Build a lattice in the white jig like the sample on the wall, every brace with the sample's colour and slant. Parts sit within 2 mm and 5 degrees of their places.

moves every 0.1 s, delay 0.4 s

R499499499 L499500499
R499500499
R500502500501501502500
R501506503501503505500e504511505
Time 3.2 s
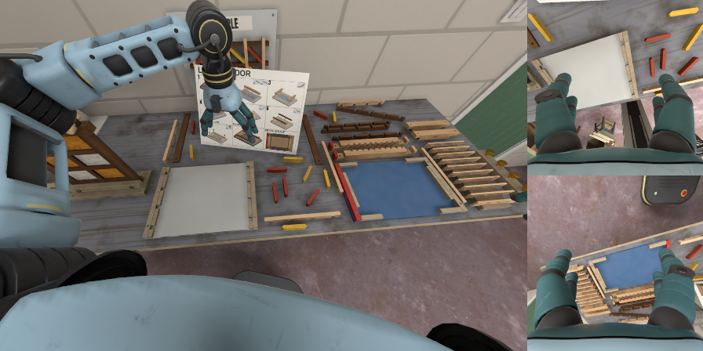C556 R630570280500600500402500518112t519434631i519566631m481566631r481434631e623535206 L476583343500600500598500482112t519566631i519434631m481434631r481566631e410539307 E511556

R502510507502506508500e506517508 L499499499
R502515513502508512500e509524515
R501520519502509515500e509525518
R499522526502509516500e511528525
R496522533500509516500e509526534
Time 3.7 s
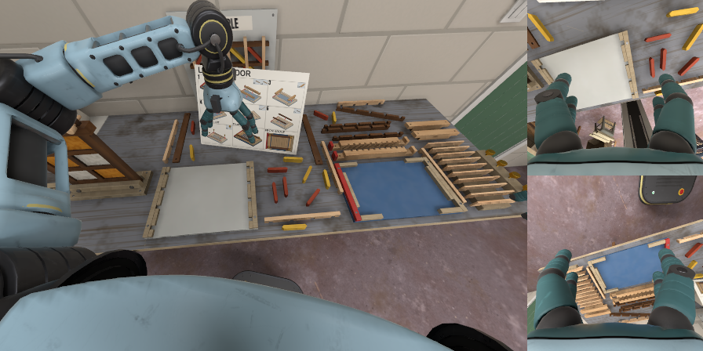C556 R631572281496600501402496520112t519434631i519566631m481566631r481434631e623535207 L477583343500600500598500482112t519566631i519434631m481434631r481566631e410539307 E511556

R492519540498508515500e508523543
R489515545496508512500e505513549 Le501500499
R489509548494509508500e502503552 Le500500500
R493501548492512502500e498490554 Le500500500
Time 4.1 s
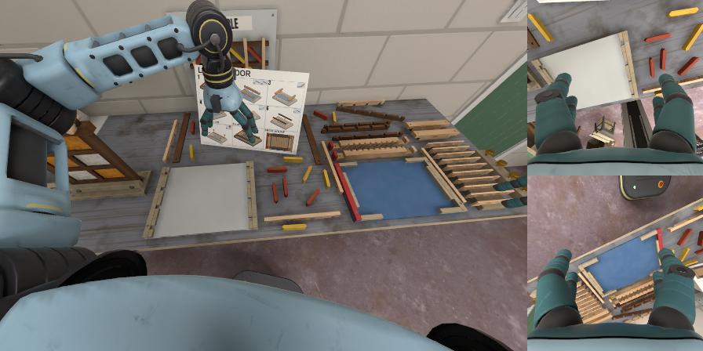C556 R631578288480598504407479529112t519434631i519566631m481566631r481434631e626543212 L477583343500600500598500482112t519566631i519434631m481434631r481566631e410539307 E511556

R499491545491516496500e494479553
R506481540491519490500e490468546
R514470533492522486500e487462540
R522460524494523483500e485458532
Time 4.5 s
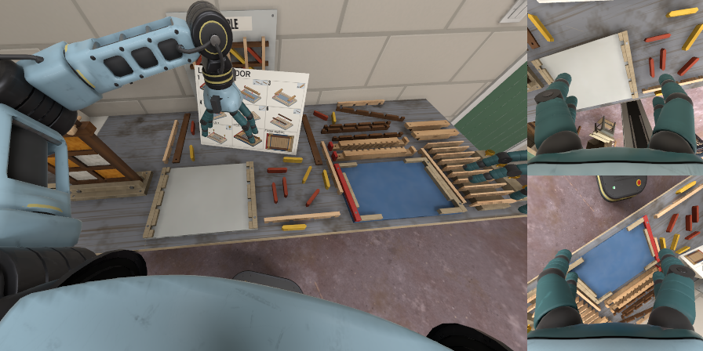C556 R628584302466594501414468540112t519434631i519566631m481566631r481434631e628550227 L476583343500600500598500482112t519566631i519434631m481434631r481566631e409539307 E511556

R527454516496524481500e483456523
R529451508498523481500e483459516
R527453502500521483500e484463509
R523459498501517486500e487471505
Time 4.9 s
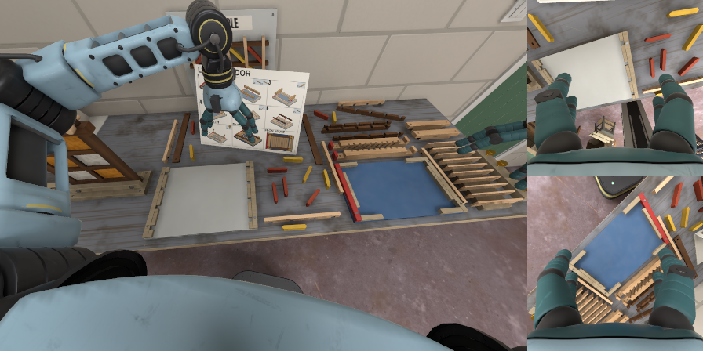C556 R630578315475597497422481560112t519434631i519566631m481566631r481434631e625541243 L476583343500600500598500482112t519566631i519434631m481434631r481566631e410539307 E511556

R517469497502512490500e490479502
R510481497501507494500
hold
hold
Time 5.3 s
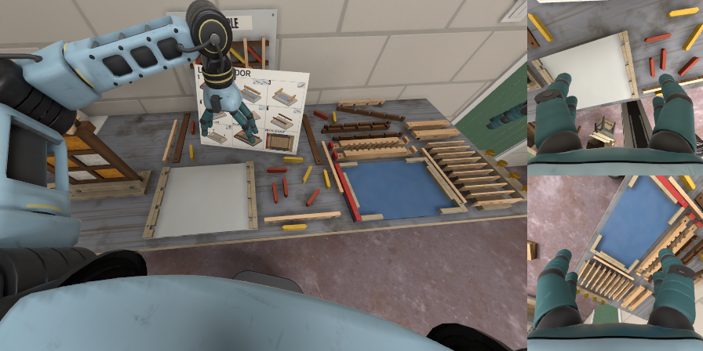C556 R640563319493600498437497578112t519434631i519566631m481566631r481434631e620528249 L476583343500600500598500482112t519566631i519434631m481434631r481566631e410539307 E511556

hold
hold
hold
hold
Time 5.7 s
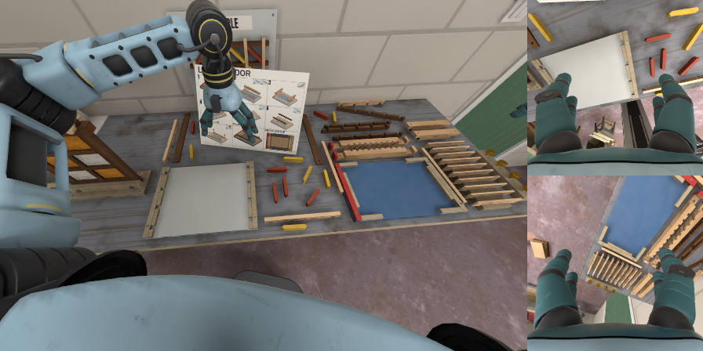C556 R644557318499600500444500583112t519434631i519566631m481566631r481434631e618522249 L476583343500600500598500482112t519566631i519434631m481434631r481566631e410539307 E511556

R498499498
R497499498
hold
hold
R498499498
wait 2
Rt500501500i500499500m500499500r500501500 L499500500t500499500i500501500m500501500r500499500
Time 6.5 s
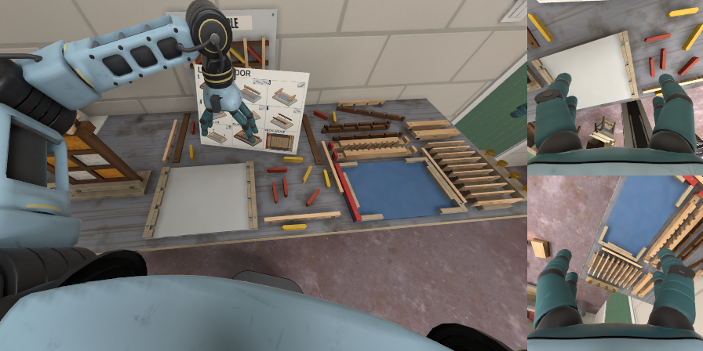C556 R643557318500600500444500583112t519434631i519566631m481566631r481434631e618522249 L476583343500600500598500482112t519566631i519434631m481434631r481566631e410539307 E511556

Rt500512500i500488500m500488500r500512500 L502501506500499500500t500488500i500512500m500512500r500488500
L504503512500498500500
Rt500511500i500489500m500489500r500511500 L505510513500497500500t500489500i500511500m500511500r500489500
Rt500510499i500490499m500490499r500510499 L504517511500496500500t500489500i500511500m500511500r500489500
Rt500511500i500489500m500489500r500511500 L502519506t500489500i500511500m500511500r500489500
Rt500511500i500489500m500489500r500511500 L500517502501498499500t500489500i500511500m500511500r500489500
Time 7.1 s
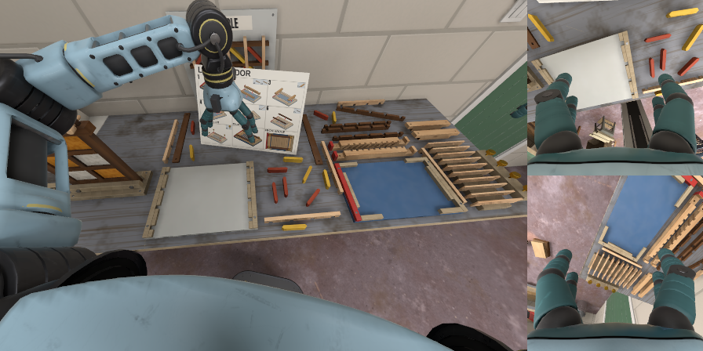C556 R643556318500600500444500583111t519437631i519564631m481564631r481436631e618522248 L477583344500600500598500482111t519563631i519436631m481436631r481564631e410539307 E511556

Rt500512500i500489500m500488500r500512500 L499511500t500489500i500511500m500511500r500489500
Rt500512500i500489500m500489500r500511500 L499506499t500489500i500511500m500511500r500489500
Rt500512500i500489500m500489500r500511500 L499502499500499500500t500489500i500511500m500511500r500489500
Rt500512500i500489500m500489500r500511500 Lt500488500i500511500m500511500r500489500
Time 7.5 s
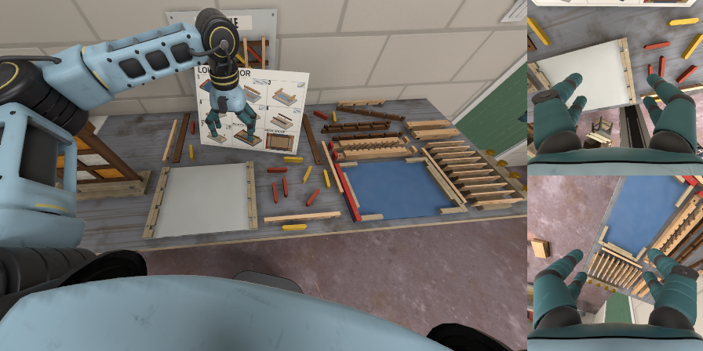C556 R643557318500600500444500583081t519452631i519549631m481549631r481451631e618522248 L478587347499600499599500486081t519548631i519450632m481450632r481550631e413541309 E511556

Rt500512500i500488500m500488500r500512500 Lt500488500i500512500m500512500r500488500
Rt500512500i500488500m500488500r500512500 Lt500487500i500512500m500512500r500488500
Rt500505500i500487500m500487500r500513500 Lt500494499i500513499m500513499r500487499
Rt500506500i500494500m500494500r500506500 Lt500494499i500506499m500506499r500494499
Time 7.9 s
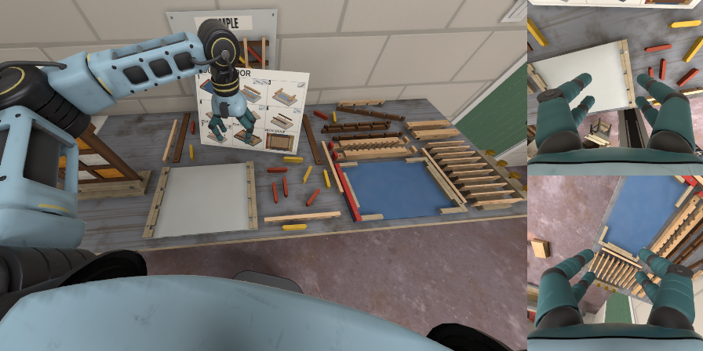C556 R643556318500600500444500583055t519466631i519537631m481537631r481463631e618522248 L479590348500600500599500487056t519535631i519463632m481463632r481537632e412542309 E511556

Rt500503500i500494500m500494500r500506500 L498499499t500497500i500506500m500506500r500494500
Rt500505499i500495498m500495498r500505498 Lt500496500i500505499m500505499r500495499
Rt500509497i500487496m500487496r500513496 Lt500489496i500517494m500517494r500483494
Rt500500499i500498500m500499500r500501500 Lt500496499i500506498m500506498r500494498
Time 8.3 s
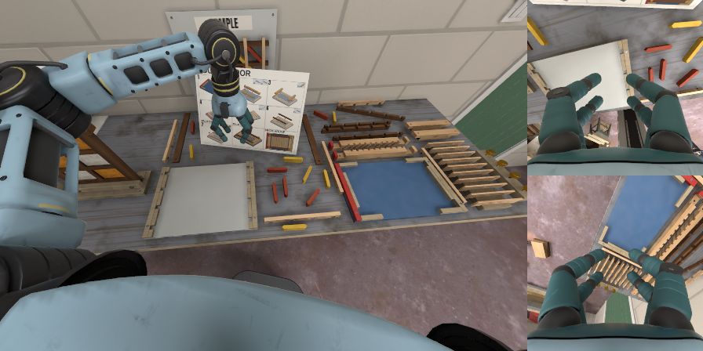C556 R643557318500600500444500583029t519479631i519524632m481524632r481476632e618522248 L479590348500600500599500487029t519521631i519476632m481476632r481524632e413542309 E511556

Rt500498501i500501501m500501501 Lt500502501i500499501m500499501r500501501
hold
Rt500498501
Rr500499500 B502499499
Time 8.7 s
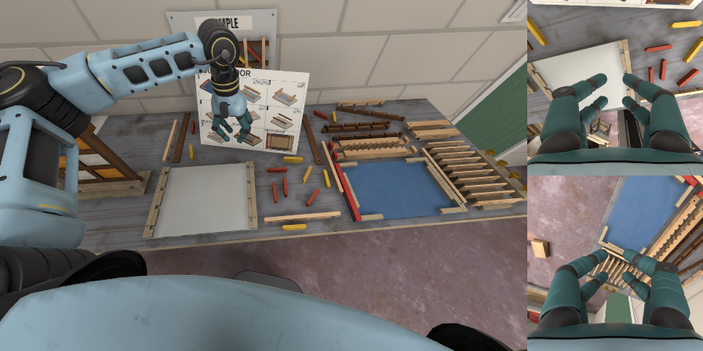C556 R643556318500600500444500583016t519485630i519517630m481516630r481484630e618522248 L478590348500600500599500487016t519516630i519484630m481484630r481516630e412542309 E511556

B506495496
L500500499 B512489492
B519484487
L503500500 B526478483
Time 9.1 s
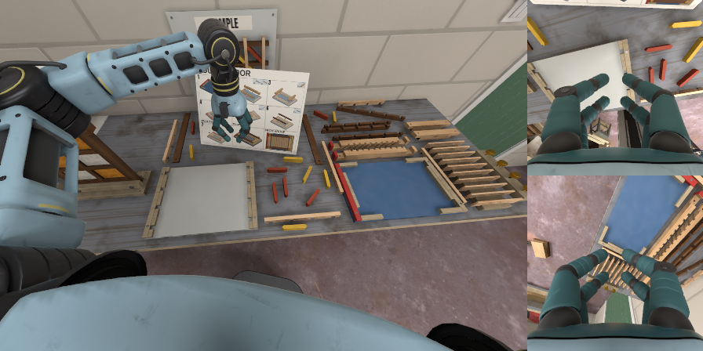C556 R643556318500600500444500583018t519483631i519517631m481517631r481483631e618522248 L478590348500600500599500487017t519517631i519484631m481484631r481516631e412542309 E511556

B531473480
B536469476
B541465473
B544461470
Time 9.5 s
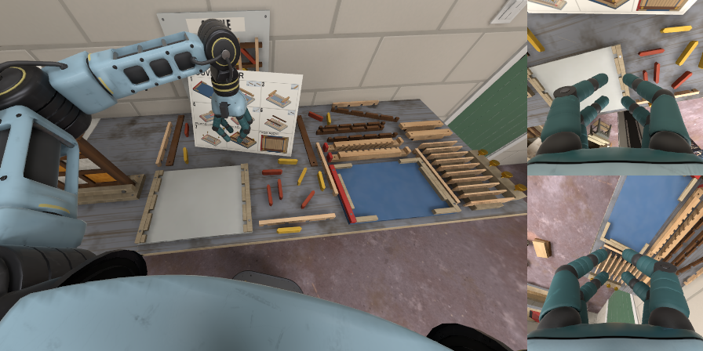C556 R644556318500600500444500583019t519483631i519517631m481517631r481482631e619522250 L479590348500600500599500487018t519518631i519483631m481483631r481517631e414542310 E511556

B547458468
B550456467
B552455466
B552454465
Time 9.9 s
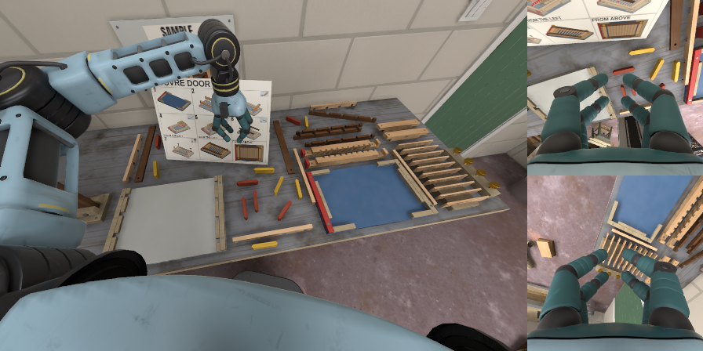C556 R643556318500600500444500583019t519483631i519517631m481517631r481482631e618522249 L479590348500600500599500487018t519518631i519483631m481483631r481517631e413542309 E511556

B552454465
B551455465
B549456466
B547459469
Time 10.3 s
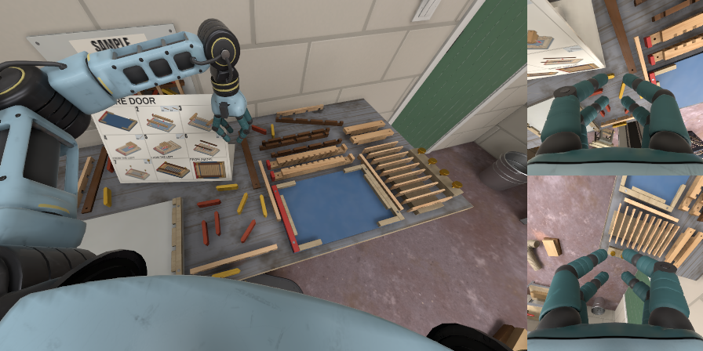C556 R643556318500600500444500583019t519483631i519517631m481517631r481482631e618522248 L478590348500600500599500487018t519518631i519483631m481483631r481517631e412542309 E511556

B544462471
B539465473
B535469477
B530475481
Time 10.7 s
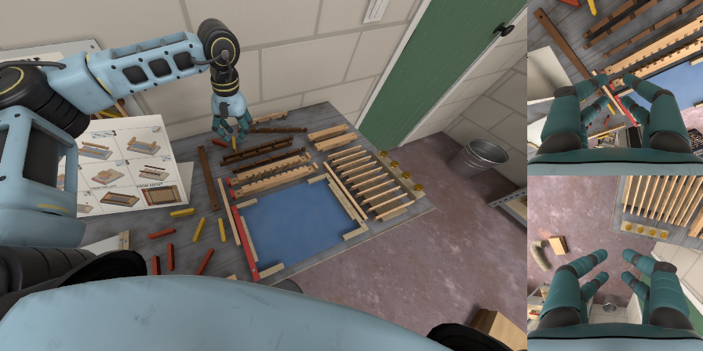C556 R643557318500600500444500583019t519483631i519517631m481517631r481482631e618522248 L478590347500600500599500487018t519518631i519483631m481483631r481517631e412542308 E511556

B524480484
B518485488
B511490492
B505496497
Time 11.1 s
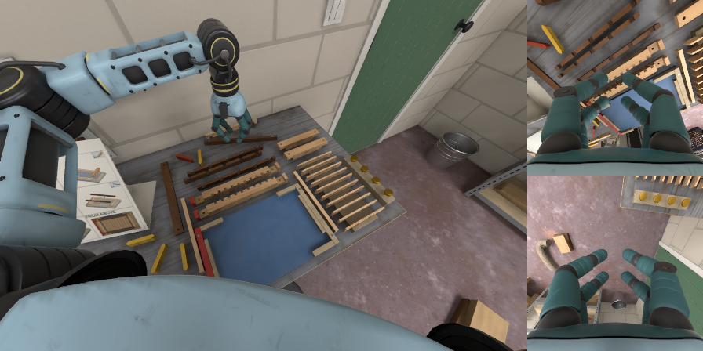C556 R643557318500600500444500583019t519483631i519517631m481517631r481482631e617522247 L478590347500600500599500487018t519518631i519483631m481483631r481517631e411542308 E511556

hold
hold
hold
hold
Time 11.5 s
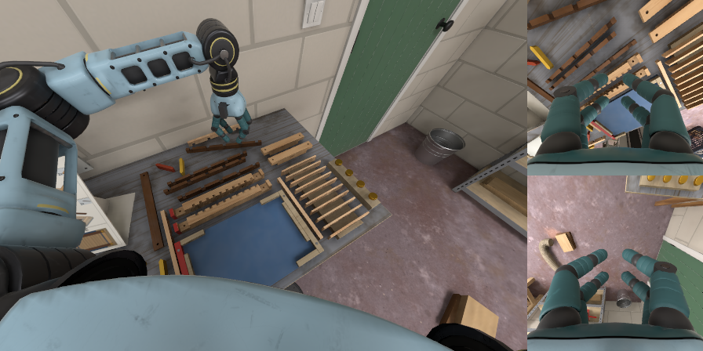C556 R643557317500600500444500583019t519483631i519517631m481517631r481482631e617522247 L478590347500600500599500487018t519518631i519483631m481483631r481517631e411542308 E511556

hold
hold
hold
hold
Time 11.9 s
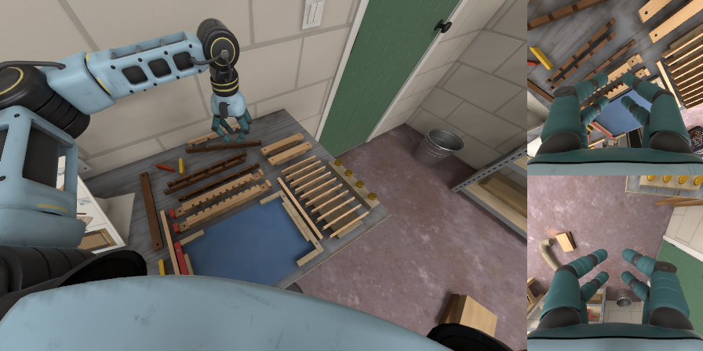C556 R643556318500600500444500583019t519483631i519517631m481517631r481482631e618522249 L478590348500600500599500487018t519518631i519483631m481483631r481517631e413542309 E511556

E494498
E478491
E460484
E454482
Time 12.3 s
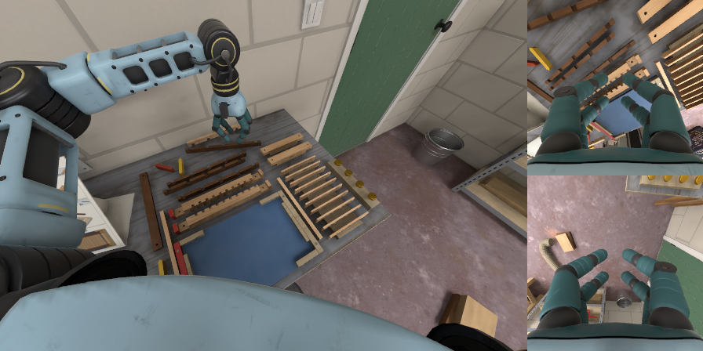C556 R643557318500600500444500583019t519483631i519517631m481517631r481482631e618522248 L478590348500600500599500487018t519518631i519483631m481483631r481517631e412542309 E511556

E467487
hold
hold
hold
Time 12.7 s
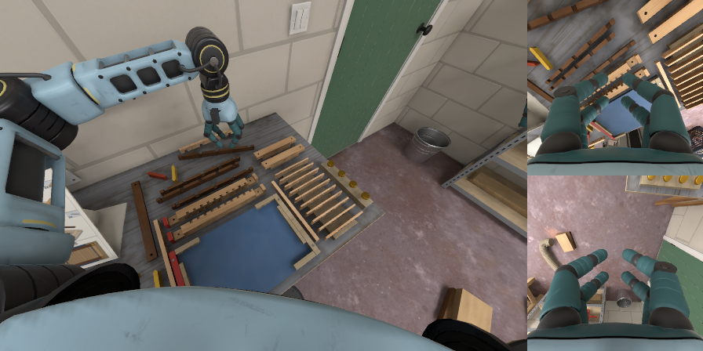C554 R637557328500600500438500578019t519483631i519517631m481517631r481482631e616523257 L470590345500600500600500495018t519518631i519483631m481483631r481517631e407542302 E507554

hold
hold
hold
L493507505500505500500
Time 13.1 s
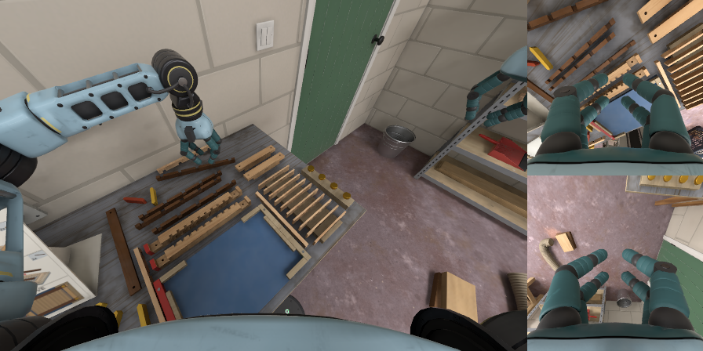C552 R625558342500600500429500571019t519483631i519517631m481517631r481482631e613524269 L457591340500600500600500506018t519518631i519483631m481483631r481517631e400543290 E500552

L486516513500511500500
L476528524500522500500
L469536532500533500500
L465540535501542500500
L464541535501546500500
L465541535501549500500
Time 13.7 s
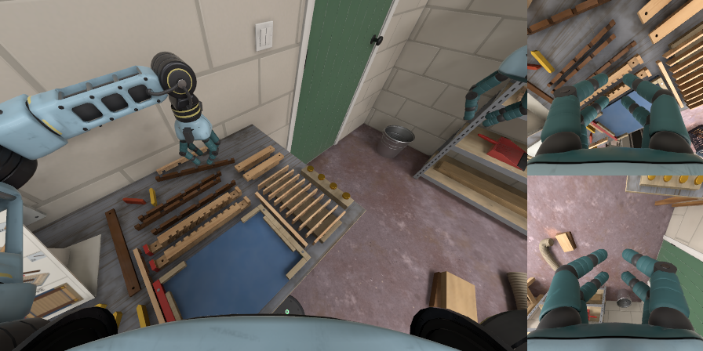C552 R625558342500600500429500571019t519483631i519517631m481517631r481482631e613524269 L456593342500600499600500501018t519518631i519483631m481483631r481517631e399544290 E500552

L465541534501549500500
L466542534502548500500
L467544533502545500500
L471544527502538500500
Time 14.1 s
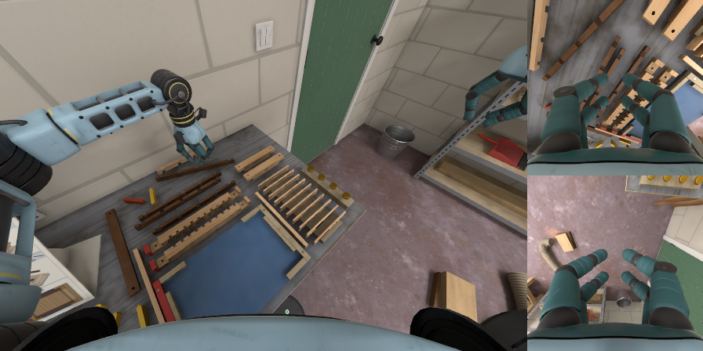C552 R625558342500600500429500571019t519483631i519517631m481517631r481482631e613524269 L446605353500600499592499461018t519518631i519483631m481483631r481517631e400549291 E500552

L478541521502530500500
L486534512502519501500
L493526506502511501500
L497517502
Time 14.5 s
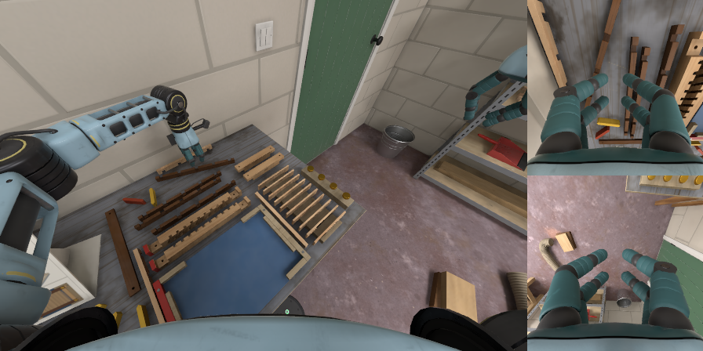C552 R625558342500600500429500571019t519483631i519517631m481517631r481482631e613524269 L435619364500600499559499419018t519518631i519483631m481483631r481517631e405556294 E500552

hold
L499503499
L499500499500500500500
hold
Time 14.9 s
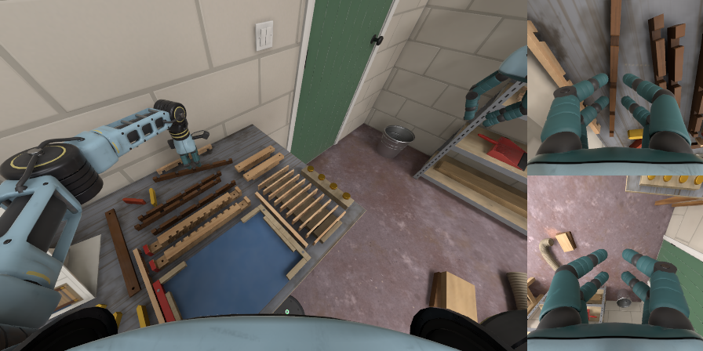C552 R625558342500600500429500571019t519483631i519517631m481517631r481482631e613524269 L429631370500600500536500407018t519518631i519483631m481483631r481517631e411561296 E500552

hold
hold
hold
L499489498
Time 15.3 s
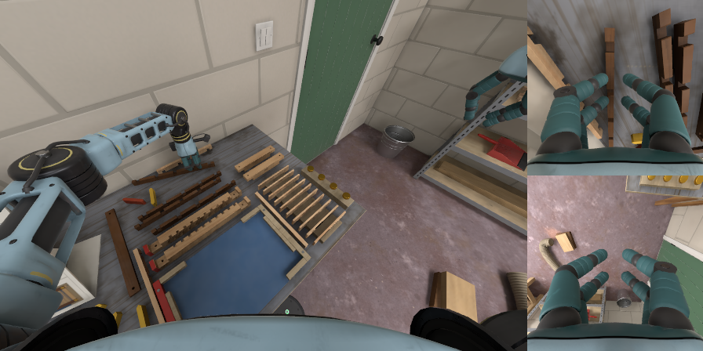C552 R625558342500600500429500571019t519483631i519517631m481517631r481482631e613524269 L429634370500600500534500406018t519518631i519483631m481483631r481517631e412562297 E500552

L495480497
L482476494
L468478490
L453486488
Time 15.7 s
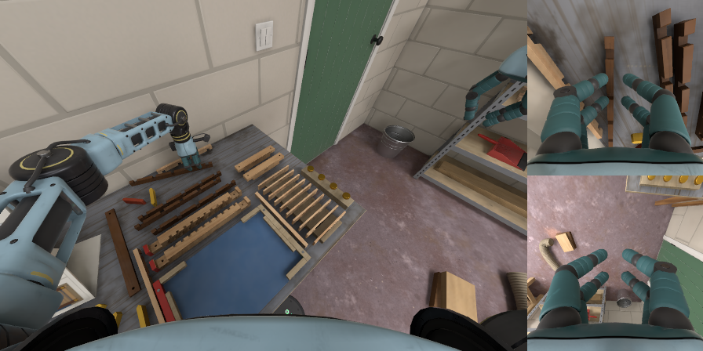C552 R625558342500600500429500571019t519483631i519517631m481517631r481482631e613524269 L429633370500600500534500406018t519518631i519483631m481483631r481517631e412562297 E500552

L446496486
L450508487
L461517489500501500500
L476521493
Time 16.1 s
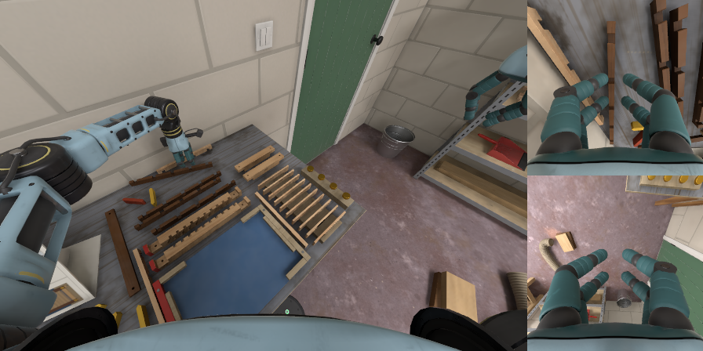C552 R625558342500600500429500571019t519483631i519517631m481517631r481482631e613524269 L423626369500600500534500406018t519518631i519483631m481483631r481517631e407559295 E500552

L488519496
L496513497500500500500
hold
hold
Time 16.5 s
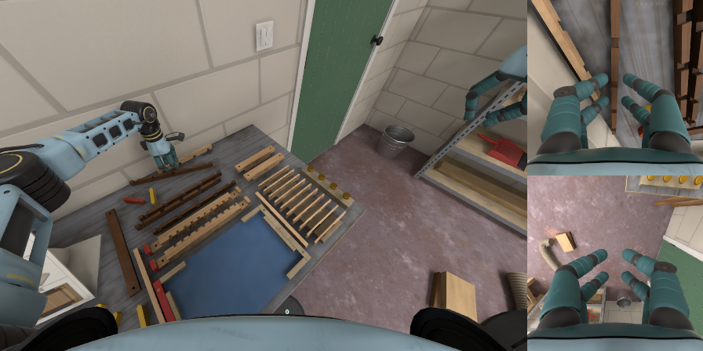C552 R625558342500600500429500571019t519483631i519517631m481517631r481482631e613524269 L408629365500600500534500406018t519518631i519483631m481483631r481517631e400559290 E500552

L500501499
L500500499
hold
L500504499
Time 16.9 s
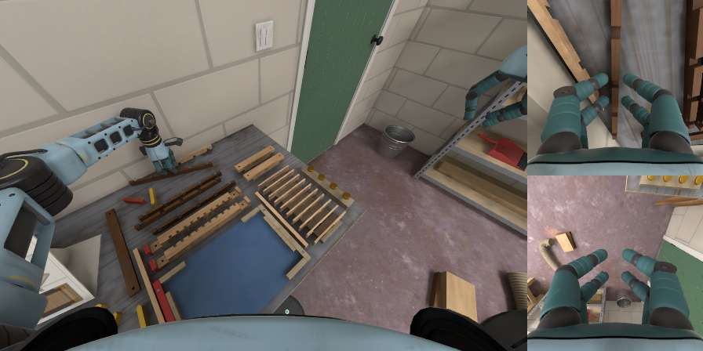C552 R625558342500600500429500571019t519483631i519517631m481517631r481482631e613524269 L406633364500600500533500406018t519518631i519483631m481483631r481517631e400562289 E500552

L500513499
L500518498
L500517498
L500512499
hold
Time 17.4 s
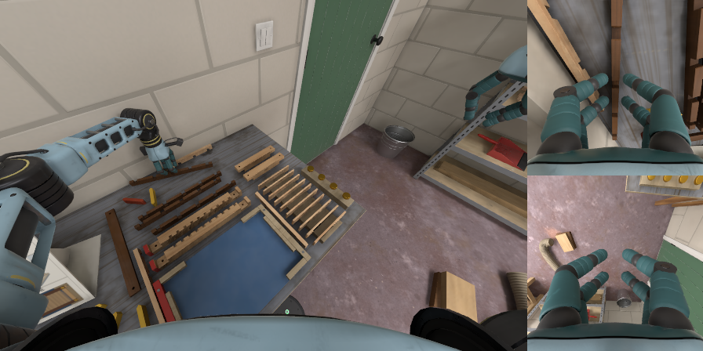C552 R625558342500600500429500571019t519483631i519517631m481517631r481482631e613524269 L406634365500600500533500406018t519518631i519483631m481483631r481517631e400562290 E500552

hold
hold
hold
Lt500494500i500505500m500505500r500495500
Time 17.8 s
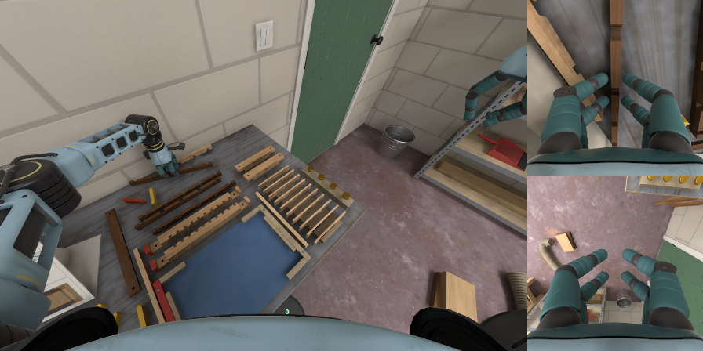C552 R625558342500600500429500571019t519483631i519517631m481517631r481482631e613524269 L406639365500600500533500406018t519518631i519483631m481483631r481517631e402564290 E500552

hold
Lt500494500i500505500m500505500r500495500
Lt500496498i500505498m500505498r500495498
Lt500492496i500513495m500513495r500488495
Lt500488494i500519491m500519491r500482491
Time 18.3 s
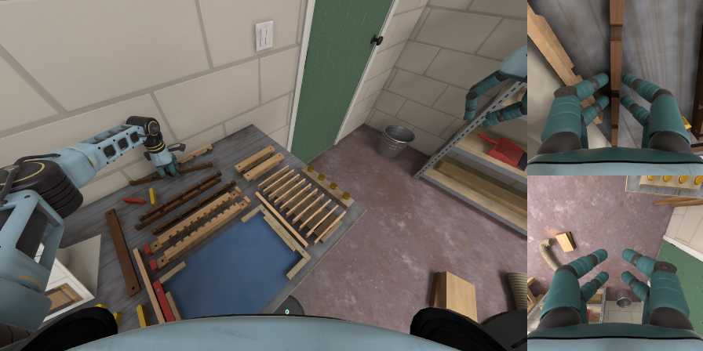C552 R625558342500600500429500571019t519483631i519517631m481517631r481482631e613524269 L406640365500600500533500406014t519515631i519485631m481485631r481516631e402565290 E500552

R494496503501500500500 Li500518492m500517492r500483492
R484491512504499501500 Lt500488495i500519491m500519491r500482491
R471482524509497501500 Li500520490m500519490r500481491
R457474536514495502500
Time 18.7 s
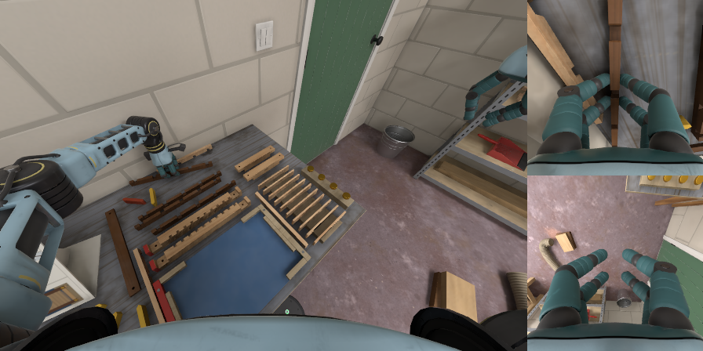C552 R625558342500600500429500571019t519483631i519517631m481517631r481482631e613524269 L406640365500600500533500406007t519511630i519488631m481488631r481512630e402565290 E500552

R447468544520494503500 Lt500488494
R441466549524494505500e483488513
R439465550527494507500e484489511 L500499498m500519490
R439464551528494508500e484491511 Lt500487494i500521489m500520490r500480490
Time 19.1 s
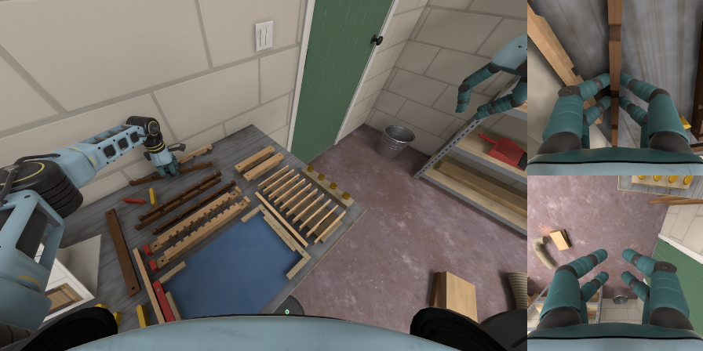C552 R619554347499600505428496569019t519483631i519517631m481517631r481482631e611522271 L406640365500600500533500406006t519511630i519489631m481489630r481511630e402565290 E500552

R439463551528495509500e483494513 L500493498t500486494i500522488m500522489r500478489
R440464551527496510500e481495517 L500484499i500523487m500522488r500478488
R444466549524497510500e477496520 L502474498
R449470543519498509500 L504466495
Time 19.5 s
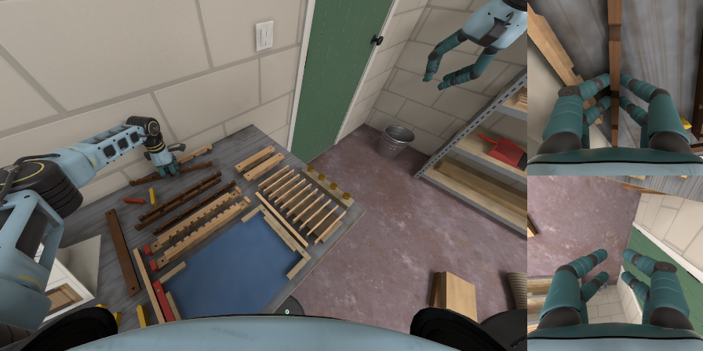C552 R600544364493595530424475560019t519482631i519517631m481517631r481482631e606519275 L406640365500600500533500406006t519511630i519489631m481489630r481511630e402565290 E500552

R458475535515499507500 L511459488500498500500
R468481526510499505500 L521454478500497500500e479477485
R479486517507500503500 L532451468500495500500
L542452460499495500500
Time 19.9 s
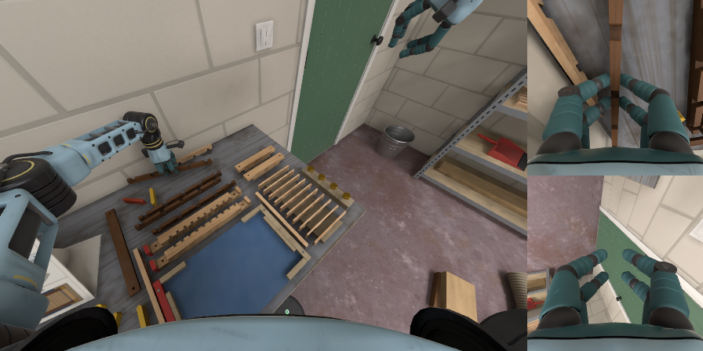C552 R581532381482582554426453547019t519482631i519517631m481517631r481482631e600516280 L406635364500600500533500406006t519511630i519489630m481489630r481511630e400563290 E500552

L548455454499494499500
L552459451499493499500
L553462449498492499500
R500500499 L554465448498492500500
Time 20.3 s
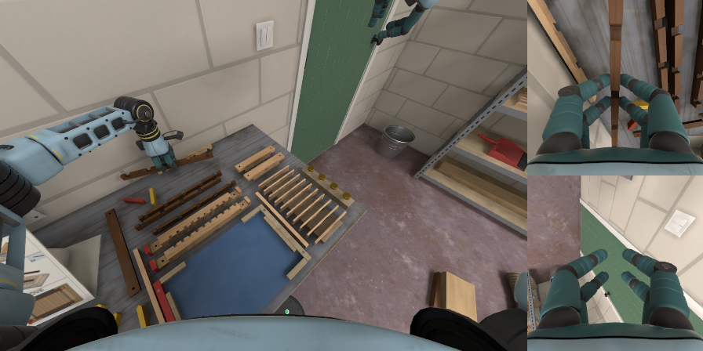C552 R571526390477575561428444541019t519482631i519517631m481517631r481482631e592516285 L414620358500600501537501407006t519511630i519489630m481489630r481511630e394556284 E500552

L553466448498493500500
L553468449499494500500
L549470452499495499500
L543474457499496499500e508489508
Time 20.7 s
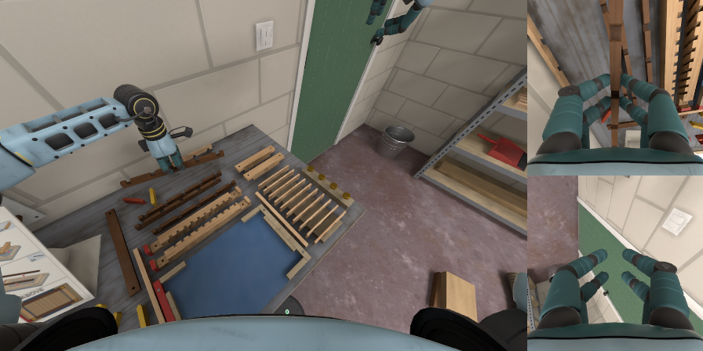C552 R570526391477575563428444541019t519482631i519517631m481517631r481482631e590516286 L430607343500600501544501410006t519511630i519489630m481489630r481511630e388551279 E500552

L535479465498497499500e509489509
L526484474
L518490483499498500500
L510494490
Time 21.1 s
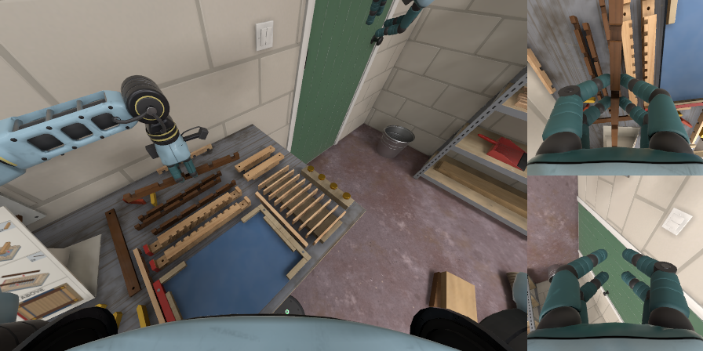C552 R570526391477575563428444541019t519482631i519517631m481517631r481482631e590516286 L447597327500600502550502413006t519511630i519489630m481489630r481511630e387548278 E500552

hold
hold
L500499498499500499500
hold
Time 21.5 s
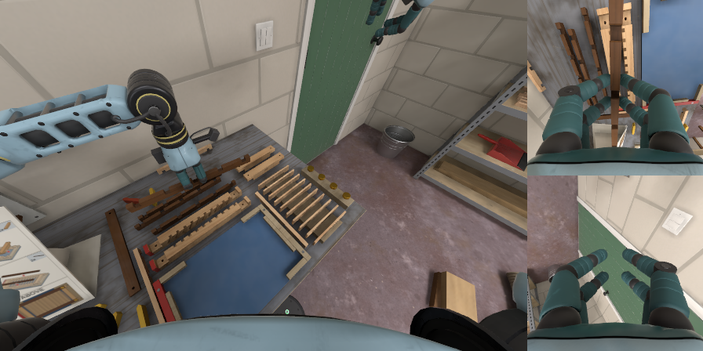C552 R570526391477575563428444541019t519482631i519517631m481517631r481482631e590516286 L455592319500600501552501415006t519511630i519489630m481489630r481511630e389544280 E500552

hold
hold
hold
L500500499
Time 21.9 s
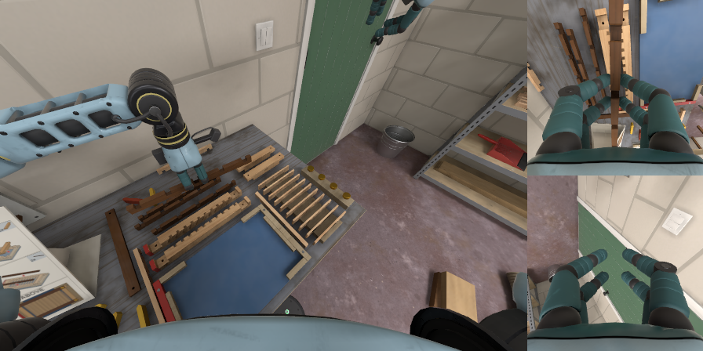C552 R570526391477574563428444541019t519482631i519517631m481517631r481482631e590516286 L456591319500600500553500415006t519511630i519489630m481489630r481511630e390544281 E500552

R501499498 L501500499
hold
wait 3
B499502504
B498506511
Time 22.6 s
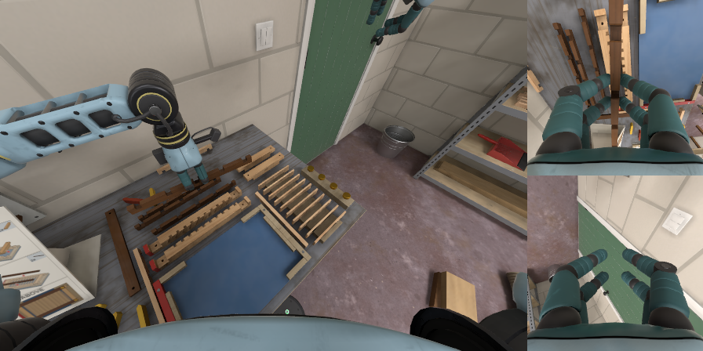C552 R570525391477574563428443541019t519482631i519517631m481517631r481482631e590516286 L456591319500600500553500415006t519511630i519489630m481489630r481511630e390544281 E500552

B496510520
B495514528
B493518536
B492522543
B490525550
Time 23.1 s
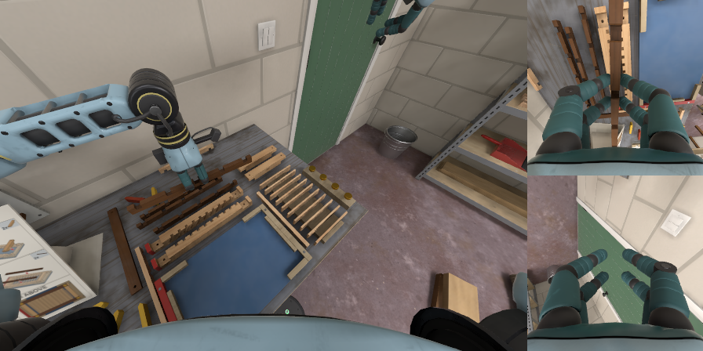C552 R570526391477574563429443541019t519482631i519517631m481517631r481482631e589516286 L456591319500600500553500415006t519511630i519489630m481489630r481511630e389544280 E500552

B489528557
B487531563
B486533568
B485535572
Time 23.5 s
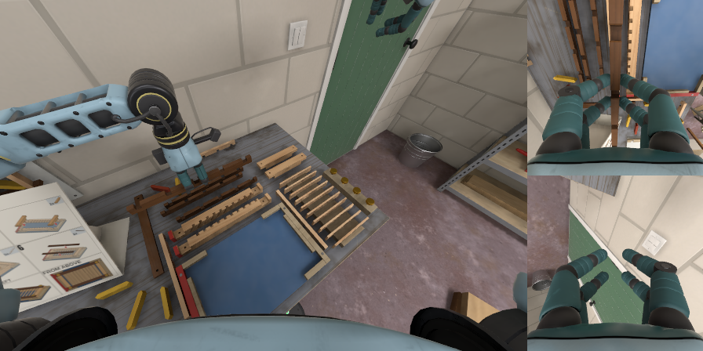C552 R570526391477574563428443541019t519482631i519517631m481517631r481482631e590516286 L456591319500600500553500415006t519511630i519489630m481489630r481511630e389544280 E500552

B484537576
B484539578
B483540580
B483540582
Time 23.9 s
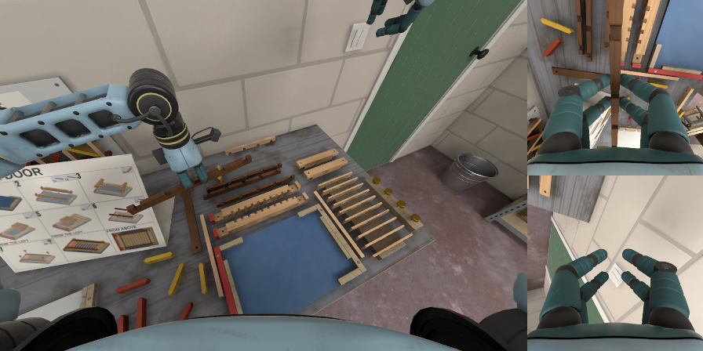C552 R570526391477575563428443541019t519482631i519517631m481517631r481482631e590516286 L456591318500600500553500415006t519511630i519489630m481489630r481511630e390544280 E500552

B482540583
B482540582
B483540580
B484539578
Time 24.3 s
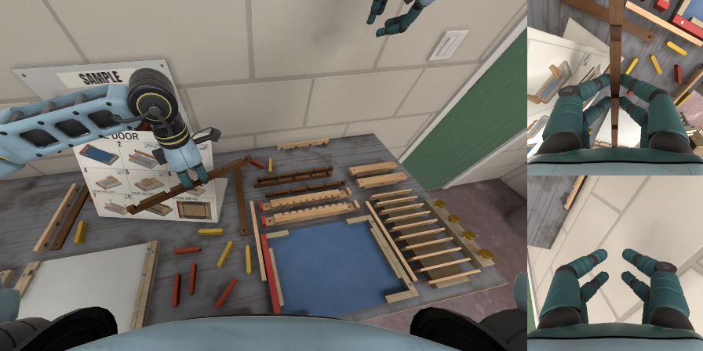C552 R570526391477575563428444541019t519482631i519517631m481517631r481482631e590516286 L456591318500600500553499415006t519511630i519489630m481489630r481511630e390544280 E500552

B484537576
B485535572
B486533567
B487530562
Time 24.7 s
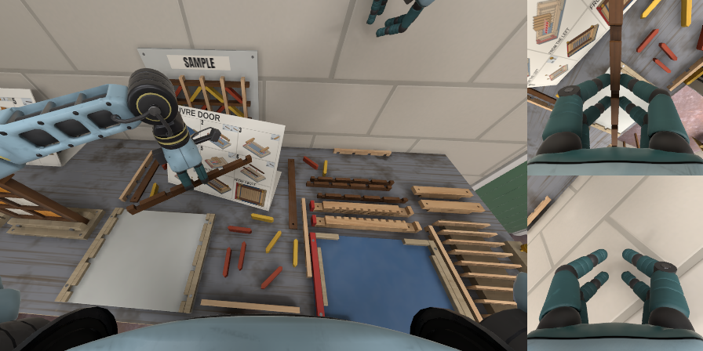C552 R570525391477575563428444541019t519482631i519517631m481517631r481482631e591516286 L456591318501600500553499415006t519511630i519489630m481489630r481511630e390544280 E500552

B489528556
B491525549
B492521542
B493517535
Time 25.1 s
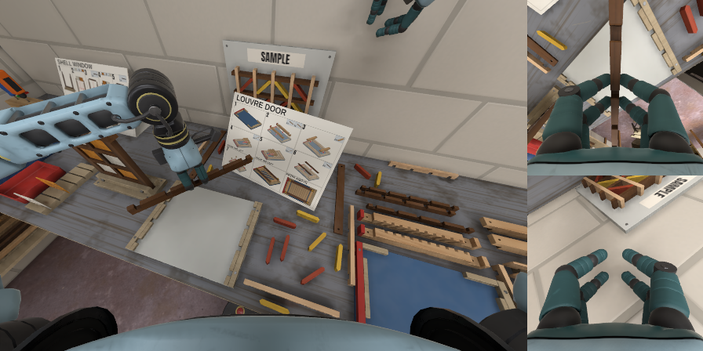C552 R570525391477575563428444541019t519482631i519517631m481517631r481482631e591516286 L456592319501600500553499415006t519511630i519489630m481489630r481511630e390544280 E500552

B495514528
B496510520
B498505511
hold
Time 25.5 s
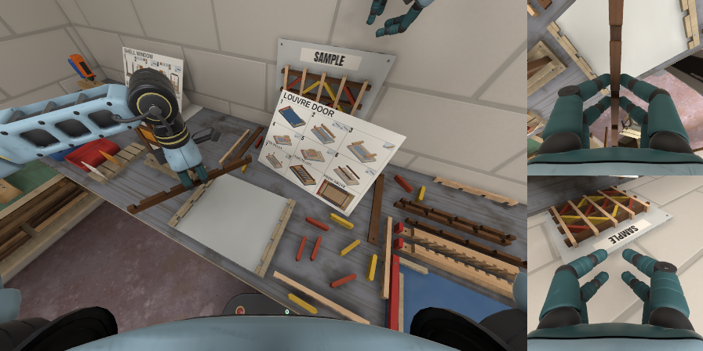C552 R570525391477575563428444541019t519482631i519517631m481517631r481482631e591516286 L456592319501600500553499415006t519511630i519489630m481489630r481511630e391544281 E500552

hold
hold
hold
hold
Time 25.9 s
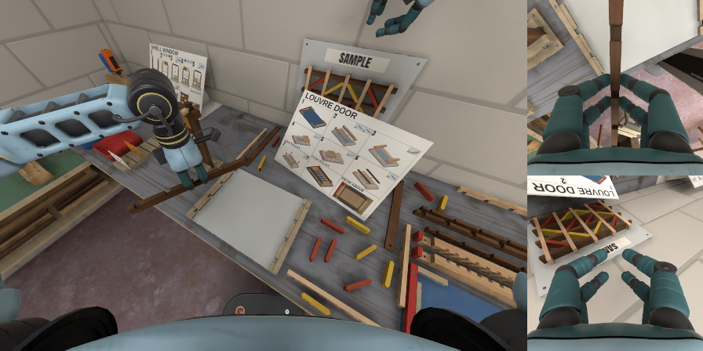C552 R570525391477575563428444541019t519482631i519517631m481517631r481482631e591516287 L457592319501600500553499415006t519511630i519489630m481489630r481511630e391544281 E500552

hold
hold
Lt500487494m500523487
hold
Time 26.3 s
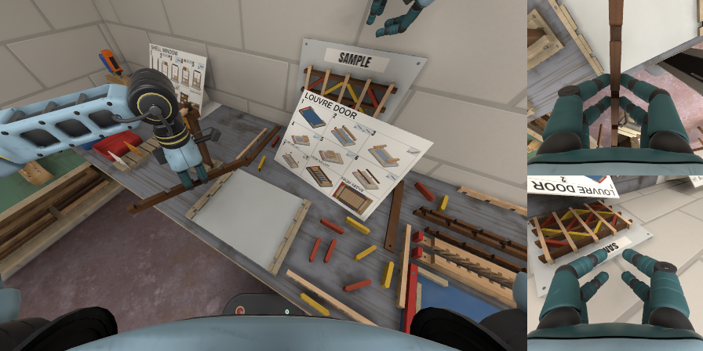C552 R570526391477575563428443541019t519482631i519517631m481517631r481482631e590516286 L456591319500600500553500415006t519511630i519489630m481489630r481511630e390544280 E500552

hold
hold
R511504494498504501500 L505509493500506500500
R525511489495509501500 L512520487500514500500
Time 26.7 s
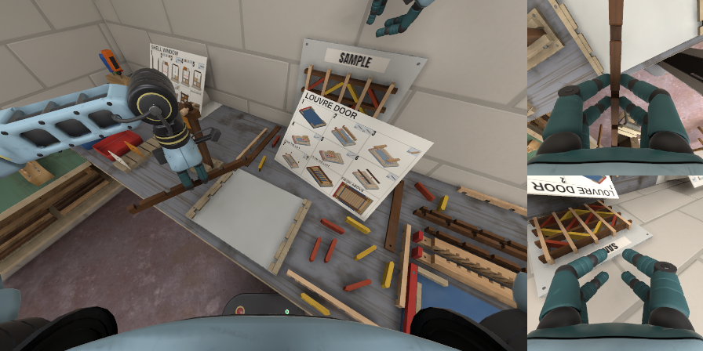C552 R570525391477574563428444541019t519482631i519517631m481517631r481482631e590516286 L456591319500600500553500415006t519511630i519489630m481489630r481511630e390544281 E500552

R543519481490515503500 L520533480500527500500
R557526475487520504500 L526542475500538500500
R565531469485523505500e525506484 L528546473500545500500
R567536465484525505500e526507482 L528547472500549500500
R564538461484526505500e527508481 L527547472501550499500
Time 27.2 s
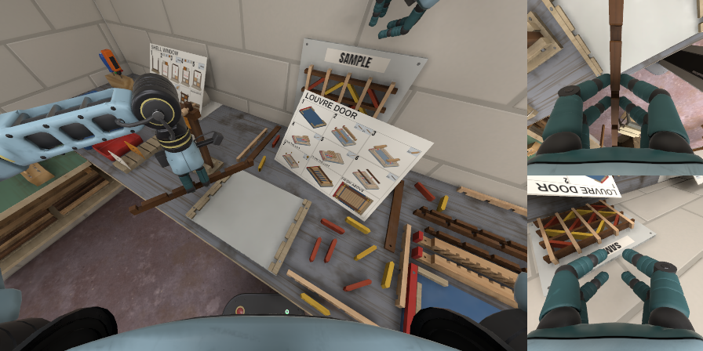C552 R573527390479576562430444545019t519482631i519517631m481517631r481482631e592516286 L458594317500600500548499412006t519511630i519489630m481489630r481511630e391545281 E500552

R562540459483527505500 L525548473500548499500
R558541455483527506500 L521548477500540499500
R555543453482527506500 L516546482500530499500
R552545450482527506500e525524482 L509539489500518499500
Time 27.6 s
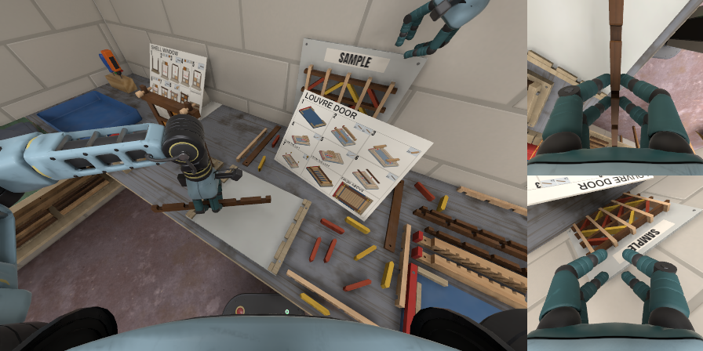C552 R593537382489584554446449568019t519482631i519517631m481517631r481482631e601518280 L466609310499600500503500400006t519511630i519489630m481489630r481511630e394551286 E500552

R548546448482527506500e524526481 L504530494
R543547445482528506500 L501518497
R539549443481528505500
R533550440480528505500
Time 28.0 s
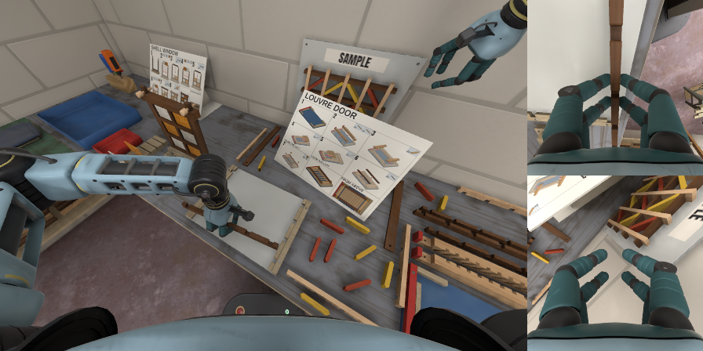C552 R613550368497592540473461588019t519482631i519517631m481517631r481482631e610522273 L474625302499600500457500410006t519511630i519489630m481489630r481511630e399558290 E500552

R529551439480527506500
R523552437480527506500
R520553437480525506500
R519554437482522505500 Li500524487m500524487r500477488
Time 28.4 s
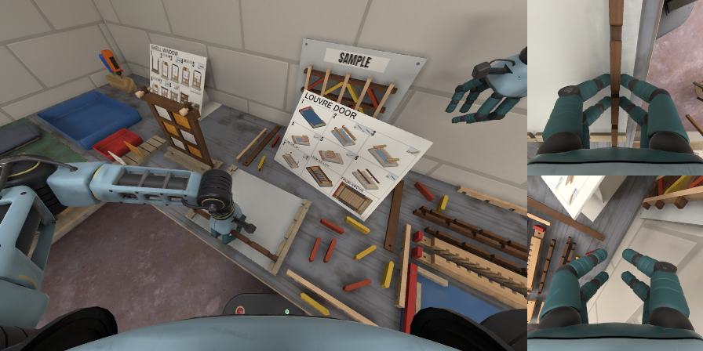C552 R628566351500598521505479598019t519482631i519517631m481517631r481482631e618531265 L475632301500600500450500414006t519511630i519489630m481489630r481511630e401561291 E500552

R522555439484518504500
R528555442489512502500
R535554445
R539554447497503500500
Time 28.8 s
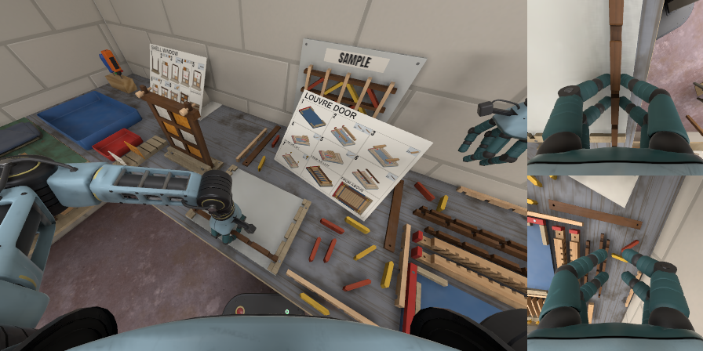C552 R637584331497600500535501594019t519482631i519517631m481517631r481482631e624540256 L475632301500600500450500413006t519511630i519489630m481489630r481511630e401561291 E500552

R542554449
R542553451
R540550454
R536544459e501503490
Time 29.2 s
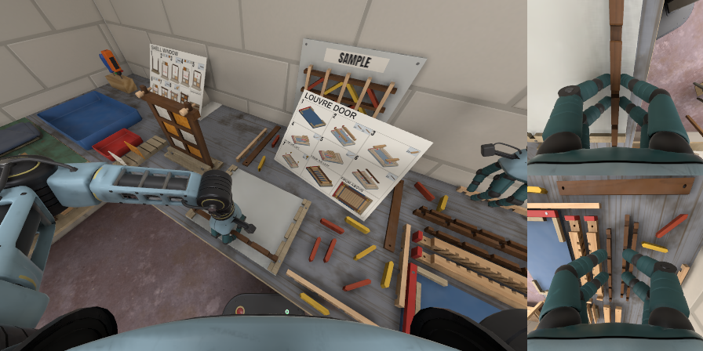C552 R647602312492599487549515586019t519482631i519517631m481517631r481482631e627550246 L475632301500600500450500413006t519511630i519489630m481489630r481511630e401561291 E500552

R530537466e500498496
R520530476e501495501
R511524487
R504515494
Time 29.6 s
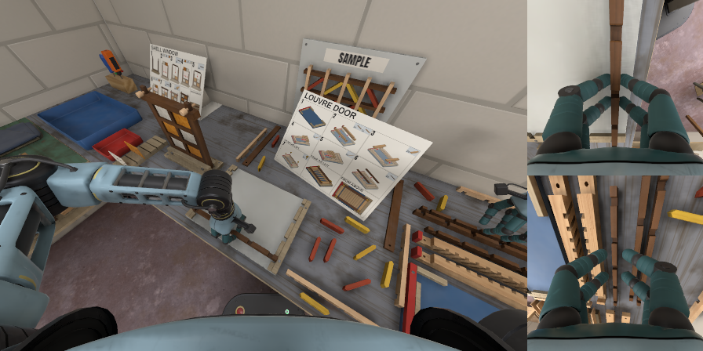C552 R660620296491599486550516585019t519482631i519517631m481517631r481482631e628557237 L475632301500600500450500413006t519511630i519489630m481489630r481511630e400561291 E500552

hold
hold
R499500499
hold
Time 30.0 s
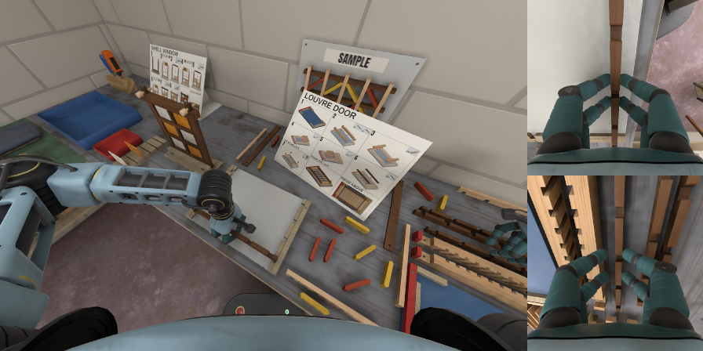C552 R668631288492599486550516585019t519482631i519517631m481517631r481482631e628556237 L475633301500600500450500413006t519511630i519489630m481489630r481511630e400562291 E500552

hold
hold
hold
R498498500 L498500499
hold
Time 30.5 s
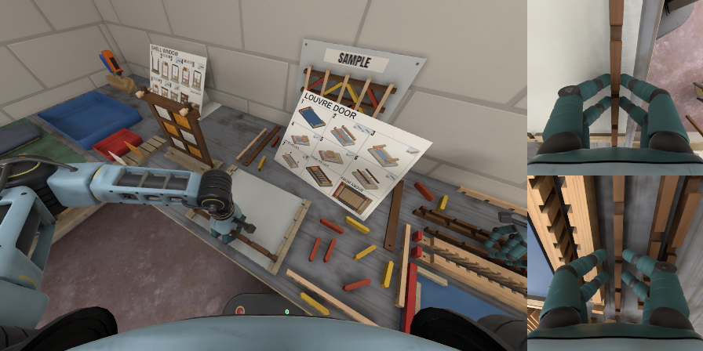C552 R669633287492599486550516585019t519482631i519517631m481517631r481482631e628556237 L475633301500600500450500413006t519511630i519489630m481489630r481511630e400561291 E500552

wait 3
R499508500 L499499500501500501500
R499516500 L498500500501500502500
R499518500 L499502500
R500514499 L500504499500500500500
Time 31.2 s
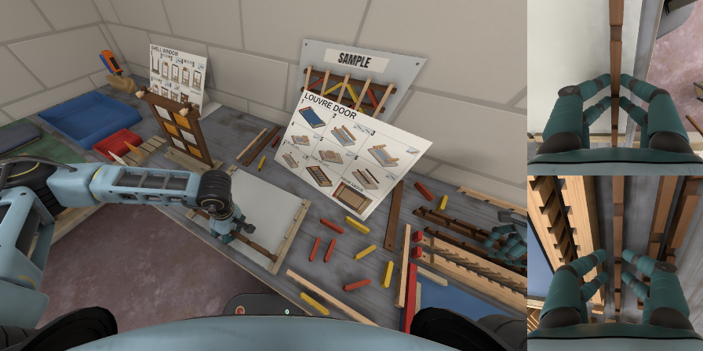C552 R669633287492599486550516585019t519482631i519517631m481517631r481482631e628556237 L475633301500600500450500413006t519511630i519489630m481489630r481511630e400562291 E500552

R499508499 L501505498
L500505499499500498500
L498504500
L496503501
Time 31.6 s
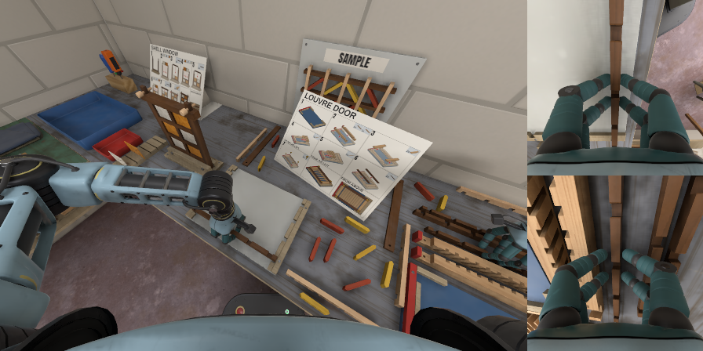C552 R669638288492599486550516585019t519482631i519517631m481517631r481482631e628556240 L474633302498600500450500413006t519511630i519489630m481489630r481511630e401561291 E500552

L496503501501500500500
L497504500
L499505499501500501500
L500506499501500502500
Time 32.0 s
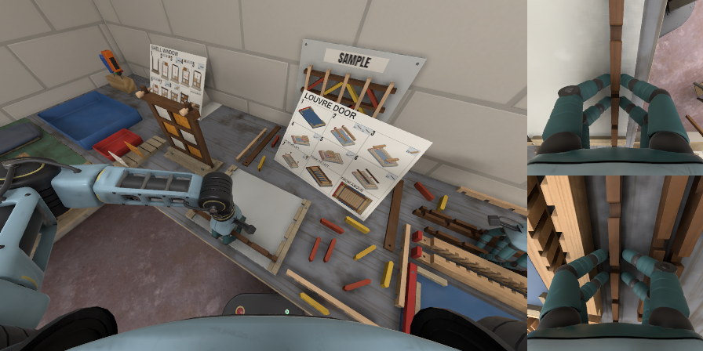C552 R669640288492599486550516585019t519482631i519517631m481517631r481482631e628556241 L474635302500600499450499413006t519511630i519489630m481489630r481511630e401562291 E500552

hold
hold
hold
hold
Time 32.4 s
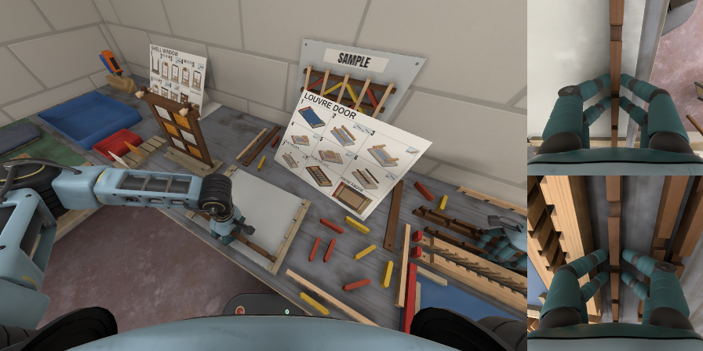C552 R669640288492599486550516585019t519482631i519517631m481517631r481482631e627556241 L474636302499600500450500413006t519511630i519489630m481489630r481511630e400563291 E500552

Rt500505500i500495500m500495500r500505500 Lt500493497i500512494m500513494r500488494
L499500499t500501500i500501500m500499500r500499500
Rt500505500i500495500m500495500 Lt500502500i500498500m500498500r500502500
Rt500502499i500496499m500496499r500504499 Lt500504500i500496500m500496500r500504500
Rt500510496i500485494m500485494r500514494 Lt500506500i500493500m500493500r500507500
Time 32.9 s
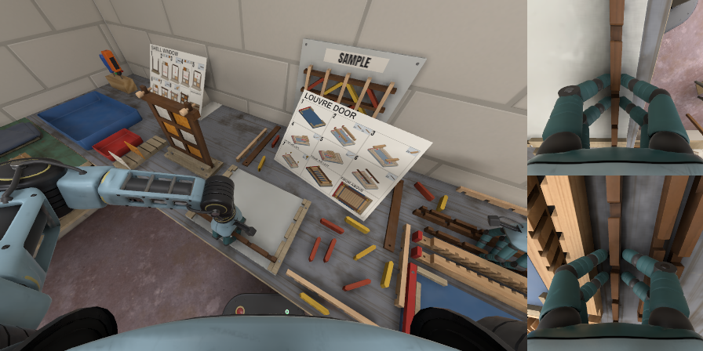C552 R669640288492599486550516585019t519483631i519517631m481517631r481482631e628556241 L474637302498600501450500413006t519511630i519489630m481489630r481511630e402563291 E500552

Rt500516492i500476487m500475487r500524488 Lt500507500i500492500m500493500r500507500
Rt500516492i500475486m500475486r500524487 Lt500505501i500494501
Rt500514493i500477487m500477487r500522488
Rr500521489
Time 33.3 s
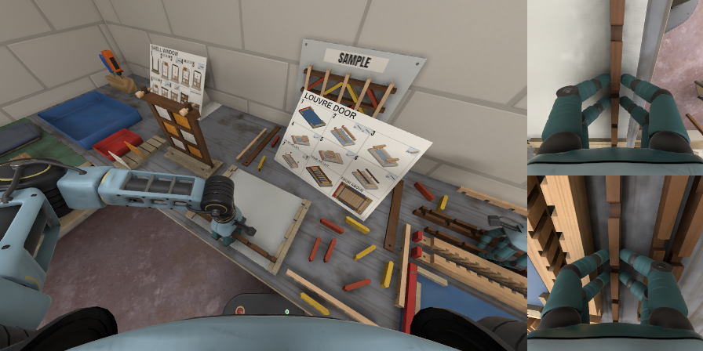C552 R669640288492599486550516585010t519487631i519513631m481513631r481487631e628556241 L474637302498600501450500413012t519515630i519486630m481486630r481514631e402563291 E500552

hold
R499492499i500477487m500477487r500522488 L499499499
R499479499i500476487 L499496499
R493468500 L499492499
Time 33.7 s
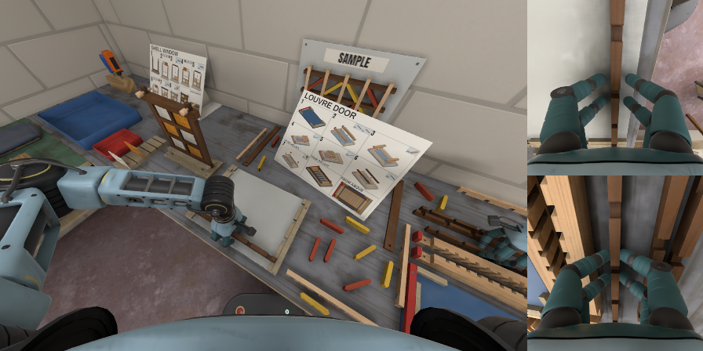C552 R669640288492599486550516585006t519489630i519511630m481511631r481489630e628556241 L474637302498600501450500413025t519521631i519480631m481480631r481521631e402563291 E500552

R482463502 L499488499
R466465504 L498480499
R446471508 L497470498500499500500
R431479511 L492456497500497500500
R420486512 L485443496500495500500
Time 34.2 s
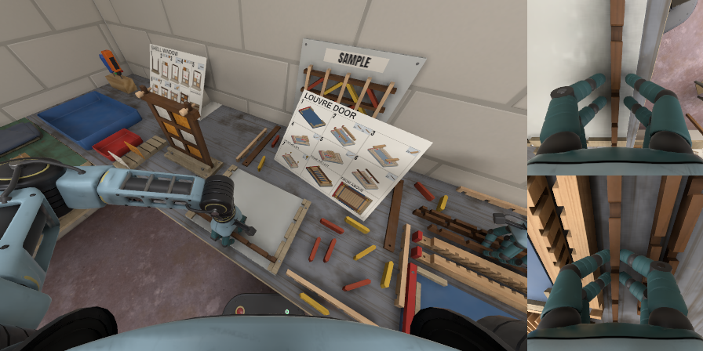C552 R668635288492599486550516585006t519489630i519511630m481511631r481489630e628556238 L474636302498600501450500413025t519521631i519479631m481480631r481521631e401563291 E500552

R418492512 L477434494500493500500
R419495511 L471431492500492500500
R421498511 L468435490500492500500
R421499511500500502500 L469443491500493500500
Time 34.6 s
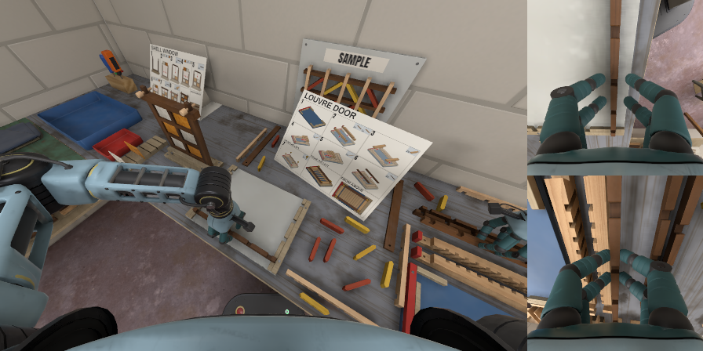C552 R654625290493599486550515585006t519489630i519511630m481511631r481489630e627557229 L473627302498600501451500413025t519521631i519479631m481480631r481521631e400559291 E500552

R419499511 L474454492499495501500
R417499512 L480465494499497501500
R414499513 L487477496499498501500
R413499513 L492487497
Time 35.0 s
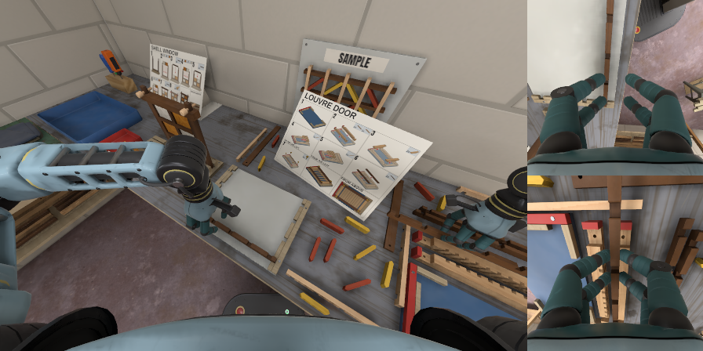C552 R629623294494599486550515585006t519489630i519511630m481511631r481489630e627557226 L466606300499600502458501409025t519521631i519479631m481479631r481521631e391550283 E500552

R412499512
R412499512m500476486e493489562 L498498499e501500500
R412499512e486487569 Le501496500
R413499512e478485574
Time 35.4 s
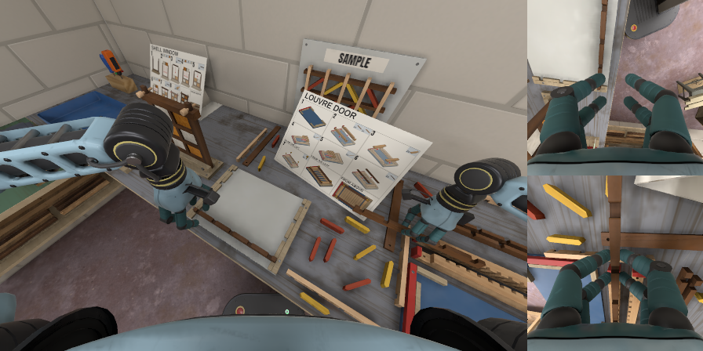C552 R603623299493599486550515585006t519489630i519511630m481511631r481489630e628555234 L459593298499600501462501407025t519521631i519479631m481479631r481521631e386546277 E500552

R413499512e469486576
R413499511e460488575
R413499511e451492572
R412499511e444495567
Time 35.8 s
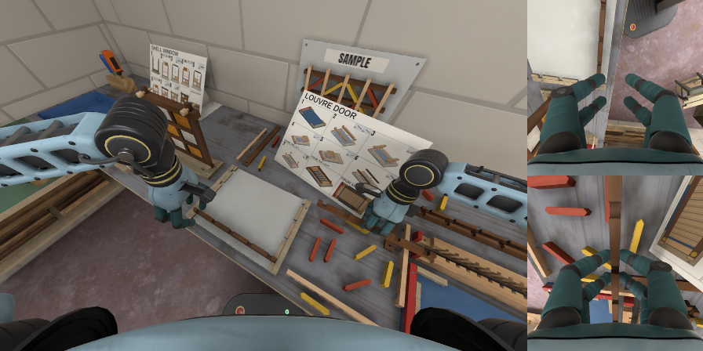C552 R574623303493599486550516585006t519489630i519511630m481511631r481489630e626552254 L458592297498600501463500407025t519521631i519479631m481479631r481521631e386545276 E500552

R412499512e437497561
R412499511
R412499511
R412499511
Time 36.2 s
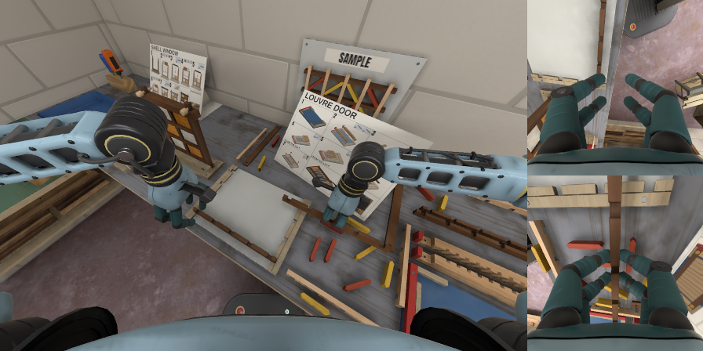C552 R547623307493599486550516585006t519489630i519511630m481511631r481489630e614547278 L458591297498600501463500407025t519521631i519479631m481479631r481521631e386544276 E500552

R414500511
R419502510e425508521
R430506509
R446513506
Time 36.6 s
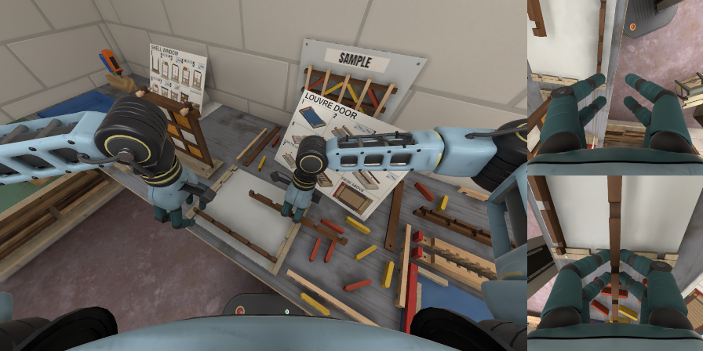C552 R519623312493599486550516585006t519489630i519511630m481511631r481489630e593547297 L458591297498600501463500407025t519521631i519479631m481479631r481521631e386544276 E500552

R464519503
R480523501
R492520500
R498513499
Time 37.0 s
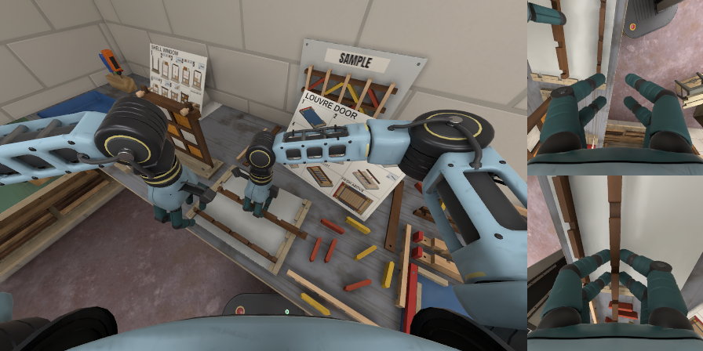C552 R493624315493599485550516585006t519489630i519511630m481511631r481489630e569550305 L458592297498600501463500407025t519521631i519479631m481479631r481521631e386544276 E500552

hold
hold
hold
hold
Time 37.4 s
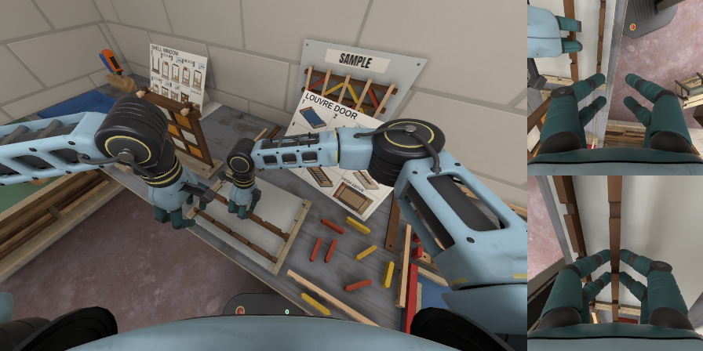C552 R484631317493599485550516585006t519489630i519511630m481511631r481489630e559555305 L458592297498600501463500407025t519521631i519479631m481479631r481521631e386544276 E500552

hold
hold
R502500499 L502499499
R503500499 L503499499
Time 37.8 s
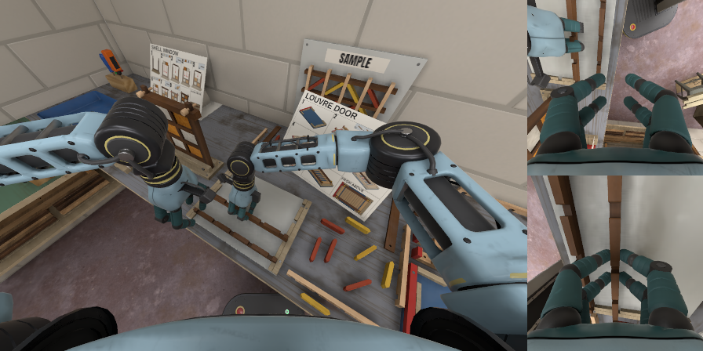C552 R484632317492599486550516585006t519489630i519511630m481511631r481489630e559556305 L458592297498600501463500407025t519521631i519479631m481479631r481521631e386544276 E500552

Rt500513494i500476486
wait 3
R500499498503500498500
R500499498506500497500
R499498498507499495500
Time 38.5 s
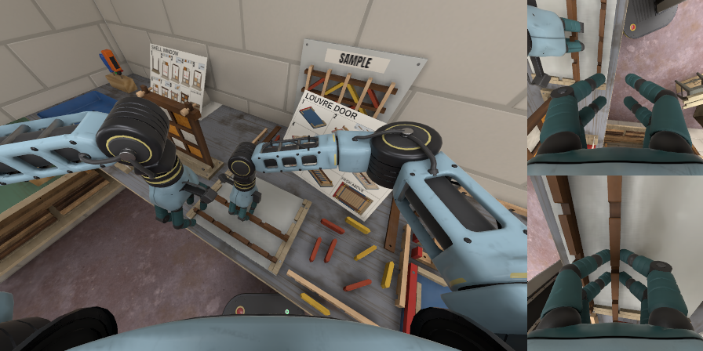C552 R484632317492599486550516585006t519489630i519511630m481511631r481489630e559556305 L458592297498600501463500407025t519521631i519479631m481479631r481521631e387544276 E500552

R499498499507499495500m500475485
R501501499505500496500
R502504498503500497500
R502506498501500498500
R501506498500500498500
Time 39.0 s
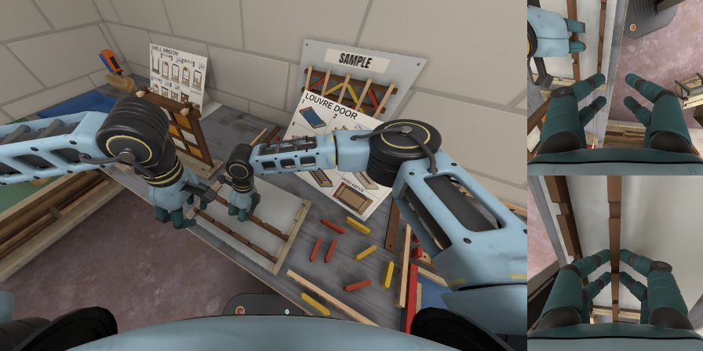C552 R484632316495599491550511586006t519489630i519511630m481511631r481489630e558554305 L458592297498600501463500407025t519521631i519479631m481479631r481521631e387544276 E500552

R499505500
R498503501
R498503500
R500503500501500501500
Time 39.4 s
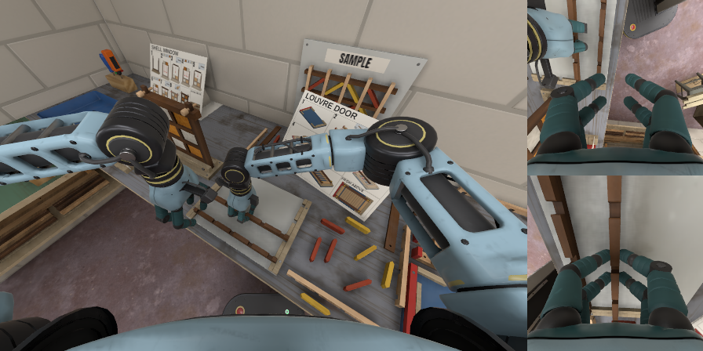C552 R484633316499600495550505586006t519489630i519511630m481511630r481489630e556554305 L459592297498600501463500407025t519521631i519479631m481479631r481521631e387544276 E500552

R501504499501500502500
R502505498
R502504498
Ri500475486r500523488
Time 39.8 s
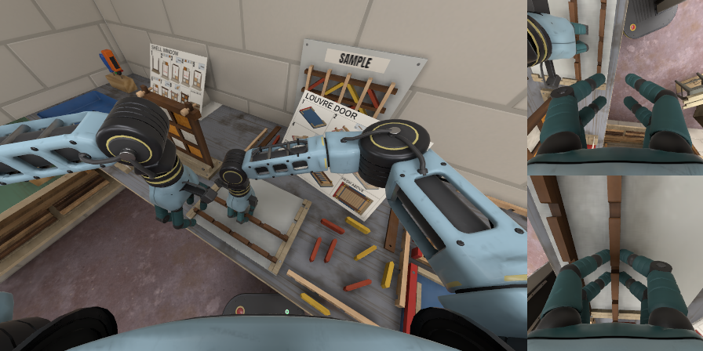C552 R483635317500600494550505586006t519489630i519511630m481511630r481489630e554555305 L459592297498600501463500407025t519521631i519479631m481479631r481521631e387544276 E500552

hold
hold
R501500499t500510496i500481490m500480489r500518491
Rt500503499i500493497m500493497r500506498
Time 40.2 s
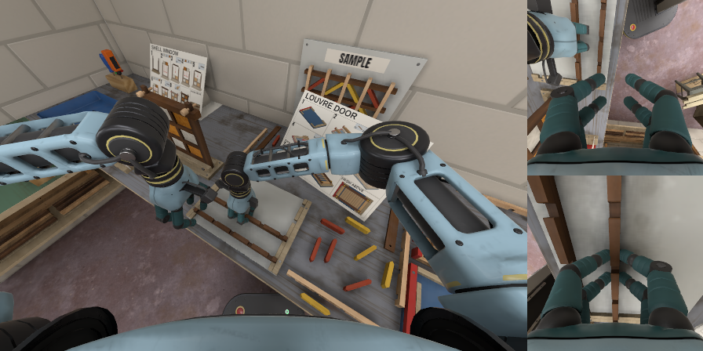C552 R483637317499600495550505586006t519489630i519511630m481511630r481489630e555555305 L458592297498600501463500407025t519521631i519479631m481479631r481521631e387544276 E500552

Rt500499500i500501500m500501500r500499500
Rt500497500i500503500m500503500r500497500
Rt500495500i500505500m500505500r500495500
Rt500492500i500508500m500508500r500493500
hold
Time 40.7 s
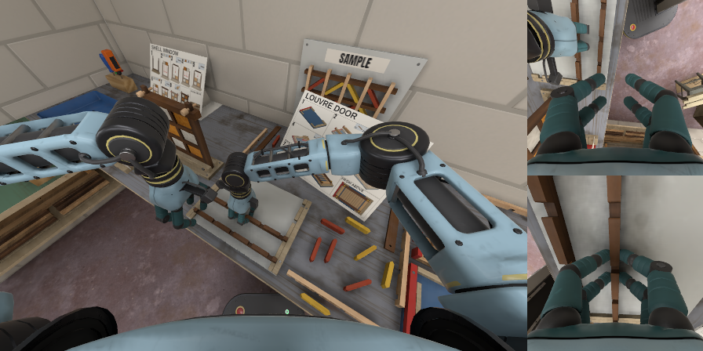C552 R484637317499600495550505586007t519488630i519512630m481512631r481488630e555556305 L458592297498600501463500407025t519521631i519479631m481479631r481521631e387544276 E500552

Rt500496500i500504500
R501499499t500499501m500502500
R501497499e500495500
R501493499
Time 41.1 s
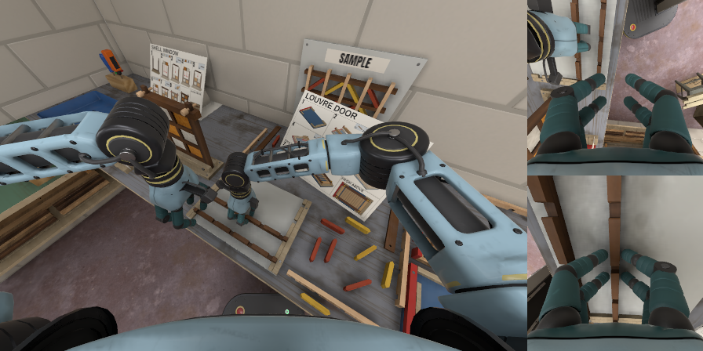C552 R484637317499600495550505586020t519482630i519518631m481518631r481483630e555556305 L459592297498600501463500407025t519521631i519479631m481479631r481521631e387544276 E500552

R501488499
R503483499
R511475497
R524469496
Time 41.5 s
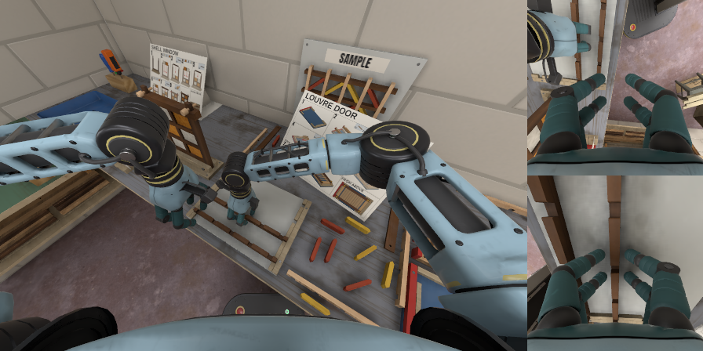C552 R484636317499600495550505586025t519479631i519520631m481521631r481480631e555555305 L458591297498600501463500407025t519521631i519479631m481479631r481521631e387544276 E500552

R544469493
R563474491500500500500e561479492
R577481489e573479484
R584488487500500499500
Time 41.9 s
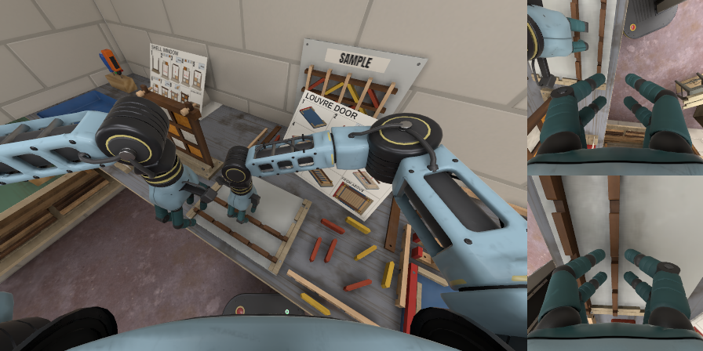C552 R485630316499600496550505586025t519480631i519520631m481521631r481480631e557552305 L459591297498600501463500407025t519521631i519479631m481479631r481521631e387544276 E500552

R587493486500500499500
R587497485
R587499485500500499500e574499450
R588500486e568502442
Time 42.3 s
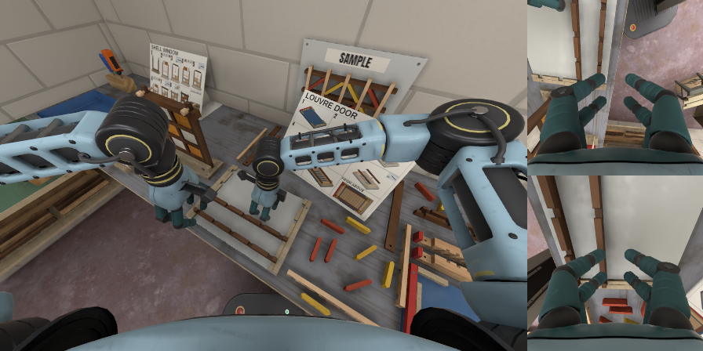C552 R505622314498600497550504586025t519480631i519520631m481521631r481480631e575545303 L459591297498600501463500407025t519521631i519479631m481479631r481521631e387544276 E500552

R588500486
R588500486500500498500
R587501488
R587501491
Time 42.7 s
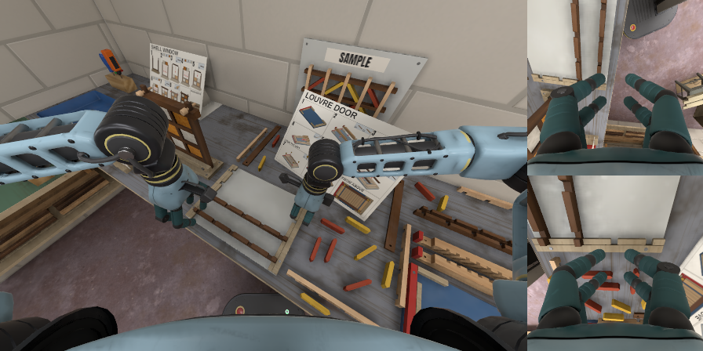C552 R533621310498600498550503586025t519480631i519520631m481521631r481480631e601543291 L458591297498600501463500407025t519521631i519479631m481479631r481521631e386544276 E500552

R587501495500500498500
R586501498 L500500499
R580500501
R573500503
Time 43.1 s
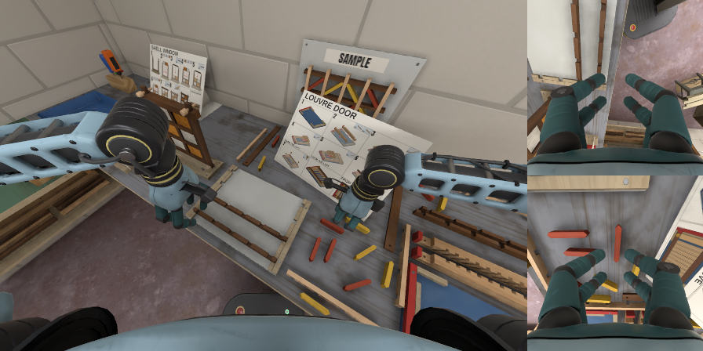C552 R562621308498600498550502586025t519480631i519520631m481521631r481480631e621546268 L458591297498600501463500407025t519521631i519479631m481479631r481521631e386544276 E500552

R566500506500500498500
R562500509
R565500513
R569500517501500499500
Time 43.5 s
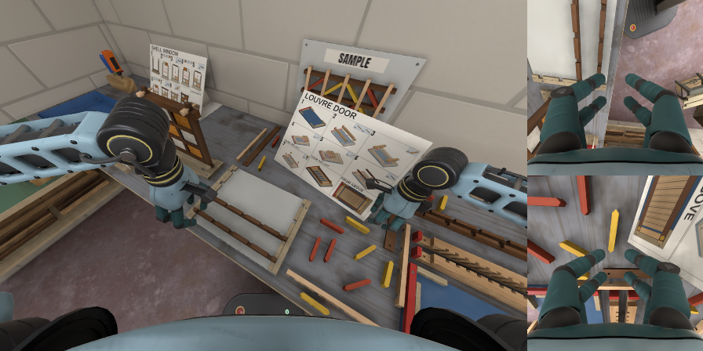C552 R588621308498600499550502587025t519480631i519520631m481521631r481480631e628553245 L458592297498600501463500407025t519521631i519479631m481479631r481521631e386544277 E500552

R568500519
R563500519
R559501519
R554503519
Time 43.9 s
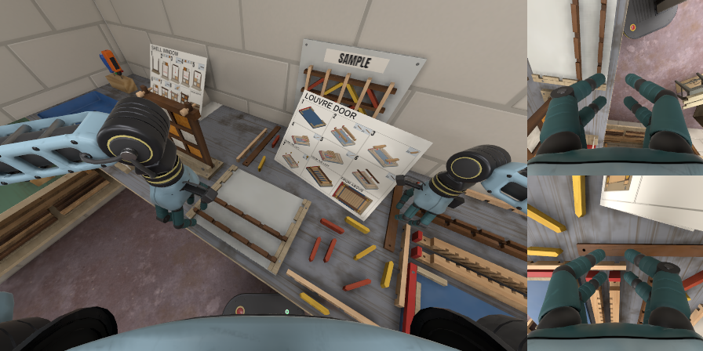C552 R609621312499600499550502587025t519480631i519520631m481521631r481480631e628555239 L458592297498600501463500407025t519521631i519479631m481479631r481521631e386544277 E500552

R541507518501501498500
R525512516
R500519513501500498500
R481523509
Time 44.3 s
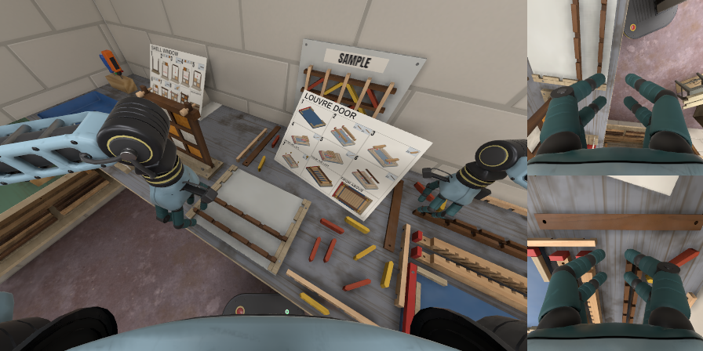C552 R630622318498600499550502587025t519480631i519520631m481521631r481480631e628553242 L458592297498600501463500407025t519521631i519479631m481479631r481521631e386544276 E500552

R476524505
R480522502
R489515501
hold
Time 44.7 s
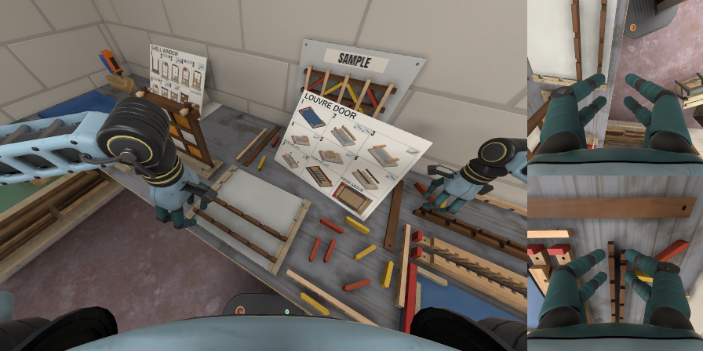C552 R636627324499600499550501586024t519480631i519520631m481521631r481480631e627552250 L458592297498600501463500407025t519521631i519479631m481479631r481521631e386544276 E500552

hold
hold
hold
hold
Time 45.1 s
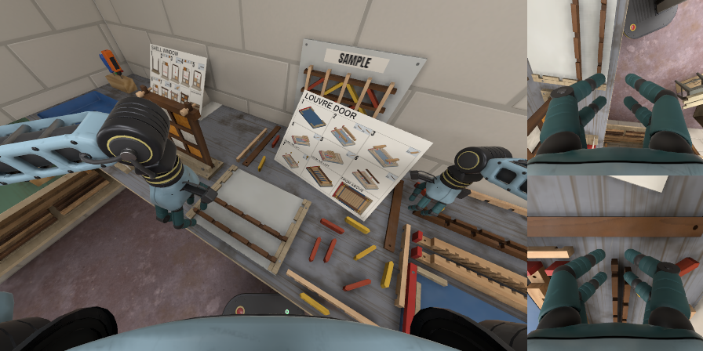C552 R631633325500600500550500586024t519480631i519520631m481521631r481480631e626553252 L458592297498600501463500407025t519521631i519479631m481479631r481521631e386544276 E500552

hold
R498499499
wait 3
R499502499t500503500i500497500m500497500r500503500
R499506499t500506498i500492498m500491498r500508498
R499510499t500502500i500498500m500497500r500502500
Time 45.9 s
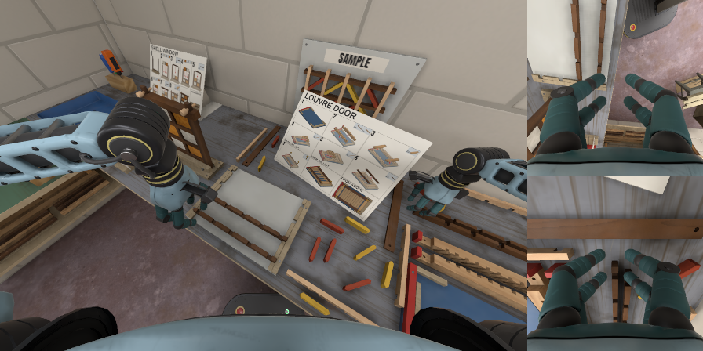C552 R630634325500600500550500586024t519480631i519520631m481521631r481480631e626553253 L458592297498600501463500407025t519521631i519479631m481479631r481521631e386544276 E500552

R499512499t500507498i500490497m500490497r500509497e499499506
R499512499t500499501i500501501m500500501r500499501e499499507
R499511499i500502501m500502501r500498501e499499507
R499509499
R499506498
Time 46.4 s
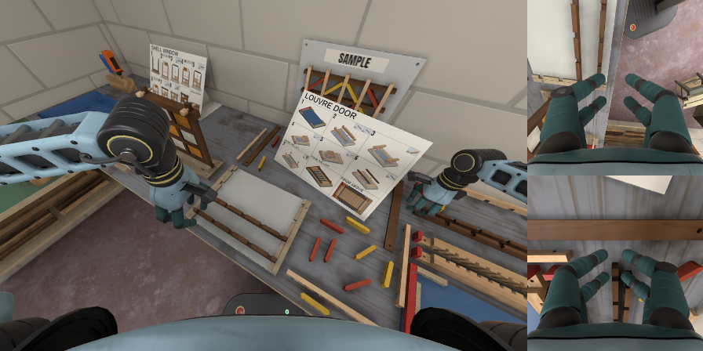C552 R630636325500600500550500586016t519484630i519516630m481516630r481484630e626553253 L458592297498600501463500407025t519521631i519479631m481479631r481521631e386544276 E500552

R497503495
R494501491m500501500
R491499486
R490499484
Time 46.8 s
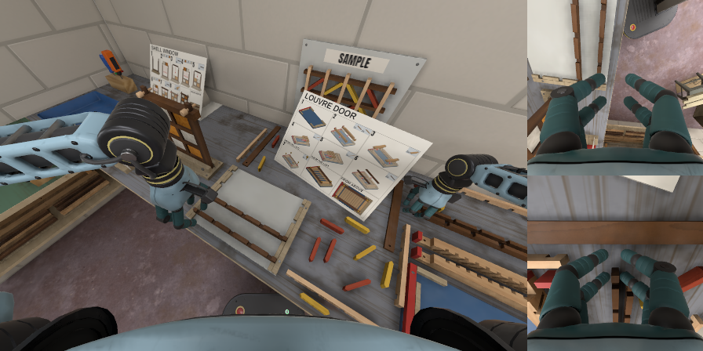C552 R630640325500600500550500586017t519483631i519516630m481516631r481484630e626553255 L458592297498600501463500407025t519521631i519479631m481479631r481521631e386544276 E500552

R490499484500501500500
R491499486
R494497491
R498494496
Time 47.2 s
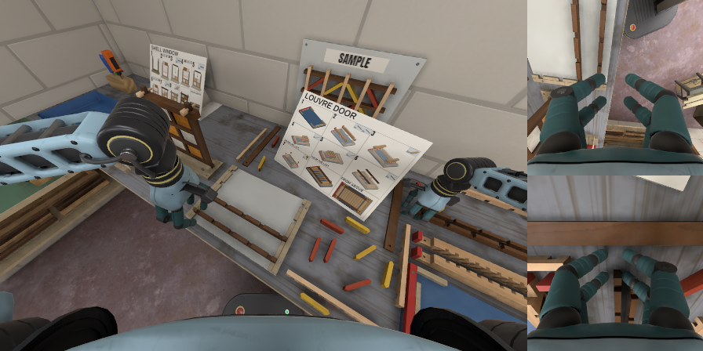C552 R629641323500600500550500586018t519483631i519517631m481517631r481483631e626554253 L458592297498600501463500407025t519521631i519479631m481479631r481521631e386544276 E500552

R500486498
R504478498500499500500
R515475492500497500500
R528477485500495500500
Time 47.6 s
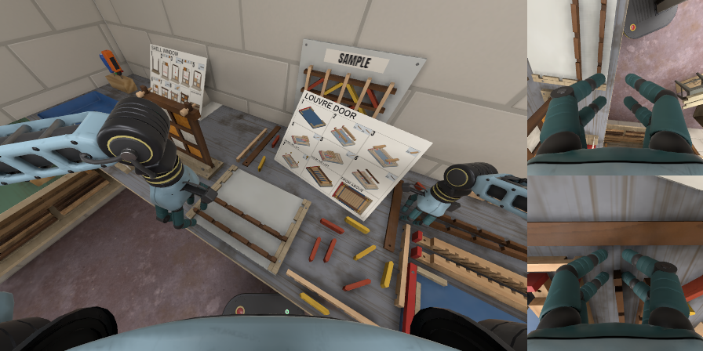C552 R626641319500600500551500586018t519483631i519517631m481517631r481483631e627554248 L458592297498600501463500407025t519521631i519479631m481479631r481521631e386544277 E500552

R541484478499494500500
R548491476499493500500
R547497477500493500500
R540500480500494499500
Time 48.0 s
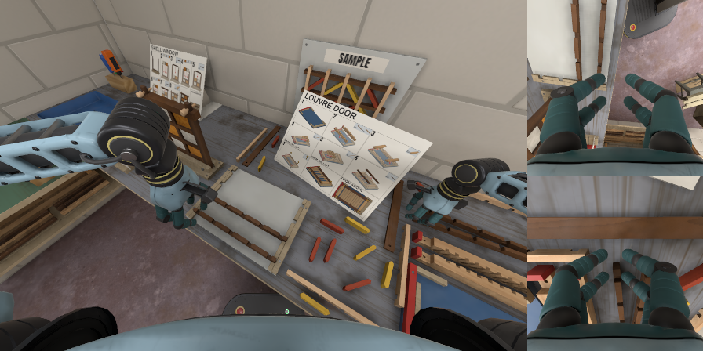C552 R628635318500600500550500587018t519483631i519517631m481517631r481483631e628554245 L458592297498600501463500407025t519521631i519479631m481479631r481521631e386544276 E500552

R528504485
R517507490
R508506494
hold
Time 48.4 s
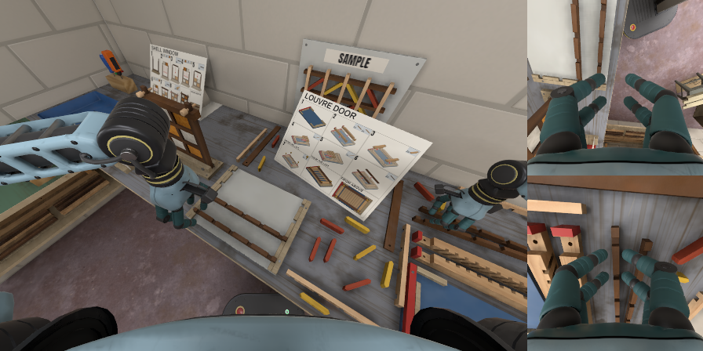C552 R642631311499600500543500590018t519483631i519517631m481517631r481483631e628555239 L458592297498600501463500407025t519521631i519479631m481479631r481521631e386544277 E500552

R500501499
R499500499500500500500
hold
hold
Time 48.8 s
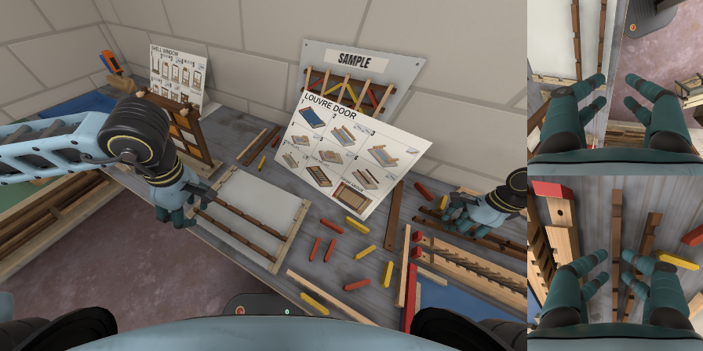C552 R650633307500600500540500591018t519483631i519517631m481517631r481483631e628555238 L458592297498600501463500407025t519521631i519479631m481479631r481521631e386544277 E500552

R499507500500501500500
R499515501500502500500
R499518501500502500500
R499514500
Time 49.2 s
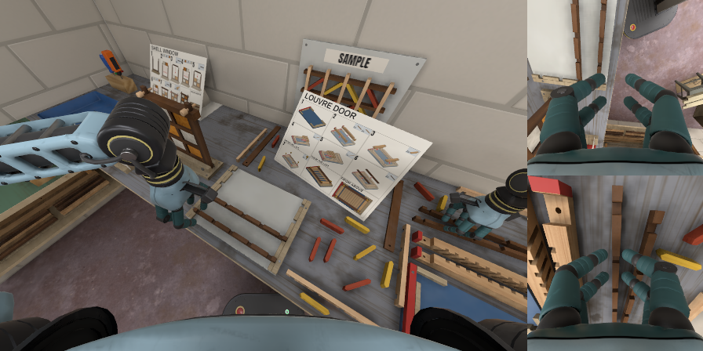C552 R650634307500600500540500591018t519483631i519517631m481517631r481483631e628555238 L458592297498600501463500407025t519521631i519479631m481479631r481521631e386544277 E500552

R499508499
hold
hold
hold
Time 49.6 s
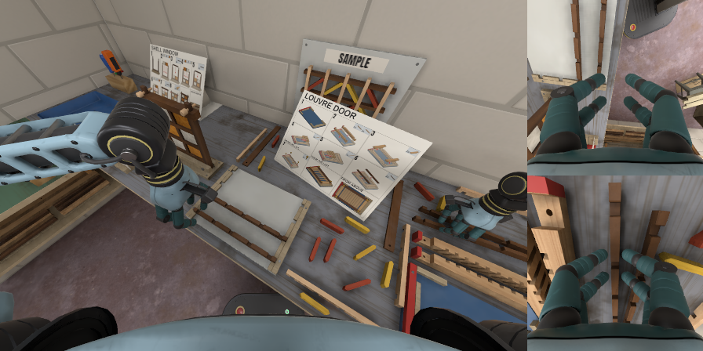C552 R650638308500600499542501591018t519483631i519517631m481517631r481483631e628555240 L458592297498600501463500407025t519521631i519479631m481479631r481521631e386544277 E500552

hold
Rt500505500i500496500m500495500r500504500
hold
Rt500505500i500496500
Rt500503500i500496500m500496500r500504500
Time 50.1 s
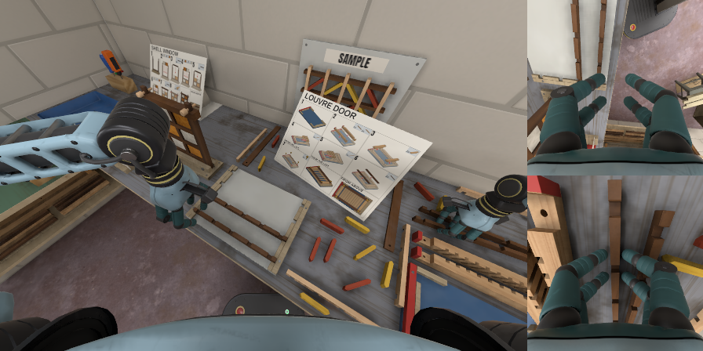C552 R650640308500600500542500591018t519483631i519517631m481517631r481483631e628555241 L458592297498600501463500407025t519521631i519479631m481479631r481521631e386544277 E500552

Rt500506498i500492497m500491497r500508497
Rt500512494i500482491m500481491r500517492
Rt500516492i500477488m500476487r500522488
Rt500513493i500480490m500480489r500519490
R499492499t500512494m500481490r500518491
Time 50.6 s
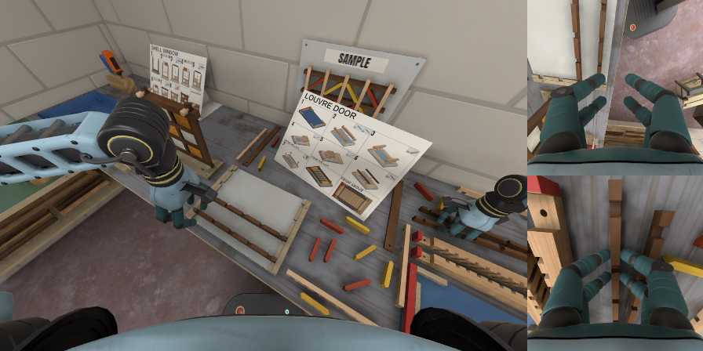C552 R650640308500600500542500591009t519488631i519513631m481513631r481487631e628555241 L458592297498600501463500407025t519521631i519479631m481479631r481521631e386544277 E500552

R499479499t500513494i500480490m500480490r500519491
R498470495t500514493i500478488m500478488r500521489e499503485
R497466489t500515493i500477487m500476487r500522488e499506478
R488466483500498500500
R474467480500493500500r500523488
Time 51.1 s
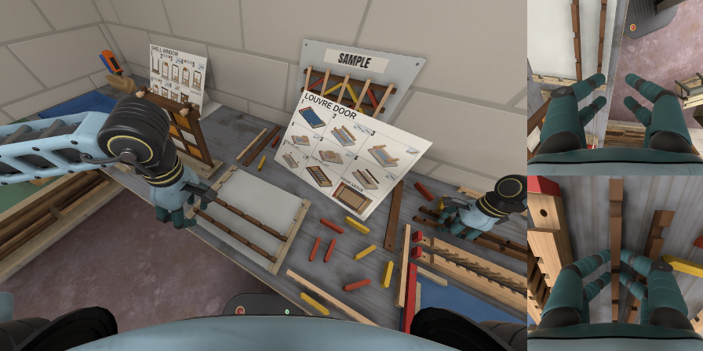C552 R650639308500600500542500591006t519489630i519512630m481511630r481489630e628555240 L458592297498600501463500407025t519521631i519479631m481479631r481521631e386544276 E500552

R455471483499489500500
R436477489499486500500
R423483496499484499500
R417488499499483500500e500500498
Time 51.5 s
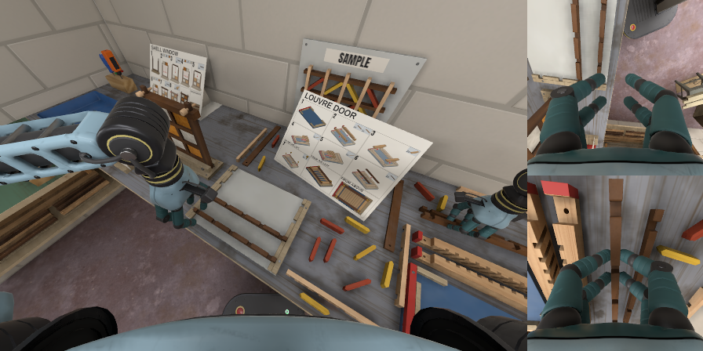C552 R649629305500600500542500591006t519489630i519511630m481511630r481489630e628556233 L458591297498600501463500407025t519521631i519479631m481479631r481521631e386544276 E500552

R414490500499483500500e501501510
R413492501500484501500
R413493500500484500500
R413494499500484501500
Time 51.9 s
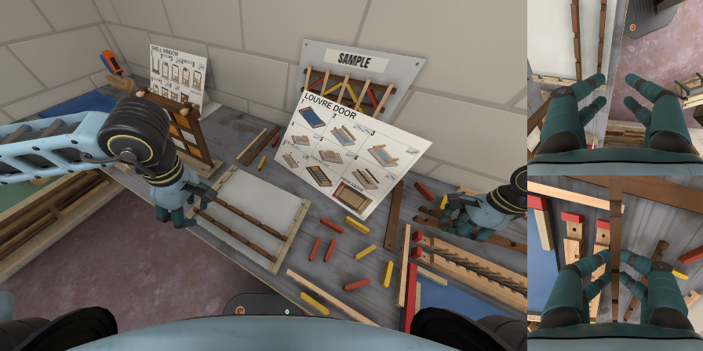C552 R632621301501600500529499596006t519489630i519511630m481511630r481489630e627558225 L458591298498600501463500407025t519521631i519479631m481479631r481521631e386544277 E500552

R412495498499484501500
R412495498499484501500
R412496497499485501500
R413497497500485501500
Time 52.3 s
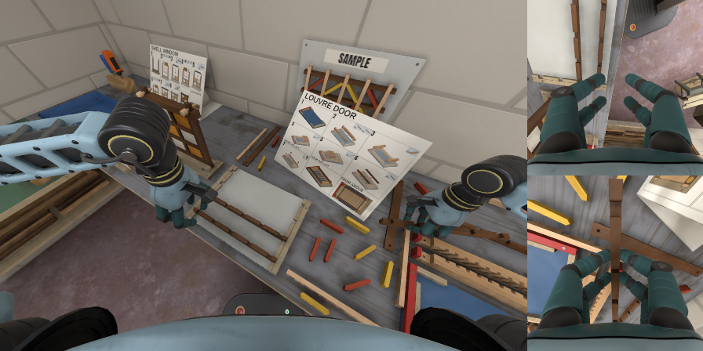C552 R604619302502600500511499599006t519489630i519511630m481511630r481489630e627557229 L458592297498600501463500407025t519521631i519479631m481479631r481521631e386544277 E500552

R414498496500484501500e476480580
R415501495500484501500e464481583
R421502495500484501500e455484578
R428503496500485501500e452489568
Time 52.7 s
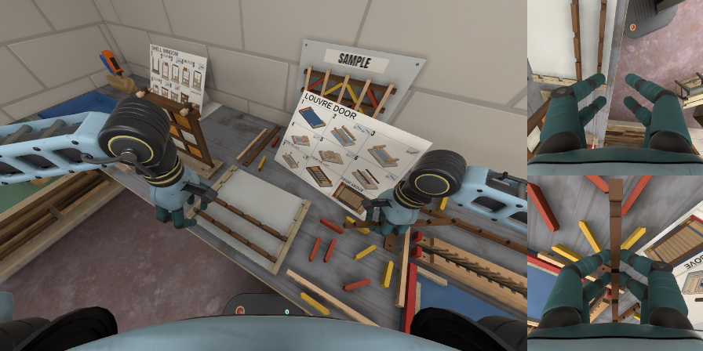C552 R576617302503600500493500600006t519489630i519511630m481511630r481489630e627552247 L458592297498600501463500407025t519521631i519479631m481479631r481521631e386544277 E500552

R433504498500483502500e450493558
R434505500499478502500
R440505504499470502500
R450506508500462501500
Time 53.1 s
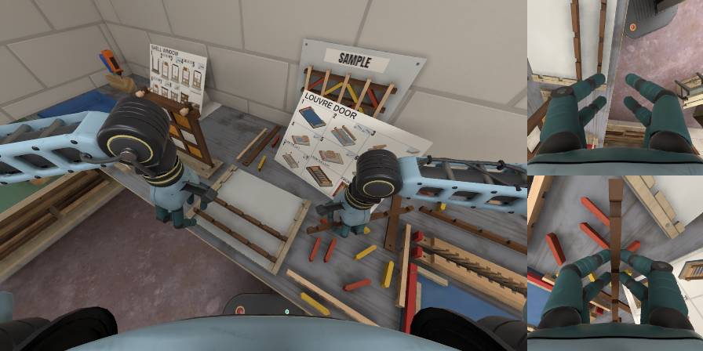C552 R549617301503600501476500597006t519489630i519511630m481511630r481489630e617546274 L458591297498600501463500407025t519521631i519479631m481479631r481521631e386544276 E500552

R464507512500456501500
R476507514500452501500
R483507516500450501500e482502510
R487507517501449501500e487500507
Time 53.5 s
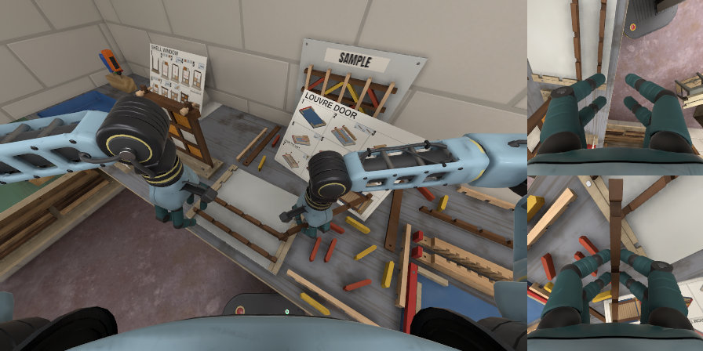C552 R528618301503600500454501589006t519489630i519511630m481511630r481489630e600544292 L459591297498600501463500407025t519521631i519479631m481479631r481521631e387544276 E500552

R487507518501447501500
R488507519501446501500
R487507519501446501500
R488507519501446500500
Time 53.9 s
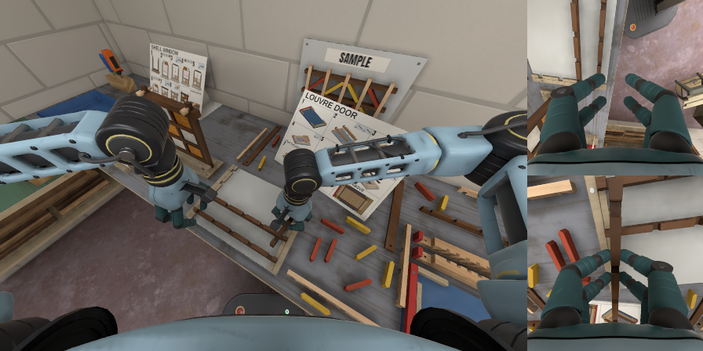C552 R519621306502600501416501554006t519489630i519511630m481511630r481489630e591545298 L459591297498600501463500407025t519521631i519479631m481479631r481521631e387544276 E500552

R488507519501446500500e486505506
R488507519501446500500e485502506
R489508518501449501500
R490508516501454501500
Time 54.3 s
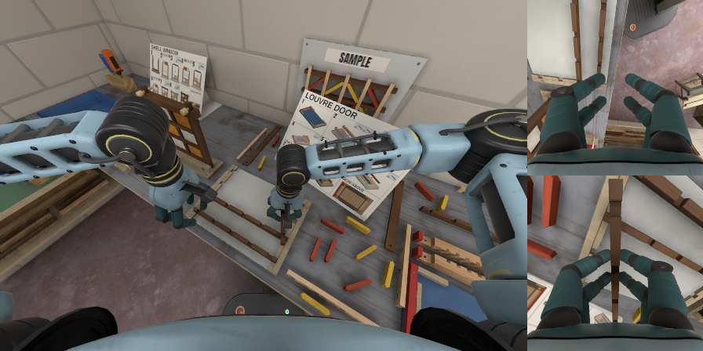C552 R514623312500600502400500497006t519489630i519511630m481511630r481489630e587546300 L459591297498600501463500407025t519521631i519479631m481479631r481521631e387544276 E500552

R492507513501462501500
R494506510501471501500
R496509506501481501500
R498514502
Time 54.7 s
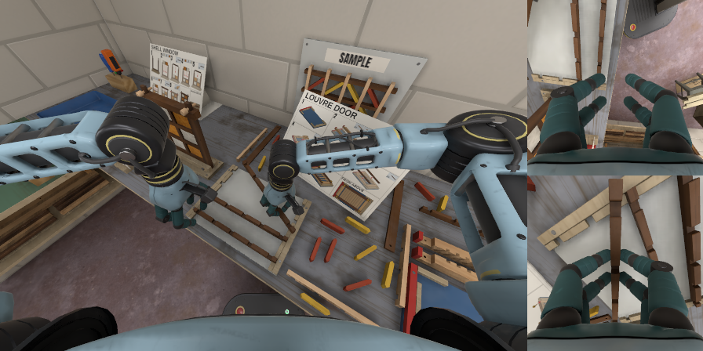C552 R510626319499600502419500441006t519489630i519511630m481511630r481489630e582548302 L459591297498600501463500407025t519521631i519479631m481479631r481521631e387544276 E500552

R500514500501496500500
R501510499
hold
Rm500476486
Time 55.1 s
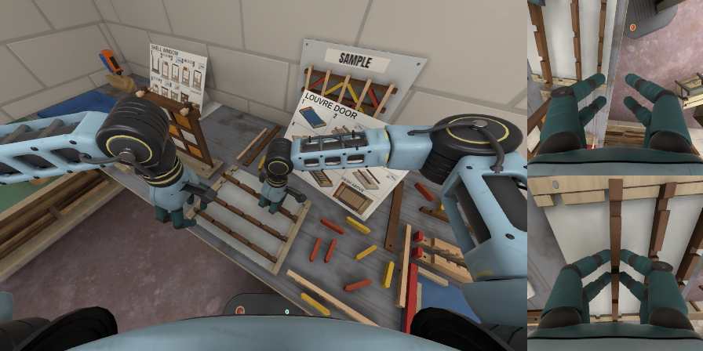C552 R507629323497600501446499416006t519489630i519511630m481511630r481489630e580550302 L459591297498600501463500407025t519521631i519479631m481479631r481521631e387544276 E500552

hold
hold
hold
hold
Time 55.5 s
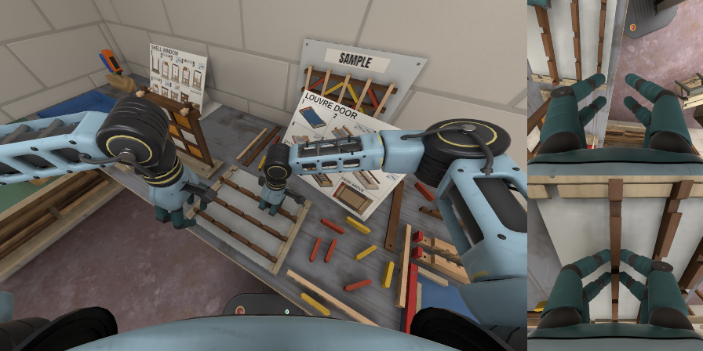C552 R507632323497600502450500414006t519489630i519511630m481511630r481489630e579552303 L459591297498600501463500407025t519521631i519479631m481479631r481521631e387544276 E500552

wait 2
R502499499499499500500
R502499499498499500500
R503501499498499499500
R503503498498499499500
R502504498
R501504498499500499500
R499503500
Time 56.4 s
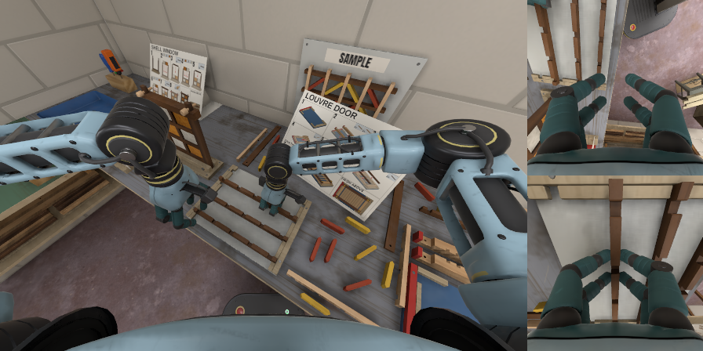C552 R508632323497600501450499413006t519489630i519511630m481511630r481489630e579552303 L459591297498600501463500407025t519521631i519479631m481479631r481521631e387544276 E500552

R497503501500500499500
R498503501
R499505500501500501500
R501506499501500502500
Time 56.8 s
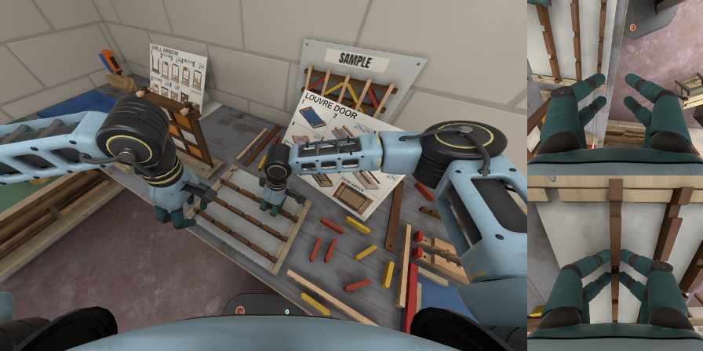C552 R508634323499600499451498413006t519489630i519511630m481511630r481489630e578553303 L459591297498600501463500407025t519521631i519479631m481479631r481521631e387544276 E500552

R502507498501500502500e503501499
hold
R501503499
hold
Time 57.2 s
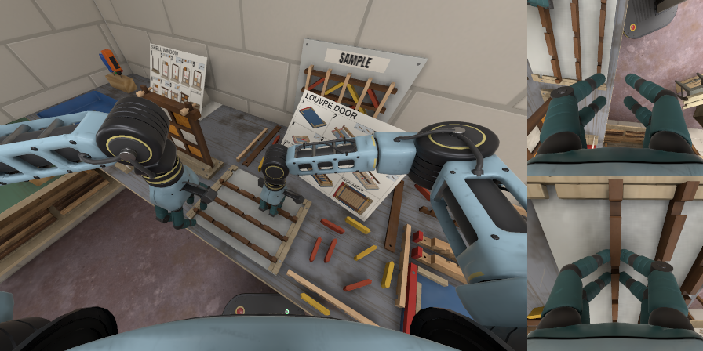C552 R508635323499600499451498413006t519489630i519511630m481511630r481489630e577554303 L459591297498600501463500407025t519521631i519479631m481479631r481521631e387544276 E500552

hold
Rt500511495i500482491m500481490r500518491 L511505495
Rt500504498i500494497m500493497r500506497 L523511490500501500500
Rt500499500i500501500m500501500r500499500 L539520484500502500500
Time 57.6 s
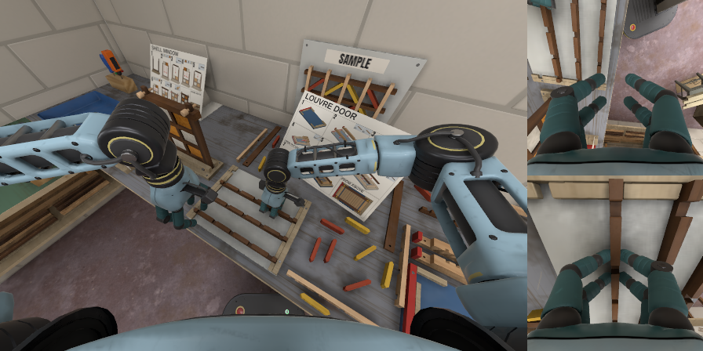C552 R508638323498600499451498413006t519489630i519511630m481511630r481489630e578555303 L459592297498600501463500407025t519521631i519479631m481479631r481521631e387544276 E500552

Rt500497500i500503500m500503500r500497500 L552526478500503499500
Rt500495500i500505500m500505500r500495500 L561531475500504499500
Rt500492500i500507500m500508500r500492500 L566533473500504499500
Rt500493501i500506501r500494501 L567535471500505499500
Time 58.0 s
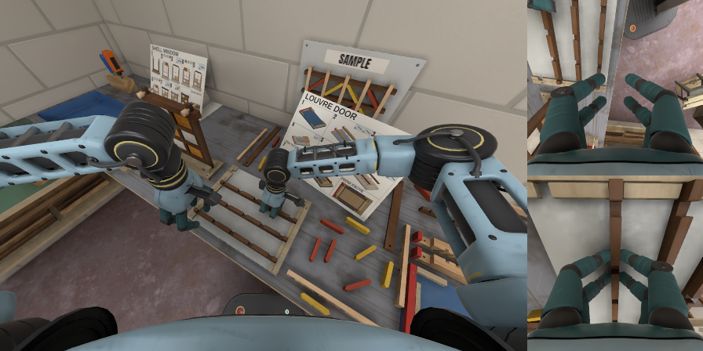C552 R508638323498600499451498413007t519489630i519512630m481511630r481489630e578555303 L461594296498600501463500407025t519521631i519479631m481479631r481521631e389545279 E500552

Rt500496501 L568535471500505498500
R500497499 L568535470500505498500e576516526
R500494499 L567535471500505497500
R500489499 L565536472500505498500
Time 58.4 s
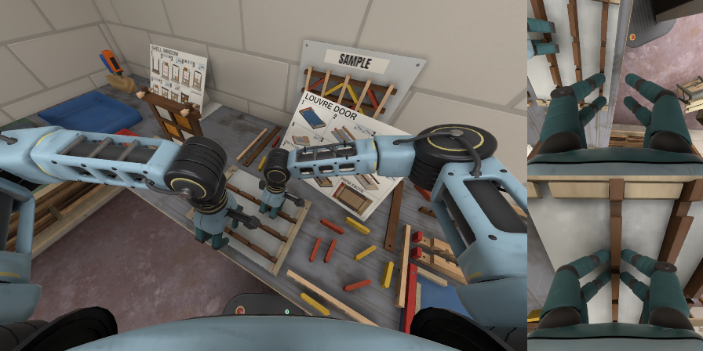C552 R508638323498600499451498413017t519484630i519517630m481516631r481484630e578555303 L479603289498600501459499409025t519521631i519479631m481479631r481521631e405547293 E500552

R502484498500501500500 L561537474500504498500
R511478497500505500500 L551537478500504498500
R524474494500511500500e526484491 L539536483
R544476491500519500500e543482482 L524532488
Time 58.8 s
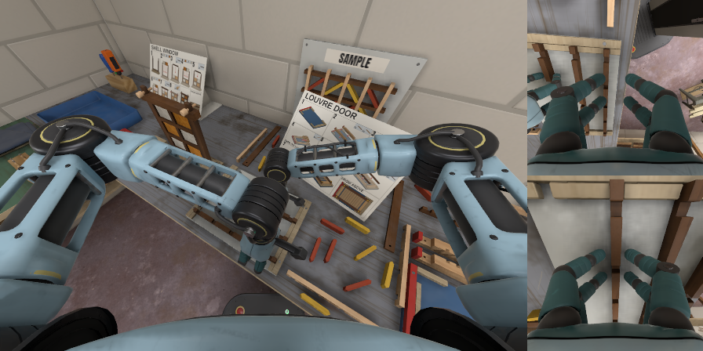C552 R508636323498600499451498413024t519480631i519520631m481521631r481480631e578554303 L501614281498600500454499411025t519521631i519479631m481479631r481521631e430552304 E500552

R562481488500526500500e556485472 L512526493
R575489485500532499500e565492461 L505517497
R581494483499537499500e566496452
R583498483499541499500e563500444
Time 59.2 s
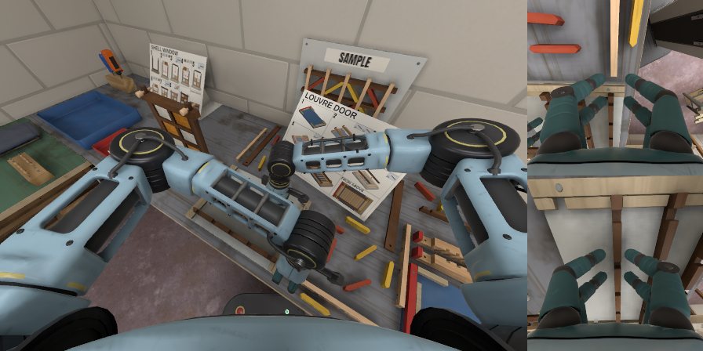C552 R511630322497600500446498416024t519480631i519520631m481521631r481480631e582551302 L519626274498600500450499413025t519521631i519479631m481479631r481521631e451559303 E500552

R583499483499545499500e557503438
R583500483499548499500e551506432
R583500482499550499500
R583500483498552499500
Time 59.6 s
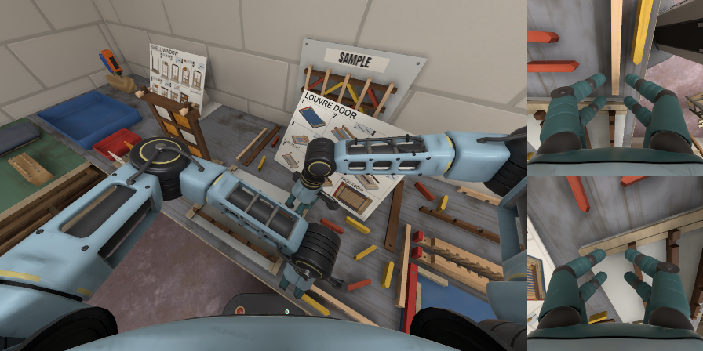C552 R533625319497600501422499437024t519480631i519520631m481521631r481480631e602547291 L522633272499600500450500413025t519521631i519479631m481479631r481521631e454562303 E500552

R582500483498553499500
R579500485498552499500
R574501486499549498500
R566501489499544498500
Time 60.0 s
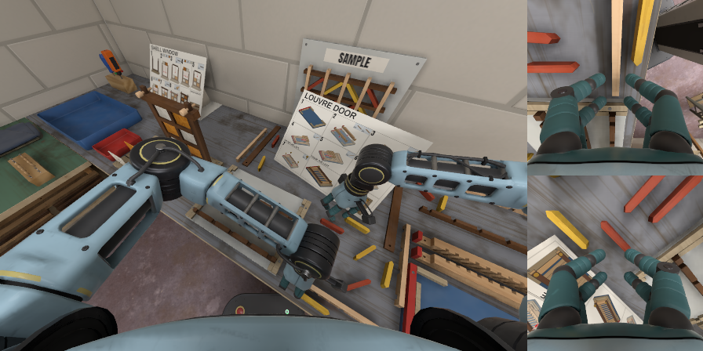C552 R560625314498600502401498484024t519480631i519520631m481521631r481480631e620549269 L522633272500600500450500413025t519521631i519479631m481479631r481521631e454562303 E500552

R559500490499539498500
R558500492499538499500e500507470
R561500493499540499500e499508474
R569500493499544499500e499508478
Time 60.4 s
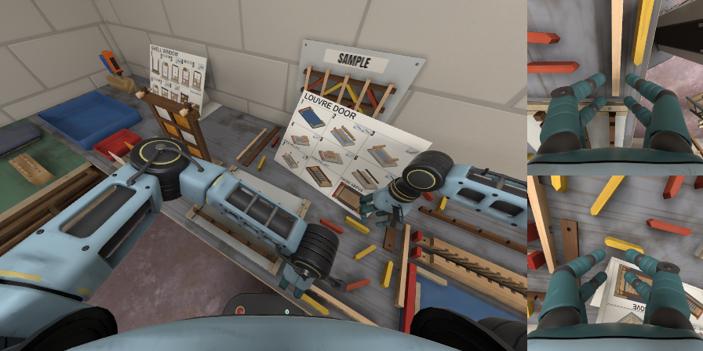C552 R586625310498600502409498541024t519480631i519520631m481521631r481480631e627553247 L522634272500600500450500413025t519521631i519479631m481479631r481521631e453563303 E500552

R576499493499547499500e499505483
R582500494499549499500e499502491
R584499495500549499500e500500499
R585499496500547499500e501497509
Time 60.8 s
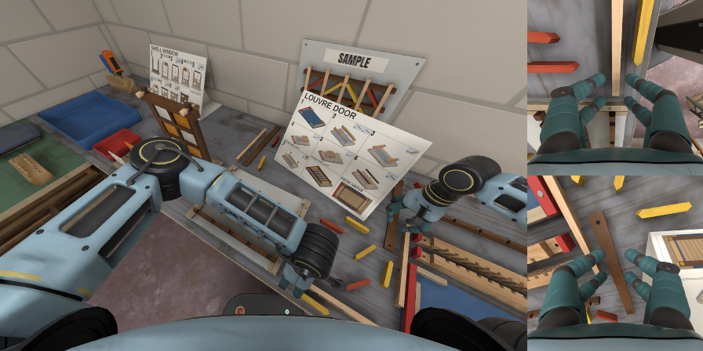C552 R606626308499600501436499577024t519480631i519520631m481521631r481480631e628555235 L522633273500600500450500413025t519521631i519479631m481479631r481521631e453562303 E500552

R585499497500544499500e501497518
R584501498500540498500
R581503499500535498500
R571509499500529498500
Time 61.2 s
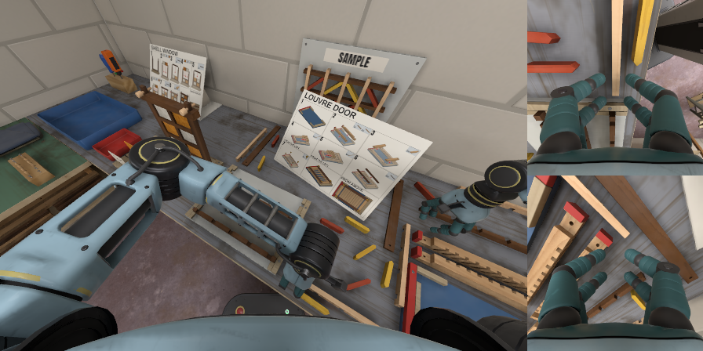C552 R631625307499600500484500599024t519480631i519520631m481521631r481480631e627556231 L521633273500600500450500413025t519521631i519479631m481479631r481521631e453562303 E500552

R559513499500523498500
R539517499500515497500
R522518499
R509514499501504497500
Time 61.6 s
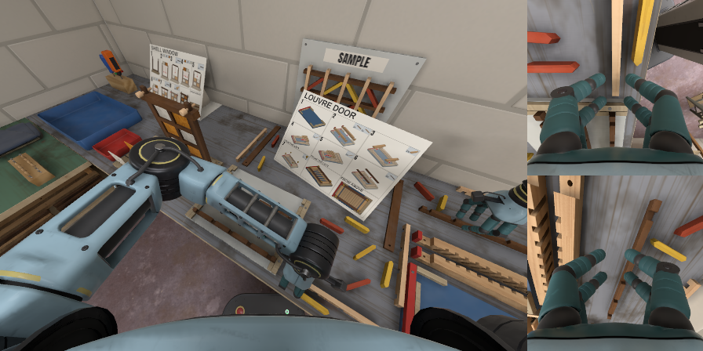C552 R659626306498600500530501595024t519480631i519520631m481521631r481480631e627555239 L521633273500600500450500413025t519521631i519479631m481479631r481521631e453562303 E500552

hold
hold
hold
hold
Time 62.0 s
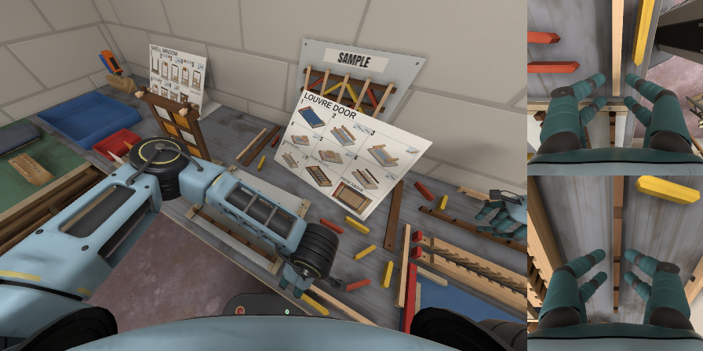C552 R674632306498600499549501587024t519480631i519520631m481521631r481480631e626554251 L521633272500600500450500413025t519521631i519479631m481479631r481521631e453562303 E500552

hold
hold
R497498499 L498500499
R496498499 L497500499
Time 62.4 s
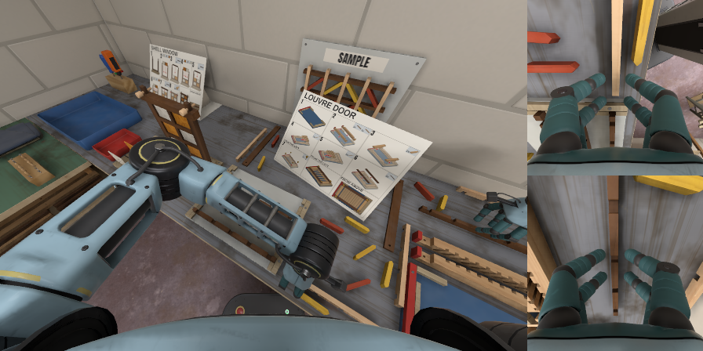C552 R675634306500600500551500586024t519480631i519520631m481521631r481480631e626554252 L521633272500600500450500413025t519521631i519479631m481479631r481521631e453562303 E500552

hold
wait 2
R498507499500499501500t500503500i500497500m500497500r500503500
R498514498t500503499i500495499m500496499r500505499
R498516498t500510497i500484495m500485496r500515495
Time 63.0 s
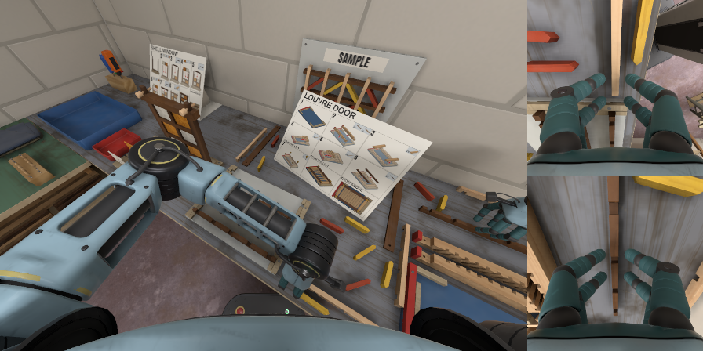C552 R675634307500600500551500586024t519480631i519520631m481521631r481480631e626554252 L521633272500600500450500413025t519521631i519479631m481479631r481521631e453562303 E500552

R499513499t500502499i500496499m500497499r500504499
R499507499t500508498i500489496m500489496r500511496
Rt500496502i500506502m500505502r500494502
Rt500496502i500507503m500506503r500494503
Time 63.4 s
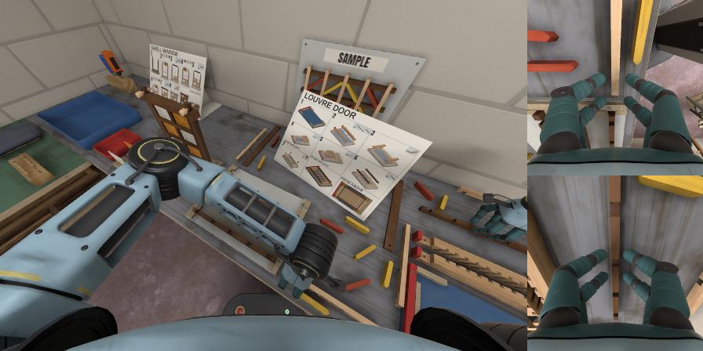C552 R674637307499600500550500587019t519482631i519518631m481519630r481483631e626555253 L521633273500600500450500413025t519521631i519479631m481479631r481521631e453562303 E500552

Rt500494502i500508503m500508504r500492503
Rt500497501i500504502m500504502r500496502
R498499498t500499500i500501500m500501500r500499500
Ri500499499m500499499r500501499
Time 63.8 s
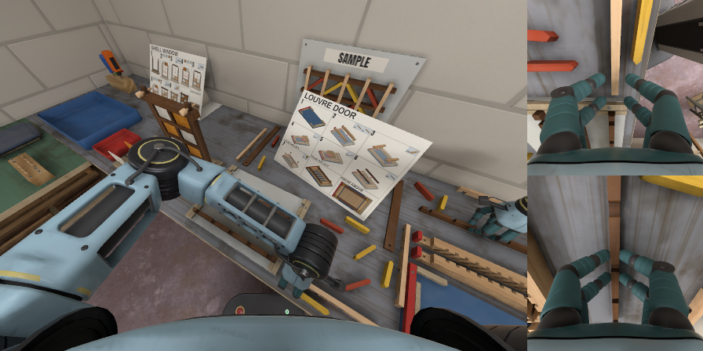C552 R674639307499600500550500587011t519486630i519513630m481513629r481486630e625556255 L521633273500600500450500413025t519521631i519479631m481479631r481521631e453562303 E500552

Rt500501500
Rt500505500i500494500m500494500r500506500
Ri500495500m500495500r500505500
Rt500505500i500495500m500495500r500505500
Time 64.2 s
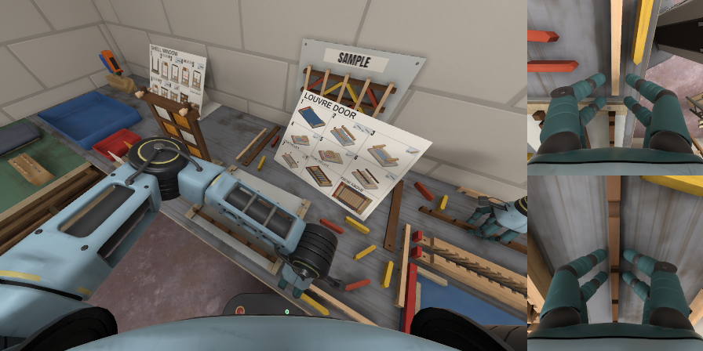C552 R674640306499600500550500587021t519482631i519519632m481519632r481481632e625556255 L521633272500600500450500413025t519521631i519479631m481479631r481521631e452562303 E500552

Rt500503499i500495498m500495498r500505498
Rt500510496i500485494m500486494r500514494
Rt500515493i500477489m500477489r500522489
Rt500515492i500477488m500477488r500523488
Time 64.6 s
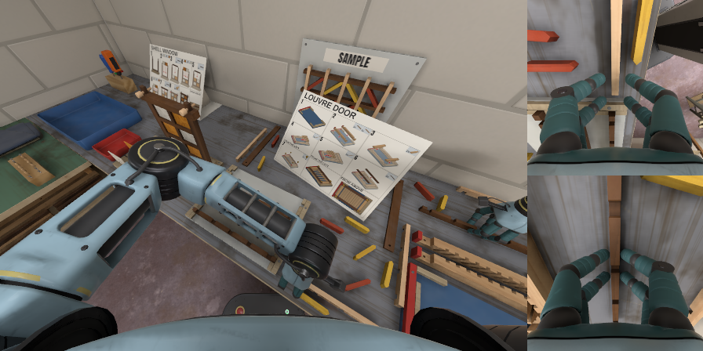C552 R674640306499600500550500587012t519486631i519514631m481514631r481486631e625556255 L521633272500600500450500413025t519521631i519479631m481479631r481521631e452562303 E500552

Rt500515493
R498491499m500479489r500522489
R498479499i500477487m500478488r500523488
R493468497t500515493m500477488
R484462492
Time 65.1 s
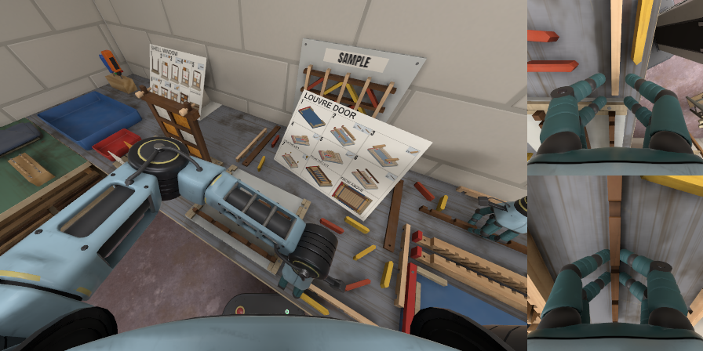C552 R674640306499600500550500587006t519489630i519511630m481511630r481489630e625556255 L521633272500600500450500413025t519521631i519479631m481479631r481521631e452562303 E500552

R468464486
R450470478
R435478473
R426486469
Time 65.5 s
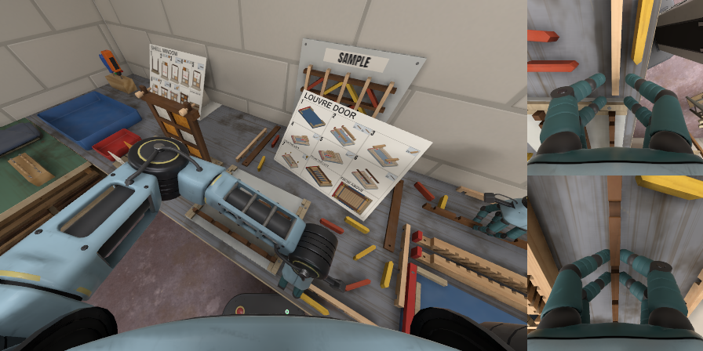C552 R673633306499600500550500587006t519489630i519511630m481511630r481489630e626555251 L521633272500600500450500413025t519521631i519479631m481479631r481521631e452562303 E500552

R421492471e490511447
R418496476e490509460
R415498485e492507473
R414499494
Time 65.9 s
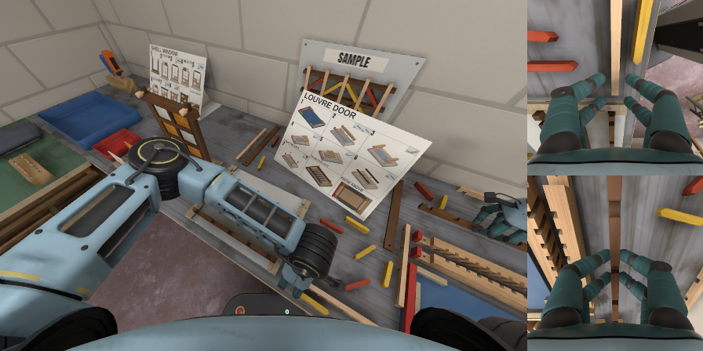C552 R658625300500600500550500587006t519489630i519511630m481511630r481489630e627555233 L521633273500600500450500413025t519521631i519479631m481479631r481521631e452562303 E500552

R413499503
R414500511
R415500519
R416500525
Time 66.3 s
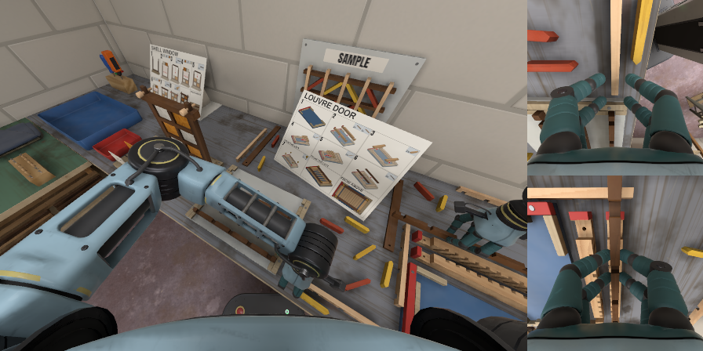C552 R632623293501600501550499587006t519489630i519511630m481511630r481489630e624559217 L521633273500600500450500413025t519521631i519479631m481479631r481521631e453562303 E500552

R418500530
R419500533
R420500535500500501500
R420499536e482484590 Le500501500
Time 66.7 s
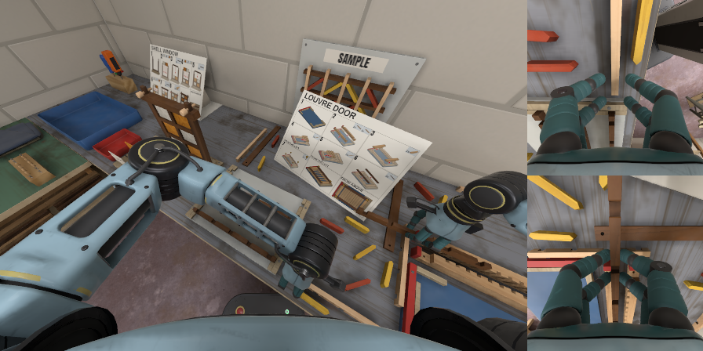C552 R605623297501600500550499586006t519489630i519511630m481511630r481489630e626557222 L521634273500600500450500413025t519521631i519479631m481479631r481521631e453562303 E500552

R420499537
R421499537
R421499537
R420500537
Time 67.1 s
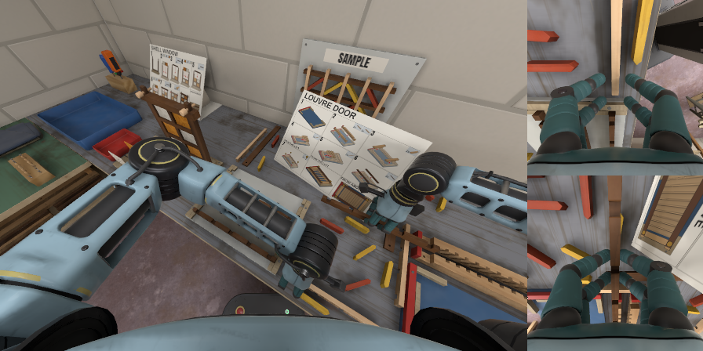C552 R579624308501600500550500586006t519489630i519511630m481511630r481489630e627553247 L521634273500600500450500413025t519521631i519479631m481479631r481521631e453562303 E500552

R420500537e441497564
R420500537e435499557
R420500537e431501549
R420499537
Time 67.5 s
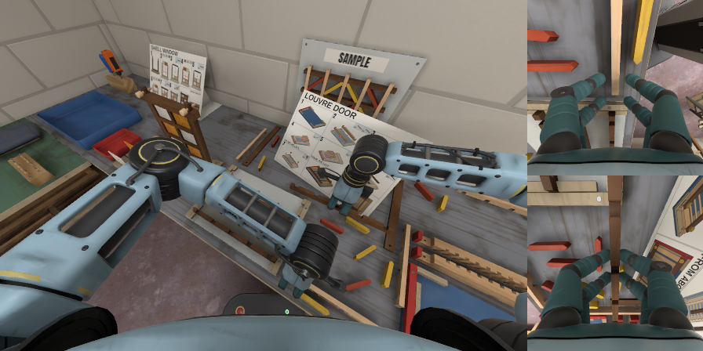C552 R554623320501600499550500586006t519489630i519511630m481511630r481489630e616548275 L521633272500600500450500413025t519521631i519479631m481479631r481521631e453563303 E500552

R422500535
R426502533
R436507528
R450514521
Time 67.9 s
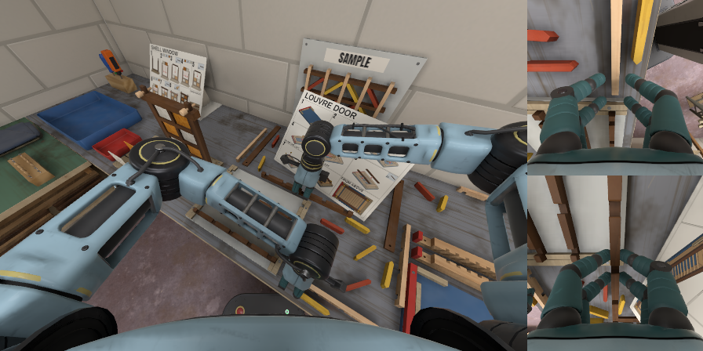C552 R529623333501600499550500586006t519489630i519511630m481511630r481489630e596548295 L521633272500600500450500413025t519521631i519479631m481479631r481521631e453562303 E500552

R466520513
R481523507e474512502
R492520502e488509500
R497513500
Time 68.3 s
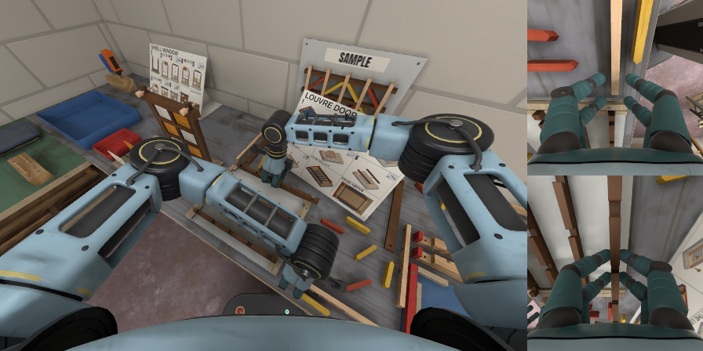C552 R507624344501600499550501586006t519489630i519511630m481511630r481489630e572551304 L521633272500600500450500413025t519521631i519479631m481479631r481521631e454562302 E500552

hold
hold
hold
hold
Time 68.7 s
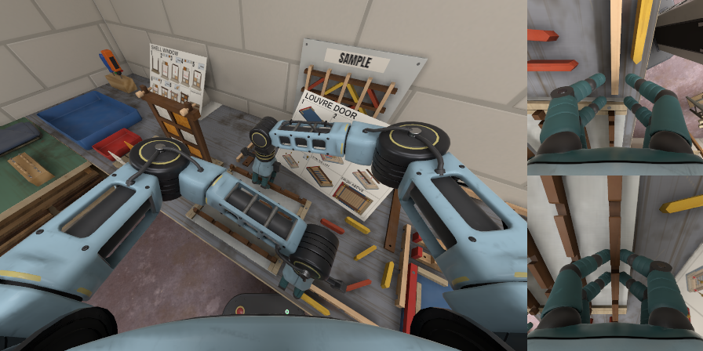C552 R501631346500600499550500586006t519489630i519511630m481511630r481489630e562556305 L521633272500600500450500413025t519521631i519479631m481479631r481521631e454562302 E500552

hold
hold
R501500498
hold
R501500499
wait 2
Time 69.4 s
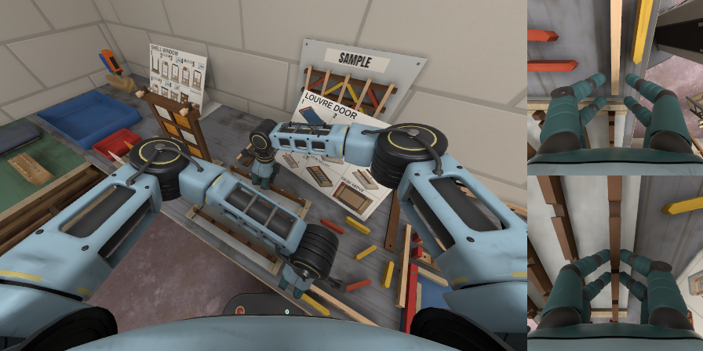C552 R501632347500600500550500586006t519489630i519511630m481511630r481489630e562556305 L521633272500600500450500413025t519521631i519479631m481479631r481521631e454563303 E500552

hold
R501501498500500499500 L500508499t500497500i500503500m500503501r500497501
R501503498 L500516499t500494498i500509497m500508498r500492498
R501504498500500498500 L500518499t500497500i500503500m500503501r500497501
R500505499499500498500 L500515498t500493498i500511497m500510497r500490497
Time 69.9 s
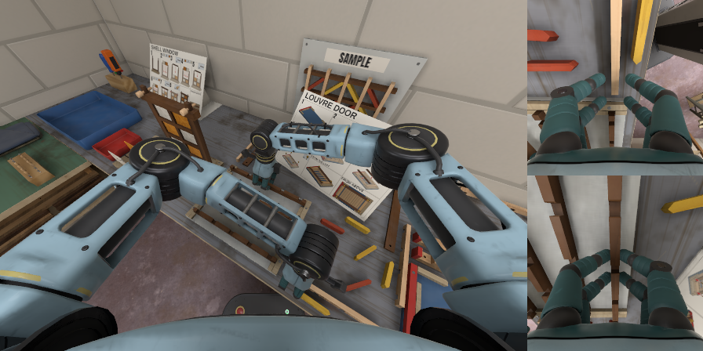C552 R501633347500600500550500586006t519489630i519511630m481511630r481489630e562556305 L521633272500600500450500413025t519521631i519479631m481479631r481521631e454563303 E500552

R498504500 L500509498t500501501i500498501m500498501r500501501
R496503500
R497503500501500500500 Li500495501r500504501
R499504499501500501500 Li500497501
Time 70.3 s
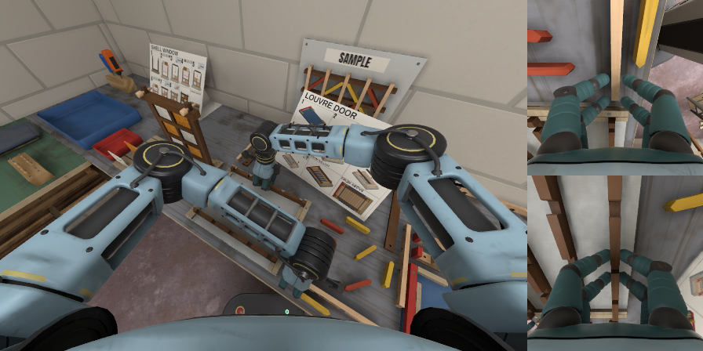C552 R501634346501600500550500586006t519489630i519511630m481511630r481489630e562557305 L522638272500600500450500413016t519517631i519484630m481484630r481516631e454564302 E500552

R500505499501500502500
R501505498501500502500
R501504498
hold
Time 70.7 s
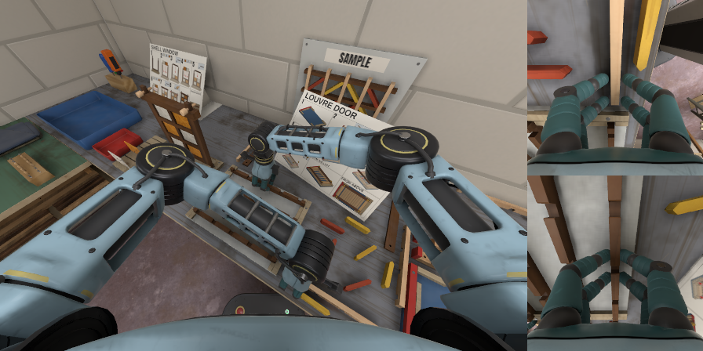C552 R501635347502600499550500586006t519489630i519511630m481511630r481489630e560558305 L522639272500600500450500413018t519517631i519483631m481483631r481517631e455565302 E500552

hold
hold
Rt500511496i500482491m500482491r500518491 Lt500495500i500506500m500505500r500495500
Rt500504499i500494498m500494498r500506498
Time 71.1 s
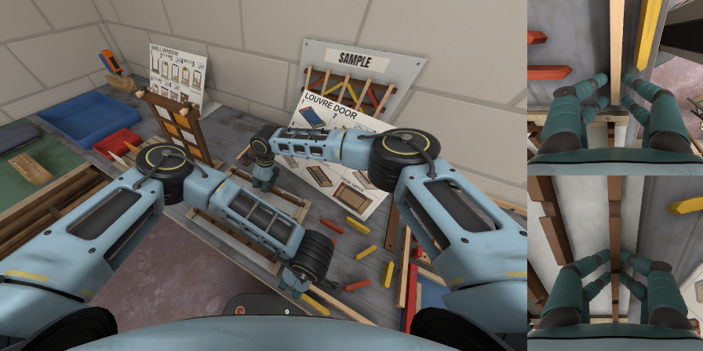C552 R501637346500600500550500586006t519489630i519511630m481511630r481489630e561559305 L522639272500600500450500413019t519517631i519482631m481483631r481517631e454565302 E500552

Rt500499500i500501500m500501500r500499500 Lt500494500m500505500
Rt500497500i500503500m500503500r500497500 Lt500497499i500504499m500504499r500497499
Rt500495500i500505500m500505500r500495500 Lt500491496i500514494m500513495r500487495
Rt500492500i500508500m500508500r500493500 Lt500485493i500523488m500522489r500479489
Lt500486494i500521489m500520490r500480490
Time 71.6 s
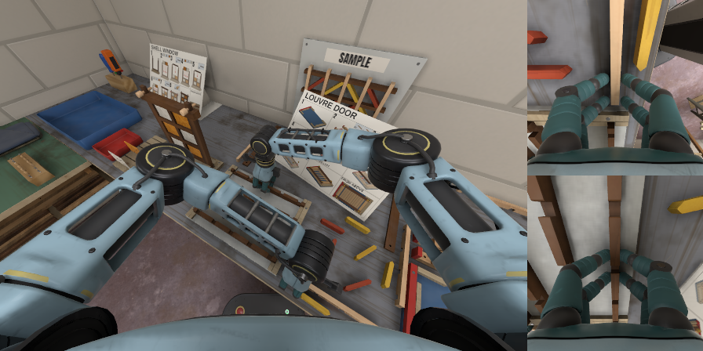C552 R501637346500600500550500586007t519489630i519511630m481511630r481488630e561559305 L522639272500600500450500413012t519514631i519486631m481485631r481515631e454565302 E500552

Rt500496500i500504500m500504500 Lt500488494i500520490r500482491
Li500519491m500518491r500483492
hold
Li500520490m500519491r500482491
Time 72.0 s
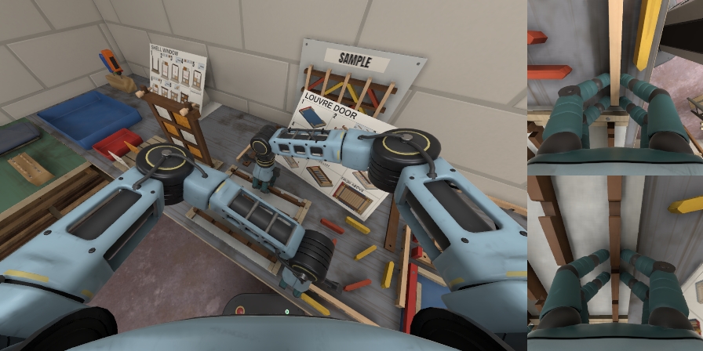C552 R501637346500600500550500586017t519483630i519516631m481516631r481484631e561559305 L522639272500600500450500413007t519511630i519488631m481488631r481511630e454565302 E500552

R500497499 Lt500487494i500522489m500521489r500480490
R500495499 L500497499t500486494i500523488
R500490499 L500486499m500522488r500479489
R500486499 L498474501500498499500
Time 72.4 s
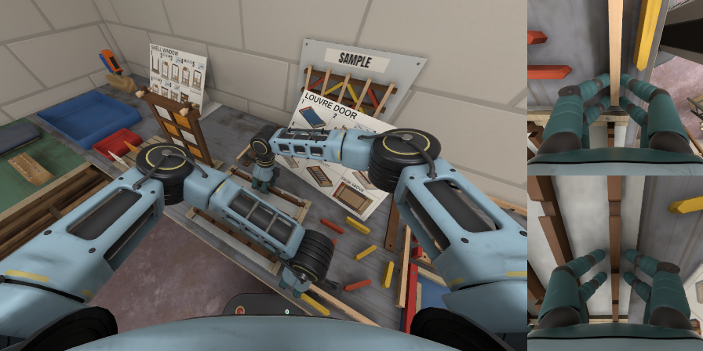C552 R501637346500600500550500586025t519480631i519520631m481520631r481480631e561559305 L522639272500600500450500413006t519511630i519489631m481489630r481511630e455565302 E500552

R502477499 L489465506500490499500
R506470499500501500500 L478463512500480499500
R515463497500503500500 L464469521500467500500
R527462495500504500500 L454477528499456500500
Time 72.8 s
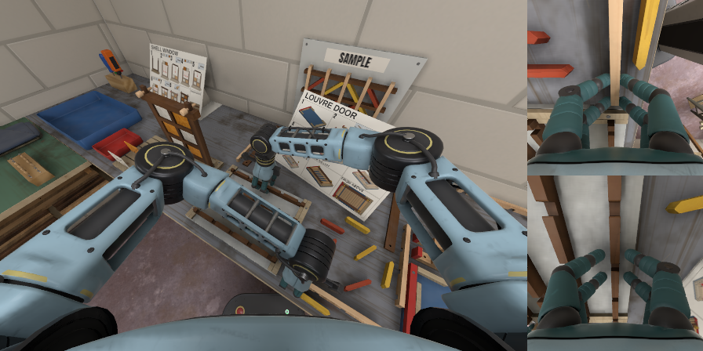C552 R501635346500600500550500587025t519480631i519520631m481520631r481480631e561558305 L522637272500600500450500413006t519511630i519489631m481489630r481511630e454565302 E500552

R544467494500505500500e544478492 L449486531499450500500
R557475492499505500500e552480487 L448492531499447500500
R567485491499506500500 L449497530500446500500
R569493490499506500500 L449499531500445500500i500522488m500521489r500480490
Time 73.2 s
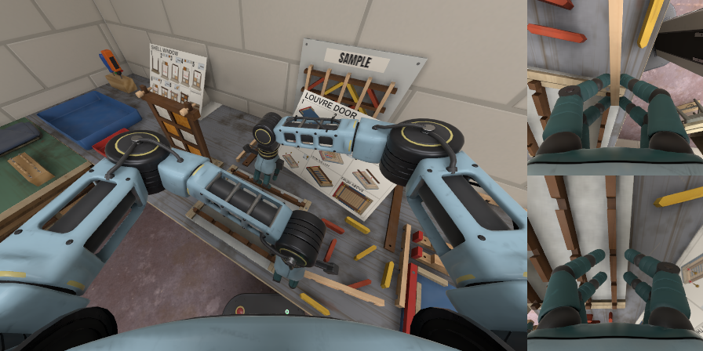C552 R504625346500600501552499586025t519480631i519520631m481520631r481480631e565554305 L514626277501600500473501404006t519511630i519489631m481489630r481511630e446559304 E500552

R565498490499505499500 L448500532500446501500
R556500491499504499500 L446502532500448501500
R543500493499503499500 L449506530500455501500
R531500495 L454510526501464500500
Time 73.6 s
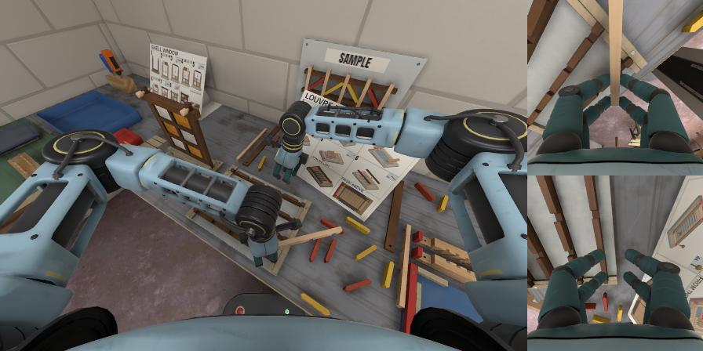C552 R522618344499600501557499582025t519480631i519520631m481520631r481480631e582547301 L498624287502600500531499405006t519511630i519489631m481489630r481511630e425558302 E500552

R518500497 L468515518501476500500
R509500498 L481518510501486501500
L492514504
hold
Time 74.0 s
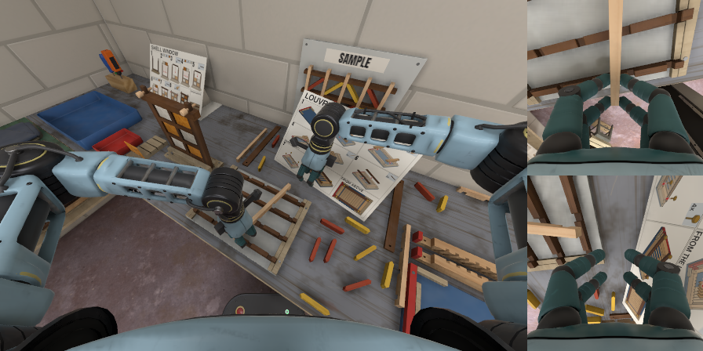C552 R539618342499600501560500580025t519480631i519520631m481520631r481480631e597547294 L481625298502600501576499436006t519511630i519489631m481489630r481511630e406558295 E500552

R501499499
hold
hold
hold
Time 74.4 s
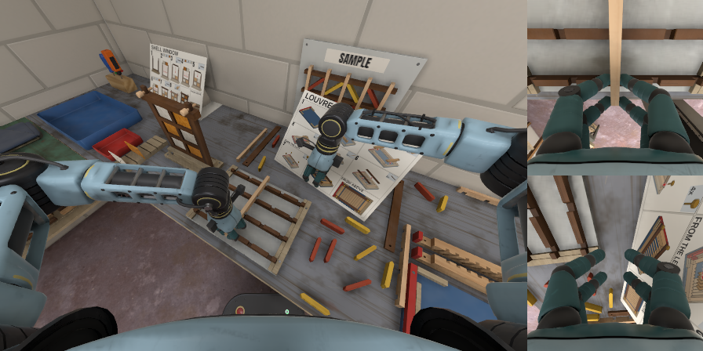C552 R543618342500600500561500580025t519480631i519520631m481520631r481480631e600547292 L475630301501600502586500449006t519511630i519489631m481489630r481511630e400560290 E500552

L500502499
L500505499499500501500
L500508499
L500510499
L500510499
L500510499
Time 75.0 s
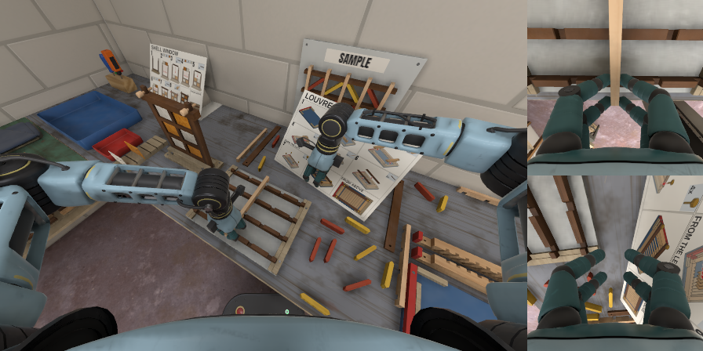C552 R543618342500600500561500580025t519480631i519520631m481520631r481480631e600547292 L474630301501600502586500449006t519511630i519489631m481489630r481511630e400560290 E500552

L500509499
L500508499
L500507499
L500506499
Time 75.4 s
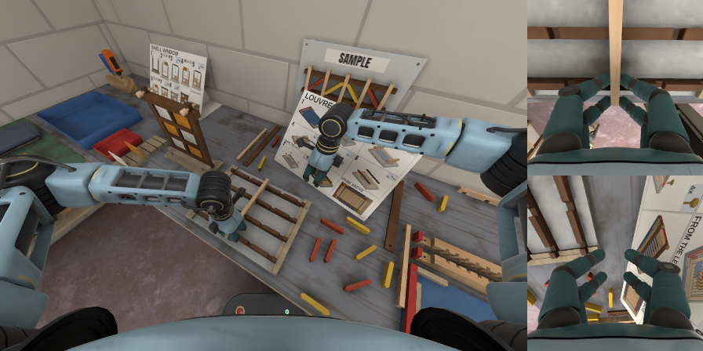C552 R543618342500600500561500580025t519480631i519520631m481520631r481480631e600547292 L474633301500600501586500449006t519511630i519489631m481489630r481511630e401561290 E500552

hold
hold
hold
Lt500490496i500517492m500516492r500484493
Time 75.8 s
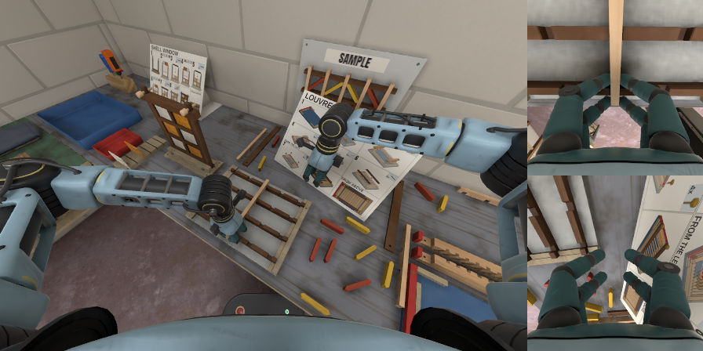C552 R543618342500600500561500580025t519480631i519520631m481520631r481480631e600547292 L475636301500600501586500449006t519511630i519489630m481489630r481511630e401563290 E500552

Lt500497499i500506498m500506498r500494498
Lt500501500i500499500m500499500r500501500
Lt500503500i500497500m500497500r500503500
L500501499t500505500i500495500m500495500r500505500
Lt500508500i500492500m500492500r500508500
Lt500506500
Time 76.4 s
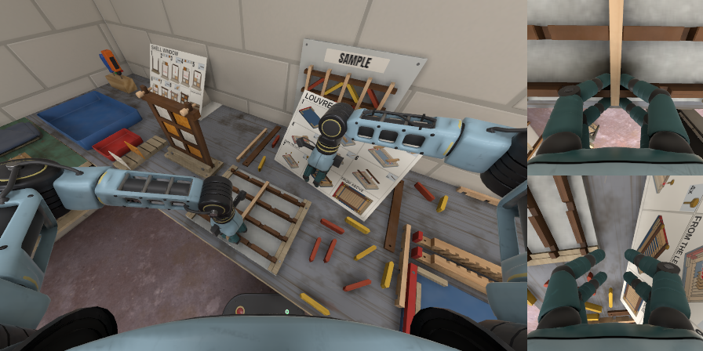C552 R543618342500600500561500580025t519480631i519520631m481520631r481480631e600547292 L475637301500600501586500449007t519512630i519488631m481488630r481512630e401563290 E500552

Li500496500m500496500r500504500
L500499499
L500497499
L499493499
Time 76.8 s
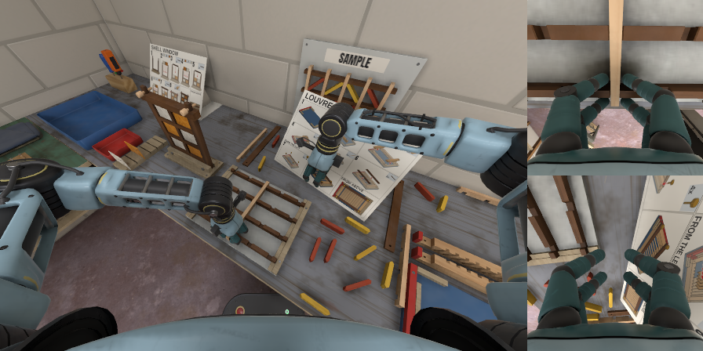C552 R543618342500600500561500580025t519480631i519520631m481520631r481480631e600547292 L475637301500600501586500449019t519518631i519482631m481482631r481518630e401563290 E500552

L499488499
L500482499
L500472499
L500464499
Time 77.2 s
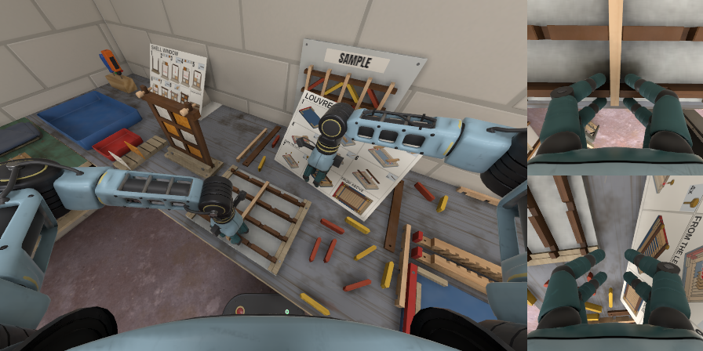C552 R543618342500600500561500580025t519480631i519520631m481520631r481480631e600547292 L475637301500600501586500449024t519520630i519480631m481480631r481520631e401563290 E500552

L500464499
L500469499
L500480499
hold
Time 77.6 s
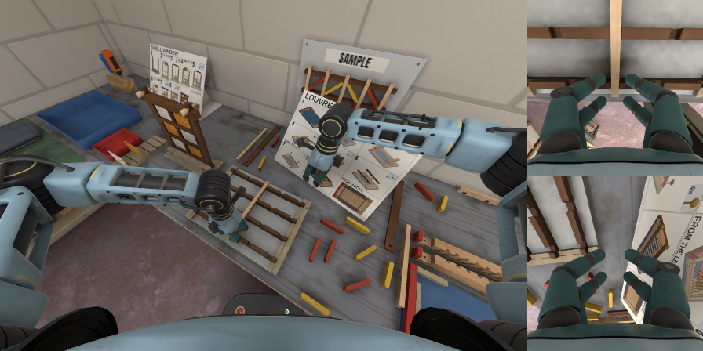C552 R543618342500600500561500580025t519480631i519520631m481520631r481480631e600547292 L475630301500600501586500449024t519520630i519480631m481480631r481520631e400561290 E500552

hold
hold
hold
B501501500
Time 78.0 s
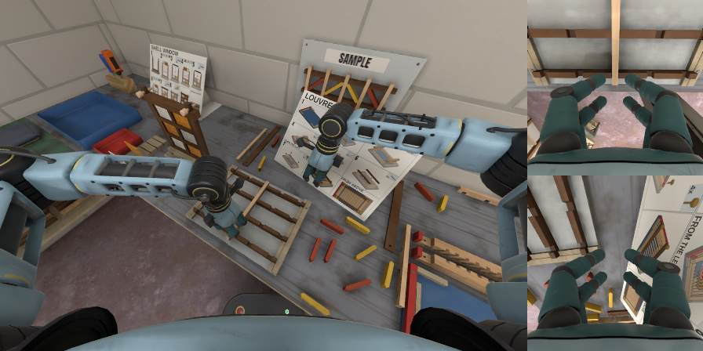C552 R543618342500600500561500580025t519480631i519520631m481520631r481480631e600547292 L475621301500600501586500449024t519520630i519480631m481480631r481520631e399557290 E500552

B506505500
B515512500
B525520499
B535528499
B542533499
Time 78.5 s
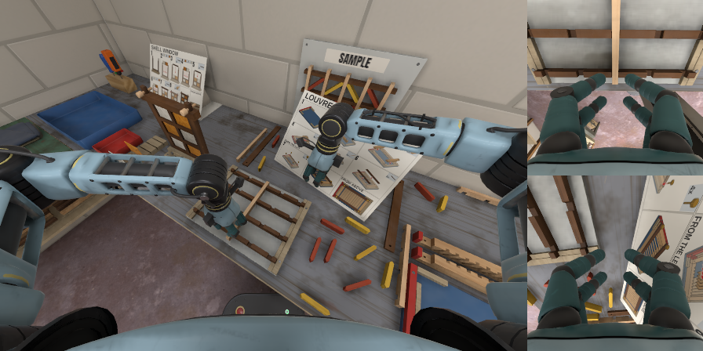C552 R543618342500600500561500580025t519480631i519520631m481520631r481480631e600547292 L474621301500600501586500449024t519520630i519480631m481480631r481520631e399556290 E500552

B546537499
B547538499
B546537500
B542533500
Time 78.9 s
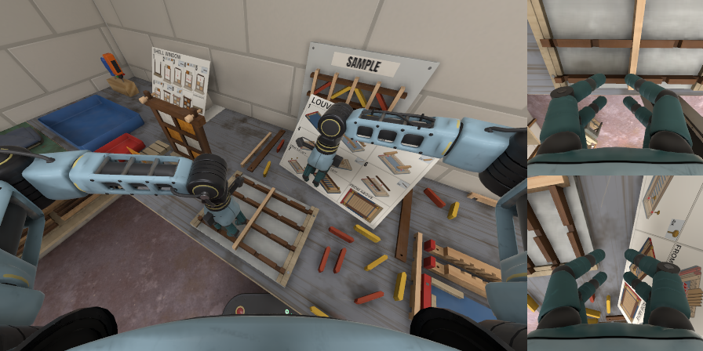C552 R542618343500600500561500580025t519480631i519520631m481520631r481480631e598548294 L474620302500600501586501449024t519520630i519480631m481480631r481520631e398556291 E500552

B536528499
B527522499
B517514500
L502498497
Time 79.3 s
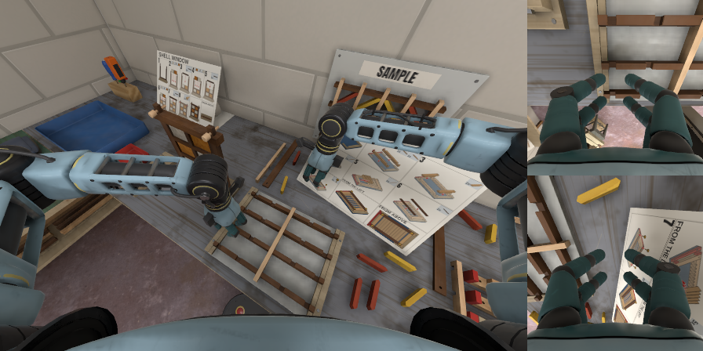C552 R543618342500600500561500580025t519480631i519520631m481520631r481480631e600547292 L475621301500600501586500449024t519520630i519480631m481480631r481520631e400556290 E500552

hold
hold
hold
hold
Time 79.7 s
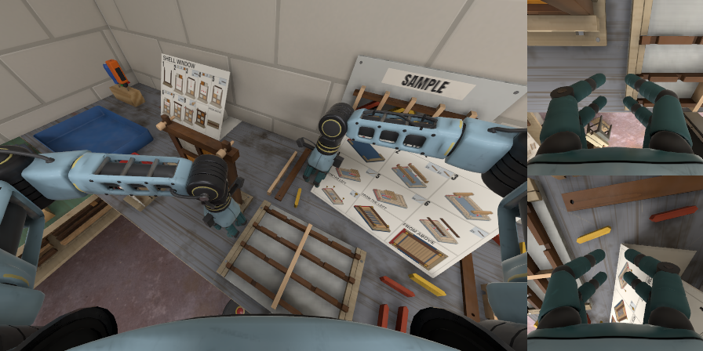C552 R543618341500600500561500580025t519480631i519520631m481520631r481480631e601547290 L475621300501600501586500449024t519520630i519480631m481480631r481520631e400556288 E500552

hold
hold
hold
hold
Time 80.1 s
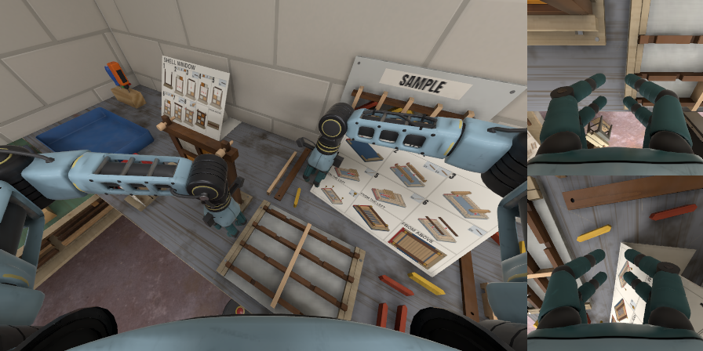C552 R543618342500600500561500580025t519480631i519520631m481520631r481480631e599547293 L474620301500600501586501449024t519520630i519480631m481480631r481520631e399556291 E500552

hold
hold
R492499508500491500500
R484499516500480500500
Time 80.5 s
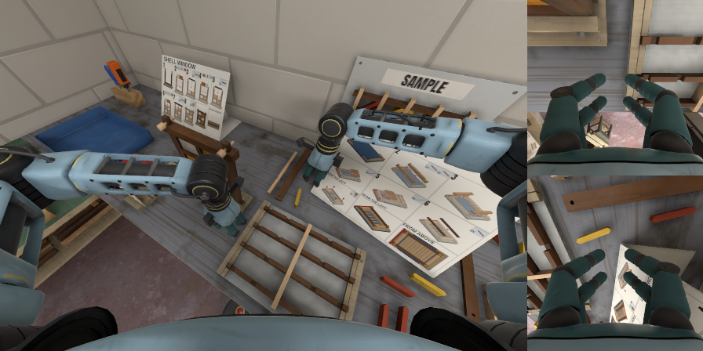C552 R543618342500600500561500580025t519480631i519520631m481520631r481480631e600547292 L475620301500600501586500449024t519520630i519480631m481480631r481520631e399556290 E500552

R477499525500466500500
R473500529500456500500
R471500531500449500500
R472500530501445500500e460506518
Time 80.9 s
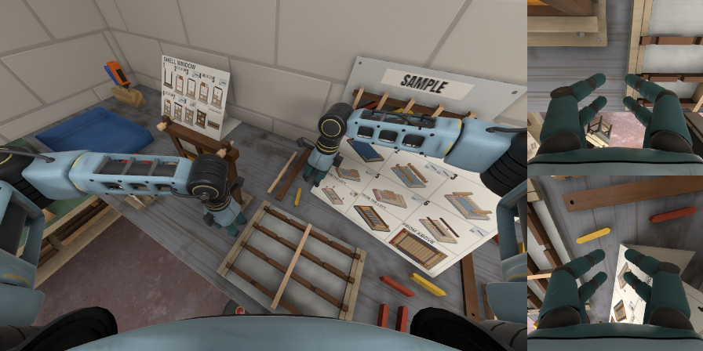C552 R543618342500600500559500581025t519480631i519520631m481520631r481480631e599547293 L474620301500600501586500449024t519520630i519480631m481480631r481520631e399556290 E500552

R473502529501443500500e458506516
R474504528501443500500e457507514
R475510527501444500500e455510512
R476516526501445501500
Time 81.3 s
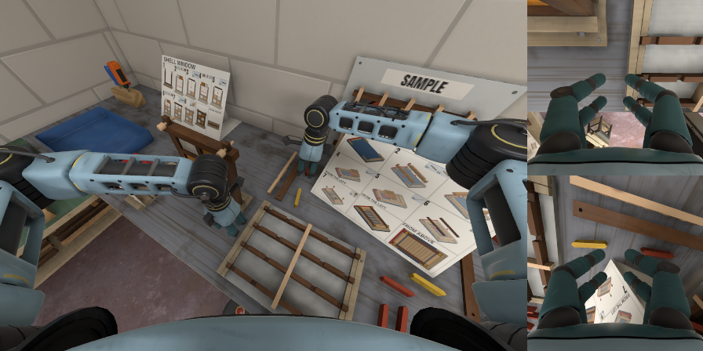C552 R535618351500600499519501598025t519480631i519520631m481520631r481480631e589549299 L475620301500600501586500449024t519520630i519480631m481480631r481520631e399556290 E500552

R480524521501450501500
R486529515501457500500
R492530508502469500500
R496527504502480500500
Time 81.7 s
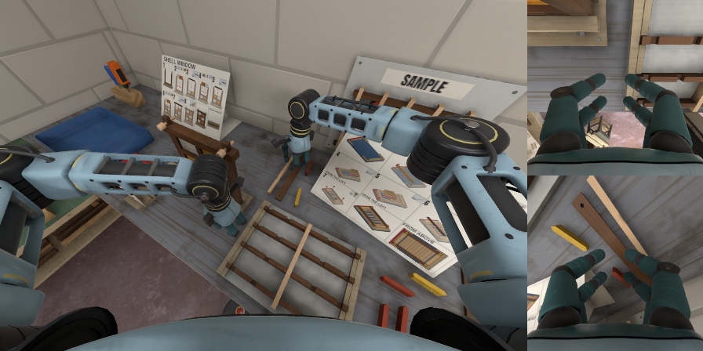C552 R526619361500600499457501590025t519480631i519520631m481520631r481480631e575551304 L475620301500600501586500449024t519520630i519480631m481480631r481520631e399556290 E500552

R499519501
hold
hold
hold
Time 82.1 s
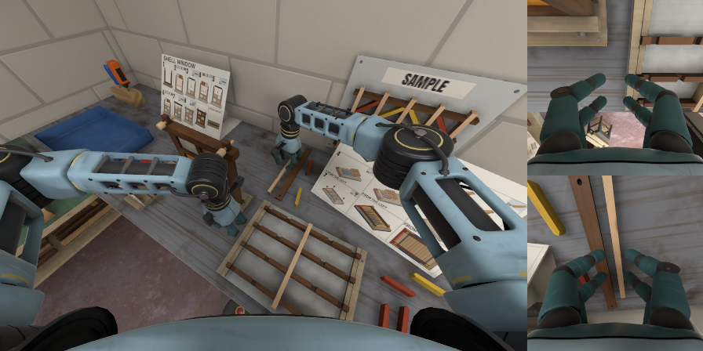C552 R521627367500600499418501558025t519480631i519520631m481520631r481480631e563557305 L475620301500600501586500449024t519520630i519480631m481480631r481520631e400556290 E500552

hold
hold
hold
R501499498
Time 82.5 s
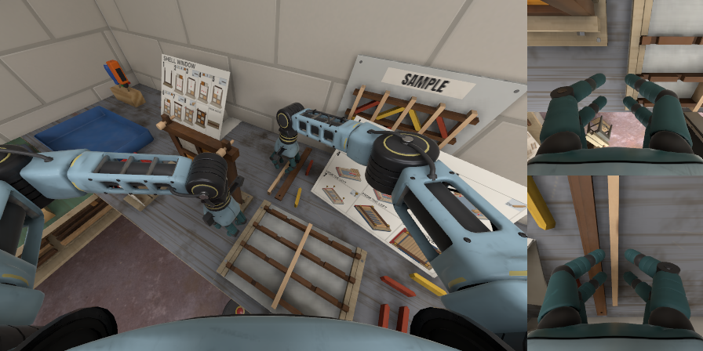C552 R520632368500600500414500550025t519480631i519520631m481520631r481480631e561560305 L475620301500600501586500449024t519520630i519480631m481480631r481520631e399556290 E500552

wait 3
R501507499t500501500i500497499m500497499r500503499
R502515499t500510497i500484495m500484495r500516495
R501517498t500503500i500495499m500495499r500505499
R501514498t500512496i500482493m500482493r500518493
R500508498500500500500t500500501i500499501m500500501r500500501
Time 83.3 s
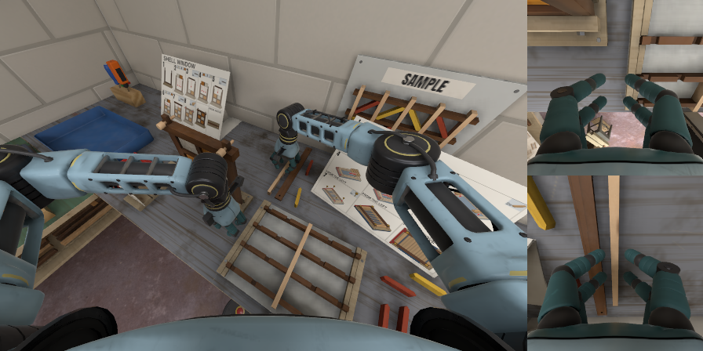C552 R520632368500600500414500551025t519480631i519520631m481520631r481480631e562560305 L475620301500600501586500449024t519520630i519480631m481480631r481520631e399556290 E500552

R501504498t500497502i500507503m500507503r500493503
R501504498t500493503i500511504m500512504r500490504
Ri500512504m500512504r500489504
Rt500498500i500506502m500506502r500495502
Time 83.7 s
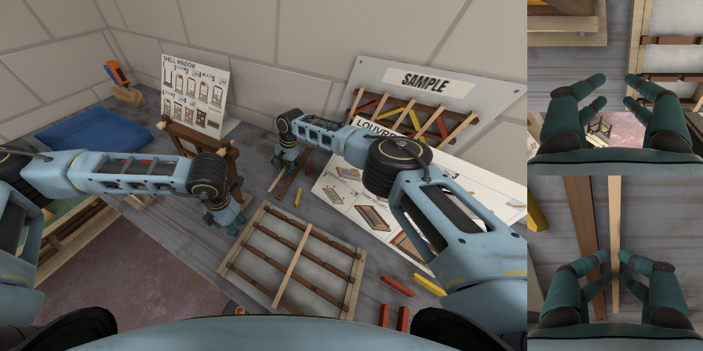C552 R520637368500600500414500551009t519486629i519511628m481511628r481489628e560563304 L475620301500600501586500449024t519520630i519480631m481480631r481520631e399556290 E500552

Ri500501500m500501500r500499500
Rt500505500i500494500m500494500r500507500
Ri500493499r500507499
hold
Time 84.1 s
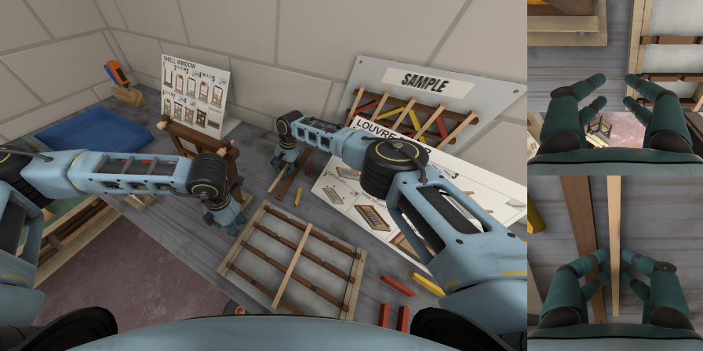C552 R520638368500600500414500551019t519482631i519517631m481518631r481482631e559563304 L475620301500600501586500449024t519520630i519480631m481480631r481520631e400556290 E500552

Rt500501499i500498499m500498499r500502499
Rt500506497i500490496m500490496r500510496
Rt500513494i500481491m500481491r500520491
Rt500519491i500472485m500472485r500528485
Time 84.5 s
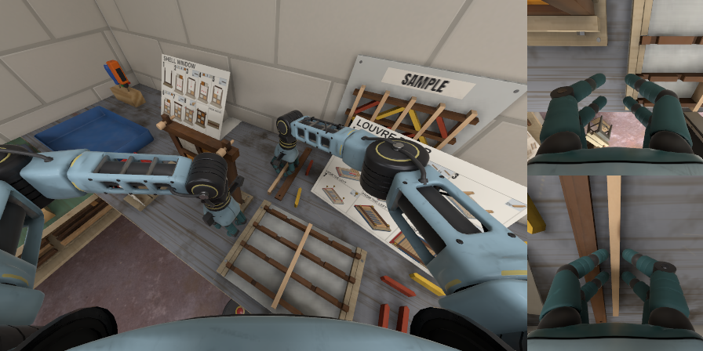C552 R520638368500600500414500551015t519485631i519516632m481516632r481485632e560563304 L475620301500600501586500449024t519520630i519480631m481480631r481520631e399556290 E500552

Rt500521489i500468480m500468480r500532480
Ri500469481r500531481 L500493498
Rt500519491i500470482m500470482r500529482 L499482497
Rt500518491i500471483 L497471495500501500500
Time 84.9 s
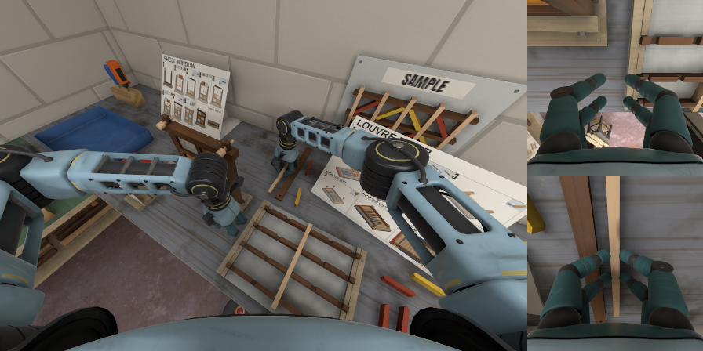C552 R520638368500600500414500551007t519488630i519512630m481512630r481489630e560563304 L475620301500600501586500449024t519520630i519480631m481480631r481520631e399556290 E500552

Rm500471483r500528483 L495464492
L493459489500502500500
Rt500517492i500472484m500472484r500527484 L491456486500502500500
L489451482500503500500e489478489
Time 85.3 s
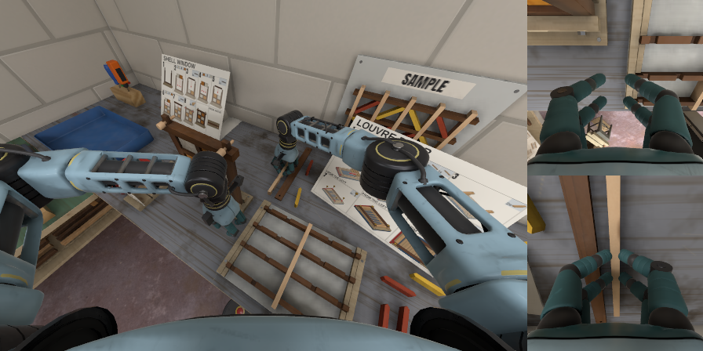C552 R520638368500600500414500551006t519489629i519511630m481512630r481490630e560563304 L474618301500600501586500449024t519520630i519480631m481480631r481520631e399555290 E500552

L486445478499504500500e486473485
R501492498i500473484 L482439473499504501500
R501481498 L480436470499504501500
R499470494 L479434468499505501500
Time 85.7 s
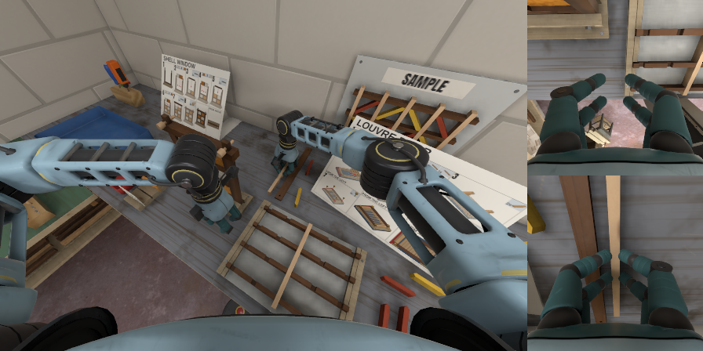C552 R520638368500600500414500551006t519489629i519511630m481512630r481490630e560563304 L472605298501600501585500448024t519520630i519480631m481480631r481520631e396550287 E500552

R495464486 L479435467499505501500
R489465472e524476501 L480440469
R482471455 L482447473499503501500
R476479439 L486457478
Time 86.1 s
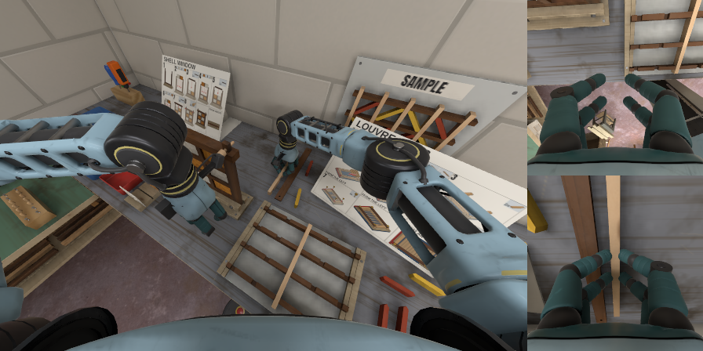C552 R520637368500600500414500551006t519489630i519511630m481512630r481490630e560563304 L467587290501600502583500444024t519520630i519480631m481480631r481520631e391542281 E500552

R472487429 L490468483498502500500
R471492425e516491498 L494479488
R470496425e507493498 L497488494
R470498426t500516492i500473485m500473484r500526485e500494500
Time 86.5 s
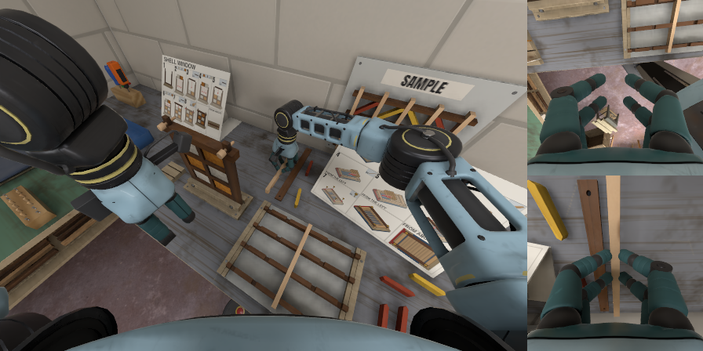C552 R517626361500600501414500551006t519489630i519511630m481512630r481490630e568556305 L460567281501600502581500441024t519520630i519480631m481480631r481520631e387535274 E500552

R472499429e495495501 L500498498500500501500
R472500430
R473501430
R474503435
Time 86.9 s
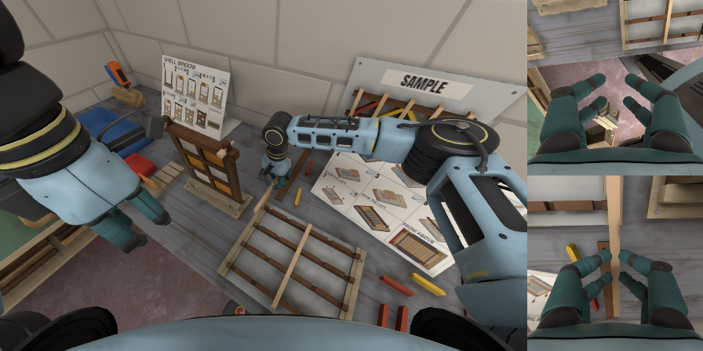C552 R508623338500600501414500551006t519489630i519511630m481512630r481490630e575552304 L457559277502600501580499440024t519520630i519480631m481480631r481520631e386532272 E500552

R477508443
R483513457
R490517473
R496515486499499501500
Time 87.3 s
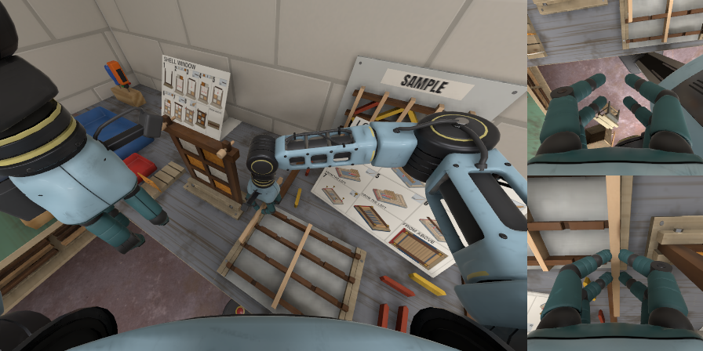C552 R499622315500600501414500551006t519489629i519511630m481512630r481490630e572550304 L457558277501600501580500439024t519520630i519480631m481480631r481520631e387532272 E500552

R499510495
hold
hold
R501500499
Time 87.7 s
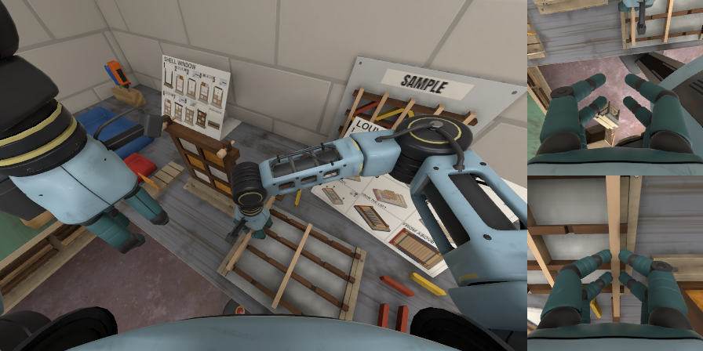C552 R493626300500600501414500551006t519489630i519511630m481512630r481490630e567553305 L457558277501600501580500440024t519520630i519480631m481480631r481520631e387532272 E500552

hold
hold
hold
L502499499
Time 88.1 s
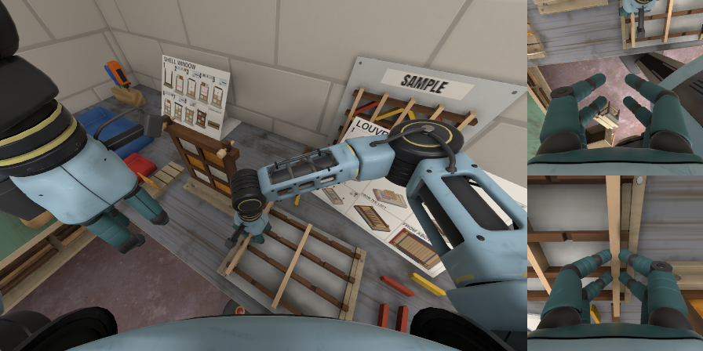C552 R492629299500600500413500550006t519489629i519511630m481512630r481490630e566554305 L457558277501600501580500439024t519520630i519480631m481480631r481520631e387532272 E500552

L503499499
R501500500
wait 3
R501499498500501500500
R501500498501502500500e498497500
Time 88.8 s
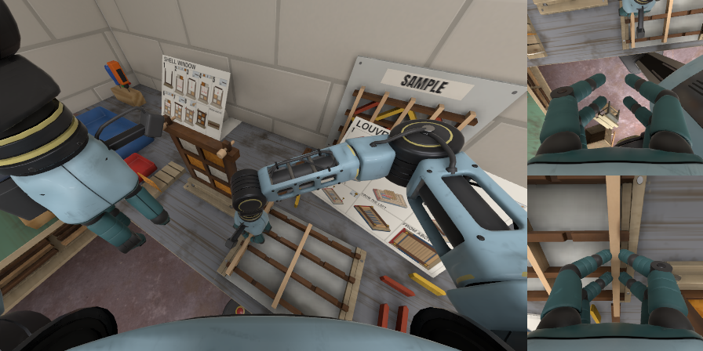C552 R492629299500600500413500550006t519489629i519511630m481512630r481490630e566554305 L458558277501600501580500440024t519520630i519480631m481480631r481520631e387532273 E500552

R501502498
R501504499
R501507499
R501509499
R501510499
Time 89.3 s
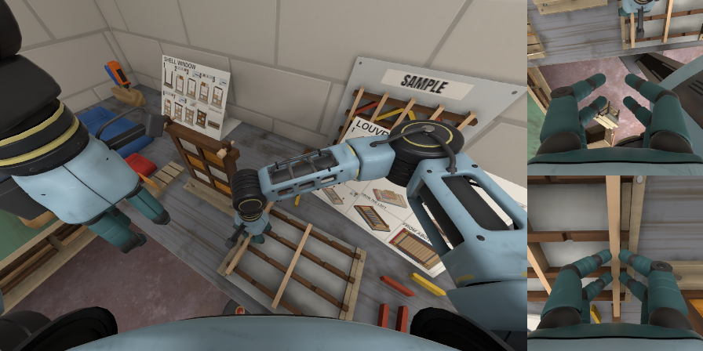C552 R492629299500600500414500551006t519489629i519511630m481512630r481490630e566554305 L458558277501600501580500440024t519520630i519480631m481480631r481520631e387532273 E500552

R501510499
R500508499
R500507499
R501506499
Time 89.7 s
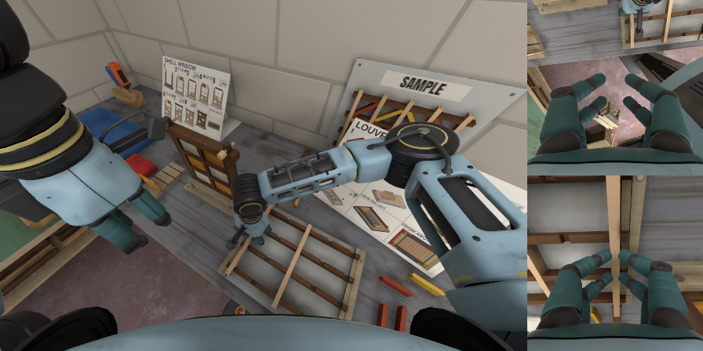C552 R492632299500600501414500551006t519489629i519511630m481512630r481490630e565556305 L458559277501600501580500439024t519520630i519480631m481480631r481520631e387532273 E500552

R501506499
hold
hold
hold
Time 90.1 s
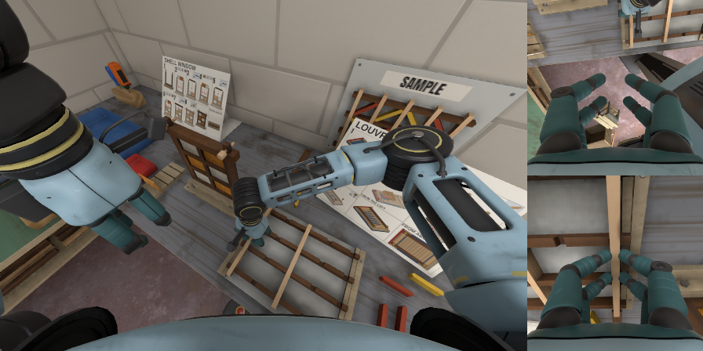C552 R492635299500600501414500551006t519489629i519511630m481512630r481490630e565557305 L458559277501600501580500440024t519520630i519480631m481480631r481520631e387532272 E500552

hold
Rt500508496i500485493m500485493r500514493
Rt500501500i500501500m500499500r500499500
Rt500498500i500502500m500502500r500498500
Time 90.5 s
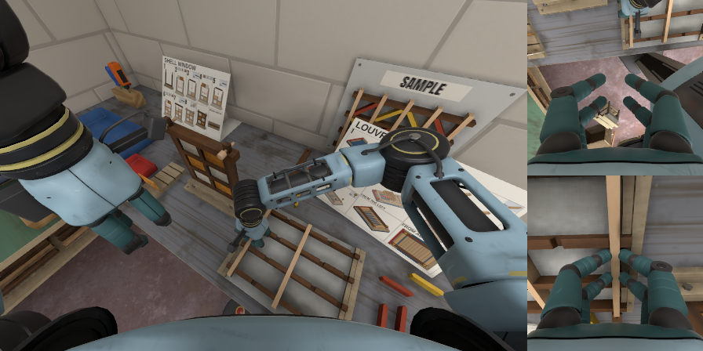C552 R492637299500600501414500551006t519489629i519511630m481512630r481490630e565558305 L458559277501600501580500440024t519520630i519480631m481480631r481520631e387532272 E500552

Rt500496500i500504500m500504500r500496500
Rt500493500i500506500m500506500r500493500
Rt500492501i500507500m500507500r500492500
Rt500495501m500505500
Rr500497501
R501499499m500501500
R501496499
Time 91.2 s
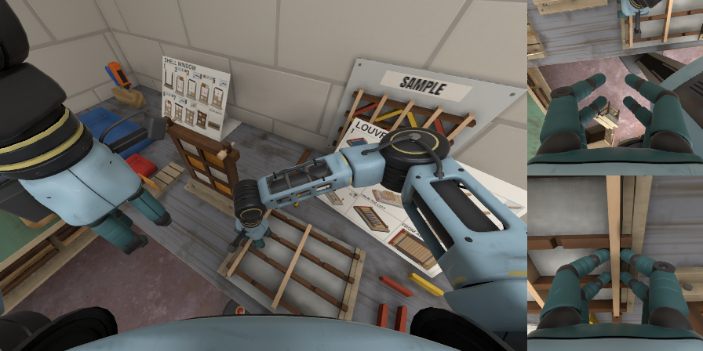C552 R492637299500600501414500551014t519485630i519515630m481515631r481485630e565558305 L458559277501600501580500440024t519520630i519480631m481480631r481520631e387532272 E500552

R501492499
R501487499i500500501
R501479499
R500470499
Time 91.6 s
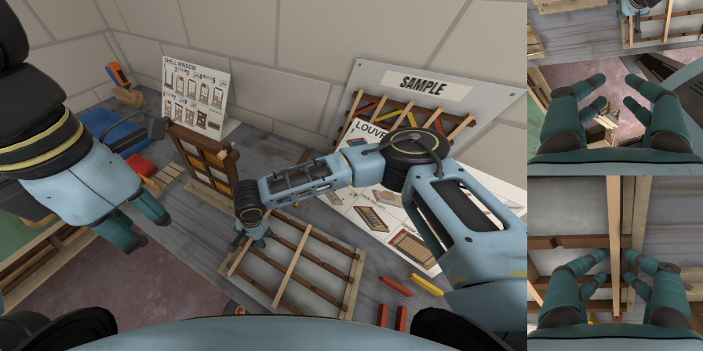C552 R492637299500600501414500551025t519480631i519521630m481520631r481480631e565558305 L458559277501600501580500440024t519520630i519480631m481480631r481520631e387532272 E500552

R500466499
R501468499
R501476499
R501485499
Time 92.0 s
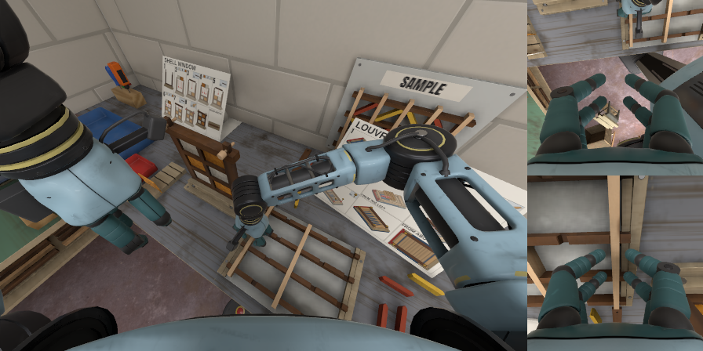C552 R492632299500600501414499551025t519480631i519521631m481520631r481480631e566556305 L458559277501600501580500440024t519520630i519480631m481480631r481520631e387532272 E500552

hold
hold
hold
hold
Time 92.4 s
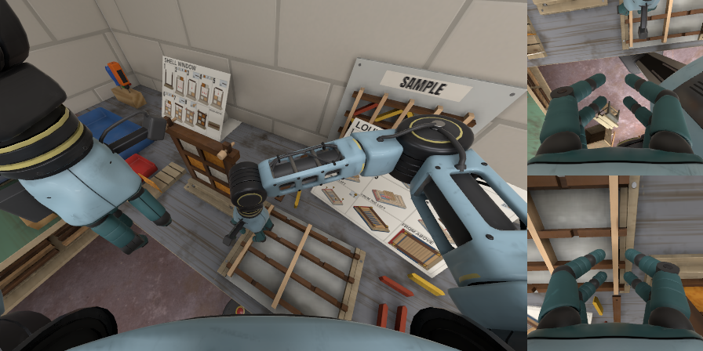C552 R492622299500600501414499551025t519480631i519521631m481520631r481480631e567552305 L458559277501600501580500440024t519520630i519480631m481480631r481520631e387532273 E500552

B500498499
B499494494
B497487487
B496480481
B494473475
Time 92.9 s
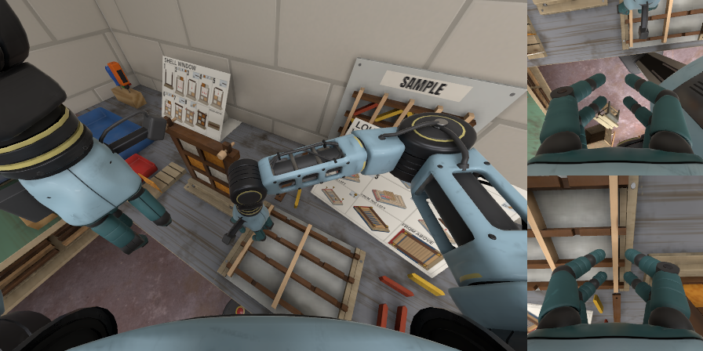C552 R492621299500600501414500551025t519480631i519521631m481520631r481480631e567551305 L458559277501600501580500440024t519520630i519480631m481480631r481520631e387532272 E500552

B492467468
B491461462
B490456457
B488450452
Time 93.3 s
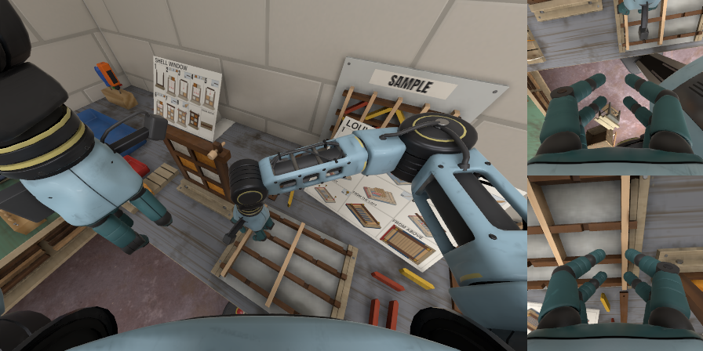C552 R493621299500600501414500551025t519480631i519521631m481520631r481480631e569551305 L458559277501600501580499440024t519520630i519480631m481480631r481520631e389532273 E500552

B487446447
B486442443
B485438439
B484435437
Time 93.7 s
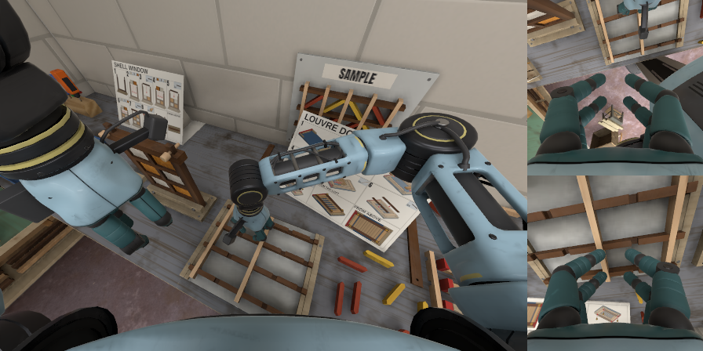C552 R493621299500600501414500551025t519480631i519521631m481520631r481480631e568551305 L458559277501600501580500440024t519520630i519480631m481480631r481520631e388532273 E500552

B483433435
B482431433
B482430432
B482431432
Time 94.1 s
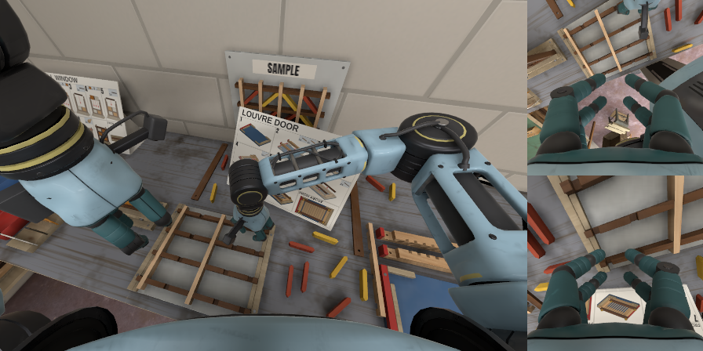C552 R493621299500600501414500551025t519480631i519521631m481520631r481480631e568551305 L458559276501600501580500439024t519520630i519480631m481480631r481520631e388532272 E500552

B482431432
B482432433
B483433435
B484436437
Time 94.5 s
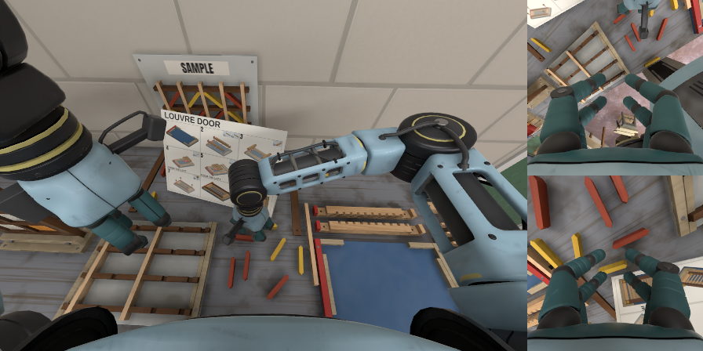C552 R492621299500600501414500551025t519480631i519521631m481520631r481480631e567551305 L458559276501600501580500439024t519520630i519480631m481480631r481520631e387532272 E500552

B485439440
B486443444
B487447449
B488451453
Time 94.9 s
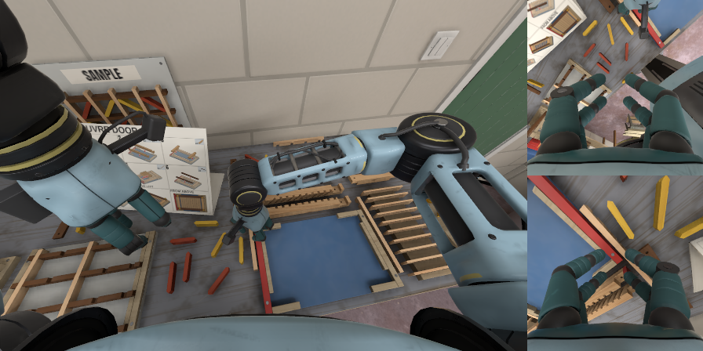C552 R492621299500600501414499551025t519480631i519521631m481520631r481480631e567551305 L458559276501600501580500440024t519520630i519480631m481480631r481520631e387532272 E500552

B490456458
B492462463
B493469469
B494475476
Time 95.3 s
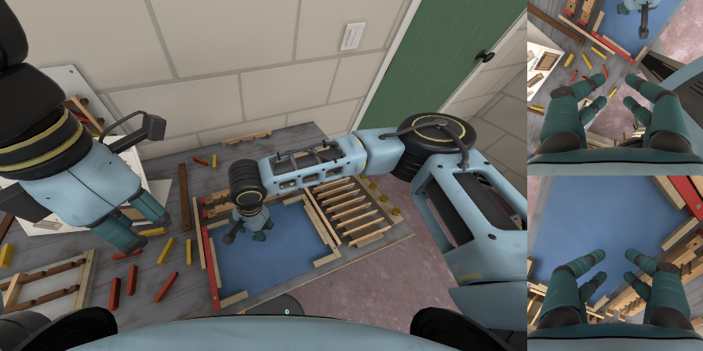C552 R492621299500600501414499551025t519480631i519521631m481520631r481480631e566551305 L458559277501600501580500440024t519520630i519480631m481480631r481520631e386532272 E500552

B496481482
B498488489
B499495495
hold
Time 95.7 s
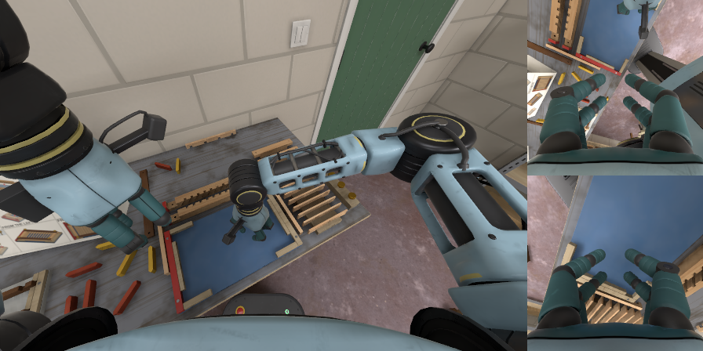C552 R492621299499600501414499551025t519480631i519521631m481520631r481480631e566551305 L458559277500600501580500440024t519520630i519480631m481480631r481520631e386532272 E500552

R498500499
hold
hold
hold
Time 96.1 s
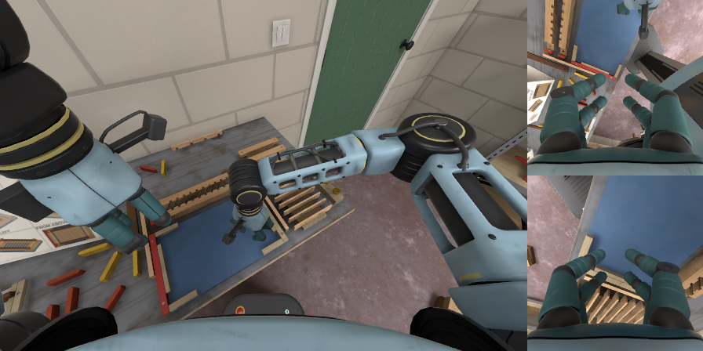C552 R492621299499600501414499551025t519480631i519521631m481520631r481480631e566551305 L458559277501600501580500440024t519520630i519480631m481480631r481520631e386532273 E500552

hold
hold
hold
R509495498500501500500 L503507509501498500500t500512500i500488500m500488500r500512500
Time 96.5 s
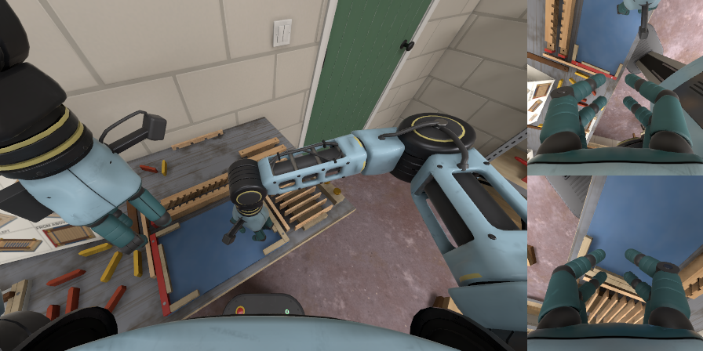C552 R492621299500600501414500551025t519480631i519521631m481520631r481480631e567551305 L458559277501600501580500439024t519520630i519480631m481480631r481520631e387532273 E500552

R519492497 L505516520502495500500t500524500i500476500m500476500r500524500
R533491496500503500500 L509528536504489500500t500532500i500467500m500468500r500533500
R544494495500504500500 L512537548506485501500t500524500
R546497495500505499500 L513543556508480501500m500484500
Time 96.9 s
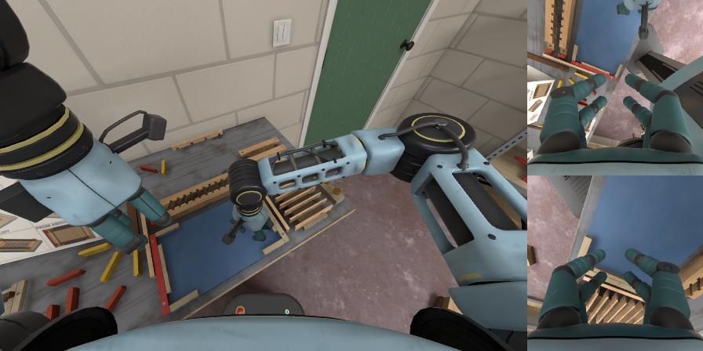C552 R492621299500600501414500551025t519480631i519521631m481520631r481480631e567551305 L458559277501600501580500440024t519521631i519480631m481480631r481520631e387532272 E500552

R543499495499504499500 L513546560509476502500
R534499495 L513548562510473502500i500498500r500502500e516513522
R525499496 L513548562511472503500
R516500497500501499500 L513549563512471504500
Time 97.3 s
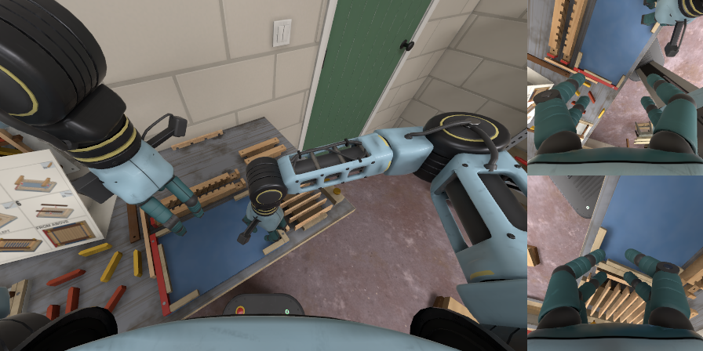C552 R503619298499600501416499554025t519480631i519521631m481520631r481480631e576550304 L460569289500600504586502450086t519552631i519450632m481450631r481550631e388536276 E500552

L513549563512470505500
L513549563512470506500
L513549563511470507500
L514548563510471508500
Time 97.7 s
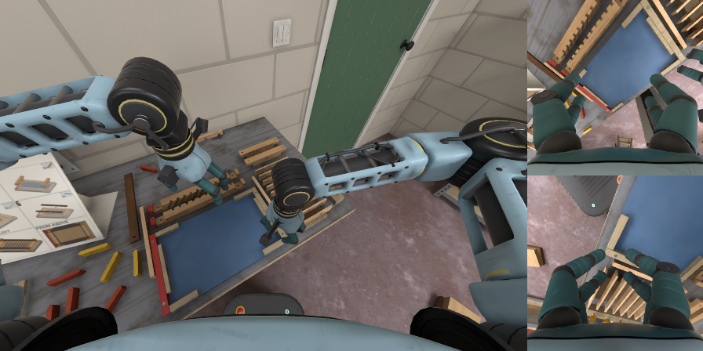C552 R513619297500600500418500557025t519480631i519521631m481520631r481480631e587549300 L464584310494599512597508478092t519554631i519446631m481446631r481554631e393541283 E500552

L514548563509473508500
L514547562508476507500
L512546560507479506500
L510542552506483505500
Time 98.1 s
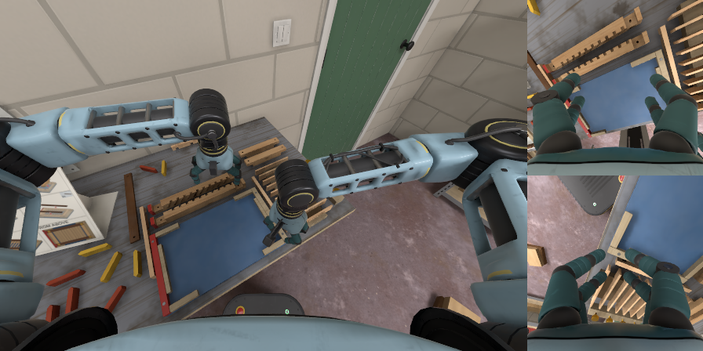C552 R514619297501600500418500557025t519480631i519521631m481520631r481480631e589549299 L468600331482597518598516513092t519554631i519446631m481446631r481554631e404545293 E500552

L508538542505487504500
L506531528504492503500
L503525515
L501516506
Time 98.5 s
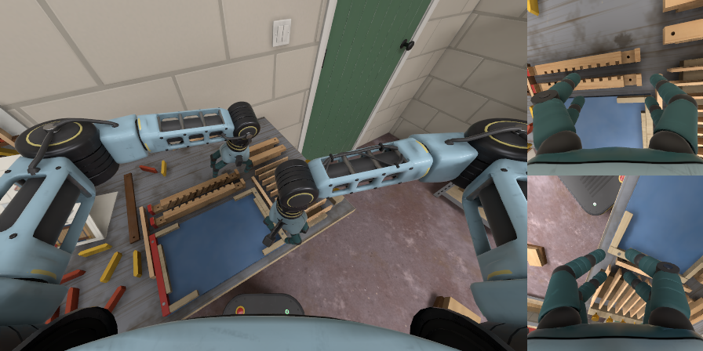C552 R514619296501600500418500557025t519480631i519521631m481520631r481480631e589549299 L471616351469594516589523540092t519554631i519446631m481446631r481554631e422552302 E500552

hold
hold
hold
L500500499
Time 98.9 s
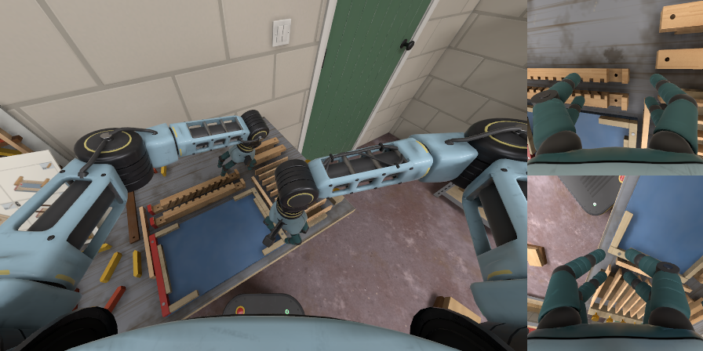C552 R514619296501600500418500557025t519480631i519521631m481520631r481480631e589549299 L473626360464592515584525549092t519554631i519446631m481446631r481554631e435558304 E500552

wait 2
R499499499
L498499499
hold
R499500499
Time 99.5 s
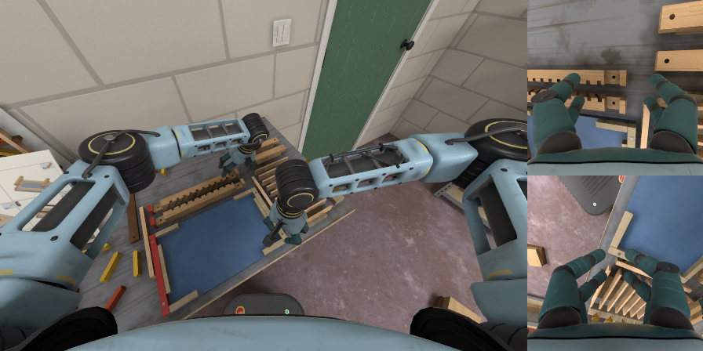C552 R514619296501600500418500557025t519480631i519521631m481520631r481480631e589549299 L473627361464592516584524549092t519554631i519446631m481446631r481554631e436559304 E500552

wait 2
R504493500 L500504498
R508487501 L500508498
R515484503 L500512498
R521483504e522490487 L500514498
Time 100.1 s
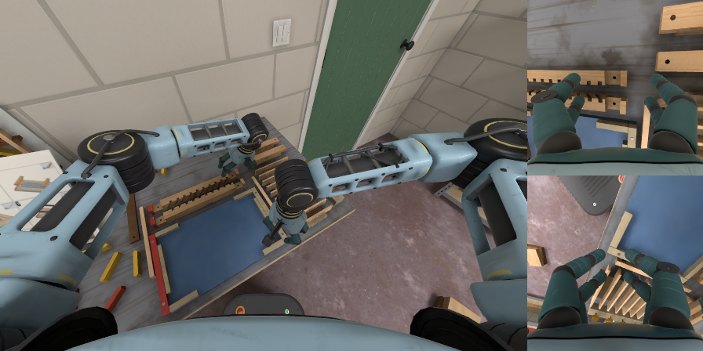C552 R514619296501600500418500557025t519480631i519521631m481520631r481480631e589549299 L473627361464592516584524549092t519554631i519446631m481446631r481554631e435559304 E500552

R529485506e530489481 L500515499
R535487508 L500514499
R541490509 L500511499
R544492510 L500507498
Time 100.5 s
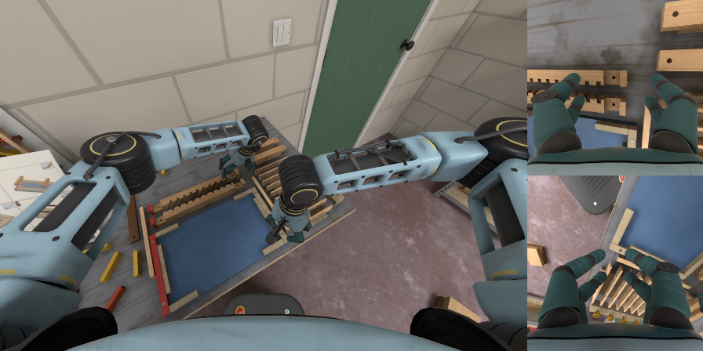C552 R516616297501600500418500557025t519480631i519521631m481520631r481480631e591548297 L473630361464592516584524549092t519554631i519446631m481446631r481554631e436560304 E500552

R547495510 L502504495
R548497511 L504502490
R548498511 L507500486
R548499511 L509500483
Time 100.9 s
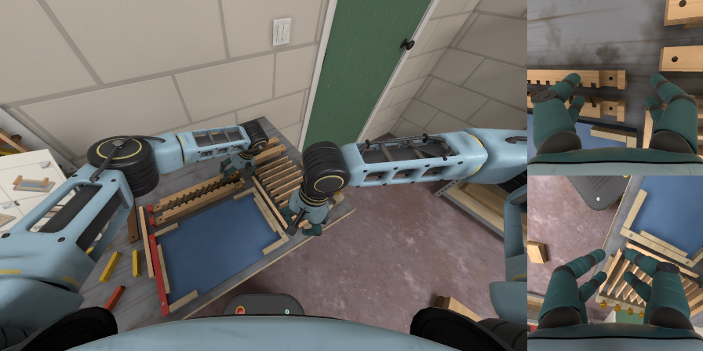C552 R527611300500600501418500557025t519480631i519521631m481520631r481480631e602545290 L473634361464592516584524549092t519554631i519446631m481446631r481554631e437562303 E500552

R548499511 L510499481500499500500
R547499510e520503465 L510499479e500497500
R545499510e516502468 L511499478
R542499510 L512500477
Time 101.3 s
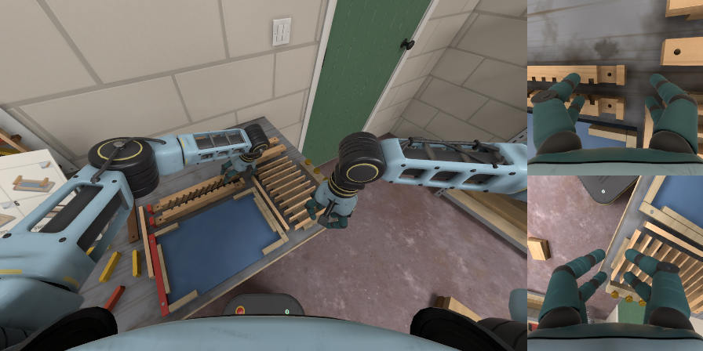C552 R542610304500600500418500557025t519480631i519521631m481520631r481480631e614546278 L474635358464592517584524549092t519554631i519446631m481446631r481554631e436563303 E500552

R538500509 L513500476
R533500507 L513500475
R528500506 L512499475
R523499505 L512499475
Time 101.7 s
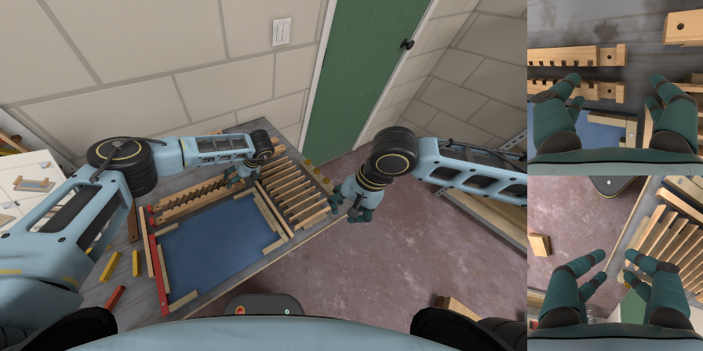C552 R558610308500600500418500557025t519480631i519521631m481520631r481480631e621548265 L478635352464592517584524549092t519554631i519446631m481446631r481554631e436563303 E500552

R519499504 L512499476
R514499503500500500500 L512500477
R509499501 L511500479
R504499500 L510500480
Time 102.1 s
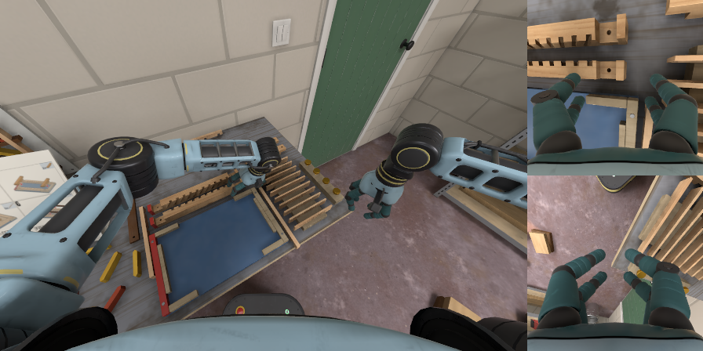C552 R570610311500600500418500557025t519480631i519521631m481520631r481480631e624550258 L482635345464592517584524549092t519554631i519446631m481446631r481554631e436563303 E500552

L509500482
L507499485
L503498491
L501495496
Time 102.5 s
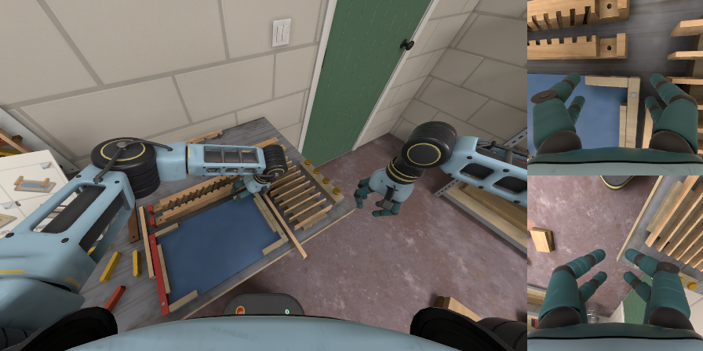C552 R575610312500600500418500557025t519480631i519521631m481520631r481480631e625550255 L487635338464592517584524549092t519554631i519446631m481446631r481554631e437563304 E500552

L499489499
L499483500
L499480499
L498480499
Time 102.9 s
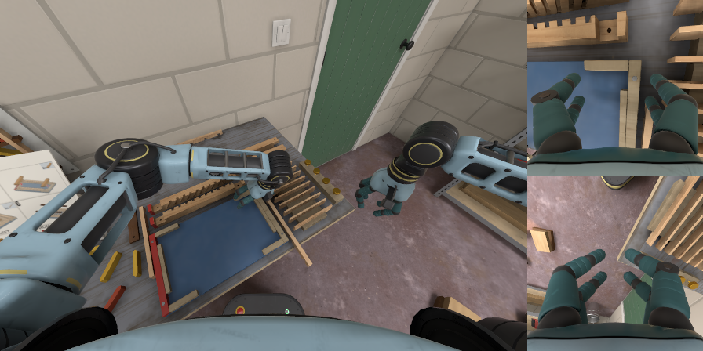C552 R576610313500600500418500557025t519480631i519521631m481520631r481480631e625550254 L489635333464592516584524549092t519554631i519446631m481446631r481554631e438564304 E500552

L499486499
hold
hold
hold
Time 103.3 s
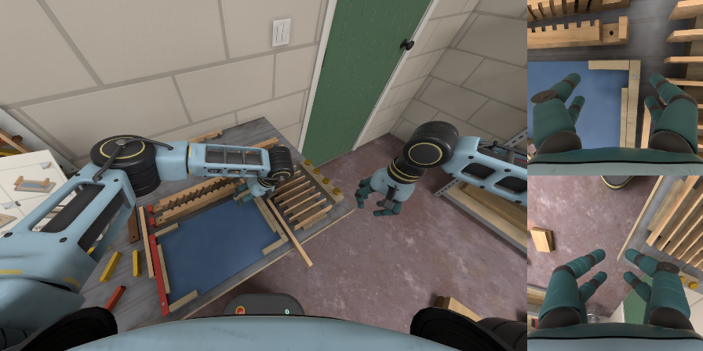C552 R576610313500600500418500557025t519480631i519521631m481520631r481480631e625550254 L489631333464592516584524549092t519554631i519446631m481446631r481554631e437561304 E500552

L499499499
hold
hold
hold
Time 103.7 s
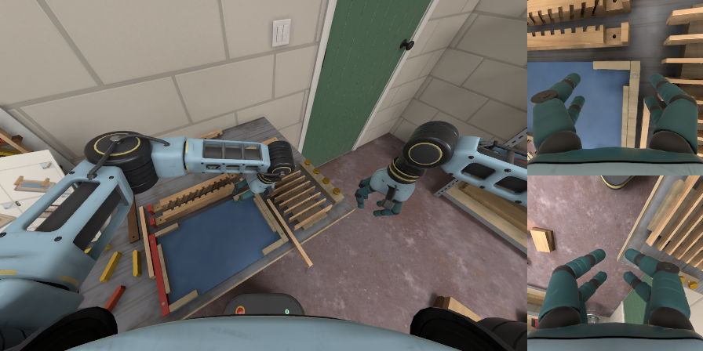C552 R576610313500600500418500557025t519480631i519521631m481520631r481480631e625550254 L489627333464592516584524549092t519554631i519446631m481446631r481554631e437560304 E500552

R498499499 L498499499
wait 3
L508500489500500498500t500494500i500505500m500505500r500494500
L518500478499500496500t500488500i500511500m500511500r500488500
L532500462497499492500t500488500i500511500m500511500r500488500
L542499451495498488500t500488500i500511500m500511500r500488500
L550499443493498485500t500488500i500511500m500511500r500488500
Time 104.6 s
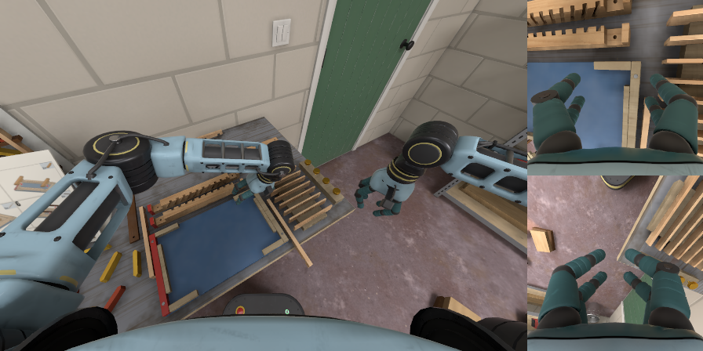C552 R575610313500600500418500557025t519480631i519521631m481520631r481480631e625550255 L489627333464592516583524549091t519554631i519446631m481446631r481554631e437560304 E500552

L552499439492499483500t500488500i500511500m500511500r500488500
L553500438492499482500t500488500i500511500m500512500r500488500
L552502440492499482500t500488500i500512500m500512500r500488500
L546507446493499485500t500488500i500512500m500512500r500488500
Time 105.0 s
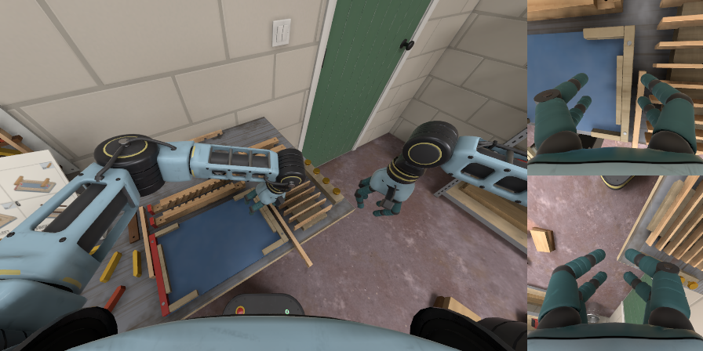C552 R575610313500600500418500557025t519480631i519521631m481520631r481480631e625550255 L500627321472595513585518550066t519540631i519458631m481457631r481541631e440562304 E500552

L538512455494500488500t500495500i500513500m500513500r500488500
L526517469496500492500t500495500i500506500m500506500r500495500
L515519482497500495500t500497500i500506500m500506500r500495500
L506515492t500497499i500505498m500505498r500496498
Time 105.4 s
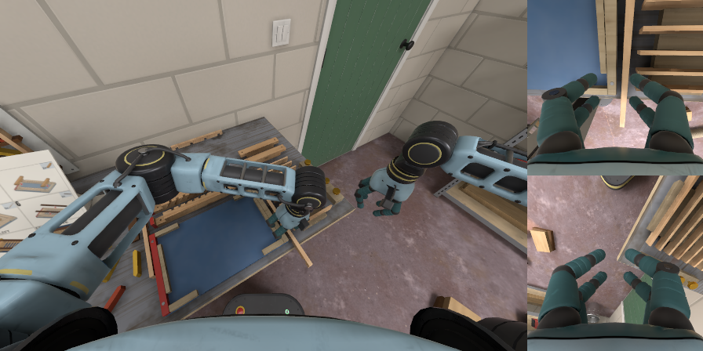C552 R575610313500600500418500557025t519480631i519521631m481520631r481480631e625550255 L518628301491599505587506550039t519525631i519470632m481470631r481528631e446566303 E500552

Lt500491497i500515495m500515495r500485495
Lt500496499i500506498m500506498r500495498
Lt500492498i500512496m500512496r500489497
Lt500504502i500494503m500495503r500506503
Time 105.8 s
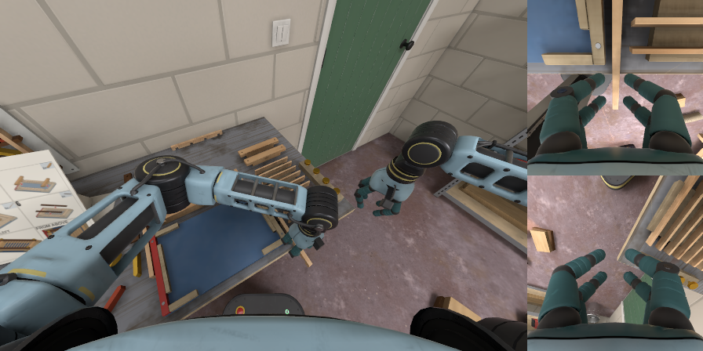C552 R575610313500600500418500557025t519480631i519521631m481520631r481480631e625550255 L527633292499600501587501550023t519519631i519479631m481479631r481519631e451572301 E500552

hold
Lt500509502i500489503m500489503r500511503
hold
hold
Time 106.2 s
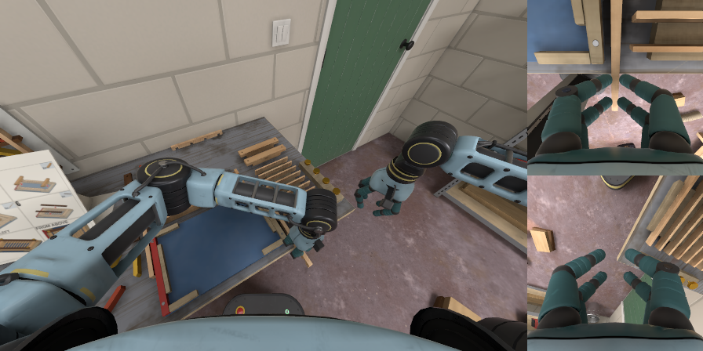C552 R575610313500600500418500557025t519480631i519521631m481520631r481480631e625550255 L527635292500600500587500550005t519512629i519490628m481490628r481510628e452573301 E500552

hold
hold
hold
L499508498500501499500t500497499i500504499m500504499r500496499
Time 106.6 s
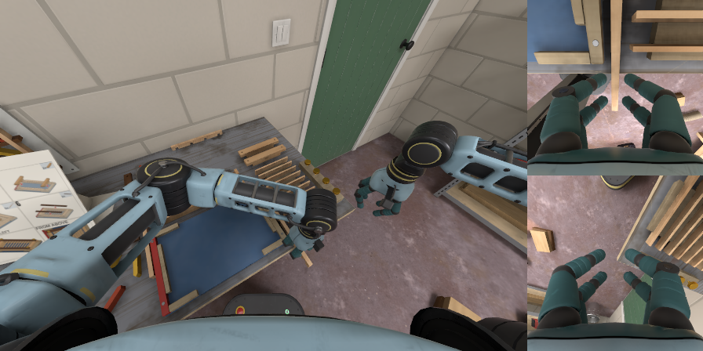C552 R575610313500600500418500557025t519480631i519521631m481520631r481480631e625550255 L527635292500600500587500550023t519520631i519481631m481481631r481519631e452573301 E500552

L500516498t500491497i500514495m500513495r500486495
L499518498t500496499i500506498m500506498r500494498
L499515499t500491497i500514495m500514495r500486495
Lt500503502i500495503m500495503r500506503
Li500493503m500494503r500507503
L499502499t500504502i500491503m500492503r500509503
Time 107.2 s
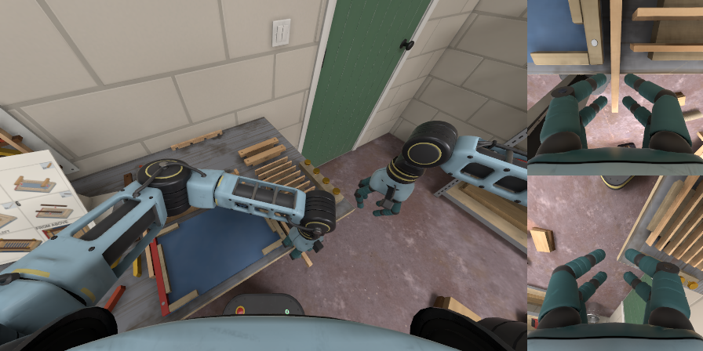C552 R575610313500600500418500557025t519480631i519521631m481520631r481480631e625550255 L527637291500600500587500549019t519518630i519483630m481483630r481517630e452574300 E500552

Li500495502m500495502r500505502
Li500499500m500499500r500501500
hold
hold
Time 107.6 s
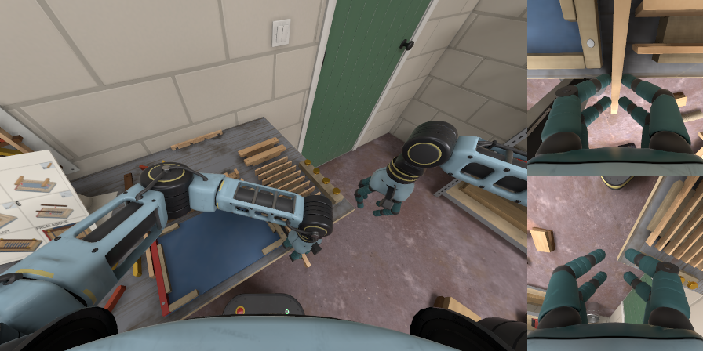C552 R575610313500600500418500557025t519480631i519521631m481520631r481480631e625550255 L527641291500600500587500549014t519516631i519486630m481486630r481515630e452575300 E500552

Lr500499500
Lt500495500i500505500m500505500r500495500
hold
Lt500495500i500505500m500505500r500494500
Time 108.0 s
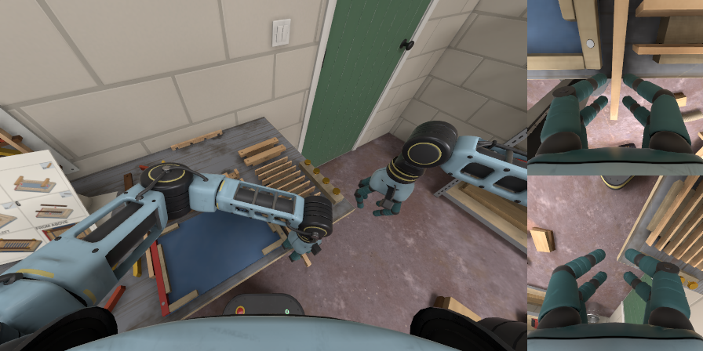C552 R575610313500600500418500557025t519480631i519521631m481520631r481480631e625550255 L527641291500600500587500549020t519518631i519482631m481482631r481519631e452575300 E500552

Lt500497499i500504499m500504499r500496499
Lt500490495i500515493m500515493r500485493
Lt500483491i500525486m500525486r500475486
Li500525486m500525486r500475486
Lt500484492i500525486m500525486r500475486
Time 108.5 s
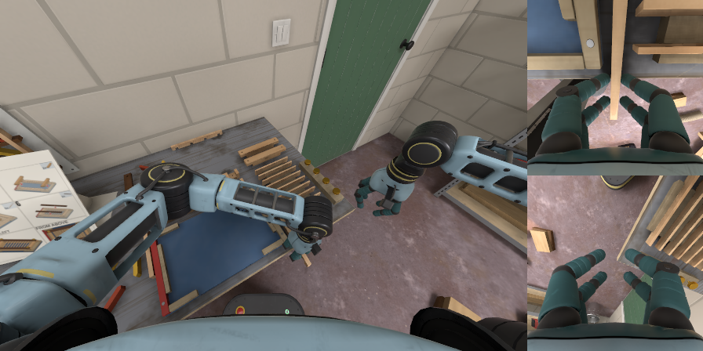C552 R575610313500600500418500557025t519480631i519521631m481520631r481480631e625550255 L527641291500600500587500549011t519514631i519486631m481486631r481514631e452575300 E500552

L499495499t500483492i500527485m500527485r500474485
L499486499t500483491i500527484m500527484r500473484
L498475500500498500500
L495466502500496500500
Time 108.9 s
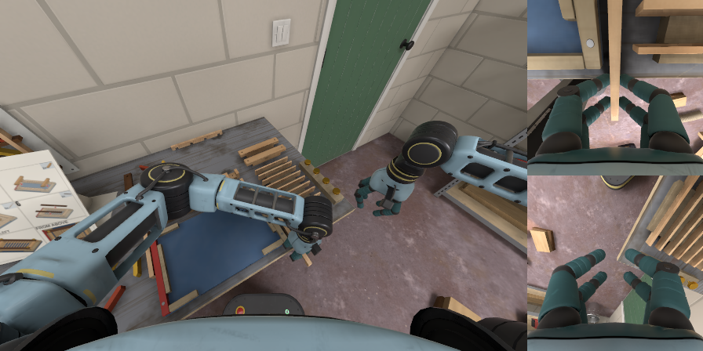C552 R575610313500600500418500557025t519480631i519521631m481520631r481480631e625550255 L527641291500600500587500549006t519511630i519489630m481489630r481511630e452575300 E500552

L487462508500492500500
L475462516500486500500
L462465526500480500500
L449471535500473501500i500528483
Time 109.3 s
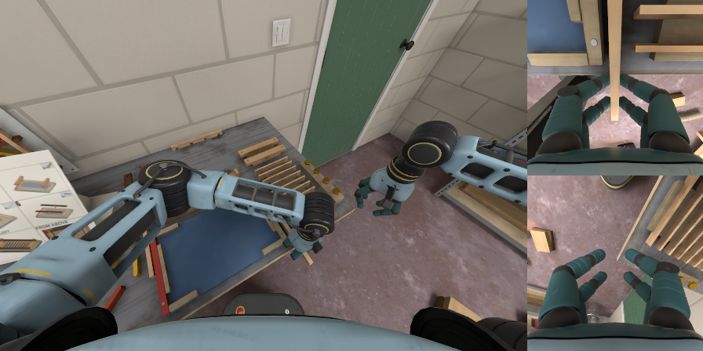C552 R575610313500600500418500557025t519480631i519521631m481520631r481480631e625550255 L527636291501600500587499550006t519511629i519489630m481489630r481511630e451574300 E500552

L440479541500468501500
L435486544500463501500
L433491546500461501500
L432495546500459501500
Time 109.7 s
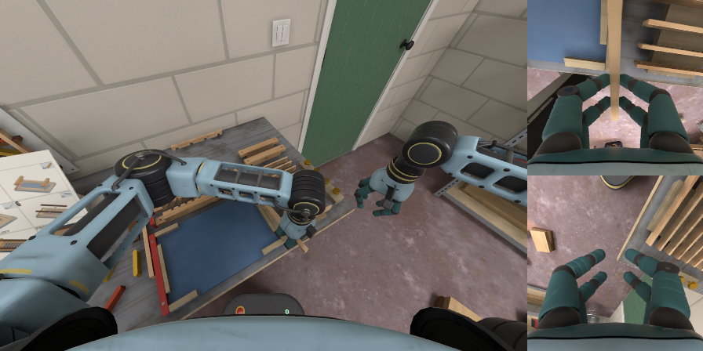C552 R575610313500600500418500557025t519480631i519521631m481520631r481480631e625550255 L519624297501600500577499563005t519510629i519489630m481489630r481511630e444569302 E500552

L432497546500458501500
L432499546500459501500
L432500546500461500500
L433500545500464500500
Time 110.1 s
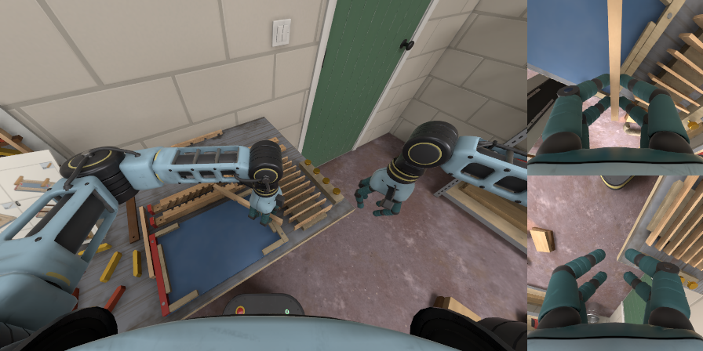C552 R575610313500600500418500557025t519480631i519521631m481520631r481480631e626550255 L499619311501600500546499589005t519510629i519489630m481489630r481511630e425566301 E500552

L438500541500470501500
L446500536500476501500
L457500529500483501500
L467499522501488501500
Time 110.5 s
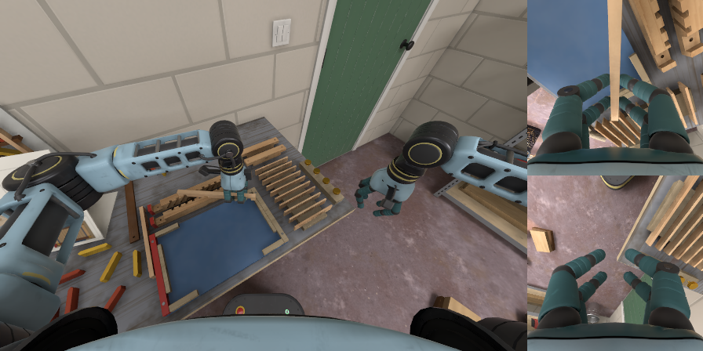C552 R576610313500600500418500557025t519480631i519521631m481520631r481480631e626550255 L477619327501600500502500600005t519510629i519489630m481489630r481511630e409565295 E500552

L478499514501493501500
hold
hold
hold
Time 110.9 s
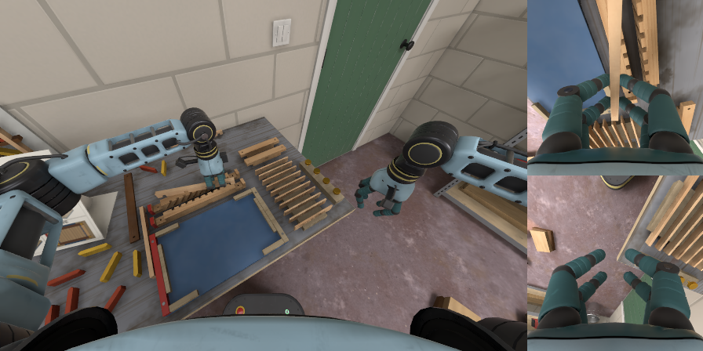C552 R576610313500600500418500557025t519480631i519521631m481520631r481480631e626550255 L460619338501600500476501597005t519510629i519489630m481489630r481511630e401564290 E500552

hold
hold
hold
L500500499
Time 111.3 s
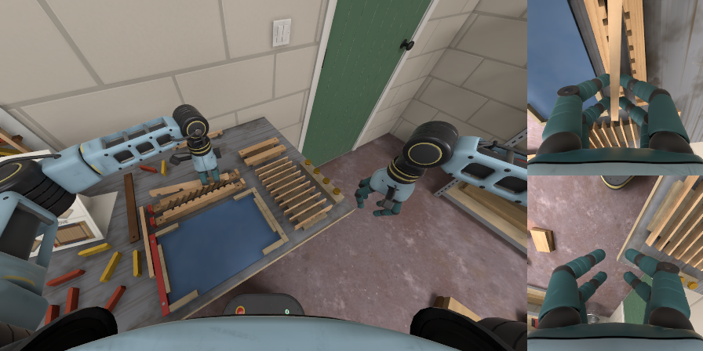C552 R576610313500600500418500557025t519480631i519521631m481520631r481480631e626550255 L456619341500600500471500596005t519510629i519489630m481489630r481511630e399564289 E500552

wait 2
B500500502
Lt500483492m500528483 B501501507
B502502514
L499500499 B503503522
B504503530
B504504537
B505505543
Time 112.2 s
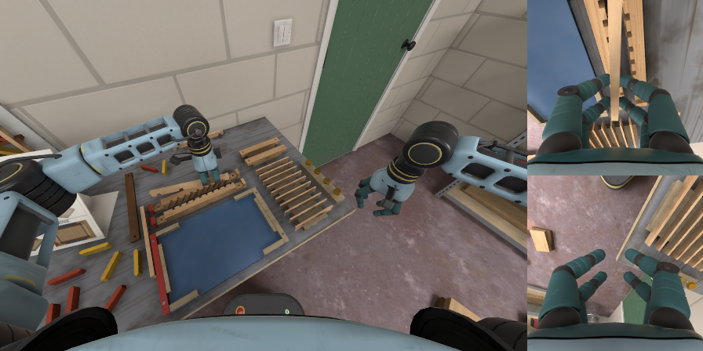C552 R575610313500600500418500557025t519480631i519521631m481520631r481480631e625550255 L456619341500600501471499596005t519510629i519489630m481489630r481511630e399564289 E500552

B506506549
B507507556
B508508562
B508508566
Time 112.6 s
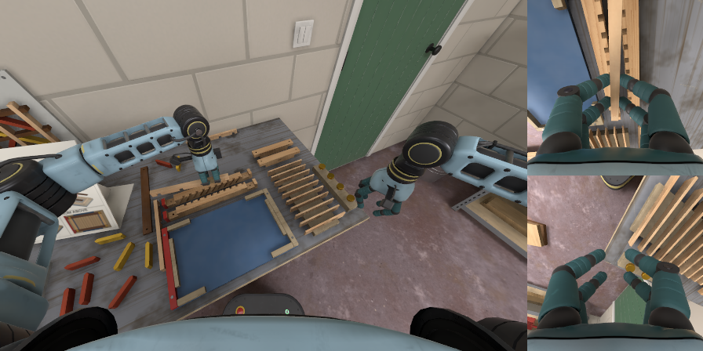C552 R575610313500600500418500557025t519480631i519521631m481520631r481480631e626550255 L456619341500600500471500596005t519511630i519489630m481489630r481511630e399564289 E500552

B508509570
B509509574
B509510578
B509510580
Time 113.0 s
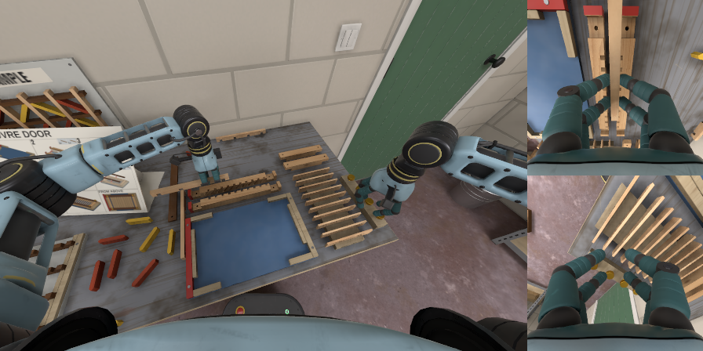C552 R575610313500600500418500557025t519480631i519521631m481520631r481480631e625550255 L456619341500600501471500596005t519511630i519489630m481489630r481511630e399564289 E500552

B510510582
B510510583
B510511583
B510511582
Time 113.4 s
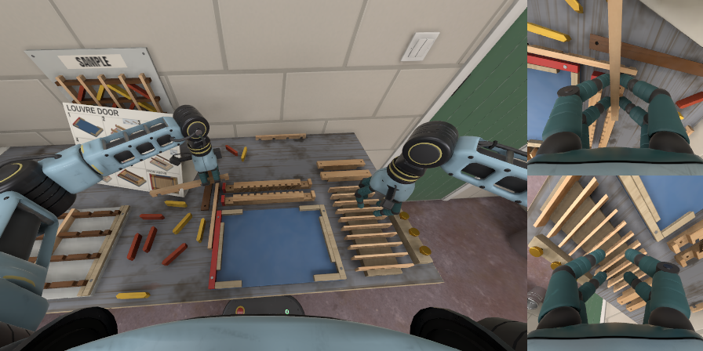C552 R575610313500600500418500557025t519480631i519521631m481520631r481480631e625550255 L456619341500600500471500596005t519511630i519489630m481489630r481511630e399564289 E500552

B510510581
B509510580
B509509578
Lt500484493m500527484 B509509574
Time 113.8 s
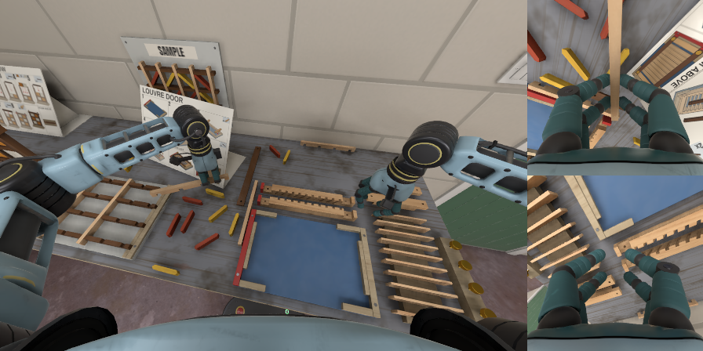C552 R575610312500600500418500557025t519480631i519521631m481520631r481480631e625550254 L456619341500600500471500596005t519511630i519489630m481489630r481511630e399564289 E500552

B508509570
B508508566
B508507561
B507507555
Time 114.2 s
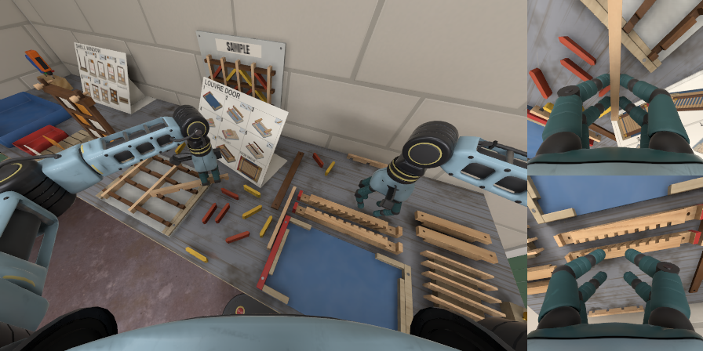C552 R576610312500600500418500557025t519480631i519521631m481520631r481480631e626550254 L456619341500600500471500596005t519511630i519489630m481489630r481511630e399564289 E500552

Lt500484492i500526484r500474485 B506506549
Lt500485493m500526485 B505505543
B504504536
B503504529
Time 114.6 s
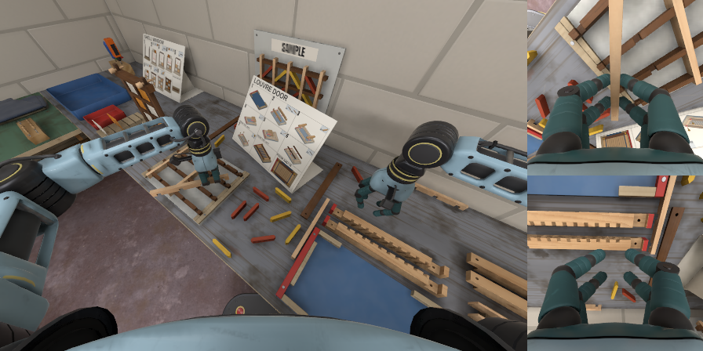C552 R576610312500600500418500557025t519480631i519521631m481520631r481480631e626550255 L456619341500600500471500596006t519511630i519489630m481489630r481511630e400564289 E500552

B503503521
B502502514
hold
hold
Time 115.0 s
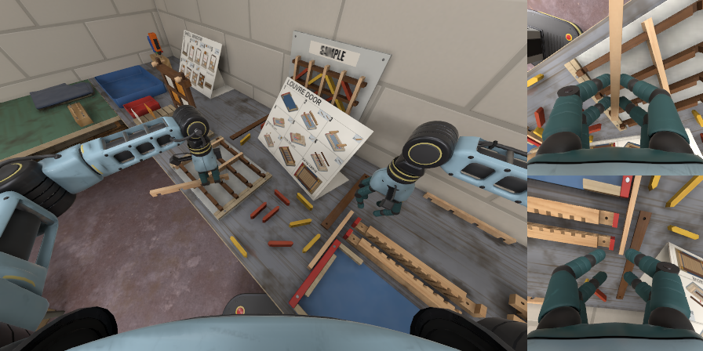C552 R576610312500600500418500557025t519480631i519521631m481520631r481480631e626550254 L456619341500600500471500596006t519511630i519489630m481489630r481511630e400564289 E500552

hold
Li500526485r500475486
hold
hold
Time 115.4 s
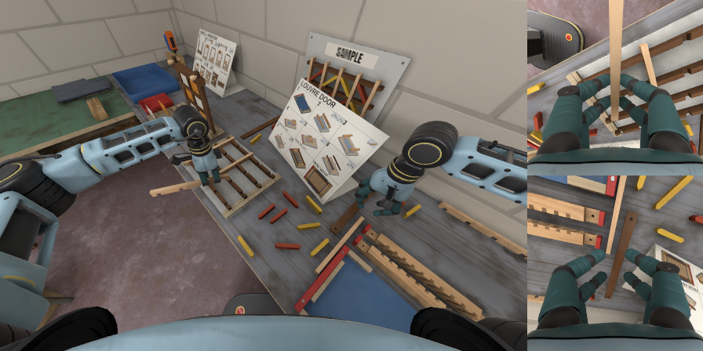C552 R576610312500600500418500557025t519480631i519521631m481520631r481480631e626550254 L456619341500600500471500596006t519511630i519489630m481489630r481511630e400564289 E500552

L501499501500508500500
L503499502500518500500
L505499503500530500500
L506500504500539500500
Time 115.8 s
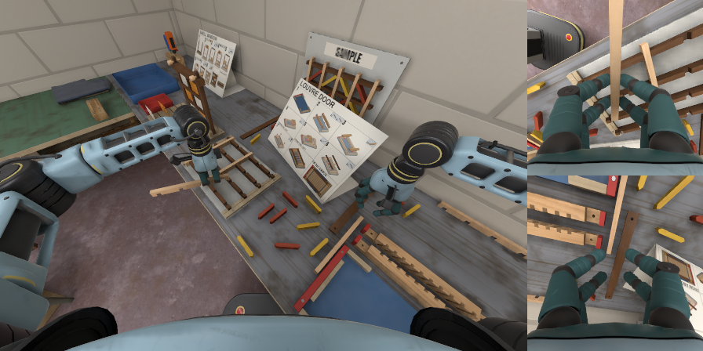C552 R576610313500600500418500557025t519480631i519521631m481520631r481480631e626550255 L456619341500600500471500596006t519511630i519489630m481489630r481511630e399564289 E500552

L506501505500546500500
L506501504501550500500
L505502504501552501500
L504504502501552501500
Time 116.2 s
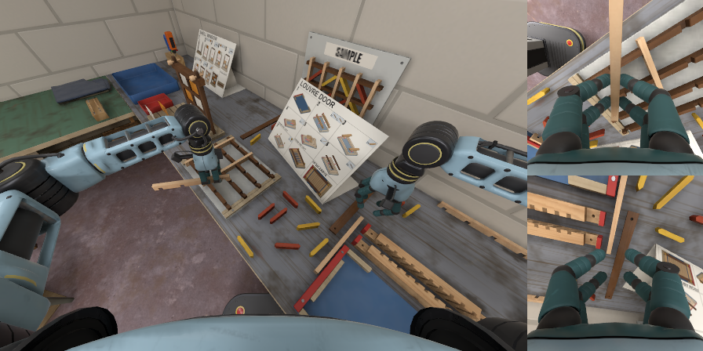C552 R576610313500600500418500557025t519480631i519521631m481520631r481480631e626550255 L457619342500600500487500599006t519511630i519489630m481489630r481511630e400563290 E500552

L503505501501553501500
L502506501500553500500
L501506501500553500500
L501506500500552500500
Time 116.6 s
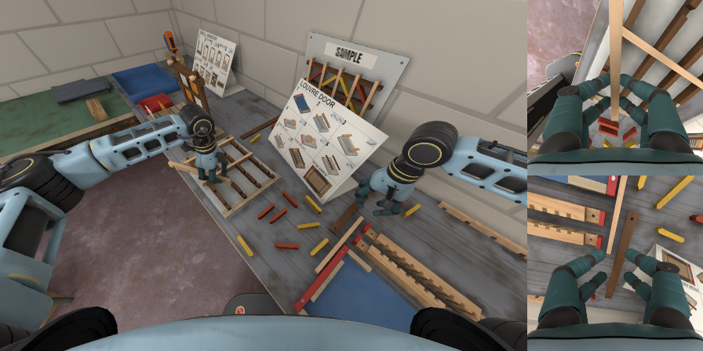C552 R576610313500600500418500557025t519480631i519521631m481520631r481480631e626550255 L459620344500600500540500591006t519511630i519489630m481489630r481511630e403563291 E500552

L501507500501552500500
L500507499501552500500
L500507499501553500500
L500507500501552500500
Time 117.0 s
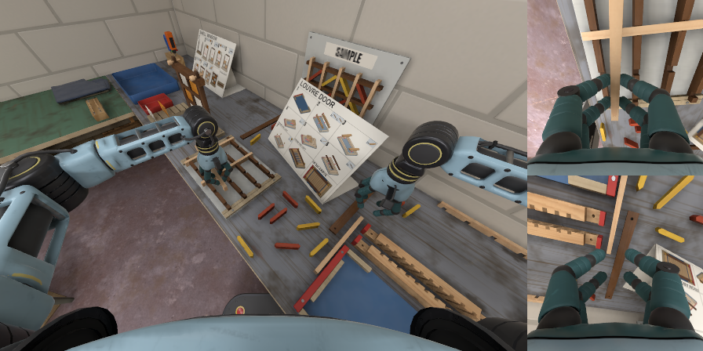C552 R576610313500600500418500557025t519480631i519521631m481520631r481480631e626550255 L460622344500600500585500553006t519511630i519489630m481489630r481511630e404563292 E500552

L500508500500551500500
L500508499500548500500
L500508499500543499500
L500508499501536499500
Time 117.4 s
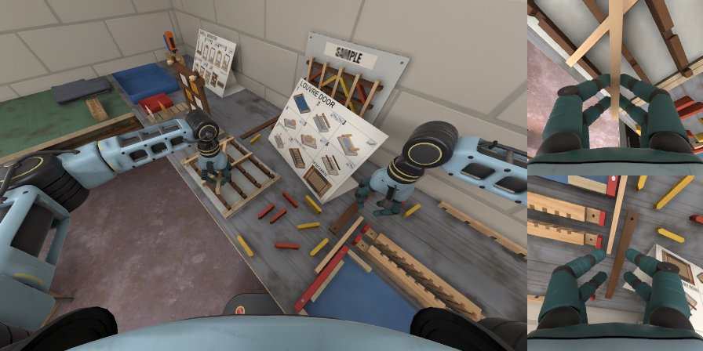C552 R576610313500600500418500557025t519480631i519521631m481520631r481480631e626550255 L461624345500600501600500496006t519511630i519489630m481489630r481511630e404563292 E500552

L499510499501525499500
L499512499501516500500
L499510499500508500500
hold
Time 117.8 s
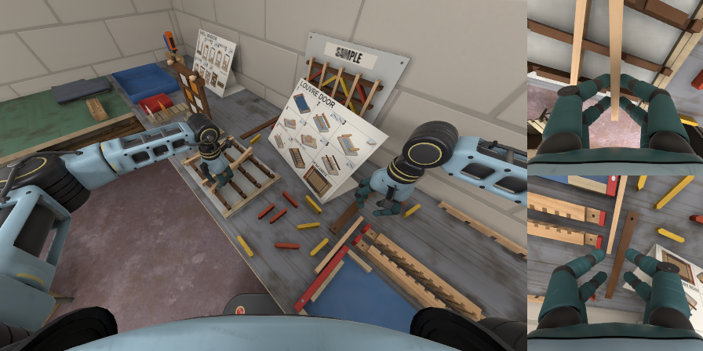C552 R576610313500600500418500557025t519480631i519521631m481520631r481480631e626550255 L461627345500600501583500444006t519511630i519489630m481489630r481511630e404564292 E500552

hold
hold
hold
L500499500
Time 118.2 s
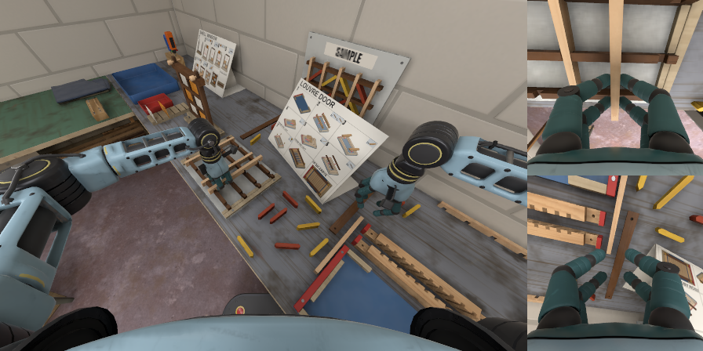C552 R576610313500600500418500557025t519480631i519521631m481520631r481480631e626550255 L461630345501600501567500426006t519511630i519489630m481489630r481511630e404565292 E500552

L501499501500500500500
L501502501
L500505501
L499508500
L499510499500500500500
L499510499
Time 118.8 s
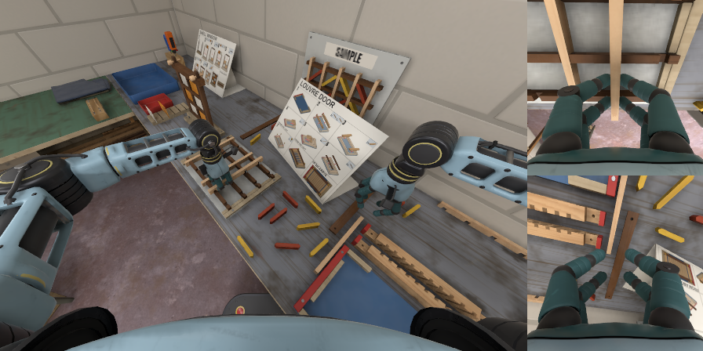C552 R576610313500600500418500557025t519480631i519521631m481520631r481480631e626550255 L461631345501600501567500426006t519511630i519489630m481489630r481511630e405565293 E500552

L500509499
L500508499
L500508499
L499507499
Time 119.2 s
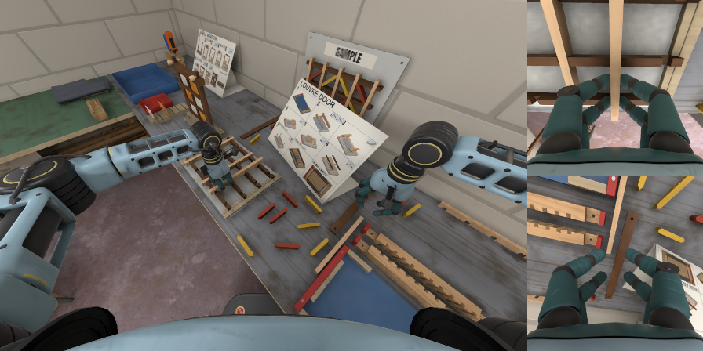C552 R576610313500600500418500557025t519480631i519521631m481520631r481480631e626550255 L461633345501600501567500426006t519511630i519489630m481489630r481511630e406566293 E500552

L499506499
L499504499
hold
hold
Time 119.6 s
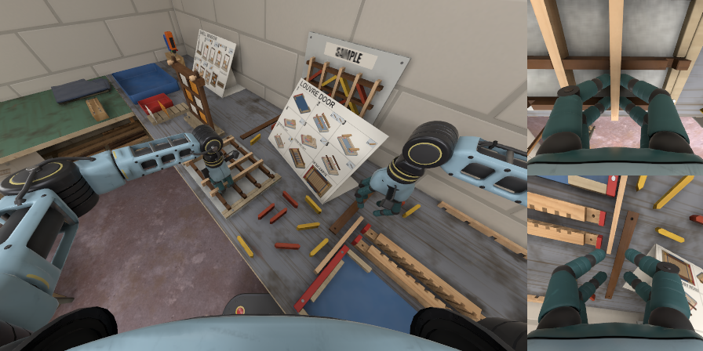C552 R576610313500600500418500557025t519480631i519521631m481520631r481480631e626550255 L461636345501600500567500426006t519511630i519489630m481489630r481511630e406567293 E500552

hold
R512499497500504500500t500494501i500506500m500506501r500494500 Lt500489495i500520490m500520490r500481490
R528499495500509500500t500482501i500518500m500518501r500482500 Lt500496498i500507497m500507497r500493497
R548499492500517500500t500471500i500529499m500529500r500470499 Lt500501500i500499500m500499500r500501500
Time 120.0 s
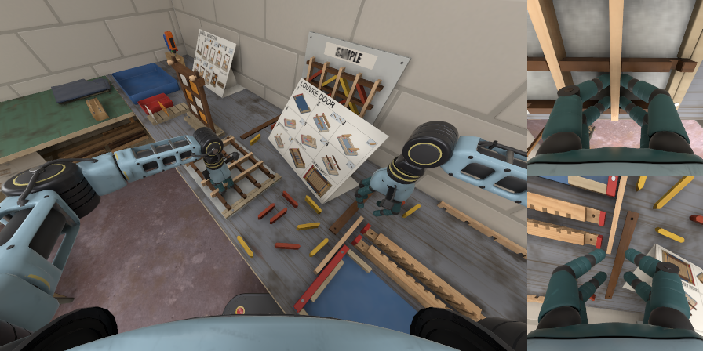C552 R576610313500600500418500557025t519480631i519521631m481520631r481480631e626550255 L461638345501600501567500426006t519511630i519489630m481489630r481511630e406568293 E500552

R564500490500524500500t500468500i500532500m500533500r500467500 Lt500503500i500497500m500497500r500503500
R574500488500532499500i500524499 Lt500505500i500495500m500495500r500505500
R580500487500538499500t500488499r500486499 L500500499t500507500i500493500m500493500r500507500
R581499487500543499500m500506499 Lt500506501i500494501m500493501r500507501
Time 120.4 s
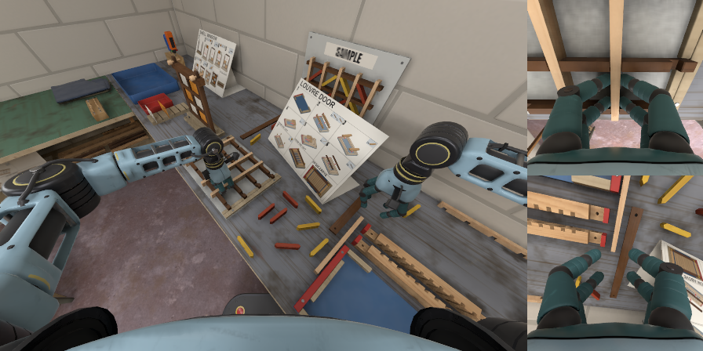C552 R581610312500600500421500562044t519470632i519529632m481529632r481471632e627551252 L461638345501600501567500426007t519512630i519489630m481488630r481512630e406568293 E500552

R582499487500547499500e498505472 Lm500495501r500504501
R582500487500549499500e498505480 L499497499m500498501
R582501487500550499500e498506488 L499494499r500501500
R582504487500550499500 L499490499i500499500
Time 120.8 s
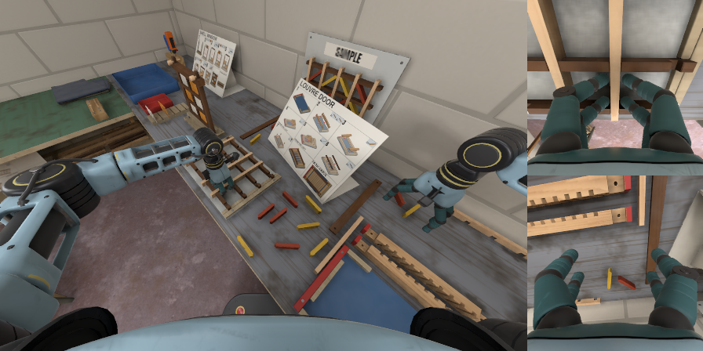C552 R605610309499600500448499585098t519442631i519557631m481557632r481443631e628553237 L461638346501600501567500426019t519518630i519483630m481483630r481517630e406568293 E500552

R581507487500549499500 L499485499
R579513487500546499500 L497476499500499500500
R574518488499542499500 L493466499500497500500
R566526489500537498500 L482460497500494500500
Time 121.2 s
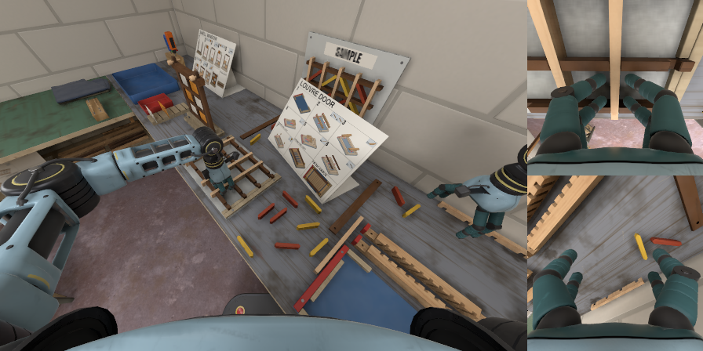C552 R632610306499600500500500600100t519442631i519558631m481558631r481442631e627555229 L461637346501600501567500426024t519520631i519480631m481480631r481520631e406568293 E500552

R556532490500532498500 L469460495499492500500
R541537493500525497500 L452469493499490500500
R528538495500519497500 L441480491499489500500
R515534497500513498500 L438490491500489500500
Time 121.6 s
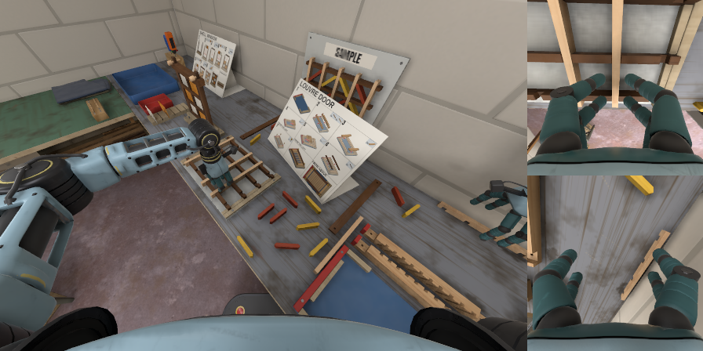C552 R657615302498600500549501587100t519442631i519558631m481558631r481442631e627555231 L460629345501600501568500427024t519520631i519480631m481480631r481520631e404565293 E500552

R507528499 L443495491500491501500
R502518500 L454498493499494501500
R501509499501501499500 L467499494499496501500
L480500496
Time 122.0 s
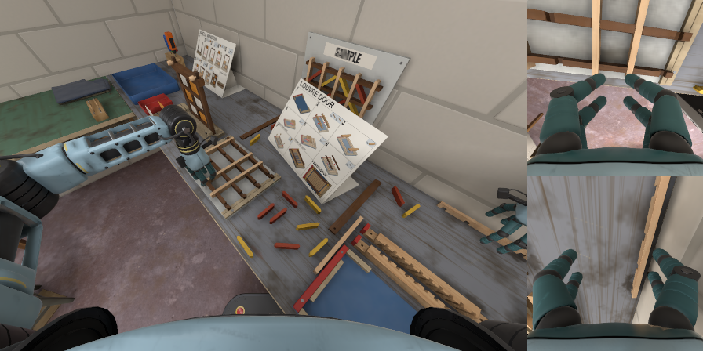C552 R670628300499600499571501570100t519442631i519558631m481558631r481442631e628554239 L445620343501600501576500435024t519520631i519480631m481480631r481521631e395561286 E500552

hold
R499499499
hold
hold
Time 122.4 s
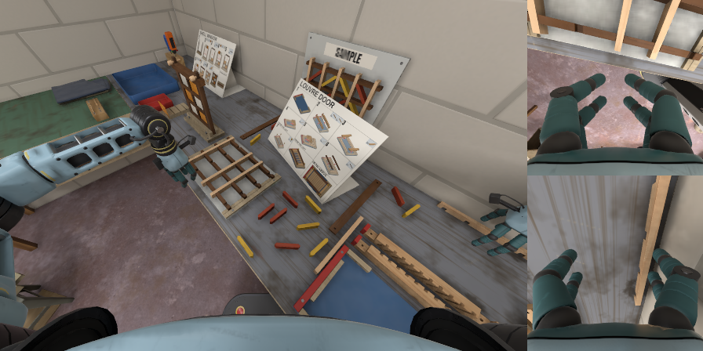C552 R672634300499600500574501567100t519442631i519558631m481558631r481442631e628554242 L431619341501600501580500440024t519520631i519480631m481480631r481520631e388559278 E500552

hold
hold
L498499499
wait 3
R503503503 L499500500
R507507507
R508512507
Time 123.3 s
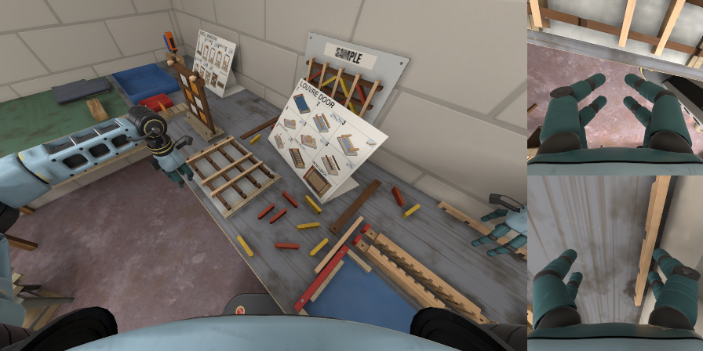C552 R672634300500600500574500567100t519442631i519558631m481558631r481442631e628554242 L429619341500600500581500441024t519520631i519480631m481480631r481521631e387559277 E500552

R505515505
R502516501
R500514499500501499500
R499511499
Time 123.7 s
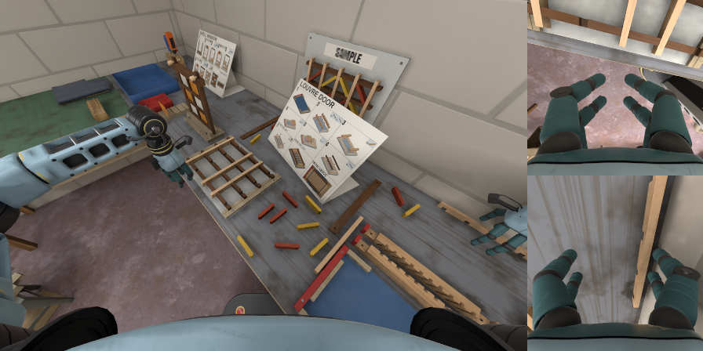C552 R673635302500600500574500567100t519442631i519558631m481558631r481442631e628555245 L429619341500600500581500441024t519520631i519480631m481480631r481521631e387559277 E500552

R498507499
R496504496
R492501492
R488499488
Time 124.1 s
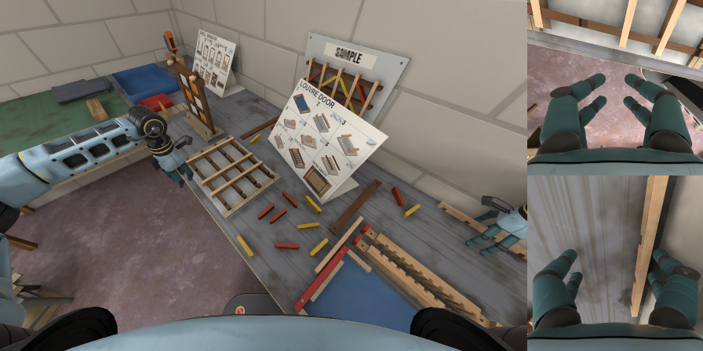C552 R674641302500600500574500567100t519442631i519558631m481558631r481442631e627556250 L429619341500600500581500441024t519520631i519480631m481480631r481521631e387559277 E500552

R484499486
R482499485
R482499485
R484499486 L499500499
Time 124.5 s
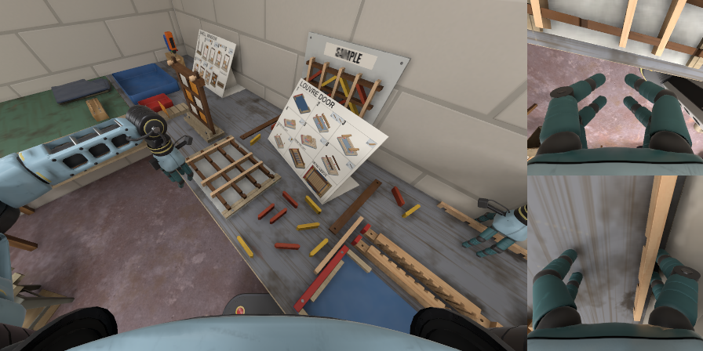C552 R673642301500600500575500566100t519442631i519558631m481558631r481442631e627556249 L429619341500600500581500441024t519520631i519480631m481480631r481521631e387559277 E500552

R486499488
hold
R497499497
R504499502
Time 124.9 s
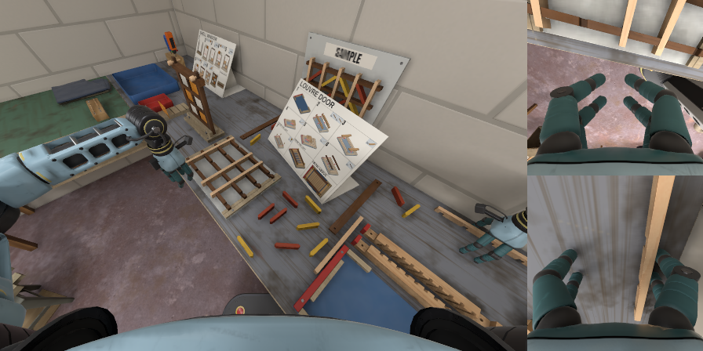C552 R668642297501600500575500567100t519442631i519558631m481558631r481442631e628555240 L429619341500600500581500441024t519520631i519480631m481480631r481521631e387559277 E500552

R507499506
R507499506
hold
hold
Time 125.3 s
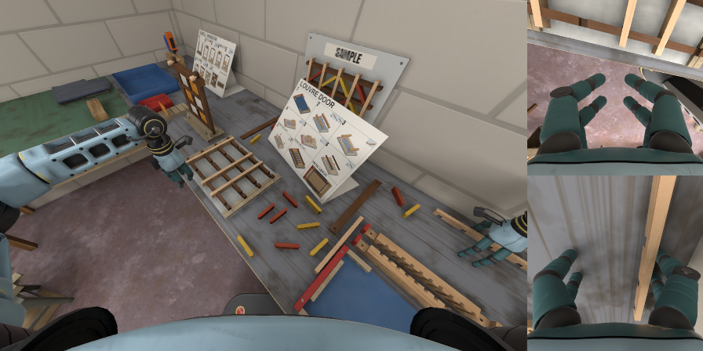C552 R666642295500600500575500566100t519442631i519558631m481558631r481442631e628555236 L429619341500600500581500441024t519520631i519480631m481480631r481521631e387559277 E500552

hold
hold
R503497503t500512500i500488500m500488500r500513500
R507496507500499500500
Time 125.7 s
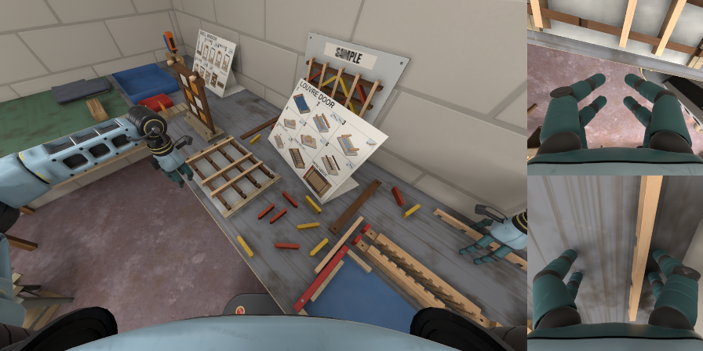C552 R668642296500600500575500566100t519442631i519558631m481558631r481442631e628555239 L429619341500600500581500441024t519520631i519480631m481480631r481521631e387559277 E500552

R510494510t500512500i500488500m500488500r500512500
R512494510t500512500i500488500m500488500r500512500
R511494510t500512500i500488500m500488500r500512500
R509495508t500512500i500488500m500488500r500512500
R506496505t500512500i500488500m500488500r500512500
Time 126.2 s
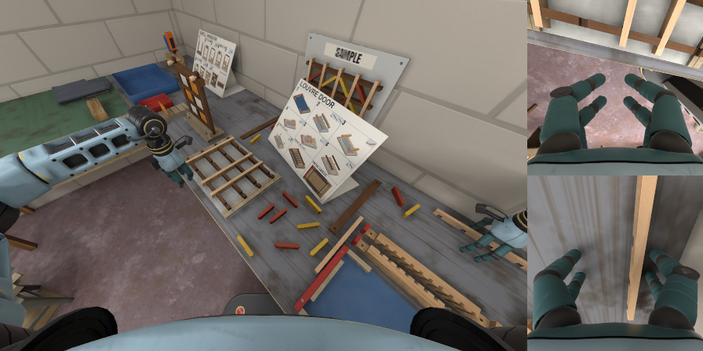C552 R669642298500600500575500567085t519450631i519551631m481551631r481449631e628555241 L429619341500600500581500441024t519520631i519480631m481480631r481521631e387559277 E500552

R504497503t500512500i500488500m500488500r500512500
Rt500512500i500488500m500488500r500512500
R500499500t500505500i500489500m500489500r500511500
Rt500505500i500495500m500494500r500505500
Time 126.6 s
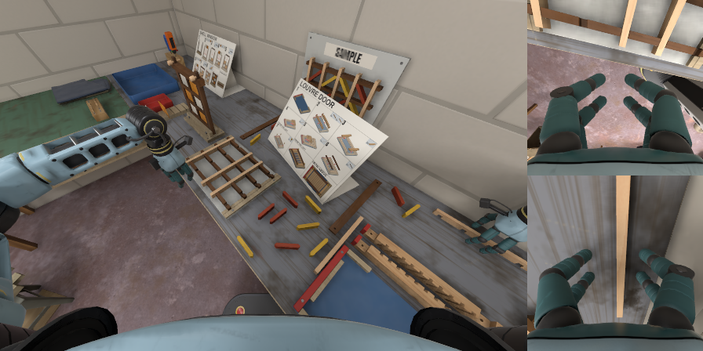C552 R673640301500600500574501567058t519464631i519538631m481538631r481462631e627556247 L429619341500600500581500441024t519520631i519480631m481480631r481521631e387559277 E500552

Rt500501500i500499500m500499500r500501500
Rt500507499i500492498m500492498r500508498
Rt500501500i500499500m500499500r500501500
Rt500507498i500488497m500488497r500512497
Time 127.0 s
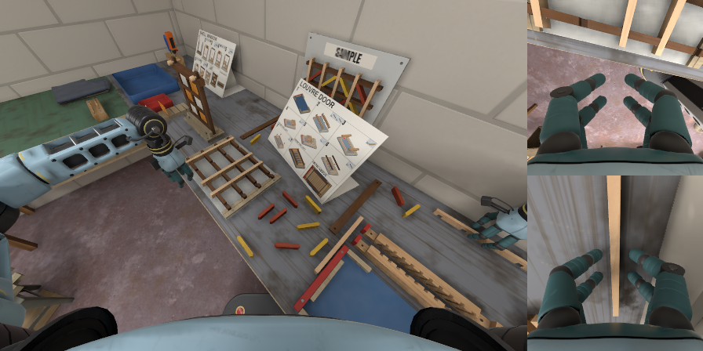C552 R674640302500600500574500567032t519477631i519525631m481525631r481475631e627556249 L429619341500600500581500441024t519520631i519480631m481480631r481520631e387559277 E500552

Rt500504501i500492501m500496501r500503501
Ri500497501r500503501
Rt500503501i500498501m500498501r500502501
Rt500504500i500498501m500496501r500504501
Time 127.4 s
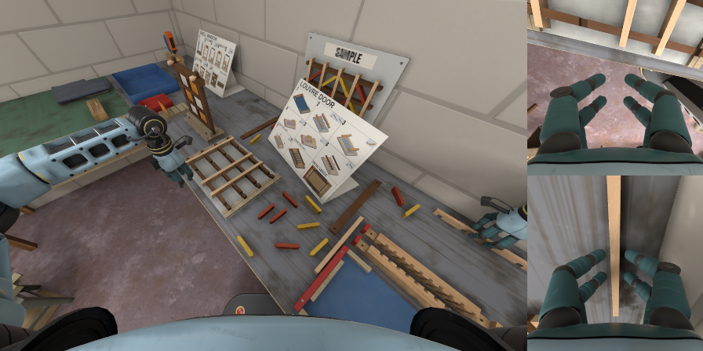C552 R674640302500600500574500567022t519481631i519520630m481520631r481481630e627556248 L429619341500600500581500441024t519520631i519480631m481480631r481521631e387559277 E500552

Rt500506498i500492498m500492498r500507498
Rt500515493i500478490m500479490r500520490
Rt500515493i500477488m500478489r500521489
Rt500513494i500481490m500482491r500518491
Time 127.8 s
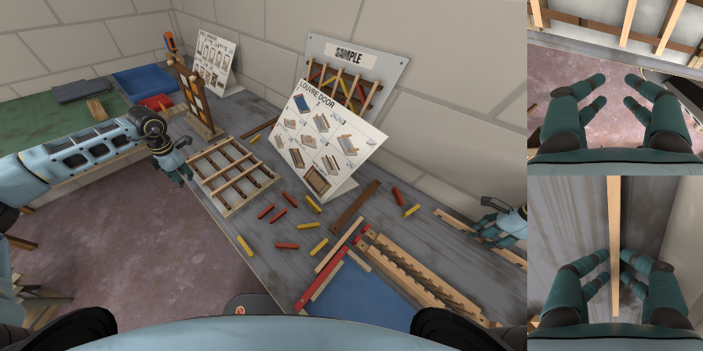C552 R674640302500600500574500567013t519485632i519514631m481515631r481484631e627556248 L429619341500600500581500441024t519520631i519480631m481480631r481520631e387559277 E500552

Rt500512495i500481490
R499492499i500480490m500482491
R499481499m500481490r500518491
R494471495
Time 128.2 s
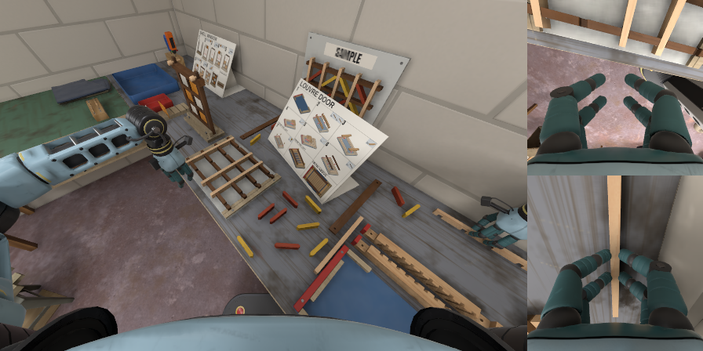C552 R674640302500600500574500567006t519489630i519511631m481511631r481489630e627556248 L429619341500600500581500441024t519520631i519480631m481480631r481520631e387559277 E500552

R486464488
R474464485e501501456
R461469486e499505454 Le501496502
R445478493
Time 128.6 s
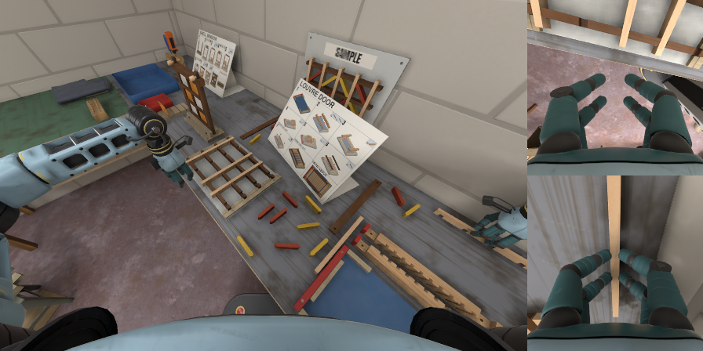C552 R674638302500600500574500567006t519489630i519511631m481511630r481489630e627555247 L429619341500600500581500441024t519520631i519480631m481480631r481521631e387559277 E500552

R431487501
R421493506
R416497509
R414498510e499502496
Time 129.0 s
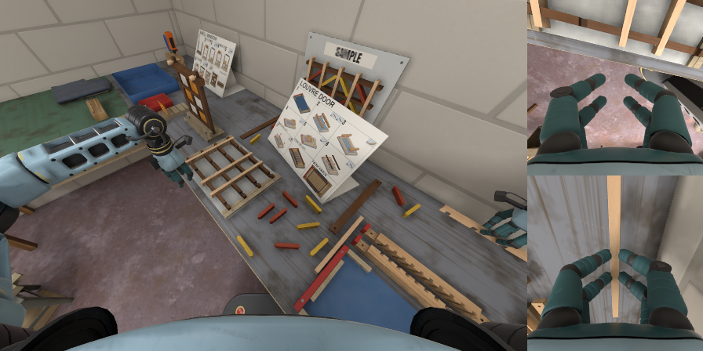C552 R667627298501600500574499567006t519489630i519511631m481511630r481489630e628554234 L429619341500600500581500441024t519520631i519480631m481480631r481521631e387559277 E500552

R413499510
R413499510
R413500510
R413500510
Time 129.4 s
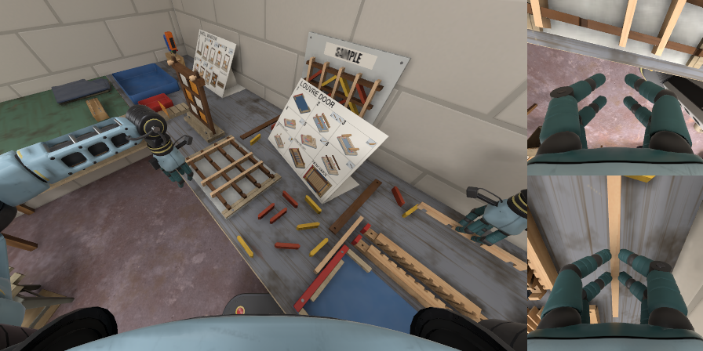C552 R644624300501600500574499567006t519489630i519511631m481511630r481489630e627555226 L429619341500600500581500441024t519520631i519480631m481480631r481521631e387558278 E500552

R414500510
R419500509500499502500
R426500507500498502500
R431500507500495501500
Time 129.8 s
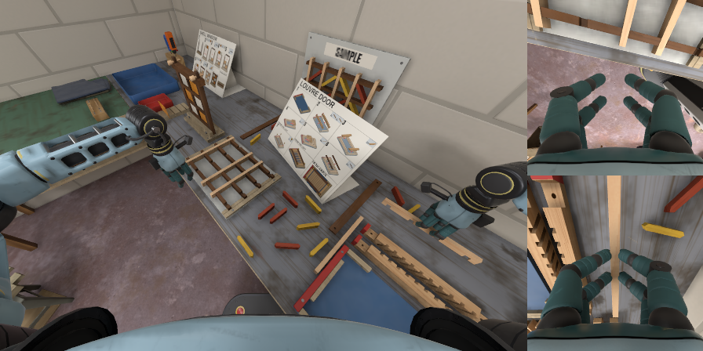C552 R616624303502600500574499567006t519489630i519511631m481511630r481489630e627555229 L429619341500600500581500441024t519520631i519480631m481480631r481520631e387558278 E500552

R431500508500489501500
R427500510500481501500e484492564 Le501500502
R422500512500473501500
R419500515500467501500
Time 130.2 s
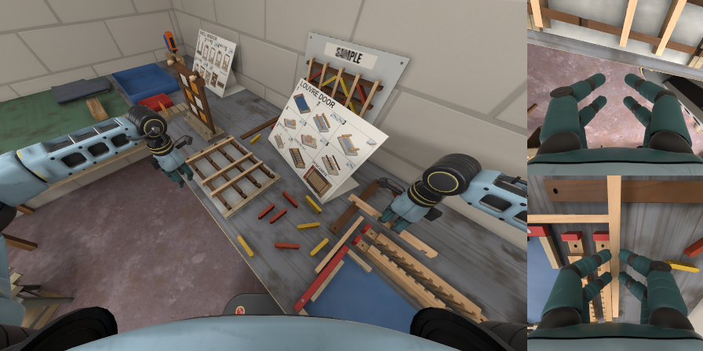C552 R590624307501600500574499568006t519489630i519511631m481511630r481489630e628554242 L429619341500600500581500441024t519520631i519480631m481480631r481521631e387558277 E500552

R417500518500463501500
R417500522500460501500
R417500524500457501500i500479489e438498568
R417500528500456501500e434499560
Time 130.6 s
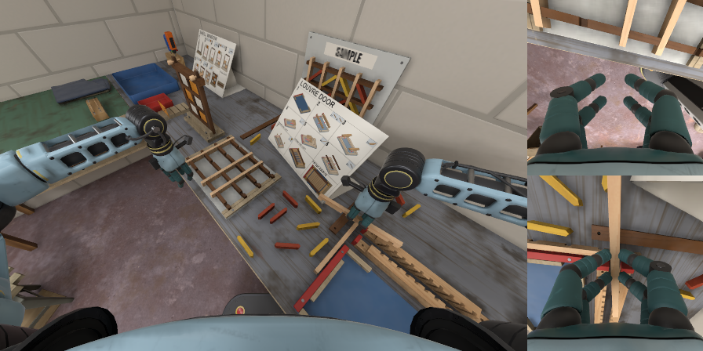C552 R567623310501600500561499580006t519489630i519511631m481511630r481489630e624551261 L429619341500600500581500441024t519520631i519480631m481480631r481521631e387558277 E500552

R418500531500455502500e430500551
R420500534500456502500e425502543
R422500536500457502500
R424500538500460501500
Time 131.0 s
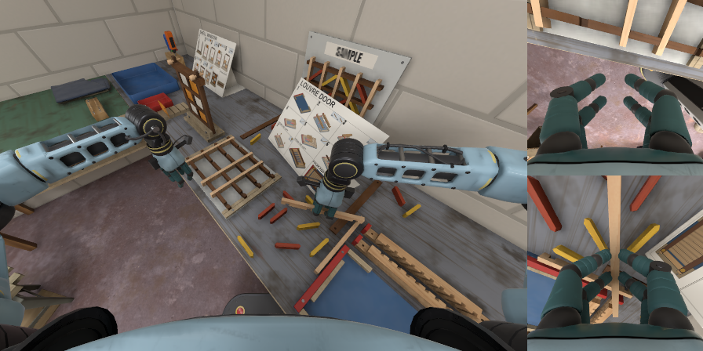C552 R541623317502600500522499598006t519489630i519511631m481511630r481489630e608550286 L430619341500600500581500441024t519520631i519480631m481480631r481521631e387557277 E500552

R426500538501463501500
R432503535501469501500
R441507530501476502500
R457512521501483502500
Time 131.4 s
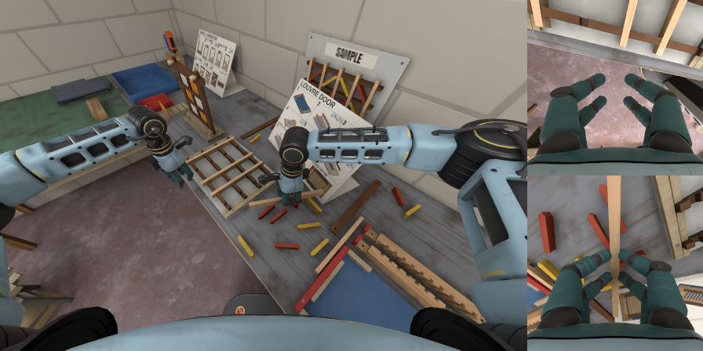C552 R516624328501600500473501596006t519489630i519511631m481511630r481489630e584550301 L430619341500600500581500441024t519520631i519480631m481480631r481521631e387557277 E500552

R474517513
R488516505502495501500
R496511501
hold
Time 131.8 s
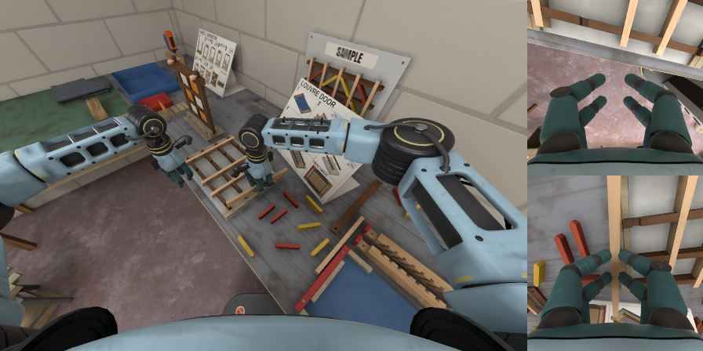C552 R493624340501600499440502580006t519489630i519511631m481511630r481489630e559554305 L430619341500600500581500441024t519520631i519480631m481480631r481521631e387557277 E500552

hold
R500500499
hold
hold
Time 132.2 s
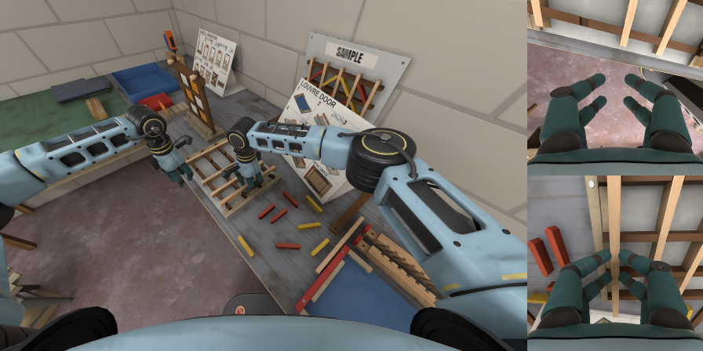C552 R487629343501600500433500575006t519489630i519511631m481511630r481489630e551558304 L430619341500600500581500441024t519520631i519480631m481480631r481520631e387557277 E500552

R501499500500499501500
R501500500
R501502500500500501500
R501504500
R501507499
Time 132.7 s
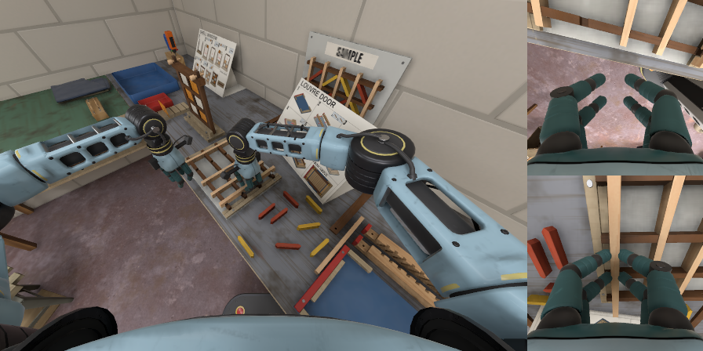C552 R486630344500600501433500574006t519489630i519511631m481511630r481489630e551558304 L430619341500600500581500441024t519520631i519480631m481480631r481521631e387557277 E500552

R501509499
R501510498e496503499
R501509498
R501508499
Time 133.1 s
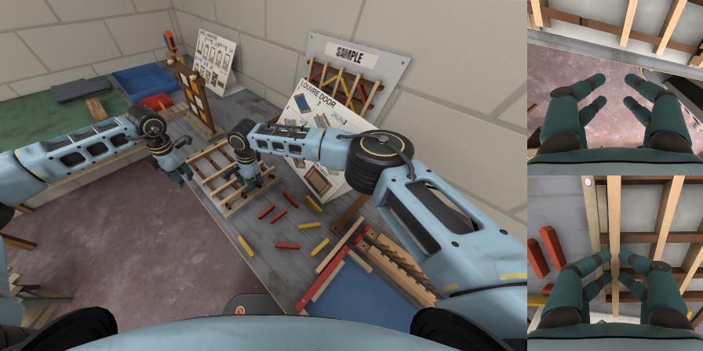C552 R486631344499600500433499574006t519489630i519511631m481511630r481489630e551559304 L430619341500600500581500441024t519520631i519480631m481480631r481521631e387557277 E500552

R501507499
R502508499
R502509499t500513494i500478488
hold
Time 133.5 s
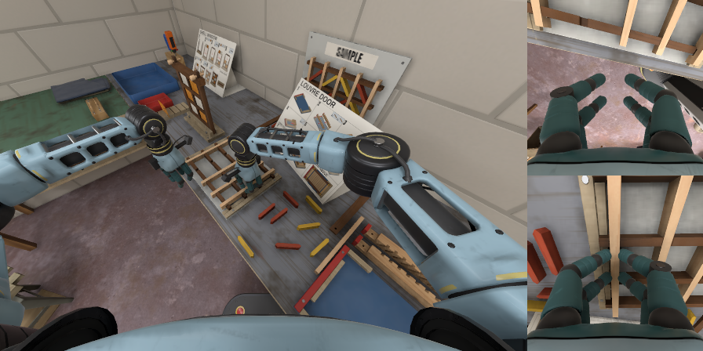C552 R486634344499600500433499574006t519489630i519511631m481511630r481489630e550560304 L430619341500600500581500441024t519520631i519480631m481480631r481521631e387557277 E500552

Rt500514493m500479489r500521489
Rt500516493i500476487m500477488r500523488
Rt500517492i500474485m500475486r500525486
Rt500518491i500472484m500474485r500526485
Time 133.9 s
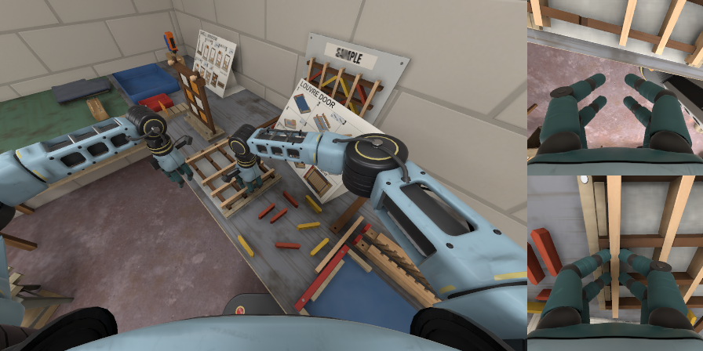C552 R486635345499600501433499574006t519489630i519511630m481511630r481489630e549561305 L430619341500600501581500441024t519520631i519480631m481480631r481521631e387558278 E500552

hold
R501504499r500527485
R500498499t500519491i500472483m500473484r500527484
R500492498500500500500
R500488498
R501486499
R502489499
hold
R502497499500499500500
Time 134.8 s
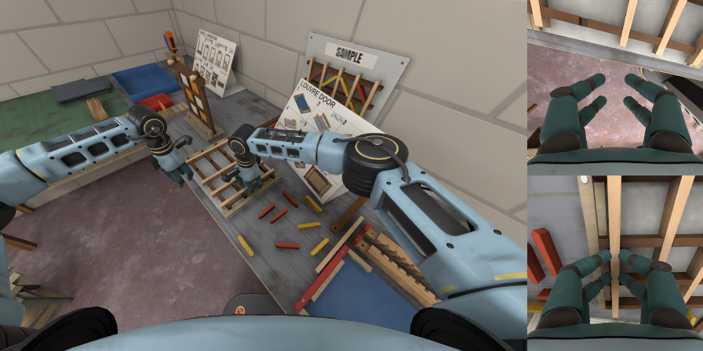C552 R486634344499600500433499574006t519489630i519511630m481511630r481489630e550560304 L430619341500600500581500441024t519520631i519480631m481480631r481521631e387557277 E500552

hold
R502499499
Rt500518491i500472484m500474485r500526485
hold
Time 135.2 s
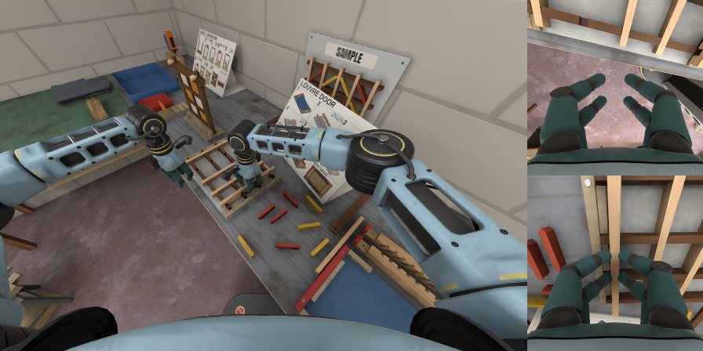C552 R486631344499600501433499574006t519489630i519511630m481511630r481489630e551559304 L430619341500600501581500441024t519520631i519480631m481480631r481521631e387557277 E500552

hold
hold
R502500499
R503500499
hold
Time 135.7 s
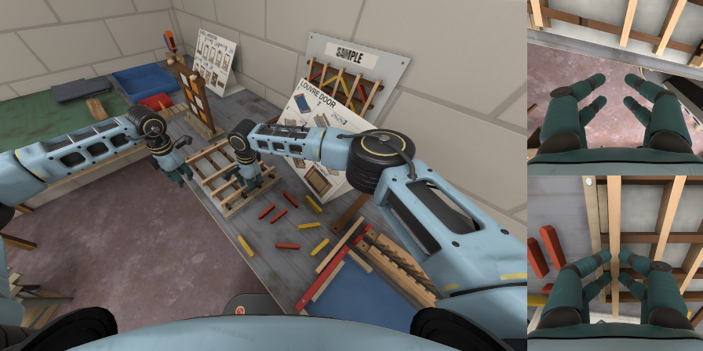C552 R486631344499600501432499574006t519489630i519511630m481511630r481489630e551559304 L430619341500600500581500441024t519520631i519480631m481480631r481521631e387557277 E500552

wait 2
R501499499
R501498499500501501500
R501500499
R501502499
R501506499
R500508499
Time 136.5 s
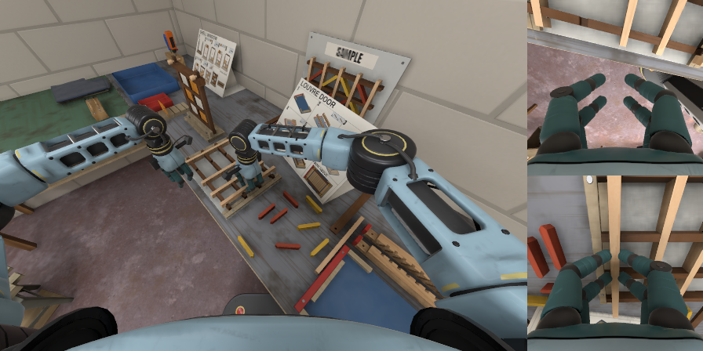C552 R487631344499600501432499574006t519489630i519511630m481511630r481489630e551559304 L430619341500600500581500441024t519520631i519480631m481480631r481521631e387557277 E500552

hold
R501503499
hold
hold
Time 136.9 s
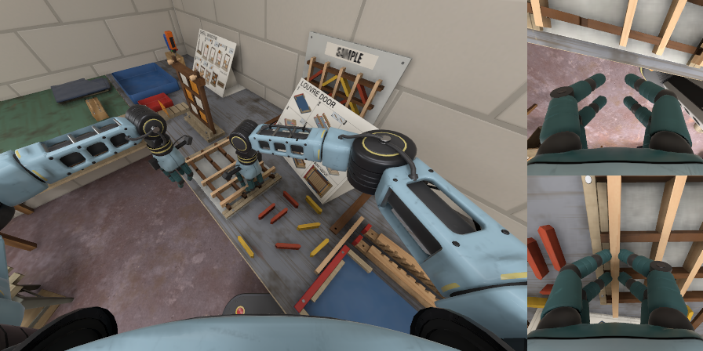C552 R487631344498600501433499574006t519489630i519511630m481511630r481489630e552559304 L430619341500600500581500441024t519520631i519480631m481480631r481521631e387557277 E500552

R501502498
R501505498501500500500
R501507498
R501507499
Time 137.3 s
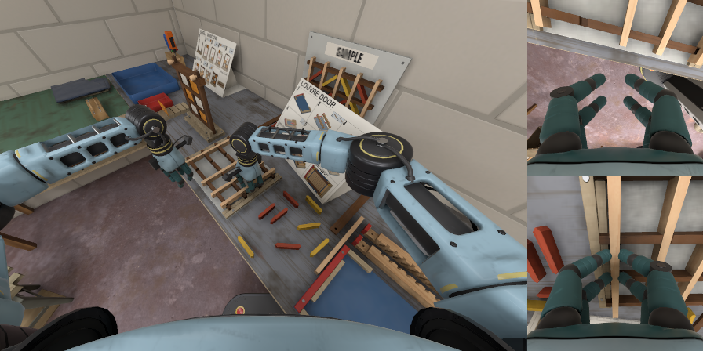C552 R487633344498600501433499574006t519489630i519511630m481511630r481489630e551560304 L430619341500600500581500441024t519520631i519480631m481480631r481520631e387557277 E500552

R501507499
R501506499
hold
hold
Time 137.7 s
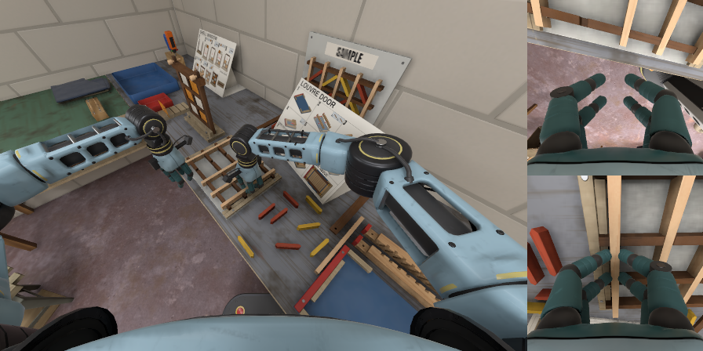C552 R487635344498600501433498574006t519489630i519511630m481511630r481489630e551561304 L430619341500600500581500441024t519520631i519480631m481480631r481521631e387557277 E500552

hold
hold
Rt500509496i500485493m500486494r500514494
Rt500499500i500499500m500501500r500501500
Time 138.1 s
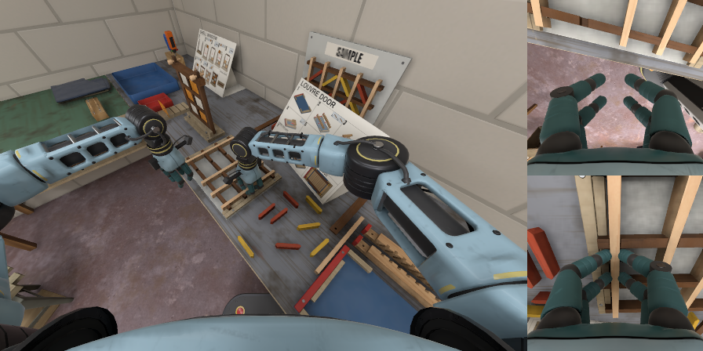C552 R487637344499600501433498574006t519489630i519511630m481511630r481489630e551562304 L430619341500600500581500441024t519520631i519480631m481480631r481520631e387557277 E500552

Rt500498500i500502500m500502500r500498500
Rt500496500i500504500m500504500r500496500
Rt500494500i500507500m500506500r500493500
Rt500493501i500508500m500507500r500492501
Rt500495501i500506500
Ri500503500r500494501
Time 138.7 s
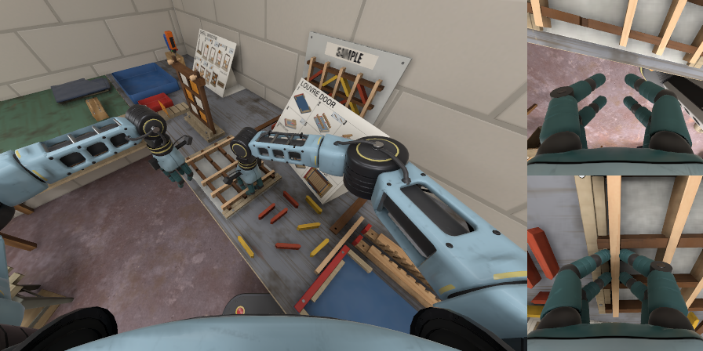C552 R487637344499600501433498574009t519487630i519513631m481513631r481488630e551562304 L430619341500600500581500441024t519520631i519480631m481480631r481521631e387557277 E500552

R501499498r500495501
R501496499r500499500
R501491499
R501486499r500501500
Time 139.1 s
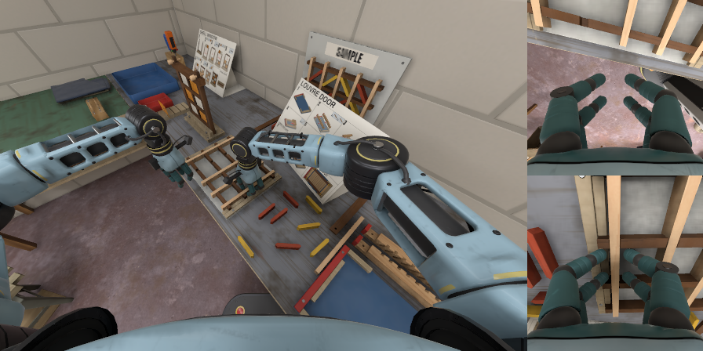C552 R487637344499600501433498574023t519481630i519520631m481519630r481481630e551562304 L430619341500600500581500441024t519520631i519480631m481480631r481520631e387557277 E500552

R503479497500499500500e504487502
R506469494500497500500e511482503
R515463486499494500500e525477503
R528462475499490500500e540475503
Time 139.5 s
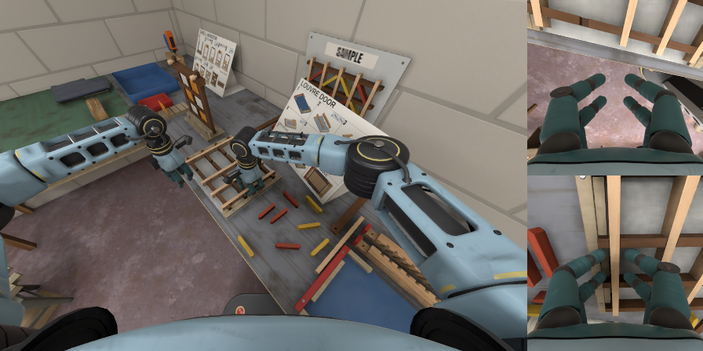C552 R487636344499600501433498574025t519480631i519520631m481521630r481478631e551562304 L430619341500600500581500441024t519520631i519480631m481480631r481521631e387557277 E500552

R541468463499486499500
R552479454499484499500
R554489451498484499500
R551496453498486499500
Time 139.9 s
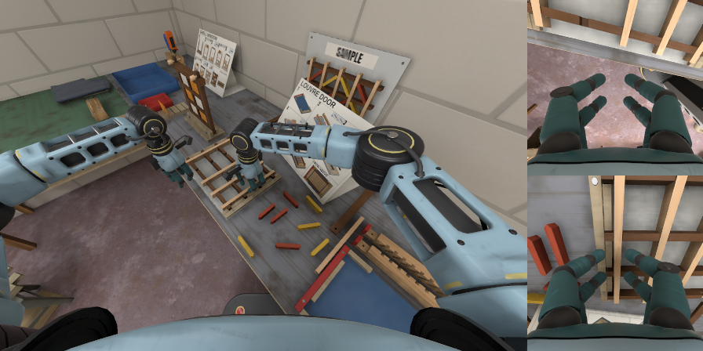C552 R488627343498600502431498572025t519480631i519520631m481521630r481479631e555556305 L430619341500600500581500441024t519520631i519480631m481480631r481521631e387557277 E500552

R542498461498490499500
R532500470498493499500
R521500479
R512500488
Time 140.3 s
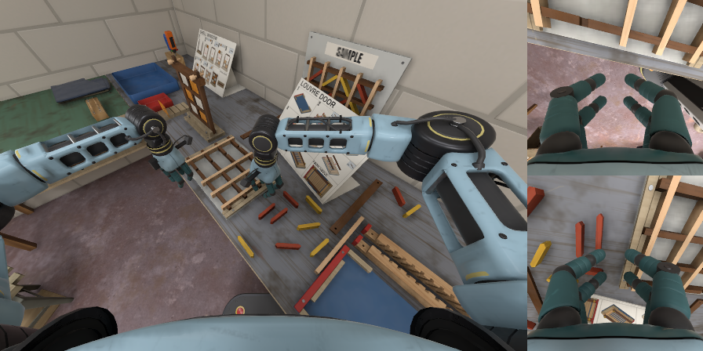C552 R503619330498600502420498560025t519480631i519520631m481521630r481479631e574550304 L430619341500600500581500441024t519520631i519480631m481480631r481521631e387557277 E500552

R506500494499499499500
hold
hold
hold
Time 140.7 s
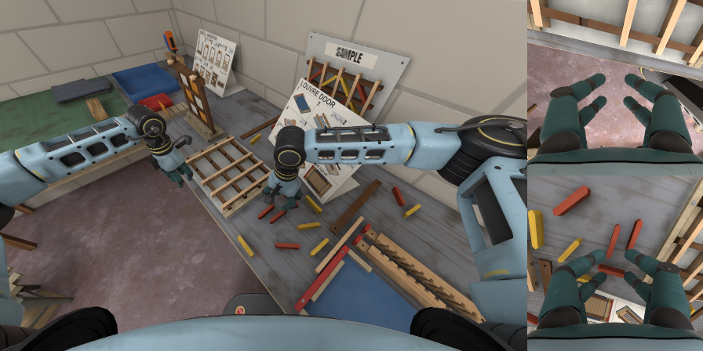C552 R514619320499600501415499552025t519480631i519520631m481521630r481479631e587549300 L430619341500600500581500441024t519520631i519480631m481480631r481520631e387557277 E500552

hold
B500500494
B500500482
B500500469
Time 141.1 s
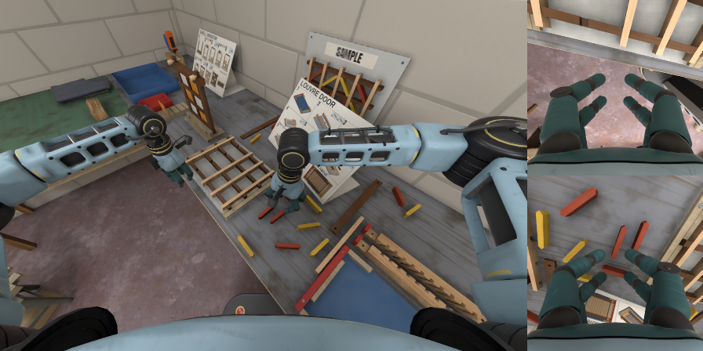C552 R515619318500600500414500551025t519480631i519520631m481521630r481479631e588549299 L430619341500600500581500441024t519520631i519480631m481480631r481521631e387557277 E500552

B500500458
B501500448
B501500439
B501500432
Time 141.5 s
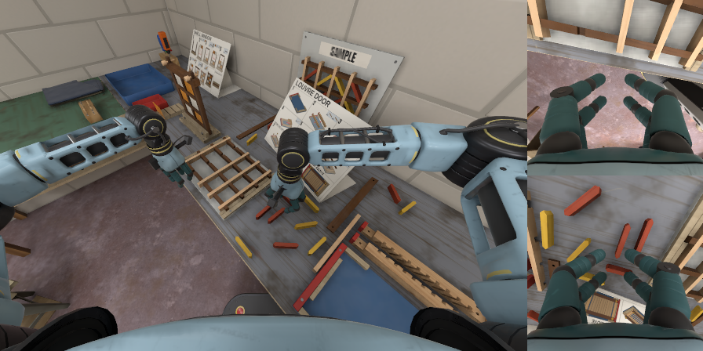C552 R516619319500600500414500551025t519480631i519520631m481521630r481479631e588549300 L430619341500600500581500441024t519520631i519480631m481480631r481520631e387557276 E500552

B500500427
B500500425
B501500425
B501500426
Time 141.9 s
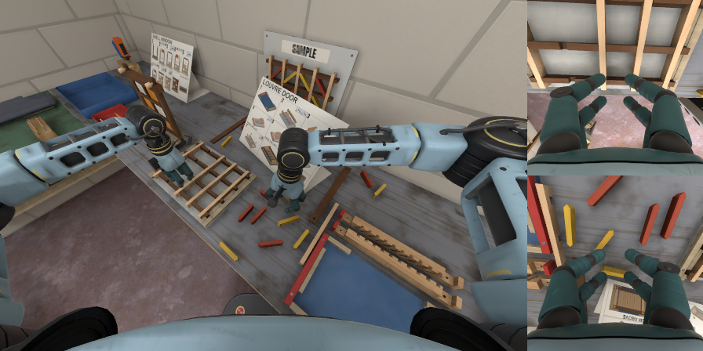C552 R515619318500600500414500551025t519480631i519520631m481521630r481479631e586549301 L430619341500600500581500441024t519520631i519480631m481480631r481520631e386557274 E500552

B501500430
B500500437
B500500445
B500500454
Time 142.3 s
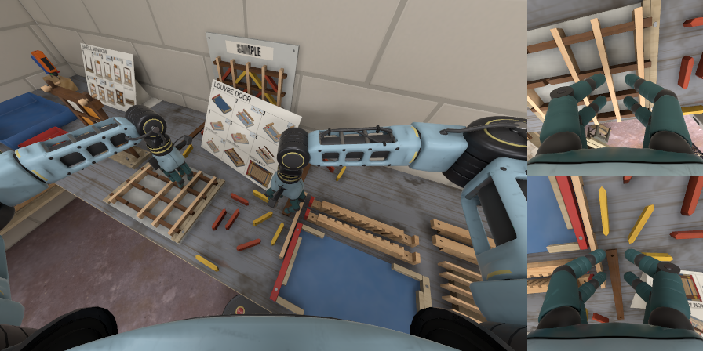C552 R515619319500600500414500551025t519480631i519520631m481521630r481479631e586549302 L430619341500600500581500441024t519520631i519480631m481480631r481521631e385557274 E500552

B501500466
B501500478
B500500490
hold
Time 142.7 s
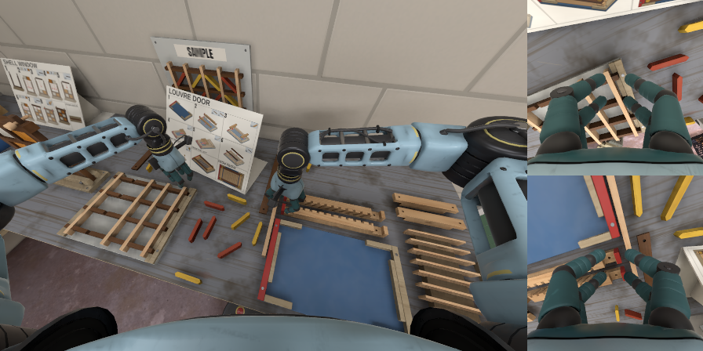C552 R515619318500600500414500551025t519480631i519520631m481521630r481479631e587549301 L430619341500600500581500441024t519520631i519480631m481480631r481521631e386557275 E500552

hold
hold
hold
hold
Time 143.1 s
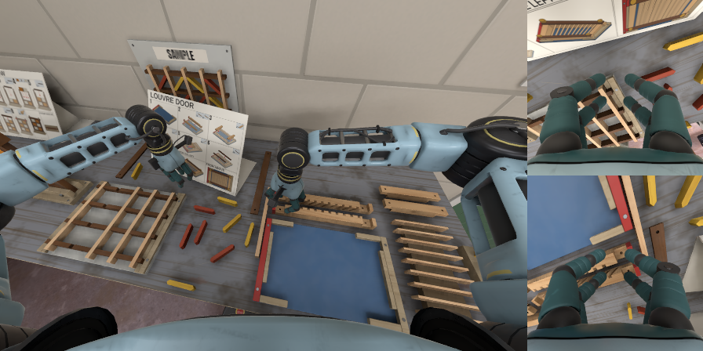C552 R515619318500600500414500551025t519480631i519520631m481521630r481479631e588549299 L430619341500600500581500441024t519520631i519480631m481480631r481521631e387557277 E500552

R512500499500502500500 L511499489500499500500t500511500i500489500m500489500r500511500
R525499499500505500500 L522499478500498500500t500513500i500487500m500487500r500513500
R542499499500509500500 L538499463499496499500r500511500
R554499500500513500500 L550499452499494499500i500494500
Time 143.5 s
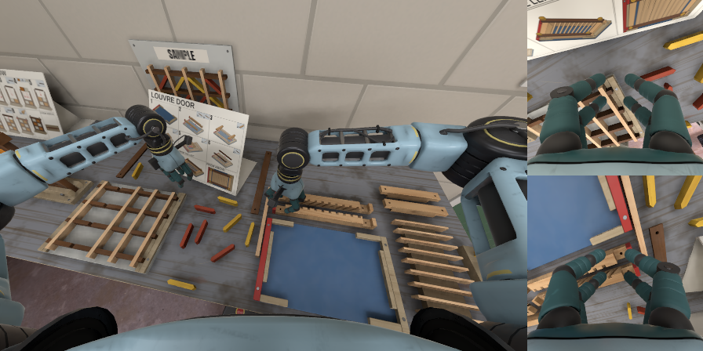C552 R515619319500600500414500551025t519480631i519520631m481521630r481479631e588549299 L430619341500600500581500441024t519520631i519480631m481480631r481521631e387557277 E500552

R556500500500514500500 L558499445498492498500
R551500500500513500500 L561499441498491497500
R540500499500510500500e527498476 L561499440498489497500
R529500500 L561500439497489497500
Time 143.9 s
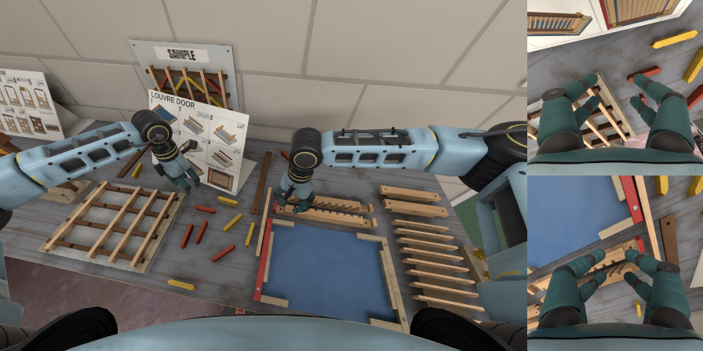C552 R524619319500600500418500557025t519480631i519520631m481521630r481479631e594549296 L438619334501600500582500443048t519532631i519468631m481468631r481531631e387558276 E500552

R517499499500503499500 L562500438497488496500
L562500438497488496500
L562501439498488496500e536512531
R501500499 L562503439498489496500
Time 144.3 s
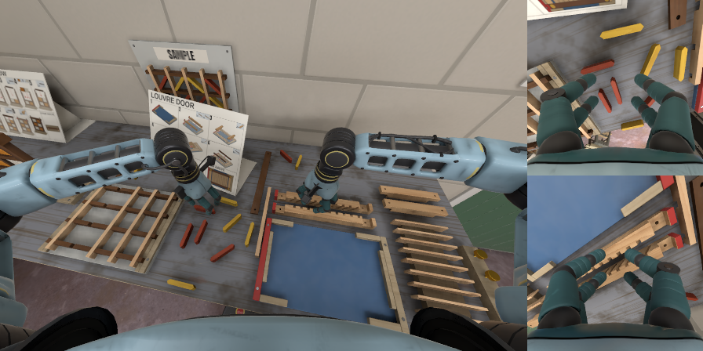C552 R539619319499600500426499568025t519480631i519520631m481521630r481479631e607550287 L457619316503600499588497452049t519533631i519467631m481467631r481532631e388559278 E500552

L560507440498490497500
L557512443498491497500
L548520451499493497500
L538526462499495497500
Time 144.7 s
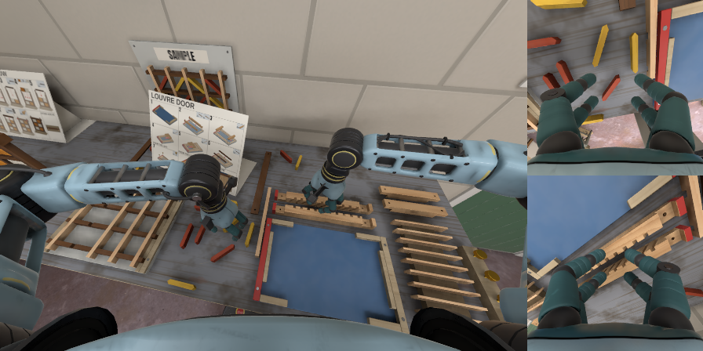C552 R543619319500600500427500569025t519480631i519520631m481521630r481479631e609549284 L477619296506600498593493465049t519533631i519467631m481467631r481533631e396563286 E500552

L523528476
L512526487499498498500
L504518494
hold
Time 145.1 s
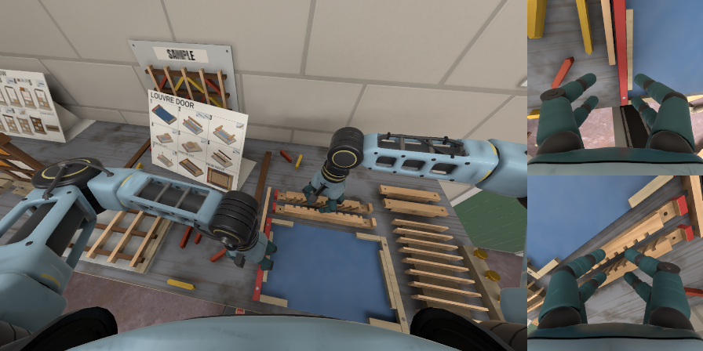C552 R543619319500600500427500569025t519480631i519520631m481521630r481479631e609549284 L495624279509600498596491474049t519533631i519467631m481467631r481533631e414569296 E500552

hold
hold
hold
L499500499
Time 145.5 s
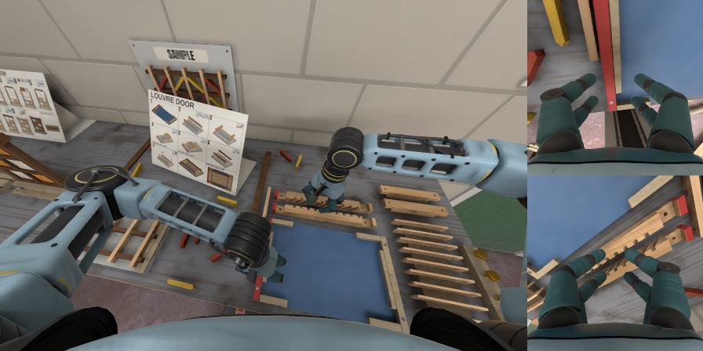C552 R543619319500600500427500569025t519480631i519520631m481521630r481479631e609549284 L500631275511599497596489476049t519533631i519467631m481467631r481533631e420575297 E500552

hold
R499499499
R498499499
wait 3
L501503500
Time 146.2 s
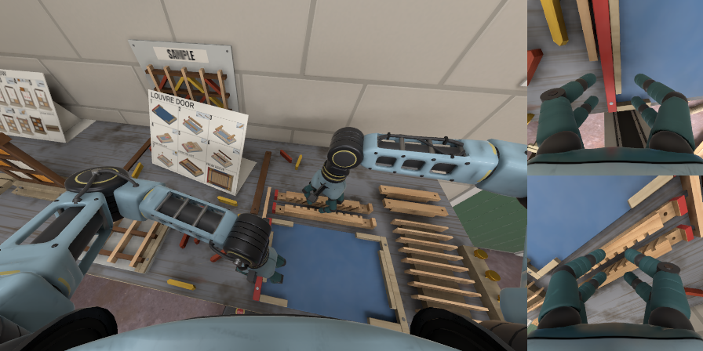C552 R543619319500600500427500569025t519480631i519520631m481521630r481479631e609549284 L500632275511599497596488476049t519533631i519467631m481467631r481533631e420575297 E500552

L502507500501500500500
L501511500
L500513500
L500513499
L500512499
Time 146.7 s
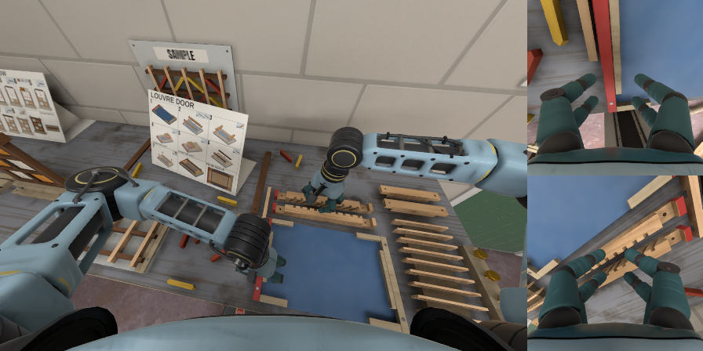C552 R542619319500600500427500569025t519480631i519520631m481521630r481479631e609549284 L500632275511599497596489476049t519533631i519467631m481467631r481533631e420575297 E500552

L500510499
L499507500
L500504503
L501501507
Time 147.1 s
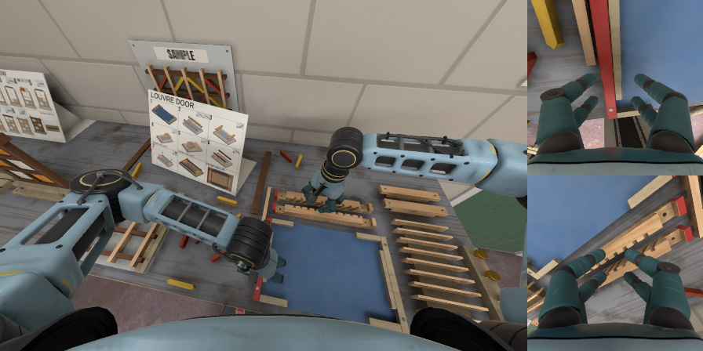C552 R542619319500600500427500569025t519480631i519520631m481521630r481479631e609549284 L500636275511599497596489476049t519533631i519467631m481467631r481533631e421577296 E500552

L502500512
L502499515
L503500518
L503500519
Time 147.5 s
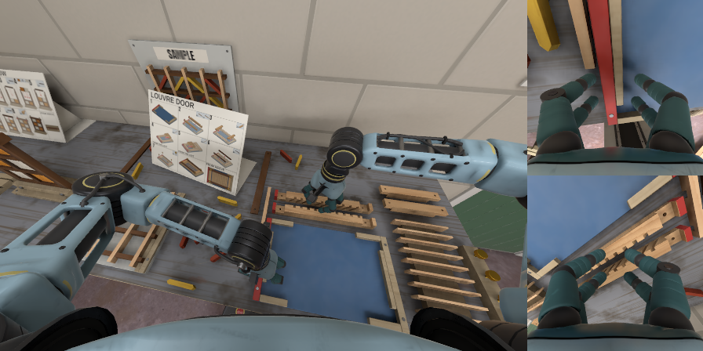C552 R542619319500600500427500569025t519480631i519520631m481521630r481479631e609549284 L500639275511599497596489476049t519533631i519467631m481467631r481533631e421578296 E500552

L503500520
L503499521
L503499521
L503499521
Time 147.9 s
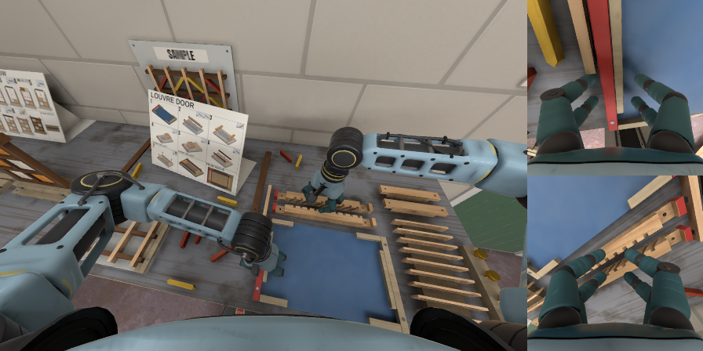C552 R542619319500600500427500569025t519480631i519520631m481521630r481479631e609549284 L501639280511599497596489476049t519533631i519467631m481467631r481533631e421577296 E500552

L503499520
L503499519
L503500516
L502499513
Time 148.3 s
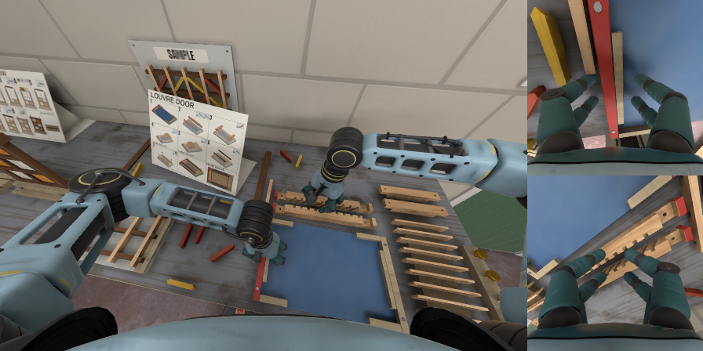C552 R542619319500600500427500569025t519480631i519520631m481521630r481479631e609549284 L502639287511599497596489476049t519533631i519467631m481467631r481533631e421576297 E500552

L501498507
L500495502
L499489499
L499484498
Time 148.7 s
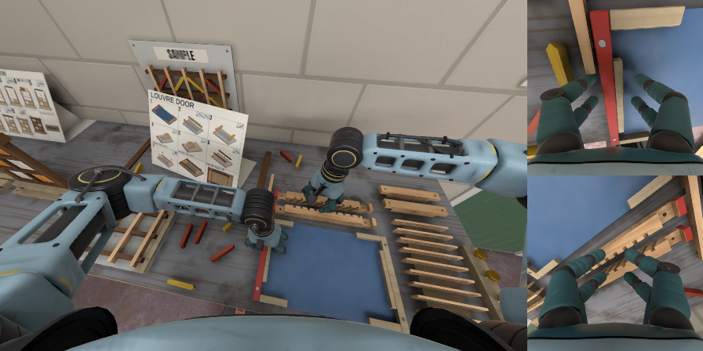C552 R542619319500600500427500569025t519480631i519520631m481521630r481479631e609549284 L503639294511599497596489476049t519533631i519467631m481467631r481533631e422575297 E500552

L499482498
L500484499
L499489499
hold
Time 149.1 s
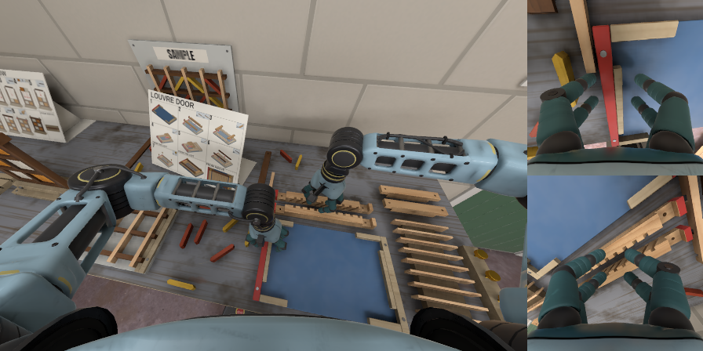C552 R542619319500600500427500569025t519480631i519520631m481521630r481479631e609549284 L504637295511599498596489476049t519533631i519467631m481467631r481533631e422574298 E500552

hold
hold
hold
L501500513500499501500t500488500i500512500m500512500r500488500
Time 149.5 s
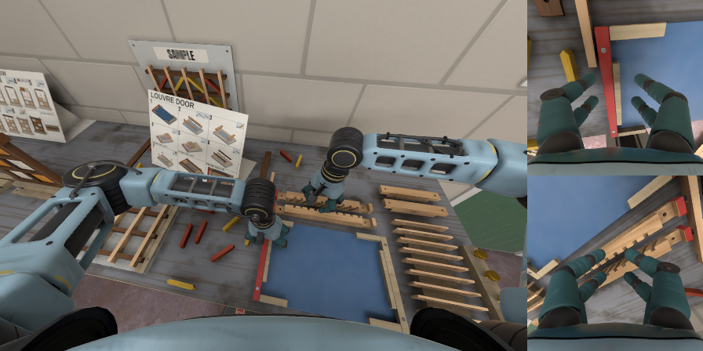C552 R542619319500600500427500569025t519480631i519520631m481521630r481479631e609549284 L504632295511599498596489476049t519533631i519467631m481467631r481533631e421572298 E500552

L502500529
L503500550501498502500t500494500i500505500m500505500r500495500
L504499565501498503500t500492498i500512497m500513497r500488497
L505499576502497504500t500498500i500503500m500503500r500497500
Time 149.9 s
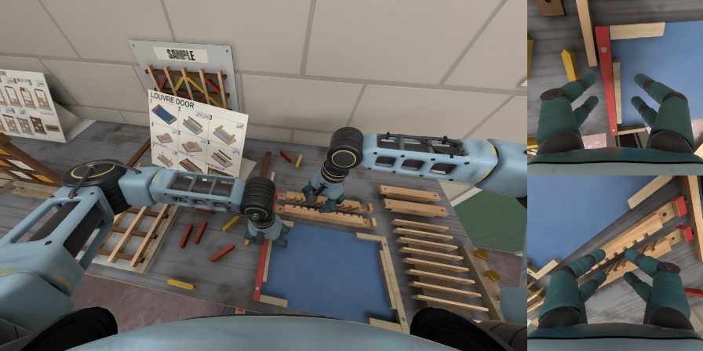C552 R542619319500600500427500569025t519480631i519520631m481521630r481479631e609549284 L504632295511599498596489476049t519533631i519467631m481467631r481532631e421572298 E500552

L505499581502497505500t500491497i500514496m500514496r500487496
L505499581502497505500t500501501i500499501m500499501r500502501
L504498577502497505500t500501501
L503499568502498504500r500505502
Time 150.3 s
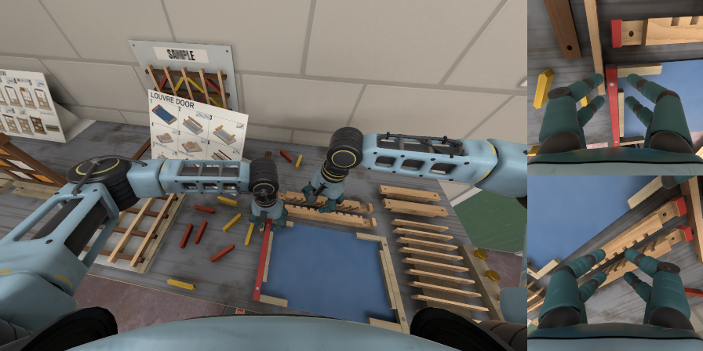C552 R542619319500600500427500569025t519480631i519520631m481521630r481479631e609549284 L505632312508600498597492478026t519521630i519479630m481479631r481521630e424570300 E500552

L502500556
R499499499 L501504539503499501500
L500507524503499501500
L499507512
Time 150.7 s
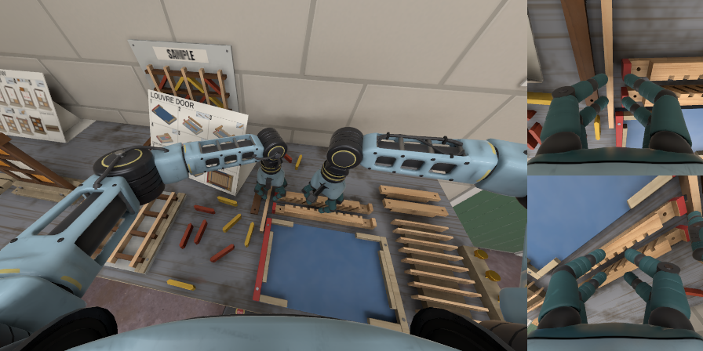C552 R542619319500600500427500569025t519480631i519520631m481521630r481479631e609549284 L506632338502600498598498481022t519520631i519482630m481482631r481519630e436568302 E500552

hold
hold
hold
hold
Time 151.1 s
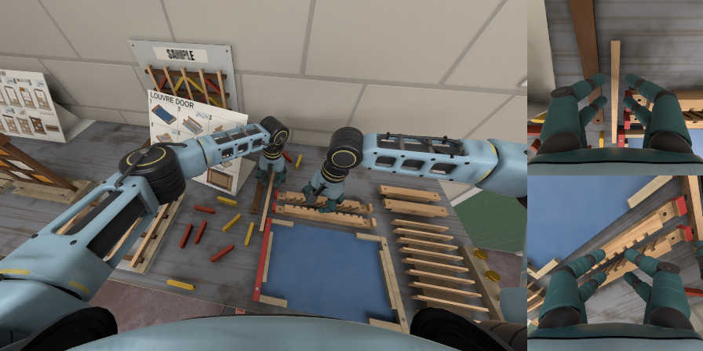C552 R542619319500600500427500569025t519480631i519520631m481521630r481479631e609549284 L507634351500600499598500482024t519520631i519480631m481480631r481520631e448567302 E500552

L500508499t500499500m500501500
L501516499t500494498i500508498m500508498r500493498
L501519498t500497500i500502500m500502500r500497500
L501515498500501499500t500493498i500510497m500510497r500490497
L500509498t500501501i500499501m500499501r500502501
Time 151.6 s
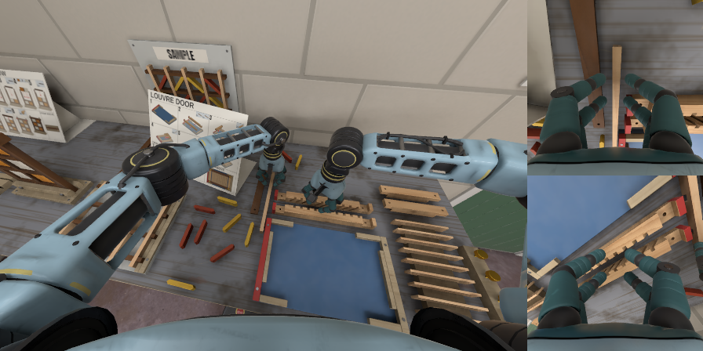C552 R542619319500600500427500569025t519480631i519520631m481521630r481479631e609549284 L507634352500600500598500483024t519520631i519480631m481480631r481520631e449567302 E500552

L499504499m500498501r500502501
hold
hold
hold
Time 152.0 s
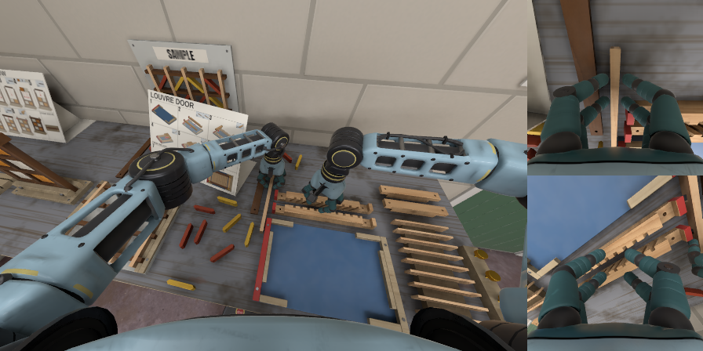C552 R542619319500600500427500569025t519480631i519520631m481521630r481479631e609549284 L507640352500600500598500482016t519516631i519484630m481484630r481516630e451569301 E500552

Lt500495500i500505500m500505500r500496500
hold
Lt500494500i500505500m500505500r500495500
Lt500499500i500501500m500501500r500499500
Lt500492497i500511495m500511495r500490496
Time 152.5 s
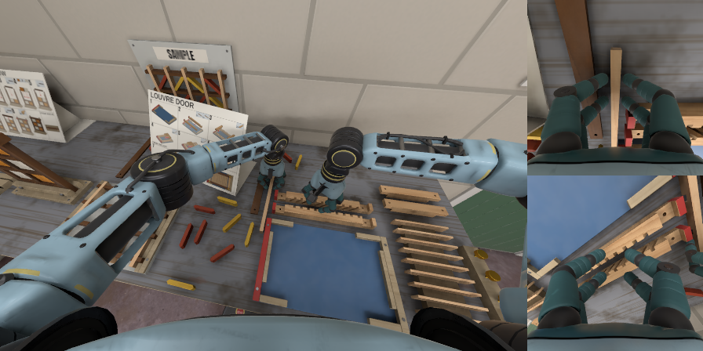C552 R542619319500600500427500569025t519480631i519520631m481521630r481479631e609549284 L507641352501600500598500482018t519517631i519483631m481483631r481518631e451570301 E500552

Lt500486493i500521489m500521489r500481490
Lt500486493i500522489m500522489r500479490
Li500520490m500519491r500482491
L499498499t500487494i500521490m500520490r500481491
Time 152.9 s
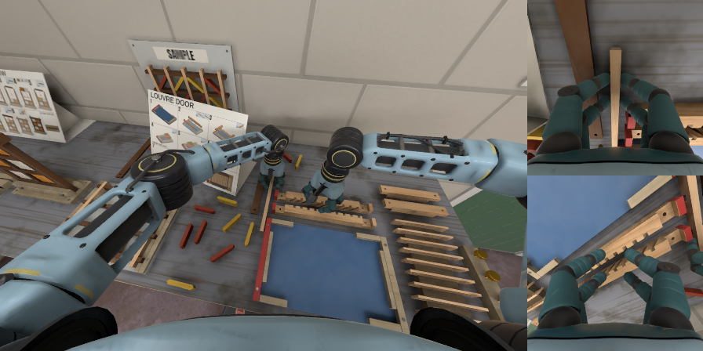C552 R542619319500600500427500569025t519480631i519520631m481521630r481479631e609549284 L507641352501600500598499482010t519513632i519487631m481487631r481514631e451570301 E500552

L499492499t500486493i500523488m500522488r500479489
L499485499r500478489
L498478498
L498473497t500485493i500524487m500523488
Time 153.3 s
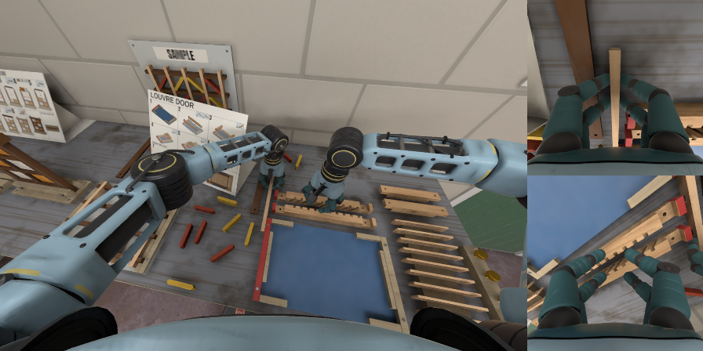C552 R542619319500600500427500569025t519480631i519520631m481521630r481479631e609549284 L507641352501600500598500482006t519511630i519489630m481489630r481512630e451570301 E500552

L494464493r500478488
L487457487m500524487
L473461474
L459471463499499501500
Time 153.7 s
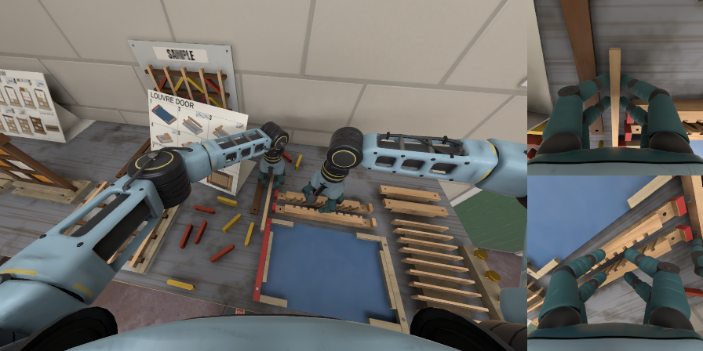C552 R542619319500600500427500569025t519480631i519520631m481521630r481479631e609549284 L507637352500600500598500482006t519511630i519489630m481489630r481511630e450568302 E500552

L445483457
L436492457
L435497463
L436499469
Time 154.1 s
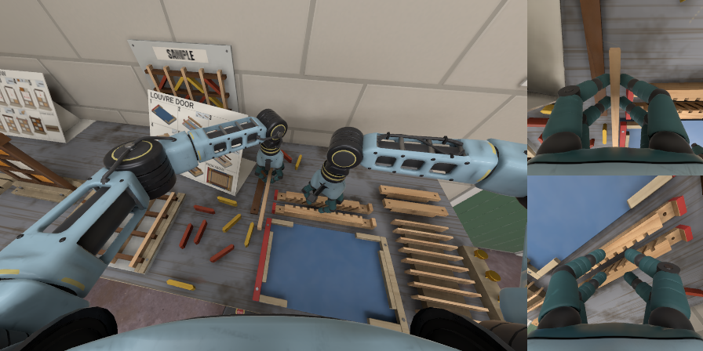C552 R542619319499600500427500569025t519480631i519520631m481521630r481479631e609549284 L504625348501600501598499482006t519511630i519489630m481489630r481511630e441563303 E500552

L435500474
L431500477
L425500479498499501500
L422500480
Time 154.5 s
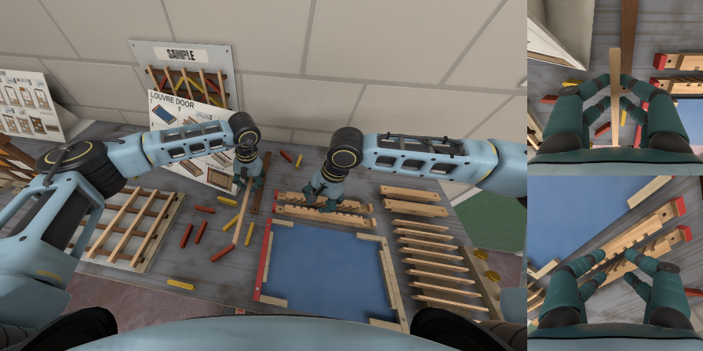C552 R542619319499600500427500569025t519480631i519520631m481521630r481479631e609549284 L486621336500600501598500483006t519511630i519489630m481489630r481511630e418562299 E500552

L426500481
L436500483
L450500486
L464500490
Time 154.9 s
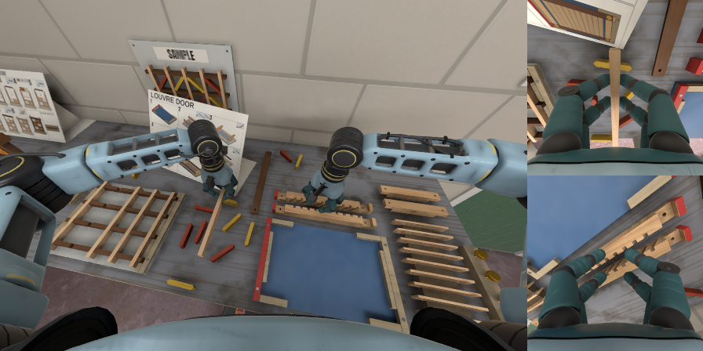C552 R542619319499600500427500569025t519480631i519520631m481521630r481479631e609549284 L464621328500600501599500483006t519511630i519489630m481489630r481511630e398561288 E500552

L479500494
L489500497
hold
hold
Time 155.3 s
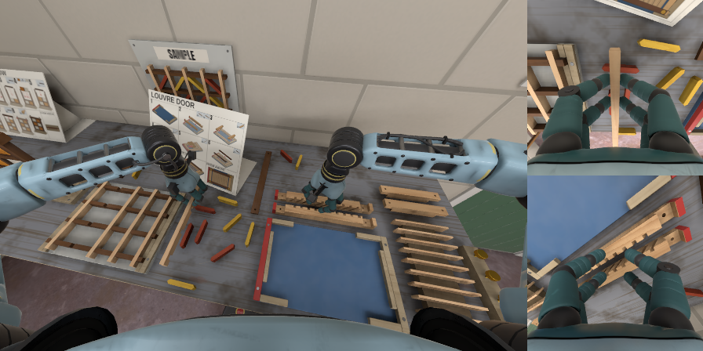C552 R542619319500600500427500569025t519480631i519520631m481521630r481479631e609549284 L442621323500600500599500484006t519511630i519489630m481489630r481511630e384559273 E500552

L500499499499500500500
hold
hold
hold
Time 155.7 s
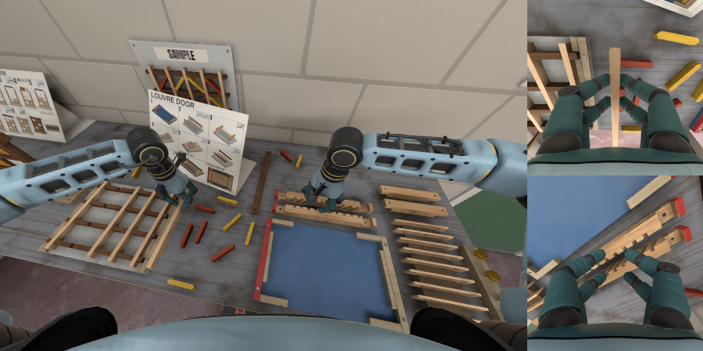C552 R542619319500600500427500569025t519480631i519520631m481521630r481479631e609549284 L437621321500600499599500484006t519511630i519489630m481489630r481511630e382558269 E500552

B500503500
B502510500
B504520500
B505531499
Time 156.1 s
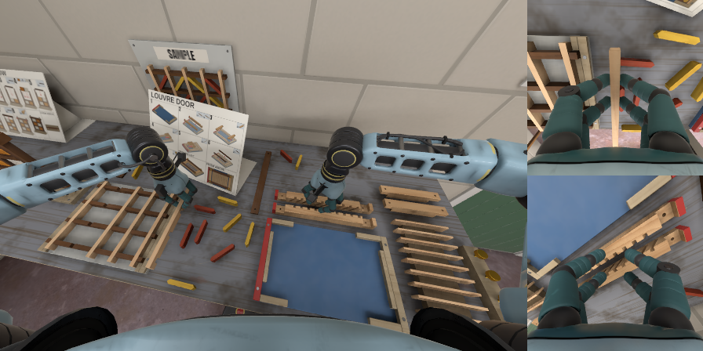C552 R542619319500600500427500569025t519480631i519520631m481521630r481479631e609549284 L437621321500600498599500484006t519511630i519489630m481489630r481511630e382558269 E500552

B507541499
B509549500
B509555500
B510559499
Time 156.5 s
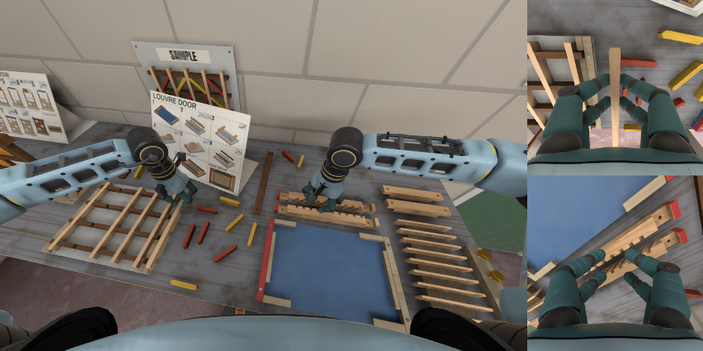C552 R542619320499600500427499569025t519480631i519520631m481521630r481479631e607549285 L436621322499600499599500484006t519511630i519489630m481489630r481511630e380558270 E500552

B511561499
B511561500
B510560500
B509556500
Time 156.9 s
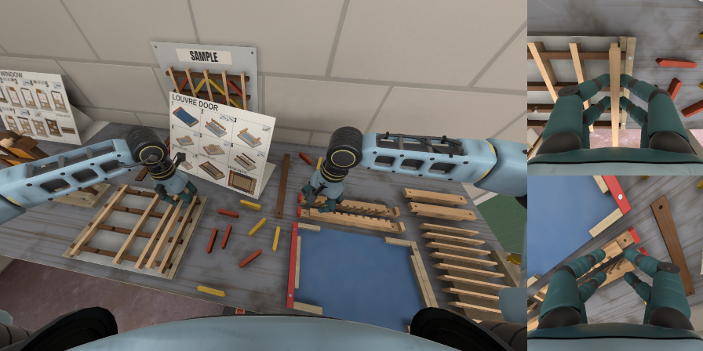C552 R542619319500600500427500569025t519480631i519520631m481521630r481479631e609549284 L436621321500600498599500484006t519511630i519489630m481489630r481511630e382558269 E500552

B508550500
B507542500
Lt500486493i500525486m500523487 B506533499
B504523499
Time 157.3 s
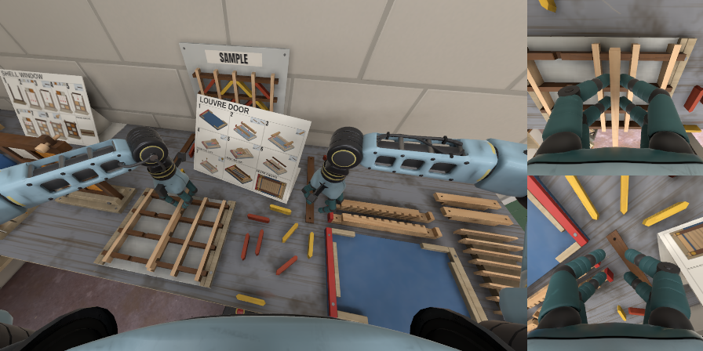C552 R542619319500600500427500569025t519480631i519520631m481521630r481479631e609549284 L437621321500600498599500483006t519511630i519489630m481489630r481511630e382558269 E500552

B502513500
hold
hold
Lt500484493i500526485m500525486r500476487
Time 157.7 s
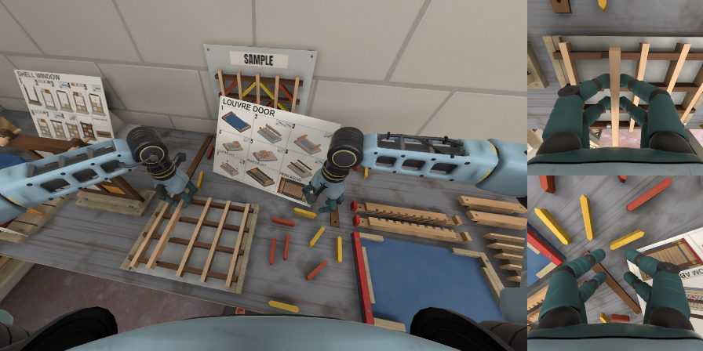C552 R543618319500600500427500569025t519480631i519520631m481521630r481479631e611549284 L437621321500600498599500483006t519511630i519489630m481489630r481511630e383558269 E500552

hold
hold
hold
hold
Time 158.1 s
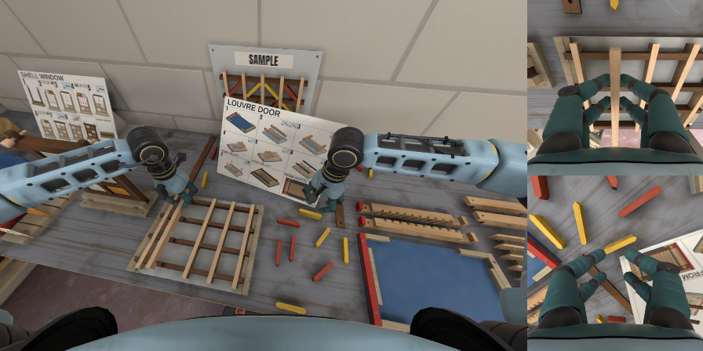C552 R543619319500600500427500569025t519480631i519520631m481521630r481479631e610549284 L437621321500600498599500483006t519511630i519489630m481489630r481511630e382558269 E500552

Lt500485493i500525486m500524487r500477488
hold
hold
hold
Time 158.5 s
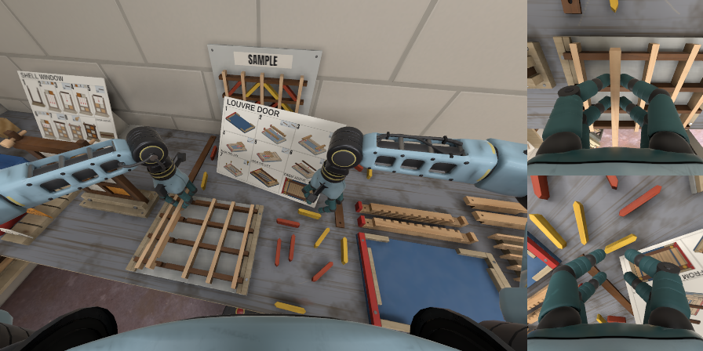C552 R542619319500600500427500569025t519480631i519520631m481521630r481479631e609549284 L437621321500600498599500484006t519511630i519489630m481489630r481511630e382558269 E500552

R513500497499504501500 L499510498
R526500496499509502500 L498521497
R539500496498514503500 L498527497
R546499500497519504500 L499525498t500486493m500523487r500478488
R551499513496526505500 L500517499
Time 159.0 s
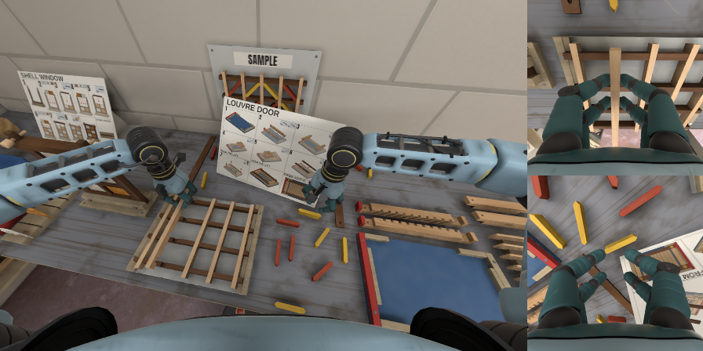C552 R542619319500600500427500569025t519480631i519520631m481521630r481479631e609549284 L437621321500600498599500484006t519511630i519489630m481489630r481511630e382558269 E500552

R552499529495533507500
R549500543496539509500
R546500552497543510500 Lt500485493i500526485m500524487r500477488
R542500557498545511500e497502507 Lt500484493m500525486r500476487
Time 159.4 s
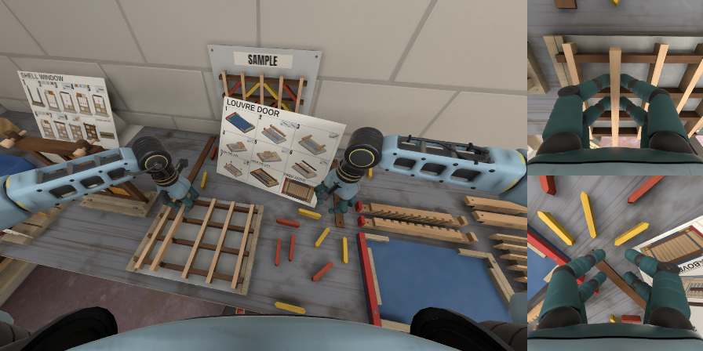C552 R552619319496600498437499578025t519480631i519520631m481521630r481479631e616550276 L436628321500600498599500483006t519511630i519489630m481489630r481511630e382560269 E500552

R538499559500546512500e494501512
R535499559502546512500e492501514
R533500559503546511500
R533502561505546510500 L500499499500499500500
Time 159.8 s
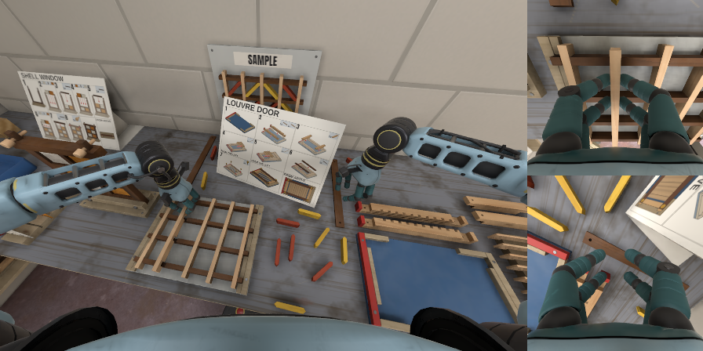C552 R568619331485599496473500596025t519480631i519520631m481521630r481479631e619552271 L436631321500600498599500484006t519511630i519489630m481489630r481511630e382561269 E500552

R533505564507546510500 Lt500485493m500524487r500477488
R532509564508543509500
R530514560508539507500
R524521549507531505500
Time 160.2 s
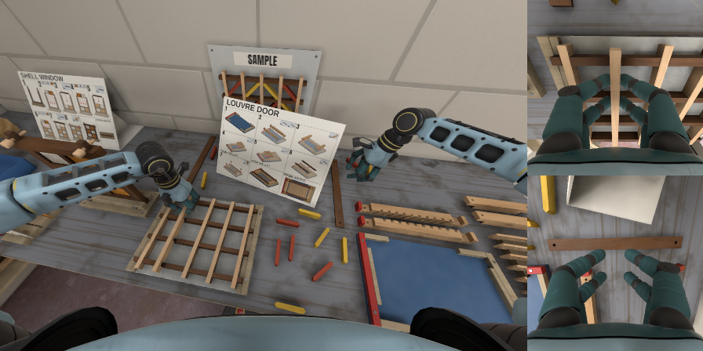C552 R580619351472596506525501597025t519480631i519520631m481521630r481479631e617552275 L436631321500600498599500483006t519511630i519489630m481489630r481511630e382561269 E500552

R518527537506524503500
R510528523505516501500 L499500498i500525486m500523487r500478488
R504525511
R501516504
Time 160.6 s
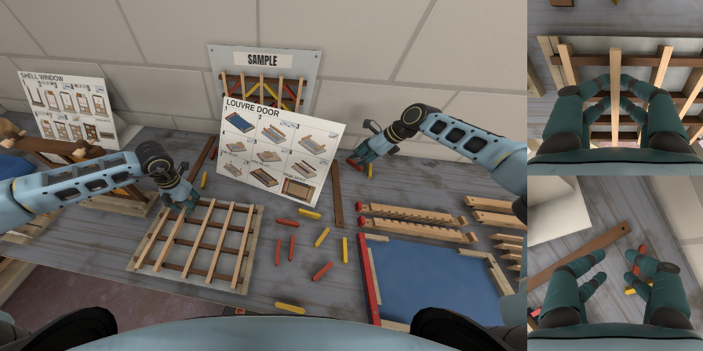C552 R590621372470592526567501574025t519480631i519521631m481521630r481479631e611556282 L436630321500600498599500484006t519511630i519489630m481489630r481511630e382561269 E500552

hold
R499503499501501500500
hold
hold
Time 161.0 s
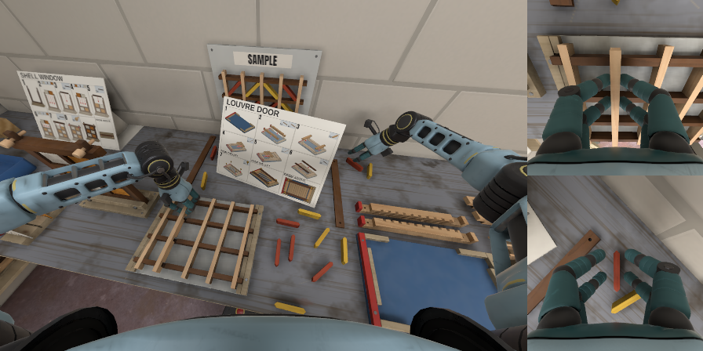C552 R595630382474589536581501558025t519480631i519521631m481521630r481479631e605561287 L436631321500600498599500484006t519511630i519489630m481489630r481511630e382561269 E500552

R499499499
R499503499500499500500t500502499i500497499m500497499r500503499 L500499500
R499511500500497500500t500510497i500485495m500486496r500515495 L500499500501501500500
R499516500t500503499i500495499m500496499r500505499 L500501501
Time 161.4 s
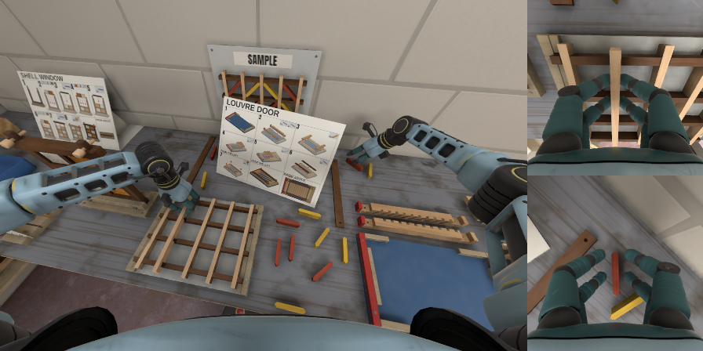C552 R595632382474589538582500557025t519480631i519521631m481521630r481479631e605562287 L436631321500600498599500484006t519511630i519489630m481489630r481511630e382561269 E500552

R499516500t500511496i500483494m500484494r500517494 L500504500
R499511499t500500501i500500501m500499501r500500501 L500508499
Rt500496502i500506503m500505503r500494503 L500510499
Rt500493503m500508504r500491504 L501511499
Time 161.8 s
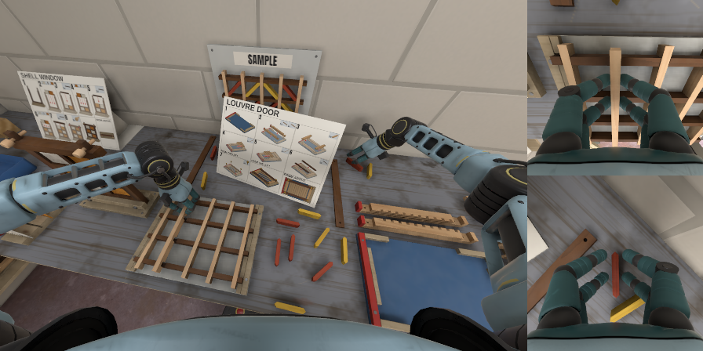C552 R595634383474589537581500558013t519485629i519514629m481515629r481486629e604563288 L436631321500600499599500484006t519511630i519489630m481489630r481511630e382561269 E500552

Rm500507503r500492503 L501510500
Rm500503501r500497501 L500509500
L500508499
R500498498m500499499r500501499 L500507499
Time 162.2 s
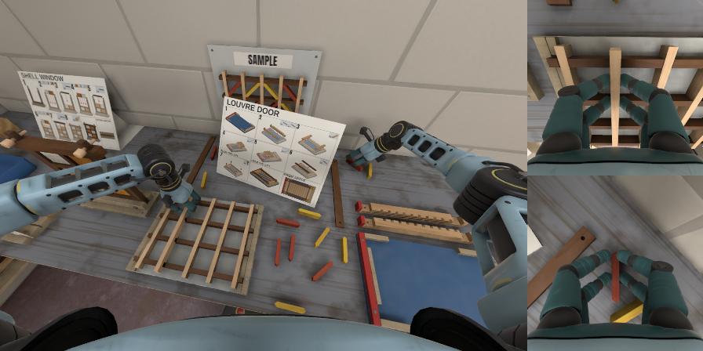C552 R595638383473589537581500559011t519485630i519512629m481514630r481486630e602566290 L436633321500600499599500484006t519511630i519489630m481489630r481511630e382562269 E500552

L500506499
L500505499
hold
hold
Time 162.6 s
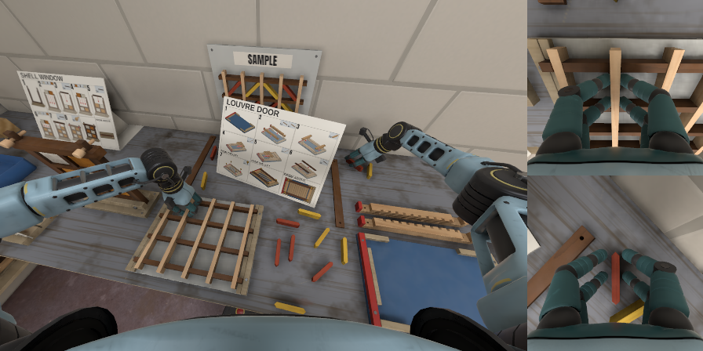C552 R595638383473589537581500559019t519482631i519517631m481519632r481481632e601566289 L436636321500600499599500483006t519511630i519489630m481489630r481511630e383563270 E500552

hold
hold
hold
Rm500493501r500507501
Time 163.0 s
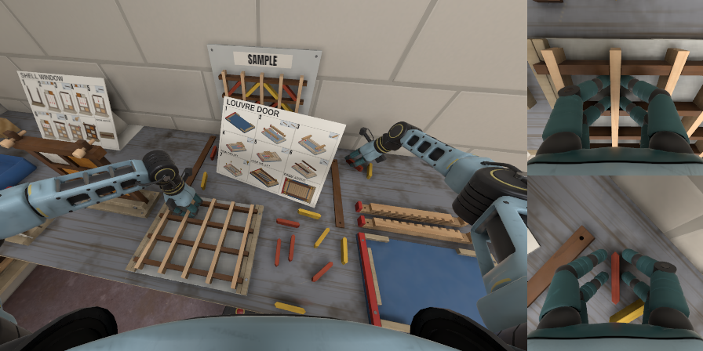C552 R595638383473589537581500559019t519482631i519517631m481518631r481482631e601566289 L436638321500600499599500483006t519511630i519489630m481489630r481511630e383564270 E500552

Rm500488497r500512497
Rm500488497r500512497
Rm500486495r500514495
Rm500486494r500514494
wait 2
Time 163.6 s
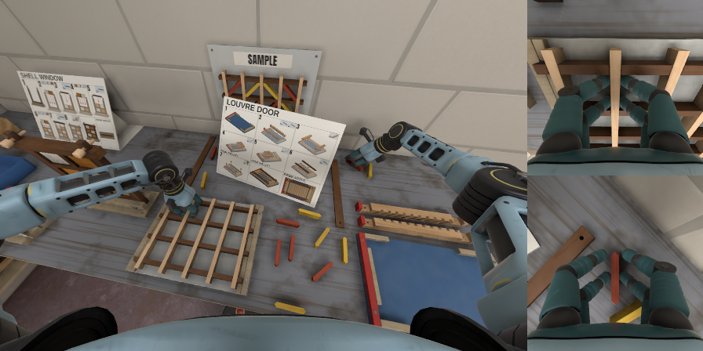C552 R595638383473589537581500559019t519482631i519517631m481512631r481488631e601566289 L436638321500600499599500483006t519511630i519489630m481489630r481511630e383564270 E500552

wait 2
R500486498e503491501 Lt500492497i500514494m500512495r500488495
R499474497500499500500e508484497 Lt500501500i500501500m500501500r500501500
R495464490500497500500 Lt500502500i500498500m500498500r500502500
R488463479500495500500 Lt500504500i500496500m500496500r500504500
R479468462500491500500 Lt500506500i500493500m500493500r500506500
R470475446500488501500 Lt500507500i500492500m500492500r500508500
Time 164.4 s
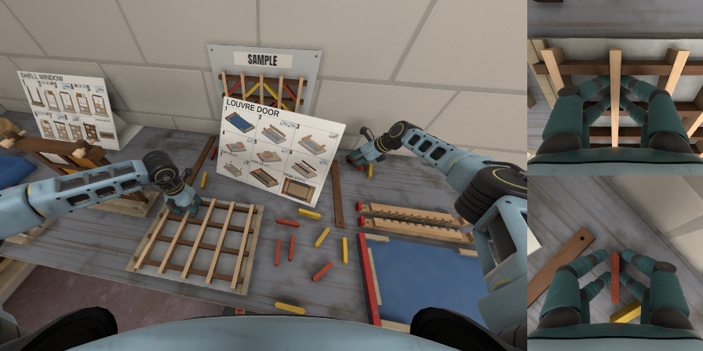C552 R595636383473589537581500559019t519482631i519517631m481512631r481488631e602565289 L436638321500600499599500483006t519511630i519489630m481489630r481512630e383564270 E500552

R462483435500484501500 Li500494501r500505501
R458490429500482502500 Lm500497501
R456495427500480502500e524493457 L499497499t500501501
R455498427500478502500 L499494499
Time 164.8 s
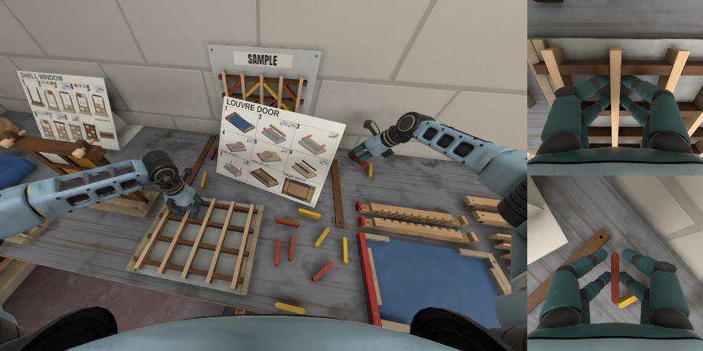C552 R591625375472589536577499564019t519482631i519517631m481512631r481488631e610558283 L436638321500600499599500484017t519517630i519484631m481484631r481517630e383564270 E500552

R452499429499477502500 L499488500
R450500432499476502500 L500482501501500500500
R449500439499477502500 L500474510503500499500
R448500446499477502500 L500469522505499499500
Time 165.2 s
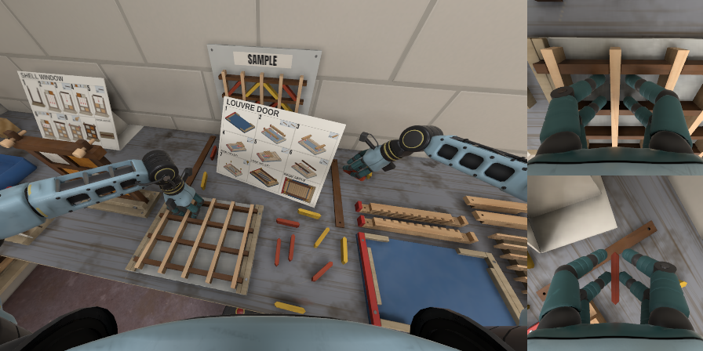C552 R578622353465588531563498577019t519482631i519517631m481512631r481488631e621555268 L436638321500600499599500483025t519521631i519479631m481479631r481521631e383564270 E500552

R442499451499476502500 L499469543509499499500
R435500455500475502500 L500474561513498498500
R429500459500474502500e488501532 L499481575516497497500e517497525
R424500464500473502500 L499487582519497497500
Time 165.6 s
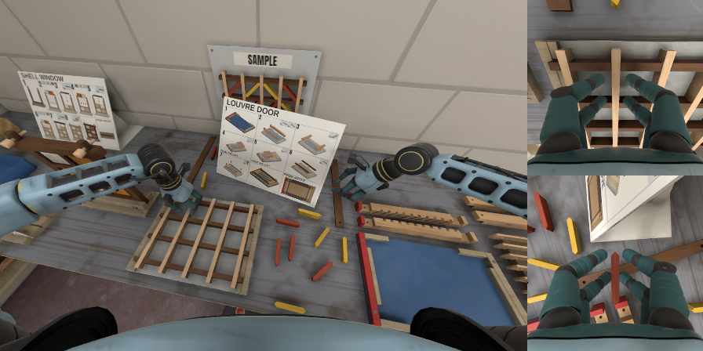C552 R562622332457588521542499591019t519482631i519517631m481512631r481488631e625554258 L436632323500600501599500484025t519521631i519479631m481479632r481520631e382562270 E500552

R421499469499473502500 L499493585522497497500
R419499474499473502500 L499496586524497498500
R417499478499474502500e450506565 L499498586524496498500
R416499481500474502500e442507563 L499499585523496498500
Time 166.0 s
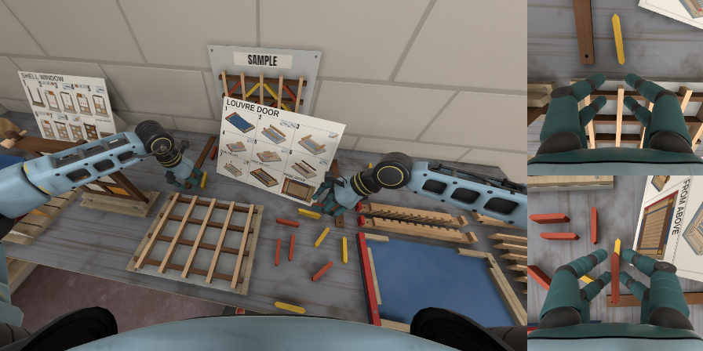C552 R541622318452587508516499599019t519482631i519517631m481512631r481488631e623555262 L436624343502599514599500486025t519521631i519479631m481479632r481520631e386561275 E500552

R415499483500475502500e433507559 L500500581521497498500
R415499483500477502500e429509551 L500501576518497499500
R415499483500478502500e423511543 L503502567515498500500
R415499482500480502500e420512534 L506505555512498500500
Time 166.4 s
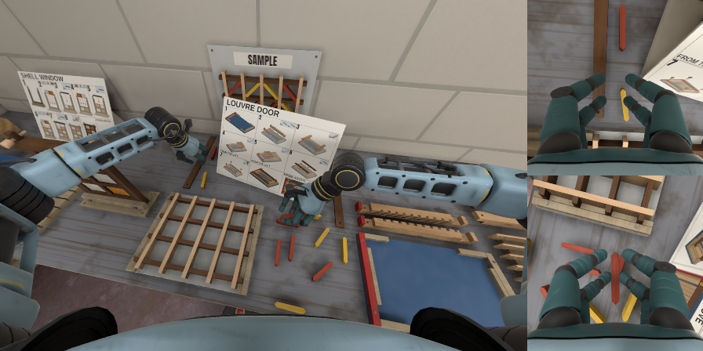C552 R515622309451587493486500599019t519482631i519517631m481512631r481488631e613556280 L435622372504593537599500490025t519521631i519479631m481479632r481520631e394562284 E500552

R417499482500482502500e419512525 L514511533
R420499483500484502500e420511516 L519518512
R430502485500487502500e429510508 L519522498
R442507487500490502500 L514522494
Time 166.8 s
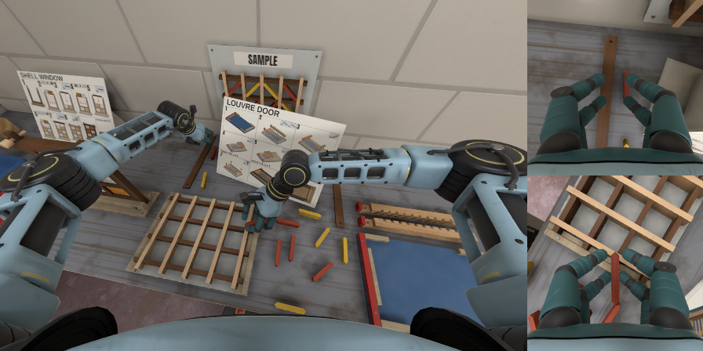C552 R488622303454586479461501592019t519482631i519517631m481512631r481488631e590558297 L436623397505585553600499492025t519521631i519479631m481479632r481520631e408565294 E500552

R461512491501494502500 L509515495
R479515494 L505508496
R491512497
R498507498 L502500498
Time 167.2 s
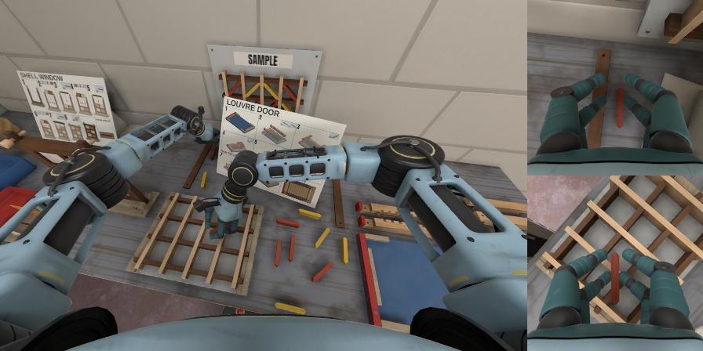C552 R464623298458586471445501583019t519482631i519517631m481512631r481488631e565562304 L441629402504582557600500493025t519521631i519479631m481479632r481520631e419568298 E500552

hold
hold
hold
hold
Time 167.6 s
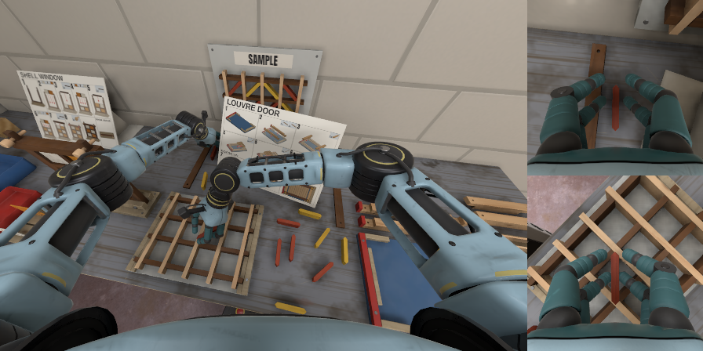C552 R456627297458585469442500581019t519482631i519517631m481512631r481488631e554565304 L443632402504582557600500493025t519521631i519479631m481479632r481520631e420570298 E500552

hold
hold
R502499499 L503498498
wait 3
L501498498
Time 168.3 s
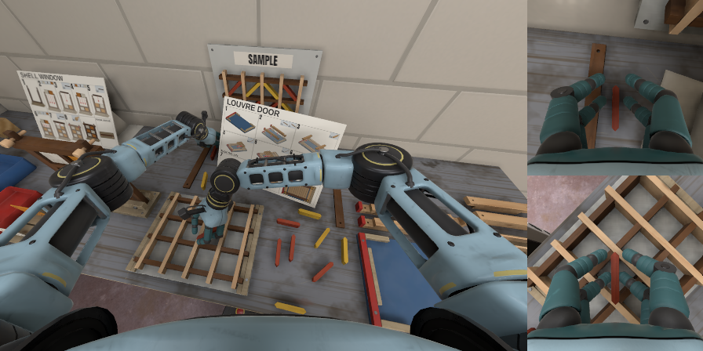C552 R456628297458585470442500581019t519482631i519517631m481512631r481488631e554566303 L442632402504582557600500493025t519521631i519479631m481479632r481520631e420570298 E500552

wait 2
R500503499 L501502496t500497499i500504499m500504499r500497499
R500505499 L501506495t500492498i500512496m500513496r500489497
R501506500 L500509494t500496499i500506498m500506498r500495499
R503504501 L500510493500501500500t500491497i500513495m500513495r500487496
R503503501 L500510493t500502501i500496502m500495502r500503502
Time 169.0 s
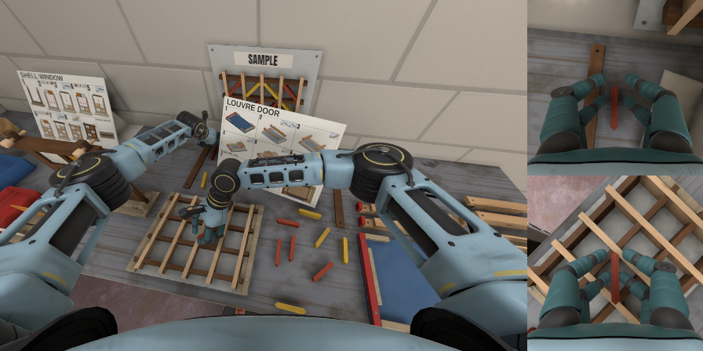C552 R456628297458585470442500581019t519482631i519517631m481512631r481488631e554565303 L443631402504582557600500493025t519521631i519479631m481479632r481520631e420570298 E500552

R502503500501500498500 L500509493
R500505498503500496500 L501507494m500492503
R499507497504500495500 L501505495r500504501
R499509497504500495500
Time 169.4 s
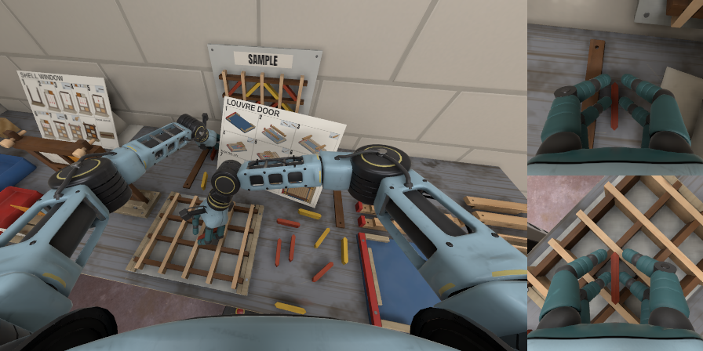C552 R456629297458585470442500581019t519482631i519517631m481512631r481488631e554567303 L443634401504582557600500493011t519515630i519487629m481488629r481513629e419571297 E500552

R499510497
R500509498
R500508499
hold
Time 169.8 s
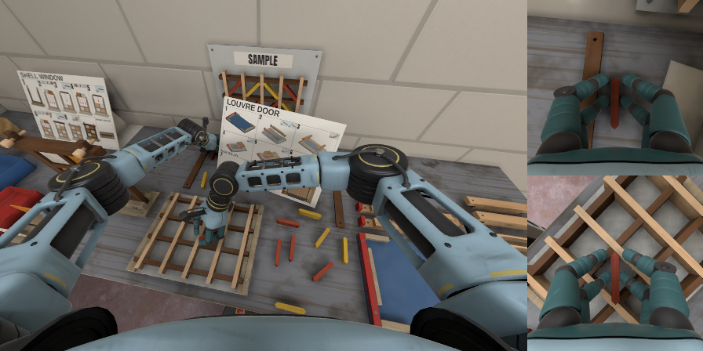C552 R456631297460587472442500581019t519482631i519517631m481512631r481488631e553566303 L443637399504582557600500493018t519517631i519483631m481483631r481516631e418572297 E500552

hold
hold
hold
Lm500508500r500492500
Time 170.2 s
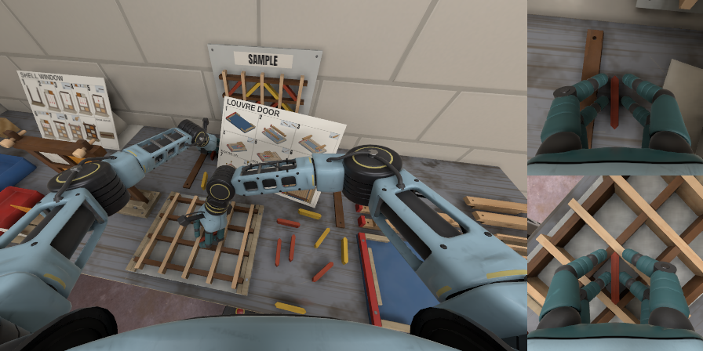C552 R456634297463589473442500581019t519482631i519517631m481512631r481488631e550567303 L443637399504582557600500493018t519517631i519483631m481483631r481517631e418572297 E500552

Lm500512497r500488497
Lm500513496r500487496
Lm500514494r500486494
Lm500514494r500486494
Lm500514494r500486494
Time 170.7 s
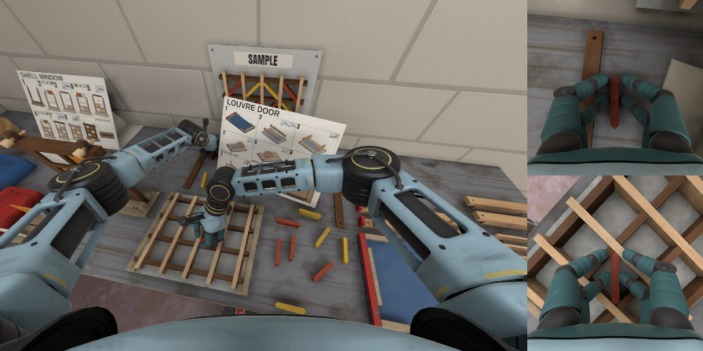C552 R456635297463589473442500581019t519482631i519517631m481512631r481488631e550567303 L443637399504582557600500493018t519517631i519483631m481484631r481516631e418572297 E500552

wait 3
Rm500493497r500507497 L500489498
Rm500499500r500500499 L499479499
Rt500498500i500502500m500502500r500498500 L494470502
Rt500496500i500504500m500504500r500496500 L489467505
Rt500498500 L484468504
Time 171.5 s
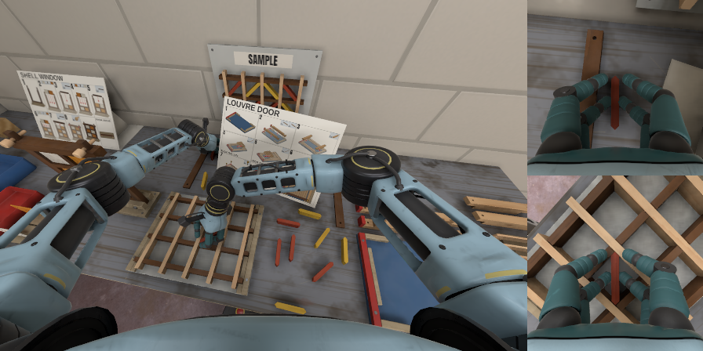C552 R456635297463589473442500581019t519482631i519517631m481512631r481488631e550567303 L443637399504582557600500493018t519517631i519483631m481488631r481512631e418572297 E500552

L483471499
Ri500501500m500505500r500495500 L485478480
Rm500505500 L487484460
R501497498 L490491442
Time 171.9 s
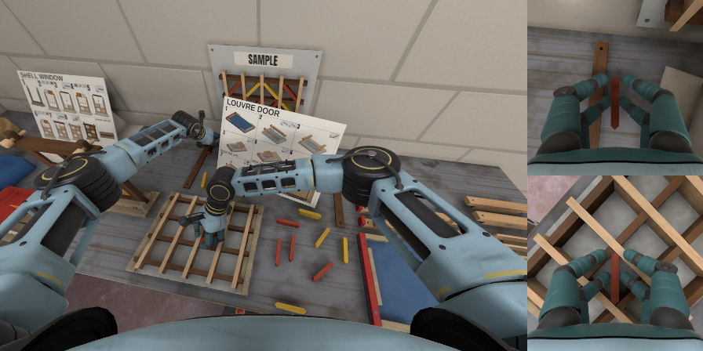C552 R456635297463589473442500581023t519480631i519519631m481514631r481485631e550567303 L440629400504582557600500493018t519517631i519483631m481488631r481512631e415569297 E500552

R501494498 L493496432500500500500
R501490498t500499500 L495499425500501500500
R503485499 L496501421500504500500
R509479499 L495501418500516500500
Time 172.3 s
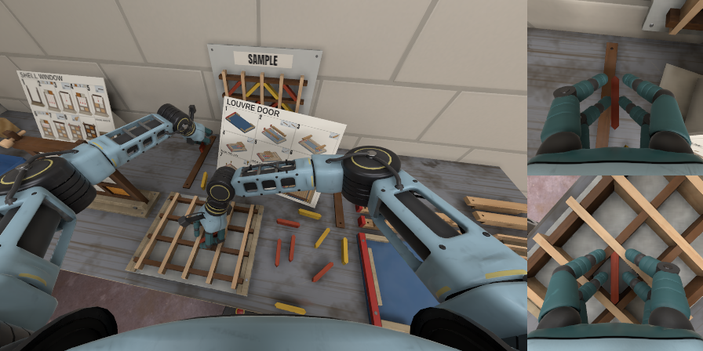C552 R456635297463589473442500581025t519480631i519521631m481519631r481481631e550567302 L435622393504582558600500493018t519517631i519483631m481488631r481512631e406565292 E500552

R519474499500499500500e517483505 L494501418501528499500
R537474499500498500500 L494501420501539499500
R555478499500497500500 L495501425502544498500
R570484499500496500500 L496501432502544498500
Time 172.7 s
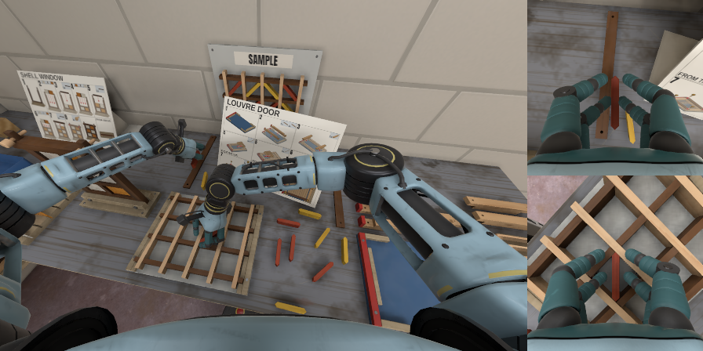C552 R456632297463589474442500581026t519479631i519521631m481520631r481480631e551566303 L433621370505581559600501490018t519517631i519483631m481488631r481512631e389564278 E500552

R578490499499495500500e569491490 L497501439503541497500
R581495498499494499500 L497503446503534497500
R582498498499493499500 L497507453502527497500
R582500498499493499500 L498513467501518498500
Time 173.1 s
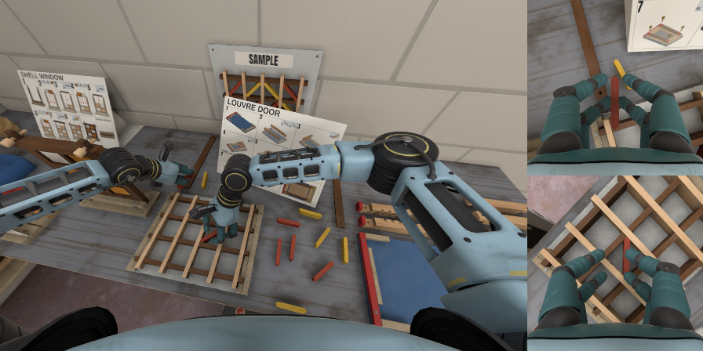C552 R469624297463589474440499580026t519479631i519521631m481520631r481480631e562560305 L432621345529580553587501451019t519517631i519482631m481488631r481511631e377559256 E500552

R583500498499493499500 L499516481500511499500
R583501498499493499500e561495458 L500513491
R583502497499493499500e555494454
R581504497499494499500e548495452
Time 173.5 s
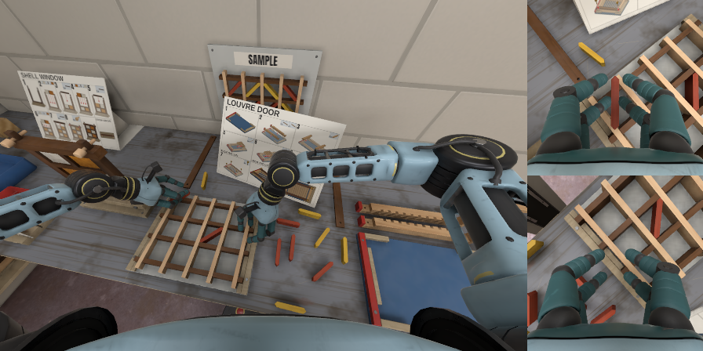C552 R494622297464589472436499576026t519479631i519521631m481520631r481480631e585558301 L431623327548577541563501423019t519517631i519482631m481488631r481511631e373554241 E500552

R577507497499495499500e541496452
R567514497499496499500 L500500499
R553520498499496499500
R534524498
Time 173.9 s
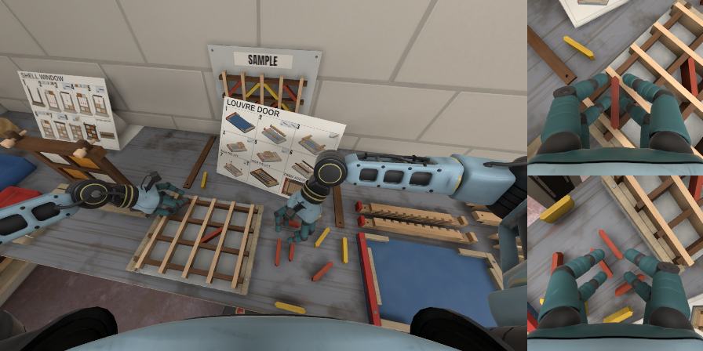C552 R521623297466589469430499572026t519479631i519521631m481520631r481480631e606557287 L430627324552577537558501419019t519517631i519482631m481488631r481511631e373554239 E500552

R519523499
R508517499
hold
hold
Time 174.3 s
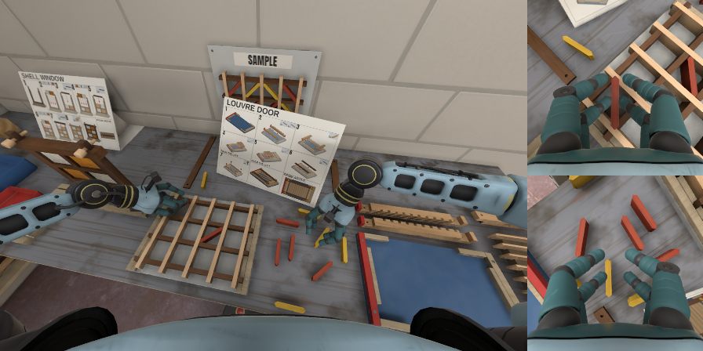C552 R541627298468589467427499569026t519479631i519521631m481520631r481480631e618557273 L430627324552577537558501419019t519517631i519482631m481488631r481511631e373554240 E500552

hold
hold
hold
hold
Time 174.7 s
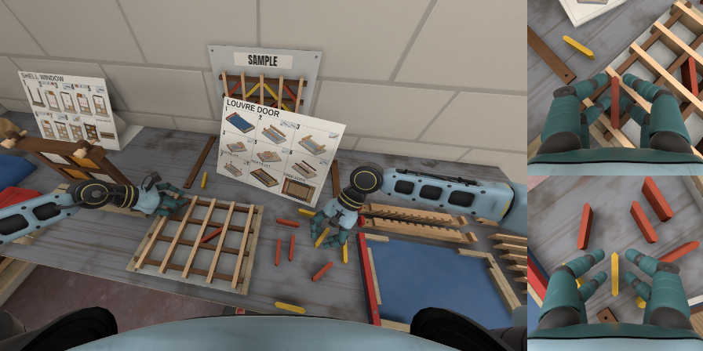C552 R544632297469589466426500568026t519479631i519521631m481520631r481480631e619558271 L430627324552577537558500419019t519517631i519482631m481488631r481511631e373554240 E500552

L500500500
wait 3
R500508500t500502499i500495498m500497499r500503499 L501503500
R500515500t500510497i500483494m500485495r500515495 L501505500
R500518499t500503499i500494498m500495499r500505499 L499506499
R500514499t500511496i500483493m500483493r500517493 L498504498
R500508499t500500501i500500501m500500501r500500501 L498503497
R501504499t500501500i500499500m500498500r500502500 L499503498499500501500
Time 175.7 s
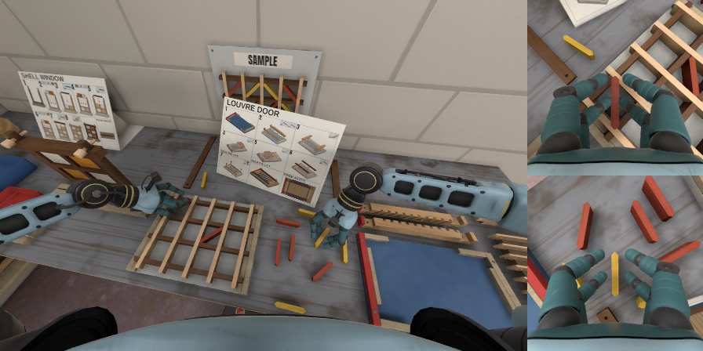C552 R544633297469589466427500568025t519479631i519520631m481520631r481480631e619558272 L430628325551577537558501419019t519517631i519482631m481488631r481511631e373554240 E500552

Rt500494504i500511505m500508504r500493504 L501505500497500503500
Rt500496502m500507503r500493503 L503507501496500505500
Rm500508503r500492503 L502509501496500505500
Rm500503501r500497501 L502509500498500504500
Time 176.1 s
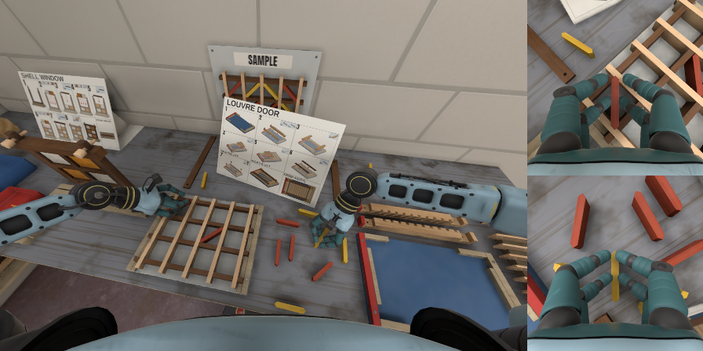C552 R544637298469589466426500568002t519488628i519506626m481511628r481489628e618560273 L430630324552577537558500419019t519517631i519482631m481488631r481511631e373554241 E500552

Rt500499500m500500499r500500499 L501509500
Rm500498499r500502499 L501508499
R500500499
hold
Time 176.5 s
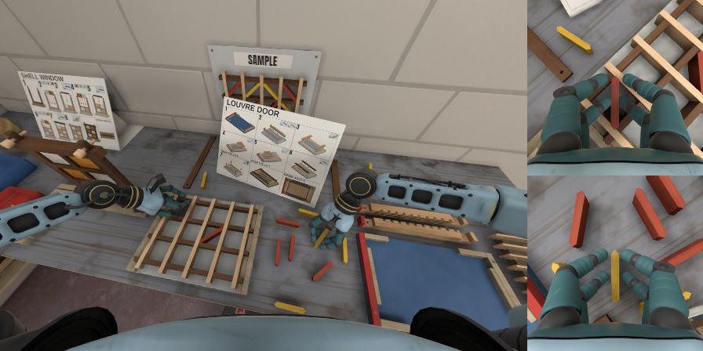C552 R544638297469589466426500568016t519483631i519516631m481518632r481482632e618560272 L430632324549580534558500419019t519517631i519482631m481488631r481511631e373555243 E500552

hold
hold
Rm500488497r500512497
hold
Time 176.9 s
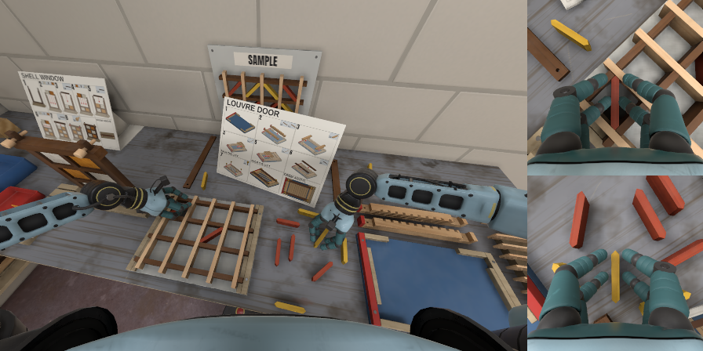C552 R544638297469589466427500568018t519482631i519517631m481518631r481482631e618560273 L430635325547582534558500419019t519517631i519482631m481488631r481511631e374556244 E500552

Rm500488497r500512497
Rm500488496r500512496
Rm500487495r500513495
hold
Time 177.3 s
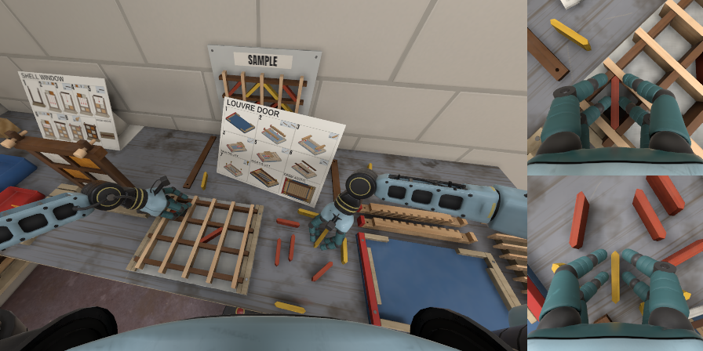C552 R544638297469589466427500568019t519482631i519517631m481516631r481484631e618560273 L430635325547582534558500419019t519517631i519482631m481488631r481511631e374556244 E500552

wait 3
R500487499 Lm500507497r500493497
R499474499 Lm500499500r500499500
R491465498 Lt500502500i500498500m500498500r500502500
R479464495500501500500 Lt500504500i500496500m500496500r500504500
R460469492499502500500e487491522 Lt500503500i500497500
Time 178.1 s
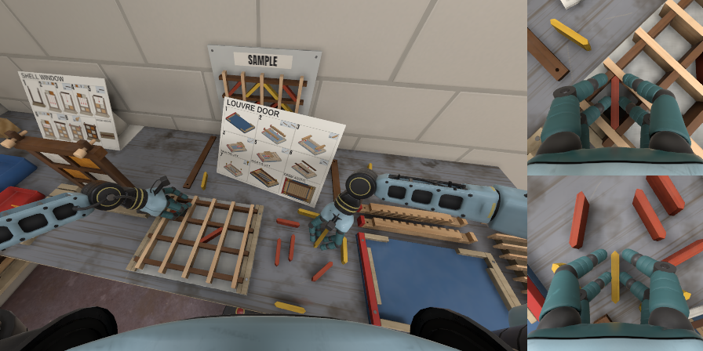C552 R544638297469589466427500568019t519482631i519517631m481512630r481489630e618560273 L430635325547582534558500419019t519517631i519482631m481488631r481511631e374556244 E500552

R443476489499503501500 L500500500
R430484487498504501500 Lm500495500r500505500
R423490485498505502500 Lr500505500
R419494484499506502500e450506547 L501497499
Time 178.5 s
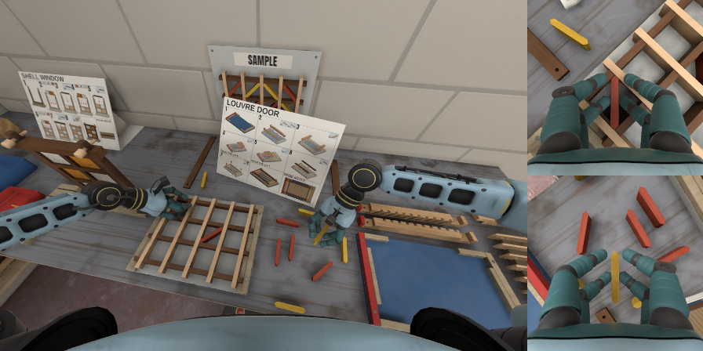C552 R540628297469589467427500568019t519482631i519517631m481512630r481489630e618558272 L430635325547582534558500419023t519520631i519480631m481485631r481514631e373556245 E500552

R418497483499507503500e444506544 L501494499m500496500
R417499483499507503500e440507540 L501490499
R418500483499507504500e435508534 L500485499m500499500
R418500483499506504500e431506529 L501477499
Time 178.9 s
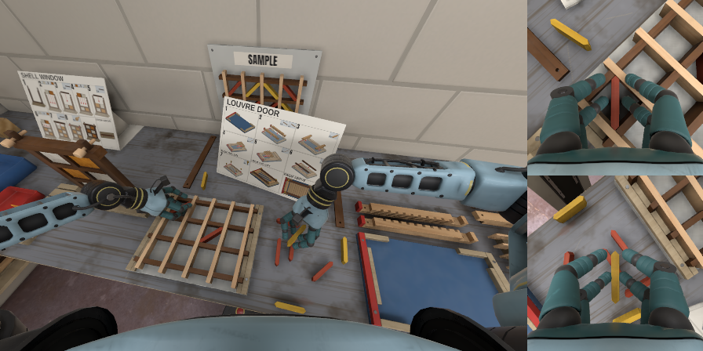C552 R518622293467588467430501572019t519482631i519517631m481512630r481489630e609557285 L430635325547582534558500419025t519521631i519479631m481482631r481519631e374556244 E500552

R418499483499506504500 L501471499
R420499484499506503500 L501470499
R424500485499505503500 L501474499
R434504487500505503500 L501482499
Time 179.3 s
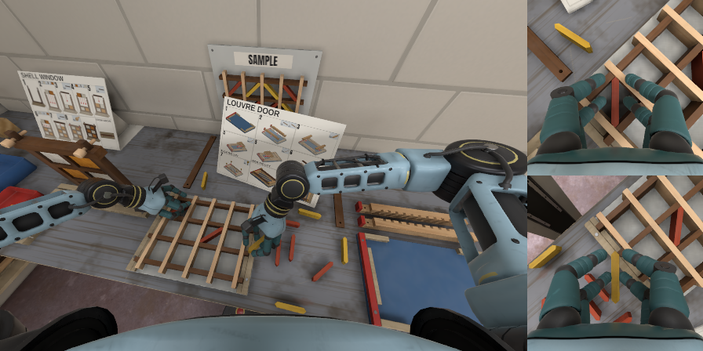C552 R491622288463587468435501576019t519482631i519517631m481512630r481489630e589559298 L430632325547582534558500419025t519521631i519479631m481479631r481520631e374556243 E500552

R446508489
R465513492
R481516495e480508497
R493513498
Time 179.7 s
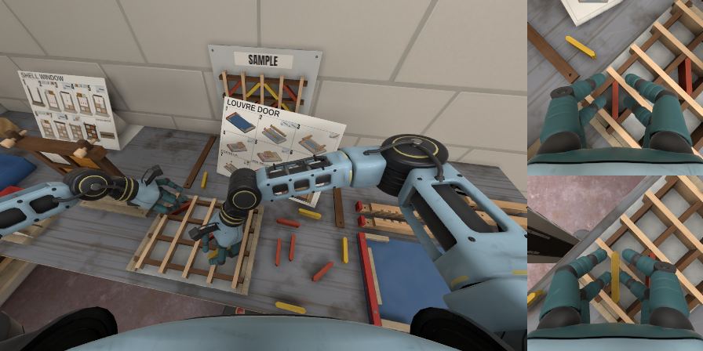C552 R466622283460586468439501580019t519482631i519517631m481512630r481489630e566561305 L430623325547582534558501419025t519521631i519479631m481479631r481520631e374553241 E500552

hold
hold
hold
hold
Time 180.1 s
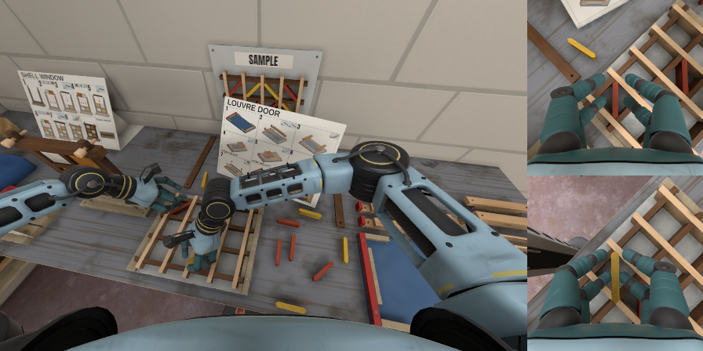C552 R454627280458586469441501581019t519482631i519517631m481512630r481489630e553565304 L431621325547582534558500419025t519521631i519479631m481479631r481520631e374553240 E500552

R501503498500501500500
R501505498
R502505499
R504504501
R503504501
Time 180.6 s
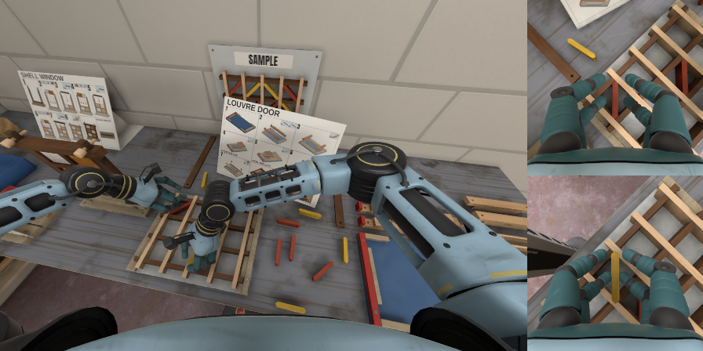C552 R454628280458585470442500581019t519482631i519517631m481512630r481489630e552565304 L431621325547582534558500418025t519521631i519479631m481479631r481520631e374553240 E500552

R502504500501500499500
R500505498502500496500
R499507497504500495500
R498509498504500495500
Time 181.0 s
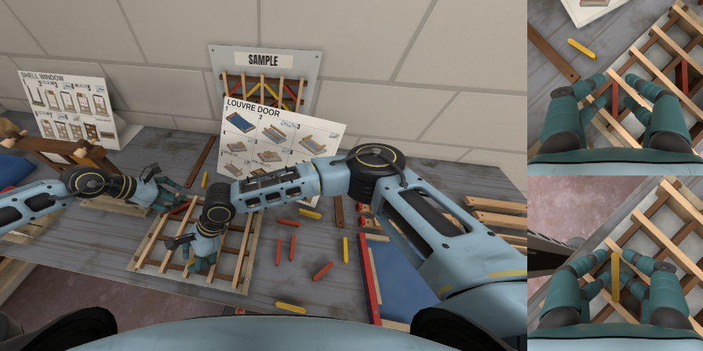C552 R454629281458585470442500582019t519482631i519517631m481512630r481489630e552566304 L431621325547582534558500419025t519521631i519479631m481479631r481520631e374553240 E500552

R499510498
R500509498
R501508498
hold
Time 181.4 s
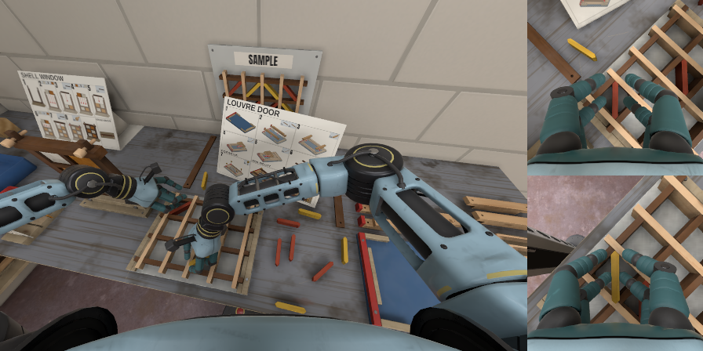C552 R454631280460587471442500582019t519482631i519517631m481512630r481489630e550566303 L431621325547582534558500419025t519521631i519479631m481479631r481520631e373553240 E500552

hold
hold
hold
Rm500490496r500509496
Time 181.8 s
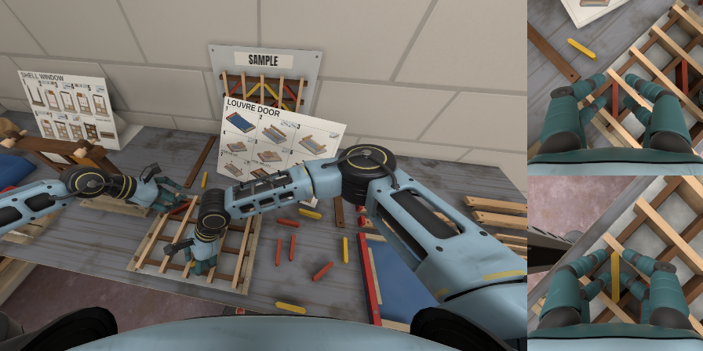C552 R454635280463589473442500582019t519482631i519517631m481512630r481489630e548566303 L431621325547582534558500419025t519521631i519479631m481479631r481520631e374553240 E500552

Rm500497499r500503499
Rt500499500i500501500m500501500r500499500
Rt500496500i500504500m500503500r500497500
Rt500497500m500504500r500496500
Rr500497500
Rm500505500r500495500
Rr500495500
Rm500504500 L504499499
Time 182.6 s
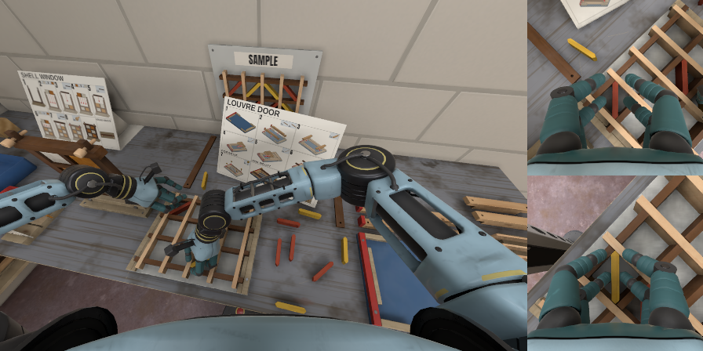C552 R454635280463589473442500582021t519481631i519518631m481514631r481487631e548566303 L431621325547582534558500419025t519521631i519479631m481479631r481520631e374553240 E500552

R501497499 L515499498500502500500
R501494499 L531499498499504501500
R501488499 L552499497499508501500
R503482499500499500500 L568499496499512502500e509515544
R510475499500498500500 L579499495499516502500e514516554
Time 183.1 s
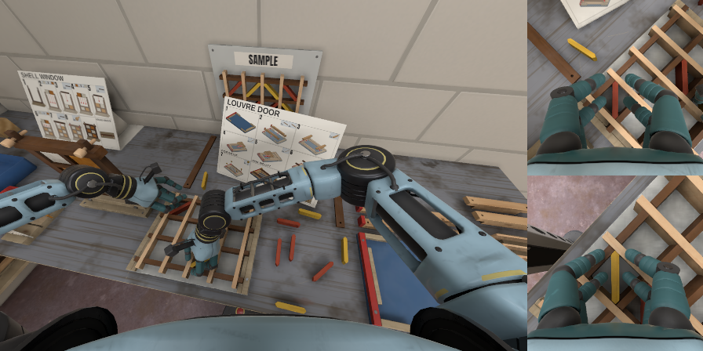C552 R454635280463589473442500582026t519479631i519521631m481519631r481481631e548566303 L431621325547582534558500419025t519521631i519479631m481479631r481520631e374553240 E500552

R522469499500496500500 L584499495499518503500e522517563
R542468498500492500500 L586499495499521503500e530516568
R561471497500488500500e554481504 L588498495499522503500e540516570
R576479496500485499500e566485498 L588498495500524503500e550514570
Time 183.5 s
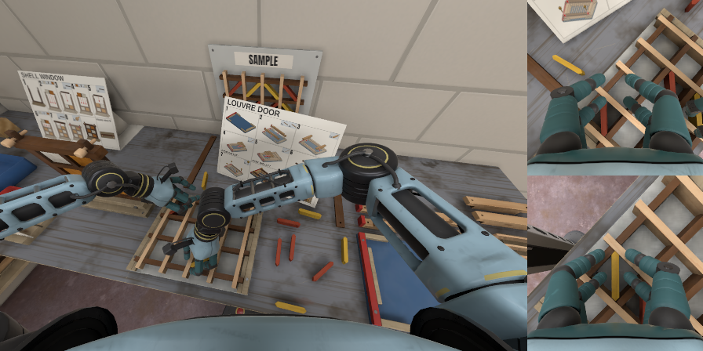C552 R454632280463589473442500582026t519479631i519521631m481520631r481480631e549565303 L445621324548583529552500414025t519521631i519479631m481479631r481520631e375556248 E500552

R584486495499483499500e572489491 L588498495500524503500e557511566
R588492494499481499500e574493484 L587499494500524503500
R589496494499480499500 L587499494500524503500
R589498494499479499500 L587499494500523503500
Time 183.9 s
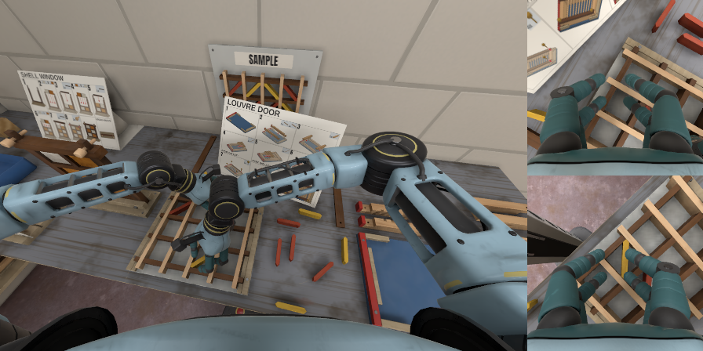C552 R465622280464589471436499577026t519479631i519521631m481520631r481480631e560559305 L472621323551585516531500405025t519521631i519479631m481479631r481520631e383562270 E500552

R589499494499479499500 L588499495501522503500
R588499493499480499500e566495454 L587502495501521502500
R586500493499482499500e559492449 L583507494501518502500
R578500493499485498500 L571515494501515501500
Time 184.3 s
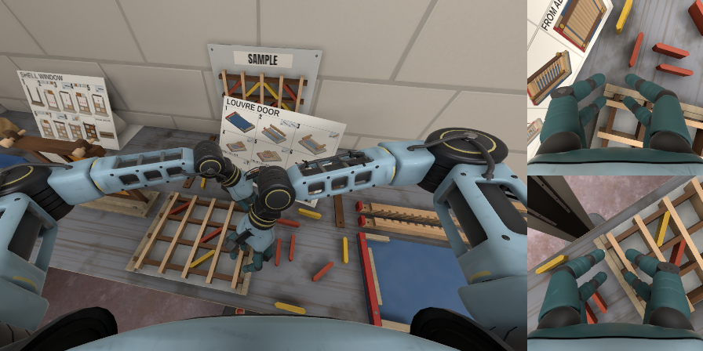C552 R492618279470589465423499563026t519479631i519521631m481520631r481480631e584555301 L500621322550587502504499400025t519521631i519479631m481479631r481520631e403565291 E500552

R567500494499488498500 L556522495502511501500
R551500496499491498500 L535525497502507500500
R536500497 L517524499
R521500498 L505517500501501499500
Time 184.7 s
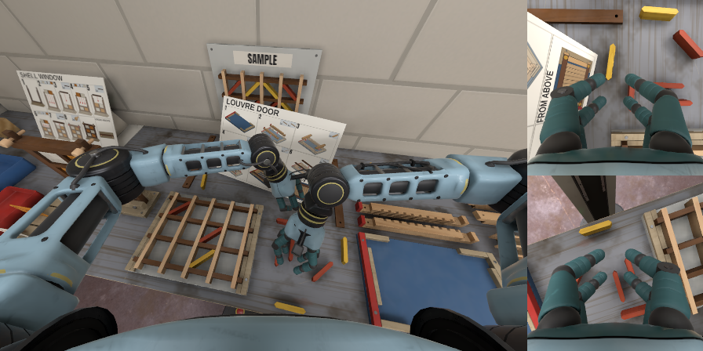C552 R521618278478589460411498545026t519479631i519521631m481520631r481480631e606554286 L528622320545589490480499402025t519521631i519479631m481479631r481520631e430567302 E500552

R510500498500498499500
hold
hold
hold
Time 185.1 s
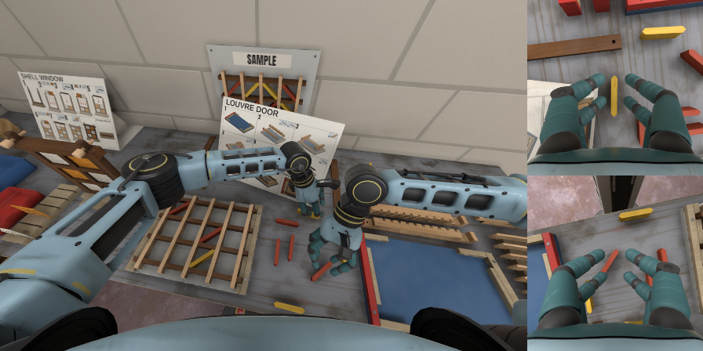C552 R539618277483589457407499536026t519479631i519521631m481520631r481480631e618554272 L542630319542589486470499405025t519521631i519479631m481479631r481520631e447570302 E500552

hold
hold
hold
R498499499 L498499500
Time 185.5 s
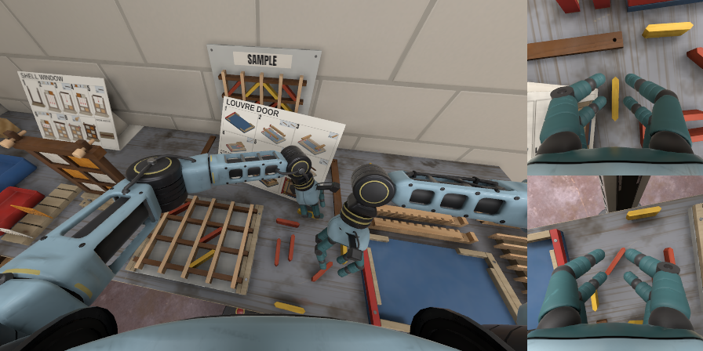C552 R543618277484589457406500534026t519479631i519521631m481520631r481480631e619554270 L543632320543589486470500405025t519521631i519479631m481479631r481520631e448572301 E500552

hold
L498499499
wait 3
L499508499t500498500i500504499m500503500r500497500
L500516499t500490497i500516495m500514496r500486496
L500518498t500496499i500506498m500504499r500495499
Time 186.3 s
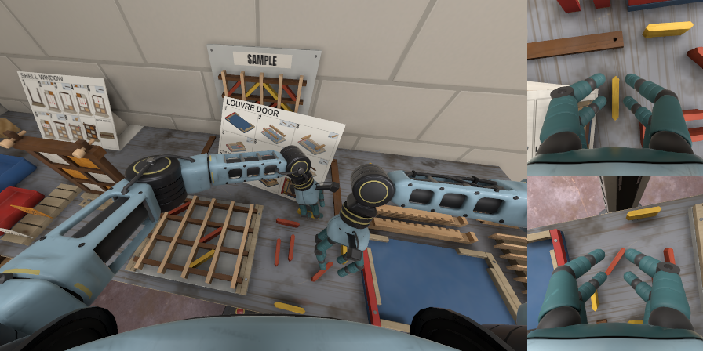C552 R542618277484589457406500534026t519479631i519521631m481520631r481480631e619554270 L543632320543589486470500405025t519521631i519479631m481479631r481520631e447572301 E500552

L500514498t500489496i500517494m500516494r500484494
L498508499t500503502i500494502m500496502r500505502
L498504499m500495503
Lm500493503r500508503
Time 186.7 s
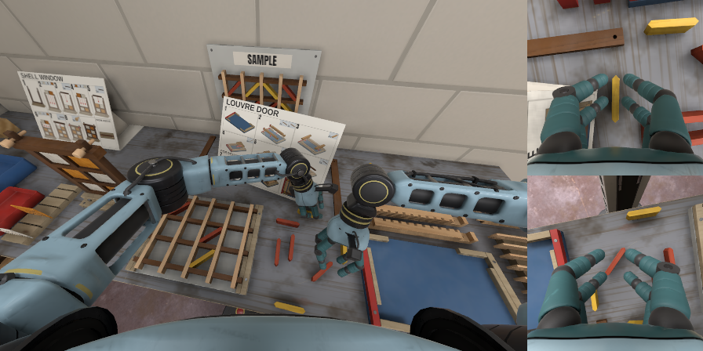C552 R542618277484589457406500534026t519479631i519521631m481520631r481480631e619554270 L543635320543589486470500405013t519516630i519486629m481485630r481514630e448573301 E500552

Lr500505502
Lt500501500m500499500r500502501
hold
Lm500513497r500487497
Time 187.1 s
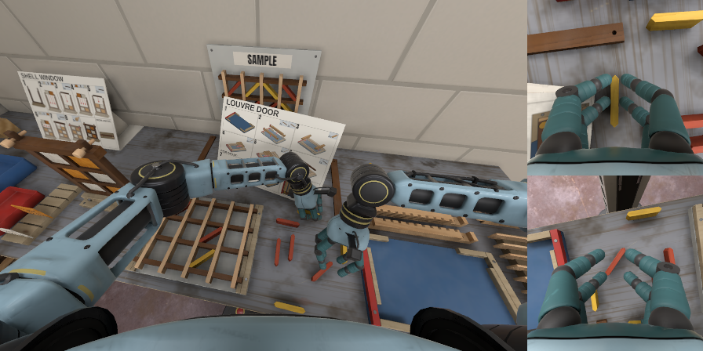C552 R542618277484589457406500534026t519479631i519521631m481520631r481480631e619554270 L543638320543589486470500405013t519516631i519486630m481484631r481515630e448574301 E500552

hold
Lm500512497r500487496
Lm500513496r500487495
Lm500514494r500486494
hold
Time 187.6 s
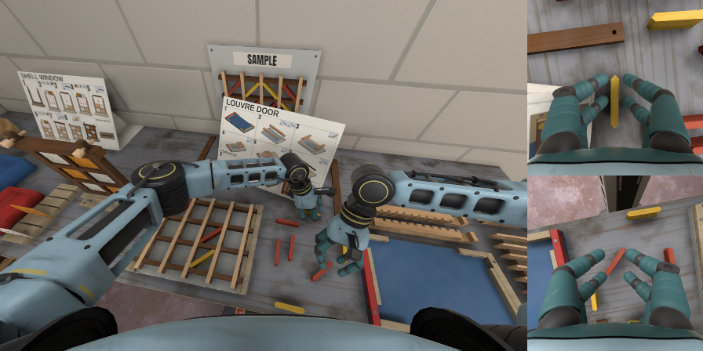C552 R542618277484589457406500534026t519479631i519521631m481520631r481480631e619554270 L543638319543589486470500405018t519517631i519483631m481484631r481517631e448575300 E500552

hold
hold
hold
hold
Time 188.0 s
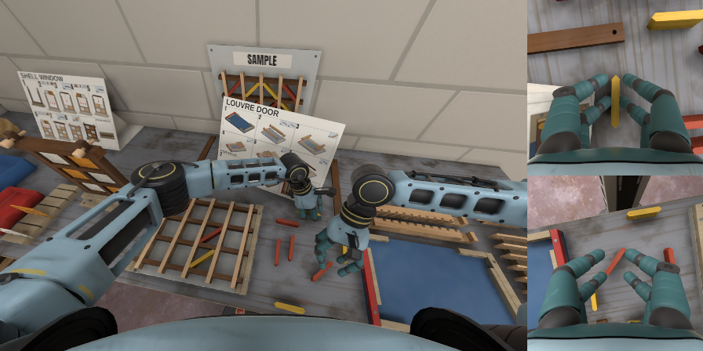C552 R542618277484589457406500534026t519479631i519521631m481520631r481480631e619554270 L543638319543589486470500405018t519517631i519483631m481489631r481512631e448575300 E500552

R511500508500506500500 L499487499
R524500518500513500500 L499475499
R541499531500526500500 L499463499
R553499539500536499500 L500459499
R556500541500539499500 L500463499
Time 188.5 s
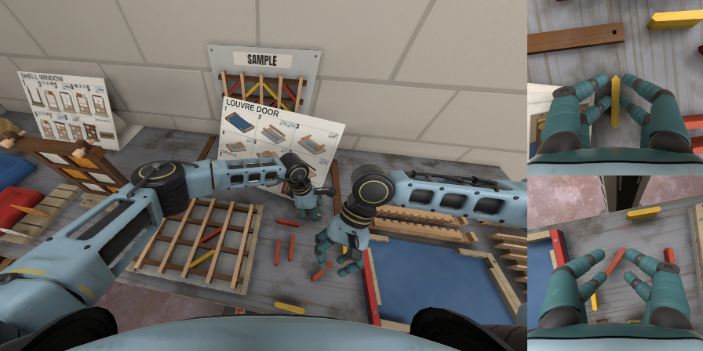C552 R543618277484589457406500534026t519479631i519521631m481520631r481480631e619554270 L543638319543589486470500405018t519517631i519483631m481489631r481512631e448575300 E500552

R552502538500535499500 L499471499
R540505529500526499500 L498481499
R528508521501518499500
R515507511
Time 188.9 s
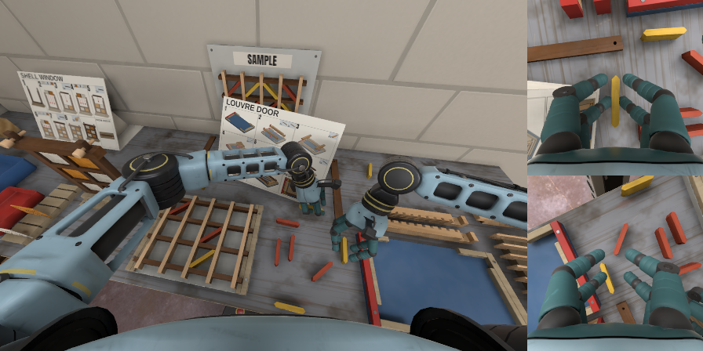C552 R555618288472589463420500560026t519479631i519521631m481520631r481480631e624554258 L543627319543589487470500405018t519517631i519483631m481489631r481512631e447570302 E500552

L499499499
hold
hold
hold
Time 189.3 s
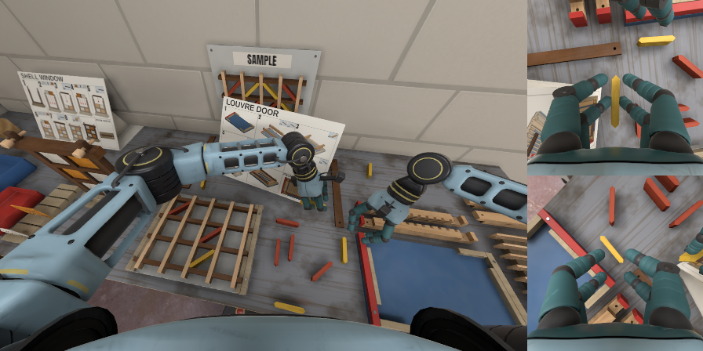C552 R568620297463589473441500580026t519479631i519521631m481520631r481480631e627554249 L543621320543589487470500405018t519517631i519483631m481489631r481512631e446567303 E500552

hold
B495506500
B485517500
B476529501
B469537501
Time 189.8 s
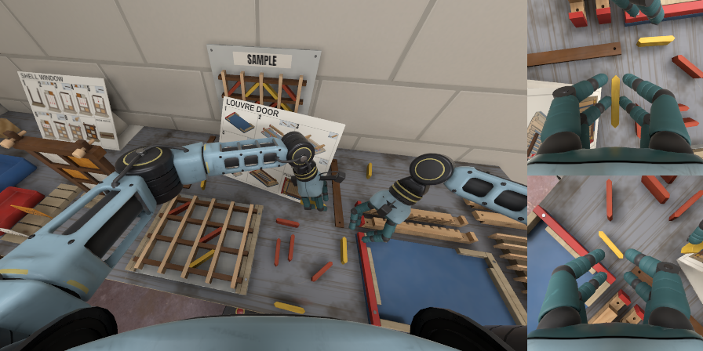C552 R569621298463589474442500582026t519479631i519521631m481520631r481480631e627554248 L543621320543589486470500405018t519517631i519483631m481489631r481512631e446567303 E500552

B465542501
B465542501
R502501501 B468538501
B474531500
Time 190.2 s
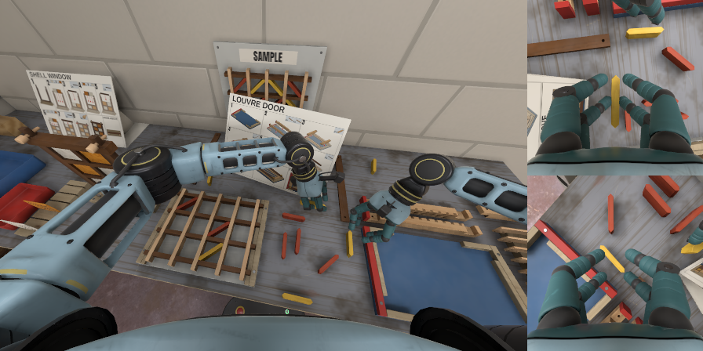C552 R568621297463589474442500582026t519479631i519521631m481520631r481480631e627554248 L541621319543589486470500405018t519517631i519483631m481489631r481512631e446566303 E500552

B483520500
B493508500
hold
hold
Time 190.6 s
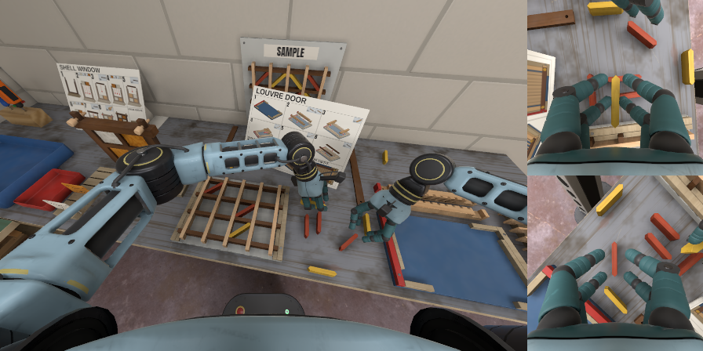C552 R570621299463589474442500582026t519479631i519521631m481520631r481480631e630554250 L543621320543589487470500405018t519517631i519483631m481489631r481512631e449567305 E500552

hold
hold
hold
hold
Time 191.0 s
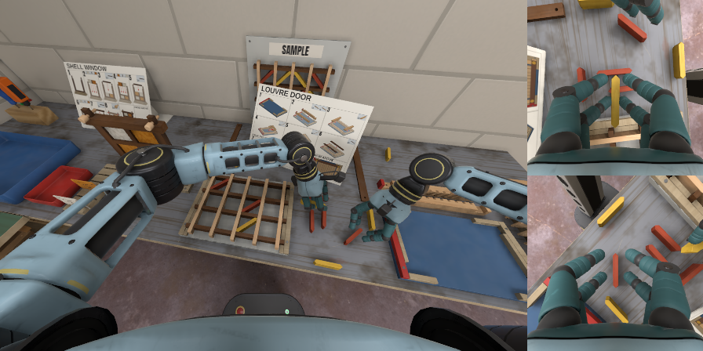C552 R569621299463589474442500582026t519479631i519521631m481520631r481480631e627554248 L543621320543589486470500405018t519517631i519483631m481489631r481512631e446567303 E500552

hold
hold
hold
hold
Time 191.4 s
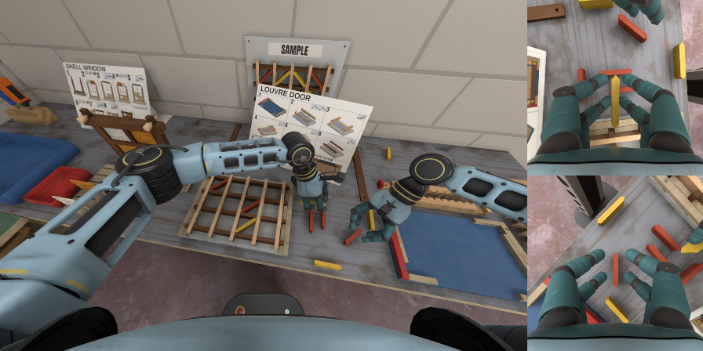C552 R569621298463589474442500582026t519479631i519521631m481520631r481480631e627554248 L543621320543589487470500405018t519517631i519483631m481489631r481512631e446567303 E500552

hold
hold
hold
R498513499 L485499501500493500500
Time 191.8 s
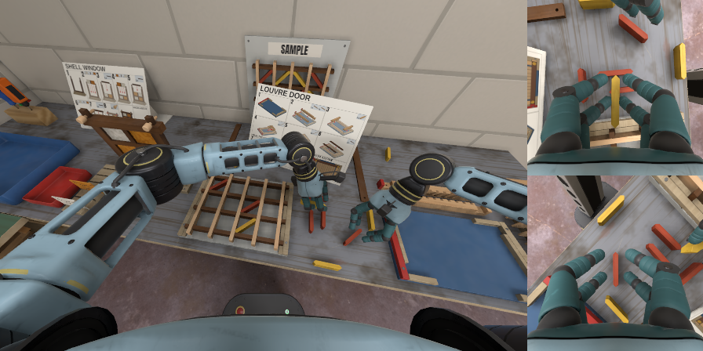C552 R569621298463589474442500582026t519479631i519521631m481520631r481480631e627554248 L543621319543589486470500405018t519517631i519483631m481489631r481512631e446567303 E500552

R496525498 L469499503500485499500
R496531498 L448499506500471499500
R497528498 L434500508500460498500
R498519499 L429500508500451498500
L431500506500447498500
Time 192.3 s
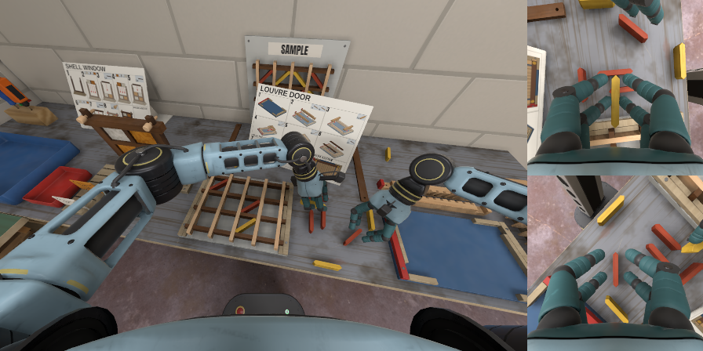C552 R569622298463589474442500582026t519479631i519521631m481520631r481480631e627554248 L542621320543589487471500404018t519517631i519483631m481489631r481512631e445567303 E500552

R500503499 L436499506500445498500
L439499506500444498500
L442499507500444498500
L443499507501444499500
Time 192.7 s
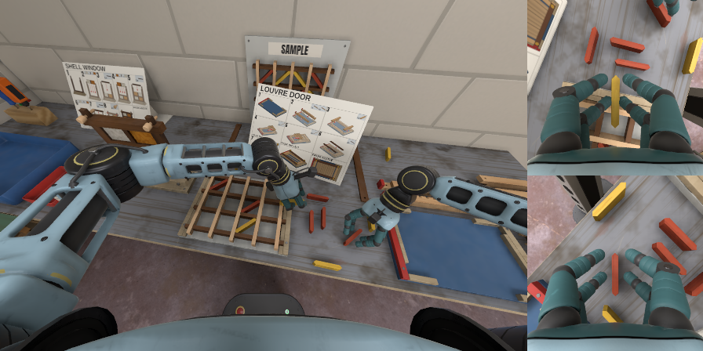C552 R568631298463589473442500582026t519479631i519521631m481520631r481480631e626555251 L523621323546589506510501401018t519517631i519483631m481489631r481512631e424565301 E500552

L443499508502444499500
L443500508502443500500
L441500509502443500500
L439500509502443501500
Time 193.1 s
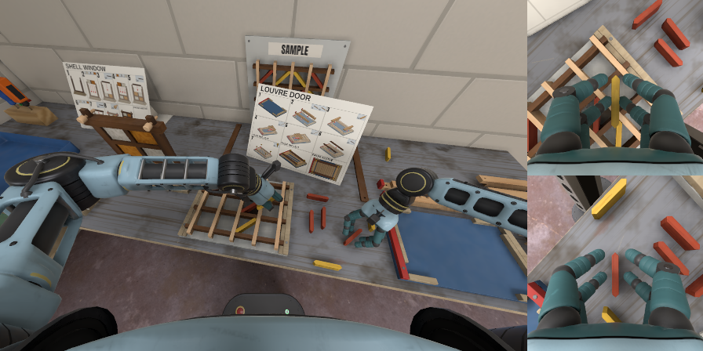C552 R569632298463589474442500582026t519479631i519521631m481520631r481480631e626555251 L503621326536588532566500425018t519517631i519483631m481489631r481512631e408565295 E500552

L436499511503444501500
L433501511502446502500
L436505511502453502500
L444510509501462502500
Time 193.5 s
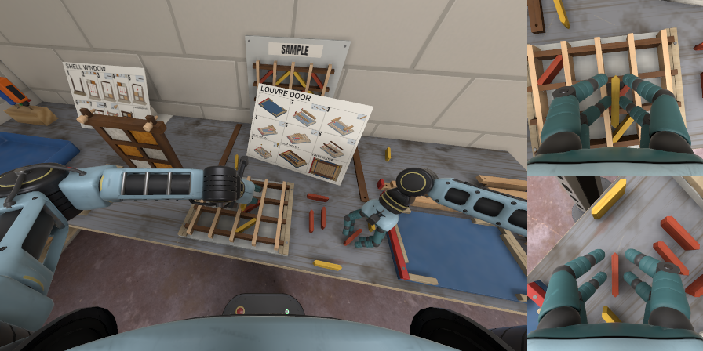C552 R569632298463589474442500582026t519479631i519521631m481520631r481480631e626555251 L484621329511587548598499479018t519517631i519483631m481489631r481512631e402567291 E500552

L460516506501474502500
L477518503501485501500
L490515500
hold
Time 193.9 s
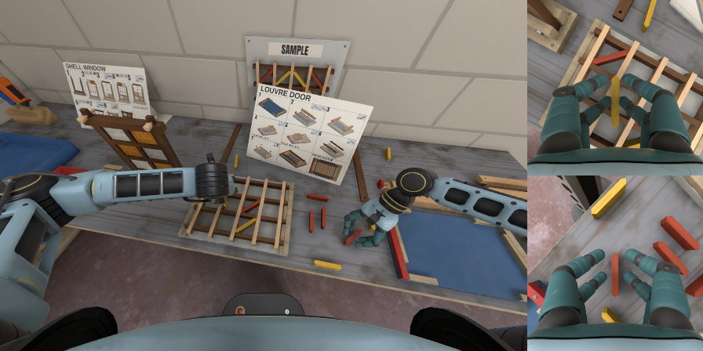C552 R569632298463589474442500582026t519479631i519521631m481520631r481480631e626555251 L462621332482586548593499537018t519517631i519483631m481489631r481512631e399569287 E500552

hold
hold
L499500499
hold
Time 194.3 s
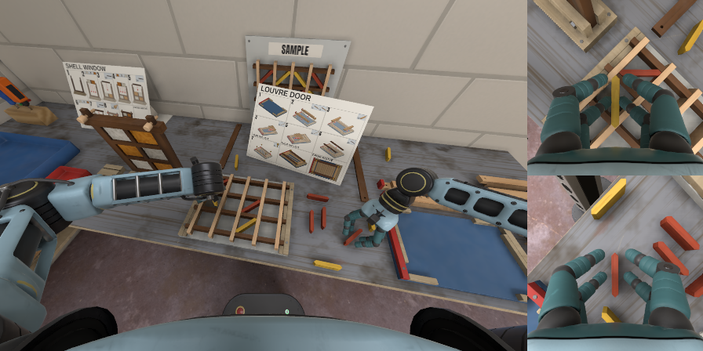C552 R569632298463589474442500582026t519479631i519521631m481520631r481480631e626555251 L452627334470585543582499557018t519517631i519483631m481489631r481512631e397571285 E500552

R500504499t500503499i500496498m500497499r500503499 L499501499500499500500
R500512499t500510496i500484494m500485495r500514495 L499504499
R500517499t500503499i500494498m500495499r500505499 L500506498
R500516500t500510496i500483494m500484494r500516494 L501505497
R500511499t500500501i500499501m500499501r500501501 L501504497499500500500
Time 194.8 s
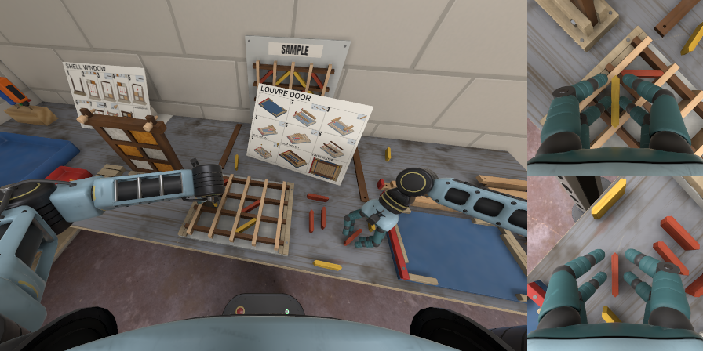C552 R569632298463589474442500582026t519479631i519521631m481520631r481480631e626555251 L452628334470585543582500558018t519517631i519483631m481489631r481512631e397571285 E500552

Rt500504499i500494498m500493498r500506498 L501503498499500499500
R500504499t500494503i500511504m500507503r500493503 L500505499497500498500
Ri500510504m500507503r500493503 L499506501495500497500
Rm500508503r500492503 L498508502495500496500
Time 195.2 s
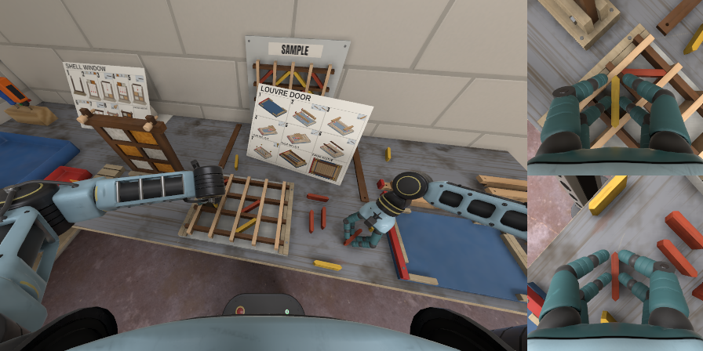C552 R569637298463589474442500582009t519485629i519511628m481512628r481488628e626556253 L452629333469585543581500559018t519517631i519483631m481489631r481512631e397572285 E500552

Rm500504502r500496502 L498509501496500497500
Rm500501500r500499500 L498510500
Rm500499499 L498509499499500499500
Rr500501499 L499507499
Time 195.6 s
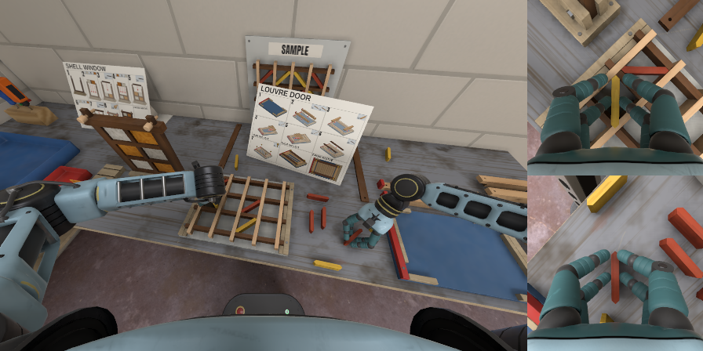C552 R569638298463589474442500582012t519485630i519513629m481515630r481485630e626557253 L452631333471587540581500559018t519517631i519483631m481489631r481512631e397572285 E500552

Rr500501500
hold
hold
hold
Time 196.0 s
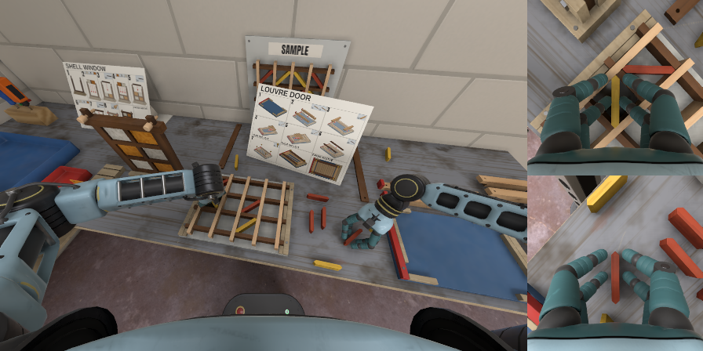C552 R569638298463589474442500582018t519483631i519517631m481519631r481481631e626557253 L452634334473589537581500559018t519517631i519483631m481489631r481512631e397573284 E500552

Rm500488498r500513497
hold
Rm500488497r500512496
Rm500487495r500513495
Rm500486494r500514494
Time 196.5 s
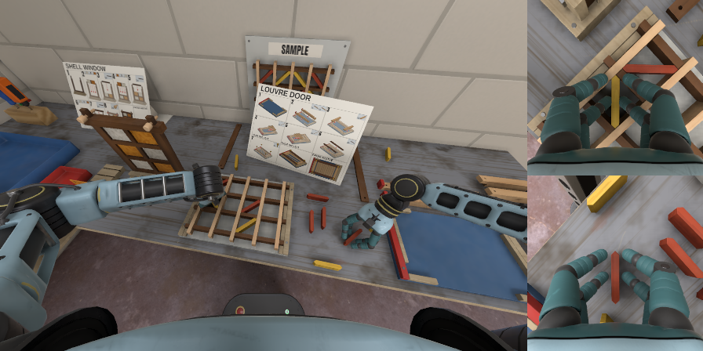C552 R569638298463589474442500582018t519483631i519517631m481518631r481482631e626557253 L452635334473589537581500559018t519517631i519483631m481489631r481512631e397573284 E500552

hold
hold
hold
hold
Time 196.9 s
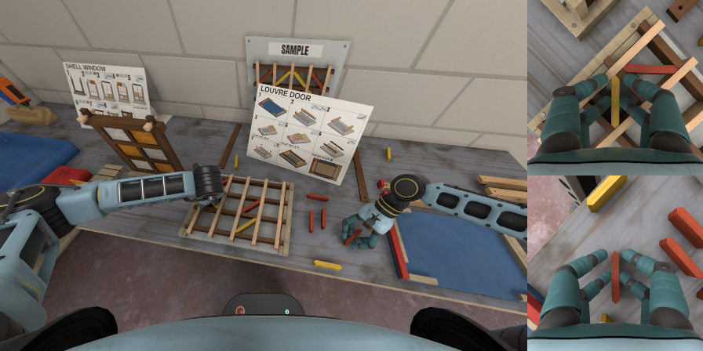C552 R569638298463589474442500582018t519483631i519517631m481512631r481488630e626557253 L452635334473589537581500559018t519517631i519483631m481489631r481512631e397573284 E500552

R499486499 Lm500507497r500493497
R498473499 Lm500501500r500501500
R489464500 Lt500502500i500498500m500498500r500502500
R475463501499499501500 Lt500504500i500496500m500496500r500504500
R455468503 Lt500503500i500498500
R437476504498500502500e488497541 L499500500
R424484504498500502500e481501552 Lm500495500r500504500
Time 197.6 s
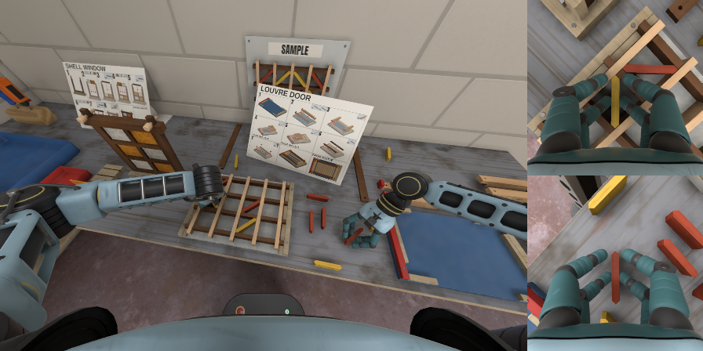C552 R569635298463589474442500582019t519483631i519517631m481512631r481489630e626556252 L452635334473589537581500559018t519517631i519483631m481488631r481513631e397573284 E500552

R417490505498500503500e473500561 Lm500495500r500504500
R414495504498500504500 L499497499i500499500
R413498504 L500494499
R415499504499500504500 L500488499
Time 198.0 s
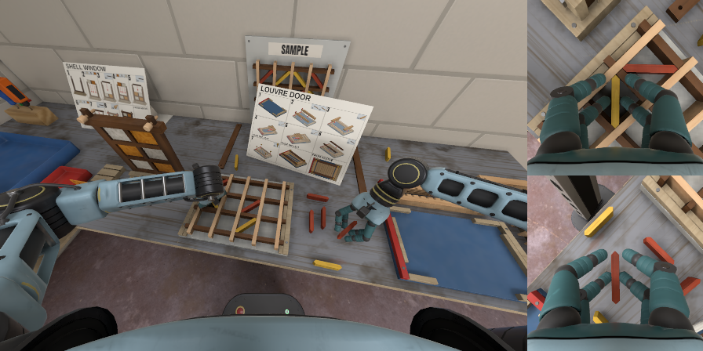C552 R557624299462589473442500581019t519483631i519517631m481512631r481489630e625555257 L452635334473589537581500559024t519521631i519480631m481485631r481516631e397573284 E500552

R418500504499500504500 L500484501m500499500r500501500
R428503503e449508544 L503477509500503500500
R440507502e455507534 L507472521500507500500
R460513501500501502500 L514473540500513500500
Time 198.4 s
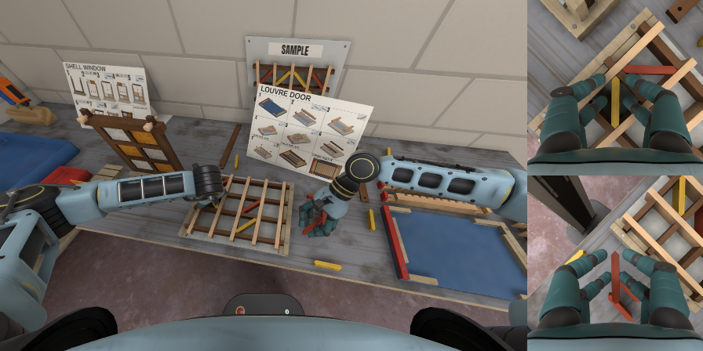C552 R530622301461587471442501581019t519483631i519517631m481512631r481489630e615556277 L452635334473589537581500559025t519521631i519480631m481480631r481520631e397573284 E500552

R478517500 L521478557500519500500
R491514500 L526485570500524500500
L528492576501527500500
L527498577501528499500
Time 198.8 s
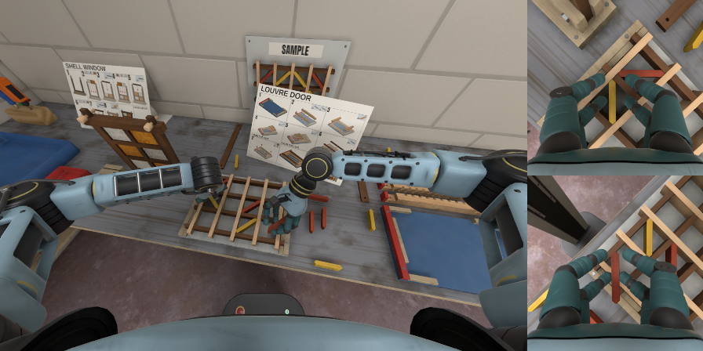C552 R506623302459586469441501581019t519483631i519517631m481512631r481489630e599558293 L453628336474589538583500556025t519521631i519479631m481480631r481521631e398570285 E500552

L526503575502527499500
L522511566502522499500
L518518553502517499500
L511522534502511499500
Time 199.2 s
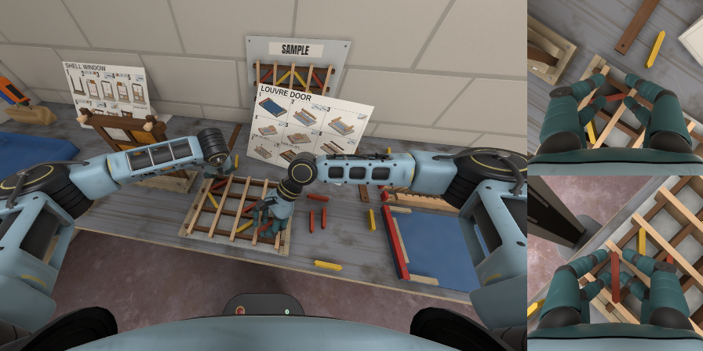C552 R500627302458585469442500581019t519483631i519517631m481512631r481489630e594561296 L460623357483590541593501536025t519521631i519479631m481479631r481521631e406567292 E500552

L506522517503507500500
L502516506
hold
L500504499
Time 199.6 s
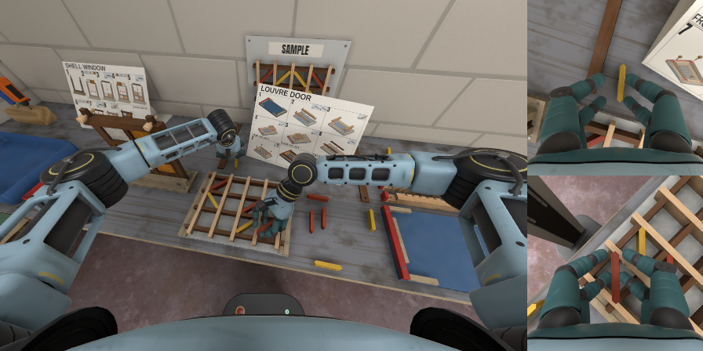C552 R500627302457585469442500581019t519483631i519517631m481512631r481489630e594561295 L468626380495590543599500510025t519521631i519479631m481479631r481521631e420568299 E500552

hold
hold
hold
hold
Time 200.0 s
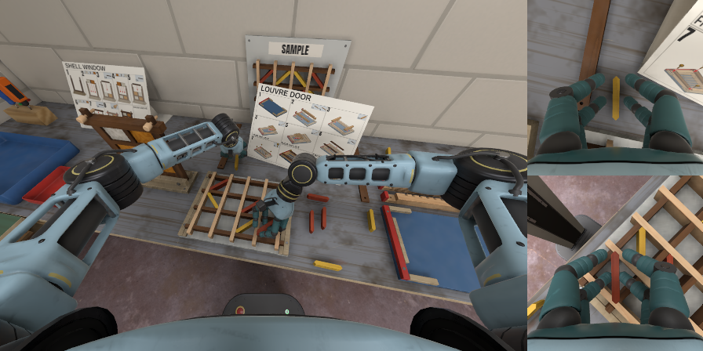C552 R500627302457585469442500581019t519483631i519517631m481512631r481489630e594561295 L469632385498589545600500504025t519521631i519479631m481479631r481521631e424570300 E500552

hold
R501500499
L501499498
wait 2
R500499499 L500499499
hold
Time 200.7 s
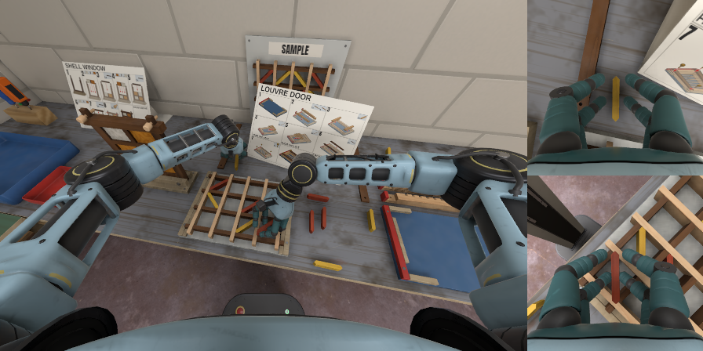C552 R500627302457585469442500581019t519483631i519517631m481512631r481489630e594561295 L469632385498589546600500504025t519521631i519479631m481479631r481521631e424570300 E500552

hold
R500503499 L500507499t500497499i500503499m500503499r500497499
R500506499500501500500 L500514499t500490496i500515495m500515495r500485495
R501506499 L500517499t500496499i500505499m500505499r500495499
R503505501 L500514499t500490496i500516494m500516494r500484494
R502504501501501499500 L500509499t500500501i500501501m500501501r500499501
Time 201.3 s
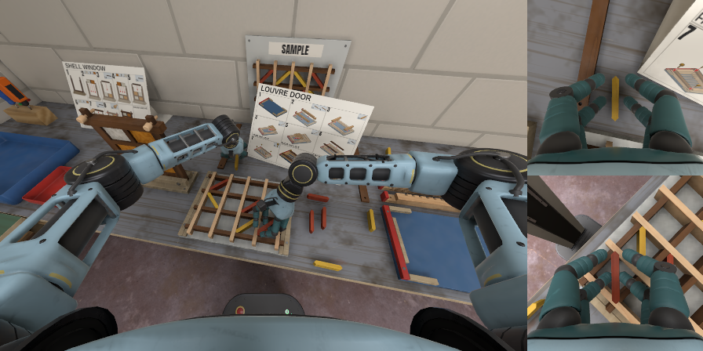C552 R500627302457585469442500581019t519483631i519517631m481512631r481489630e594561295 L470632385498589546600500504025t519521631i519479631m481479631r481521631e424570300 E500552

R501504500502500498500 Lt500504502i500494503m500494503r500506503
R499505498503500496500 L499503499499500500500m500492503r500508503
R498507498504500495500 Lm500493503r500507503
R498509498504500495500 L500499499i500497501m500497501r500503501
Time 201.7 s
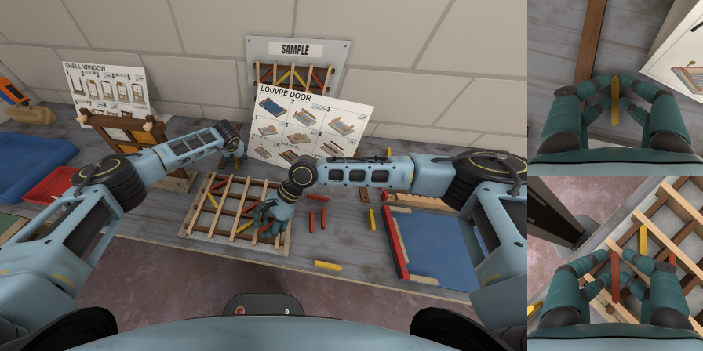C552 R501629302457585470442500582019t519483631i519517631m481512631r481489630e594562295 L470637385498589546600500504010t519514629i519488628m481488628r481512629e426572299 E500552

R498510497 Lm500500501r500501500
R499509497501500498500 Lm500501499r500499499
R499508498
hold
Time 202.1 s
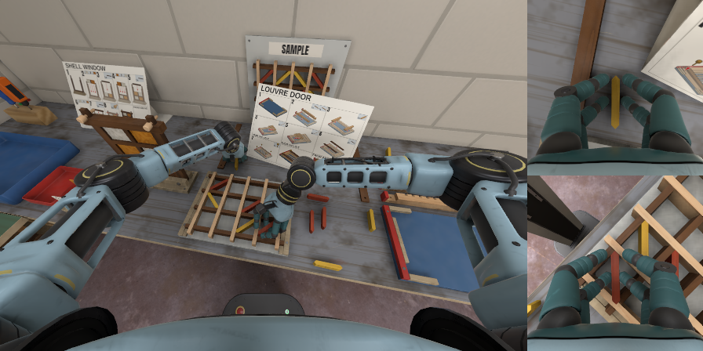C552 R501631302460587472442500582019t519483631i519517631m481512631r481489630e593561296 L470638385498589545600500504017t519517631i519484631m481482631r481518631e427573299 E500552

hold
hold
R500500499
hold
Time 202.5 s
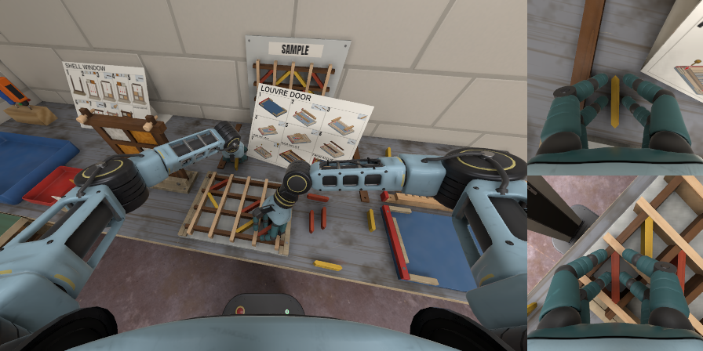C552 R500634302463589474442500582019t519483631i519517631m481512631r481489630e591562297 L470638385498589545600500504018t519518631i519483631m481482631r481518631e426572299 E500552

hold
Lm500512497r500488497
hold
Lm500511497r500489497
Lm500511497r500489497
Lm500512496r500488496
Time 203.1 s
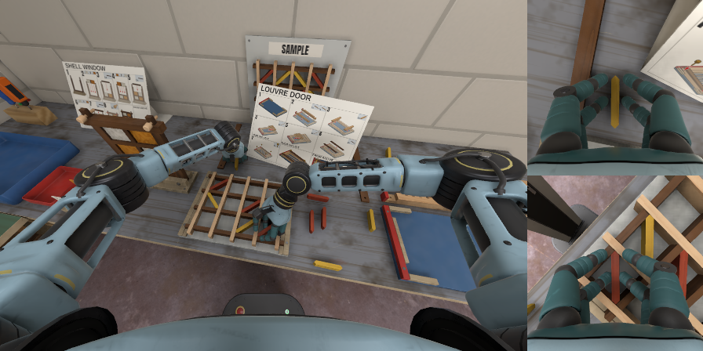C552 R500635302463589474442500582019t519483631i519517631m481512631r481489630e591562297 L470638385498589545600500504018t519518631i519483631m481482631r481518631e426572299 E500552

hold
hold
hold
hold
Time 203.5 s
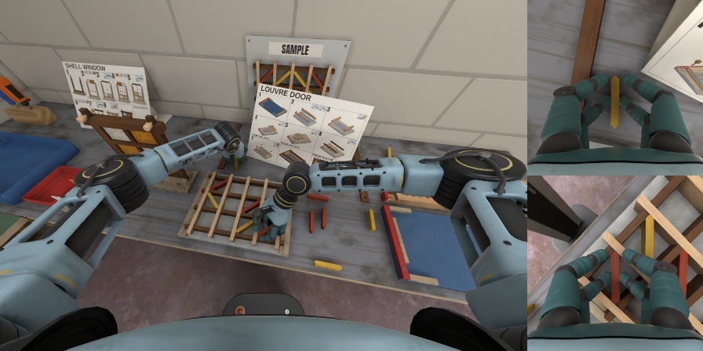C552 R500635302463589474442500582019t519483631i519517631m481512631r481489630e591562297 L470638385498589545600500504018t519518631i519483631m481488630r481512630e426572299 E500552

Rm500493497r500507497 L500485499501501500500
Rm500500499r500501500 L500471496501503500500
Rt500498500i500502500m500502500r500498500 L502460486501512499500
Rt500497500i500504500m500504500r500496500 L504459472502523499500
Rt500498500 L506466456503536499500
Rm500502500 L508477442503546499500
Ri500501500m500504500r500495500 L510488434503551499500
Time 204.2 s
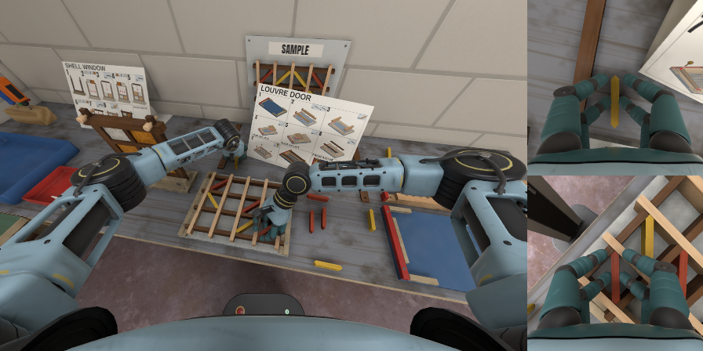C552 R500635302463589474442500582019t519483631i519517631m481513631r481488630e591562297 L470634385498589546600500503018t519518631i519483631m481488630r481512630e425571299 E500552

R500499499m500504500 L511496432503551498500
R500497499t500499500r500496500 L511502436502545497500
R500494499 L510507445501537497500
R501490499 L507513461500525498500
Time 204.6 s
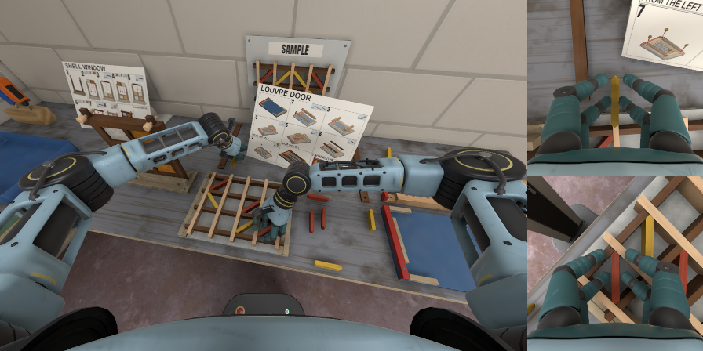C552 R500635302463589474442500582024t519480631i519521631m481516631r481485630e591562297 L472623373514587546595500470019t519518631i519483631m481488630r481512630e409567294 E500552

R502485499 L505517477500515499500
R509479500500498500500m500501500e509487497 L502514489
R520474501500496500500r500499500
R539474503500492500500 L501503498
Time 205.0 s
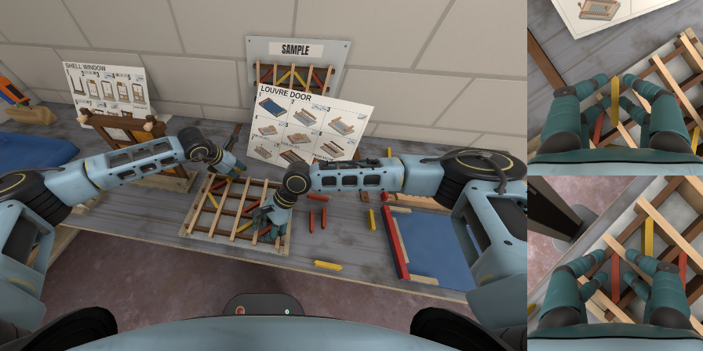C552 R500634302463589474442500582025t519480631i519521631m481520631r481481631e591562297 L476623353538585536568501427019t519518631i519483631m481488630r481512630e396567285 E500552

R557478505500489500500
R571485506500485500500
R579491506500482499500e539492466
R582496506499480499500e534494466 Le501497502
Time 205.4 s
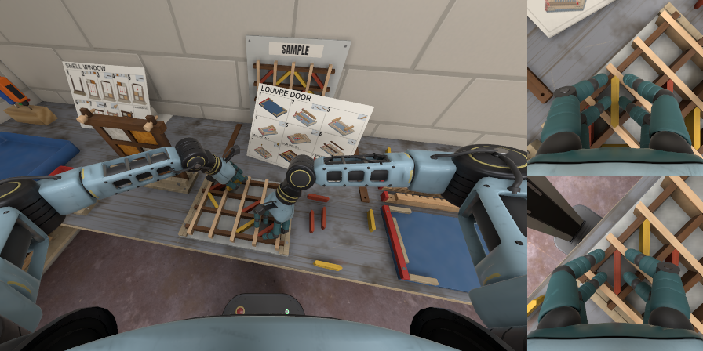C552 R503628302463589473441500581026t519479631i519521631m481520631r481480631e594559296 L477627347543585531558500419019t519518631i519483631m481488630r481512630e395569283 E500552

R582498506499479499500e528494469
R582499506499478499500
R582500506499478499500
R583500506499478499500
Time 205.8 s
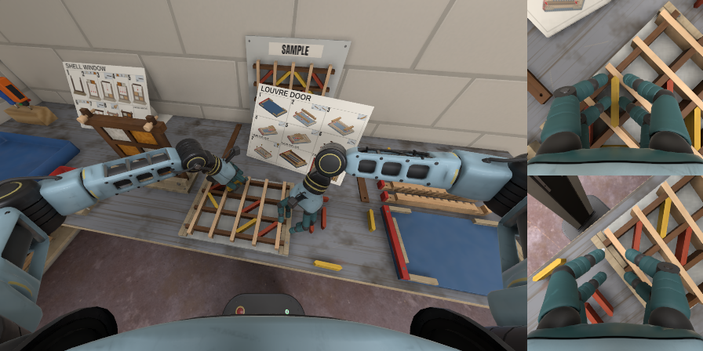C552 R523623305467589469430499572026t519479631i519521631m481521631r481479631e607556286 L478628347543585531558500419019t519518631i519483631m481488630r481512630e395569283 E500552

R582501506499479499500
R581503506500480499500e510499482
R578507506500482499500e507499487
R567514504500486498500e504500492
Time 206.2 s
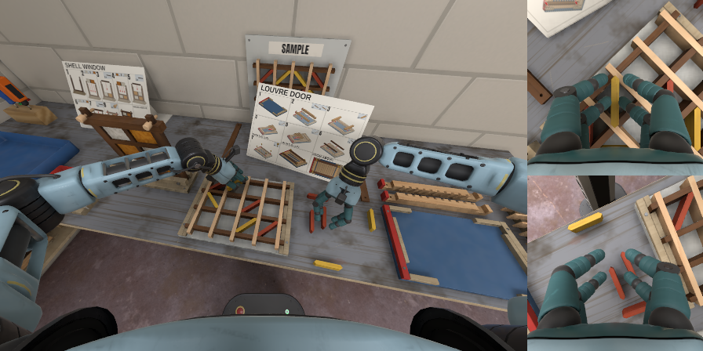C552 R550621307475589462416499554026t519479631i519521631m481521631r481479631e616554275 L478627347543585531558500419019t519518631i519483631m481488630r481512630e395568283 E500552

R554520503499489498500
R535523501500493498500
R518523500
R507516500
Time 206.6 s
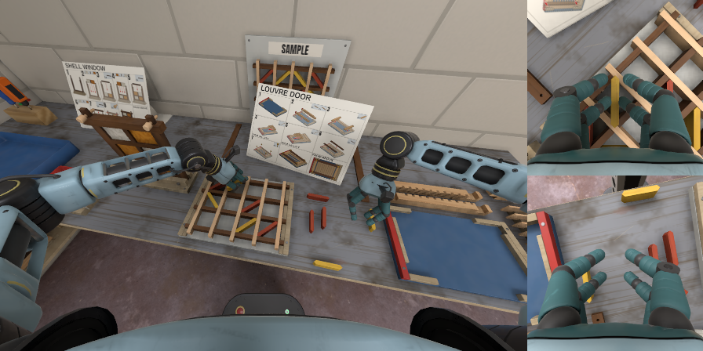C552 R576623310483589458406498534026t519479631i519521631m481521631r481479631e621554268 L477627347543585531558500419019t519518631i519483631m481488630r481512630e394568283 E500552

R502509499500499499500
hold
hold
hold
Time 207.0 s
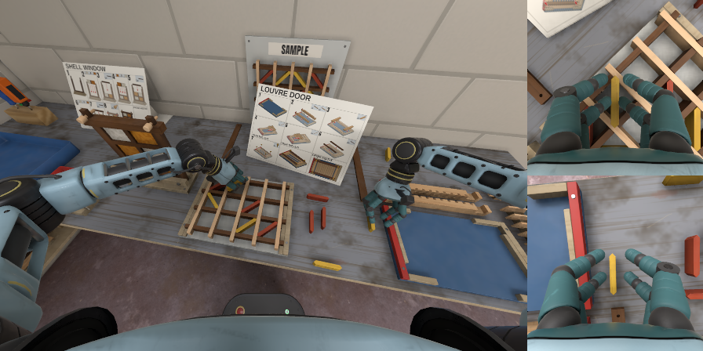C552 R590630311488589456403499525026t519479631i519521631m481521631r481479631e621555267 L477628347543585531558500419019t519518631i519483631m481488630r481512630e394568283 E500552

hold
R500507499t500502499i500495498m500497499r500503499 L499502499
R500515499t500511497i500482494m500484495r500516495 L499504499
R500517499500499500500t500503499i500493498m500495499r500505499 L498505498
R499514500t500512496i500482493m500482493r500518493 L497504497
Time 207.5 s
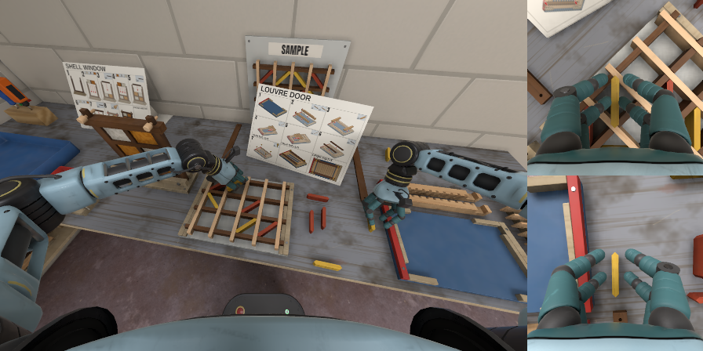C552 R591632311489589456403500524026t519479631i519521631m481521631r481479631e621556268 L477628347543585531558500419019t519518631i519483631m481488630r481512630e394568283 E500552

R499508500t500497502i500507503m500506503r500494503 L497503497499500500500
R499504499501500500500 L498503498499500501500
Rm500508504r500492504 L500505500497500503500
Rt500497501m500505502 L502507501496500505500
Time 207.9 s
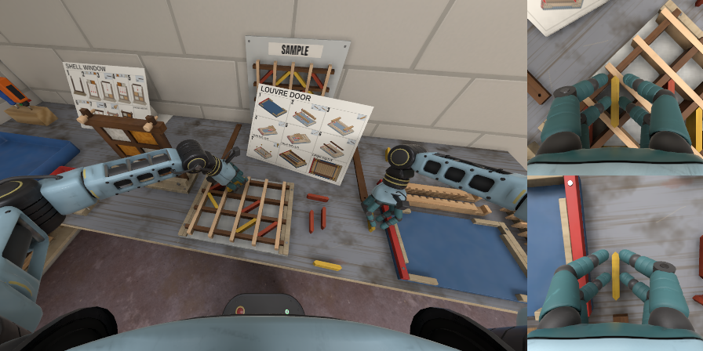C552 R591636311489589455403500524009t519486629i519510628m481512628r481488628e620557269 L477629347543585531558500419019t519518631i519483631m481488630r481512630e395569283 E500552

Rm500501500r500499500 L502509500497500505500
L501510500498500504500
L500509499
L500508499
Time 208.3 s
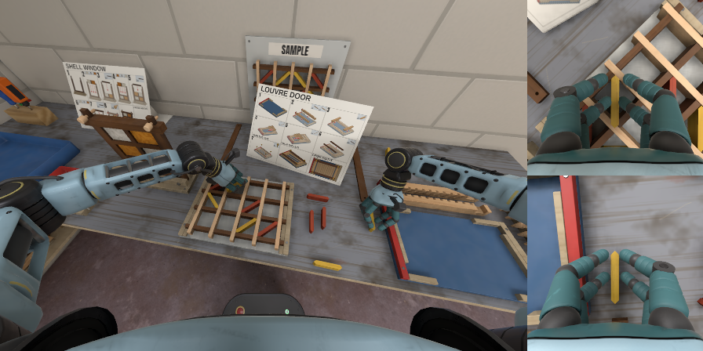C552 R591638312489589456403500523015t519484631i519515630m481517631r481483631e620558269 L477630347542586529558500419019t519518631i519483631m481488630r481512630e395569284 E500552

L500505499
hold
hold
hold
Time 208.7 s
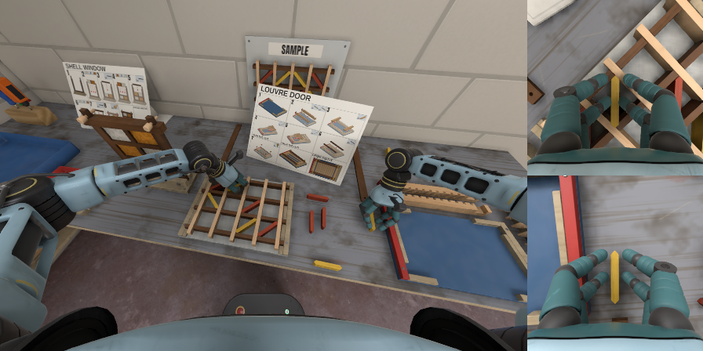C552 R591638311489589456403500523018t519483631i519517631m481518631r481482631e620558269 L477634347537589526558500419019t519518631i519483631m481488630r481512630e398570286 E500552

Rm500492500r500508500
Rm500488497r500512497
Rm500488497r500512497
Rm500487495r500513495
Rm500486494r500514494
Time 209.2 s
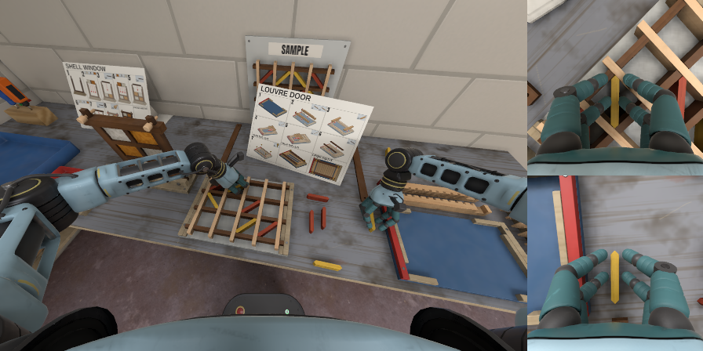C552 R591638311489589456403500523018t519483631i519517631m481518631r481482631e620558269 L477635347537589526558500419019t519518631i519483631m481488630r481512630e398570286 E500552

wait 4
Lm500506498r500494498
Lm500499500r500499500
Lt500502500i500498500m500498500r500502500
Lt500503500i500497500m500496500r500504500
Lt500502500i500497500
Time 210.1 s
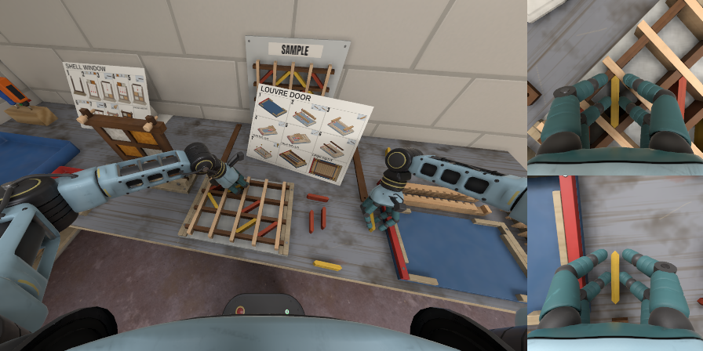C552 R591638311489589456403500523018t519483631i519517631m481512631r481488630e620558269 L477635347537589526558500419019t519518631i519483631m481488630r481512630e398570286 E500552

Lm500498500
Lm500495500r500505500
hold
R500492499 Lr500504500
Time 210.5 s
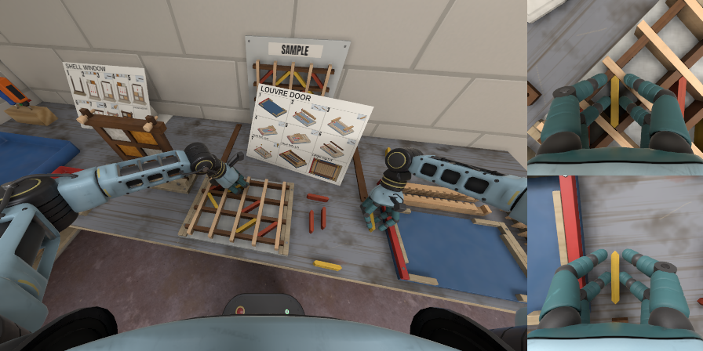C552 R591638311489589456403500523018t519483631i519517631m481512631r481488630e620558269 L477635347537589526558500419021t519519631i519482631m481486631r481514631e398570286 E500552

R500479499
R493468500500498500500
R483463500499495500500
R465465503499491500500e493489515
R445472505498485500500
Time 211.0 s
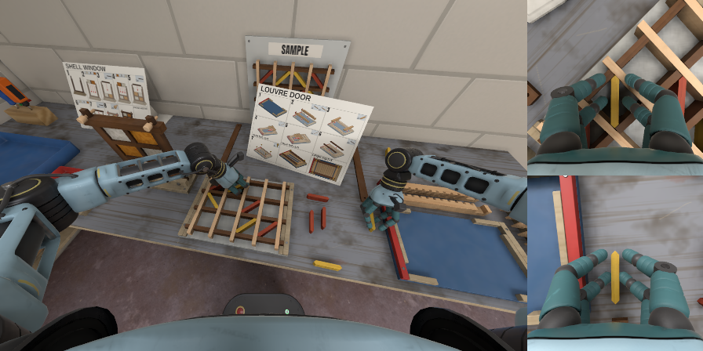C552 R591638311489589456403500523018t519483631i519517631m481512631r481488630e620558269 L477635347537589526558500419024t519520631i519480631m481481631r481519631e398570286 E500552

R428480507498480500500 L499498500
R419488507497476500500 L499496500
R414493507497474500500 L499492499
R413497506497472500500e440503556 L500487499
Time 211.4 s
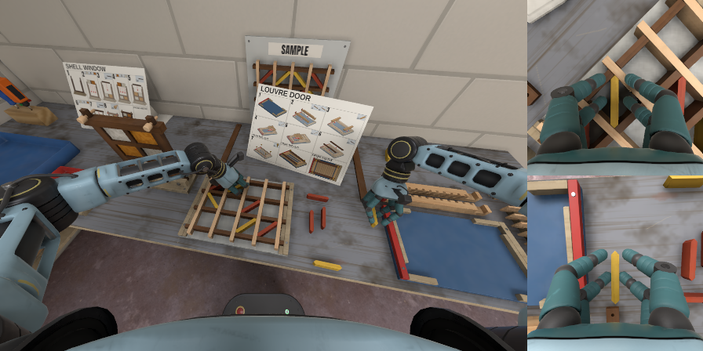C552 R586627312491589456402500519018t519483631i519517631m481512631r481488630e620555269 L477635347537589526558500419024t519520631i519480631m481480631r481520631e398570286 E500552

R412499506497471500500e430503553 L498479495500502500500
R412500506498471500500e422504547 L495470488500505500500
R413500506498473500500e416506539 L489466475500510500500
R415500506499475500500e414508529 L482466458500516500500
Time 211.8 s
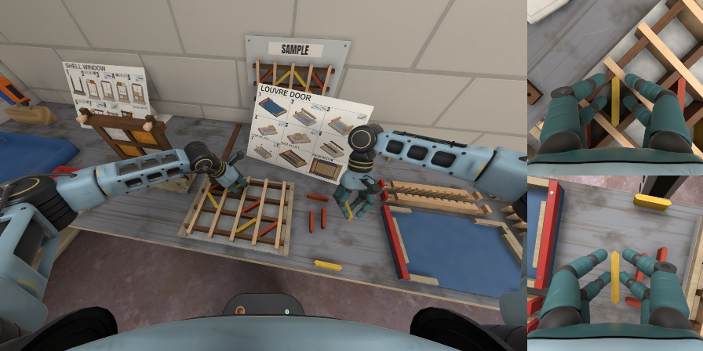C552 R562622314504588452400501494018t519483631i519517631m481512631r481488630e609554284 L477634347537589526558500419024t519520631i519480631m481480631r481520631e398570286 E500552

R422502504499479500500e416508519 L476474442500522500500
R433505503499484501500 L472482430499527500500
R450511502500489501500 L470490424499529500500
R471517501 L470496422499530500500
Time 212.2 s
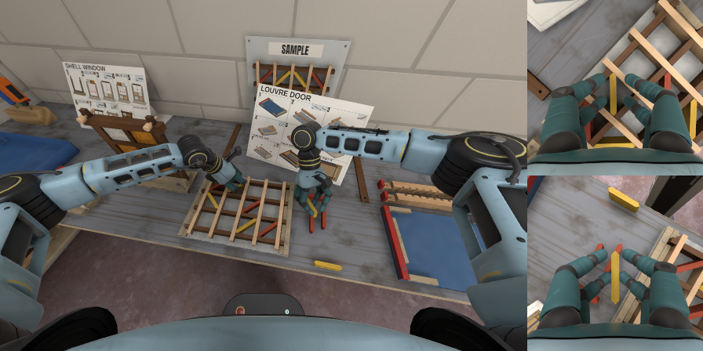C552 R535622317520586453407501462018t519483631i519517631m481512631r481488630e585555300 L476626344538589525554500416024t519520631i519480631m481480631r481520631e395566284 E500552

R487516501501497501500 L473498427499527500500
R497511500 L477499434499523500500
R500505500 L481500446498517500500
L485500459498512500500
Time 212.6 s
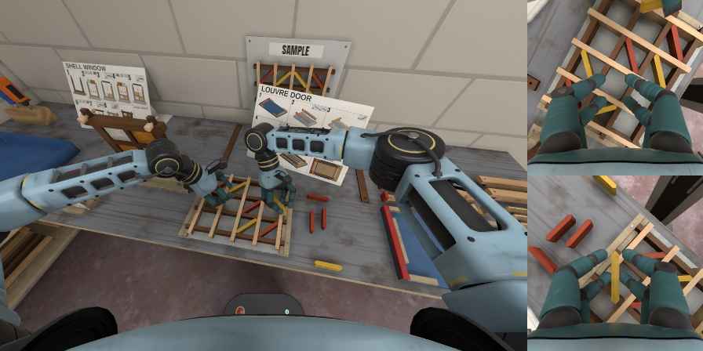C552 R512624318530585456417500444018t519483631i519517631m481512631r481488630e561559305 L468619324544589515530501405024t519520631i519480631m481480631r481520631e383562270 E500552

L490500473
L495500484
hold
hold
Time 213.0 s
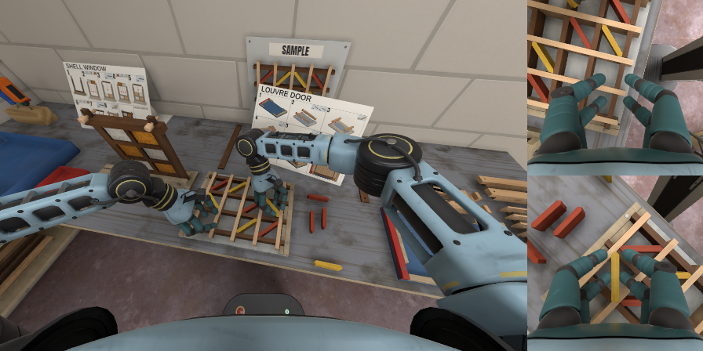C552 R508628319531585457419500442018t519483631i519517631m481512631r481488630e556561305 L460619302546589503504501400024t519520631i519480631m481480631r481520631e376558253 E500552

hold
hold
hold
hold
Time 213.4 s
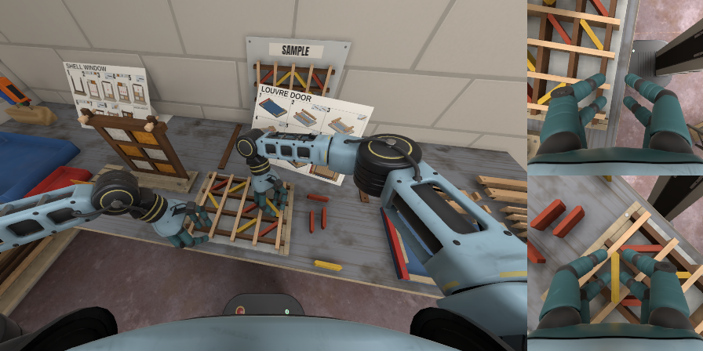C552 R508628319530585457419500442018t519483631i519517631m481512631r481488630e556561305 L457619295546589499499500400024t519520631i519480631m481480631r481520631e374556247 E500552

R502500499 L502500500
hold
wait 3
R501502499
R502505499
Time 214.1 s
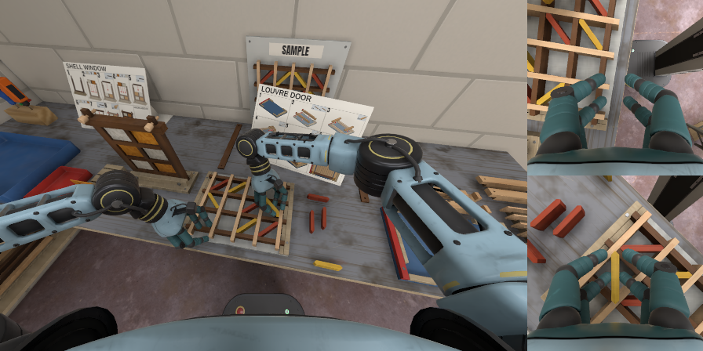C552 R509628319530585457419500442018t519483631i519517631m481512631r481488630e556561305 L457619295546589499498500400024t519520631i519480631m481480631r481520631e374556247 E500552

R501506500
R499504501
R499503501
R500503500502499501500
R502505498504499502500
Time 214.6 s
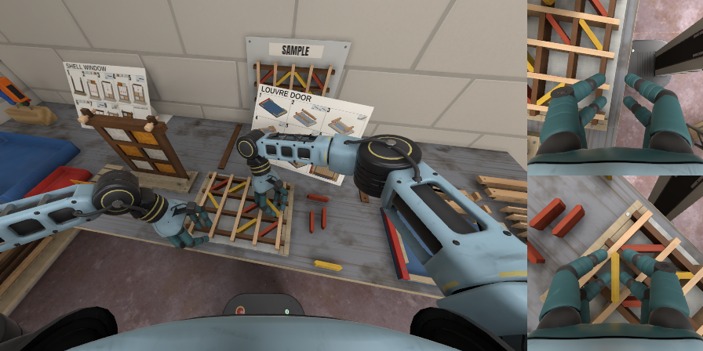C552 R509629319530585457419500442018t519483631i519517631m481512631r481488630e556562305 L457619295546589499499500400024t519520631i519480631m481480631r481520631e374556248 E500552

R503507497506500504500
R503509497505500504500
R502510497
R502510498
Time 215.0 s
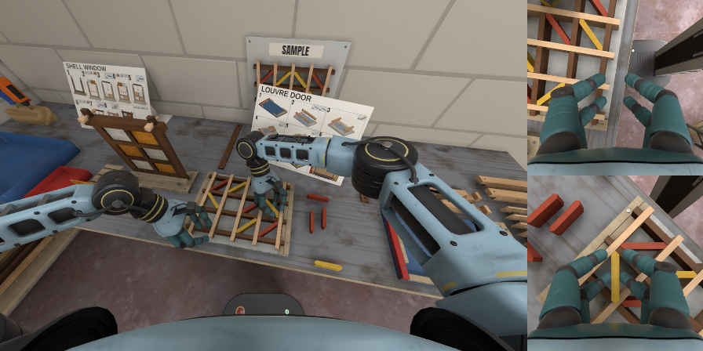C552 R508630319530586458419500441018t519483631i519517631m481512631r481488630e555563304 L457619295546589499498500400024t519520631i519480631m481480631r481520631e374556247 E500552

R501508498501500501500
R501505499
hold
hold
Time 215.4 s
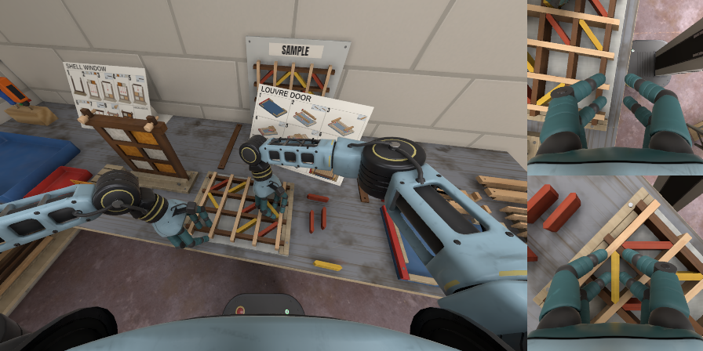C552 R509634319527589462419500441018t519483631i519517631m481512631r481488630e558563305 L457619295546589499498500400024t519520631i519480631m481480631r481520631e374556248 E500552

hold
Rm500490496r500510496 L514499496500501500500
Rm500497499r500503499 L530499493
Rt500499500i500501500m500501500r500499500 L551499490500502500500
Rt500496500i500504500m500503500r500497500 L567499487500503500500e526522563
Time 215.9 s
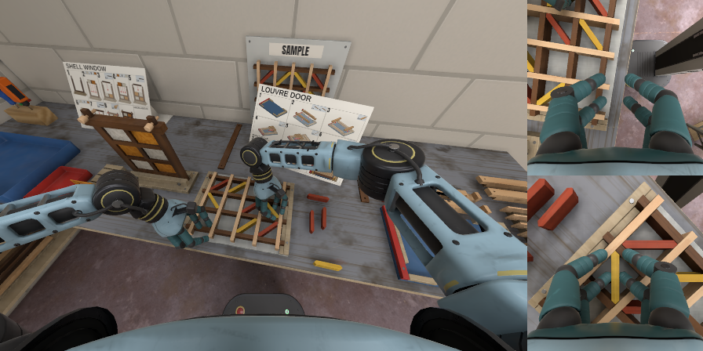C552 R509635319527589463419500441018t519483631i519517631m481512631r481488630e559564304 L457619295546589499499500400024t519520631i519480631m481480631r481520631e374556248 E500552

Rt500497500i500503500m500504500r500496500 L578499485501504500500e539524575
L583499484501504500500
Rm500505500r500495500 L584499483501505500500
Rm500505500 L585499483501505499500
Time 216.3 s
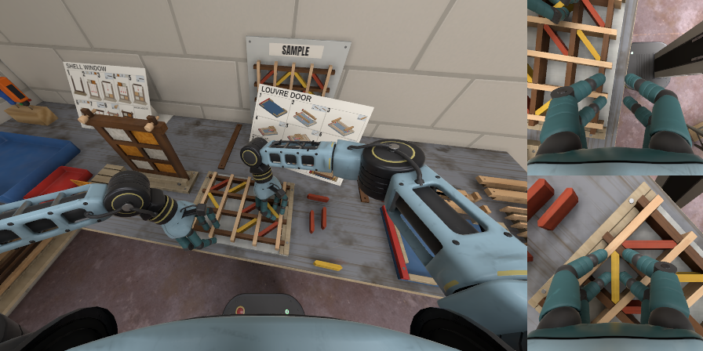C552 R509635319527589463419500441019t519482631i519517631m481513631r481487631e559564305 L465619294546589498497499400024t519520631i519480631m481480631r481520631e376559254 E500552

R501497498r500496500e498496501 L585498482501505499500
R501494499 L586499482500505499500
R501488499500501500500 L586500482500505499500
R503482499500502500500 L585503482501505499500
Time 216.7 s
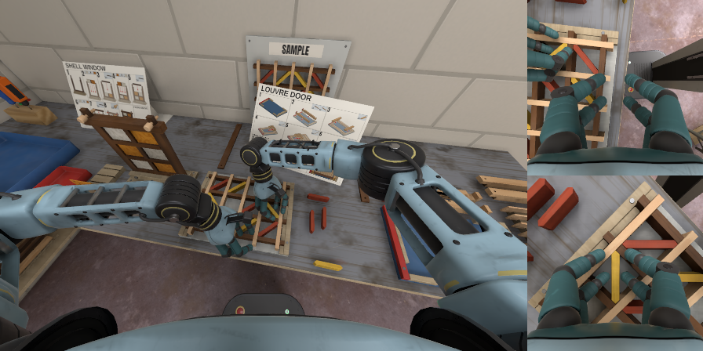C552 R509635319527589463419500441024t519480631i519520631m481516631r481484631e559564304 L490619289545589496493499400024t519520631i519480631m481480631r481520631e391566279 E500552

R513475497500507500500 L582508483501505499500
R526470495500515500500 L576513484501504499500
R548473493500527500500e564485492 L563521487501503499500
R567480491500537500500e582487482 L548527490
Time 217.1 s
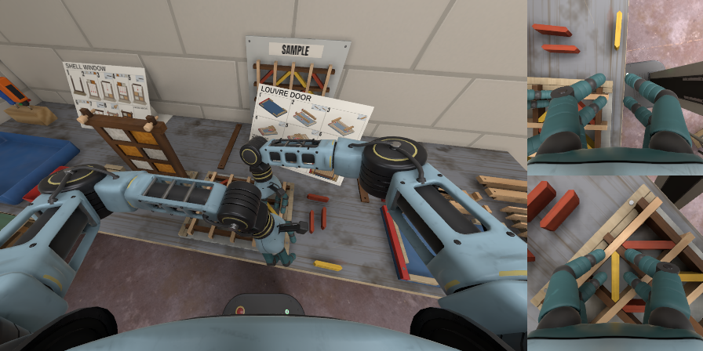C552 R509634319527589463419500441025t519480631i519520631m481520631r481480631e559562304 L518619284544589493487499401024t519520631i519480631m481480631r481520631e418573297 E500552

R580490489499545500500e592491469 L530528494
R584499487499547500500 L515526497
R575509487499542500500 L505517499500500499500
R561518489499533499500 L500510499
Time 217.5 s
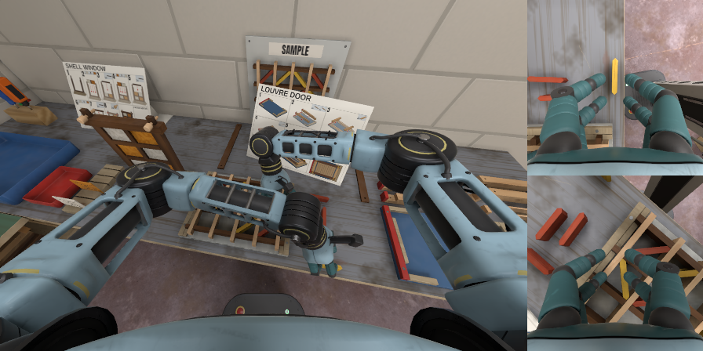C552 R516625318521589460411500454025t519480631i519520631m481520631r481480631e570558304 L543623280544589491481499402024t519520631i519480631m481480631r481520631e444576300 E500552

R539524492499522499500
R521524495499512499500
R508518498 L498500500
hold
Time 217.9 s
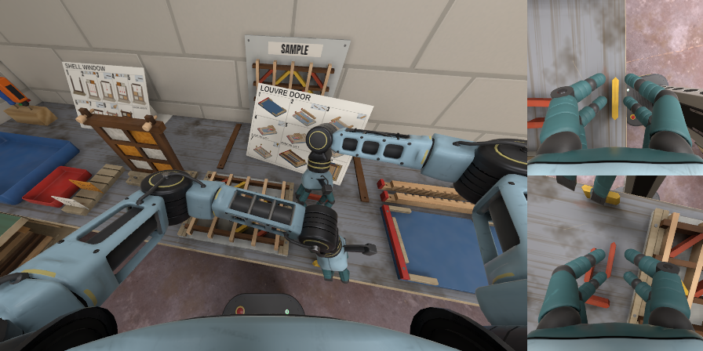C552 R540624315499590456400499501025t519480631i519520631m481520631r481480631e599555293 L550631279544589491481500402024t519520631i519480631m481480631r481520631e451579298 E500552

hold
hold
hold
hold
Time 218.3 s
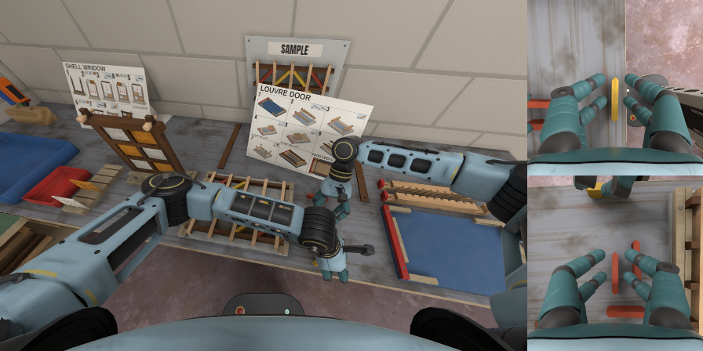C552 R551631313490589455402500521025t519480631i519520631m481520631r481480631e607558286 L550632279545589491481500402024t519520631i519480631m481480631r481520631e451580298 E500552

hold
R498499499 L498499499
R497499499
hold
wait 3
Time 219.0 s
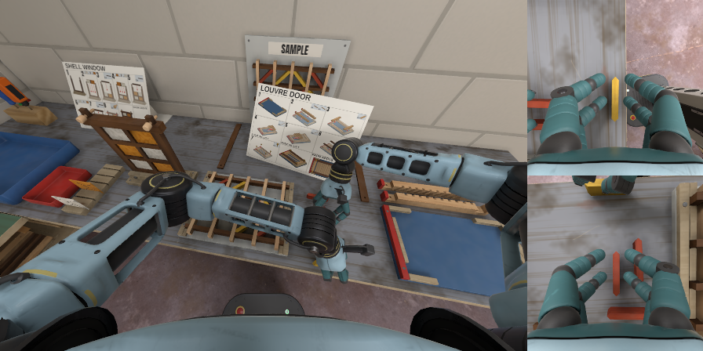C552 R551632313491589456402500521025t519480631i519520631m481520631r481480631e607559286 L550632279545589491481500402024t519520631i519480631m481480631r481520631e451580298 E500552

R499507499t500502499i500496499m500497499r500503499
R499515499t500509497i500485495m500486495r500514495
R500517499t500504499i500494498m500494498r500506498
R500514499t500511497i500484494m500484494r500516494
R499508499t500499501i500500501m500500501r500500501
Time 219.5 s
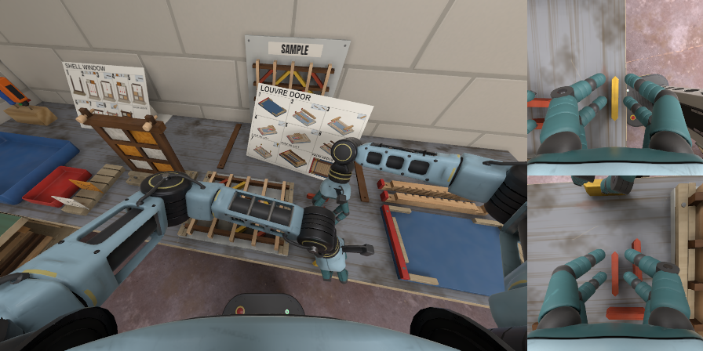C552 R550632313491589456402500521025t519480631i519520631m481520631r481480631e607559286 L550632279545589491481500402024t519520631i519480631m481480631r481520631e450580298 E500552

Rt500496502i500507503m500506503r500494503
Rm500508504r500492504 L499500500
Rm500508503r500493503
Rm500503501r500497501
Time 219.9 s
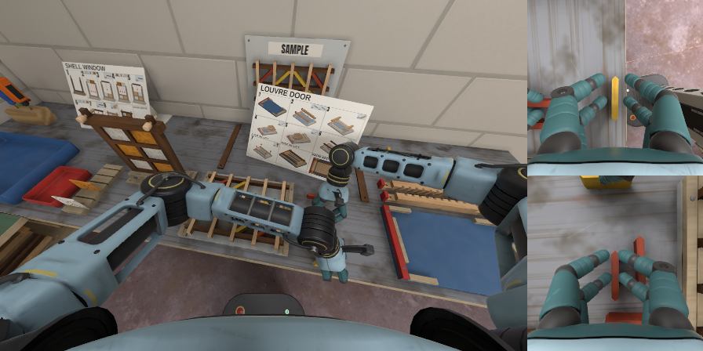C552 R551637313491589455402500521009t519486629i519511628m481512628r481488628e606561286 L550632279545589491481500402024t519520631i519480631m481480631r481520631e450580298 E500552

Rr500499500
Rm500499499r500501499
Rm500492500r500508500
Rm500487497r500513497
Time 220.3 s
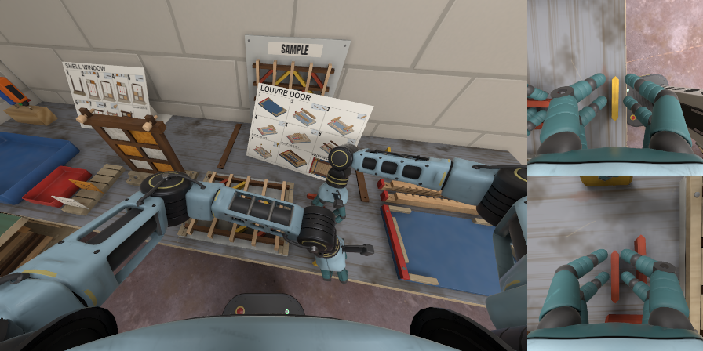C552 R550638313491589456402500521017t519482631i519516631m481518631r481482631e605561286 L550632279545589491481500402024t519520631i519480631m481480631r481520631e450580298 E500552

Rr500512497
Rm500487495r500513495
Rm500486494r500514494
hold
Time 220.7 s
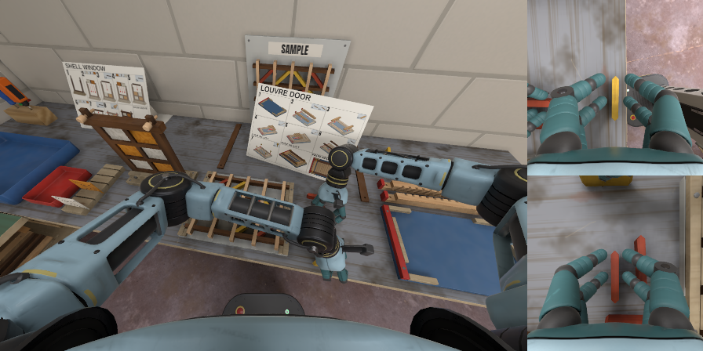C552 R550638313491589456402500521019t519482631i519517631m481518631r481483631e606561286 L550632279545589491481500402024t519520631i519480631m481480631r481520631e450580298 E500552

Rm500486494r500514494
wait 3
R499486499e501493500
R498473499500501500500e503487499
R489464501500503500500e500486502
R476463502499506500500e494488507
R456468506499510500500e482492517
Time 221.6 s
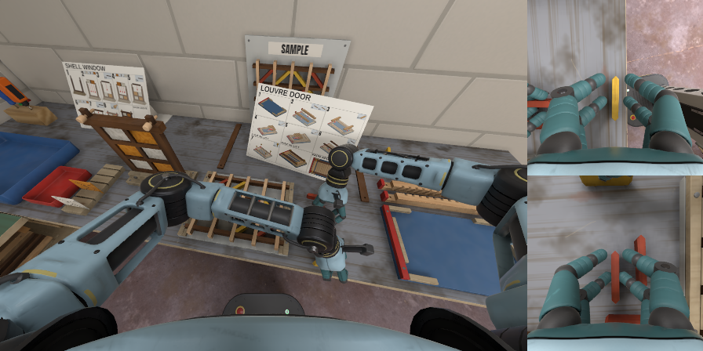C552 R550638313491589456402500521019t519482631i519517631m481512631r481489631e606561286 L550632279545589491481500402024t519520631i519480631m481480631r481520631e450580298 E500552

R438476509498515501500e470497525
R424484511498519501500e463499528
R418491512498522501500
R416496512498524502500
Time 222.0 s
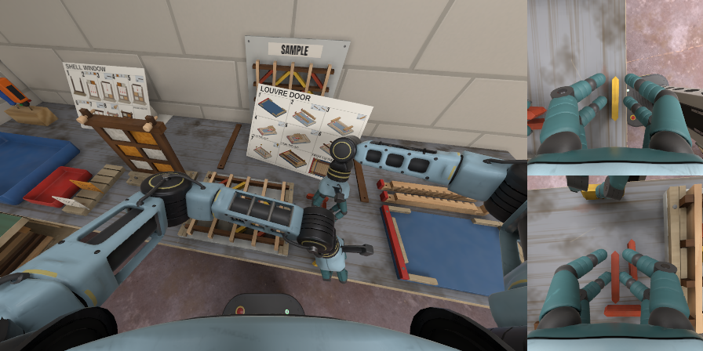C552 R548629314489589456403500524019t519482631i519517631m481512631r481489631e606558287 L550632279545589491481500402024t519520631i519480631m481480631r481520631e450580298 E500552

R415498511498526502500
R414499511498526503500e452507519
R414499511499526503500e449505517
R415500511499524503500e446504514
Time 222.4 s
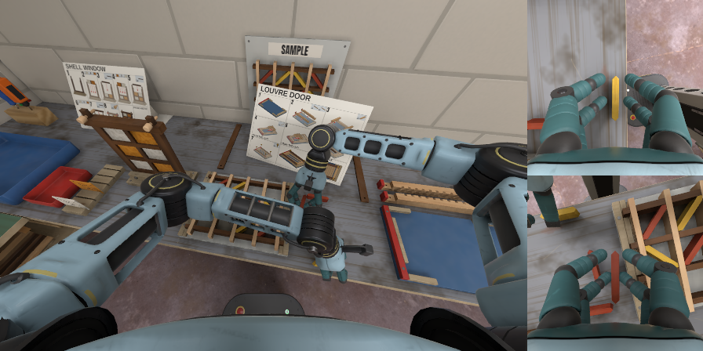C552 R526622317481588457409501541019t519482631i519517631m481512631r481489631e595557295 L550632279544589491481500402024t519520631i519480631m481480631r481520631e450580298 E500552

R419501511500521502500
R429504510500517502500
R441507508500513502500
R461513505501509502500
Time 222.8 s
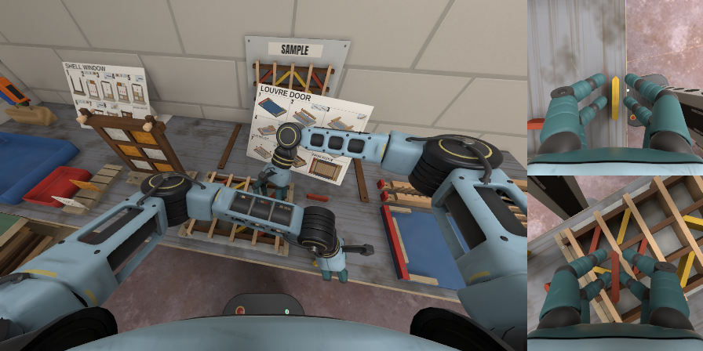C552 R498622321468587461424501565019t519482631i519517631m481512631r481489631e579559302 L550632279544589491481500402024t519520631i519480631m481480631r481520631e451580298 E500552

R478516502
R491514501
hold
hold
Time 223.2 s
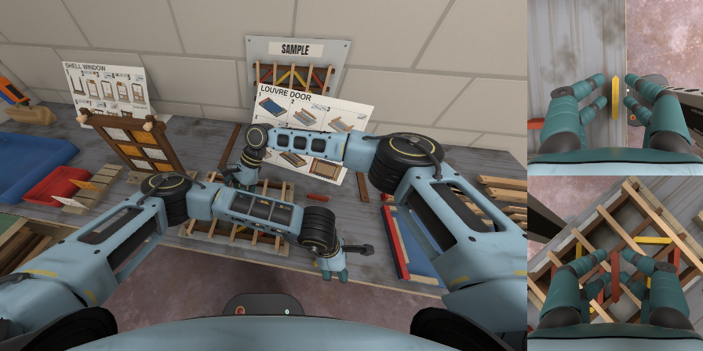C552 R474623325460586467438502579019t519482631i519517631m481512631r481489631e561561305 L550632279545589491481500402024t519520631i519480631m481480631r481520631e451580298 E500552

hold
hold
hold
hold
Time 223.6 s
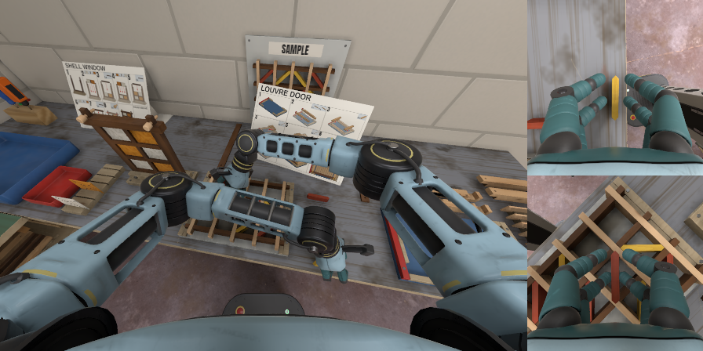C552 R469627326458585469442501581019t519482631i519517631m481512631r481489631e556564304 L550632279545589491481500402024t519520631i519480631m481480631r481520631e451580298 E500552

hold
R501500498
hold
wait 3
R500502499 L500508498t500498499i500504499m500503499r500496499
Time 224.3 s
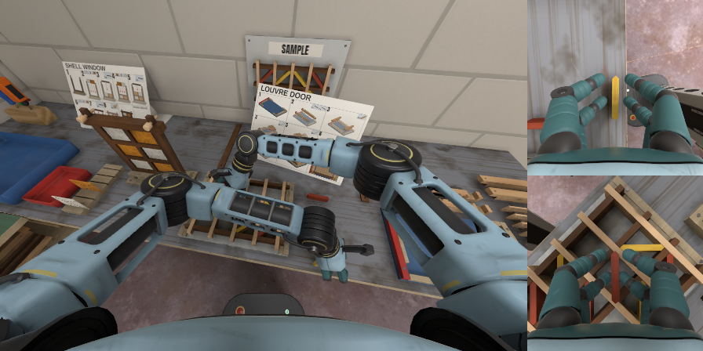C552 R469627326458585470442500581019t519482631i519517631m481512631r481489631e557564304 L550632279545589491481500402024t519520631i519480631m481480631r481520631e451580298 E500552

R500505499 L500515498500501500500t500491497i500515495m500514495r500486495
R501506500 L500518498t500497499i500506498m500505498r500494498
R502505501 L500515499t500490497i500516494m500515495r500485495
R502503501500500499500 Lt500500501i500501501m500500501r500499501
R501503500501500498500 Lt500503502i500493503m500494503r500507503
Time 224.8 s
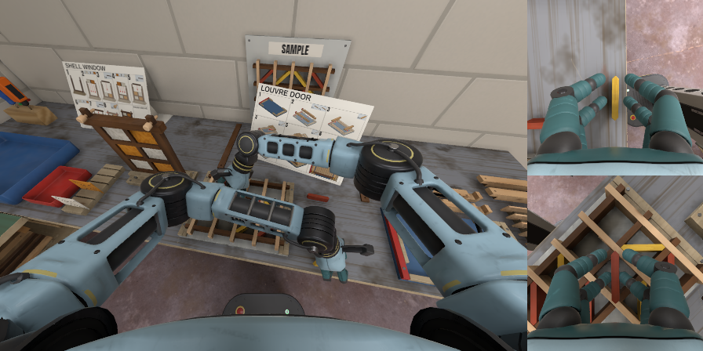C552 R469628325458585470442500581019t519482631i519517631m481512631r481489631e557564304 L550632279545589491481500402023t519520631i519480631m481480631r481520631e451580298 E500552

R499505498503500496500 Lm500492504r500508504
R498507498504500495500 Lm500493503r500508503
R498509497504500495500 Lm500497501r500503501
R498510498 Lm500501500r500500499
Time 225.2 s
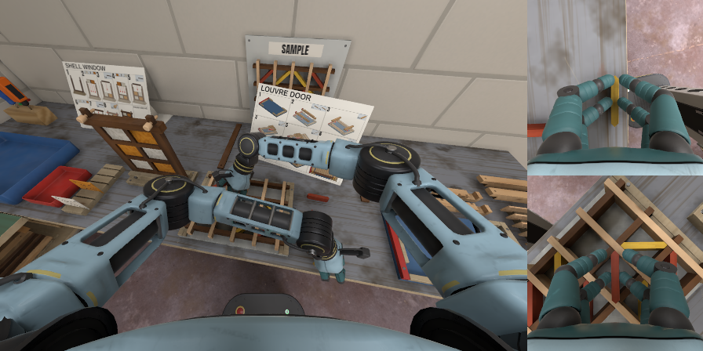C552 R469629326458585470442500581019t519482631i519517631m481512631r481489631e557565304 L550637278545589491480500402002t519511628i519493627m481488628r481511628e451582297 E500552

R499509498 Lr500499499
R499508498
hold
R500503499
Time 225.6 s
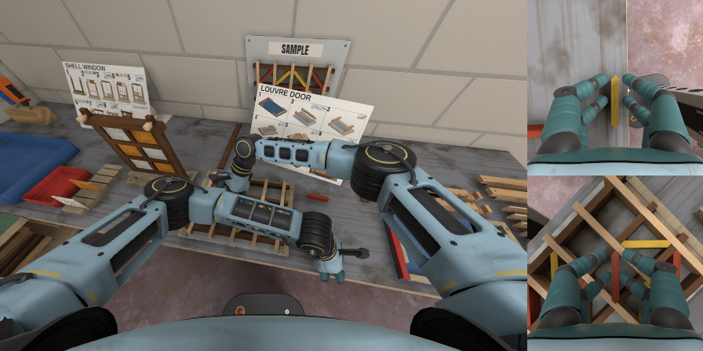C552 R469632326462588473442500581019t519482631i519517631m481512631r481489631e555564304 L550638278544589491480500402018t519517631i519483631m481481632r481519632e451582297 E500552

hold
hold
hold
Lm500513496r500488497
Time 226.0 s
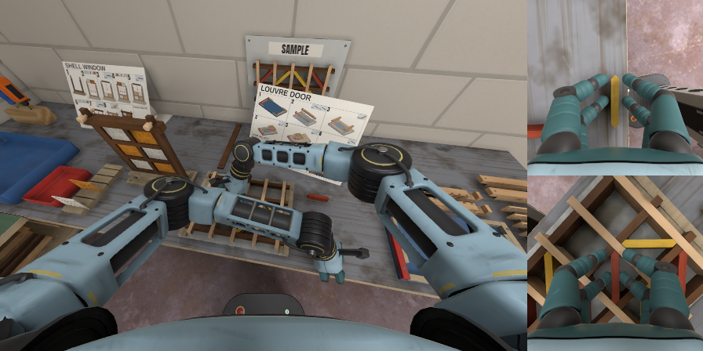C552 R469634325463589473442500581019t519482631i519517631m481512631r481489631e553566304 L550638278544589491480500402018t519517631i519483631m481482631r481518631e451582297 E500552

hold
Lm500513496r500488497
Lm500512495r500488496
Lm500513495
hold
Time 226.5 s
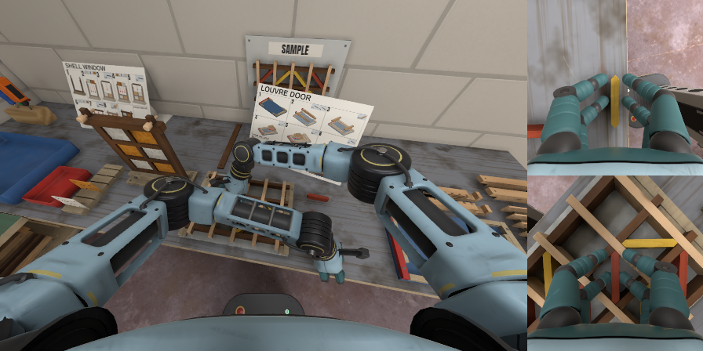C552 R469635326463589474442500581019t519482631i519517631m481512631r481489631e553566304 L550638278544589491480500402018t519517631i519483631m481484631r481517631e451582297 E500552

hold
Lr500488495
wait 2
Rm500493497r500507497
Rm500499500r500499500
Rt500498500i500502500m500502500r500498500
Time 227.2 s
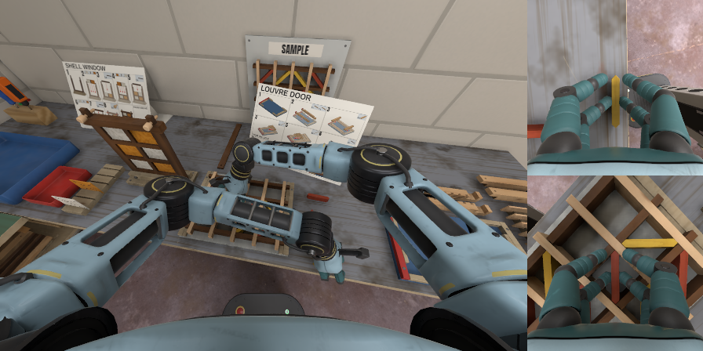C552 R469635326463589474442500581019t519482631i519517631m481512631r481489631e553566304 L550638278544589491480500402018t519517631i519483631m481489630r481512630e451582297 E500552

Rt500496500i500504500m500504500r500496500
Rt500498500i500503500
hold
Rm500505500r500495500
Rm500505500
L499493499
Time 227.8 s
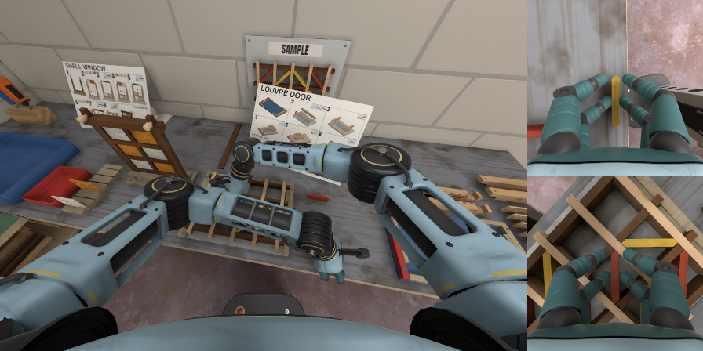C552 R469635326463589474442500581022t519480631i519519631m481514631r481486631e553566304 L550638278544589491480500402018t519517631i519483631m481489630r481512630e451582297 E500552

Rr500498500 L499481499
L494470501501495500500
L486464505501488499500
L470466511500478499500
L453472517500466499500
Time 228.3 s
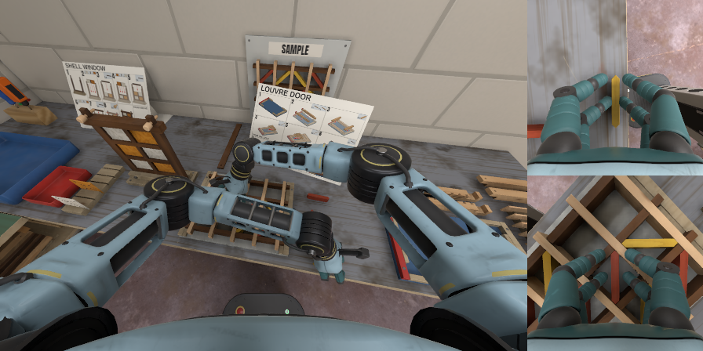C552 R469635326463589474442500581025t519480631i519521631m481520631r481481631e553566304 L550637278544589491480500402018t519517631i519483631m481489630r481512630e451582297 E500552

R499498499 L441481522500456499500
R499496499e497496501 L437488524500450498500
R500492499e500492501 L439494524500447498500
R501487499 L441497523501446499500
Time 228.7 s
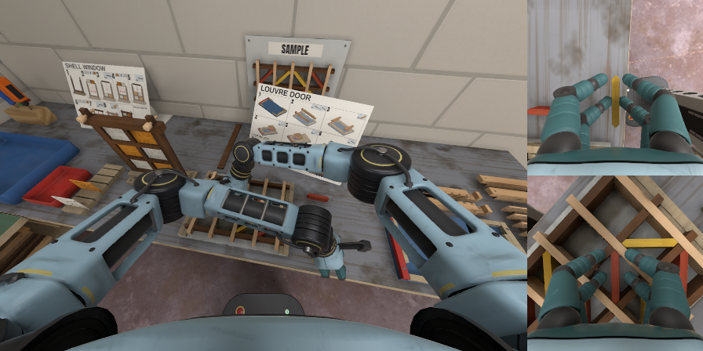C552 R469635326463589474442500581025t519480631i519521631m481520631r481480631e553566304 L546627280546589496491500400018t519517631i519483631m481489630r481512630e446578299 E500552

R506481499500502500500 L444499522501445499500e473515486
R514474501500504500500 L445499522502445500500e480514488
R530473503500509500500 L446500521502444500500e487500496
R550475506500514500500 L446500522502444500500e490482505
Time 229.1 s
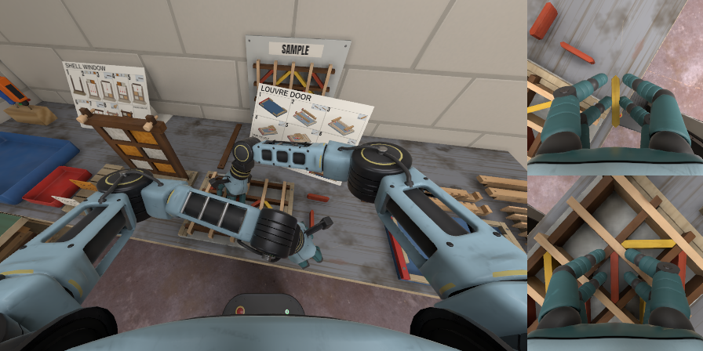C552 R469634325463589474442500581025t519480631i519521631m481520631r481480631e554565304 L527622288544588519541500409018t519517631i519482631m481489630r481512630e430579298 E500552

R567481508499518500500 L445500523502444501500e493469511
R577488509499522500500 L444500525502445501500e493461512
R582494509499526500500 L440500526502446502500e488458510
R584497509499528500500 L436500527502447502500e483456506
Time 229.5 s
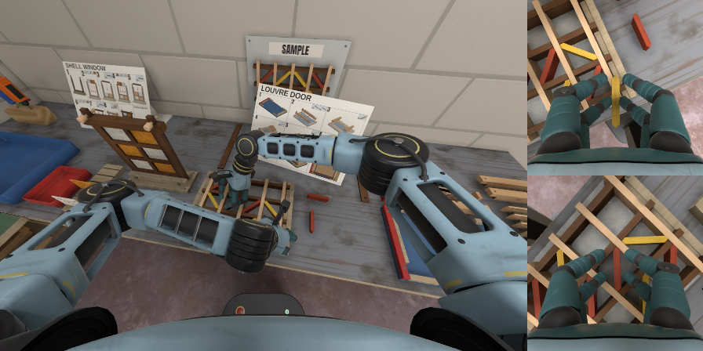C552 R473627326462589476446500584025t519480631i519521631m481520631r481480631e560560305 L508622296526587542586499449018t519517631i519482631m481489630r481512630e422582294 E500552

R584499509499529500500 L438502526502453502500e480461501
R584500509499529499500 L444505524502461501500e477474495
R582502509499527499500 L457510518501472501500e481488493
R581505509499525499500 L473515511500483501500
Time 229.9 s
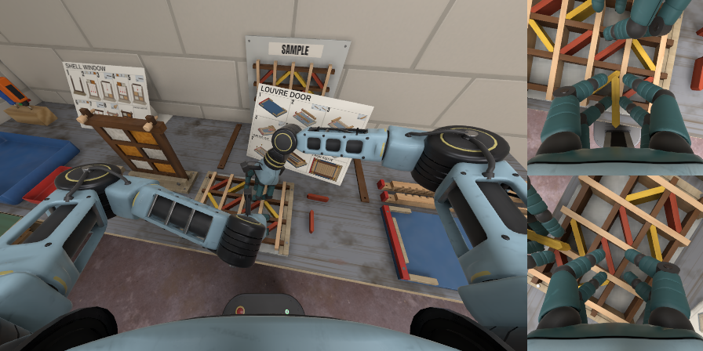C552 R495622330457589486467499594025t519480631i519521631m481520631r481480631e583554301 L489622304497586550600499508018t519517631i519482631m481489630r481512630e417571297 E500552

R574510509499522500500 L486515505500491501500
R563518507499517500500
R545523504500512499500
R526525502500507499500
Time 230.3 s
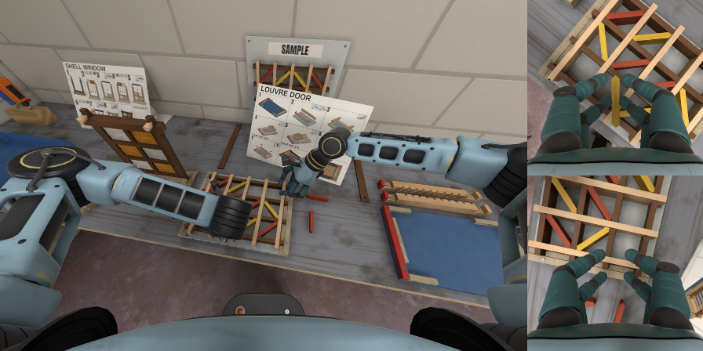C552 R522622334454589500498500600025t519480631i519521631m481520631r481480631e605552288 L470624312474585545586499551018t519517631i519482631m481489630r481512630e410562296 E500552

R512520501
R504512500
hold
hold
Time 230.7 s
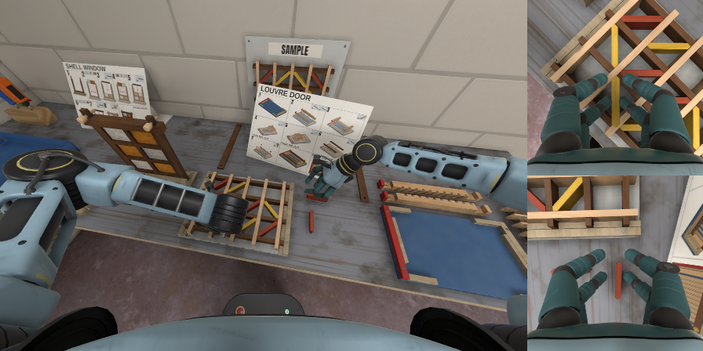C552 R543627337455589509519500598025t519480631i519521631m481520631r481480631e615554277 L466628314470585543582500558018t519517631i519482631m481489630r481512630e409563296 E500552

hold
hold
R499507499t500503499i500496499m500496499r500503499 L499503499
R499514499t500509497i500486495m500486496r500514496 L500505498500501500500
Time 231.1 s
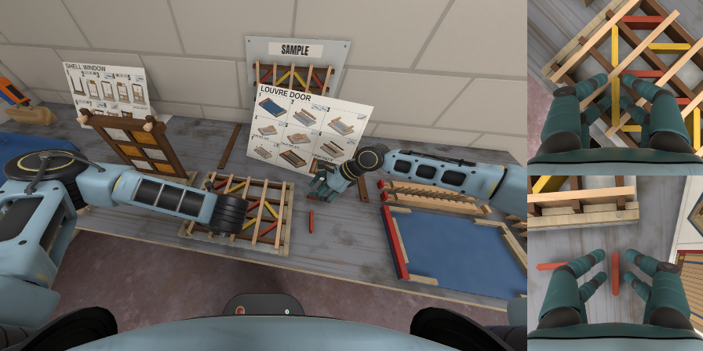C552 R547632338455589510522500597025t519480631i519521631m481520631r481480631e616556276 L467628314470585543582500558018t519517631i519482631m481489630r481512630e409563296 E500552

R499517499t500504499i500494498m500494499r500505499 L501505497
R499514499t500510497i500484495m500485495r500515495 L502504496
Rt500497502i500505502m500505502r500495502 L501503496
Ri500506503m500506503r500494503 L500504498498500499500
Rm500508503r500493503 L498505500496500497500
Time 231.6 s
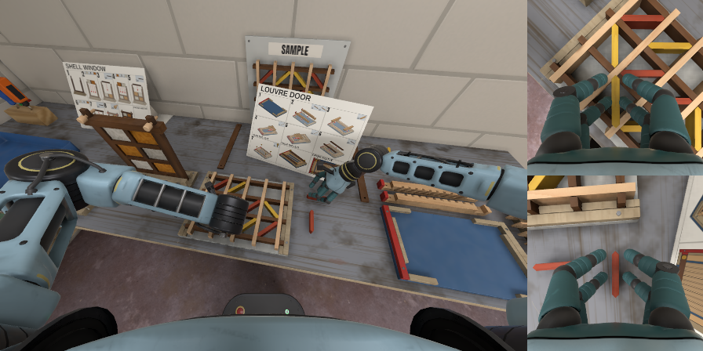C552 R547634338456589510522500597018t519483630i519517630m481517630r481483630e615556277 L467628314470585543582500558018t519517631i519482631m481489630r481512630e409563296 E500552

Rm500505502 L498507502495500496500
Rm500501500r500499500 L498509501496500496500
L498510500497500497500
L499510500
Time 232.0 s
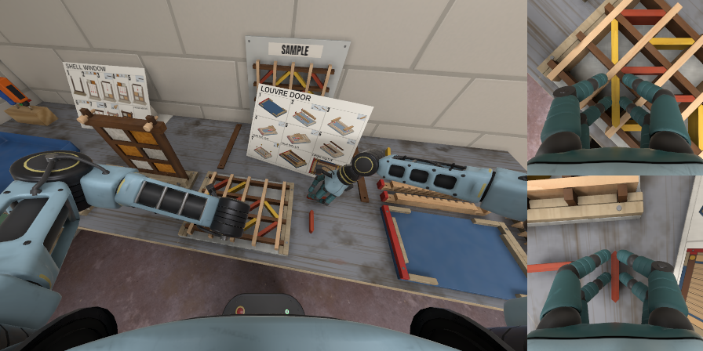C552 R547638338456589510522500597011t519485630i519512629m481515630r481485630e615558277 L467630313470585543582500557018t519517631i519482631m481489630r481512630e410564296 E500552

L499508500
L499505500
hold
hold
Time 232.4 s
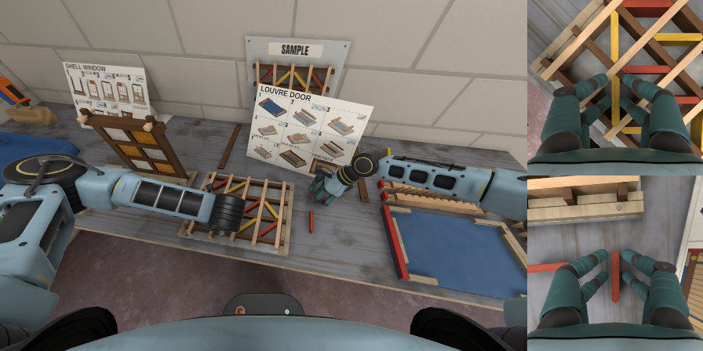C552 R547638338456589510522500597018t519483631i519517631m481518631r481482631e615558277 L467633313474589538582500557018t519517631i519482631m481489630r481512630e407564294 E500552

hold
Rm500492500r500508500
Rm500488497r500512497 L500500499
Rm500487496r500513496
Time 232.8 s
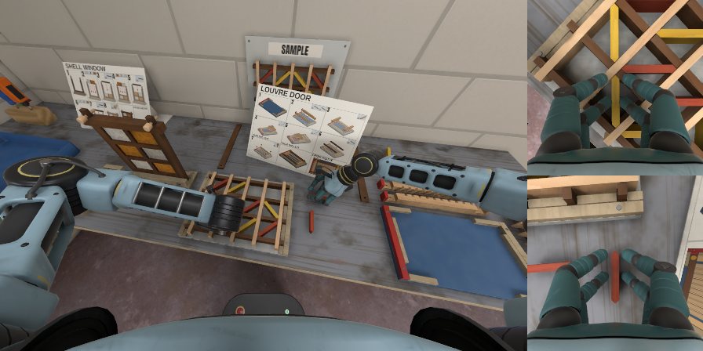C552 R547638338456589510522500597018t519483631i519517631m481518631r481482631e615558277 L467635313474589538582500557018t519517631i519482631m481489630r481512630e407565294 E500552

Rm500486495r500514495
Rm500486494r500514494
hold
hold
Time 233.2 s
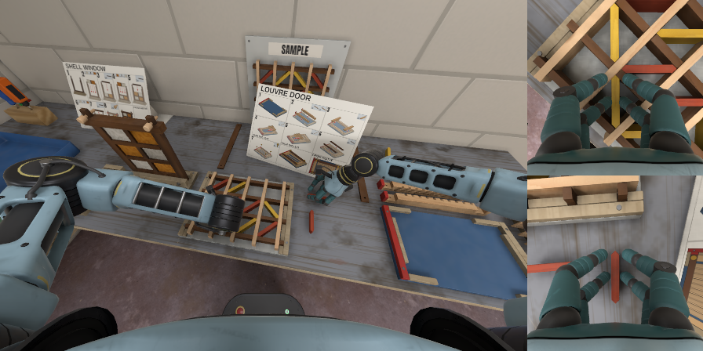C552 R547638338456589510522500597018t519483631i519517631m481513631r481487631e615558277 L467635314474589538582500557018t519517631i519482631m481489630r481512630e407565294 E500552

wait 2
R499486499500501500500 Lm500506498r500494498
R497473499500502500500e504488496 Lm500501500r500499500
R488462500501507501500e502484499 Lt500502500i500498500m500498500r500502500
R475460502501515501500 Lt500504500i500496500m500496500r500504500
R455467504501525502500 Lt500503500i500497500
R437476506502534503500
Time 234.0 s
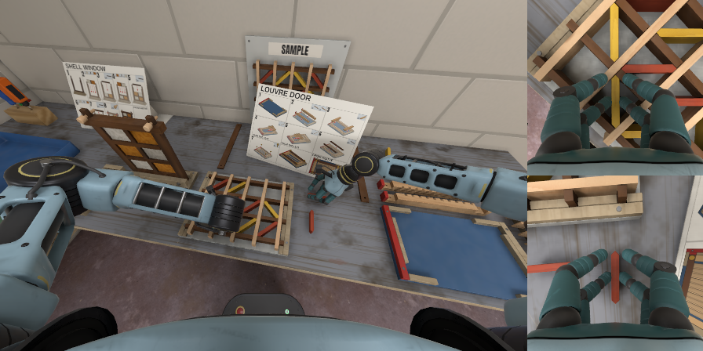C552 R546636338456589510523500597018t519483631i519517631m481512631r481489631e615558277 L467635313474589538582500557018t519517631i519482631m481489630r481513631e407565294 E500552

R426487506502539504500 Lm500495500r500504500
R423494506503540505500 Lm500495500r500504500
R429500505504534505500 L499497499
R441505504504527504500e451510536 L499494499m500497500
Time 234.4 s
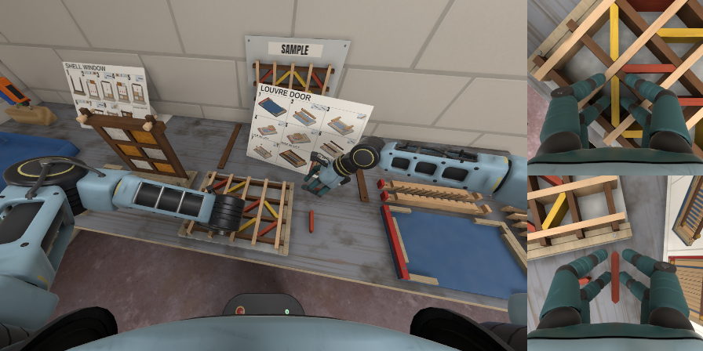C552 R537624339458589519541500591018t519483631i519517631m481512631r481489631e614552278 L467635314474589538582500557025t519520631i519480631m481485631r481516631e407565294 E500552

R460511502503517503500 L500489499
R478515501 L500483499500499500500
R491513500501504501500 L499473503500496500500
R498508499 L497462510500492500500
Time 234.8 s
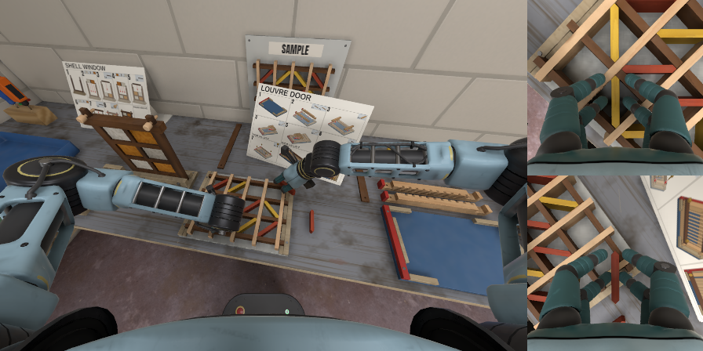C552 R515623342467587537574500567018t519483631i519517631m481512631r481489631e602551291 L467634313474589538582500557025t519520631i519479631m481481631r481520631e408565294 E500552

L493450522500484501500
L489441533500477501500e502468505
R500500499e500501500 L486438542500472500500e507452506
Re499500501 L484438546500471500500e510445505
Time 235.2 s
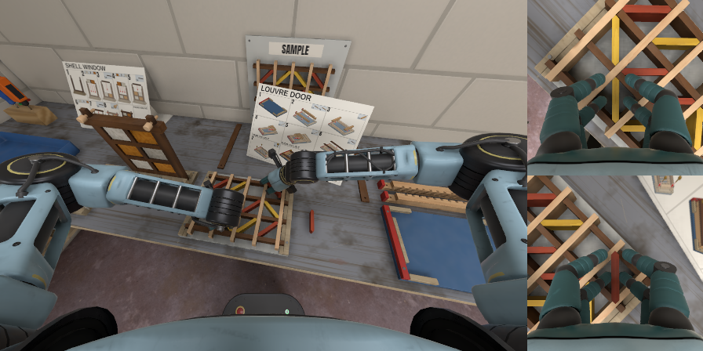C552 R507627342469585542581500558018t519483631i519517631m481512631r481489631e593554297 L466628314474589537581499559025t519520631i519479631m481480631r481520631e407563294 E500552

L485444544500474500500e512450503
L487451539500479500500e512459501
L490462530501486500500e511469500
L492473522501491500500e508478499
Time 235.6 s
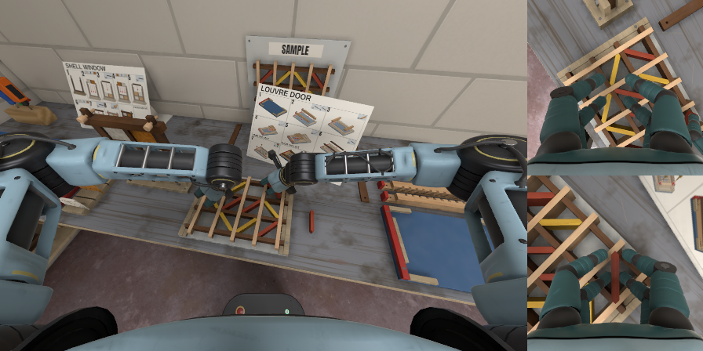C552 R507628342469585543581500558018t519483631i519517631m481512631r481489631e593555297 L462610325465589529563500577025t519521631i519479631m481479631r481520631e407554295 E500552

L495484512
L497492506
hold
hold
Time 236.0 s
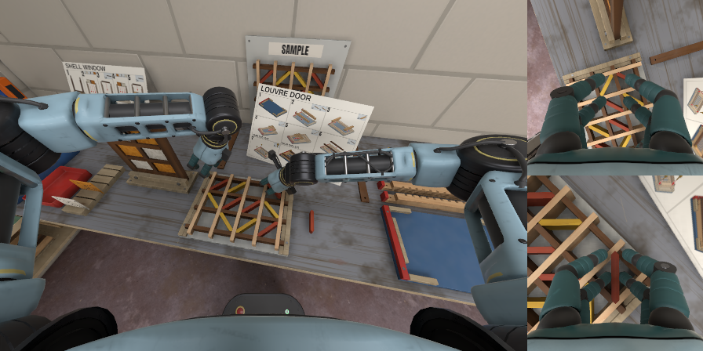C552 R507628342469585543581500558018t519483631i519517631m481512631r481489631e592555297 L458595337460589520544500590025t519520631i519479631m481479631r481520631e410539296 E500552

hold
hold
hold
hold
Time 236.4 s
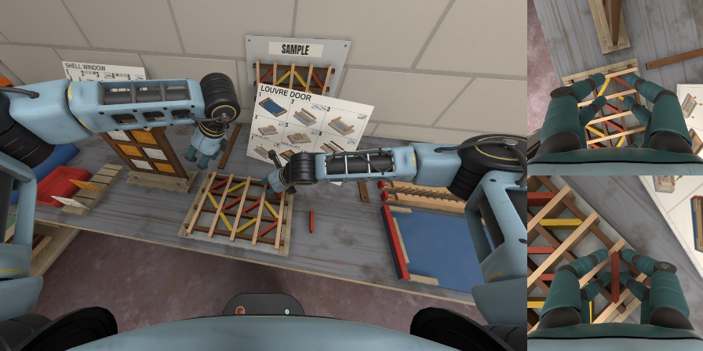C552 R507627342469585543581500558018t519483631i519517631m481512631r481489631e592555297 L457592340459589519542500591025t519520631i519479631m481479631r481520631e411535295 E500552

L501500498
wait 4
R500502499
R500504498
R501505497
R502504496
R502504496500500499500
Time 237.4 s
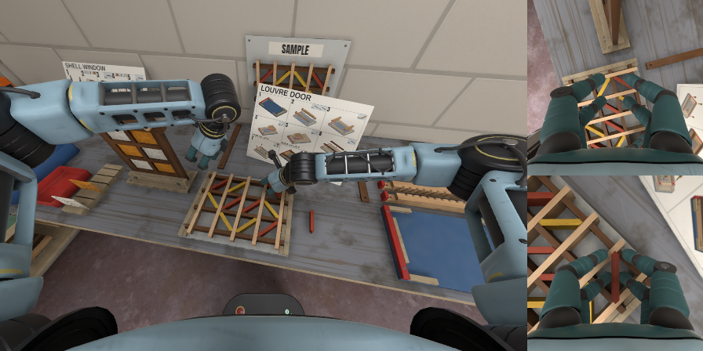C552 R507627342469585543581500558018t519483631i519517631m481512631r481489631e592555297 L457592340459589519542500591025t519520631i519479631m481479631r481520631e411535295 E500552

R501504498498500498500
R500506500496500497500
R499507501495500496500
R498509501496500497500
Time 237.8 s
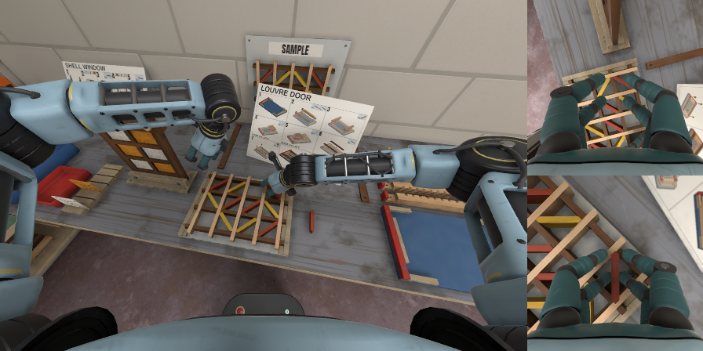C552 R507629342469585543581500558018t519483631i519517631m481512631r481489631e593556297 L457592340459589519542500591025t519520631i519479631m481479631r481520631e411535295 E500552

R499509501497500498500
R499509500
R500507499499500499500
R500505499
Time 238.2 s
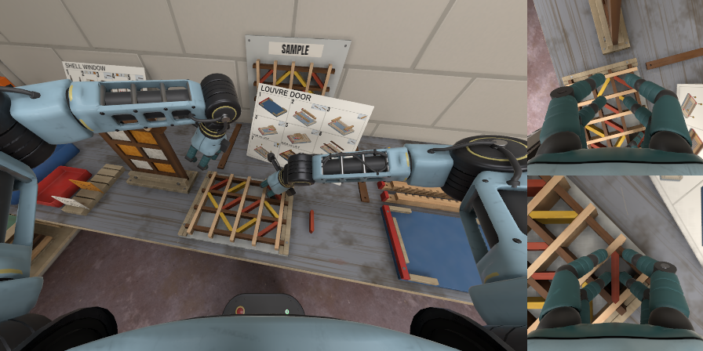C552 R507631342472588539581500558018t519483631i519517631m481512631r481489631e591556298 L457592340459589519542500591025t519520631i519479631m481479631r481520631e411535295 E500552

hold
hold
hold
hold
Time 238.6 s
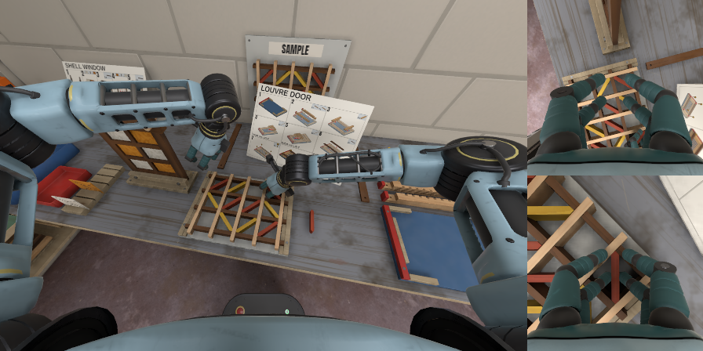C552 R507634342474589537581500558018t519483631i519517631m481512631r481489631e589557298 L457592340459589519542500591025t519520631i519479631m481479631r481520631e411535295 E500552

Rm500493497r500507497
Rm500501500r500501500
Rt500498500i500502500m500502500r500498500
Rt500495500i500505500m500504500r500496500
Rt500497500i500504500r500496500
hold
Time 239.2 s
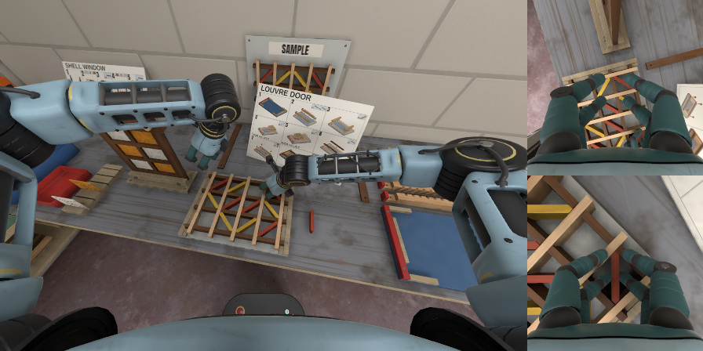C552 R507635342474589537581500558018t519483631i519517631m481512631r481488631e589558299 L457592340459589519542500591025t519520631i519479631m481479631r481520631e411535295 E500552

Rm500505500r500495500
Rr500495500
R500498499
R500496499i500499500
R500492499e499493501
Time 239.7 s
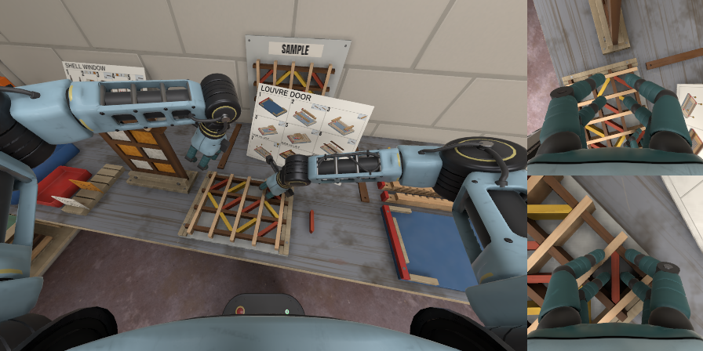C552 R507635342474589537581500558026t519479631i519521631m481516631r481484631e589558298 L457592340459589519542500591025t519520631i519479631m481479631r481520631e411535295 E500552

R500488499
R500481499
R500473499
R500469499
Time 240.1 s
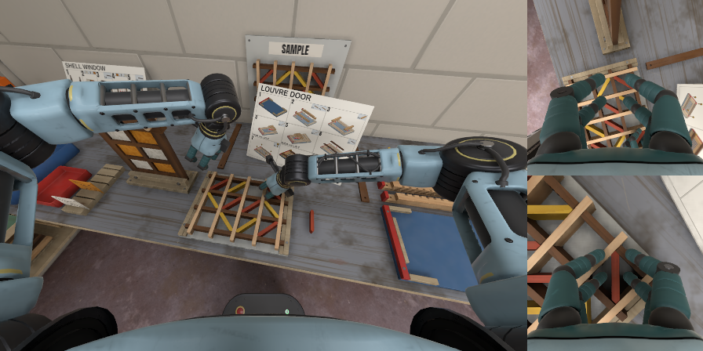C552 R507634342474589537581500558026t519479631i519521631m481520631r481480631e589557298 L457592340459589519542500591025t519520631i519479631m481479631r481520631e411535295 E500552

R500470499
R500477499
R500487499
hold
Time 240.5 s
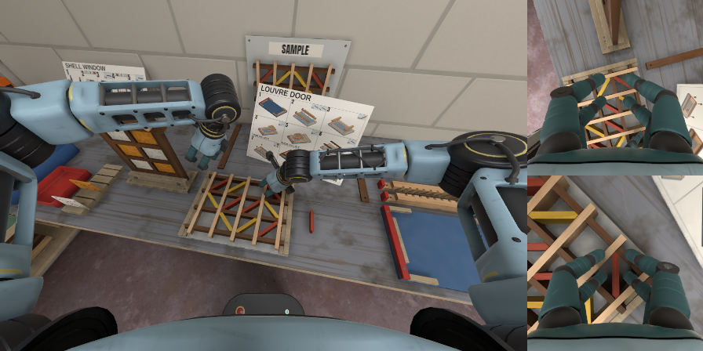C552 R507629342474589537581500558025t519479631i519520631m481520631r481479631e590554298 L457592340459589519542500591025t519520631i519479631m481479631r481520631e411535295 E500552

hold
hold
B500499500
B500493504
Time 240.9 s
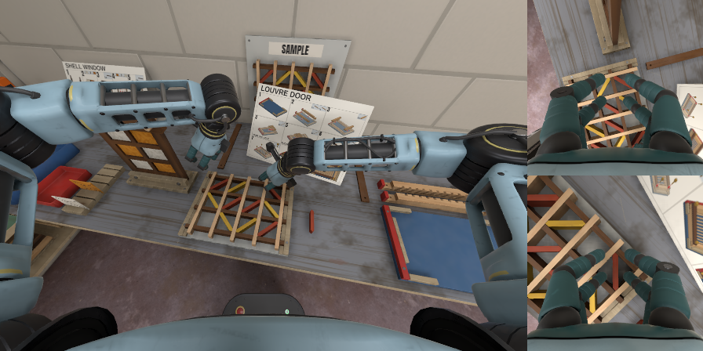C552 R507621342474589537581500558025t519479631i519520631m481520631r481479631e591551298 L457592340459589519542500591025t519520631i519479631m481479631r481520631e411535295 E500552

B499481510
B499468516
B499456522
B499448526
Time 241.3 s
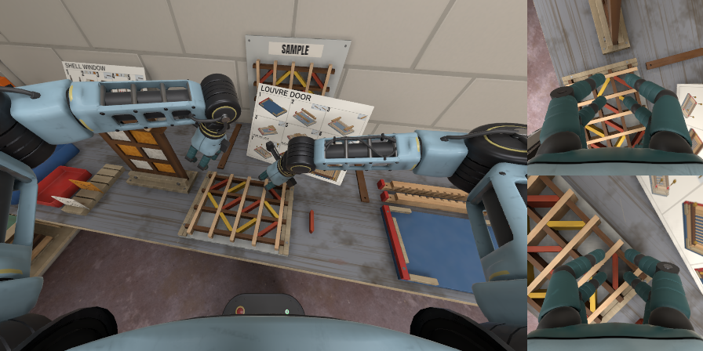C552 R507621342474589537581500558025t519479631i519520631m481520631r481479631e591551298 L457592340459589519542500591025t519520631i519479631m481479631r481520631e412535295 E500552

B499443528
B499443529
B499445528
B499451525
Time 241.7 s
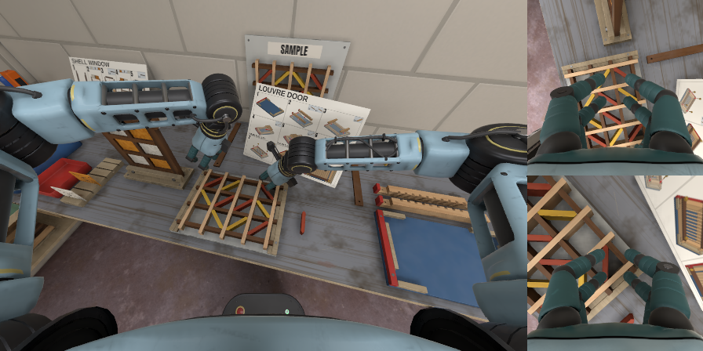C552 R508621342474589537581500558025t519479631i519520631m481520631r481479631e590551297 L458592340459589519542500591025t519520631i519479631m481479631r481520631e411535297 E500552

B499459521
B499471515
B500484508
hold
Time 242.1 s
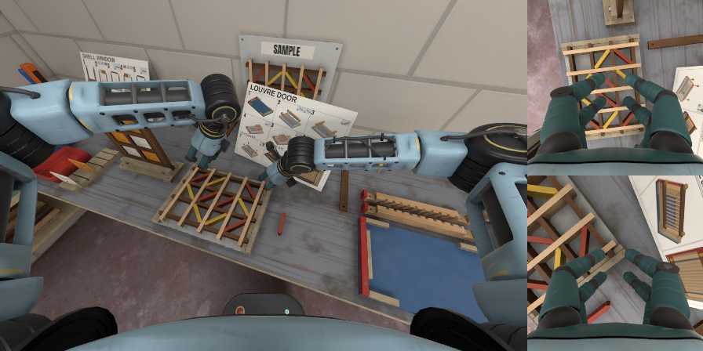C552 R507621342474589537581500558025t519479631i519520631m481520631r481479631e588551297 L457592340459589519542500591025t519520631i519479631m481479631r481520631e409535296 E500552

hold
hold
hold
hold
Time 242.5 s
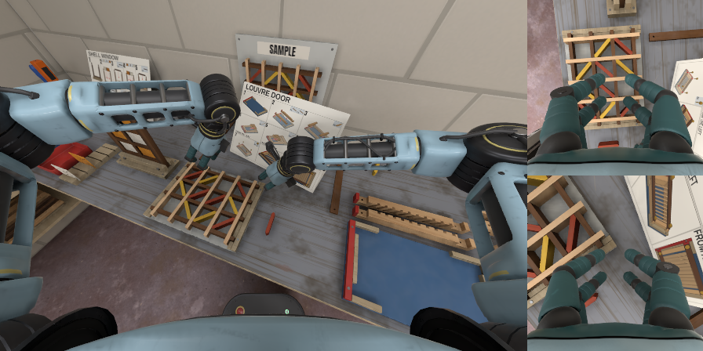C552 R506621342474589537581500558025t519479631i519520631m481520631r481479631e589551298 L456592340459589519542500591025t519520631i519479631m481479631r481520631e409536295 E500552

hold
hold
hold
R513499498500502500500 L510506493500506500500
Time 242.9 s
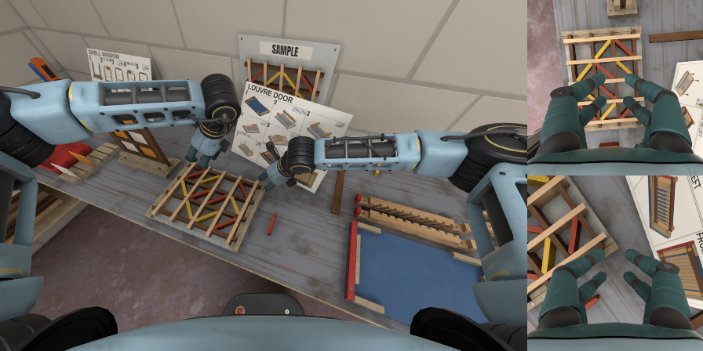C552 R507621342474589537581500558025t519479631i519520631m481520631r481479631e591551298 L457592340459589519542500591025t519520631i519479631m481479631r481520631e412535295 E500552

R530499496500505500500 L524513486500513500500
R552499494500509500500 L541523477500525500500
R568500492500513500500e546499466 L554530471500537500500
R578500491500518500500e548498459 L559534468500546500500
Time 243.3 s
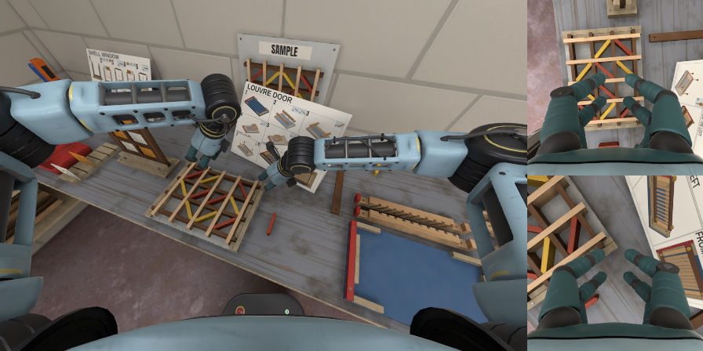C552 R507621342474589537581500558025t519479631i519520631m481520631r481479631e591551298 L457592340459589519542500591025t519520631i519479631m481479631r481520631e412535295 E500552

R582500491500521500500e547499453 L559535467500552500500
R583499493500523500500e544500449 L557535467500554499500
R583500496500525499500e537502450 L555535467500555499500
R584500501500526499500e530503453 L556538468500555499500
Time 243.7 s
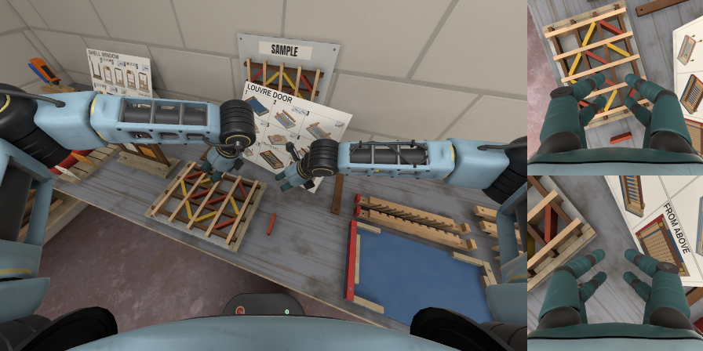C552 R524620341478589540587500549025t519479631i519520631m481520631r481479631e601550291 L470600333466589531567500574025t519521631i519479631m481479631r481520631e415537298 E500552

R584500507499528499500e523503459 L555541469499553499500
R583500515499528499500e516502469 L548542473499545499500
R581500522499529499500e510501480 L538542478500536499500
R578499530500529499500e504500493 L523537486500523498500
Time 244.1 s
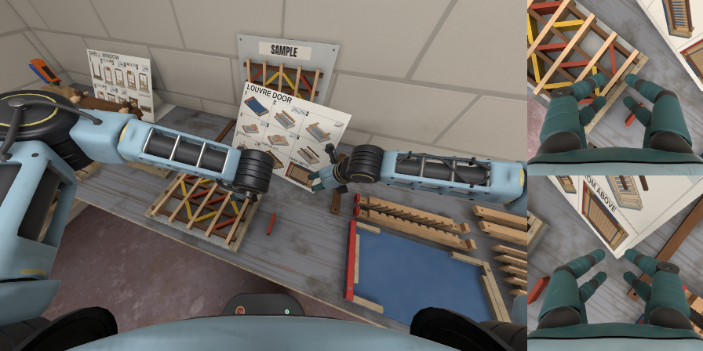C552 R551621340488589545597500525025t519479631i519520631m481520631r481479631e616551275 L490612324488589545597501524025t519521631i519479631m481479631r481520631e422541301 E500552

R576499537500528499500e498499506 L511530492500513498500
R572499544500527499500e492498518 L503519496500506499500
R569500549501525499500e487499528 L500510499
R566502551501523499500
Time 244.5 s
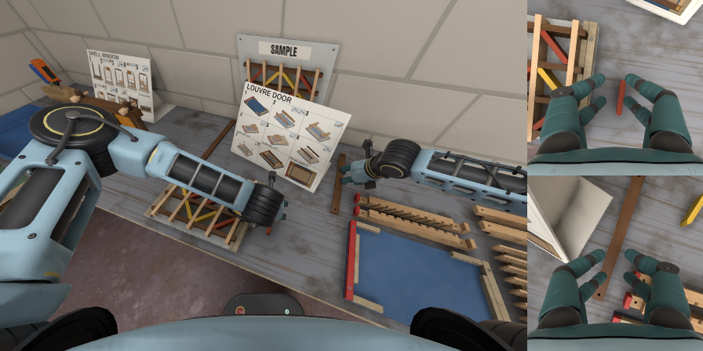C552 R578621346502589545600501494025t519479631i519520631m481520631r481479631e622551263 L505626316510589544597501476025t519520631i519479631m481479631r481520631e429547304 E500552

R562506551501521499500
R553514544501517499500
R542520535501513499500
R527524522502509498500
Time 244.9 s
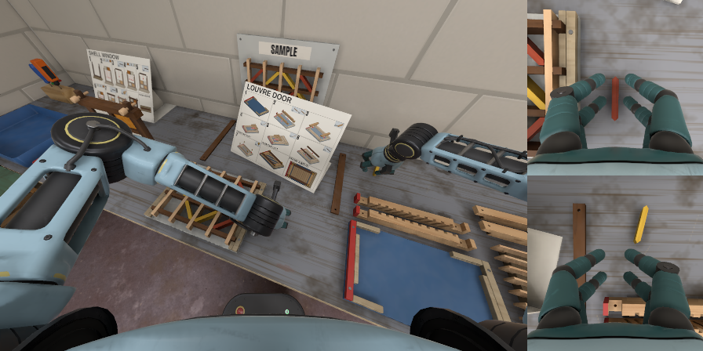C552 R602621360515590542594500466025t519479631i519520631m481520631r481479631e621551267 L507632315514589543595500468025t519520631i519479631m481479631r481520631e431551304 E500552

R513522511
R505516504
R501508501501501499500
hold
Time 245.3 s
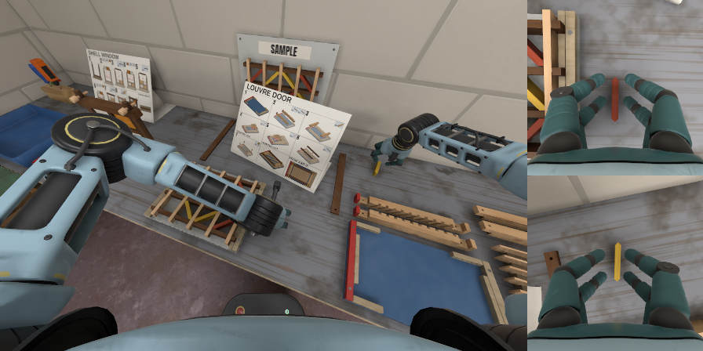C552 R619626374522590538586500449025t519479631i519520631m481520631r481479631e613553278 L507632315515589543595500468025t519520631i519479631m481479631r481520631e431551304 E500552

hold
hold
hold
hold
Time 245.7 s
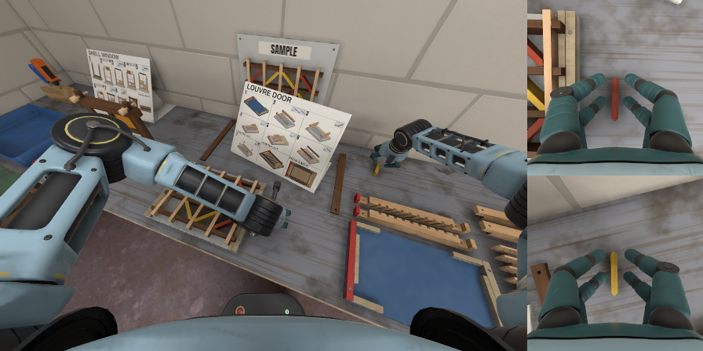C552 R622632376525589538584500446025t519479631i519520631m481520631r481479631e610557282 L507632315515589543595500468025t519520631i519479631m481479631r481520631e431551304 E500552

R498498498
hold
R498498498
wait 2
L499508499t500499500i500501500
L499515498t500494498i500510497m500509498r500491498
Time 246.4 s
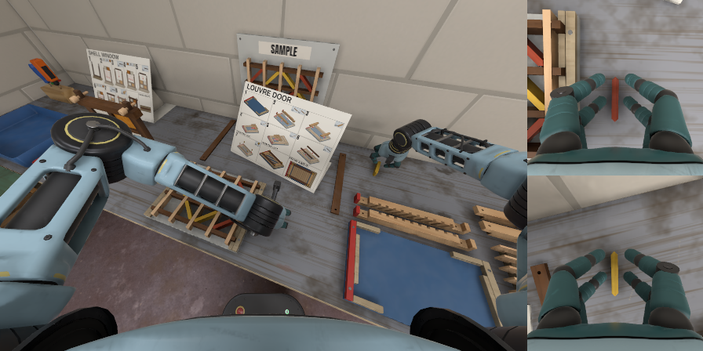C552 R621632376525589538584500446025t519479631i519520631m481520631r481479631e610557282 L507632315515589543595500468025t519520631i519479631m481479631r481520631e431551304 E500552

L499517498t500497500i500503500m500503500r500497500
L499514498t500492497i500513495m500512496r500488496
L499508499t500502501i500499501m500499501r500501501
Lt500501501i500498501r500502501
Lm500495502r500505502
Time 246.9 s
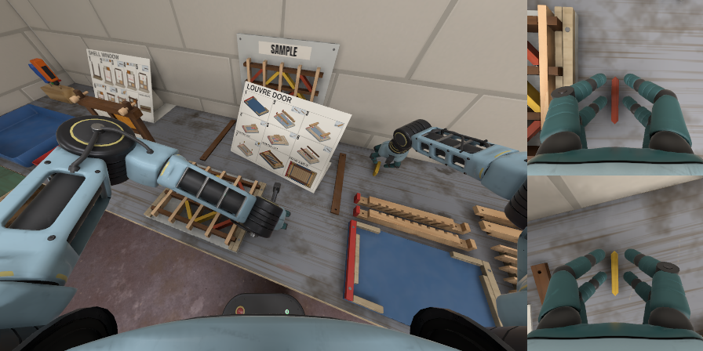C552 R621632376525589538584500446025t519479631i519520631m481520631r481479631e610557282 L508635315515589543595500468018t519518630i519483630m481482630r481517630e431553304 E500552

Lt500501501
hold
Li500499500
Lm500512497r500488497
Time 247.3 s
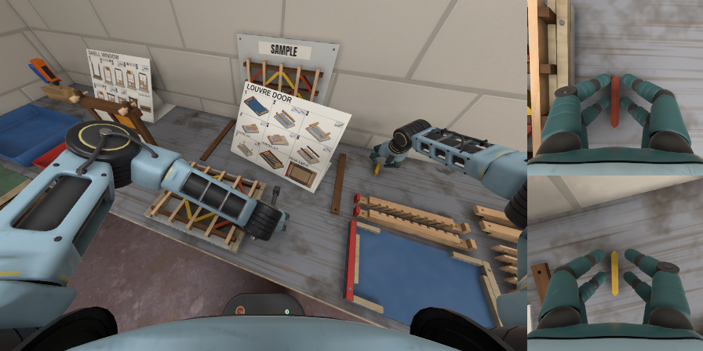C552 R621632376525589538584500446025t519479631i519520631m481520631r481479631e610557282 L507638314515589543595500468016t519517631i519485630m481484630r481515630e432555304 E500552

hold
Lm500512497r500488497
Lm500512496r500488496
Lm500513495r500487495
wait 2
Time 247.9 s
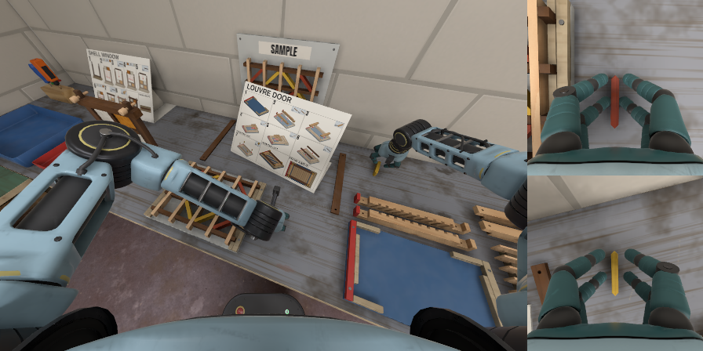C552 R621632376525589538584500446025t519479631i519520631m481520631r481479631e610557282 L507638314515589543595500468018t519518631i519483631m481488630r481512630e432555304 E500552

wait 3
L499487499
L497475499
L490465501500498499500
L478464503500495500500
L460469507501491500500e462475491
L442476510501488500500
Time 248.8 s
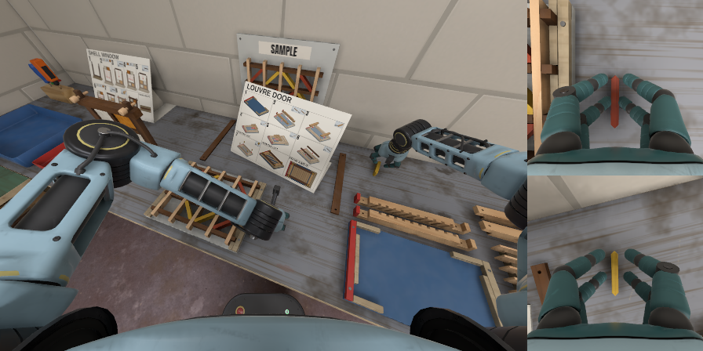C552 R621632376525589538584500446025t519479631i519520631m481520631r481479631e610557282 L507636314515589543595500468018t519518631i519483631m481488630r481511630e432555304 E500552

L429484512502484500500
L422491513502481500500
L419496514502479500500
L418499513502477500500
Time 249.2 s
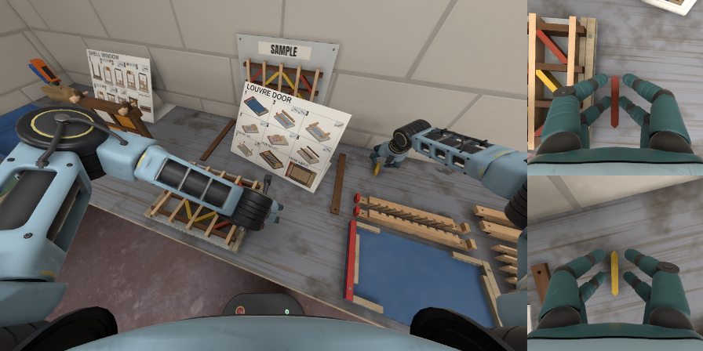C552 R621632376525589538584500446025t519479631i519520631m481520631r481479631e610557282 L499625316513589545596500473018t519518631i519483631m481488630r481511630e424548302 E500552

R499499499 L418500513502476501500e447499457
L418500513502476501500
L418501514502476501500
L418501514502477501500e460515447
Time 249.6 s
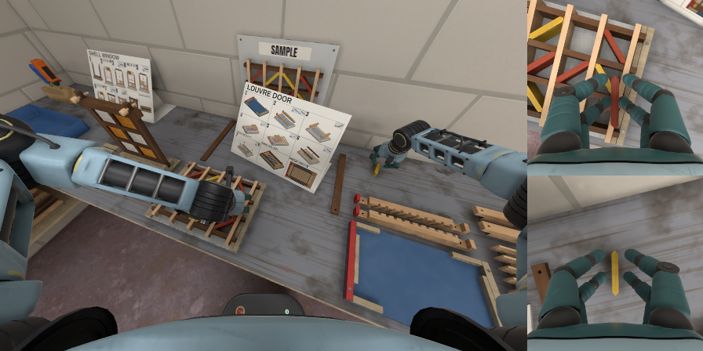C552 R621632376525589538584500446025t519479631i519520631m481520631r481479631e610557282 L475622321504588548600499493018t519518631i519483631m481488630r481511630e405545293 E500552

L419501513502480501500
L423502512502482501500
L432505511501486502500
L444509509501489502500
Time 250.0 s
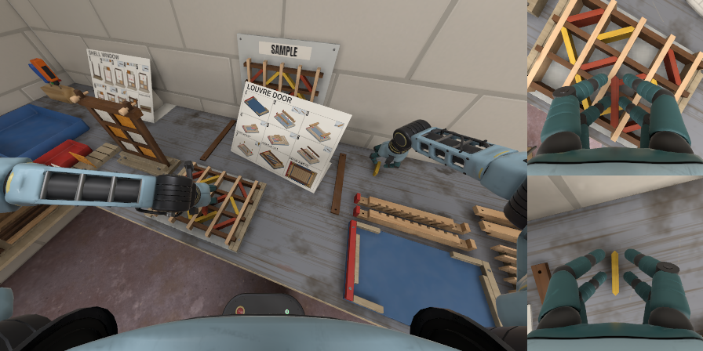C552 R621632376525589538584500446025t519479631i519520631m481520631r481479631e610557282 L448622325491587549598499520018t519518631i519483631m481488630r481511630e387545278 E500552

L463514506
L479516502501496501500
L491513500
hold
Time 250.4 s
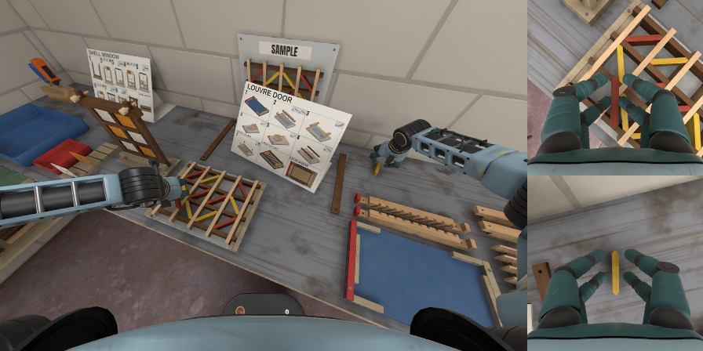C552 R621631376525589538584500446025t519479631i519520631m481520631r481479631e611557283 L425623330482586548593499538018t519518631i519483631m481488630r481511630e378550261 E500552

hold
hold
hold
R500507499500499500500t500501500i500499500 L500500498
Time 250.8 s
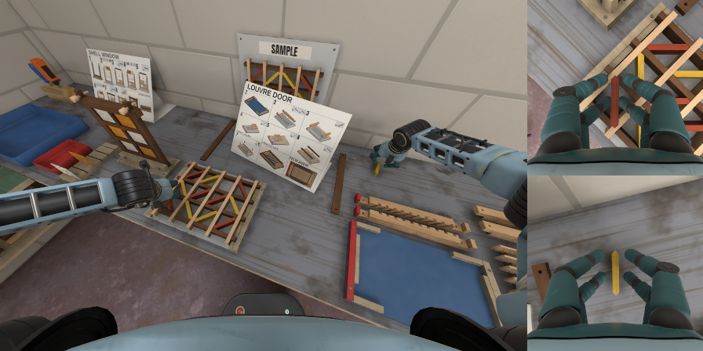C552 R621632376525589538584500446025t519479631i519520631m481520631r481479631e611557282 L417627331479585548591499542018t519518631i519483631m481488630r481511630e376552257 E500552

R501515500t500506498i500491497m500492497r500508497 L500500497500499500500
R501518500t500503500i500497500m500497500r500503500 L500502498
R500515499t500507498i500489497m500489497r500511497 L501504498
R500508499t500499501i500501501m500502501r500498501 L501505497
Ri500503501m500502501r500498501 L501504496
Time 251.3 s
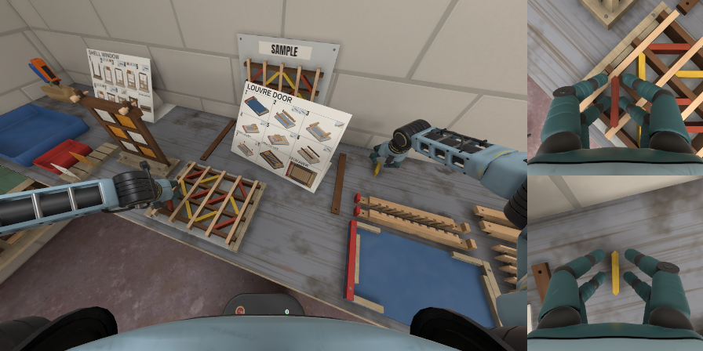C552 R621632376525589538584500446025t519480631i519520631m481520631r481479631e610557283 L417628331478585548591499542018t519518631i519483631m481488630r481511630e376552257 E500552

Rm500505502 L501503496499500499500
Ri500503501m500502501 L500503498498500499500
L499505500496500498500
R500500499 L499507502494500497500
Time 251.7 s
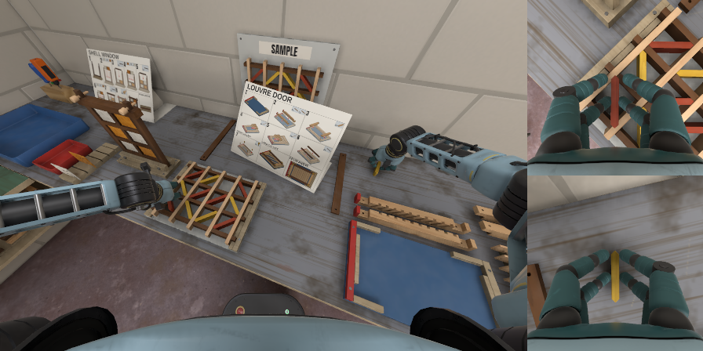C552 R622637376524589539585500447011t519485630i519513630m481513629r481486629e609560284 L417629330478585548590500543018t519518631i519483631m481488630r481511630e376552257 E500552

L499509502
L499510501496500498500
L499509500
L500508499
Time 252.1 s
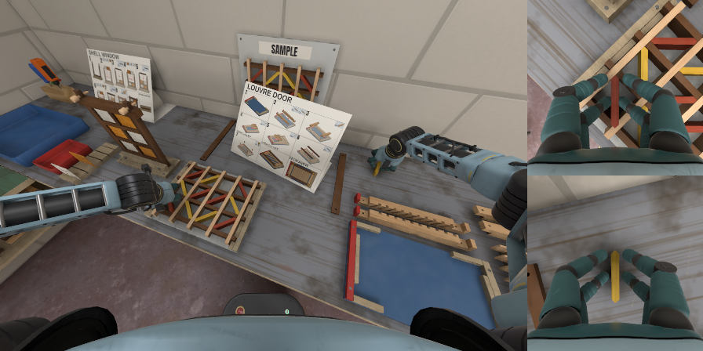C552 R622637377524589539585500447019t519482631i519517631m481517631r481483631e609560284 L417630330479586546590499543018t519518631i519483631m481488630r481511630e376552258 E500552

L500505499
hold
hold
hold
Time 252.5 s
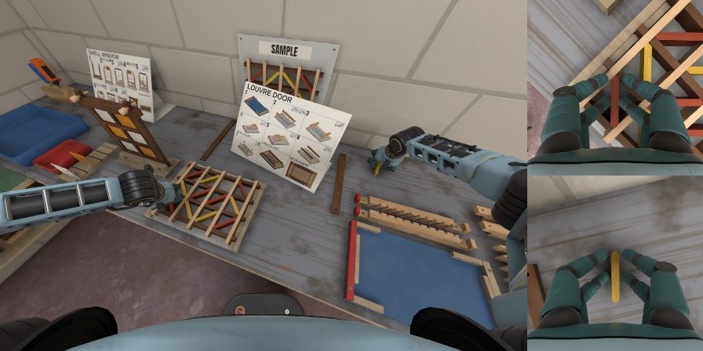C552 R622638377524589539585500447019t519482631i519517631m481517631r481483631e609560284 L417634330481589541590499543018t519518631i519483631m481488630r481511630e377552260 E500552

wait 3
R500499499
hold
hold
Rm500488497r500512497
hold
Rm500488497r500512497
Rm500488496r500512496
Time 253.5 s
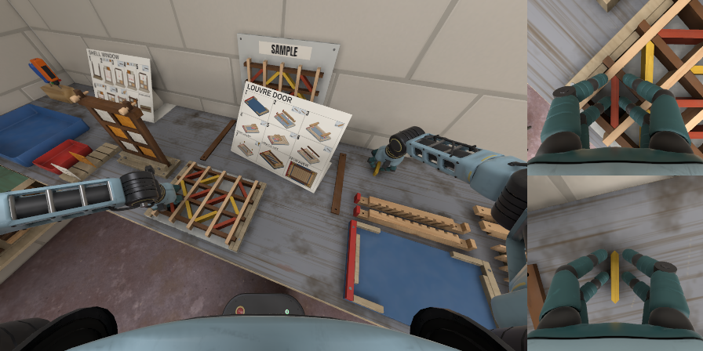C552 R622638377524589539585500447019t519482631i519517631m481517631r481483631e609560284 L417635330481589541590499543018t519518631i519483631m481488630r481511630e377552260 E500552

Rm500487495
Rr500512495
hold
hold
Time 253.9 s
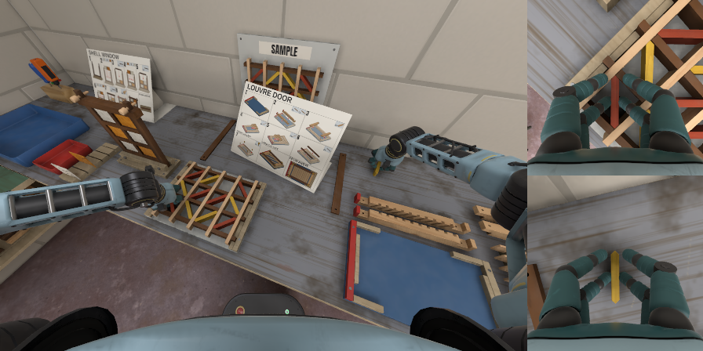C552 R622638377524589539585500447019t519482631i519517631m481512630r481488630e609560284 L417635330481589541590499543018t519518631i519483631m481488630r481511630e377552260 E500552

hold
R500487499e501493501 Lm500506498r500494498
R498474498500499500500e505486497 Lm500499500r500499500
R491465492500497500500 Lt500502500i500498500m500498500r500502500
R482463485501493500500 Lt500504500i500496500m500496500r500504500
R467468472501488500500 Li500498500
R452475462501483500500
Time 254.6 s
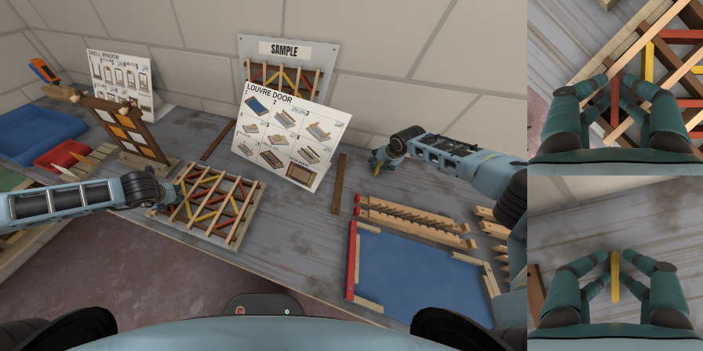C552 R622636377525589539585500447019t519482631i519517631m481511630r481488630e609560284 L417635330481589541590499543018t519518631i519483631m481488630r481512630e377552260 E500552

R441484453501478500500
R436491449501475500500
R432495449502472500500 L500497499i500499500m500497500r500504500
R430498451502470500500 L500494499
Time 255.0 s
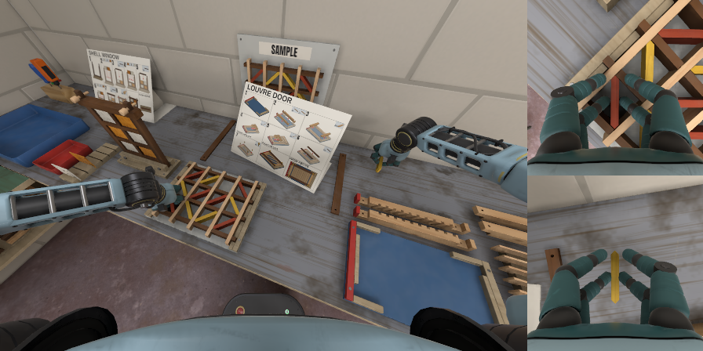C552 R615625371521588542589500455019t519482631i519517631m481511630r481488630e615554278 L417635330481589541590499543024t519521631i519480631m481484631r481515631e377552261 E500552

R427499456502469500500e507500484 L500490499m500497500
R425500461501469501500e502498495 L500485499t500499500m500498500r500502500e497501494
R424500469501470501500 L500477500e497500493
R426500475501473501500 L499471500r500501500e496499489
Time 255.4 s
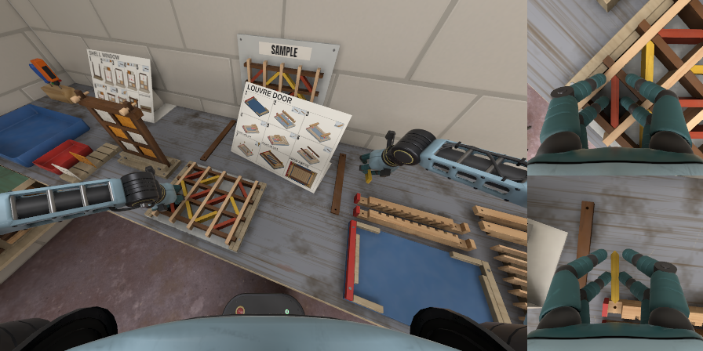C552 R594622356510587548598499481019t519482631i519517631m481511630r481488630e622553265 L417635330481589541590499543025t519521631i519480631m481483631r481517631e377552261 E500552

R433500483501477501500 L499469500m500499500e497497491
R437500488501481502500 L500473499e498496492
R435500494501483502500 L500482499e499496496
R429500498501485501500
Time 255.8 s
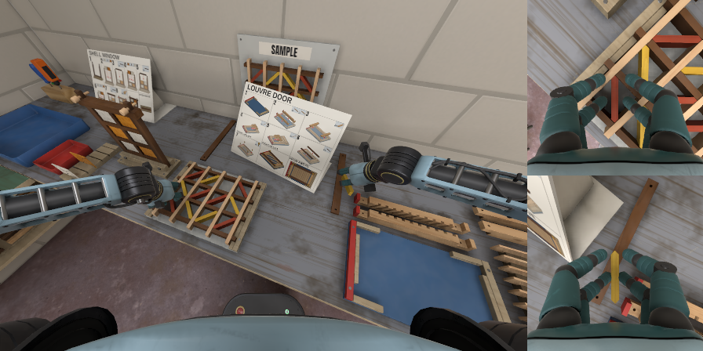C552 R570622344494586550599499514019t519482631i519517631m481511630r481488630e624552262 L417630331481589541590499543025t519521631i519480631m481480631r481520631e377552259 E500552

R423500503500489501500
R418499507500494501500e451501558
R416499509e441504557
R415499510e434503553
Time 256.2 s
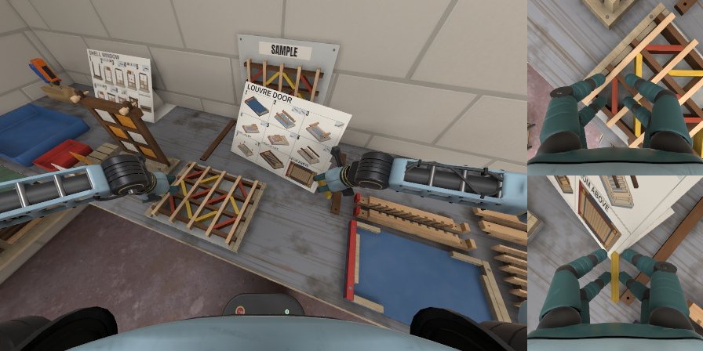C552 R548622341482585549594500535019t519482631i519517631m481511630r481488630e620552270 L417621331481589541590499543025t519520631i519480631m481480631r481520631e376551256 E500552

R415499511e429505546
R415498511e426507538
R415498511e423509530
R416498511e421509522
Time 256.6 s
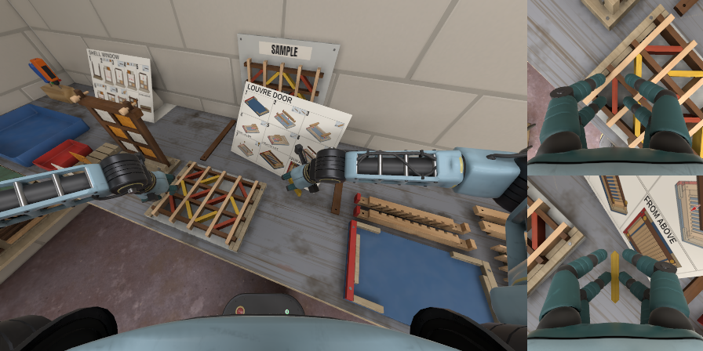C552 R522622343479586547591500542019t519482631i519517631m481511630r481488630e605552288 L417621330481589541590499543025t519520631i519480631m481480631r481520631e376551256 E500552

R418499511e421510514
R422500510e423510506
R432503508
R444506507
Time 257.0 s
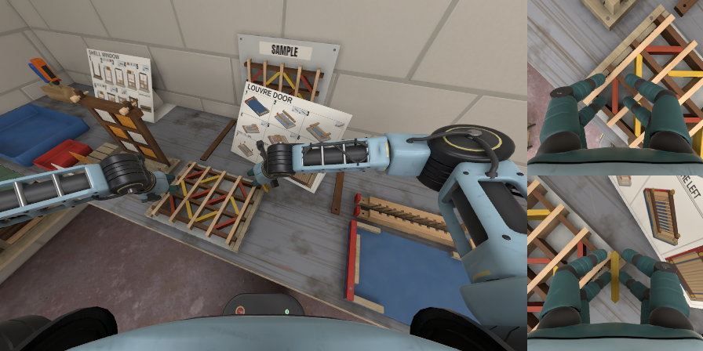C552 R495622347479586547591500542019t519482631i519517631m481511630r481488630e581554302 L417621330481589541590499543025t519520631i519480631m481480631r481520631e376551255 E500552

R464512504
R481515502
R493512501
hold
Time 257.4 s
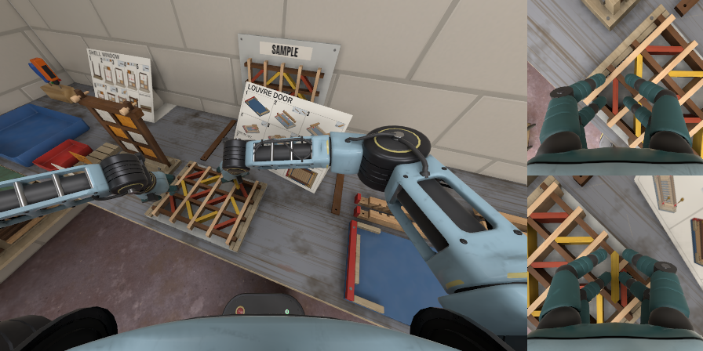C552 R470623350479586547591500542019t519482631i519517631m481511630r481488630e557557305 L418621330481589541590499543025t519520631i519480631m481480631r481520631e376551255 E500552

hold
R501501499
hold
hold
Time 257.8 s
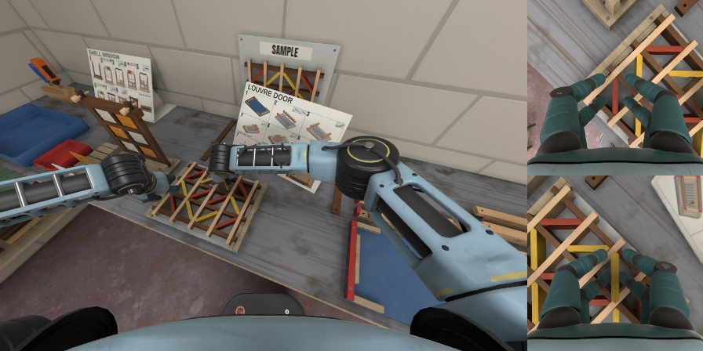C552 R463627351478585547591500542019t519482631i519517631m481511630r481488630e546562303 L418621330481589541590499543025t519520631i519480631m481480631r481520631e376551256 E500552

hold
hold
R503499499 L503499499
hold
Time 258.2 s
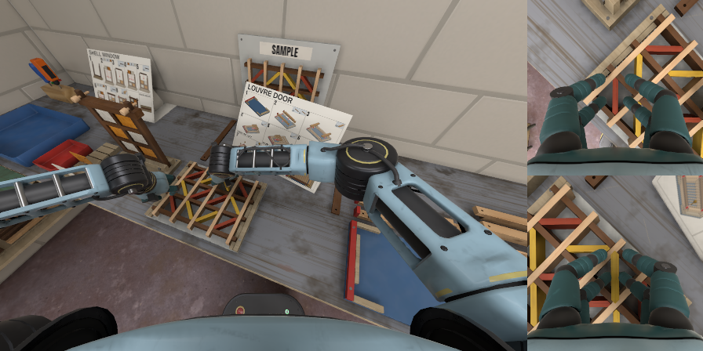C552 R462628351478585547591500542019t519482631i519517631m481511630r481488630e546562303 L418621330481589541590499543025t519520631i519480631m481480631r481520631e376551256 E500552

hold
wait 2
R501501499
R501503499
R501504497
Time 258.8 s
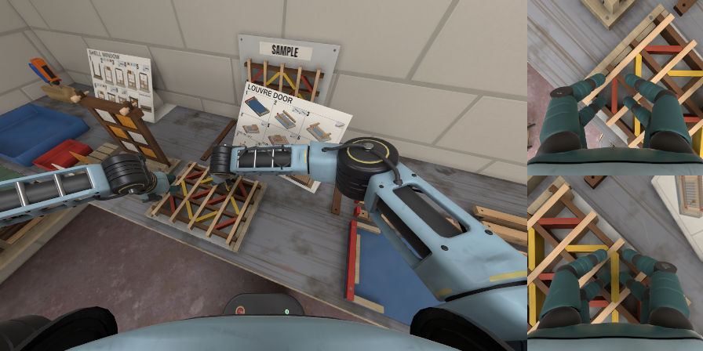C552 R463628351478585547591500542019t519482631i519517631m481511630r481488630e546562303 L418621330481589541590499543025t519520631i519480631m481480631r481520631e376551256 E500552

R502503496
R502503496499500499500
R502503498498500499500
R501505500496500498500
R500507501495500498500
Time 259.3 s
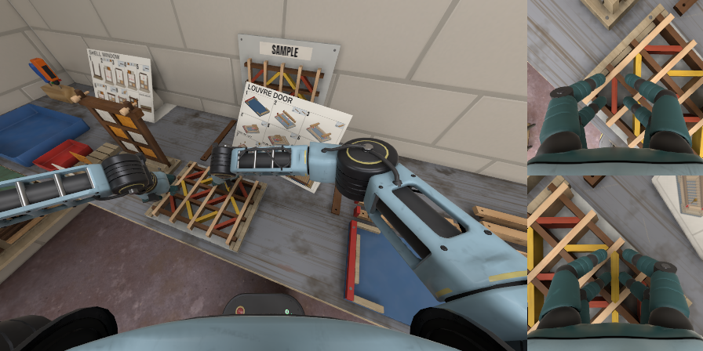C552 R463629351478585547591500542019t519482631i519517631m481511630r481488630e546563303 L418621330481589541590499543025t519520631i519480631m481480631r481520631e376551256 E500552

R500509501495500498500
R500510501496500498500
R500509500
R501508499
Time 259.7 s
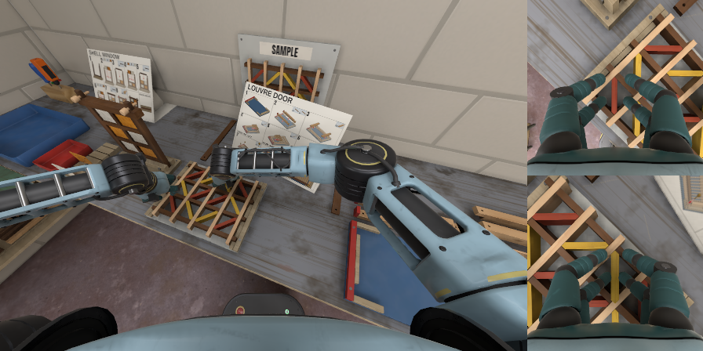C552 R463630351479586546591500542019t519482631i519517631m481511630r481488630e546563303 L418621330481589541590499543025t519520631i519480631m481480631r481520631e376551256 E500552

R501505499e497500499
hold
hold
hold
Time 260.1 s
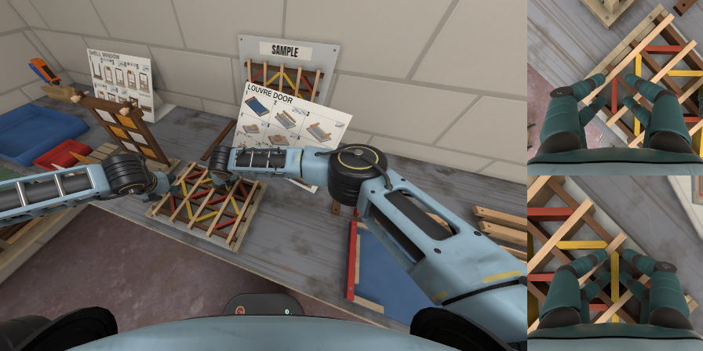C552 R463634351481589541591500542019t519482631i519517631m481511630r481488630e543565302 L418621330481589541590499543025t519520631i519480631m481480631r481520631e376551256 E500552

hold
Rm500491496r500509496 L501487499
Rm500497499r500503499 L501473499
Rt500499500i500501500m500501500r500499500 L501455499
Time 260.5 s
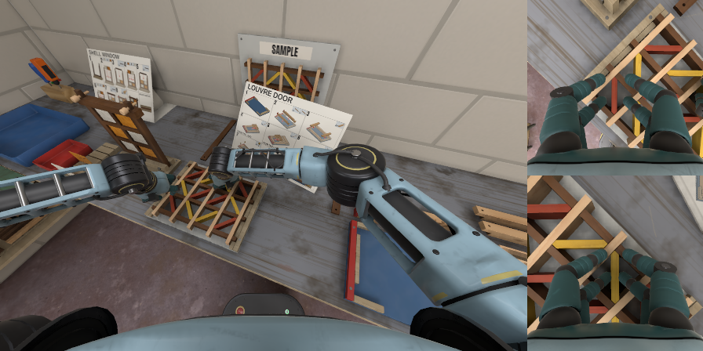C552 R463635351481589541591500542019t519482631i519517631m481511630r481488630e542565302 L418621330481589541590499543025t519520631i519480631m481480631r481520631e376551256 E500552

Rt500496500i500504500m500503500r500497500 L501444499
Rt500497500m500504500r500496500 L501442500
Ri500503500r500497500 L501447499
Ri500501500m500505500r500495500 L501457499
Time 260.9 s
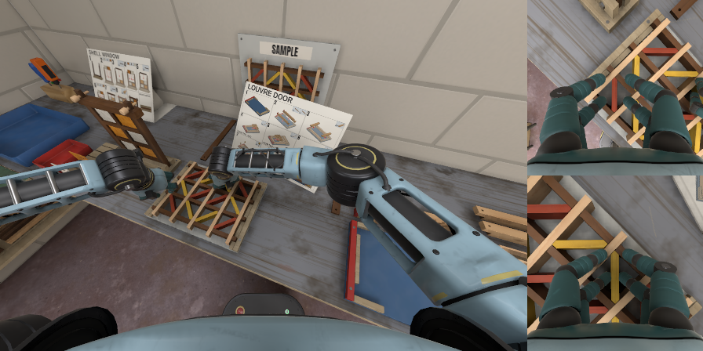C552 R463635351481589541591500542019t519482631i519517631m481512630r481488630e542565302 L418616330481589541590499543025t519520631i519480631m481480631r481520631e376550255 E500552

Rm500505500 L501468499
R501496499r500496500 L501481499
R501493499
R501487499 L501496499
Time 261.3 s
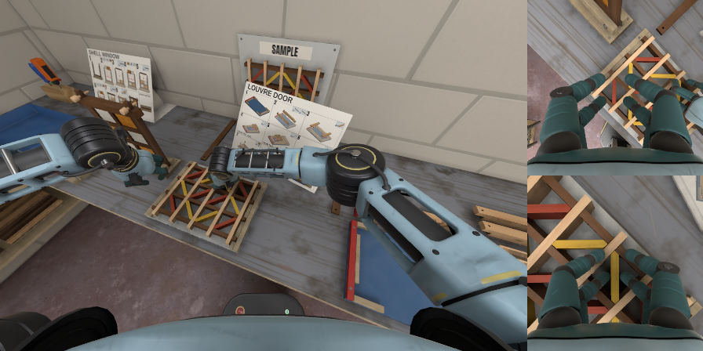C552 R463635351481589541591500542026t519479631i519521631m481516631r481484631e542565302 L418599330481589541590499543025t519520631i519479631m481480631r481520631e376548252 E500552

R501481499
R501468499
R501455499
R501437499e508469504
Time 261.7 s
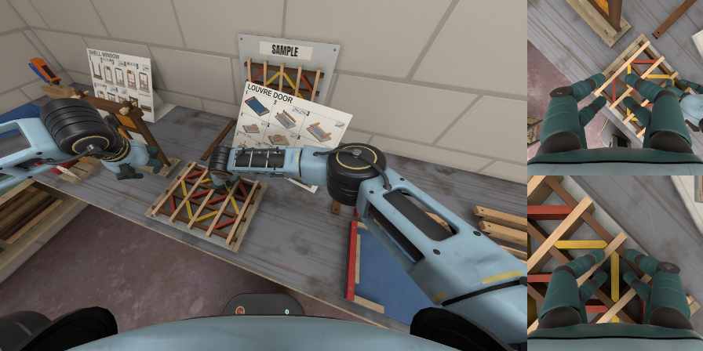C552 R463634351481589541591500542026t519479631i519521631m481520631r481480631e542564302 L418592330481589541590499543025t519520631i519479631m481480631r481520631e376547252 E500552

R501427499e506464504
R501426499e504462501
R501433499
R501446498
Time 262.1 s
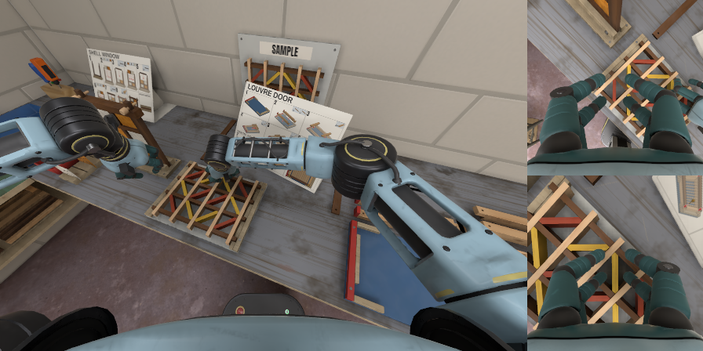C552 R463623351481589541591500542026t519479631i519521631m481520631r481480631e544560303 L418592330481589541590499543025t519520631i519479631m481480631r481520631e376547252 E500552

R501460498
R501476499
hold
hold
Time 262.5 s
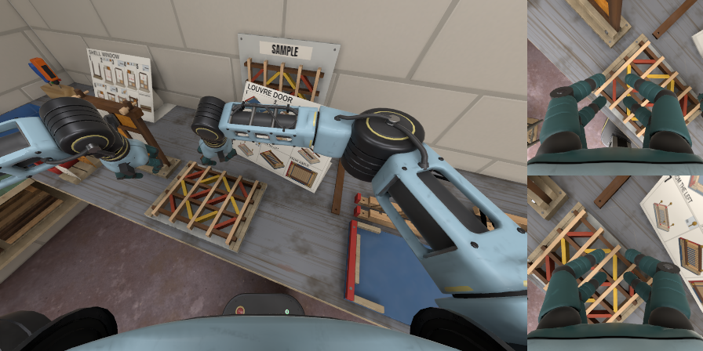C552 R463600351481589541591500542026t519479631i519521631m481520631r481480631e546549304 L418592330481589541590499543025t519520631i519479631m481480631r481520631e376546253 E500552

hold
hold
hold
hold
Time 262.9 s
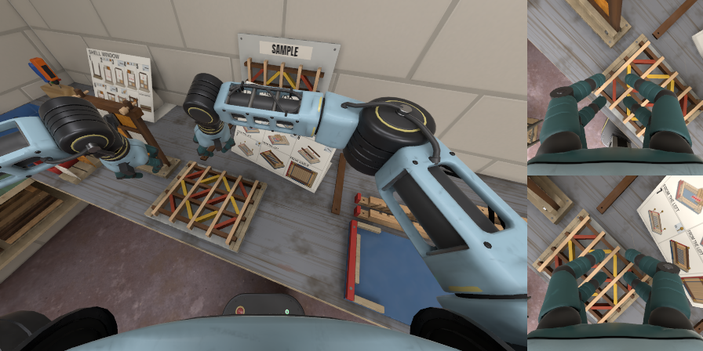C552 R463592351481589541591500542026t519479631i519521631m481520631r481480631e546544304 L418592330481589541590499543025t519520631i519479631m481480631r481520631e376546253 E500552

hold
hold
hold
hold
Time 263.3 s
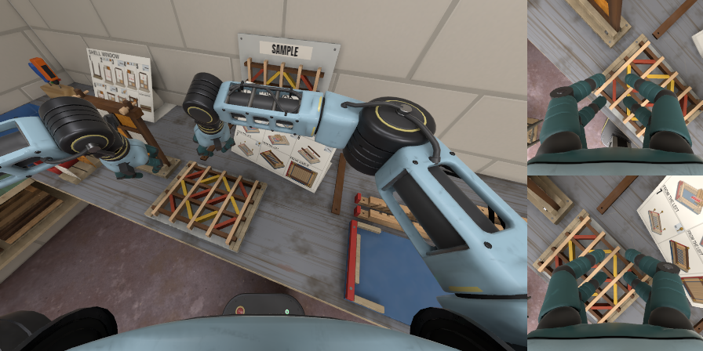C552 R463592351481589541591500542026t519479631i519521631m481520631r481480631e546544304 L418592330481589541590499543025t519520631i519479631m481480631r481520631e376546253 E500552

hold
hold
hold
hold
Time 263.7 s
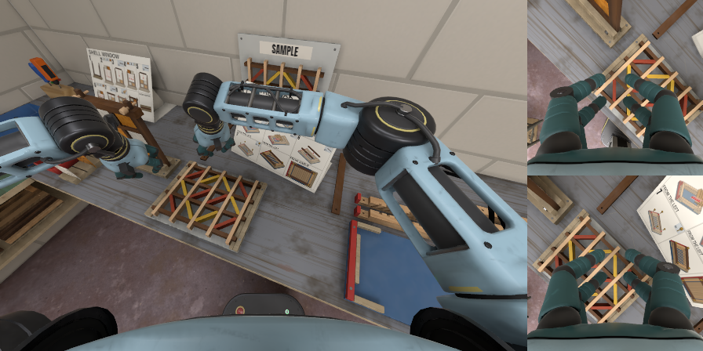C552 R463592351481589541591500542026t519479631i519521631m481520631r481480631e546544303 L418592330481589541590499543025t519520631i519479631m481480631r481520631e376546253 E500552

done
